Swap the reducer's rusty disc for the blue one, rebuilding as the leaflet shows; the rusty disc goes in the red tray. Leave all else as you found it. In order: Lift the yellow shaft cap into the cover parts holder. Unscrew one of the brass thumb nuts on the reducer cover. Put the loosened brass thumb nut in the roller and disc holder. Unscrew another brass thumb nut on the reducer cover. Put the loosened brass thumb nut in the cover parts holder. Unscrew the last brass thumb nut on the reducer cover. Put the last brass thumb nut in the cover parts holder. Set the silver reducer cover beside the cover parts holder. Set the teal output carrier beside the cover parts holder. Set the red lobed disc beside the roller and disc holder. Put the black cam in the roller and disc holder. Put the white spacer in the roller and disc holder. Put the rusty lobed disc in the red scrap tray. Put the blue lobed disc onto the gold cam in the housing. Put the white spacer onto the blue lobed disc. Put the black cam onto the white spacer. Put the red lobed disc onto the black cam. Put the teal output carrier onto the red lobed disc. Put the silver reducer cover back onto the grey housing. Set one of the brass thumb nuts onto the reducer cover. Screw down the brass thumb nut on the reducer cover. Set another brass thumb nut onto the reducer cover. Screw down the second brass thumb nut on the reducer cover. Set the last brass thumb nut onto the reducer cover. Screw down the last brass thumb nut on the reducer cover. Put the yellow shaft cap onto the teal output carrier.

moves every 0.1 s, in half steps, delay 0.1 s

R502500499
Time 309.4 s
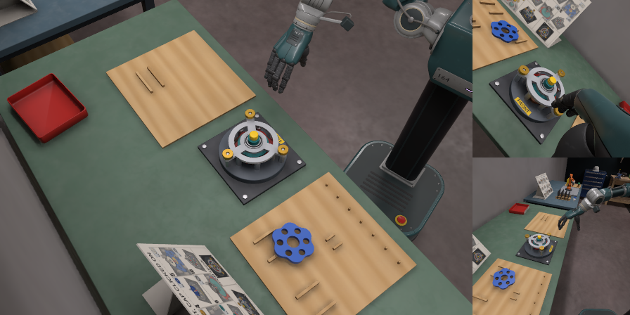C558 R541736462500600500438500421096t515488623i521606624m504606625r487607622l472604602e585678558

B504501498
B515504492
B529508483
B543511475
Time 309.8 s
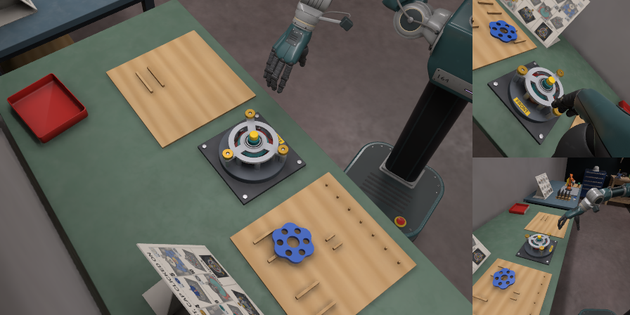C558 R540736462500600499437499422096t515488623i521606624m504606625r487607622l472604602e585678557

B552513470
B556514468
B554513469
B547511473
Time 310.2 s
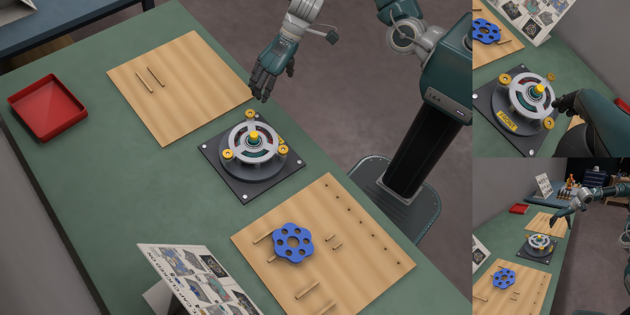C558 R529736452500600500431500428096t515488623i521606624m504606625r487607622l472604602e582678546

B536509479
B522506487
hold
hold
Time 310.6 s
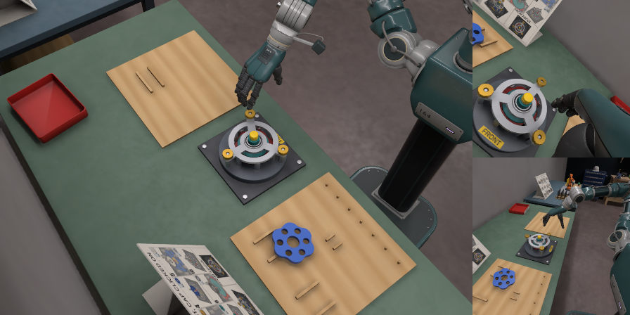C558 R521737447500600500427500431096t515488623i521606624m504606625r487607622l472604602e580678536

hold
hold
hold
hold
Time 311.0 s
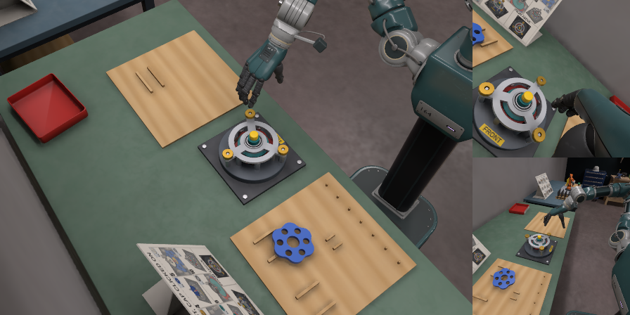C558 R522736448500600500427500431096t515488623i521606624m504606625r487607622l472604602e580678537

hold
hold
hold
hold
Ri501500500m501500500r500484501l500495502
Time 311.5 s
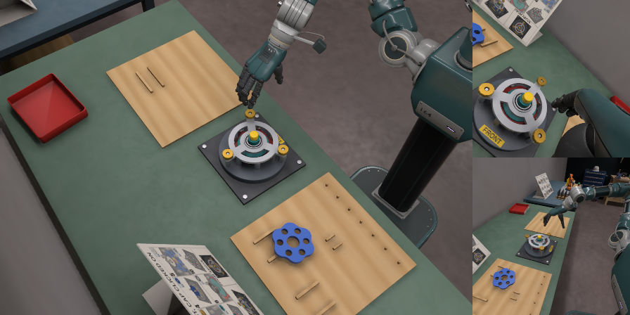C558 R522736448500600500427500431096t515488623i521606624m504606625r487607622l472604602e580678536

Ri502500500r500456492l502471507
Ri502500500m502500500r502438465l506442491
Rr503454448l507442463
Rl505469455
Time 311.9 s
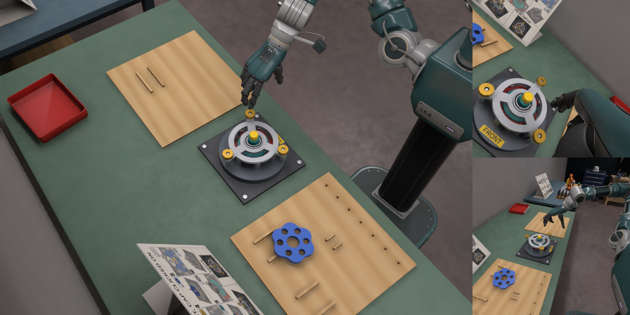C558 R522736448500600500427500431096t515488623i523605624m506606625r489548600l475556603e580678536

Rr501497481l501494468
hold
R501500497t500501500i500495501m500498500r500500496l500500495
R498504484500508500500t500507501i500490501m500493500
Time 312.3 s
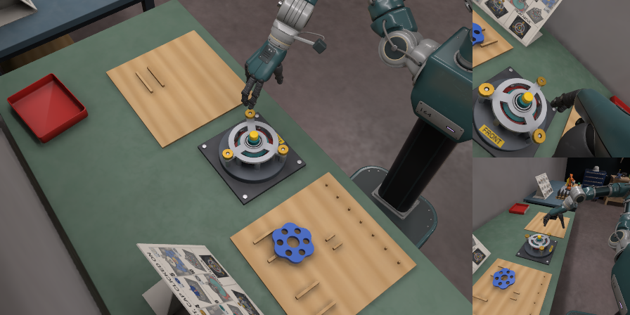C558 R522736448500600500427500431096t515488623i523604625m506606625r490539569l479539561e580678536

R492512466500516500500t500512501i501486501m500488500
R488520444500528500500t500515501i501488500m500488500
R482526432500536500500t500513500i500489500m500488500
R478528422500540500500t500513500i500489500m500488500
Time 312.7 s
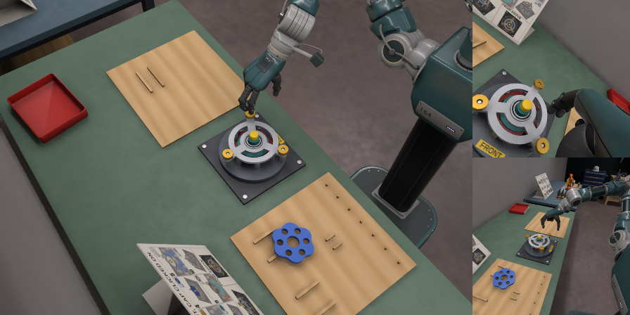C558 R519740439500600500417500445070t515504624i524587626m506591625r490540567l478539559e570673527

R478528422499540503500t500514500i500488500m500488500
R485530437499532503500t500513500i500489500m500488500
R493530457498522501500t500511500i500495500m500488500
R498520479497512499500t500502500i500494500m500495500
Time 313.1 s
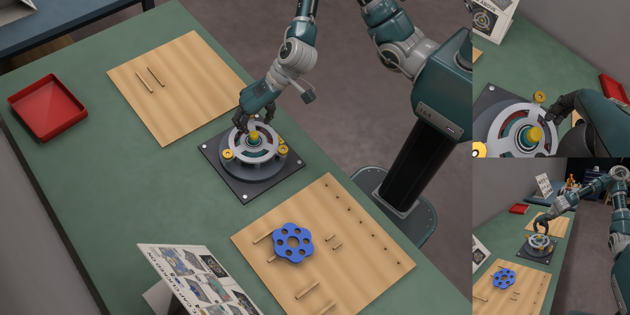C558 R516745426500600501407500463043t515518624i524575626m506578625r490540567l478539559e561666512

Rt500502500m500495500
Ri500498500m500498500
Rt501513497i499494498m500493498r500501498l501501499
Rt500502500i500500499m500499500r500501499l501500500
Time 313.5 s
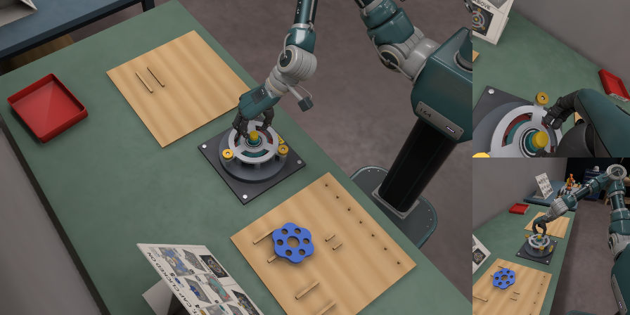C558 R515747425500600499406500467034t515521624i524571626m506571625r490540567l478539559e559666507

Ri500501500
Rl500500501
R504498500
hold
R504498500
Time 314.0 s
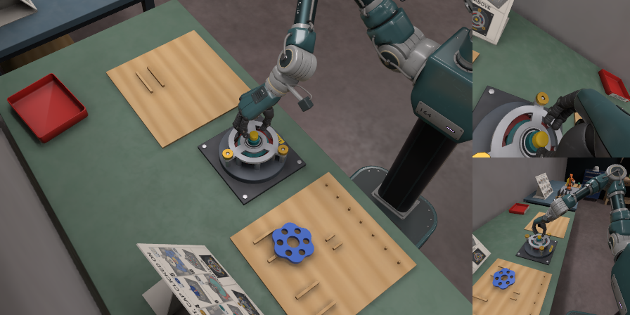C558 R515747425500600499406500467032t515523624i524571625m506571625r490541566l479539560e559666507

hold
hold
R503510501501500502500
R501520502
R500524500
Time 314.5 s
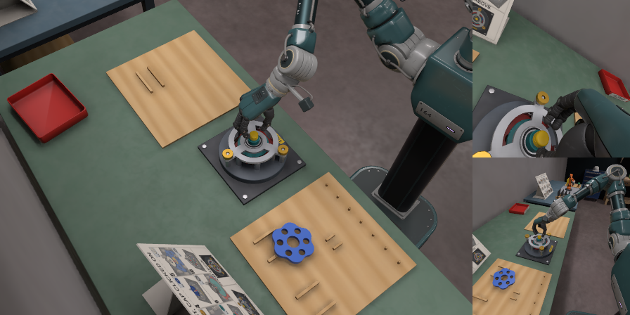C558 R515748425499600500406499467033t515523624i524571625m506571625r490541566l479539560e559666507

R502520499
R504518498
R504514500
R503508501
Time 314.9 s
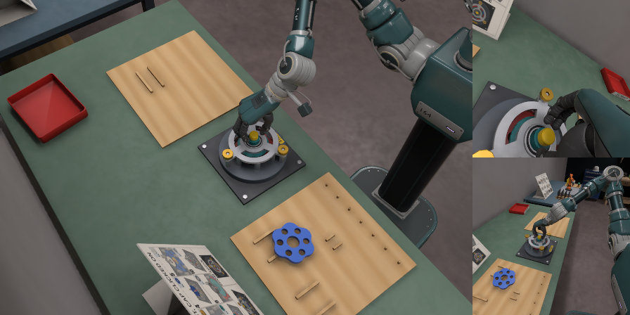C558 R515752425499600500406499467033t515523624i524571625m506571625r490541566l479539560e556667506

hold
hold
Rt500504500i500498500m500497500
Rt500506500i500496500m500495500
Ri500496500m500495500
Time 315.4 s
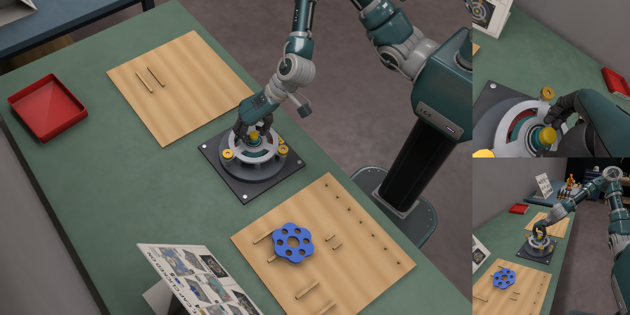C558 R515753425499600500406499467031t515524624i524570625m506570625r490541566l479539560e556668506

Rt500505500i500496500m500495500
Rt500504500i500496500m500495500
Rt500504500i500496500m500498500
Rt500499499i500496500m500500499
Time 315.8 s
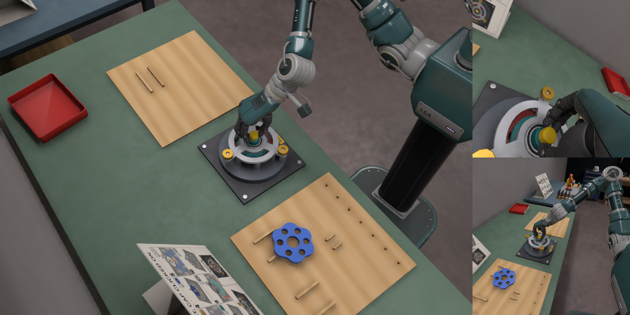C558 R515753425499600500406499467020t515529625i524564625m506564626r490541566l479539560e556668506

Ri500495500
Rt501515495i499494498m500492497r500500499l500500499
Rt503527491i498489496m500486495r500500497l500500497
Rt502521494i498492497m500490497
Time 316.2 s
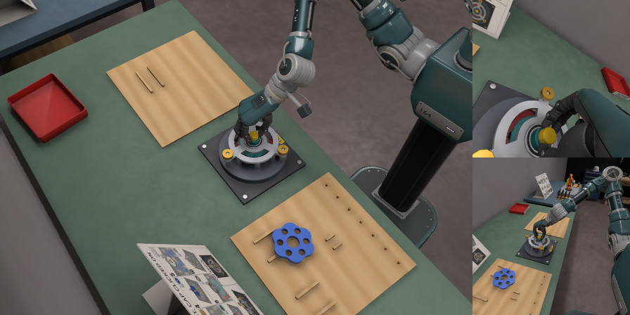C558 R515753425499600500406499467018t515530624i524562626m506563625r490541566l479539560e556668506

Rt502522493i498491497m499489496r500500497l501500497
R504500498t503526491i498489496m499486495r500500497l501501498
Rt503528489i498487495m499485493l501501498
Rr500500497l500500498
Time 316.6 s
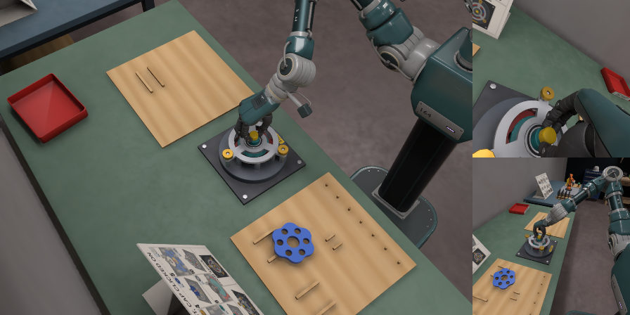C558 R515753425499600500406499466016t515531624i523562625m506563625r490541562l479540556e556668506

Rt504529488m500484493l500500498
Rt504529488i498486495m500487495r500501497l500500498
Rt504530487m500486494l500501498
Rt504531487r499501498
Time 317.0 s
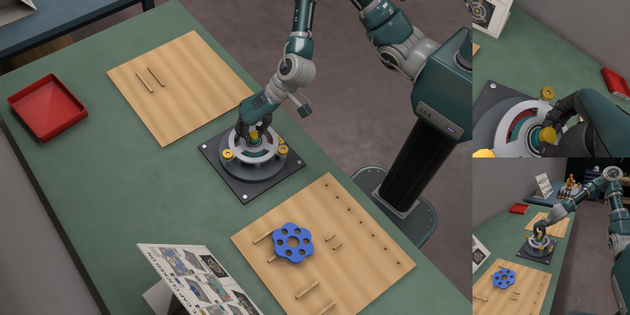C558 R515753425499600500406499467015t515532624i524562625m506562624r491541558l479541552e556668506

Rt504532486i498485494r499501498l500501499
Rm500485493l500501499
Rt504533485r500501499
Rt505535483i497484493m499484492r500501499
Rt505537481i496483493m499482492
hold
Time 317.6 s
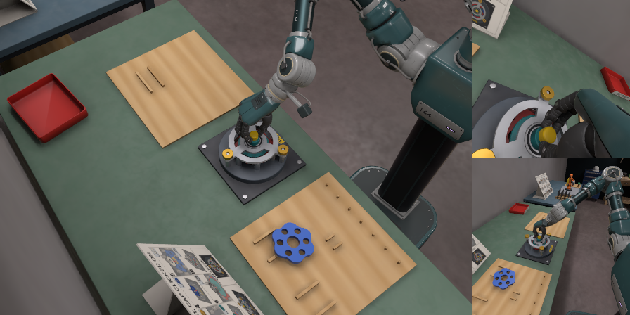C558 R515753425499600500406499467014t515532624i525562625m506562624r490543556l478542551e556668506

R502496499
R502490499
R504486498
R503482497
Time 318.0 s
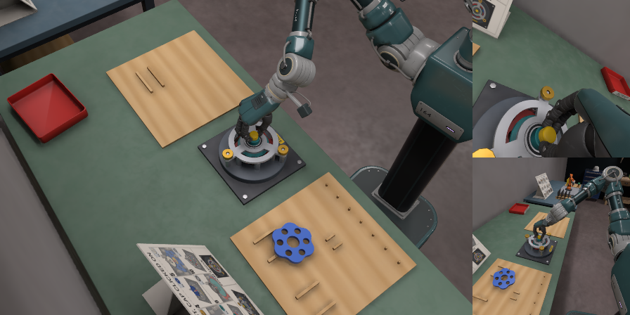C558 R515753425500600500406500467015t515532624i523562625m507562625r490543556l478542551e556668506

R502484499
R502486499
R503488501
R503490501t505536482m498481490
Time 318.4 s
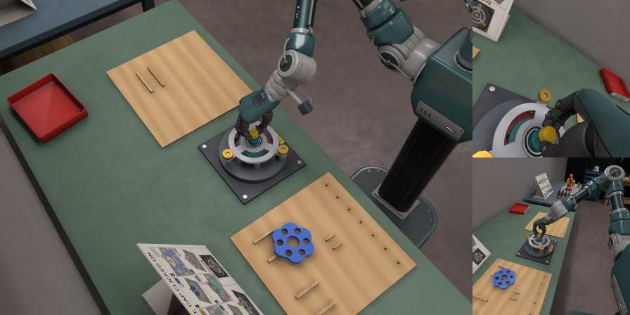C558 R515750425499600500406499467014t515533624i523563625m507563625r490543556l478542551e557667507

R502490499
R502492499
R502492499
hold
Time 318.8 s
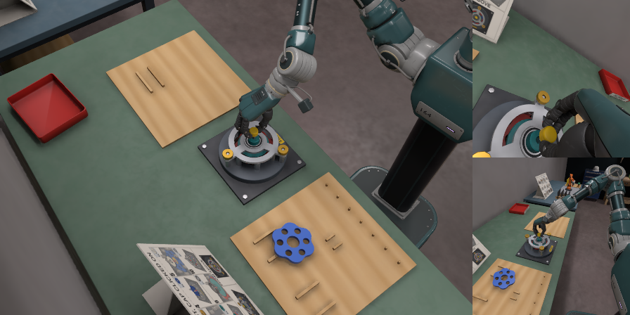C558 R515748425499600500406499467014t515533624i523563625m505562625r490543556l478542551e558666507

hold
hold
R502476506t504529487i499486495m500485493e515492509
R501456519t503523491i499490497m500488495
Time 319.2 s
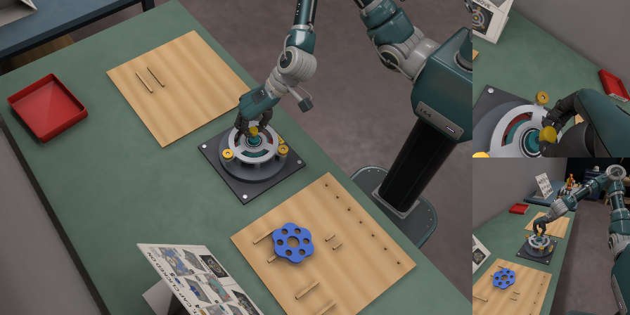C558 R515748425499600500406499467014t515533624i523563625m505562625r490543556l478542551e558666507

R496466552500496500500t502519494i499492498m500490496
R490498584500492500500t501516495i498493498m500491497e536548591
R487528603500490500500t500514496i499493498m500492497e544554594
R487540605501490502500t500513496m500493497e552538578
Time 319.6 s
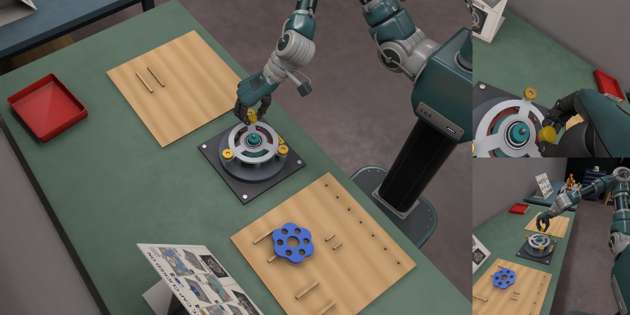C558 R514743435500600500407499464015t516532624i524564625m506562625r490543556l478542551e564669518

R491546603503490501500t500512496i499494498e560520560
R489548604502490499500t500511496m500494497e562504544
R487548605502490499500t500511497i499495499e556496531
R486548606500490500500e547496524
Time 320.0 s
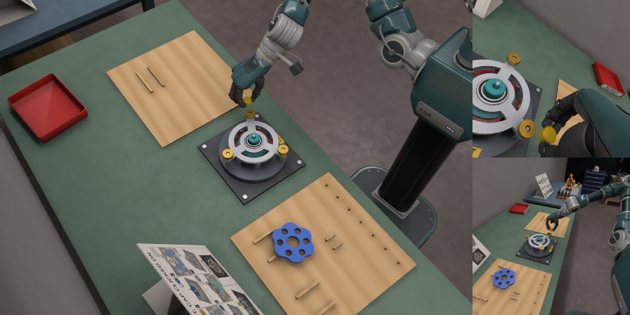C558 R510753458500600499410499456016t515531624i524563625m506562625r490543556l478542551e579674533

R487554599500492500500t501511497i499496499m500495498
R489560587501492502500
R495564554t500510497
R497564525
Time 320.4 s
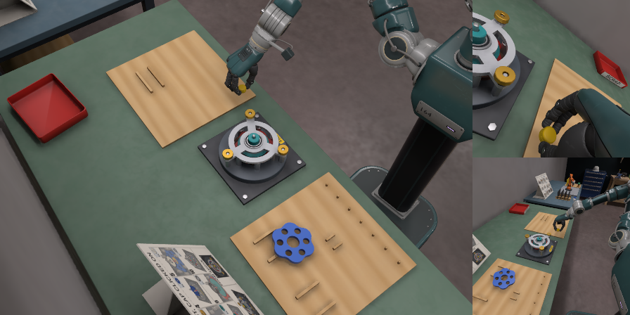C558 R508765477499600499413499451016t515531624i524563625m506563625r490543556l478542551e583675536

R502552504
R502534499t500508498i500497499m500496499
R503514497500500500500t500503500i500499500m500499500
Rt500499500i500501500m500501500
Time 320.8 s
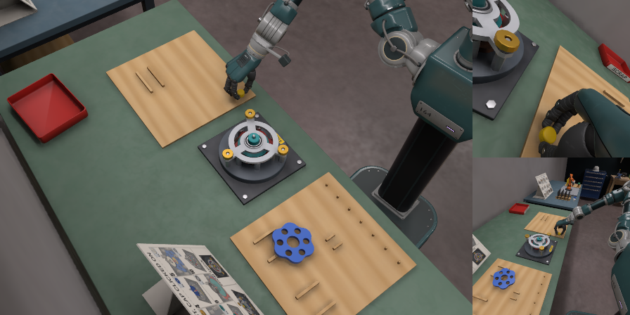C558 R507774479499600499413499450016t515531624i524563625m506563625r490543556l478542551e580679537

Rt500499500i500501500
Rt500498500i500502500m500502500
Rt500498500i500503500m500502500
Rt500494500i500506500m500506500r500499501l500499501
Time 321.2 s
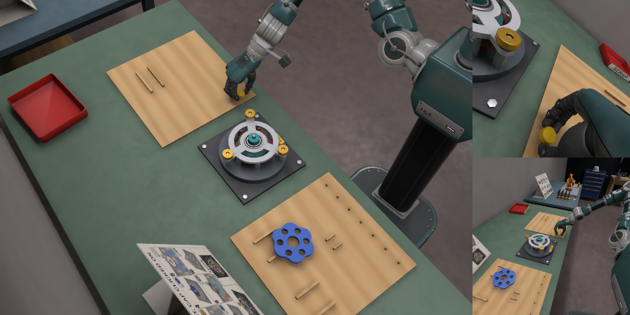C558 R507774479499600499413499450020t515529624i524565625m506565625r490543556l478542551e579679537

Rt500491500i500508500m500508500r500497503l500500503
Rm500507500r500498506l500499504
Rm501504500r500499504l501497504
Rr500500503l501498504
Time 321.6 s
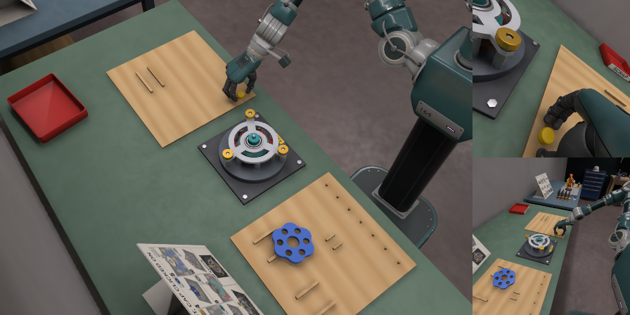C558 R507774479499600499413499450036t514521625i524573626m506573625r490540559l478541554e579679537

Rr500501504l501499504
hold
Rr500500502
Rr500500502l500500501
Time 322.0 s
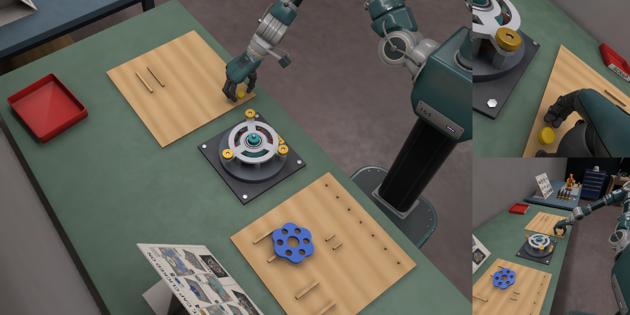C558 R507774479499600499413499450039t514520624i524574626m507574625r490540565l479539559e579679537

hold
Rr500500501
hold
R502488499
R502466499
R504436498
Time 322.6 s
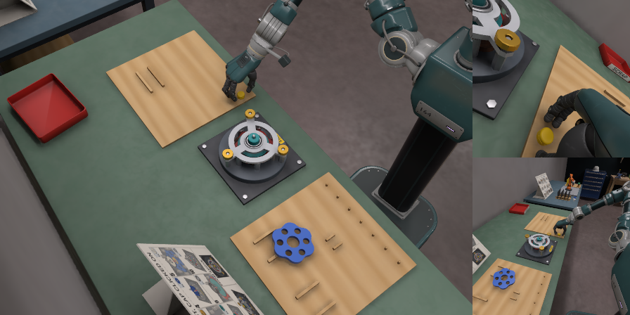C558 R507771479499600499413499451039t514520624i524574626m507574625r490541566l479539560e581677536

R504412498
R504398498
R502396499
R501406497
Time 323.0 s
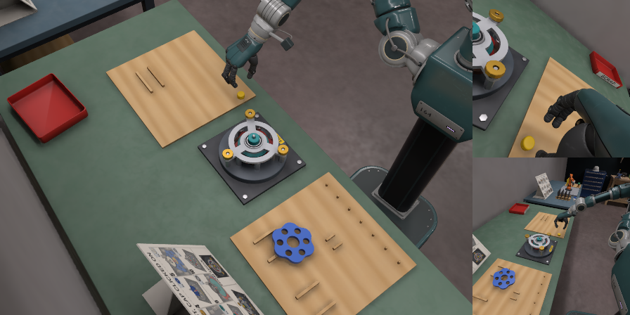C558 R507755479499600499413499451039t514520624i524574626m507574625r490541566l479539560e587672536

R501426497
R501452497
R502478499
hold
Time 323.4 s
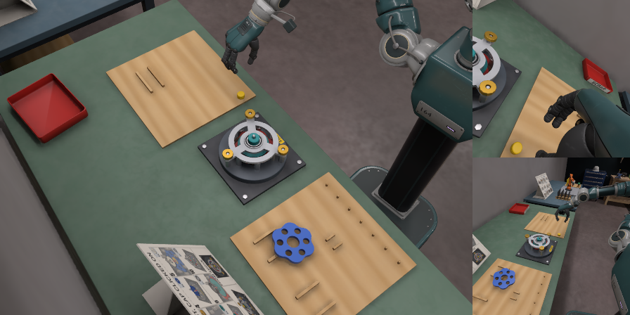C558 R507742479499600499413499451039t514520624i524574626m507574625r490541566l479539560e593672538

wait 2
R501498497
hold
R503500497
R504504494501500497500
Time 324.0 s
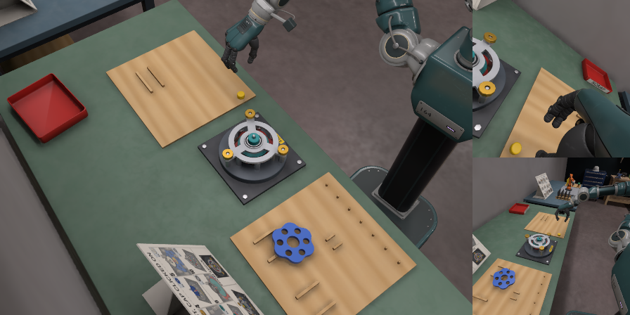C558 R507741479499600499413499451039t514520624i524574626m507574625r490541566l479539560e593672538

R507512486500498496500e483520507
R510520476499498492500e473538513
R513526469499498487500e464552517
R515530459500498485500e452560516
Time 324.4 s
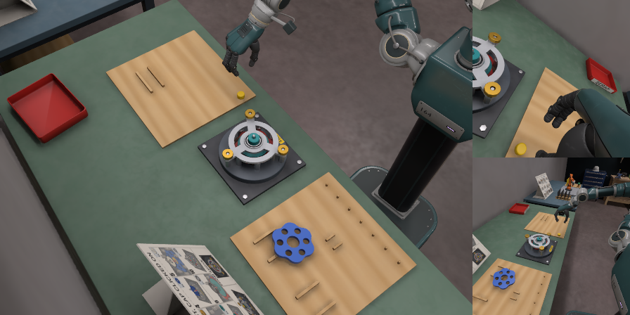C558 R508744477502600499414502450039t514520624i524574626m507574625r490541566l479539560e591675539

R516530450500496485500e444568512
R517530441503496486500e436578507
R514524436504498488500e428584498
R514518429505500491500e421590487
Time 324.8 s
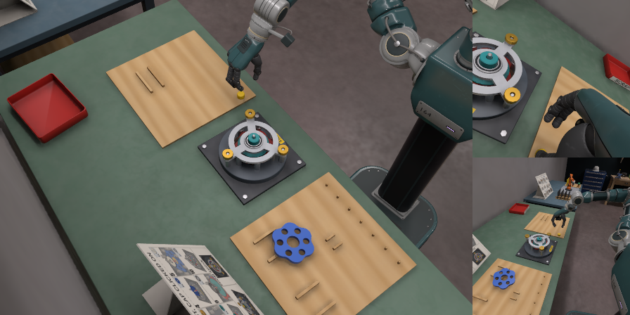C558 R512751466514599500416512448039t514520624i524574626m507574625r490541566l479539560e577693542

R510510426507502495500e419586477
R509500423506504500500e418584465
R504488422506506504500e416578450
R504478422505508507500
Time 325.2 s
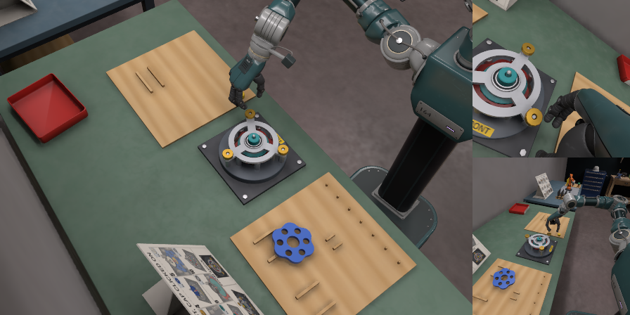C558 R514752453517598503415517449039t514520624i524574626m507574625r490541566l479539560e564706538

R503470423502512510500
R505464429501514513500
R505460435500514515500
R507458443497514514500
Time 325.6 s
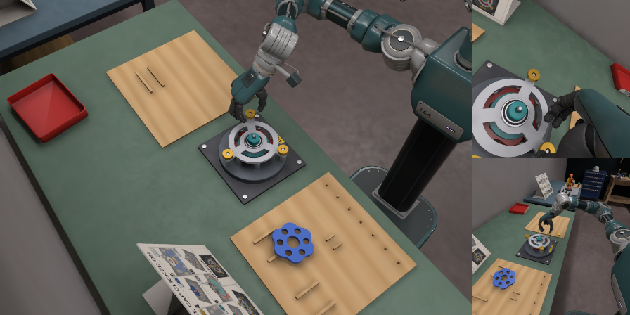C558 R514747438511599504411512456039t514520624i524574626m507574625r490541566l479539560e549719524

R508460451496512512500e462518444
R508464462496510510500
R508472473495508509500
R506482482496506506500
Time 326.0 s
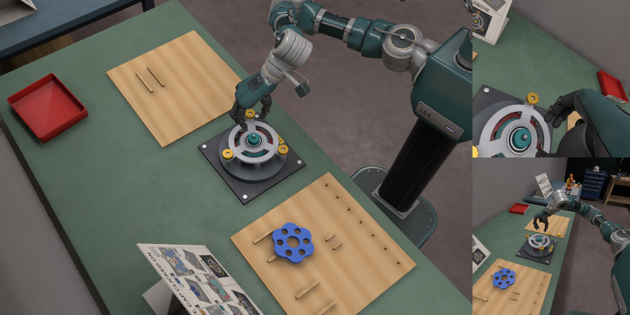C558 R514739427503600501407503464039t514520624i524574626m507574625r490541566l479539560e540723512

R505490491
hold
hold
hold
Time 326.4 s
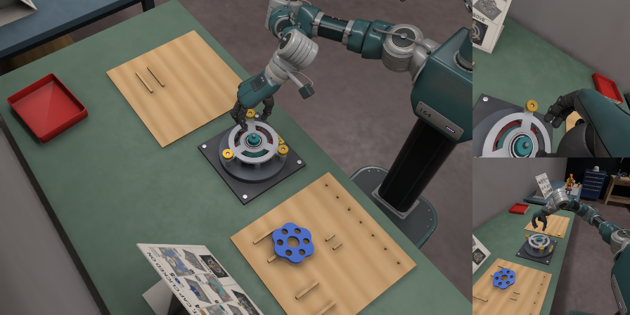C558 R515737425500600500406500467039t514520624i524574626m507574625r490541566l479539560e539724509

R502492499
R502484499
R504478498
R504478500500502500500i499499500m500499500
R512482497501514502500
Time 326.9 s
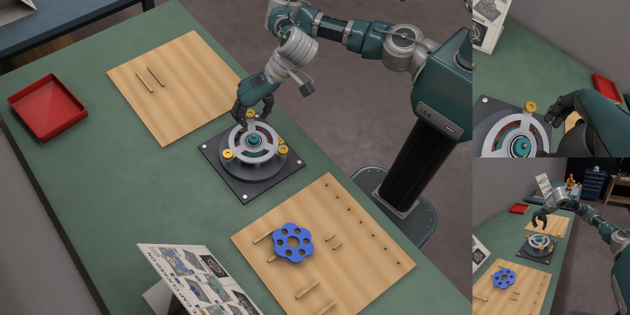C558 R515735425500600500406500467039t514520624i524574626m507574625r490541566l479539560e538724508

R518488492501528502500e484494468
R527504487500538500500e484488466
R529516486500542500500e487472473
R531524485500542500500
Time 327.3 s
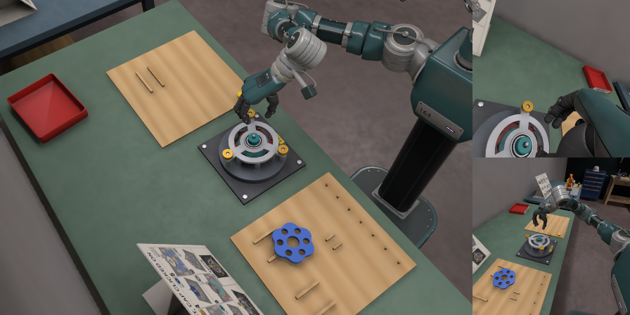C558 R517733424500600500402500482038t514520624i523573625m507573625r490541566l479539560e535722502

R531524487500544500500
R531526485501546497500e498412479
R531526487500548500500e502402473
R533528486500550500500e502414462
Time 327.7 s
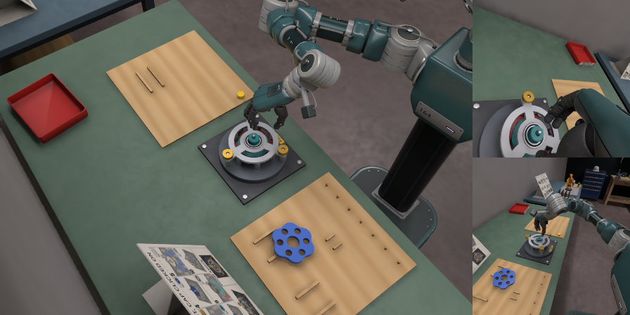C558 R523738421500600500401500513038t514520624i523573625m507573625r490540566l479539560e533711496

R537532485500556500500e500424444
R544538481501568497500e501426424
R544542481502570499500e504434420
R535540485500554500500e506454437
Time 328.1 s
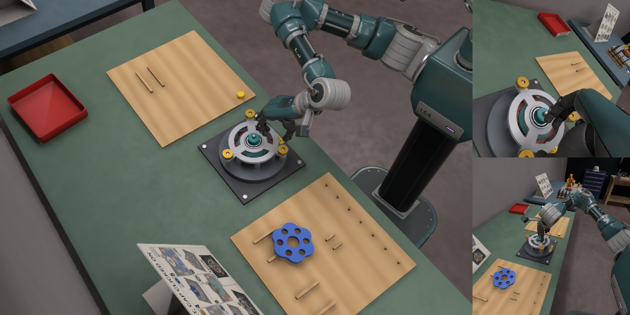C558 R531746417500600500417500556038t514520624i523573625m507573625r490540566l479539560e534691480

R520528492500532500500e504476464
R510514498500514500500e501492487
hold
hold
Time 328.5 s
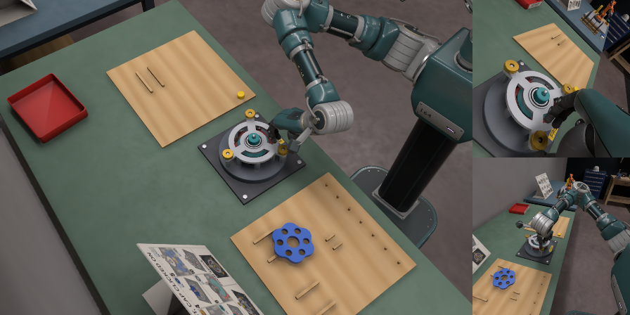C558 R534751416500600500430500572038t514520624i523573625m507573625r490540566l479539560e534688475

hold
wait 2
R504514498e501494497
R506528498e503490492
R506532498e502494490
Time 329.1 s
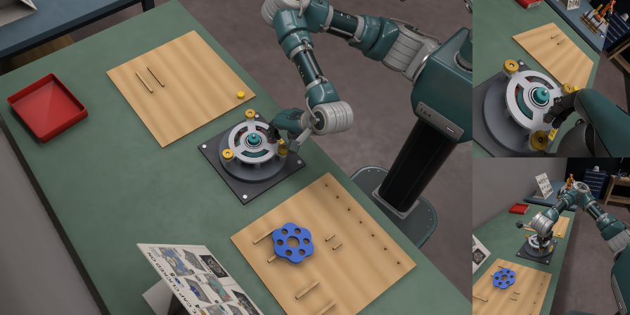C558 R534752416500600500430500572038t514520624i523573625m507573625r490540566l479539560e535686474

R504524498
R503512501
R503504501
hold
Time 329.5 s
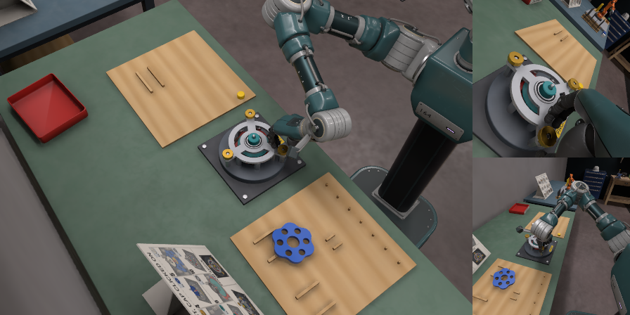C558 R535757416500600500430500572038t514520624i523573625m507573625r490540566l479539560e535687473

Rt501503500i500497500m500497500
Rt501506500i500495500m500495500
Ri500495500m500495500
Rt500505500i500495500m500495500
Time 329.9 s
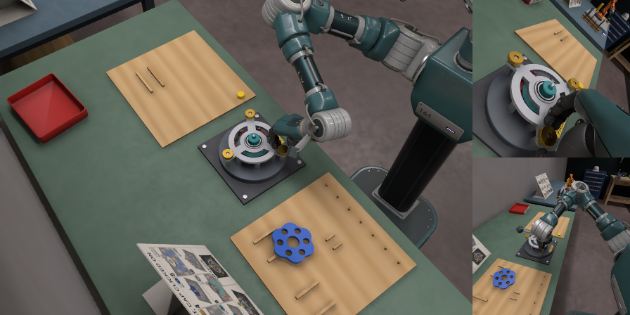C558 R535757416499600500430500572031t515524625i523569626m507569625r490540566l479539560e535687473

Rt500505500i500495500m500495500
Ri500495500m500499500
Rt500504499i500497499m500498499
Rt501514496i499494498m499494497r500500498l500500498
Rt502522492i499490496m499489495r500500497l501500497
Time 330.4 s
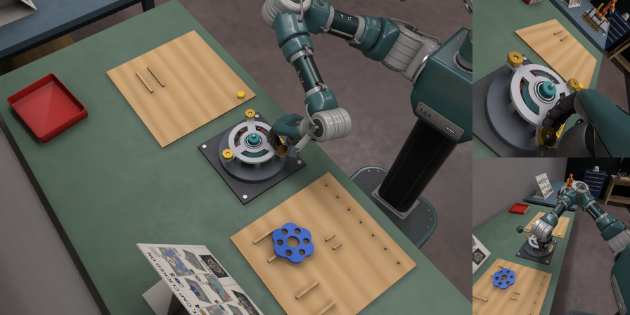C558 R535757416499600500430500572024t515527625i524566626m507567625r490540566l479539560e535687473

Rt502524492i498488496m499488495r500500497
Ri498487496m500488496r500500497l501501497
Rr500500497
Rr500500497l500500498
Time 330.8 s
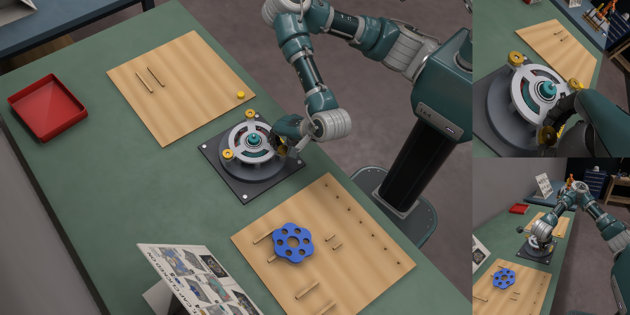C558 R535757416499600500430500572022t515528624i523565625m506566625r490540561l479540555e535687473

Rr500500497l500500498
hold
Rr500501497l500501498
R504498500500486500500
R504498500500462500500
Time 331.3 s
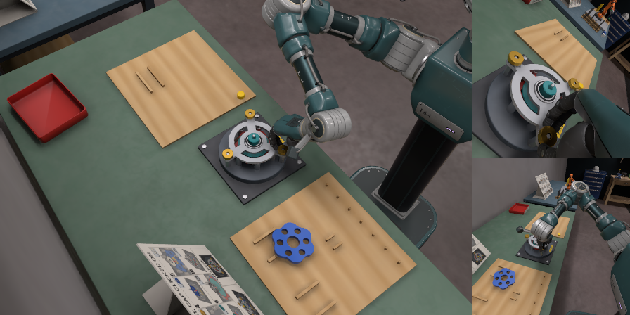C558 R535757416500600500430500571022t515528624i523565625m506566625r490541558l479540553e535687474

R503498501500430500500r499501499l500501499
R503498501500400500500e509512583
R503498501500380500500
R504498500501372502500r500501499
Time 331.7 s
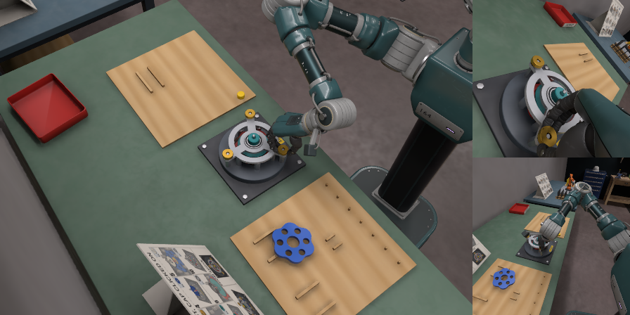C558 R535757416500600500406500535022t516528624i523565625m506565625r490542557l478541552e535688483

R503498501501376502500
R503498501500384500500e540580631
R503498503500390500500
R503498503498396501500
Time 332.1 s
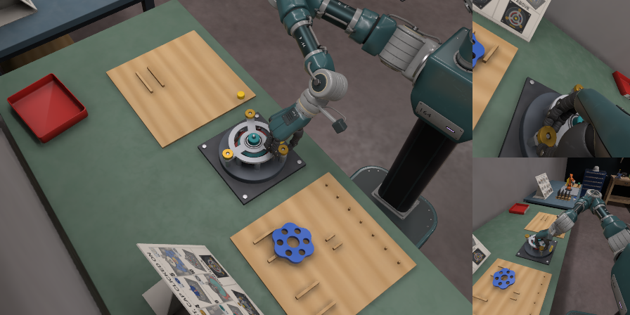C558 R535757416499600502417500445022t516528624i523565625m506565625r490543556l478542551e542704513

R503498501498402501500
R503498501499406498500
R501498502499408498500
R501498502499408498500
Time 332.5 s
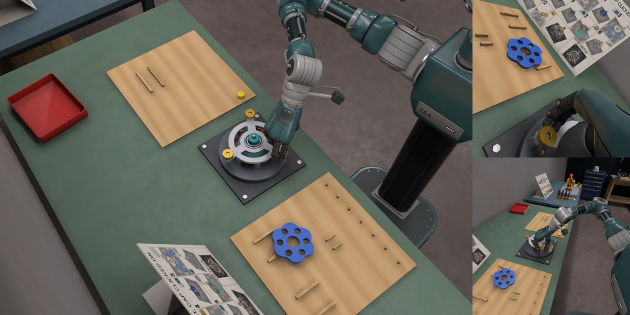C558 R535757416498600501463500407022t516529624i523565625m506565625r490543556l478541551e546711521

R501498502499406498500
R501498502501400497500t499523492l500500499e475492465
R501498502501396497500
R501498502501386497500
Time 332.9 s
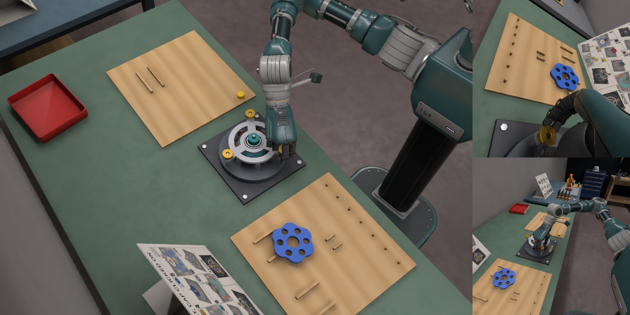C558 R535757416498600500536501407022t516529624i523566625m506566625r490543556l478542551e542710515

R500498500501376497500
R500498500501370497500
R500498500504370498500e459478385
R502498499504370498500e468474388
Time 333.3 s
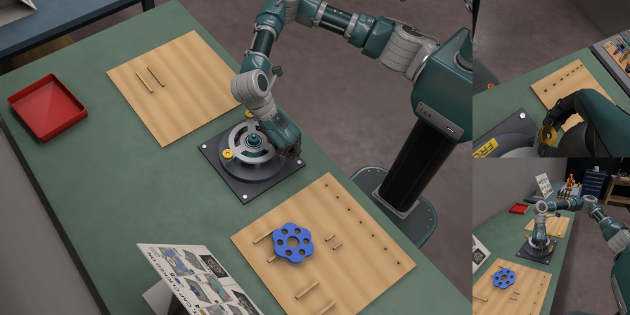C558 R534757416499600499594501465022t515529624i523566625m506566625r490543556l478541551e534706496

R502498499504370500500e478470390
R502498499502370499500
R502498499503376501500e494474414
R504498498502398499500t503522492e501470439
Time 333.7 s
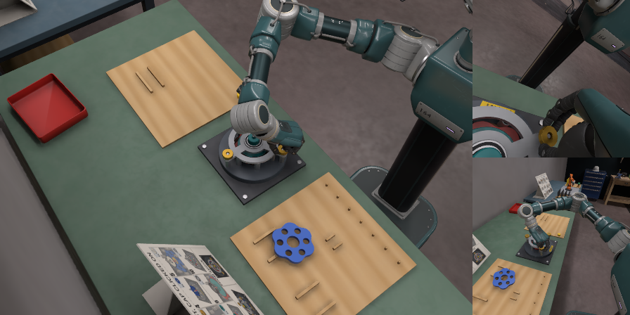C558 R534757416499600499591501542022t514529624i523565625m506566625r490543556l478541551e531702480

R504498498503432501500t502516496i499491498m500491497e505468459
R502498499502488499500t500505499i500497499m500497499
R503498501501542502500t499500500i500501500m500501500e502496514
R501500502500588500500t499499500i500502500m500502500
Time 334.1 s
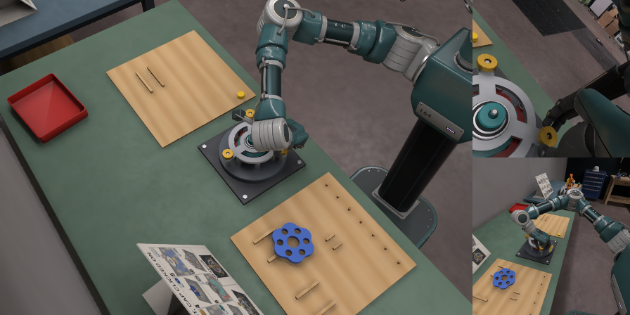C558 R534756416500600500561500579023t514528624i524565625m506566625r490543556l478541551e531697472

R503498501500614500500t501499500i500502500m500502500e504510568
R503498501498628501500t501498500i500503500m500502500
R504498500498630501500t501496500i500505500m500504500r500499502l500499501e518512601
R504498500498632501500t501496500i500504500m500503499r500499504l500499503
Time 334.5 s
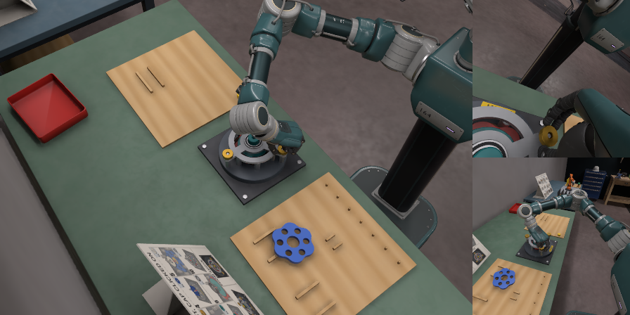C558 R534757416499600500598501520028t514526624i524568625m506570626r490543556l478541551e532699484

R504496500498632501500i500501500l501498506
R504496500498630501500m500499500r500499506e542534617
R504498500497628499500r500500504l501500502
R506498500496618500500r500500503l500500502
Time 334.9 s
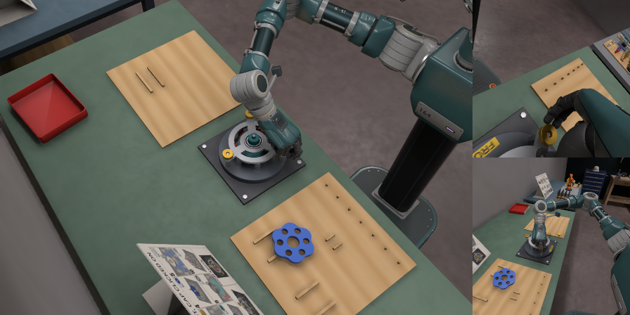C558 R534757417498600501569502428034t515522624i524571625m506572625r490541562l478539556e540705510

R506498498496608502500r500500502
R506498498498600501500r500500502
R506498498498594501500l501500502
R504498498498592501500r500499501
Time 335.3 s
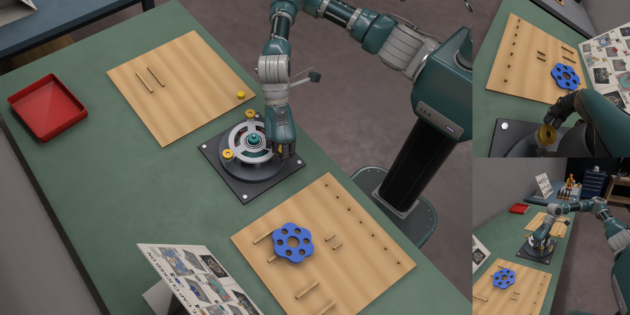C558 R534757417499600501511501401034t515522624i524571625m506571625r490541564l478539558e545710520

R504498498498594501500r500499501
R504498498498596501500
R503498497498596501500
R503498497500602500500
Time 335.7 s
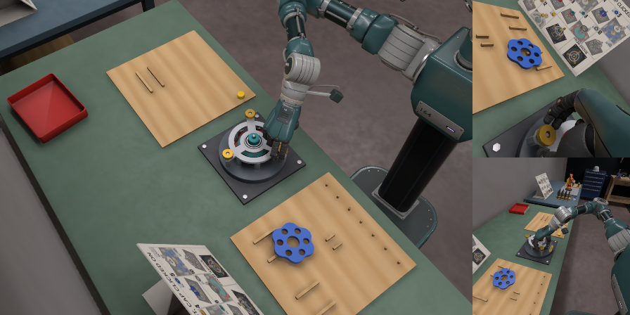C558 R535757416499600500442500419034t515522624i524571625m506571625r490540566l479539559e545709518

R503500497500608500500
R503500497501616502500
R501500497503624501500
R502500499502630499500
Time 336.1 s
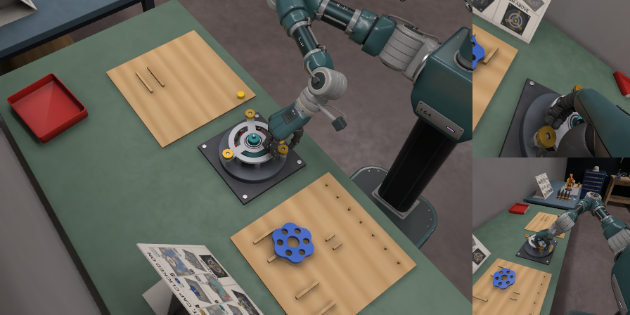C558 R535756416499600499402499481034t515522624i524571625m506571625r490540566l479539559e536698497

R504500498502628499500t500501500i500499500m500498500e485444370
R504500500502612499500t500505500i500495500m500495500e500442396
R504496500504588500500i500495500m500495500e510444424
R503498503504554498500t500505500i500494500m500495500e508468458
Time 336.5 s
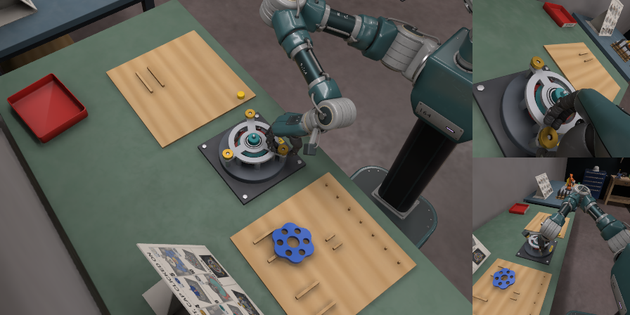C558 R534757415499600499419500559028t515525624i524568626m506568626r490540566l479539559e534688476

R503498501502524499500t500505500i500494500m500500499
Rt501503499i500498499m500498499
Rt502512497i499495498m500494498r500500499l500500499
Rt503521494i498491497m499489497r500500497l500500497
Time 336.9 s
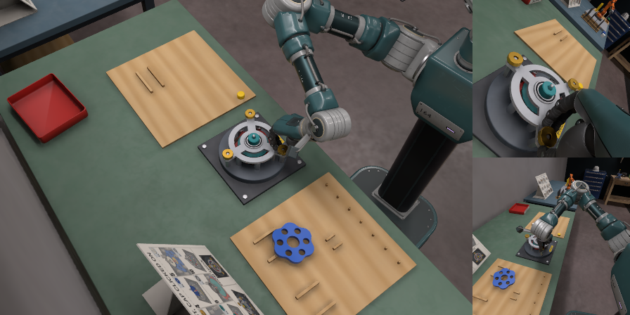C558 R534757416499600500430499572024t514526625i524565626m506567625r490540566l479539559e535686473

R504498498500492500500t503519494m499491497
R503498501500470500500t502518495r500500497l501501497
R503498501500440500500t502516495r500500497l501501498e504502542
R503498501500408500500l501501498
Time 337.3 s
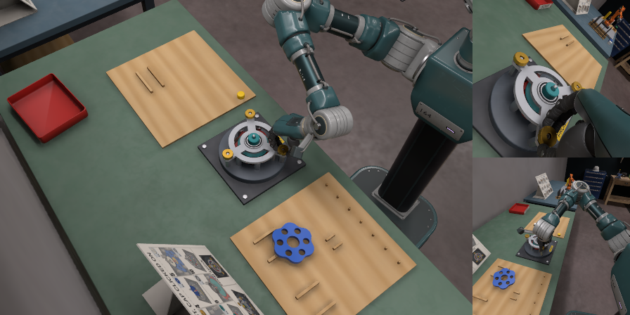C558 R535757416500600500421500562022t516528624i524565625m506565625r490540562l479540556e535686475

R503498501500384500500m500493498r500500497l500500498e511526608
R503498501500374500500t500516496i499492498l500500498
R505498502500374500500t500516496r500501497l500500498
R503498503498382501500e540578637
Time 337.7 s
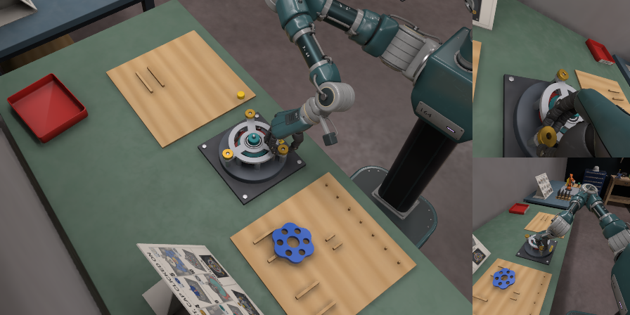C558 R535757416500600501401500488022t516528624i524565625m506565625r490540559l479540553e537691494

R503498503498388501500t499515496l500501498
R503498501498396501500t498515496r500501499
R503498501500402500500t498514496
R503498501500408500500r499501499
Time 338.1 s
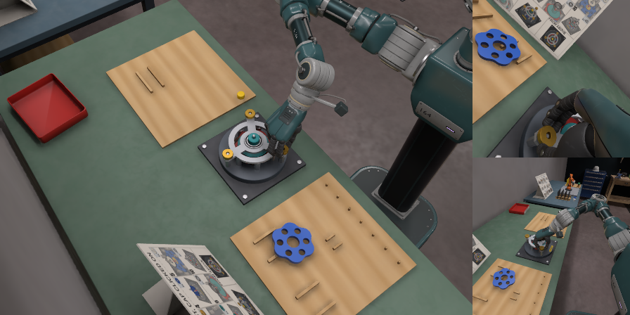C558 R535757416499600501437500423022t516528624i524566626m506565626r490541557l478541551e544705516

R501498502499408498500t498514496r499501499
R501498502499408498500
R501498502499408498500
R501498502499406498500e480498474
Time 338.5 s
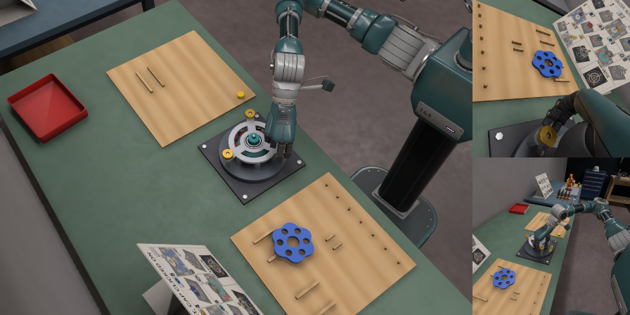C558 R535757416498600501495501400022t515528624i524566626m506566626r490542556l478541551e547711521

R501498502501402497500
R501498502501394497500e460494434
R500498500502382499500
R500498500501374497500
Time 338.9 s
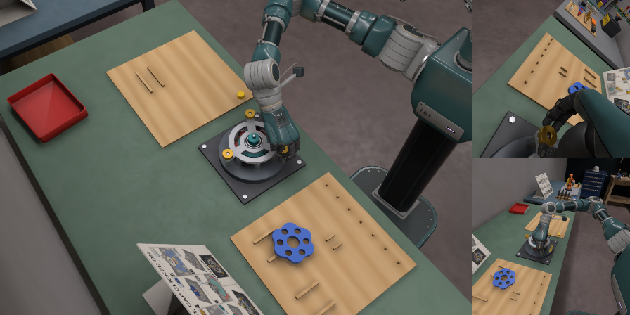C558 R535757416498600500561501421022t515529624i524566626m506566626r490542556l478541551e541709513

R500498500501370497500
R500498500504370498500e462482388
R502498499504370498500e471472384
R502498499504370500500
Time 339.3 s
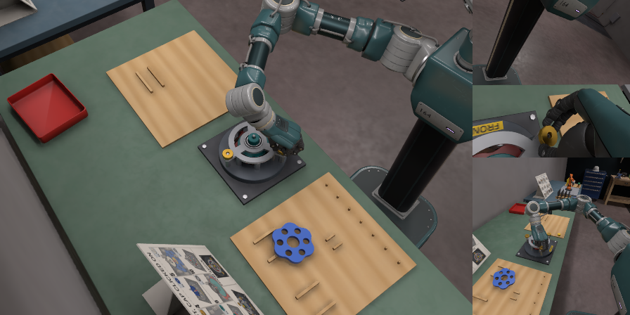C558 R534757416499600499600501509022t514529624i524566626m505566626r490542556l478541551e532705488

R501498497503370501500e490474402
R503498497502386499500e501456424
R504498498502412499500t500512496e506452448
R504498498503460501500t500506499i500496499m500496499
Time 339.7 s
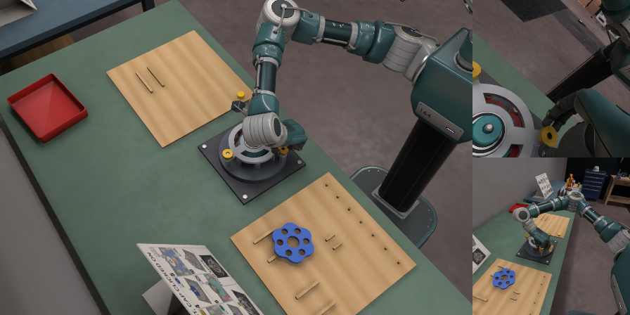C558 R534756416500600499565500576022t513528624i524565626m506566626r490542556l478541551e531698473

R503498501501514502500t500501500i500501500m500501500
R503500501500566500500t500499500
R503500501500604500500i500502500m500502500e502512558
R503498501500622500500t501499500i500503500m500502500
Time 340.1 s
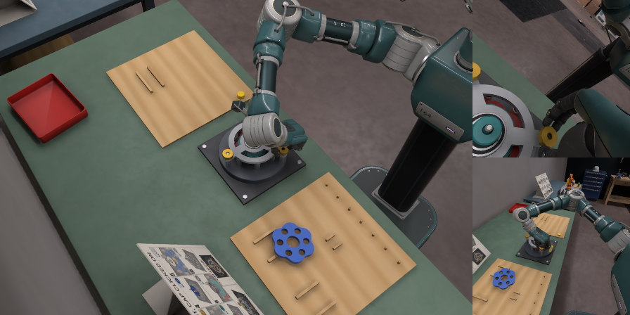C558 R534757416499600500586501551026t513526624i524567626m506568626r490542556l478541551e531698477

R503496501498630501500t501497500i500504500m500503500e515512598
R505496502498630501500t501496500i500504500m500504499r500498503l501498502
R505498502498630501500m500502500r500498506l500498505e531518611
R504498500498630501500m501500500r500498506l500498505
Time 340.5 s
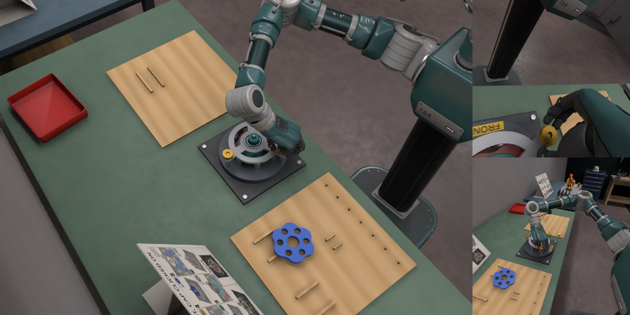C558 R534757417498600501594502465034t514523624i524571626m506572625r490540559l479540553e535701498

R504498500498630501500t501500500r500500503
R506498500498622501500t501500500r500500502l501500502
R506498498496612502500r500500502l501500502
R506496498496602502500
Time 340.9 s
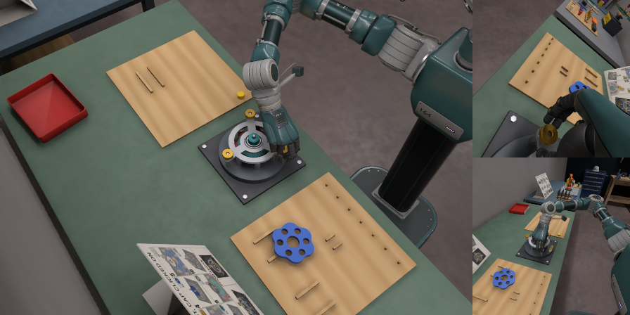C558 R534757417499600501544502410034t515523624i524572626m507571626r490540563l479539557e541707513

R504498498498596501500r500500502l500500502
R504498498498594501500r500500502
R504498498498594501500
R504498498498594501500
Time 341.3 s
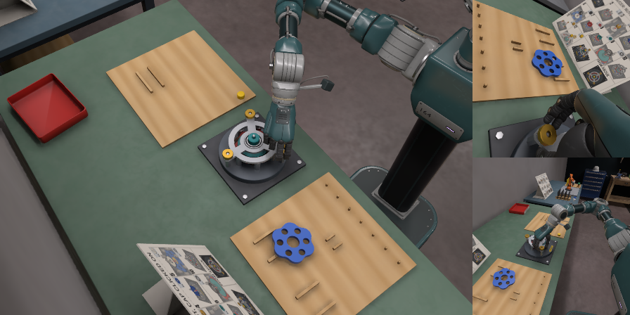C558 R535756416499600501471501404034t515523624i524572626m507571626r490540566l478539559e547712521

R504500498498594501500
R503500497500600500500
R503498497500606500500
R503498497501612502500
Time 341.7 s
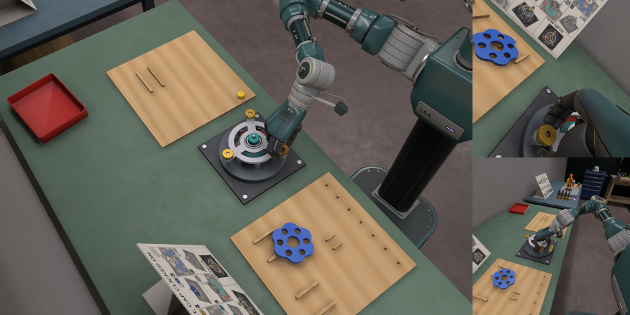C558 R535756416500600500422500437034t515523624i524572626m507571626r490540566l478539559e544708516

R503500497501620502500
R501500497500626500500
R504500498502630499500e475446363
R504500500504622498500t500504500i500495500m500495500e493438379
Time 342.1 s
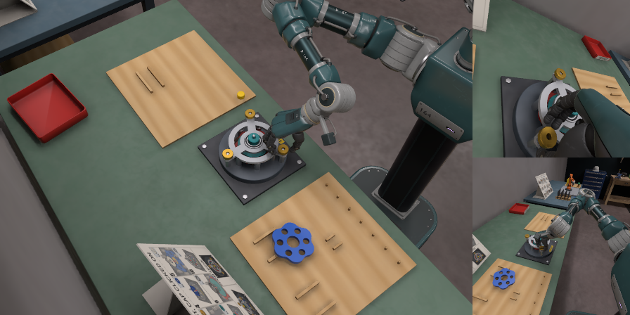C558 R535757416500600499403500526034t515523624i524572626m507571626r490540566l478539559e534695487

R504498498504600500500t500505500i500494500m500494500e507436408
R503498501503572501500i500494500m500494500e510456442
R503498501502538499500t500504500i500493499m500499499
Rt500499500i500496500
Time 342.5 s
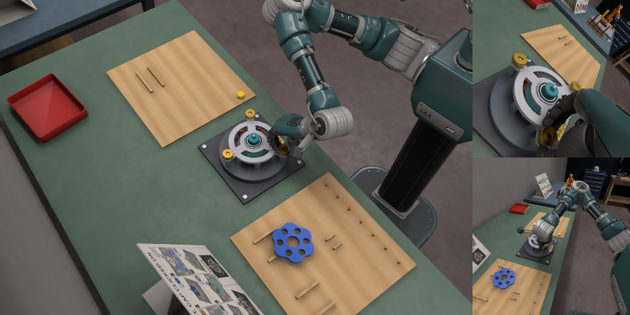C558 R534756416499600500429499570025t515526624i524566626m507567626r490540566l478539559e535686474

Rt501505499i499497499m500496498
R504498500500500500500t502511497i499496498m499493498r500500497l501501498
hold
Ri499495499r500500497l501501497
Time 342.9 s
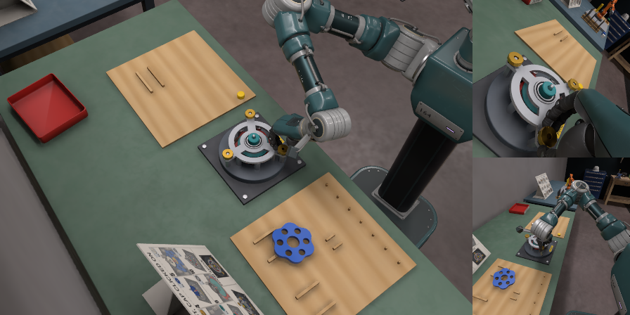C558 R534756416500600500430499572023t515527624i524565625m506566625r490540564l479539558e535686473

R503498501500482500500t501510498i499494499r500500497
R503498501500458500500l500500498
R503498501500424500500t500511497r500500497l500500498e503508559
R504498500500394500500l500500498
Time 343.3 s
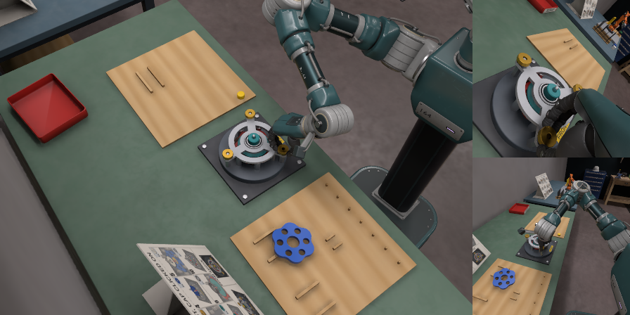C558 R534756416500600501413500550023t516527624i524565626m506565625r490540561l479540555e535687479

R504498500500376500500t499512497i499494498r500501497l500501498e515536624
R505498502498372501500t499513497i499493498m500494499l500501498
R503498503498378501500t499514496i498492497m500494498r500501498l500501498
R503498503498384501500i498492498r500501498l500501498e542580627
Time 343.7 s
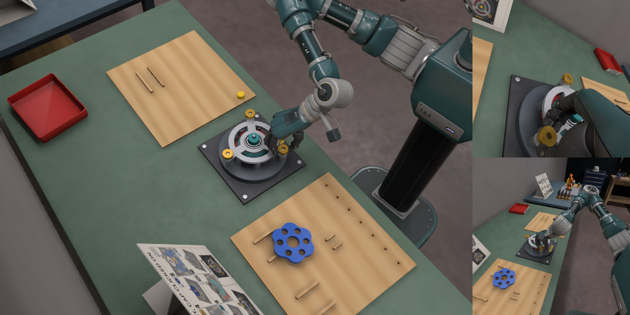C558 R535756416500600501403500477022t516528624i524565626m506566626r490541558l478541553e538693497

R503498501501392502500
R503496501500400500500i499491498r500501499
R501498502500406500500
R501498502497408499500
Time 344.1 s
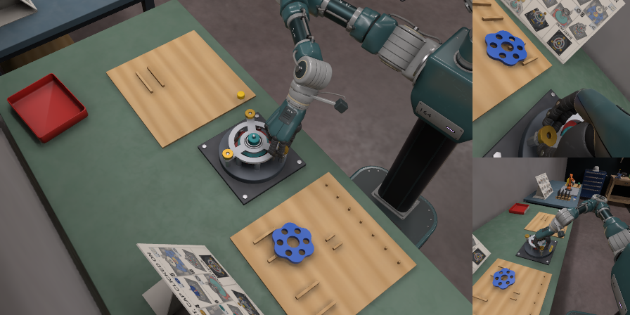C558 R535756416499600502443501418022t516528624i524566626m506566625r490542556l478542551e544706517

R501498502499408498500t498513497m501493498r500501499
R501498502499408498500
R501498502499406498500e485500480
R501498502501404497500
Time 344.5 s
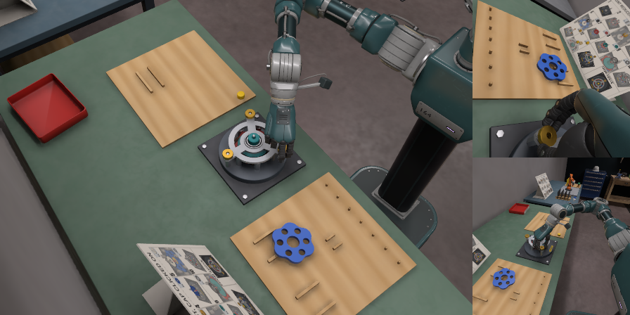C558 R535756416498600500503501400022t515528624i524565626m507566626r490543556l478542551e546711521

R501498502501398497500e464496446
R500498500501388497500
R500498500501378497500
R500498500502372499500
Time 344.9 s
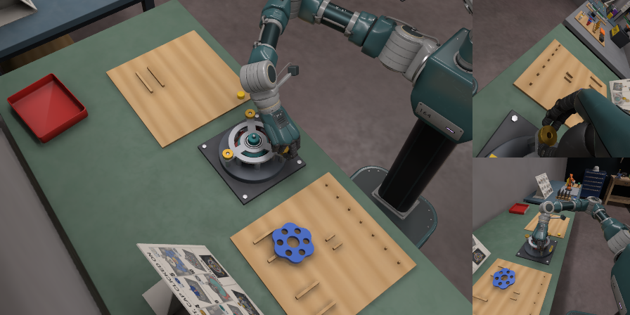C558 R534756416498600500569501428022t515529624i524566626m507567626r490543555l478542551e540710511

R500498500502370499500
R502498499504370498500e467476384
R502498499504370498500
R502498499504370500500e484478400
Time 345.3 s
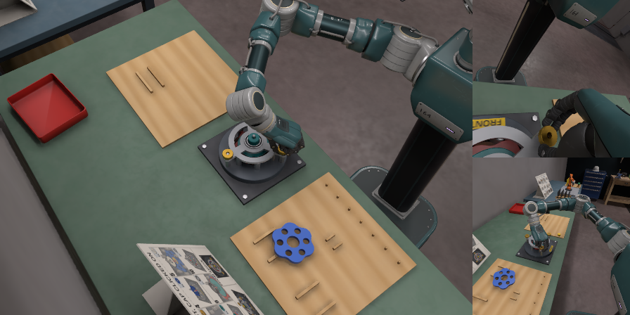C558 R534756416499600499598501520022t514528624i524565626m507567626r490543555l478542551e531705485

R502500499502376499500e495464415
R504498498502398499500e505448433
R502498499502432499500t501509497i499494498m500494498
R502498499503488501500t500503500i500498500m500498500
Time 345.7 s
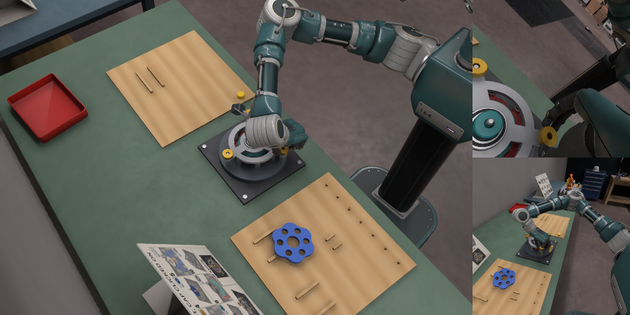C558 R534756416500600500564500576022t514528624i524565626m507566626r490543555l478542551e531699474

R503500501501542502500t499500500i500501500m500501500e500502515
R503498501499588503500t500499500i500502500m500502500
R503498501498614501500t501499500i500503500m500502500e504510568
R503498501497626499500t501498500i500503500m500502500
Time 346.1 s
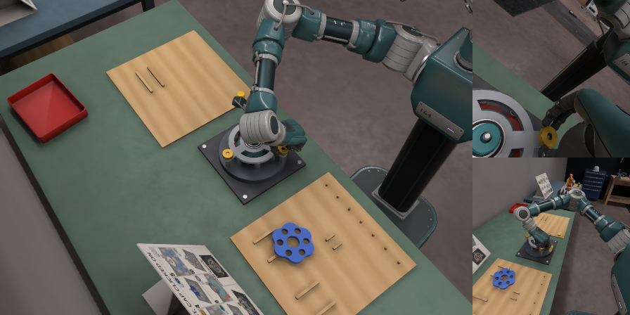C558 R534756416499600500591501541027t513526625i524567626m507569626r490543555l478542551e531698480

R503498501500630500500t501495500i500506500m500505500r500499502l500499501e518516601
R504498500498630501500t501496500i499504500m499504499r500499504l500498504
R506498500498630501500t501498500m499501499r500498507l501497504e536524617
R505498502498630501500l501499505
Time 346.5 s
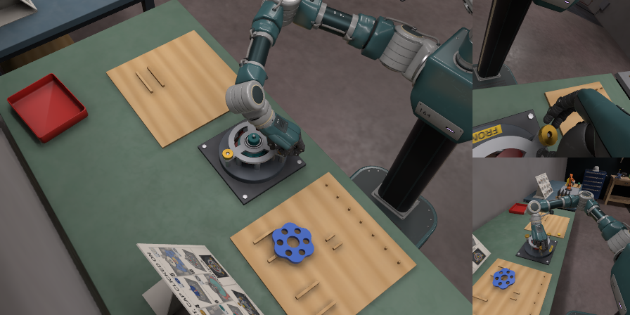C558 R534756416498600501589502454035t514522625i524572626m506573625r490541560l478540554e536702500

R504498500498626501500t501500500m500498500
R504498500496616502500i500499500r500500502l500500503
R506498498496606502500r500500502
R506498498498600501500r500500502l500500502
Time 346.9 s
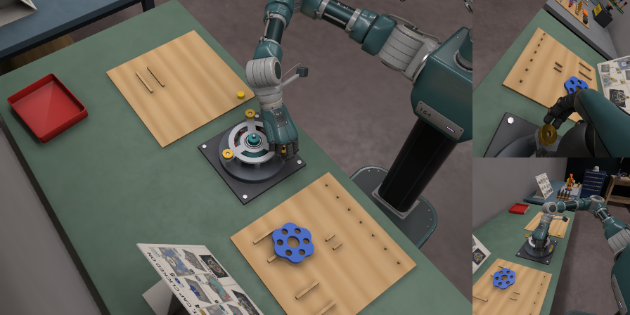C558 R534756417499600501536501407034t515522625i523571626m506572625r490540563l478539558e542708515

R506498498498596501500r500500502
R504498498498592501500
R504498498498592501500
R504498498498594501500
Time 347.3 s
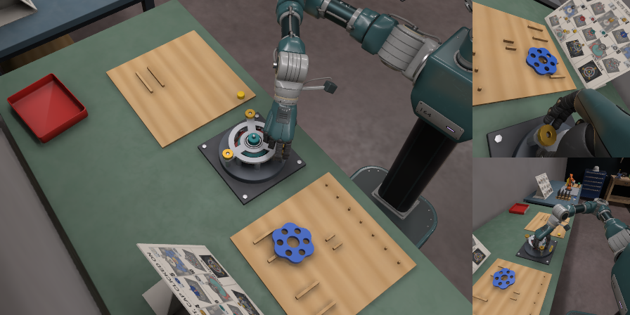C558 R535756416499600501471500404034t515522625i524571626m506571625r490540566l478539559e547712521

R504498498499598503500
R503500497501602502500
R503500497500608500500
R503500497500616500500
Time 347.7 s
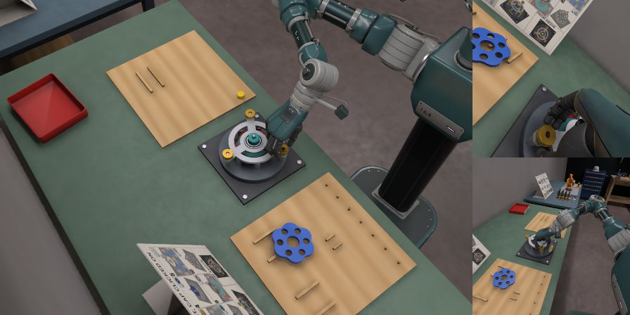C558 R535756416499600500417499444034t515522625i524571626m506571625r490540566l478539559e542707514

R504500498502624499500
R504500498502628499500e467446360
R504500498502630499500t500502500i500497500m500499500e486436369
R502498499503612501500t500506500i500493500m500495500e502436395
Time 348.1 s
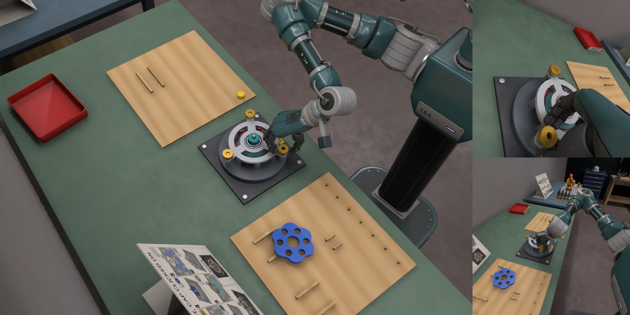C558 R535756416500600499403500525034t515522625i524571626m506571625r490540566l478539559e534697490

R503498501504588500500m500495500e510446424
R503498501504554498500t500506500i500493500m500495500
R503498501502524499500t500502499i500497499m500499499
Rt501507498i499495498m500496498r500500499l501500499
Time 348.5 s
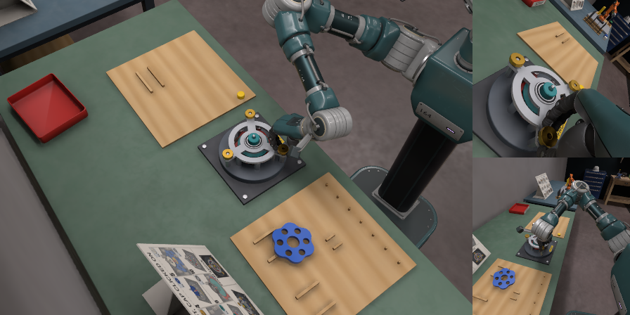C558 R534756416499600500430499571025t514526625i524565626m506568626r490540566l478539559e535686474

Rt502513496i499493497m500494497r500500497l501500497
Rt502513497i499494498m500495498
R504498500500492500500t502511498m500496499r500500497
R504498500500470500500r500500497l500500498
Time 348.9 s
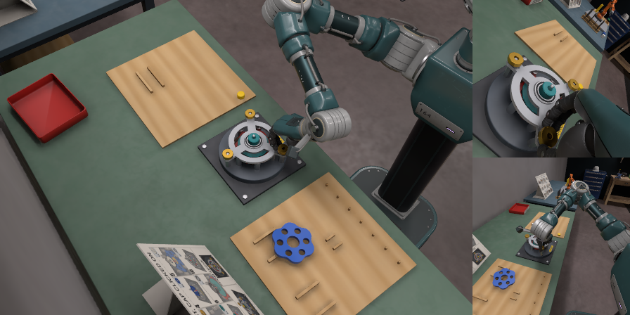C558 R534756416499600500429499570023t515527624i524564625m506567625r490540563l479539556e535686474

R504498500500442500500l500500498e503502542
R503498501500408500500t500510497r500500497l500501498
R503498503500384500500t500511497i499493498m500495498r500500497l500501498e511526610
R503498503500374500500t500512496i499492498l500501498
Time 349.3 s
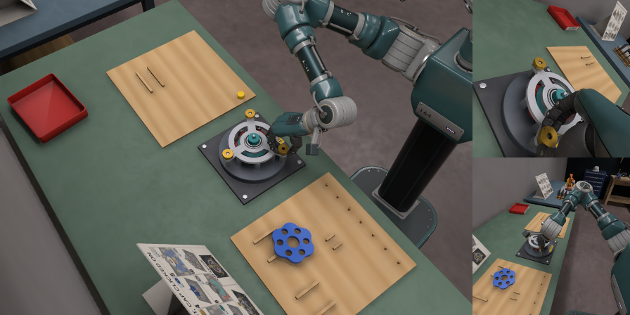C558 R535756416500600501405500531023t516527624i524565625m506566625r491540560l479540554e535687481

R503498503500374500500t499514496m500495498r499501498l500501498
R503496503499380503500l500501498
R503496503499388503500r500501499
R503496501498396501500i498491497m499494498r500501499
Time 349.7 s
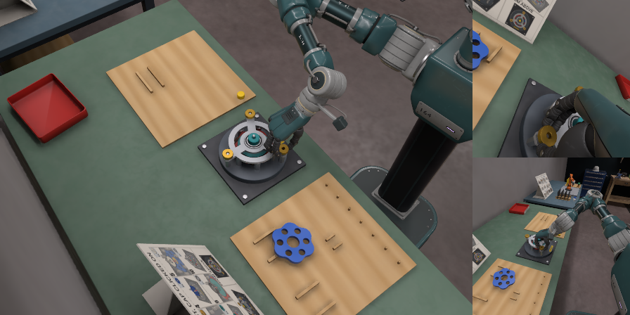C558 R535756416499600501419500442023t517528624i525565626m507567625r490541557l478541551e542703512

R501496502500400500500
R501496502500404500500
R501496502499406498500r500501499
R501496502499408498500
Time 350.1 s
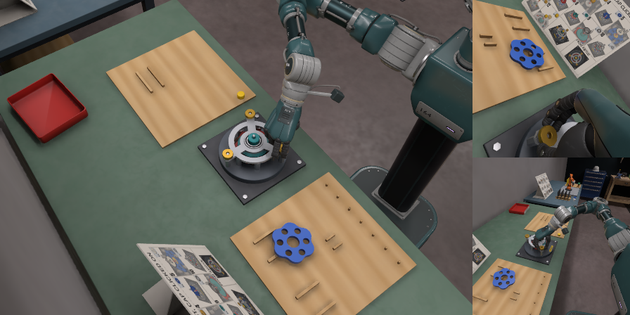C558 R535756416499600502473501404022t516529624i524565625m506567625r490542556l478542551e547711521

R499496503499406498500
R499496503499402498500
R498496501499398498500e467498453
R500496500499390498500
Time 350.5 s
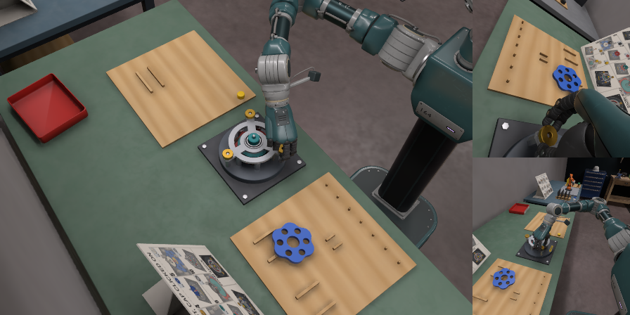C558 R535756416498600501539501408022t516529624i524566626m506567625r490543556l478542551e543710516

R500498500501380497500
R500496500502372499500
R499496498502370499500e456480390
R501498497501370497500e465474385
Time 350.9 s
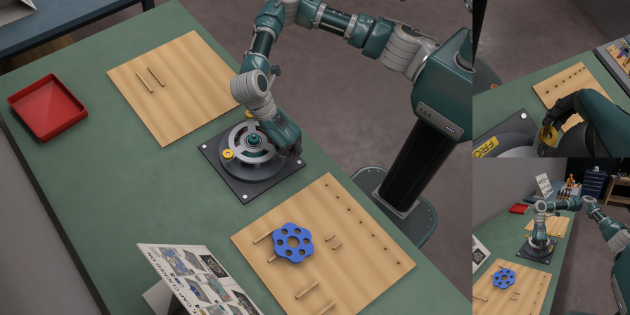C558 R534756416498600499595502469022t515529624i524566625m506568625r490543556l478542551e534708498

R501498497504370498500
R502496499504370498500e482480395
R503498497503372501500e492468408
R504498498503390501500e502450428
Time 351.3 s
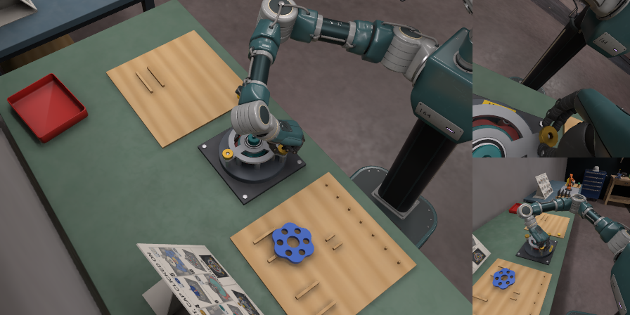C558 R534756416500600499584501555022t515529624i524565625m506567625r490542556l478542551e530703478

R504496498503418501500t499510497i499492498m501494498e506458452
R504496498502470499500t499505499i499497499m500498499
R503498501502524499500t500501500i500501500m500501500
R503498501500576500500t500499500i500502500m499502500e500508537
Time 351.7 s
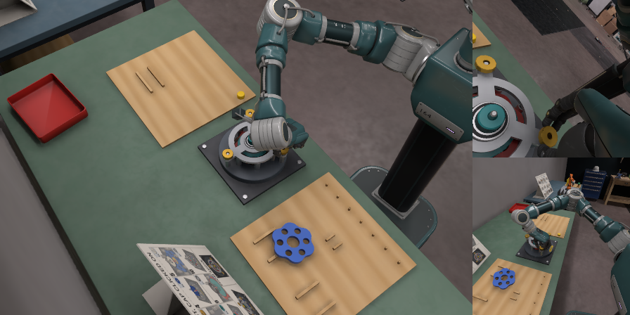C558 R534756416500600500566500575024t514527624i524565625m506568625r490542556l478542551e531698473

R503498501501608502500t501499500i500502500m500502500
R503498501498626501500t501498500i500502500m500502500e508512581
R503498503498630501500t501497500i500503500m500503500
R505496502498630501500t500498500m500502500e525518611
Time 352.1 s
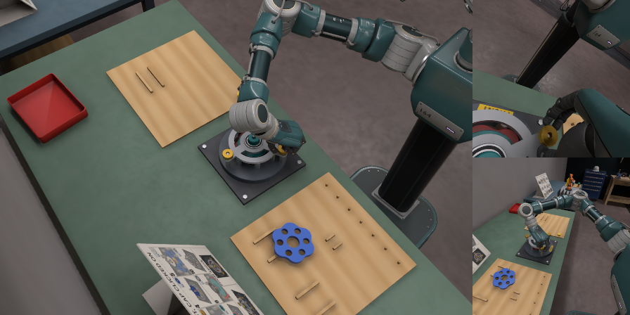C558 R534756416499600500600501504029t515525624i524568625m506571625r490543556l478542551e533700488

R504498500500630500500m499500500
R504498500498630501500t500499500i500502500m500499500r500500503l500499501e541526613
R504498500498630501500m501500500r500499504l500498505
R506498500496620502500t500499500i499501500r500498507l500499504
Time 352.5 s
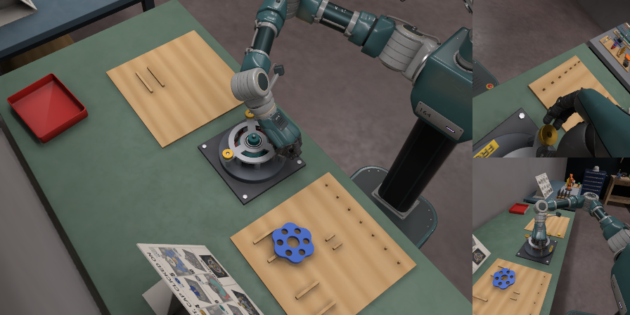C558 R534756417498600501566502425032t515524624i524571625m506571625r490542558l478540553e540705509

R504500500496610502500t500499500r500499504l500499503
R504498498498600501500r500500503l500500502
R504498498498596501500r500500502
R506498498498594501500r500499503l501500502
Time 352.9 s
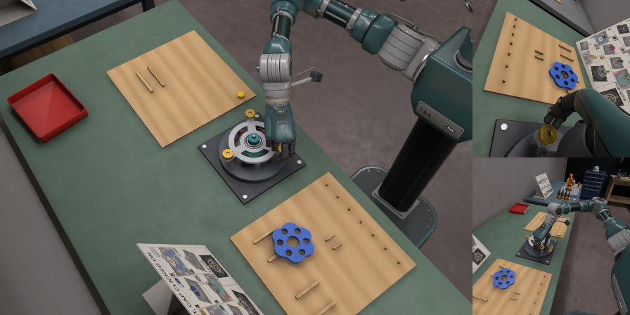C558 R534756417499600501500501400033t515523624i523571625m506571625r490541563l478540557e546711520

R506498498498594501500r500500502
R504498498498594501500r500500502l500500502
R503500497498594501500l500500502
R503500497500598500500
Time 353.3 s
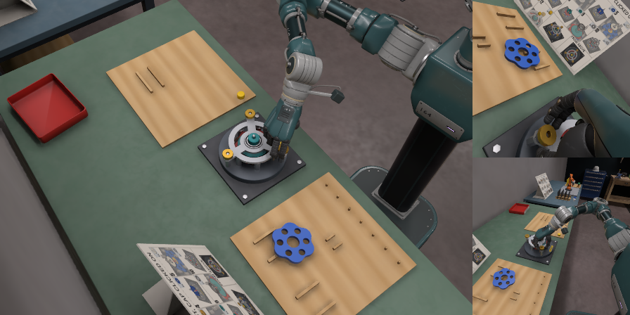C558 R535756416499600500439500421033t515523624i523571625m506571625r490541566l478540559e545710519

R503500497500604500500
R501498497501610502500e457434397
R502500499501620502500
R502500499502626499500e466436362
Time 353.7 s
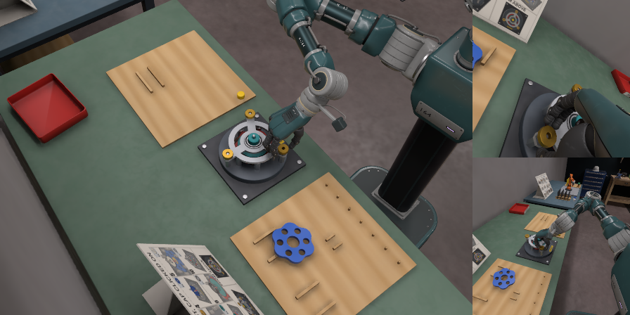C558 R534756416499600499401499484033t515523624i523571625m506571625r490540566l478540560e537698500

R504500498502630499500e476448365
R504498498502620499500t500504500i500496500m500496500e493448384
R504500500504598500500i500495500e502456412
R503498501504568498500t500504500i500495500m500496500e509460444
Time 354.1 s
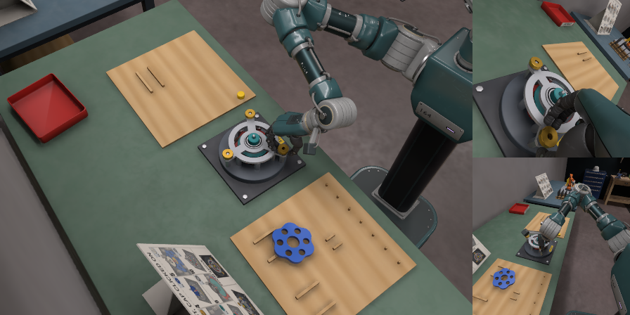C558 R535756416499600500420499560028t515525624i523568625m506569625r490540566l478540560e534688477

R503498501502534499500t500504500i500495500m500495500
Rt500499500i500499500m499500500
Rt501504499i500498499m500498499r500500499l500500499
Rt501511497i499496498m500496498r500500497l500500498
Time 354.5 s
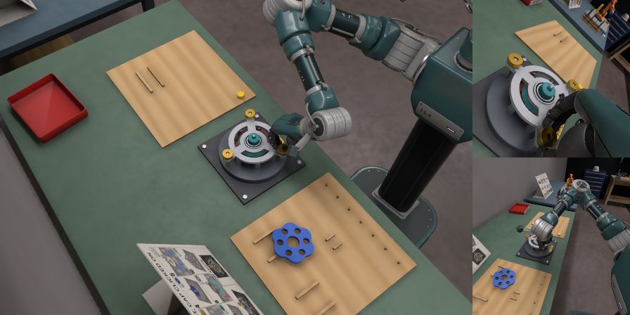C558 R534756416499600500430499571026t515526624i524566625m506567625r490540566l478540559e535685473

Rl501500497
Rr500500497
R503498501500492500500t500509498m500496499r500500497l501501498
R503498501500468500500i500495499l500500498
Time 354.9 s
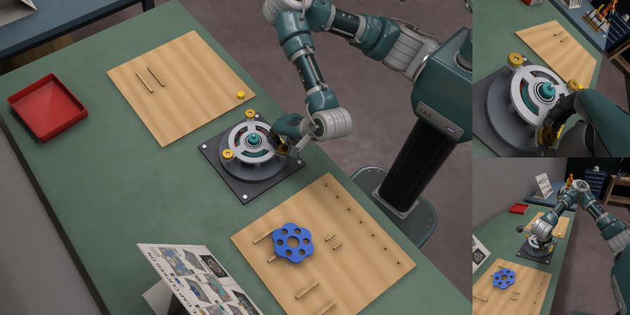C558 R534756416499600500430499571024t515527624i523566625m506567625r490540563l479540557e535685473

R503498501500438500500r500500497l500500498
R504498500500406500500e506512578
R504498500500384500500t500510498r500500497l500501498
R503498503500372500500t500511497i499495499m500495498l500501498e520550637
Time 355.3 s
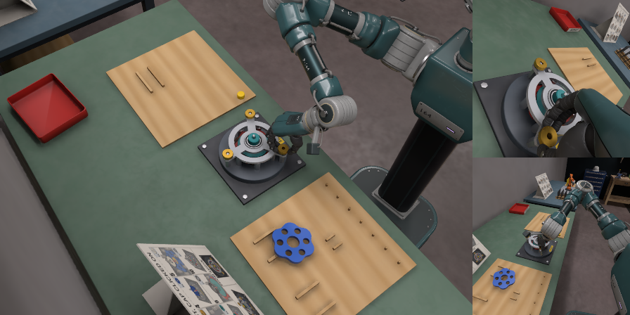C558 R535756416500600501405500530023t515527624i524565625m506566625r491540560l479540554e536686482

R503498503500374500500t500513497i499494499m500494498r499501498l500501498
R503498503499382503500r499501498l500501498
R503498501498390501500
R503498501498396501500i499493498r500501499
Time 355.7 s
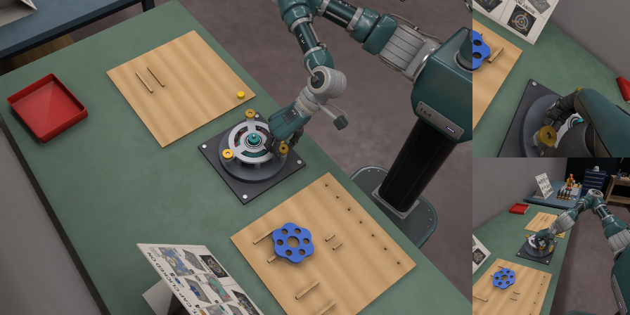C558 R535756416499600501420500440023t516528624i524566626m506567625r490541557l478542551e542702513

R501498502500402500500
R501498502500408500500
R501498502499408498500r500502499
R501498502499408498500
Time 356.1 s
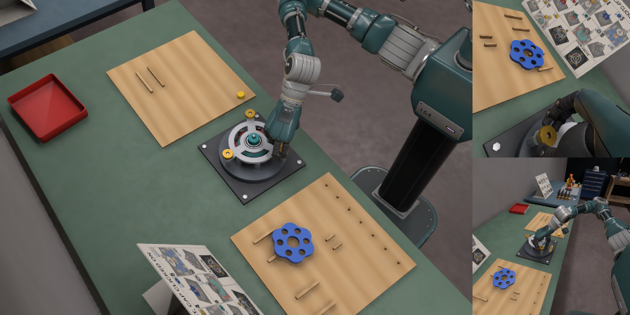C558 R535756416498600501473501404022t516529624i524566625m506567625r490542556l478542551e547711521

R501498502499408498500
R501498502499406498500e480496474
R501498502501402497500
R500498500501392497500e459490433
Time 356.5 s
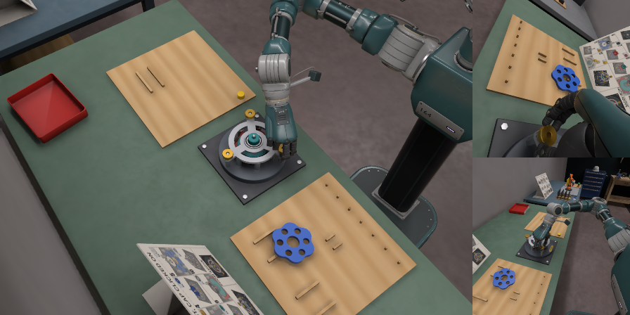C558 R535756416498600500529501404022t516529624i525566625m506567625r490543556l478542551e545710519

R500498500501380497500
R502498499501372497500
R502498499502370499500
R502498499502370499500e464480387
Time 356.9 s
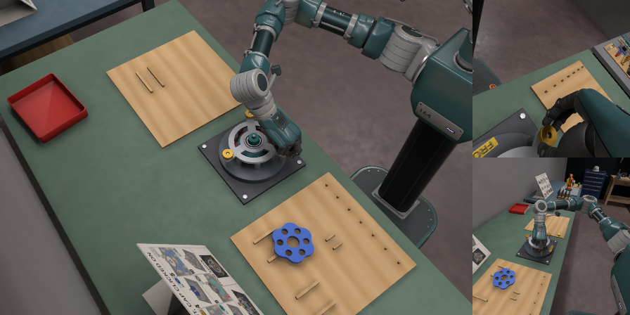C558 R534756416498600500590501457022t516529624i524566625m506567625r490543556l478542551e536708503

R502498499502370499500e473474390
R502498499502370499500
R504498498502372499500e491472406
R504500498503390501500e502452428
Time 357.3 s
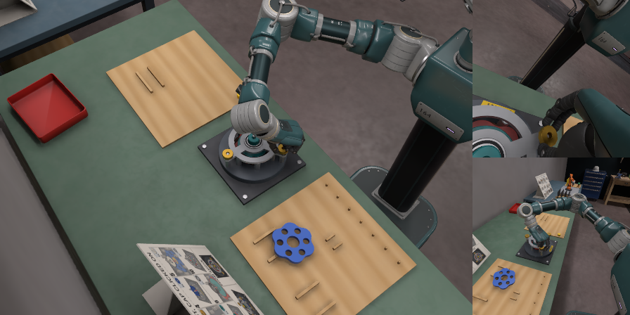C558 R534756416500600499584501554022t515529624i524565625m506567625r490543556l478542551e531702478

R504498498503416501500t500510497e507452449
R503498501503466501500t500505499i499497499m500497499
R503500501500520500500t500501500i500501500m500501500
R503498501498572501500t500499500m500502500e499510535
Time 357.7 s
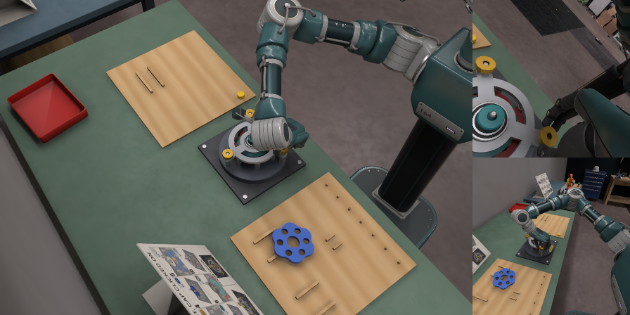C558 R534756416499600500566500575024t514527624i524566625m506567625r490543556l478542551e531697473

R503498501498606501500i500502500m500502500e502510558
R503498501500624500500t501498500i500503500m500502500
R503498501500630500500t500497500i500504500m500503500e514516596
R504498500498630501500t500497500
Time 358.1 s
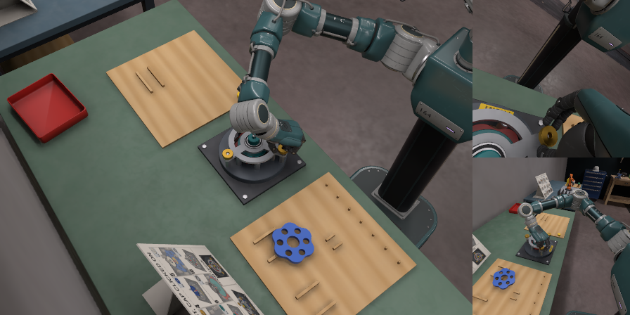C558 R534756416499600500598501518028t515526624i524569625m506570625r490543556l478542551e532698482

R504498500498630501500r500499501l500499501e532520612
R505498502498630501500r500499502
R504498500497630499500t500499500m500499500r500498506l501498505
R506496500496622500500r500499504l501499504
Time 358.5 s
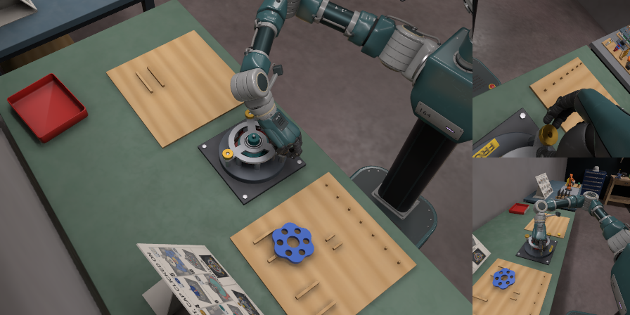C558 R534756417499600502568502426033t515523624i524571625m506572625r490542558l478540553e540704509

R506496498496612502500i499501500r500499506l501498504
R506498498496602502500r500499505l501499503e537526556
R503498497498596501500r500499503l500499502
R504498498498594501500r500500502l500500502
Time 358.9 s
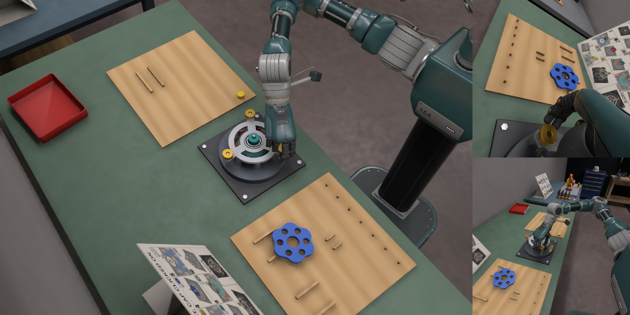C558 R534756417499600501502501400033t515523624i523572625m506571625r490540565l479538558e546710520

R504498498498594501500
R506498498498594501500
R503498497500596500500l500501501
R503500497501598502500
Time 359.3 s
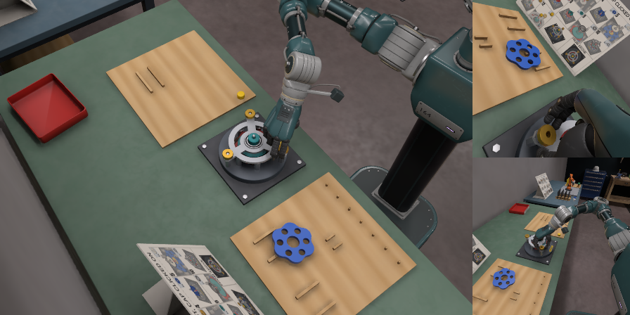C558 R535756416500600501440500420033t515523624i523572625m506571625r490541566l479539559e545708519

R503500497501604502500
R504500498500610500500
R503500497500618500500e462424377
R502500499500624500500
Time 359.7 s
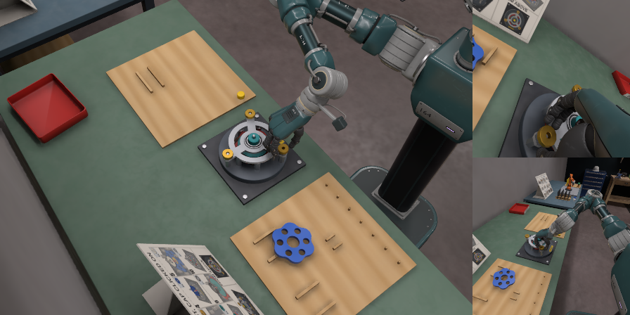C558 R535756416500600500404500472033t515523624i523572625m506571625r490541566l479539560e540699506

R502500499503628501500e479444361
R502500499503622501500t500504500i500497500m500496500
R504498498502602499500t500505500i500496500m500495500
R504500500502572499500i500496500m500495500
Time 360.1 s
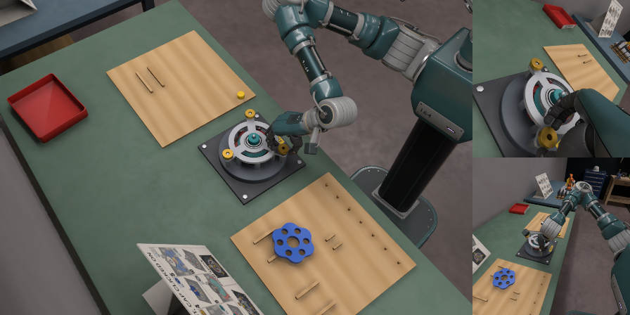C558 R534756415499600500419499559028t515525624i523569625m506568625r490541566l479539560e535687477

R505498502502538499500t500504500i500496500m500499500
Rt501499500i500496500
Ri500495500
R502500499t500504499i500499500m500497499
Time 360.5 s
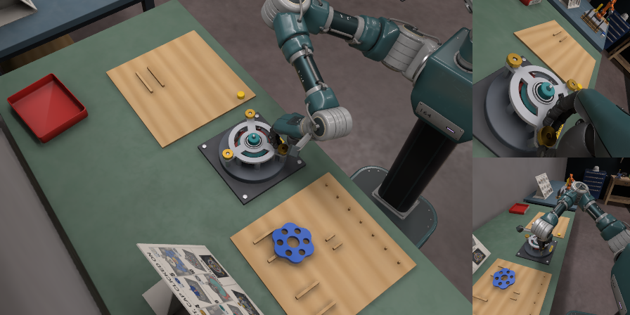C558 R535756416499600500430499572026t515525625i524566626m506567625r490541566l479539560e534687474

Rt501510498i499497499m500495499r500500498l500500498
R504500498500482500500t501511498r500500497l501500497e503496512
R503500501500456500500t501512497i499495498m500494498
R503498501500422500500t501513497i500493498m500493497r500500497l501501497
R503498501500394500500t501514496r500500497e508520592
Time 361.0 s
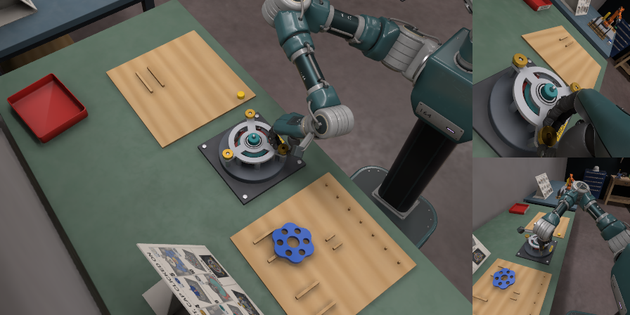C558 R535756416499600500421499562023t515528624i523566625m506566625r490541563l479539557e535687476

R503498501500378500500t501516496i499493498m499493497l500500498
R504498500500374500500t501518495i499492498m499492497r500500497l500500498
R503498501500378500500t501520494m499491497l500500498e534574640
R503498503500384500500i499491497r500501497l500501498
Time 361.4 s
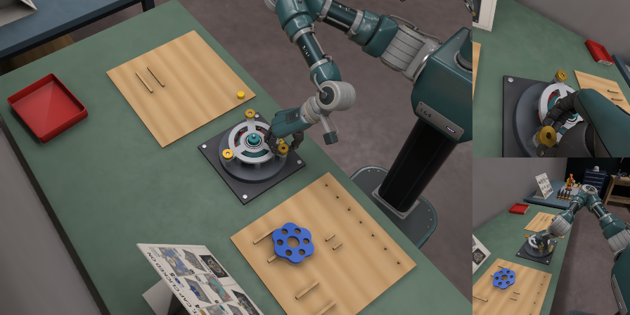C558 R535756416500600501401500488022t516528624i524565625m506565625r490541560l479540554e537694497

R503498501499392503500t500519494l500501498
R503498501498398501500i498490497
R503498501500402500500r499501499l500501499
R501498502499406498500
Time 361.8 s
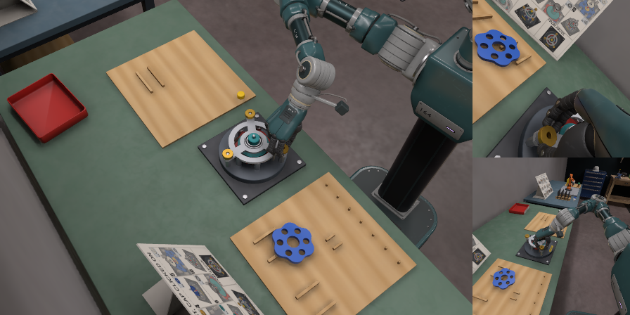C558 R535756416499600501437500422022t516529624i524566625m505566625r491541557l479541552e545708518

R501498502499408498500
R501498502499408498500
R501498502499406498500
R501500502501402497500e474490463
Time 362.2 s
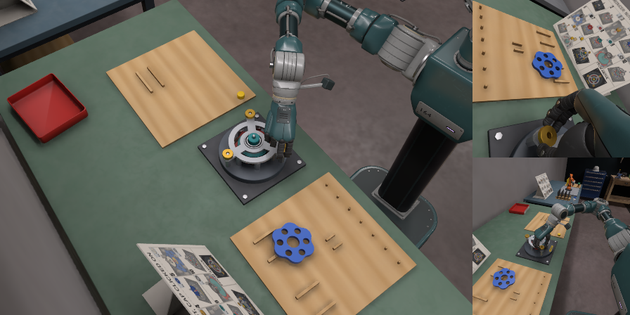C558 R535756416498600501497501400022t516529624i524566625m505566625r490542557l478542551e546711521

R500500500501398497500
R502500499501386497500
R502498499501376497500
R502498499502372499500t500517495m501489496r500501499
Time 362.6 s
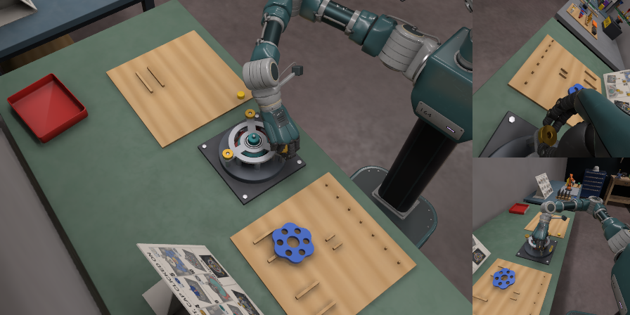C558 R534756416498600499571501430022t515529624i524566625m505566625r490542557l478542551e538707506

R502498499504370498500
R502498499504370498500e469474383
R502496499504370498500
R502494499504370498500e486478400
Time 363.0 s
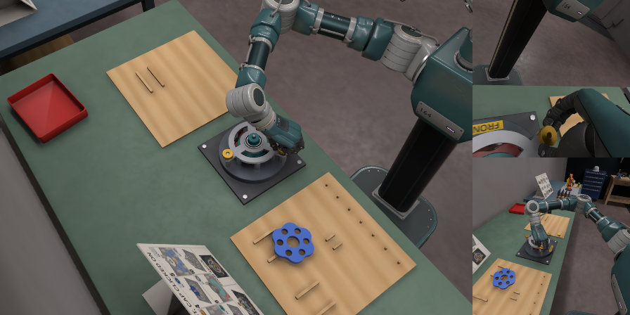C558 R534756416499600499599501511022t514529624i524566625m507566625r490543556l478542551e531703485

R504494498504378498500e495470415
R504494498503400501500e504454438
R504492498503430501500e508458462
R504494500502464499500t503518494e505476476
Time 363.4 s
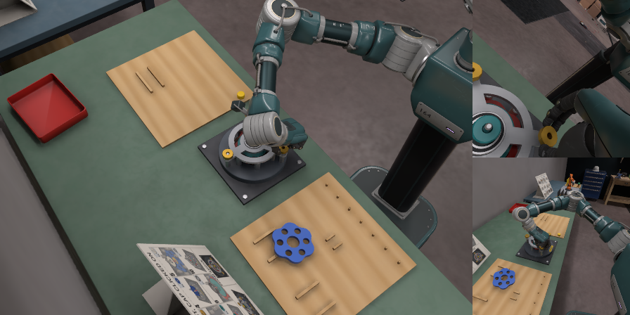C558 R534755416499600499563501577022t513528624i524565625m507566625r490543556l478542551e532696472

hold
R502500499
hold
hold
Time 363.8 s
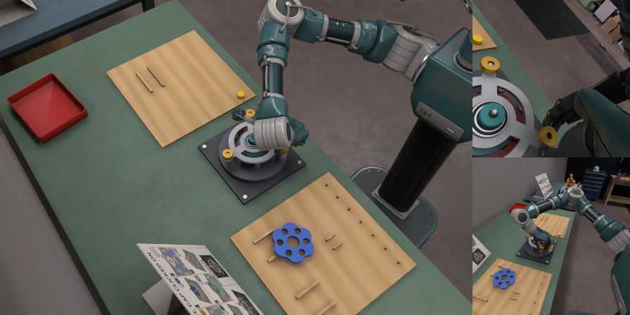C558 R534754416500600500555500583022t514528624i524565625m507566625r490543556l478542551e532695471

R503492501
R503482501
R506468498501502502500
R511456491500508500500
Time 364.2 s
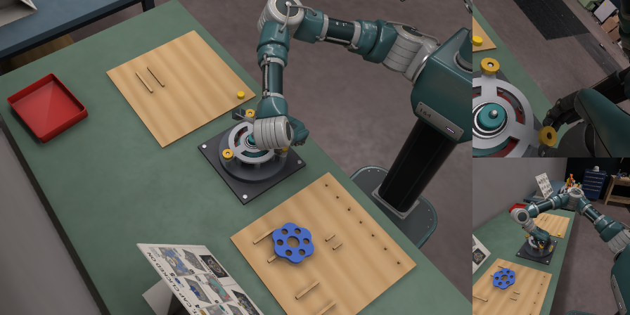C558 R534753416500600500556500583022t514528624i524565625m507566625r490543556l478542551e532695471

R514462488500534500500t503519494i499492497m499490495
R516482487500568500500e502496521
R518502486500592500500e502502536
R522508484498600501500e502506547
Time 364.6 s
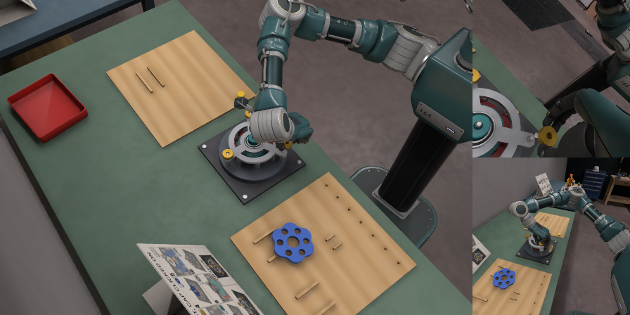C558 R536747414500600500579500562022t515528624i524565625m506565625r490543556l478542551e533693474

R526512480498600501500e502514556
R528514480500600500500e505514563
R528516480500600500500e509512568
R526518478498600501500e510526576
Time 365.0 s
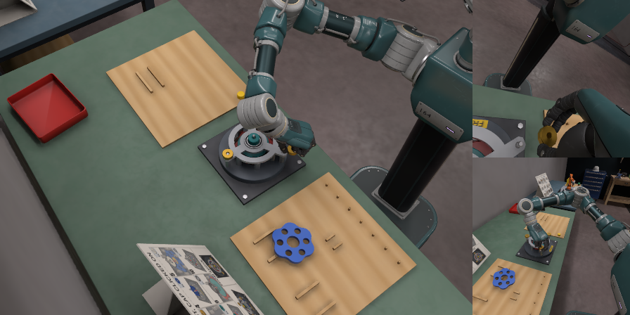C558 R540749410499600501600501506022t515528624i524565624m506565624r490543556l478542551e533694482

R526518478498600501500e513530577
R526518478498602501500
R526516480498602501500
R528516480498600501500
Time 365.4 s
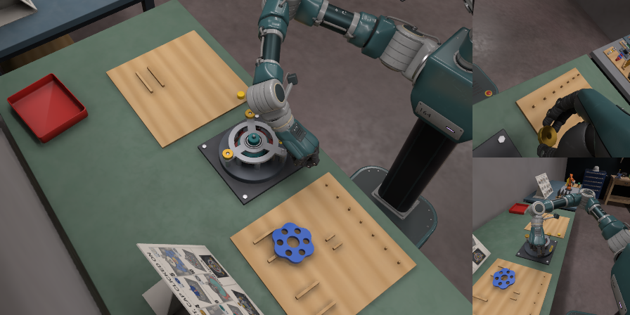C558 R545753406499600501581502441022t515528624i524565624m506565624r490543556l478542551e536698496

R526516480498592501500e520496542
R524514479498584501500e515484526
R521512483499576503500
R522512484499572503500e502492499
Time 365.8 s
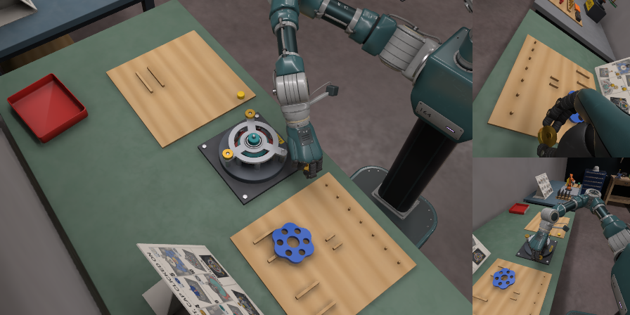C558 R549757402500600501522501402022t516528624i524565624m506565624r490543556l478542551e539696505

R520512485499572503500e493506488
R520512485498574501500e484516472
R519514483498580501500e475518452
R521516483498584501500e469522426
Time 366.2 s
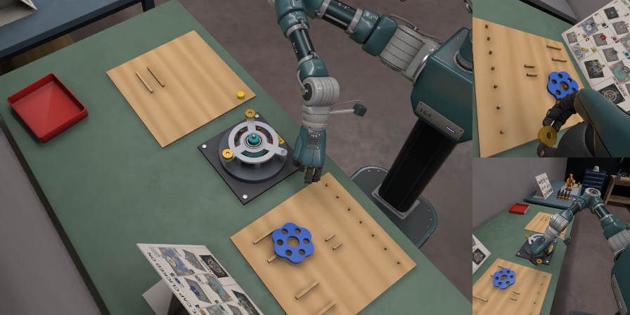C558 R552759399499600502479501402022t516528624i524565624m506565624r490543556l478542551e538697502

R520522481498584501500e469510405
R518528482498578501500
R514544488500552500500
R510556494501524502500
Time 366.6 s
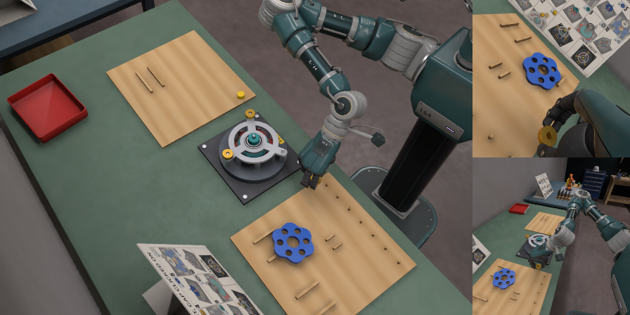C558 R556765395500600500426500433022t516528624i524565624m506565624r490543556l478542551e531699480

R506550500
R504534500t500516496i499494499m500493498
R504516500t500506499i500498500m500497499
Rt500499500i500501500m500501500
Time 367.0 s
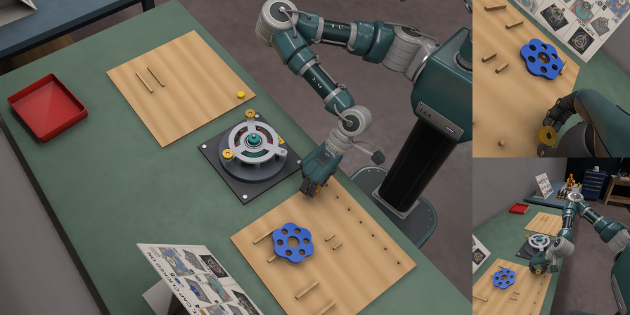C558 R557773395499600501423500437022t515528624i524565625m506565625r490543556l478542551e530703476

Rt500499500
Rt500498500i500502500m500501500
Rt500498500i500502500m500502500
Rt500494500i500505500m500505500r500500501l500500501
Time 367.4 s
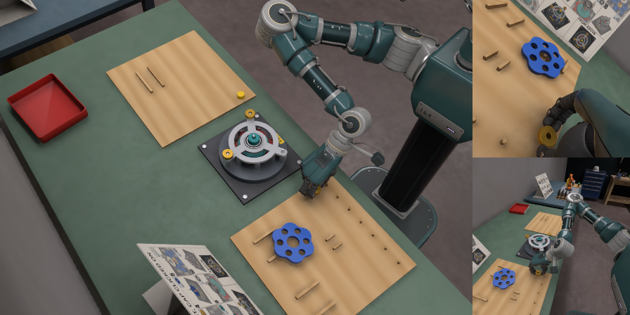C558 R557774395499600501423500436026t515526624i524567625m506567625r490543556l478542551e530703476

Rt500494500i500506500m500506500r500498504l501498503
Rr500499503l500499503
Rr500498506l500498505
Rm500501500
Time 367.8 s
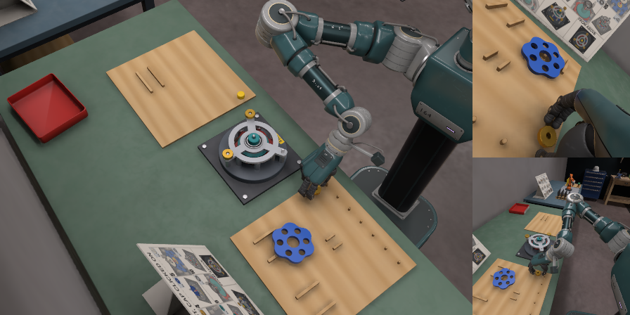C558 R557774395499600501423500436038t515520624i524573625m506573625r490541559l478540554e530703476

Rr500500504l500500503
Rr500500502l501500502
Rr500500502
Rr500500502
Rl500500501
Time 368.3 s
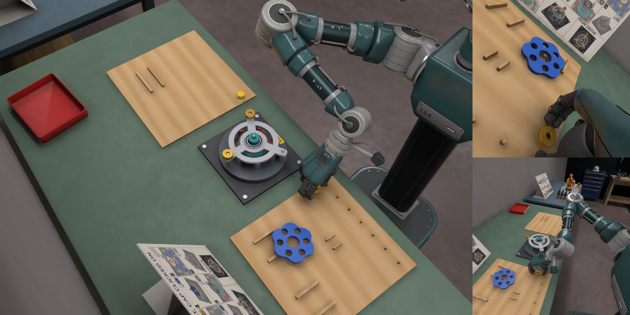C558 R557774395499600501423500436039t515519624i524574625m506574625r490540565l479539559e530703476

R502496499r500500501
R502488499
R502476499
R503464501e504478516
R494452502500508500500t500502500m500499500e508470514
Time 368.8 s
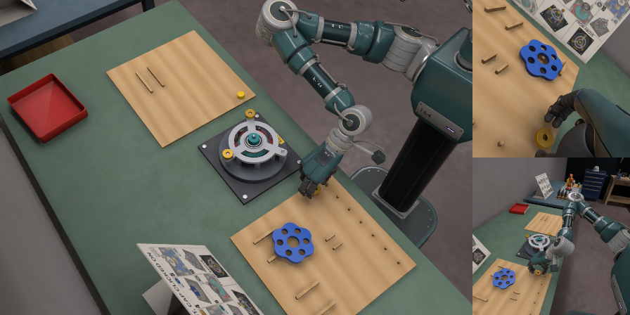C558 R557770395499600501423500436039t515519624i524574625m506574625r490540566l478539559e531701477

R481442506500524500500t500507499i499498500m500497500r500500499l501500499e509466511
R457440511500548500500t500502500i499500500m500499500r500499500l501500500e508470508
R434452519500574500500t500499500r500500501e505478496
R417464524500594500500r500500501e504482483
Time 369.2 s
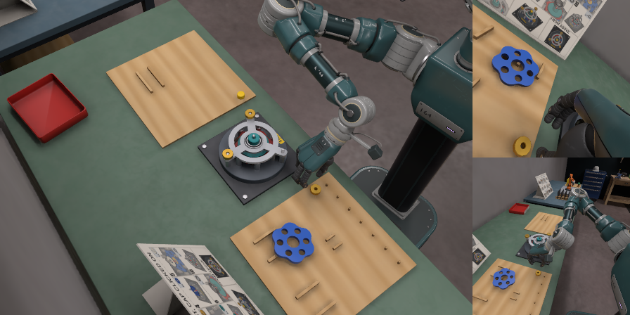C558 R551760397499600500410500455034t515523624i523573625m506572625r490540566l479539559e532696478

R409470527503602501500e503484475
R408470528503604501500e502486473
R409472527503604501500e507470471
R409472527501604502500e515454468
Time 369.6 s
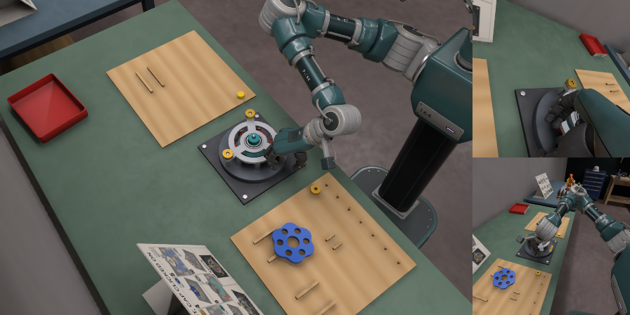C558 R530753403501600501405500532037t515521624i523574625m506573625r490540566l479539559e533691473

R409470527501604502500e514462466
R409470527501604502500e512468462
R408470528503604501500e508484458
R411474526501600502500e502498454
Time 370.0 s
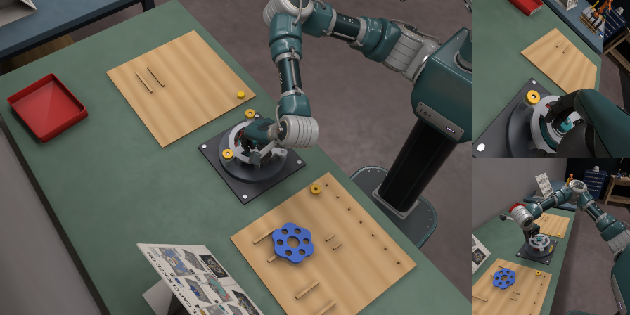C558 R514748408500600500443500582037t515521624i523574625m506573625r490540566l479539559e535685468

R421486524501596502500e498516453
R439504521501576502500e497516456
R464530513501542502500
R487538505
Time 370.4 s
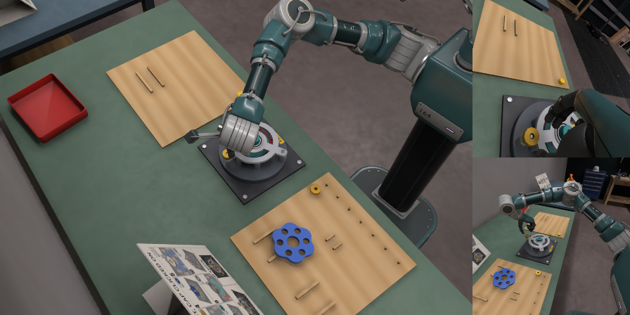C558 R498748412500600500501500600037t515521624i523574625m506573625r490540566l479539559e535687458

R499526503
hold
hold
hold
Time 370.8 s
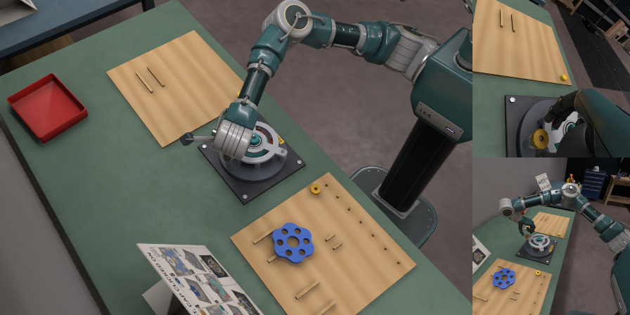C558 R498751412500600500501500600037t515521624i523574625m506573625r490540566l479539559e535688458

R503512501
R501524502
R501528502
R502520499
R504510500
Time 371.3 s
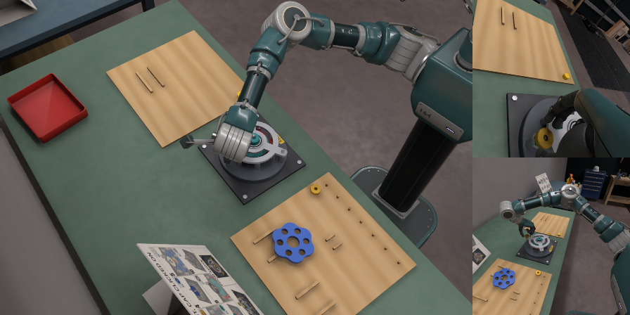C558 R497755413500600500501500600037t515521624i523574625m506573625r490540566l479539559e534690458

hold
hold
Rt500503500i501499500m500498500
Rt500505500i501496500m500495500
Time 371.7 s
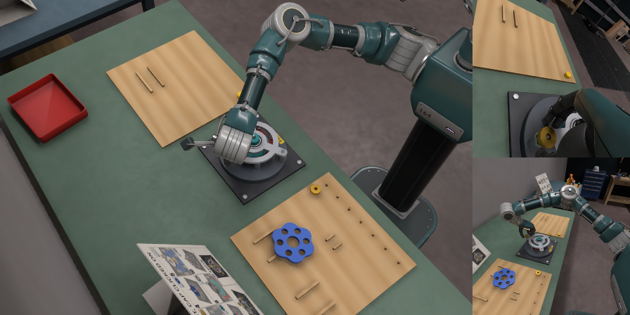C558 R497756413500600500501500600037t515521624i523574625m506573625r490540566l479539559e534691458

hold
Rt500504500i500496500m500495500
Rt500504500i500496500m500495500
Rt500499500i500496500m500495500
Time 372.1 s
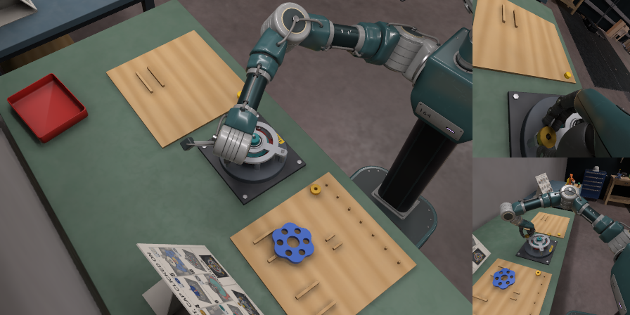C558 R497756413500600500501500600027t515526624i524568625m506567625r490540566l479539559e534691458

Ri500496500m500501500
Ri500496501m500501500
Ri500496501
Rt500501500i499500500m500499500
Rt500508498i499497498m500496498r500500498l500500499
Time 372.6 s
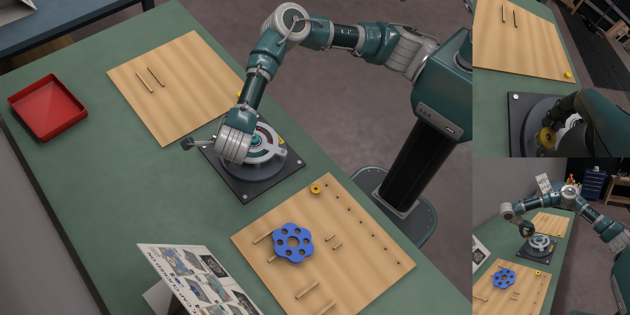C558 R497756413500600500501500600026t515524624i524564626m506567626r490540566l479539559e534691458

R504500498t501512498i499495498m500494498r500500497l500500497
Rt501512497i499494498r500500497
Rt501513497i499493498m499493498r500500497l501500497
Rt501515496i499492497m499492497r500500497
Rr500500497l500500498
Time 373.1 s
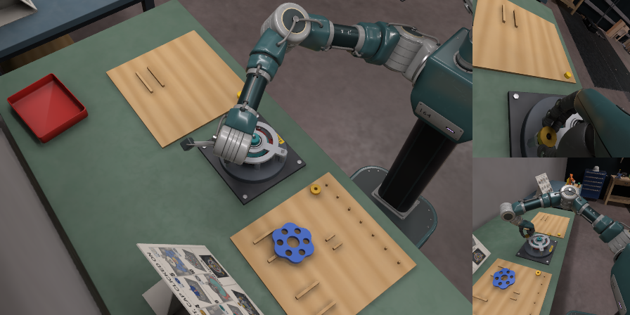C558 R497756413500600500501500600022t515527624i524564625m506565625r490540562l479540556e534691458

Rt501516496i499491498m500492497r500500497l500500498
Rl500500498
Rr500501497l500501498
R503498501500496500500
R502498499500476500500
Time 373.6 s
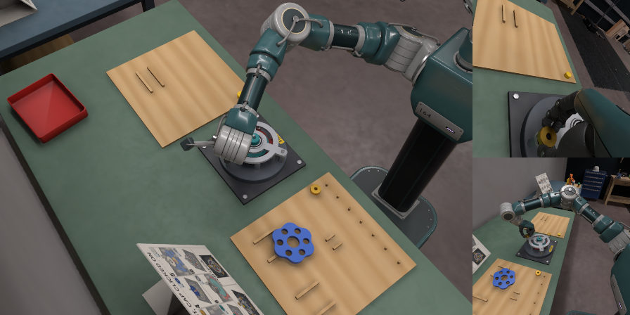C558 R497756413500600500501500600022t515527624i524564625m506565625r490540558l479540553e534691458

R504498498500448500500r500501499l500501499e503484523
R504498498500414500500
R504498500500388500500t502517495i498491497m500491497r499501499l500501499
R504498500500374500500t502518495i498490497r499501499
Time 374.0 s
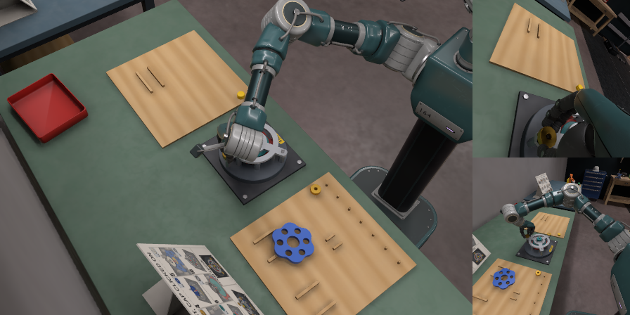C558 R497756413500600501468499595022t515527624i524564625m506565625r490541557l478541552e534688463

R504498500500372500500t502520493i498489496m500490496e498528614
R504498498498372501500t501523493i498488496m499489496r500502499
R504498500498372501500
R504496500498374501500
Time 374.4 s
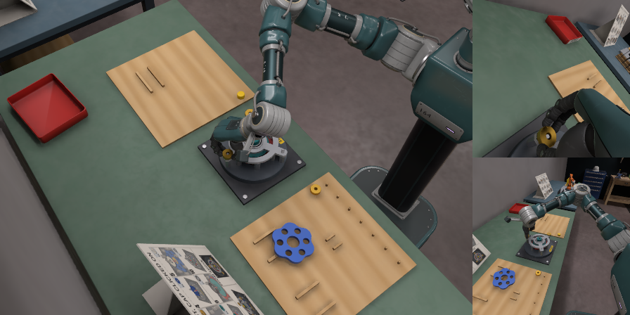C558 R497757413500600501407500536022t516528624i524564625m506565625r490542556l478542551e534691484

R504496500501376502500
R503496501501388502500
R503496501498400501500e523534564
R503496501497408499500
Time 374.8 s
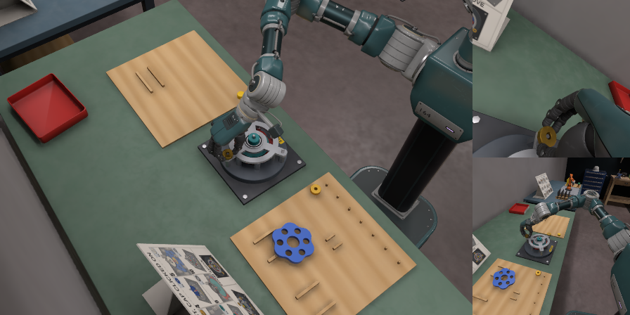C558 R498757413499600502411500454021t516528624i524565625m506565625r490543556l478542551e538701505

R503496501497410499500t500522493i498487496
R503496501499412498500
R502496504499414498500e493522494
R501496502500412500500e485530480
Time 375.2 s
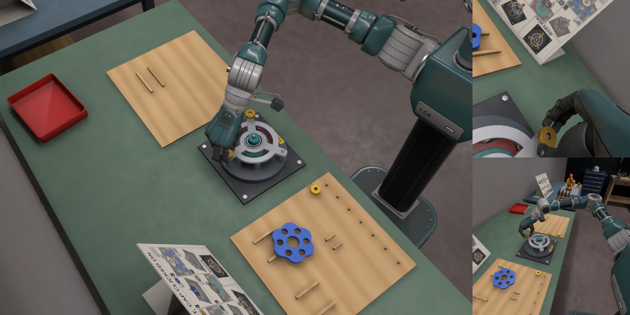C558 R498757413499600501456500410021t516528624i524565625m506565625r490543556l478542551e540705510

R501496502500408500500e476540462
R501496502499398498500e470538443
R501498502501386497500
R501498502501376497500t499521493
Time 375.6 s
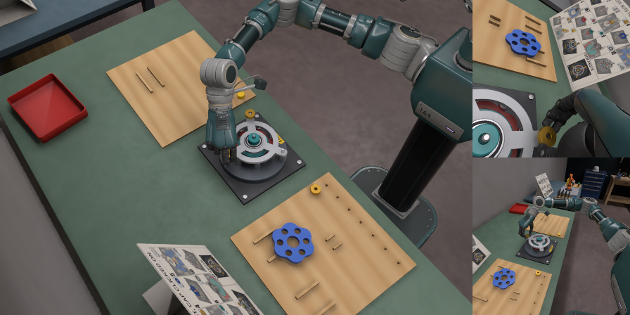C558 R498757413498600501518501402021t516528624i524565625m506565625r490543556l478542551e536712503

R501498502501372497500
R501498502501370497500e472492360
R501498502502370499500
R500498500502382499500e495478374
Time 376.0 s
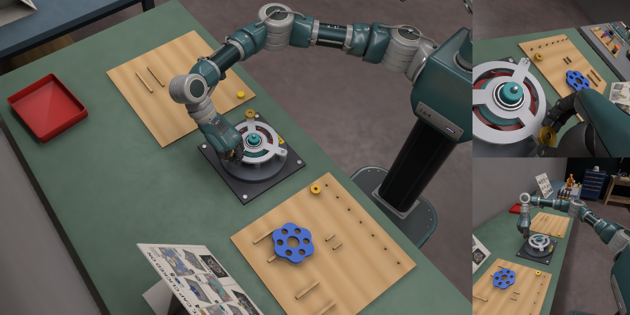C558 R497756413499600499587501451021t515528624i524565625m506565625r490543556l478542551e530713481

R502500499504406498500e506458400
R502498499504446500500t500513496i499492497m500493497e510448435
R503498501503500501500t500502500i500499500m500499500
R503498501501552502500t500499500i500501500m500501500e499490533
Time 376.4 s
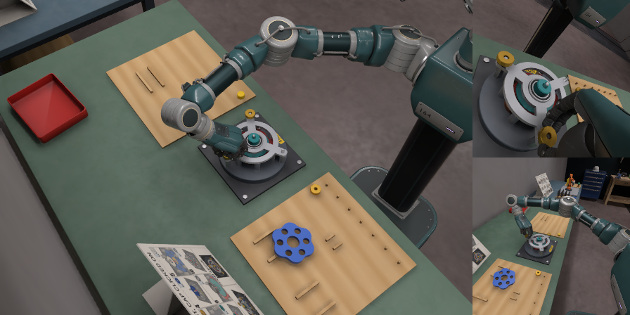C558 R497756413499600499599501513022t515528624i524565625m506565625r490543556l478542551e530705463

R503498503500594500500t500499500i500502500m500501500
R503498503500618500500t500499500i500502500m500502500e505498611
R503498503500630500500t500498500i500502500m500502500
R504496500500630500500t500496500i499505500m500504500r500498502l500499502e526496630
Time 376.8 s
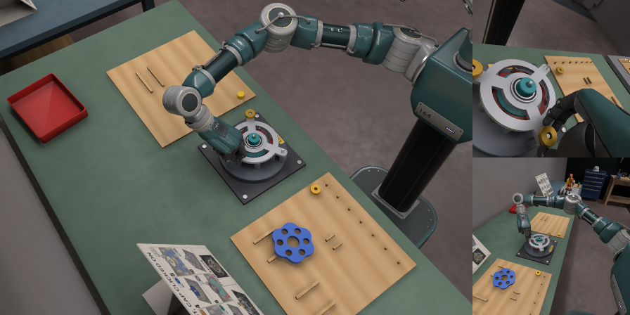C558 R497757413498600500587501451027t515526624i524568626m506569626r490543556l478542551e531703483

R506496500498628501500r500499503l501498503
R506496498498622501500i500502500r500498506l501498506
R506496498496610502500m501500500r500499504e535498583
R504498498496598502500l500500503
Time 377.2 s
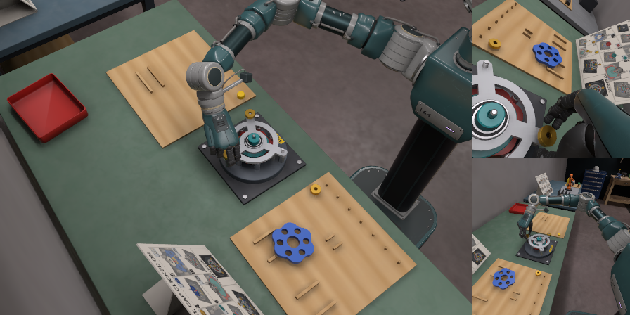C558 R497756413498600502529502404034t514523624i523572626m506572626r490542559l479540554e536703500

R504498498498590501500r500500502l500500502
R504500498498586501500l500500502
R504498498498584501500r500500502e506510515
R504498498498584501500r500500502e497522503
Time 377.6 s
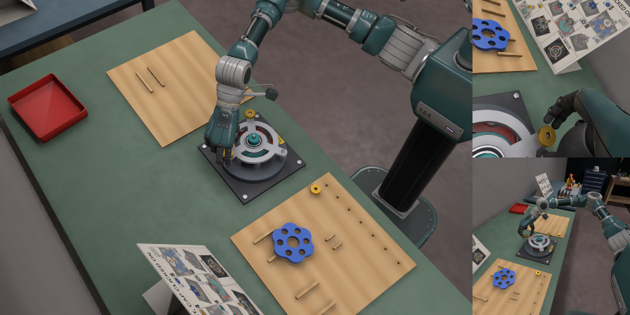C558 R498756413499600501466500406034t514522624i524572626m507572626r490541563l478539558e540702509

R502498499500590500500e488524488
R500500500500594500500r500500502
R501500497500602500500r500499501
R501498497500612500500
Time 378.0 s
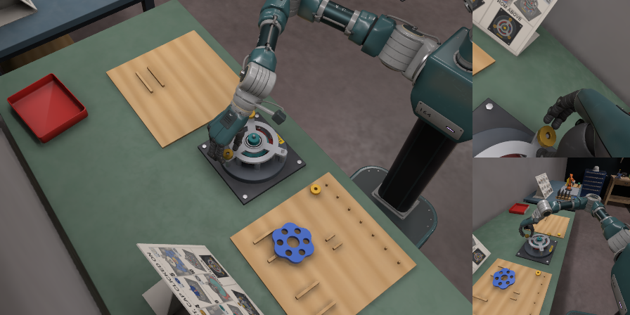C558 R498756413499600501418500442034t514522624i524572626m507572626r490541565l478540559e539705507

R503498497501620502500
R502500499501626502500
R502500499502630499500e477476382
R501500502502630499500
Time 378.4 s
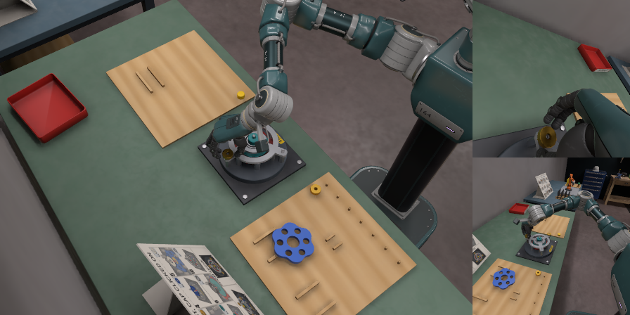C558 R497756412499600499405499530034t514522624i524572626m507572626r490540566l478540559e532699485

R503500501502630499500e493476386
R504500500502630499500e504468390
R504496500502620499500t501505500i500494500m500494500e508472406
R504496500502596499500e507488430
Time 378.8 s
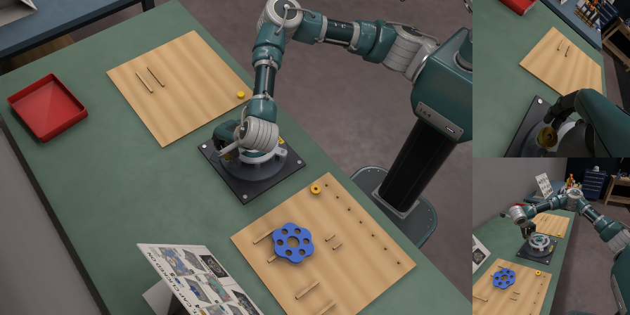C558 R497757412499600500454500589034t514522624i524572626m507572626r490540566l478540559e532695468

R503498501502564499500i500494500m500494500
R503498501500530500500t500504500i500494500m500499499
Rt500503499i499497499m500497498
Rt501512497i499494498m499493497r500500498l501500499
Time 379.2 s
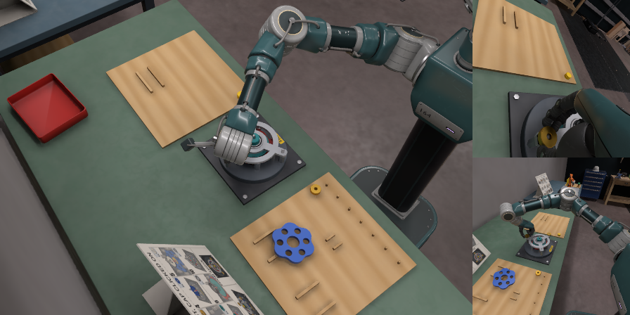C558 R497756413499600501501499600025t515526625i524565626m507567626r490540566l478540559e533694459

Rt502518495i498492497m499490497r500500497l501500497
Rm499491497r500500497
Rr500500497l500500498
Rr500500497l500500498
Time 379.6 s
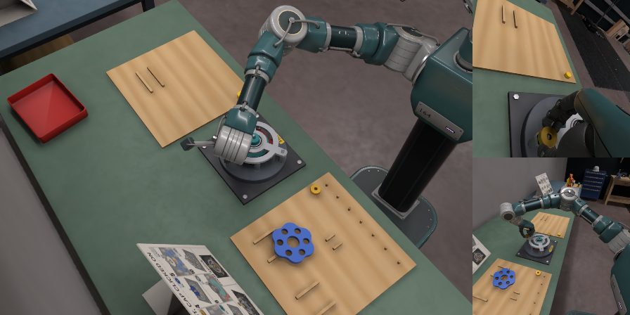C558 R497756413499600500501500600022t515527624i523564625m506565625r490540562l479540556e533694459

Rr500500497l500501498
hold
Rr500501497l500501498
hold
hold
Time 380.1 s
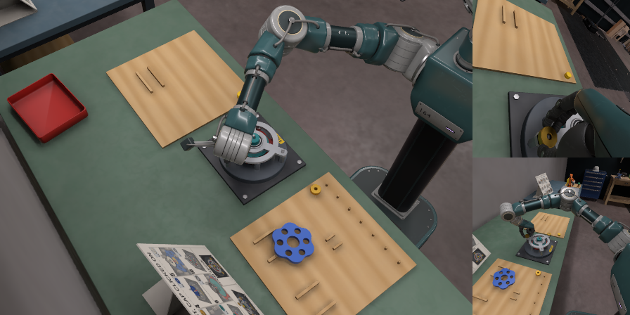C558 R497756413499600500501500600022t515527624i523564625m506565625r490540559l479541554e533694459

R504496500500476500500t501516496m500492498r500501498l500501498
R506496498500446500500t501514496i499493498m500493498
R506496500500412500500t501513496m500494498e504478546
R504496500500388500500t500513496m500493498r499502499
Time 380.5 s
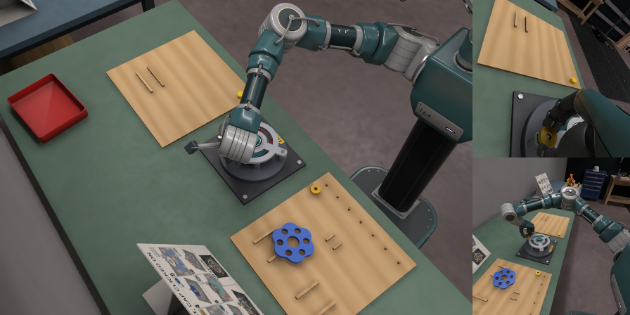C558 R497756412499600500477499597022t516528624i523565625m506565626r490541556l478542551e533692464

R504496500500374500500t499514496i499492498e507484588
R504496500500370500500t499515496i499491498
R506496500500370500500m500493497e506530619
R504496500500372500500t499514496
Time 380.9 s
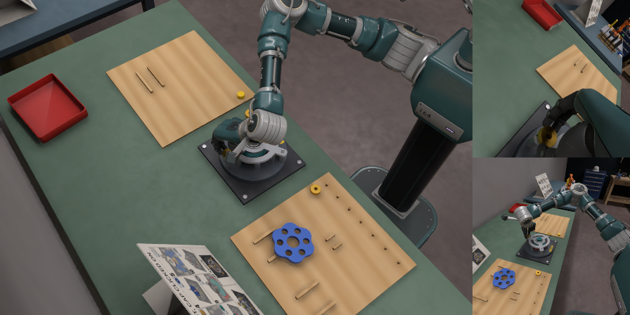C558 R497756412500600501417499556022t516528624i524565626m506565626r490543556l478542551e534690478

R504496500500374500500
R504494500498376501500
R504494500498384501500e527546591
R505494502498394501500
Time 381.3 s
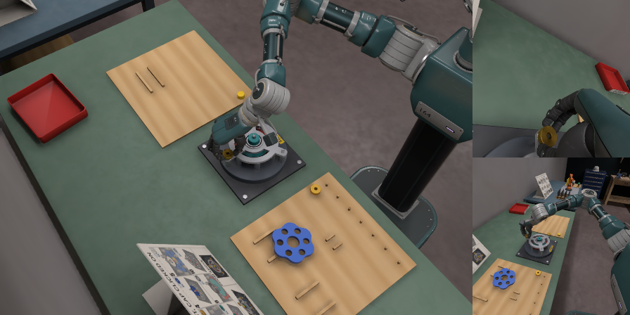C558 R498757412500600501407500463022t515528624i524565626m506566626r490543556l478542551e538702505

R504494500498404501500t499513496
R503494501498408501500
R503494501498412501500i499492497
R503494501500412500500
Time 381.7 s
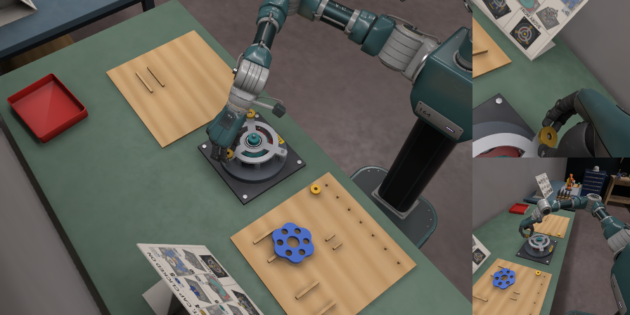C558 R498757412499600501450500413022t514528624i524565626m506566626r490543556l478542551e540706510

R503494501499412498500e487520479
R501494502499410498500t500513497e478530464
R501494502499402498500e470532443
R501494502500390500500
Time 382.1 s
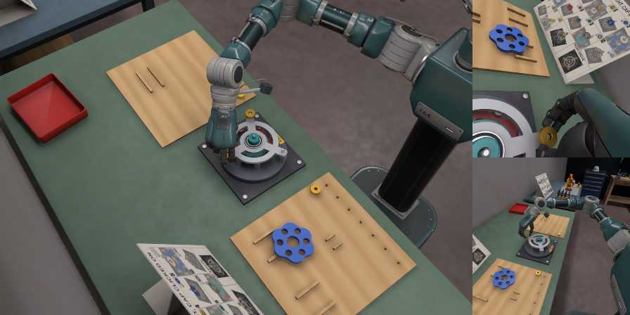C558 R498757413499600501501501400022t514528624i524565625m506566625r490543556l478542551e538709506

R503496501500380500500
R503496501500374500500
R502496499502372499500e474490366
R502496499502370499500
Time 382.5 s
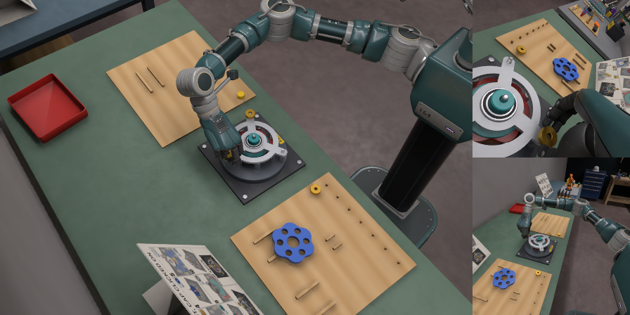C558 R498756413498600499580501440022t514528624i524565625m506566625r490543556l478542551e530712482

R502496499504380498500e496482372
R504498498504404498500e505464398
R504496498503440501500t500509498i499495499m500496499e509450433
R503496501503494501500t499502500i500499500m500499500
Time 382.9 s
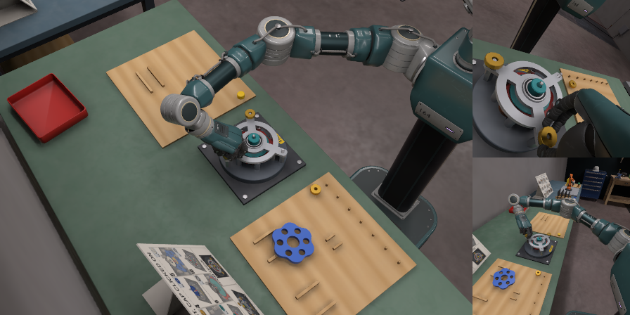C558 R498756413500600499600500504022t515527624i524564625m506565625r490543556l478542551e529708465

R503496501503546501500t499500500i500501500m500501500
R503498503501592502500t499499500i500502500m500502500e497500575
R503498503501616502500t500499500i500502500m500503500
R504496505501628502500t501498500i500502500m500503500e515494628
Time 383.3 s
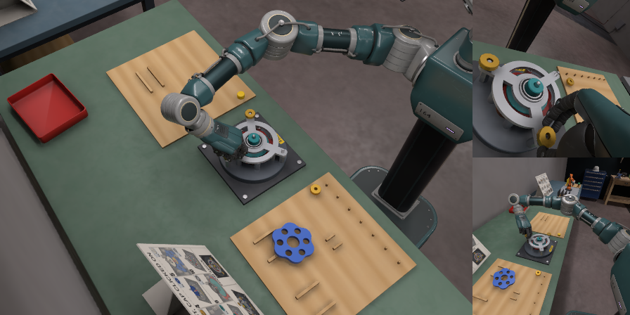C558 R497756412499600500596501473027t514525625i524567625m506567625r490543556l478542551e530704476

R505496502498630501500t500497500i500503500m500504500
R504496500498628501500i500503500r500499502l500499501e532500623
R504498500498624501500t500498500r500498504l501498503
R504498498498610501500i500502500r500497505l501498506
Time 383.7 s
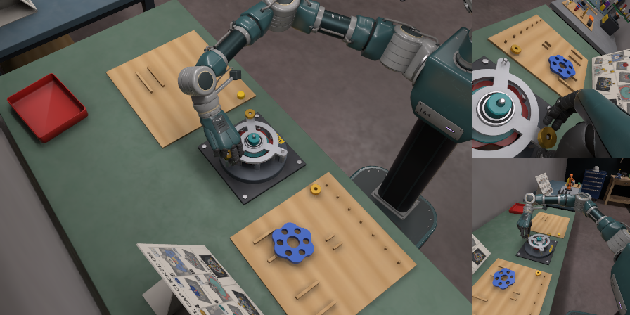C558 R498756413499600501541501409033t514522625i524570625m506571626r490542557l478541552e536703500

R504500498498598501500t501500500r500499506l500500504e527498560
R504500498499590503500l500500502
R504498498499586503500r500500504l500500502
R504500498498584501500r500500502e510506518
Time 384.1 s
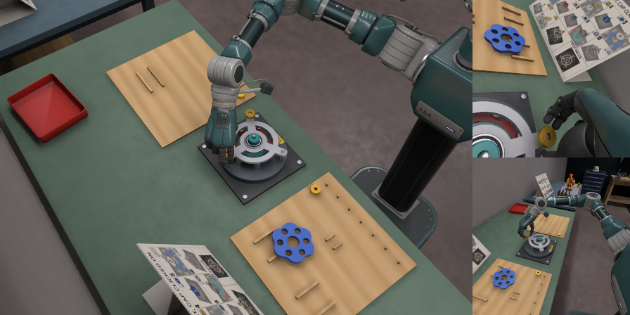C558 R498756413499600501474501403034t515522625i524571625m506571626r490541563l478540557e540702509

R504500498498584501500r500500502e500518504
R502500499500590500500l501500501e490526491
R502498499500594500500
R502498499501600502500
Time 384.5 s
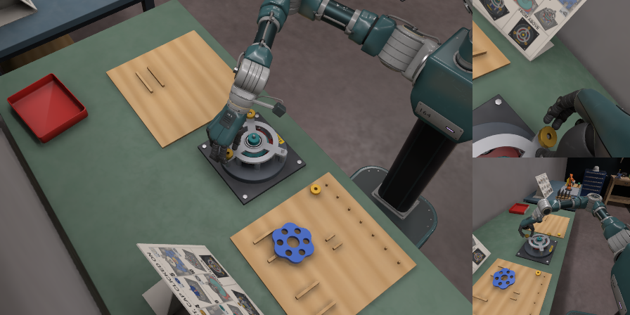C558 R498756413500600501424500435034t515522625i524571625m506571626r490540566l479540558e539705508

R503498497501610502500l500499501
R501500497500620500500
R501500497500626500500
R502500499500630500500e477474382
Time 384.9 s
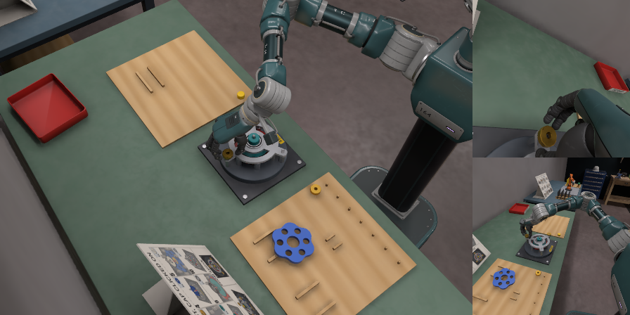C558 R498756412500600500400500495034t515522625i524571625m506571626r490540566l479539559e535701496

R503500501502630499500
R503500501504630498500e493478384
R504502500504630498500e503470388
R504498500502622499500t500506500i499496500m501495500e507472404
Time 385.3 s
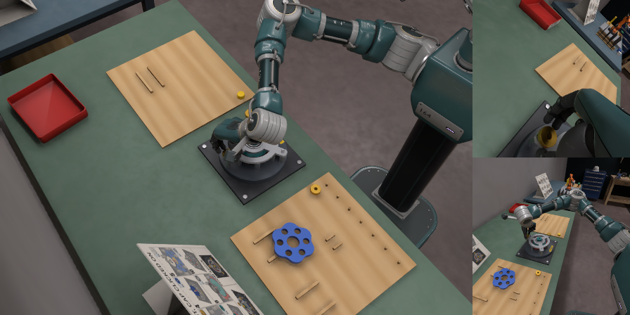C558 R497756412499600499433500575034t515522625i524571625m506571626r490540566l478539559e531697474

R504496500502598499500t500507500i499495500e508486432
R503496503500566500500i500495500m500494500e507490454
R503498501500532500500t500506500i500495500m500499500
Rt501505499i500499500m500498499
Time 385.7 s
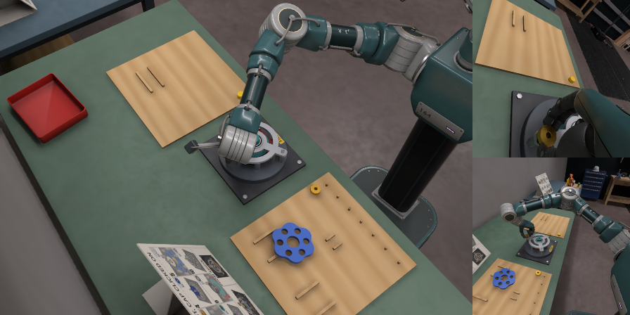C558 R497756412499600500499500600025t514527625i524567626m506567626r490540566l478539559e533692459

Rt502511497i499497499m500495498r500500498l501501498
R503500501500500500500t503515495i499494498m499492497r500500497
Rt503515495l501500497
R503498501500480500500t502516495i499492498m500491497r500500497l500500498
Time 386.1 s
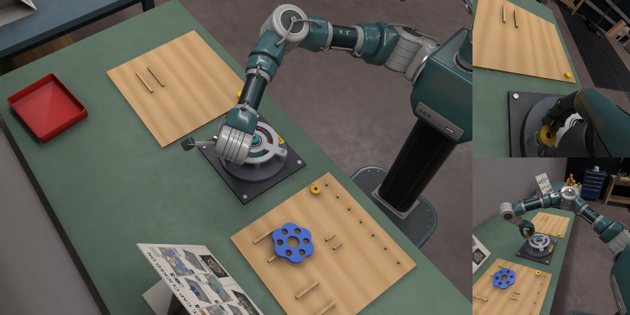C558 R497756412499600500501500600023t515528625i524567625m506567626r490540564l479540558e533693459

R503498501500454500500t502516496r500500497l500500498
R503496501500420500500l500500498e502482540
R502496499500392500500r500500497l501501498
R504496498500376500500e505482585
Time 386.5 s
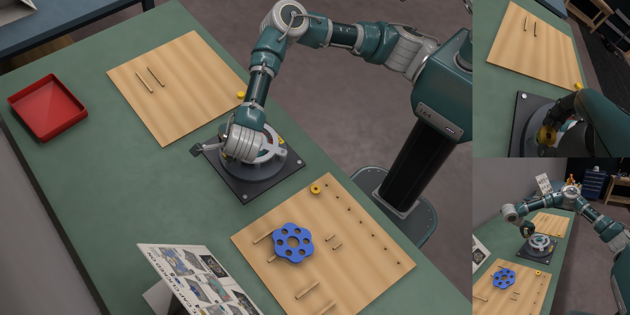C558 R498756412500600500463499593022t515528625i524566625m507566625r490540561l479540555e534690467

R504498498500372500500i499493498m499493497r500501497l500501498
R504496498500372500500e505528617
R504496498500372500500
R504496500498374501500r500501498l500501498e516564626
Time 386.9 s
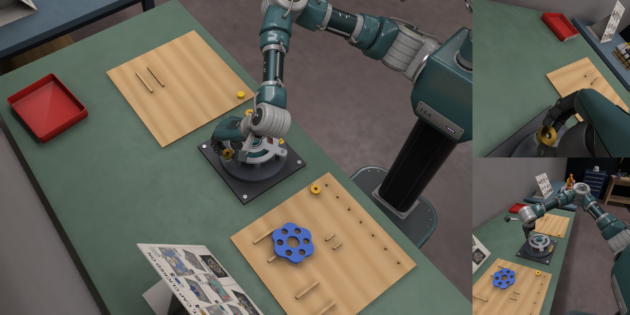C558 R498756413500600501405500530022t515529625i524566625m506566625r490541558l478541553e535693489

R504496500499376503500
R504496500499384503500
R504494500501394502500r499502499
R504494498500402500500
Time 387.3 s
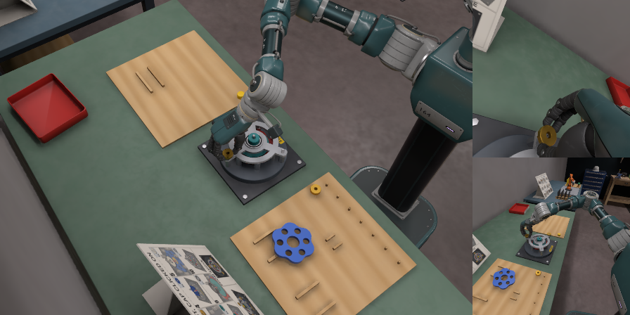C558 R498756413499600501410500457022t516529625i524567625m506566625r490542556l478542551e538702505

R504496498500406500500
R504494500498410501500
R504494500500410500500
R504494500500408500500
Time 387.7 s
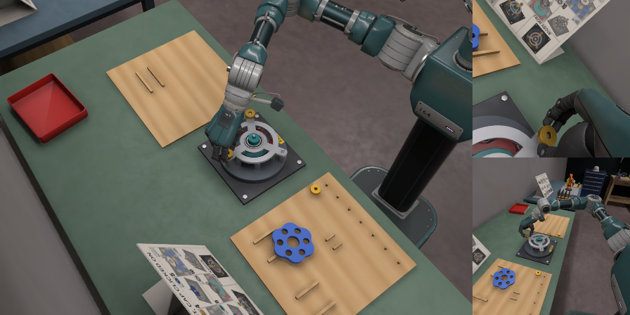C558 R498756413499600501454500411022t515529625i524566625m505566625r489543556l478542551e540707510

R504494498500406500500e478526462
R504494500500398500500e471540445
R504496500500386500500
R504496500500374500500t500515495i499492498
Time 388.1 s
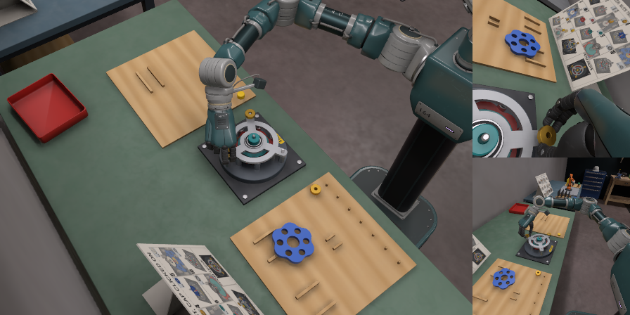C558 R497756413498600501518501402022t516529625i524566625m505566625r489543556l478542551e536711503

R504496500500370500500e465496374
R504498500502370499500e473486362
R504496500502370499500
R504498500503382501500e495480379
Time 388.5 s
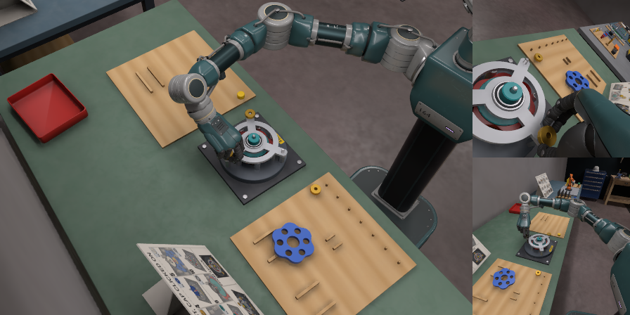C558 R497756413499600499587501451022t515528624i524566625m505566625r489543556l478542551e530712481

R504498500504406500500e504460401
R504496500504446500500t500510498i499496499m501497499e510450435
R503496503503500501500t500502500i500499500m500500501
R503496503501550502500t499500500i500501500m500502500e501488534
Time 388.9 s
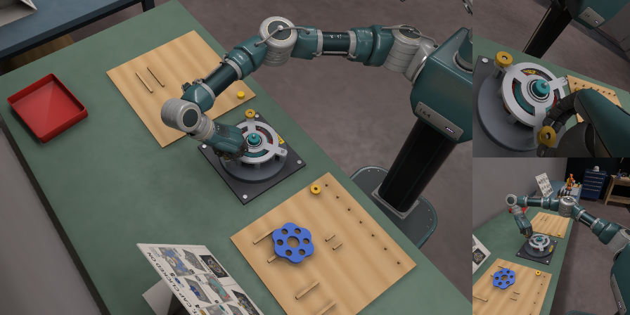C558 R498756412500600499599500513023t516527625i524565625m506565625r489543556l478542551e530704463

R504498505502594504500t499500500i500502500m499502500
R503498503503618501500t500499500i500503500m500503500e507496610
R504498505501630502500t501499499i500503500m500503500
R503498503498630501500t501497499i500503500m500503500e524498631
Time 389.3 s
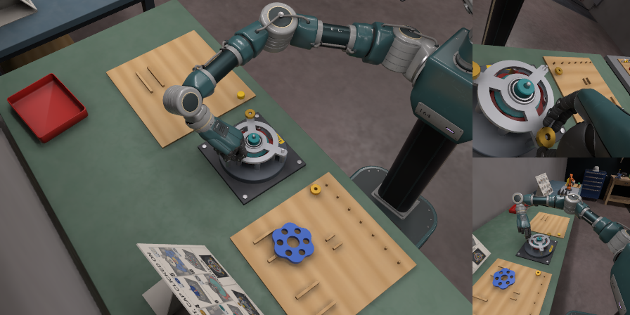C558 R498756412499600500592501461027t514525625i524568625m505567625r489543556l478542551e530703476

R505498502498628501500m500502500
R504498500498622501500m500502500r500499502l500499501
R504500498498610501500i500501500r501496504l501497503e534498581
R504500498498598501500r500499505l500499504
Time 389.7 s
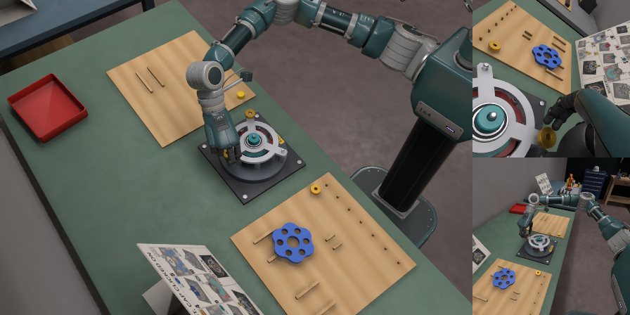C558 R498755413499600501530501404033t515522624i524570625m506570625r490543556l478542551e536703500

R504500498499590503500m501500500r500499503l500499503
R504500500499586503500r500501505l501500505e515506531
R504500500499584503500e506520519
R502500499498586501500l501500504e498526505
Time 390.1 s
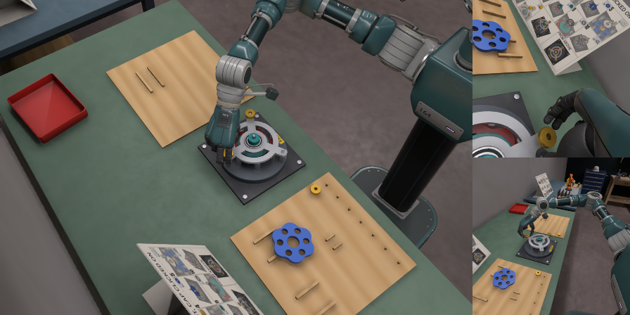C558 R498756413499600501466501406034t515522624i524571625m506571625r490541561l478539556e540702509

R502498499498592501500r500500502e489518485
R502498499500596500500
R503498497500604500500r500499501
R501500497501614502500
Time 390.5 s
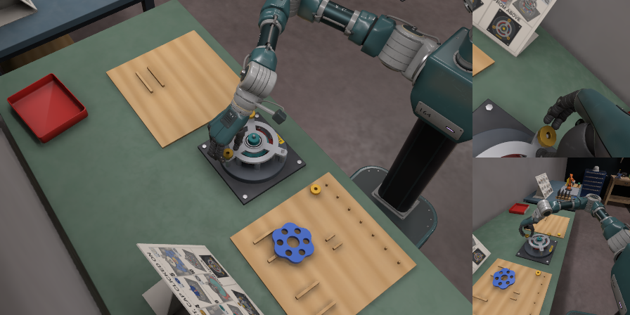C558 R498756413500600500413500451034t515522624i524571625m507571625r490541565l479539560e538704505

R501500497501622502500
R502500499500628500500e472468386
R502500499500630500500
R503500501502630499500e485482381
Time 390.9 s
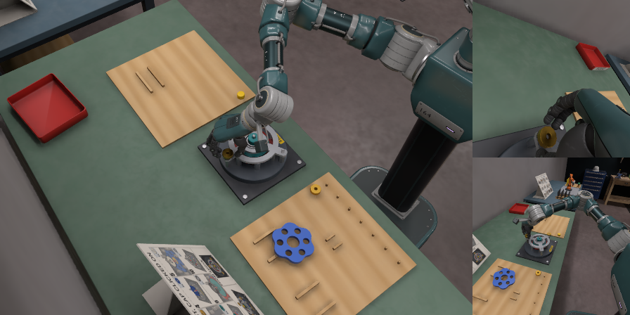C558 R498756412499600499402499522034t515522624i524571625m507571625r490540566l479539560e533700490

R504500500504630498500e495476385
R504500500503630497500e505472392
R504496500502616499500t500504500i500495500m500495500e508476410
R503496501502592499500e508488436
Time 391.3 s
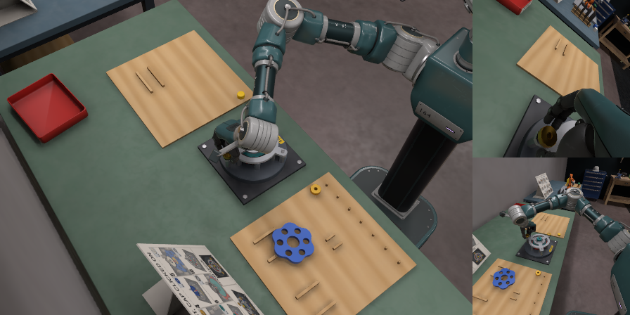C558 R497756412499600500456500590034t515522624i524571625m507571625r490540566l479539560e532695468

R503496501500560500500t500504500i500495500m500495500
R503498501500528500500t500504500i500495500m500499500
Ri500498500
Rm500497499
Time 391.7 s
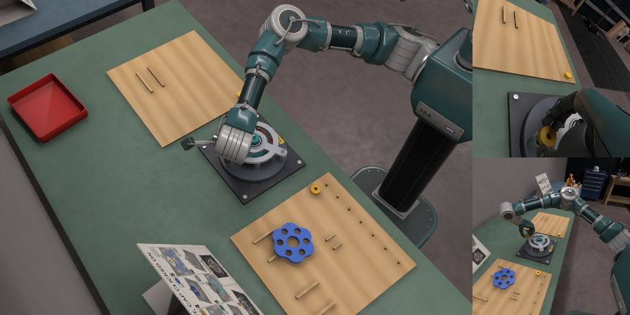C558 R497756413499600500501500600026t515526624i524566626m507567626r490540566l479539560e533693459

R504500498t501509498i499496499m499494498r500500498l500500498
Rt502513496i499493498m499492497r500500497
Rr500500497l501500497
Rt501513497i499492498m500491498r500500497
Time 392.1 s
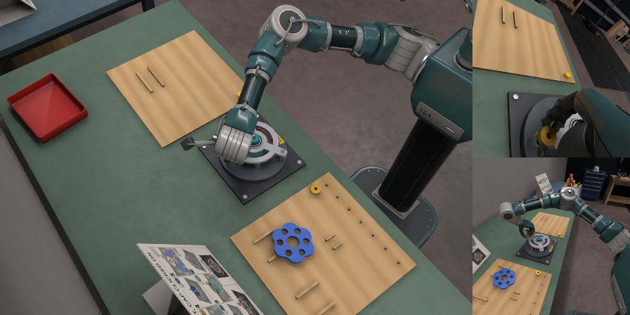C558 R497756412499600501501499600023t515527624i524565625m506566625r490540563l479539558e533694459

Rr500500497l501500498
R504500498r500500497l500500498
Rm500492497r500500497l500500498
hold
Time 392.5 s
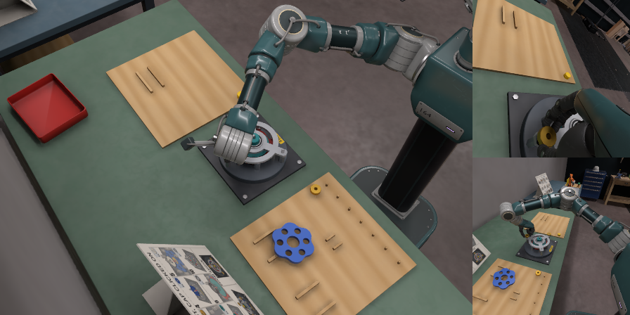C558 R497756412499600501501499600023t515527624i524565625m507565626r490540559l479540554e533694459

Rr500501497l500501498
R504500498500496500500
R504500498500476500500
R504500498500448500500r499501499l500501498
R504500498500414500500e503482549
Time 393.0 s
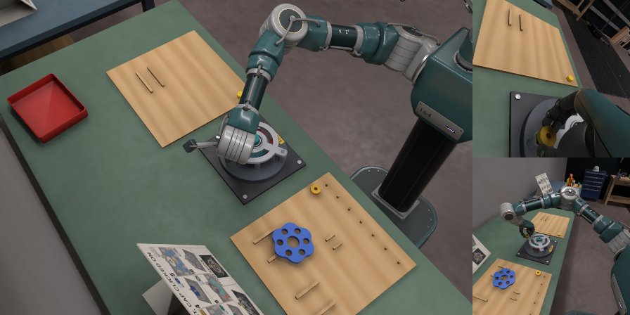C558 R497756412499600501491499600022t516528624i524565626m507565626r490541557l479541553e533693459

R504500498500388500500
R504498498500374500500r500502499e505486591
R504500498500370500500
R504498498500368500500e507530621
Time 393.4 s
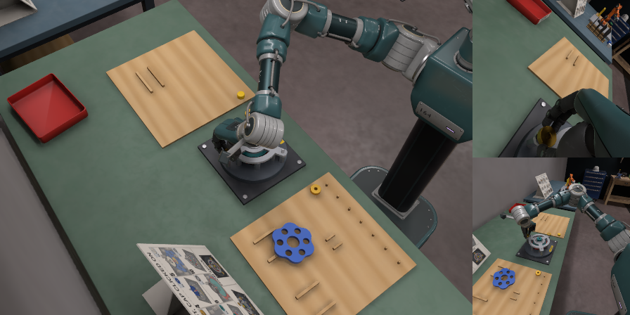C558 R497756413499600501418499557022t516527624i524565626m507565626r490543556l478541551e534690477

R506498498500370500500
R506498500500372500500
R506498500500376500500e527546610
R504498500498386501500
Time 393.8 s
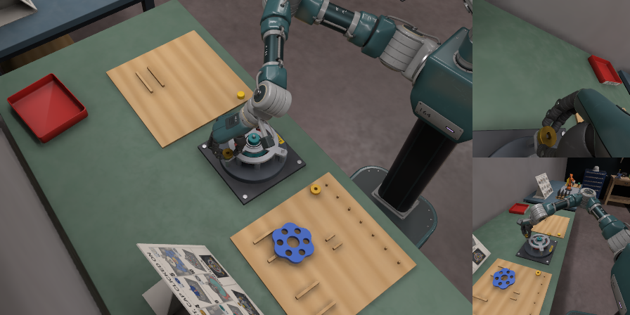C558 R498756413499600502404500472022t516527624i524565626m506565626r490543556l478541551e537699501

R506498500498396501500
R504498500500404500500
R504498500499410498500
R504498500499414498500
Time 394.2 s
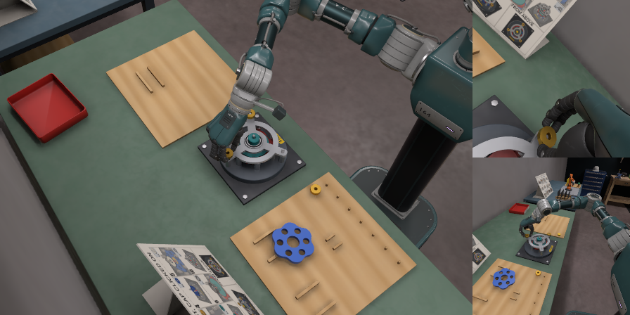C558 R498756412498600502438500422022t515527624i524565626m506565626r490543556l478541551e540704509

R504496500499414498500
R504496500500410500500e484524476
R503498501500408500500e479532465
R503498503500402500500e471534445
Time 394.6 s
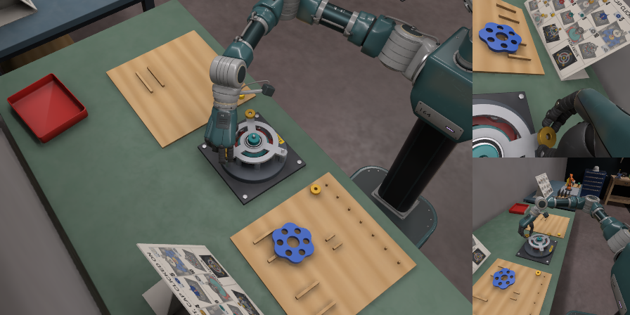C558 R498756412499600501493501400023t515527624i524564625m506565626r490543556l478541551e539708508

R503498501500390500500
R503498501500380500500
R503498501500374500500e467496379
R503500501502372499500e473486364
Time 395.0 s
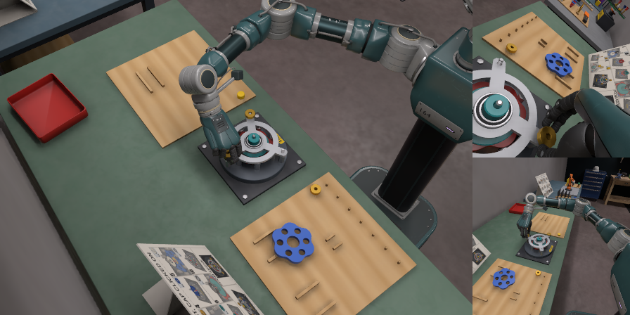C558 R498756412499600500572501431022t515527624i524564626m506565626r490543556l478541551e531712488

R503500501503370501500
R503500501503380501500e493486375
R503500501502404499500e505466403
R503500501503440501500t499509498i499495499m500496499e507454434
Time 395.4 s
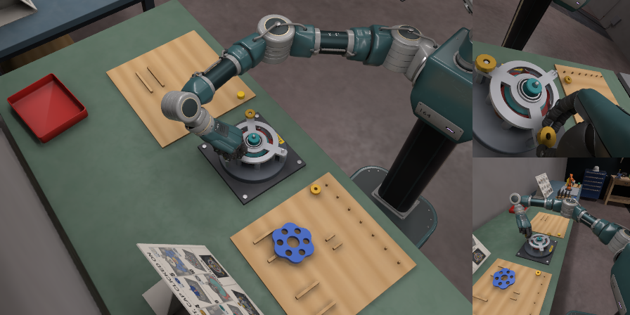C558 R498756412500600499600500498022t516527624i524564625m506564625r490543556l478541551e529710469

R503500501503494501500t499502500i500499500m500499500
R503500501503546501500t499500500i500501500m500501500e503488527
R502500504501592502500t500499500i500502500m500502500
R503498503501616502500t500499500i500502500m500502500
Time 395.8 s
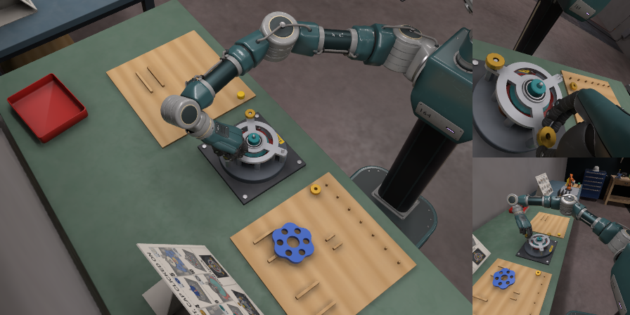C558 R498756412499600500599501483026t515525625i524566626m507566626r490543556l478541551e530703469

R503496503499628503500t501498500i500502500m500503500e514498631
R504496500499630503500t500496500i500505500m500505500r500499502l500499501
R504496500498628501500t500497500r500496504l501497503e533498625
R504498500498624501500t499499500r500499505l501498505
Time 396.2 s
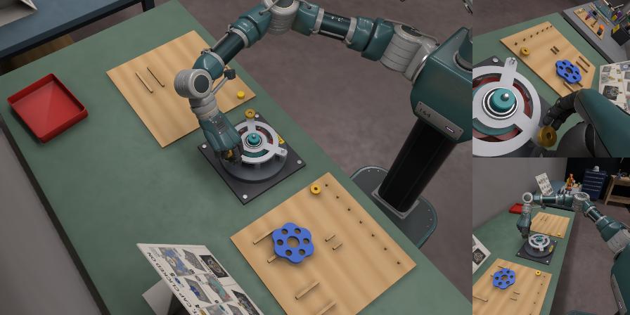C558 R498756413499600501559502420033t516522625i524570626m507570626r490543557l478541551e532703488

R504496498496610502500r500499503
R506498498497598503500r500501504e528500562
R504498498497590503500i499500500r500501503l500500502
R504498498498586501500r500500503
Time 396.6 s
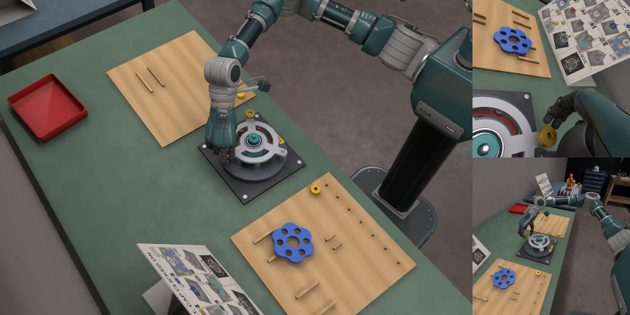C558 R498756413499600501489501401035t515522625i524571626m507572626r490541562l479539556e538703506

R504498498498584501500l500500502e507514517
R504498498498586501500e497526503
R502500499500592500500r500499501l500500502e489526489
R502498499498596501500r500499501
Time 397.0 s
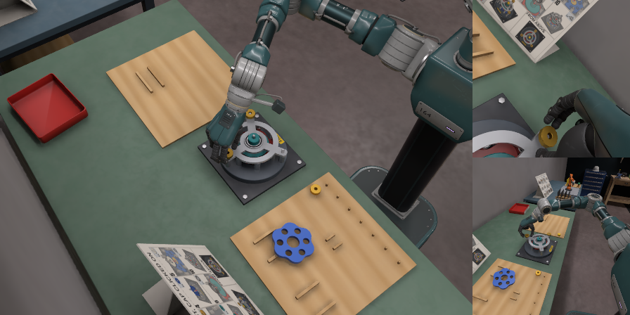C558 R498756413499600501436500424035t515522625i523572626m507572626r490541564l478539558e540705510

R503498497501604502500r500499501
R503498497501614502500r500500501
R501500497500622500500e470462402
R499500498500626500500
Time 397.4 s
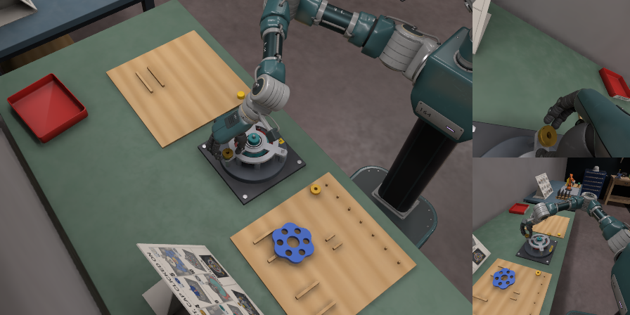C558 R498756412500600500400500498035t515522625i523572626m507572626r490540566l478539559e535701496

R500498500502628499500
R503500501502630499500e484486383
R504500500502630499500e495476385
R504500500502630499500e504470390
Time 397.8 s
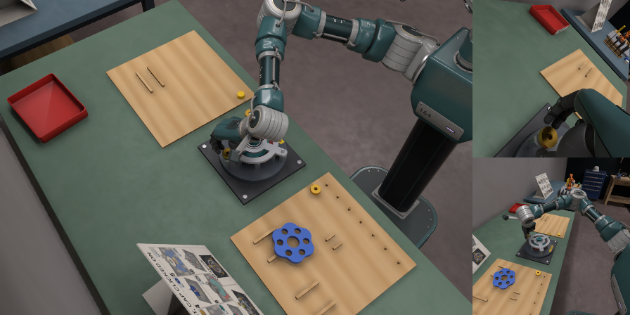C558 R497756412499600499435500576035t515522625i523572626m507572626r490540566l478539559e531697473

R504496500502618499500t500507500i500494500m500494500e507478408
R504496500502594499500e507486430
R503498501502564499500i500494499m500494499
R503498501500532500500t500501499i500498499m500498499
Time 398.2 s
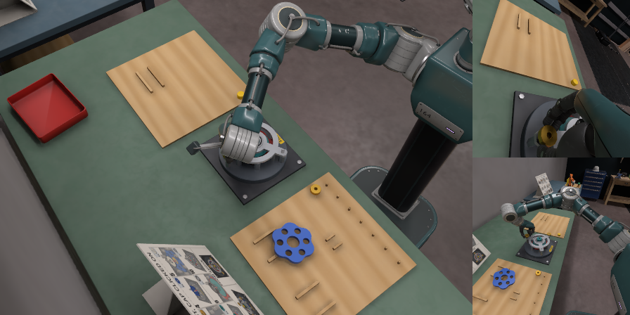C558 R497756412499600501497499600025t514527625i524567626m507568626r490540566l478539559e533693459

Rt501506498i500496499m500496498r500500499
Rt502513497i499495499m499494498r500500497l501500498
Rt503517496i499493499m499493498
Ri499493498r500500497l501501497
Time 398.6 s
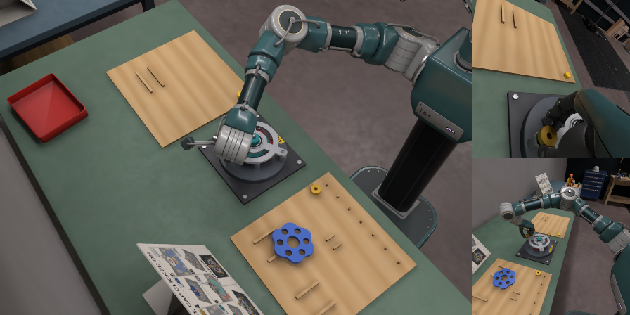C558 R497756412499600500501500600023t515528624i524566626m506566625r490540564l479539558e533694459

Rt502515496m500493498r500500497
Rm500493497r500500497l501500498
R503496501r500500497l500500498
hold
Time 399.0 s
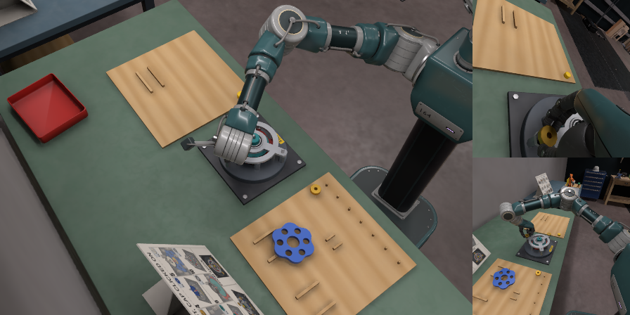C558 R497756412499600500501500600022t515528624i524566625m506566625r490540561l479540555e533694459

Rr500501497l500500498
R503496501500500500500
Rl500501498
R503496501500498500500r499501498
R504496500500478500500
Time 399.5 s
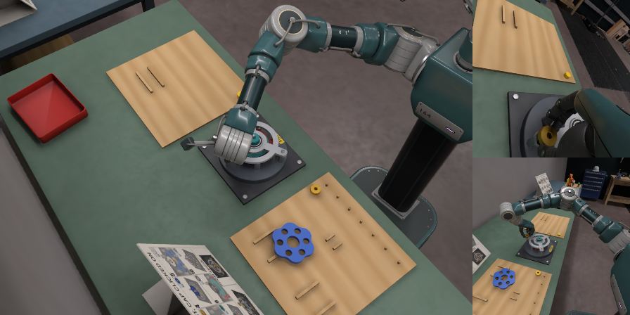C558 R497756412499600500501500600023t515528624i524565625m506566625r490541557l479540553e533694459

R504496500500452500500r500501499l500501499e502486521
R504496500500416500500
R503496501500390500500e504478568
R503496501500374500500
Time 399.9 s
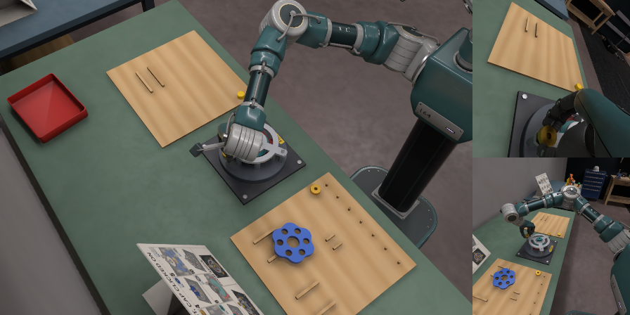C558 R498756412500600500461499592022t516528625i524566625m506566625r490542556l478541551e533690468

R504496500501372502500
R504496500500372500500
R504494500500372500500
R504494500500374500500
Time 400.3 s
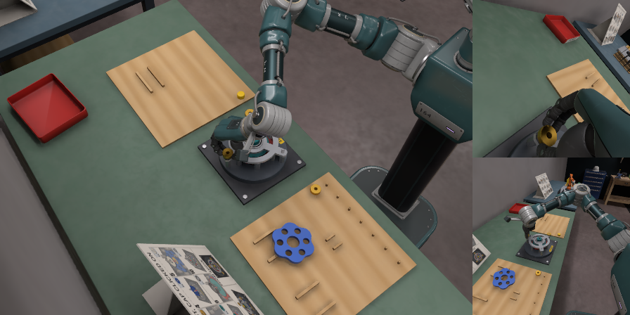C558 R498756413500600501408499538022t516528624i524566625m506566625r490542556l478541551e534691483

R504494500498376501500
R504494500498386501500t499514496i499491498m500494498r499501499
R504494500498396501500
R504494498498404501500
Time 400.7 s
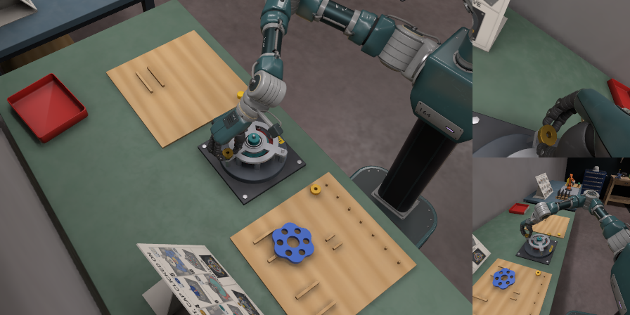C558 R498756413499600502415500448022t516529624i524567626m506567625r490543556l478541551e539703507

R502494499497408499500e510516524
R503494501499412498500
R503494501500414500500e492518492
R503494501500412500500
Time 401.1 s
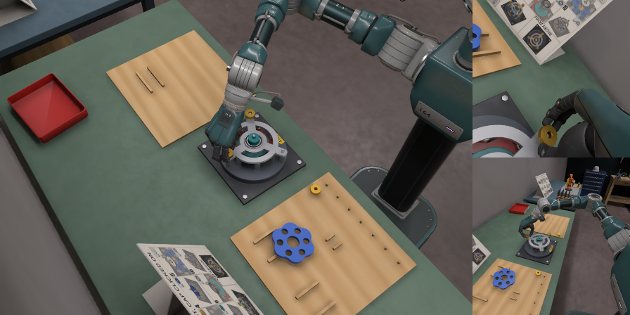C558 R498756413499600501455501411022t515529624i524566626m506567626r490543556l478542551e540705510

R503494501499410498500e479530465
R503494501500402500500e471532445
R503494501500392500500
R503494501500380500500
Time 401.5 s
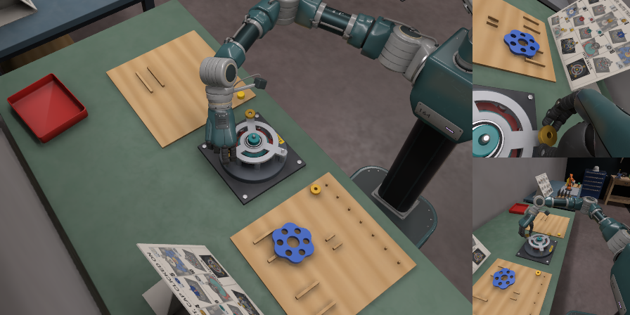C558 R498756413499600501516501401022t515529624i524566626m506567626r490543556l478542551e536711504

R504496500500374500500
R504496500502372499500e472488364
R504496500502370499500
R504496500503378501500e492484373
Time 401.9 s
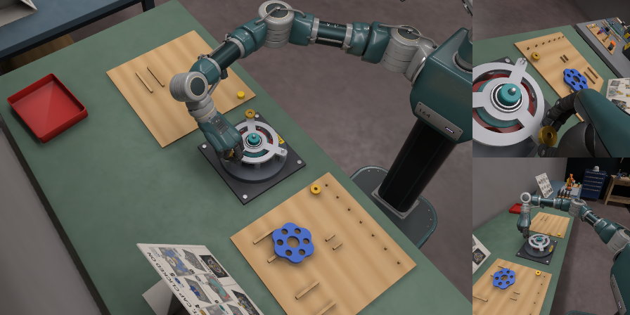C558 R497756413499600499585501447022t514529624i524565626m506567626r490543556l478542551e530711482

R504498500502402499500e503470399
R504496500503436501500t501511497i499495498m500496498e509450429
R503496503503490501500t500504499i500499500m500499500
R503496503503540503500t499500500i500501500m500501500e500488520
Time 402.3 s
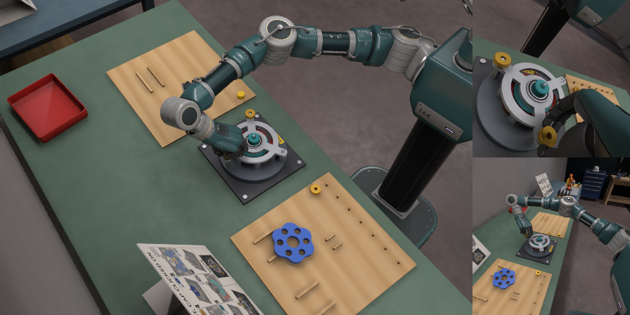C558 R497756412500600499599500512023t515527625i524565625m506565625r490543556l478542551e530705463

R503498503502586504500t499500500i500502500m500503500
R503498503501614502500t500499500i500503500m500503500e505494604
R504498505500628500500t501499500i500503500m500503500
R503498503500630500500t501496499i500505500m500504500r500499502l500500501
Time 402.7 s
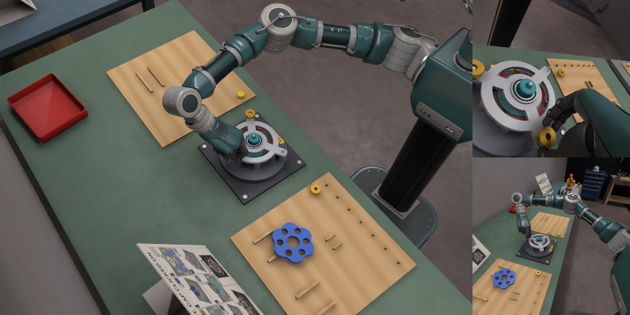C558 R497755413499600500594501465027t514525625i524567625m506568625r490543556l478542551e530703475

R504498500499628503500i500503500r500499504e530502624
R504498500499624503500t500498500m500501500l501498505
R506498500496612502500r500499506l501499503e535498589
R504500498496600502500l501497504
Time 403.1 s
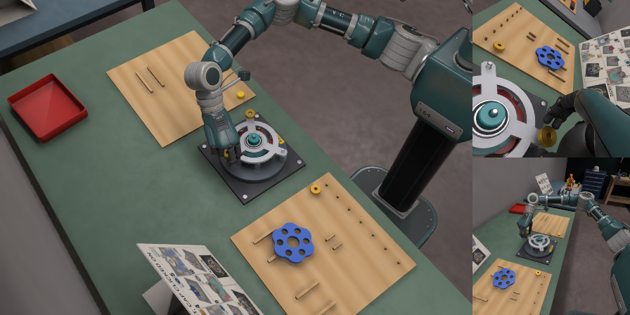C558 R498755413499600502533502406034t515522624i524571625m506572625r490542559l478541553e536702499

R504500498498592501500r500501503l501498503
R504500498499586503500r500500502
R504498498499584503500r500500502e508512520
R504498498498584501500r500499502l500501501e499526507
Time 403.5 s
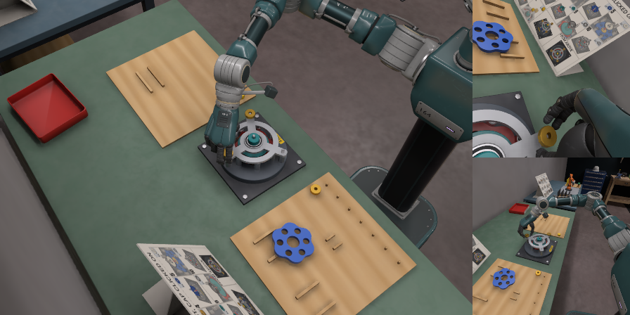C558 R498755413499600501469501405034t514522625i524571625m506571625r490542564l479538558e540702509

R502500499498590501500e491528495
R502500499498594501500l500501501
R503498497500600500500
R501498497500610500500
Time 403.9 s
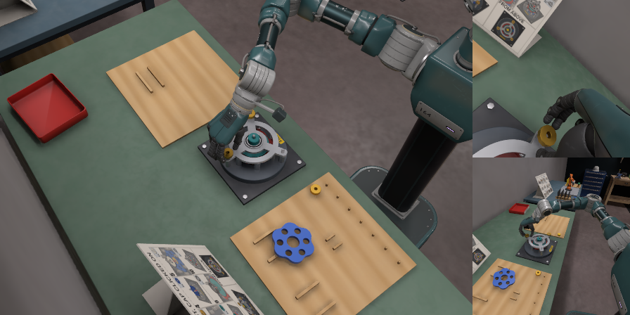C558 R498755413499600500415499447034t514522625i524571625m506571625r490541566l479539559e538704506

R501500497501618502500e470464408
R502500499501624502500
R502500499502628499500e477468382
R502500499502630499500
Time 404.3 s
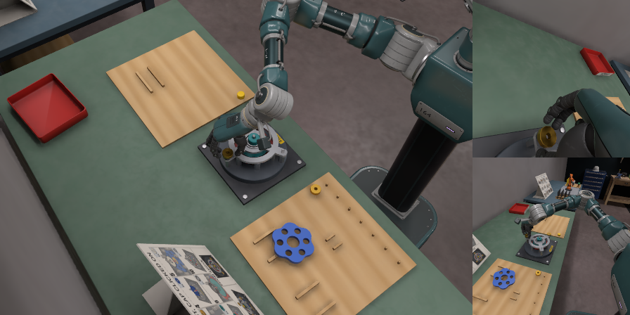C558 R498755412499600499401499515034t514522625i524571625m506571625r490541566l479539559e534699492

R503500501502630499500e490484383
R505500502501630497500e500478392
R503498501501624497500t500505500i499496500m500496500e507476404
R503496501502600499500t500506500i499495500m500495500e506490426
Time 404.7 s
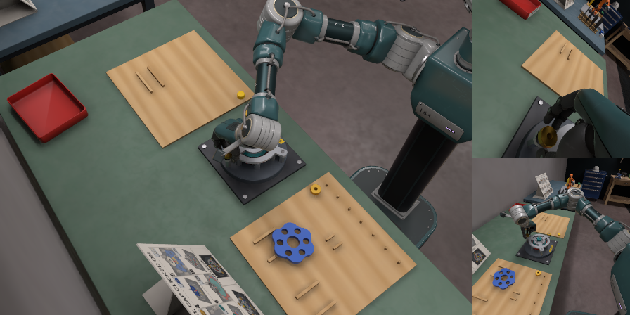C558 R497756413499600500460500591034t515522625i524571625m506571625r490541566l479539559e532694465

R503498501502570499500t500506500i500495500m500495500e507492449
R504498500500536500500t500505500i500495500m500495500
Rt501500500i500494500m500498500
R504498500500502500500t502503499i500498499m500498499
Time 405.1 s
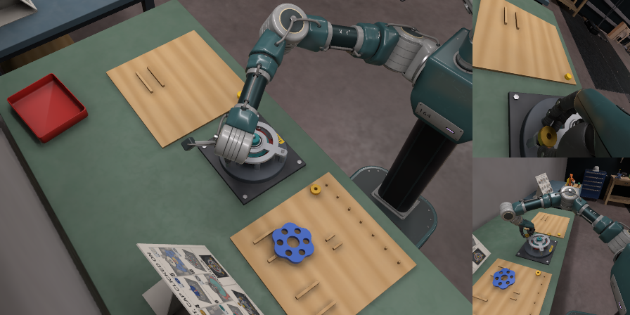C558 R497755412499600500500500600025t514526625i524566626m506567626r490541566l479539559e533692459

Rt502509498i499496499m500496498r500500499l500500499
Rt502516496i499495498m500494498r500500497l501500497
R502498499500482500500t502516496i499494498m500494498
R503498501500456500500i499492498m500493498r500500497l501501497
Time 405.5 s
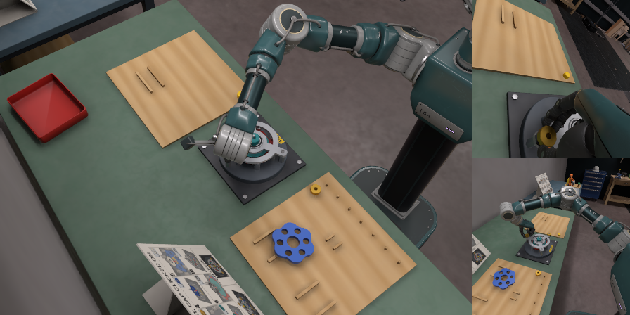C558 R498755412499600500501500600023t514527625i524565626m506566625r490541565l479539558e533693459

R503496501500422500500t502515496m500493497r500500497l501500498e502482540
R503496501500394500500l500500498
R502496499500378500500t501517495i498492497m500492497r500500497l500500498e505482585
R504496498500372500500t501519494i498491497l500500498
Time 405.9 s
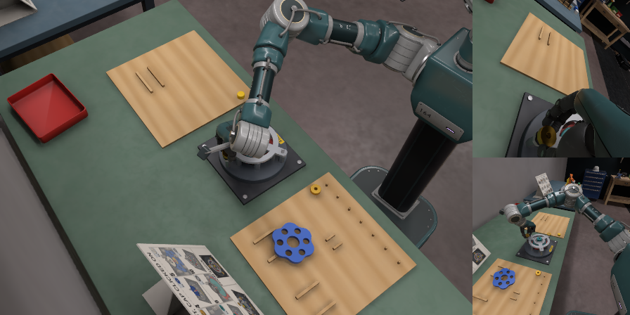C558 R498756413500600501445499584022t515528625i524565626m506565625r490540561l479539554e534689471

R504496498500372500500t501521494i498490497m499491497r500501497l500501498e505526615
R504496500500372500500l500501498
R504496500500374500500t501520494r500501498
R504496500499376503500m500491496r500501498l500501499e525548613
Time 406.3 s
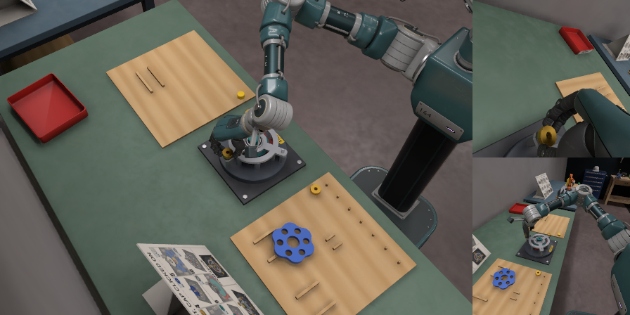C558 R498756413500600501402500521022t515528624i524565625m506565625r490541558l478540552e535693488

R504494500498384501500
R504496500500394500500
R503498501500402500500
R503500501499406498500
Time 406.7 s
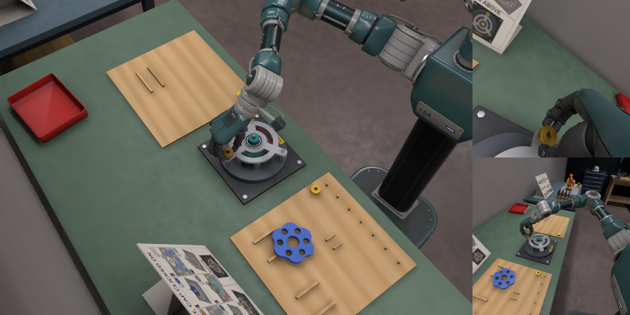C558 R498755413499600501417500444022t514529624i524566625m506566625r490542556l478541551e539702507

R503498501499410498500
R503498501500410500500
R503498501500408500500e484526478
R503498501500406500500e476534462
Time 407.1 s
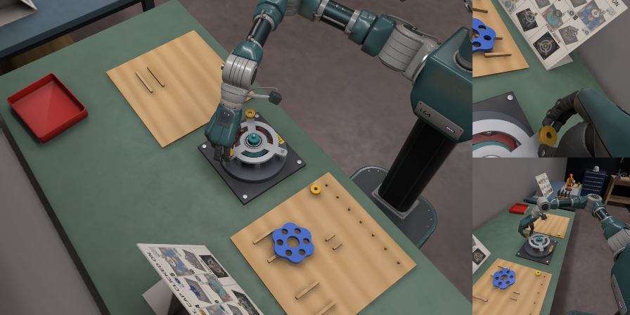C558 R498755413499600501475501403022t514529624i524566625m506566625r490542556l478541551e539707508

R503500501500400500500
R503500501500390500500
R503498501500380500500
R503498501500374500500e464496378
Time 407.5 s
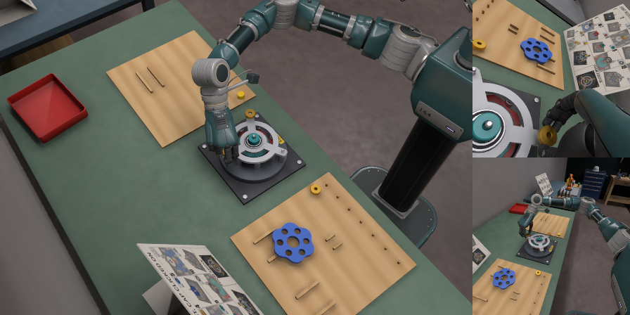C558 R498755413498600501535501406022t514529624i524566625m506566625r490542556l478541551e535710500

R503498501502372499500
R502496499502372499500
R504496498502380499500e495488374
R504496498503402501500e503466399
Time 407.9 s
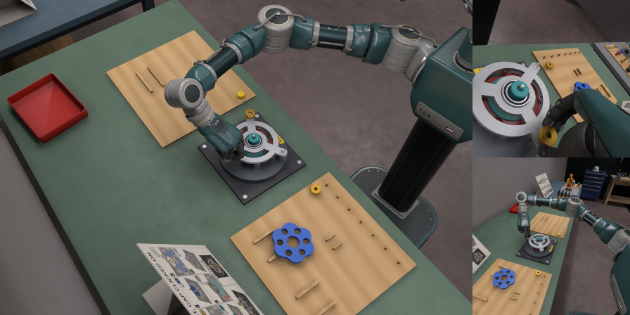C558 R497755413499600499594501467022t513529624i524565625m506566625r490542556l478541551e529710475

R504492500503430501500e514444429
R503492503503462501500e512454456
Re506480478
hold
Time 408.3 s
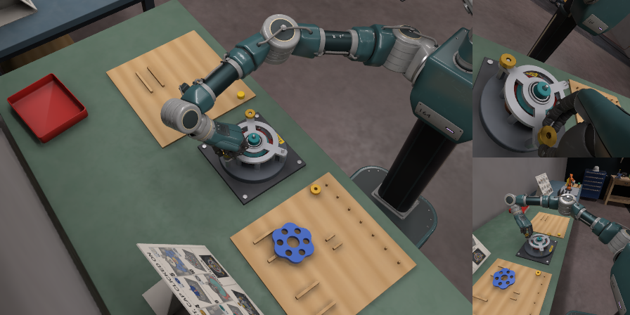C558 R498754412500600499598500519022t514528624i524565625m506565625r490542556l478541551e531702461

R503498503502500504500
hold
R503498501501500502500
hold
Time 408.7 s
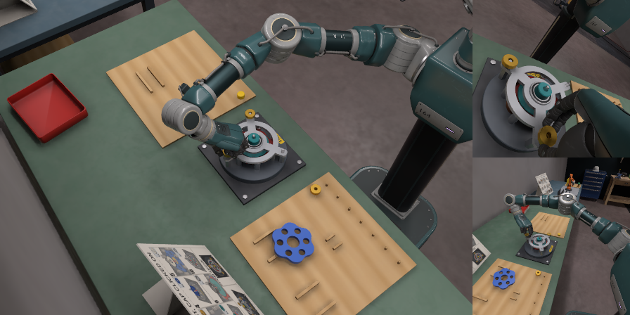C558 R497754413499600500598501520022t514528624i524565625m506565625r490542556l478541551e531701461

hold
hold
R503488501
R503478503e505482491
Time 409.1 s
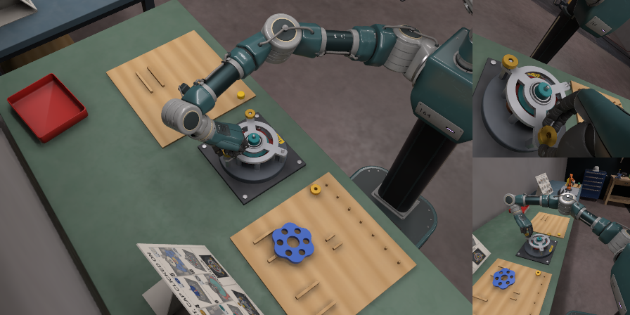C558 R497754413499600500598501520022t514528624i524565625m506565625r490542556l478541551e531701460

R501462508500506500500e508468494
R498454516500516500500e508466503
R493466529500548500500e499492544
R487490542501578502500e493516587
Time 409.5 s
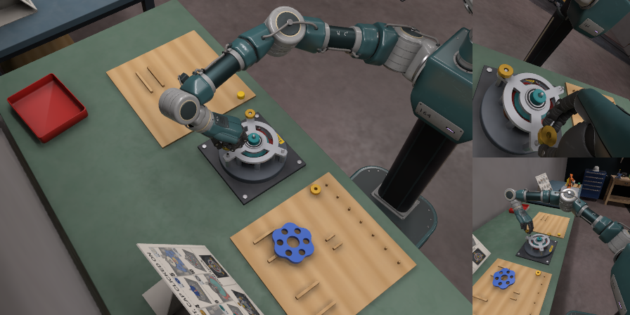C558 R497747415499600500599501512022t514528624i524565625m506565625r490542556l478541551e532696461

R482510555500598500500
R481518558498602501500
R481518558498604501500
R483518557498602501500
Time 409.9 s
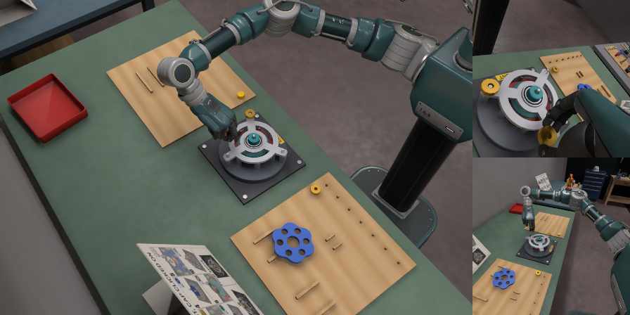C558 R492749425499600500586501448022t514528624i524565625m506565625r490542556l478541551e532699482

R481518558498602501500
R481520558499602503500
R479518559501604502500
R481520558500602500500
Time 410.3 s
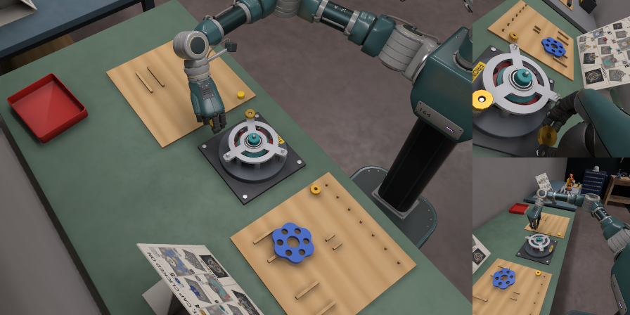C558 R487754439499600501522501403022t514528624i524565625m506565625r490542556l478541551e541707513

R481520558498602501500
R481520558498602501500
R479518559499602503500
R480520556501602502500
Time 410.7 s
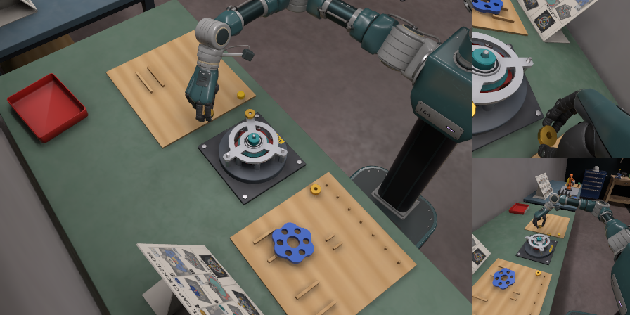C558 R483758449500600500461500408022t514528624i524565625m506565625r490542556l478541551e550715525

R481526549500596500500e531532528
R485536541498584501500e521526515
R490550528500552500500
R497558514
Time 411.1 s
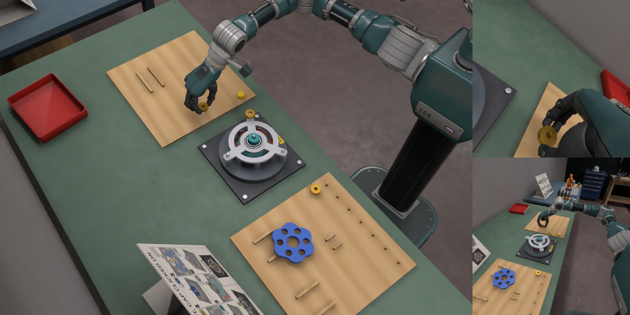C558 R479764458499600500415499447022t514528624i524565625m506565625r490542556l478541551e556722532

R502552506
R503534501501500502500t501515496i499492498m500494498r500501500
R504514500t500505499i500497499m500498499
R504504500t500499500i500501500m500501500r500499500
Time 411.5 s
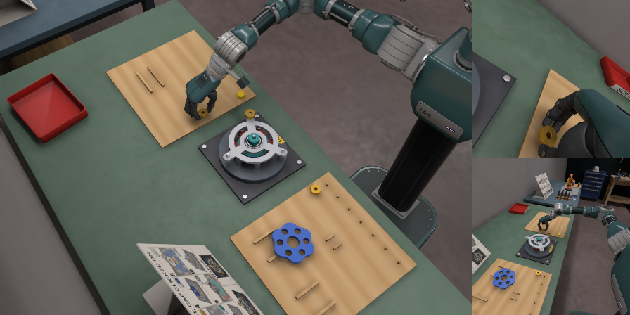C558 R479774459499600500413499451023t514528625i524565626m506566625r490543556l478541551e557723532

Rt500499500i500501500m500501500r500499500
Rt500499500i499502500m500502500
Rt500498500i500502500m500502500
Rt501494500i500506500m500505500r500500501l500499501
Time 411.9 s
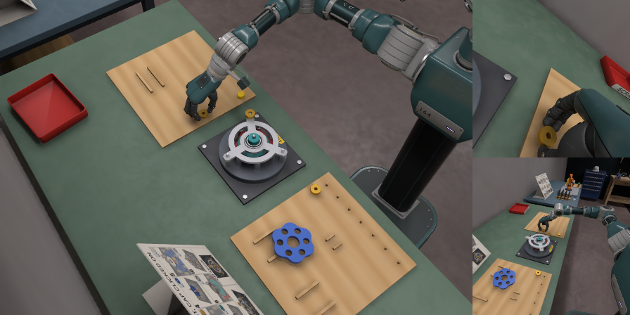C558 R479774459499600500413499451027t513526625i524568626m506568625r490542556l478541551e557723532

Rt501493500i500507500m500506500r500498503l501498503
Ri500505500r500499506l501498505
Rt501498500r500499504
Rr500500503
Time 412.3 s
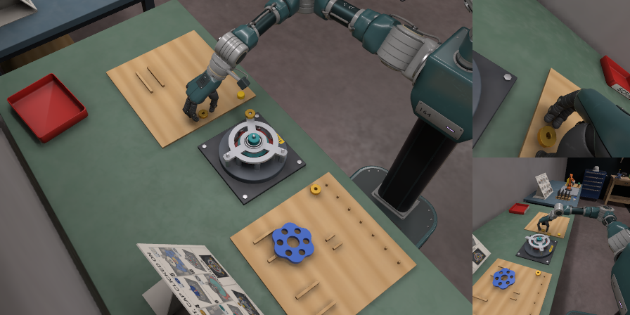C558 R479774459499600500413499451040t514519625i524574626m506574625r490540561l479539555e557723532

Rr500500502l500500502
hold
Rr500500502l500500502
Rr500500502l500500502
hold
Rr500500502
hold
R502494499
R502486499
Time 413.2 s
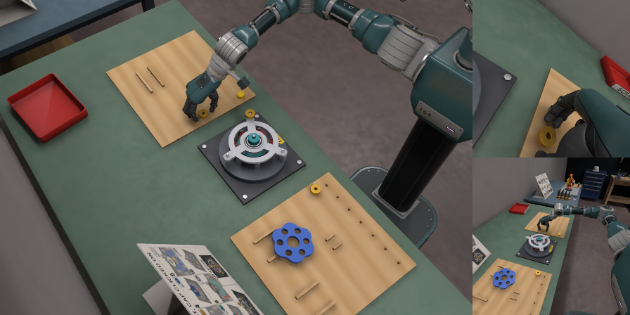C558 R479774459499600500413499451040t515519625i524574626m506574625r491540566l478539559e557723532

R502474499
R504462500
R510450498500510500500t500501500i500499500m501499500
R521438493500526500500
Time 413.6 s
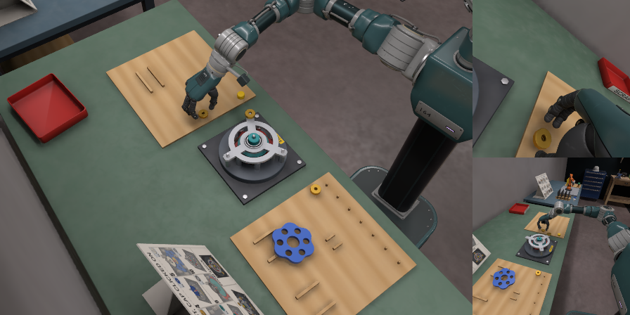C558 R479768459499600500413499451040t515519625i524574626m506574625r491540566l479539559e557723532

R536438487500548500500m500499500
R551448481500574500500
R558460478500592500500
R563464474500600500500
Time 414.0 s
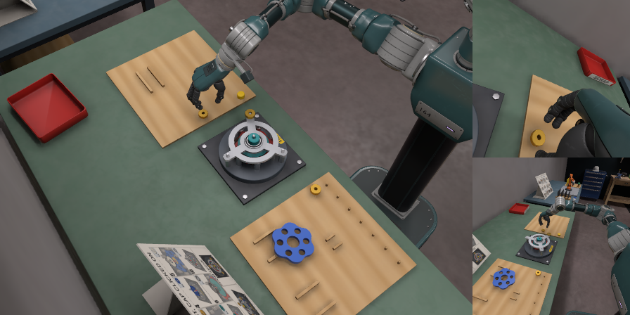C558 R485758457499600500402499480038t515520625i524573626m506573625r491540566l479539559e556721531

R565464473502604499500
R567464474501604497500
R562466476502596499500e450438421
R551474481502578499500e464446435
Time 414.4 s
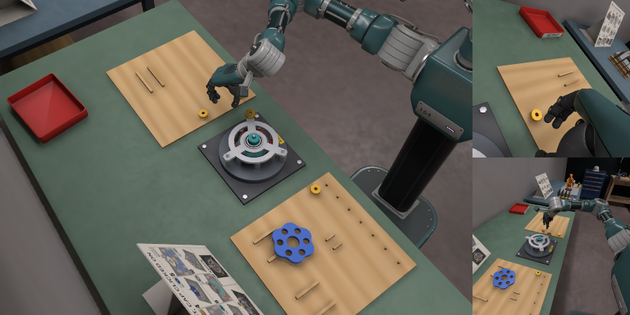C558 R497751452499600500412499548038t515520625i524573626m506573625r491540566l479539559e545711519

R541478485501562497500e481430445
R538482486501556497500e493418451
R540480488502566499500e498408444
R545486483501580497500e499414435
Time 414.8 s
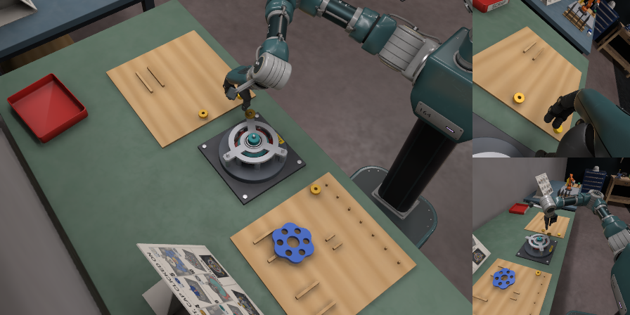C558 R506747449499600500444500583038t515520625i524573626m506573625r491540566l479539559e541697508

R541506485499568498500e500444448
R528532490500536500500e495486472
R516538498e494506492
hold
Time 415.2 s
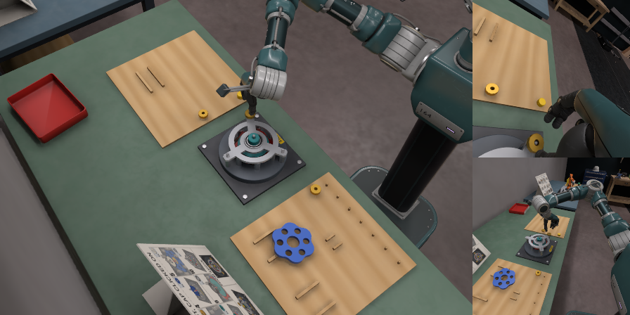C558 R513748446499600500483499599038t515520625i524573626m506573625r491540566l479539559e540686498

R504504498
hold
hold
hold
hold
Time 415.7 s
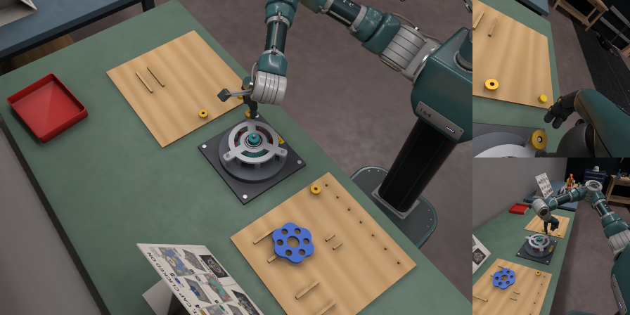C558 R513751447499600500483499599038t515520625i524573626m506573625r491540566l479539559e540686497

R502498499
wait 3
R502514499
R502530499
R502534499
R502524499
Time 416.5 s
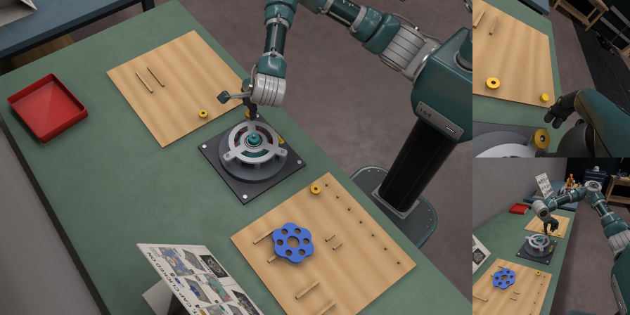C558 R513753446500600501483499599038t515520625i524573626m506573625r491540566l479539559e539687497

R503512501
hold
hold
Rt500504500i500496500m500497500
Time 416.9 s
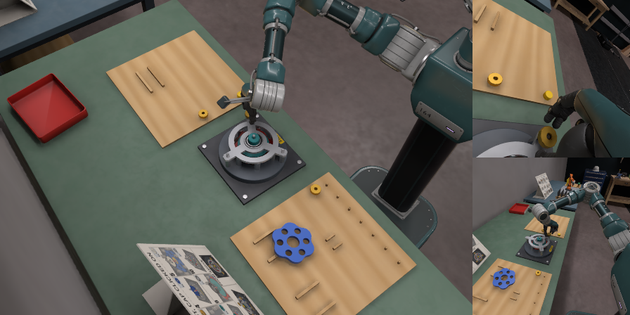C558 R513757446499600501483499599038t515520625i524573626m506573625r491540566l479539559e539688497

Rt500506500i500494500m500495500
Rt500506500i500494500
Rt500506500i500494500m500495500
Rt500505500i500494500m500495500
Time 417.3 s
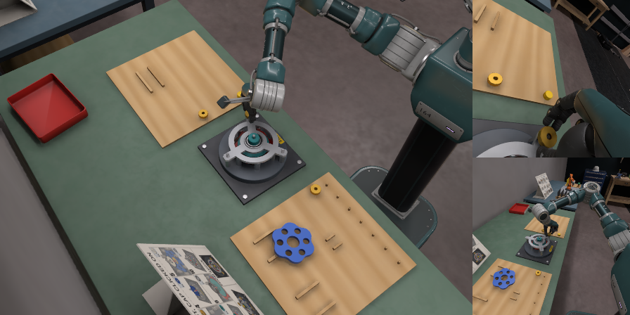C558 R513757446499600500483499599027t515525625i524567626m506568625r491540566l479539559e539688497

Rt500500499i500494500m500495500
Rt500506498i499497499m500498499
Rt501516496i499493498m500495498r500500498l500500498
Rt502525492i498490496m500492496r500500497l501500497
R504498498t503526492i498488496m500490496
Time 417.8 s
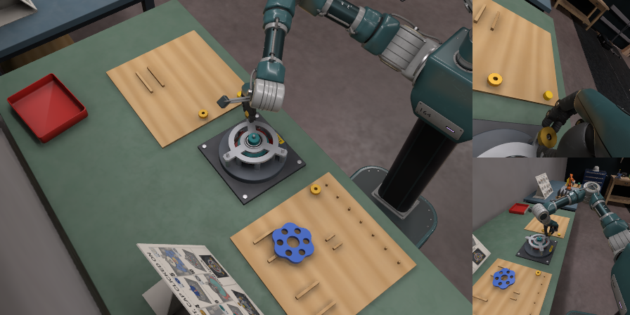C558 R513757446499600501483499599023t515527624i524564626m506566625r491540565l478539558e539688496

Rt502526492i498487496m500489496r500500497l501501497
Rt502525492r500500497
Rl500500498
Rr499500497l500500498
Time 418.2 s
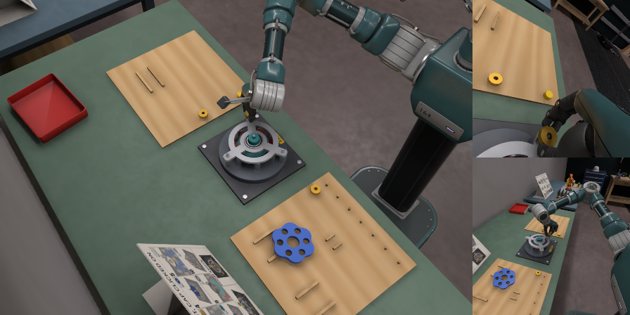C558 R513757446499600501483499599021t515528624i524564626m506566625r491540562l479540555e539688496

hold
Rm499488495r500501497l500501498
R503498501500488500500
R503498501500464500500
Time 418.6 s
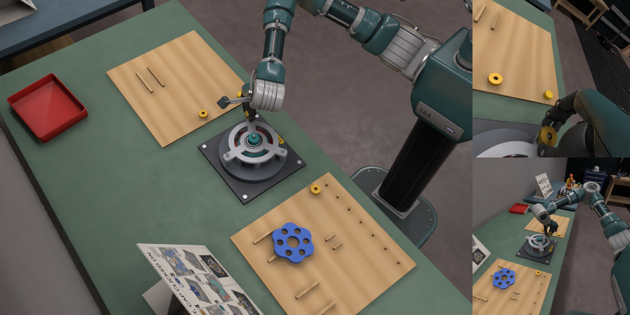C558 R513757446499600501483499599021t515528624i524564626m506565625r490540558l479540552e539688496

R504498500500430500500r499501499l500501499
R504498500500398500500e515560576
R504498498500380500500e522602604
R503498501498372501500r500501499
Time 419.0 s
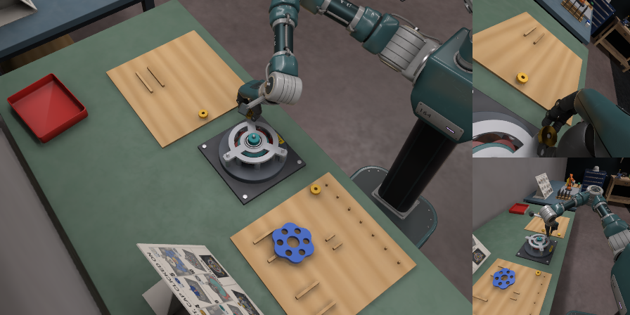C558 R513757446500600500427500568021t516529624i524564626m505565625r490541557l478541551e541699510

R503496501500372500500
R504496500501374502500
R504496500499378503500e578602589
R503496503499384503500
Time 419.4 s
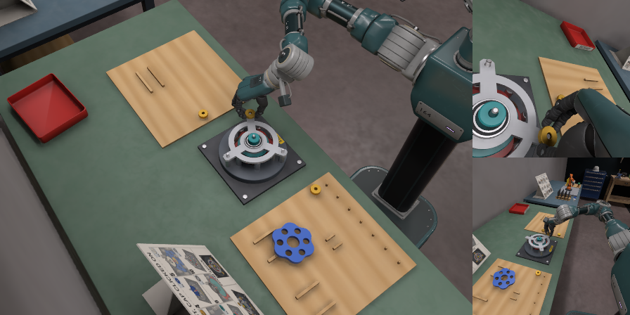C558 R513757446500600501400500499021t516528625i524564626m505565625r490542556l478541551e550715526

R503496503501386502500
R503496503500390500500e549548534
R502496504497390499500
R501496502497392499500
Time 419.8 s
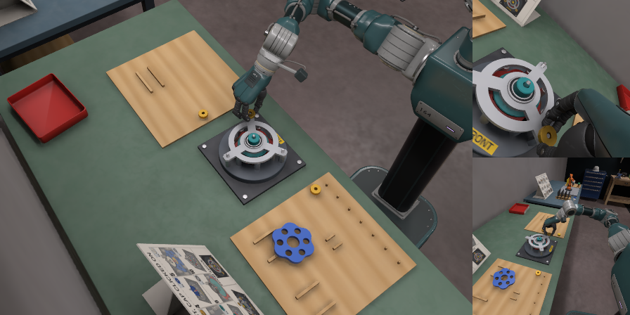C558 R513757446500600502437501422021t516529624i525565626m505565625r490542556l478541551e563729537

R503496501497392499500
R503496501497390499500t500523492i497485495r500501499e467474477
R503496501499384498500
R503496501500378500500
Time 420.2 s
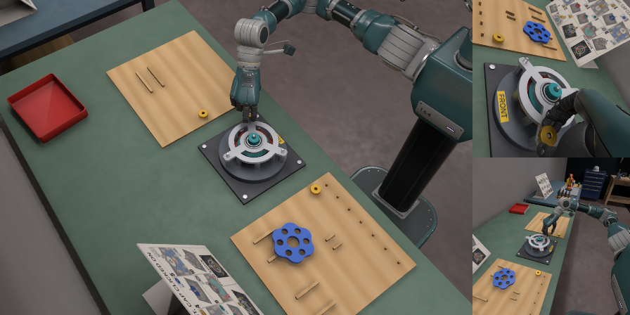C558 R513757447499600500498500400021t516529624i524565626m505566625r490543556l478541551e560726535

R501496502500374500500
R501496502499372498500
R500496500501370497500
R502496499501370497500e436444399
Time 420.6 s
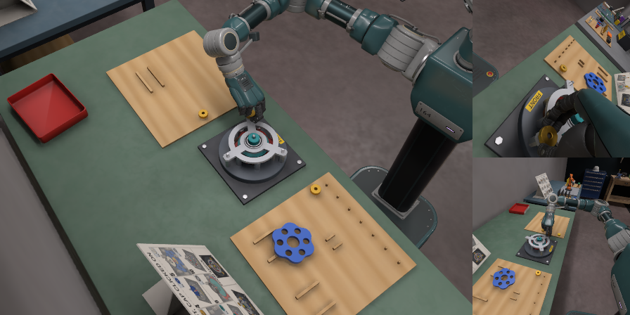C558 R513757447499600499582501443021t515529624i524565626m505566625r490543556l478541551e545711518

R502498499502370499500
R502498499502378499500e459464413
R504498498502400499500e475470435
R504496498502438499500t501516495i498491497m501492497
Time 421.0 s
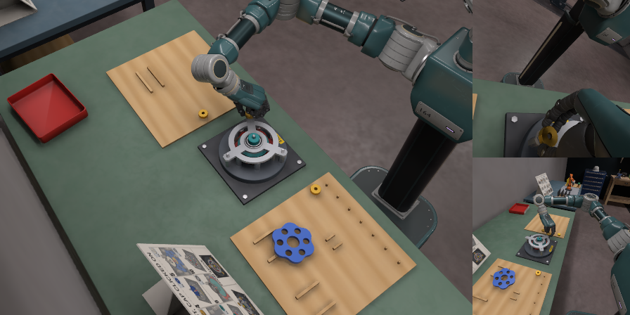C558 R513757447499600499599501514021t515529624i524564626m505566625r490543556l478541551e538705505

R504496500500494500500t500504499i500498499m500498499
R504498500500546500500t500499500i500501500m500501500
R503498501500590500500i500502500m499502500e522516552
R504498500500616500500t501499500i500502500m500502500
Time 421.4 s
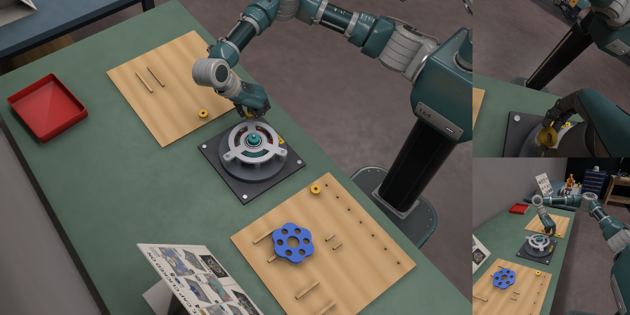C558 R513757447499600500600501501025t514526625i524566626m505567625r490543556l478541551e538704505

R504496500500628500500t501498500i500502500m500502500
R504498500500630500500t501495500i500506500m500505500r500499502l500499502
R503498501498630501500i500505500m500503500r500497503l500499504
R504498500498630501500t500498500m501501500r500498506l500499503
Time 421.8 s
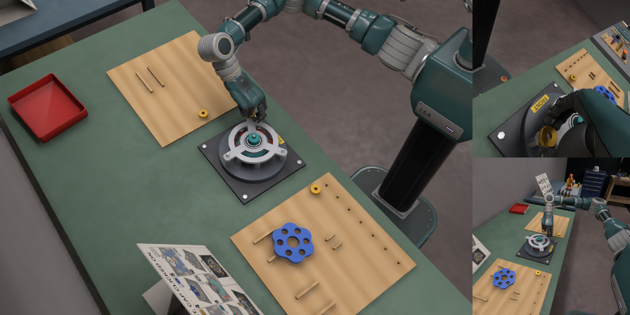C558 R513757447500600501572501431032t515523625i524570626m505571625r490542557l478541552e545711519

R504498498499628503500r500499504l501499505
R504498498499624503500i499500500e568566558
R504498498499616503500r500500502l501499504
R503498497496612502500r500500502l500500502
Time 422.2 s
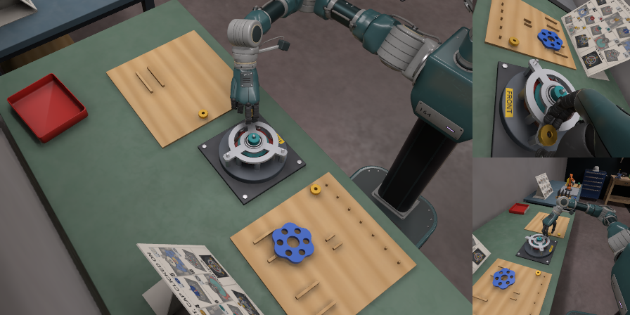C558 R513757447499600501493501400034t515522625i524572626m506571625r490540562l479539557e558723533

R503498497498608501500r500500502e527524519
R504498498498608501500r500500502l500500501
R501498497501608502500r500500502
R501500497501610502500
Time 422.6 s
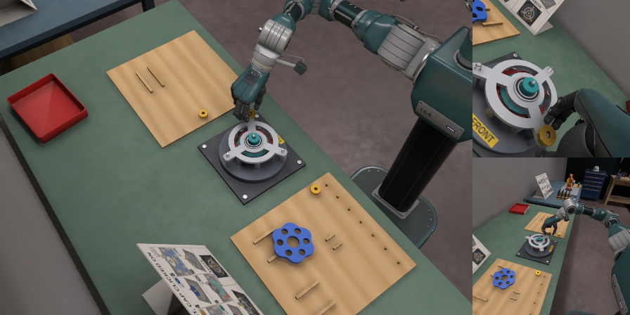C558 R513757447500600501421500439034t515522625i523572626m506571625r490540565l478539560e563727537

R500498496500612500500r500500501
R501498497500616500500
R501500497500620500500
R501500497502626499500e421426405
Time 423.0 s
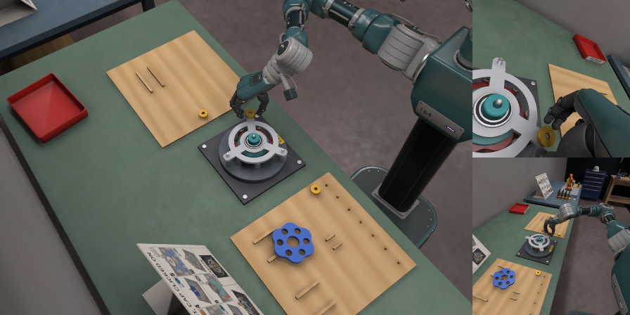C558 R513757446500600499401500514034t515522625i523572626m506571625r490540566l479539560e550716525

R502500499502628499500
R502498499502630499500e444434398
R504500500504626498500t500503500i500497500m500498500e462426403
R503496501504608498500t500506500i500494500m500495500e478428422
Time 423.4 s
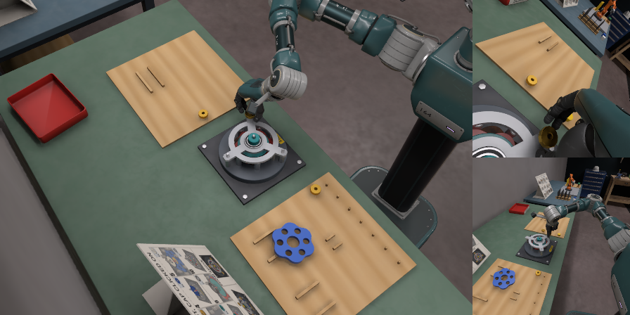C558 R513757446499600499448501585033t515523625i523571626m506571625r490540566l479539560e538702506

R504496500504582498500t500506500m500495500e489450448
R504498500501546497500t500505500i500494500m500495500
R503498501500518500500t500500499m500500499
R503498501500504500500t501509497i500495498m500496498r500500499l500500499
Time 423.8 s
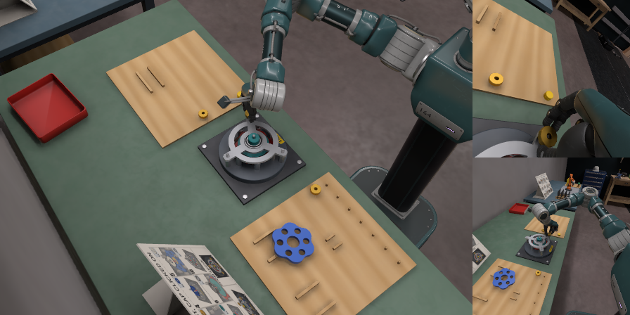C558 R513757446500600500483500599025t515526625i524566626m506567626r490540566l479539560e537695499

Rt502519494i499492497m500492497r500500497l501500497
R504498498t502521494
R504498498500488500500t502516496i499494498m500494498r500500497l501501497
R504498500500464500500t502513497r500500497l501500497
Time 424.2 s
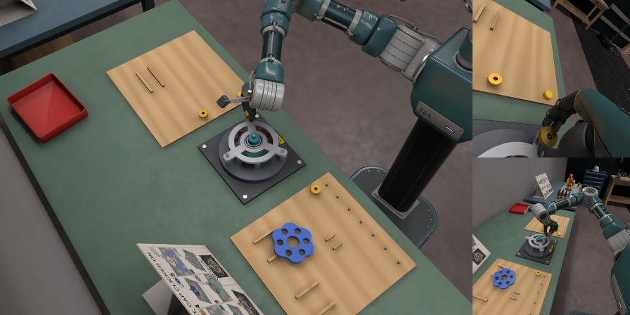C558 R513757446500600500482500598022t515528624i524565625m506566625r490540563l479539557e537695499

R503498501500434500500i499494498m500495498l500500498e514508538
R503498501500402500500t501512498i499495499r500500497l500500498
R504498500500382500500t500511497m500496499l500500498
R504498498500372500500t500513497m500495499r500501497l500501498
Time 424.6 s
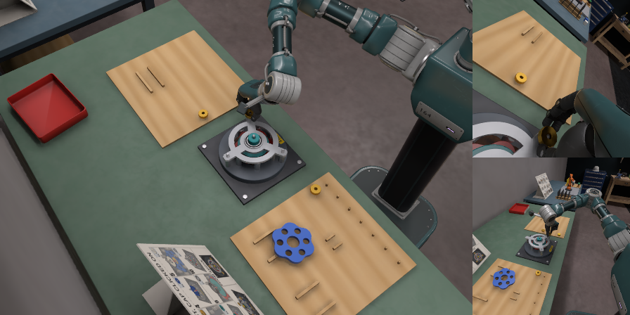C558 R513757446500600500437500577023t516528624i524565625m506566625r490540560l479540554e539697505

R504498500500372500500t500514496i499493498l500501498
R503498501501374502500t500515496m499493498
R503498501499378503500t500514496r499501499l500501499e579606591
R503498501499384503500m500494498l500501499
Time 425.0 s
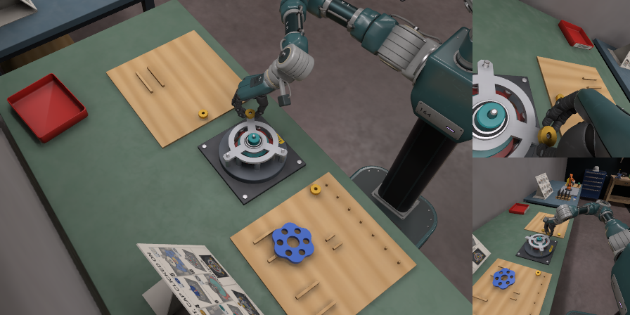C558 R513757446500600501400500500022t516528624i524565625m506566625r490541557l479541552e550715525

R503498503500386500500r500501499e570556558
R503496503500390500500
R503496503499392498500
R503498501497392499500t499513496r499501499e509510505
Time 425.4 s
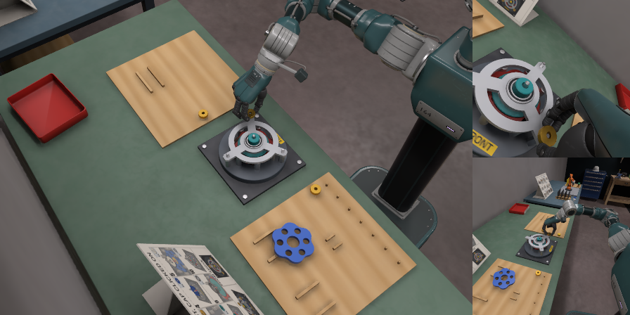C558 R513757446499600502429501430022t516528624i524566625m506566625r490542556l478542551e562726536

R503498501497392499500
R503496501499390498500
R503498501499386498500
R502498499498380496500
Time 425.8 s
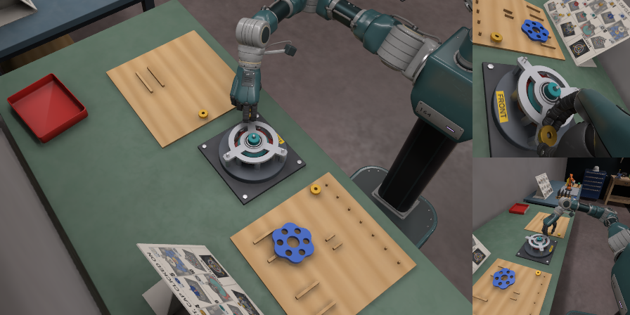C558 R513757447498600501496501400022t516529624i524566625m506567625r489542556l478542551e561725535

R502498499500374496500
R502498499501370497500
R502498499502370499500e430436406
R504498498500370500500
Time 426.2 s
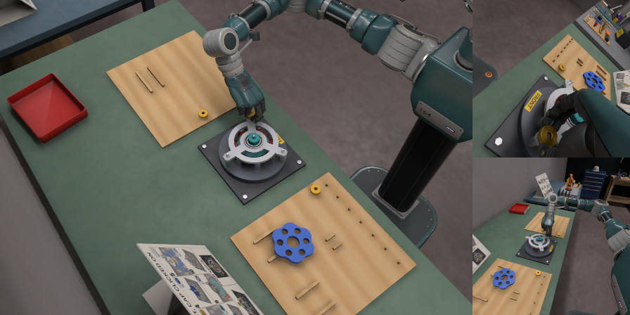C558 R513757447499600500581501441022t515528624i524565625m506567625r489542556l478542551e545711518

R502496499500372500500e450450406
R504498498502378499500
R504498498502398499500e475468435
R504498498502432499500t500509498i499495499m500495498
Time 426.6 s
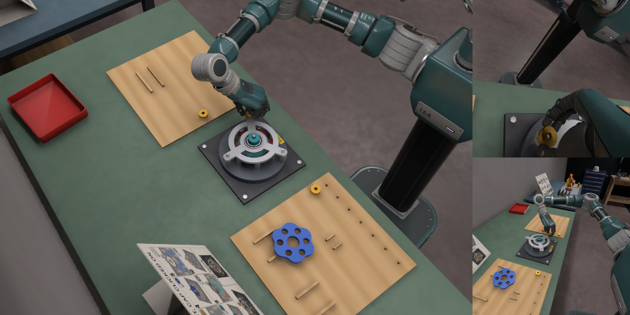C558 R513757447499600500599501512022t515528624i524565625m506566625r489542556l478542551e538704505

R504498500500488500500t500503500i500499500m500499500
R504498500500540500500t499500500i500501500m500501500
R503498501500586500500t499500500i500502500m500502500e517518545
R503498501501614502500t501499500i500503500m500503500
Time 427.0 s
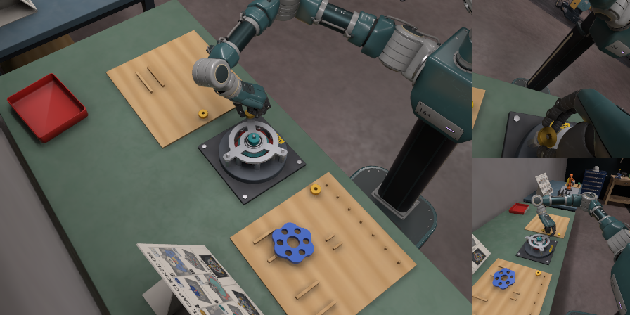C558 R513756447500600500599500512025t514526625i524566625m506567625r489542556l478542551e537703502

R504498500501628502500t501498500i500503500m500503500
R505498502498630501500t501497500i500503500m500503500
R504498500498630501500
R504498498498630501500i500502500r500500503l501498502
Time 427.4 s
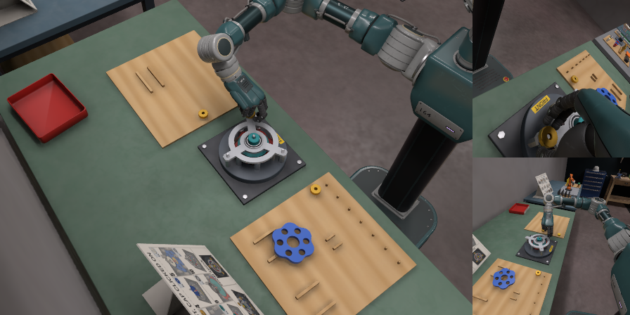C558 R513757447499600501566501425032t515523625i524570625m506571625r489542556l478542551e548714523

R504498498498630501500t500499500r500499503l501497503e574574573
R504498498498626501500i499501500r500498507l500498505
R503496497497618503500r500500504
R503498497499612503500r500500503l500500502e543540530
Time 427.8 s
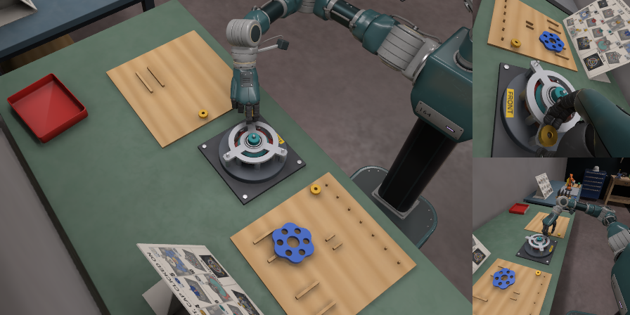C558 R513757447500600501496501400033t515523625i524571625m506571625r490541561l478539555e558724533

R502498499499610503500r500500502l501500502
R502498499498608501500
R503498497498608501500r500500502l501500502
R503498497499610503500r500500502
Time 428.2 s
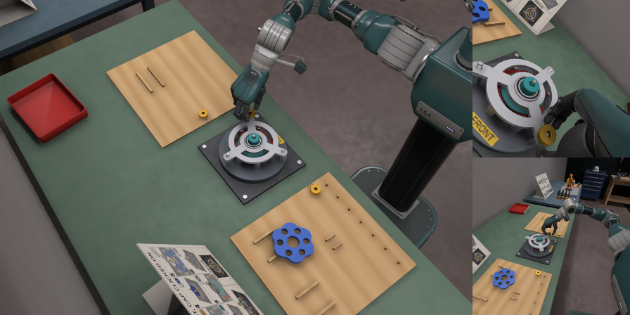C558 R513757447500600500428500430033t515523625i523571625m506571625r490541564l479539558e563728537

R500498496501612502500l500500502
R501500497500616500500l500500501
R501500497500620500500r500499501
R501500497502624499500e422424407
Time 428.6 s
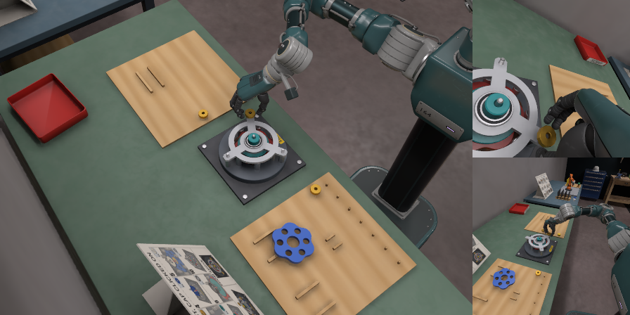C558 R513757446500600499401500512034t515523625i523571625m506571625r490541566l478539560e550716526

R501498497502628499500
R502498499502630499500e443428396
R504500500504628498500t500502500i500499500m500498500e460424400
R503498501504610498500t500505500i500495500m500495500e478428422
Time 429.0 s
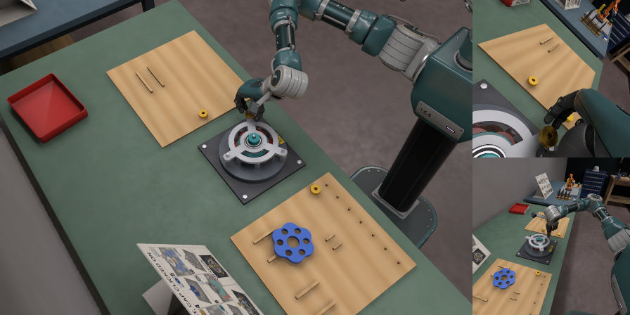C558 R513757446499600499437500578033t515523625i523571625m506571625r490540566l478539560e540705510

R503496501502584499500t500505500m500495500e489452448
R503498501501550497500t500505500i500495500m500495500
Rt500502500i500495500m500500499
R504498500t500500499i500495500m500501500
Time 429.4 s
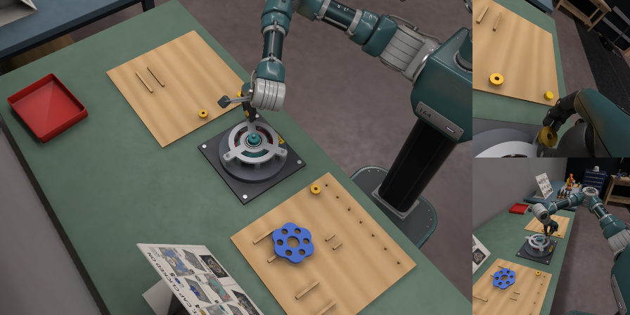C558 R513757446500600500484500599025t515526625i524566626m506567626r490540566l478539560e537695498

R504498500500500500500t501506498i500499499m500497499
Rt501512497i499497498m500494498r500500497l501501498
R504498498t501511498m500495499
R504498498500490500500t501511498i499495499m500495499r500500497l501500497
R503498501500468500500r500500497l501500498
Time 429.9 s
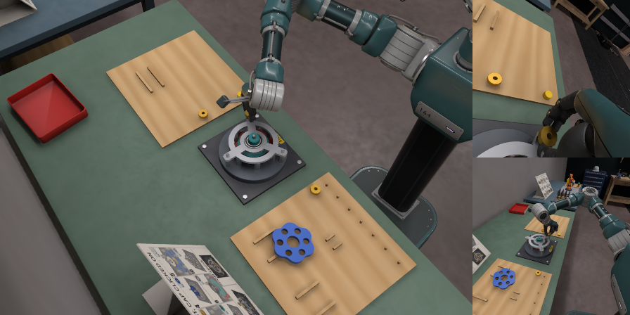C558 R513757446500600500483500599023t515528624i524566625m506566625r490540564l479540558e537695498

R503498501500438500500l501500498e513506536
R503498501498406501500t500511497r500500497l500500498
R504498498498382501500t500512497m500495498l500500498
R504498498500372500500t500513497i499494499m500494498r500501497l500500498
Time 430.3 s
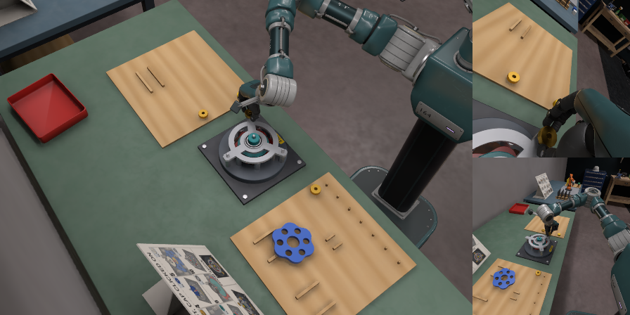C558 R513757446500600500447500585023t515527624i524566625m506566625r490540561l479540555e539697505

R504498500501372502500t500514496i499493498r500501497l500501498
R504498500501374502500t500515496m500493497l500501498
R504496500499378503500r500501498e577608591
R504496500501382502500t500514496l500501499
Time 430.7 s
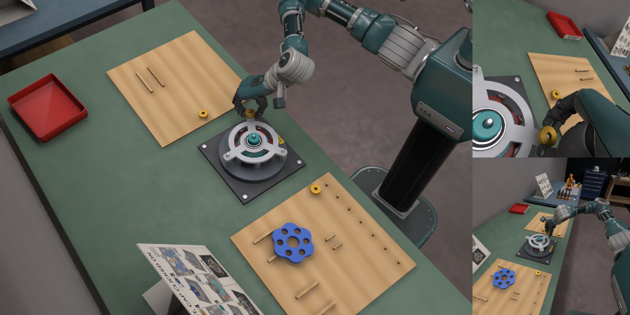C558 R513757446501600501401500513023t515528624i523566625m507566625r490541558l478540552e550714525

R503496503500386500500r500501499l500501499e570558558
R503496501500390500500
R503496503498392501500
R503496501497392499500r499502499
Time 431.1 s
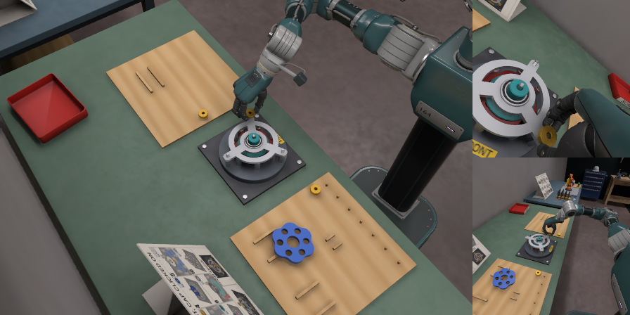C558 R513757446500600502421501438023t515528624i524566625m507566625r490542556l478541551e562726536

R503496501499392498500e487500490
R503496501499390498500
R503496501499384498500
R503496501499380498500
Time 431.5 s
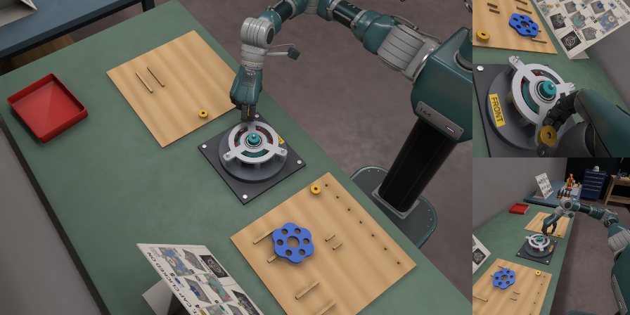C558 R513757446498600501484501401023t516528624i524566625m507566625r490543556l478542551e561726535

R502496499501374497500
R502496499501372497500
R504496498501370497500e428432405
R504496498501370497500
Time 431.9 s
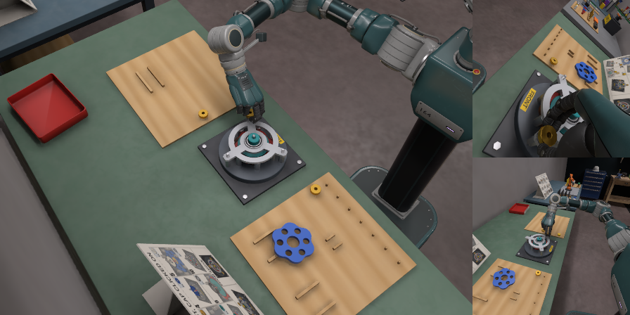C558 R513757447498600500564501423023t515529624i524566625m507567625r489543556l478542551e548714524

R504496498504370498500
R504498498504374498500e459462411
R504498498502396499500
R503496501502428499500t500510498i499494499m499494499e486472456
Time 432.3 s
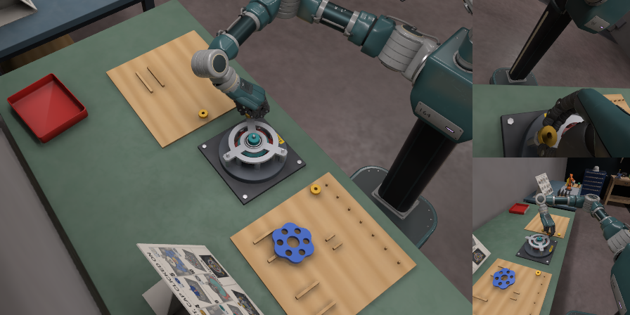C558 R513757446499600500600501501022t515528624i524566625m507566625r489543556l478542551e538705506

R503498501502482499500t500504499i500498499m500498499
R504498500500534500500t500500499i500501500m500501500
R503498501500584500500t500499500i500502500m501502500
R503496501500612500500t501499500i500503500m500502500
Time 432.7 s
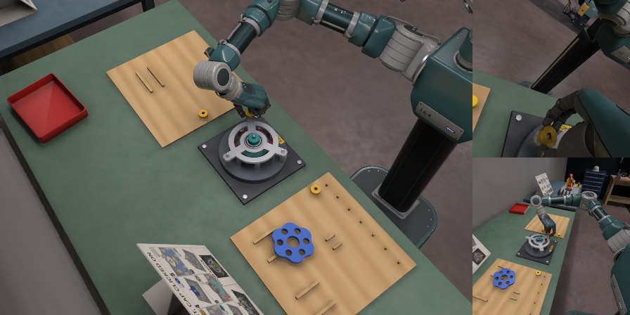C558 R513756446500600500598500521025t515527624i524566625m507567625r489543556l478542551e537702502

R504498500500628500500t501498500i500503500m500502500e543540588
R504498500498630501500t500497500i500503500m500503500
R504498500498630501500
R504496500498630501500t500498500m500501500r500499502l500500502
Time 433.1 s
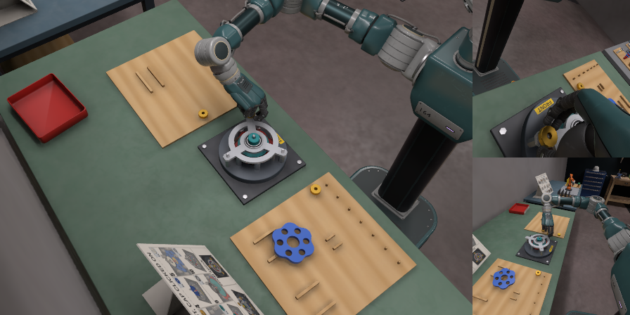C558 R513756447499600501575501434031t515524624i524570625m507571625r489543556l478542551e547713522

R506498498498628501500r500498506l500499504
R504498498499626503500r500499504l501498506e569572562
R504498498499620503500r500498506l501499504
R503496497496612502500r500499505
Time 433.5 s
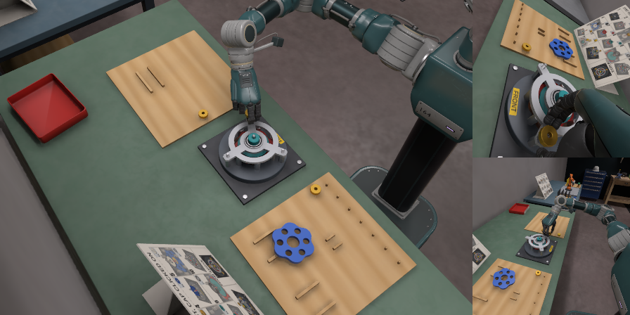C558 R513756447500600501497501400033t515523624i524571625m507571625r490542561l478540556e560726535

R503498497498608501500r501498503l500500502e530528520
R504498498499608503500r500500502
R503498497499608503500
R503500497500610500500l501500501
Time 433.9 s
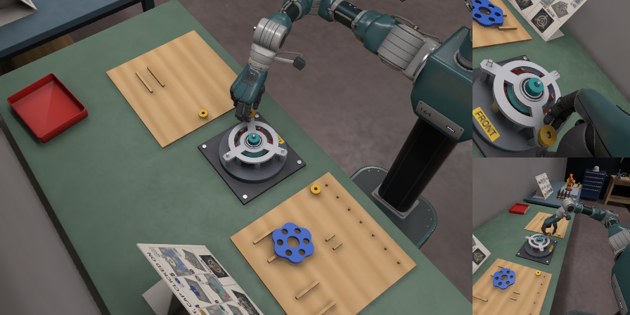C558 R513756447500600501437500423033t515523624i524571625m507571625r490540565l478540558e563729537

R501498497500612500500r500500501
R501498497500616500500l501499501
R501500497500620500500
R501500497502624499500
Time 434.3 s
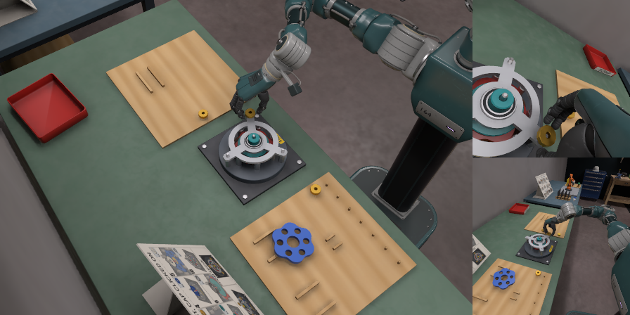C558 R513756446500600499401500489033t515523624i524571625m507571625r490540566l479540559e555720530

R501500497504626498500e427424394
R502500499504628498500
R502498499504628498500t500501500i500499500m500499500e459424402
R504500500504612498500t500504500i500495500m500495500e476430421
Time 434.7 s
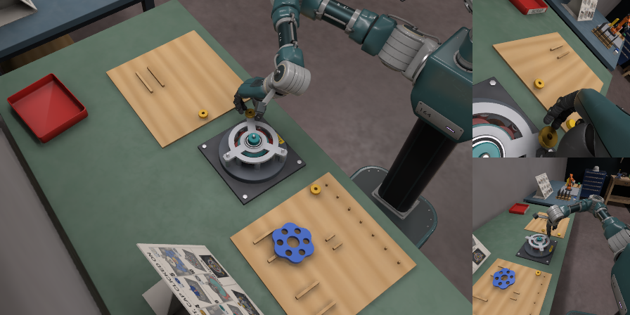C558 R513756446500600499435500576033t515523624i524571625m507571625r490540566l479539560e539702506

R503494501502588499500e489442444
R505496502502554499500t500504500i500495500m500495500
R503498501500524500500t500504500i500495500m499500500
Rt500501500i500499500m499498499
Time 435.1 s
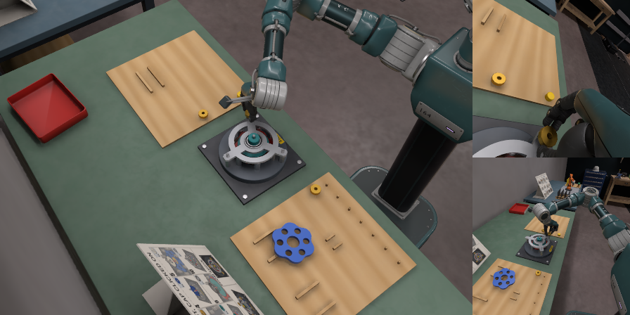C558 R513756446499600500481500598026t515526624i524566626m507567626r490540566l479539560e537695499

R504498498t501506498i499498499m500496498r500500498l500500499
Rt502512497i499495498m500493498r500500497l500500497
R504498498502492499500t502514496i499493498m500493498l501500497
R504498498500470500500r500500497
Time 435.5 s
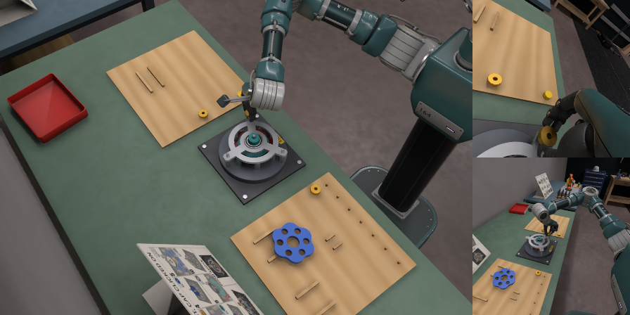C558 R513756446500600500484500599023t515527624i524565625m506566625r490540564l479539558e537695498

R502498499500442500500t501513497i499493498m500493498r500500497l501501497e511506532
R503498501498408501500
R503498501500384500500r500500497l500500498
R504498498500374500500r500501497l500500498
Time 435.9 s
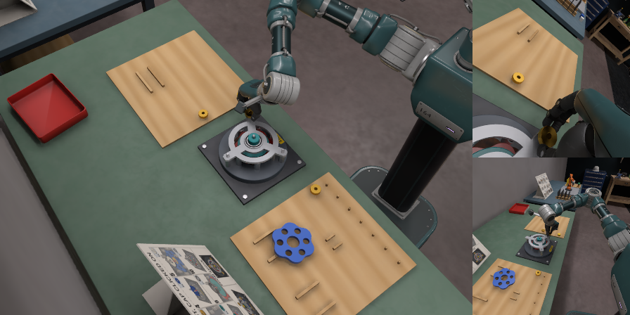C558 R513756446500600500432500573023t516527624i524565625m506565625r490540561l479540554e541699509

R504498498500372500500
R504498500501374502500
R504496500501376502500r500501498l500501498
R504498500501382502500e577592576
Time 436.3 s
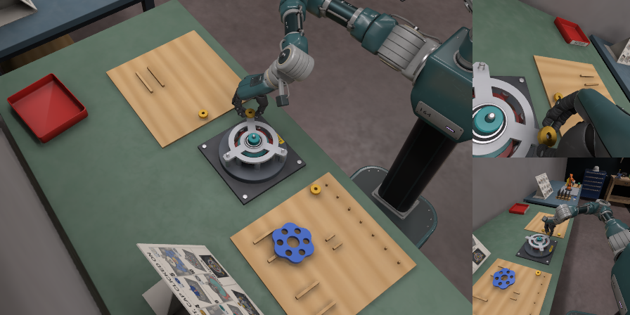C558 R513756446500600501400500505023t516527624i524565625m506565625r490541558l479540553e549713524

R504498500500386500500e571560561
R505496502500388500500r499501499l500501499
R503496503500390500500
R503498501497392499500
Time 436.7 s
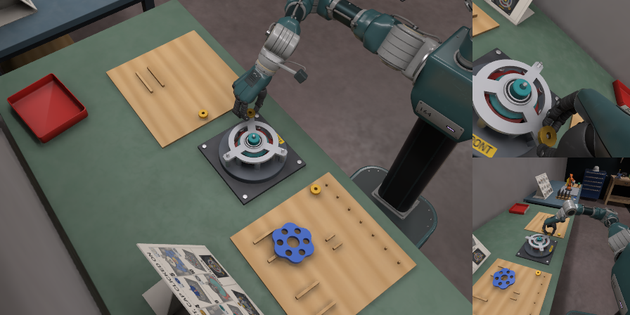C558 R513756446499600502426501432023t516528624i524565625m506566626r490542556l478541551e562726536

R503498501497392499500e491498493
R504498500499392498500
R504498500501386497500
R504498500501380497500
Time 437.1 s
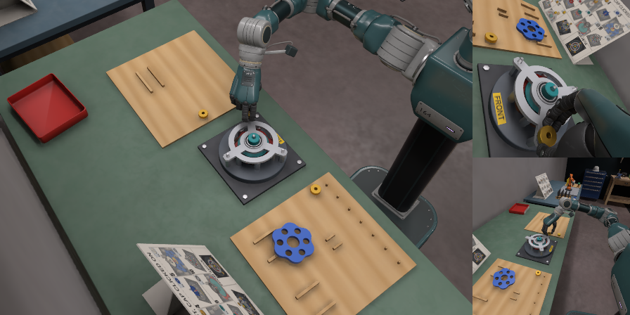C558 R513756446498600501491500400022t516528624i524566625m506566626r490542556l478542551e561726536

R503498501501374497500t498512497r500501499
R503498501501370497500
R503498501501370497500e432428409
R503498501501370497500
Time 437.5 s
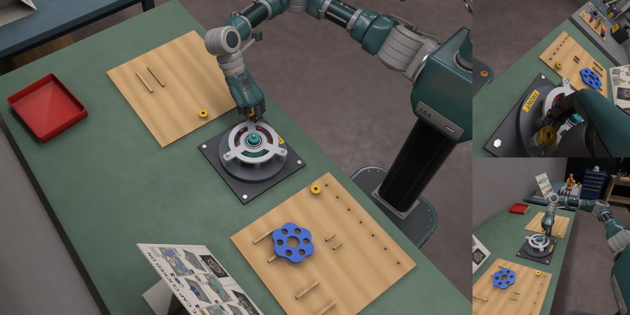C558 R513756446499600500571501429023t515528624i524565625m506566626r490543556l478542550e549715524

R503496501502370499500
R504498498502372499500
R504498498502392499500e470472428
R504498498502422499500t501510498i499495499m500494498
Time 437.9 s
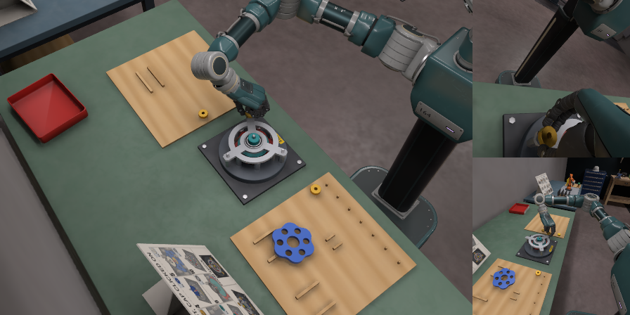C558 R513756446500600499599500517023t515528624i524565625m506566626r490543556l478542550e537704503

R503498501502476499500t500504499i500498499m500498499e494486481
R503498501502530499500t499500500i500501500m500501500
R503498501501580502500t499499500m500502500
R504498500501610502500t500499500i500502500m500502500e528526566
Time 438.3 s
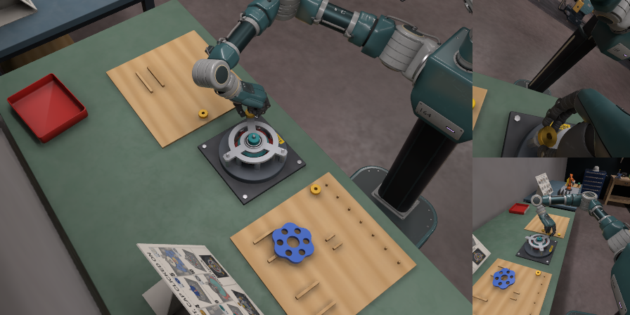C558 R513756447500600500599500516025t514526624i524566625m507568626r490543556l478542550e537702502

R504498500500626500500t501498500i500503500m500502500
R504498500498630501500t501496500i500504500m500504500
R504498500498630501500r500500501
R504496500498630501500m500502500r500499502l500499501
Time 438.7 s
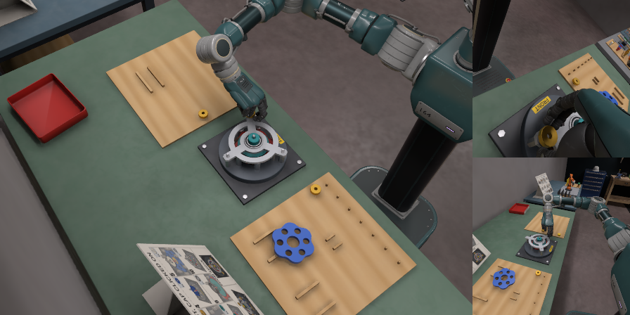C558 R513756447499600501576501436032t514523624i524570625m507571626r490543556l478542550e544709517

R504498500498628501500r500498506l501498505
R504498498499626503500m500499499r500499504l500499504
R504498498499620503500r500499507l501499506
R503496497499612503500e547542535
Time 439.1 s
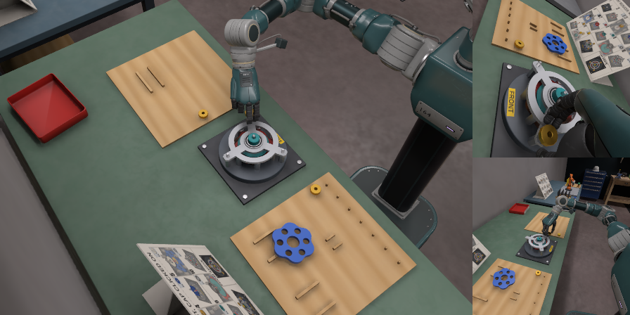C558 R513756447500600501499501400034t515522624i524571625m507571625r490541561l478540555e557722533

R504498498498608501500r500499504l501499504
R503496497499608503500r500500502l500500502
R503500497499608503500
R503498497499610503500
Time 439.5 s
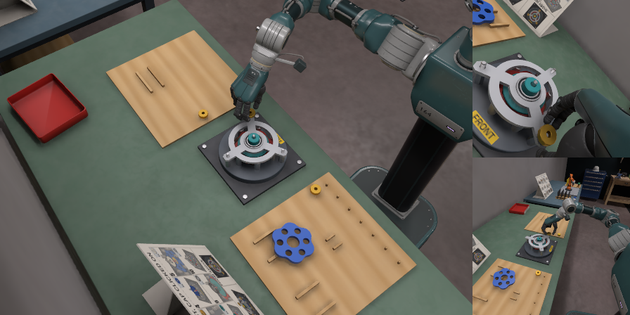C558 R513756447500600501431500428034t515522624i524571625m507571625r490540566l479539559e563727537

R501500497500612500500
R501500497500616500500
R501500497500618500500
R501498497502622499500e421432405
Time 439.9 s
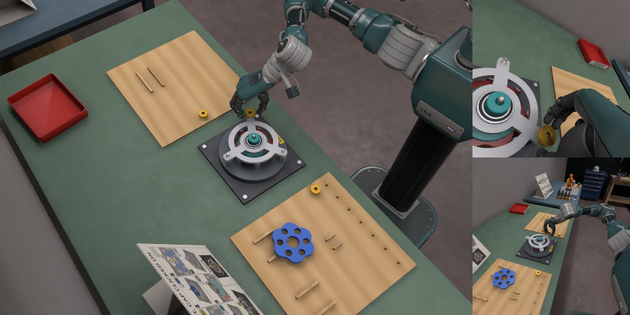C558 R513756446500600499400500497034t515522624i524571625m507571625r490540566l478539559e555719531

R501498497502626499500
R502498499504628500500e439432395
R504502498504622498500e457426403
R503496501502610499500t500505500i500495500m500496500e477426423
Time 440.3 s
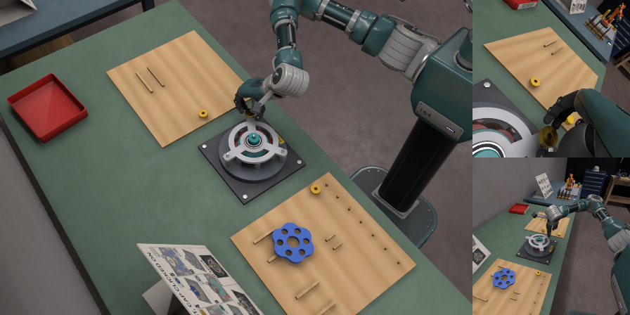C558 R513756446499600499433500574034t515522624i524571625m507571625r490540566l478539559e541707511

R503494501502590499500e489440442
R505496502502562499500t500505500i500495500m500496500
R503498501502532499500t500505500i500495500m500496500
Rt501501500i499499500m499500500
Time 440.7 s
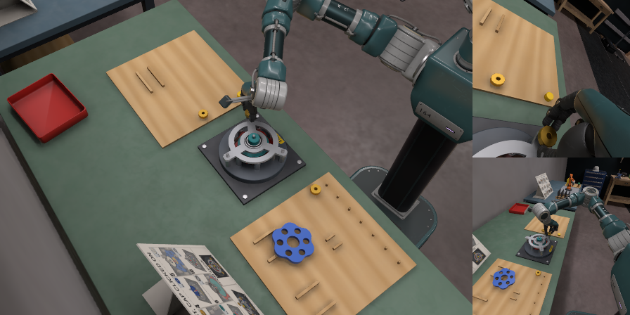C558 R513756446499600500482500598026t514526625i524566625m507568625r490540566l478539559e537695499

Rt501506498i499498499m500498499r500500499
R504500498t502512496i499496498m500496498r500500497l501500497
R504500498500496500500t502516496i499494498m500494498
R504498498500476500500t502514496r500500497e505498511
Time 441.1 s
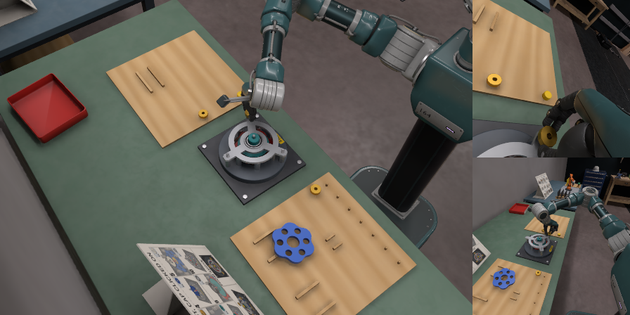C558 R513756446500600501484499599023t514527624i524565625m507567625r490540564l479539558e537695498

R503498501500452500500t502513497r500500497l501500498
R503498501500418500500i499493498l501500498
R503498501500390500500r500500497l500500498e528534577
R504498498498374501500l500500498
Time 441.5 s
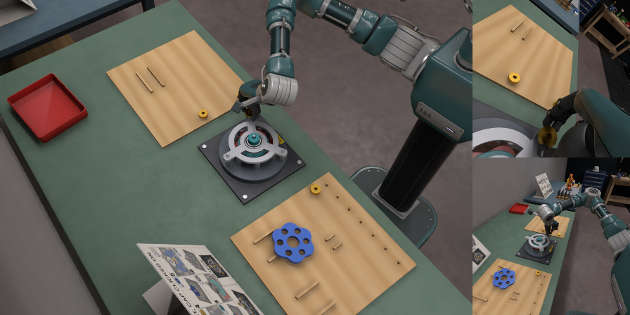C558 R513756446500600501446499584023t515528624i524565625m506566625r490540561l479539555e539696503

R504498498498372501500r500501497l500500498e551600611
R504498500500374500500
R503498503501376502500r500501498l500501498
R504496500501380502500
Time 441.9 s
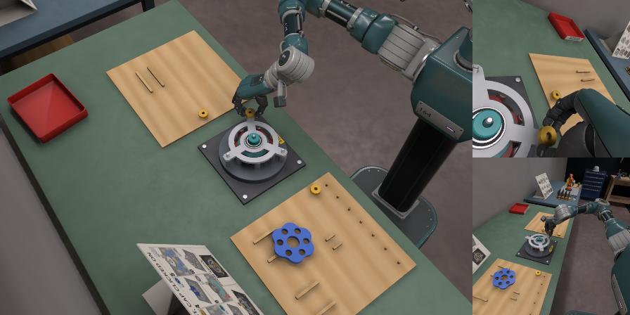C558 R513756446501600501400501501023t516528624i524565625m506566625r490541558l479540553e552717528

R504496500501384502500e571568561
R503498501500388500500t499513496r500501499l500501499
R503498501500390500500
R503496501497392499500
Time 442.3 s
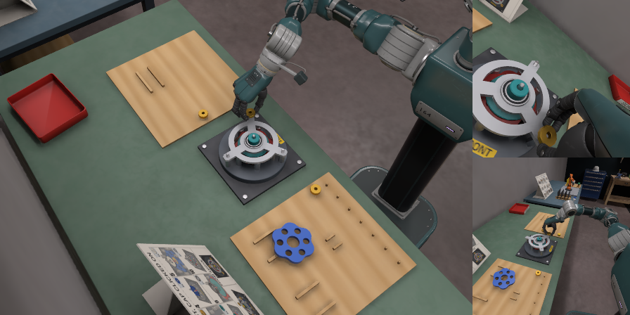C558 R513756446500600502422501437023t516528624i524566625m506566625r490542557l478541551e561726536

R503496501497392499500r499501499l500501500e500504500
R503496501499392498500
R502498499499388498500t498512497
R504498498501382497500
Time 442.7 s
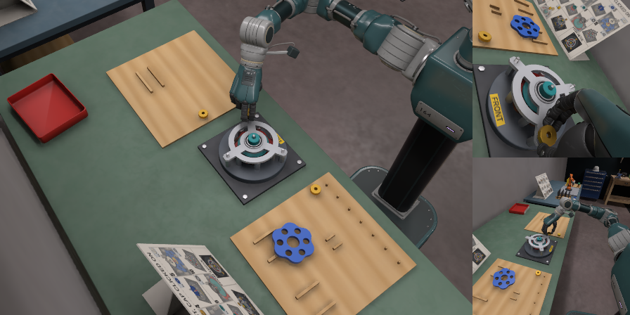C558 R513756447498600501486501401023t516529624i524566625m506567625r490543556l478542551e562727536

R504498498501376497500
R502498499501372497500
R502498499500370496500e427430409
R504498498501370497500
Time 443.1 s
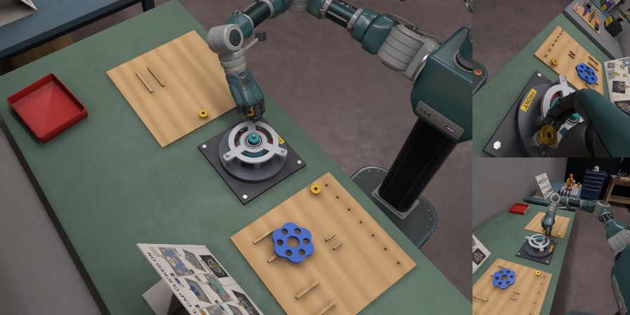C558 R513756447498600499573501432023t514529624i524566625m506567625r490543556l478542551e546712521

R504496498502370499500
R504498498504370498500e454456406
R504498498504384498500
R504498498504410498500t501512497i499494499
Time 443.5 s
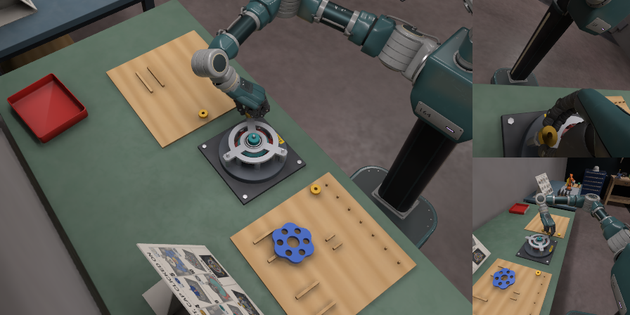C558 R513756446499600499599501512023t514528624i524566625m506567625r490543556l478542551e537704504

R504498500501460497500t500506498i500497499m500497499
R504498500502514499500t500501500i500501500m500501500
R504498500500566500500t500499500e515508535
R504498500501602502500t500499500i500502500m500502500
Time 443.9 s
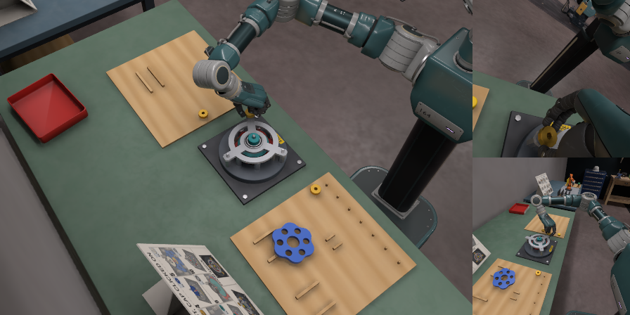C558 R513756447500600500598500520025t513527624i524566625m506568625r490543556l478542551e536703501

R504498500500622500500t501499500i500502500m500502500
R504498500500630500500t500498500i500503500m500503500
R504496500498630501500t500498500i500502500m500502500
R504496500498630501500t500497500r500499502l500499501
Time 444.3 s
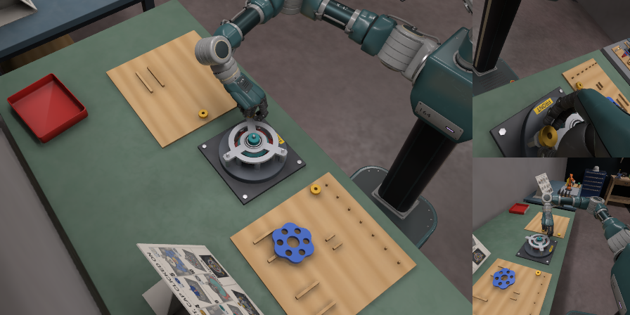C558 R513756447499600501574501432030t513524624i524569625m506571625r490543556l478542551e546712520

R504496500498630501500t501498500i500501500r501497503l501498505
R504498498498628501500r500498506l500499503e572568568
R504498498499622503500i500501500r500499504l501499505
R503498497499614503500r500500503l501499504
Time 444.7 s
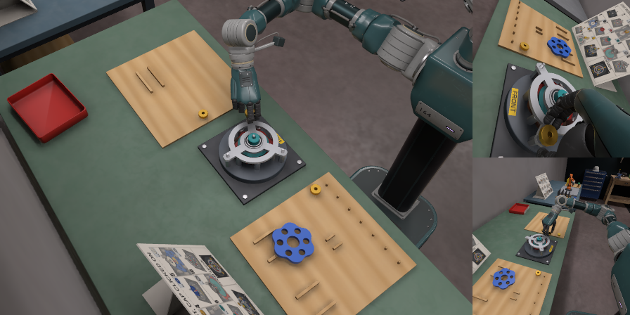C558 R513756447500600501506501400033t514523624i524570625m506571625r490540561l478540555e556722532

R503498497499610503500r500500502e537534526
R503498497499608503500r500500502l500499502
R501496497498608501500r500500502
R502500499498608501500r500500502l500500501
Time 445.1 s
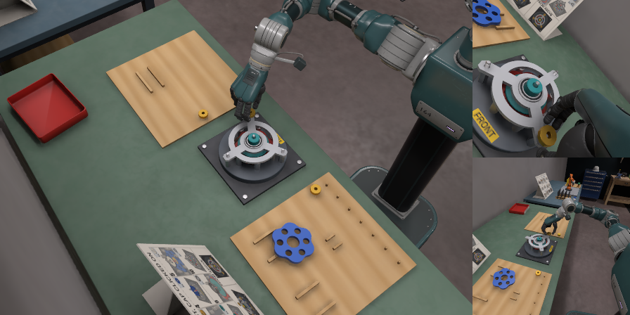C558 R513756446500600501435500424033t514523624i524571625m506571625r490540564l478539559e563728537

R501498497499610503500r500500502
R503500497501614502500
R503498497500618500500
R501500497500622500500
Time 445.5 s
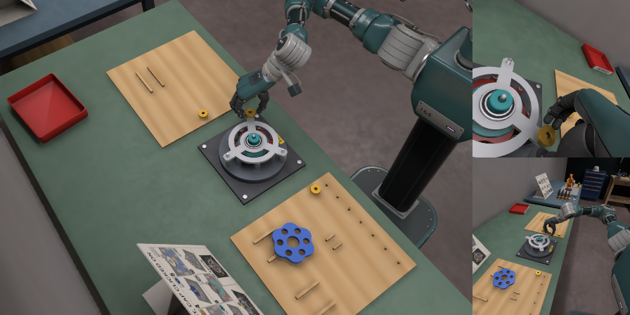C558 R513756446500600500400500491033t514523624i524571625m506571625r490540566l478539559e556721532

R499500498502626499500e424426395
R501500497502626499500
R502496499502620499500e454430406
R504500500503610497500t501502500i500499500m500498500e472426416
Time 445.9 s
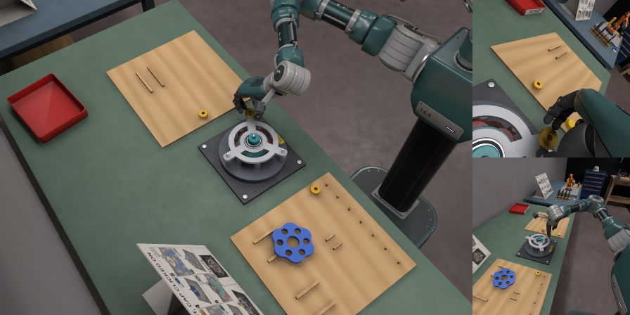C558 R513756446499600499428500569033t514523624i524571625m506571625r490540566l478539559e542707513

R503496503503594497500t501505500i500496500m500496500e486432434
R504496500502576499500m500496500e491456454
R504496500500546500500t500504500i500496500m500496500
Rt500499500i500496500m500501500
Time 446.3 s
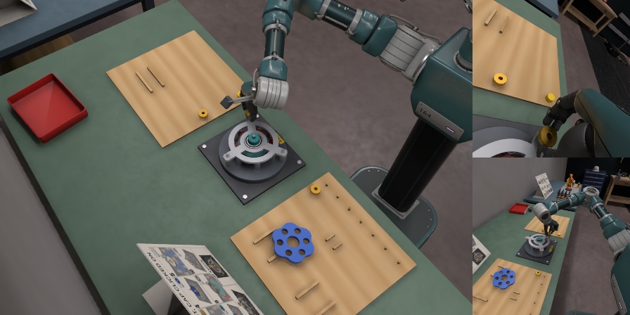C558 R513756446499600500481500598026t515526624i524567625m506568625r490540566l478539559e538695500

Ri500499500
Rt500506499i499500500m500498499
Rt501511498i499497499m500495499r500500497l501500497
R502500499500488500500t501509498i499497499
R503500501500466500500t501510498i499495499m500495499r500500497
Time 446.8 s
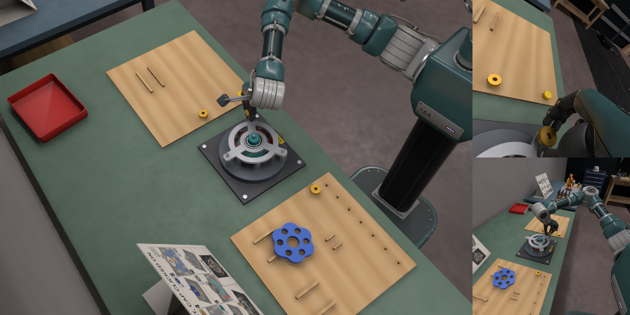C558 R513756446500600500484500599024t515527624i524567625m506567625r490540565l479539559e537694498

R503500501500434500500t501512497i499494499m500494498r500500497l501500498e513510536
R503498501500402500500t500513497l501501498
R504498498500380500500t500514496i499494498m500494498r500500497l500500498
R504500498500372500500t500517495i499493498m500493498r500500497l500500498e542586601
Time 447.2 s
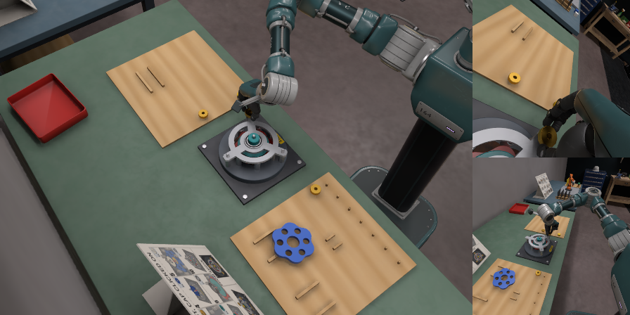C558 R513756446500600500437500577023t516528624i523566625m506566625r490540561l479540555e541699510

R504498500501372502500t500518494i499492497m500492497l500500498
R505498502499376503500t501518494r500501498l500501498
R503498501499378503500l500501498
R503498501500382500500m499491497r500501499e576580572
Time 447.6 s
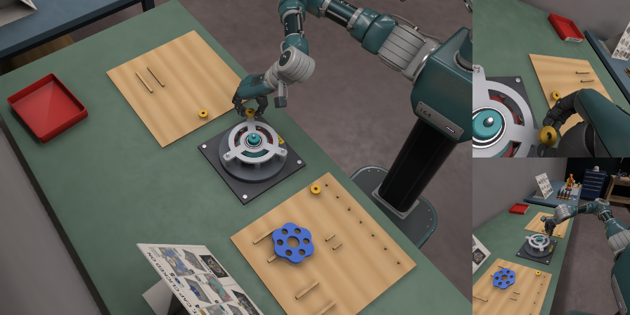C558 R513756446500600501401500511022t515529624i524566625m506566625r490540558l479540553e550715525

R503498501500386500500
R503498501500390500500i499492498r499501499l500501499
R503496501498392501500
R503498501497392499500
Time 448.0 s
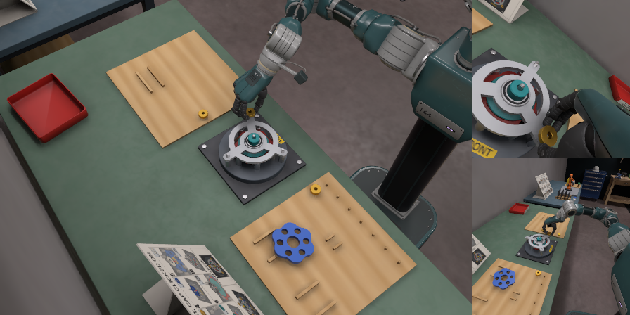C558 R514756446500600502423501437022t515529624i524566625m505566625r490541557l478541551e562727536

R503498501499392498500t500517495r500502499e487498490
R502498499499390498500
R502498499499386498500
R502498499498380496500
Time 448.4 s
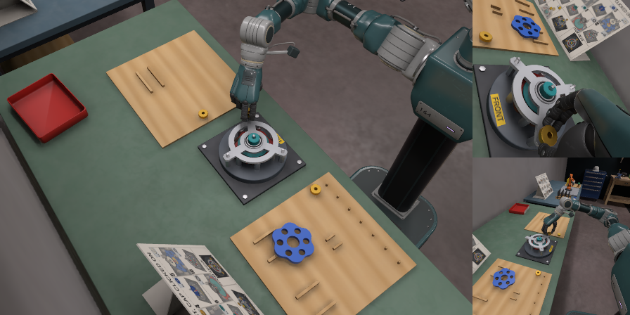C558 R513756447498600501496501400022t515529624i524566625m505567625r490543556l478542551e558724533

R502498499500374496500
R502498499501372497500
R504498498501370497500e430432406
R504496498501370497500
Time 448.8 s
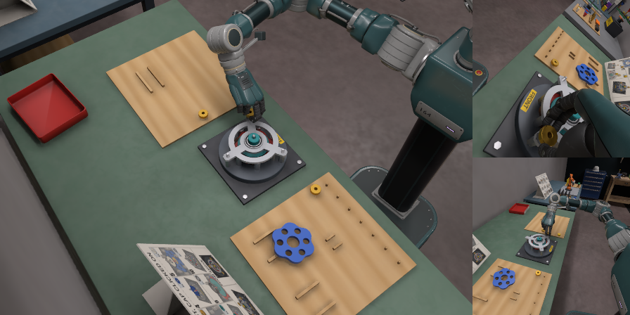C558 R513756447498600500565501424022t514529624i524566625m505567625r490543556l478542551e548714523

R503494497501370497500
R503494497501376497500e458462409
R503492497504398498500
R504490498504426498500t502517495m500490496e484474452
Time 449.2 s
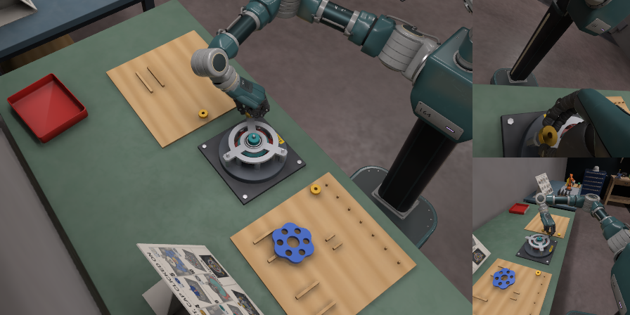C558 R513755447499600499599501512022t514529624i524566625m505567625r490543556l478542551e537703503

R504494500502460499500e494480476
hold
hold
R504498498502500499500
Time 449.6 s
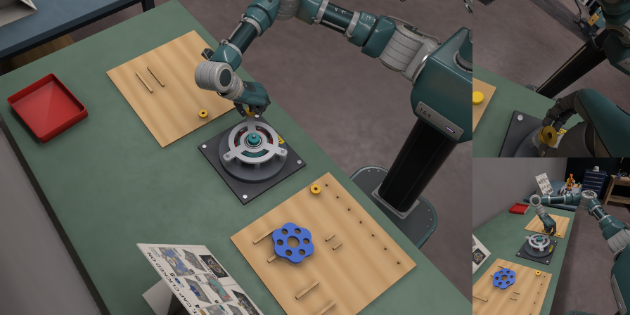C558 R513755447500600499593501536022t514529624i524565625m505567625r490543556l478542551e536700500

hold
hold
R504492500
R504482500
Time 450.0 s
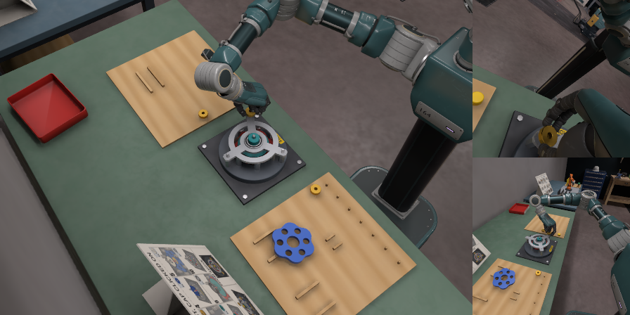C558 R513755446500600500593500536022t514529624i524565625m505566625r490543556l478542551e536700499

R501464502e506476498
R496446506e511446491
R492450512500524500500
R489472515500560500500
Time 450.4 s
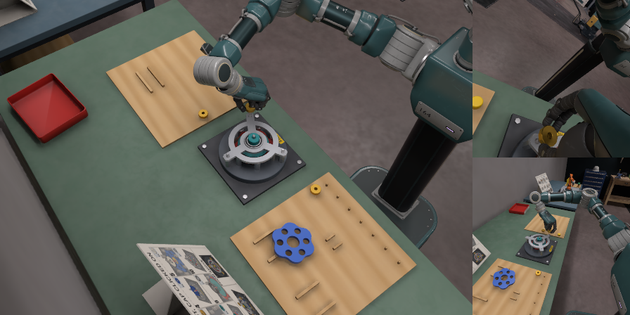C558 R512747447500600500593500536022t514529624i524565625m505566625r490543556l478542551e538693499

R485500521500590500500e512546556
R484512524501602502500e519564570
R483522527500604500500
R482526525498602501500
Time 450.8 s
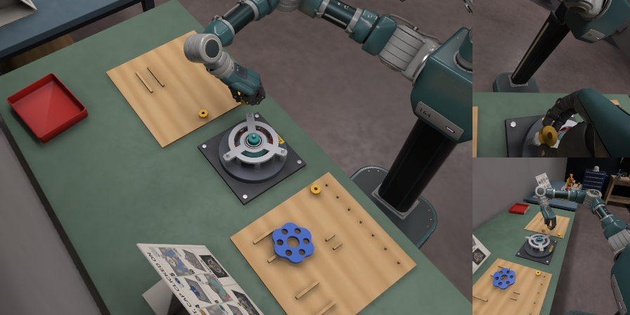C558 R509747451500600500599500484022t514529624i524565625m505566625r490543556l478542551e540700508

R480530526499602503500
R481530527501604502500
R481530527500604500500
R481530527498604501500
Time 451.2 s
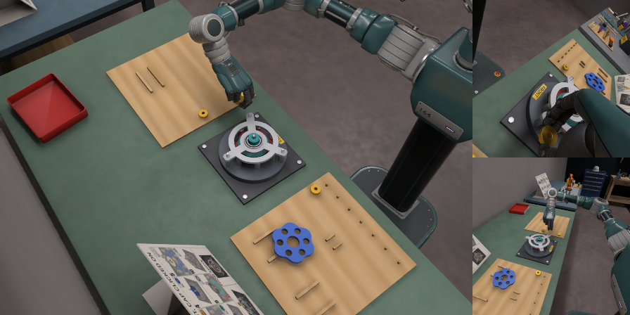C558 R504753456499600501564501423022t514529624i524565625m505566625r490543556l478542551e548713523

R479530528499602503500
R479532528501602502500
R480532526501604502500
R480532526501604502500e555544533
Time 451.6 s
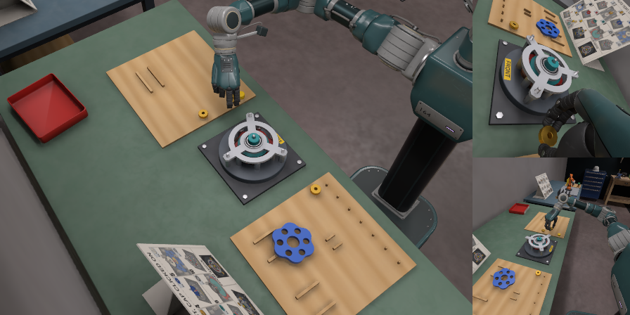C558 R499760462500600501489501401022t514529624i524565625m505566625r490543556l478542551e563728537

R480530526499602503500e548536526
R478530526499602503500e536520520
R483532522501588502500e522508512
R489536515501564502500e511504506
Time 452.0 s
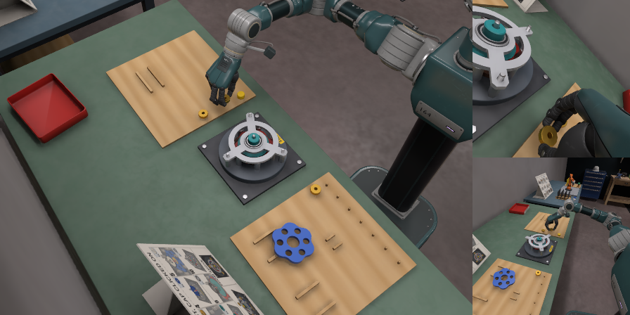C558 R495766467500600500432500426022t514529624i524565625m505566625r490543556l478542551e570733541

R494534507500536500500
R499530503500516500500t502516496i498492498
R500518500t501508498i499496499m500495498
R504510500t500500499i501500500m500501500
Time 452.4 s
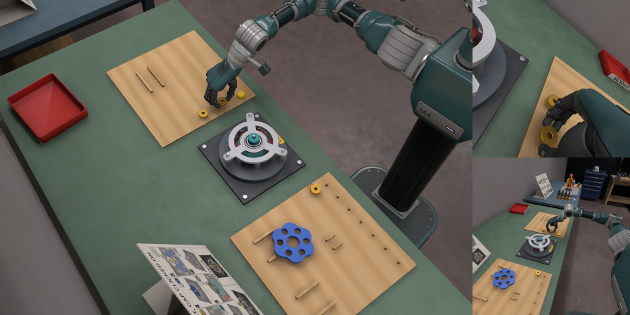C558 R493773469499600500413499451022t514528624i524565625m505566625r490543556l478542551e571733541

Rt500499500i501501500
Rt500499500i500502500m500502500
R502498499t500499500i499503500m500502500
Rt500498500i500504500m500503500
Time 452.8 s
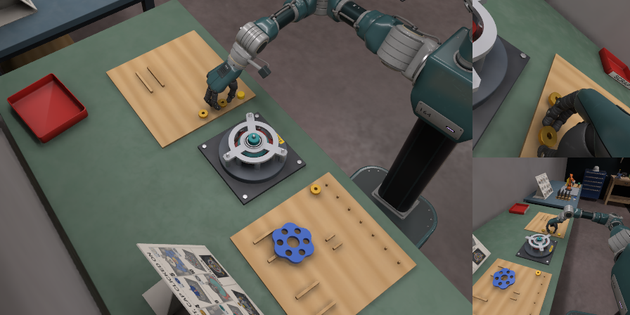C558 R493774469499600500413500451026t514526624i525567625m505568625r490543556l478542551e571733542

Rt500494500i500506500m500505500r500499502l500499501
Rr500498506l501498505
Rt501496500m501503500r500499504l500499504
Rt501498500r500499503l500499503
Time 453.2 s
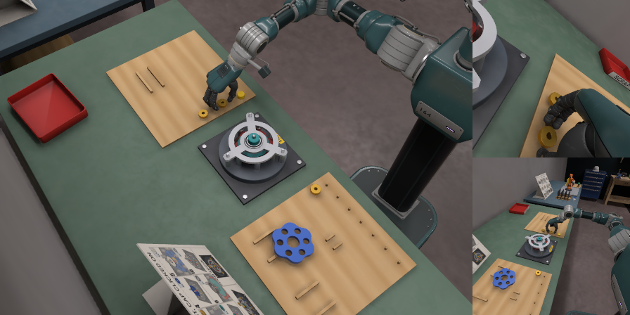C558 R493774469499600500413500451036t514522624i524573625m505573625r490542558l478540552e571733542

Rr500498504l500500502
hold
Rl501500502
Rr500500502
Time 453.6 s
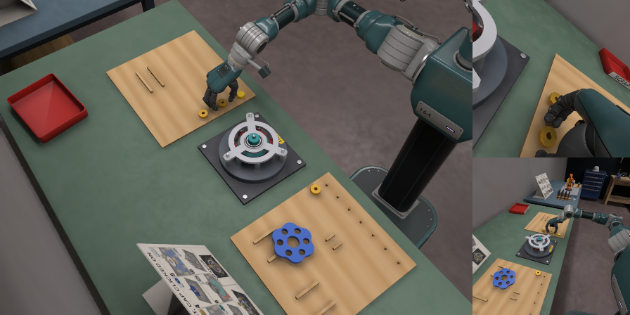C558 R493774469499600500413500451039t515520624i524574625m506574625r490539564l478540556e571733542

Rl500500502
R502496499r500501501l500500502
R502490499r500501501
R502482499
R502472499
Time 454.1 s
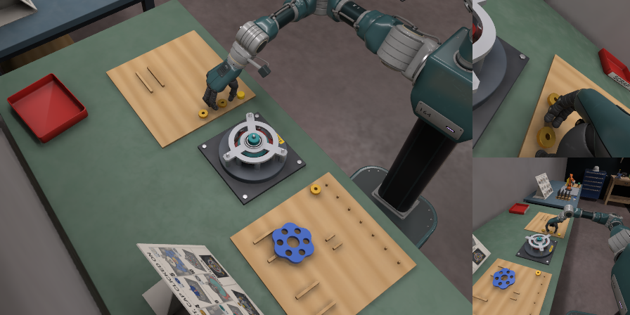C558 R493773469499600500413499451039t515520624i524574625m506574625r490540566l478539559e571733542

R503462497t500496500i500504500m500504500
R508446488500502500500t500490500i500510500m500509500
R517436473502508499500t500486500i500514500m500514500
R531438446502518499500t500487500i500512500m500512500e463482479
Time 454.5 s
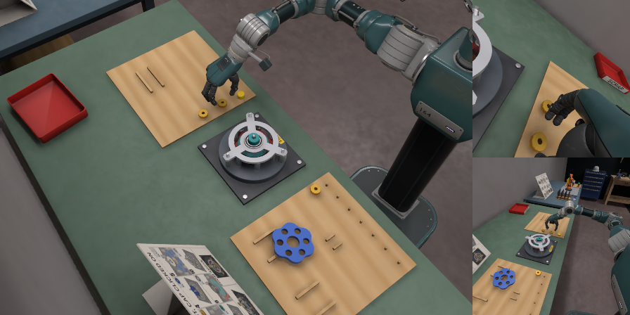C558 R494763467500600500412500453057t515511624i524583625m506583625r490540566l478539559e569731540

R541448422500526500500
R547456409500530500500
R548460406500532500500t500499500
R548460406500532500500
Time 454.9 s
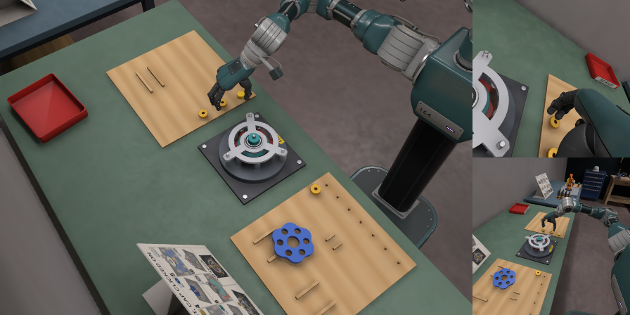C558 R502754453500600501405500468072t515503624i524590625m506590625r490540566l478539559e561726536

R548458408500532500500
R551458409500530500500
R548468413500530500500e440426414
R540500429500524500500e457442427
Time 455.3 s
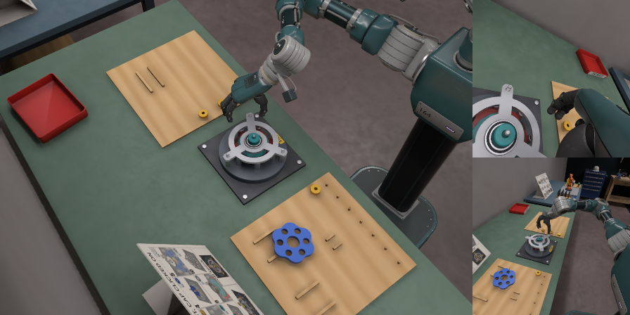C558 R511746435499600501401499490072t515503624i524590625m506590625r490540566l478539559e547712521

R527532450500518500500
R516552476
R508548492
R504530500
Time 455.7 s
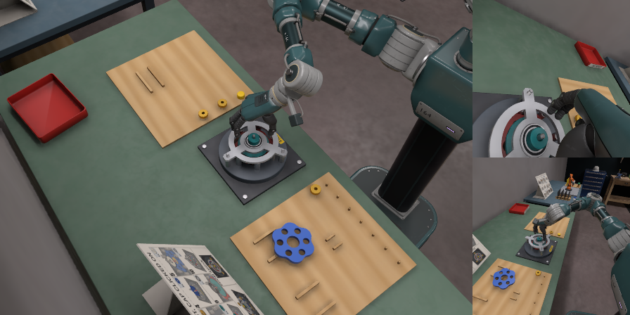C558 R515752426499600501400499500072t515503624i524590625m506590625r490540566l478539559e540704509

hold
hold
hold
R502500499
R500510500
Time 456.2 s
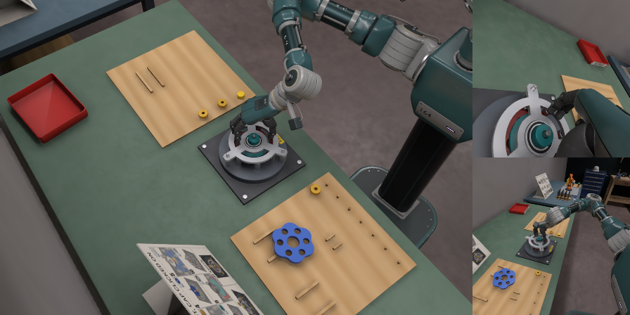C558 R516755426499600501400499500072t515503624i524590625m506590625r490540566l478539559e539705509

R499522498497500499500
R499524498
R501520497
R504510498
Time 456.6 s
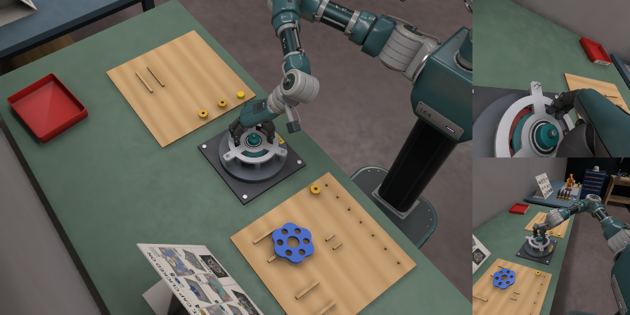C558 R515759426500600500400500500072t515503624i524590625m506590625r490540566l478539559e539706509

R504506498
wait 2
Rt500504500i500496500m500500501
Rt500507500i500494500
Rt500502500i500498500
Rt501509500i499496500m500496499r500500499
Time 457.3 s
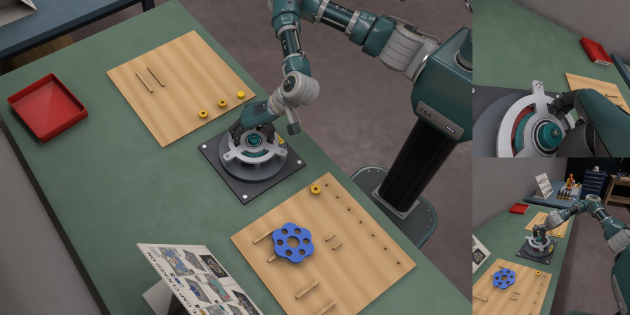C558 R515760425499600500400499500068t515505624i524588625m507588625r490540566l478539559e539707509

Rt501518500i499492501m500492499r500500497l501500498
Rt501525498i499488500m500489498
R503500501r500500497l501500497
Ri499487499m500488498r500500497
Rr500500497l500500498
Ri499488500r500500497l500500498
hold
Rt501524498m499489499r500501497l500501498
R503496501
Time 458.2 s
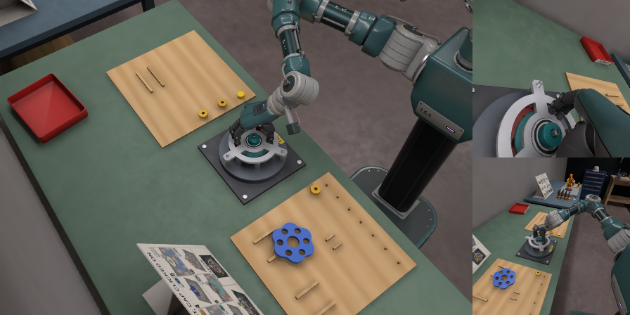C558 R515760425500600500400500500066t515506624i524588625m507587625r490540560l479540554e539707509

R503488501r500501498l500501498
R502480499
R504474498r499501498l500501498
R504472498
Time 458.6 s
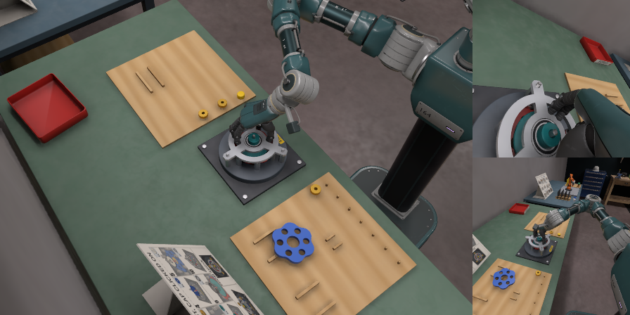C558 R515758425500600500400500500066t515506624i524588625m506587625r490541557l478541552e539706509

R504470500
R502458499r500502499
R500440500e505480502
R486438512501498502500
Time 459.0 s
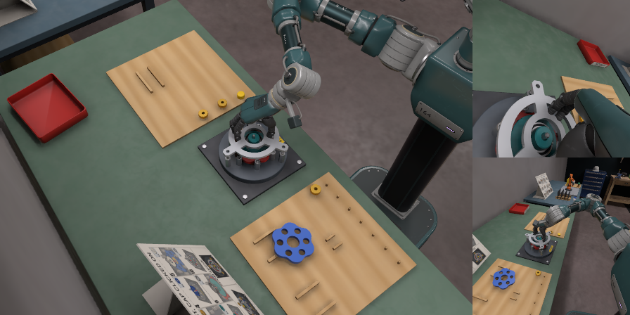C558 R515753425500600500400500500066t515506624i524588625m506587625r490542556l478542551e540705509

R463452535501494502500
R437480557502494499500
R423504569500492500500
R417518571500492500500
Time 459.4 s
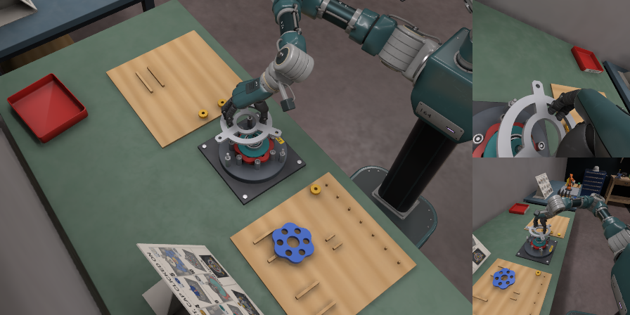C558 R508744431500600500400500497066t515506624i524588625m506587625r490543555l478542551e543706515

R415520572501490502500
R415520572501490502500
R416520574499492503500
R418522573499492503500
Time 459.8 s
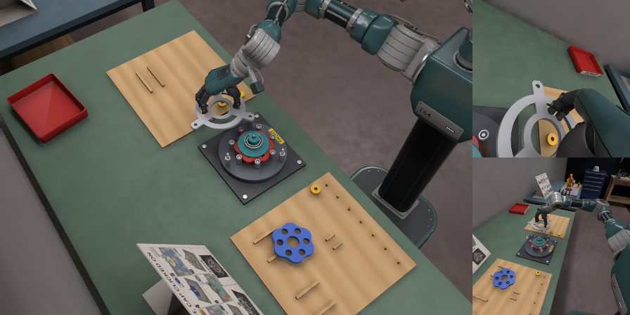C558 R490748446500600501400500491066t515506624i524588625m506587625r490543555l478542551e548714524

R417520571501490502500
R417520571501490502500
R415520572499492503500
R415522572499492503500
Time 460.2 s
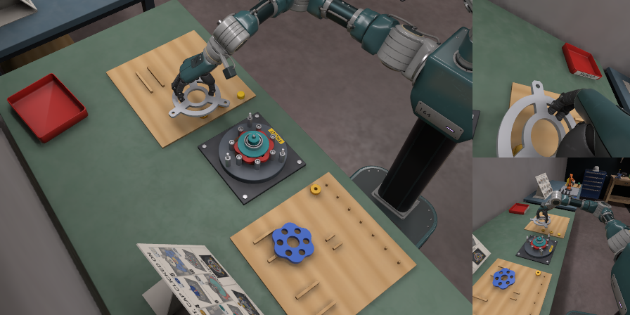C558 R473753461500600501401500484066t515506624i524588625m506587625r490543555l478542551e551717527

R416520570500490500500
R416520570500490500500
R416520570499492503500e476482469
R418522569499492503500e470476458
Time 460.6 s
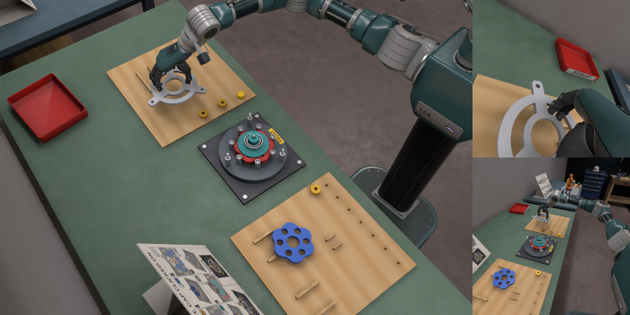C558 R453759477501600500403501477066t515506624i524588625m506587625r490543555l478542551e548715523

R420526568501490502500
R436534555501492502500
R461548531
R485548511
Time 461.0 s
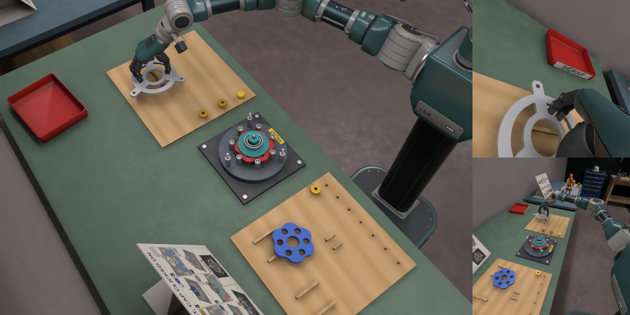C558 R439764489501600501404501472066t515506624i524588625m506587625r490543555l478542551e543712516

R499536503
R504520498t501512500i499494500m500494500
Rt500501500i500500501m500499500
Rt500499500i500501500m500501500
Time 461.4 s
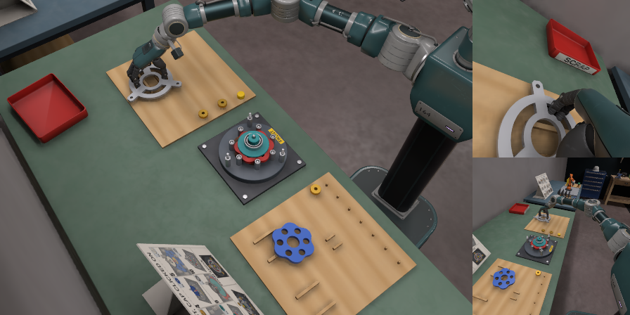C558 R436772491500600500404500472067t514505624i524588625m506587625r490543555l478542551e541714513

Rt500499500i500501500m500502500
Rt500499500i500501500
Ri500501500
hold
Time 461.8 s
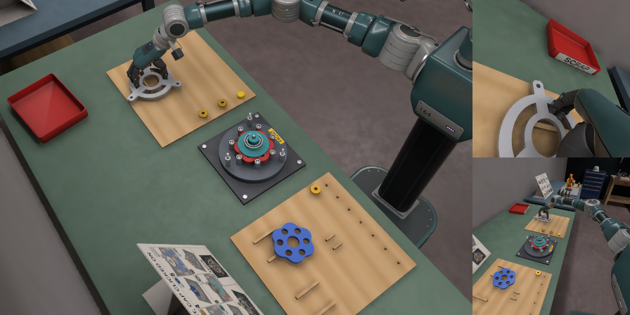C558 R436772491500600500404500472071t514503624i524590626m506588625r490543555l478542551e541714513

Ri500499500m500502500
hold
hold
R506490498
R506480498m500503500
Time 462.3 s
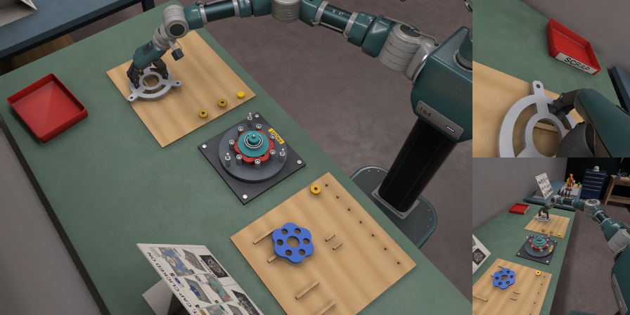C558 R436772491500600501404500472071t514503624i524590626m506589625r490543555l478542551e541714513

R506466498
R509454496t501504500i500498500m501497500r500497511l501497509
R527442482500496500500t501510500i500493500m501491500
R548440465501494502500t501513500i500489500m501488500
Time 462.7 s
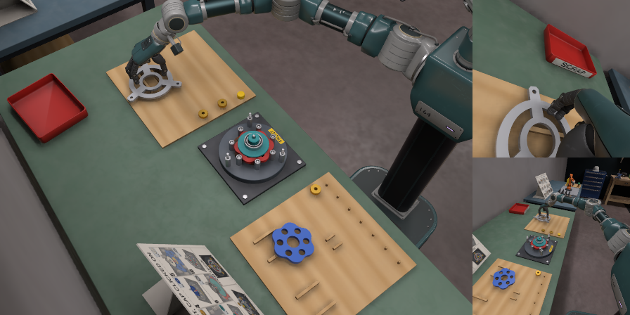C558 R437766490500600500404500471068t514505624i524588626m506589625r490541561l479539556e541713513

R572450444501490502500t500510500i500489500m500489500
R586464431500488500500t500508500i499497500m500497500r500500499l500501500
R592474425499486498500t500499500i500498500m500499500r500499500
R594476424499486498500t500499500i500498500m500498500r500499500
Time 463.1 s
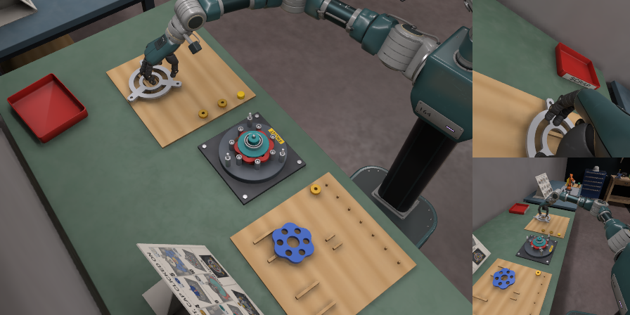C558 R453756477499600501407499464046t515517624i523578626m507578625r490540566l479539559e549715525

R593476422499486498500t501508499i500493499m500493499r500500499l500500499
R593476422499486498500t500502500i500499500m500499500r500501500l500499500
R593476422499486498500m500501500
R594478424499486498500
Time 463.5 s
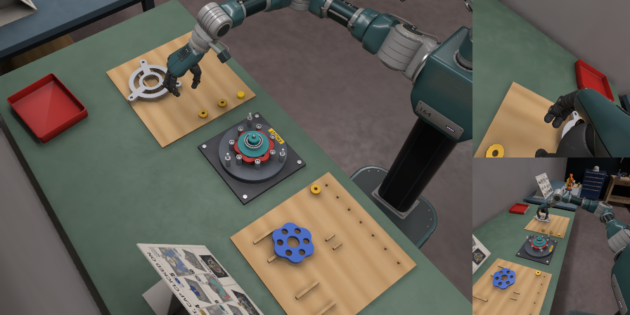C558 R469752463499600500410499456039t515520624i524574625m507575625r490540565l478539559e552717528

R594476424500486500500
R593478422501486497500t500499500
R593476422501486497500
R593478422499486498500
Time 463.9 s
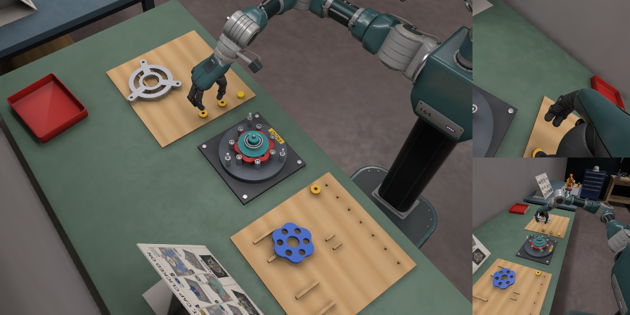C558 R487748448499600501415500448043t515518624i524576626m507576625r490540566l478539559e553718529

R594476424500486500500
R592478425500486500500
R590484425499486498500
R582498431499488498500
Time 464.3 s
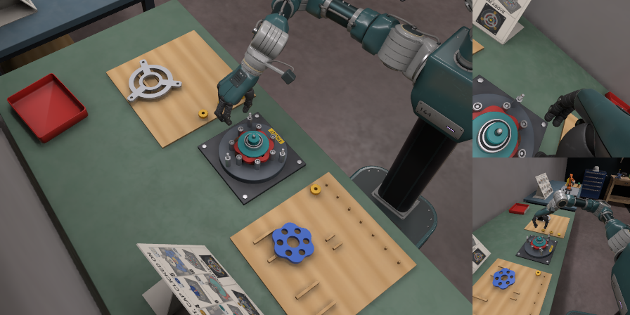C558 R506743433498600501420499440043t515518624i524576626m507576625r490540566l478539559e550715525

R557522455499492498500
R529540477
R511532495
R504514500
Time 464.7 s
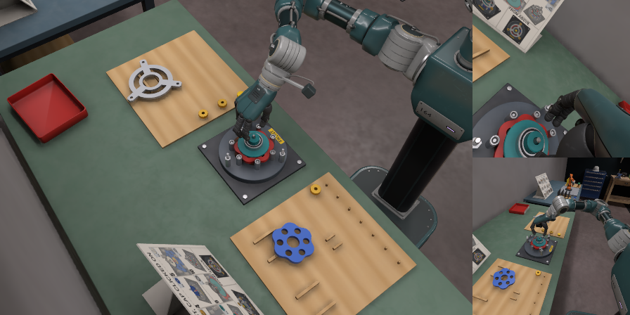C558 R515748425499600500423500436043t515517624i524576626m507576625r490540566l478539559e547713522

hold
Re501490502
hold
Re503488501
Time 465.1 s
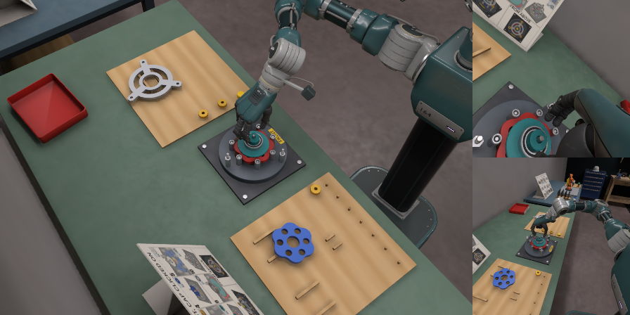C558 R515749425500600500423500436043t515518624i524576626m507576625r490540566l478539559e547713522

Re501490502
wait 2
R504512498
R504524498
R504530498
R503526501
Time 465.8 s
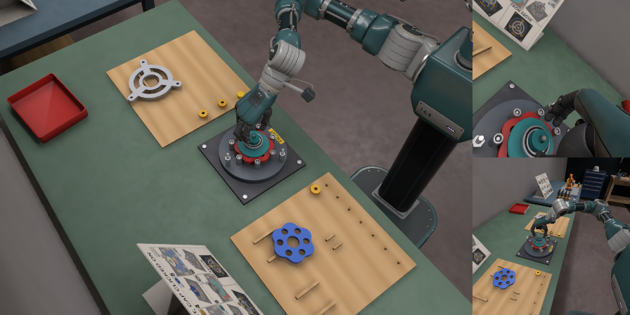C558 R515752425499600500423500436043t515517624i524576626m507576625r490540566l478539559e547714522

R503520501
R502516499
hold
hold
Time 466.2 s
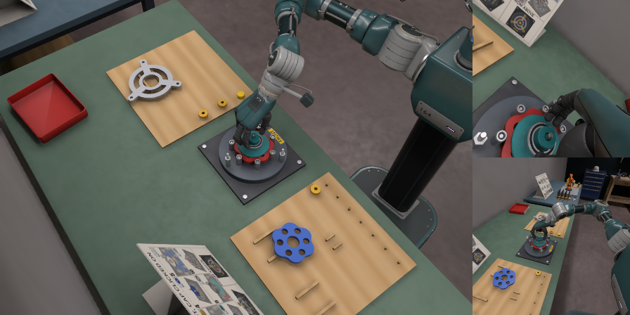C558 R515757425500600500423500436043t515517624i524576626m507576625r490540566l478539559e547715522

hold
R504498500t500505500i500494500m500495500
hold
Ri500494499m500495500
Rt500504500i500494500m500495500
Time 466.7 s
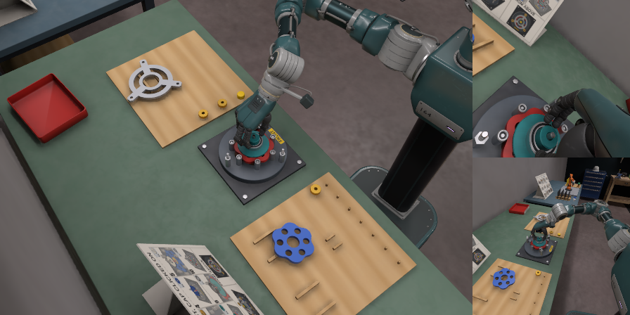C558 R515757425499600500423500436036t515521624i524572626m507573625r490540566l478539559e547715522

Ri500495500m500495500
Rt500504500i500495500m500495500
Rt500504500m500495500
Rt500504499m500498499
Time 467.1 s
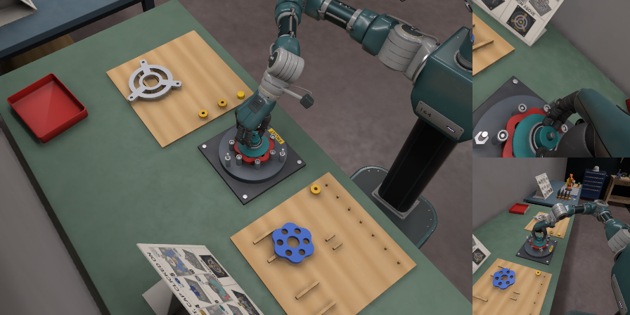C558 R515757425499600500423500436027t515524625i524566626m507567626r490540566l478539559e547715522

Rt501513497i499493498m499495498r500500498l501501498
Rt502522493i498489496m499490495r500500497
Rt502523493i498488496m499489496r500500497l501501497
Rt502523493i498487496m500488496r500500497
Rr500500497l500500498
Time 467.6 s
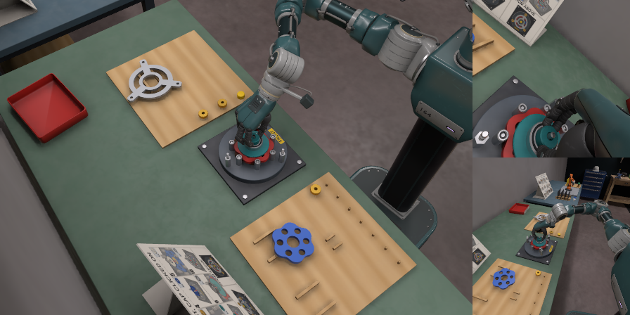C558 R515757425500600500423500436024t515526624i524565625m506566625r490540563l479540556e547715523

Rt502523493r500500497l500500498
Rr500500497l500500498
hold
R502490499r500501497l500501498
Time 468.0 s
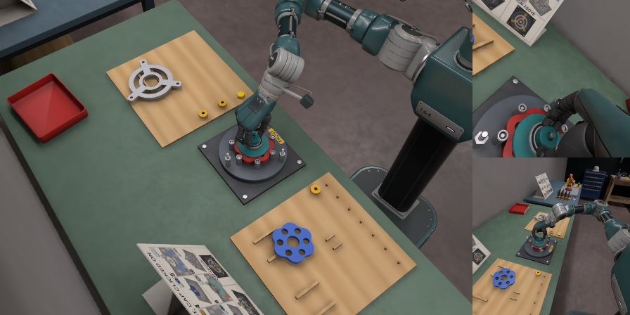C558 R515757425499600500423500436024t515526624i524564625m506566625r490540559l479540554e547715523

R502482499
R502474499
R504474500r500501499l500501498
R504472500
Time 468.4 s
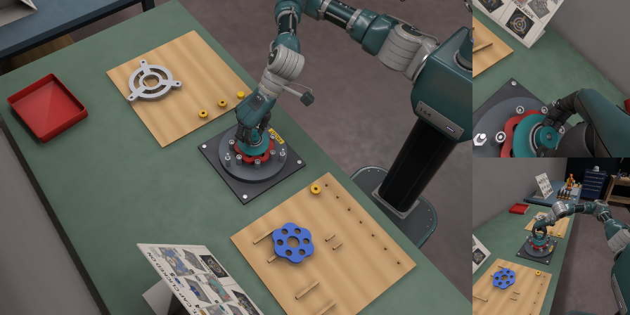C558 R515753425499600500423500436024t515526624i524564625m506566625r490541557l478541552e547714522

R503472501
R502470499r499501499
R502464499
R504444498
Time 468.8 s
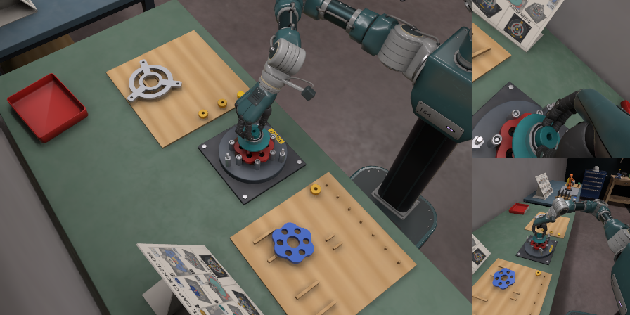C558 R515748425500600500423500436024t515526624i524564625m506566625r490543556l478542551e547713522

R503424501
R499412509
R492416523
R479448554500506500500
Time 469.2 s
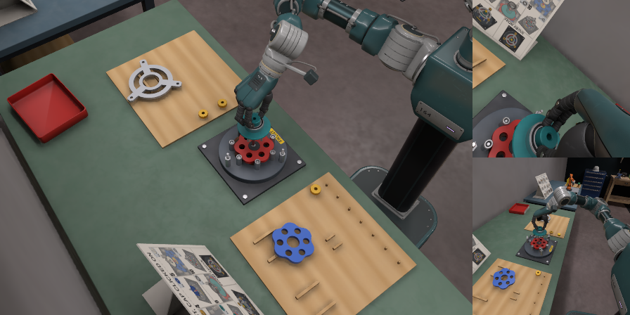C558 R514732427499600500423500436024t515526624i524564625m506566625r490543556l478542551e546711520

R466486584500512500500
R456518603500516500500
R454528604500516500500
R455532601500514500500
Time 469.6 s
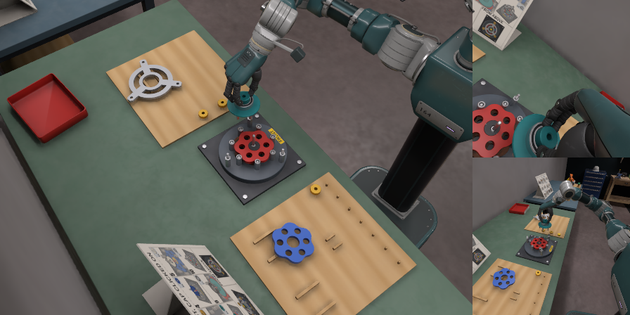C558 R506733445500600499417500444024t515526624i524564625m506566625r490543556l478542551e554717530

R457530600503514501500e550542542
R458532602503514501500e547542535
R455530601500514500500
R455530601500514500500
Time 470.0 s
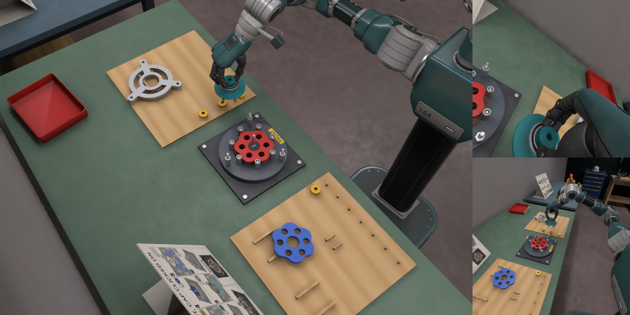C558 R496740465500600500412500452024t515526624i524564625m506566625r490543556l478542551e564725538

R458534602501514502500
R458532602501514502500
R457532600501514502500e530520516
R458536596500514500500e524518512
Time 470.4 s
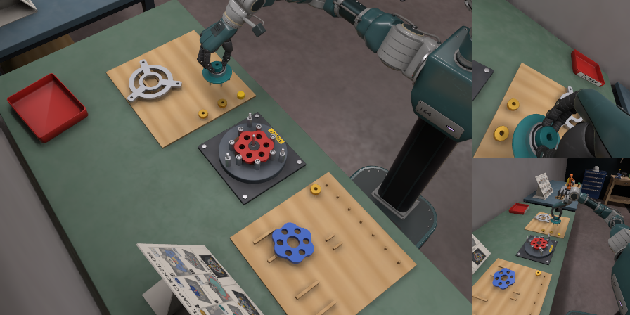C558 R488747484500600500409500460024t515526624i524564625m506566625r490543556l478542551e570728541

R464544584500514500500e522512510
R477556555e519508509
R490560524e516510506
R500548504
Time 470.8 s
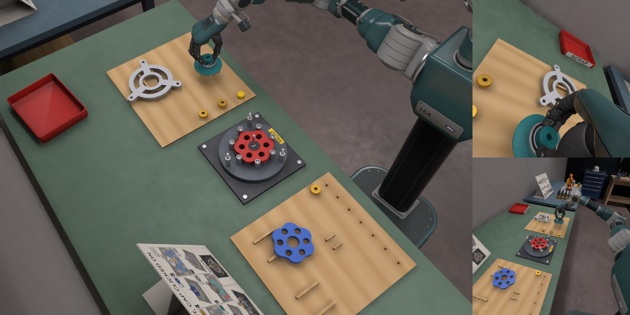C558 R481759499500600500406500467024t515526624i524564625m506566625r490543556l478542551e575731544

R502530499t501518495i499491498m500491497
R504514498t500506499i500497499m500497499
Rt500499500i500501500m500501500
Rt500499500m500501500
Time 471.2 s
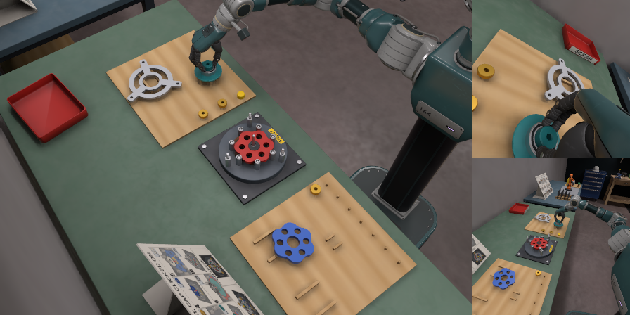C558 R481764498500600500406500466026t515524624i524565625m506567626r490543556l478542551e576731544

Rt500499500i499502500m500502500
Rt500498500i500502500m500502500
Rt500495500i500507500m500506500r500499501l500499501
Rt500495500i500507500r500497503
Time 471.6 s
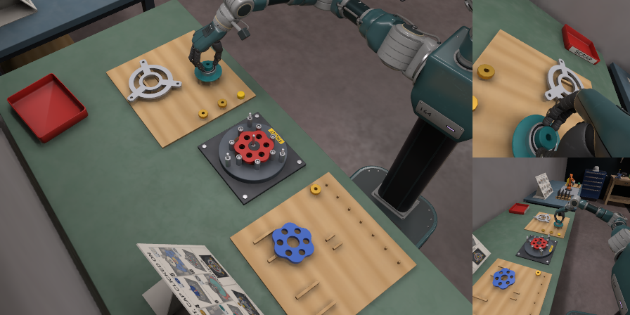C558 R481763498500600500406500466030t515523624i524567626m507569626r490543556l478542551e576731544

Rt500497500r500498506l500499504
Rr500499504
Ri500501500r500500503l501499506
Rr500500502
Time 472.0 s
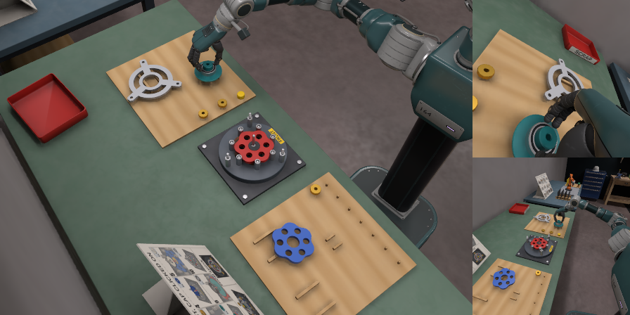C558 R481763499500600500406500466040t515519624i524574626m507574626r490540561l478540555e576731544

Rl501499504
Rt500501500r500500502
Rr500500502
Rr500500502
R502496499r500500502
R502490499
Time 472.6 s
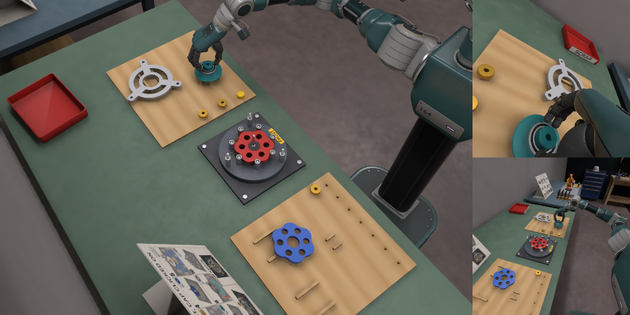C558 R481763499500600500406500466039t515519624i524574626m507574626r490540565l479539559e576731544

R502484499
R502482499
R504480498
R503474497
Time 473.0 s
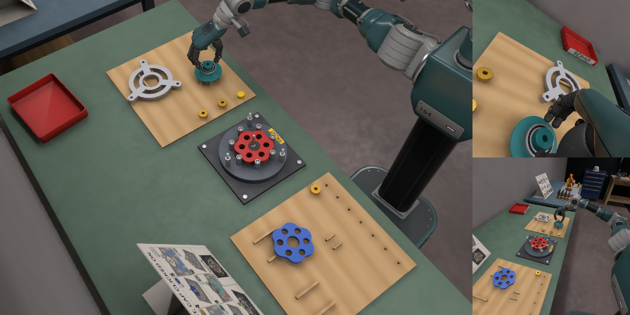C558 R481760499500600500406500466039t515519624i524574626m507574626r490540566l479539559e576731544

R503476497
hold
R502496499
hold
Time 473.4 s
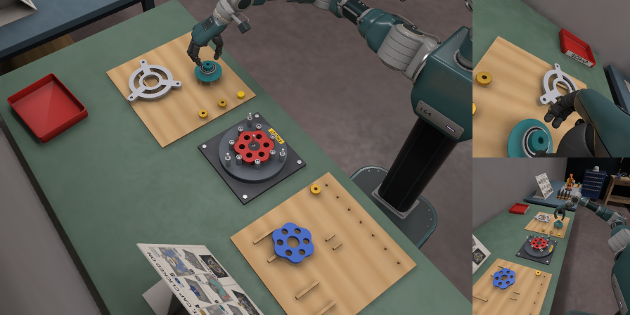C558 R481757498500600500406500466039t515519624i524574626m507574626r490540566l479539559e575730544

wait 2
Rt500496501i499505501m499496497
Rt500487502i497515502m499482487
Rt500477500i495525500m499473469
Rt500474498i494524497m500478461
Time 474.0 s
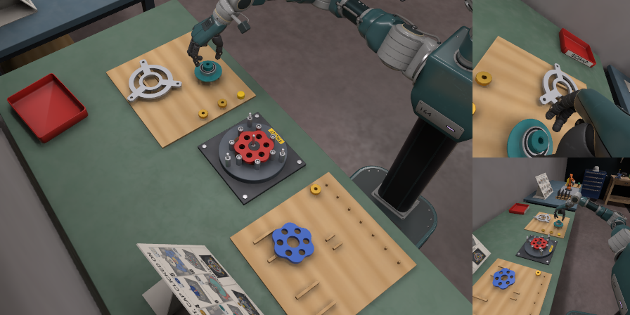C558 R481757498500600500406500466051t515507626i521590628m505555610r490540566l479539559e575730544

Rt500481497i494515496m501489468
hold
Rm500498493
Rm500500495
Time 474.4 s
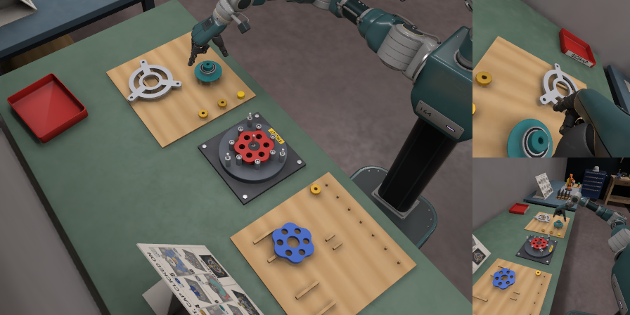C558 R481757498500600500406500466070t515488623i515602625m506544579r490540566l479539559e575730544

R504496498t500502501i499497501m500500496
R505478491t500508501i500492500
R510460478500496500500t500511501i500489500
R524458449498484496500t500513501i500490500
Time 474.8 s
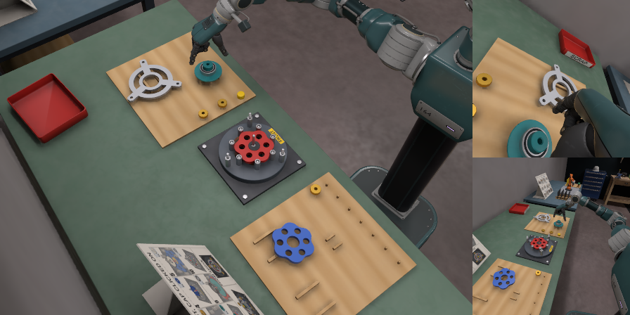C558 R482755498500600500406500466063t515492624i515595626m506544574r490540566l479539559e575730544

R537470422497474493500i500490500e475496487
R544480403494468492500t500505499i500489500
R546484396494468492500t500503498i500496499
R547488396494468490500t500508499i500496500
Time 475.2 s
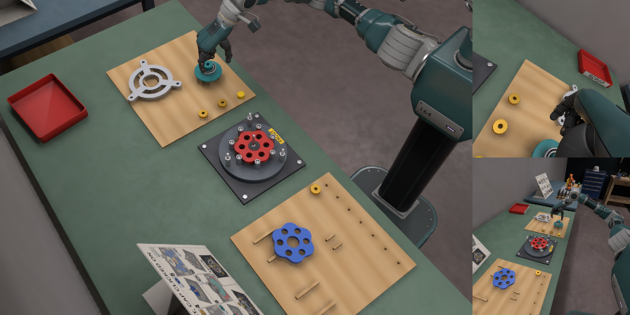C558 R489749482504600497413503450044t515504625i515582625m506544574r490540566l479539559e570729542

R549488395494468490500t500506500i500499500
R548488397492468490500t500504501i500491500m500500499r500500499
R548488397491468493500t500501500i500499500m501500500r500501500
R548488397491468493500t500503500m500500501
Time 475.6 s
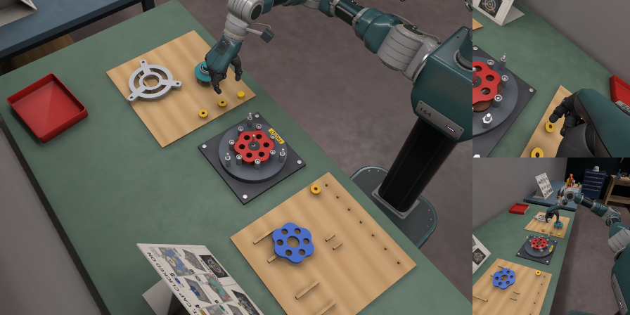C558 R500746458512599495429505430034t515510625i515576625m506544574r490540565l479539559e562723537

R548488397491468493500m500500501r500500501
R548486397488468492500i500498500
R548488397488470492500t501509499i501489499m500500497r500500498l500500498
R547494400488470492500t500501500i500501500m500500499r500500499l501500500
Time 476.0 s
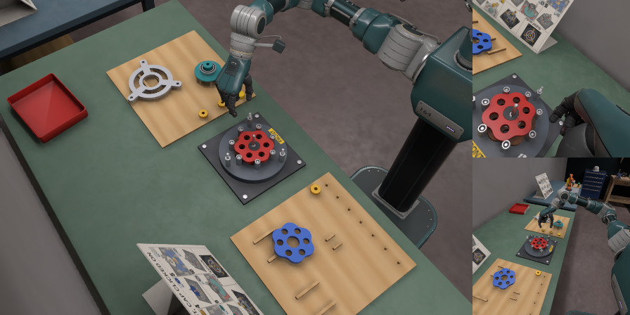C558 R509744438519598491446503416030t515515624i515575625m506544574r490540566l479539559e554718530

R542508409489470494500r500500501l500500501
R530538438492480497500m500500501r500500501
R516566470m500500501
R508574494
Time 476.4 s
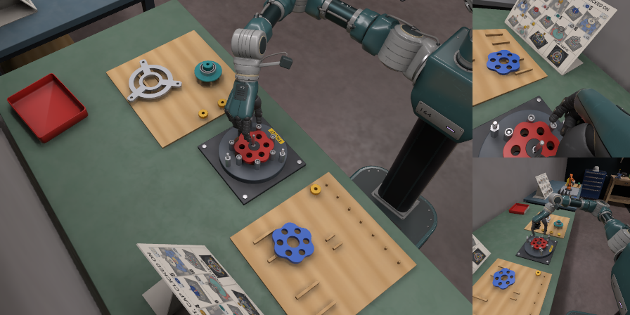C558 R515751424523597490459500409032t515514625i515580625m506544574r490540566l478539560e549715524

R504562500
R503534501
hold
hold
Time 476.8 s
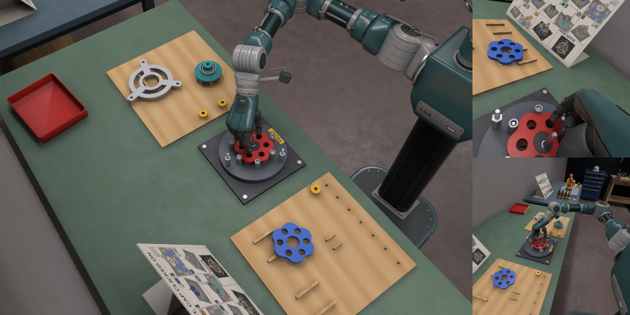C558 R515759424523597489459500409033t515514625i515580625m506544574r490540566l478539560e549716525

hold
R504512500
R504526500
R504530500
R502522499
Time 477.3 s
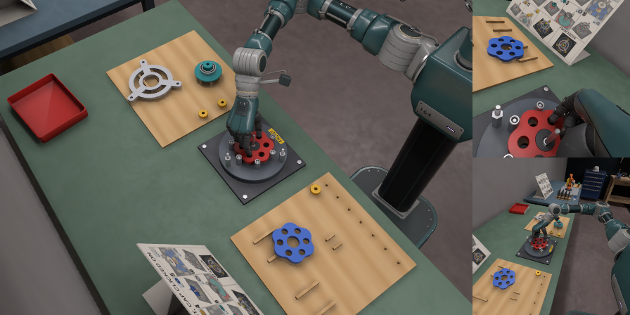C558 R515763424523597489459500409033t515514625i515580625m506544574r490540566l478539560e550717525

R503512501
R503506501
hold
R504500498
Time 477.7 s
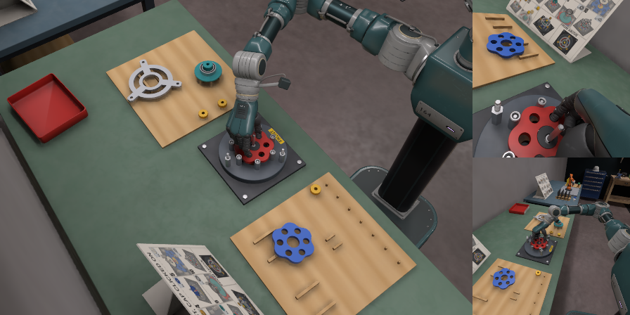C558 R515765424523597489458500409033t515514625i515580625m506544574r490540566l478539560e550717525

Rt500503500i500497500
Rt500506500i500495500
Rt500501500i500495500
Rt500504500i500497500
Rt501510499i501490499m500500498r500500498l501500498
Rt501518497i502484497m500500497r500500497
Rt501519497i502483497m500500497r500500497l501500497
Rt501520496i502482496m500500497r500500497l501500497
Rm500500497r500500497
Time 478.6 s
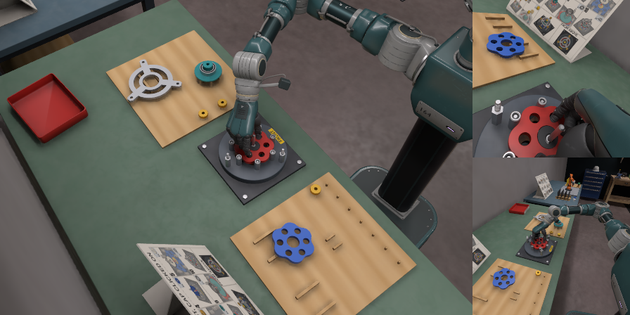C558 R515765424523597489458500409029t515516625i515576625m506544571r490540564l479539558e550717525

Rm500500497r500500497l500500498
Rm500500497r500500497l500500498
hold
R502494499t502519497i502482497m500500497r500501497l500501498
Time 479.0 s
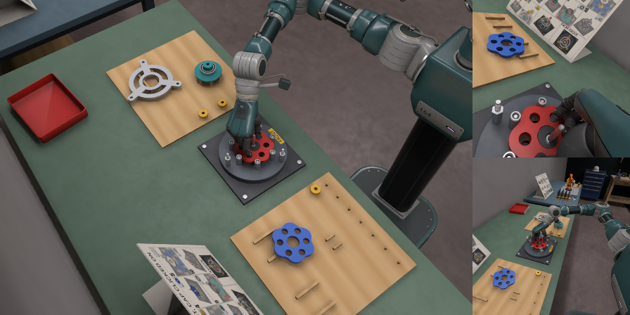C558 R515765424523597489458500409028t515517624i515577625m506544567r490540559l479539554e550717525

R503486501
R503478501m500500497l500501498
R504474500
R504464498m500501498r500501499l500501499
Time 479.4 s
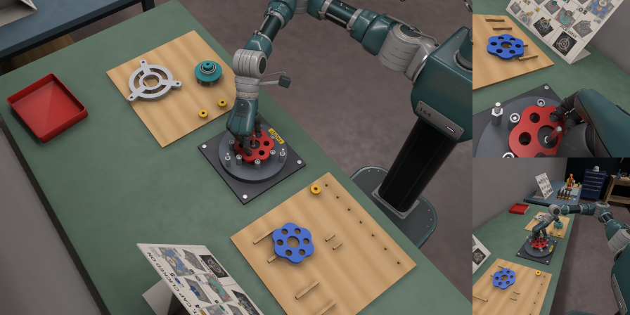C558 R515763424523597489458500409028t515517625i515577625m506544564r490541557l479540552e550717525

R504448498
R503428497
R504414494r499501499l500501499
R512426471500502500500
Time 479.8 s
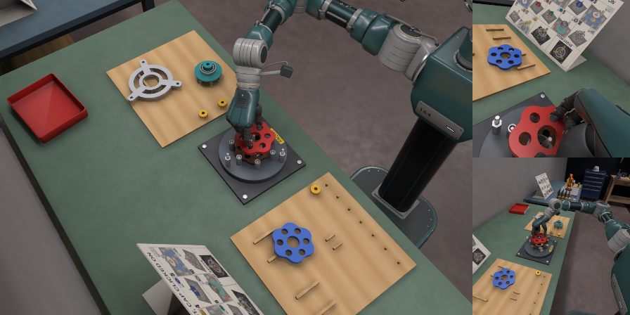C558 R516752424523597489458500409029t515517625i515577625m506545563r490542556l478541551e549716525

R523456436500506500500
R534490406500508500500
R540510392500510500500e459476437
R543520389500512500500e458470426
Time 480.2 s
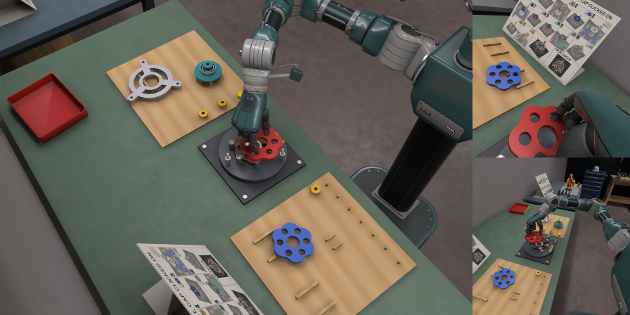C558 R520744410523597488455500411029t515517625i515577625m506545563r490542556l478542550e544713517

R543520389500512500500
R541520390498512501500
R541522390498510501500
R541522390498510501500
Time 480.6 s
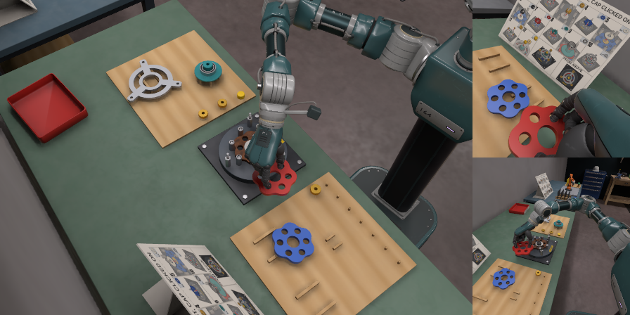C558 R529750385522597487447500415029t515517625i515577625m506545563r490542556l478542550e533706495

R541520390500512500500e476484391
R541520392500512500500e483484388
R541518390498512501500e491488385
R541520390498512501500e498492386
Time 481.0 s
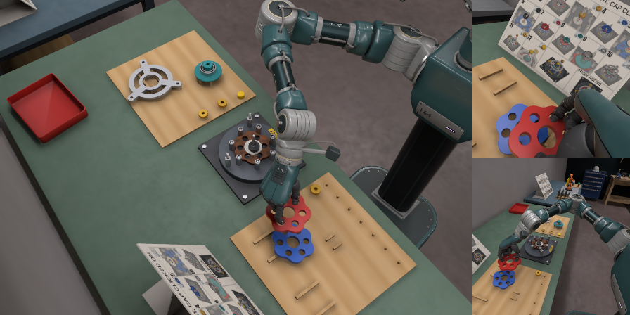C558 R535754365521597486441501419029t515517625i515577625m506545563r490542556l478542550e530704478

R541520390498512501500
R541522392500510500500
R541522392500510500500
R540522392500512500500e529510384
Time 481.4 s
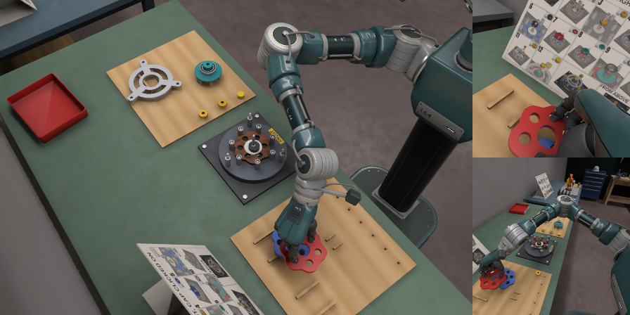C558 R543758343520597484436501423029t515517625i515577625m506545563r490542556l478542550e531703454

R538524393498512501500e537512387
R533536413498510501500e535520407
R523550445
R510552476
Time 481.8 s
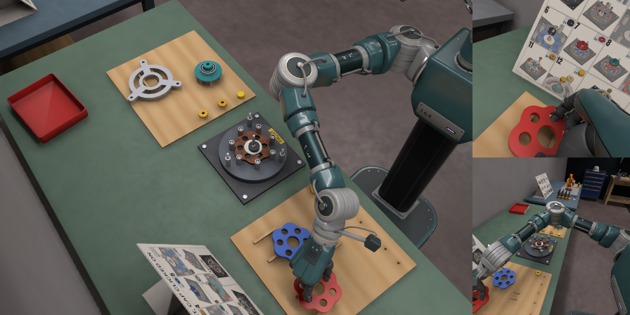C558 R550765323519597482430500428029t515517625i515577625m506545563r490542556l478542550e538706432

R502540495
R500524500t501509499i501491499
Rt501500500i500499500
Rt500499500i500501500
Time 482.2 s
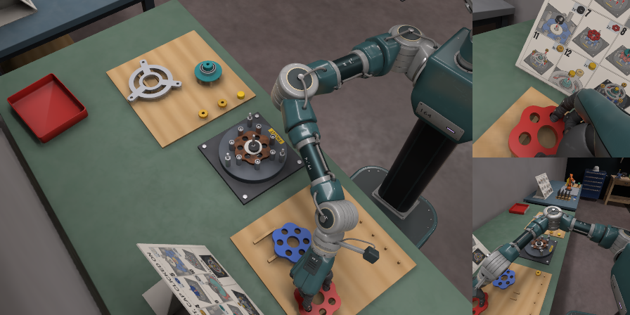C558 R550772322519597482430500428030t515516625i515578626m506545563r490542556l478542550e539711429

Rt500499500i500502500
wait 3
R503492501
R503482501
R502470499
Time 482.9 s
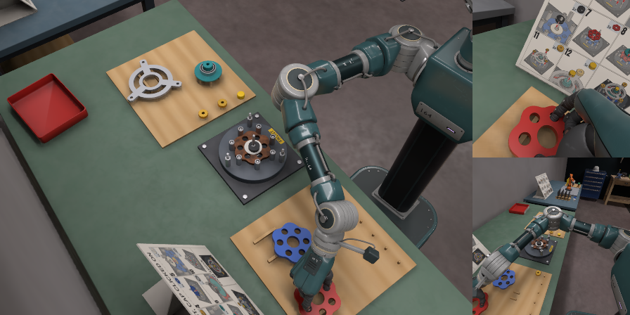C558 R550771322519597482430500428032t515515625i515580625m506545563r490542556l478542550e539710429

R502462504t500504500i500497500m500499512r500498510l501497509
R495448519501502502500t500506500i500495500e495466519
R489440541i500495500
R478450572500504500500t500504499i500496499
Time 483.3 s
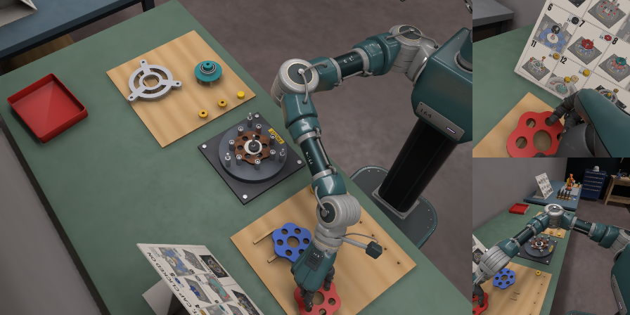C558 R550763324518597482430499429026t515519625i515576626m506543573r490540565l479539559e538705433

R470470595500504500500t501510498i501490498m500500498r500500499l500501499
R466480605500506500500t500499500i500499500m499500500r500500501l501500500e470488599
R466480605503504501500t500497501m500500501l500500501e477486601
R468480604503504501500t499495501m500500501e483488605
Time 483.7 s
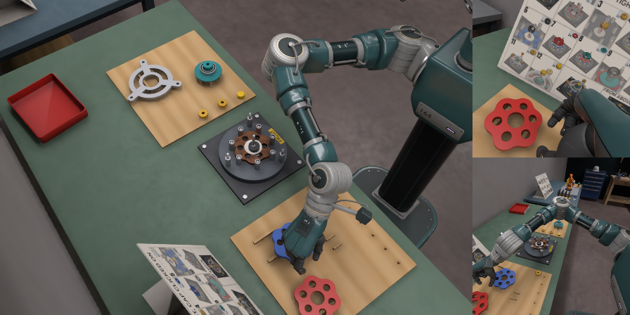C558 R544757340517597481428499431016t516525624i516569624m506543573r490540565l479539559e533702447

R469482606503504501500
R469482606502504499500
R467480607502504499500
R466480605502506499500
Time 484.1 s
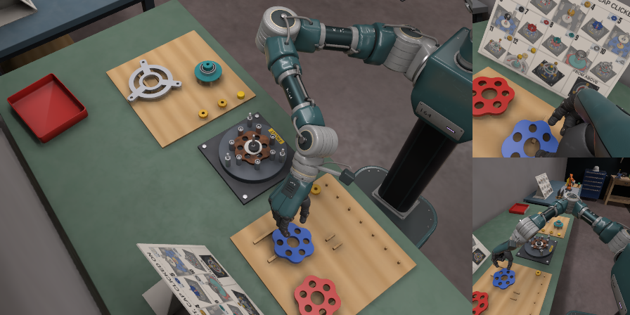C558 R536753364516597481425499434023t515520625i515573625m506543574r490540566l478539560e530702475

R468480604501506502500e516506610
R468480604501504502500
R469482606503504501500
R466482605502504499500
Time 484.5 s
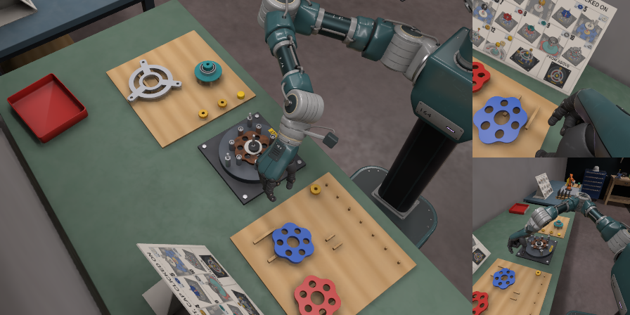C558 R529749385515597480423499436023t515520625i515573625m506543574r490540566l478539560e534704497

R468480604502504499500
R466480605502506499500
R469480606503506501500
R468486604501504502500
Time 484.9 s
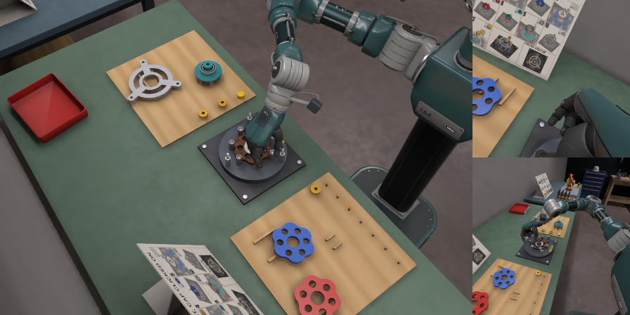C558 R522746404515597480421500439023t515520625i515573625m506543574r490540566l478539560e540709512

R470498595501504502500
R480532567
R490564534
R499572509
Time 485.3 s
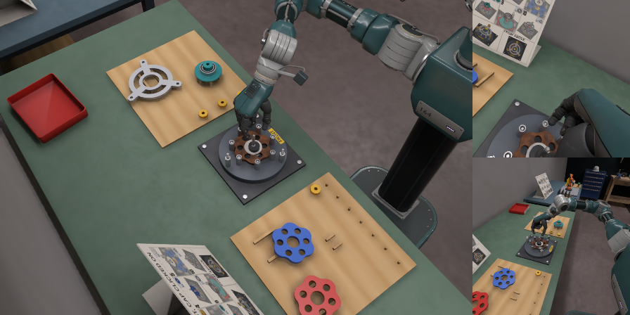C558 R516746423514597480419499441023t515520625i515573625m506543574r490540566l478539560e550716526

R503560501
R504534498
hold
hold
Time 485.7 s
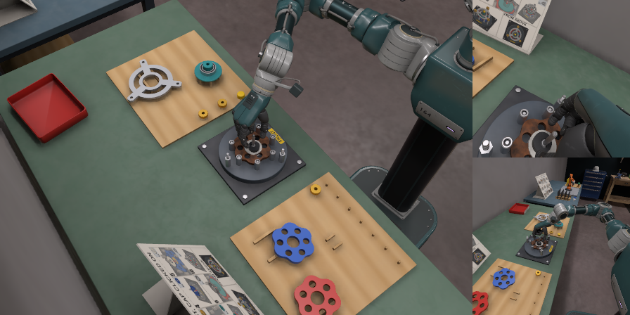C558 R516759424514597481419500441023t515520625i515573625m506543574r490540566l478539560e552718528

hold
R502506499500498500500
R500514500500494500500
R500520500
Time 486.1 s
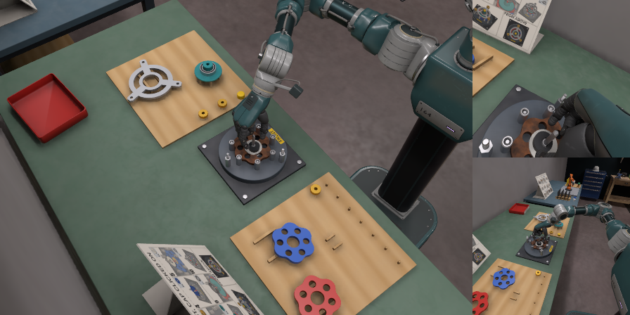C558 R516760424514597481420500440023t515520625i515573625m506543574r490540566l478539560e552718528

R502520499
R504518498
R504516500
hold
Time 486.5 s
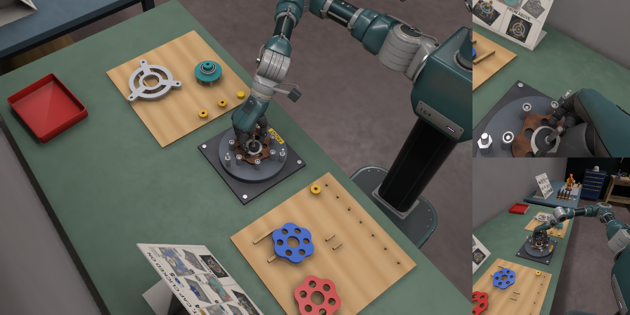C558 R515764424514597481421500439023t515520625i515573625m506543574r490540566l478539560e552718528

hold
hold
Rt500507500i500496500
hold
Rt500506500i500495500
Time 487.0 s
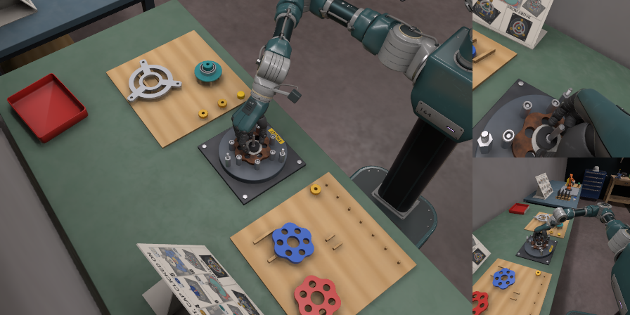C558 R516764424514597481421500439019t515523625i515571625m506543574r490540566l478539560e552718528

Rt500501500i499495500
Ri499498500
Rt500506498i500496499r500500499l501500499
Rt501512497i502492498m500500497r500500497l501500497
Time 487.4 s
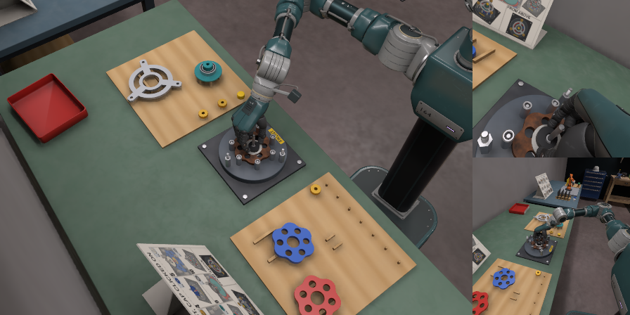C558 R515764424514597481421500439016t515524625i515569626m506543574r490540566l478539560e552718528

Rt501515496i502488497
Rm500500497r500500497l501500497
Rm500500497r500500497l501501497
Rm500500497
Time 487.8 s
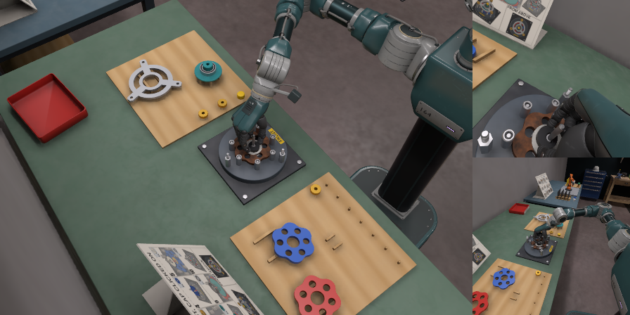C558 R516764424514597481421500439014t515527624i515568625m506543570r490540562l479539556e552718528

Rm500500497r500500497l500500498
Rm500500497r500501497l500500498
hold
R502492499m500500497r500501497l500501498
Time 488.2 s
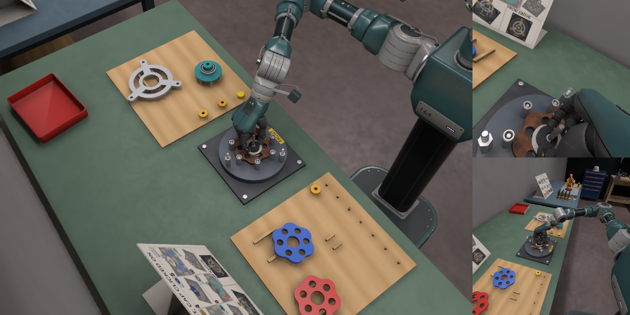C558 R516764424514597481421500439014t515526624i515568625m506543566r490541559l479540553e552718528

R502482499
R502474499
R502468499i502488497m500501498r500501499l500501499
R504452498
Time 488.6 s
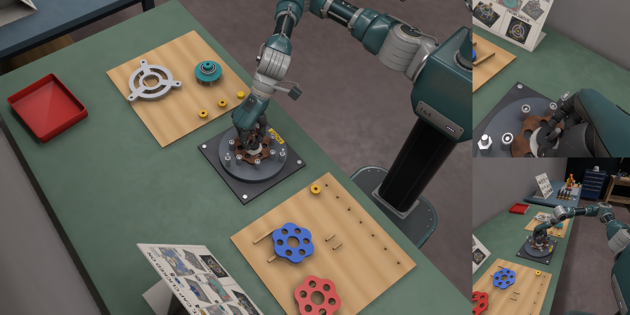C558 R515761424514597481421500439014t515527624i515568625m506544564r490541557l478541552e552718528

R504432498
R507420495m500501500r500501499
R514422486500498500500
R532456456
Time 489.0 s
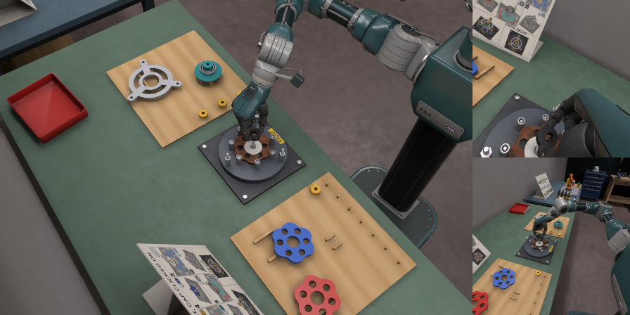C558 R516746423514597481421499439015t515527624i516568625m506545563r490543556l478542551e550716526

R549496430e467474457
R560528414502498499500e459470443
R561534414500498500500e459472439
R563538413e458476431
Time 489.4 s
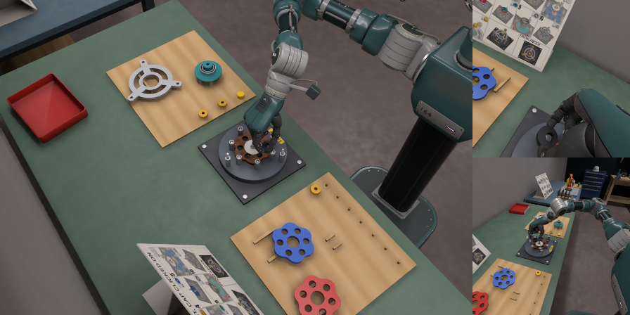C558 R526748408515597482422500438015t514527624i516568625m506545563r490543556l478542551e542710515

R561536414498498501500e459476422
R561538414
R559544419500498500500
R550556433
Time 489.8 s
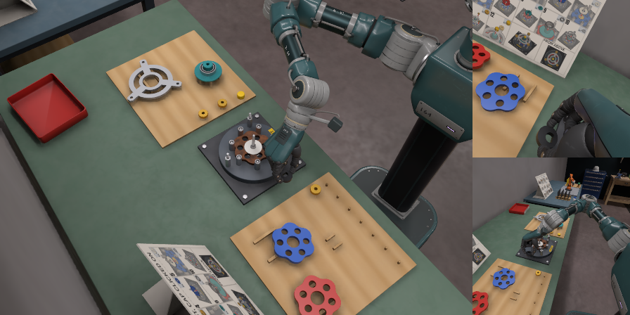C558 R537755392515597481422500437015t514527624i516568625m506545563r490543556l478542551e536706502

R536566450
R522568474e487520464
R511562489e493520483
R504546498e497518497
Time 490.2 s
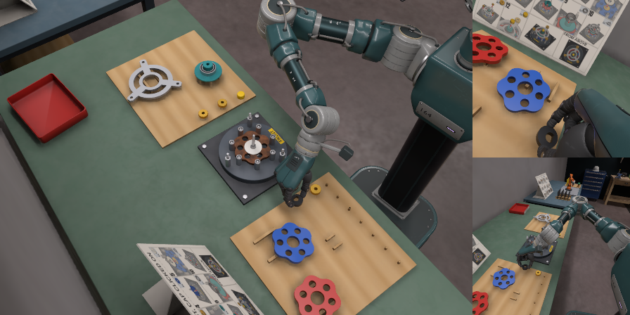C558 R543768384515597482423500437015t514527624i516568625m506545563r490543556l478542551e531708488

R503530501t502510498i501491498e498514501
Rt500503499i500497499
Rt500499500i500501500
R502498499t500499500i500501500
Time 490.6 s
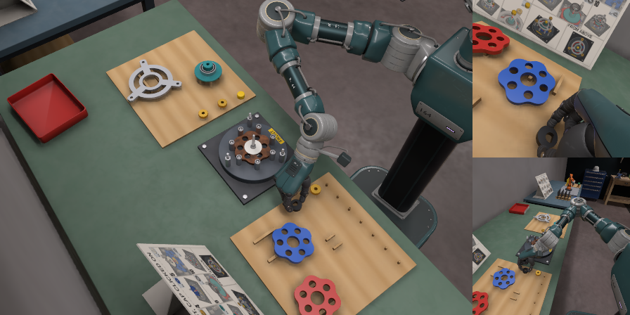C558 R543774384515597481423500437016t515526624i516569625m506545563r490543556l478542551e531711487

Rt500498500i500502500
Rt500498500i500502500
Rt500498500
Rt500498500m500499503r500499502l500499502
Rm500500506r500499504l501498503
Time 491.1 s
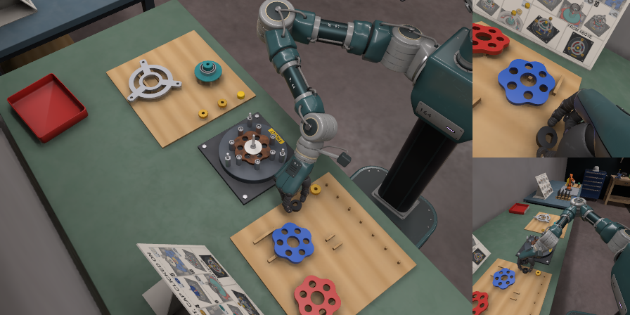C558 R543774384515597481423500437020t514523624i516572625m506545563r490543556l478542551e531711487

Rt501498500m500500506r500497505l501498505
Rm500500506r500499506
Rm500499505
Rm500499504r500501503l500500502
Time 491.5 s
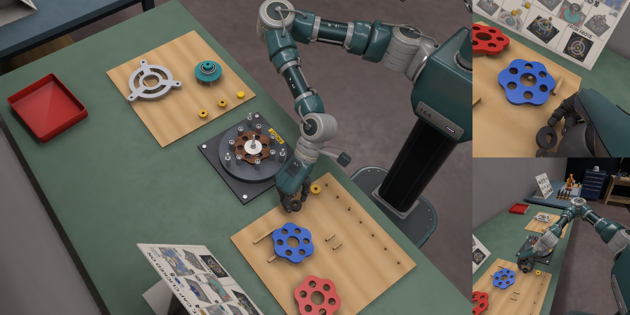C558 R543774384515597481423500437021t515522624i516572625m506545570r490540562l479539556e531711487

Rm500500502r500500502
R504496500m500500501r500500502l500500502
R504488500l500500502
R502476499
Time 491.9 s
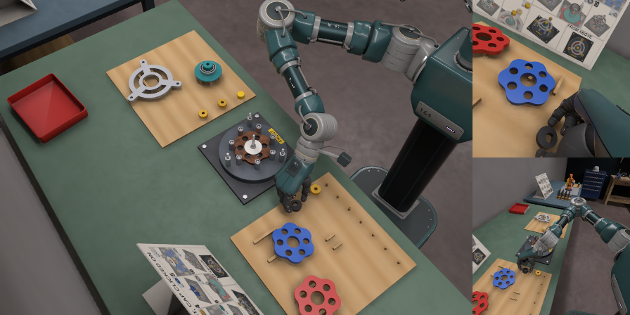C558 R543773384515597481423500437021t515521624i516572625m506544574r490541566l478539559e531711487

R502464499
R496454510t500496500i500504500
R485440526
R470436547500502500500
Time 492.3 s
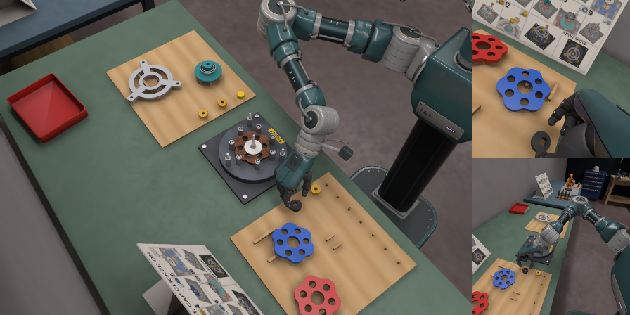C558 R541764386515597481423500437026t515519624i516575625m506544574r490541566l478539559e532708491

R458442570501504502500
R448452583e539504599
R444456589503504501500
R441454587502504499500
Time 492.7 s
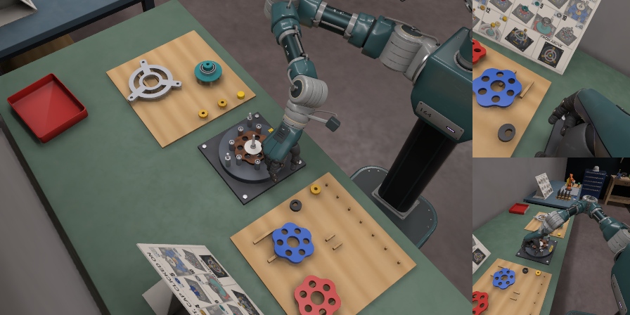C558 R533755399514597481421499438027t515518624i516576625m506544574r490541566l478539559e537708504

R443454587503504501500
R443458587501504502500
R445466586501504502500
R455496569500504500500
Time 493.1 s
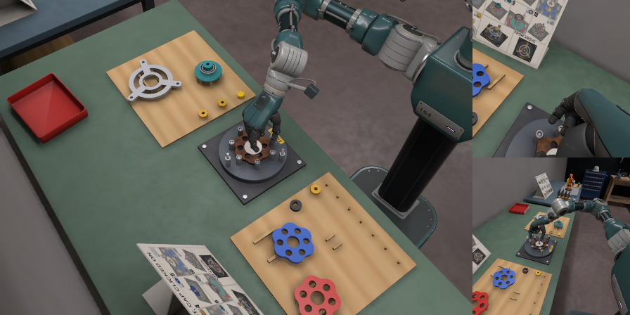C558 R519746419513597481419499441027t515518624i516576625m506544574r490541566l478539559e548714523

R476542540
R491570515
R501570502503500501500
R503548501
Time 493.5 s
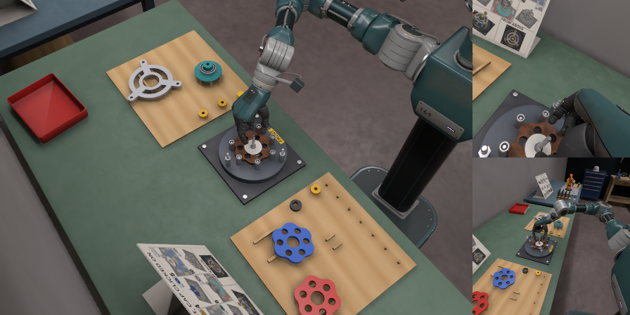C558 R515755424513597481419500442027t515518624i516576625m506544574r490541566l478539559e551717527

R504524500
hold
hold
R504512498
R504526498
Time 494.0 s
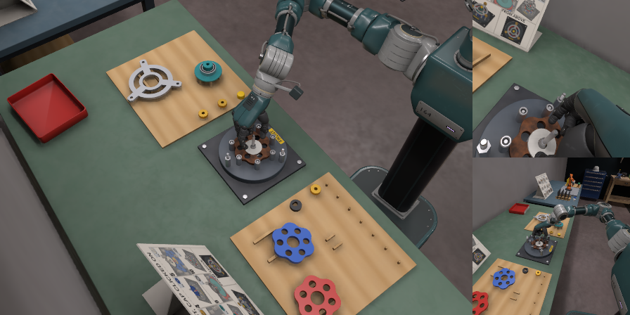C558 R515759424513598482419500442027t515518624i516576625m506544574r490541566l478539559e552717528

R502530499
R502520499
R502512499
hold
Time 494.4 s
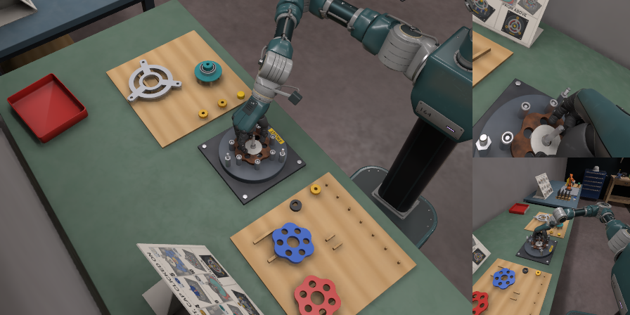C558 R515765424513598482419500442027t515518624i516576625m506544574r490541566l478539559e552718528

R504502500
hold
Rt500505500i500495500
R502498499
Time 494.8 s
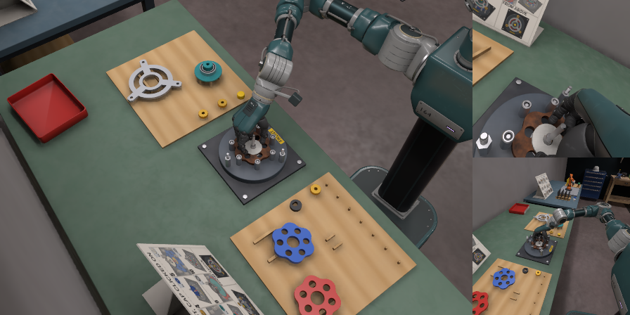C558 R515765424513598482419500442027t515518624i516576625m506544574r490541566l478539559e552718528

Rt500505500i500495500
Rt500504500i499500500
Rt500504500
Rt500504500
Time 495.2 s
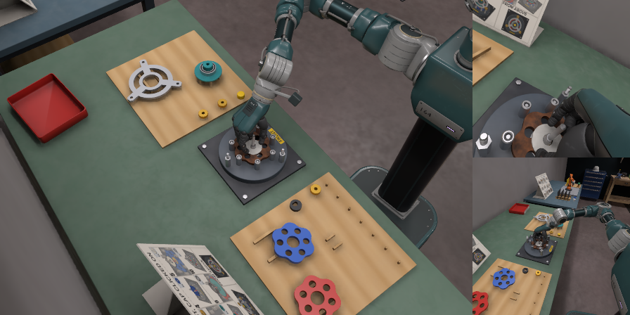C558 R515765424513598482419500442020t515522624i515572626m506544574r490541566l478539559e552718528

Rt499504500i500501500
Rt500502499i501496499
Rt500506499i501491499m500500498r500500498l501500499
Rt500510498i501488498m500500497r500500497l501500497
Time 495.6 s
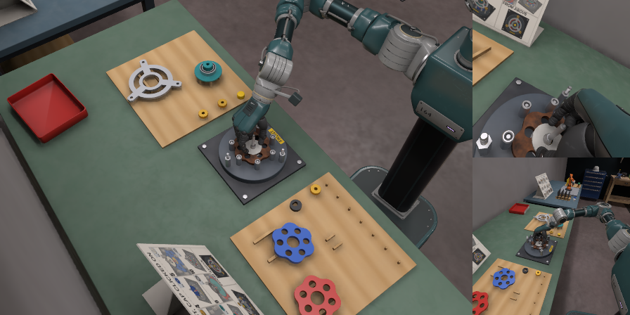C558 R515765424513598482419500442019t516524624i515572625m506544574r490541566l478539559e552718528

Rt500511498i501489498m500500497
Rm500500497r500500497l501500497
Rm500500497r500500497
Rm500500497l500500498
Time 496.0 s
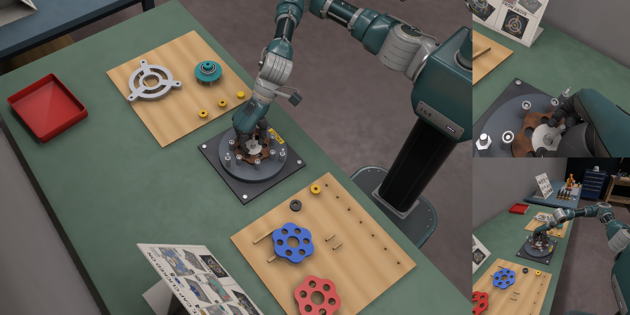C558 R515765424513598482419500442018t515523625i515570625m507544570r490541562l479539556e552718528

Rm500500497r500500497l500500498
hold
R503492501m500500497r500501497l500501498
R503482501
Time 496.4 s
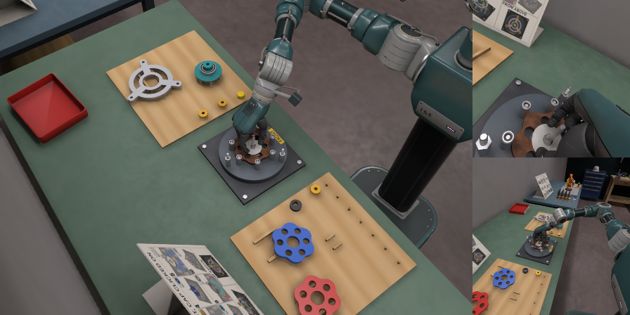C558 R515765424513598482419500442018t515523625i515570625m507544566r491540559l479539554e552718528

R504470498
R504460498m500501498r499501498l500501499
R502440499
R504422498
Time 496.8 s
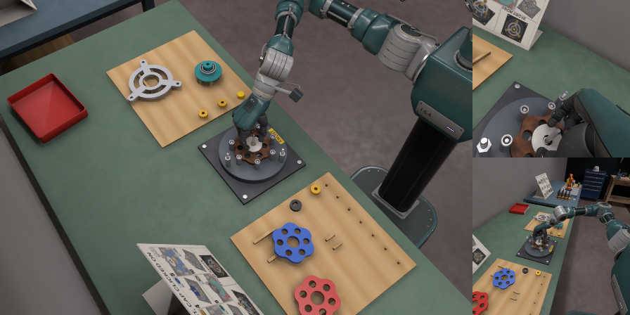C558 R515760424513598482419500442018t515523625i515570625m507544564r490542557l479541552e552717528

R508410492
R515416483
R531458455500498500500
R550508427500496500500e467474457
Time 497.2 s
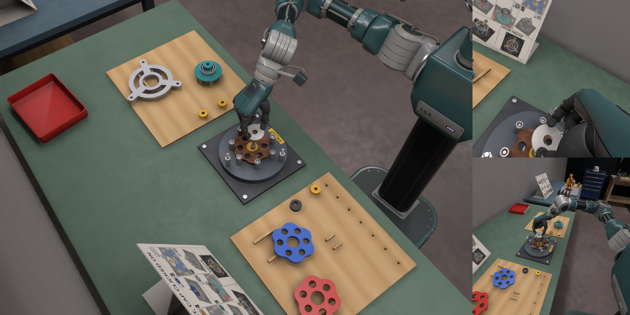C558 R516744423512598482419499442019t515523625i515570625m507545563r490542556l478541552e550715525

R561544412500496500500e462470444
R561556412500496500500
R562562415500496500500
R562564415499496498500
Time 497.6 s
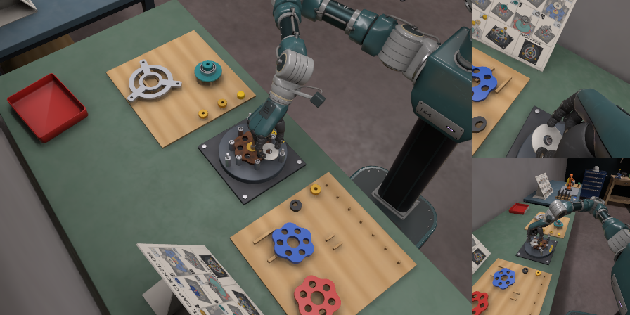C558 R526749407513598482420500440019t515523625i515570625m507545563r490542556l478541552e542709514

R560562414498496501500
R559560417498496501500e463496407
R551554429498496501500e473498414
R540548446
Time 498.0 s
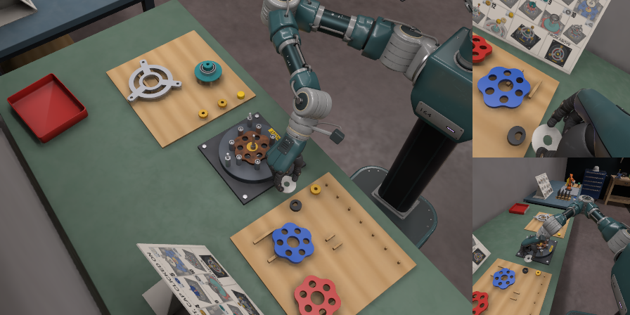C558 R538762390513598483422500438019t515523625i515570625m507545563r490542556l478541552e533708495

R524536470500498500500
R511528489r500501500l500501499
R502514499t501506499i501495499m500499502r500500501l500500501
Rt500496500i500504500m500499506r500499506l501497503
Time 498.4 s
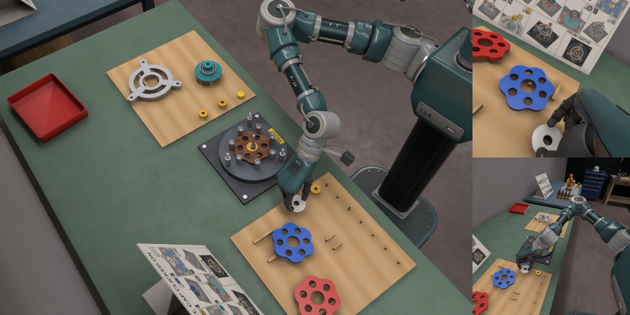C558 R543770383514598483423500436019t515523625i515570625m507545563r490542556l478541551e531709485

Rt500490500i499510500m500498508l501498507
Rt500488500i499512500m500499508r500499504
Rt500492500i500508500m500500506r500500502l500500504
Ri500503500r500500502
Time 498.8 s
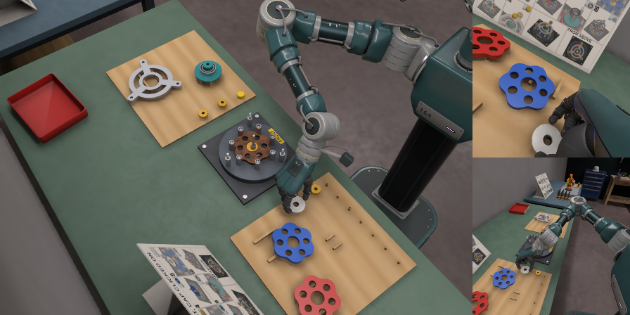C558 R543771383514598483423500436032t515514625i515580625m507543572r490541562l479539558e531709485

Rr500500502
Rr500500502l500500501
Rr500500502
hold
Rr500499501
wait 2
R502492499
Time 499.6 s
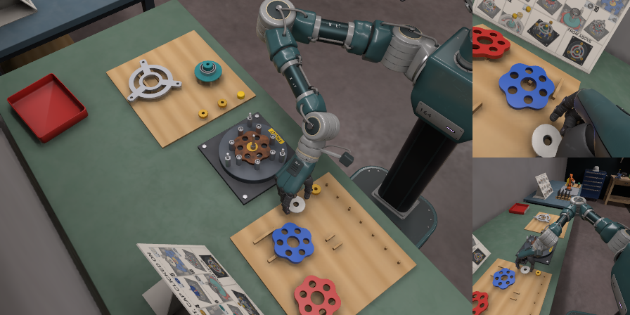C558 R543771383514598483423500436035t515512625i515582625m507543574r490540566l478539559e531709485

R503482501
R503468501
R499458507t500502500i500498500
R483448527500492500500t500504500i500496500m500500499
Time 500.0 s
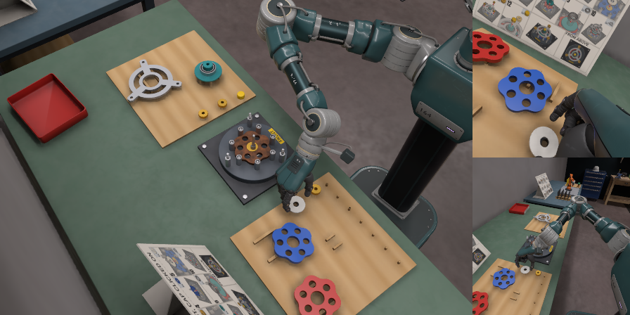C558 R543766383514598483423500436035t515512625i515581625m507543574r490540566l478539559e531707487

R466442553500482500500t500502500i500498500m499500500
R450446577499476498500t500504500i500496500
R443452587499474498500t500499500i500501500
R440458590499472498500i500501500
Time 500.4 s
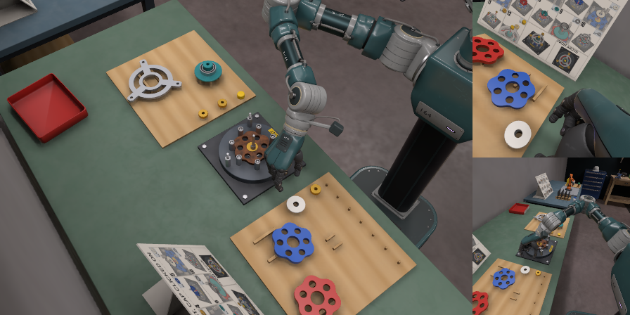C558 R534755397517597485433500426029t515516625i515578626m506543574r490540566l478539559e537709506

R440458590500470500500m501500500
R439458593500470500500
R440460590497472499500
R444478584497474499500
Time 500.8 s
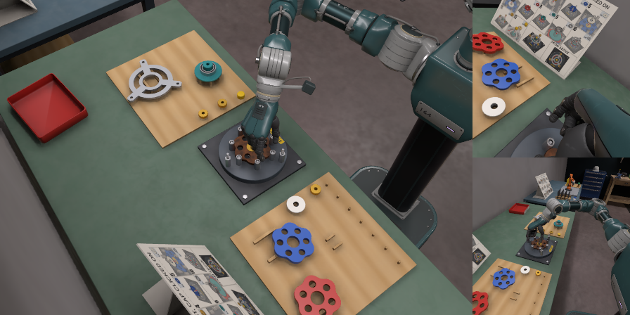C558 R523748413520597487447500415032t515514625i515579626m507543574r490540566l478539559e544712518

R452502572499476498500
R472542546
R490572517500494500500
R503580503
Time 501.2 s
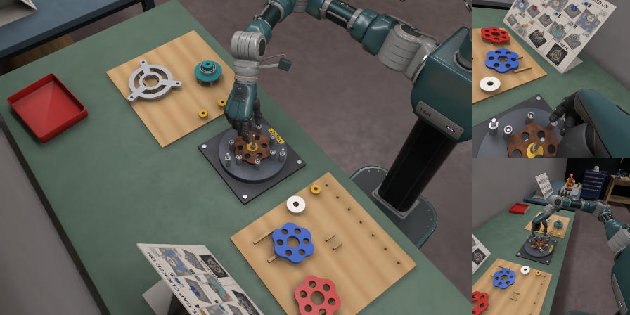C558 R514751425523597489458500409032t515514625i515579626m507543574r490540566l478539559e549716525

R504566498
R504536500
R504514500
hold
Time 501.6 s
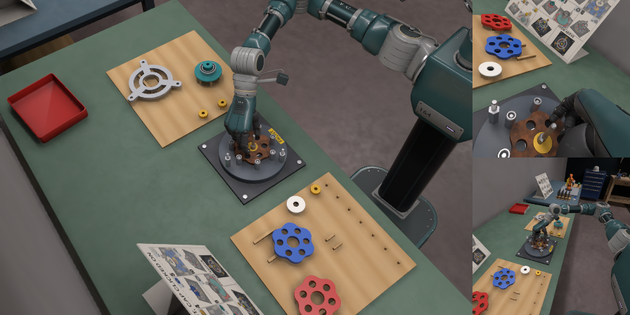C558 R514763425523597489458499409032t515514625i515579626m507543574r490540566l478539559e550717526

hold
R502498499
R502506499
R502520499
R503528501
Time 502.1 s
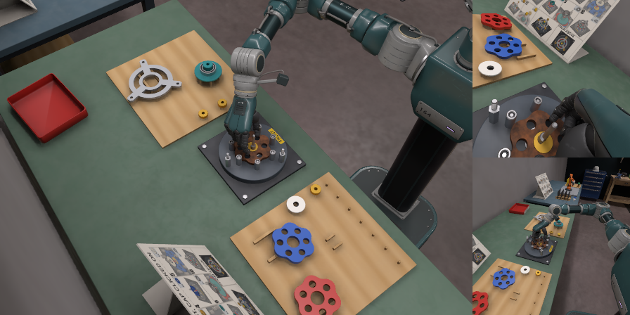C558 R514765426523597489458499409032t515514625i515579626m507543574r490540566l478539559e550717526

R503524501
R504516500
R504508498
hold
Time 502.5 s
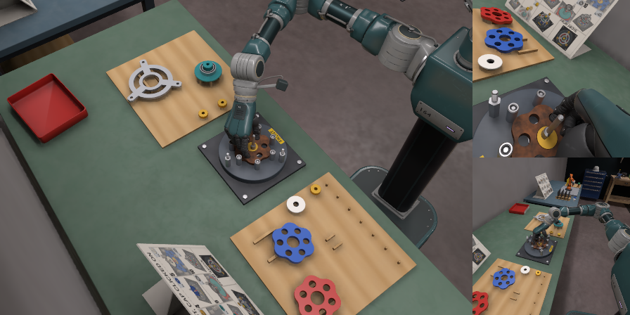C558 R514768426523597489458499409032t515514625i515579626m507543574r490540566l478539559e550718526

hold
R503500501t500501500i500497500
Ri500495500
Ri500495500
Rt500505500
Rt501512499i501491499m500500498r500501498l501500498
Rt501518497i502484497m500500497r500500497
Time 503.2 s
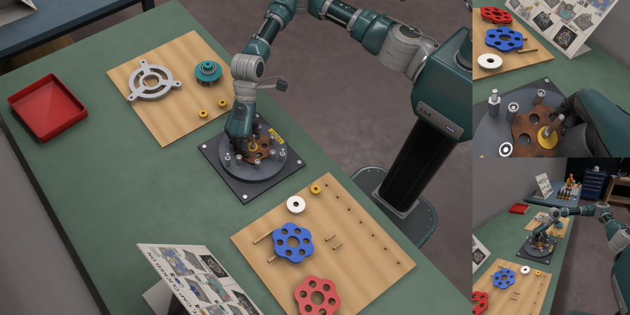C558 R514769426523597489458499409030t515515625i515577626m507543574r490540565l478539559e550718526

Rt501518497i502483497m500500497r500500497l501500497
Rt501519496i502481496m500500497r500500497
Rt501519497m500500497r500500497l501500498
Rm500500497r500500497l501501498
Rm500500497r500500497l500500498
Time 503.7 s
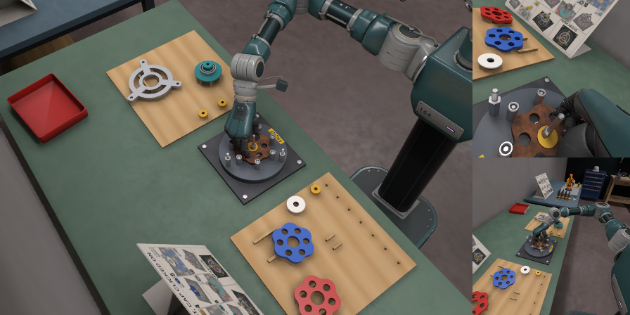C558 R514769426523597489458499409028t515516624i515576625m507543570r490540562l479539556e550718526

Rm500500497l500500498
R504494498m500500497r500501497l500500498
R504486498
R504480498m500501498l500501498
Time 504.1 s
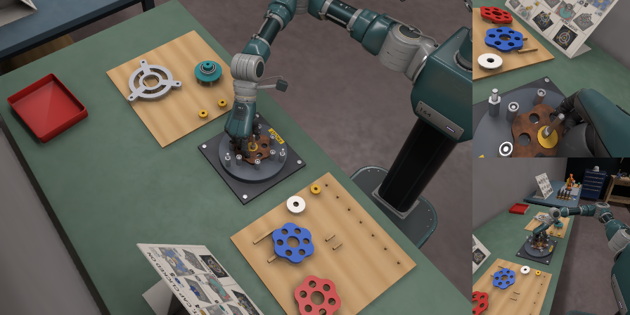C558 R514769426523597489458500409029t515516624i515576625m507543566r490540558l479540553e550718526

R502476499
R502474499m500501498r500501499l500501499
R503474501
R504476500
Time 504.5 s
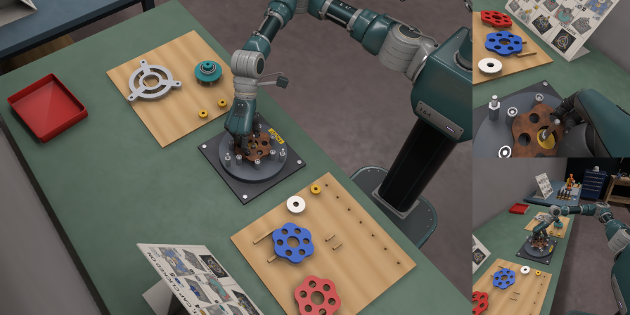C558 R514765426523597489458499409029t515516624i515576625m507545564r490541557l478541551e550718526

R503472501r499502499l500501500
R502458499
R502440499
R504432498
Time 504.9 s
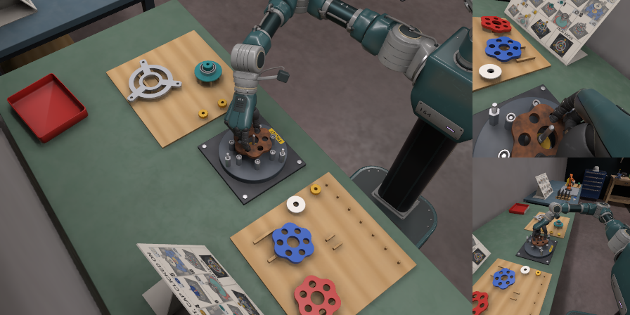C558 R514759426523597489458499409029t515516624i515576625m507545563r490543556l478542551e550717526

R504436498
R502452499
R502474499
R503492501
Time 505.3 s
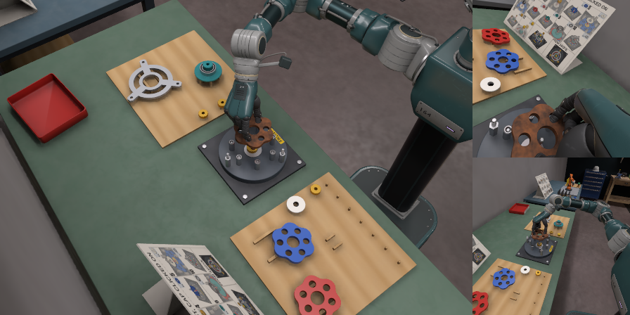C558 R514747426523597489458499409029t515516624i515576625m507545563r490543556l478542551e549716525

hold
hold
B499499500
B499495501
B499490502
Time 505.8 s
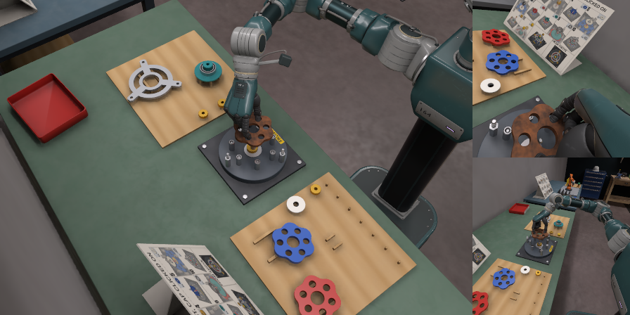C558 R514746426523597489458499409029t515516624i515576625m507545563r490543556l478542551e549716525

B498484504
B497478505
B496473506
B496468507
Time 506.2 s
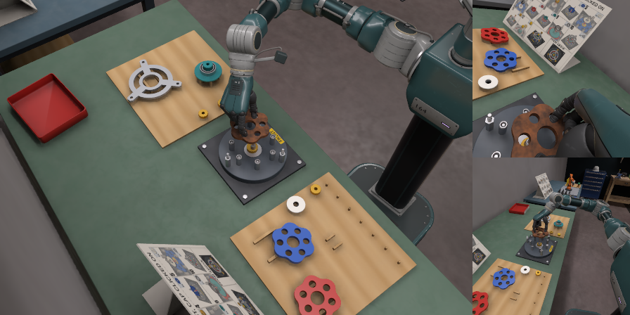C558 R511746429523597489459499409029t515516624i515576625m507545563r490543556l478542551e545716529

B496464508
B495460510
B495456510
B494453511
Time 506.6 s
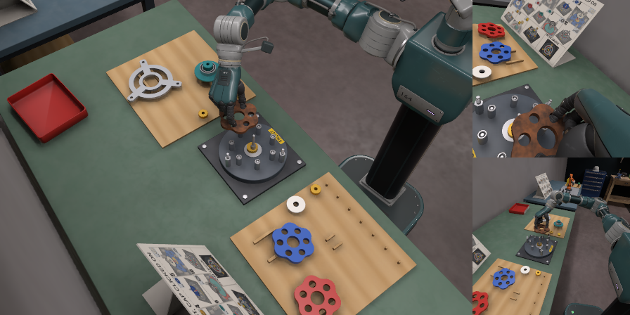C558 R503746437523597489461499408029t515516624i515576625m507545563r490543556l478542551e535716538

B494450511
B494448512
B494446512
B493445513
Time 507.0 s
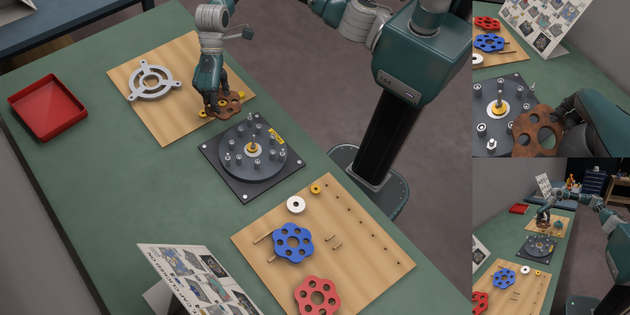C558 R492746449524597490464499407029t515516624i515576625m507545563r490543556l478542551e521716550

B493444513
B493444513
B494445512
B494446512
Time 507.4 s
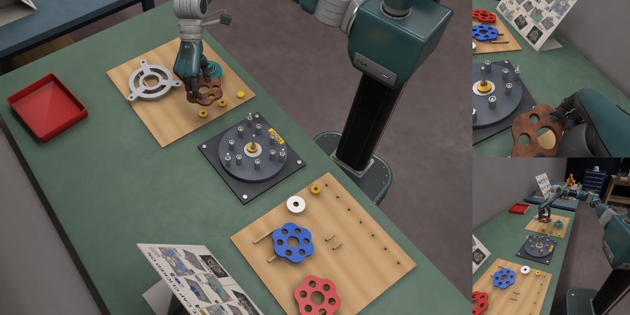C558 R478746461524597491467499406029t515516624i515576625m507545563r490543556l478542551e503716563

B494448512
B493450512
Rt503519497 B494453511
B494456510
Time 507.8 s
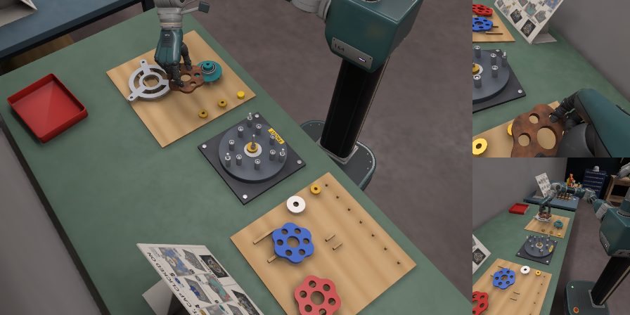C558 R464746473524597492471499404029t515516624i515576625m507545563r490543556l478542551e483716577

B495460509
B496464508
B497469507
B497473506
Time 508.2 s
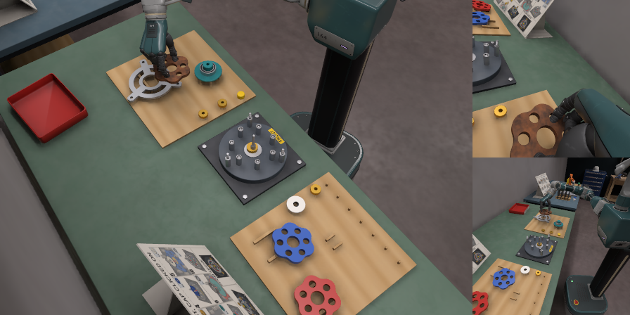C558 R453746481524597493473499404029t516516625i515576625m507545563r490543556l478542551e471716585

B497478505
B497484504
Rt500519496 B498490502
B499495501
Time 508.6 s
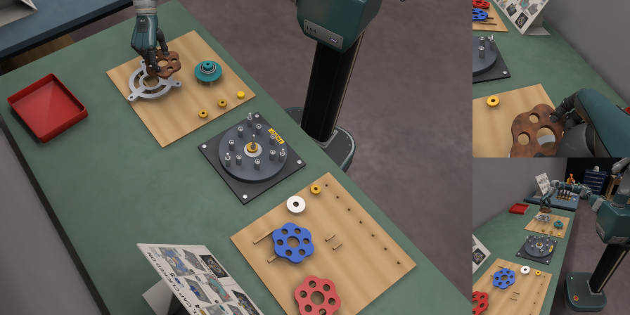C558 R448746485525597493474499403029t516516625i515576625m507545563r490543556l478542551e466716589

hold
hold
hold
hold
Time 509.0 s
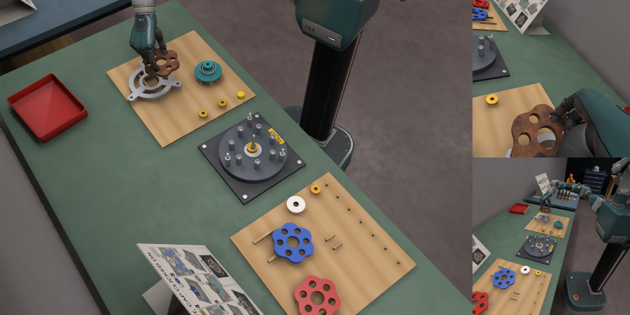C558 R448746485524597493475499403029t515516624i515576625m507545563r490543556l478542551e465716589

R493478499500504500500
R478462494501510502500
R446468484502526504500
R415492477504542505500
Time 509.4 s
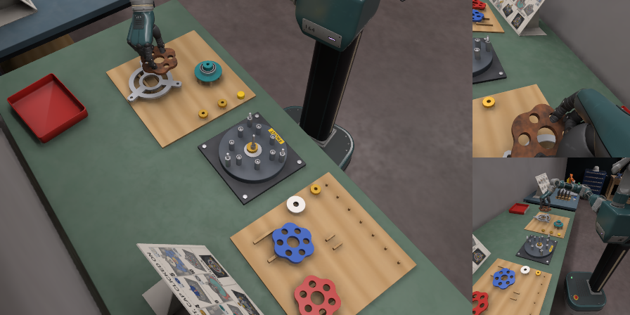C558 R446743485524597492472499404029t515516624i515576625m507545563r490543556l478542551e464715588

R395510472504552505500
R388514471502556506500
R388516471502556506500
R388516471502556504500
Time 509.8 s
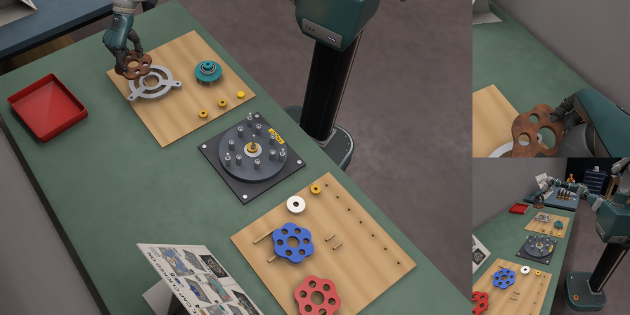C558 R426743480518598488443501418029t515516624i515576625m507545563r490543556l478542551e461713581

R390516470500556504500e479486439
R388516471499556503500e481484434
R388514471497556503500
R388516471496556502500
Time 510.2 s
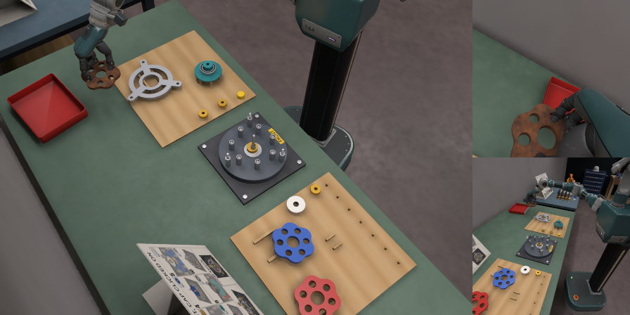C558 R402747474511598483416500446029t515516624i515576625m507545563r490543556l478542551e456711569

R390518470496556502500
R390520470496554500500
R400522473496552500500
R410528477496548500500
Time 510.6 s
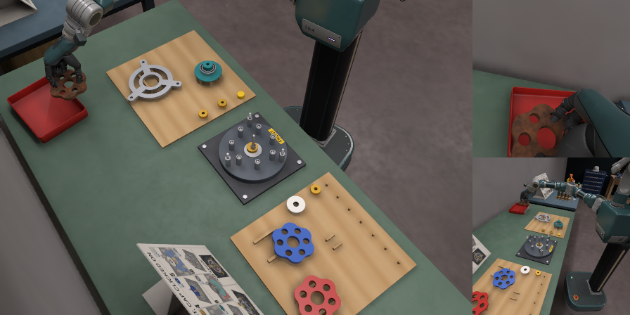C558 R379750467504597477402500480029t515516624i515576625m507545563r490543556l478542551e453710549

R437536485496534502500
R468548492
R491538499499506503500
R501518502
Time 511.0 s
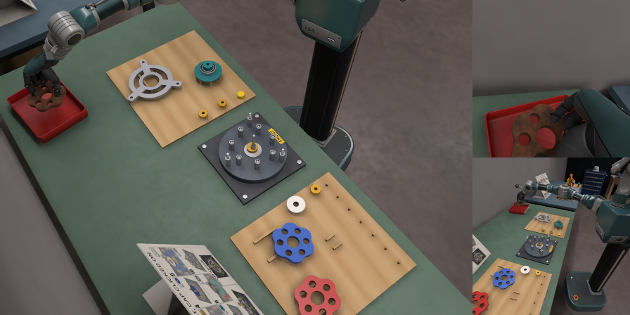C558 R365759463499597474400500504029t515516624i515576625m507545563r490543556l478542551e455714530

R503500503
hold
hold
hold
hold
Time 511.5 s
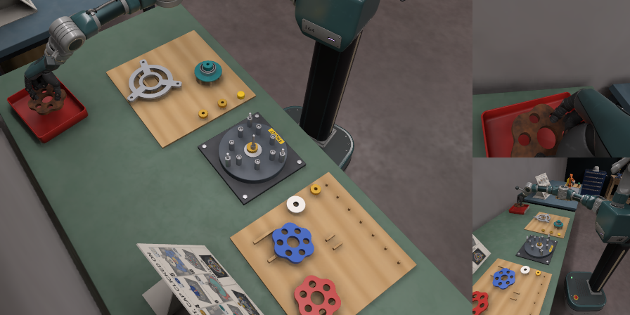C558 R364761463499597474400500505029t515516624i515576625m507545563r490543556l478542551e455715530

R507496501
hold
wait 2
R504518500
R503542501
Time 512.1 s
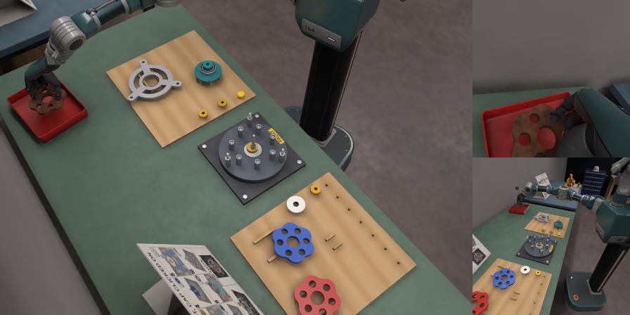C558 R365760463499597474400500505029t515516624i515576625m507545563r490543556l478542551e455714530

R503562503
R502560504e504526488
R503544503
R504526500t501514498i501486498
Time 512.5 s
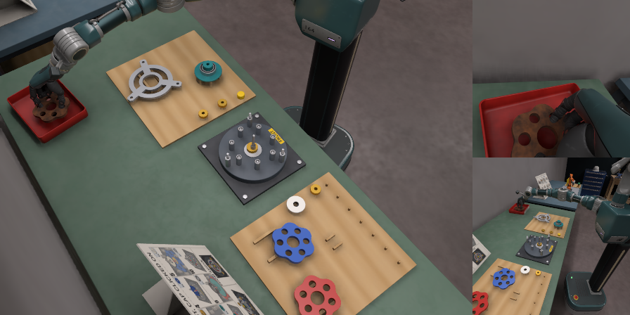C558 R364773464499597474400500505029t515516624i515576625m507545563r490543556l478542551e455720529

R506510500t500505500i500495500
Rt500499500i500501500
R505502502t500499500
Rt500499500i500502500
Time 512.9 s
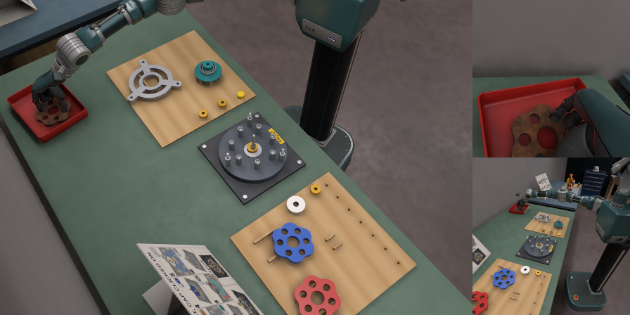C558 R364775463498596474400499505031t515514624i515577626m507545563r490543556l478542551e455721528

hold
Ri500501500
hold
Ri500501500
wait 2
R505494502i500502500
R505484502t500501499
R504470500
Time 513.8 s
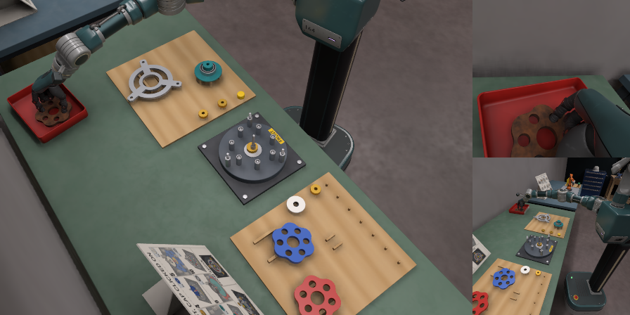C558 R364774464499597474400500505033t515513624i515579625m507545563r490543556l478542551e455720528

R506456500i500499500
R511438500i500499500m500499505r500499502l500500502
R516422498500498500500t500499501i500501500m500499506r500498506l501498505
R537420491501490502500i500501500m500500507r500499504l500499503
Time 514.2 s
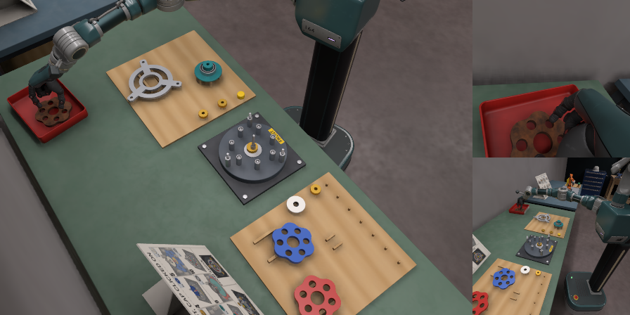C558 R364767463499597474400500505032t515514624i515579625m507544564r490543556l478542552e455717529

R563432480502480504500m500500506r501497504l501498505e494464548
R588456472502470504500m500500505r500498504
R603476466502466504500
R610490463503464503500r500500502l500500502
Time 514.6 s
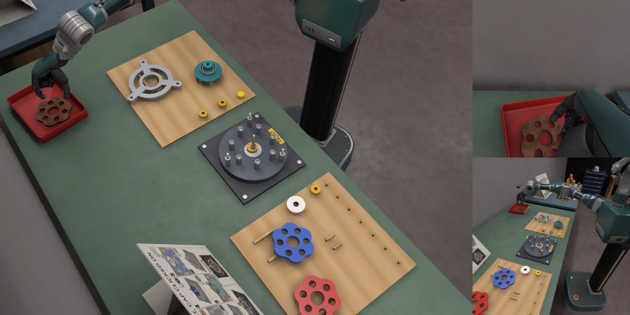C558 R375754460500597474400498493033t515513625i515580625m507544572r490540563l479539557e454710539

R612492462502464504500r500500502
R610490463502464504500r500501502e500498530
R610490463501464502500m500500501e502496525
R611490460501464502500e502494514
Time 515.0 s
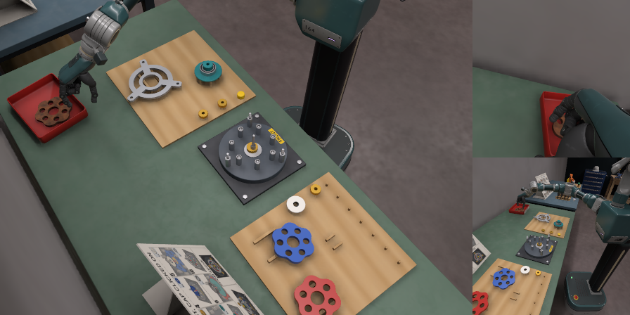C558 R396752453502597476405495469033t515513625i515580625m507544574r490540566l478539559e453710549

R610494463501464502500e500498506
R609492461501464502500e501496502
R610490463499464503500
R610492463499464503500
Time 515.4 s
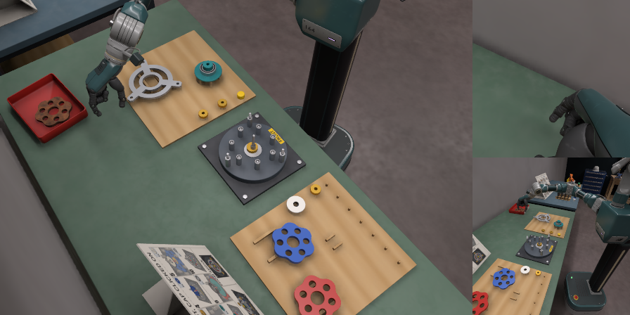C558 R418751445506597478416493447033t515513625i515580625m507544574r490540566l478539559e454708551

R608492463499464503500
R609492461500464500500
R609490461498464501500e500494478
R610492463498464501500e501490476
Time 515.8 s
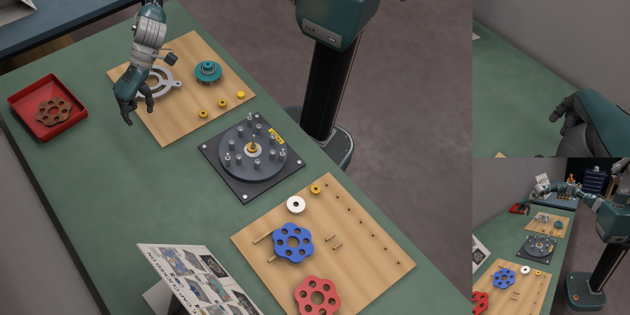C558 R443749436510597480434492425033t515513625i515580625m507544574r490540566l478539559e454708547

R608492463499464503500e501490471
R608492463499464503500e502496462
R610490463496464502500e502498462
R606492464496466502500e503498460
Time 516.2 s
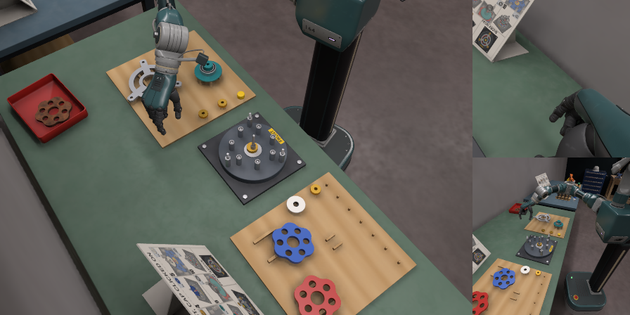C558 R464748429513598482455490411033t515513625i515580625m507544574r490540566l478539559e454706540

R601492467496468500500e505494459
R584494472497474499500e505496461
R562494478498480501500
R535496490
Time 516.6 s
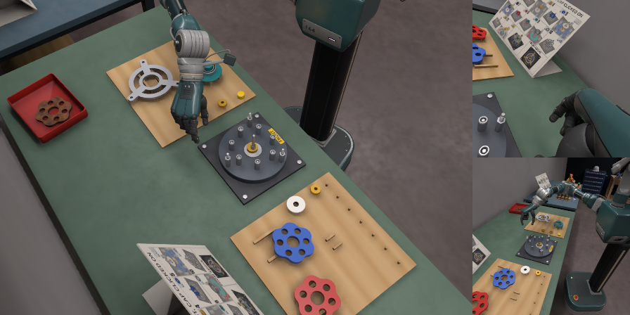C558 R483747422516597483474488404033t515513625i515580625m507544574r490540566l478539559e455705532

R514498498500496500500
hold
R502500499
hold
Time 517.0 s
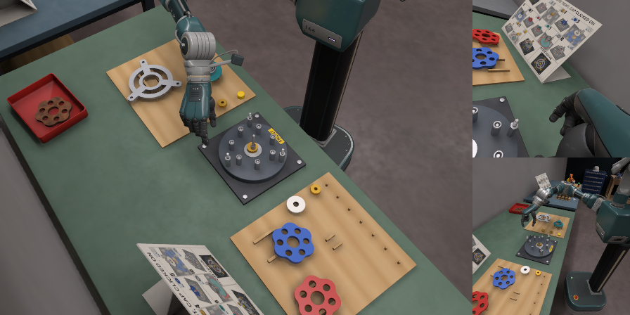C558 R485746422517597484477488403033t515513625i515580625m507544574r490540566l478539559e455705532

B500502500
B501508498
B502518495
B504529493
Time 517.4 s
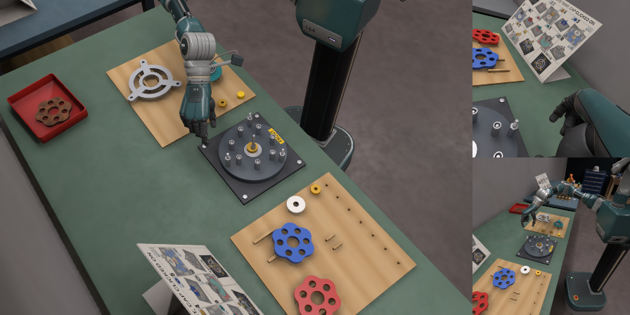C558 R486747421517597484477488404033t515513625i515580625m507544574r490540566l478539559e456705531

B505538491
B507546489
B508554487
B509561485
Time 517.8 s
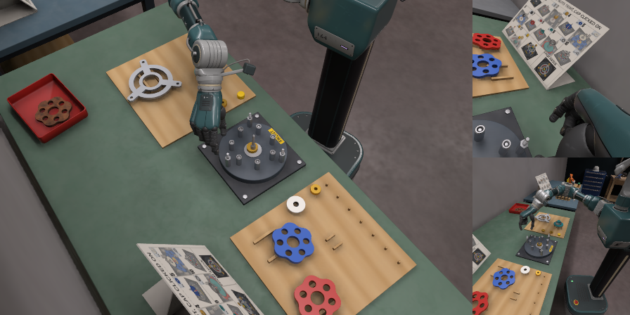C558 R493747413517597483475488404033t515513625i515580625m507544574r490540566l478539559e466705524

B509566484
B510569483
B511572482
B511574481
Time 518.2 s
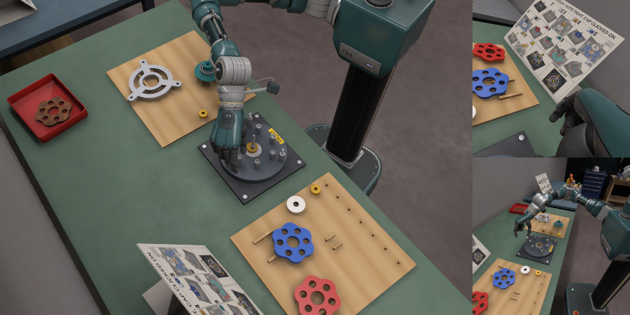C558 R508746397516597482470488405033t515513625i515580625m507544574r490540566l478539559e489705507

B511574481
B511573482
B511570483
B510567484
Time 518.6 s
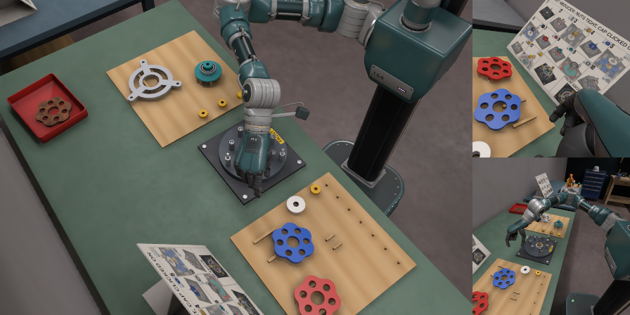C558 R522746379515597482465488407033t515513625i515580625m507544574r490540566l478539559e509705490

B509561485
B507555486
B506547488
B505540490
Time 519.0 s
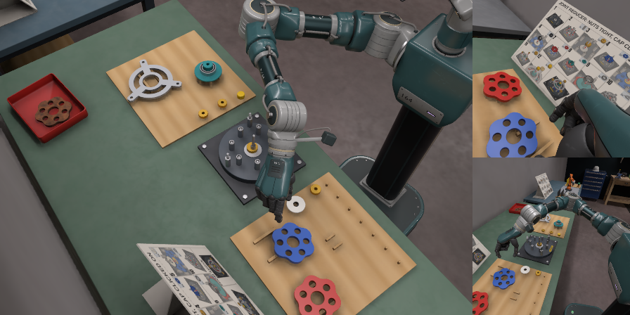C558 R533747364514597481461488409033t515513625i515580625m507544574r490540566l478539559e524705477

B505531493
B503521495
B502510498
hold
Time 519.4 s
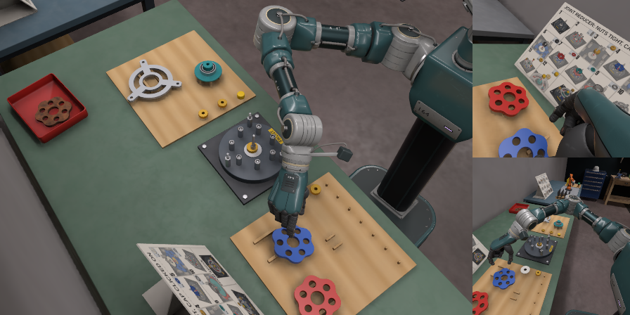C558 R538747357514597481459488409033t515513625i515580625m507544574r490540566l478539559e529705471

hold
hold
hold
hold
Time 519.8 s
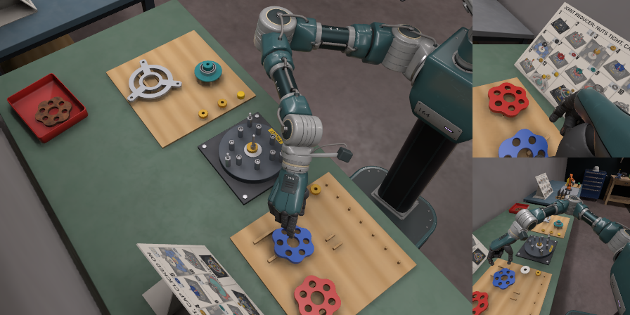C558 R538747358514597481459488410033t515513625i515580625m507544574r490540566l478539559e529705471

hold
hold
R503502501
R506518498
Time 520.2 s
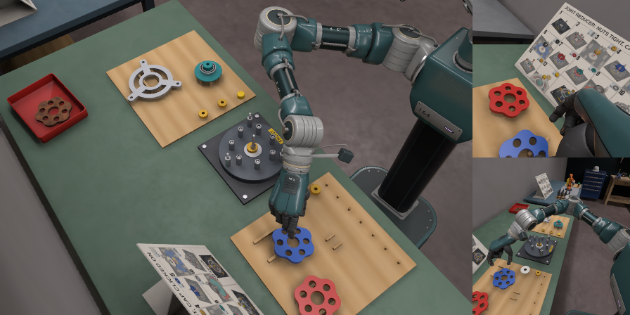C558 R538747357514597481459488410033t515513625i515580625m507544574r490540566l478539559e529705471

R507540497
R511562495500498500500
R511572495498498501500
R509566496
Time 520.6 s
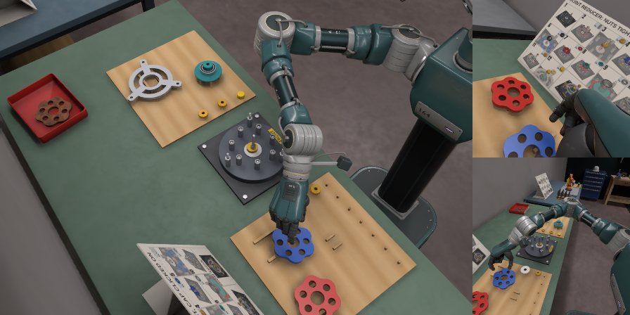C558 R539756357514597481460488409033t515513625i515580625m507544574r490540566l478539559e529708470

R508552499
R506528500e499510498
Re500498500
R502498499
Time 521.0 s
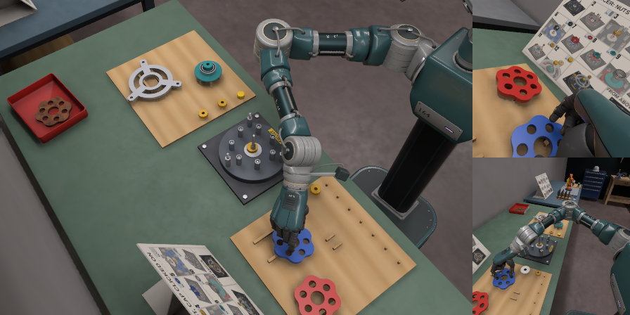C558 R540765356514597480460487409033t515513625i515580625m507544574r490540566l478539559e528714470

hold
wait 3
R500500500
hold
hold
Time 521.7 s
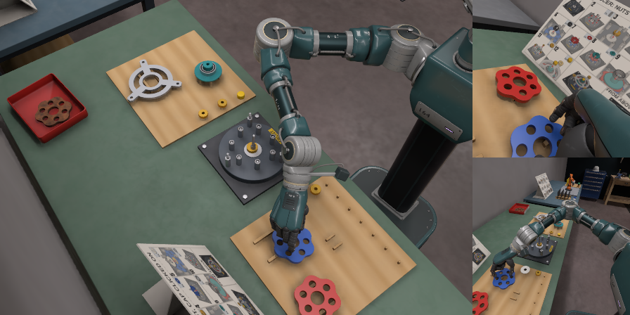C558 R540765356513597480460487409033t515513625i515580625m507544574r490540566l478539559e528713470

hold
R500514504
R499528507
R498534505503500501500
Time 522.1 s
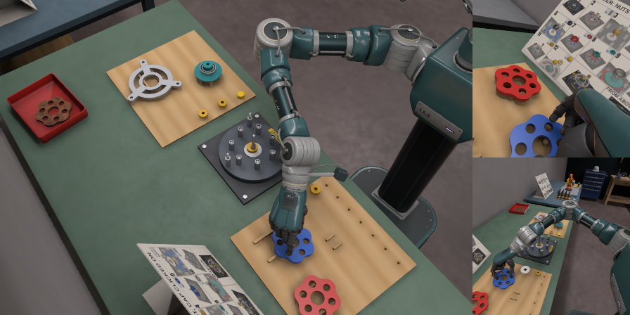C558 R539767357513597480460487409033t515513625i515580625m507544574r490540566l478539559e528714470

R501528502
R501522497
R501516497
R502510499
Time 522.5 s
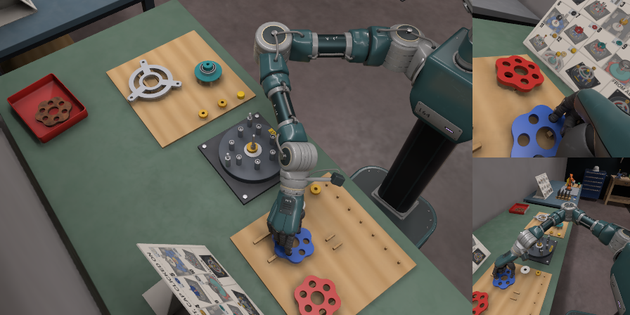C558 R539772357513597481460488409033t515513625i515580625m507544574r490540566l478539559e528717469

Rt500501500
hold
R502500499
Rt500505500i500495500
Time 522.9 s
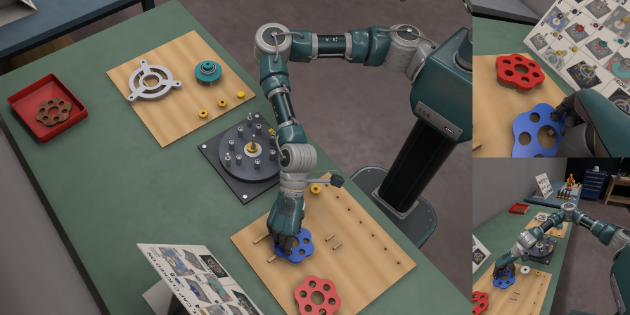C558 R539773357513597481460488409032t515514625i515580625m507544574r490540566l478539559e528717469

hold
Rt499500500i500499500
Rt500506499i501494499m500500499r500500499
Rt500513498i501488498m500500497r500500497l501500497
Rt501519497i502483497
Rm500500497r500500497
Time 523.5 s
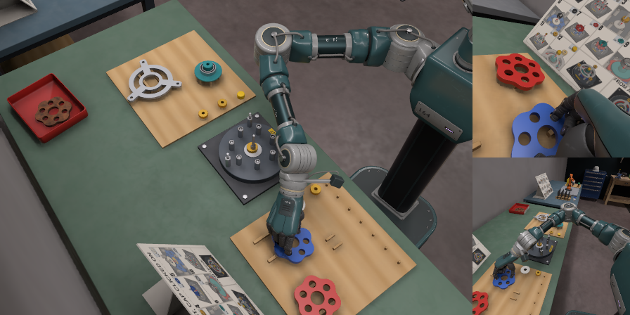C558 R539773357513597481460488409029t515516624i515577625m507544572r490540563l479539557e528717469

Rt501519497i502482497m500500497r500500497l501500498
Rm500500497l501500498
Rm500500497r500500497l500500498
Rm500500497l500500498
Rm500500497r500501497l500500498
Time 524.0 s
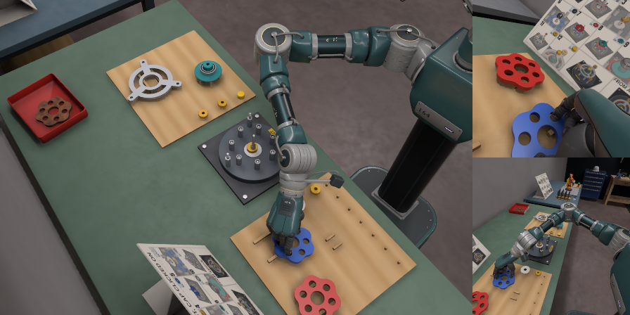C558 R539773357513597481460488409029t515516625i515577625m507544567r490540560l479540554e528717469

R503490501
R503480501m500500497r500501498l500501498
R503464501
R502454504
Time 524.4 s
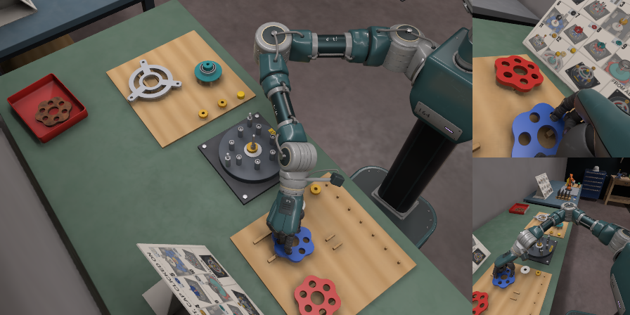C558 R538770357513597481460488409029t515516625i515577625m507544564r490541557l479540552e528716470

R495442524t502518497m500501499r499501499l500501499
R486438549501500497500e505472552
R476446577503500497500e509474579
R469462593505500496500r500502499e514486590
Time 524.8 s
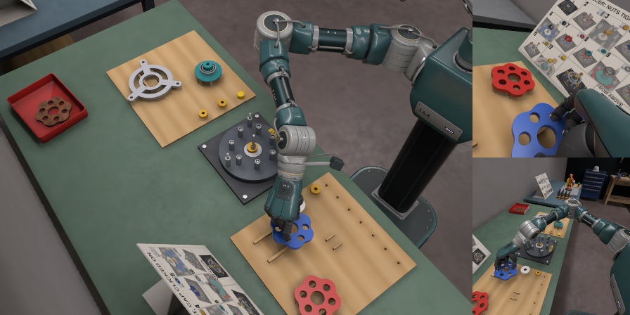C558 R535759366514597482460489409029t515516625i515576625m507545563r490542556l478541551e529710479

R466470601505500496500e520496594
R466470601505500496500
R466470601506500498500
R466470601507500497500
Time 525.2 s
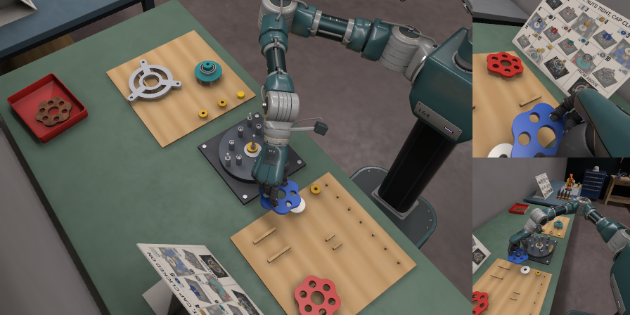C558 R529754384517597484459492409029t515516625i515576625m507545563r490543556l478541551e532710494

R466470601507500495500
R465470599505500496500
R464470602505500496500
R464470602506500498500
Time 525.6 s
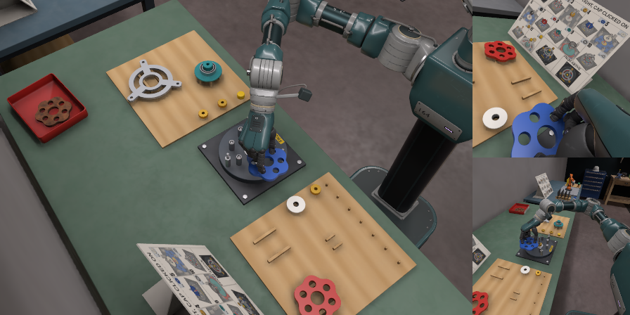C558 R522748404519597487459496409029t515516625i515576625m507545563r490543556l478541551e539712511

R467480598507500497500
R472496588506500498500
R481532558503500497500
R491564525
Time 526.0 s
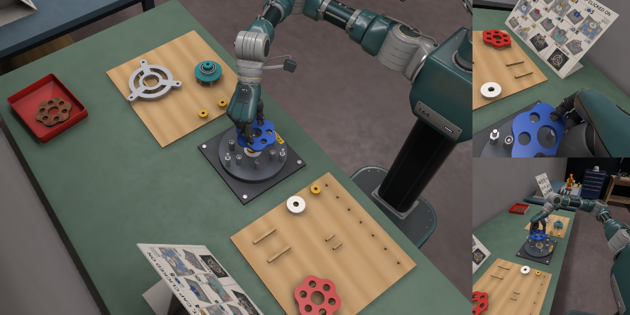C558 R515747424521597490459500409029t515516625i515576625m507545563r490543556l478541551e548716524

R500574504
R502558499
R504532500
R504510500
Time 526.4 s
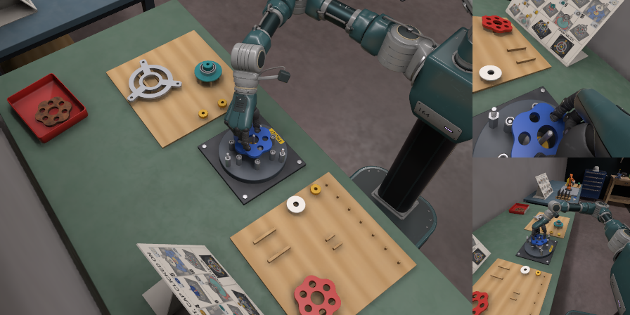C558 R514759425522597491459501409029t515516625i515576625m507545563r490543556l478541551e549717525

hold
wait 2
R501498502503500501500
R500500506
R500504504
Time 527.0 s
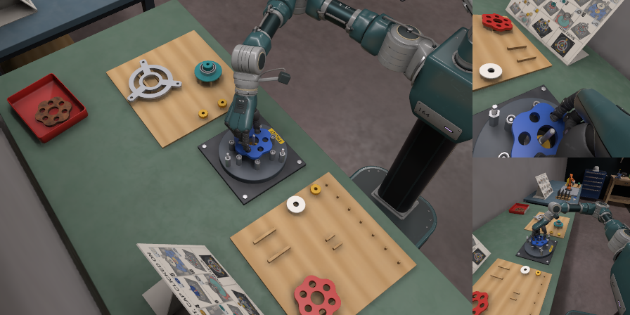C558 R514760425522597491459501409029t515516625i515576625m507545563r490543556l478541551e549717525

R503508503
R503508501
R504508500
R502508499
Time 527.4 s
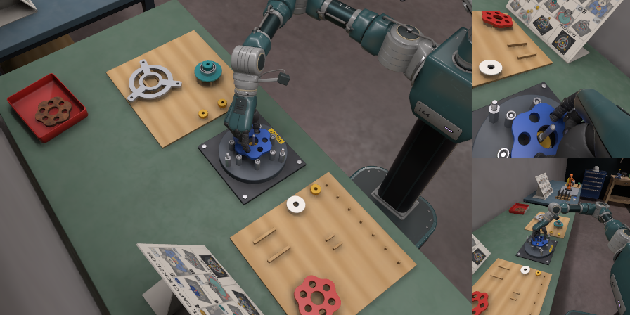C558 R514762426522597492459502409029t515516625i515576625m507545563r490543556l478541551e549717525

R502510499
R502510499
R503510501
R504508500
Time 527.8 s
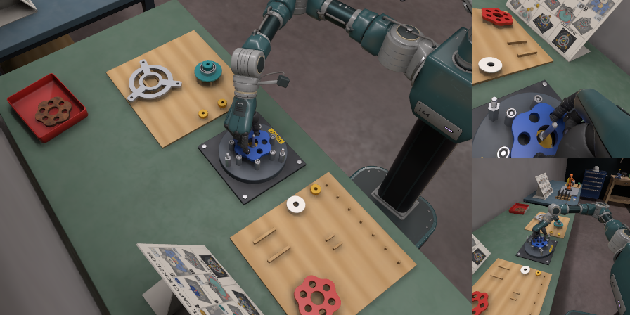C558 R514764426522597492459502409029t516516625i515576625m507545563r490543556l478541551e549718525

R504508498
R504508498
R502508499
R503508501
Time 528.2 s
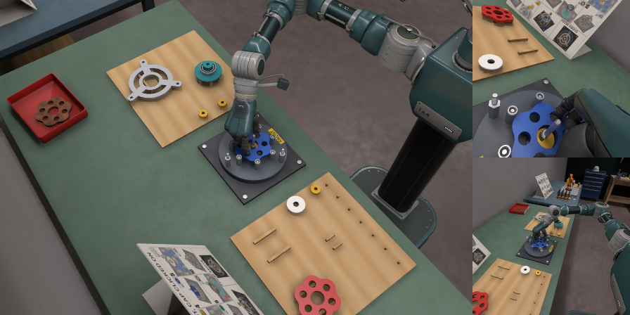C558 R514766426522597492459502409029t516516625i515576625m507545563r490543556l478541551e549718525

R503510501
R503514501
R502498499
hold
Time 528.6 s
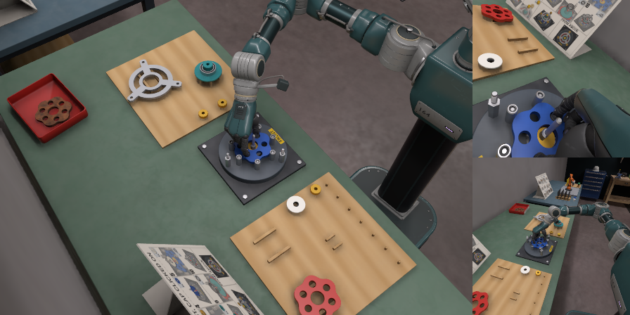C558 R514767426521597492459501409029t517516625i515576625m507545563r490543556l478541551e549718525

hold
R504498500
hold
hold
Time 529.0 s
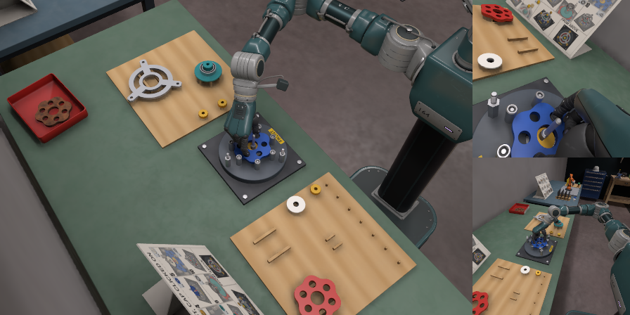C558 R514767426522597492459502409029t516516625i515576625m507545563r490543556l478541551e549718525

hold
R503496501499500503500
R503496501498498505500
hold
R504496500497498503500
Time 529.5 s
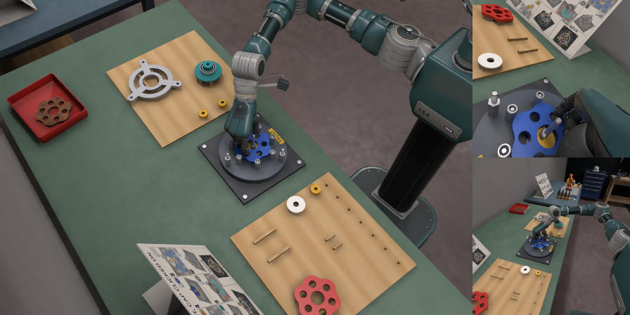C558 R514767426520598491460500408029t516516625i515576625m507545563r490543556l478541551e550718526

R503500501
R503504501
R502506499
R504506498
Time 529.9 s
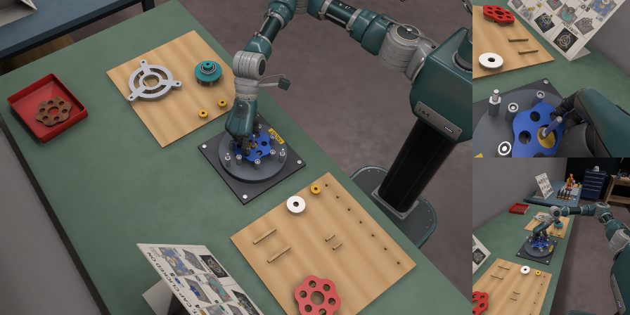C558 R514767426519598491460499408029t516516625i515576625m507545563r490543556l478541551e550718526

R502506499
R503506501
R502504499
R502504499
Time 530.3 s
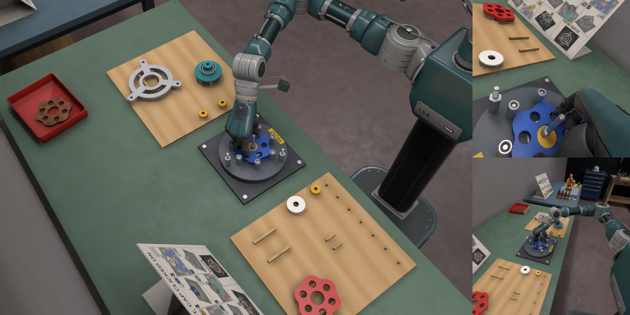C558 R514769426519598490460499408029t516516625i515576625m507545563r490543556l478541551e550718526

hold
hold
R502498499
hold
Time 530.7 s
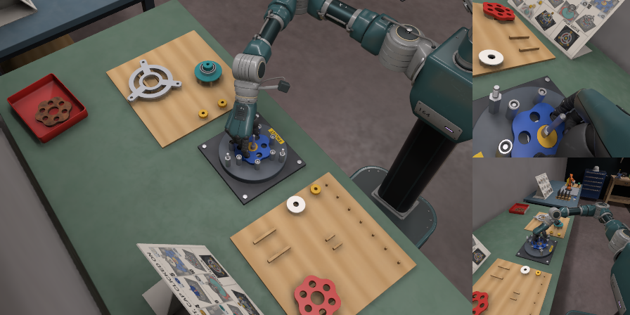C558 R514769426519598491460499408029t516516625i515576625m507545563r490543556l478541551e550718526

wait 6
Rt499514498i501487498
Rt500505500i500496500
Rt500499500i500501500
Rt500499500i500501500
Rt500499500i500501500
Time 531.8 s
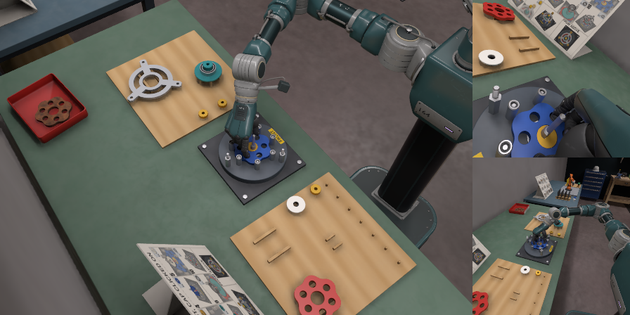C558 R514769426519598491460499408031t517515625i515578626m507545563r490543556l478541551e550718526

hold
hold
R504492500
R504484500
R504474500
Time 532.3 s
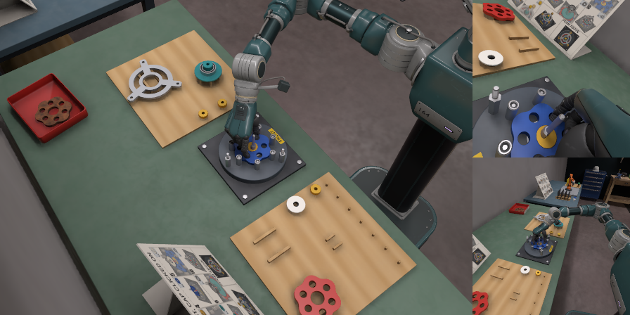C558 R514768426519598491460499408033t517514625i515579626m507545563r490543556l478541551e550718526

R504462498
R504442498t499500500m500499504r500499502l500499502
R504422498t499498500i500503500m500499506r500498506l501498505
R507410495500502500500t499497500i500504500m500500506r500499503l500499504
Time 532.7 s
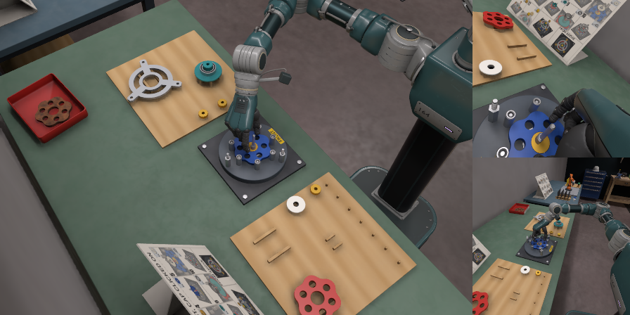C558 R514757426519598490460499408033t516513625i515579626m507544566r490542558l478540553e550717526

R513416484500504500500m500500506r500499506
R533456454500514500500m500500505r500499505l500500502
R555504425499524498500
R567530407499530498500m499500502
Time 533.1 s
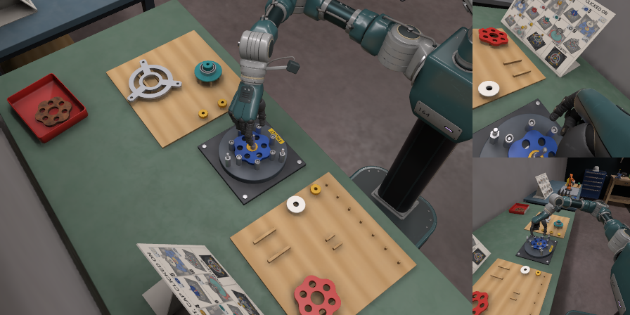C558 R518747420518598489454499411037t516511625i515582626m507544573r490541564l478540556e548716524

R568536404498532496500r500500501l500500502e462492446
R568536404497532497500m500500501e457492433
R569536406497532497500e455490417
R567536407498532496500l501500501
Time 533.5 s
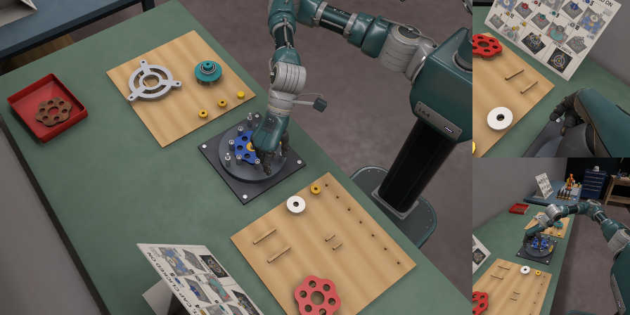C558 R531754401517597484436499423037t515511625i515582626m506544574r490541566l478540558e540715512

R561536414498530496500
R544544440498522496500
R524548470
R510532492
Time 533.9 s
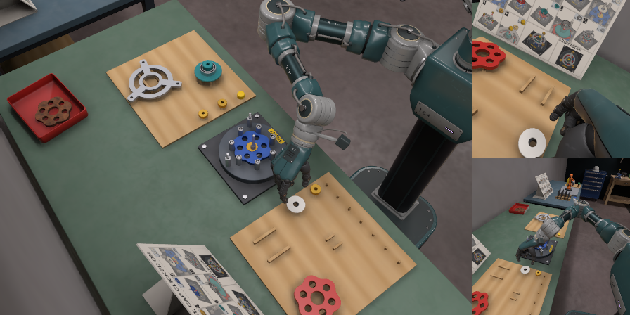C558 R541764385516597481423500436037t515511625i515582626m506544574r490541566l479540559e531716492

R504512498498500501500
hold
hold
hold
R507512495
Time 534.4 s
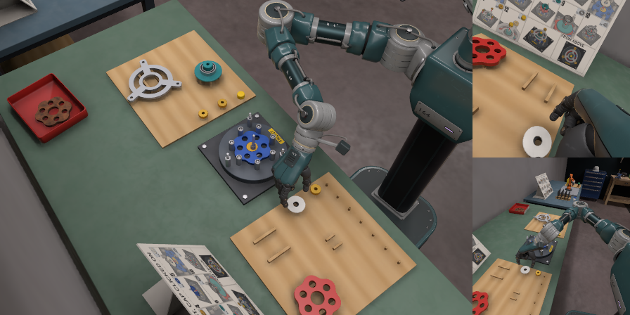C558 R542765385516597480423500436037t515511625i515582626m506544574r490541566l479540559e531717492

R509526490
R509532490
R505528496500502500500
R504522500
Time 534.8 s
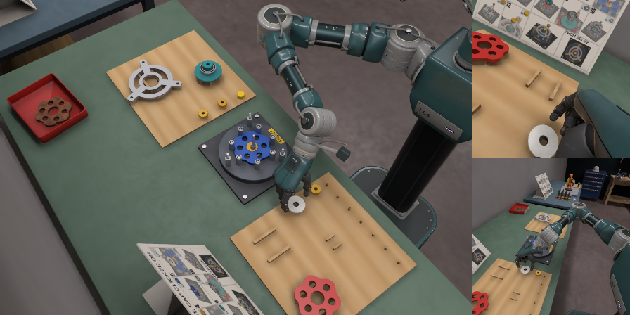C558 R542771384516597480423500436037t515511625i515582626m506544574r490541566l479540559e531719489

R504518500
R504510498
hold
hold
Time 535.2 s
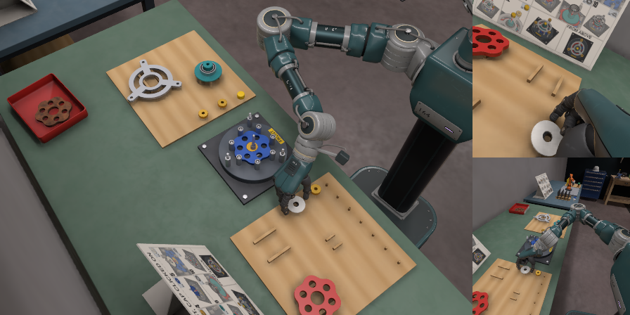C558 R543774384516597480423500436037t515511625i515582626m506544574r490541566l479540559e531720489

Rt500502500i500498500
Rt500504500i500496500
Ri500496500
Rt500503500i500495500
Rt500504500i500495500
Ri500494500
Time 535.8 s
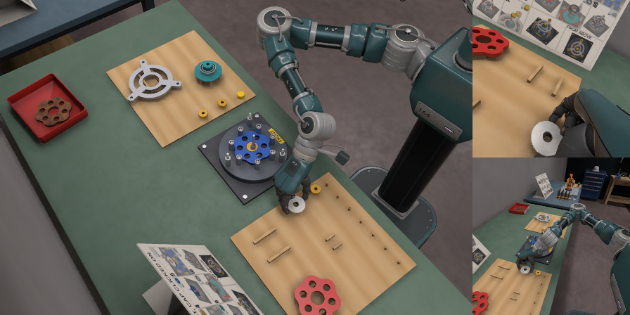C558 R543774383516597480423500436031t516514625i515577626m506544574r490541566l479540559e531720489

Rt500502499i500497499
Rt500507499i501493499m500500498r500500498l500500499
Rt500512498i501489498m500500497r500500497l500500497
Rm500500497
Rt501513498i501488498m500500497r500500497l501501498
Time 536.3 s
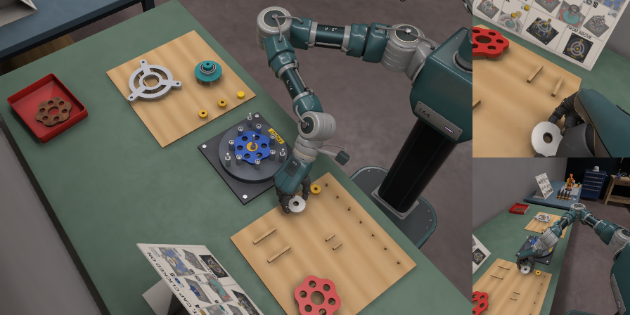C558 R543773383516597480423500436029t515516624i515575625m506544572r490541564l479540557e531720489

Rm500500497r500500497l501501498
Rm500500497l501501498
Rm500500497r500500497l500500498
hold
Rm500500497r500501497l500500498
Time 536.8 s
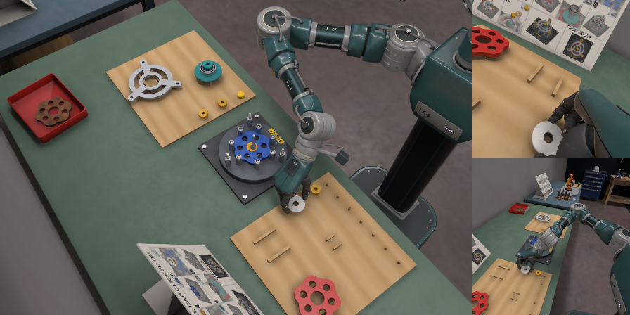C558 R543773383516597480423500436028t515516624i515575625m506544567r490541559l479541554e531720489

R502494499e500490500
R502486499m500500497r500501498l500501498
R503472501
R502456504
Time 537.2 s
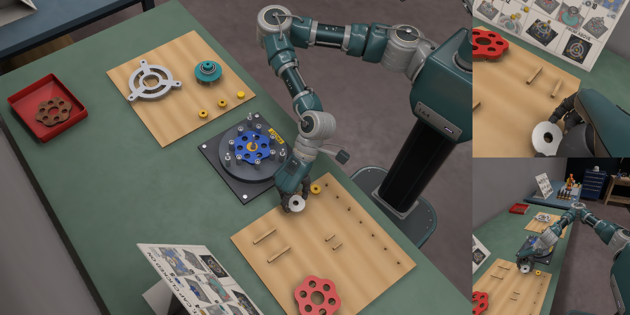C558 R542772383516597480423500436028t515516624i515575625m506544564r490541557l478541552e531719489

R492442516500494500500m500501499r499501499
R475434539501486502500
R458436565501480502500
R449440580501474502500
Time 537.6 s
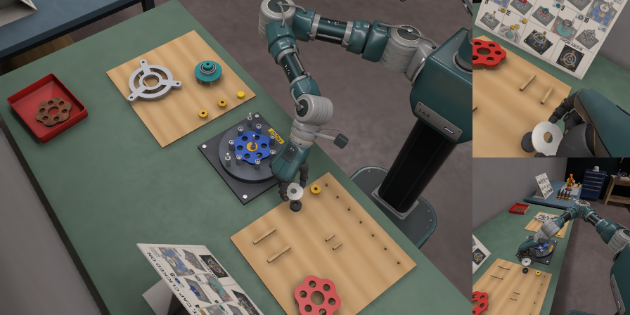C558 R539760389517597481427499432029t515516624i515575625m506545563r490542556l478542551e532715495

R445444586500472500500
R443446587500472500500
R443448587500472500500
R443448587503472501500
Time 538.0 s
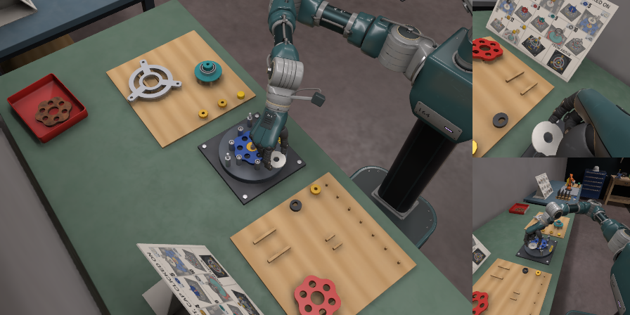C558 R526748408520597485443499418029t515516624i515575625m506545563r490542556l478542551e543715517

R446462583500472500500
R452490577500474500500
R464524558500480500500
R482544529
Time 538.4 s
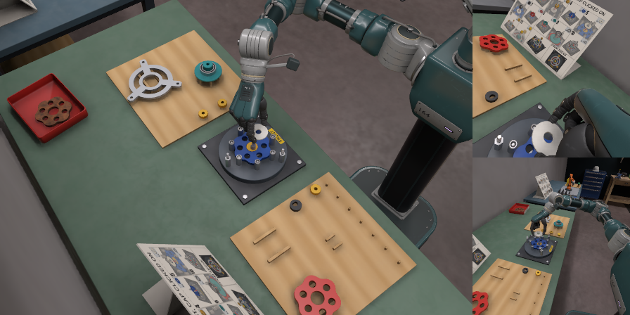C558 R516745424523597488457499410029t515516624i515575625m506545563r490542556l478542551e548716524

R497544508502496499500
R504524498
hold
hold
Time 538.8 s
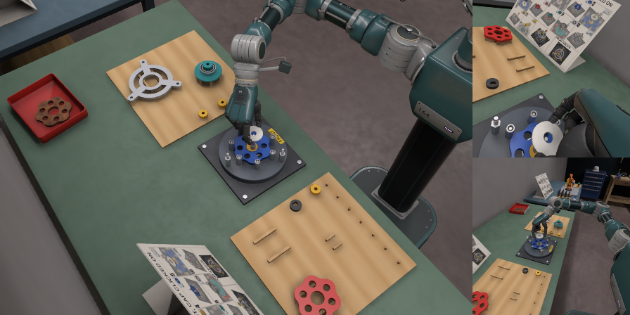C558 R515751425524597489459500409029t515516624i515575625m506545563r490542556l478542551e549717525

hold
R504506500
R504516500
R504524500
R502526499
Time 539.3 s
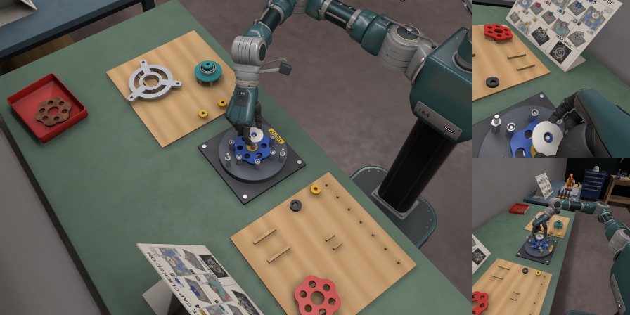C558 R515753425523597489459500409029t515516624i515575625m506545563r490542556l478542551e549717525

R502530499
R502534499
R504534500
R504528500
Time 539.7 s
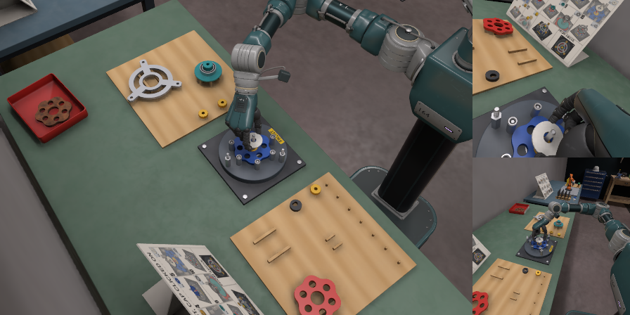C558 R515760425524597489459500409029t515516624i515575625m506545563r490542556l478542551e549718526

hold
R502504499
hold
hold
hold
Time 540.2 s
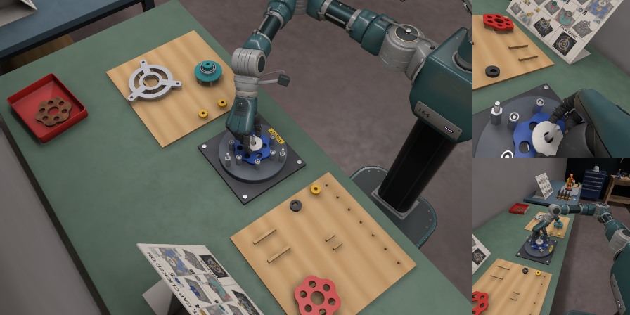C558 R515763425523597489459500409029t515516624i515575625m506545563r490542556l478542551e549718526

R503500501
R502506499
R502510499
R502510499
R503510501
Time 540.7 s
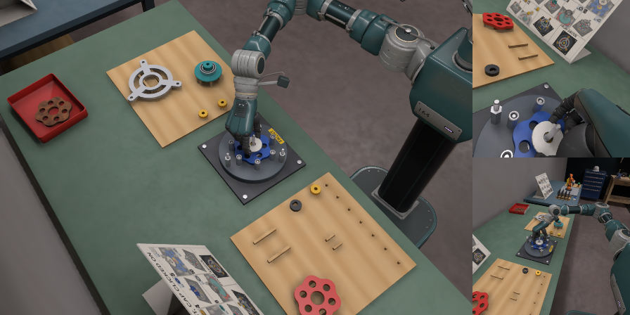C558 R515765425523597489459500409029t515516624i515575625m506545563r490542556l478542551e549718526

R504510500
R504512500
R502510499
R502498499
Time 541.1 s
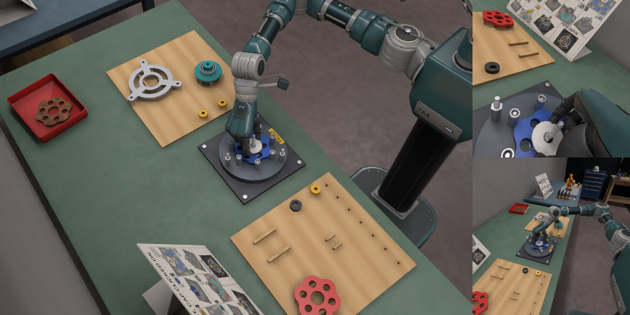C558 R515766425523597489459499409029t516516624i515575625m506545563r490542556l478542551e549718526

hold
hold
R504498500
hold
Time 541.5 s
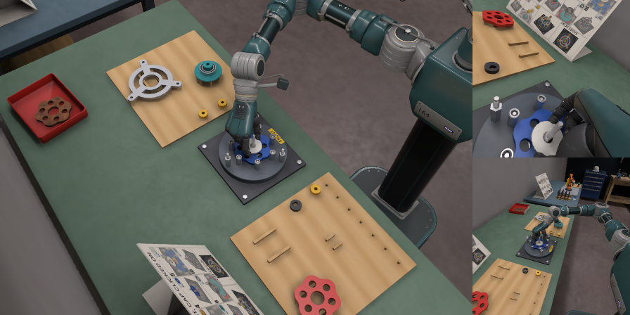C558 R515766425523597489459500409029t516516624i515575625m506545563r490542556l478542551e549718526

hold
Rt500510499i501490499r500501500
Rt500504500i500496500
Rt500499500i500501500r500499500
Rt500499500r500499500
Rt500498500i500502500
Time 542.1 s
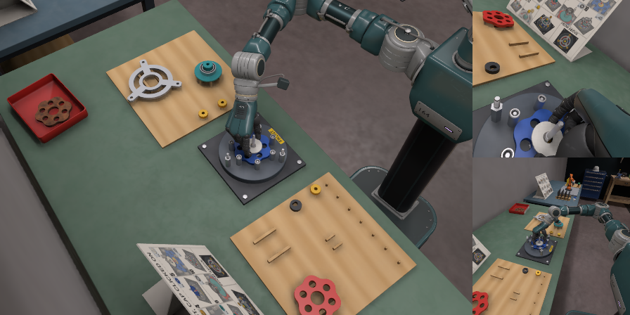C558 R515766425523597489459500409031t516514624i515577626m506545563r490542556l478542551e549718526

hold
hold
hold
hold
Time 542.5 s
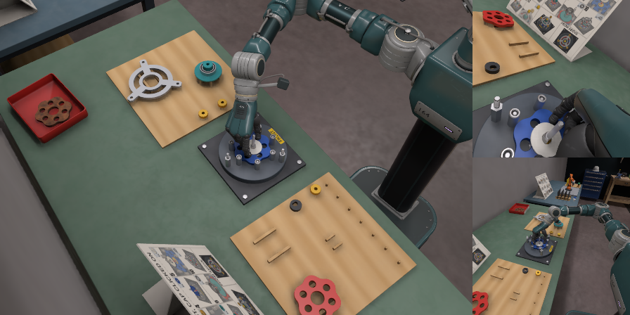C558 R515766425523597489459500409033t516513624i515578626m506545563r490542556l478542551e549718526

R503490501
R503482501
R502470499i500501500m500499504r500499502l500499502
R504462498m500498507r500499506l501497503
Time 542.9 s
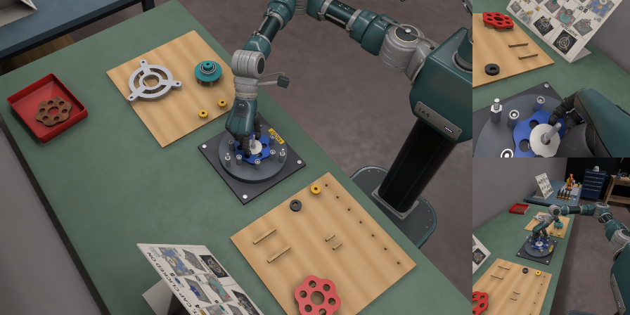C558 R515764425523597489459500409033t516513624i515578626m506545563r490542556l478542551e549718526

R504442498t500501500i500501500m500498507l501498505
R504424498i500501500m500500506l500499503
R506410493t499501500m500501504r500500502l500500502
R515414483500504500500t499503500i500497500m500501504r500499504l500500504
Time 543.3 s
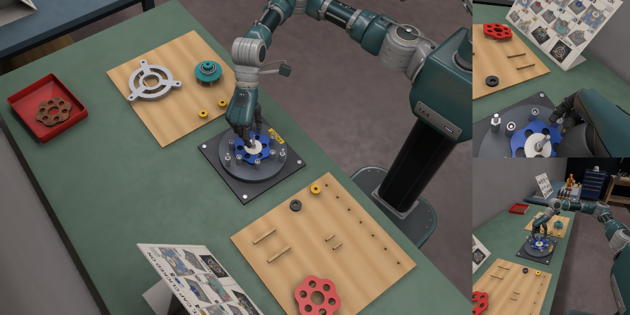C558 R515749424523597489459500409032t516514624i515579626m506543572r490541562l478539556e548717525

R533454456501514502500t500505500i500495500
R551502429501524502500t500505500i500495500
R561538414501528502500t500501500i500499500
R563552413501528502500t500504499i500495499m500500499r500501499l501500500
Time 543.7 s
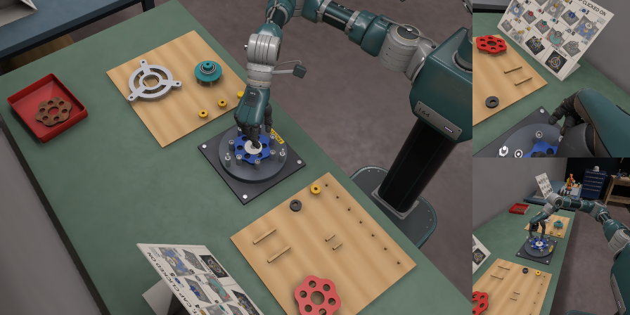C558 R523746412521597487447500415026t515518624i515575626m506544575r490540566l478539560e544716518

R563556413501528502500t500501500i500499500m499500500r500501500e464498439
R561556414500528500500t500502500i500496500
R560554416500528500500t500506499i501493499m500500498r500500499l500500498
R558554421500528500500t500501500i500501500m501500500r500499500l500500501
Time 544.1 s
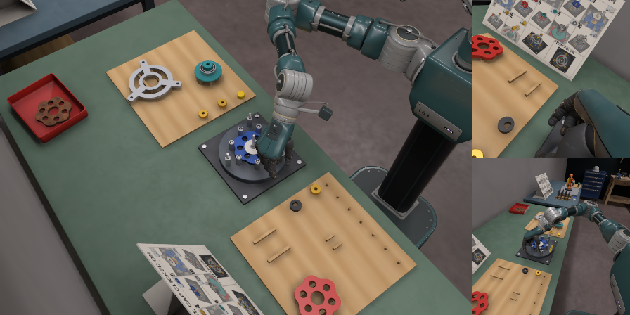C558 R535758395517597484432500427020t515521624i515570625m506544574r490541566l479539559e535717504

R547548437498522501500t500499500m500500501l500500501
R532540456498514501500r500500501l500500501
R516524480498508501500
hold
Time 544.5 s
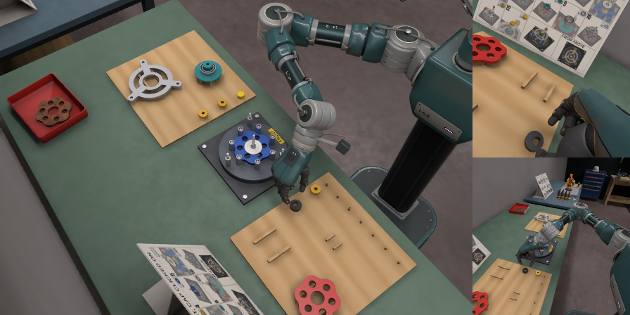C558 R541766385515597482424500435023t515521624i515573625m506544575r490540566l479539560e531719492

R504500500
hold
hold
hold
R506512493502502499500
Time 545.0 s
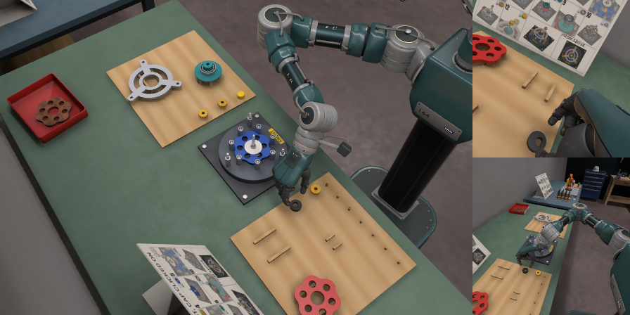C558 R542766385515597481424499436023t515521624i515573625m506544575r490540566l479539560e531720491

R508526488
R509532490500502500500
R507528495
R504524500
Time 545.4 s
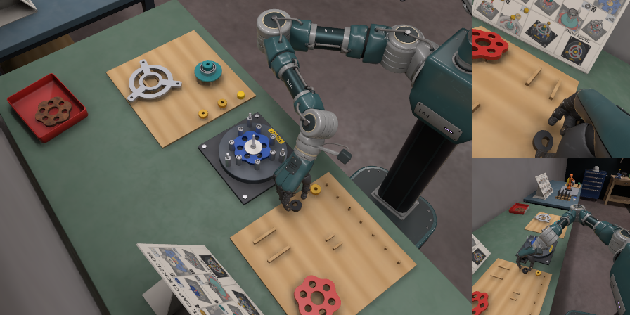C558 R543772383515597481423500436023t515521624i515574625m506544575r490540566l479539560e530722488

R502518499
R502510499
hold
R503500501500500500500
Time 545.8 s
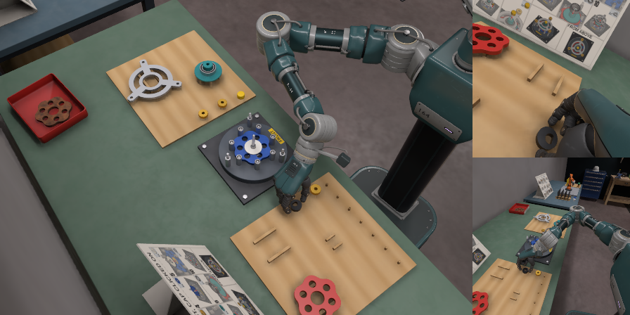C558 R543774383515597481423499436023t515521624i515574625m506544575r490540566l479539560e531724488

Rt500502500i500497500
Rt500504500i500495500
hold
Rt500504500i500495500
Rt500503500i500495500
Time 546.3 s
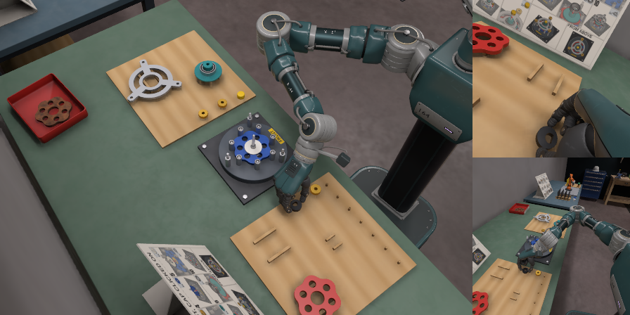C558 R543775384515597481423500437018t515523624i516570626m506543575r490540566l479539560e531724488

Rt500499500i500494500
Rt500503500i500495499m500500499
Rt501509498i501492497m500500497r500500497l500500498
Rt501514497i501489496l501500497
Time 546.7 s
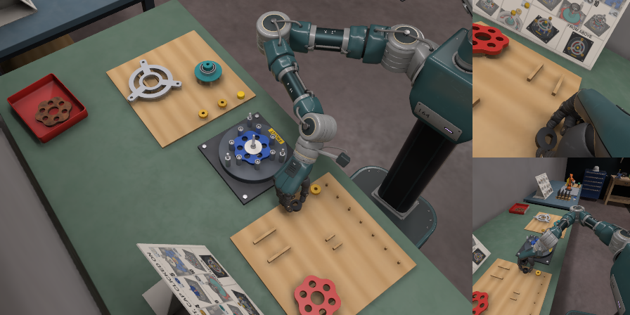C558 R543774383515597481423500437016t515524624i515566625m506544573r490540565l478539559e531724488

Rm500500497r500500497
Rt500514497i501489497m500500497r500500497l501501497
Rm500500497r500500497
Rt501513497m500500497r500500497l500500498
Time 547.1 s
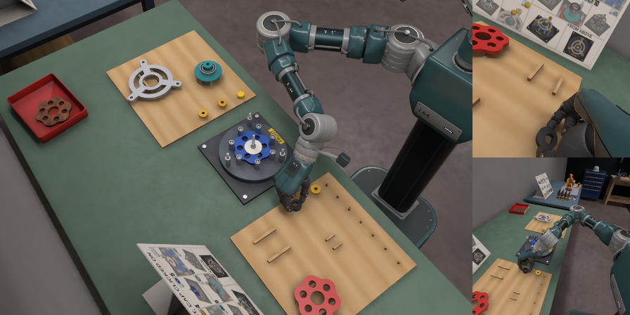C558 R543775384515597481423500437015t515525624i515566625m506544570r490540562l479540556e531724488

Rm500500497r500500497l500500498
R502494499
R502486499m500500497r500501498l500501498e500488504
R502472499
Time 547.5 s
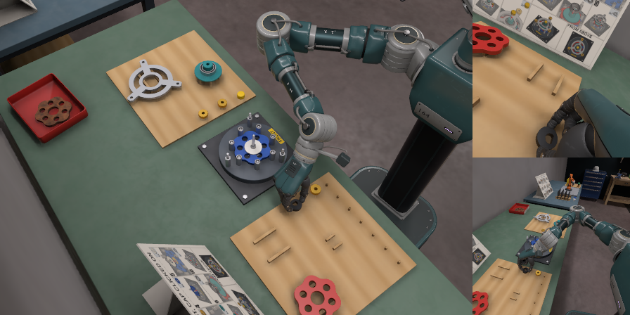C558 R543774383515597481423500437015t515525624i515566625m506544567r490540559l479540553e531724488

R504458500m500500497r500501498l500501498
R495444513
R482434534
R463434557500502500500m500501499r499502499l500501499
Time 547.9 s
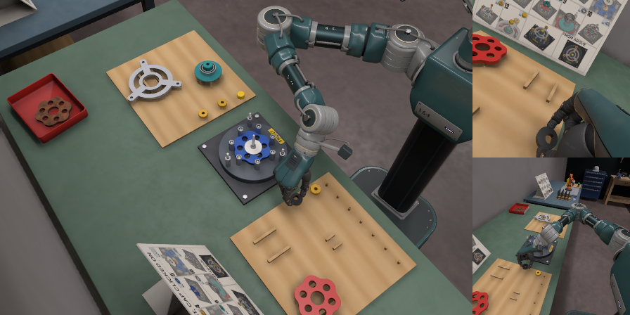C558 R542765385515597481423500437015t515525624i515566625m506544563r490541557l478541551e531720489

R454442576
R447450585502504499500
R445452586
R443454587
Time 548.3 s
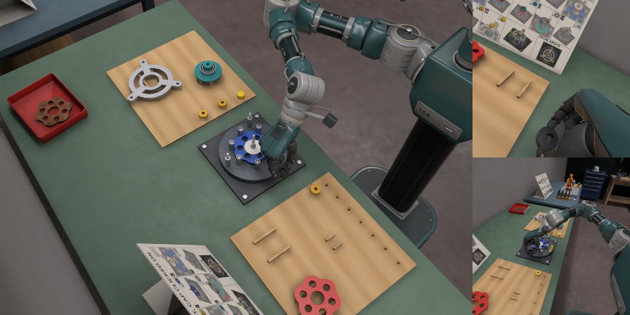C558 R530753402515597481421500438015t515525624i515566625m506545563r490543556l478542551e538716510

R443452587500502500500
R445458586501504502500
R448470583
R458496565
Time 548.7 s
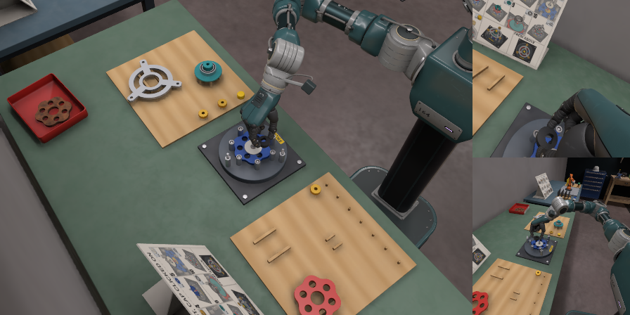C558 R520745418514597481420500440015t515525624i515566625m506545563r490543556l478542551e545716521

R476526536500502500500
R496536510
R503522501
hold
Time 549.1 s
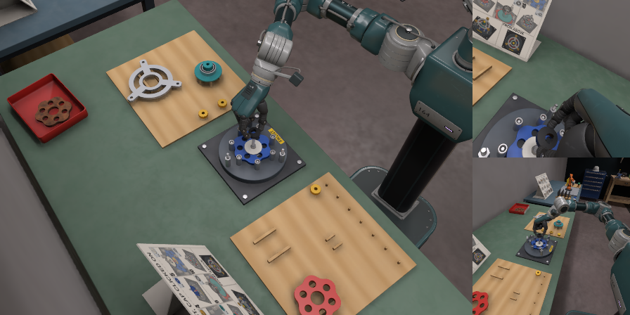C558 R515750424514597481420500440015t515525624i515566625m506545563r490543556l478542551e551717527

hold
hold
R504504498502500499500
R503512497504500498500
R503518497t500513497
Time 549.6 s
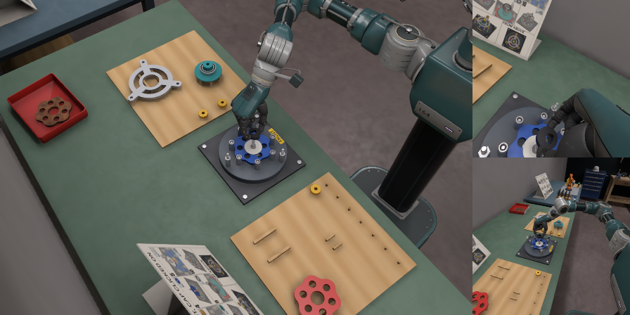C558 R515750424515597481420501440015t515525624i515566625m506545563r490543556l478542551e551717527

R502524499
R504532500
R504538500
R504536498
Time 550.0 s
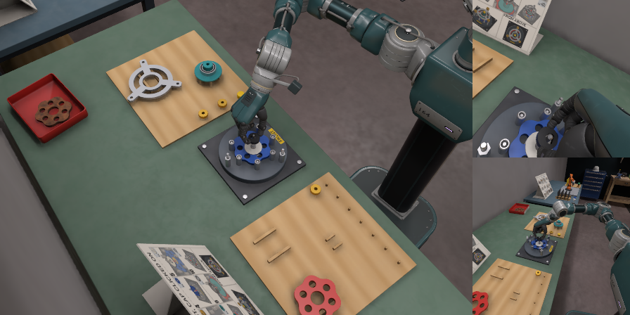C558 R515756424515597482420502440015t514525624i515566625m506545563r490543556l478542551e551717527

R504530498
R504516498
hold
hold
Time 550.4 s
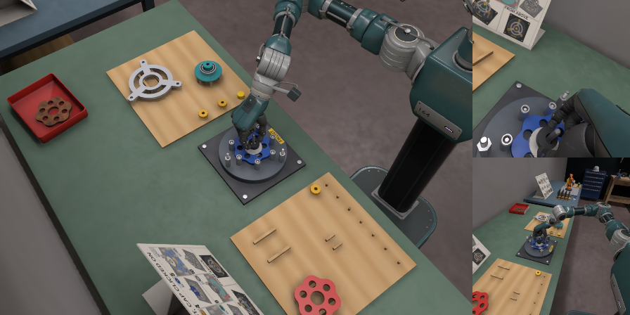C558 R515762424515597482420502440015t514525624i515566625m506545563r490543556l478542551e551718527

hold
R502500499
R504504498498500501500
R504510498
R504510500
R502510499
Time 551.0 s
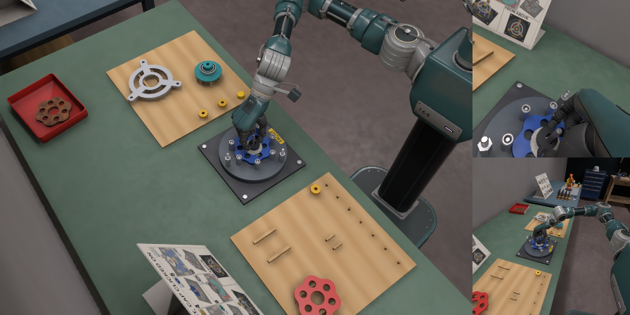C558 R515763424515597482420501440015t514525624i515566625m506545563r490543556l478542551e551718528

R502508499
R502508499
hold
hold
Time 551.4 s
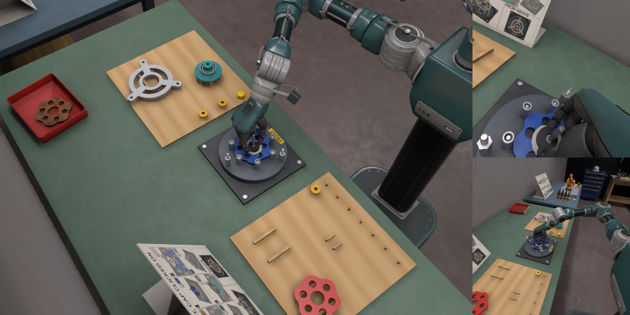C558 R515765424515597482420501440015t514525624i515566625m506545563r490543556l478542551e551718528

R502498499
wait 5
Rt501507499i501494499
Rt500501500i500499500
Rt500499500i500501500
Rt500499500i500501500
Rt500498500i500502500
Rt500498500i500502500
hold
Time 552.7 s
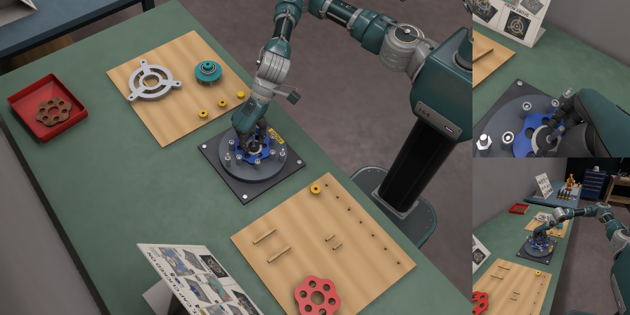C558 R515765424515597482420501440021t514521624i515570625m506545563r490543556l478542551e551718528

Ri500502500m500499502r500499502l500499501
Ri500502500m500499506r500499504l500498504
Rt501500500l501497504
Ri500501500m500500506r500499506l501499505
Rm500500503
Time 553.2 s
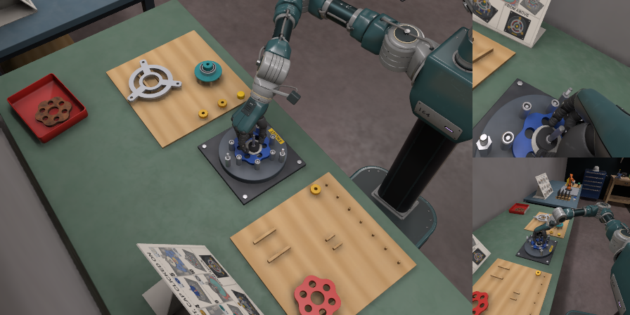C558 R515765424515597482420501440021t515521624i515572625m506544568r490541560l478539555e551718528

Rm500500502r500499505l500500503
Rm500500502r500500502
Rm500500502r500500502l500500502
Rm500500502
R504492500m500500502l501500501
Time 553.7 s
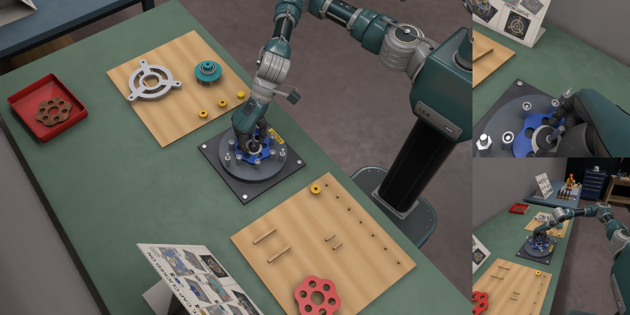C558 R515765424515597482420501440021t515521624i515572625m506543572r490541565l478539558e551718528

R504482500501498502500m500500502
R503472501
R502466499
R502446499
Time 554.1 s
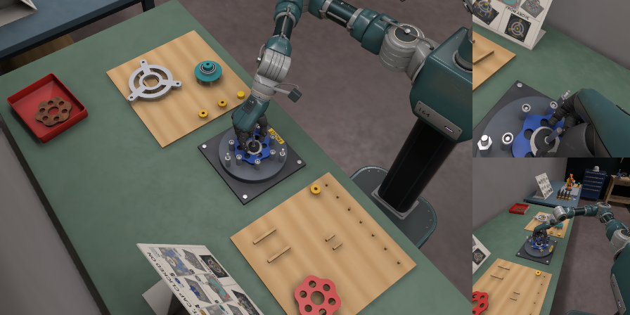C558 R515762424514597482420501440021t515521624i515572625m506543574r490541566l479539559e551718528

R503426497t500498500i500502500
R509416485t500493500i500507500
R514422466
R524452434500498500500
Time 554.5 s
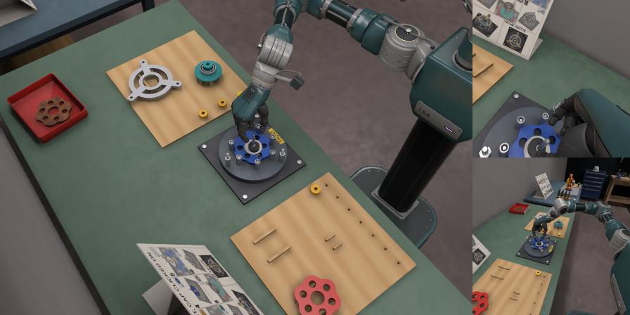C558 R516749423514597482420500440025t515519624i515575625m506543574r490541566l479539559e550717526

R534486406499496498500
R541508390499494498500
R542512387498494501500e450494406
R543512389498494501500e455492404
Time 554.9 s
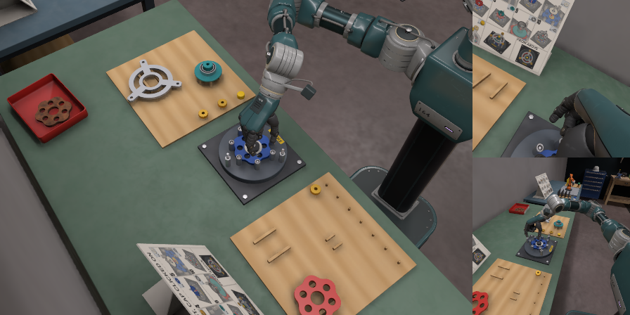C558 R521743406516597482422501438031t515515624i515579625m506543574r490541566l479539559e539716511

R543508389498496501500
R542510387498496501500
R540512388498496501500
R540512388497494499500
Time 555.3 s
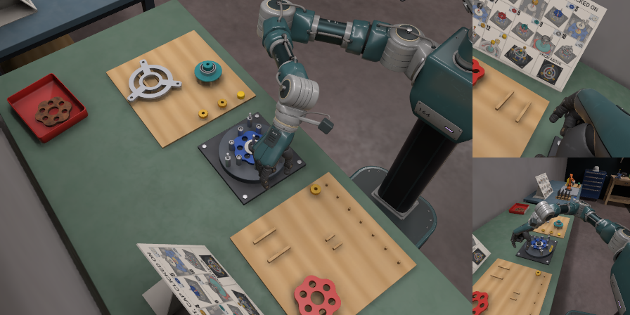C558 R529746384516597482424500435031t515514624i515579625m506543574r490541566l479539559e531715490

R541510390e489498392
R543510389498496501500e497498389
R542508387498496501500e504498390
R542510387498494501500e511504391
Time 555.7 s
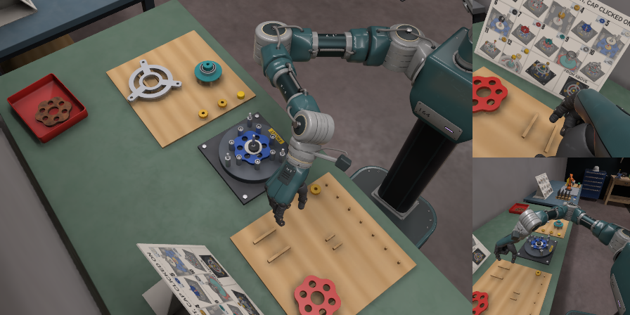C558 R537748361517597482426500433031t515514624i515579625m506543574r490541566l479539559e528715467

R540510388498494501500e519502390
R541512390e526504392
R541514390498496501500e532506400
R538530404497496499500
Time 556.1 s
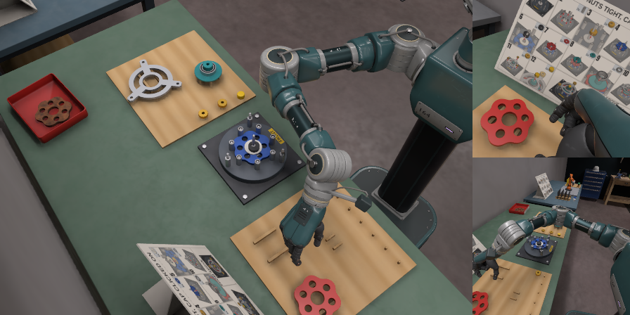C558 R546751336518597483429500430031t515514624i515579625m506543574r490541566l479539559e534716439

R530550422
R517560454498498501500
R509558479
R501538497
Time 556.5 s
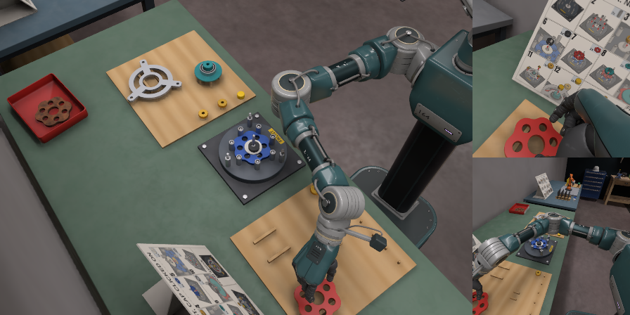C558 R551759322518597482430500428031t515514624i515579625m506543574r490541566l479539559e538720430

R503516501
hold
hold
hold
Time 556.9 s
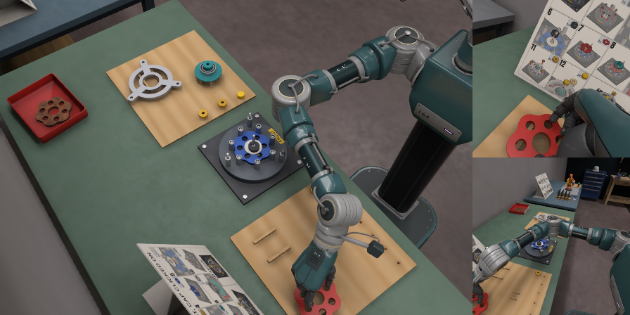C558 R551764322518597482431499428031t515514624i515579625m506543574r490541566l479539559e538723430

R502514499
R501528497500502500500
R502534499
R504526498
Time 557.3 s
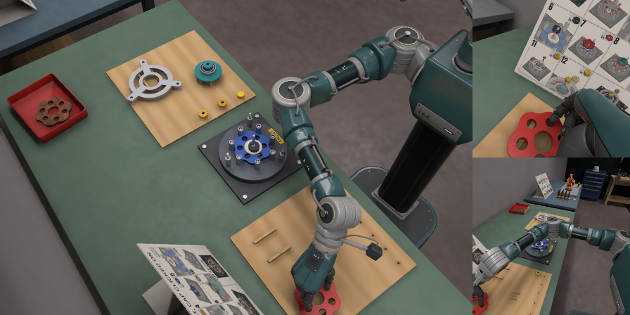C558 R551769321518597482430500429031t515514624i515579625m506543574r490541566l479539559e539725429

R503518501
R503514501
R503510501
R502506499
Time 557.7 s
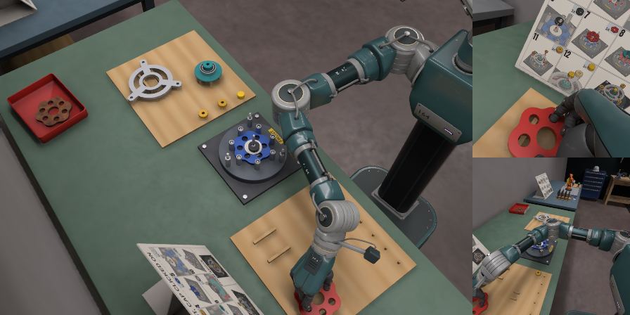C558 R551772322518597482430500429032t515514624i515579625m506543574r490541566l479539559e539727430

R502502499
hold
Rt500502500i500497500
Ri500495500
Ri500495500
Rt500505500
Rt501512499i501491499m500500498r500500498l500500498
Rt501519497i502485497m500500497r500500497
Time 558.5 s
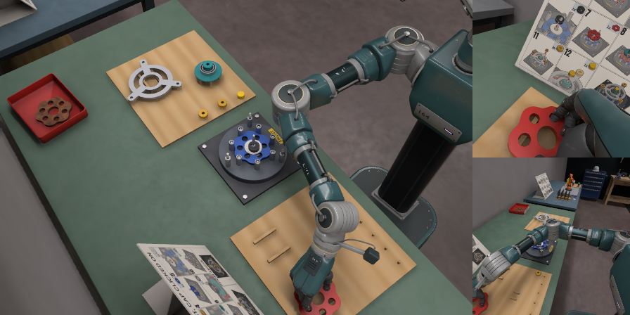C558 R550772321518597482430499429031t515514624i515577625m506543574r490541566l479539559e539727430

Rt501519497i502483497m500500497l501500497
Rt501519497i502482497m500500497r500500497
Rm500500497r500500497l501501498
Rm500500497l500500498
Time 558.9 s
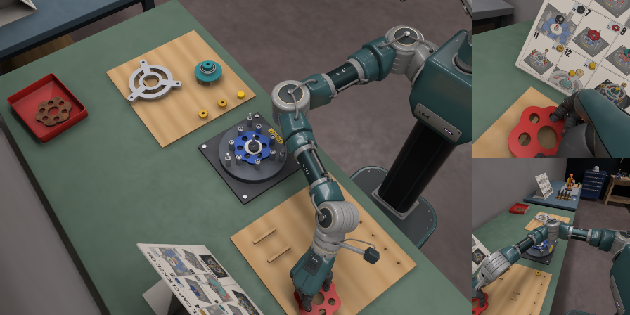C558 R551772321518597482430499429029t515516624i515576625m506543570r490540562l479539556e539727430

Rm500500497r500500497l500500498
hold
R504494500m500500497r500501497l500501498
R504486500
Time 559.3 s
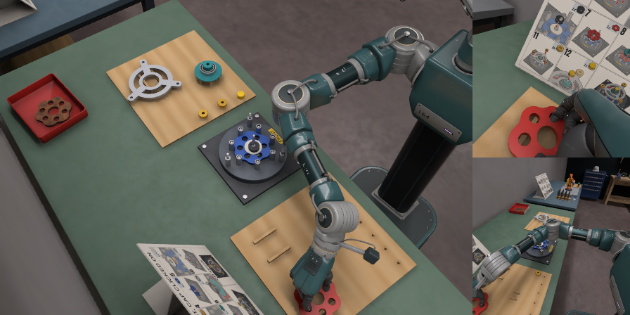C558 R550772321518597482430499429029t515516625i515576625m506543566r490540559l479540554e539727430

R503470501
R499454507m500501498r500501498l500501498
R491446530500498500500e485470526
R479450565500494500500
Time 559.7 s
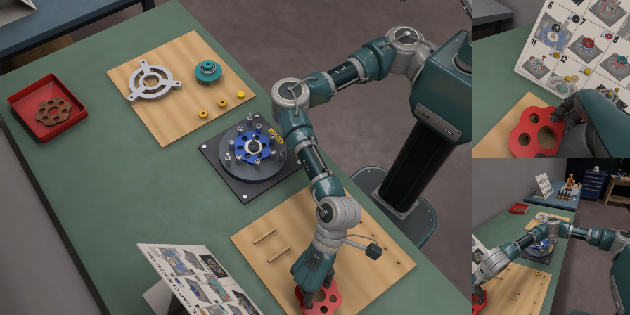C558 R550765323518597482430499428029t515516625i515576626m506544563r490542556l478541551e537723432

R470460595500490500500m500501499r499501499
R465470608500488500500
R464474610500488500500e470490614
R464478610502490499500
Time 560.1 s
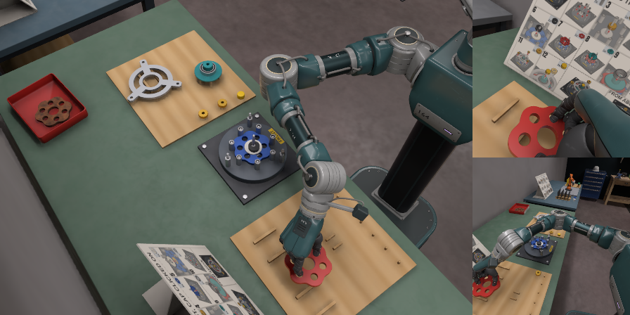C558 R544759341519597482435499424029t515516625i515576626m506545562r490542556l478542551e532722446

R465476612503488501500
R465476612501488502500
R465476612500488500500
R464478610500488500500e510494617
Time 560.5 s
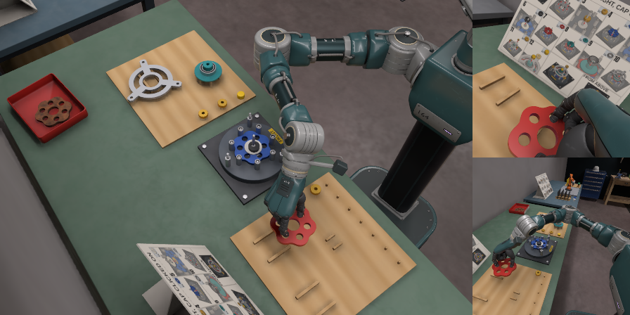C558 R535754366520597484441499419029t515516625i515576626m506545562r489542556l478542551e529720476

R464476610502488499500e517492612
R464476610502490499500e525494611
R465476612502490499500e531500606
R464476610500488500500e536498602
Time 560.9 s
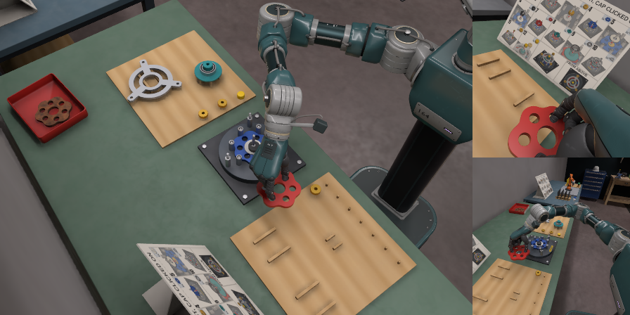C558 R528750386521597486447499415029t515516625i515576626m506545562r489542556l478542551e531719493

R464476610500488500500
R464476610500488500500
R464478610500488500500
R465484608500488500500
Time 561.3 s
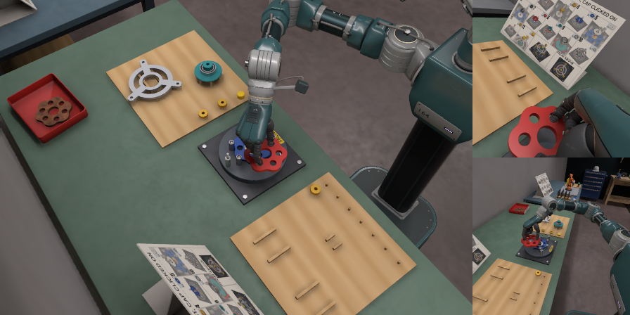C558 R521745408522597487454499411029t515516625i515576626m506545562r489542556l478542551e540718512

R472510588502492499500
R483548553502496499500
R496572521
R500572506
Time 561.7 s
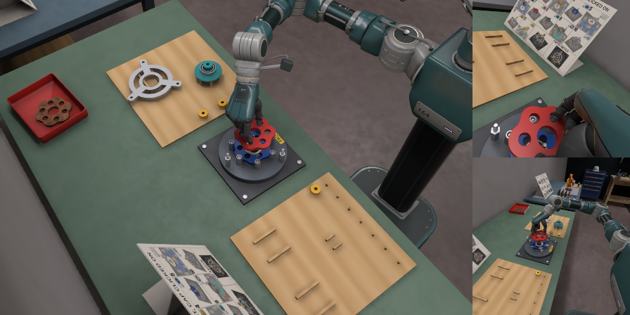C558 R515753424524596488458499409029t515516625i515576626m506545562r489542556l478542551e549719525

R503550501
R502524499
hold
hold
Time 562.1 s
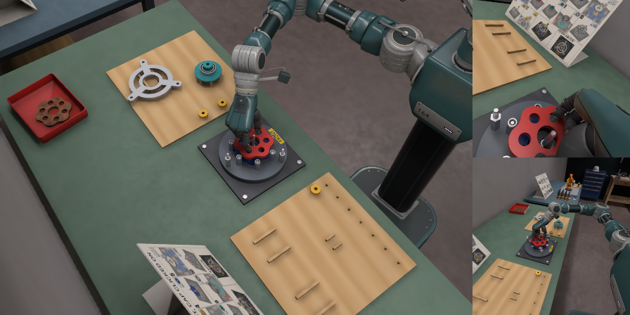C558 R515760424523597488458499409029t515516625i515576626m506545562r489542556l478542551e549719525

Rt503519496r500501500
hold
hold
hold
R504496498t501518497
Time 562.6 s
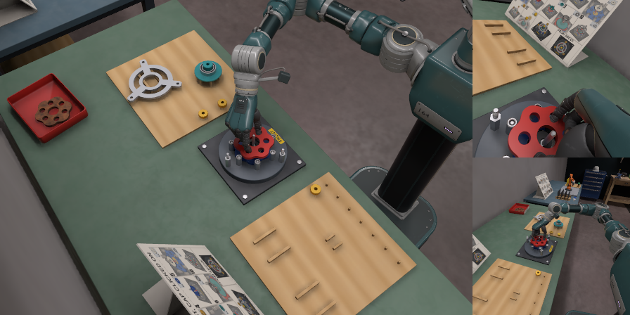C558 R515759424523597488458499409029t516517624i515577626m506545562r490543556l478542551e549719525

hold
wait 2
R504498500499498503500
R505500502500496504500
R505502502500496504500
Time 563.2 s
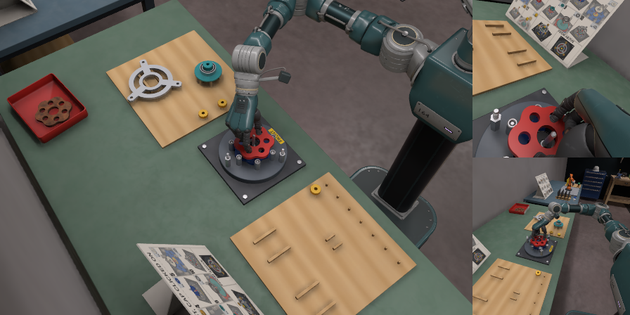C558 R515759424523597488459498409029t516517624i515577626m506545562r490543556l478542551e549719525

R503506501
R502508499
R502508499t500518497
R504508500
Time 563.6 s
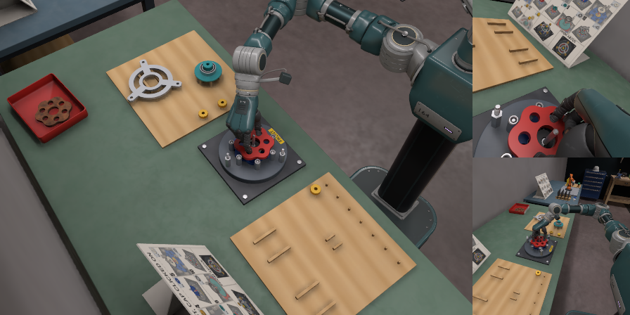C558 R515761424521597488460498408029t516517624i515577626m506545562r490543556l478542551e550719526

R504510500
R503510501
R502510499
R502508499
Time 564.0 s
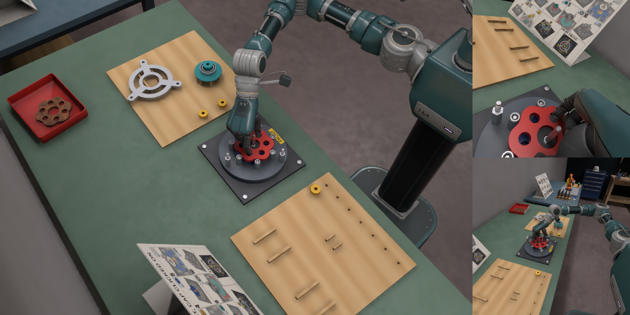C558 R515764424521597488460498408029t515517624i515577626m506545562r490543556l478542551e550719526

R504510498
hold
R504502500
R503500501
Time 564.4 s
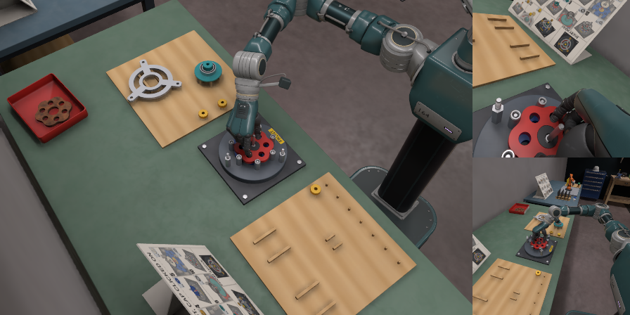C558 R515765424521597489460498408029t515517624i515577626m506545562r490543556l478542551e550720526

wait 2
Rt500509499i501491499
Rt499500500i500499500
Rt500499500i500501500
Rt500498500i500501500
Ri500501500
hold
R504500498
hold
Rt499499500
hold
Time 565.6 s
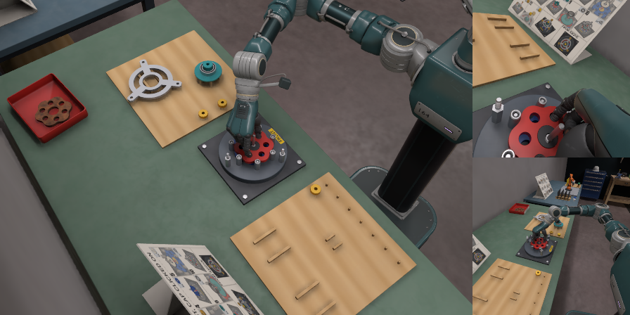C558 R515765424521597489460498408033t515514624i515579626m506545562r490543556l478542551e550720526

R503492501
R503484501
R502474499
R504468498
R504452498t500501500m500499504r500498503l500499503
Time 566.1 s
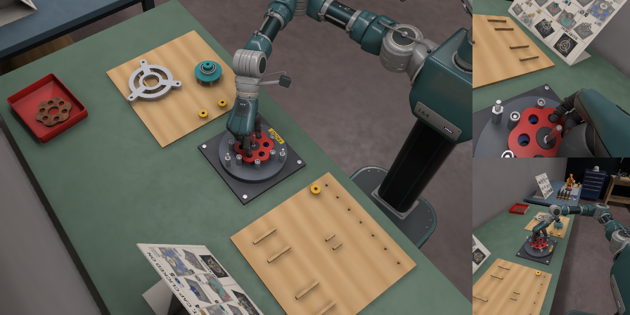C558 R515762424521597489460498408033t515514624i515579626m506545562r490543556l478542551e550719526

R503440501m500498507r500497504
R502436499m500499508r500498507l501498506
R502444499i500499500m500500506
R504466498m500500505r500499503l500500503
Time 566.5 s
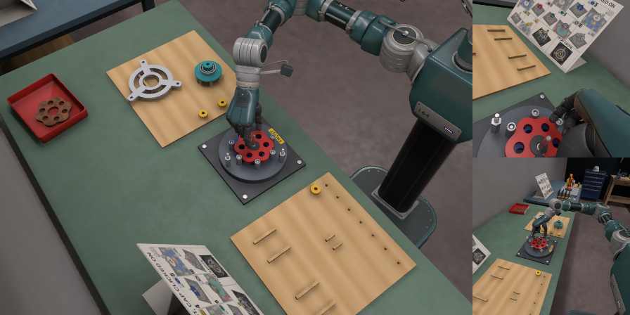C558 R515752424521597488460498408032t515514624i515579626m506543569r490540560l478540554e549719525

Rr500500502l500500502
R504498500r500500502
hold
Rr500500502l501500501
Ri500502500m500500501
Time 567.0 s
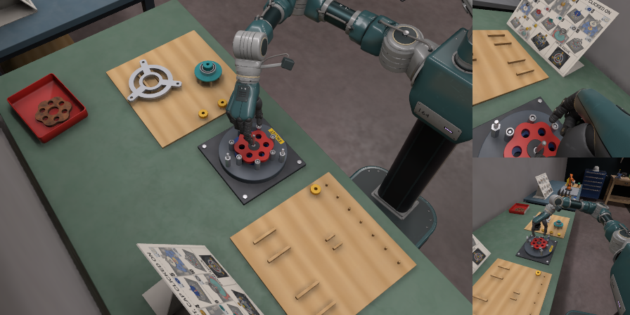C558 R515748424521597488460498408031t515515624i515578626m506543574r490540566l479539559e549718525

Rt500494501i502508501m499501512
Rt500484501i505518501m498513534
Rt500477499i507522499m499544547
Rt500480497i507518497m501558536
Rm502542515
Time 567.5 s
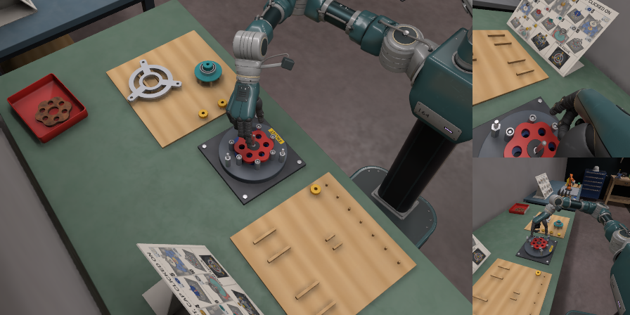C558 R515748424521597488460498408074t515495625i521600626m504570619r490540566l479539559e549718525

Rm502524501
hold
Rm500506500
hold
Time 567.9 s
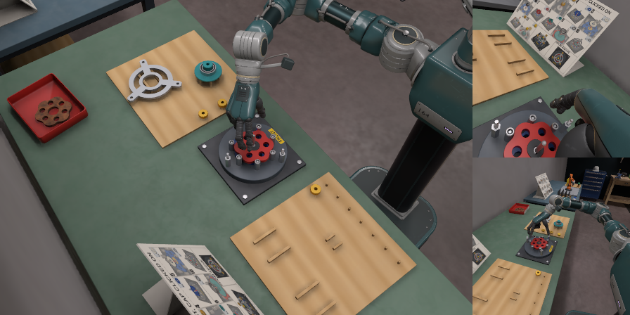C558 R515748424521597488460498408096t515488623i524604625m507605625r490540566l479539559e549718525

Rt500506502i500499500m500498500
R494500518503506501500t500514502i500493500m500491500
R485502541505512502500t500517501i500490500m500488500
R471502571507522506500i500492499m500488500
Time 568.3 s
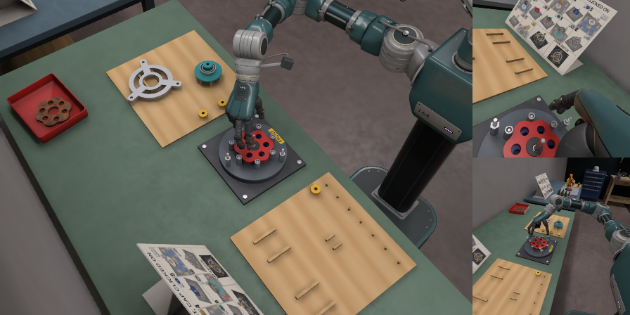C558 R514748426521597489458499409086t515497625i523597626m506600625r490540566l479539559e549718525

R462504590509528507500t500510500i500491500m500488500e543496545
R458504602511532506500t500512500i500488500m500488500e547498545
R455506605511534506500t500509500i500488500m500488500e548500543
R455504605509534507500i500490500m500490500e549498540
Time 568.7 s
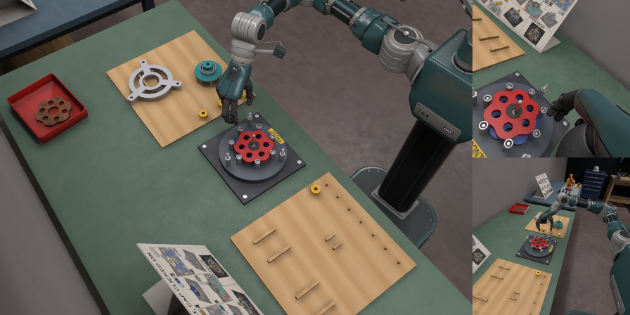C558 R506749445515598492441502419056t515513624i523584626m506585625r490540566l479539559e557717534

R455506605509534507500t500503500i500495500m500495500e547498535
R455506605509534507500t500501500i500499500m500499500
R455506605509534507500t501507499i500497499m500497499r500500498l500500499
R455504605508534508500t500501500i500499500m500499500r501500500l500500501
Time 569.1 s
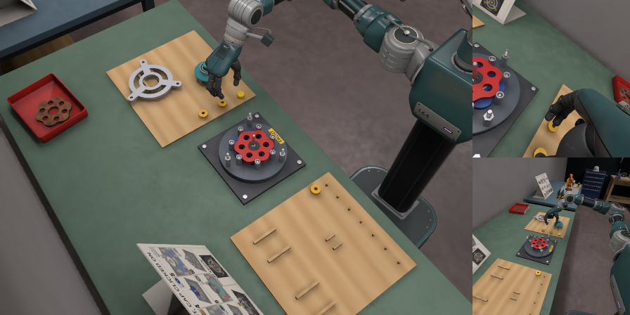C558 R495751469509599495422504438044t515517624i523577625m506577625r490540566l479539559e569717542

R455506605508534510500t500505500i500496500m500497500r500500499l500499500
R457506605508532510500t500498500i500501500m500500501r500500501l500500501e528502516
R457506600506532508500t500498500e525502513
R466510579505526507500m500501500
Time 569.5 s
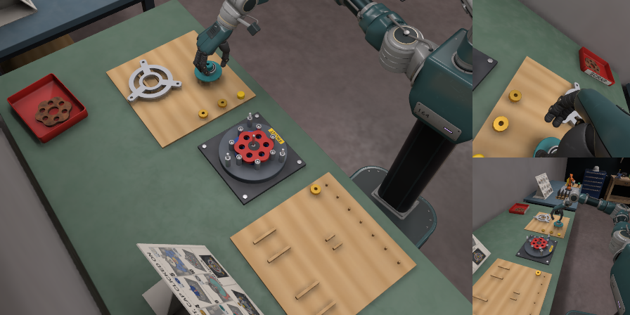C558 R486753488503600498411502455041t515519624i523575625m506576626r490540566l479539560e574716545

R476516558504520505500
R488514529
R496506510502504504500
hold
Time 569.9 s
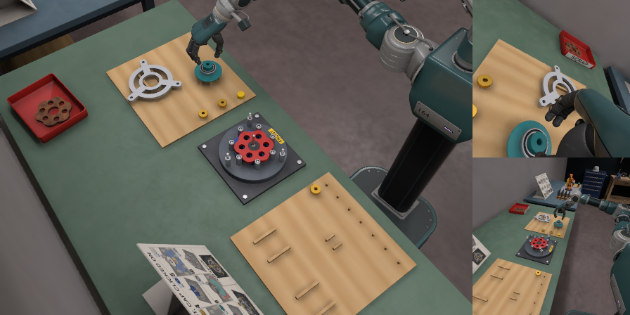C558 R481755498500600499406500466044t515517624i523577625m506576625r490540566l478539560e576715546

hold
R503514501
R503528503
R503534503499500498500
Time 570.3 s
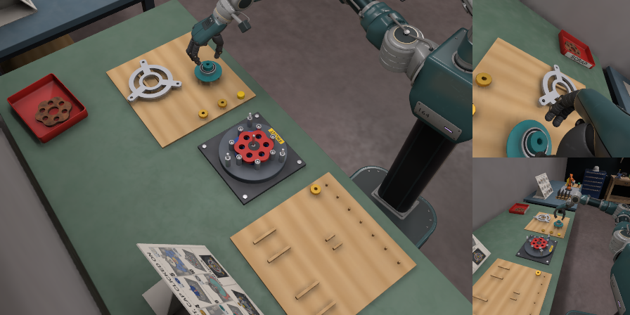C558 R481758499499600500406499466044t515517624i523577625m506576625r490540566l478539560e577715547

R503528501
R502522499
R502518499
hold
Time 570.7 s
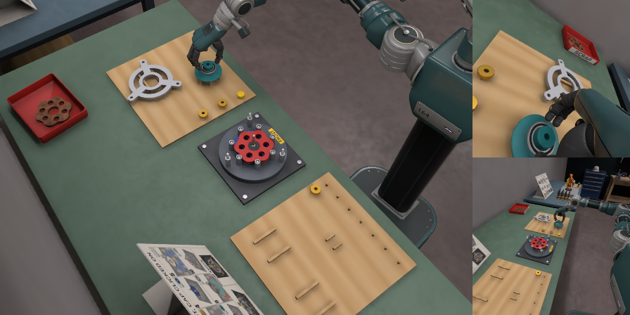C558 R482763499500600500406500466044t515517624i523577625m506576625r490540566l478539560e577715547

hold
hold
Rt500505500i500496500m500495500
hold
Ri500496500m500495500
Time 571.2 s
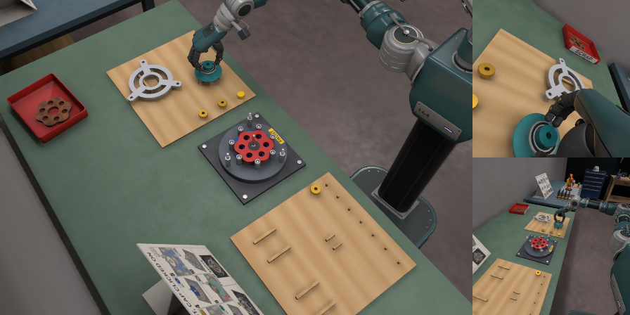C558 R482764499500600500406500466039t515520624i523574625m506574625r490540566l478539560e577715547

Rt500504500i500496500m500495500
Ri500496500m500495500
Rt500503500i500496500m500495500
Rt500503500i500496500m500499500
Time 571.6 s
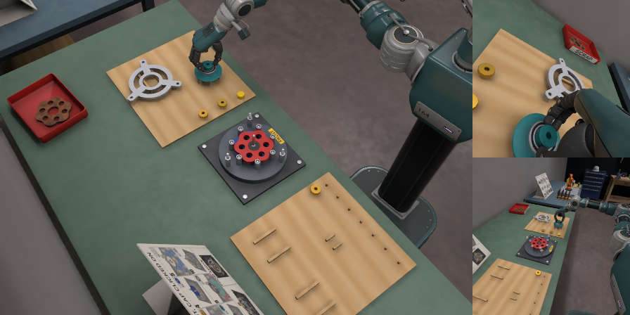C558 R481764499500600500406500466028t515525624i523568625m506568626r490540566l478539560e577715547

Rt500504500i500496500
Rt500499500i500501500m500498499
Rt501508498i500497499m500494498r500500499l500500499
Rt501517495i499492497m499490496r500500497l501500497
Rt502524493i499488497m499487495
Rr500500497l501501497
Rr500500497l501500497
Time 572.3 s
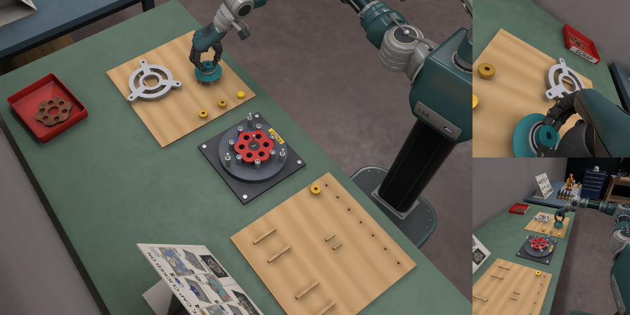C558 R481764499500600500406500466024t515527624i524566625m506566625r490540563l479539557e577715547

Rr500500497l500500498
Rr500500497l500500498
hold
Rr500501497l500501498
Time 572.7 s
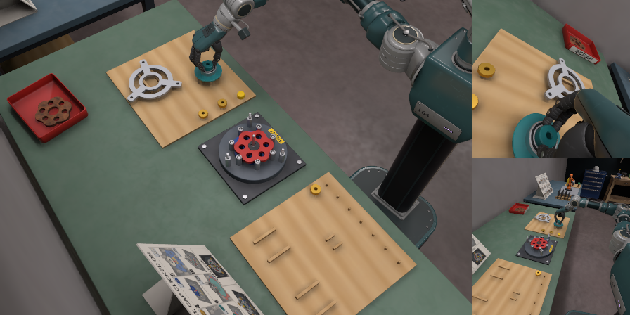C558 R482764499500600500406500466024t515527624i524566625m506566625r490540560l479540554e578715547

R501490497
R501480497
R503462497r500501498l500501498
R507446495
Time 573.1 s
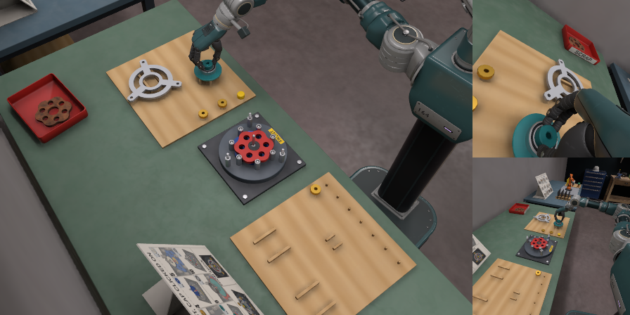C558 R481762499500600500406500466024t515527624i524566625m506566625r490541558l479541553e577715547

R514434472501496502500
R527434445501492502500r499502499e484506492
R539446417500488500500e478508490
R546460403500488500500
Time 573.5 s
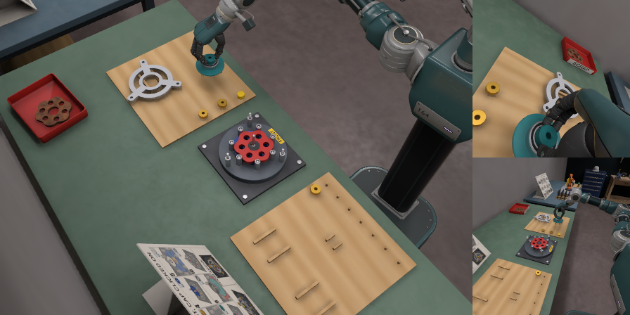C558 R486749490500600500408500462024t515527624i524566625m506566625r490543556l478542551e575716546

R549466395500486500500
R549470395500486500500
R549470395500484500500
R549470395500486500500
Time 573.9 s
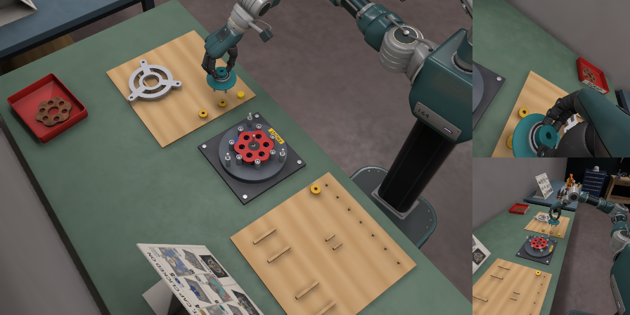C558 R494744471499600500411499454024t515527624i524566625m506566625r490543556l478542551e571716543

R550470397500486500500
R550468397500486500500
R550468397499484498500
R549468395499486498500
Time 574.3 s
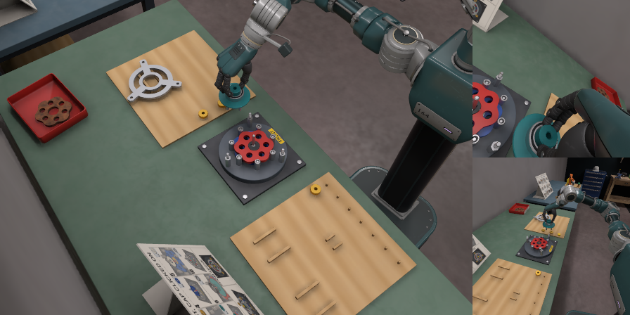C558 R504738450499600500416499446024t515527624i524566625m506566625r490543556l478542551e560716536

R549470395500486500500
R549476399500486500500
R540506420500488500500e462502451
R530540446500492500500e484504478
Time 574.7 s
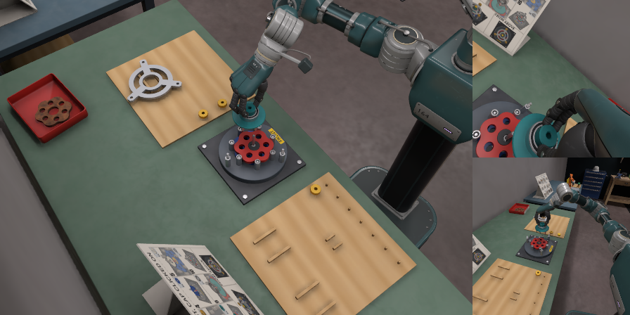C558 R514734428500600500422500437024t515527624i524566625m506566625r490543556l478542551e544718519

R515558474e503506503
R508556492i498489497m500488496e510506513
R504534498
R504512500
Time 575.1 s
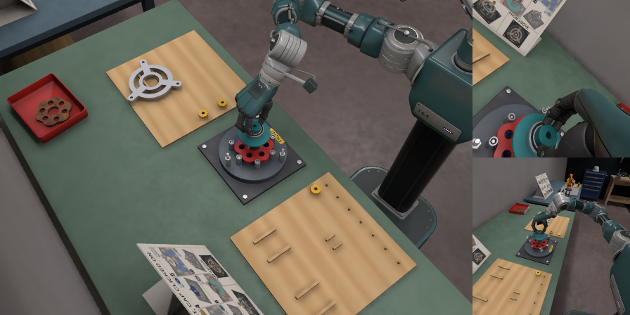C558 R515744425500600500423500436024t515527624i524566625m506566625r490543556l478542551e544719519

hold
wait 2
R502496499500498500500
R502498499500496500500
R502498499500494500500
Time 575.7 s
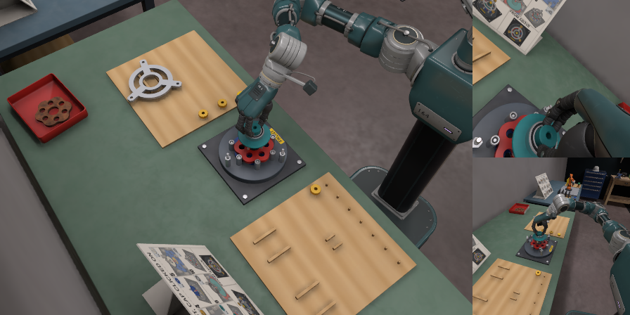C558 R515745425500600500424500435024t515527624i524566625m506566625r490543556l478542551e545719520

R502498499501494502500
R502500499501494502500
R502504499
R503508501
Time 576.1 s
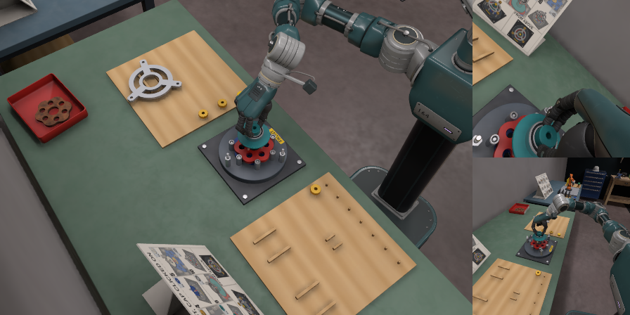C558 R515745425499600501427500432024t515527624i524566625m506566626r490543556l478542551e545719521

R503508501
R504508500
R504508498
R504508498
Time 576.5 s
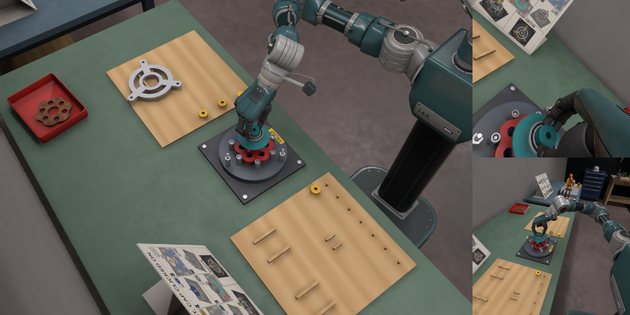C558 R515747425499600501427500432024t515527624i524566625m506566626r490543556l478542551e546719521

R502508499
R503508501
R503508501
R504510500
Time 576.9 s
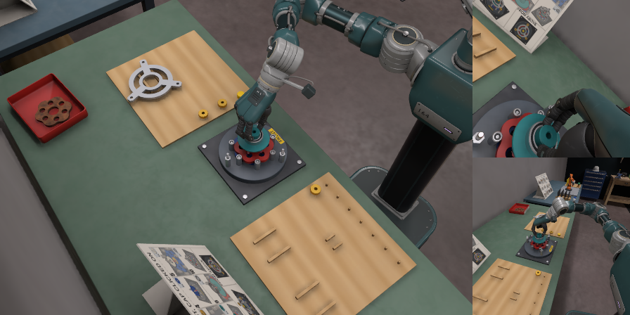C558 R515750425499600501427500432024t515527624i524566625m506566626r490543556l478542551e546719522

R504510498
R504508498
R502508499
R503508501
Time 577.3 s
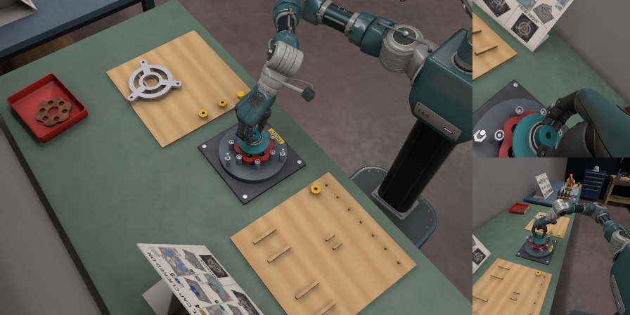C558 R515752425499600501427500432024t515527624i524566625m506566626r490543556l478542551e546720522

R503508501
R504508498
R504508498
R504508498
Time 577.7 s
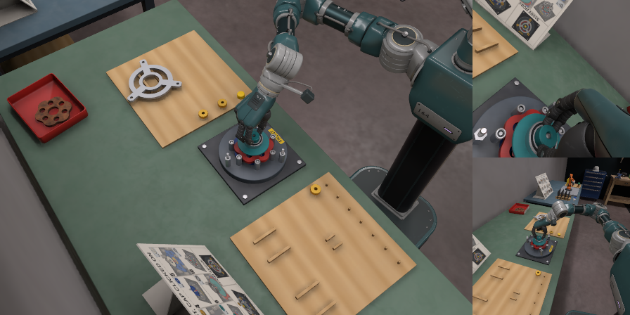C558 R515754425499600501427500432024t515527624i524566625m506566626r490543556l478542551e547720522

R502508499
R502506499
hold
hold
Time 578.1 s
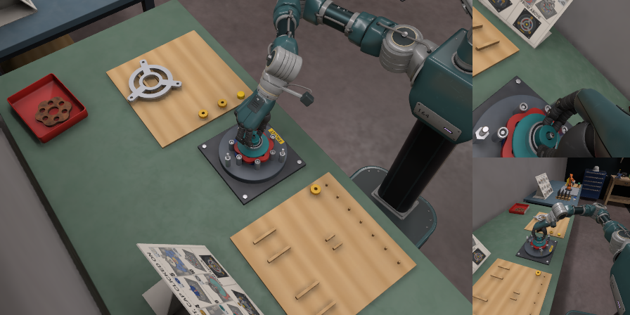C558 R515757425499600500427500432024t515527624i524566625m506566625r490543556l478542551e547720523

R504500500t500517495i498492497m500492497
Rt500506499i499497499m500497499
Rt500499500i500501500m500501500
R502500499t500499500m500501500
Rt500498500i500502500m500502500
Rt500498500i500502500m500502500
Rt500495500i500506500m500506500r500499501l500499501
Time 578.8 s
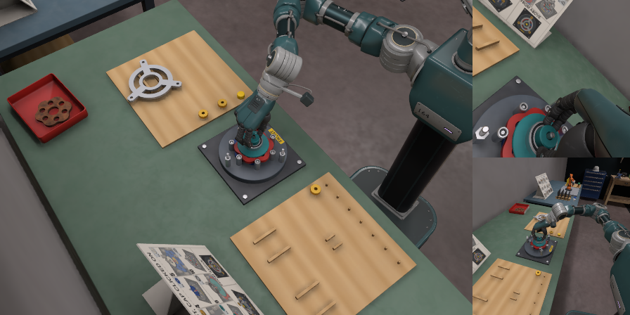C558 R515757425499600501427500432030t515524624i523569625m506569626r490543556l478542551e547720523

Rt500495500m500507500r500499502
Rm501507499r500498506l501498505
Rr500499504l501499504
Rm500501500r500497504l501498504
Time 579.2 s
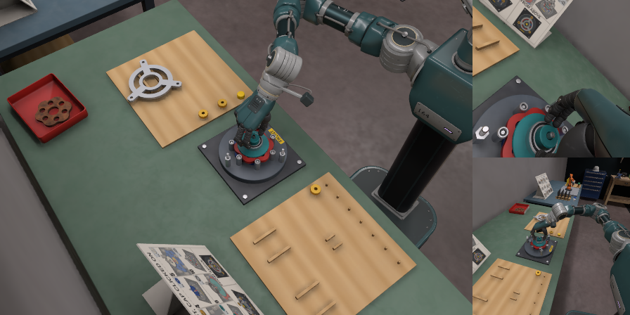C558 R515757425499600501427500432041t515519624i524574625m506576625r490541561l478539555e547720523

Rm500498500r500498503l500500504
Rr500499503
Rl501500502
Rr500501502l501500501
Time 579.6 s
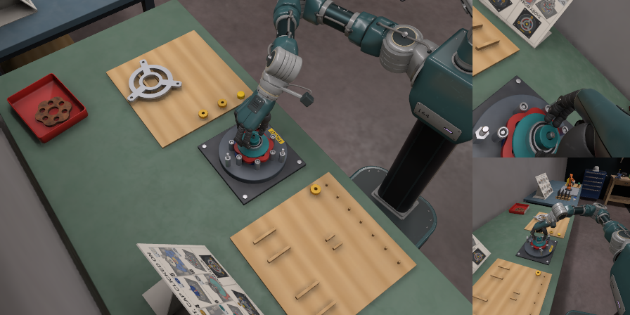C558 R515757425499600501427500432040t515519624i524574625m506575625r490539564l479539559e547720523

hold
R504494500
R504486500r500500501
R502476499
R502468499
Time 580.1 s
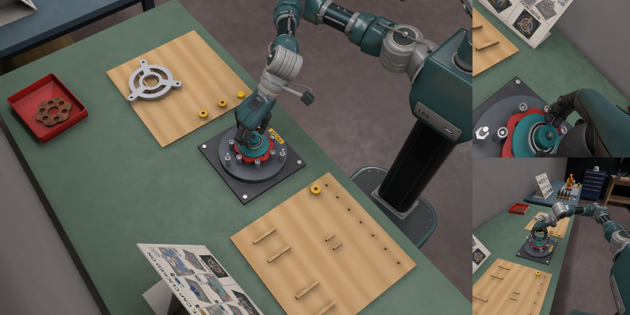C558 R515755425499600501427500432040t515519624i524574625m506574625r490540566l479539559e547720523

R499454503t500494500i500507500m500506500
R491436510500502500500t500489500i500512500m500512500
R470444528500506500500t500485500i500515500m500515500
R441476551500510500500
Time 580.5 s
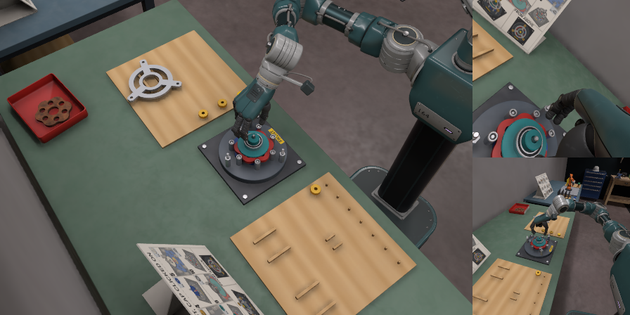C558 R512744427499600500426499433061t515509624i524585625m506586625r490540566l479539559e546719522

R419508571500514500500
R411520578500516500500
R413522577498516501500
R414522575498514501500
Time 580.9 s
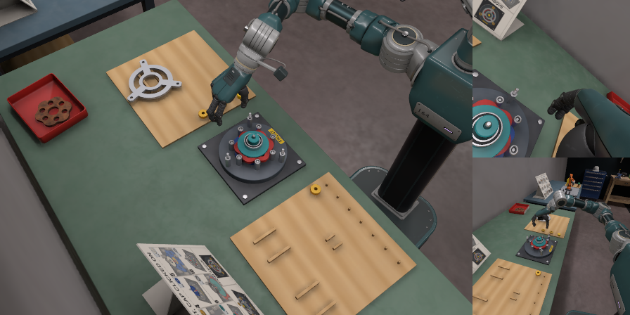C558 R497746440500600500420500440072t515503624i524590625m506591625r490540566l479539559e550718527

R412522576501514502500
R412524576501516502500
R412522576501516502500
R412522576500516500500
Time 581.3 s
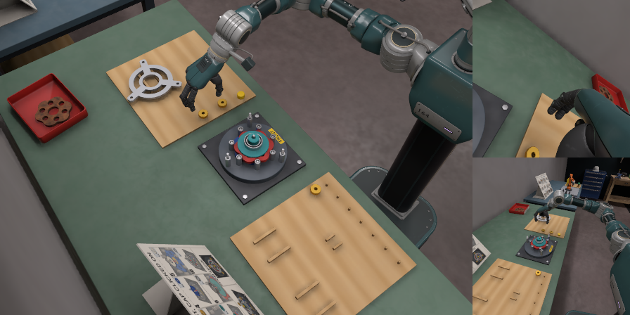C558 R479752455500600500414500449072t515503624i524590625m506591625r490540566l479539559e553718530

R412522576500516500500
R412524576501516502500
R412524576501514502500
R412522576499514503500
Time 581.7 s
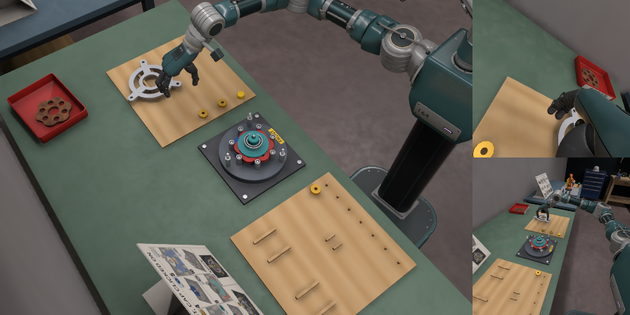C558 R458757473500600500409500459072t515503624i524590625m506591625r490540566l479539559e550719526

R413522573499516503500
R415522572501516502500e460510452
R426522561501514502500e461508447
R446522547501510502500e465504452
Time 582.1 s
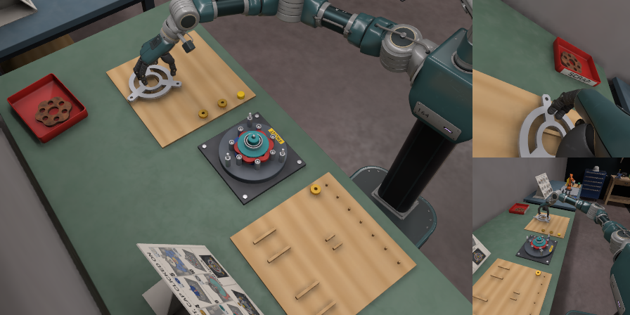C558 R441762487500600499405500469072t515503624i524590625m506591625r490540566l479539559e543721518

R470520526
R491510510
hold
hold
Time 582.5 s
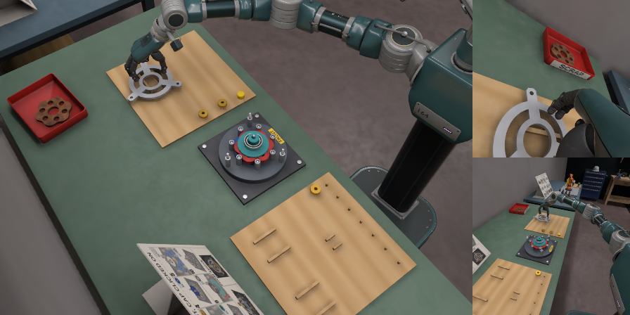C558 R437765491500600500404500471072t515503624i524590625m506591625r490540566l479539559e541722514

hold
R500510500
R498524501
R501530502
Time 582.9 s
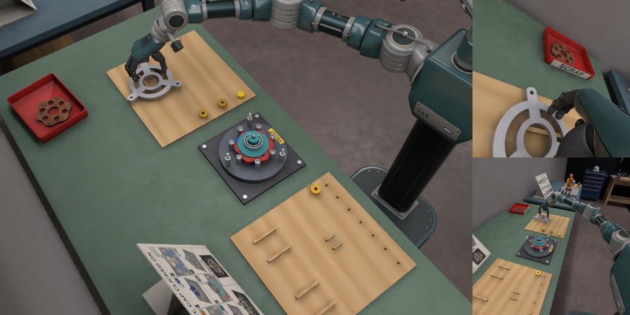C558 R436767491500600500404500471072t515503624i524590625m506591625r490540566l479539559e541722514

R504526500
R504518500
R504512498
R504508498
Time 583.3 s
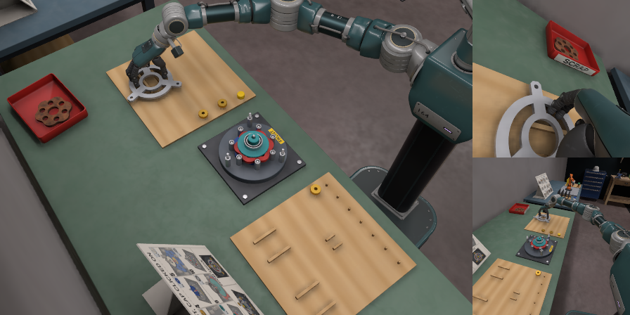C558 R436772491500600500404500471072t515503624i524590625m506590625r490540566l479539559e541724514

R504504498
Rt500501500m500501501
hold
Rt500503500i500496500m500497501
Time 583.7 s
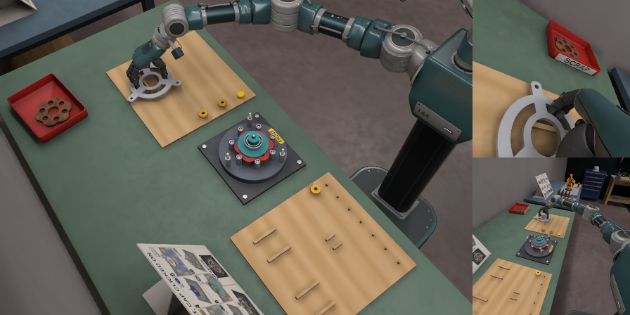C558 R436773491499600500404499471072t515503624i524590625m507589625r490540566l479539559e541724514

Rt500506500i500494500m500495500
Rt500501500i500494500m500495500
Rt500506500i500497500m500498499
Rt501515500i499494500m500495499r500501498l500500498
Rt501524499i499490500m500492499r500500497
Rt502524499i499489500m499490499r500500497l501500497
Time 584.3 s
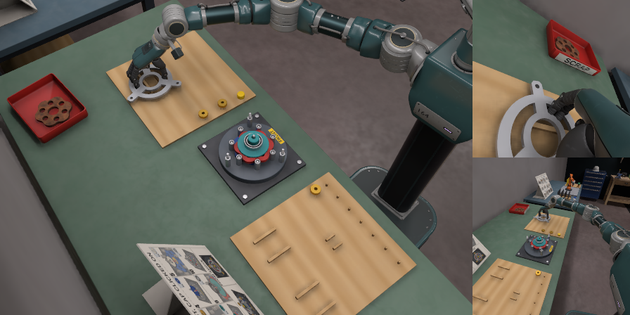C558 R436773491499600500404499471068t515504624i524588625m507587625r490540565l479539559e541724514

Rt502525498i499487500m499489499r500500497
Rr500500497l501501498
Rr500500497l500500498
Rt501524498r500500497l500500498
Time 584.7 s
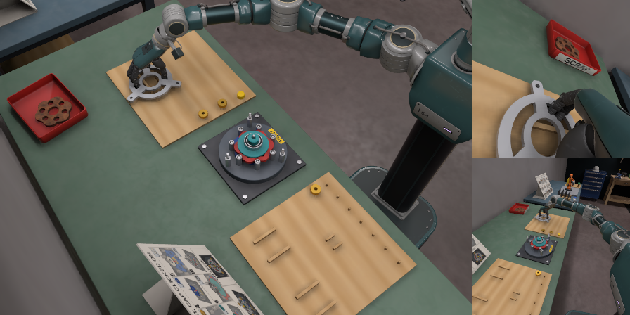C558 R436773491499600500404499471066t515506624i524587625m506587625r490540561l479540555e541724514

hold
R504494498r500501497l500501498
R504486498
R506468498
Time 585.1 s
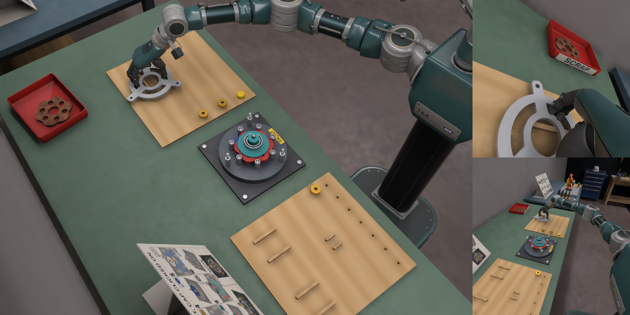C558 R436773491500600500404500471066t515506624i523588625m506587625r490540558l479540553e541724514

R509448496r500501499l500501499
R527440482500502500500
R556444457500506500500
R580456436500508500500r499501499l500501499
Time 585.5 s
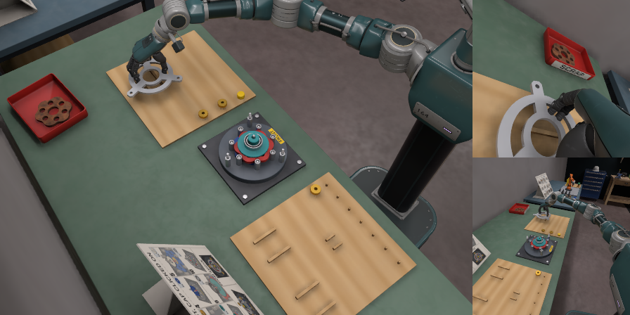C558 R441763487500600500404500472066t514506624i523588625m506587625r490541557l478541552e543721518

R591464427500510500500
R593472422500510500500
R593474422500510500500
R593476422498508501500
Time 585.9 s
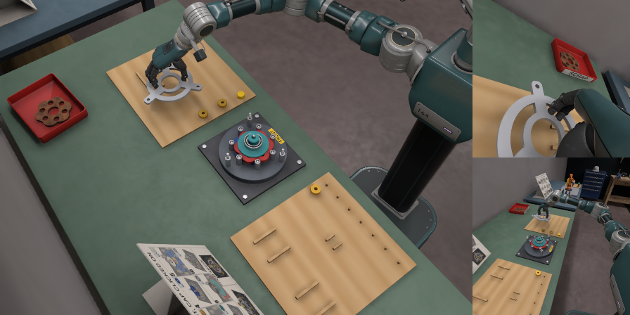C558 R456757474499600500402499478066t514506624i523587625m506587625r490542556l478542551e549719525

R594474424498508501500
R596474423499510498500
R593472422499510498500
R592474420500508500500
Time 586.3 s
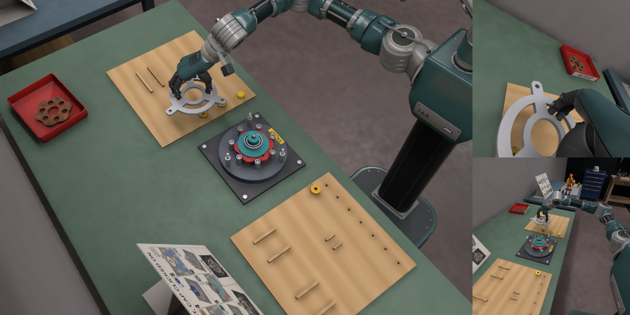C558 R475753459498600500401498485066t514506624i523587625m506587625r490542556l478542551e552718528

R593474422500508500500
R595474421499510498500
R593474422499510498500
R593476422500508500500
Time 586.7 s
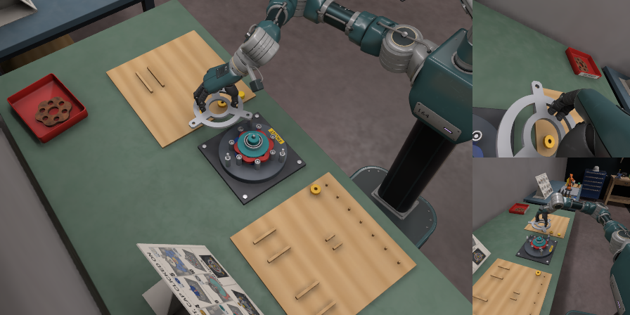C558 R495747442498600499400497492066t514506624i523587625m506587625r490542556l478542551e546720522

R593474422500508500500
R588488426499508498500
R575514436499508498500e466494445
R551540457e482494468
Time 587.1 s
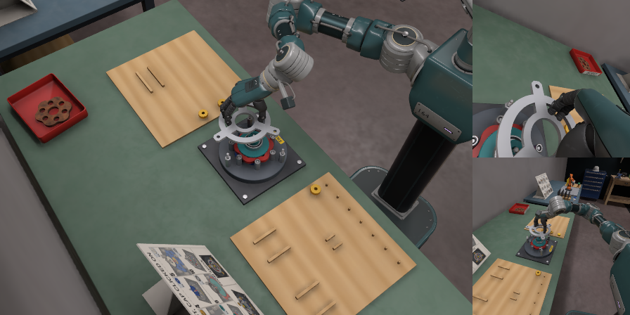C558 R512746428497600499400497498066t514506624i523587625m506587625r490542556l478542551e538721509

R526550480500502500500
R509546496
R503524501
hold
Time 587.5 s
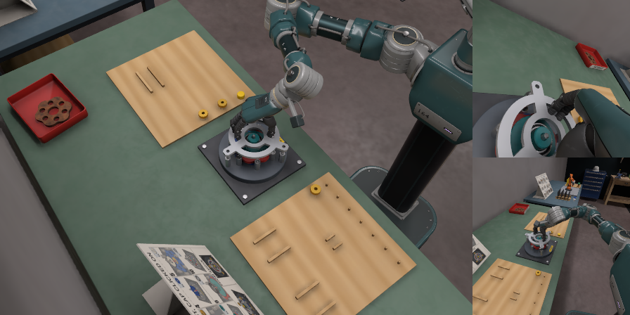C558 R515754425497600499400497499066t514506624i523587625m506587625r490542556l478542551e537722508

R504496498
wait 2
R502498499498500501500
R502500499496500502500
R504504500
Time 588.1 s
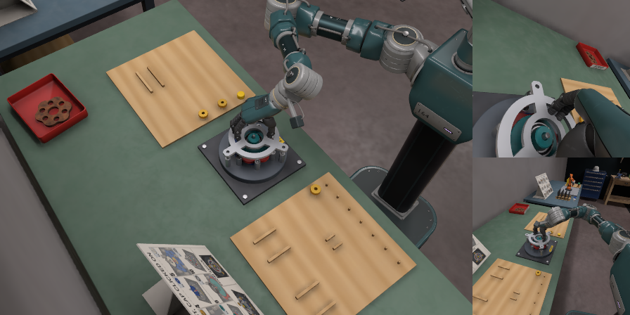C558 R515754425497600499400497499066t514506624i523587625m506587625r490542556l478542551e537722508

R504508500
R503510501
R502508499t501524498m501489499r500501500
R502508499
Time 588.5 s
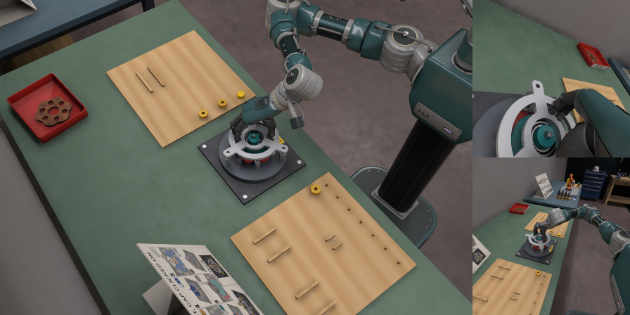C558 R515757425497600498400497499066t514506624i523587625m506587625r490542556l478542551e538722509

R504508498
R504510498
R504510498
R504510498
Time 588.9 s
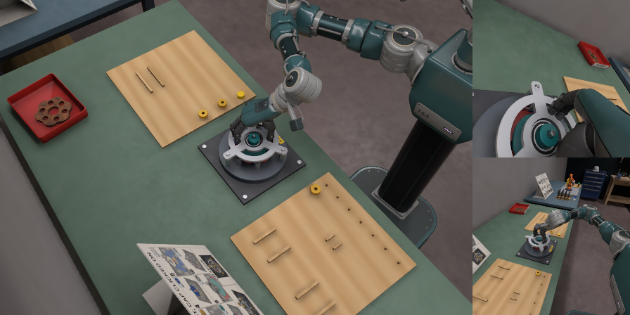C558 R515759425497600497400497499066t514506624i524587625m507587626r490543556l478542551e538723509

R504508500
R503506501
hold
hold
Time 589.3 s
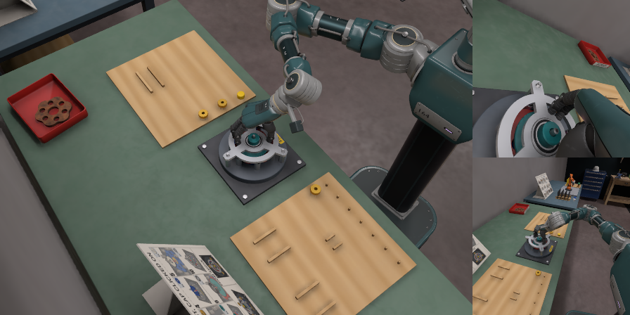C558 R515760425496600497400496499066t514506624i524587625m507587626r490543556l478542551e538723509

R502498499500500500500
hold
hold
hold
hold
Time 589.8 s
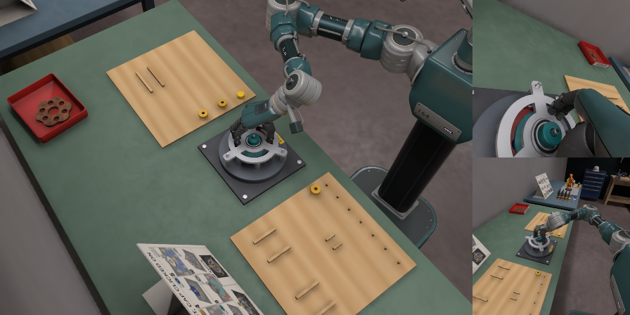C558 R515760425496600497400496499066t514505624i524587625m507587626r490543556l478542551e538723509

Rt501523498m500490498
Rt500511500i499494500m500495499
Rt500499500i500501500m500500501
Rm500501500
Rt500499500i500501500m500501500
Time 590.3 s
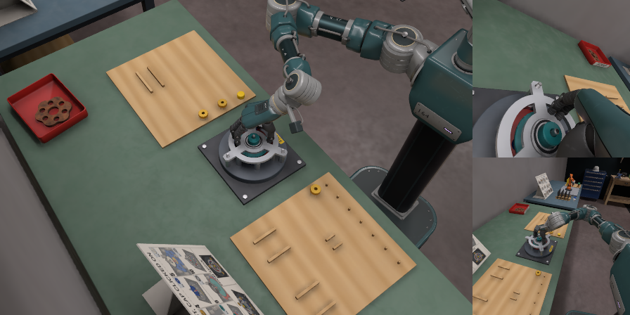C558 R515760425496600497400496499069t514504624i523588625m506588626r490543556l478542551e538723509

hold
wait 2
R504494500t500501500
R504486500
R504476498
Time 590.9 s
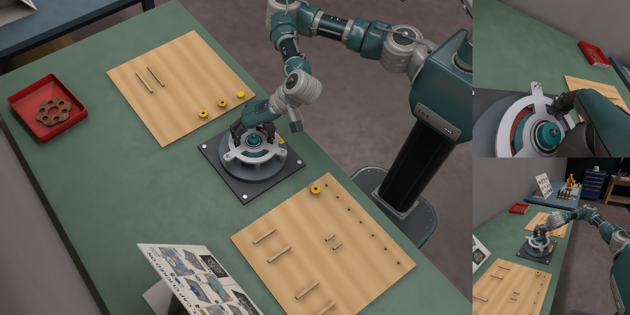C558 R515759425496600497400496499070t514503624i523589625m507588626r490543556l478542551e538723509

R502466499m500501500
R502448499r500498503l500500503
R500432504502498499500t501503500i500497500m500497499r500497510l501497509
R488438529502492499500t501508500i500491500m500491499
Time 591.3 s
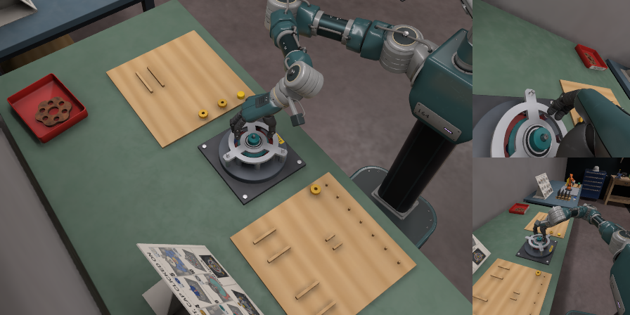C558 R515749425496600498400496499069t514504624i523588625m507588626r490540560l478541554e537721508

R474460556502482499500t501512500i500488500m500488500r500500506
R461494583502474499500t500512500i500488500m500488500
R457518594502470499500t500510500i500495500m500495500
R454532597502470499500t500503500i500496500m500496500
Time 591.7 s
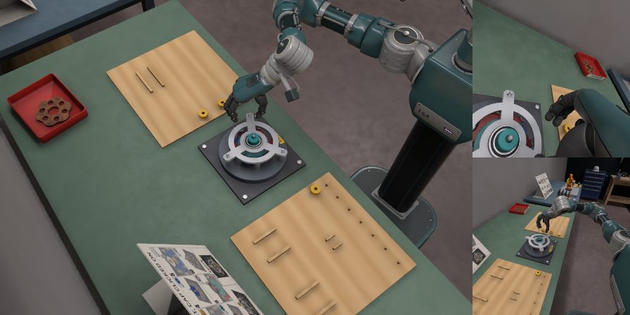C558 R509746437497600499401497486044t515516624i523576625m507575625r490540566l479539560e544719519

R453532595502468499500t500502500
R451532596502468499500t500501500
R452534598502468499500t500509498i500495499m500495498r500500498l500500498e573490556
R456542592502470499500t500501500i501500500m500501500r500500501l501500500e561494542
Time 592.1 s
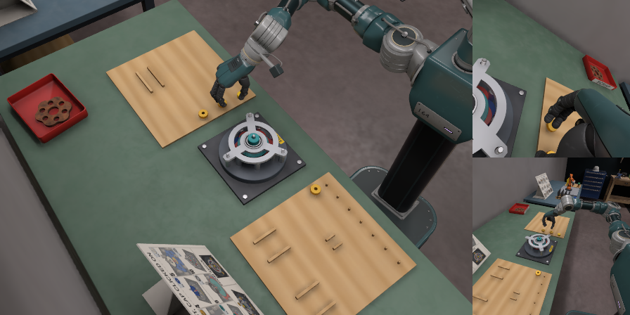C558 R499753457499600500407499464038t515520624i523573625m506573625r490540566l479539560e561716537

R461548579500474500500i500501500m500501500r500500501l501500500
R476554551502484499500r500500501l500500501
R490552524
R501534502500498500500
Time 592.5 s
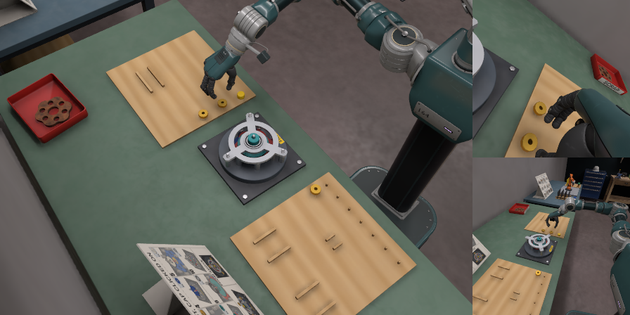C558 R492763471500600500413500451037t515521624i524573625m507573625r490540566l479539560e570714543

hold
hold
hold
R507512495
R511526491
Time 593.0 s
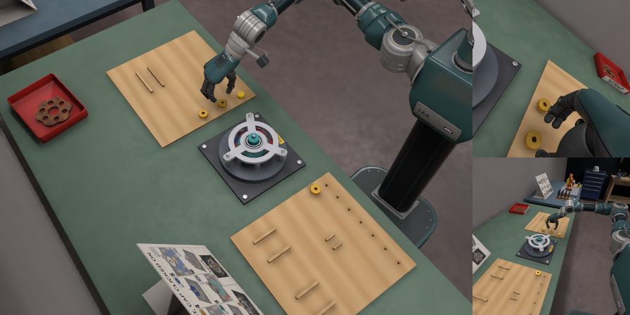C558 R492766471500600500413500450037t515520624i524573625m507573625r490540566l479539560e570714543

R511532491
R508528494
R504522498
R502518499
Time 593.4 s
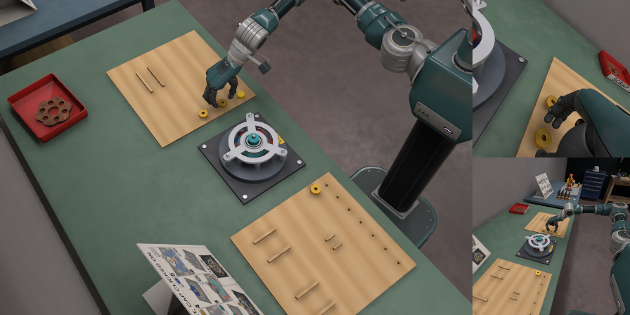C558 R493772470500600500413500450037t515520624i524573625m507573625r490540566l479539560e570714543

R502510499
hold
R502498499501500502500
Rt500504500i500498500m500498500
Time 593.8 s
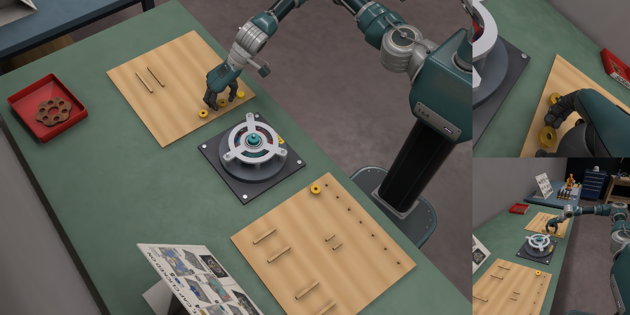C558 R493774470500600500413500450037t515520624i524573625m507573625r490540566l479539560e570714543

Rt500506500i500496500m500496500
Ri500496500
Rt500505500i500496500m500496500
Rt500504500i500496500m500496500
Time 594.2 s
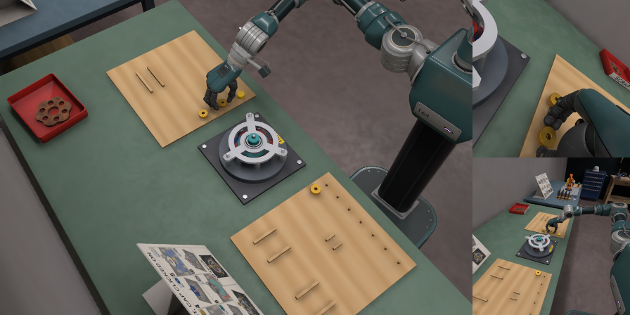C558 R493774470499600500413500450029t515525624i523570625m506570625r490540566l479539560e570714543

Rt500501500i500496500m500496500
Rt500499500i500495500m500501500
Rt500506498i500499499m500498499
Rt501515496i499497499m500495498r500500497l500500498
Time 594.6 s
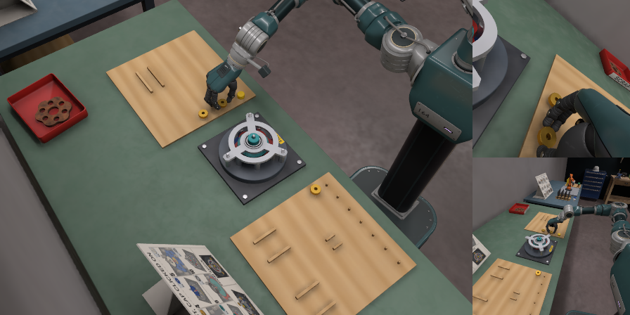C558 R493774470499600500413500450026t515525625i524565626m507568625r490540566l479539560e570714543

Rt501517496i499496499m499494498l501500497
Rt501514497i499494499m499493498r500500497
Ri499493498r500500497l501501497
Rr500500497
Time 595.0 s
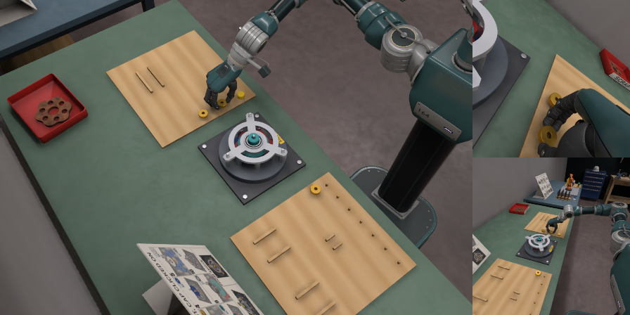C558 R493774470499600500413500450023t515529624i524567626m506568625r490540563l479539557e570714543

Rt501513496r500500497l500500498
Rr500500497l500500498
hold
R504494498r500501497l500501498
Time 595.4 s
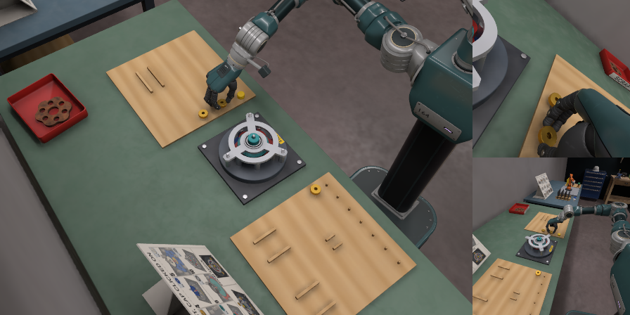C558 R493774470499600500413500450023t515529624i523566625m506567625r490540560l479540554e570714543

R504486498
R502470499
R502456499r500501499l500501498
R507444495500488500500
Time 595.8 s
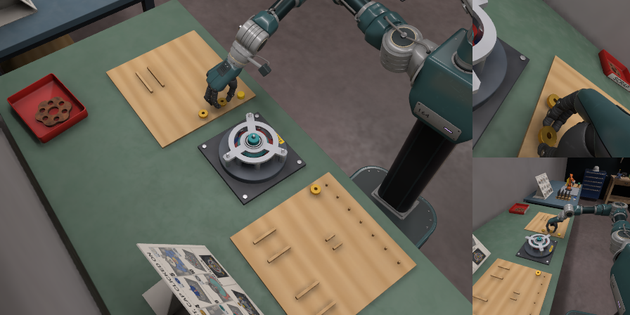C558 R493771470499600500413500450023t515529624i523566625m506567625r490541557l478541552e570713543

R512444486500466500500
R516452482500440500500t501515496i499492498m500492497r499501499
R519464479502418499500t501517495m500491497e484516492
R522472474500404500500t501518494i499491497r500501499e468518481
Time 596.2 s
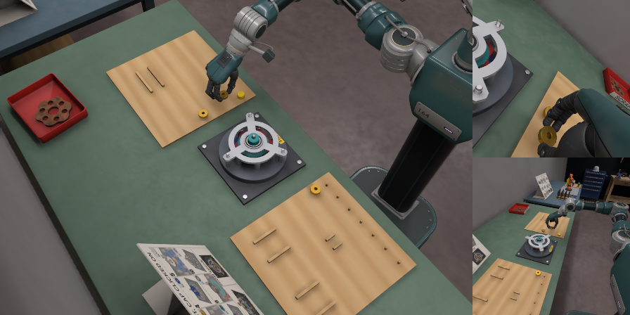C558 R495761468499600500426500433022t515529624i523566625m506567625r490542556l478542551e570714543

R523476471500398500500e456518473
R524478470499396498500r500501500
R524478470499396498500
R524478470500398500500
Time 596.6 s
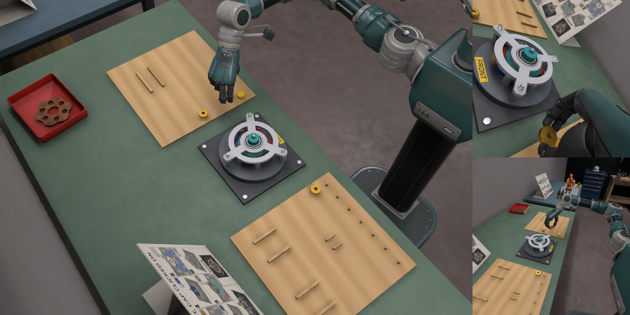C558 R499756463499600500484500401022t515529624i524566625m506567625r490543556l478542551e563717538

R525478472500398500500
R525478472502398499500
R525480472502396499500
R522482476502408499500
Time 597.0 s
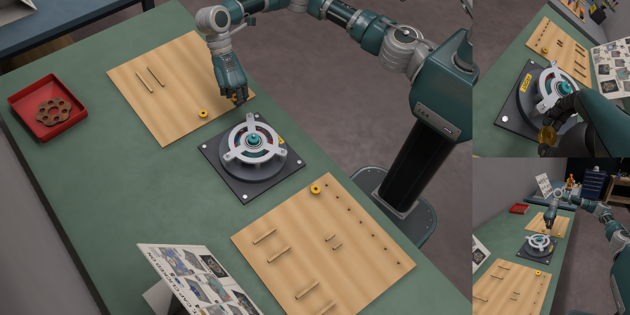C558 R504751456499600499560500420022t515529624i524566625m506567625r490543556l478542551e546719522

R518486482502430499500
R514490488502448499500m500490496
R512492488502454499500
R512492486503456501500
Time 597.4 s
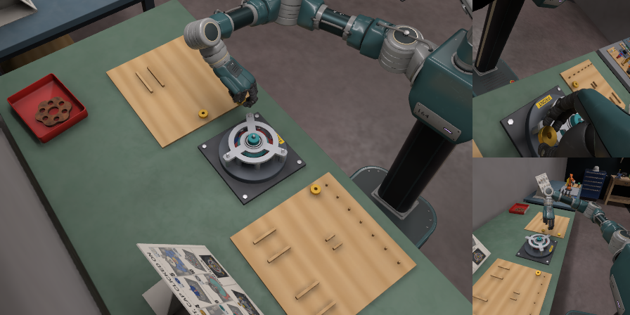C558 R507749453500600499588500453022t515529624i524566625m506567625r490543556l478542551e541719514

R514490486503458501500
R512490488500458500500e493428477
R513490490500460500500e495424478
R511492491500460500500e499428477
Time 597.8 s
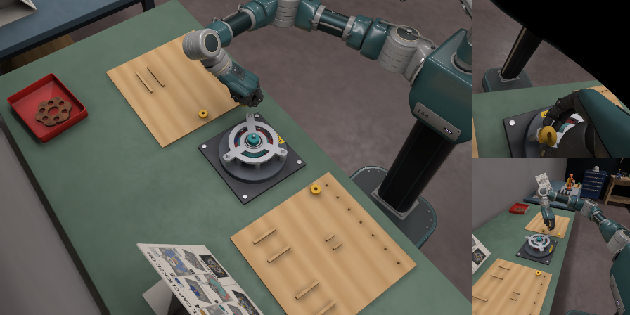C558 R509747450500600500598500481022t515529624i524566625m506567625r490543556l478542551e538713508

R511494489500458500500e495436467
R514498486502444499500e497432458
R517504484502428499500e498430449
R515522485501444502500e497458462
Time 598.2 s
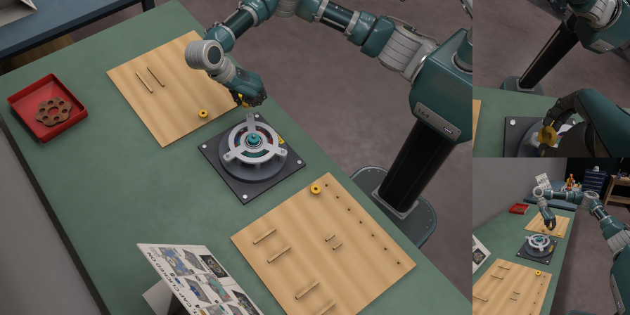C558 R510746448500600499599500513022t515529624i524566625m506567625r490543556l478542551e537699502

R511540491e494500485
R506536500500496500500e493518499
hold
R504500498
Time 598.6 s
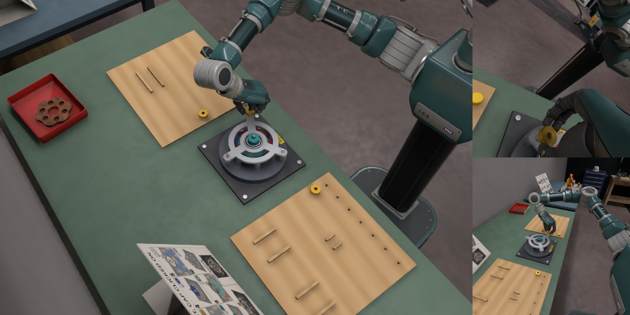C558 R512753446500600500593500537022t515529624i524566625m506567625r490543556l478542551e536696498

hold
hold
R503498501
R503500503
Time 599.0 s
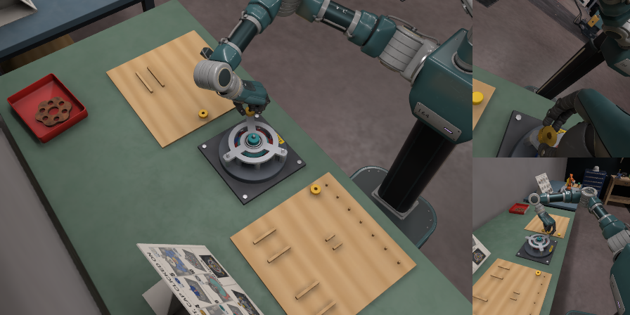C558 R512753446500600500593500537022t515529624i524566625m506567625r490543556l478542551e536696498

R506502504
R505504502
R504504500
R504506498
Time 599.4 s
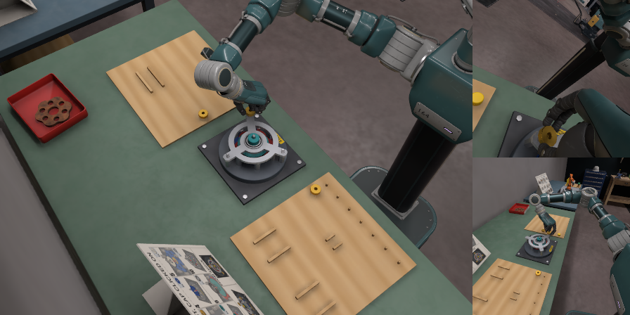C558 R513753446500600500593500537022t515529624i524566625m506567625r490543556l478542551e536696498

R504506500
R503508501
R502506499
hold
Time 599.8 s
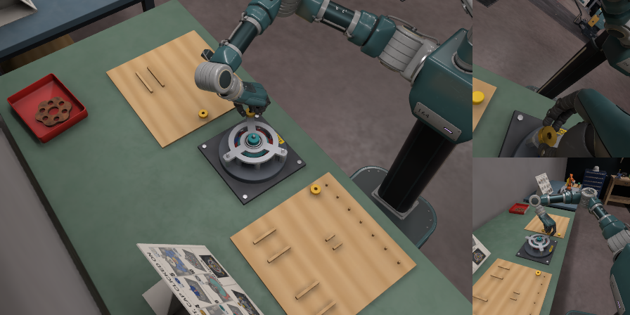C558 R513755446500600500593500537022t515529624i524566625m506567625r490543556l478542551e536697498

R504498498
R504498498501500502500
hold
R504498498500502500500t502517495
R504498498500522500500t502516496i498492498m500492497
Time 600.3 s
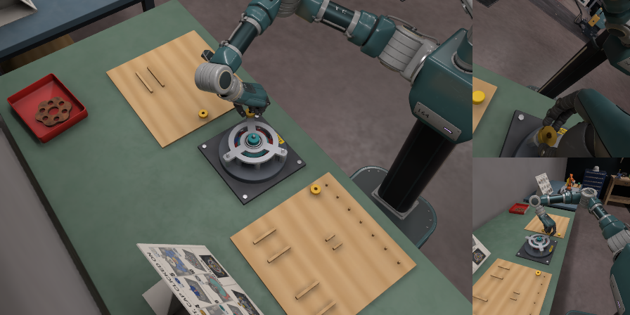C558 R513755446499600500593500537022t515529624i524566625m506567624r490543556l478542551e536697498

R504498498500550500500t501515496
R504498500499584503500t500514496i498493498e513538553
R504498500499610503500t500511497i499494499m500494498
R504498500498626501500t500513497i499493499e536564591
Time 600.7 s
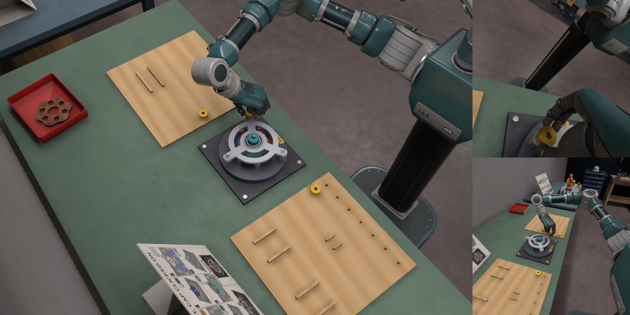C558 R513755446499600501600501497022t516529624i523566625m506566624r490543556l478542551e539703508

R504496498498630501500
R504498500498630501500
R504498498498628501500
R504498498498626501500
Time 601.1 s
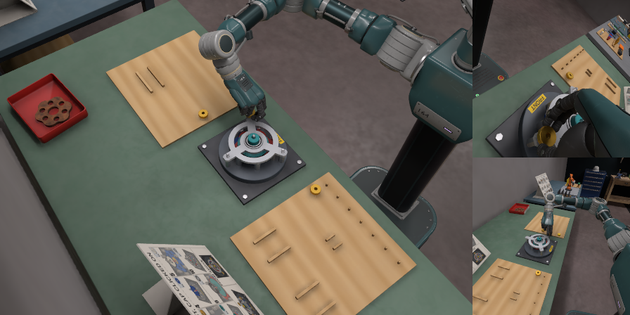C558 R513755447499600501560501420023t515528625i524566625m506566624r490543556l478542551e550716526

R504498498498624501500
R502498499496620502500
R501498497498614501500e544542532
R501498497498608501500
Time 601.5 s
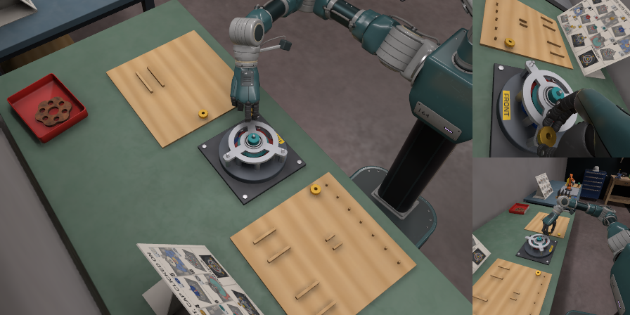C558 R513756446499600501490500400023t515528625i524566625m506566624r490543556l478542551e559725535

R501498497498608501500
R501498497498608501500
R501498497500610500500
R499498498500612500500
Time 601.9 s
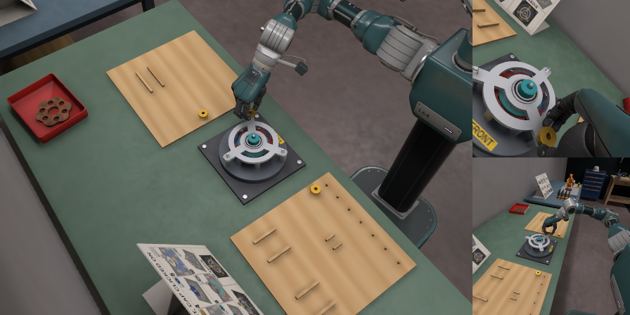C558 R514755446499600500425499434023t514528625i524565625m506566625r490543556l478542551e562727537

R499498498500616500500
R499498498500620500500
R499500498500624500500e424424406
R500500500502628499500
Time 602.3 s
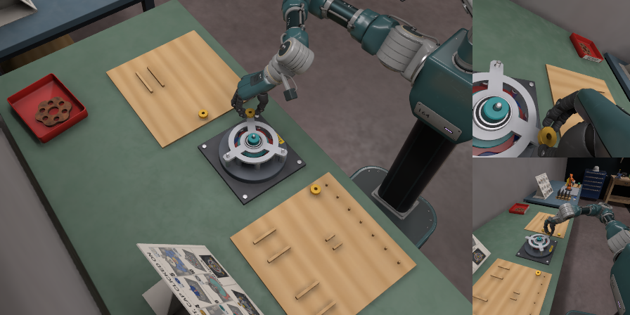C558 R513756446499600499401500517023t514528625i523565625m506567625r490543556l478542551e546713522

R501498502502630499500e443426396
R502500499501630497500t504514496e459424396
R503500501501614497500e476426412
R503498501504590498500t504513496e487446438
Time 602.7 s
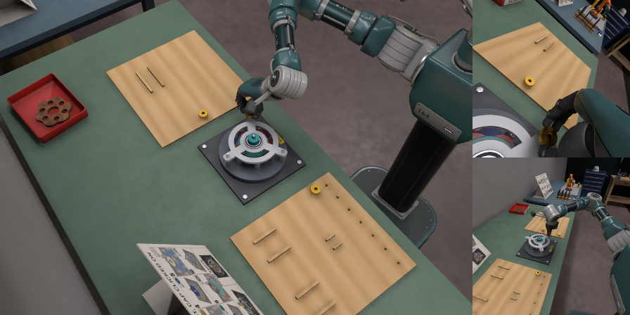C558 R513756446499600499442500581022t513528624i523565625m506567625r490543556l478542551e539702507

R503498501504542498500t502506499i499497499m500497499
R504500500501488497500t499500500i500499500m500499500e504494505
R504500500501436497500t499499500i500501500m500501500
R504498500501398497500t499498500i500501500m500502500
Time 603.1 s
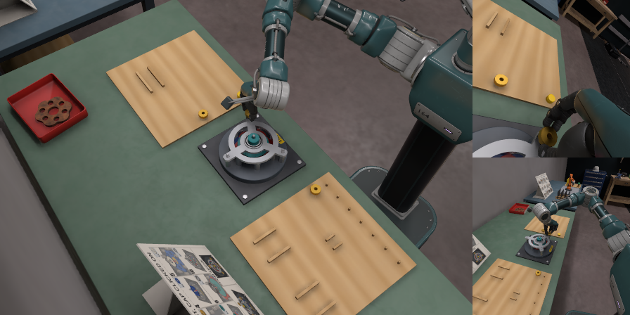C558 R513755446499600500471499596024t514528625i523566625m506568625r490543556l478542551e538695500

R504500500502378499500t499498500i500502500m500502500
R504498500500372500500t500497500i500503500m500503500
R504498500500372500500t500497500i500504500m500503500
R504498500500374500500t501496500m500501500r500498502l500499502
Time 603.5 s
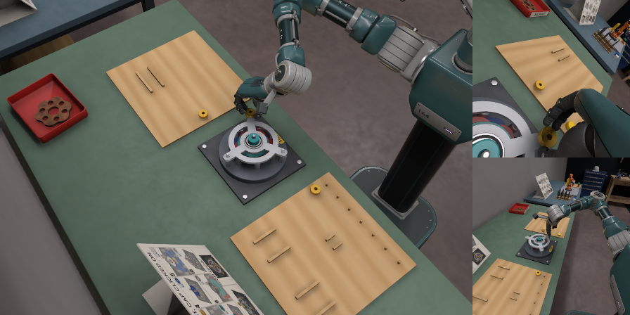C558 R513756446500600501412500548029t513525625i524568626m506570625r490543556l478542551e544704516

R503498501501380502500t501498500r500499504l500499503
R503498503501384502500t501499500r500497504l501498506e572588569
R503500503500388500500t501500500r500499505l500500504
R502500504499390498500r500500504l500500502
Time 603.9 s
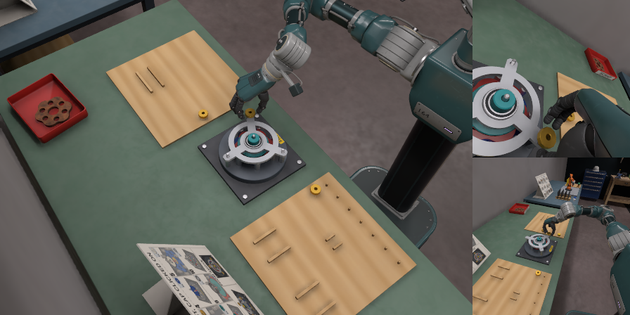C558 R513755446499600502406500466034t514522625i524571626m506571625r490541559l478540554e556724533

R501498502497392499500r500500504l500500502e526530515
R502498499497390499500r500500502
R502498499499388498500r500500502
R502500499499386498500r500500502l501500501
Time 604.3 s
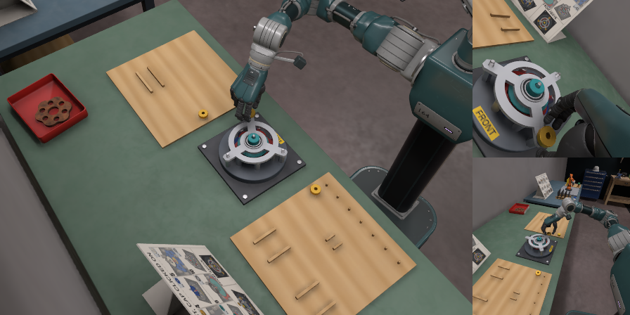C558 R513755446499600501464501407034t515522625i524571626m506571625r490540564l478540558e561728536

R502500499499382498500l501500501
R502500499499378498500
R502498499499374498500l500499501
R502498499501372497500
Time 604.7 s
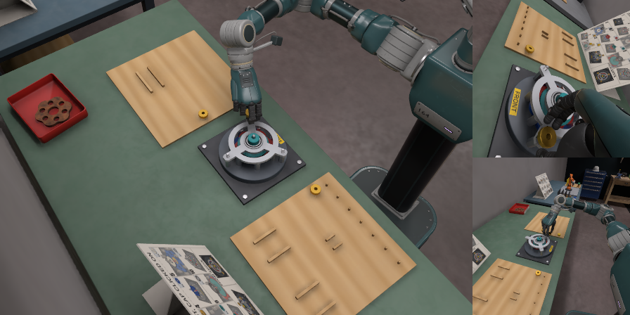C558 R513756446499600500544501410034t515522625i524571626m506571625r490540566l479540559e550716526

R502498499502370499500
R502498499502370499500e444444402
R502500499502370499500
R502498499502382499500t500506500i500494500m500496501
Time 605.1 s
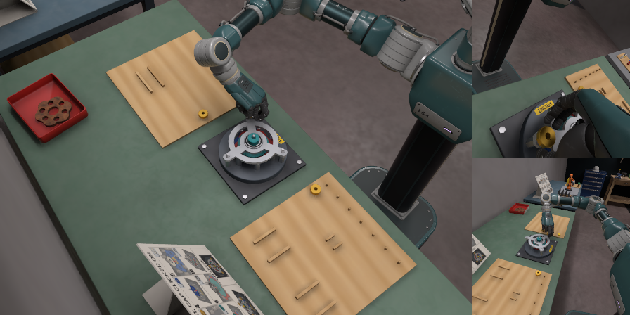C558 R513756446499600500594501467034t515522625i524571626m506571625r490540566l478539559e541707512

R503498501502404499500
R503498501502436499500t500506500i500494500m500495500e487488464
R503498501503470501500t500502500i500499500m500494500
Rt500500499m500494500
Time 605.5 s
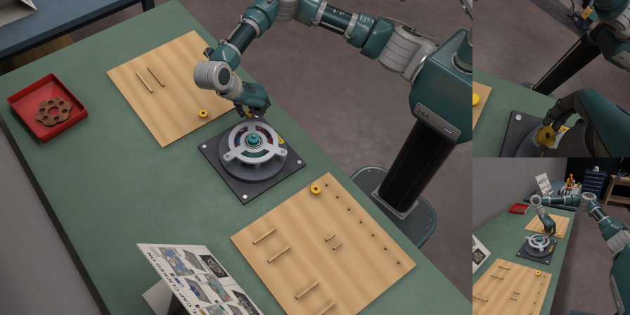C558 R513755446500600499594500533025t515526625i524567626m506567626r490540566l478539559e536703500

Rt500505499i500496499m500499499
R502500499500500500500t501511497i499493498m500497497r500500498l501501498
Rt501513497m500496497r500500497
Rr500500497l501501497
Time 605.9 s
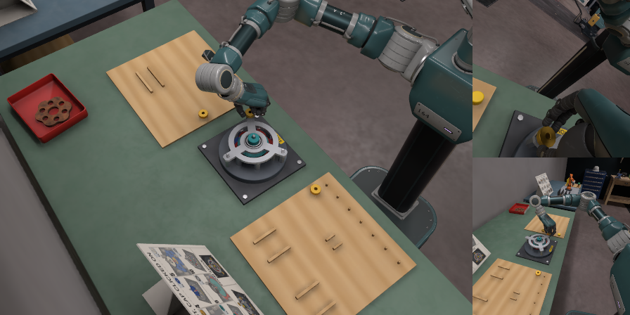C558 R513756446500600500593500537023t515527624i524566626m506566625r490540565l479539558e535702499

R503498501500502500500r500500497
R504498500500522500500i499493498r500500497l500500498
R504498500500548500500r500500497l500500498
R504498500499584503500m500495498r500500497l500500498e517514545
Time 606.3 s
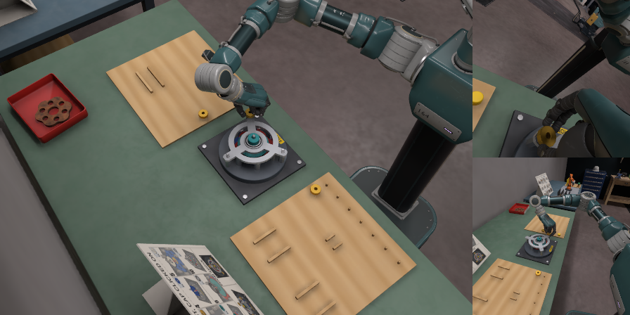C558 R513756446500600500595500532023t515528624i524566625m506566625r490540562l479540556e536703500

R504498500499610503500t501512497r500500497l500501498
R504498500498626501500l500501498
R504498500498628501500t502513496m500494498r500501498l500501498
R504498500498628501500t502515496i499493498r500501498l500501498
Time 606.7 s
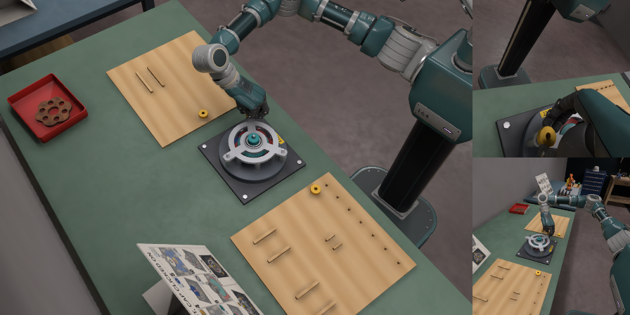C558 R513756446499600501593501464023t514528624i524565625m506566625r490540559l479541553e541708513

R504498500498628501500t503515496m500493498
R504498500498628501500r499501499
R504498498499624503500e567566561
R504498498499618503500
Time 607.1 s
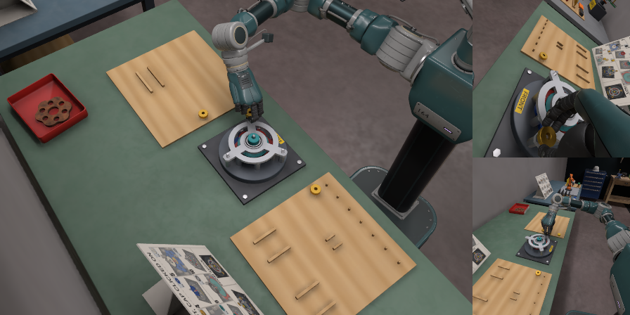C558 R513756446500600501531501405022t514528624i524565625m506566625r490541557l478542551e553720530

R504498498499612503500i499492498r500502499
R504498498501610502500e527526517
R504498498501608502500
R502498499499608503500
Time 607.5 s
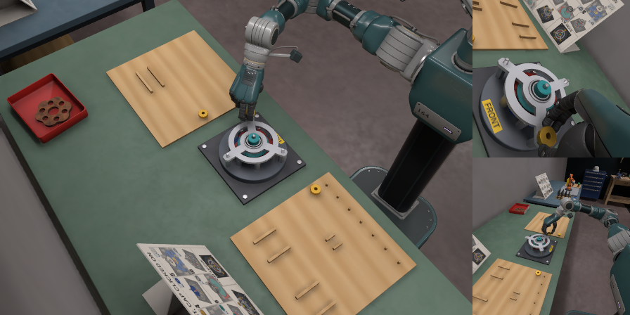C558 R513756446500600501446501416022t514528624i524565625m506566625r490543556l478542551e562728537

R502498499499610503500
R503498497501612502500
R501498497503614501500
R501498497503618501500t505515496
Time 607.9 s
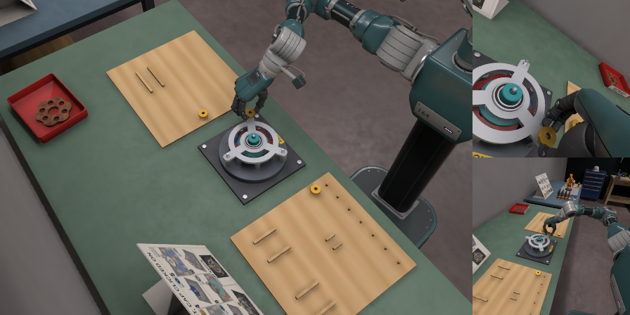C558 R513756446500600499406500467022t514528624i524565625m506566625r490543556l478542551e558723534

R501498497503624501500e422424407
R501498497503628501500
R501498497503630501500e441430395
R501500497502628499500e459422398
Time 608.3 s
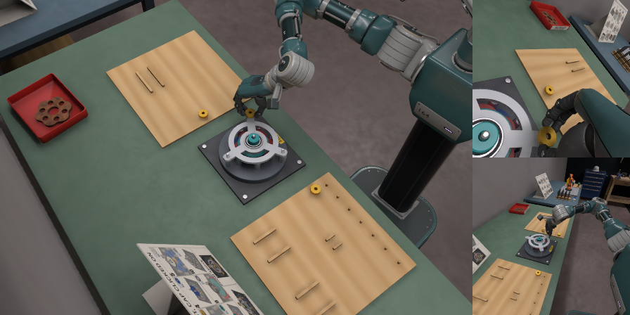C558 R513756446500600499419500558022t515528624i524565625m506566625r490543556l478542551e540706511

R502498499503614501500e478422416
R502498499504590500500t504514496e489444442
R502498499504542498500t502507499i499496499m500496499
R502498499502486499500t499500500i500499500m499500500
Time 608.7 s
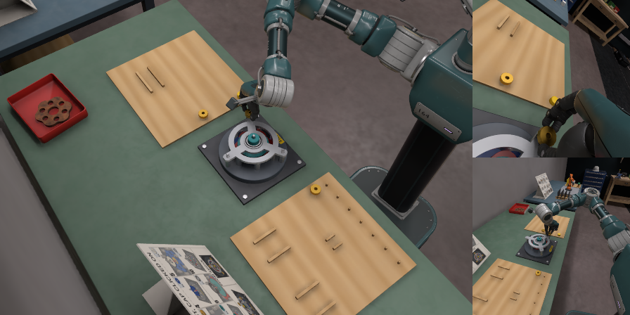C558 R513756446499600500477500597022t515528624i524565625m506566625r490543556l478542551e537695499

R502498499500434500500t500499500i500501500m500501500e514506538
R502498499500396500500t500498500i500501500m500502500
R504498498502376499500t500498500i500502500m501502500
R504500500503372501500t500497500i500503500m500503500
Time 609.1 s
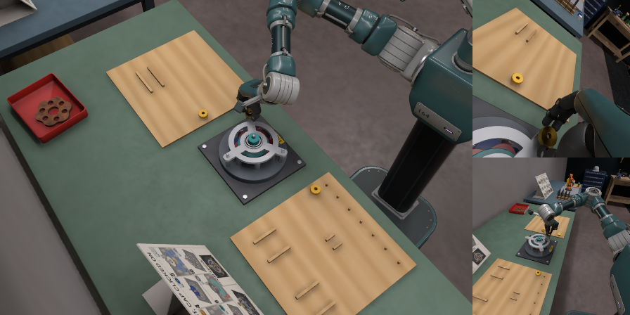C558 R513756446500600500433500574026t515526624i525567626m506569626r490543556l478542551e541700511

R504498500501372502500t500497500i500504500m500503500
R504498500501374502500r500499502l500499501
R503498503501378502500r500498504l501498503
R503498503501384502500t500499500r500497505l501498506e572588568
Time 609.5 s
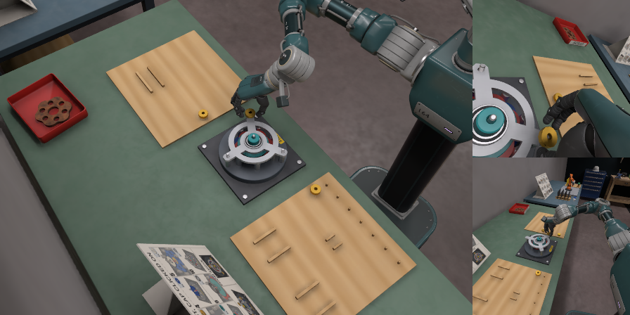C558 R513756446500600501400500495033t515523624i525571626m506572626r490543557l478541552e553720530

R502498504500388500500i499500500m500499500r500499506l501498504
R502500504500392500500l500500502e546542533
R501498502499392498500r500501503l500500502
R502498499499390498500r500500502
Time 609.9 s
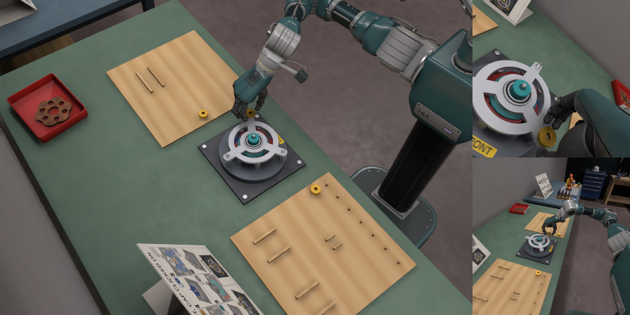C558 R513756446499600501432500427033t514523624i524571626m506571626r490541563l479539556e562729537

R502500499499388498500r500500502e481488486
R502500499499386498500l500500502
R503498501499382498500r500499501
R502498499499378498500
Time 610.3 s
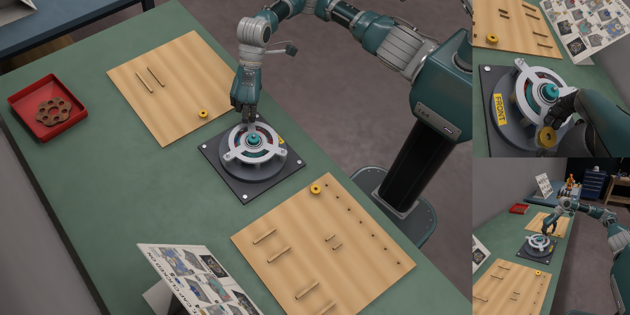C558 R513756446499600501503501400033t514523624i524571626m506571626r490541565l478539559e556723532

R502498499500374500500
R500498500500372500500
R502500499502370499500
R502500499502370499500e441446399
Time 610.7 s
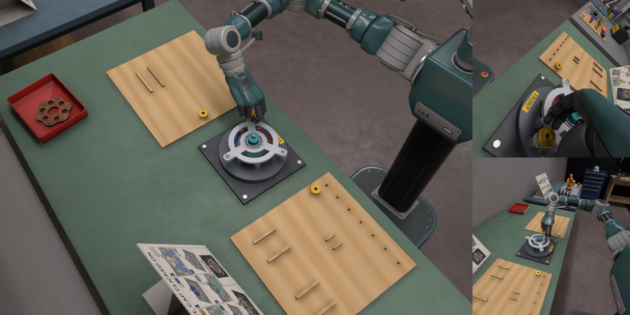C558 R513756446498600500571501429033t514523624i524571626m506571626r490540566l478539560e546713522

R504500498502370499500
R504498500502382499500t501505500i500494500m500494500
R503500501504404498500e477480440
R503498501504436500500i500494499m500494499
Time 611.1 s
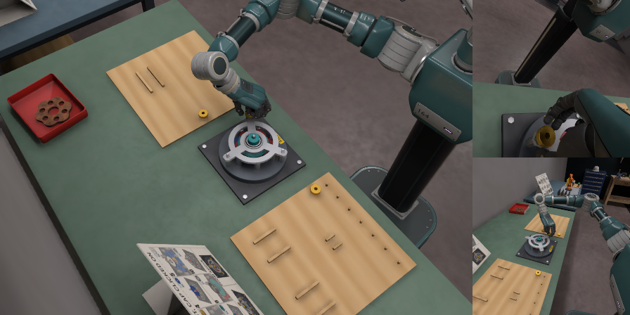C558 R513756446499600499599501517028t515525624i524568626m506568626r490540566l478539560e536703502

R502498499503468501500t500499500i500494499
Rt500504499i500496499m500497499
Rt500510497i499495498m500495498r500500498l501500498
Rt500515496i499493498m500493497r500500497
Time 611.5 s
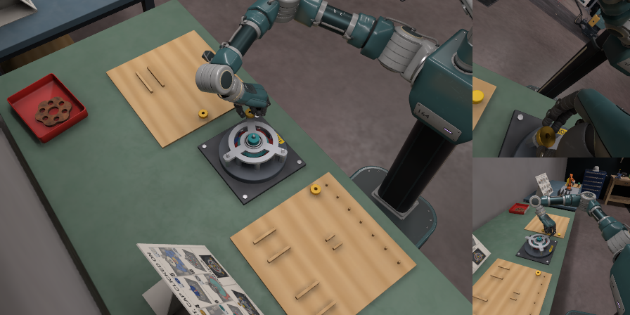C558 R513756446500600500593500537025t516526624i524566626m506565625r490540566l478539560e536702499

R503498501500504500500r500500497l501501497
R503498501500522500500r500500497
R503498501500548500500r500500497l501500498
R503498501501584502500r500500497l500500498e517514545
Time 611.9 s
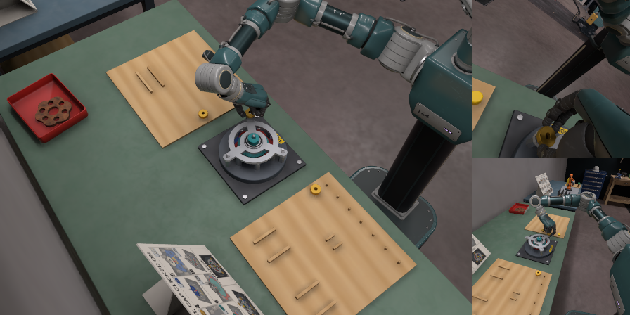C558 R513756446500600500595500532022t515527624i524565625m506565625r490540562l479540556e536703500

R504498500499610503500
R504498500499626503500t503513497r500501497l500500498
R504496500498630501500
R504496500498630501500r500501498l500501498
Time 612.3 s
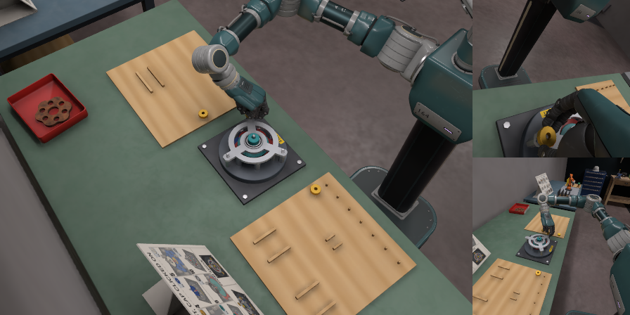C558 R513756446499600501589501454022t514527624i524565625m506565625r490540559l479540554e543710517

R504498500498628501500
R504498500499626503500r499501498l500501498
R504498500499626503500e567566563
R504496500499620503500
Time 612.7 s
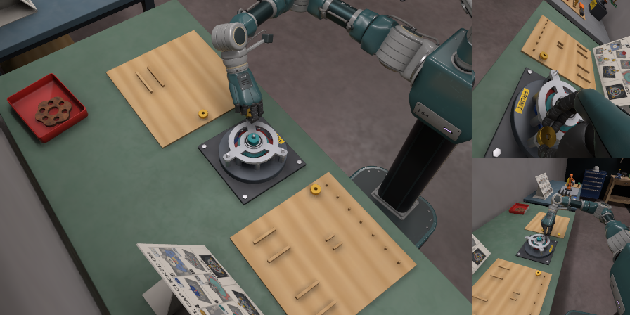C558 R513756446500600501532501405022t514528624i524565625m506565625r490541557l478541552e553719530

R504496498497614503500t504513497i498493498r500502499l500501499e547550535
R504498498499608503500
R504498498499608503500
R504498498499608503500
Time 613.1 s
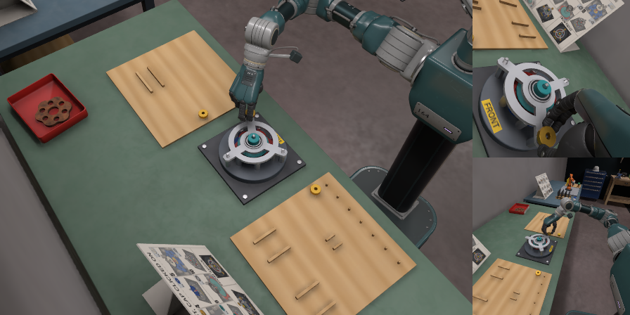C558 R513756446500600501446501416023t515528624i524565625m506565625r490543555l478542551e562728537

R503498497499610503500
R503498497501610502500
R503498497501614502500
R503498497501620502500
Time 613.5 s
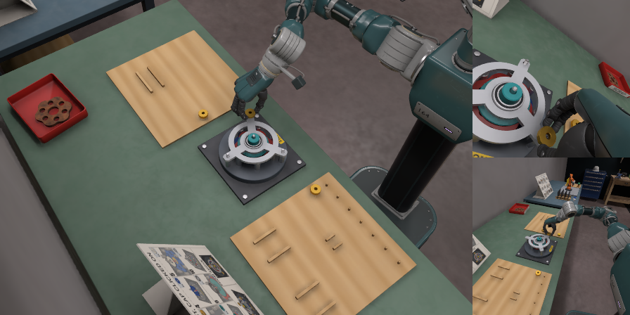C558 R513756446500600500403500476023t515528624i523565625m506565625r490543555l478542550e554720531

R501498497501624502500e423424404
R501498497503628501500
R501498497503630501500e441430395
R501500497502628499500e459424396
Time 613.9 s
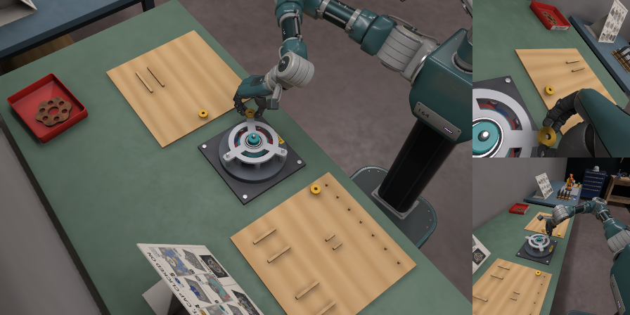C558 R513756446500600499413500549023t515527624i523565625m506565625r490543555l478542550e543709517

R501498497502614499500e477426419
R502498499503590501500t504512497m500493498e488446440
R502498499503542501500t502506499i500497499m500497499
R502498499500486500500t500499500i500501500m500500499e505494507
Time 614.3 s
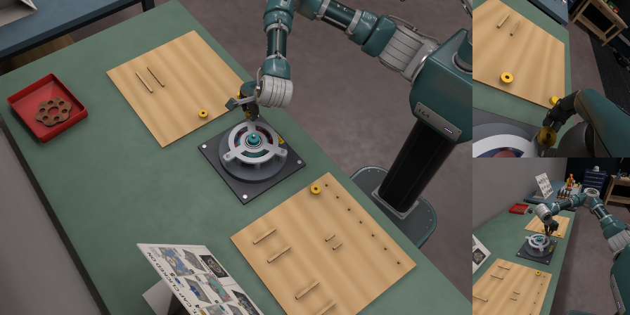C558 R513756446499600500472500596022t514528624i523565625m506566625r490543555l478542550e537696500

R502498499500434500500m500501500
R504498498500396500500t500498500i500501500m500501500
R504498498502376499500t500498500i500502500m500502500
R504498500500372500500t500497500i500503500m500503500
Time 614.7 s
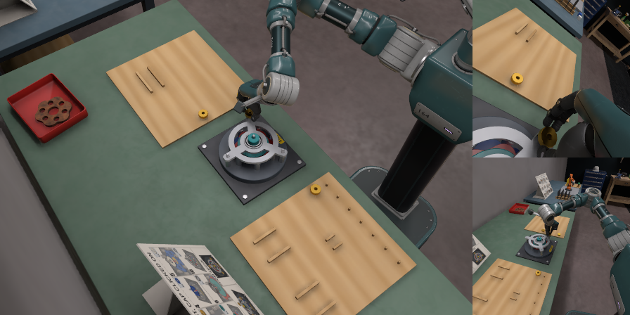C558 R513756446500600500433500574027t515526624i524567625m506568625r490543555l478542550e541700511

R504498500501372502500t500497500i500503500
R506498500501374502500m500502500r500498502l501498502
R504498500501378502500r500499504l500499503
R503498501500384500500i500501500r500498507l501498506e572586569
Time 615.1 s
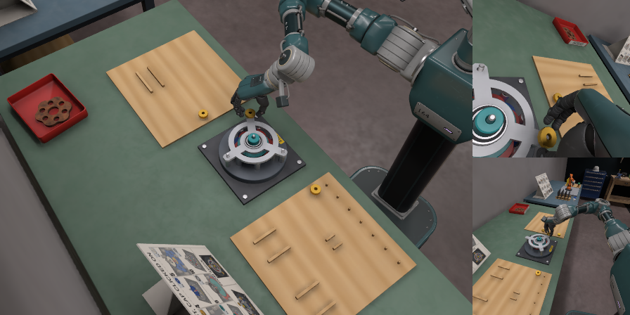C558 R513756446500600501400500506032t514523624i524570625m506571625r490543556l478542551e550715526

R503498501500388500500l500500504
R503500503500390500500r500499503l500500502
R503498501498392501500r500500502l500500502e527530517
R501500502497392499500r500500502
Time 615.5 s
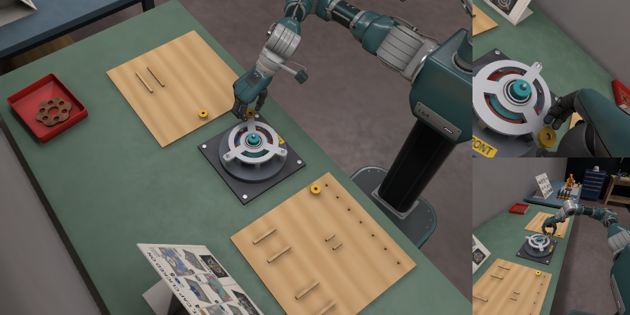C558 R514756446499600502432501427033t514523624i524571625m506571625r490541563l478540556e562729537

R502498499499392498500r500500502
R502500499499390498500r500500502l500500501
R502498499499384498500
R502498499501378497500
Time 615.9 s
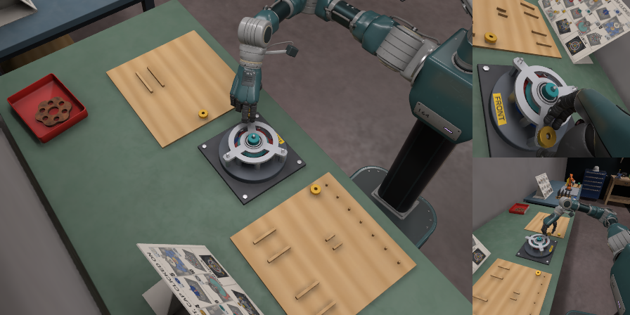C558 R513756446499600501491501400033t514523624i524571625m506571625r490541565l478540558e559726535

R502498499501374497500l501499501
R502498499502372499500
R502500499500370500500e435436406
R504500498502370499500
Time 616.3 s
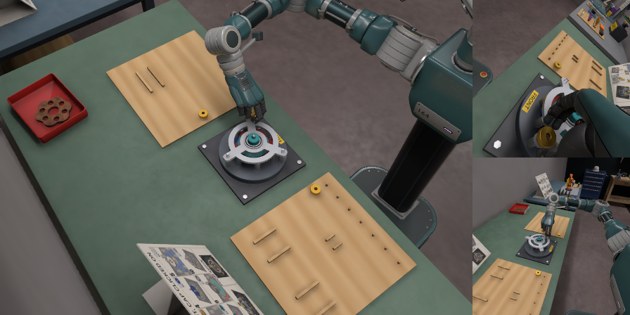C558 R513756447499600501569501428033t514523624i524571625m506571625r490541566l479539559e547713522

R502498499502370499500
R502500499504380498500t501504500i500496500m500496500e463470416
R502500499504402498500t501505500i500495500m500495500
R503498501502432499500i500495500m500495500
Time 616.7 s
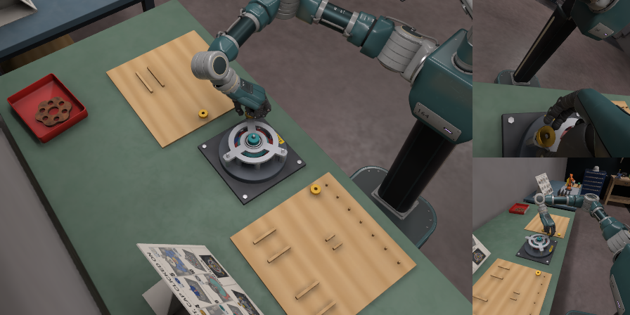C558 R513756446499600499600501507032t515523624i524570625m506570625r490541566l479539559e537704504

R503498501502466499500t500504500i500495500m500495500
R503498501t500499500i500500499m500498500
Rt500504499i500497499m500498499
R503500501501500502500t500510498i499495499m500496498r500500497l500500498
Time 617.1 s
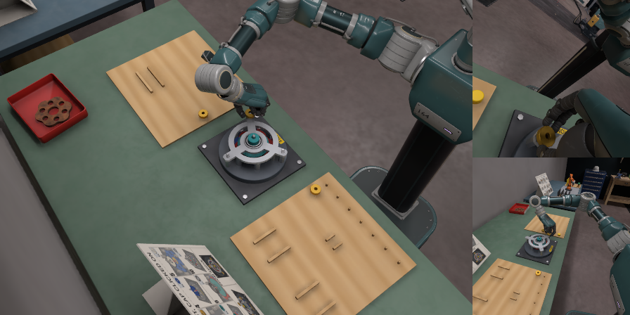C558 R513756446500600500593500537025t515526625i524567626m506566626r490541566l479539559e535703499

Rt500511497l501500497
Ri499494499m500495498r500500497
Rr500500497l501501497
hold
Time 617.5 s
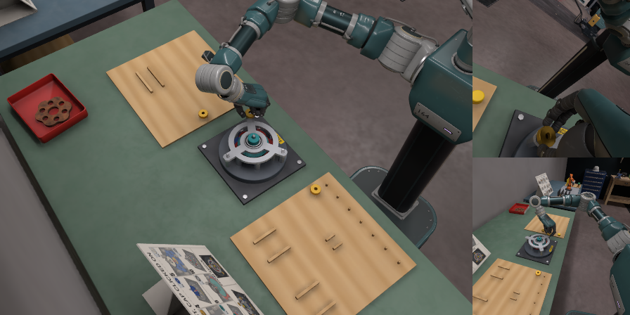C558 R513756446499600500593500537023t515528624i524566626m506566625r490540563l479539556e535703499

Rt501510498r500500497l500500498
R503500501m500495498r500500497l500500498
Rt501511497l500500498
Rr500501497l500501498
Rt501513497i499493498m500494498
Rt501514497l500501499
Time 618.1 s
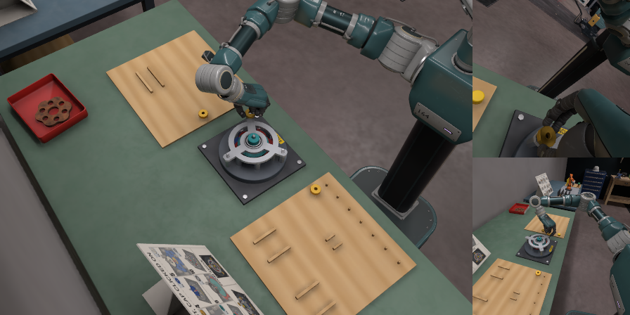C558 R513756446499600500593500537023t515528624i524566626m506565625r490541557l479540552e535703500

R503500501500502500500r499501499l500501499
R503500501500520500500
R503500501500544500500r500501499e506506519
R503500503498580501500
R505500502499608503500e529522568
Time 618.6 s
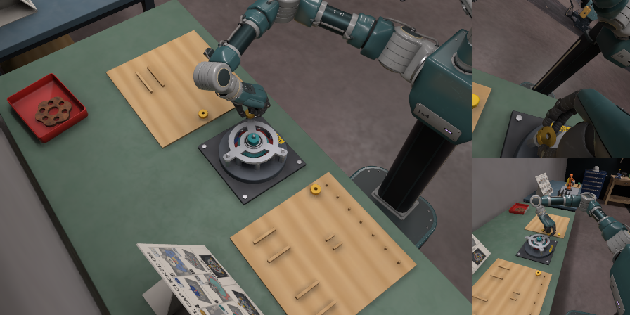C558 R513756446500600501598500518022t514528624i524565625m506566625r490542556l478542551e537704504

R505498502499624503500
R504498500500630500500t504514496m500493497r499501500
R504498500498630501500
R504498500498630501500
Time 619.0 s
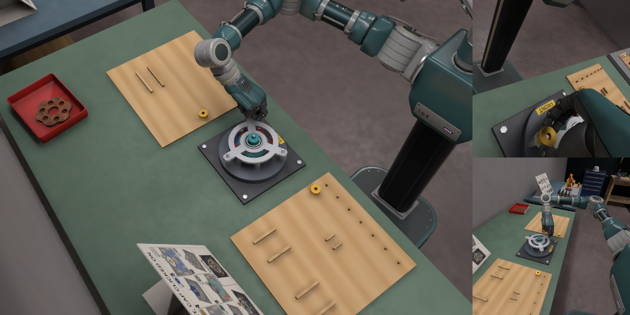C558 R513756447499600501578501438022t513528624i524565625m506566625r490543556l478542551e546713521

R504498500499628503500
R504498500499626503500e571570566
R504498500497620503500
R504498498497614503500t504513497
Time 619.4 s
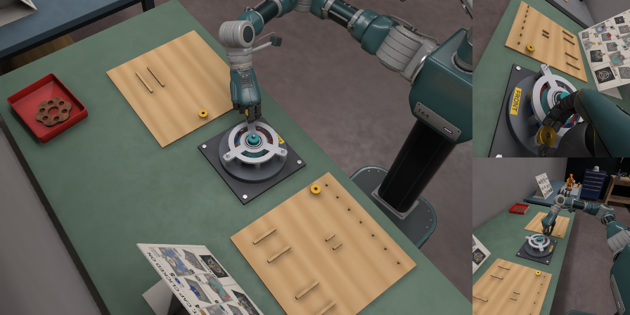C558 R513756447500600502502502400022t514528624i524566625m506566625r490543556l478542551e559725535

R504498498499610503500
R504498498499608503500e515510509
R504498498499608503500
R504498498499610503500
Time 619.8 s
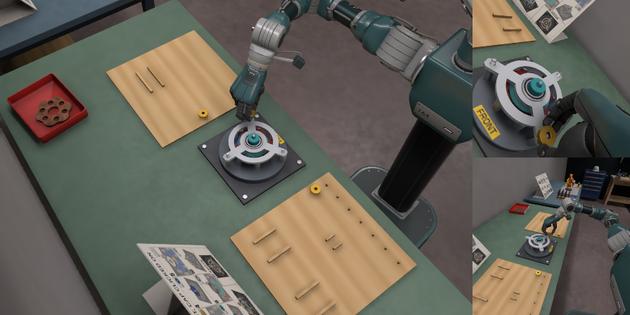C558 R513756446500600501433500426022t515528624i524566625m506566625r490543556l478542551e562728537

R501498497499612503500
R501500497501616502500
R501500497500620500500
R501500497500624500500e423426409
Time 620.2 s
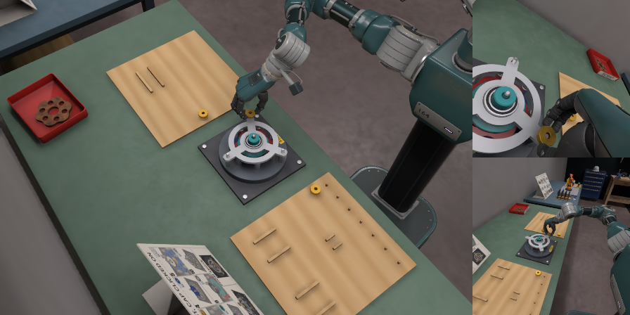C558 R513756446500600500401500484022t516528624i524566625m506566625r490543556l478542551e555720531

R501500497501626502500
R499500498503628501500e439434395
R501500497502630499500e456424395
R502500499502618499500e475422415
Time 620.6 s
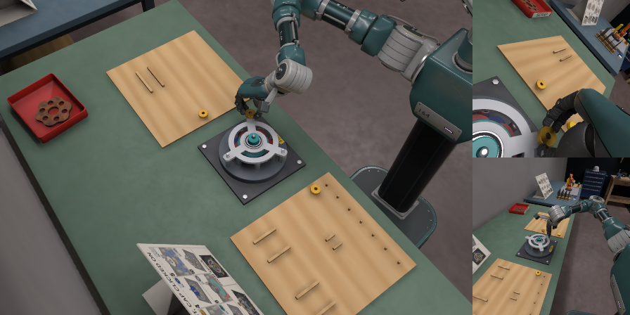C558 R513756446500600499431500573022t515528624i524565625m506565625r490543556l478542551e539703507

R502498499503594501500e487440438
R502498499503546501500t502507498i499496499m500497499
R502500499502492499500t500501500i500499500m500499500
R503500501500438500500t500499500i500501500m500501500e514506533
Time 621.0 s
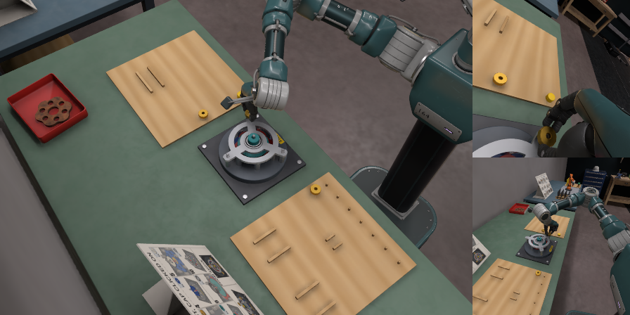C558 R513756446499600500477499597023t514528624i524566625m506566625r490543556l478542551e537695499

R503500501500400500500t500499500i500502500m500502500
R504498498500378500500t500498500i500502500m500502500
R504498498500372500500t500498500i500503500m500503500
R504496500501372502500t500497500i500503500
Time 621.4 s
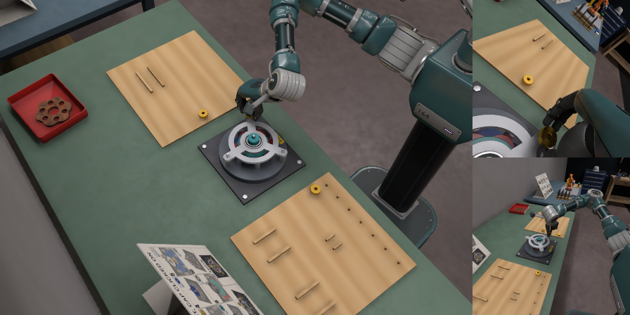C558 R513757446500600500427500568027t515525625i524568625m506568625r490543556l478542551e541700510

R506496500501374502500r500499502l500499501
R504496500501378502500r500500504l501497503
R503498501501382502500i500501500m500501500r500499504l501498505e576592572
R502498504500386500500r501497504l500499503
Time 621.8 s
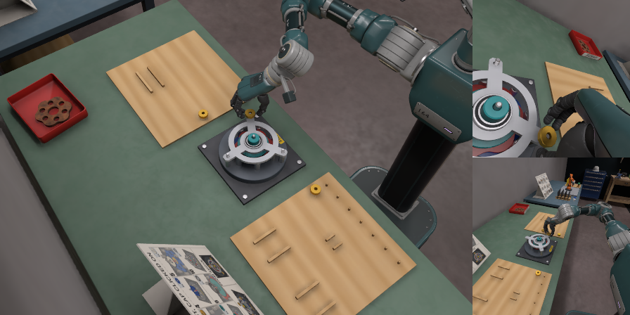C558 R514756446500600501401500488033t515523624i524570625m506570625r490542558l478540552e553720530

R503498503500390500500r500498504l500500502
R503498501498392501500r500499505l500501503
R502498499497392499500
R500498500497392499500l501500502e488496492
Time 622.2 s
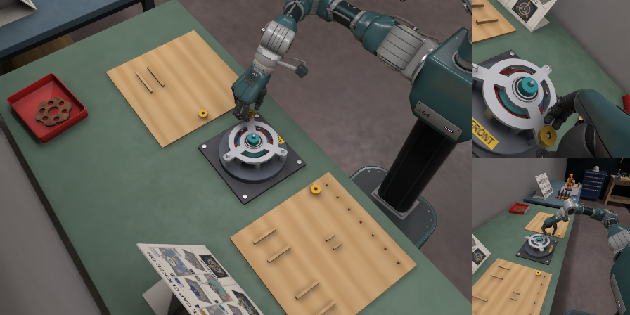C558 R514757446499600502445501417033t515522624i524571625m506571625r490540565l478540557e562729537

R500496500497390499500
R500498500499384498500l500500501
R502498499502378499500l500500501
R502498499500374500500
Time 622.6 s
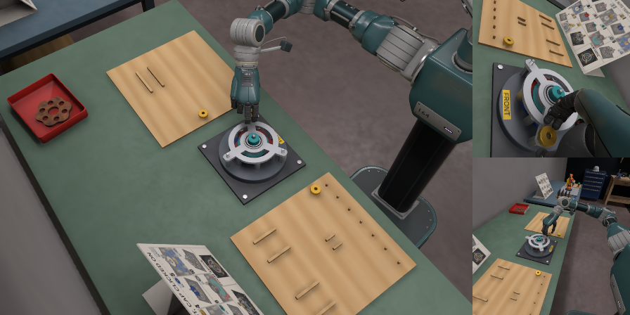C558 R513757447499600501509501400034t515522625i524571625m506571625r490540566l479539559e557724533

R502498499499372498500
R502498499499370498500
R502498499502370499500
R504500498502370499500
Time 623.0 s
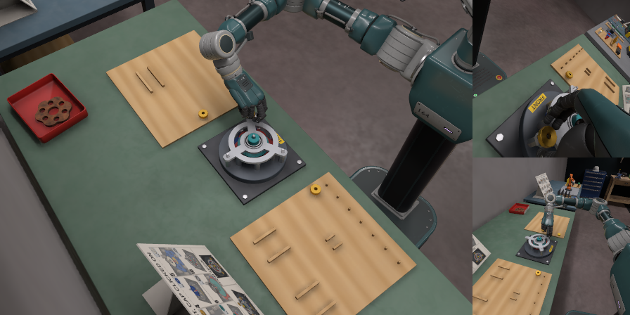C558 R513756447499600499588501453034t515522625i524571625m506571625r490540566l478539559e541708513

R504500498502378499500t500504500i500496500m501497500e463466418
R502500499502400499500t500506500i500495500m501495500
R503498501503430501500i500495500
R503500501503462501500t500505500i500495500m500495500
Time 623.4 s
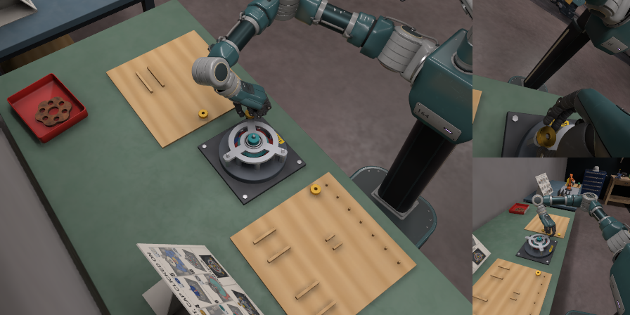C558 R513756446500600499598501521028t515526625i524568625m507569625r490540566l478539559e536703502

Rt500500499i500495500m499500500
Rt500503499i500498499m500499499
Rt500509498i499497499m500497499r500500499l501500499
Rt501513497i499495498m500495498r500500497l501500497
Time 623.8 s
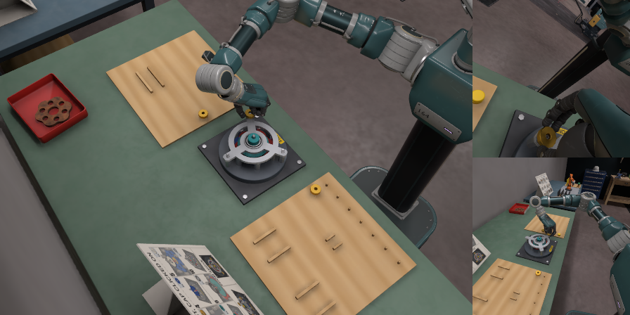C558 R513756446500600500593500537025t515526624i524565626m506567625r490540566l478539559e535703500

Rt500511498
R504498500500508500500r500500497l501500497
R504498500500530500500r500500497
R504498500500558500500t501511497m500495499l500500498
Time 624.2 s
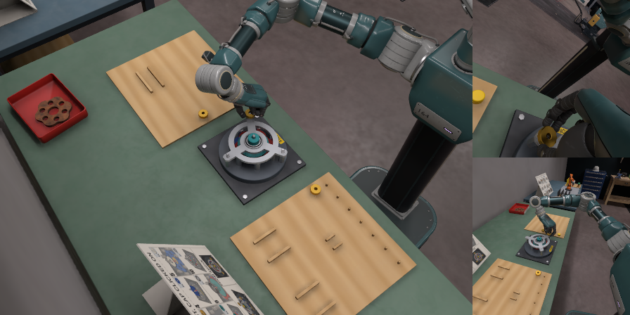C558 R513756446499600500593500536023t515527624i524565625m506566625r490540563l479539556e535703500

R504498500501592502500t501512497r500500497l500500498e522516554
R504498500499616503500t502512497l500500498
R504498500498628501500i499494499m500494498r500501497l500501498
R504498500498630501500t502514496i499493498l500501498
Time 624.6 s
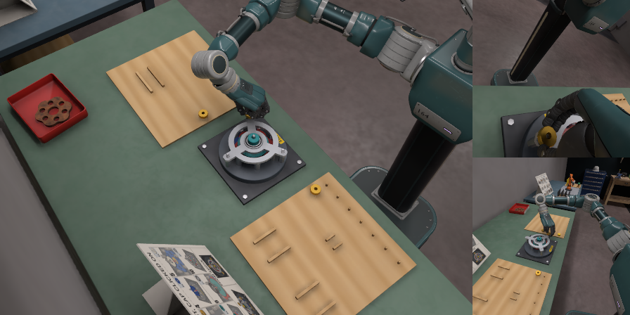C558 R513756446499600501598502479023t514528624i524565625m506566625r490540560l479540554e539706509

R504498500498628501500t502515496m500493497r500501498
R504498500499628503500r500501499l500501499
R504498500499626503500r500501499
R504498500499624503500t503514496m499493498l500501499e569564560
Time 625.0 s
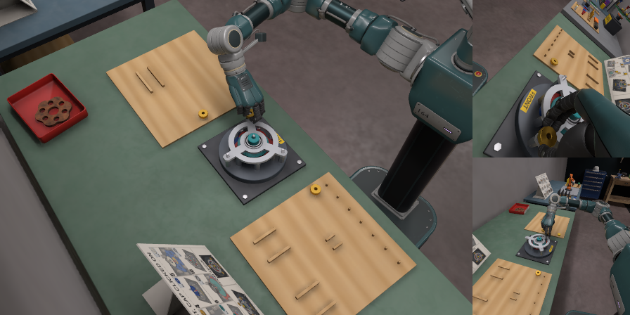C558 R513757446499600501535501406022t514528624i524565625m507566625r490541557l478541551e554721531

R502498499498616501500
R502498499499610503500t504514496r499501499
R502498499499608503500e523520514
R502498499499608503500
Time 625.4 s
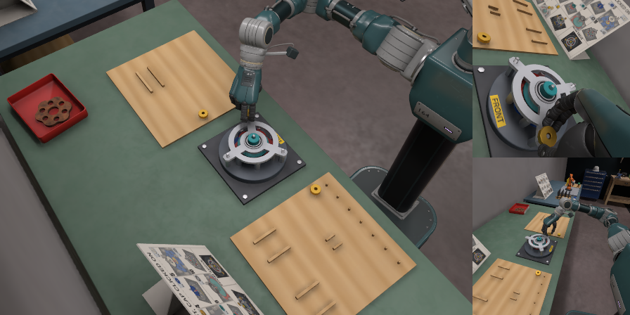C558 R513757446500600501458501409022t515528624i524565625m506566625r490542556l478542551e563728537

R502498499499610503500
R502498499501610502500
R501498497500612500500
R501498497498616501500
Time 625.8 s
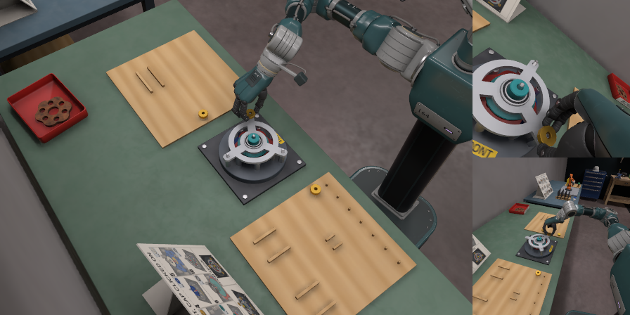C558 R513757446499600501411500454022t516529624i524566625m506566625r490542556l478542551e560725535

R501498497498622501500e425432419
R501498497500626500500
R500498500502628499500e432428394
R502500499502628499500e447430399
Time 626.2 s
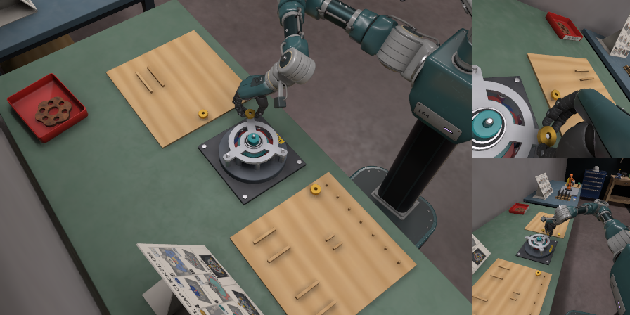C558 R513757446499600500411500545022t515528624i524565625m506566625r490542556l478542551e542709515

R502498499502626499500e465422406
R502498499500608500500e481434428
R503498501500580500500t501511497i499494498m500495498r500501500e493452451
R503498501499526498500t501504499i499498499m500498499
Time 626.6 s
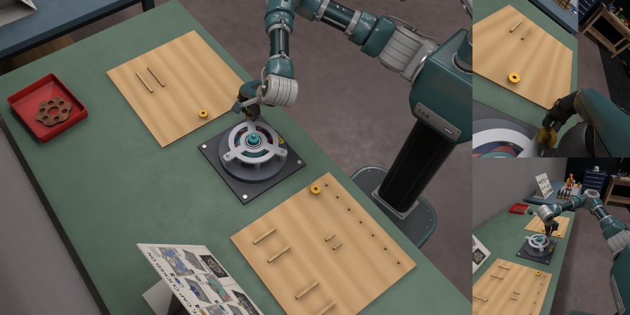C558 R513757446499600501463499593022t515528624i524565625m506566625r490542556l478542551e537698502

R503498501499472498500t501500500i500501500m500501500r500499500
R504498500499422498500t501499500i500501500m500501500r500499500
R504498498500390500500t500499500i500502500m500502500e527530575
R504500498502374499500t499498500i500503500m500502500
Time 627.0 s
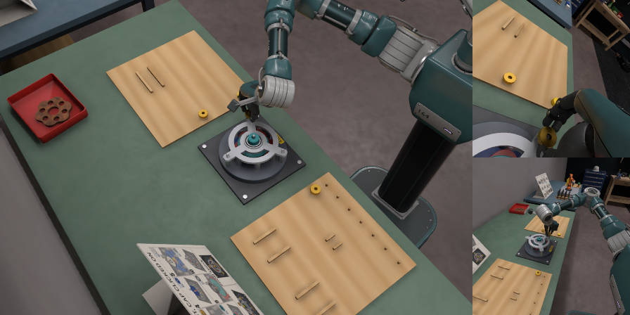C558 R513756446500600500446500584026t516526624i524566625m506567625r490542556l478542551e540698507

R504498500500370500500t499497500i500504500m500503500
R504500500500372500500t499497500
R504498500500376500500m500502500r500499502l500499501
R504498500501380502500r500499506l501498505e575602581
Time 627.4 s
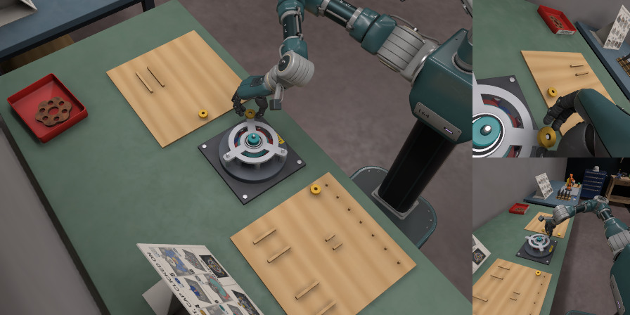C558 R513757446500600500402500522032t515523624i524570625m506570625r490542556l478542551e548711523

R504498500501384502500r500499506l500499504
R503500503500388500500r500500503l500500504
R503498501497390499500r500500502l501499504
R501498502497390499500i500501500r500500502l501499504e521524513
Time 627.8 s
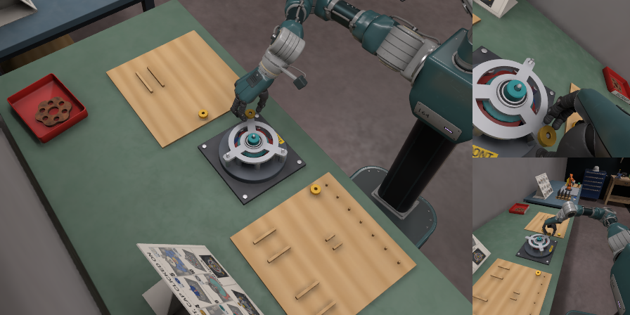C558 R514757446499600502423501437033t515522624i524571625m506571625r490541562l478540556e562728537

R500498500497392499500l501499503
R502498499497392499500r500500502
R502498499499388498500r500500502
R502498499499382498500
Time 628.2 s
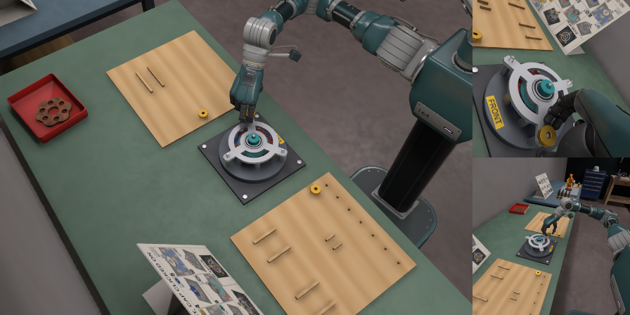C558 R513757447499600501477501403034t515522624i524572625m506571625r490540564l479539559e561727536

R501498497499376498500
R502500499499374498500
R502498499500372500500
R502498499502370499500e437440405
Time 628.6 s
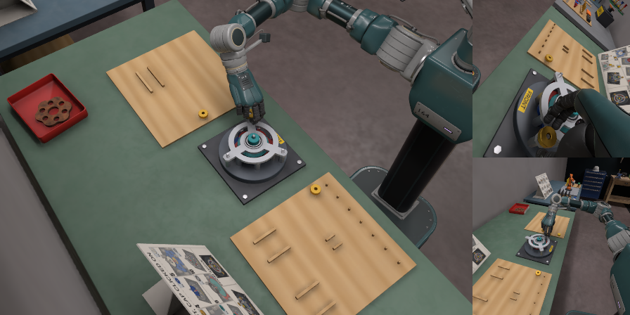C558 R513757447499600500566501425034t515522624i524572625m506571625r490540566l479539559e546713521

R502498499502370499500
R502500499502370499500t500501500e454458406
R502500499502386499500t500505500i500496500m500495500
R502498499502410499500
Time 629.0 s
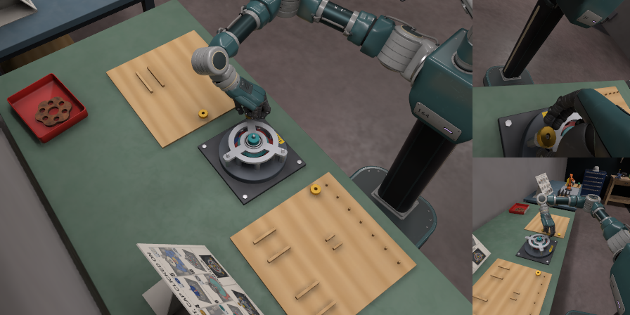C558 R513757446499600499600501494034t515522624i524572625m506571625r490540566l479539559e538706507

R503500501502444499500t500505500i500496500m501495500
Rt500504500i500496500m501495500
R503500501503494501500t500499500i500496500m501500500
Ri500496501m500501500
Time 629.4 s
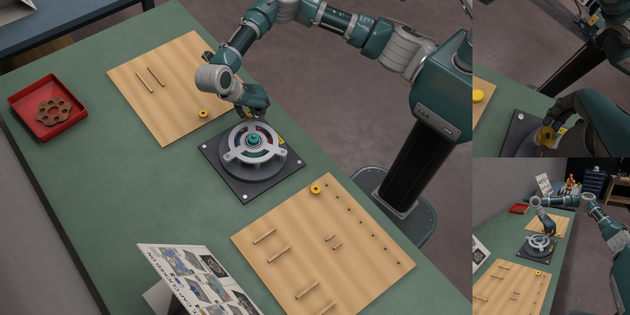C558 R513756446500600499593500537025t515526625i524567625m507566626r490540566l479539559e535704500

Rt500506499i499500500m500497499
R503500501500504500500t501513497i499498499m499493498r500500498l500500498
R503498501500518500500t501519495i498493497m499490497r500500497
R503498501500534500500t502520494i499491497m499489496l501500497e506500515
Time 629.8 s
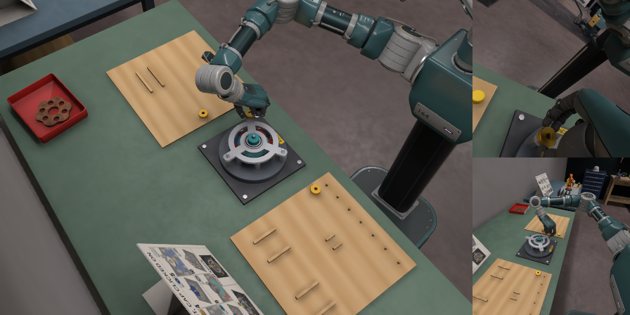C558 R513757446500600500593500536023t515527624i524566625m506566626r490540564l479539558e536704500

R504498500501554502500t502520494r500500497
R504498500499570503500m500489496r500500497l501501497
R504498500498578501500
R504496500498578501500r500500497l500500498
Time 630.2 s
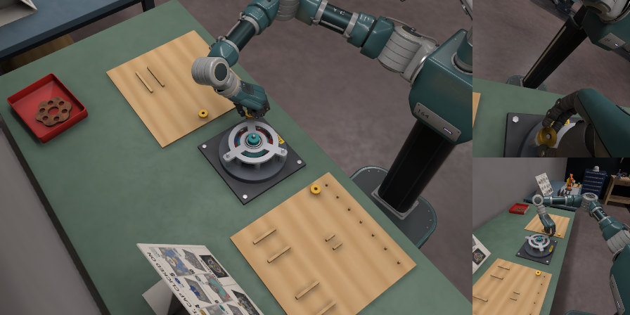C558 R513757447499600500600501496022t514528624i524565625m506566625r490540561l479540555e538706508

R504496498500578500500t503522493i498491497m500488495l500500498e526520552
R504496500500578500500t503525492i498490497m500486495r500501497l500500498
R504496500498578501500t504528490i498488496m499485494l500501498
R504496500499578503500t503520494i499492498m499489496
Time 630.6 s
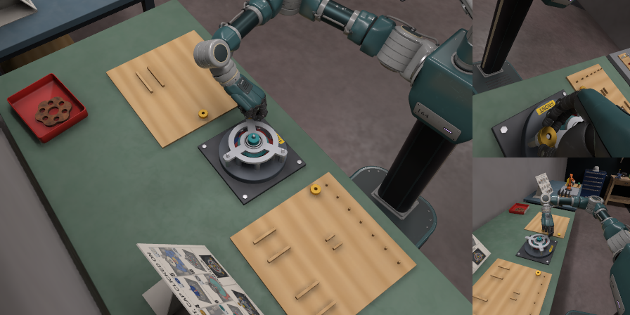C558 R513757447500600501587501451022t514528624i524565625m507566625r490540558l479540553e543709516

R504496500499578503500t503522493i498491498m499488495r500501499l500501499
R504496498500578500500t503521493l500501499
R502496499498578501500t503523492i498490497m500487495r499501499
R502496499498578501500t503526491i499489496m500486494r499501499
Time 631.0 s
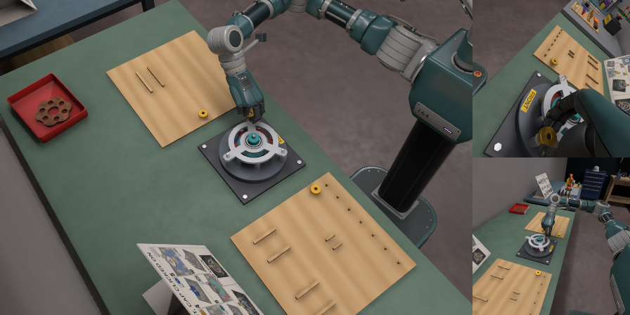C558 R513757447499600501549501413022t515528624i523565625m506566626r490542557l478541551e551717527

R503496501499578503500t502519494i499492497m500489496
R502496499500580500500e538540530
R502496499500580500500t502520493m500488495r500501500
R502496499498578501500t502523492i498490497m500486494
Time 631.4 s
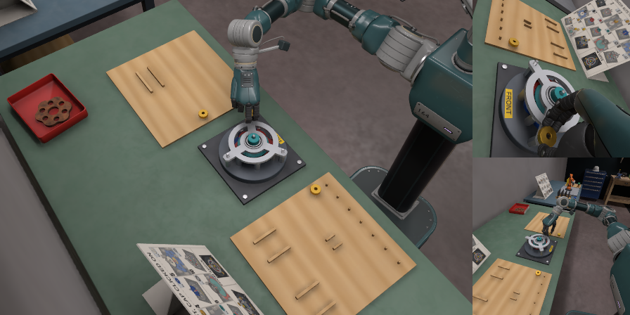C558 R513757446499600501497501400022t515528624i524565625m506566626r490542556l478541551e559724535

R502496499499578503500t502519494i498492498m500489495
R502496499501580502500
R502496499500580500500m499488495e503502503
R502496499500580500500t504520494
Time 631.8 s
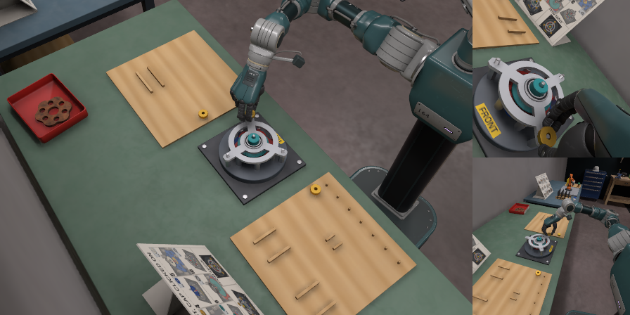C558 R513757446499600501440500420022t513528624i524565625m507566626r490543556l478541551e563728537

R500496500498578501500t506523492i499490497m499486494
R502498499500574500500t507526491i498489496m499485493
R504498500500480500500t509527490i498489496m499484493
hold
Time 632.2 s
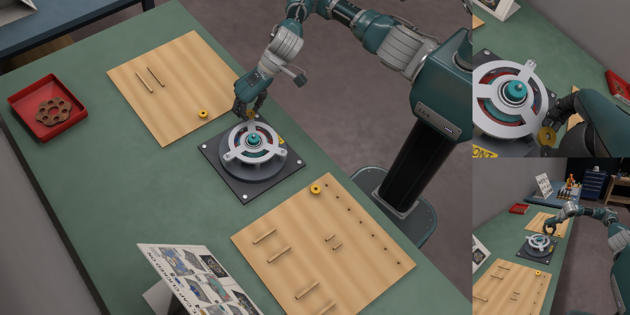C558 R513757446499600500411499455021t510529624i525564625m506566625r490543556l478541551e560725535

Rt511527490i498490497
Ri498487496
R505498496
Rt503516495i498492498m500491497
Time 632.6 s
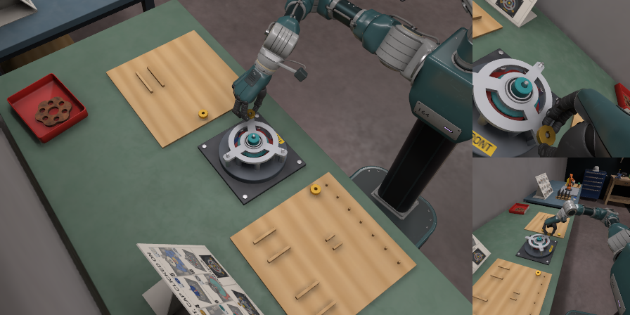C558 R513757447499600500422499437021t515529624i525566625m506565625r490543556l478541551e562726537

Rt500503500i499499500m500498500
Rt500499500i500501500m500501500
Rt501499500i500502500m500501500
Rt501499499i500503500m500502499
Rt501499500i500503500m500502500
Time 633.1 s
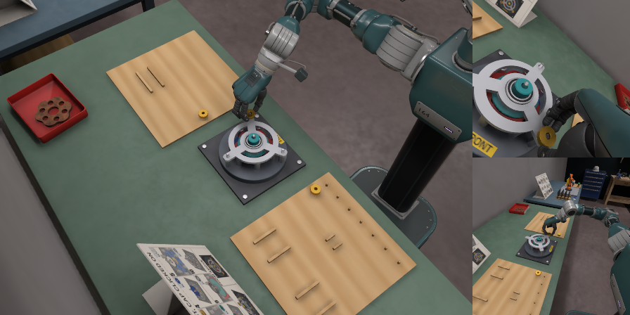C558 R513757446499600500422499437026t514526624i524567625m506567626r490543556l478541551e562726537

Rt501498500i500501500m500502500
hold
Rr500499502l500499501
Rr500497503l500499503
Rr500499503
Ri499501500r500499506l501499505
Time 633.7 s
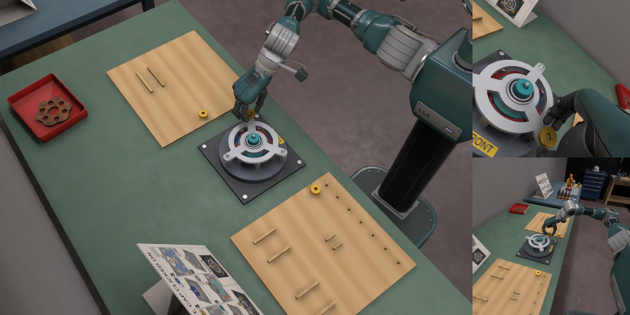C558 R514757446499600500422500437030t515524624i524569625m506569625r490542558l478541552e562726537

hold
Rr500500504l500500503
Rr500500502l500500502
R502500499t500501500i500499500m501498500r500499503l501499502
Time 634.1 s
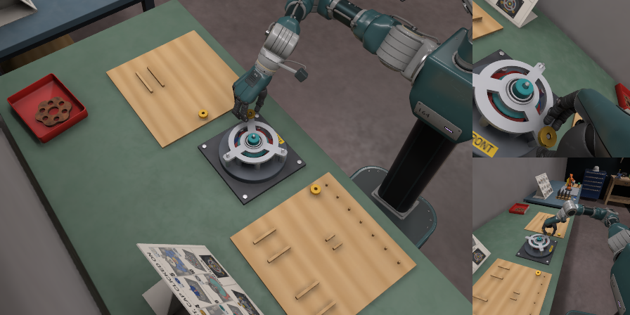C558 R514757446499600500422500437030t515524624i523570625m506569625r490541564l478540557e562726537

Rt500504500i500496500m501495500l501499502
Rm500495500r500500501
R502498499t500504500i500496500m500499500
Rt500499500i500496500
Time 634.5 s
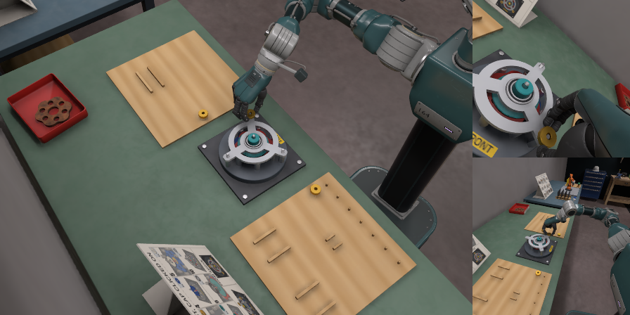C558 R513757446499600500422500437025t515526625i524566625m506567626r490540566l479539560e562726537

Ri500495500
Rt501509498i500497499m500494498r500500499l500500499
Rt502521494i499493497m499490496r500500497l500500498
Rt502522494i499493497m499490496l501500497
Ri499492498r500500497
Rm500490496r500500497l501501497
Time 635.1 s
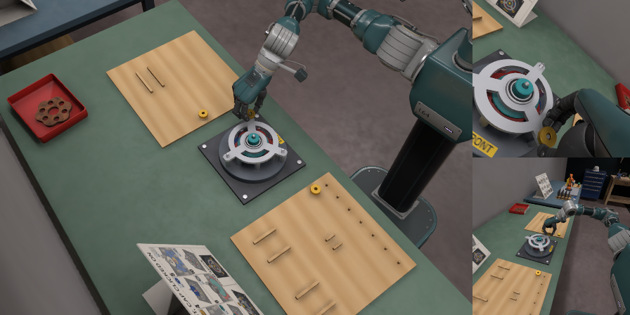C558 R513757446499600500422500437022t515528624i524565625m506566625r490540563l479539557e562726537

Rr500500497
Rt502521493i498491497m500489496r500500497l500500498
Rt502522493r500501497l500500498
Rl500501498
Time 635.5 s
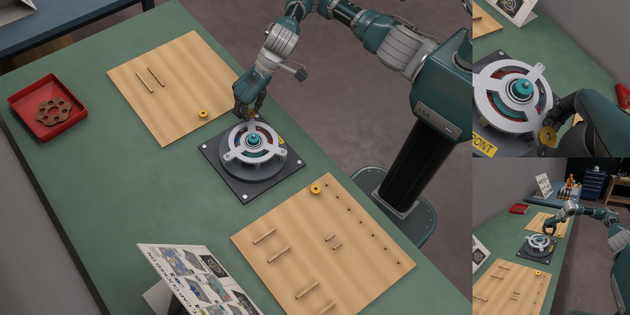C558 R513757446499600500422500437022t515528624i524564625m507565625r490540560l479539554e562726537

Rt502523493i499490497r500501497l500501498
R501498497t502523492m499488496
Rt502524492r500501498l500501499
Rt503526491i498489497m499487495l500501499
Rt503528490i498489496r499501499
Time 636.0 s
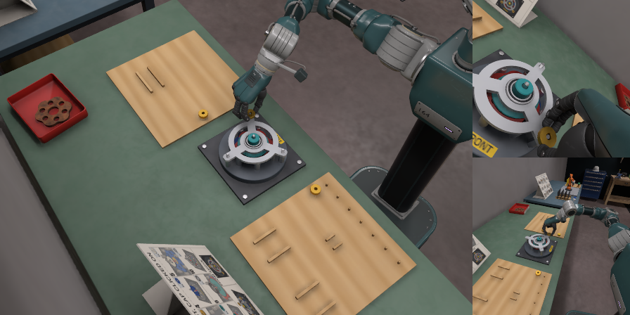C558 R513757446499600500422500437022t515528624i524564625m506565625r490542556l478541551e562726537

Rr499501499
hold
R502498499500504500500
R501498497500514500500
R501498497499528498500
R501498497500544500500
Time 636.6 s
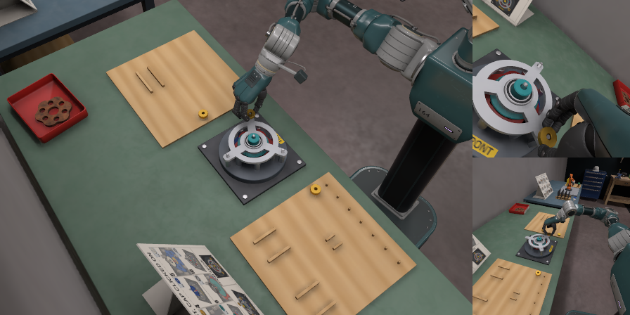C558 R513757446500600500419500442022t513528624i524564625m506565625r490543556l478541551e561726537

R499498498500554500500
R499498498500558500500t507528490m500486494r500501500
R500498500500554500500
R500496500501542502500t511527490m499485494
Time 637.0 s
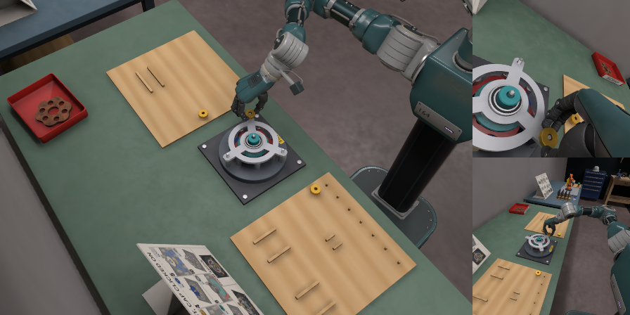C558 R513757445501600500404500474021t509528624i524562624m507566626r490543556l478541551e557722533

R501496502501528502500
R503498501500498500500t514527490m499484493
hold
hold
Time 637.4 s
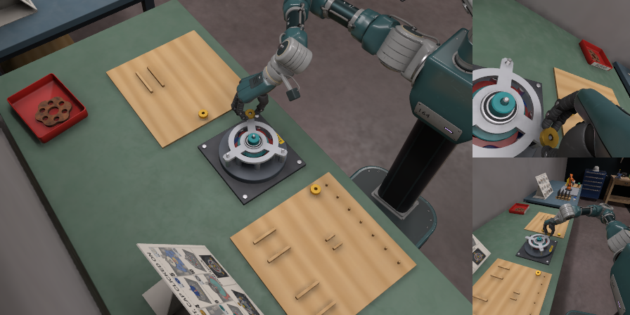C558 R514757445500600500401500483020t510529624i524562624m507567626r490543556l478541551e554719530

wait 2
Rt511523492i498492497m499486494
Rt505510498i499497499m499494498
Rt499500500i500501500m500501500
Rt500499500i500501500
Rt500499500i500502500m500501500
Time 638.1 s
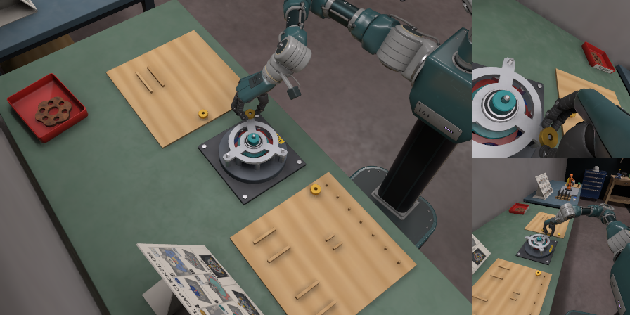C558 R513757445500600500402500482023t511527624i525563624m507568626r490543556l478541551e555720531

Rt501499500i500502500m500502500
Rt501497500i500503500m500503500
Rm500502500
Ri500501500r500499501l500500501
Rt502499500i499501501m500499500r500498503l500500503
Rt502500500i499502501r500497504l500499503
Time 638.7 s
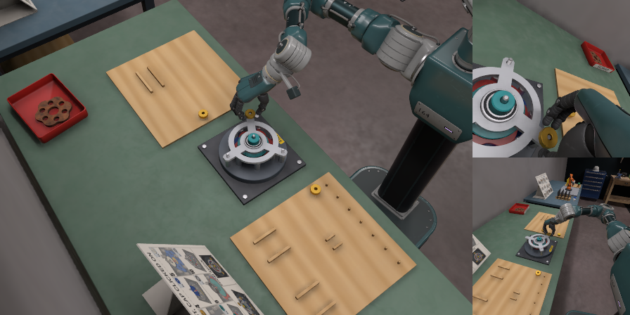C558 R513757446500600500401500483031t512523624i525567625m507571626r490542557l478541552e554720531

Rt502501500m499499499r500499506l501498505
Rl501499503
Rt501501500i500501500r500500503l500500503
R502496499t501500500r500500502l500500502
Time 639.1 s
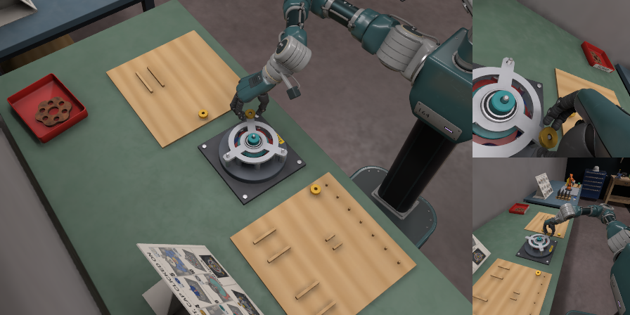C558 R513757445500600500401500483030t514524624i524569625m506570625r490541563l478540557e554720531

R504488498r500500502
R504478498r500500502
R504470498l501500501
R495464504500498500500t500497500i500504500m500504500
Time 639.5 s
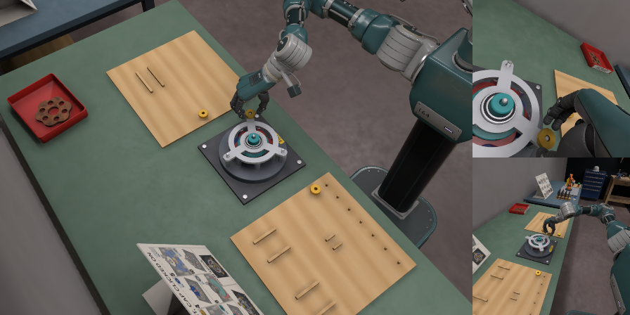C558 R514754445500600500401500483031t515524624i524570625m506570625r490541565l478540558e554719531

R475458513500492500500r500500501
R449466523500486500500l500499501
R423494534500478500500
R407522541500474500500
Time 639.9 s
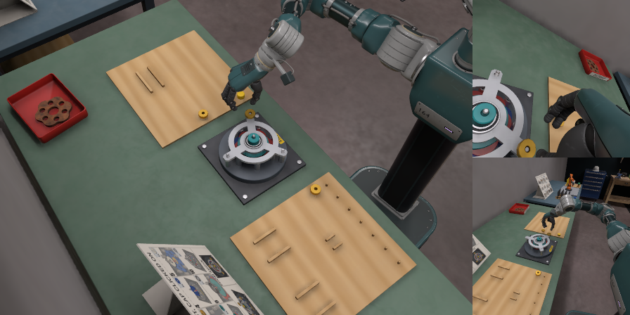C558 R506747448500600500403500476037t515521624i524573625m506574625r490540566l479539560e555719531

R400536546501472502500
R399542544499472503500
R407548541499474503500
R425554533499478503500
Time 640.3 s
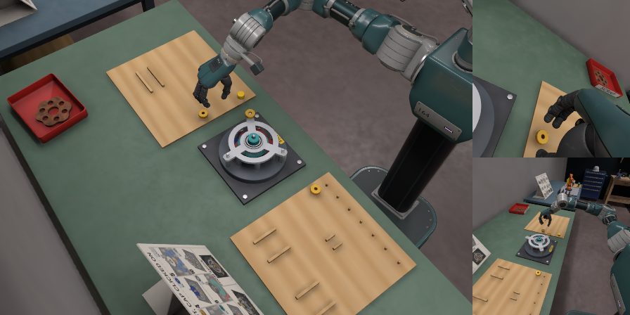C558 R484756458501600500410501456038t515521624i524574625m506574625r490540566l478539560e557721533

R456558520
R484550509501496502500
R501528502
hold
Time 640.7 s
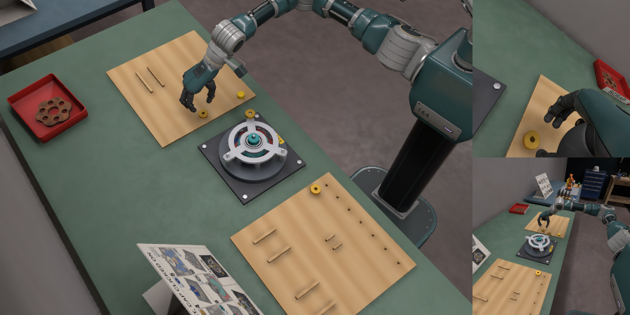C558 R477766461500600500413500451038t515521624i524574625m506574625r490540566l478539560e556721533

hold
R502500499
hold
R507510495
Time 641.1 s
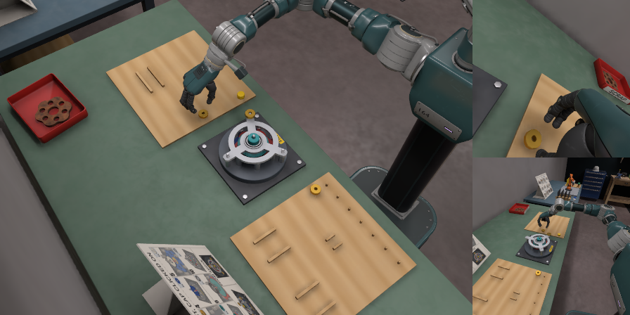C558 R477766461500600500413500451038t515521624i524574625m506574625r490540566l478539560e556721533

R511520489
R511528489
R508528494
R506524498
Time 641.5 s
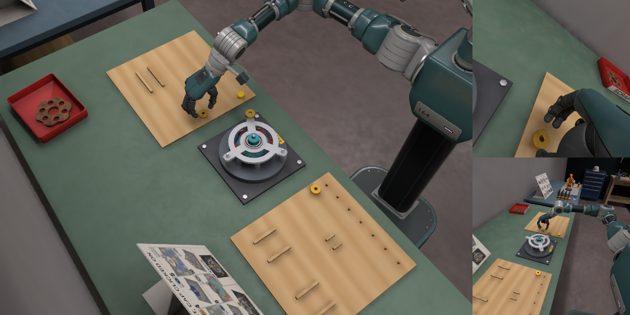C558 R479771459500600500413500451038t515521624i524574625m506574625r490540566l478539560e556721532

R504520500
R502510499
hold
hold
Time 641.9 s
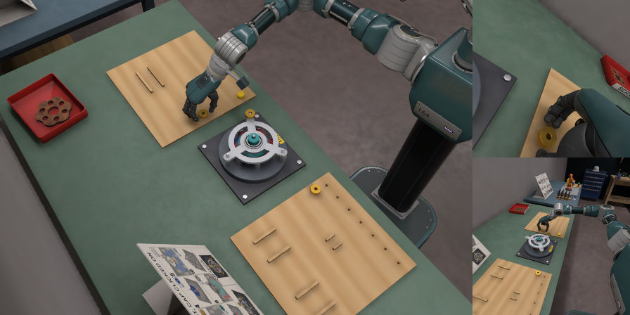C558 R479774459500600500413500451038t515521624i524574625m506574625r490540566l478539560e556721533

Rt500502500i500498500m500499500
Rt500505500i500495500m500496500
Ri500495500
Rt500504500i500495500m500496500
Rt500504500i500495500m500496500
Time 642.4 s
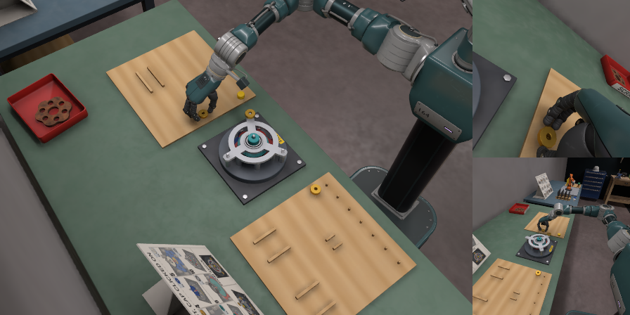C558 R479774459500600500413500451029t515525624i524569625m506570625r490540566l478539560e556721532

Ri500495500m500496500
Rt500499500i500497500m500496500
Rt501503499i499498499m500499499
Rt501512497i499495498m500497498r500500498l501501498
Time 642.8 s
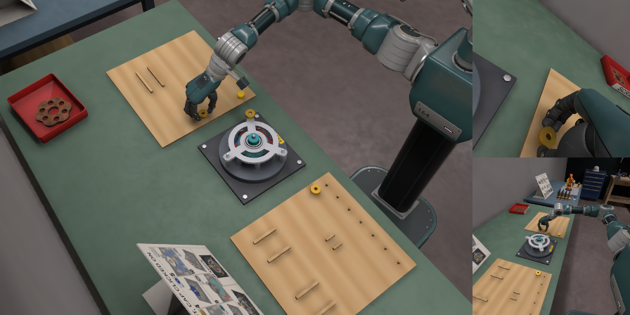C558 R479774459500600500413500451025t515525624i524565626m506566625r490540566l478539560e556721532

Rt502520495i499492498m500494498r500500497
Rt502520494i499490497m500492497l501500497
Rr500500497l501500497
Ri498489497m500491497r500500497
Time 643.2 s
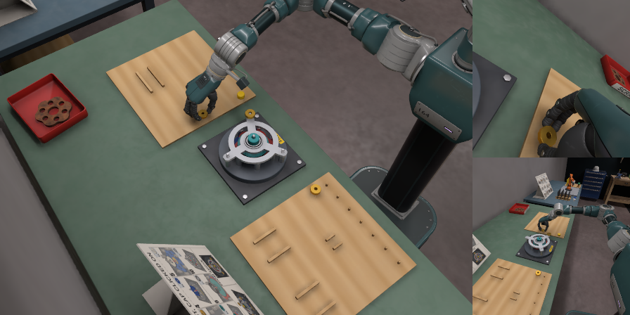C558 R479774459500600500413500451022t515529624i524565625m506567625r490540563l479539557e556721532

Rr500500497l500500498
Rr500500497l500500498
hold
R503496501r500501497l500501498
R503488501
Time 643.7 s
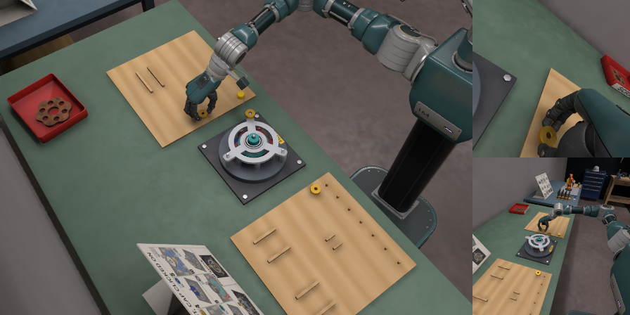C558 R479774459500600500413500451022t515529624i524565625m507567625r490540560l479540554e556721532

R504474498
R503456497r500501498l500501498
R506448489500486500500
R513452473500454500500
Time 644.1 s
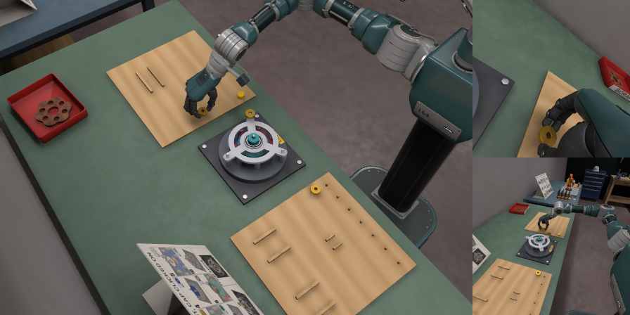C558 R479770459500600500413500451022t515529624i524565625m507567625r490541557l478541552e556721533

R519462457500424500500r499502499l500501500
R523470445500406500500
R525476442499400498500
R525476440499398498500
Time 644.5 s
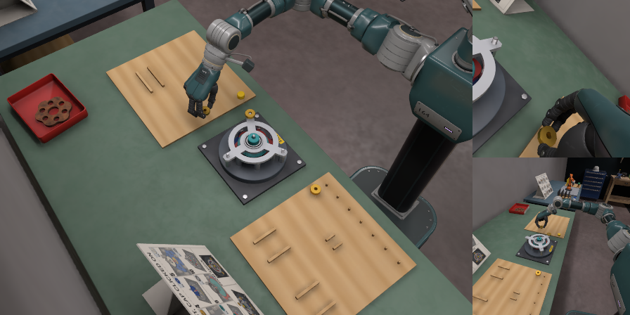C558 R482762452500600501442501418022t515529624i524565625m507567625r490543556l478542551e553719529

R525476440498396501500
R527476439498396501500e442450414
R527476439498396501500
R523470441498398501500
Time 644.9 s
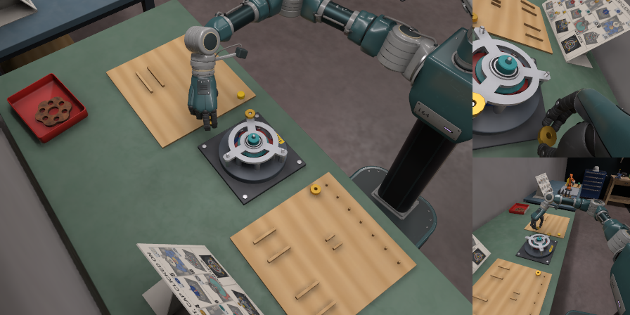C558 R486758440501600501510500401022t515529624i524565625m507567625r489543556l478542551e542712516

R527480441499396498500
R527478439500396500500
R527478439500398500500e466480362
R527478441500398500500e476484360
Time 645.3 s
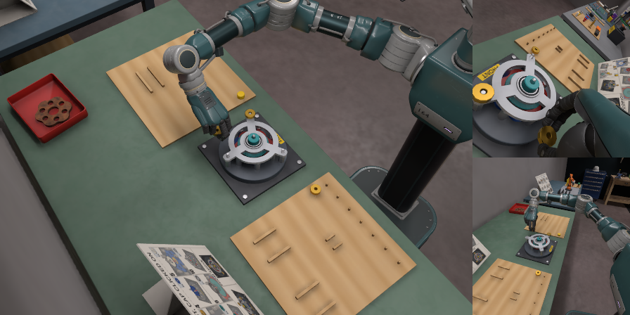C558 R491753428500600500573500432022t515529624i524565625m507567625r489543556l478542551e533706493

R525478446500404500500e488486368
R521486457502422499500e499484390
R517492467502438499500e511464407
R514494472500446500500e517450411
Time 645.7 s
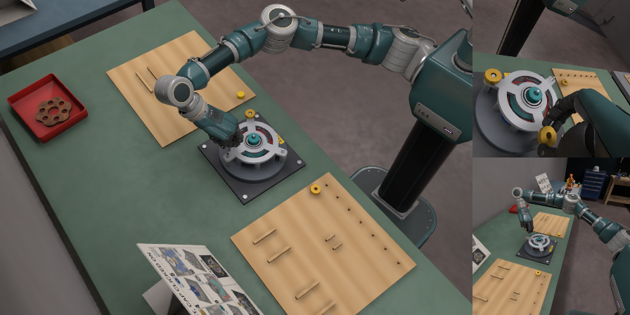C558 R495749416501600500600499494022t515529624i524565625m507567625r489543556l478542551e530700464

R512506478501458502500e516464430
R509526485501476502500e504502464
R507532495
R503518501500498500500
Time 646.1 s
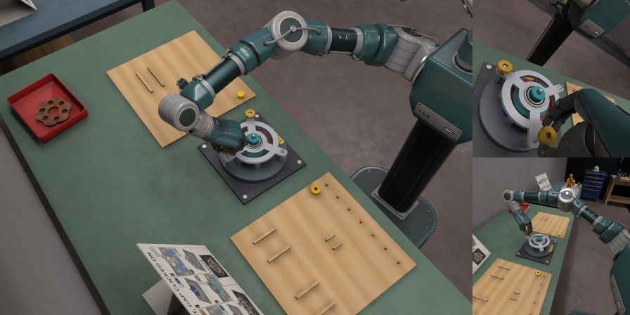C558 R497750412500600501598500518022t515529624i524565625m507567625r489543556l478542551e533695456

hold
hold
hold
hold
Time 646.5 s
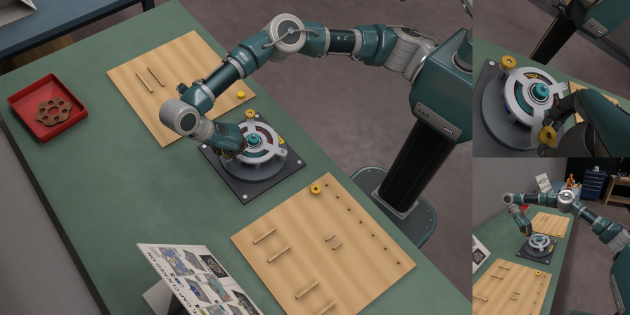C558 R497753412500600501598500519022t515529624i524565625m507567625r489543556l478542551e532697456

hold
R505500502
R504500505499500503500
R504502505e495512509
R503504503e495516504
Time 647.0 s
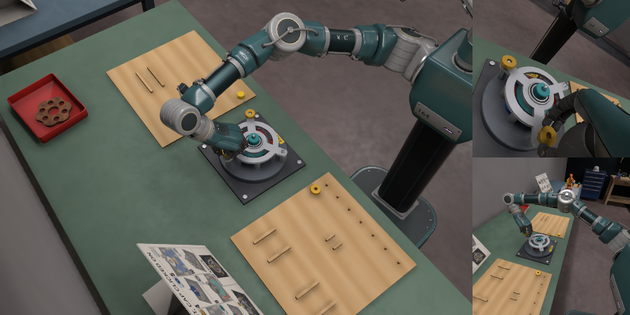C558 R497753412499600500598501519022t515529624i524565625m507567625r489543556l478542551e532697457

R505510502e494520502
R503510501e497514499
R503508501e497514497
hold
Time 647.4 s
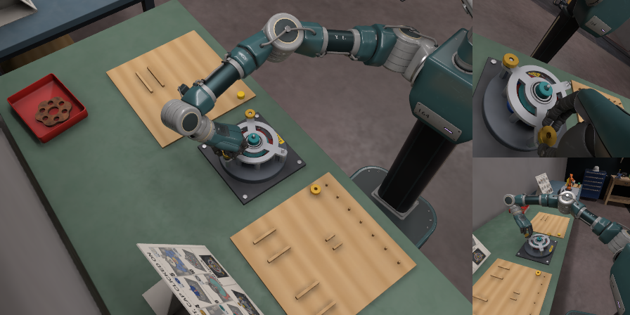C558 R497755413500600500598500520022t515529624i524565626m507567625r489543556l478542551e531700459

hold
hold
R502498499501524502500t501517495m499491497
R502500499501554502500t501516496i498490497
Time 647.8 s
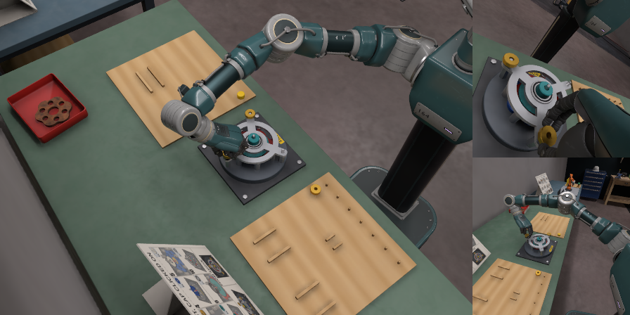C558 R497755413499600501599501515022t515529624i524566626m506567625r489543556l478542551e531700460

R503498501501588502500t500514496m499492497
R504498500498612501500e495518613
R504498500498628501500t501513496i499491497
R502496499498632501500m500493498
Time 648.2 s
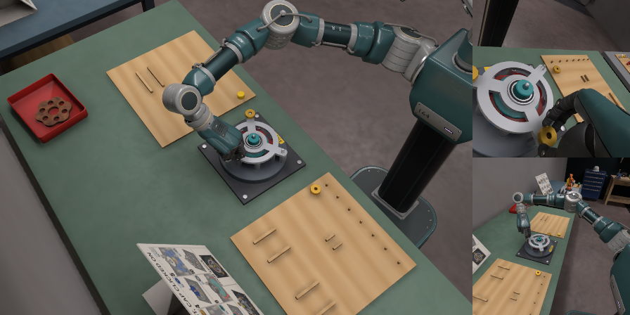C558 R497755413499600501590501457022t514528624i524565625m506567625r489543556l478542551e530701473

R504496498499628503500
R504496498499624503500t501513497i498492498e537496615
R504496498496614502500
R503496497496600502500
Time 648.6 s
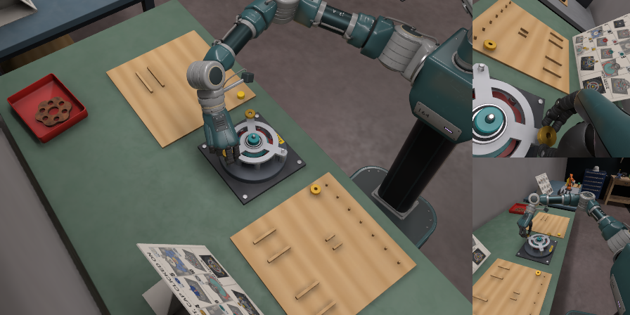C558 R497755413499600502525502403022t515528624i524565625m506566625r489543556l478542551e535702498

R503498497496590502500
R503498497498586501500
R502498499498584501500m500495498e510502520
R502498499500582500500e500514506
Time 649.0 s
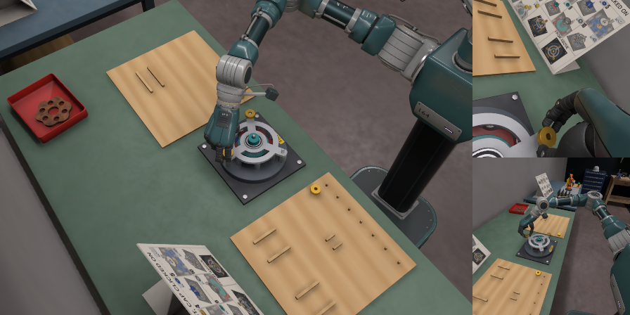C558 R498755413500600500457500410023t514527624i524564625m506566625r489543556l478542551e540701509

R502498499501586502500e491526495
R501498497501592502500e483526479
R501498497499598503500
R501498497498608501500
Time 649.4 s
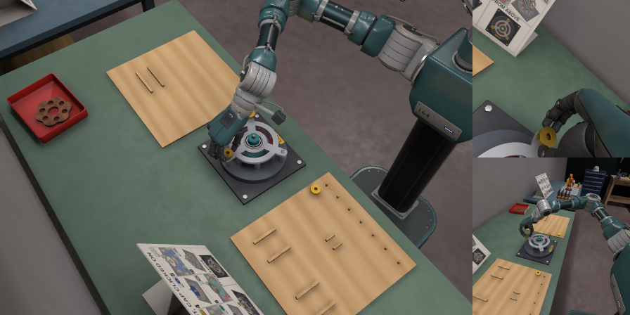C558 R498756412500600500413500451023t514527624i524564625m506566625r489543556l478542551e538705506

R499498498500618500500
R499500498502626499500e471466395
R500500500503628501500
R500498500503630501500t504515496i499494498e483478381
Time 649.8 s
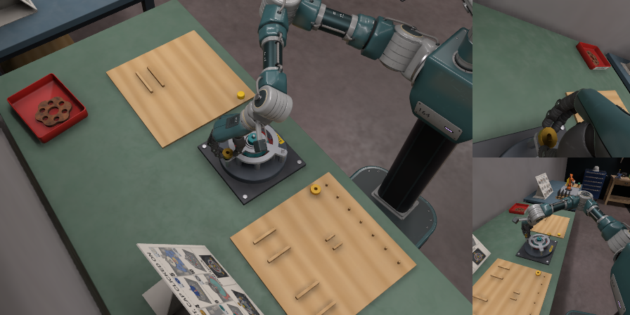C558 R497755412500600499402500522023t513527624i524564625m506566625r489543556l478542551e533701492

R503500501502630499500e492476382
R503500501502630499500e502466386
R503500501502626499500e509466397
R503500501502606499500
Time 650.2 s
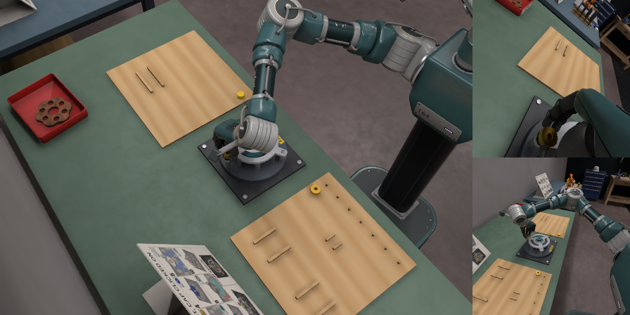C558 R497755412498600500465500594022t513528624i524564625m506567625r489543556l478542551e532694465

R503500501502574499500t504511498i499495499m500495499e503504451
R504500500501520497500t501503500i500498500m500498500
R504500500501466497500t500499500i500501500m500501500
R504500500499418498500t500498500e501484545
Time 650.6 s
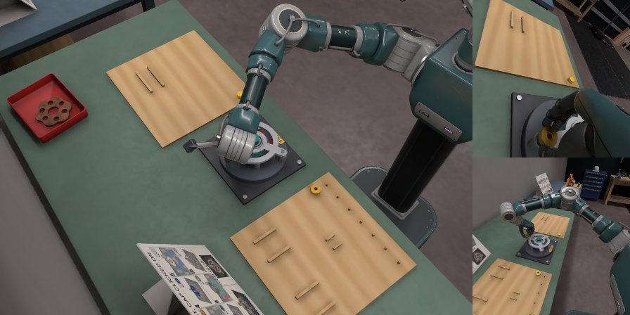C558 R497755412498600501490499600024t513527625i524565626m506568625r489543556l478542551e533694460

R504500500500388500500t499498500i500501500m500502500
R506498500500374500500t500498500i500502500m500502500e505484591
R504498500500372500500t500496500i500504500m500503500
R504496500500372500500t500497500m500501500
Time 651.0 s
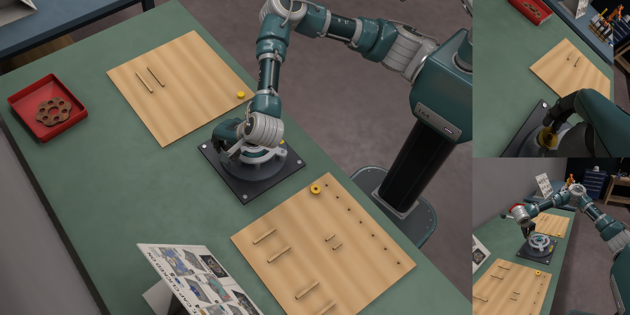C558 R497756412499600500424499565029t513525625i524567625m506570625r489543556l478542551e533690473

R504498500500372500500t501498500i500503500r500499502l500499501e512544623
R504498500500374500500r500498506l501498505
R503498501500378500500r500499504l500499503
R503496501500386500500t501500500m500501500r501497504l501498505
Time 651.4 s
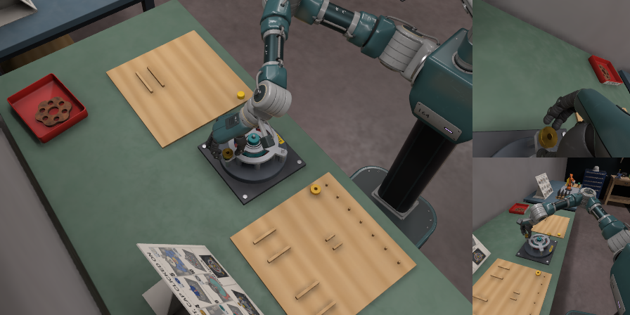C558 R498756412500600501402500482033t514522624i524571625m506571625r490542560l478541554e535697496

R503498501500396500500r501498504l500500503
R501500502498404501500t501500500l500500502e516528543
R501498502497410499500r500500502l500500502
R501498502499412498500r499501502l501499502
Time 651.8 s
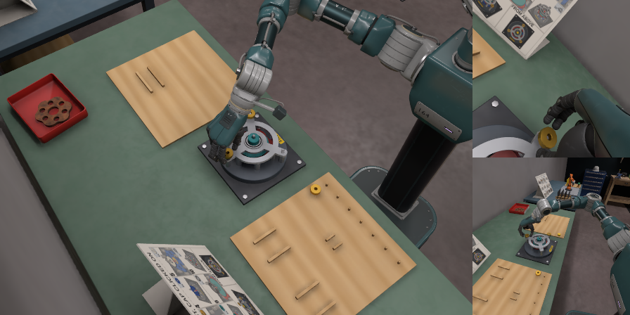C558 R498756412498600501438500422034t515522624i524571625m506571625r491539564l478540557e539704509

R501498502499412498500
R501498502499410498500
R501498502499408498500r500500501
R502500499499400498500
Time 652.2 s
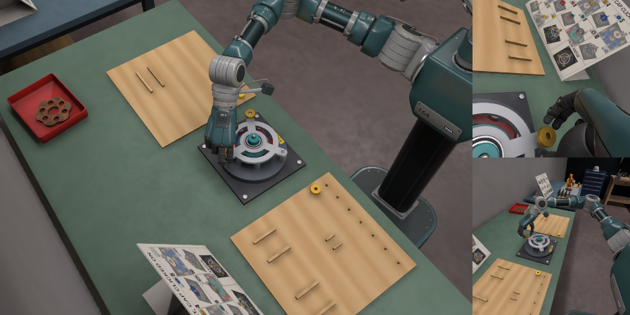C558 R498755413499600501494501400034t515522624i524571625m506572625r490540566l479539559e538707508

R502500499500390500500
R502500499500380500500e464500394
R502500499502374499500
R502498499502370499500e477496362
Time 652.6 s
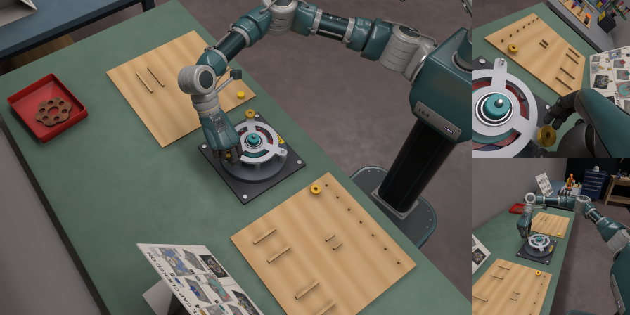C558 R497756413499600500566501425034t515522624i524571625m506572625r490540566l479539559e532708493

R503500501502370499500
R503498501502382499500t500505500i500495500m501495500e496496376
R504500500504406498500e504484401
R503498501503436501500t500505500i500495500m500495500e509468433
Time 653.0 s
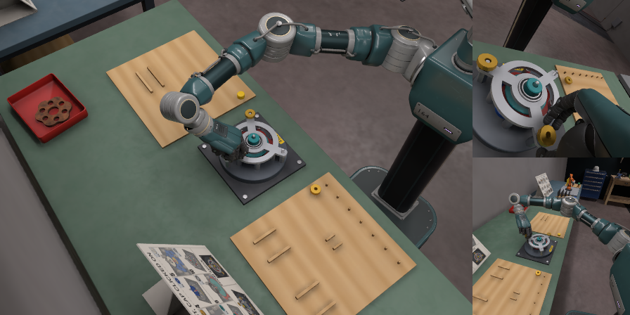C558 R497756412500600499600500506027t515526625i524568626m507568625r490540566l479539559e529706464

R502498504503468503500t500505500i499500500m500495500
R502498504t500500499m500495500
Rt500505499i499496499m500498499r500500499
Rt501510497i500493498m500496497r500500497l500500498
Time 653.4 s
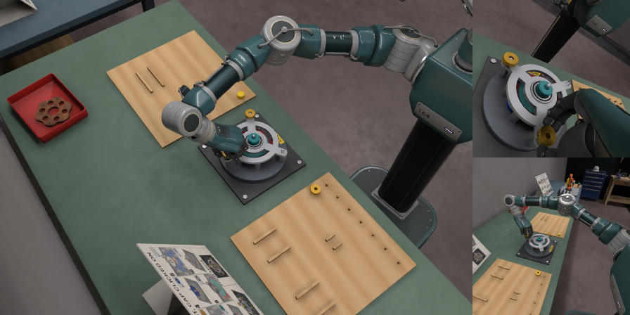C558 R497755412499600500598501520025t515527624i523567626m506566626r490540566l479539559e530703460

R501500502500504500500t501515496i499491498m500493497l501500497
R503498501500522500500i499492498r500500497
R503498503500548500500r500500497l501501497
R503498503501584502500t502513497r500500497e498498568
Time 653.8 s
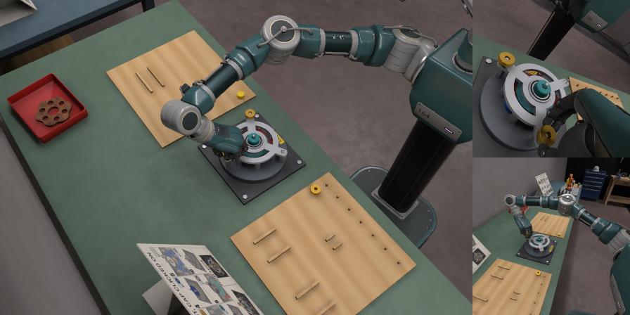C558 R497756412500600501600500505023t514528624i524566625m507566625r490540562l479539556e530703463

R505498502501612502500m499492497r500500497l500500498
R505498502499626503500t503513497r500501497l500500498
R504496500498630501500
R504496500498628501500t504513496m500493497r500501498l500501498
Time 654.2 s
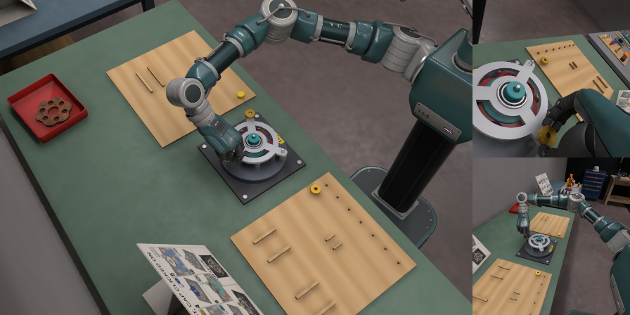C558 R497756413499600501580502439022t514528624i524566625m506566625r490540559l479540554e530703480

R504496500498626501500
R504496500496614502500e535498594
R506496498496600502500r500501499l500501499
R506496498498592501500
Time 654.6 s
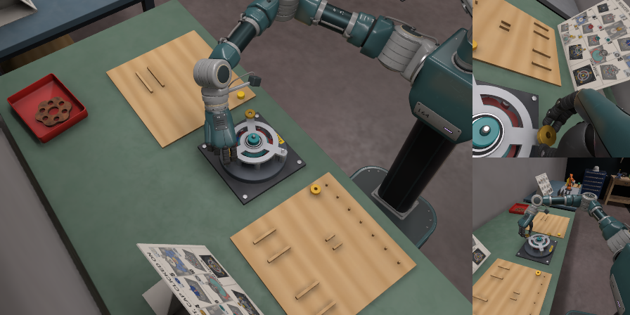C558 R497756413500600501510501400022t515528624i524566625m506566625r490541557l478541552e536704502

R506496498499588503500
R506496498499586503500r499501499e511502521
R505496496499584503500e501516508
R505496496498588501500e492520492
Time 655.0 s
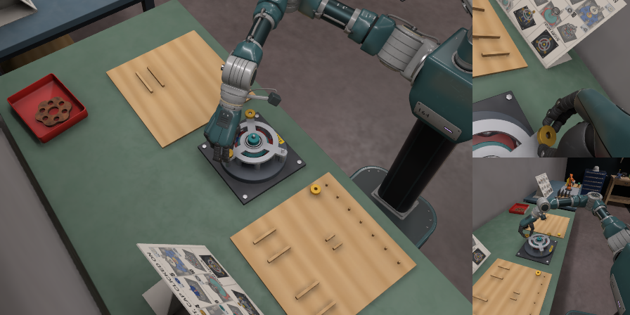C558 R497756413500600501445501416023t515528624i524566625m506566625r490542556l478542551e540704510

R503496497499592503500e486514478
R503496497501598502500
R503496497501608502500
R502496495501618502500
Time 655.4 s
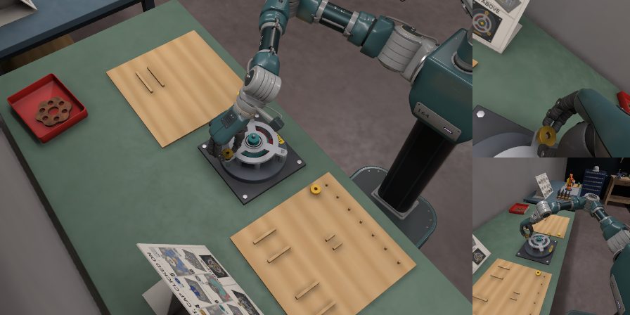C558 R498756413500600500405500469023t515528624i524566625m506565625r490542556l478542551e536704502

R502496495499624503500
R500496496501628502500e474472381
R500498496501630502500
R500498496503630501500e491474380
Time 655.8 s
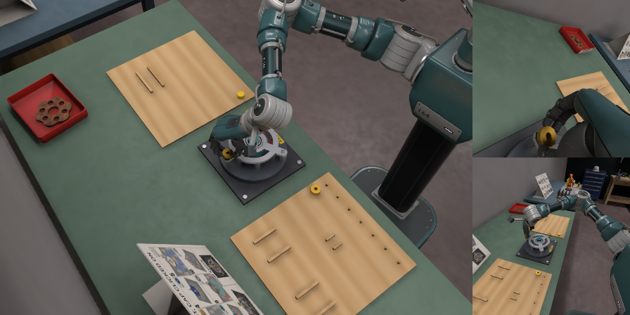C558 R497756412500600500415500553023t514527624i524565625m506565625r490542556l478542551e531699481

R501498497503630501500e502468386
R501498497503626501500e510470398
R501498497501606502500e509486423
R501498497501574502500t504511498i499495499m500495499
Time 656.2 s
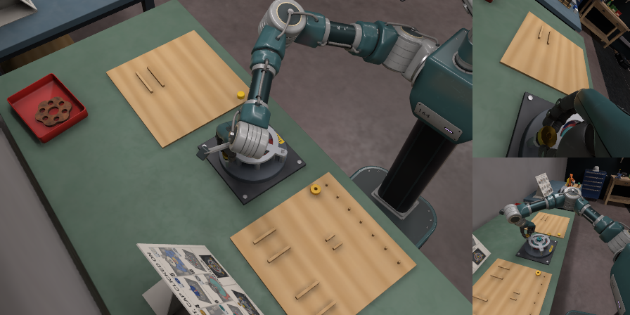C558 R497756412500600501475499597022t514528624i524565625m506566625r490542556l478542551e532694465

R500498500501518502500t501503500i500498500m500498500
R502498499500466500500t500499500i500500499m500500499
R502498499498418501500t500498500i500501500m500501500e502480547
R502498499500388500500t500498500i500502500m500501500
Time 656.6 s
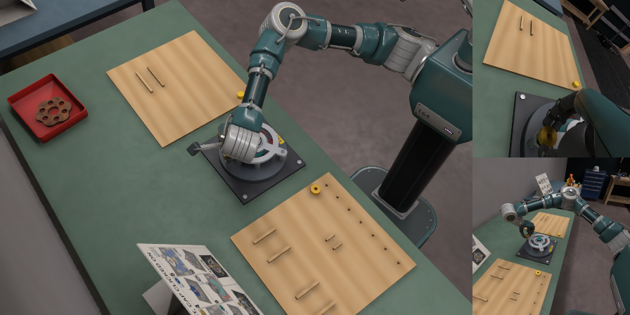C558 R497756412499600500469500595026t514526624i524567625m506567625r490542556l478542551e533692464

R504496498500374500500t500497500i500502500m500502500e505484589
R506496498500372500500t500497500i500502500
R506496500500370500500i500502500
R504498500500372500500i500502500m500502500r500500503l500499501
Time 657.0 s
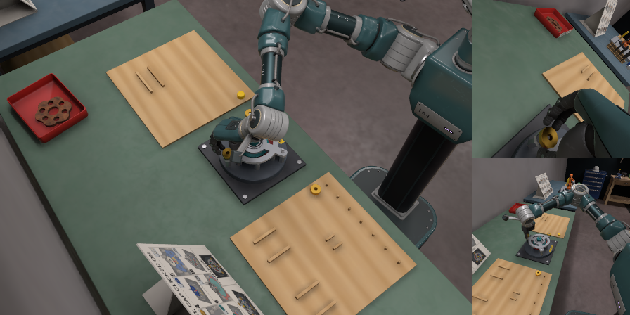C558 R497756412500600501412499547030t514523624i524569625m506569625r490542556l478542551e533690478

R503498501498374501500t501500500i500502500r500499504l501497503
R504498500498378501500t501500500r501497504l501498505
R504496500498386501500r500499505l500499503
R503498501498396501500r500500504l500500502
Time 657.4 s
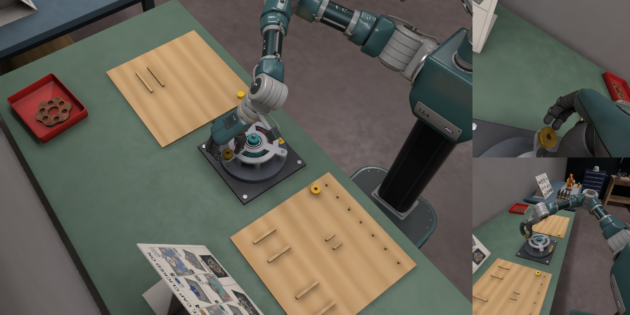C558 R498756412499600501407500463033t514523624i524571625m506571625r490540561l479539555e537699501

R501498502498404501500r500501503l500500502
R501498502499410498500r500500502
R500496500499414498500r500500502l501500502
R500498500499414498500
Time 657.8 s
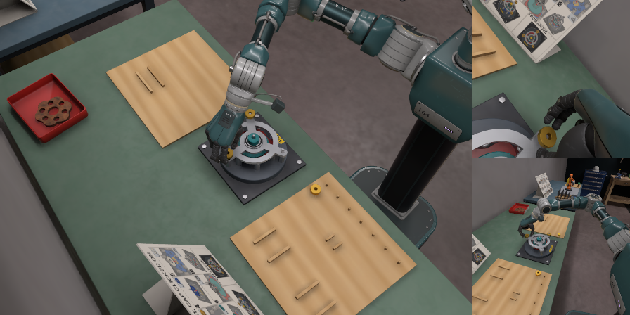C558 R498756412499600501450501413033t514523624i524571625m506571625r490541565l478539557e540705510

R501500502499412498500l501500502
R503500501499408498500l500500501
R503500501500402500500l500500501
R502498499500392500500e469498422
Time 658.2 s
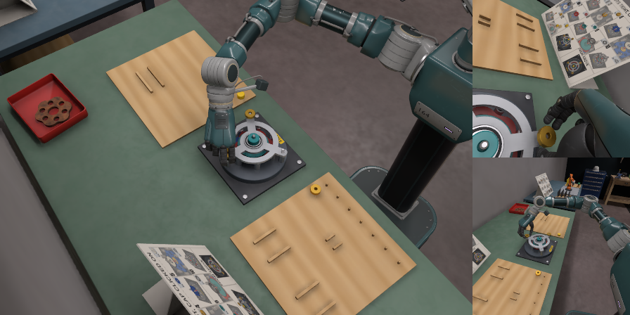C558 R497756413500600501518501402033t514523624i524571625m506571625r490541566l479539559e536708503

R502498499500380500500
R502498499500374500500e468494377
R502500499500372500500
R502500499502370499500
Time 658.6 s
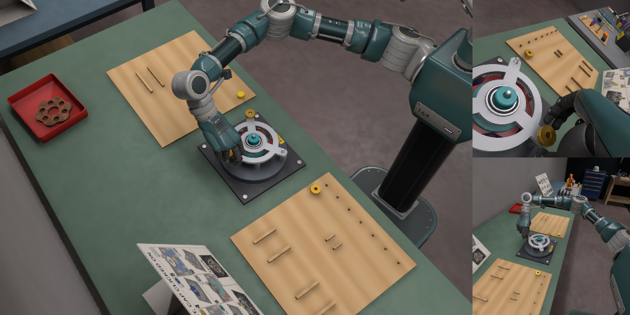C558 R497756413499600500586501448033t514523624i524571625m506571625r490541566l479539560e530707481

R504500500502378499500t500504500i500496500m501496500e495498374
R504500500504402498500e506482400
R503498503503434501500t500504500i500496500m500496500e509468433
R502498504503466503500t500503500i500495500m500495500
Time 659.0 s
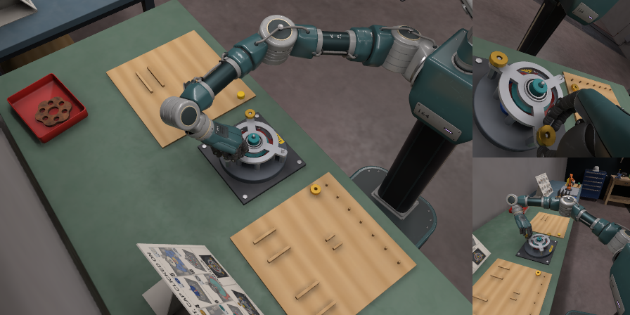C558 R497756412500600500599500510027t515526624i524568625m507567625r490541566l479539560e529706464

Rt500499500i499500500
Rt501503499i499498499m500499499
Rt501509498i499496499m500497498r500500498l500500498
R503500501502502499500t501514497i500493498m500494497r500500497l501500497
R503498501500520500500t501512497
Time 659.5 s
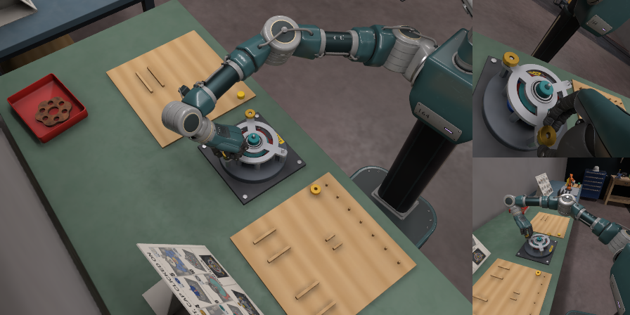C558 R497756412499600500598501520024t515528624i523567625m506567625r490541565l479539558e530703460

R503498501500546500500t501512497i499492498m500492498r500500497l501501497
R503498503501580502500r500500497e499498565
R505498502501608502500l500500498
R505498502499626503500t503512497r500500497l500500498
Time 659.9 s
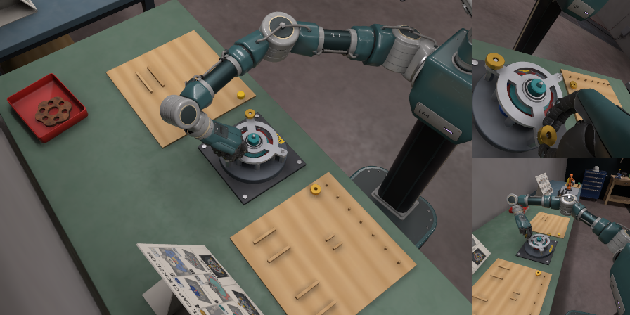C558 R497756413499600501598501481023t514528624i524566625m507566625r490541561l479540555e530703472

R504496500498630501500
R504496500498628501500r500501497l500501498
R504496500498626501500
R504496500496616502500e534504596
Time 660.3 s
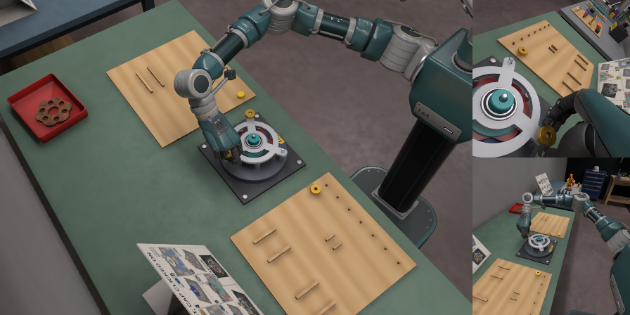C558 R497756413499600502557502418023t514528624i524566625m507566625r490541558l479540553e533704492

R506496498496602502500m499493497r500501498l500501499
R506496498498594501500
R506496498498588501500
R506496498499586503500
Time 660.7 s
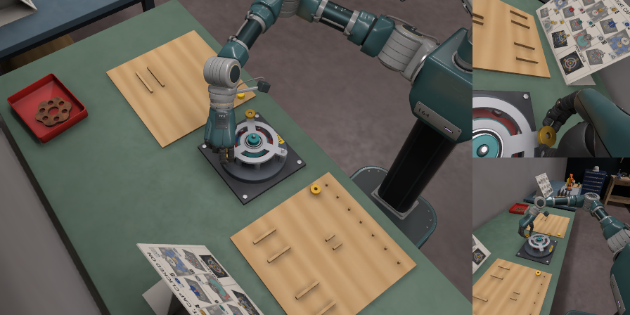C558 R497756413500600501488501401023t514528624i524566625m506566625r490542556l478541551e539704507

R503496497499584503500e504508509
R503496497499588503500e493520494
R503496497499592503500e486522482
R503496497499598503500
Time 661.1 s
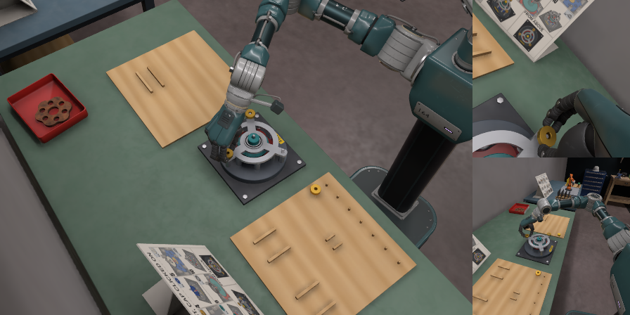C558 R498756413500600501434500424023t515528624i524566625m506566625r490542556l478541551e540705510

R503496497501606502500
R500496496501616502500
R500498496501624502500e471464393
R501498497499628503500
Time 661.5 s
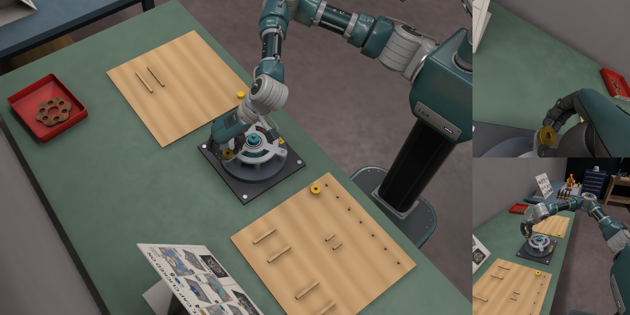C558 R498756413500600500401500487023t515528624i523565625m506565625r490542556l478541551e535703498

R501498497501630502500
R501498497503630501500e489478381
R501500497503630501500e502464384
R502498499503628501500e510462394
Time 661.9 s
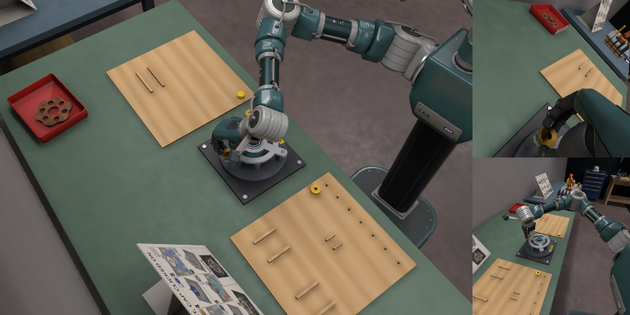C558 R497756412500600500435500576023t514527624i523565625m506565625r490542556l478541551e531696470

R502498499501608502500e510480420
R501498497501580502500t503511498i499495499m500495499r499501500
R502498499501524502500t501504499i500498499m500498499r500501500
R502498499500470500500t500499500i500500499m500500499r500499500
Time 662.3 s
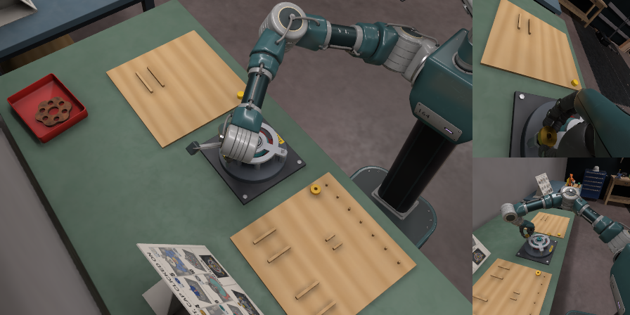C558 R497756412499600501492499600023t513528624i523565625m506566625r490542556l478541551e533694460

R502498499500420500500t500498500i500501500m500501500r500499500
R502498499500390500500t500498500i500501500m500502500e504480566
R504498498500376500500t500498500i500502500m500502500
R506496500500372500500t500497500i500503500m500503500e508494603
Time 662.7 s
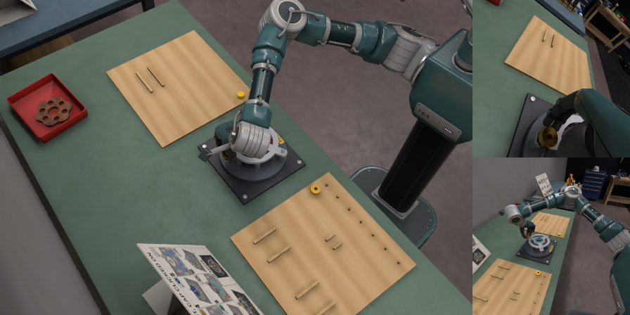C558 R497756412499600501442499581027t514525624i524567625m506568625r490542556l478541551e533691472

R506498500500372500500t500498500m500502500
R504498500500372500500i500502500r500500502l500499502e510544624
R504498500498374501500t501499500m500501500r500499506l500499503
R503498501498376501500i500501500l501497504
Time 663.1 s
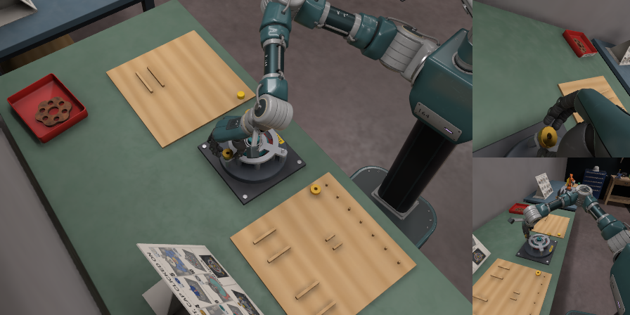C558 R498756412500600501401500517032t513523624i524570625m506570625r490542557l478541552e534694489

R503496501498386501500r500499503l501499505
R503496501500396500500r500500502e523532564
R502498499498404501500r500500502l500501503
R500498500497410499500r500500502l500500502
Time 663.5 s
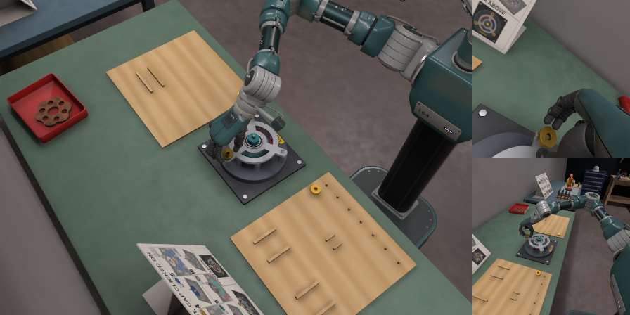C558 R498756412499600502425500434033t514523624i524570625m506571625r490540563l479539558e539704509

R501500502499412498500r500500502
R501498502499414498500r500500502
R501498502499412498500
R501498502499410498500
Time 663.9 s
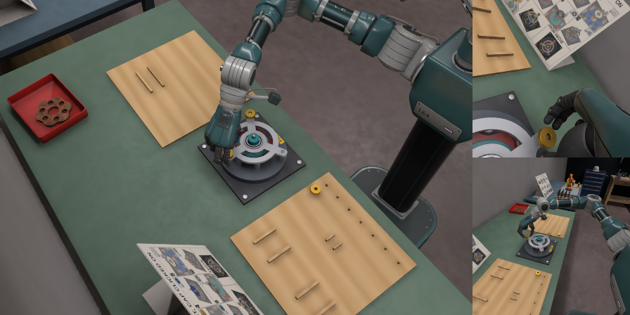C558 R498756412499600501476501403033t514522624i524570625m506571625r490540565l479539559e538707508

R502498499500404500500
R502498499500392500500
R502498499500380500500e463500396
R502500499499374498500
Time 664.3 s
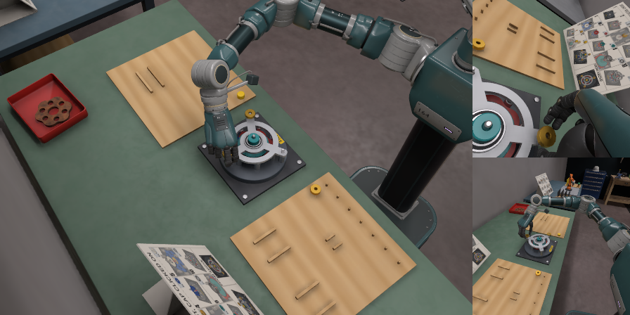C558 R497756413499600501534501406033t514522624i524571625m506571625r490540566l479539559e534708499

R502500499500372500500e475494367
R503502501502370499500
R504498500503378501500t501503500i500498500m500496500
R504500500504400498500t501504500i500497500e502492395
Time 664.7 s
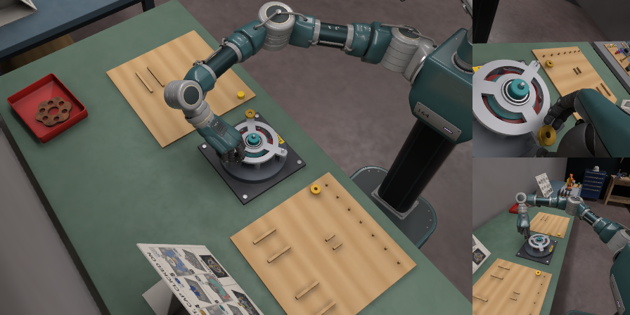C558 R497756413499600499594501467033t514522624i524571625m506571625r490540566l479539559e529707475

R503500501503430501500m500495500e509468427
R501498502503462501500t500503500i500497500m501495500
R503496503t500503500i500497500m501495500
Ri500501500m500500499
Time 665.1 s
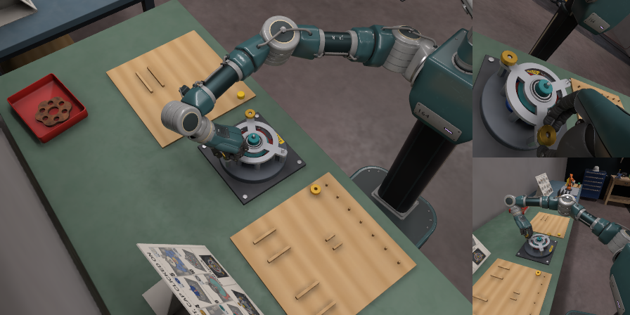C558 R497756412500600500598500519026t515526624i524568625m506567626r490540566l479539559e530703461

Ri500499500m500498499
Rt501509498i499497499m500495498r500500498l500500498
R503498501501518502500t502513496i499494498m500492497r500500497l501500497
R503498501501544502500
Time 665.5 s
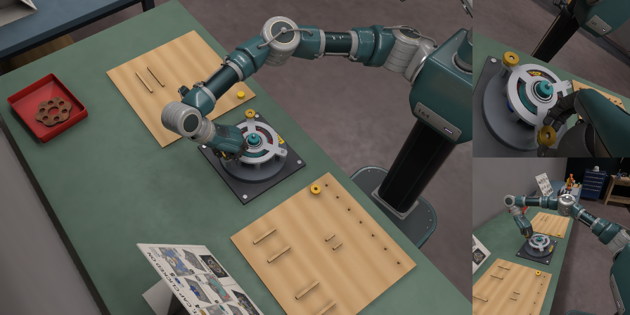C558 R497756412500600500598500519024t515528624i523567625m506566625r490540565l478539558e530703461

R503498503500578500500t501513497i500494499m499491497r500500497l501501497e497500560
R503498503500606500500r500500497
R505498502500624500500t502512497i499494499l500500498
R504498500499630503500r500500497l500500498
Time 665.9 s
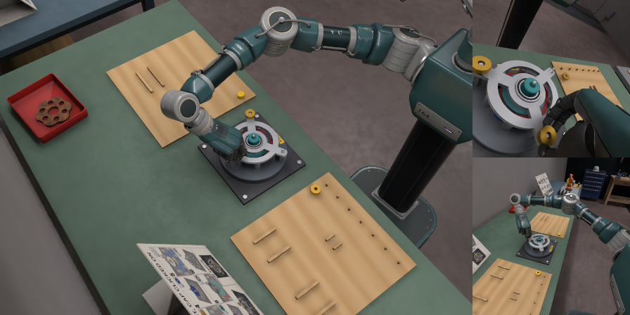C558 R497756412499600501596501473023t514528624i524566625m506566625r490540561l479540555e530703472

R504496500499628503500
R504496500498626501500r500501497l500501498
R504496500496616502500e537498599
R506496498496604502500
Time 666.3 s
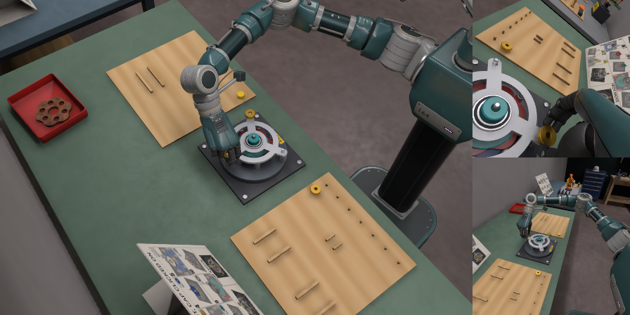C558 R497756413500600502531502405023t515528624i523566625m506565625r490541558l479541552e536704502

R506496498498594501500r499501499l500501499
R506496498498590501500
R506496498499586503500e512502523
R506496498499584503500r500501499e503514512
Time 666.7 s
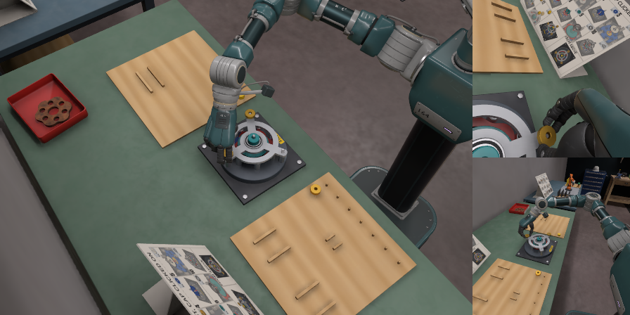C558 R497756413500600501467501406023t515528624i523566625m506565625r490542557l478542551e540703510

R503496497499586503500e495520498
R503498497499592503500
R503496497499596503500
R503496497500606500500
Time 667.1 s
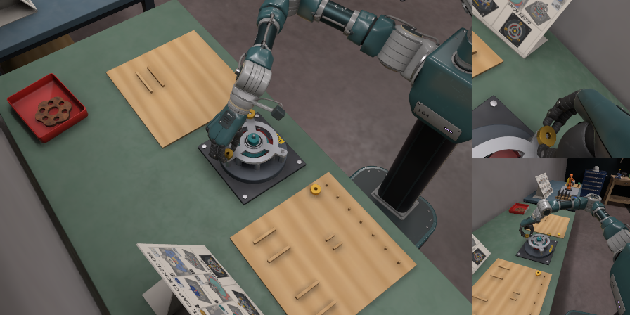C558 R498756413500600501424500435023t515528624i523566625m506565625r490542556l478542551e539705509

R502498495500616500500
R500498496501624502500e471464393
R500498496501628502500
R501498497501630502500e480476380
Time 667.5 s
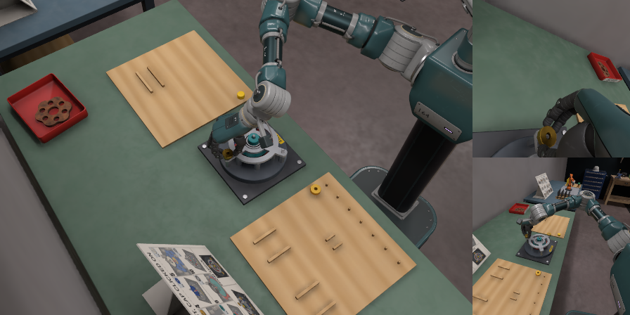C558 R497756413500600500400500506023t514527624i523565625m506565625r490542556l478542551e534700493

R501498497501630502500t503515496i500497499m500494498r500501500
R501500497503630501500e496484387
R501500497503628501500e505478394
R501498497503610501500e508484416
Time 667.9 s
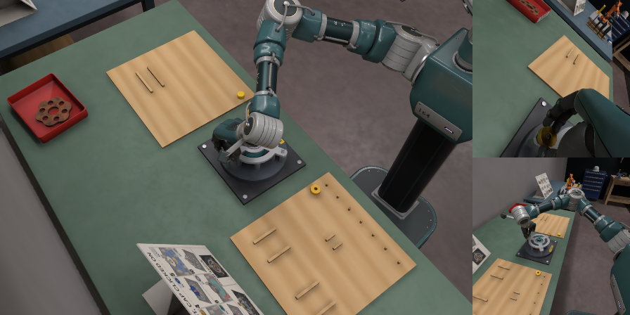C558 R497756412500600500442500582023t514528624i524565625m506565625r490543556l478542551e531696471

R502498499501584502500t504511497e508490442
R500498500500530500500t501504499i500498500m500497499
R502498499500476500500t500499500i500499500m500499500e506484508
R502498499498426501500t500498500i500501500m500501500
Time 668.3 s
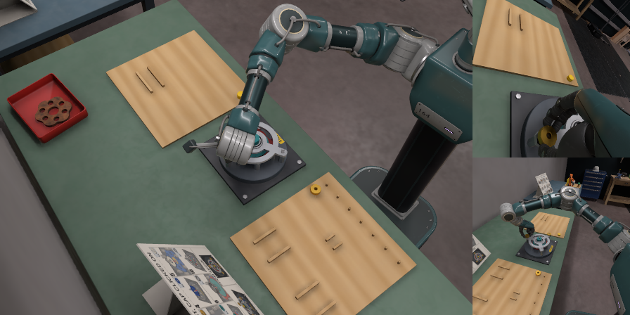C558 R497756412499600501492499600024t514528624i524567625m506566626r490543556l478542551e533692460

R502498499498392501500t500498500i500502500m500502500e504476568
R504498498500376500500t500498500i500503500m500502500
R506498500500372500500t499497500m500502500
R506498500500372500500i500501500
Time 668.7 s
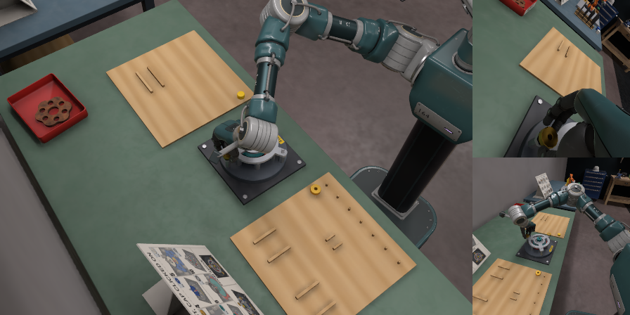C558 R497756412499600500435499576028t514525624i524568625m506568626r490543556l478542551e534689471

R504496500500370500500t500499500m500503499r500498502l500499502
R504496498498372501500t501499500i500501500r500498504l501498503e514564626
R504498500498376501500r500498507l501497504
R503498503499386503500m501500500l501499505
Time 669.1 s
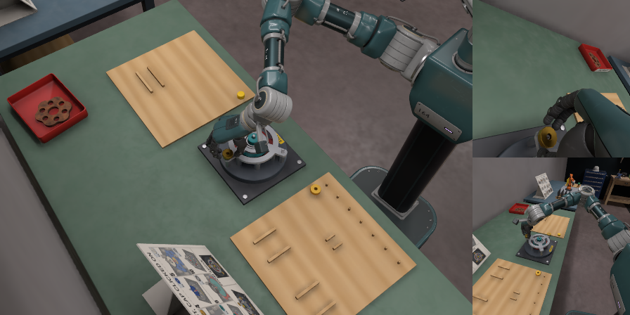C558 R498756412500600501400500497032t514523624i524570625m506571625r490541558l478541553e535696494

R503496501498396501500i500501500
R502496499498402501500r500500502l500500503
R500498500499408498500r500500502
R501500502499410498500r500500502l500500502
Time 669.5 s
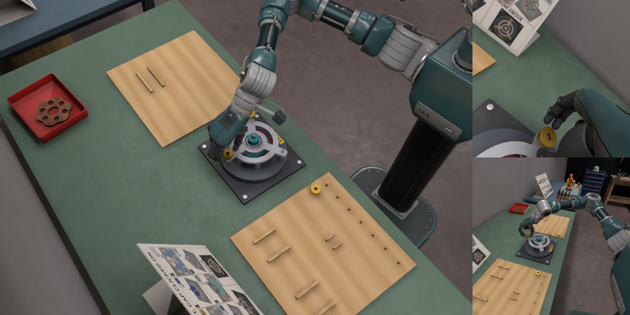C558 R498756412499600501429500429033t514523624i524571625m506571625r490541564l479539558e539705509

R501498502499412498500l500500501
R501498502497410499500
R503498501499408498500
R502500499500402500500
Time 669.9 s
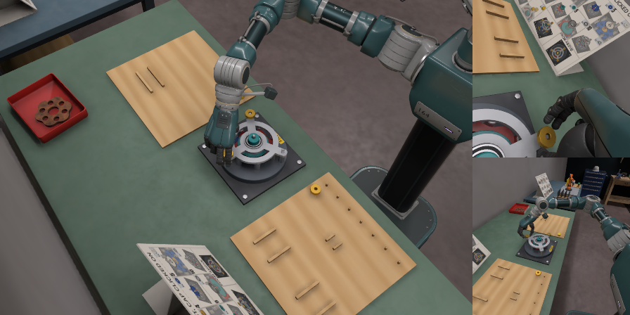C558 R498756413499600501483501401033t514523624i524571625m507571625r490541566l479539560e538708508

R502498499500392500500e467500421
R502500499500382500500
R502498499500374500500e466498378
R503500501502372499500
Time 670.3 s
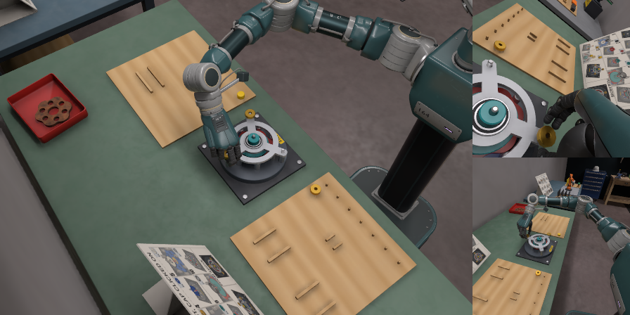C558 R497756413499600501554501416033t514523624i524571625m507571625r490541566l478539560e533708494

R502498499502370499500e484496359
R503500501502378499500t501503500i500497500m500497500
R504500500502400499500i500496500m500495500e503484399
R504500500503430501500t501503500i500496500e507472428
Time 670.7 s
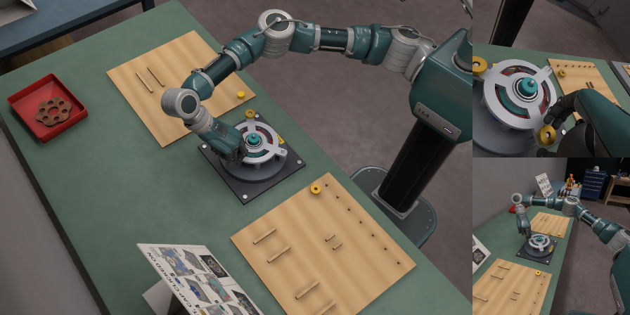C558 R497756412499600499599501487032t514523624i524571625m507571625r490541566l478539560e529708469

R503498501503462503500t500503500i500496500m500495500
Ri500496500m500495500
R502500504t500498500i499500500m499500500
Rt500504499i499498499m500498499l500500499
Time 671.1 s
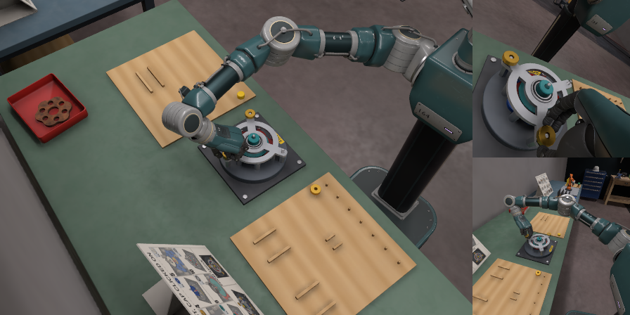C558 R497756412499600500598501520026t515525624i524567625m506566626r490541566l478539560e530704460

Rt501510498i499496499m500496498r500500497l501500497
R503498501500518500500t501513497i499493498m500493497
R503498501500544500500r500500497l501501497e497500523
R503498503500578500500i499492498m500492497r500500497l501501497
R503496503501606502500e501496595
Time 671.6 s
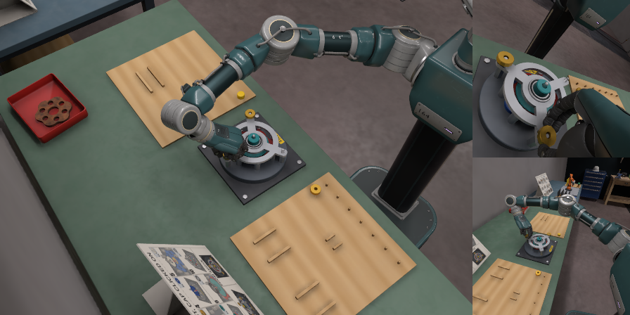C558 R497756412499600501600501501023t514528623i523566625m506566625r490541562l479540556e530704466

R503496501499624503500i499493499r500500497l500500498
R504496500498630501500r500500497l500500498e518494631
R504496500498630501500
R504496500498626501500t503512497r500501498l500501498
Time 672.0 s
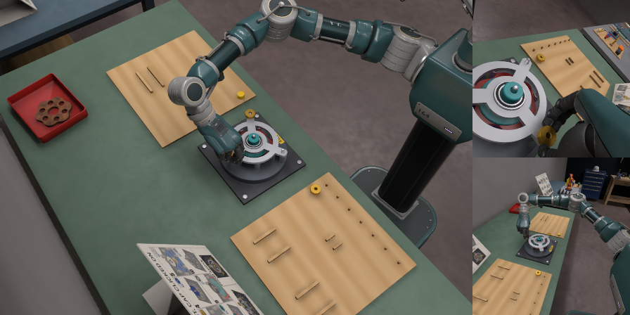C558 R497756413499600501567502426023t514528624i524566625m507566625r490540559l479540553e533702491

R504496500496616502500e537494599
R504496498496604502500
R506496498498594501500r499501499l500501499
R506496498499588503500
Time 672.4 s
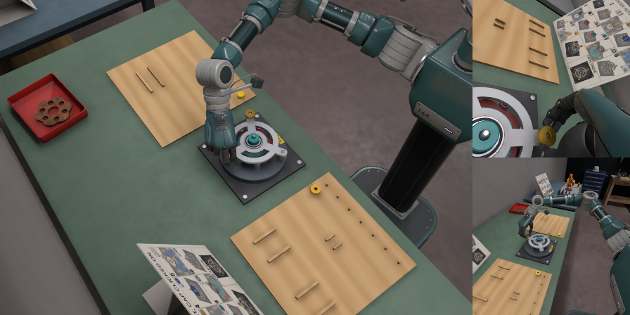C558 R497757413500600501497501400023t515528624i524566626m507565625r490541557l479541552e539701507

R506496498499584503500e513504525
R506496498499582503500m499493498r500501499e504518514
R504496498498584501500e494528502
R503496497499590503500e486522482
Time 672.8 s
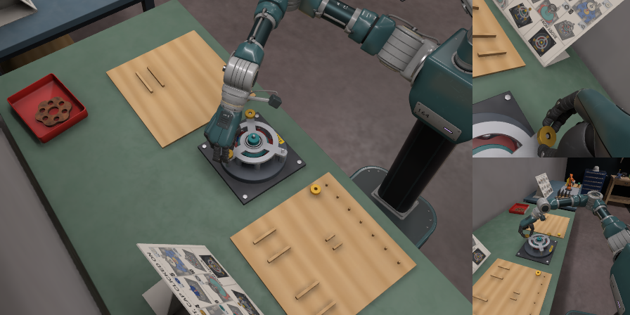C558 R497757413500600501442500418023t515528624i523566626m506565625r490542556l478542551e540703510

R503496497501594502500e480512467
R503498497501604502500
R503498497500614500500
R503498497501624502500e471460395
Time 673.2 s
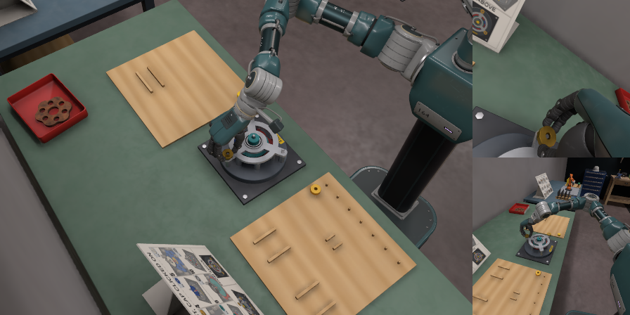C558 R498757413500600500404500473023t515527624i523565626m506565625r490543556l478542551e535703500

R501498497501628502500
R501498497501630502500
R501498497503630501500e486488384
R501500497503630501500e499472383
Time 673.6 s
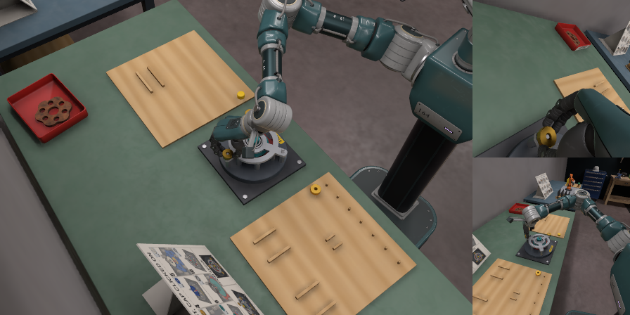C558 R497757412500600499412500547023t514527624i523565625m506565625r490543556l478542551e532698483

R501500497503630501500e507472391
R501498497501612502500e509480414
R502500499500586500500t504512497i500495498m500494498e506494441
R502498499500534500500t502505499i500498499m500497499
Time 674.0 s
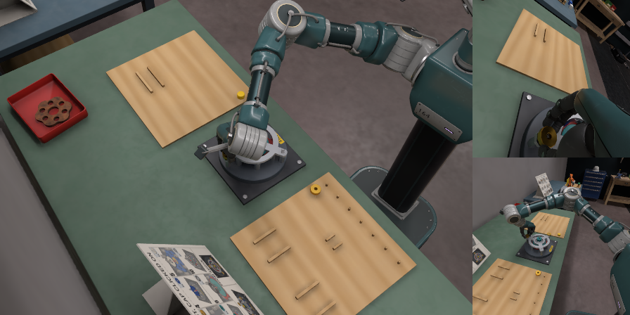C558 R497756412499600501485499599023t513527624i523565625m506565625r490543556l478542551e533693460

R502498499500482500500t500499500i499500500m500499500
R502498499500430500500i499501500m500501500
R501498497500394500500t500498500i500501500m500502500e504478561
R504498498500376500500t500498500i500502500m500502500
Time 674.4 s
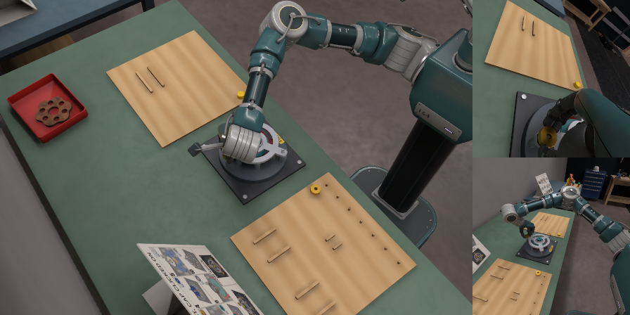C558 R497756412499600500465499594026t514526624i523567625m505567626r490543556l478542551e533691466

R506496500500372500500t500497500i500503500m500503499
R506498500500372500500t500498500
R504496498500372500500i500503500m500503500r500498502l500499501
R504498500500372500500t501499500r500497504l501498505
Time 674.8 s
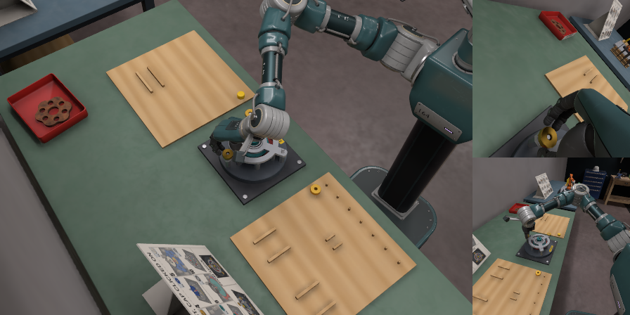C558 R497756412500600501409499543031t514523624i523569625m505570625r490543556l478542551e534691482

R504496500498376501500i501501500m501501500r500498506l500499504
R503498503498384501500t501499501l500499503
R503496501498396501500r500499503l500500502
R503498501500406500500r500500502e517528547
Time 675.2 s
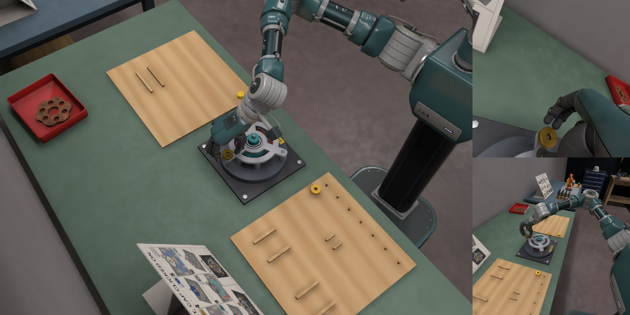C558 R498756412499600501413500451034t515522624i524571625m506571625r490540562l478540555e538702507

R502498499499410498500r500500502l500500502
R500498500497414499500r500500502
R501498502497414499500r500500502l500500502
R501500502499412498500
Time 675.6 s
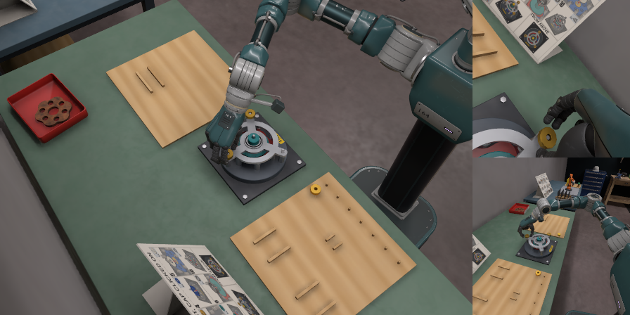C558 R498756412499600501458500409034t515522625i524571625m506571625r490539565l478540558e539706510

R501500502499410498500r500501501
R502500499500406500500
R503498501500396500500l501499501
R502498499500384500500e464498402
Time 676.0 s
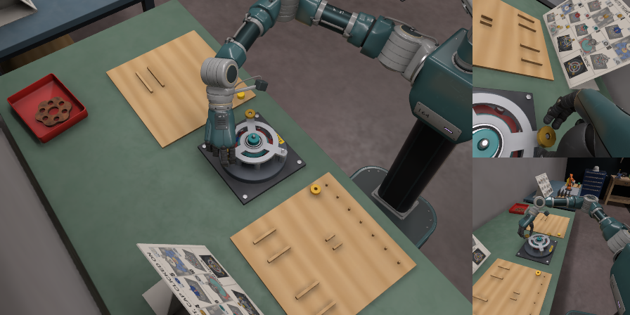C558 R497756413499600501520501402034t515522625i524571625m506571625r490540566l478540559e535707501

R502500499500376500500
R502500499502372499500
R503500501502370499500e481498361
R503500501502372499500t500503500i500498500m500498500
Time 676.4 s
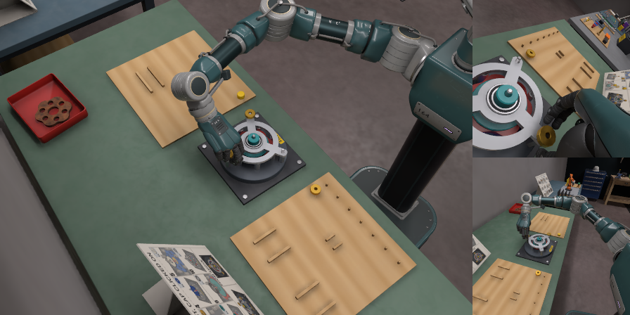C558 R497756413499600500587501450034t515522625i524571625m506571625r490540566l479539560e529707477

R504498500502394499500t500506500i500495500m500496500
R504500500504420500500t500506500m500496500e507482417
R503498501503454501500t500506500i500495500m500496500
R501496502503480503500t500500499i500499500m500496500
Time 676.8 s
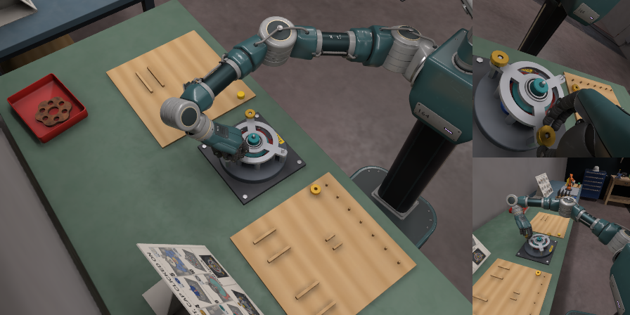C558 R497757412500600499599500511026t515526625i524567625m506568625r490540566l479539560e529706463

Rm500495500
Rt500505499i499497499m500499500
Rt501511498i499494498m500497498r500500498l500500498
R503500501500508500500t502518496i499490498m500493497r500500497
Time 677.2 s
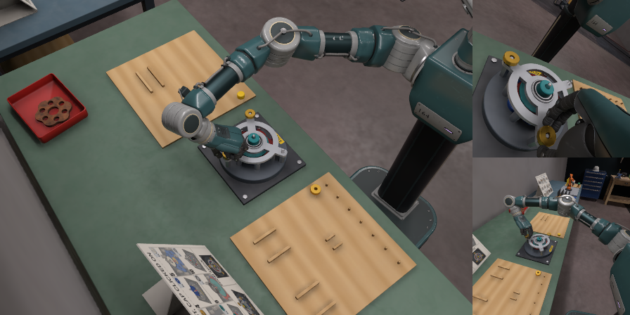C558 R497756412499600501598501520024t515527624i524567626m506567626r490540566l479539560e530704460

R503500501500522500500t502524492i498487496m499489495r500500497l501500497e499500509
R503498503500540500500t502525491i498486496m499488495r500500497
R505498502501560502500t503525491m499488495r500500497l501501497
R504498500500572500500t505527491i498485496m500487495r500500497e499500561
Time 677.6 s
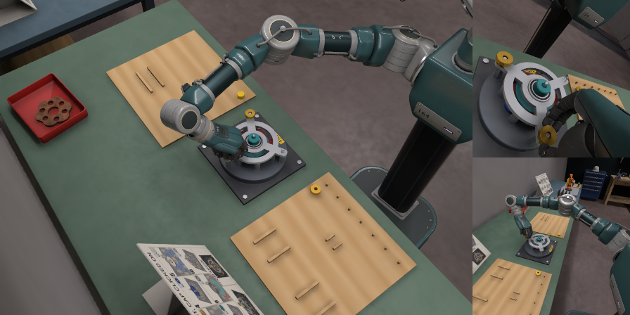C558 R497756413499600501600501506021t513529624i524566625m506566625r490540563l479539557e530704463

R504498500498578501500t505527490r500500497l500500498
R504496500498578501500r500501497l500500498
R504496500498578501500i497486495l500500498e511496582
R504496500498570501500
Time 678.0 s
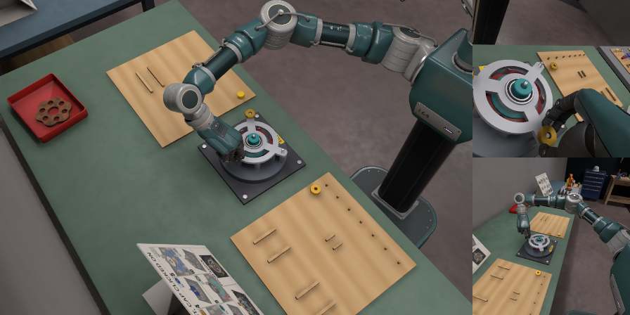C558 R497756413499600501590501456021t513529624i525565626m506566625r490540559l479540554e530704477

R506496498498552501500t506527490r499501498l500501499
R506496498500534500500
R504496498500526500500
R504496498498524501500r500501499l500501499
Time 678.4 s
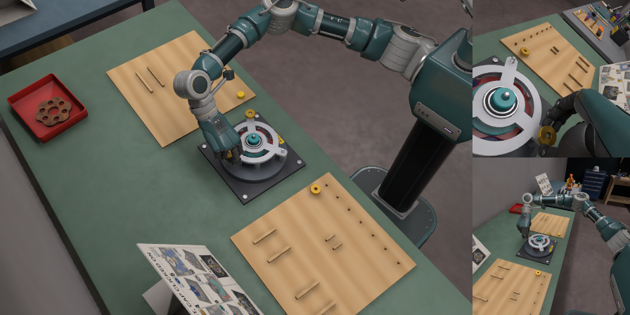C558 R497757413500600501566501425021t514529624i524565625m506566625r490542557l479541552e532703489

R504496500498526501500
R504496500500536500500
R504496498501554502500e517494545
R506496498501570502500
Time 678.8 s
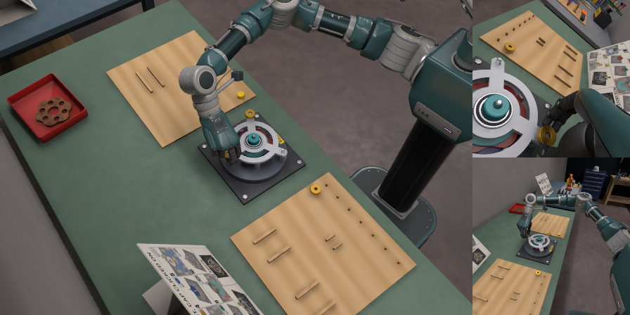C558 R497757413500600501550501413021t514529624i524565625m506565625r490542556l478542551e533703495

R506496498498576501500
R504496498498578501500e519514551
R504496498498578501500
R504496498499580503500
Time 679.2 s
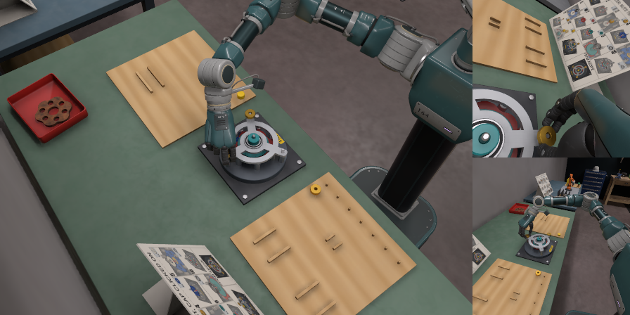C558 R497757413500600501495501400021t514529624i524565625m506565625r490542556l478542551e539704507

R503496497499580503500e512506523
R503496497501578502500
R503496497500578500500e497506497
R501496497500580500500t507528489r500501500
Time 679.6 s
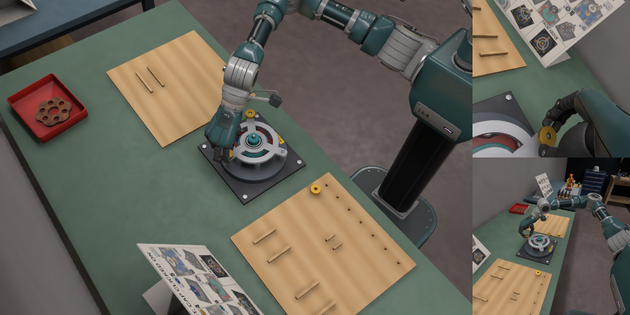C558 R498757413500600501445500417021t513529624i524565625m506566625r490542556l478542551e540704510

R501496497499580503500
R501496497501580502500e486474462
R499496498501580502500
R503498501500484500500t513528489
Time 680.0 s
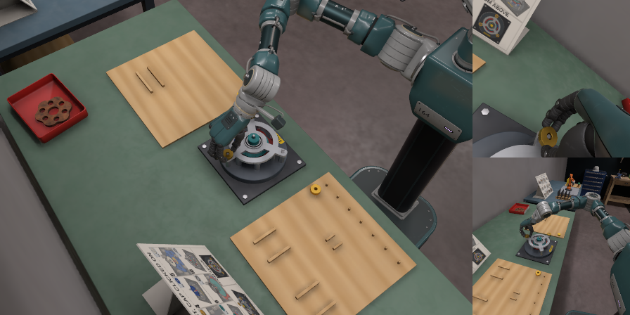C558 R498757412500600500413500451021t509529624i524564625m506567625r490543556l478542551e538702506

hold
Rt517529489i498489496
Rt511528490i497486496
R503498497
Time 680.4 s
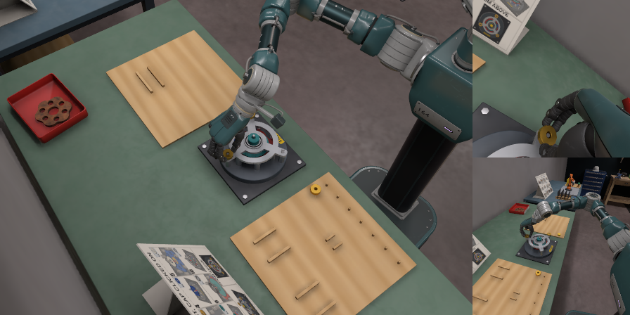C558 R498757413500600499416500445021t513530624i525565625m506567625r490543556l478542551e539703507

R503498497501504502500
R503498497501518502500
R503498497503536503500
R503498497503556501500
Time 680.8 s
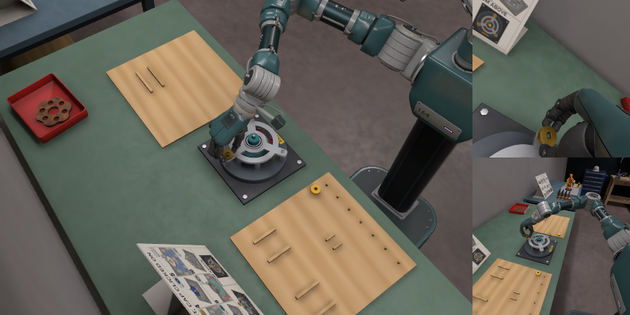C558 R498757413499600500413499451021t512529624i524565625m506566625r490543556l478542551e538702505

R501498497503572501500t513529489
R501498497500580500500e481470434
R503498501500500500500t517529488
Rt507527489i498490496m499484494
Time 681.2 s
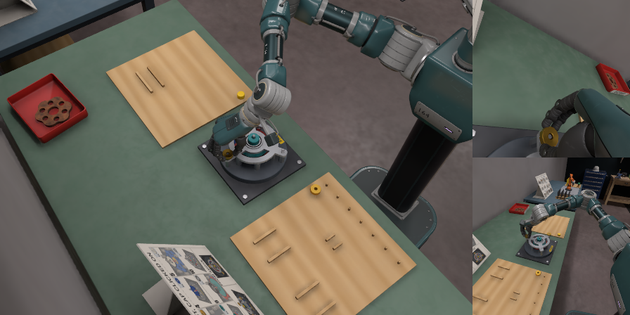C558 R498757411499600500401499489019t517531624i524562625m506568626r490543556l478542551e535699496

Rt494515493i499492497
Rt491505499
hold
R504498500500500500500t492506498i499490497m500485494 B500500500
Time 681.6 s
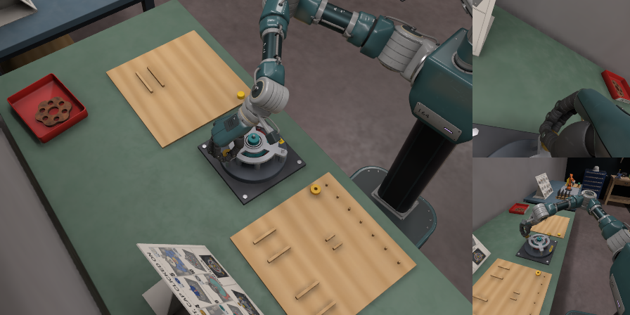C558 R498757411499600500403499475000t526551617i523559624m506565625r490543556l478542551e536700500

R503498503
Rt492507497i499489496
Rt493508497i498489496m500485494
hold
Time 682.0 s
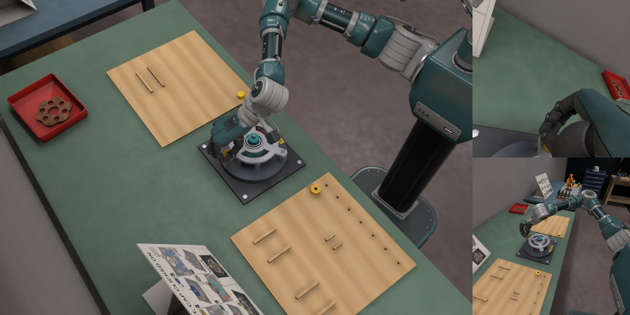C558 R497756410499600499403499475000t526551618i523558624m507564626r490543556l478542551e536700500

R504498500500500500500t493509496
Ri498488496m499484494
Ri499489496
hold
Rt494508495m499485493
Rt494504496i498493497m499487494r500500501l500500501
Rt491490501i499502500m499496497r500499502l500500503
Rt490476505i500512502m500505499r500499505l501498507
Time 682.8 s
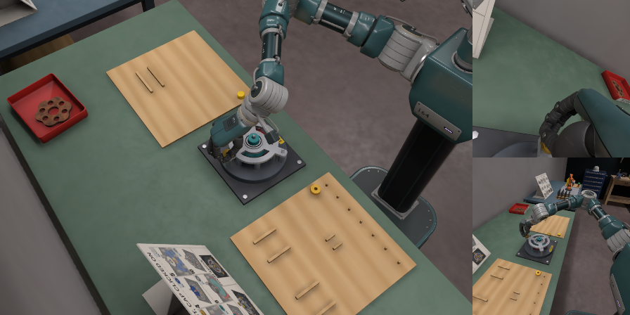C558 R497756410499600498403499475000t525550618i523557624m507562626r490543557l478542552e536700500

Rt490472506i501515502m500507500r500498507l500498504
Rt490472505i501511501m500507500r500498506l500499502
Rt493482502r500499504l500500502
Rt499497501m500501500
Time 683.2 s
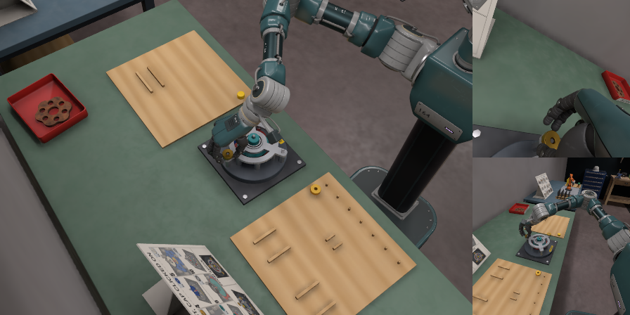C558 R498756410499600499403499475031t516524623i523571626m506569625r490541563l478540556e536700500

Rt501504501i500499500r500500502
Rm500499500l501500501
Rt501504500
hold
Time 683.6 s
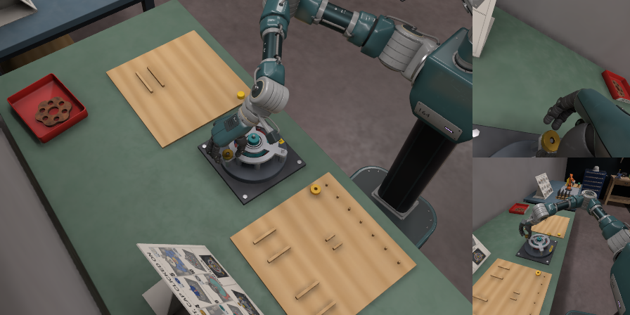C558 R498756410499600499403499475034t514521624i523571626m506570625r490540566l478540559e536700500

Ri500499499l500499501
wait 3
R503498501503500501500
R503498501503502501500
hold
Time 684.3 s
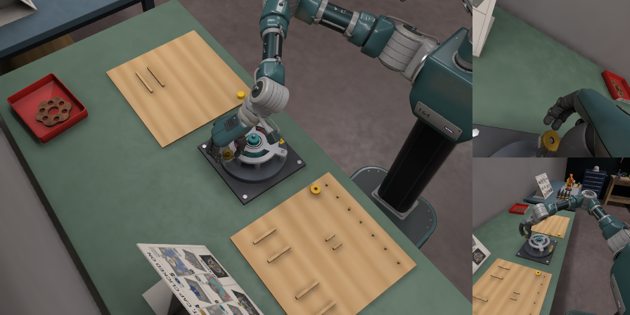C558 R498756410499600500403499475031t515523624i523570625m506570625r490540566l479539560e536700499

hold
R505492507
R505486513
R505476511
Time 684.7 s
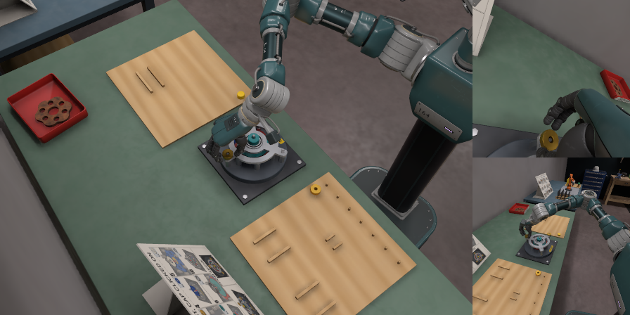C558 R498755412499600500403499476031t515523624i523570625m506570625r490540566l479539560e536700500

R506468504t500497500i500504500m500503500
R520458496502496499500
R541454489502492499500
R573474483500484500500
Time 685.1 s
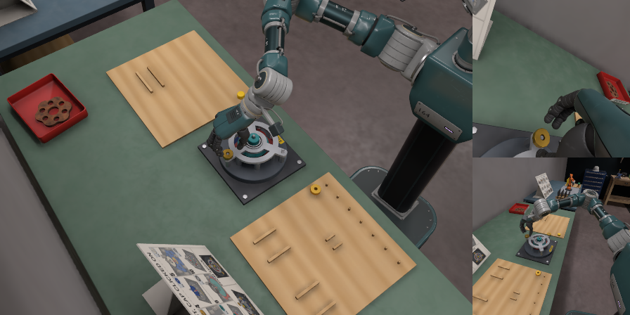C558 R501748411499600500404499474037t514521624i523573625m506573625r490540566l479539560e537698501

R597502477501478502500e503492501
R608520474502476499500e500492494
R612524473502476499500e496492486
R612524473502476499500e493494479
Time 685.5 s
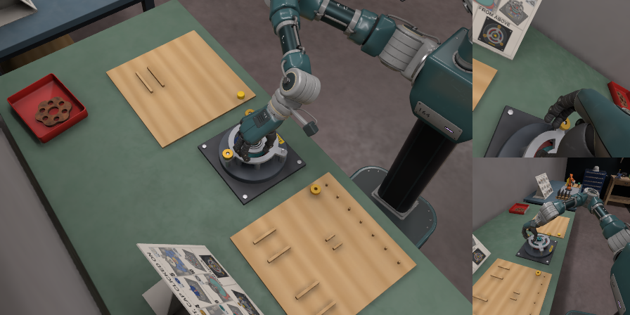C558 R519749407499600501408499461038t514520624i523574625m506573625r490540567l479539560e537697501

R612524473500476500500e492490471
R612524473499476498500
R610526473501476497500
R603532477502478499500
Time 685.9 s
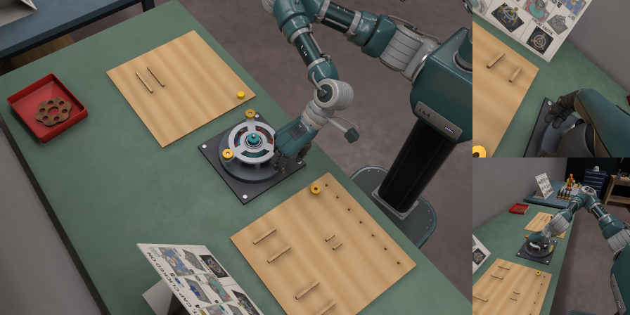C558 R543755401499600501417500444038t515520624i523574625m506573625r490540566l479539560e535694491

R590542477500480500500
R559550486499486498500e489508459
R528550495e494512474
R509532501e496512491
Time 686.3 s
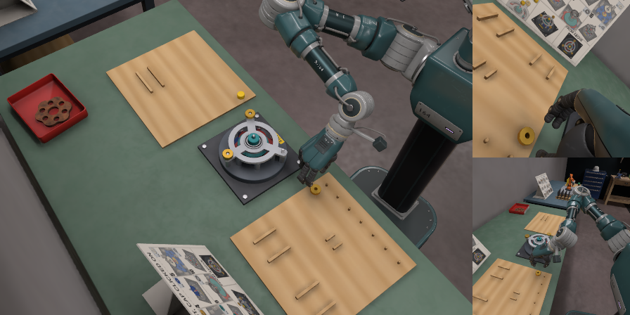C558 R556763398499600501423500436038t515520624i523574625m506573625r490540567l479539560e533694482

hold
hold
hold
R505510487
R507520475
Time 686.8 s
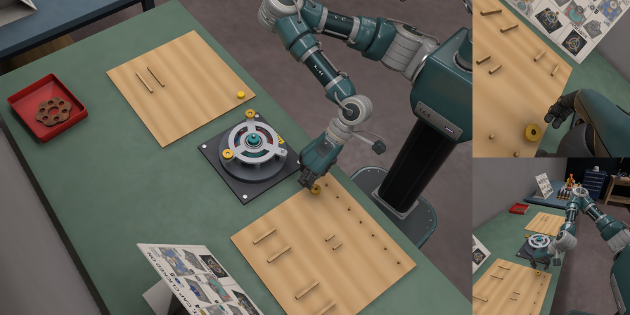C558 R556766398499600501423500436038t515520624i523574625m506573625r490540567l479539560e532695480

R508528477
R506528489
R504526498
R503520501
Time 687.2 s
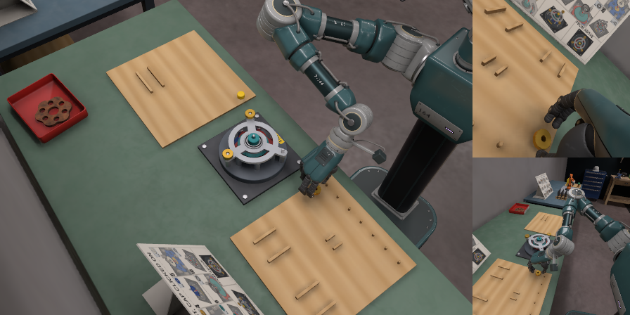C558 R557771395499600501423500436038t515520624i523574625m506573625r490540567l479539560e531697475

hold
hold
hold
Rt500505500i500496500m500495500
R502500499
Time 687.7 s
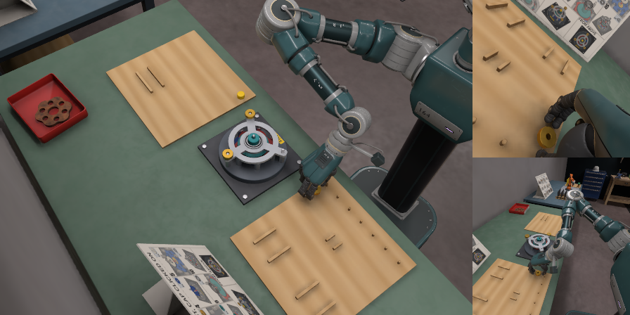C558 R557774395499600501423500436038t515520624i523574625m506573625r490540566l479539560e530699474

Rt500505500i500496500m500495500
Rt500504500i500496500m500495500
Ri500496500m500495500
Rt500498500i500496500m500498500
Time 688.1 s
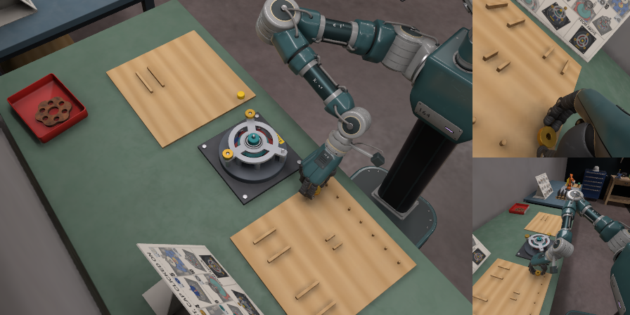C558 R557774395499600501423500436027t515526624i523569625m506567625r490540567l479539560e530699474

Ri500495500m500500499
Ri500495500
Ri500498500m500501500
Rt501508499i500498499m500496499r500500499l500501499
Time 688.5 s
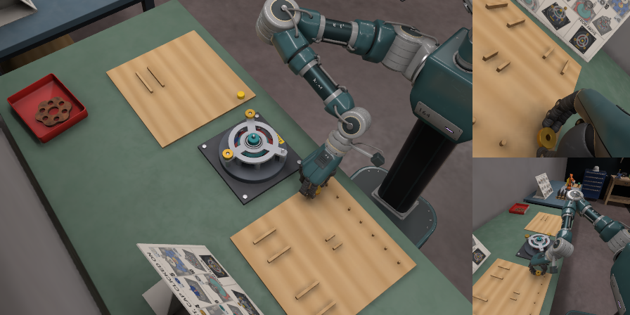C558 R557774395499600501423500436026t514523624i524563626m506566625r490540567l479539560e530699474

Rt501513497i499496498m500494498r500500497l501500497
Rt501510498i499497499m500495499l501501497
Rt501510498i499495499r500500497
Rt501511497i499494498m500494498r500500497l501500498
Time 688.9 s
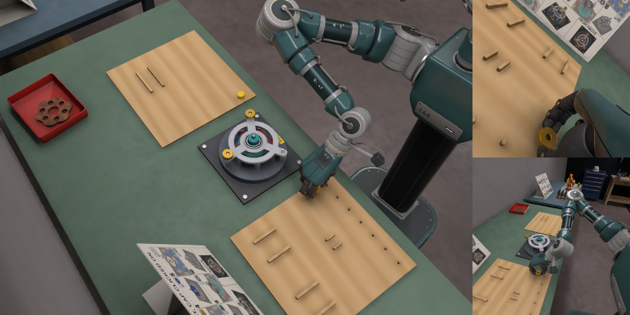C558 R557774395499600501423500436023t515526624i523564625m506565625r490540564l479539557e530699474

Rt501512497i499493498r500500497l500500498
Rt501513497i499492498m500493498r500500497l500500498
Rr500500497l500500498
R504498500l500501498
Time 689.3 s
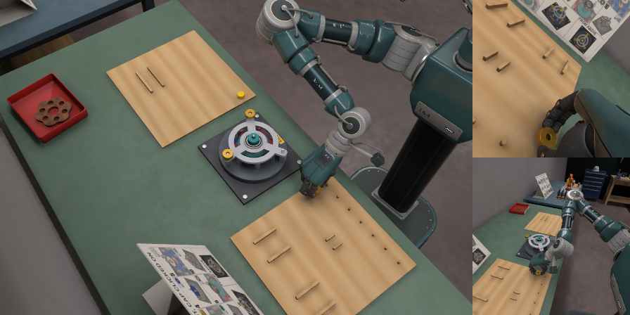C558 R557774395499600501423500436023t515526624i523564625m507564625r490540561l479540555e530699474

R504490500i499493498r500501497l500501498
R503480501
R500464500
R499452503500496500500r499501499l500501499e510474528
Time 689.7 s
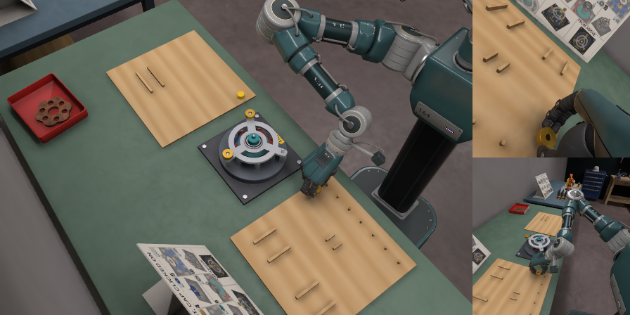C558 R557772395499600501423500436023t515526624i524563625m507564625r490541558l479541552e531698475

R494454507500468500500e513486568
R490462513500438500500e518506605
R485472517500422500500t501515497m499493497r500501499e522520614
R484478518500420500500t501517496i499492498m499492497e525522600
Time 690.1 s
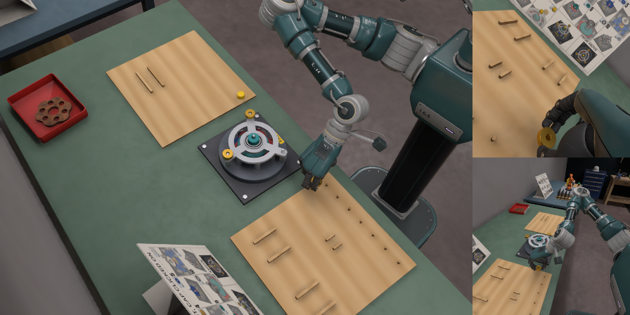C558 R555763397499600501443501418023t515526624i524563625m507564625r490542557l478542551e534696492

R485482515500420500500t502520495i499490497m499490496r500501499e523520581
R485484515500424500500
R486484514498426501500
R485484515500426500500e504538524
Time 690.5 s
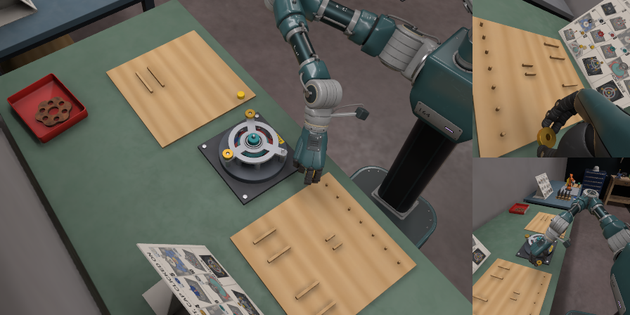C558 R552760399499600501487501401022t515526624i524563625m506564625r490543556l478542551e537699502

R483482516500422500500e496548510
R484482518500416500500e489550494
R482482520500408500500
R482480520502402499500
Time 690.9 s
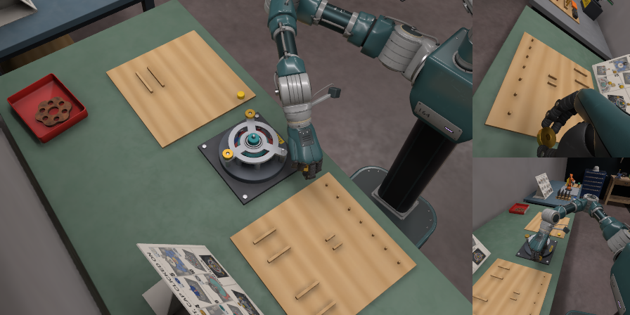C558 R548757403498600500539501408022t515527624i524563625m506564625r490543556l478542551e537707505

R481478521502398499500
R481478521502396499500
R481480521502396499500e480492430
R481480521502396499500e483482423
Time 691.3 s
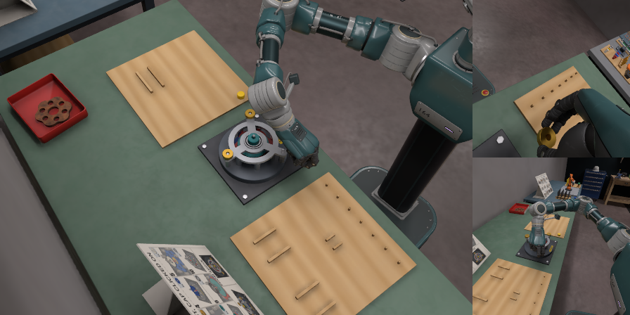C558 R544753407499600499589501454022t515527624i524563625m506564625r490543556l478542551e533709495

R481478521503396501500e488474425
R481478521503398501500e492478434
R481480521503404501500e494484440
R482486518503408501500e499474446
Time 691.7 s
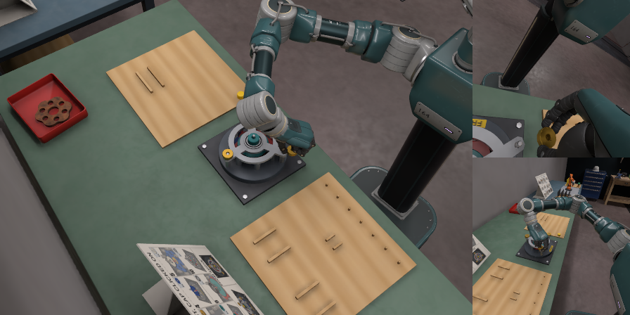C558 R539748411500600498595500531022t515527624i524563625m506564625r490543556l478542551e530704478

R485494517503410503500e509440455
R487500516502412504500e517420463
R490518513502438504500e514444477
R493538509501470502500e504486490
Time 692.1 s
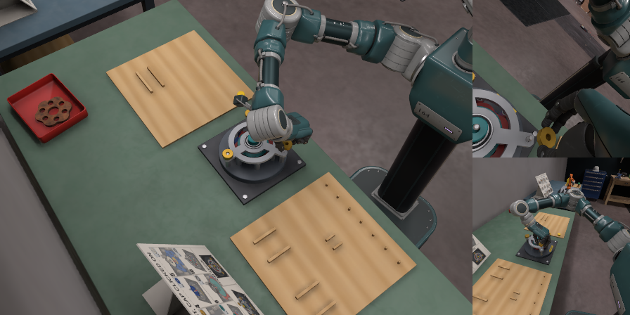C558 R536747414501600499566500575022t515527624i524563625m506564625r490543556l478542551e531695472

R496536506
R499516503
hold
hold
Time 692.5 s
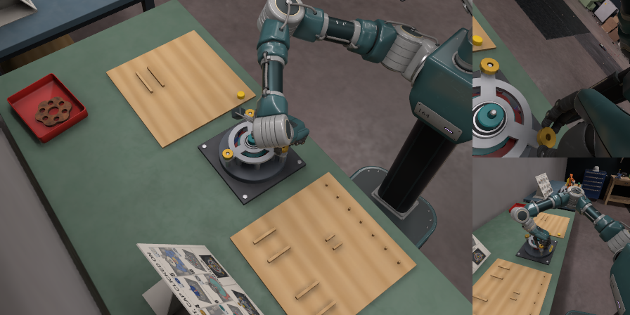C558 R534753416501600499555500583022t515527624i524563625m506564625r490543556l478542551e532693471

R504498500501500502500
R504500500503500503500
R506504500503500503500
R506506500
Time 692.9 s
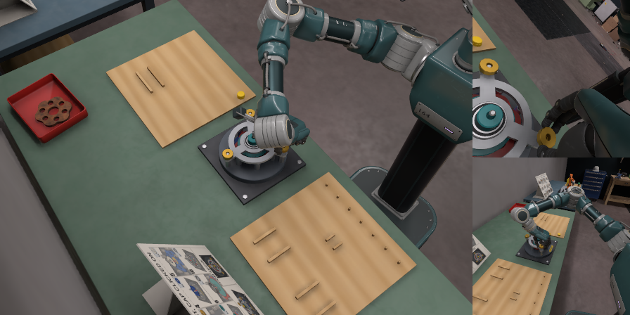C558 R534753416499600501555500583022t515527624i524563625m506564625r490543556l478542551e532693470

R504510500
R503510501
R503510501
hold
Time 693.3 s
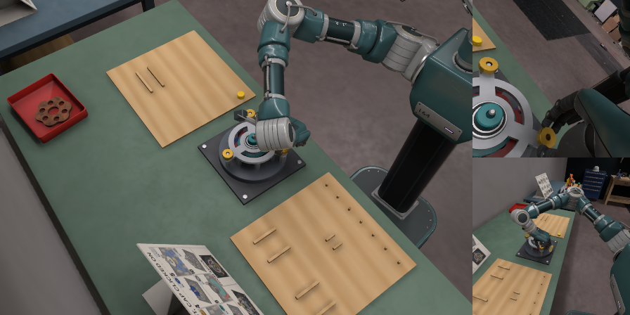C558 R535755416499600501555500583022t515527624i524563625m506564625r490543556l478542551e532694470

hold
R504500498501524502500
R504500498501554502500t500517495i498491497m500491496
R503500501498588501500e500506541
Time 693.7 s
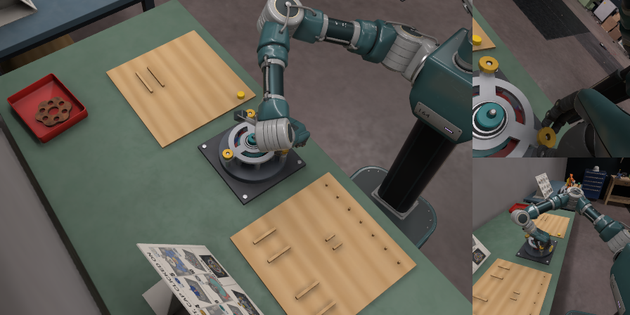C558 R535755416498600502564500577022t515527624i525563625m506564625r490543556l478542551e531695472

R503500501498612501500t500515496i498492497m500492497
R504500500498626501500e508514586
R504500500500628500500t502515496i498493498
R504498500500628500500m500493497
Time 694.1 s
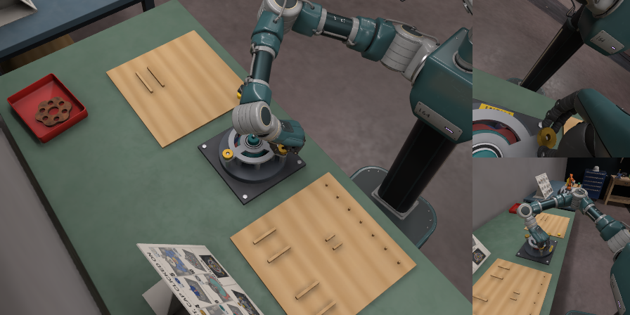C558 R535756416499600501599501511022t514526624i524563625m506564625r490543556l478542551e533697488

R503498501498628501500t502515496
R503500501499630503500t502514496
R503500501499628503500
R503498501498618501500
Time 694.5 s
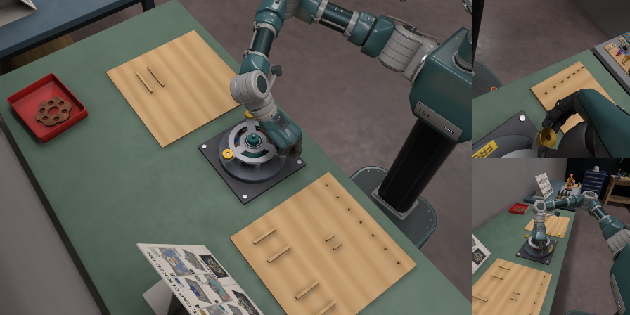C558 R535756416500600502578501437022t513526624i523563625m507565625r490543556l478542551e537703505

R503498501498606501500
R504500500499598503500
R504500500499594503500
R504498500501592502500
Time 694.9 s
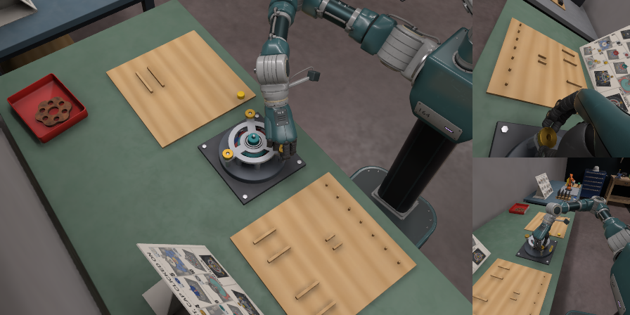C558 R535756416501600500505500400022t513527624i523563625m507565625r490543556l478542551e546710521

R504500500501594502500t504513497
R504500500501594502500
R504500500502596504500
R504500500503602501500
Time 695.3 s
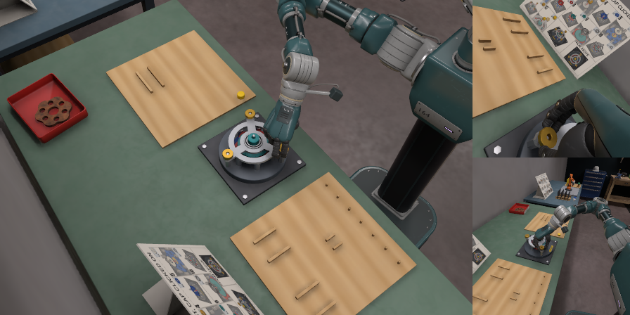C558 R535756416501600499443500418022t513527624i523564625m507565625r490543556l478542551e544708518

R504500498503608501500
R504500498503616501500
R504500498503622503500
R504500498503628503500
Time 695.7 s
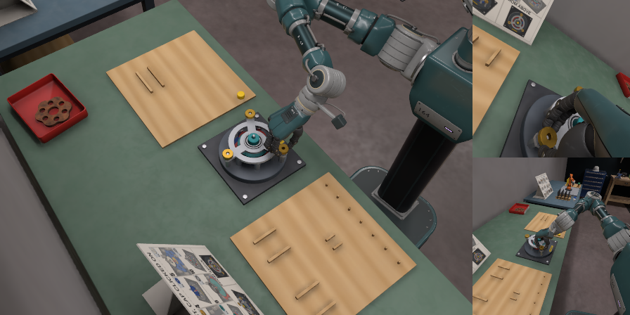C558 R535756416501600498402501480022t513527624i523564625m507565625r490543556l478542551e536698498

R504502498503628501500t504512497m499491497e483446366
R504500498503614501500e500436392
R504500500503590501500e510446420
R504500498503540501500t502506499i499496499m500496499
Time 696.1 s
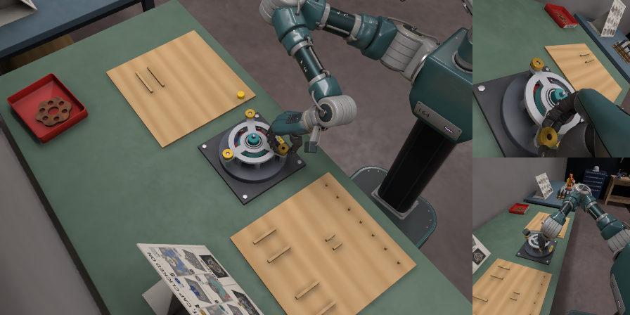C558 R534756416499600498419500558022t514527624i523564625m506565625r490543556l478542551e534687476

R506500498503486501500t499500500i500499500m501500500e504490505
R504500498502434499500t499499500i500501500m501501500
R504500498502396499500t499498500i500501500m500502500e508516586
R504500500503376501500t499497500i500501500m500502500
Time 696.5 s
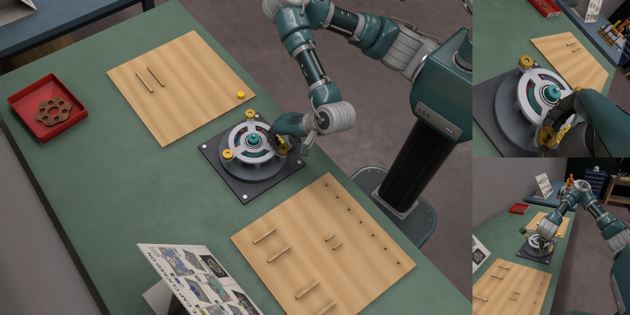C558 R535756416500600499410500544026t514526624i524566626m506567625r490543556l478542551e535687483

R504498500501368502500t500496500i500502500m500502500
R505496502501374502500t500498500i500503500m500502500e532574643
R503496501499382503500m500501499
R503496501499390503500i500503499r500499502l500499501
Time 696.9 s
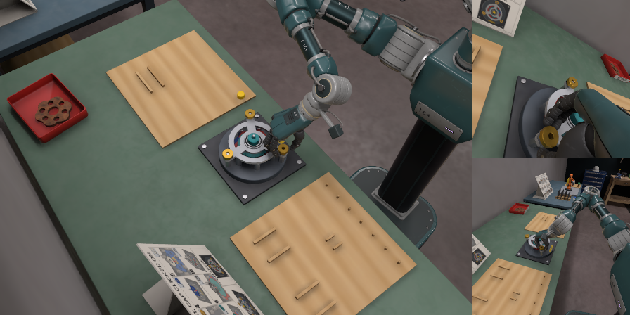C558 R535756416501600500405501470031t514523624i523568626m506570625r490543556l478542551e539696503

R500498500499396503500
R501498502499402503500m500501501r500497503l500499504
R500498500499406503500t501500500r500499505
R501498502501408502500l501498503
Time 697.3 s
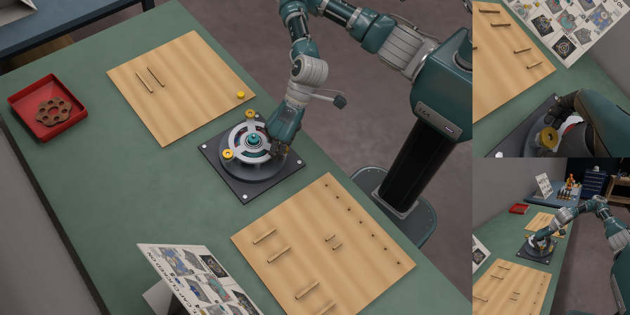C558 R535756416501600500448501414033t514523624i524571625m506571625r490541558l478541553e545708519

R500498500501406502500r500500503l501499504
R500498500500404500500r500500502l501499504
R500500500500402500500r500500502l500500503e478476464
R501500502500400500500r500500502
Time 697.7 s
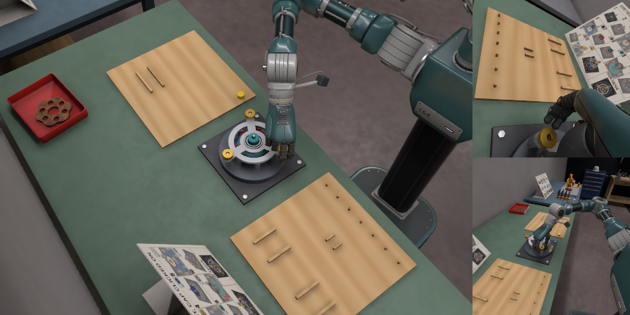C558 R535756416500600501518501402033t514523624i524571625m506572626r490540563l479539559e543708517

R503498501500390500500r500500502
R504500500501378497500r500500502
R504500498501372497500e455470393
R502500499502370499500
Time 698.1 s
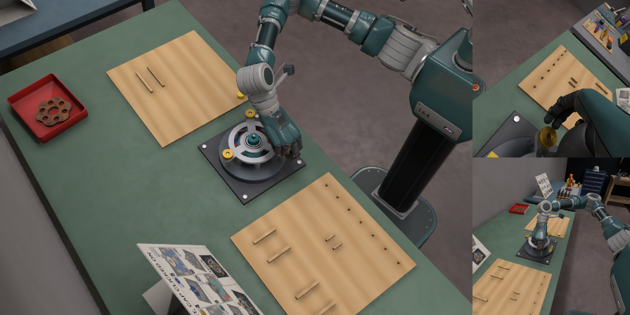C558 R535756416500600501575501434033t514523624i524571625m506572626r490540565l478539559e538704506

R502498499500370500500e470476387
R502500499500370500500
R503500501503370501500e487484401
R503500501503374501500t501501501i500499501m500497500
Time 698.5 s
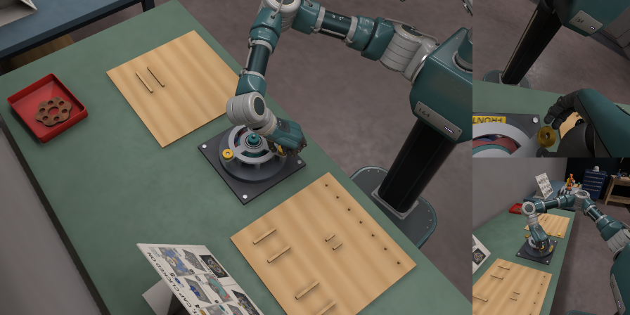C558 R535756416500600500596500528033t514523624i524571625m506572626r490540566l478539559e531699480

R503500501503394501500t501504501i500496501m500495500e498488438
R502500499503422501500i500496500m500494500e502484458
R503498501502456504500t500506500i500494500m500494500
Rt500506500i500494500m500497500
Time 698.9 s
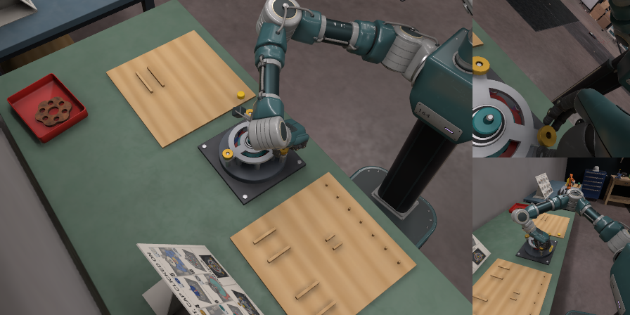C558 R535756416499600501558500582026t515526625i524568626m506567626r490540566l478539559e531696471

Rt500502499i500499499
R500500500t500508498i500498499m500497498r500500499
Rt501513496i499496498m500494497r500500497l501500497
R502500499500514500500t501516495i499493498m500492496
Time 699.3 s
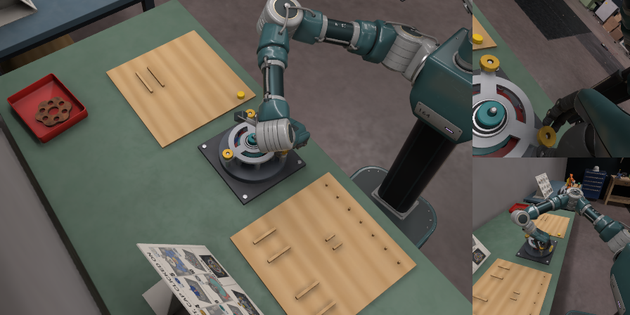C558 R535756416498600501555500583024t515527625i524566625m506566626r490540566l478539559e531696471

R503498501500536500500m500492497r500500497
R503498501500570500500r500500497l501501497e500504532
R503498501500600500500
R503498503501620502500t502515496r500500497e506510576
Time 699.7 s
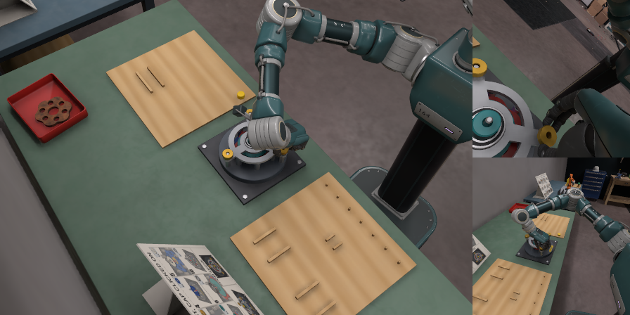C558 R534756416499600501579500561023t514528624i524566625m506566625r490540561l479540555e531697476

R503498503498628501500r500500497l500500498
R505496502498630501500e521514606
R505496502498630501500t503515496r500501498l500500498
R504498500498630501500e537522615
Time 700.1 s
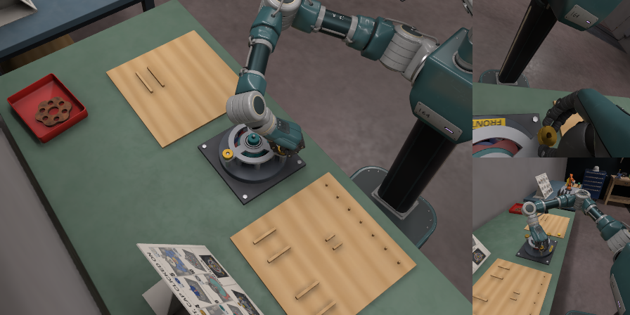C558 R534756416499600502598501478023t514528624i524565625m507566625r490540559l479540553e535700496

R504498500498630501500
R506496500498624501500t504515496m499491497r499501499l500501499
R506498500498612501500
R506498500498604501500
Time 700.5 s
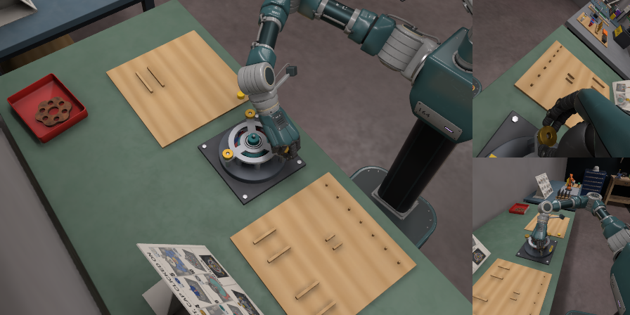C558 R534756416500600502554502416022t514528624i524565625m506566625r490541557l479540552e541704512

R506498500499598503500m500492497r500501499l500501499
R506496500499594503500
R506498498499592503500
R506498498499594503500
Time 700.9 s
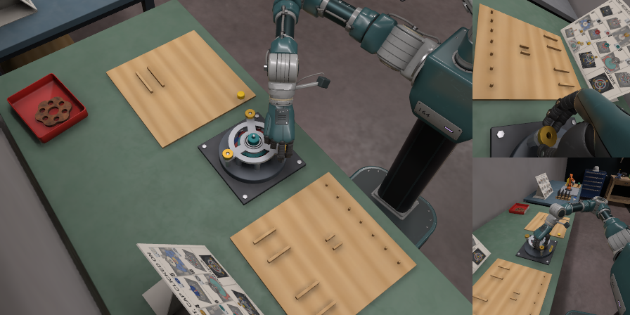C558 R535756416501600501489501401022t515528624i524565625m506565625r490542556l478542551e546710521

R506498498499596503500e483494475
R506498498499598503500
R506498498500604500500
R505498496500612500500
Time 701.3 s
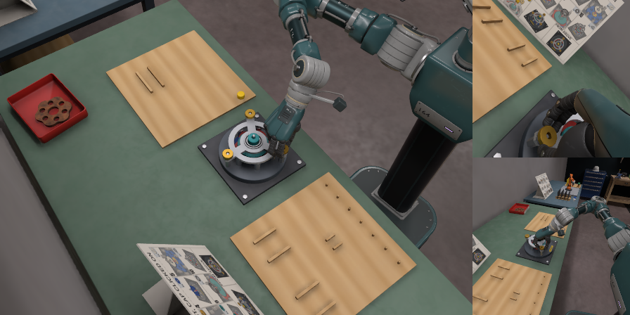C558 R535756416500600500430500428022t515528624i524566625m506565625r490542556l478542551e543708517

R505498496501620502500
R503498497501626502500e461444365
R503498497501628502500e475442363
R503498497503624501500e494434377
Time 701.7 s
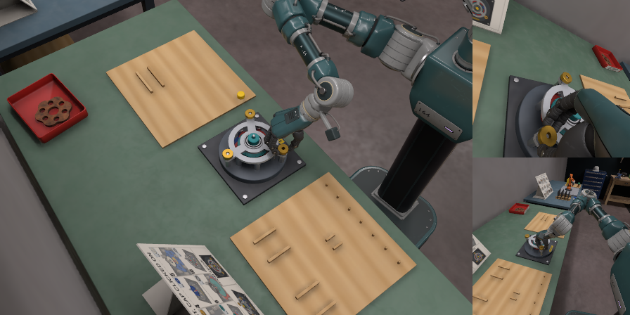C558 R535756416500600498401501513022t515528624i524566625m506565625r490542556l478542551e533695488

R503498497503602503500e504444405
R503498497503568501500t503510498i499495499m500494498e508460442
R503498497501512502500t501503500i500499500m500498500
R502498499500460500500t500499500i500501500m500500499
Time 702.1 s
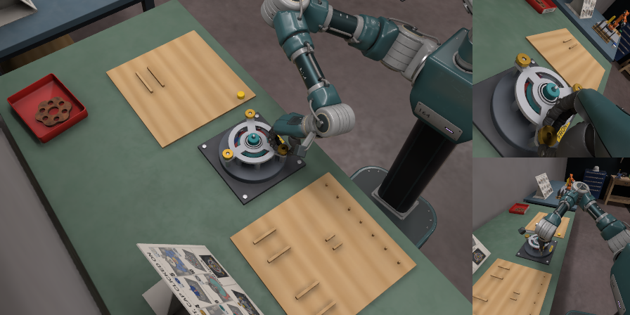C558 R535756416499600500426499567023t515528624i524566625m506566625r490542556l478542551e535686475

R502498499500414500500t500498500i500501500m500501500e506508571
R504498498500386500500t500498500i500502500m500502500
R504498500500372500500t500498500i500503500m500502500e519544633
R505498502500372500500t500497500m500503500
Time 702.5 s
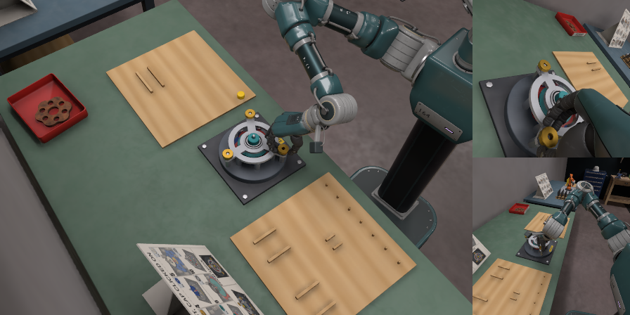C558 R535756415500600499403500524027t515526624i524568625m506568626r490542556l478542551e535688486

R505498502501378502500
R504498500499386503500r500498502l500499501
R502498499498396501500t500499500i500501500r500498506l501498505
R502498499498402501500l500498504
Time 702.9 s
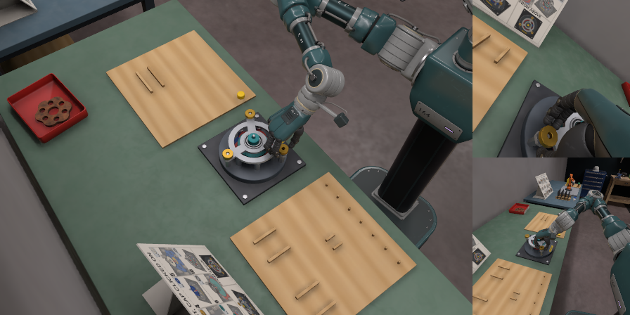C558 R535756416500600501418501443032t515523624i524570625m506571626r490542557l478542551e541702512

R503498501500406500500l500500504
R503498501499408498500m501500500r500500502l500499504
R503498501499408498500r500500502l501499504
R502498499499406498500r500500502
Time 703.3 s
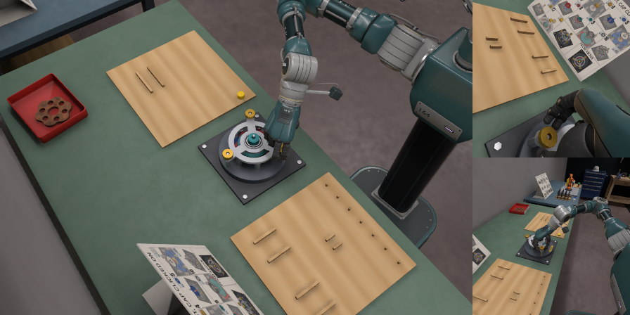C558 R535756416500600501478501403033t515523624i524571625m506571626r490540563l478539557e546711521

R502498499499404498500r500500502e483482475
R502500499499402498500r500500502l500500501
R500500500500394500500
R503500501500384500500e460468419
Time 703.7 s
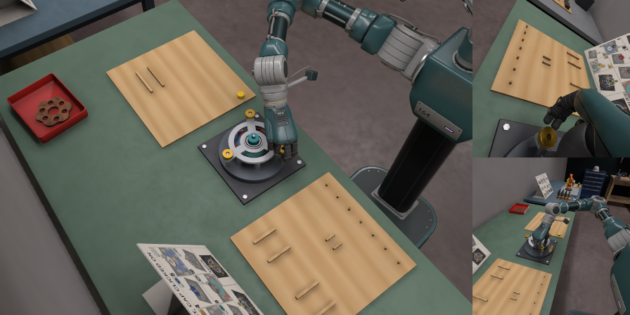C558 R535756416500600501535501406033t515523624i524571625m507571626r490540565l479539559e543707516

R502498499500374500500
R502498499500370500500
R504500498502370499500e466478386
R504500500502370499500
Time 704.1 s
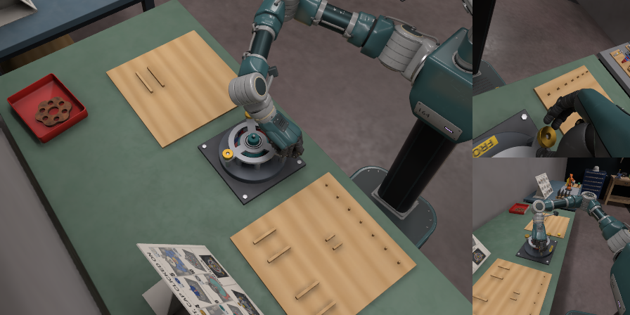C558 R534756416499600501597501474033t515523624i524571625m507571626r490540566l478539560e533701492

R503498501502370499500e483482397
R502500499503370501500
R502500499503384501500t500505500i500495500m500494500e495486426
R502500499503408501500
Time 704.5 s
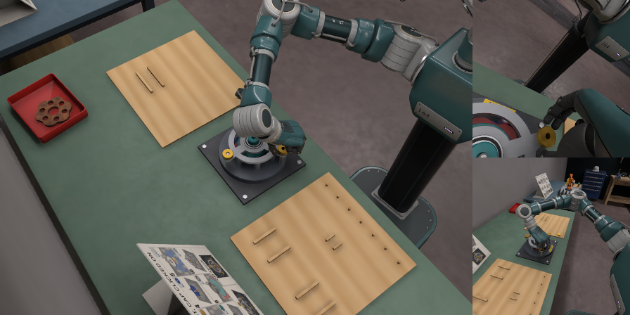C558 R535756416499600500581500559033t515523624i524571625m507571626r490540566l478539560e531698474

R501498502503440501500t500505500i500495500m500494500e503484471
R501500502501472502500t500505500i499500500m500499499
R501500502501492502500t500505499i499498500m500497499
R502500499t501510497i499495499m499494498r500501498l501501498
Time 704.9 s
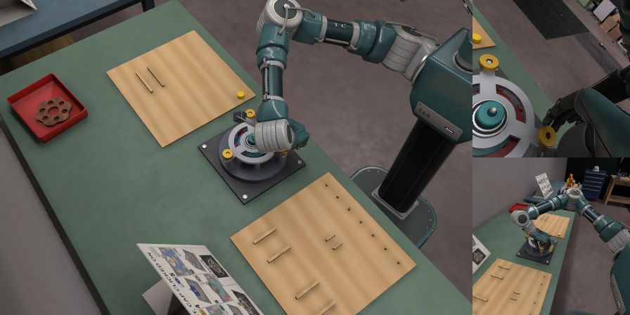C558 R535756416499600501556500583025t515526625i524567626m507566626r490540566l478539560e531696471

Rt501514496i500493498m499492497r500500497
R503500501501504502500r500500497l501501497
R503498501501526502500t501514496i499492498m500491497r500500497
R503498501500552500500i499493498r500500497l500500498e500502522
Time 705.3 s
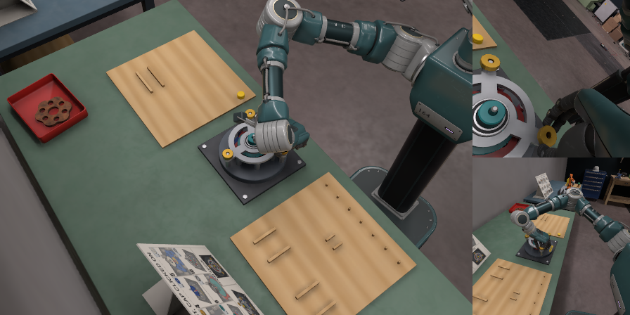C558 R535756416499600501556500583023t515528624i524566625m506565625r490540563l479540557e531696470

R503498501498586501500r500500497l500500498
R503498501498612501500e504510566
R503498501498626501500t502515496r500501497l500501498
R503498501498628501500e516514600
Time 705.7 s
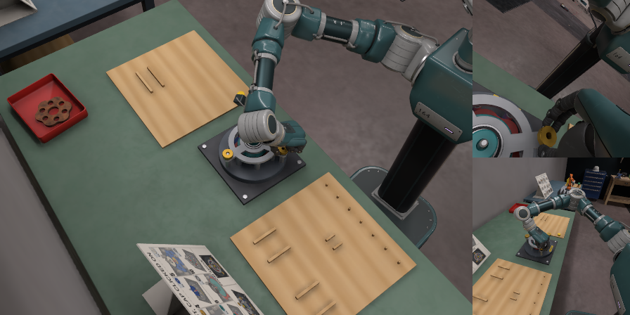C558 R534756416499600501595501533022t514528624i524565625m506565626r490540560l479540555e532698483

R504498500498630501500r500501498l500501498
R504498500498630501500e533520614
R504498500498630501500r500501498l500501498
R504498500499628503500
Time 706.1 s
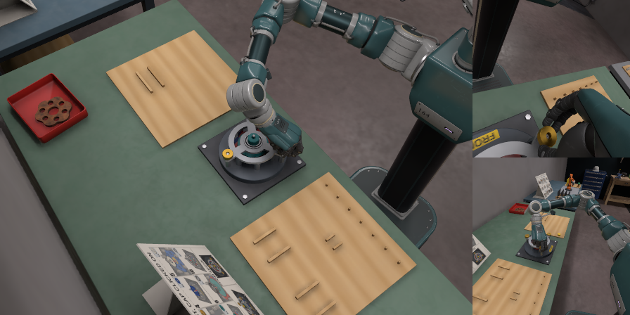C558 R534756416500600502590501456022t514528624i524565625m506565626r490541557l478541553e535701499

R504498500498618501500
R504498500498606501500
R506498500498598501500
R506498500499596503500
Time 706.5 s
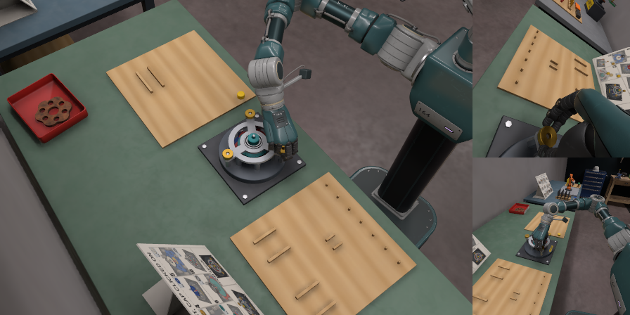C558 R535756416501600501521501402022t514528624i524565625m506565626r490542556l478542551e545709519

R506498498499594503500
R506498498499592503500t504515496r499501500
R504498498501594502500
R504498498501596502500
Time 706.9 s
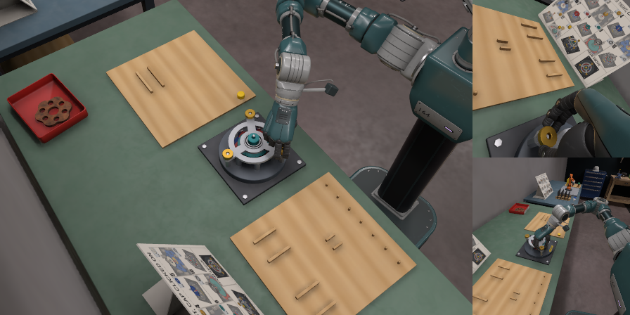C558 R535756416501600500465500406022t513528624i524565625m506565626r490542556l478542551e546710521

R506498498501600502500
R506498498499604503500
R505498496501612502500
R503498497501620502500
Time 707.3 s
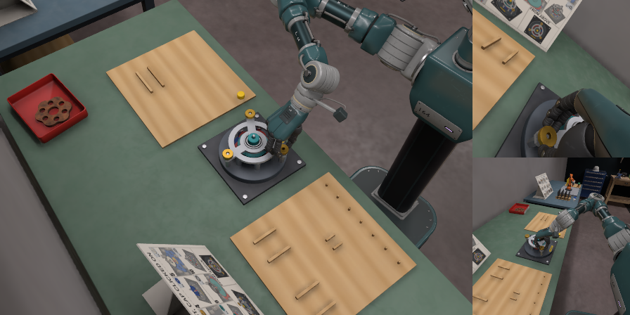C558 R535756416501600499409500458022t514528624i524565625m506565626r490543556l478542551e538700505

R503498497503626501500
R503500497503628501500e480452365
R503500497503616501500e495450389
R504498498503592503500e507452417
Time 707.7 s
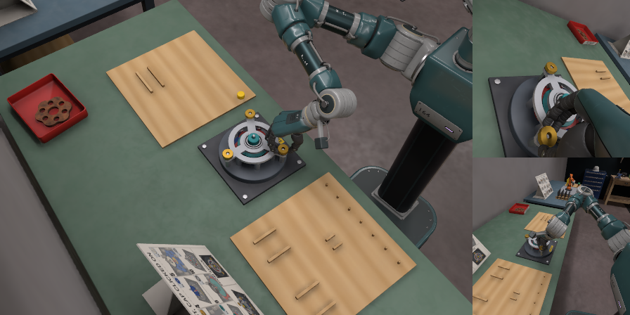C558 R535756416500600499409500542022t514528624i524565625m506565626r490543556l478542551e534690480

R504498498t502507498i499497499m500495498e509464459
R504498498501490502500t500499500i500499500m500499500e508480503
R504498498500438500500i500501500m500501500
R504498498500398500500t500498500i500501500m500501500
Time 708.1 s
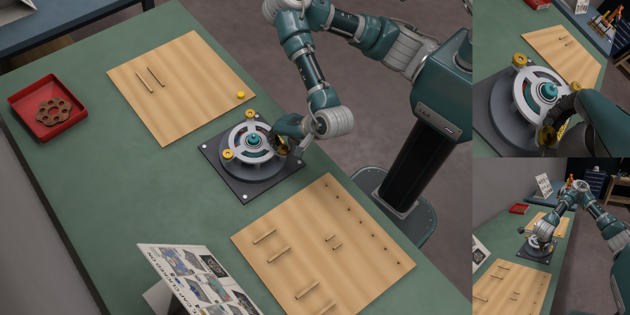C558 R535756416499600500423499564024t514527624i524566625m506566626r490543556l478542551e535685475

R504498498500378500500t500498500i500502500m500502500e513534618
R504498500500372500500t500497500i500502500m500502500
R504498500501374502500t500497500i500503500m500503499
R503498501501382502500i500501500
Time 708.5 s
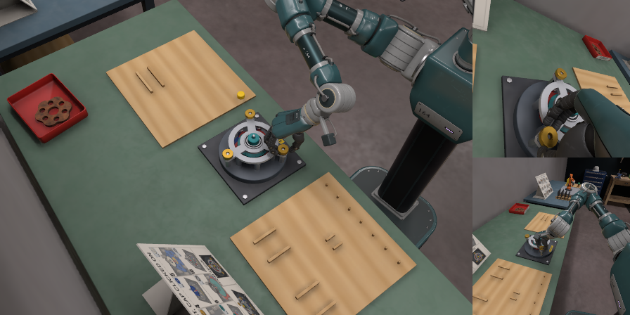C558 R535756415500600500400500492029t514525624i524568625m506569626r490543556l478542551e537691496

R503498501501390502500i500501500m500502500r500499502l500499502e541576609
R503498501498398501500t501499500i500501500m500501500r501497504
R502498499498404501500r500498506l501498505
R502498499499408498500i500501500r500499504l501499503
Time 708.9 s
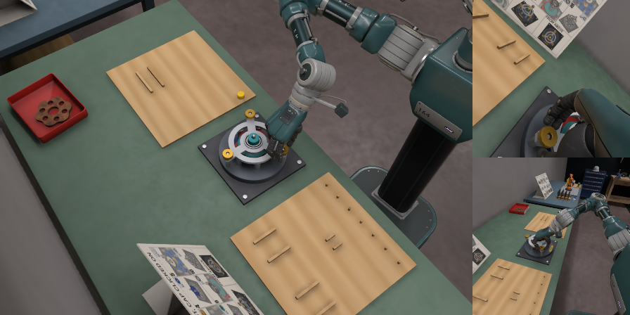C558 R535756416500600501434501425033t514523624i524570625m506572625r490541558l478541553e544705517

R502498499499408498500
R503498501499408498500r500500502l500500502
R501498502500406500500r500500502
R501498502500402500500r500500502e476502469
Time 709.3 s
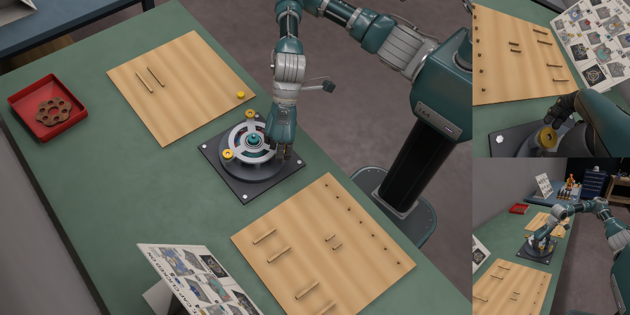C558 R535756416500600501492501400034t515522624i524571625m506572625r490540562l478540556e546710520

R502498499499400498500r500500502l500500502
R502502499499390498500r500500502
R502500499500380500500
R504500498500372500500r500500501l501499501
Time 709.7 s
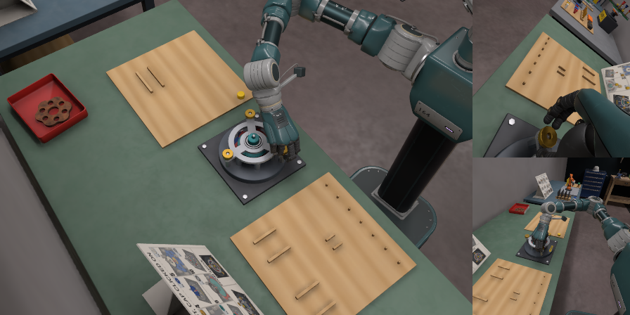C558 R535756416500600501566501425034t515522624i524571625m506572625r490540565l478540559e537708507

R504498498502370499500
R502498499502370499500e467480386
R502500499502370499500
R503500501503370501500e485480402
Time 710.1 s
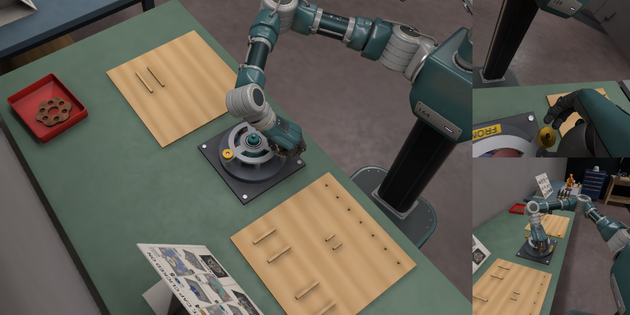C558 R535756416500600501600500493034t515522624i524571625m506572625r490540566l479539560e532706490

R502500499501372502500t500502500i500498500m500498500e494468414
R500498500501392502500t500504500i500496500m500495500e505450433
R501498502503420503500t500504500i500496500e507458456
R501498502503454503500t500504500i500496500m500495500
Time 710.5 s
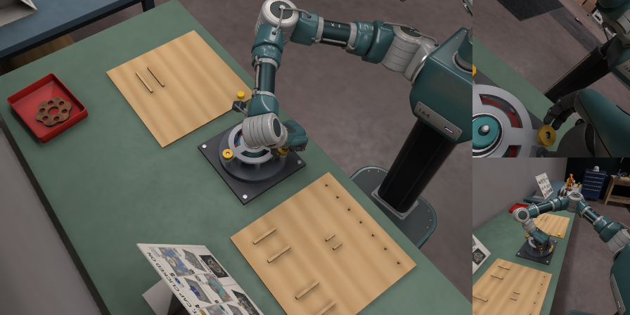C558 R535756415500600500571500570030t515524624i524569625m506570625r490540566l479539560e530700473

Rt500504500i500495500m500495500
Rt500499500i499500500m500498500
Rt501504499i499498499m500498499
Rt501510498i499496499m500496498r500500497l500500498
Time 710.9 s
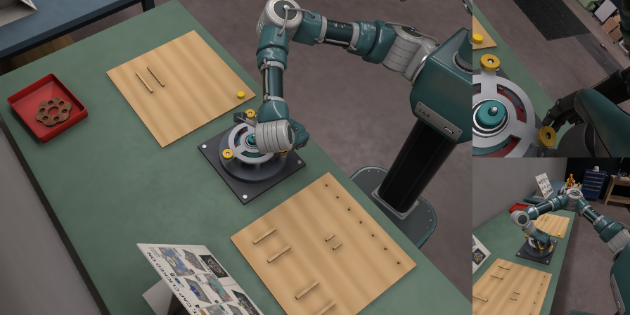C558 R535756416499600501555500583025t515526624i524567626m506566626r490540566l479539560e531697470

R503500501500510500500l501500497
R503498501500534500500i500495499m500494498r500500497
R503498501498566501500t501509498r500500497l501501497e500504530
R503500501499598503500r500500497
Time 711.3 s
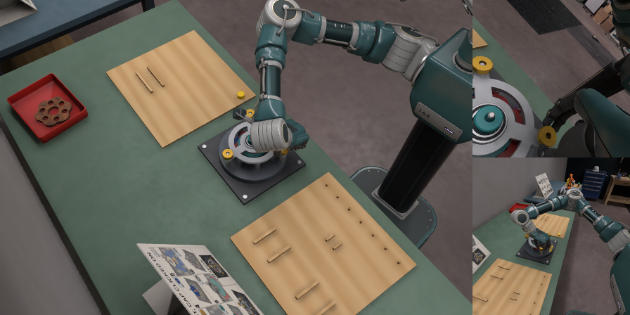C558 R535756416499600502567500574023t514527624i524566625m506566625r490540563l479539557e531697471

R503498501499620503500t502510498i499495499r500500497l500500498e505510574
R503498503500628500500t502512497i499494499m500493498r500500497l500500498
R505498502498630501500t502513496i499494498m500493497l500500498e520514604
R504498500498630501500r500501497l500501498
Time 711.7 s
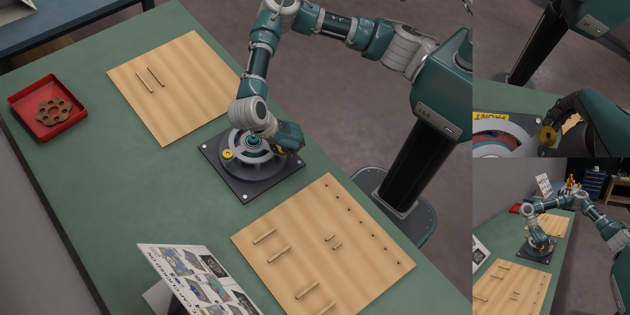C558 R534756416499600502600501502023t514527624i524565625m506566625r490540559l479540554e532699485

R504498500498630501500l500501498
R504498500498628501500e543530612
R504498500498624501500
R504498500498614501500t503513497r500502499l500501499
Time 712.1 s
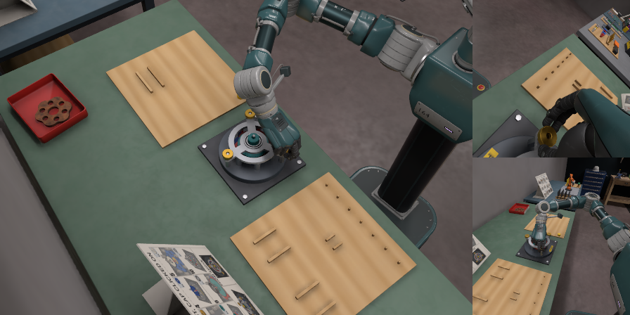C558 R534757416500600502564502423023t514527624i524565625m506566625r490541557l478541552e538704506

R506498500498604501500
R506498500499596503500
R506498500499594503500
R506498498499592503500
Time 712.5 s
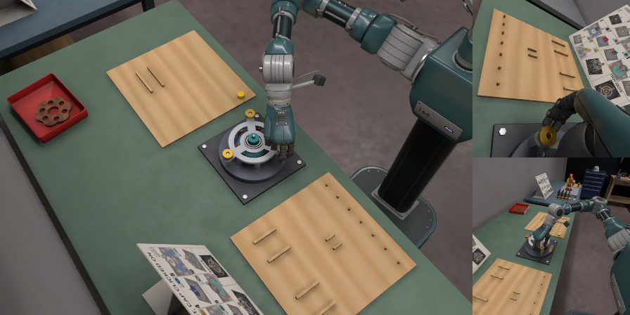C558 R535757416501600501490501400023t514528624i524565625m506566625r490543556l478542551e546710521

R506498498499594503500
R506498498499594503500
R506498498501598502500
R506498498501602502500e461464432
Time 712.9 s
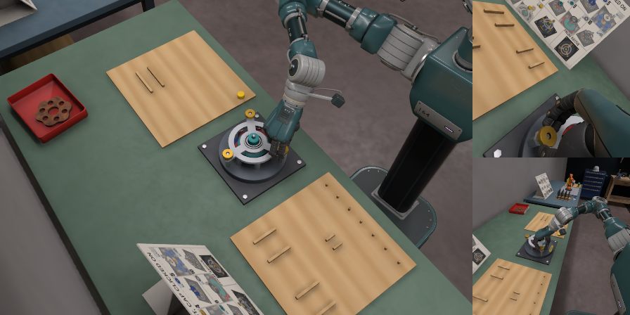C558 R535757416501600499438500422023t514528624i524565625m506566625r490543556l478542551e545709519

R505498496501606502500
R503498497501614502500
R503498497501622502500t505513497r499501500e461440365
R503500497502628504500
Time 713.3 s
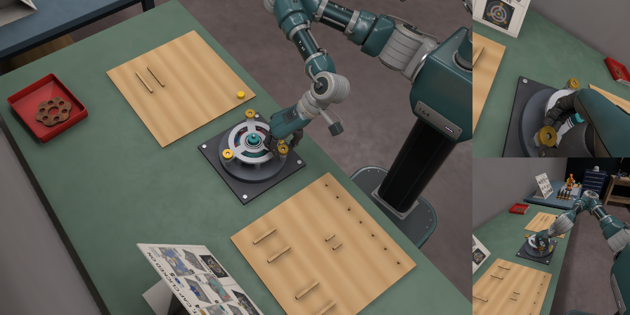C558 R535757416501600499401501486023t514528624i524565625m506566625r490543556l478542551e537701502

R503500497503626503500e487442371
R503500497503606501500e503440399
R503498497503578501500t503510497i499495499m499494498
R502498499501524502500t501504499i500498499m500497499e506482478
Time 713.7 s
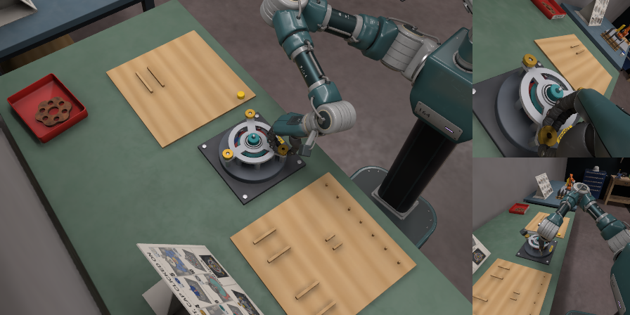C558 R535757416499600499424499565023t515528624i524566625m506566625r490543556l478542551e534688475

R502498499500470500500t500499500i500500499m501500500
R502498499500420500500t500498500i500501500m501501500
R504498498502390499500t500498500i500502500m500502500e508522596
R504498500501374502500t500498500m500502500
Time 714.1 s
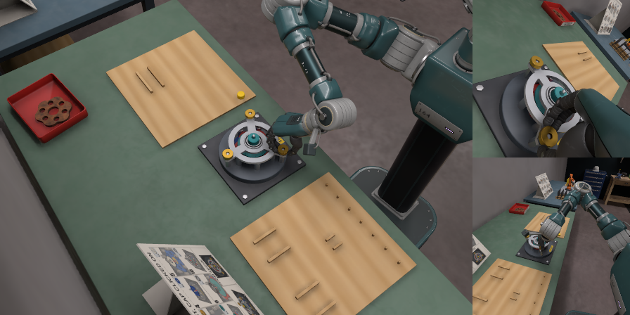C558 R535757415499600499407500537026t515526624i524567625m507568625r490543556l478542551e534688480

R505498502501372502500t500497500i500502500m500503500e527558643
R505498502500378500500t500498500
R504498500500386500500t500498500i500502500r500498503l500499504
R502498499498394501500r500499503l500499503
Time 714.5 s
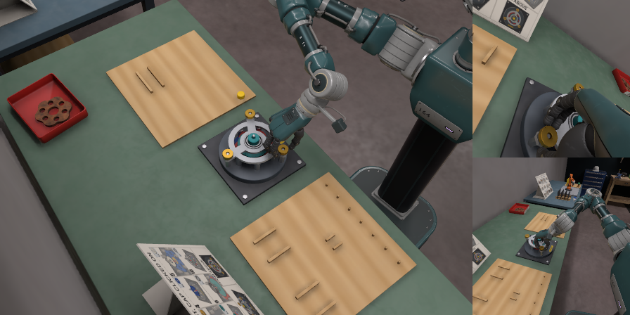C558 R535757416501600501416501446032t514523624i524569625m507571625r490543557l478541552e541701510

R502498499498400501500i500502501r500498506l501498506
R503498501498404501500r500499503l500499503
R503498501500408500500l500500503
R501500502499408498500r500500502l500500502
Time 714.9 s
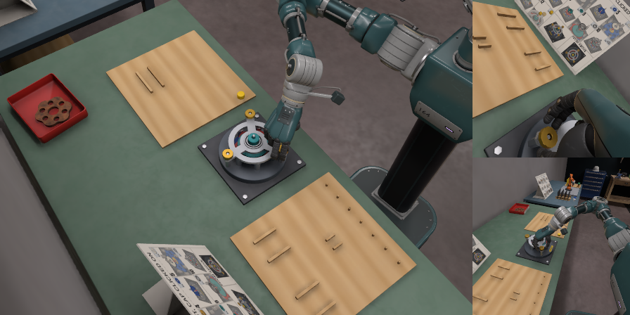C558 R535757416500600501467501405033t514523624i524571626m507571625r490541562l478540557e546710521

R502498499499408498500
R502498499499404498500r500500502
R502498499500400500500r500500502l501500501e471494458
R502500499500392500500
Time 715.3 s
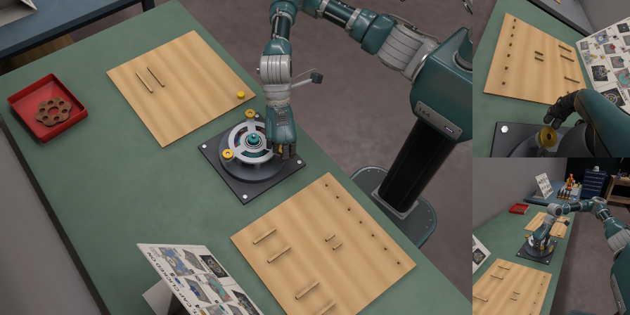C558 R535756416500600501524501403033t514523624i524571626m507571625r490541564l478540558e544710519

R503500501500382500500r500500502
R502498499499374498500r500499501
R502500499502370499500
R502500499502370499500e463480385
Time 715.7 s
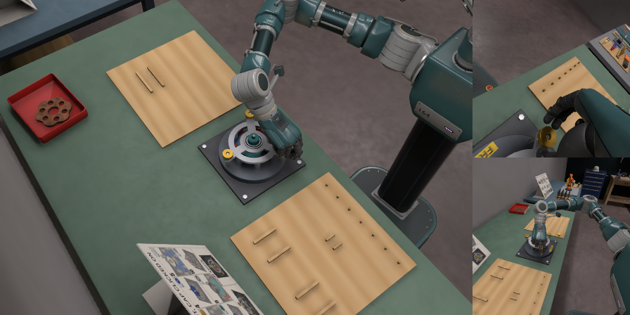C558 R535757416499600501592501461033t514523624i524571626m507571625r490540566l479540559e534707499

R503500501502370499500e473472390
R503498501503370501500
R502500499503370501500e489478407
R502500499503382501500t501504501i500494500m500495500e498468423
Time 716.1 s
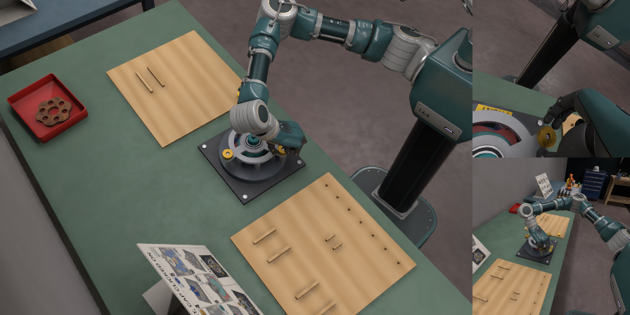C558 R535757416499600500593500537033t514523624i524571626m507571625r490540566l479540559e531703483

R502498499503406501500e507452443
R503498501502436504500t501504500i500493500m500495500
R501498502501468502500t500506500i500498500m500495500
Rt500501500m500497500
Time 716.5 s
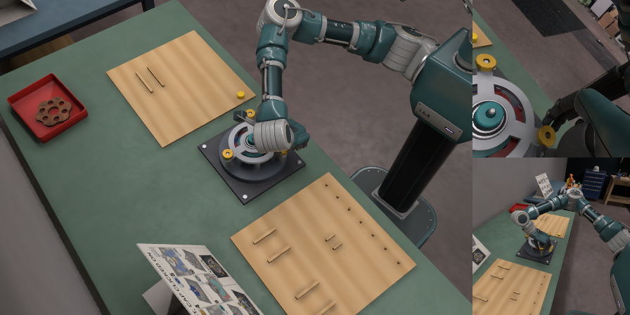C558 R535756416499600501556500583025t515526625i524566626m507566626r490540566l479540559e531696471

Rt500506499i499495499m500498499
Rt501511497i499492498m499496498r500500497l500500498
R502500499501504502500t501516495i498491497m499493497
R502500499501522502500t501513497i499492498m500494498r500500497l501500497e502496504
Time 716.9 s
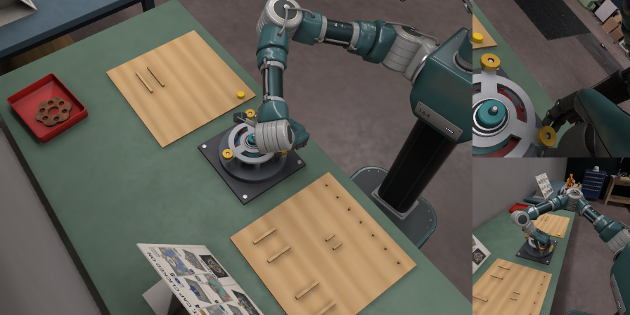C558 R535756416499600501555500583023t515527625i524565626m506566625r490540564l479540558e531697471

R503498501501548502500t501510497i499494498m500496498r500500497
R503498501499584503500l501501498
R503498501498610501500i499493498m500495498r500500497l500500498e502510562
R503498501498624501500t503511497l500500498
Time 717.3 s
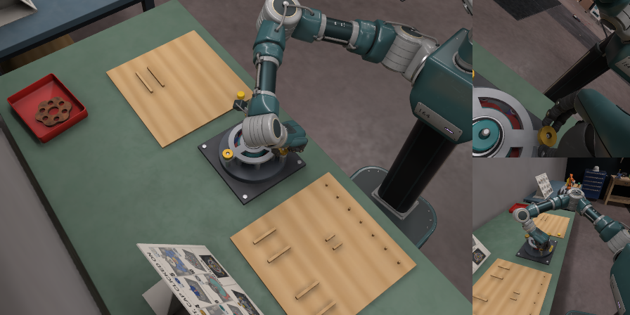C558 R534757416498600502584501554023t514528624i524565626m506566625r490540561l479540555e531697474

R504498500498628501500t503513497m500494498r500501497l500500498e515512598
R505498502498630501500t503514497i498492498m500493498l500501498
R505498502498630501500r500501498l500501498e532520612
R504498500498630501500t503515496r500501498
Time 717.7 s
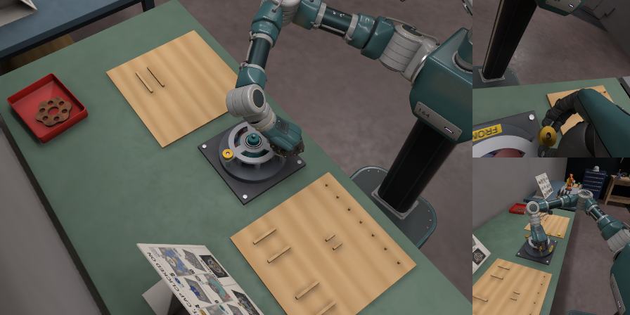C558 R535757416499600502595501469022t514527624i524564625m506565625r490541558l478541552e534699493

R504498500498628501500t504515496l500501499
R504498500498618501500
R504498500498608501500r500502499e540532574
R506498500499600503500
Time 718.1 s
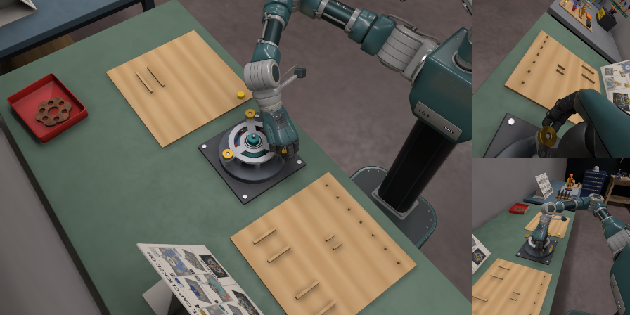C558 R535757416501600502539501408022t514528624i524565626m506565625r490541556l478542551e541706513

R506498500499596503500
R506498500499592503500
R506498498499592503500e503514507
R506498498499594503500
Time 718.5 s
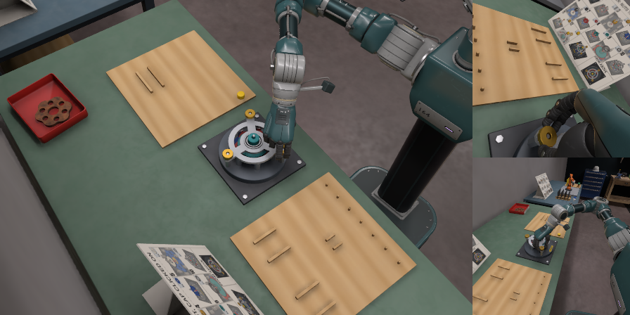C558 R535757416501600500467501406022t514528624i524565626m506566625r490543556l478542551e546710521

R506498498501596502500
R506498498501602502500e464472446
R506498498501608502500
R503498497501614502500t505514496
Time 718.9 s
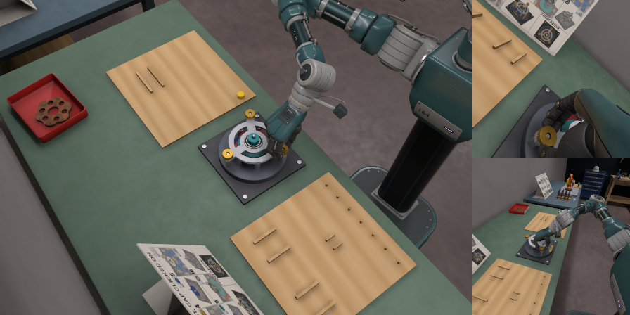C558 R535757416501600499419500441022t514528624i524565626m506566625r490543556l478542551e542707515

R503498497501620502500e456444369
R503498497501626502500
R505500496503628501500e483434362
R503500497503616501500e500430385
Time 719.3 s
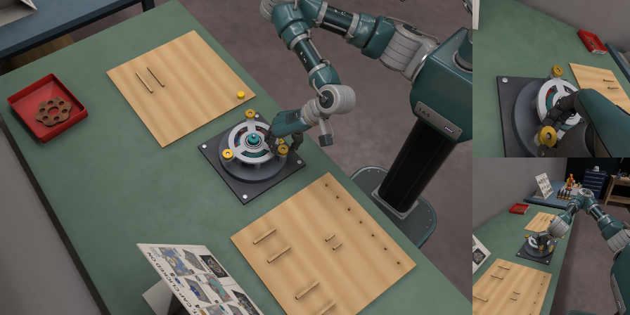C558 R535757416500600498405501532022t515528624i524565626m506566625r490543556l478542551e533694485

R503498497503592503500e510438416
Rt502507499i499496499m500496499e511460459
R504498498503492501500t500499500i500499500m500499500
R504498498500440500500i500501500m500501500
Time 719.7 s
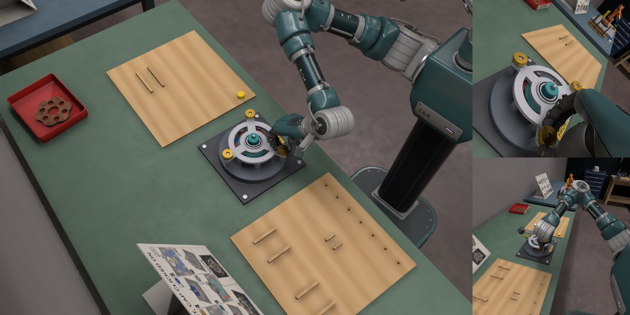C558 R535757416498600500425499566023t514528624i524566626m506566625r490543556l478542551e535686474

R504498498500400500500t500498500i500501500m500501500e506516586
R504498498500378500500t500498500i500502500m500502500
R504498500500370500500t500497500i500503500m500502500e522552640
R504498500500374500500t500497500i500505500m500504499r500498504l501498502
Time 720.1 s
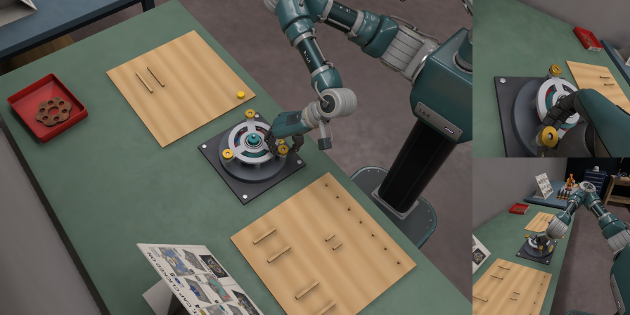C558 R535757415500600499400500504028t514525624i524568626m506569626r490543556l478542551e536688488

R503498503501382502500m500502499r500499504l501498503
R503498501499390503500i500502500r500498507l500498506
R503498501498398501500
R502498499498404501500t501499500r500499505
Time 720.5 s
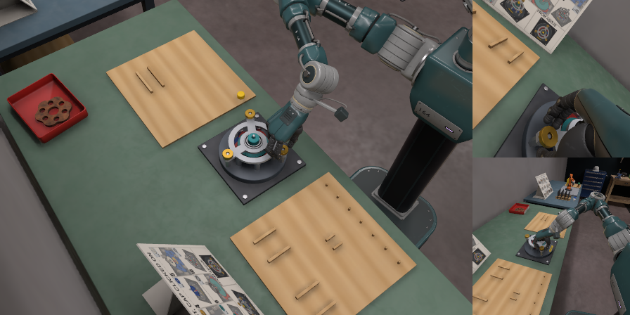C558 R535757416500600500428500431034t514523624i524572626m506571625r490541562l478539556e542702513

R502498499500406500500r500500502l501500502
R500498500500406500500r500500502
R501498502500408500500l501500502
R503498501499408498500l500500501
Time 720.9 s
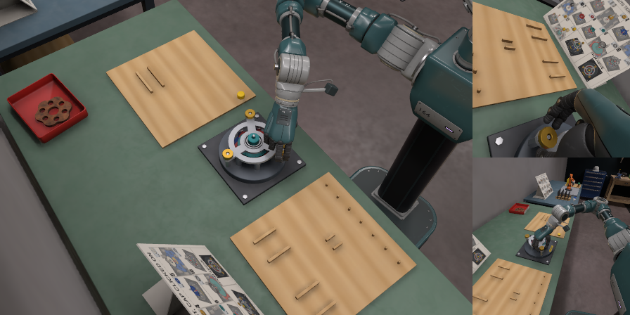C558 R535757416500600501485501401034t515522624i524572626m506571625r490540565l479539559e546710521

R503498501499404498500e476504469
R502498499499400498500
R503502501500390500500
R502500499500378500500
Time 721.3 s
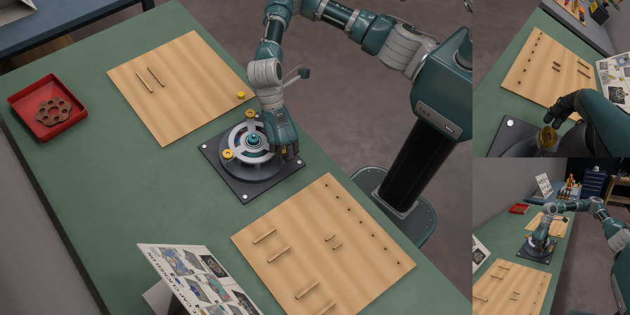C558 R535757416500600501549501413034t515522624i524572626m506571625r490540566l479539559e542710515

R502500499500372500500
R502498499502370499500e459480387
R502498499502370499500
R502498499503370501500e477478393
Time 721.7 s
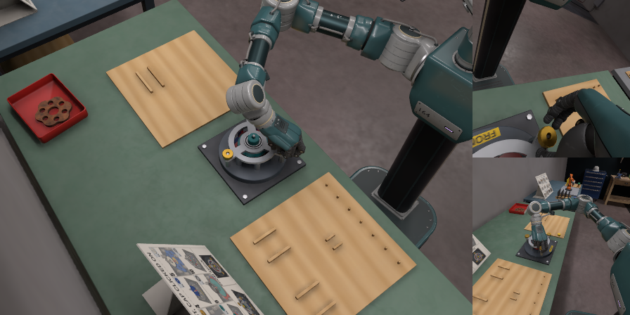C558 R535757416500600501598501482034t515522624i524572626m506571625r490540566l479539559e533707496

R502500499503370501500e485480402
R502500499503372501500t500502500i500495499m500498500e495462411
R502500499503392501500t500505500i500493499m500496500e505450433
R503498501502420504500m500496500
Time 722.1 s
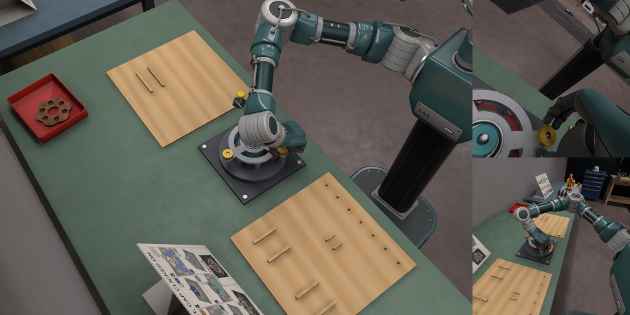C558 R535757415500600500576500565031t515523624i524569625m506570625r490540566l479539559e530702476

R502498504502454504500t500504500i499500500m500496500e505478481
Rt500499500m500496500
Ri500501500m500496500
Rt500503500i500499500m500499500
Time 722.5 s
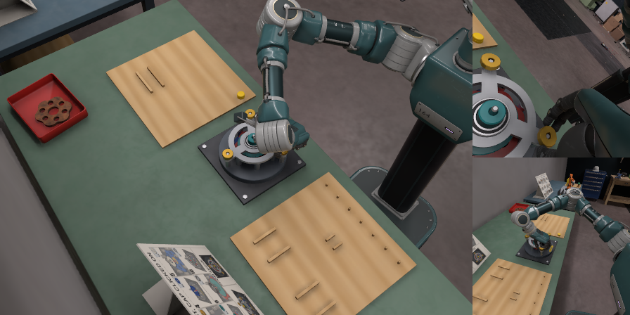C558 R535757416498600501555500583026t515525624i524568625m506566625r490540566l479539559e531696471

Rt500508499i500496500m500498499r500500498l500500499
R502498499500506500500t501511498i499495499m500497498r500500497l501500497
R502498499500520500500t501512497i499495499m500495498
R503500501500540500500t501514496i499493498m500493497r500500497l501501497
R504498500500560500500t502516495i499492498m499491497r500500497
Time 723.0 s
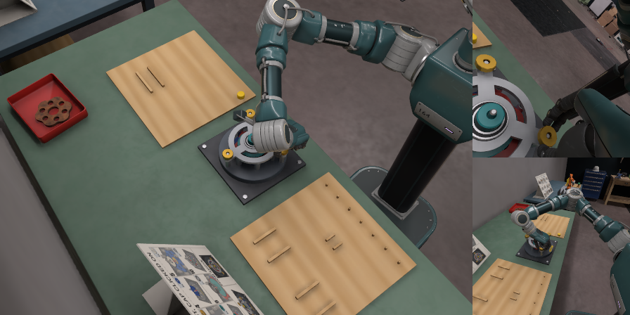C558 R534757416498600501562500578023t515528624i523566625m506566625r491540563l479539557e531697471

R503498501500574500500t502518494i499491497l500500498e500508537
R504498500500578500500r499500497l500500498
R504498500500578500500l500500498e505506554
R504498500498578501500t503520493i499491497m500490496r500501497l500501498
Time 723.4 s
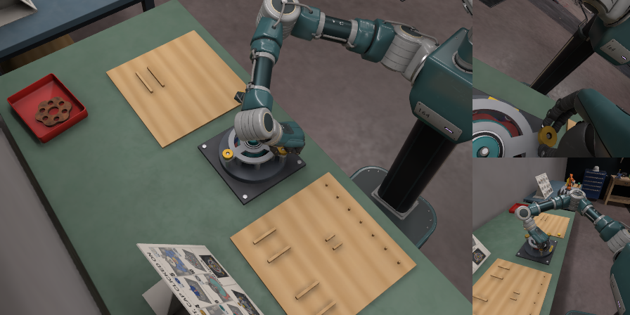C558 R534757416499600502592500538022t515528624i523565625m506565625r490540559l479540554e531698478

R504496500498578501500t503519494m500491496l500501498e511504563
R504496500498578501500t502518495i499493498m500492497r500501498
R504496500500578500500t502519494i499492498r499501499l500501499
R504496500500578500500t502518495i499493498l500501499
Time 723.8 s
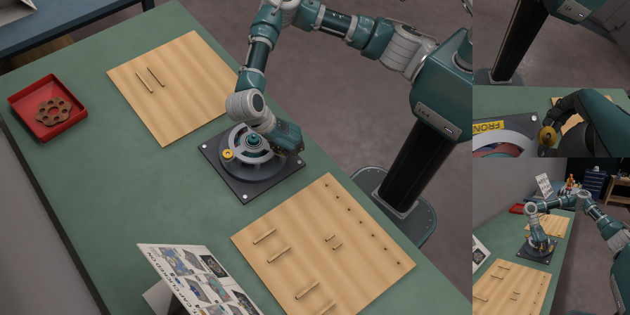C558 R535757416500600502598501478022t514528624i524565625m506565625r490541557l478541552e534700493

R504496500500578500500t503520494i499492498r500501499e522514569
R504496500499578503500t504522493i498491497m500490496r500502499
R504496500499578503500t504525492i498490497m500489496
R504496500498578501500t504526491i498489497m500488495
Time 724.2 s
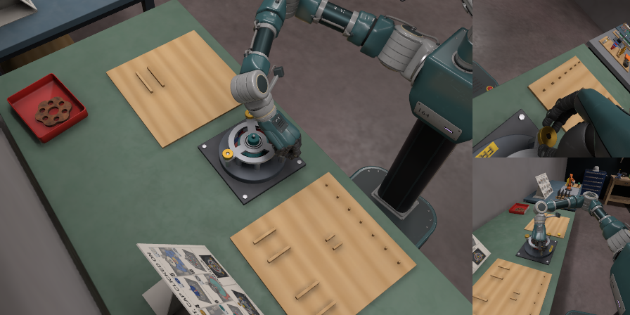C558 R535757416500600501572501431022t514528624i523565625m506565625r490543556l478542551e538704507

R504496500498578501500e531516559
R506496500501578502500
R506496498501578502500e525528544
R504496498499578503500
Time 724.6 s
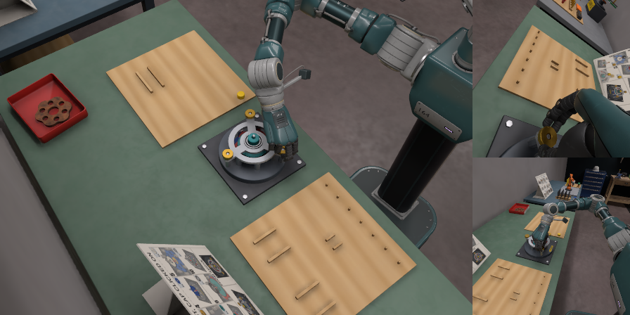C558 R535757416501600501526501403022t513528624i523564625m506565625r490543556l478542551e544708517

R504496498499578503500
R504496498499578503500
R504496498501578502500t507526491
R502496499501580502500
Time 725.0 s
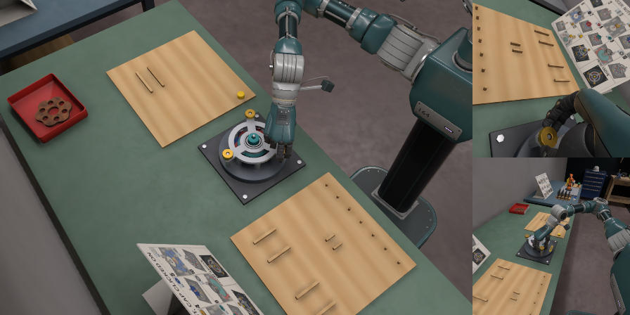C558 R535757416501600500473500404021t510528624i523564625m507566625r490543556l478542551e546711521

R501496497501570502500t511526491m499486494
R502496499499552503500
R503498501500488500500t514526491
hold
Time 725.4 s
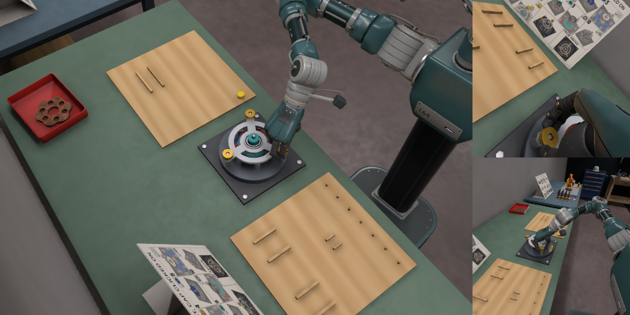C558 R536757416501600499442500418021t512529624i524563625m506567625r490543556l478542551e545709519

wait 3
Rt504518494i499493497m499490496
Rt501505499i500498499m500497499
Rt500499500i500501500m500501500
Rt500499500i500501500
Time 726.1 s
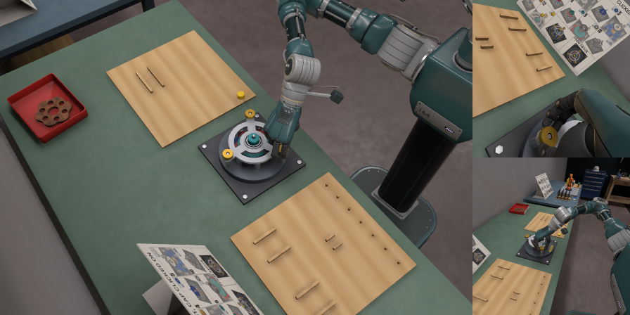C558 R535757416501600500454500411024t515527624i524565625m506568625r490543556l478542551e546711521

Rt501499500i499502500m500502500
Rt501498500i499502500m500502500
Rt501498500i500503500m500503500
R504500498t500498500m500501500
Rt500498500m500499500r500499501l500499501
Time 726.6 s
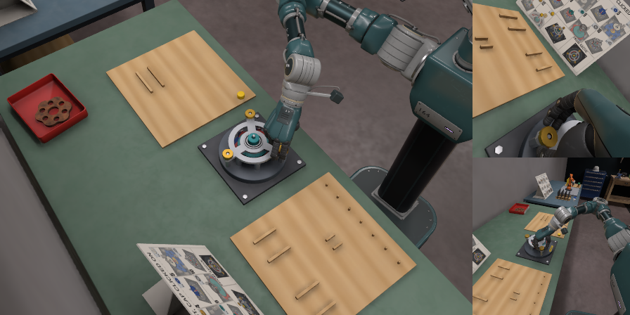C558 R535757416501600500454500411030t516525624i524568625m506571625r490543556l478542551e546711521

Rr500499502
Ri500501500r500498506l501498505
Rr500499504l501499503
Rr500497504l501499505
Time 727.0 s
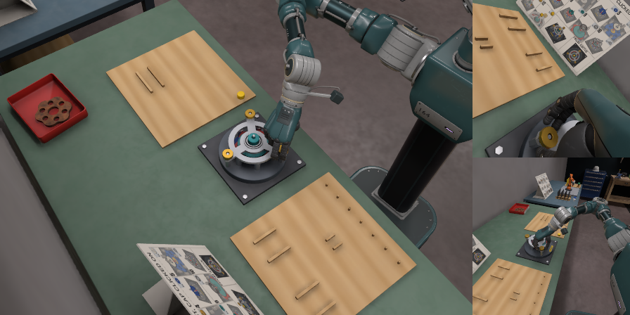C558 R535757416501600500454500411031t516524624i524569625m506570625r490541560l478540554e546711520

Rr500499505l500499504
Rl500499504
R503496501t499500500
R503490501
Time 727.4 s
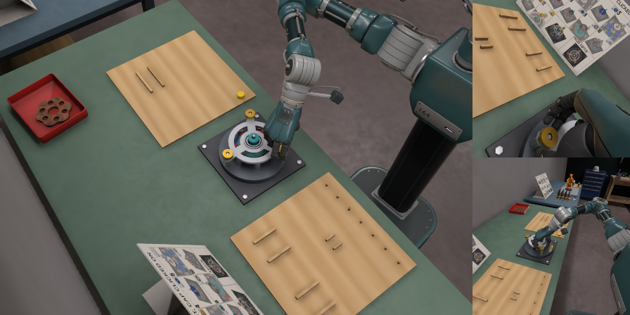C558 R535757416501600500454500411031t515524624i524570625m506570625r490540565l478539559e546711520

R502480499r500500501
R502472499
R502466504500502500500t500498500i500502500m500502500
R495456519500506500500
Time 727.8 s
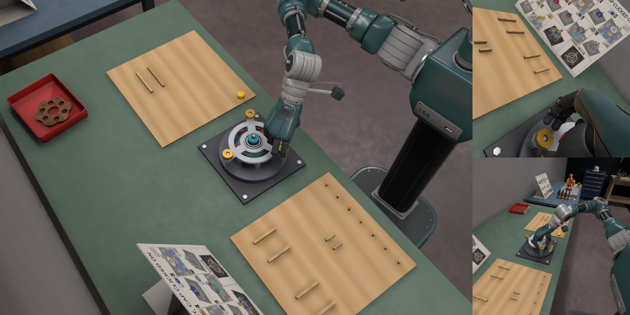C558 R535752416501600500454500411032t515523624i524570625m506570625r490540566l478539559e546710521

R484452539501510502500
R470470569501518502500
R461496592503524501500
R455514605502526499500
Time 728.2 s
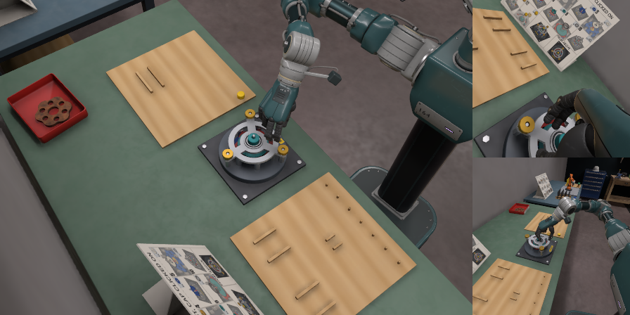C558 R529746428501600500444500417035t515522624i524572625m506572625r490540566l478539559e552717529

R456516607503526501500e566580555
R455516605503528501500e563578543
R456514603501528502500
R455514605503528501500
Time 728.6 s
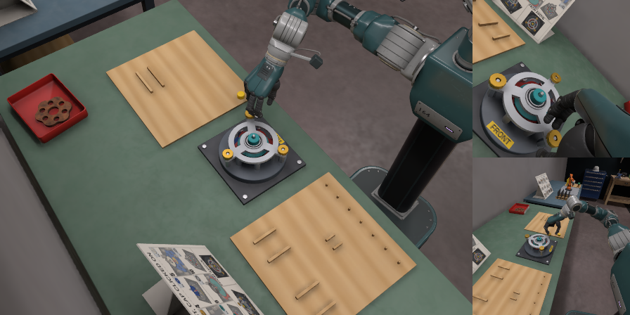C558 R521749447501600500431501428035t515522624i524572625m506572625r490540566l478539559e562729537

R454514608503528501500e557552522
R453516606503528501500e553546517
R455520601501526502500e549540514
R463538587501524502500e548532512
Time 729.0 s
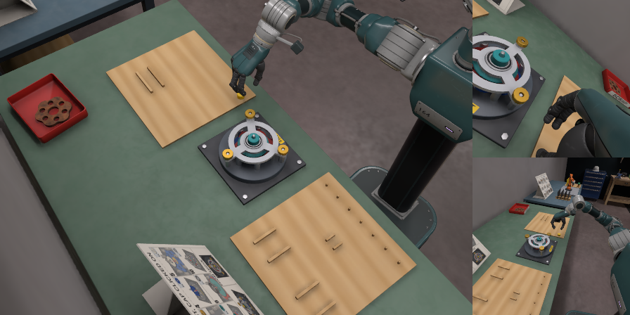C558 R510753471500600500417500444035t515522624i524572625m506572625r490540566l478539559e576741542

R471554566503518501500e547530513
R485562537503510501500e535522507
R495554513e526516504
R501532502
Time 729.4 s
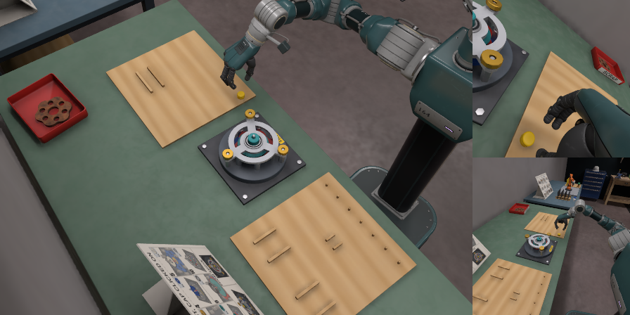C558 R506764480500600501413501451035t515522624i524572625m506572625r490540566l478539559e582745544

hold
hold
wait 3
R501500497
R500500496
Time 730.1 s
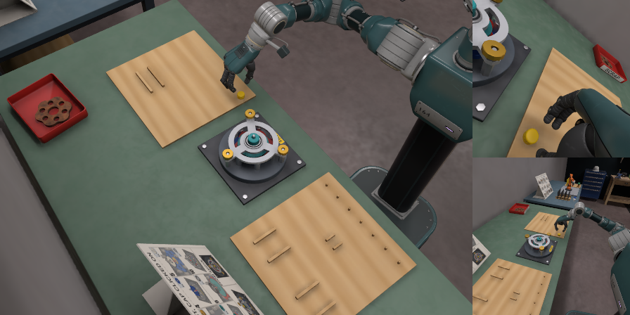C558 R506766481500600501413501451035t515522624i524572625m506572625r490540566l478539559e584746544

hold
hold
hold
R507510491
R512522482
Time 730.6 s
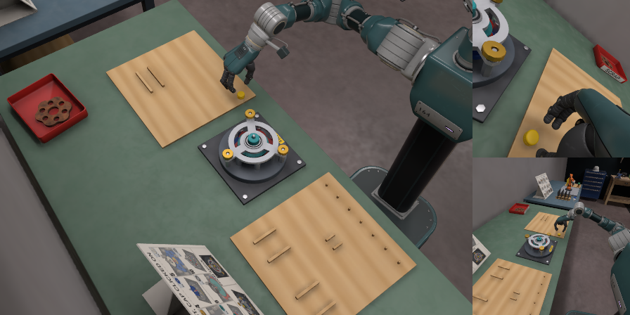C558 R506767480500600501413501451035t515522624i524572625m506572625r490540566l478539559e584746544

R513530484
R507528491
R503524497
R502520499e506510500
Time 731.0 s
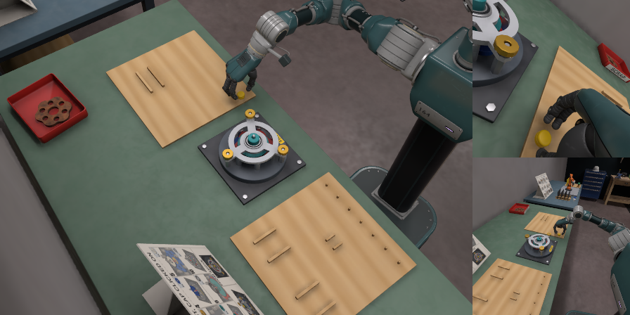C558 R507773478500600501413501451035t515522624i524572625m506572625r490540566l478539559e586746545

hold
R502504499
hold
Rt500503500i500498500m500497500
Rt500505500i500496500m500495500
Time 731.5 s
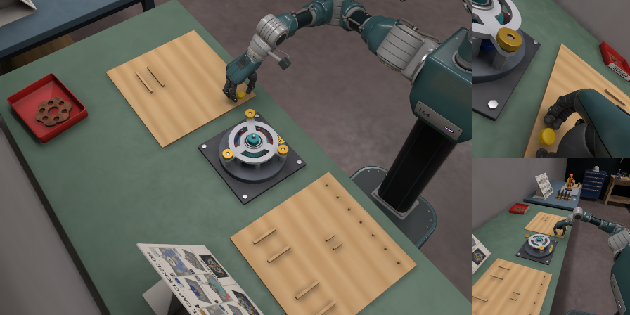C558 R508774478500600501413501451034t515522624i524571625m506571625r490540566l478539559e586748545

Rm500495500
Rt500504500i500496500m500495500
Rt500503500i500496500m500495500
Rt500503500i500496500m500495500
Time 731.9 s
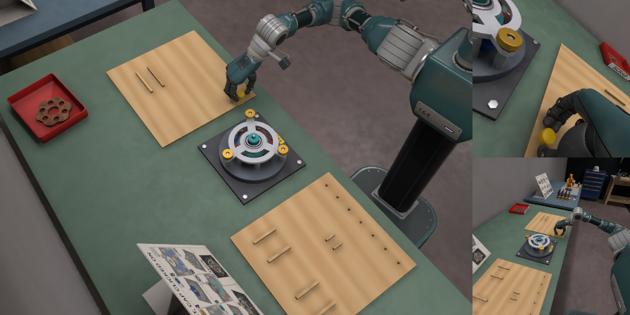C558 R508774478500600501413501451022t515528624i524566625m506564626r490540566l478539559e586748545

Rt500504500i500496500m500495500
Rt500499500i500496500m500500499
Ri500496500m500500499
Ri500496500
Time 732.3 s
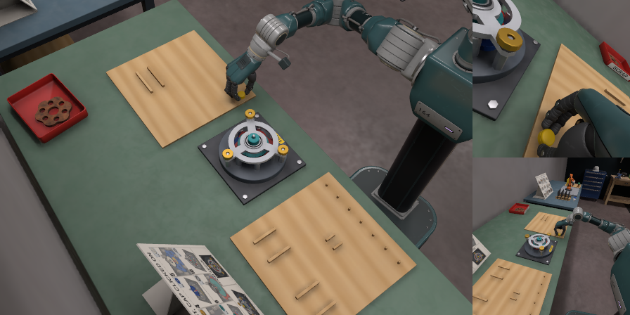C558 R508774478500600501413501451020t515527624i524562625m506563625r490540566l478539559e586748545

Ri499496500
Rt501504500i499500500m500499500
Rt501508498i499500499m500498499r500500498l501501498
Rt501507499r500500497
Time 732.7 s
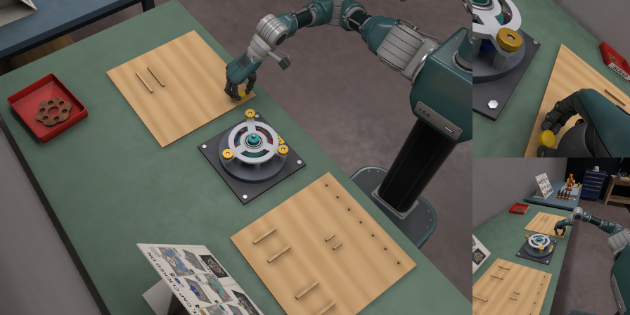C558 R508774478500600501413501451019t515527625i524560625m506562625r490540566l478539559e586748545

Ri500497499m500497499r500500497l501500497
Rt500505499i500495499r500500497l500500498
Rt500507499m500496499r500500497l500500498
Rr500500497l500500498
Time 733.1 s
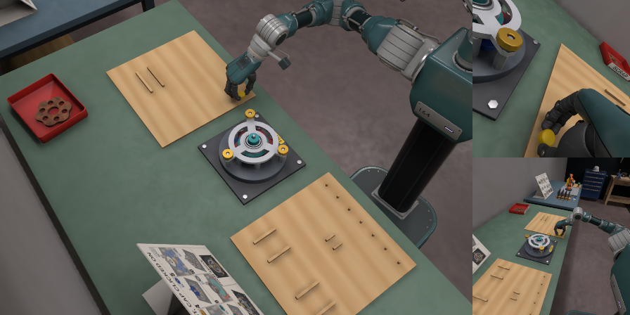C558 R508774478500600501413501451017t515529624i524560625m506562625r490540562l479539556e586748545

Ri499497499l500501498
Rr500501498l500501498
R501494497
R501486497
R502470499r500501499l500501499
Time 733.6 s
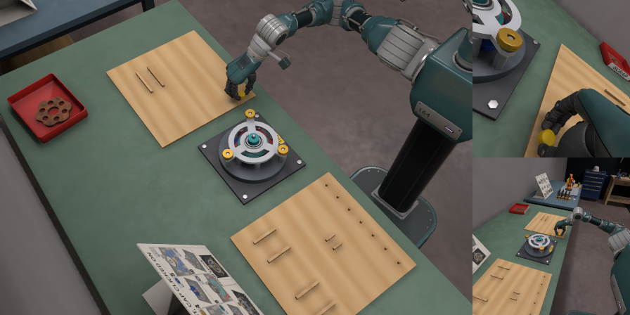C558 R508774478500600501413501451017t515529625i524560625m506562625r490541559l478540553e586747545

R502454499
R502438490e476488495
R503424477r499501499e461482490
R506422452500502500500e444468486
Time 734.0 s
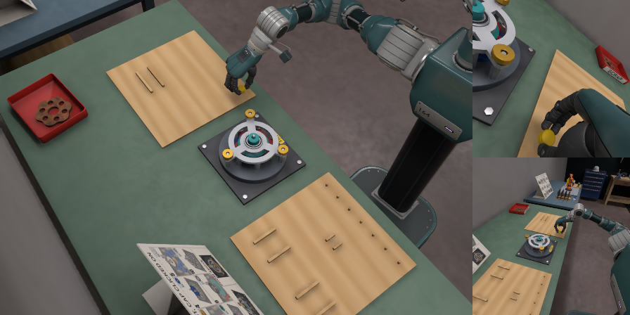C558 R508764477500600501413500451017t515529625i524560625m506562625r490541558l478541553e581744544

R511434424500508500500e432450483
R517452400500512500500e422436474
R518470386500512500500e419426467
R518482382500510500500t500508498e417418457
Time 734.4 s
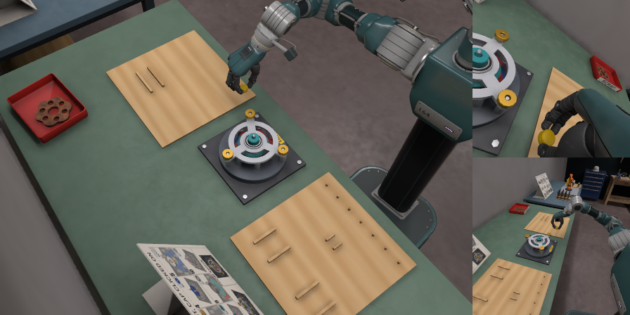C558 R509752464500600501411500455017t515529625i524560625m506562625r489542558l478541553e570736540

R517486380500510500500t500509497i499496499m500496498r500501499l500500499e416410444
R518486382500512500500t501510497m500495498e418404433
R517484385498512501500r500501498e426404421
R517492400497510499500i499495499e442420424
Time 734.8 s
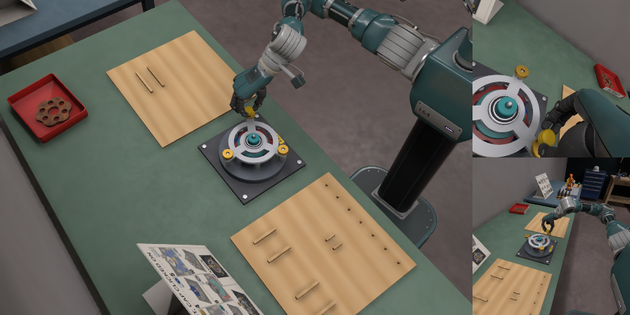C558 R513749437500600502407501463017t515529624i524560625m506562625r490543557l478541552e549712524

R515504427497506499500e462448440
R509510459500504500500t501508498l501500499e478476464
R506506482t500506499i500497499m500496499l501500500
Rr500500501
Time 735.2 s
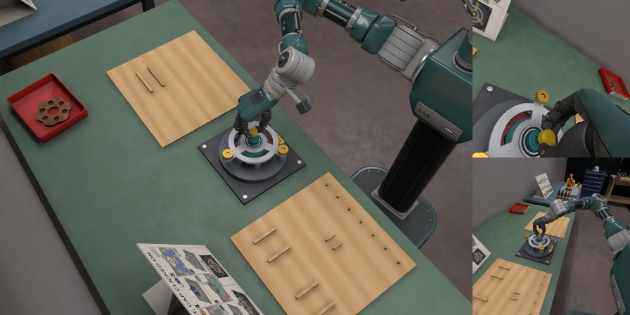C558 R515750425500600502406501467017t515529624i524560626m506562625r490543556l478541551e543705516

R503498501498500501500
Rl500500501
hold
hold
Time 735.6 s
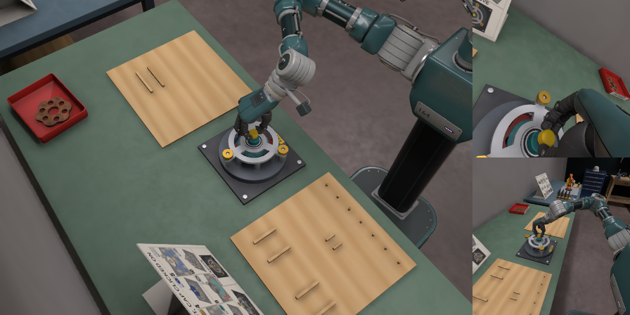C558 R515750424500600501405500468017t514529625i524560625m506562625r490543557l478541552e543705515

hold
hold
R504500500
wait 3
R503498501t502511497i499496499m499495498
R503500501t502512496i499495498m499494497
R501502502t502513496i499494498m500493497r500500499l500500499
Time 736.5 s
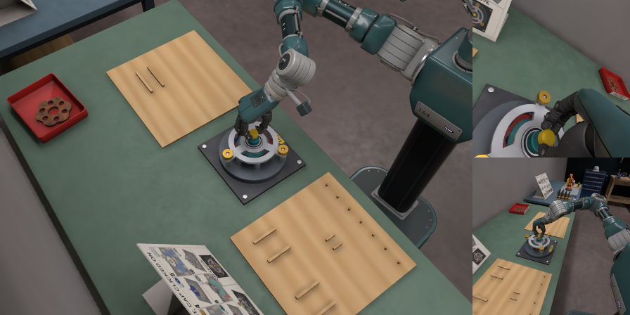C558 R515750424500600501405500467016t515530624i524560625m506562625r490543557l478542552e543705516

R503506501t501512497
R502508499
R504510498
R502512499t501514497
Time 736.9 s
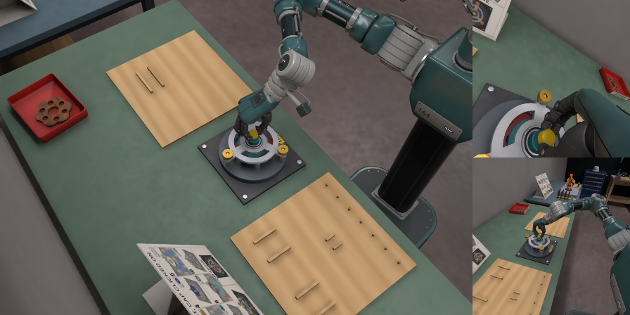C558 R515751424500600501405500467016t515529624i524559625m506561625r490543556l478541551e543705516

R503514501t501516496i498493498m499492498
R502512499t501514496i499494498m499493498
R503514501t501516495i499494498
R501518502t502518495i499493498m500493497
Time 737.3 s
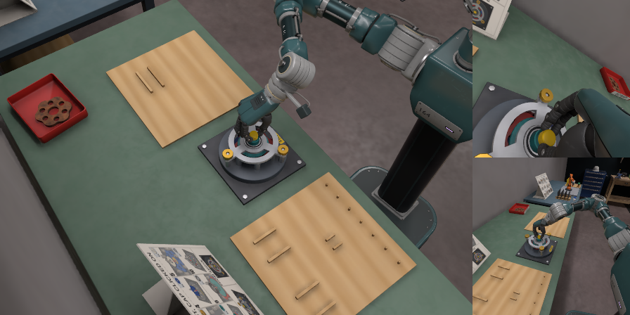C558 R515752424500600501406500467015t515529624i524558625m506561625r490543556l478541551e543706516

R501520502t502519494m500492497
R500520500
hold
hold
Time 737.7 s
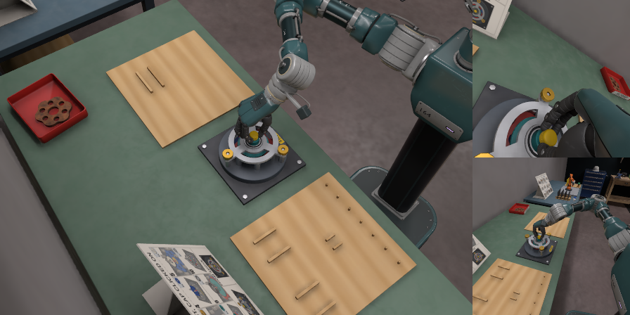C558 R515753424499600500406499467015t516529624i524557625m506560624r490543556l478541551e543706516

hold
R501508502
R501502502
R501498502t500519495i498495498m500493498
R501494502
R503492501500500500500
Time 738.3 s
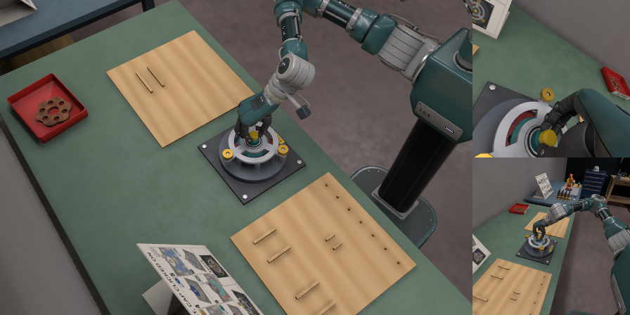C558 R515753424500600501406500467015t516529625i524558625m506561625r490543556l478541551e543706516

R501492502
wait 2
R500496500t499514496i499495498m500494498
Rt500505499i500498499m500498499
R500498500t500499500i500501500m500501500
Rt500499500i500502500
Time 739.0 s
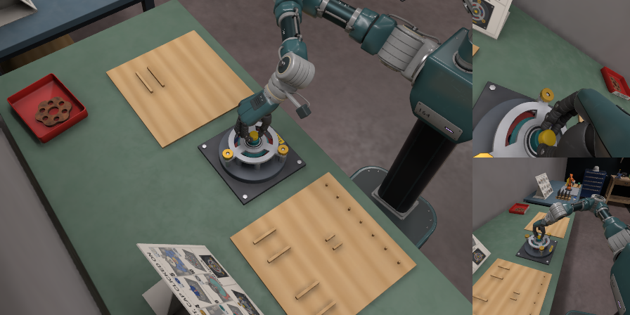C558 R515753424500600501406500467018t516528625i524559625m506561625r490543556l478541551e543706516

R503500501t500499500i500502500m500502500
Rt500499500i500503500m500503500
Rt499496499i500507500m500506500r500499501l500499501
R502500499t499490499i500512500m500511500r500498504l500500503
R502502499t499487499i500516500m500514500r500499503l501499503
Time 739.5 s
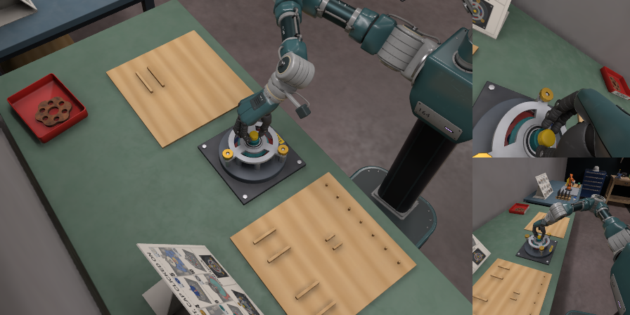C558 R515753425500600501406500467027t516524625i524565625m506567625r490542557l477541552e543706516

R504500498t500492500r500499506l501498505
R504488500r500499505l501499504
R504474500r500499505
R502460499r500500502l501500502
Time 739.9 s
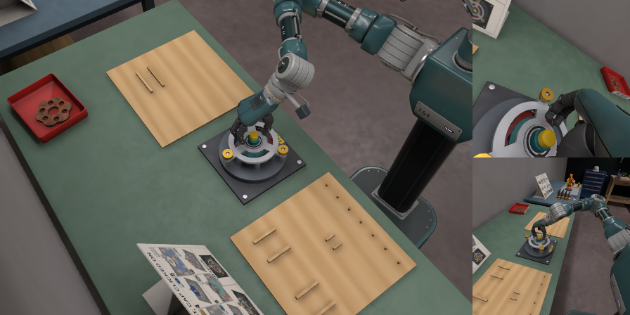C558 R515752425500600501406500467050t515514624i524579625m506579625r490540564l478539557e543706516

R503448501r500500502l500500502
R508432510
R518420523500496500500l500500501
R533428549500486500500
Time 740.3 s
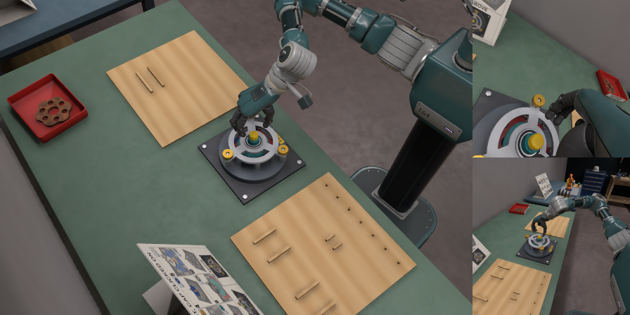C558 R515743425500600501406500467050t515514625i524579625m506579625r490540566l478540559e543704516

R547444576500474500500
R556460592500470500500
R556468592500470500500
R549478575500476500500
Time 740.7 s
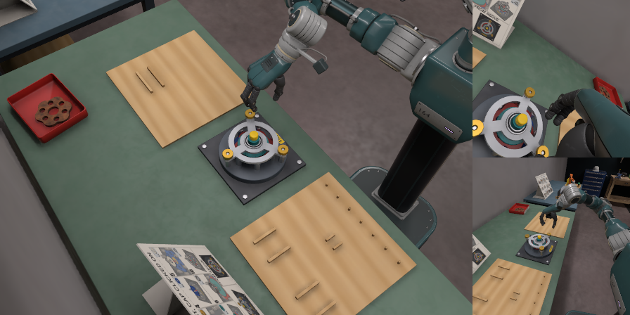C558 R524730441500600500412500452050t515514625i524579625m506579625r490540566l478539559e553717530

R537484556502482499500e534558529
R521492530502490499500e516538513
hold
hold
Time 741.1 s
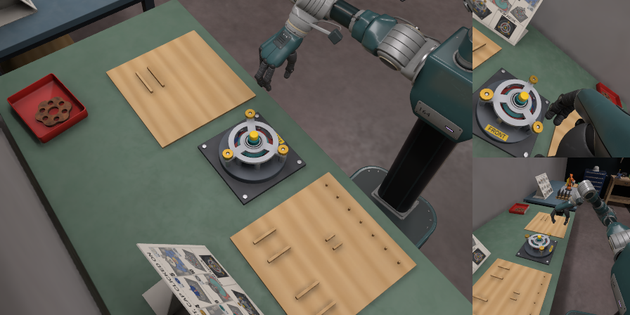C558 R530727451499600500418499443050t515514625i524579625m506579625r490540566l478539559e558724533

hold
hold
hold
hold
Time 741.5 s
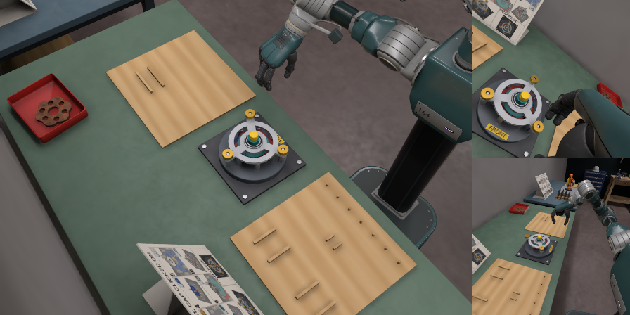C558 R530727451500600500418500442050t515514625i524579625m506579625r490540566l478539559e557724533

hold
hold
hold
hold
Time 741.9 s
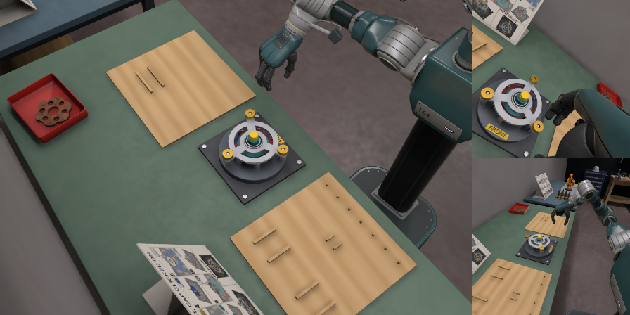C558 R530727451500600500418500443050t515514625i524579625m506579625r490540566l478539559e557724533

hold
hold
hold
hold
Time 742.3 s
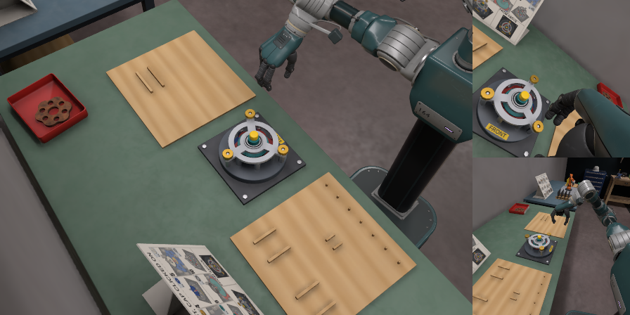C558 R530727451500600500418500443050t515514625i524579625m506579625r490540566l478539559e557724533

done
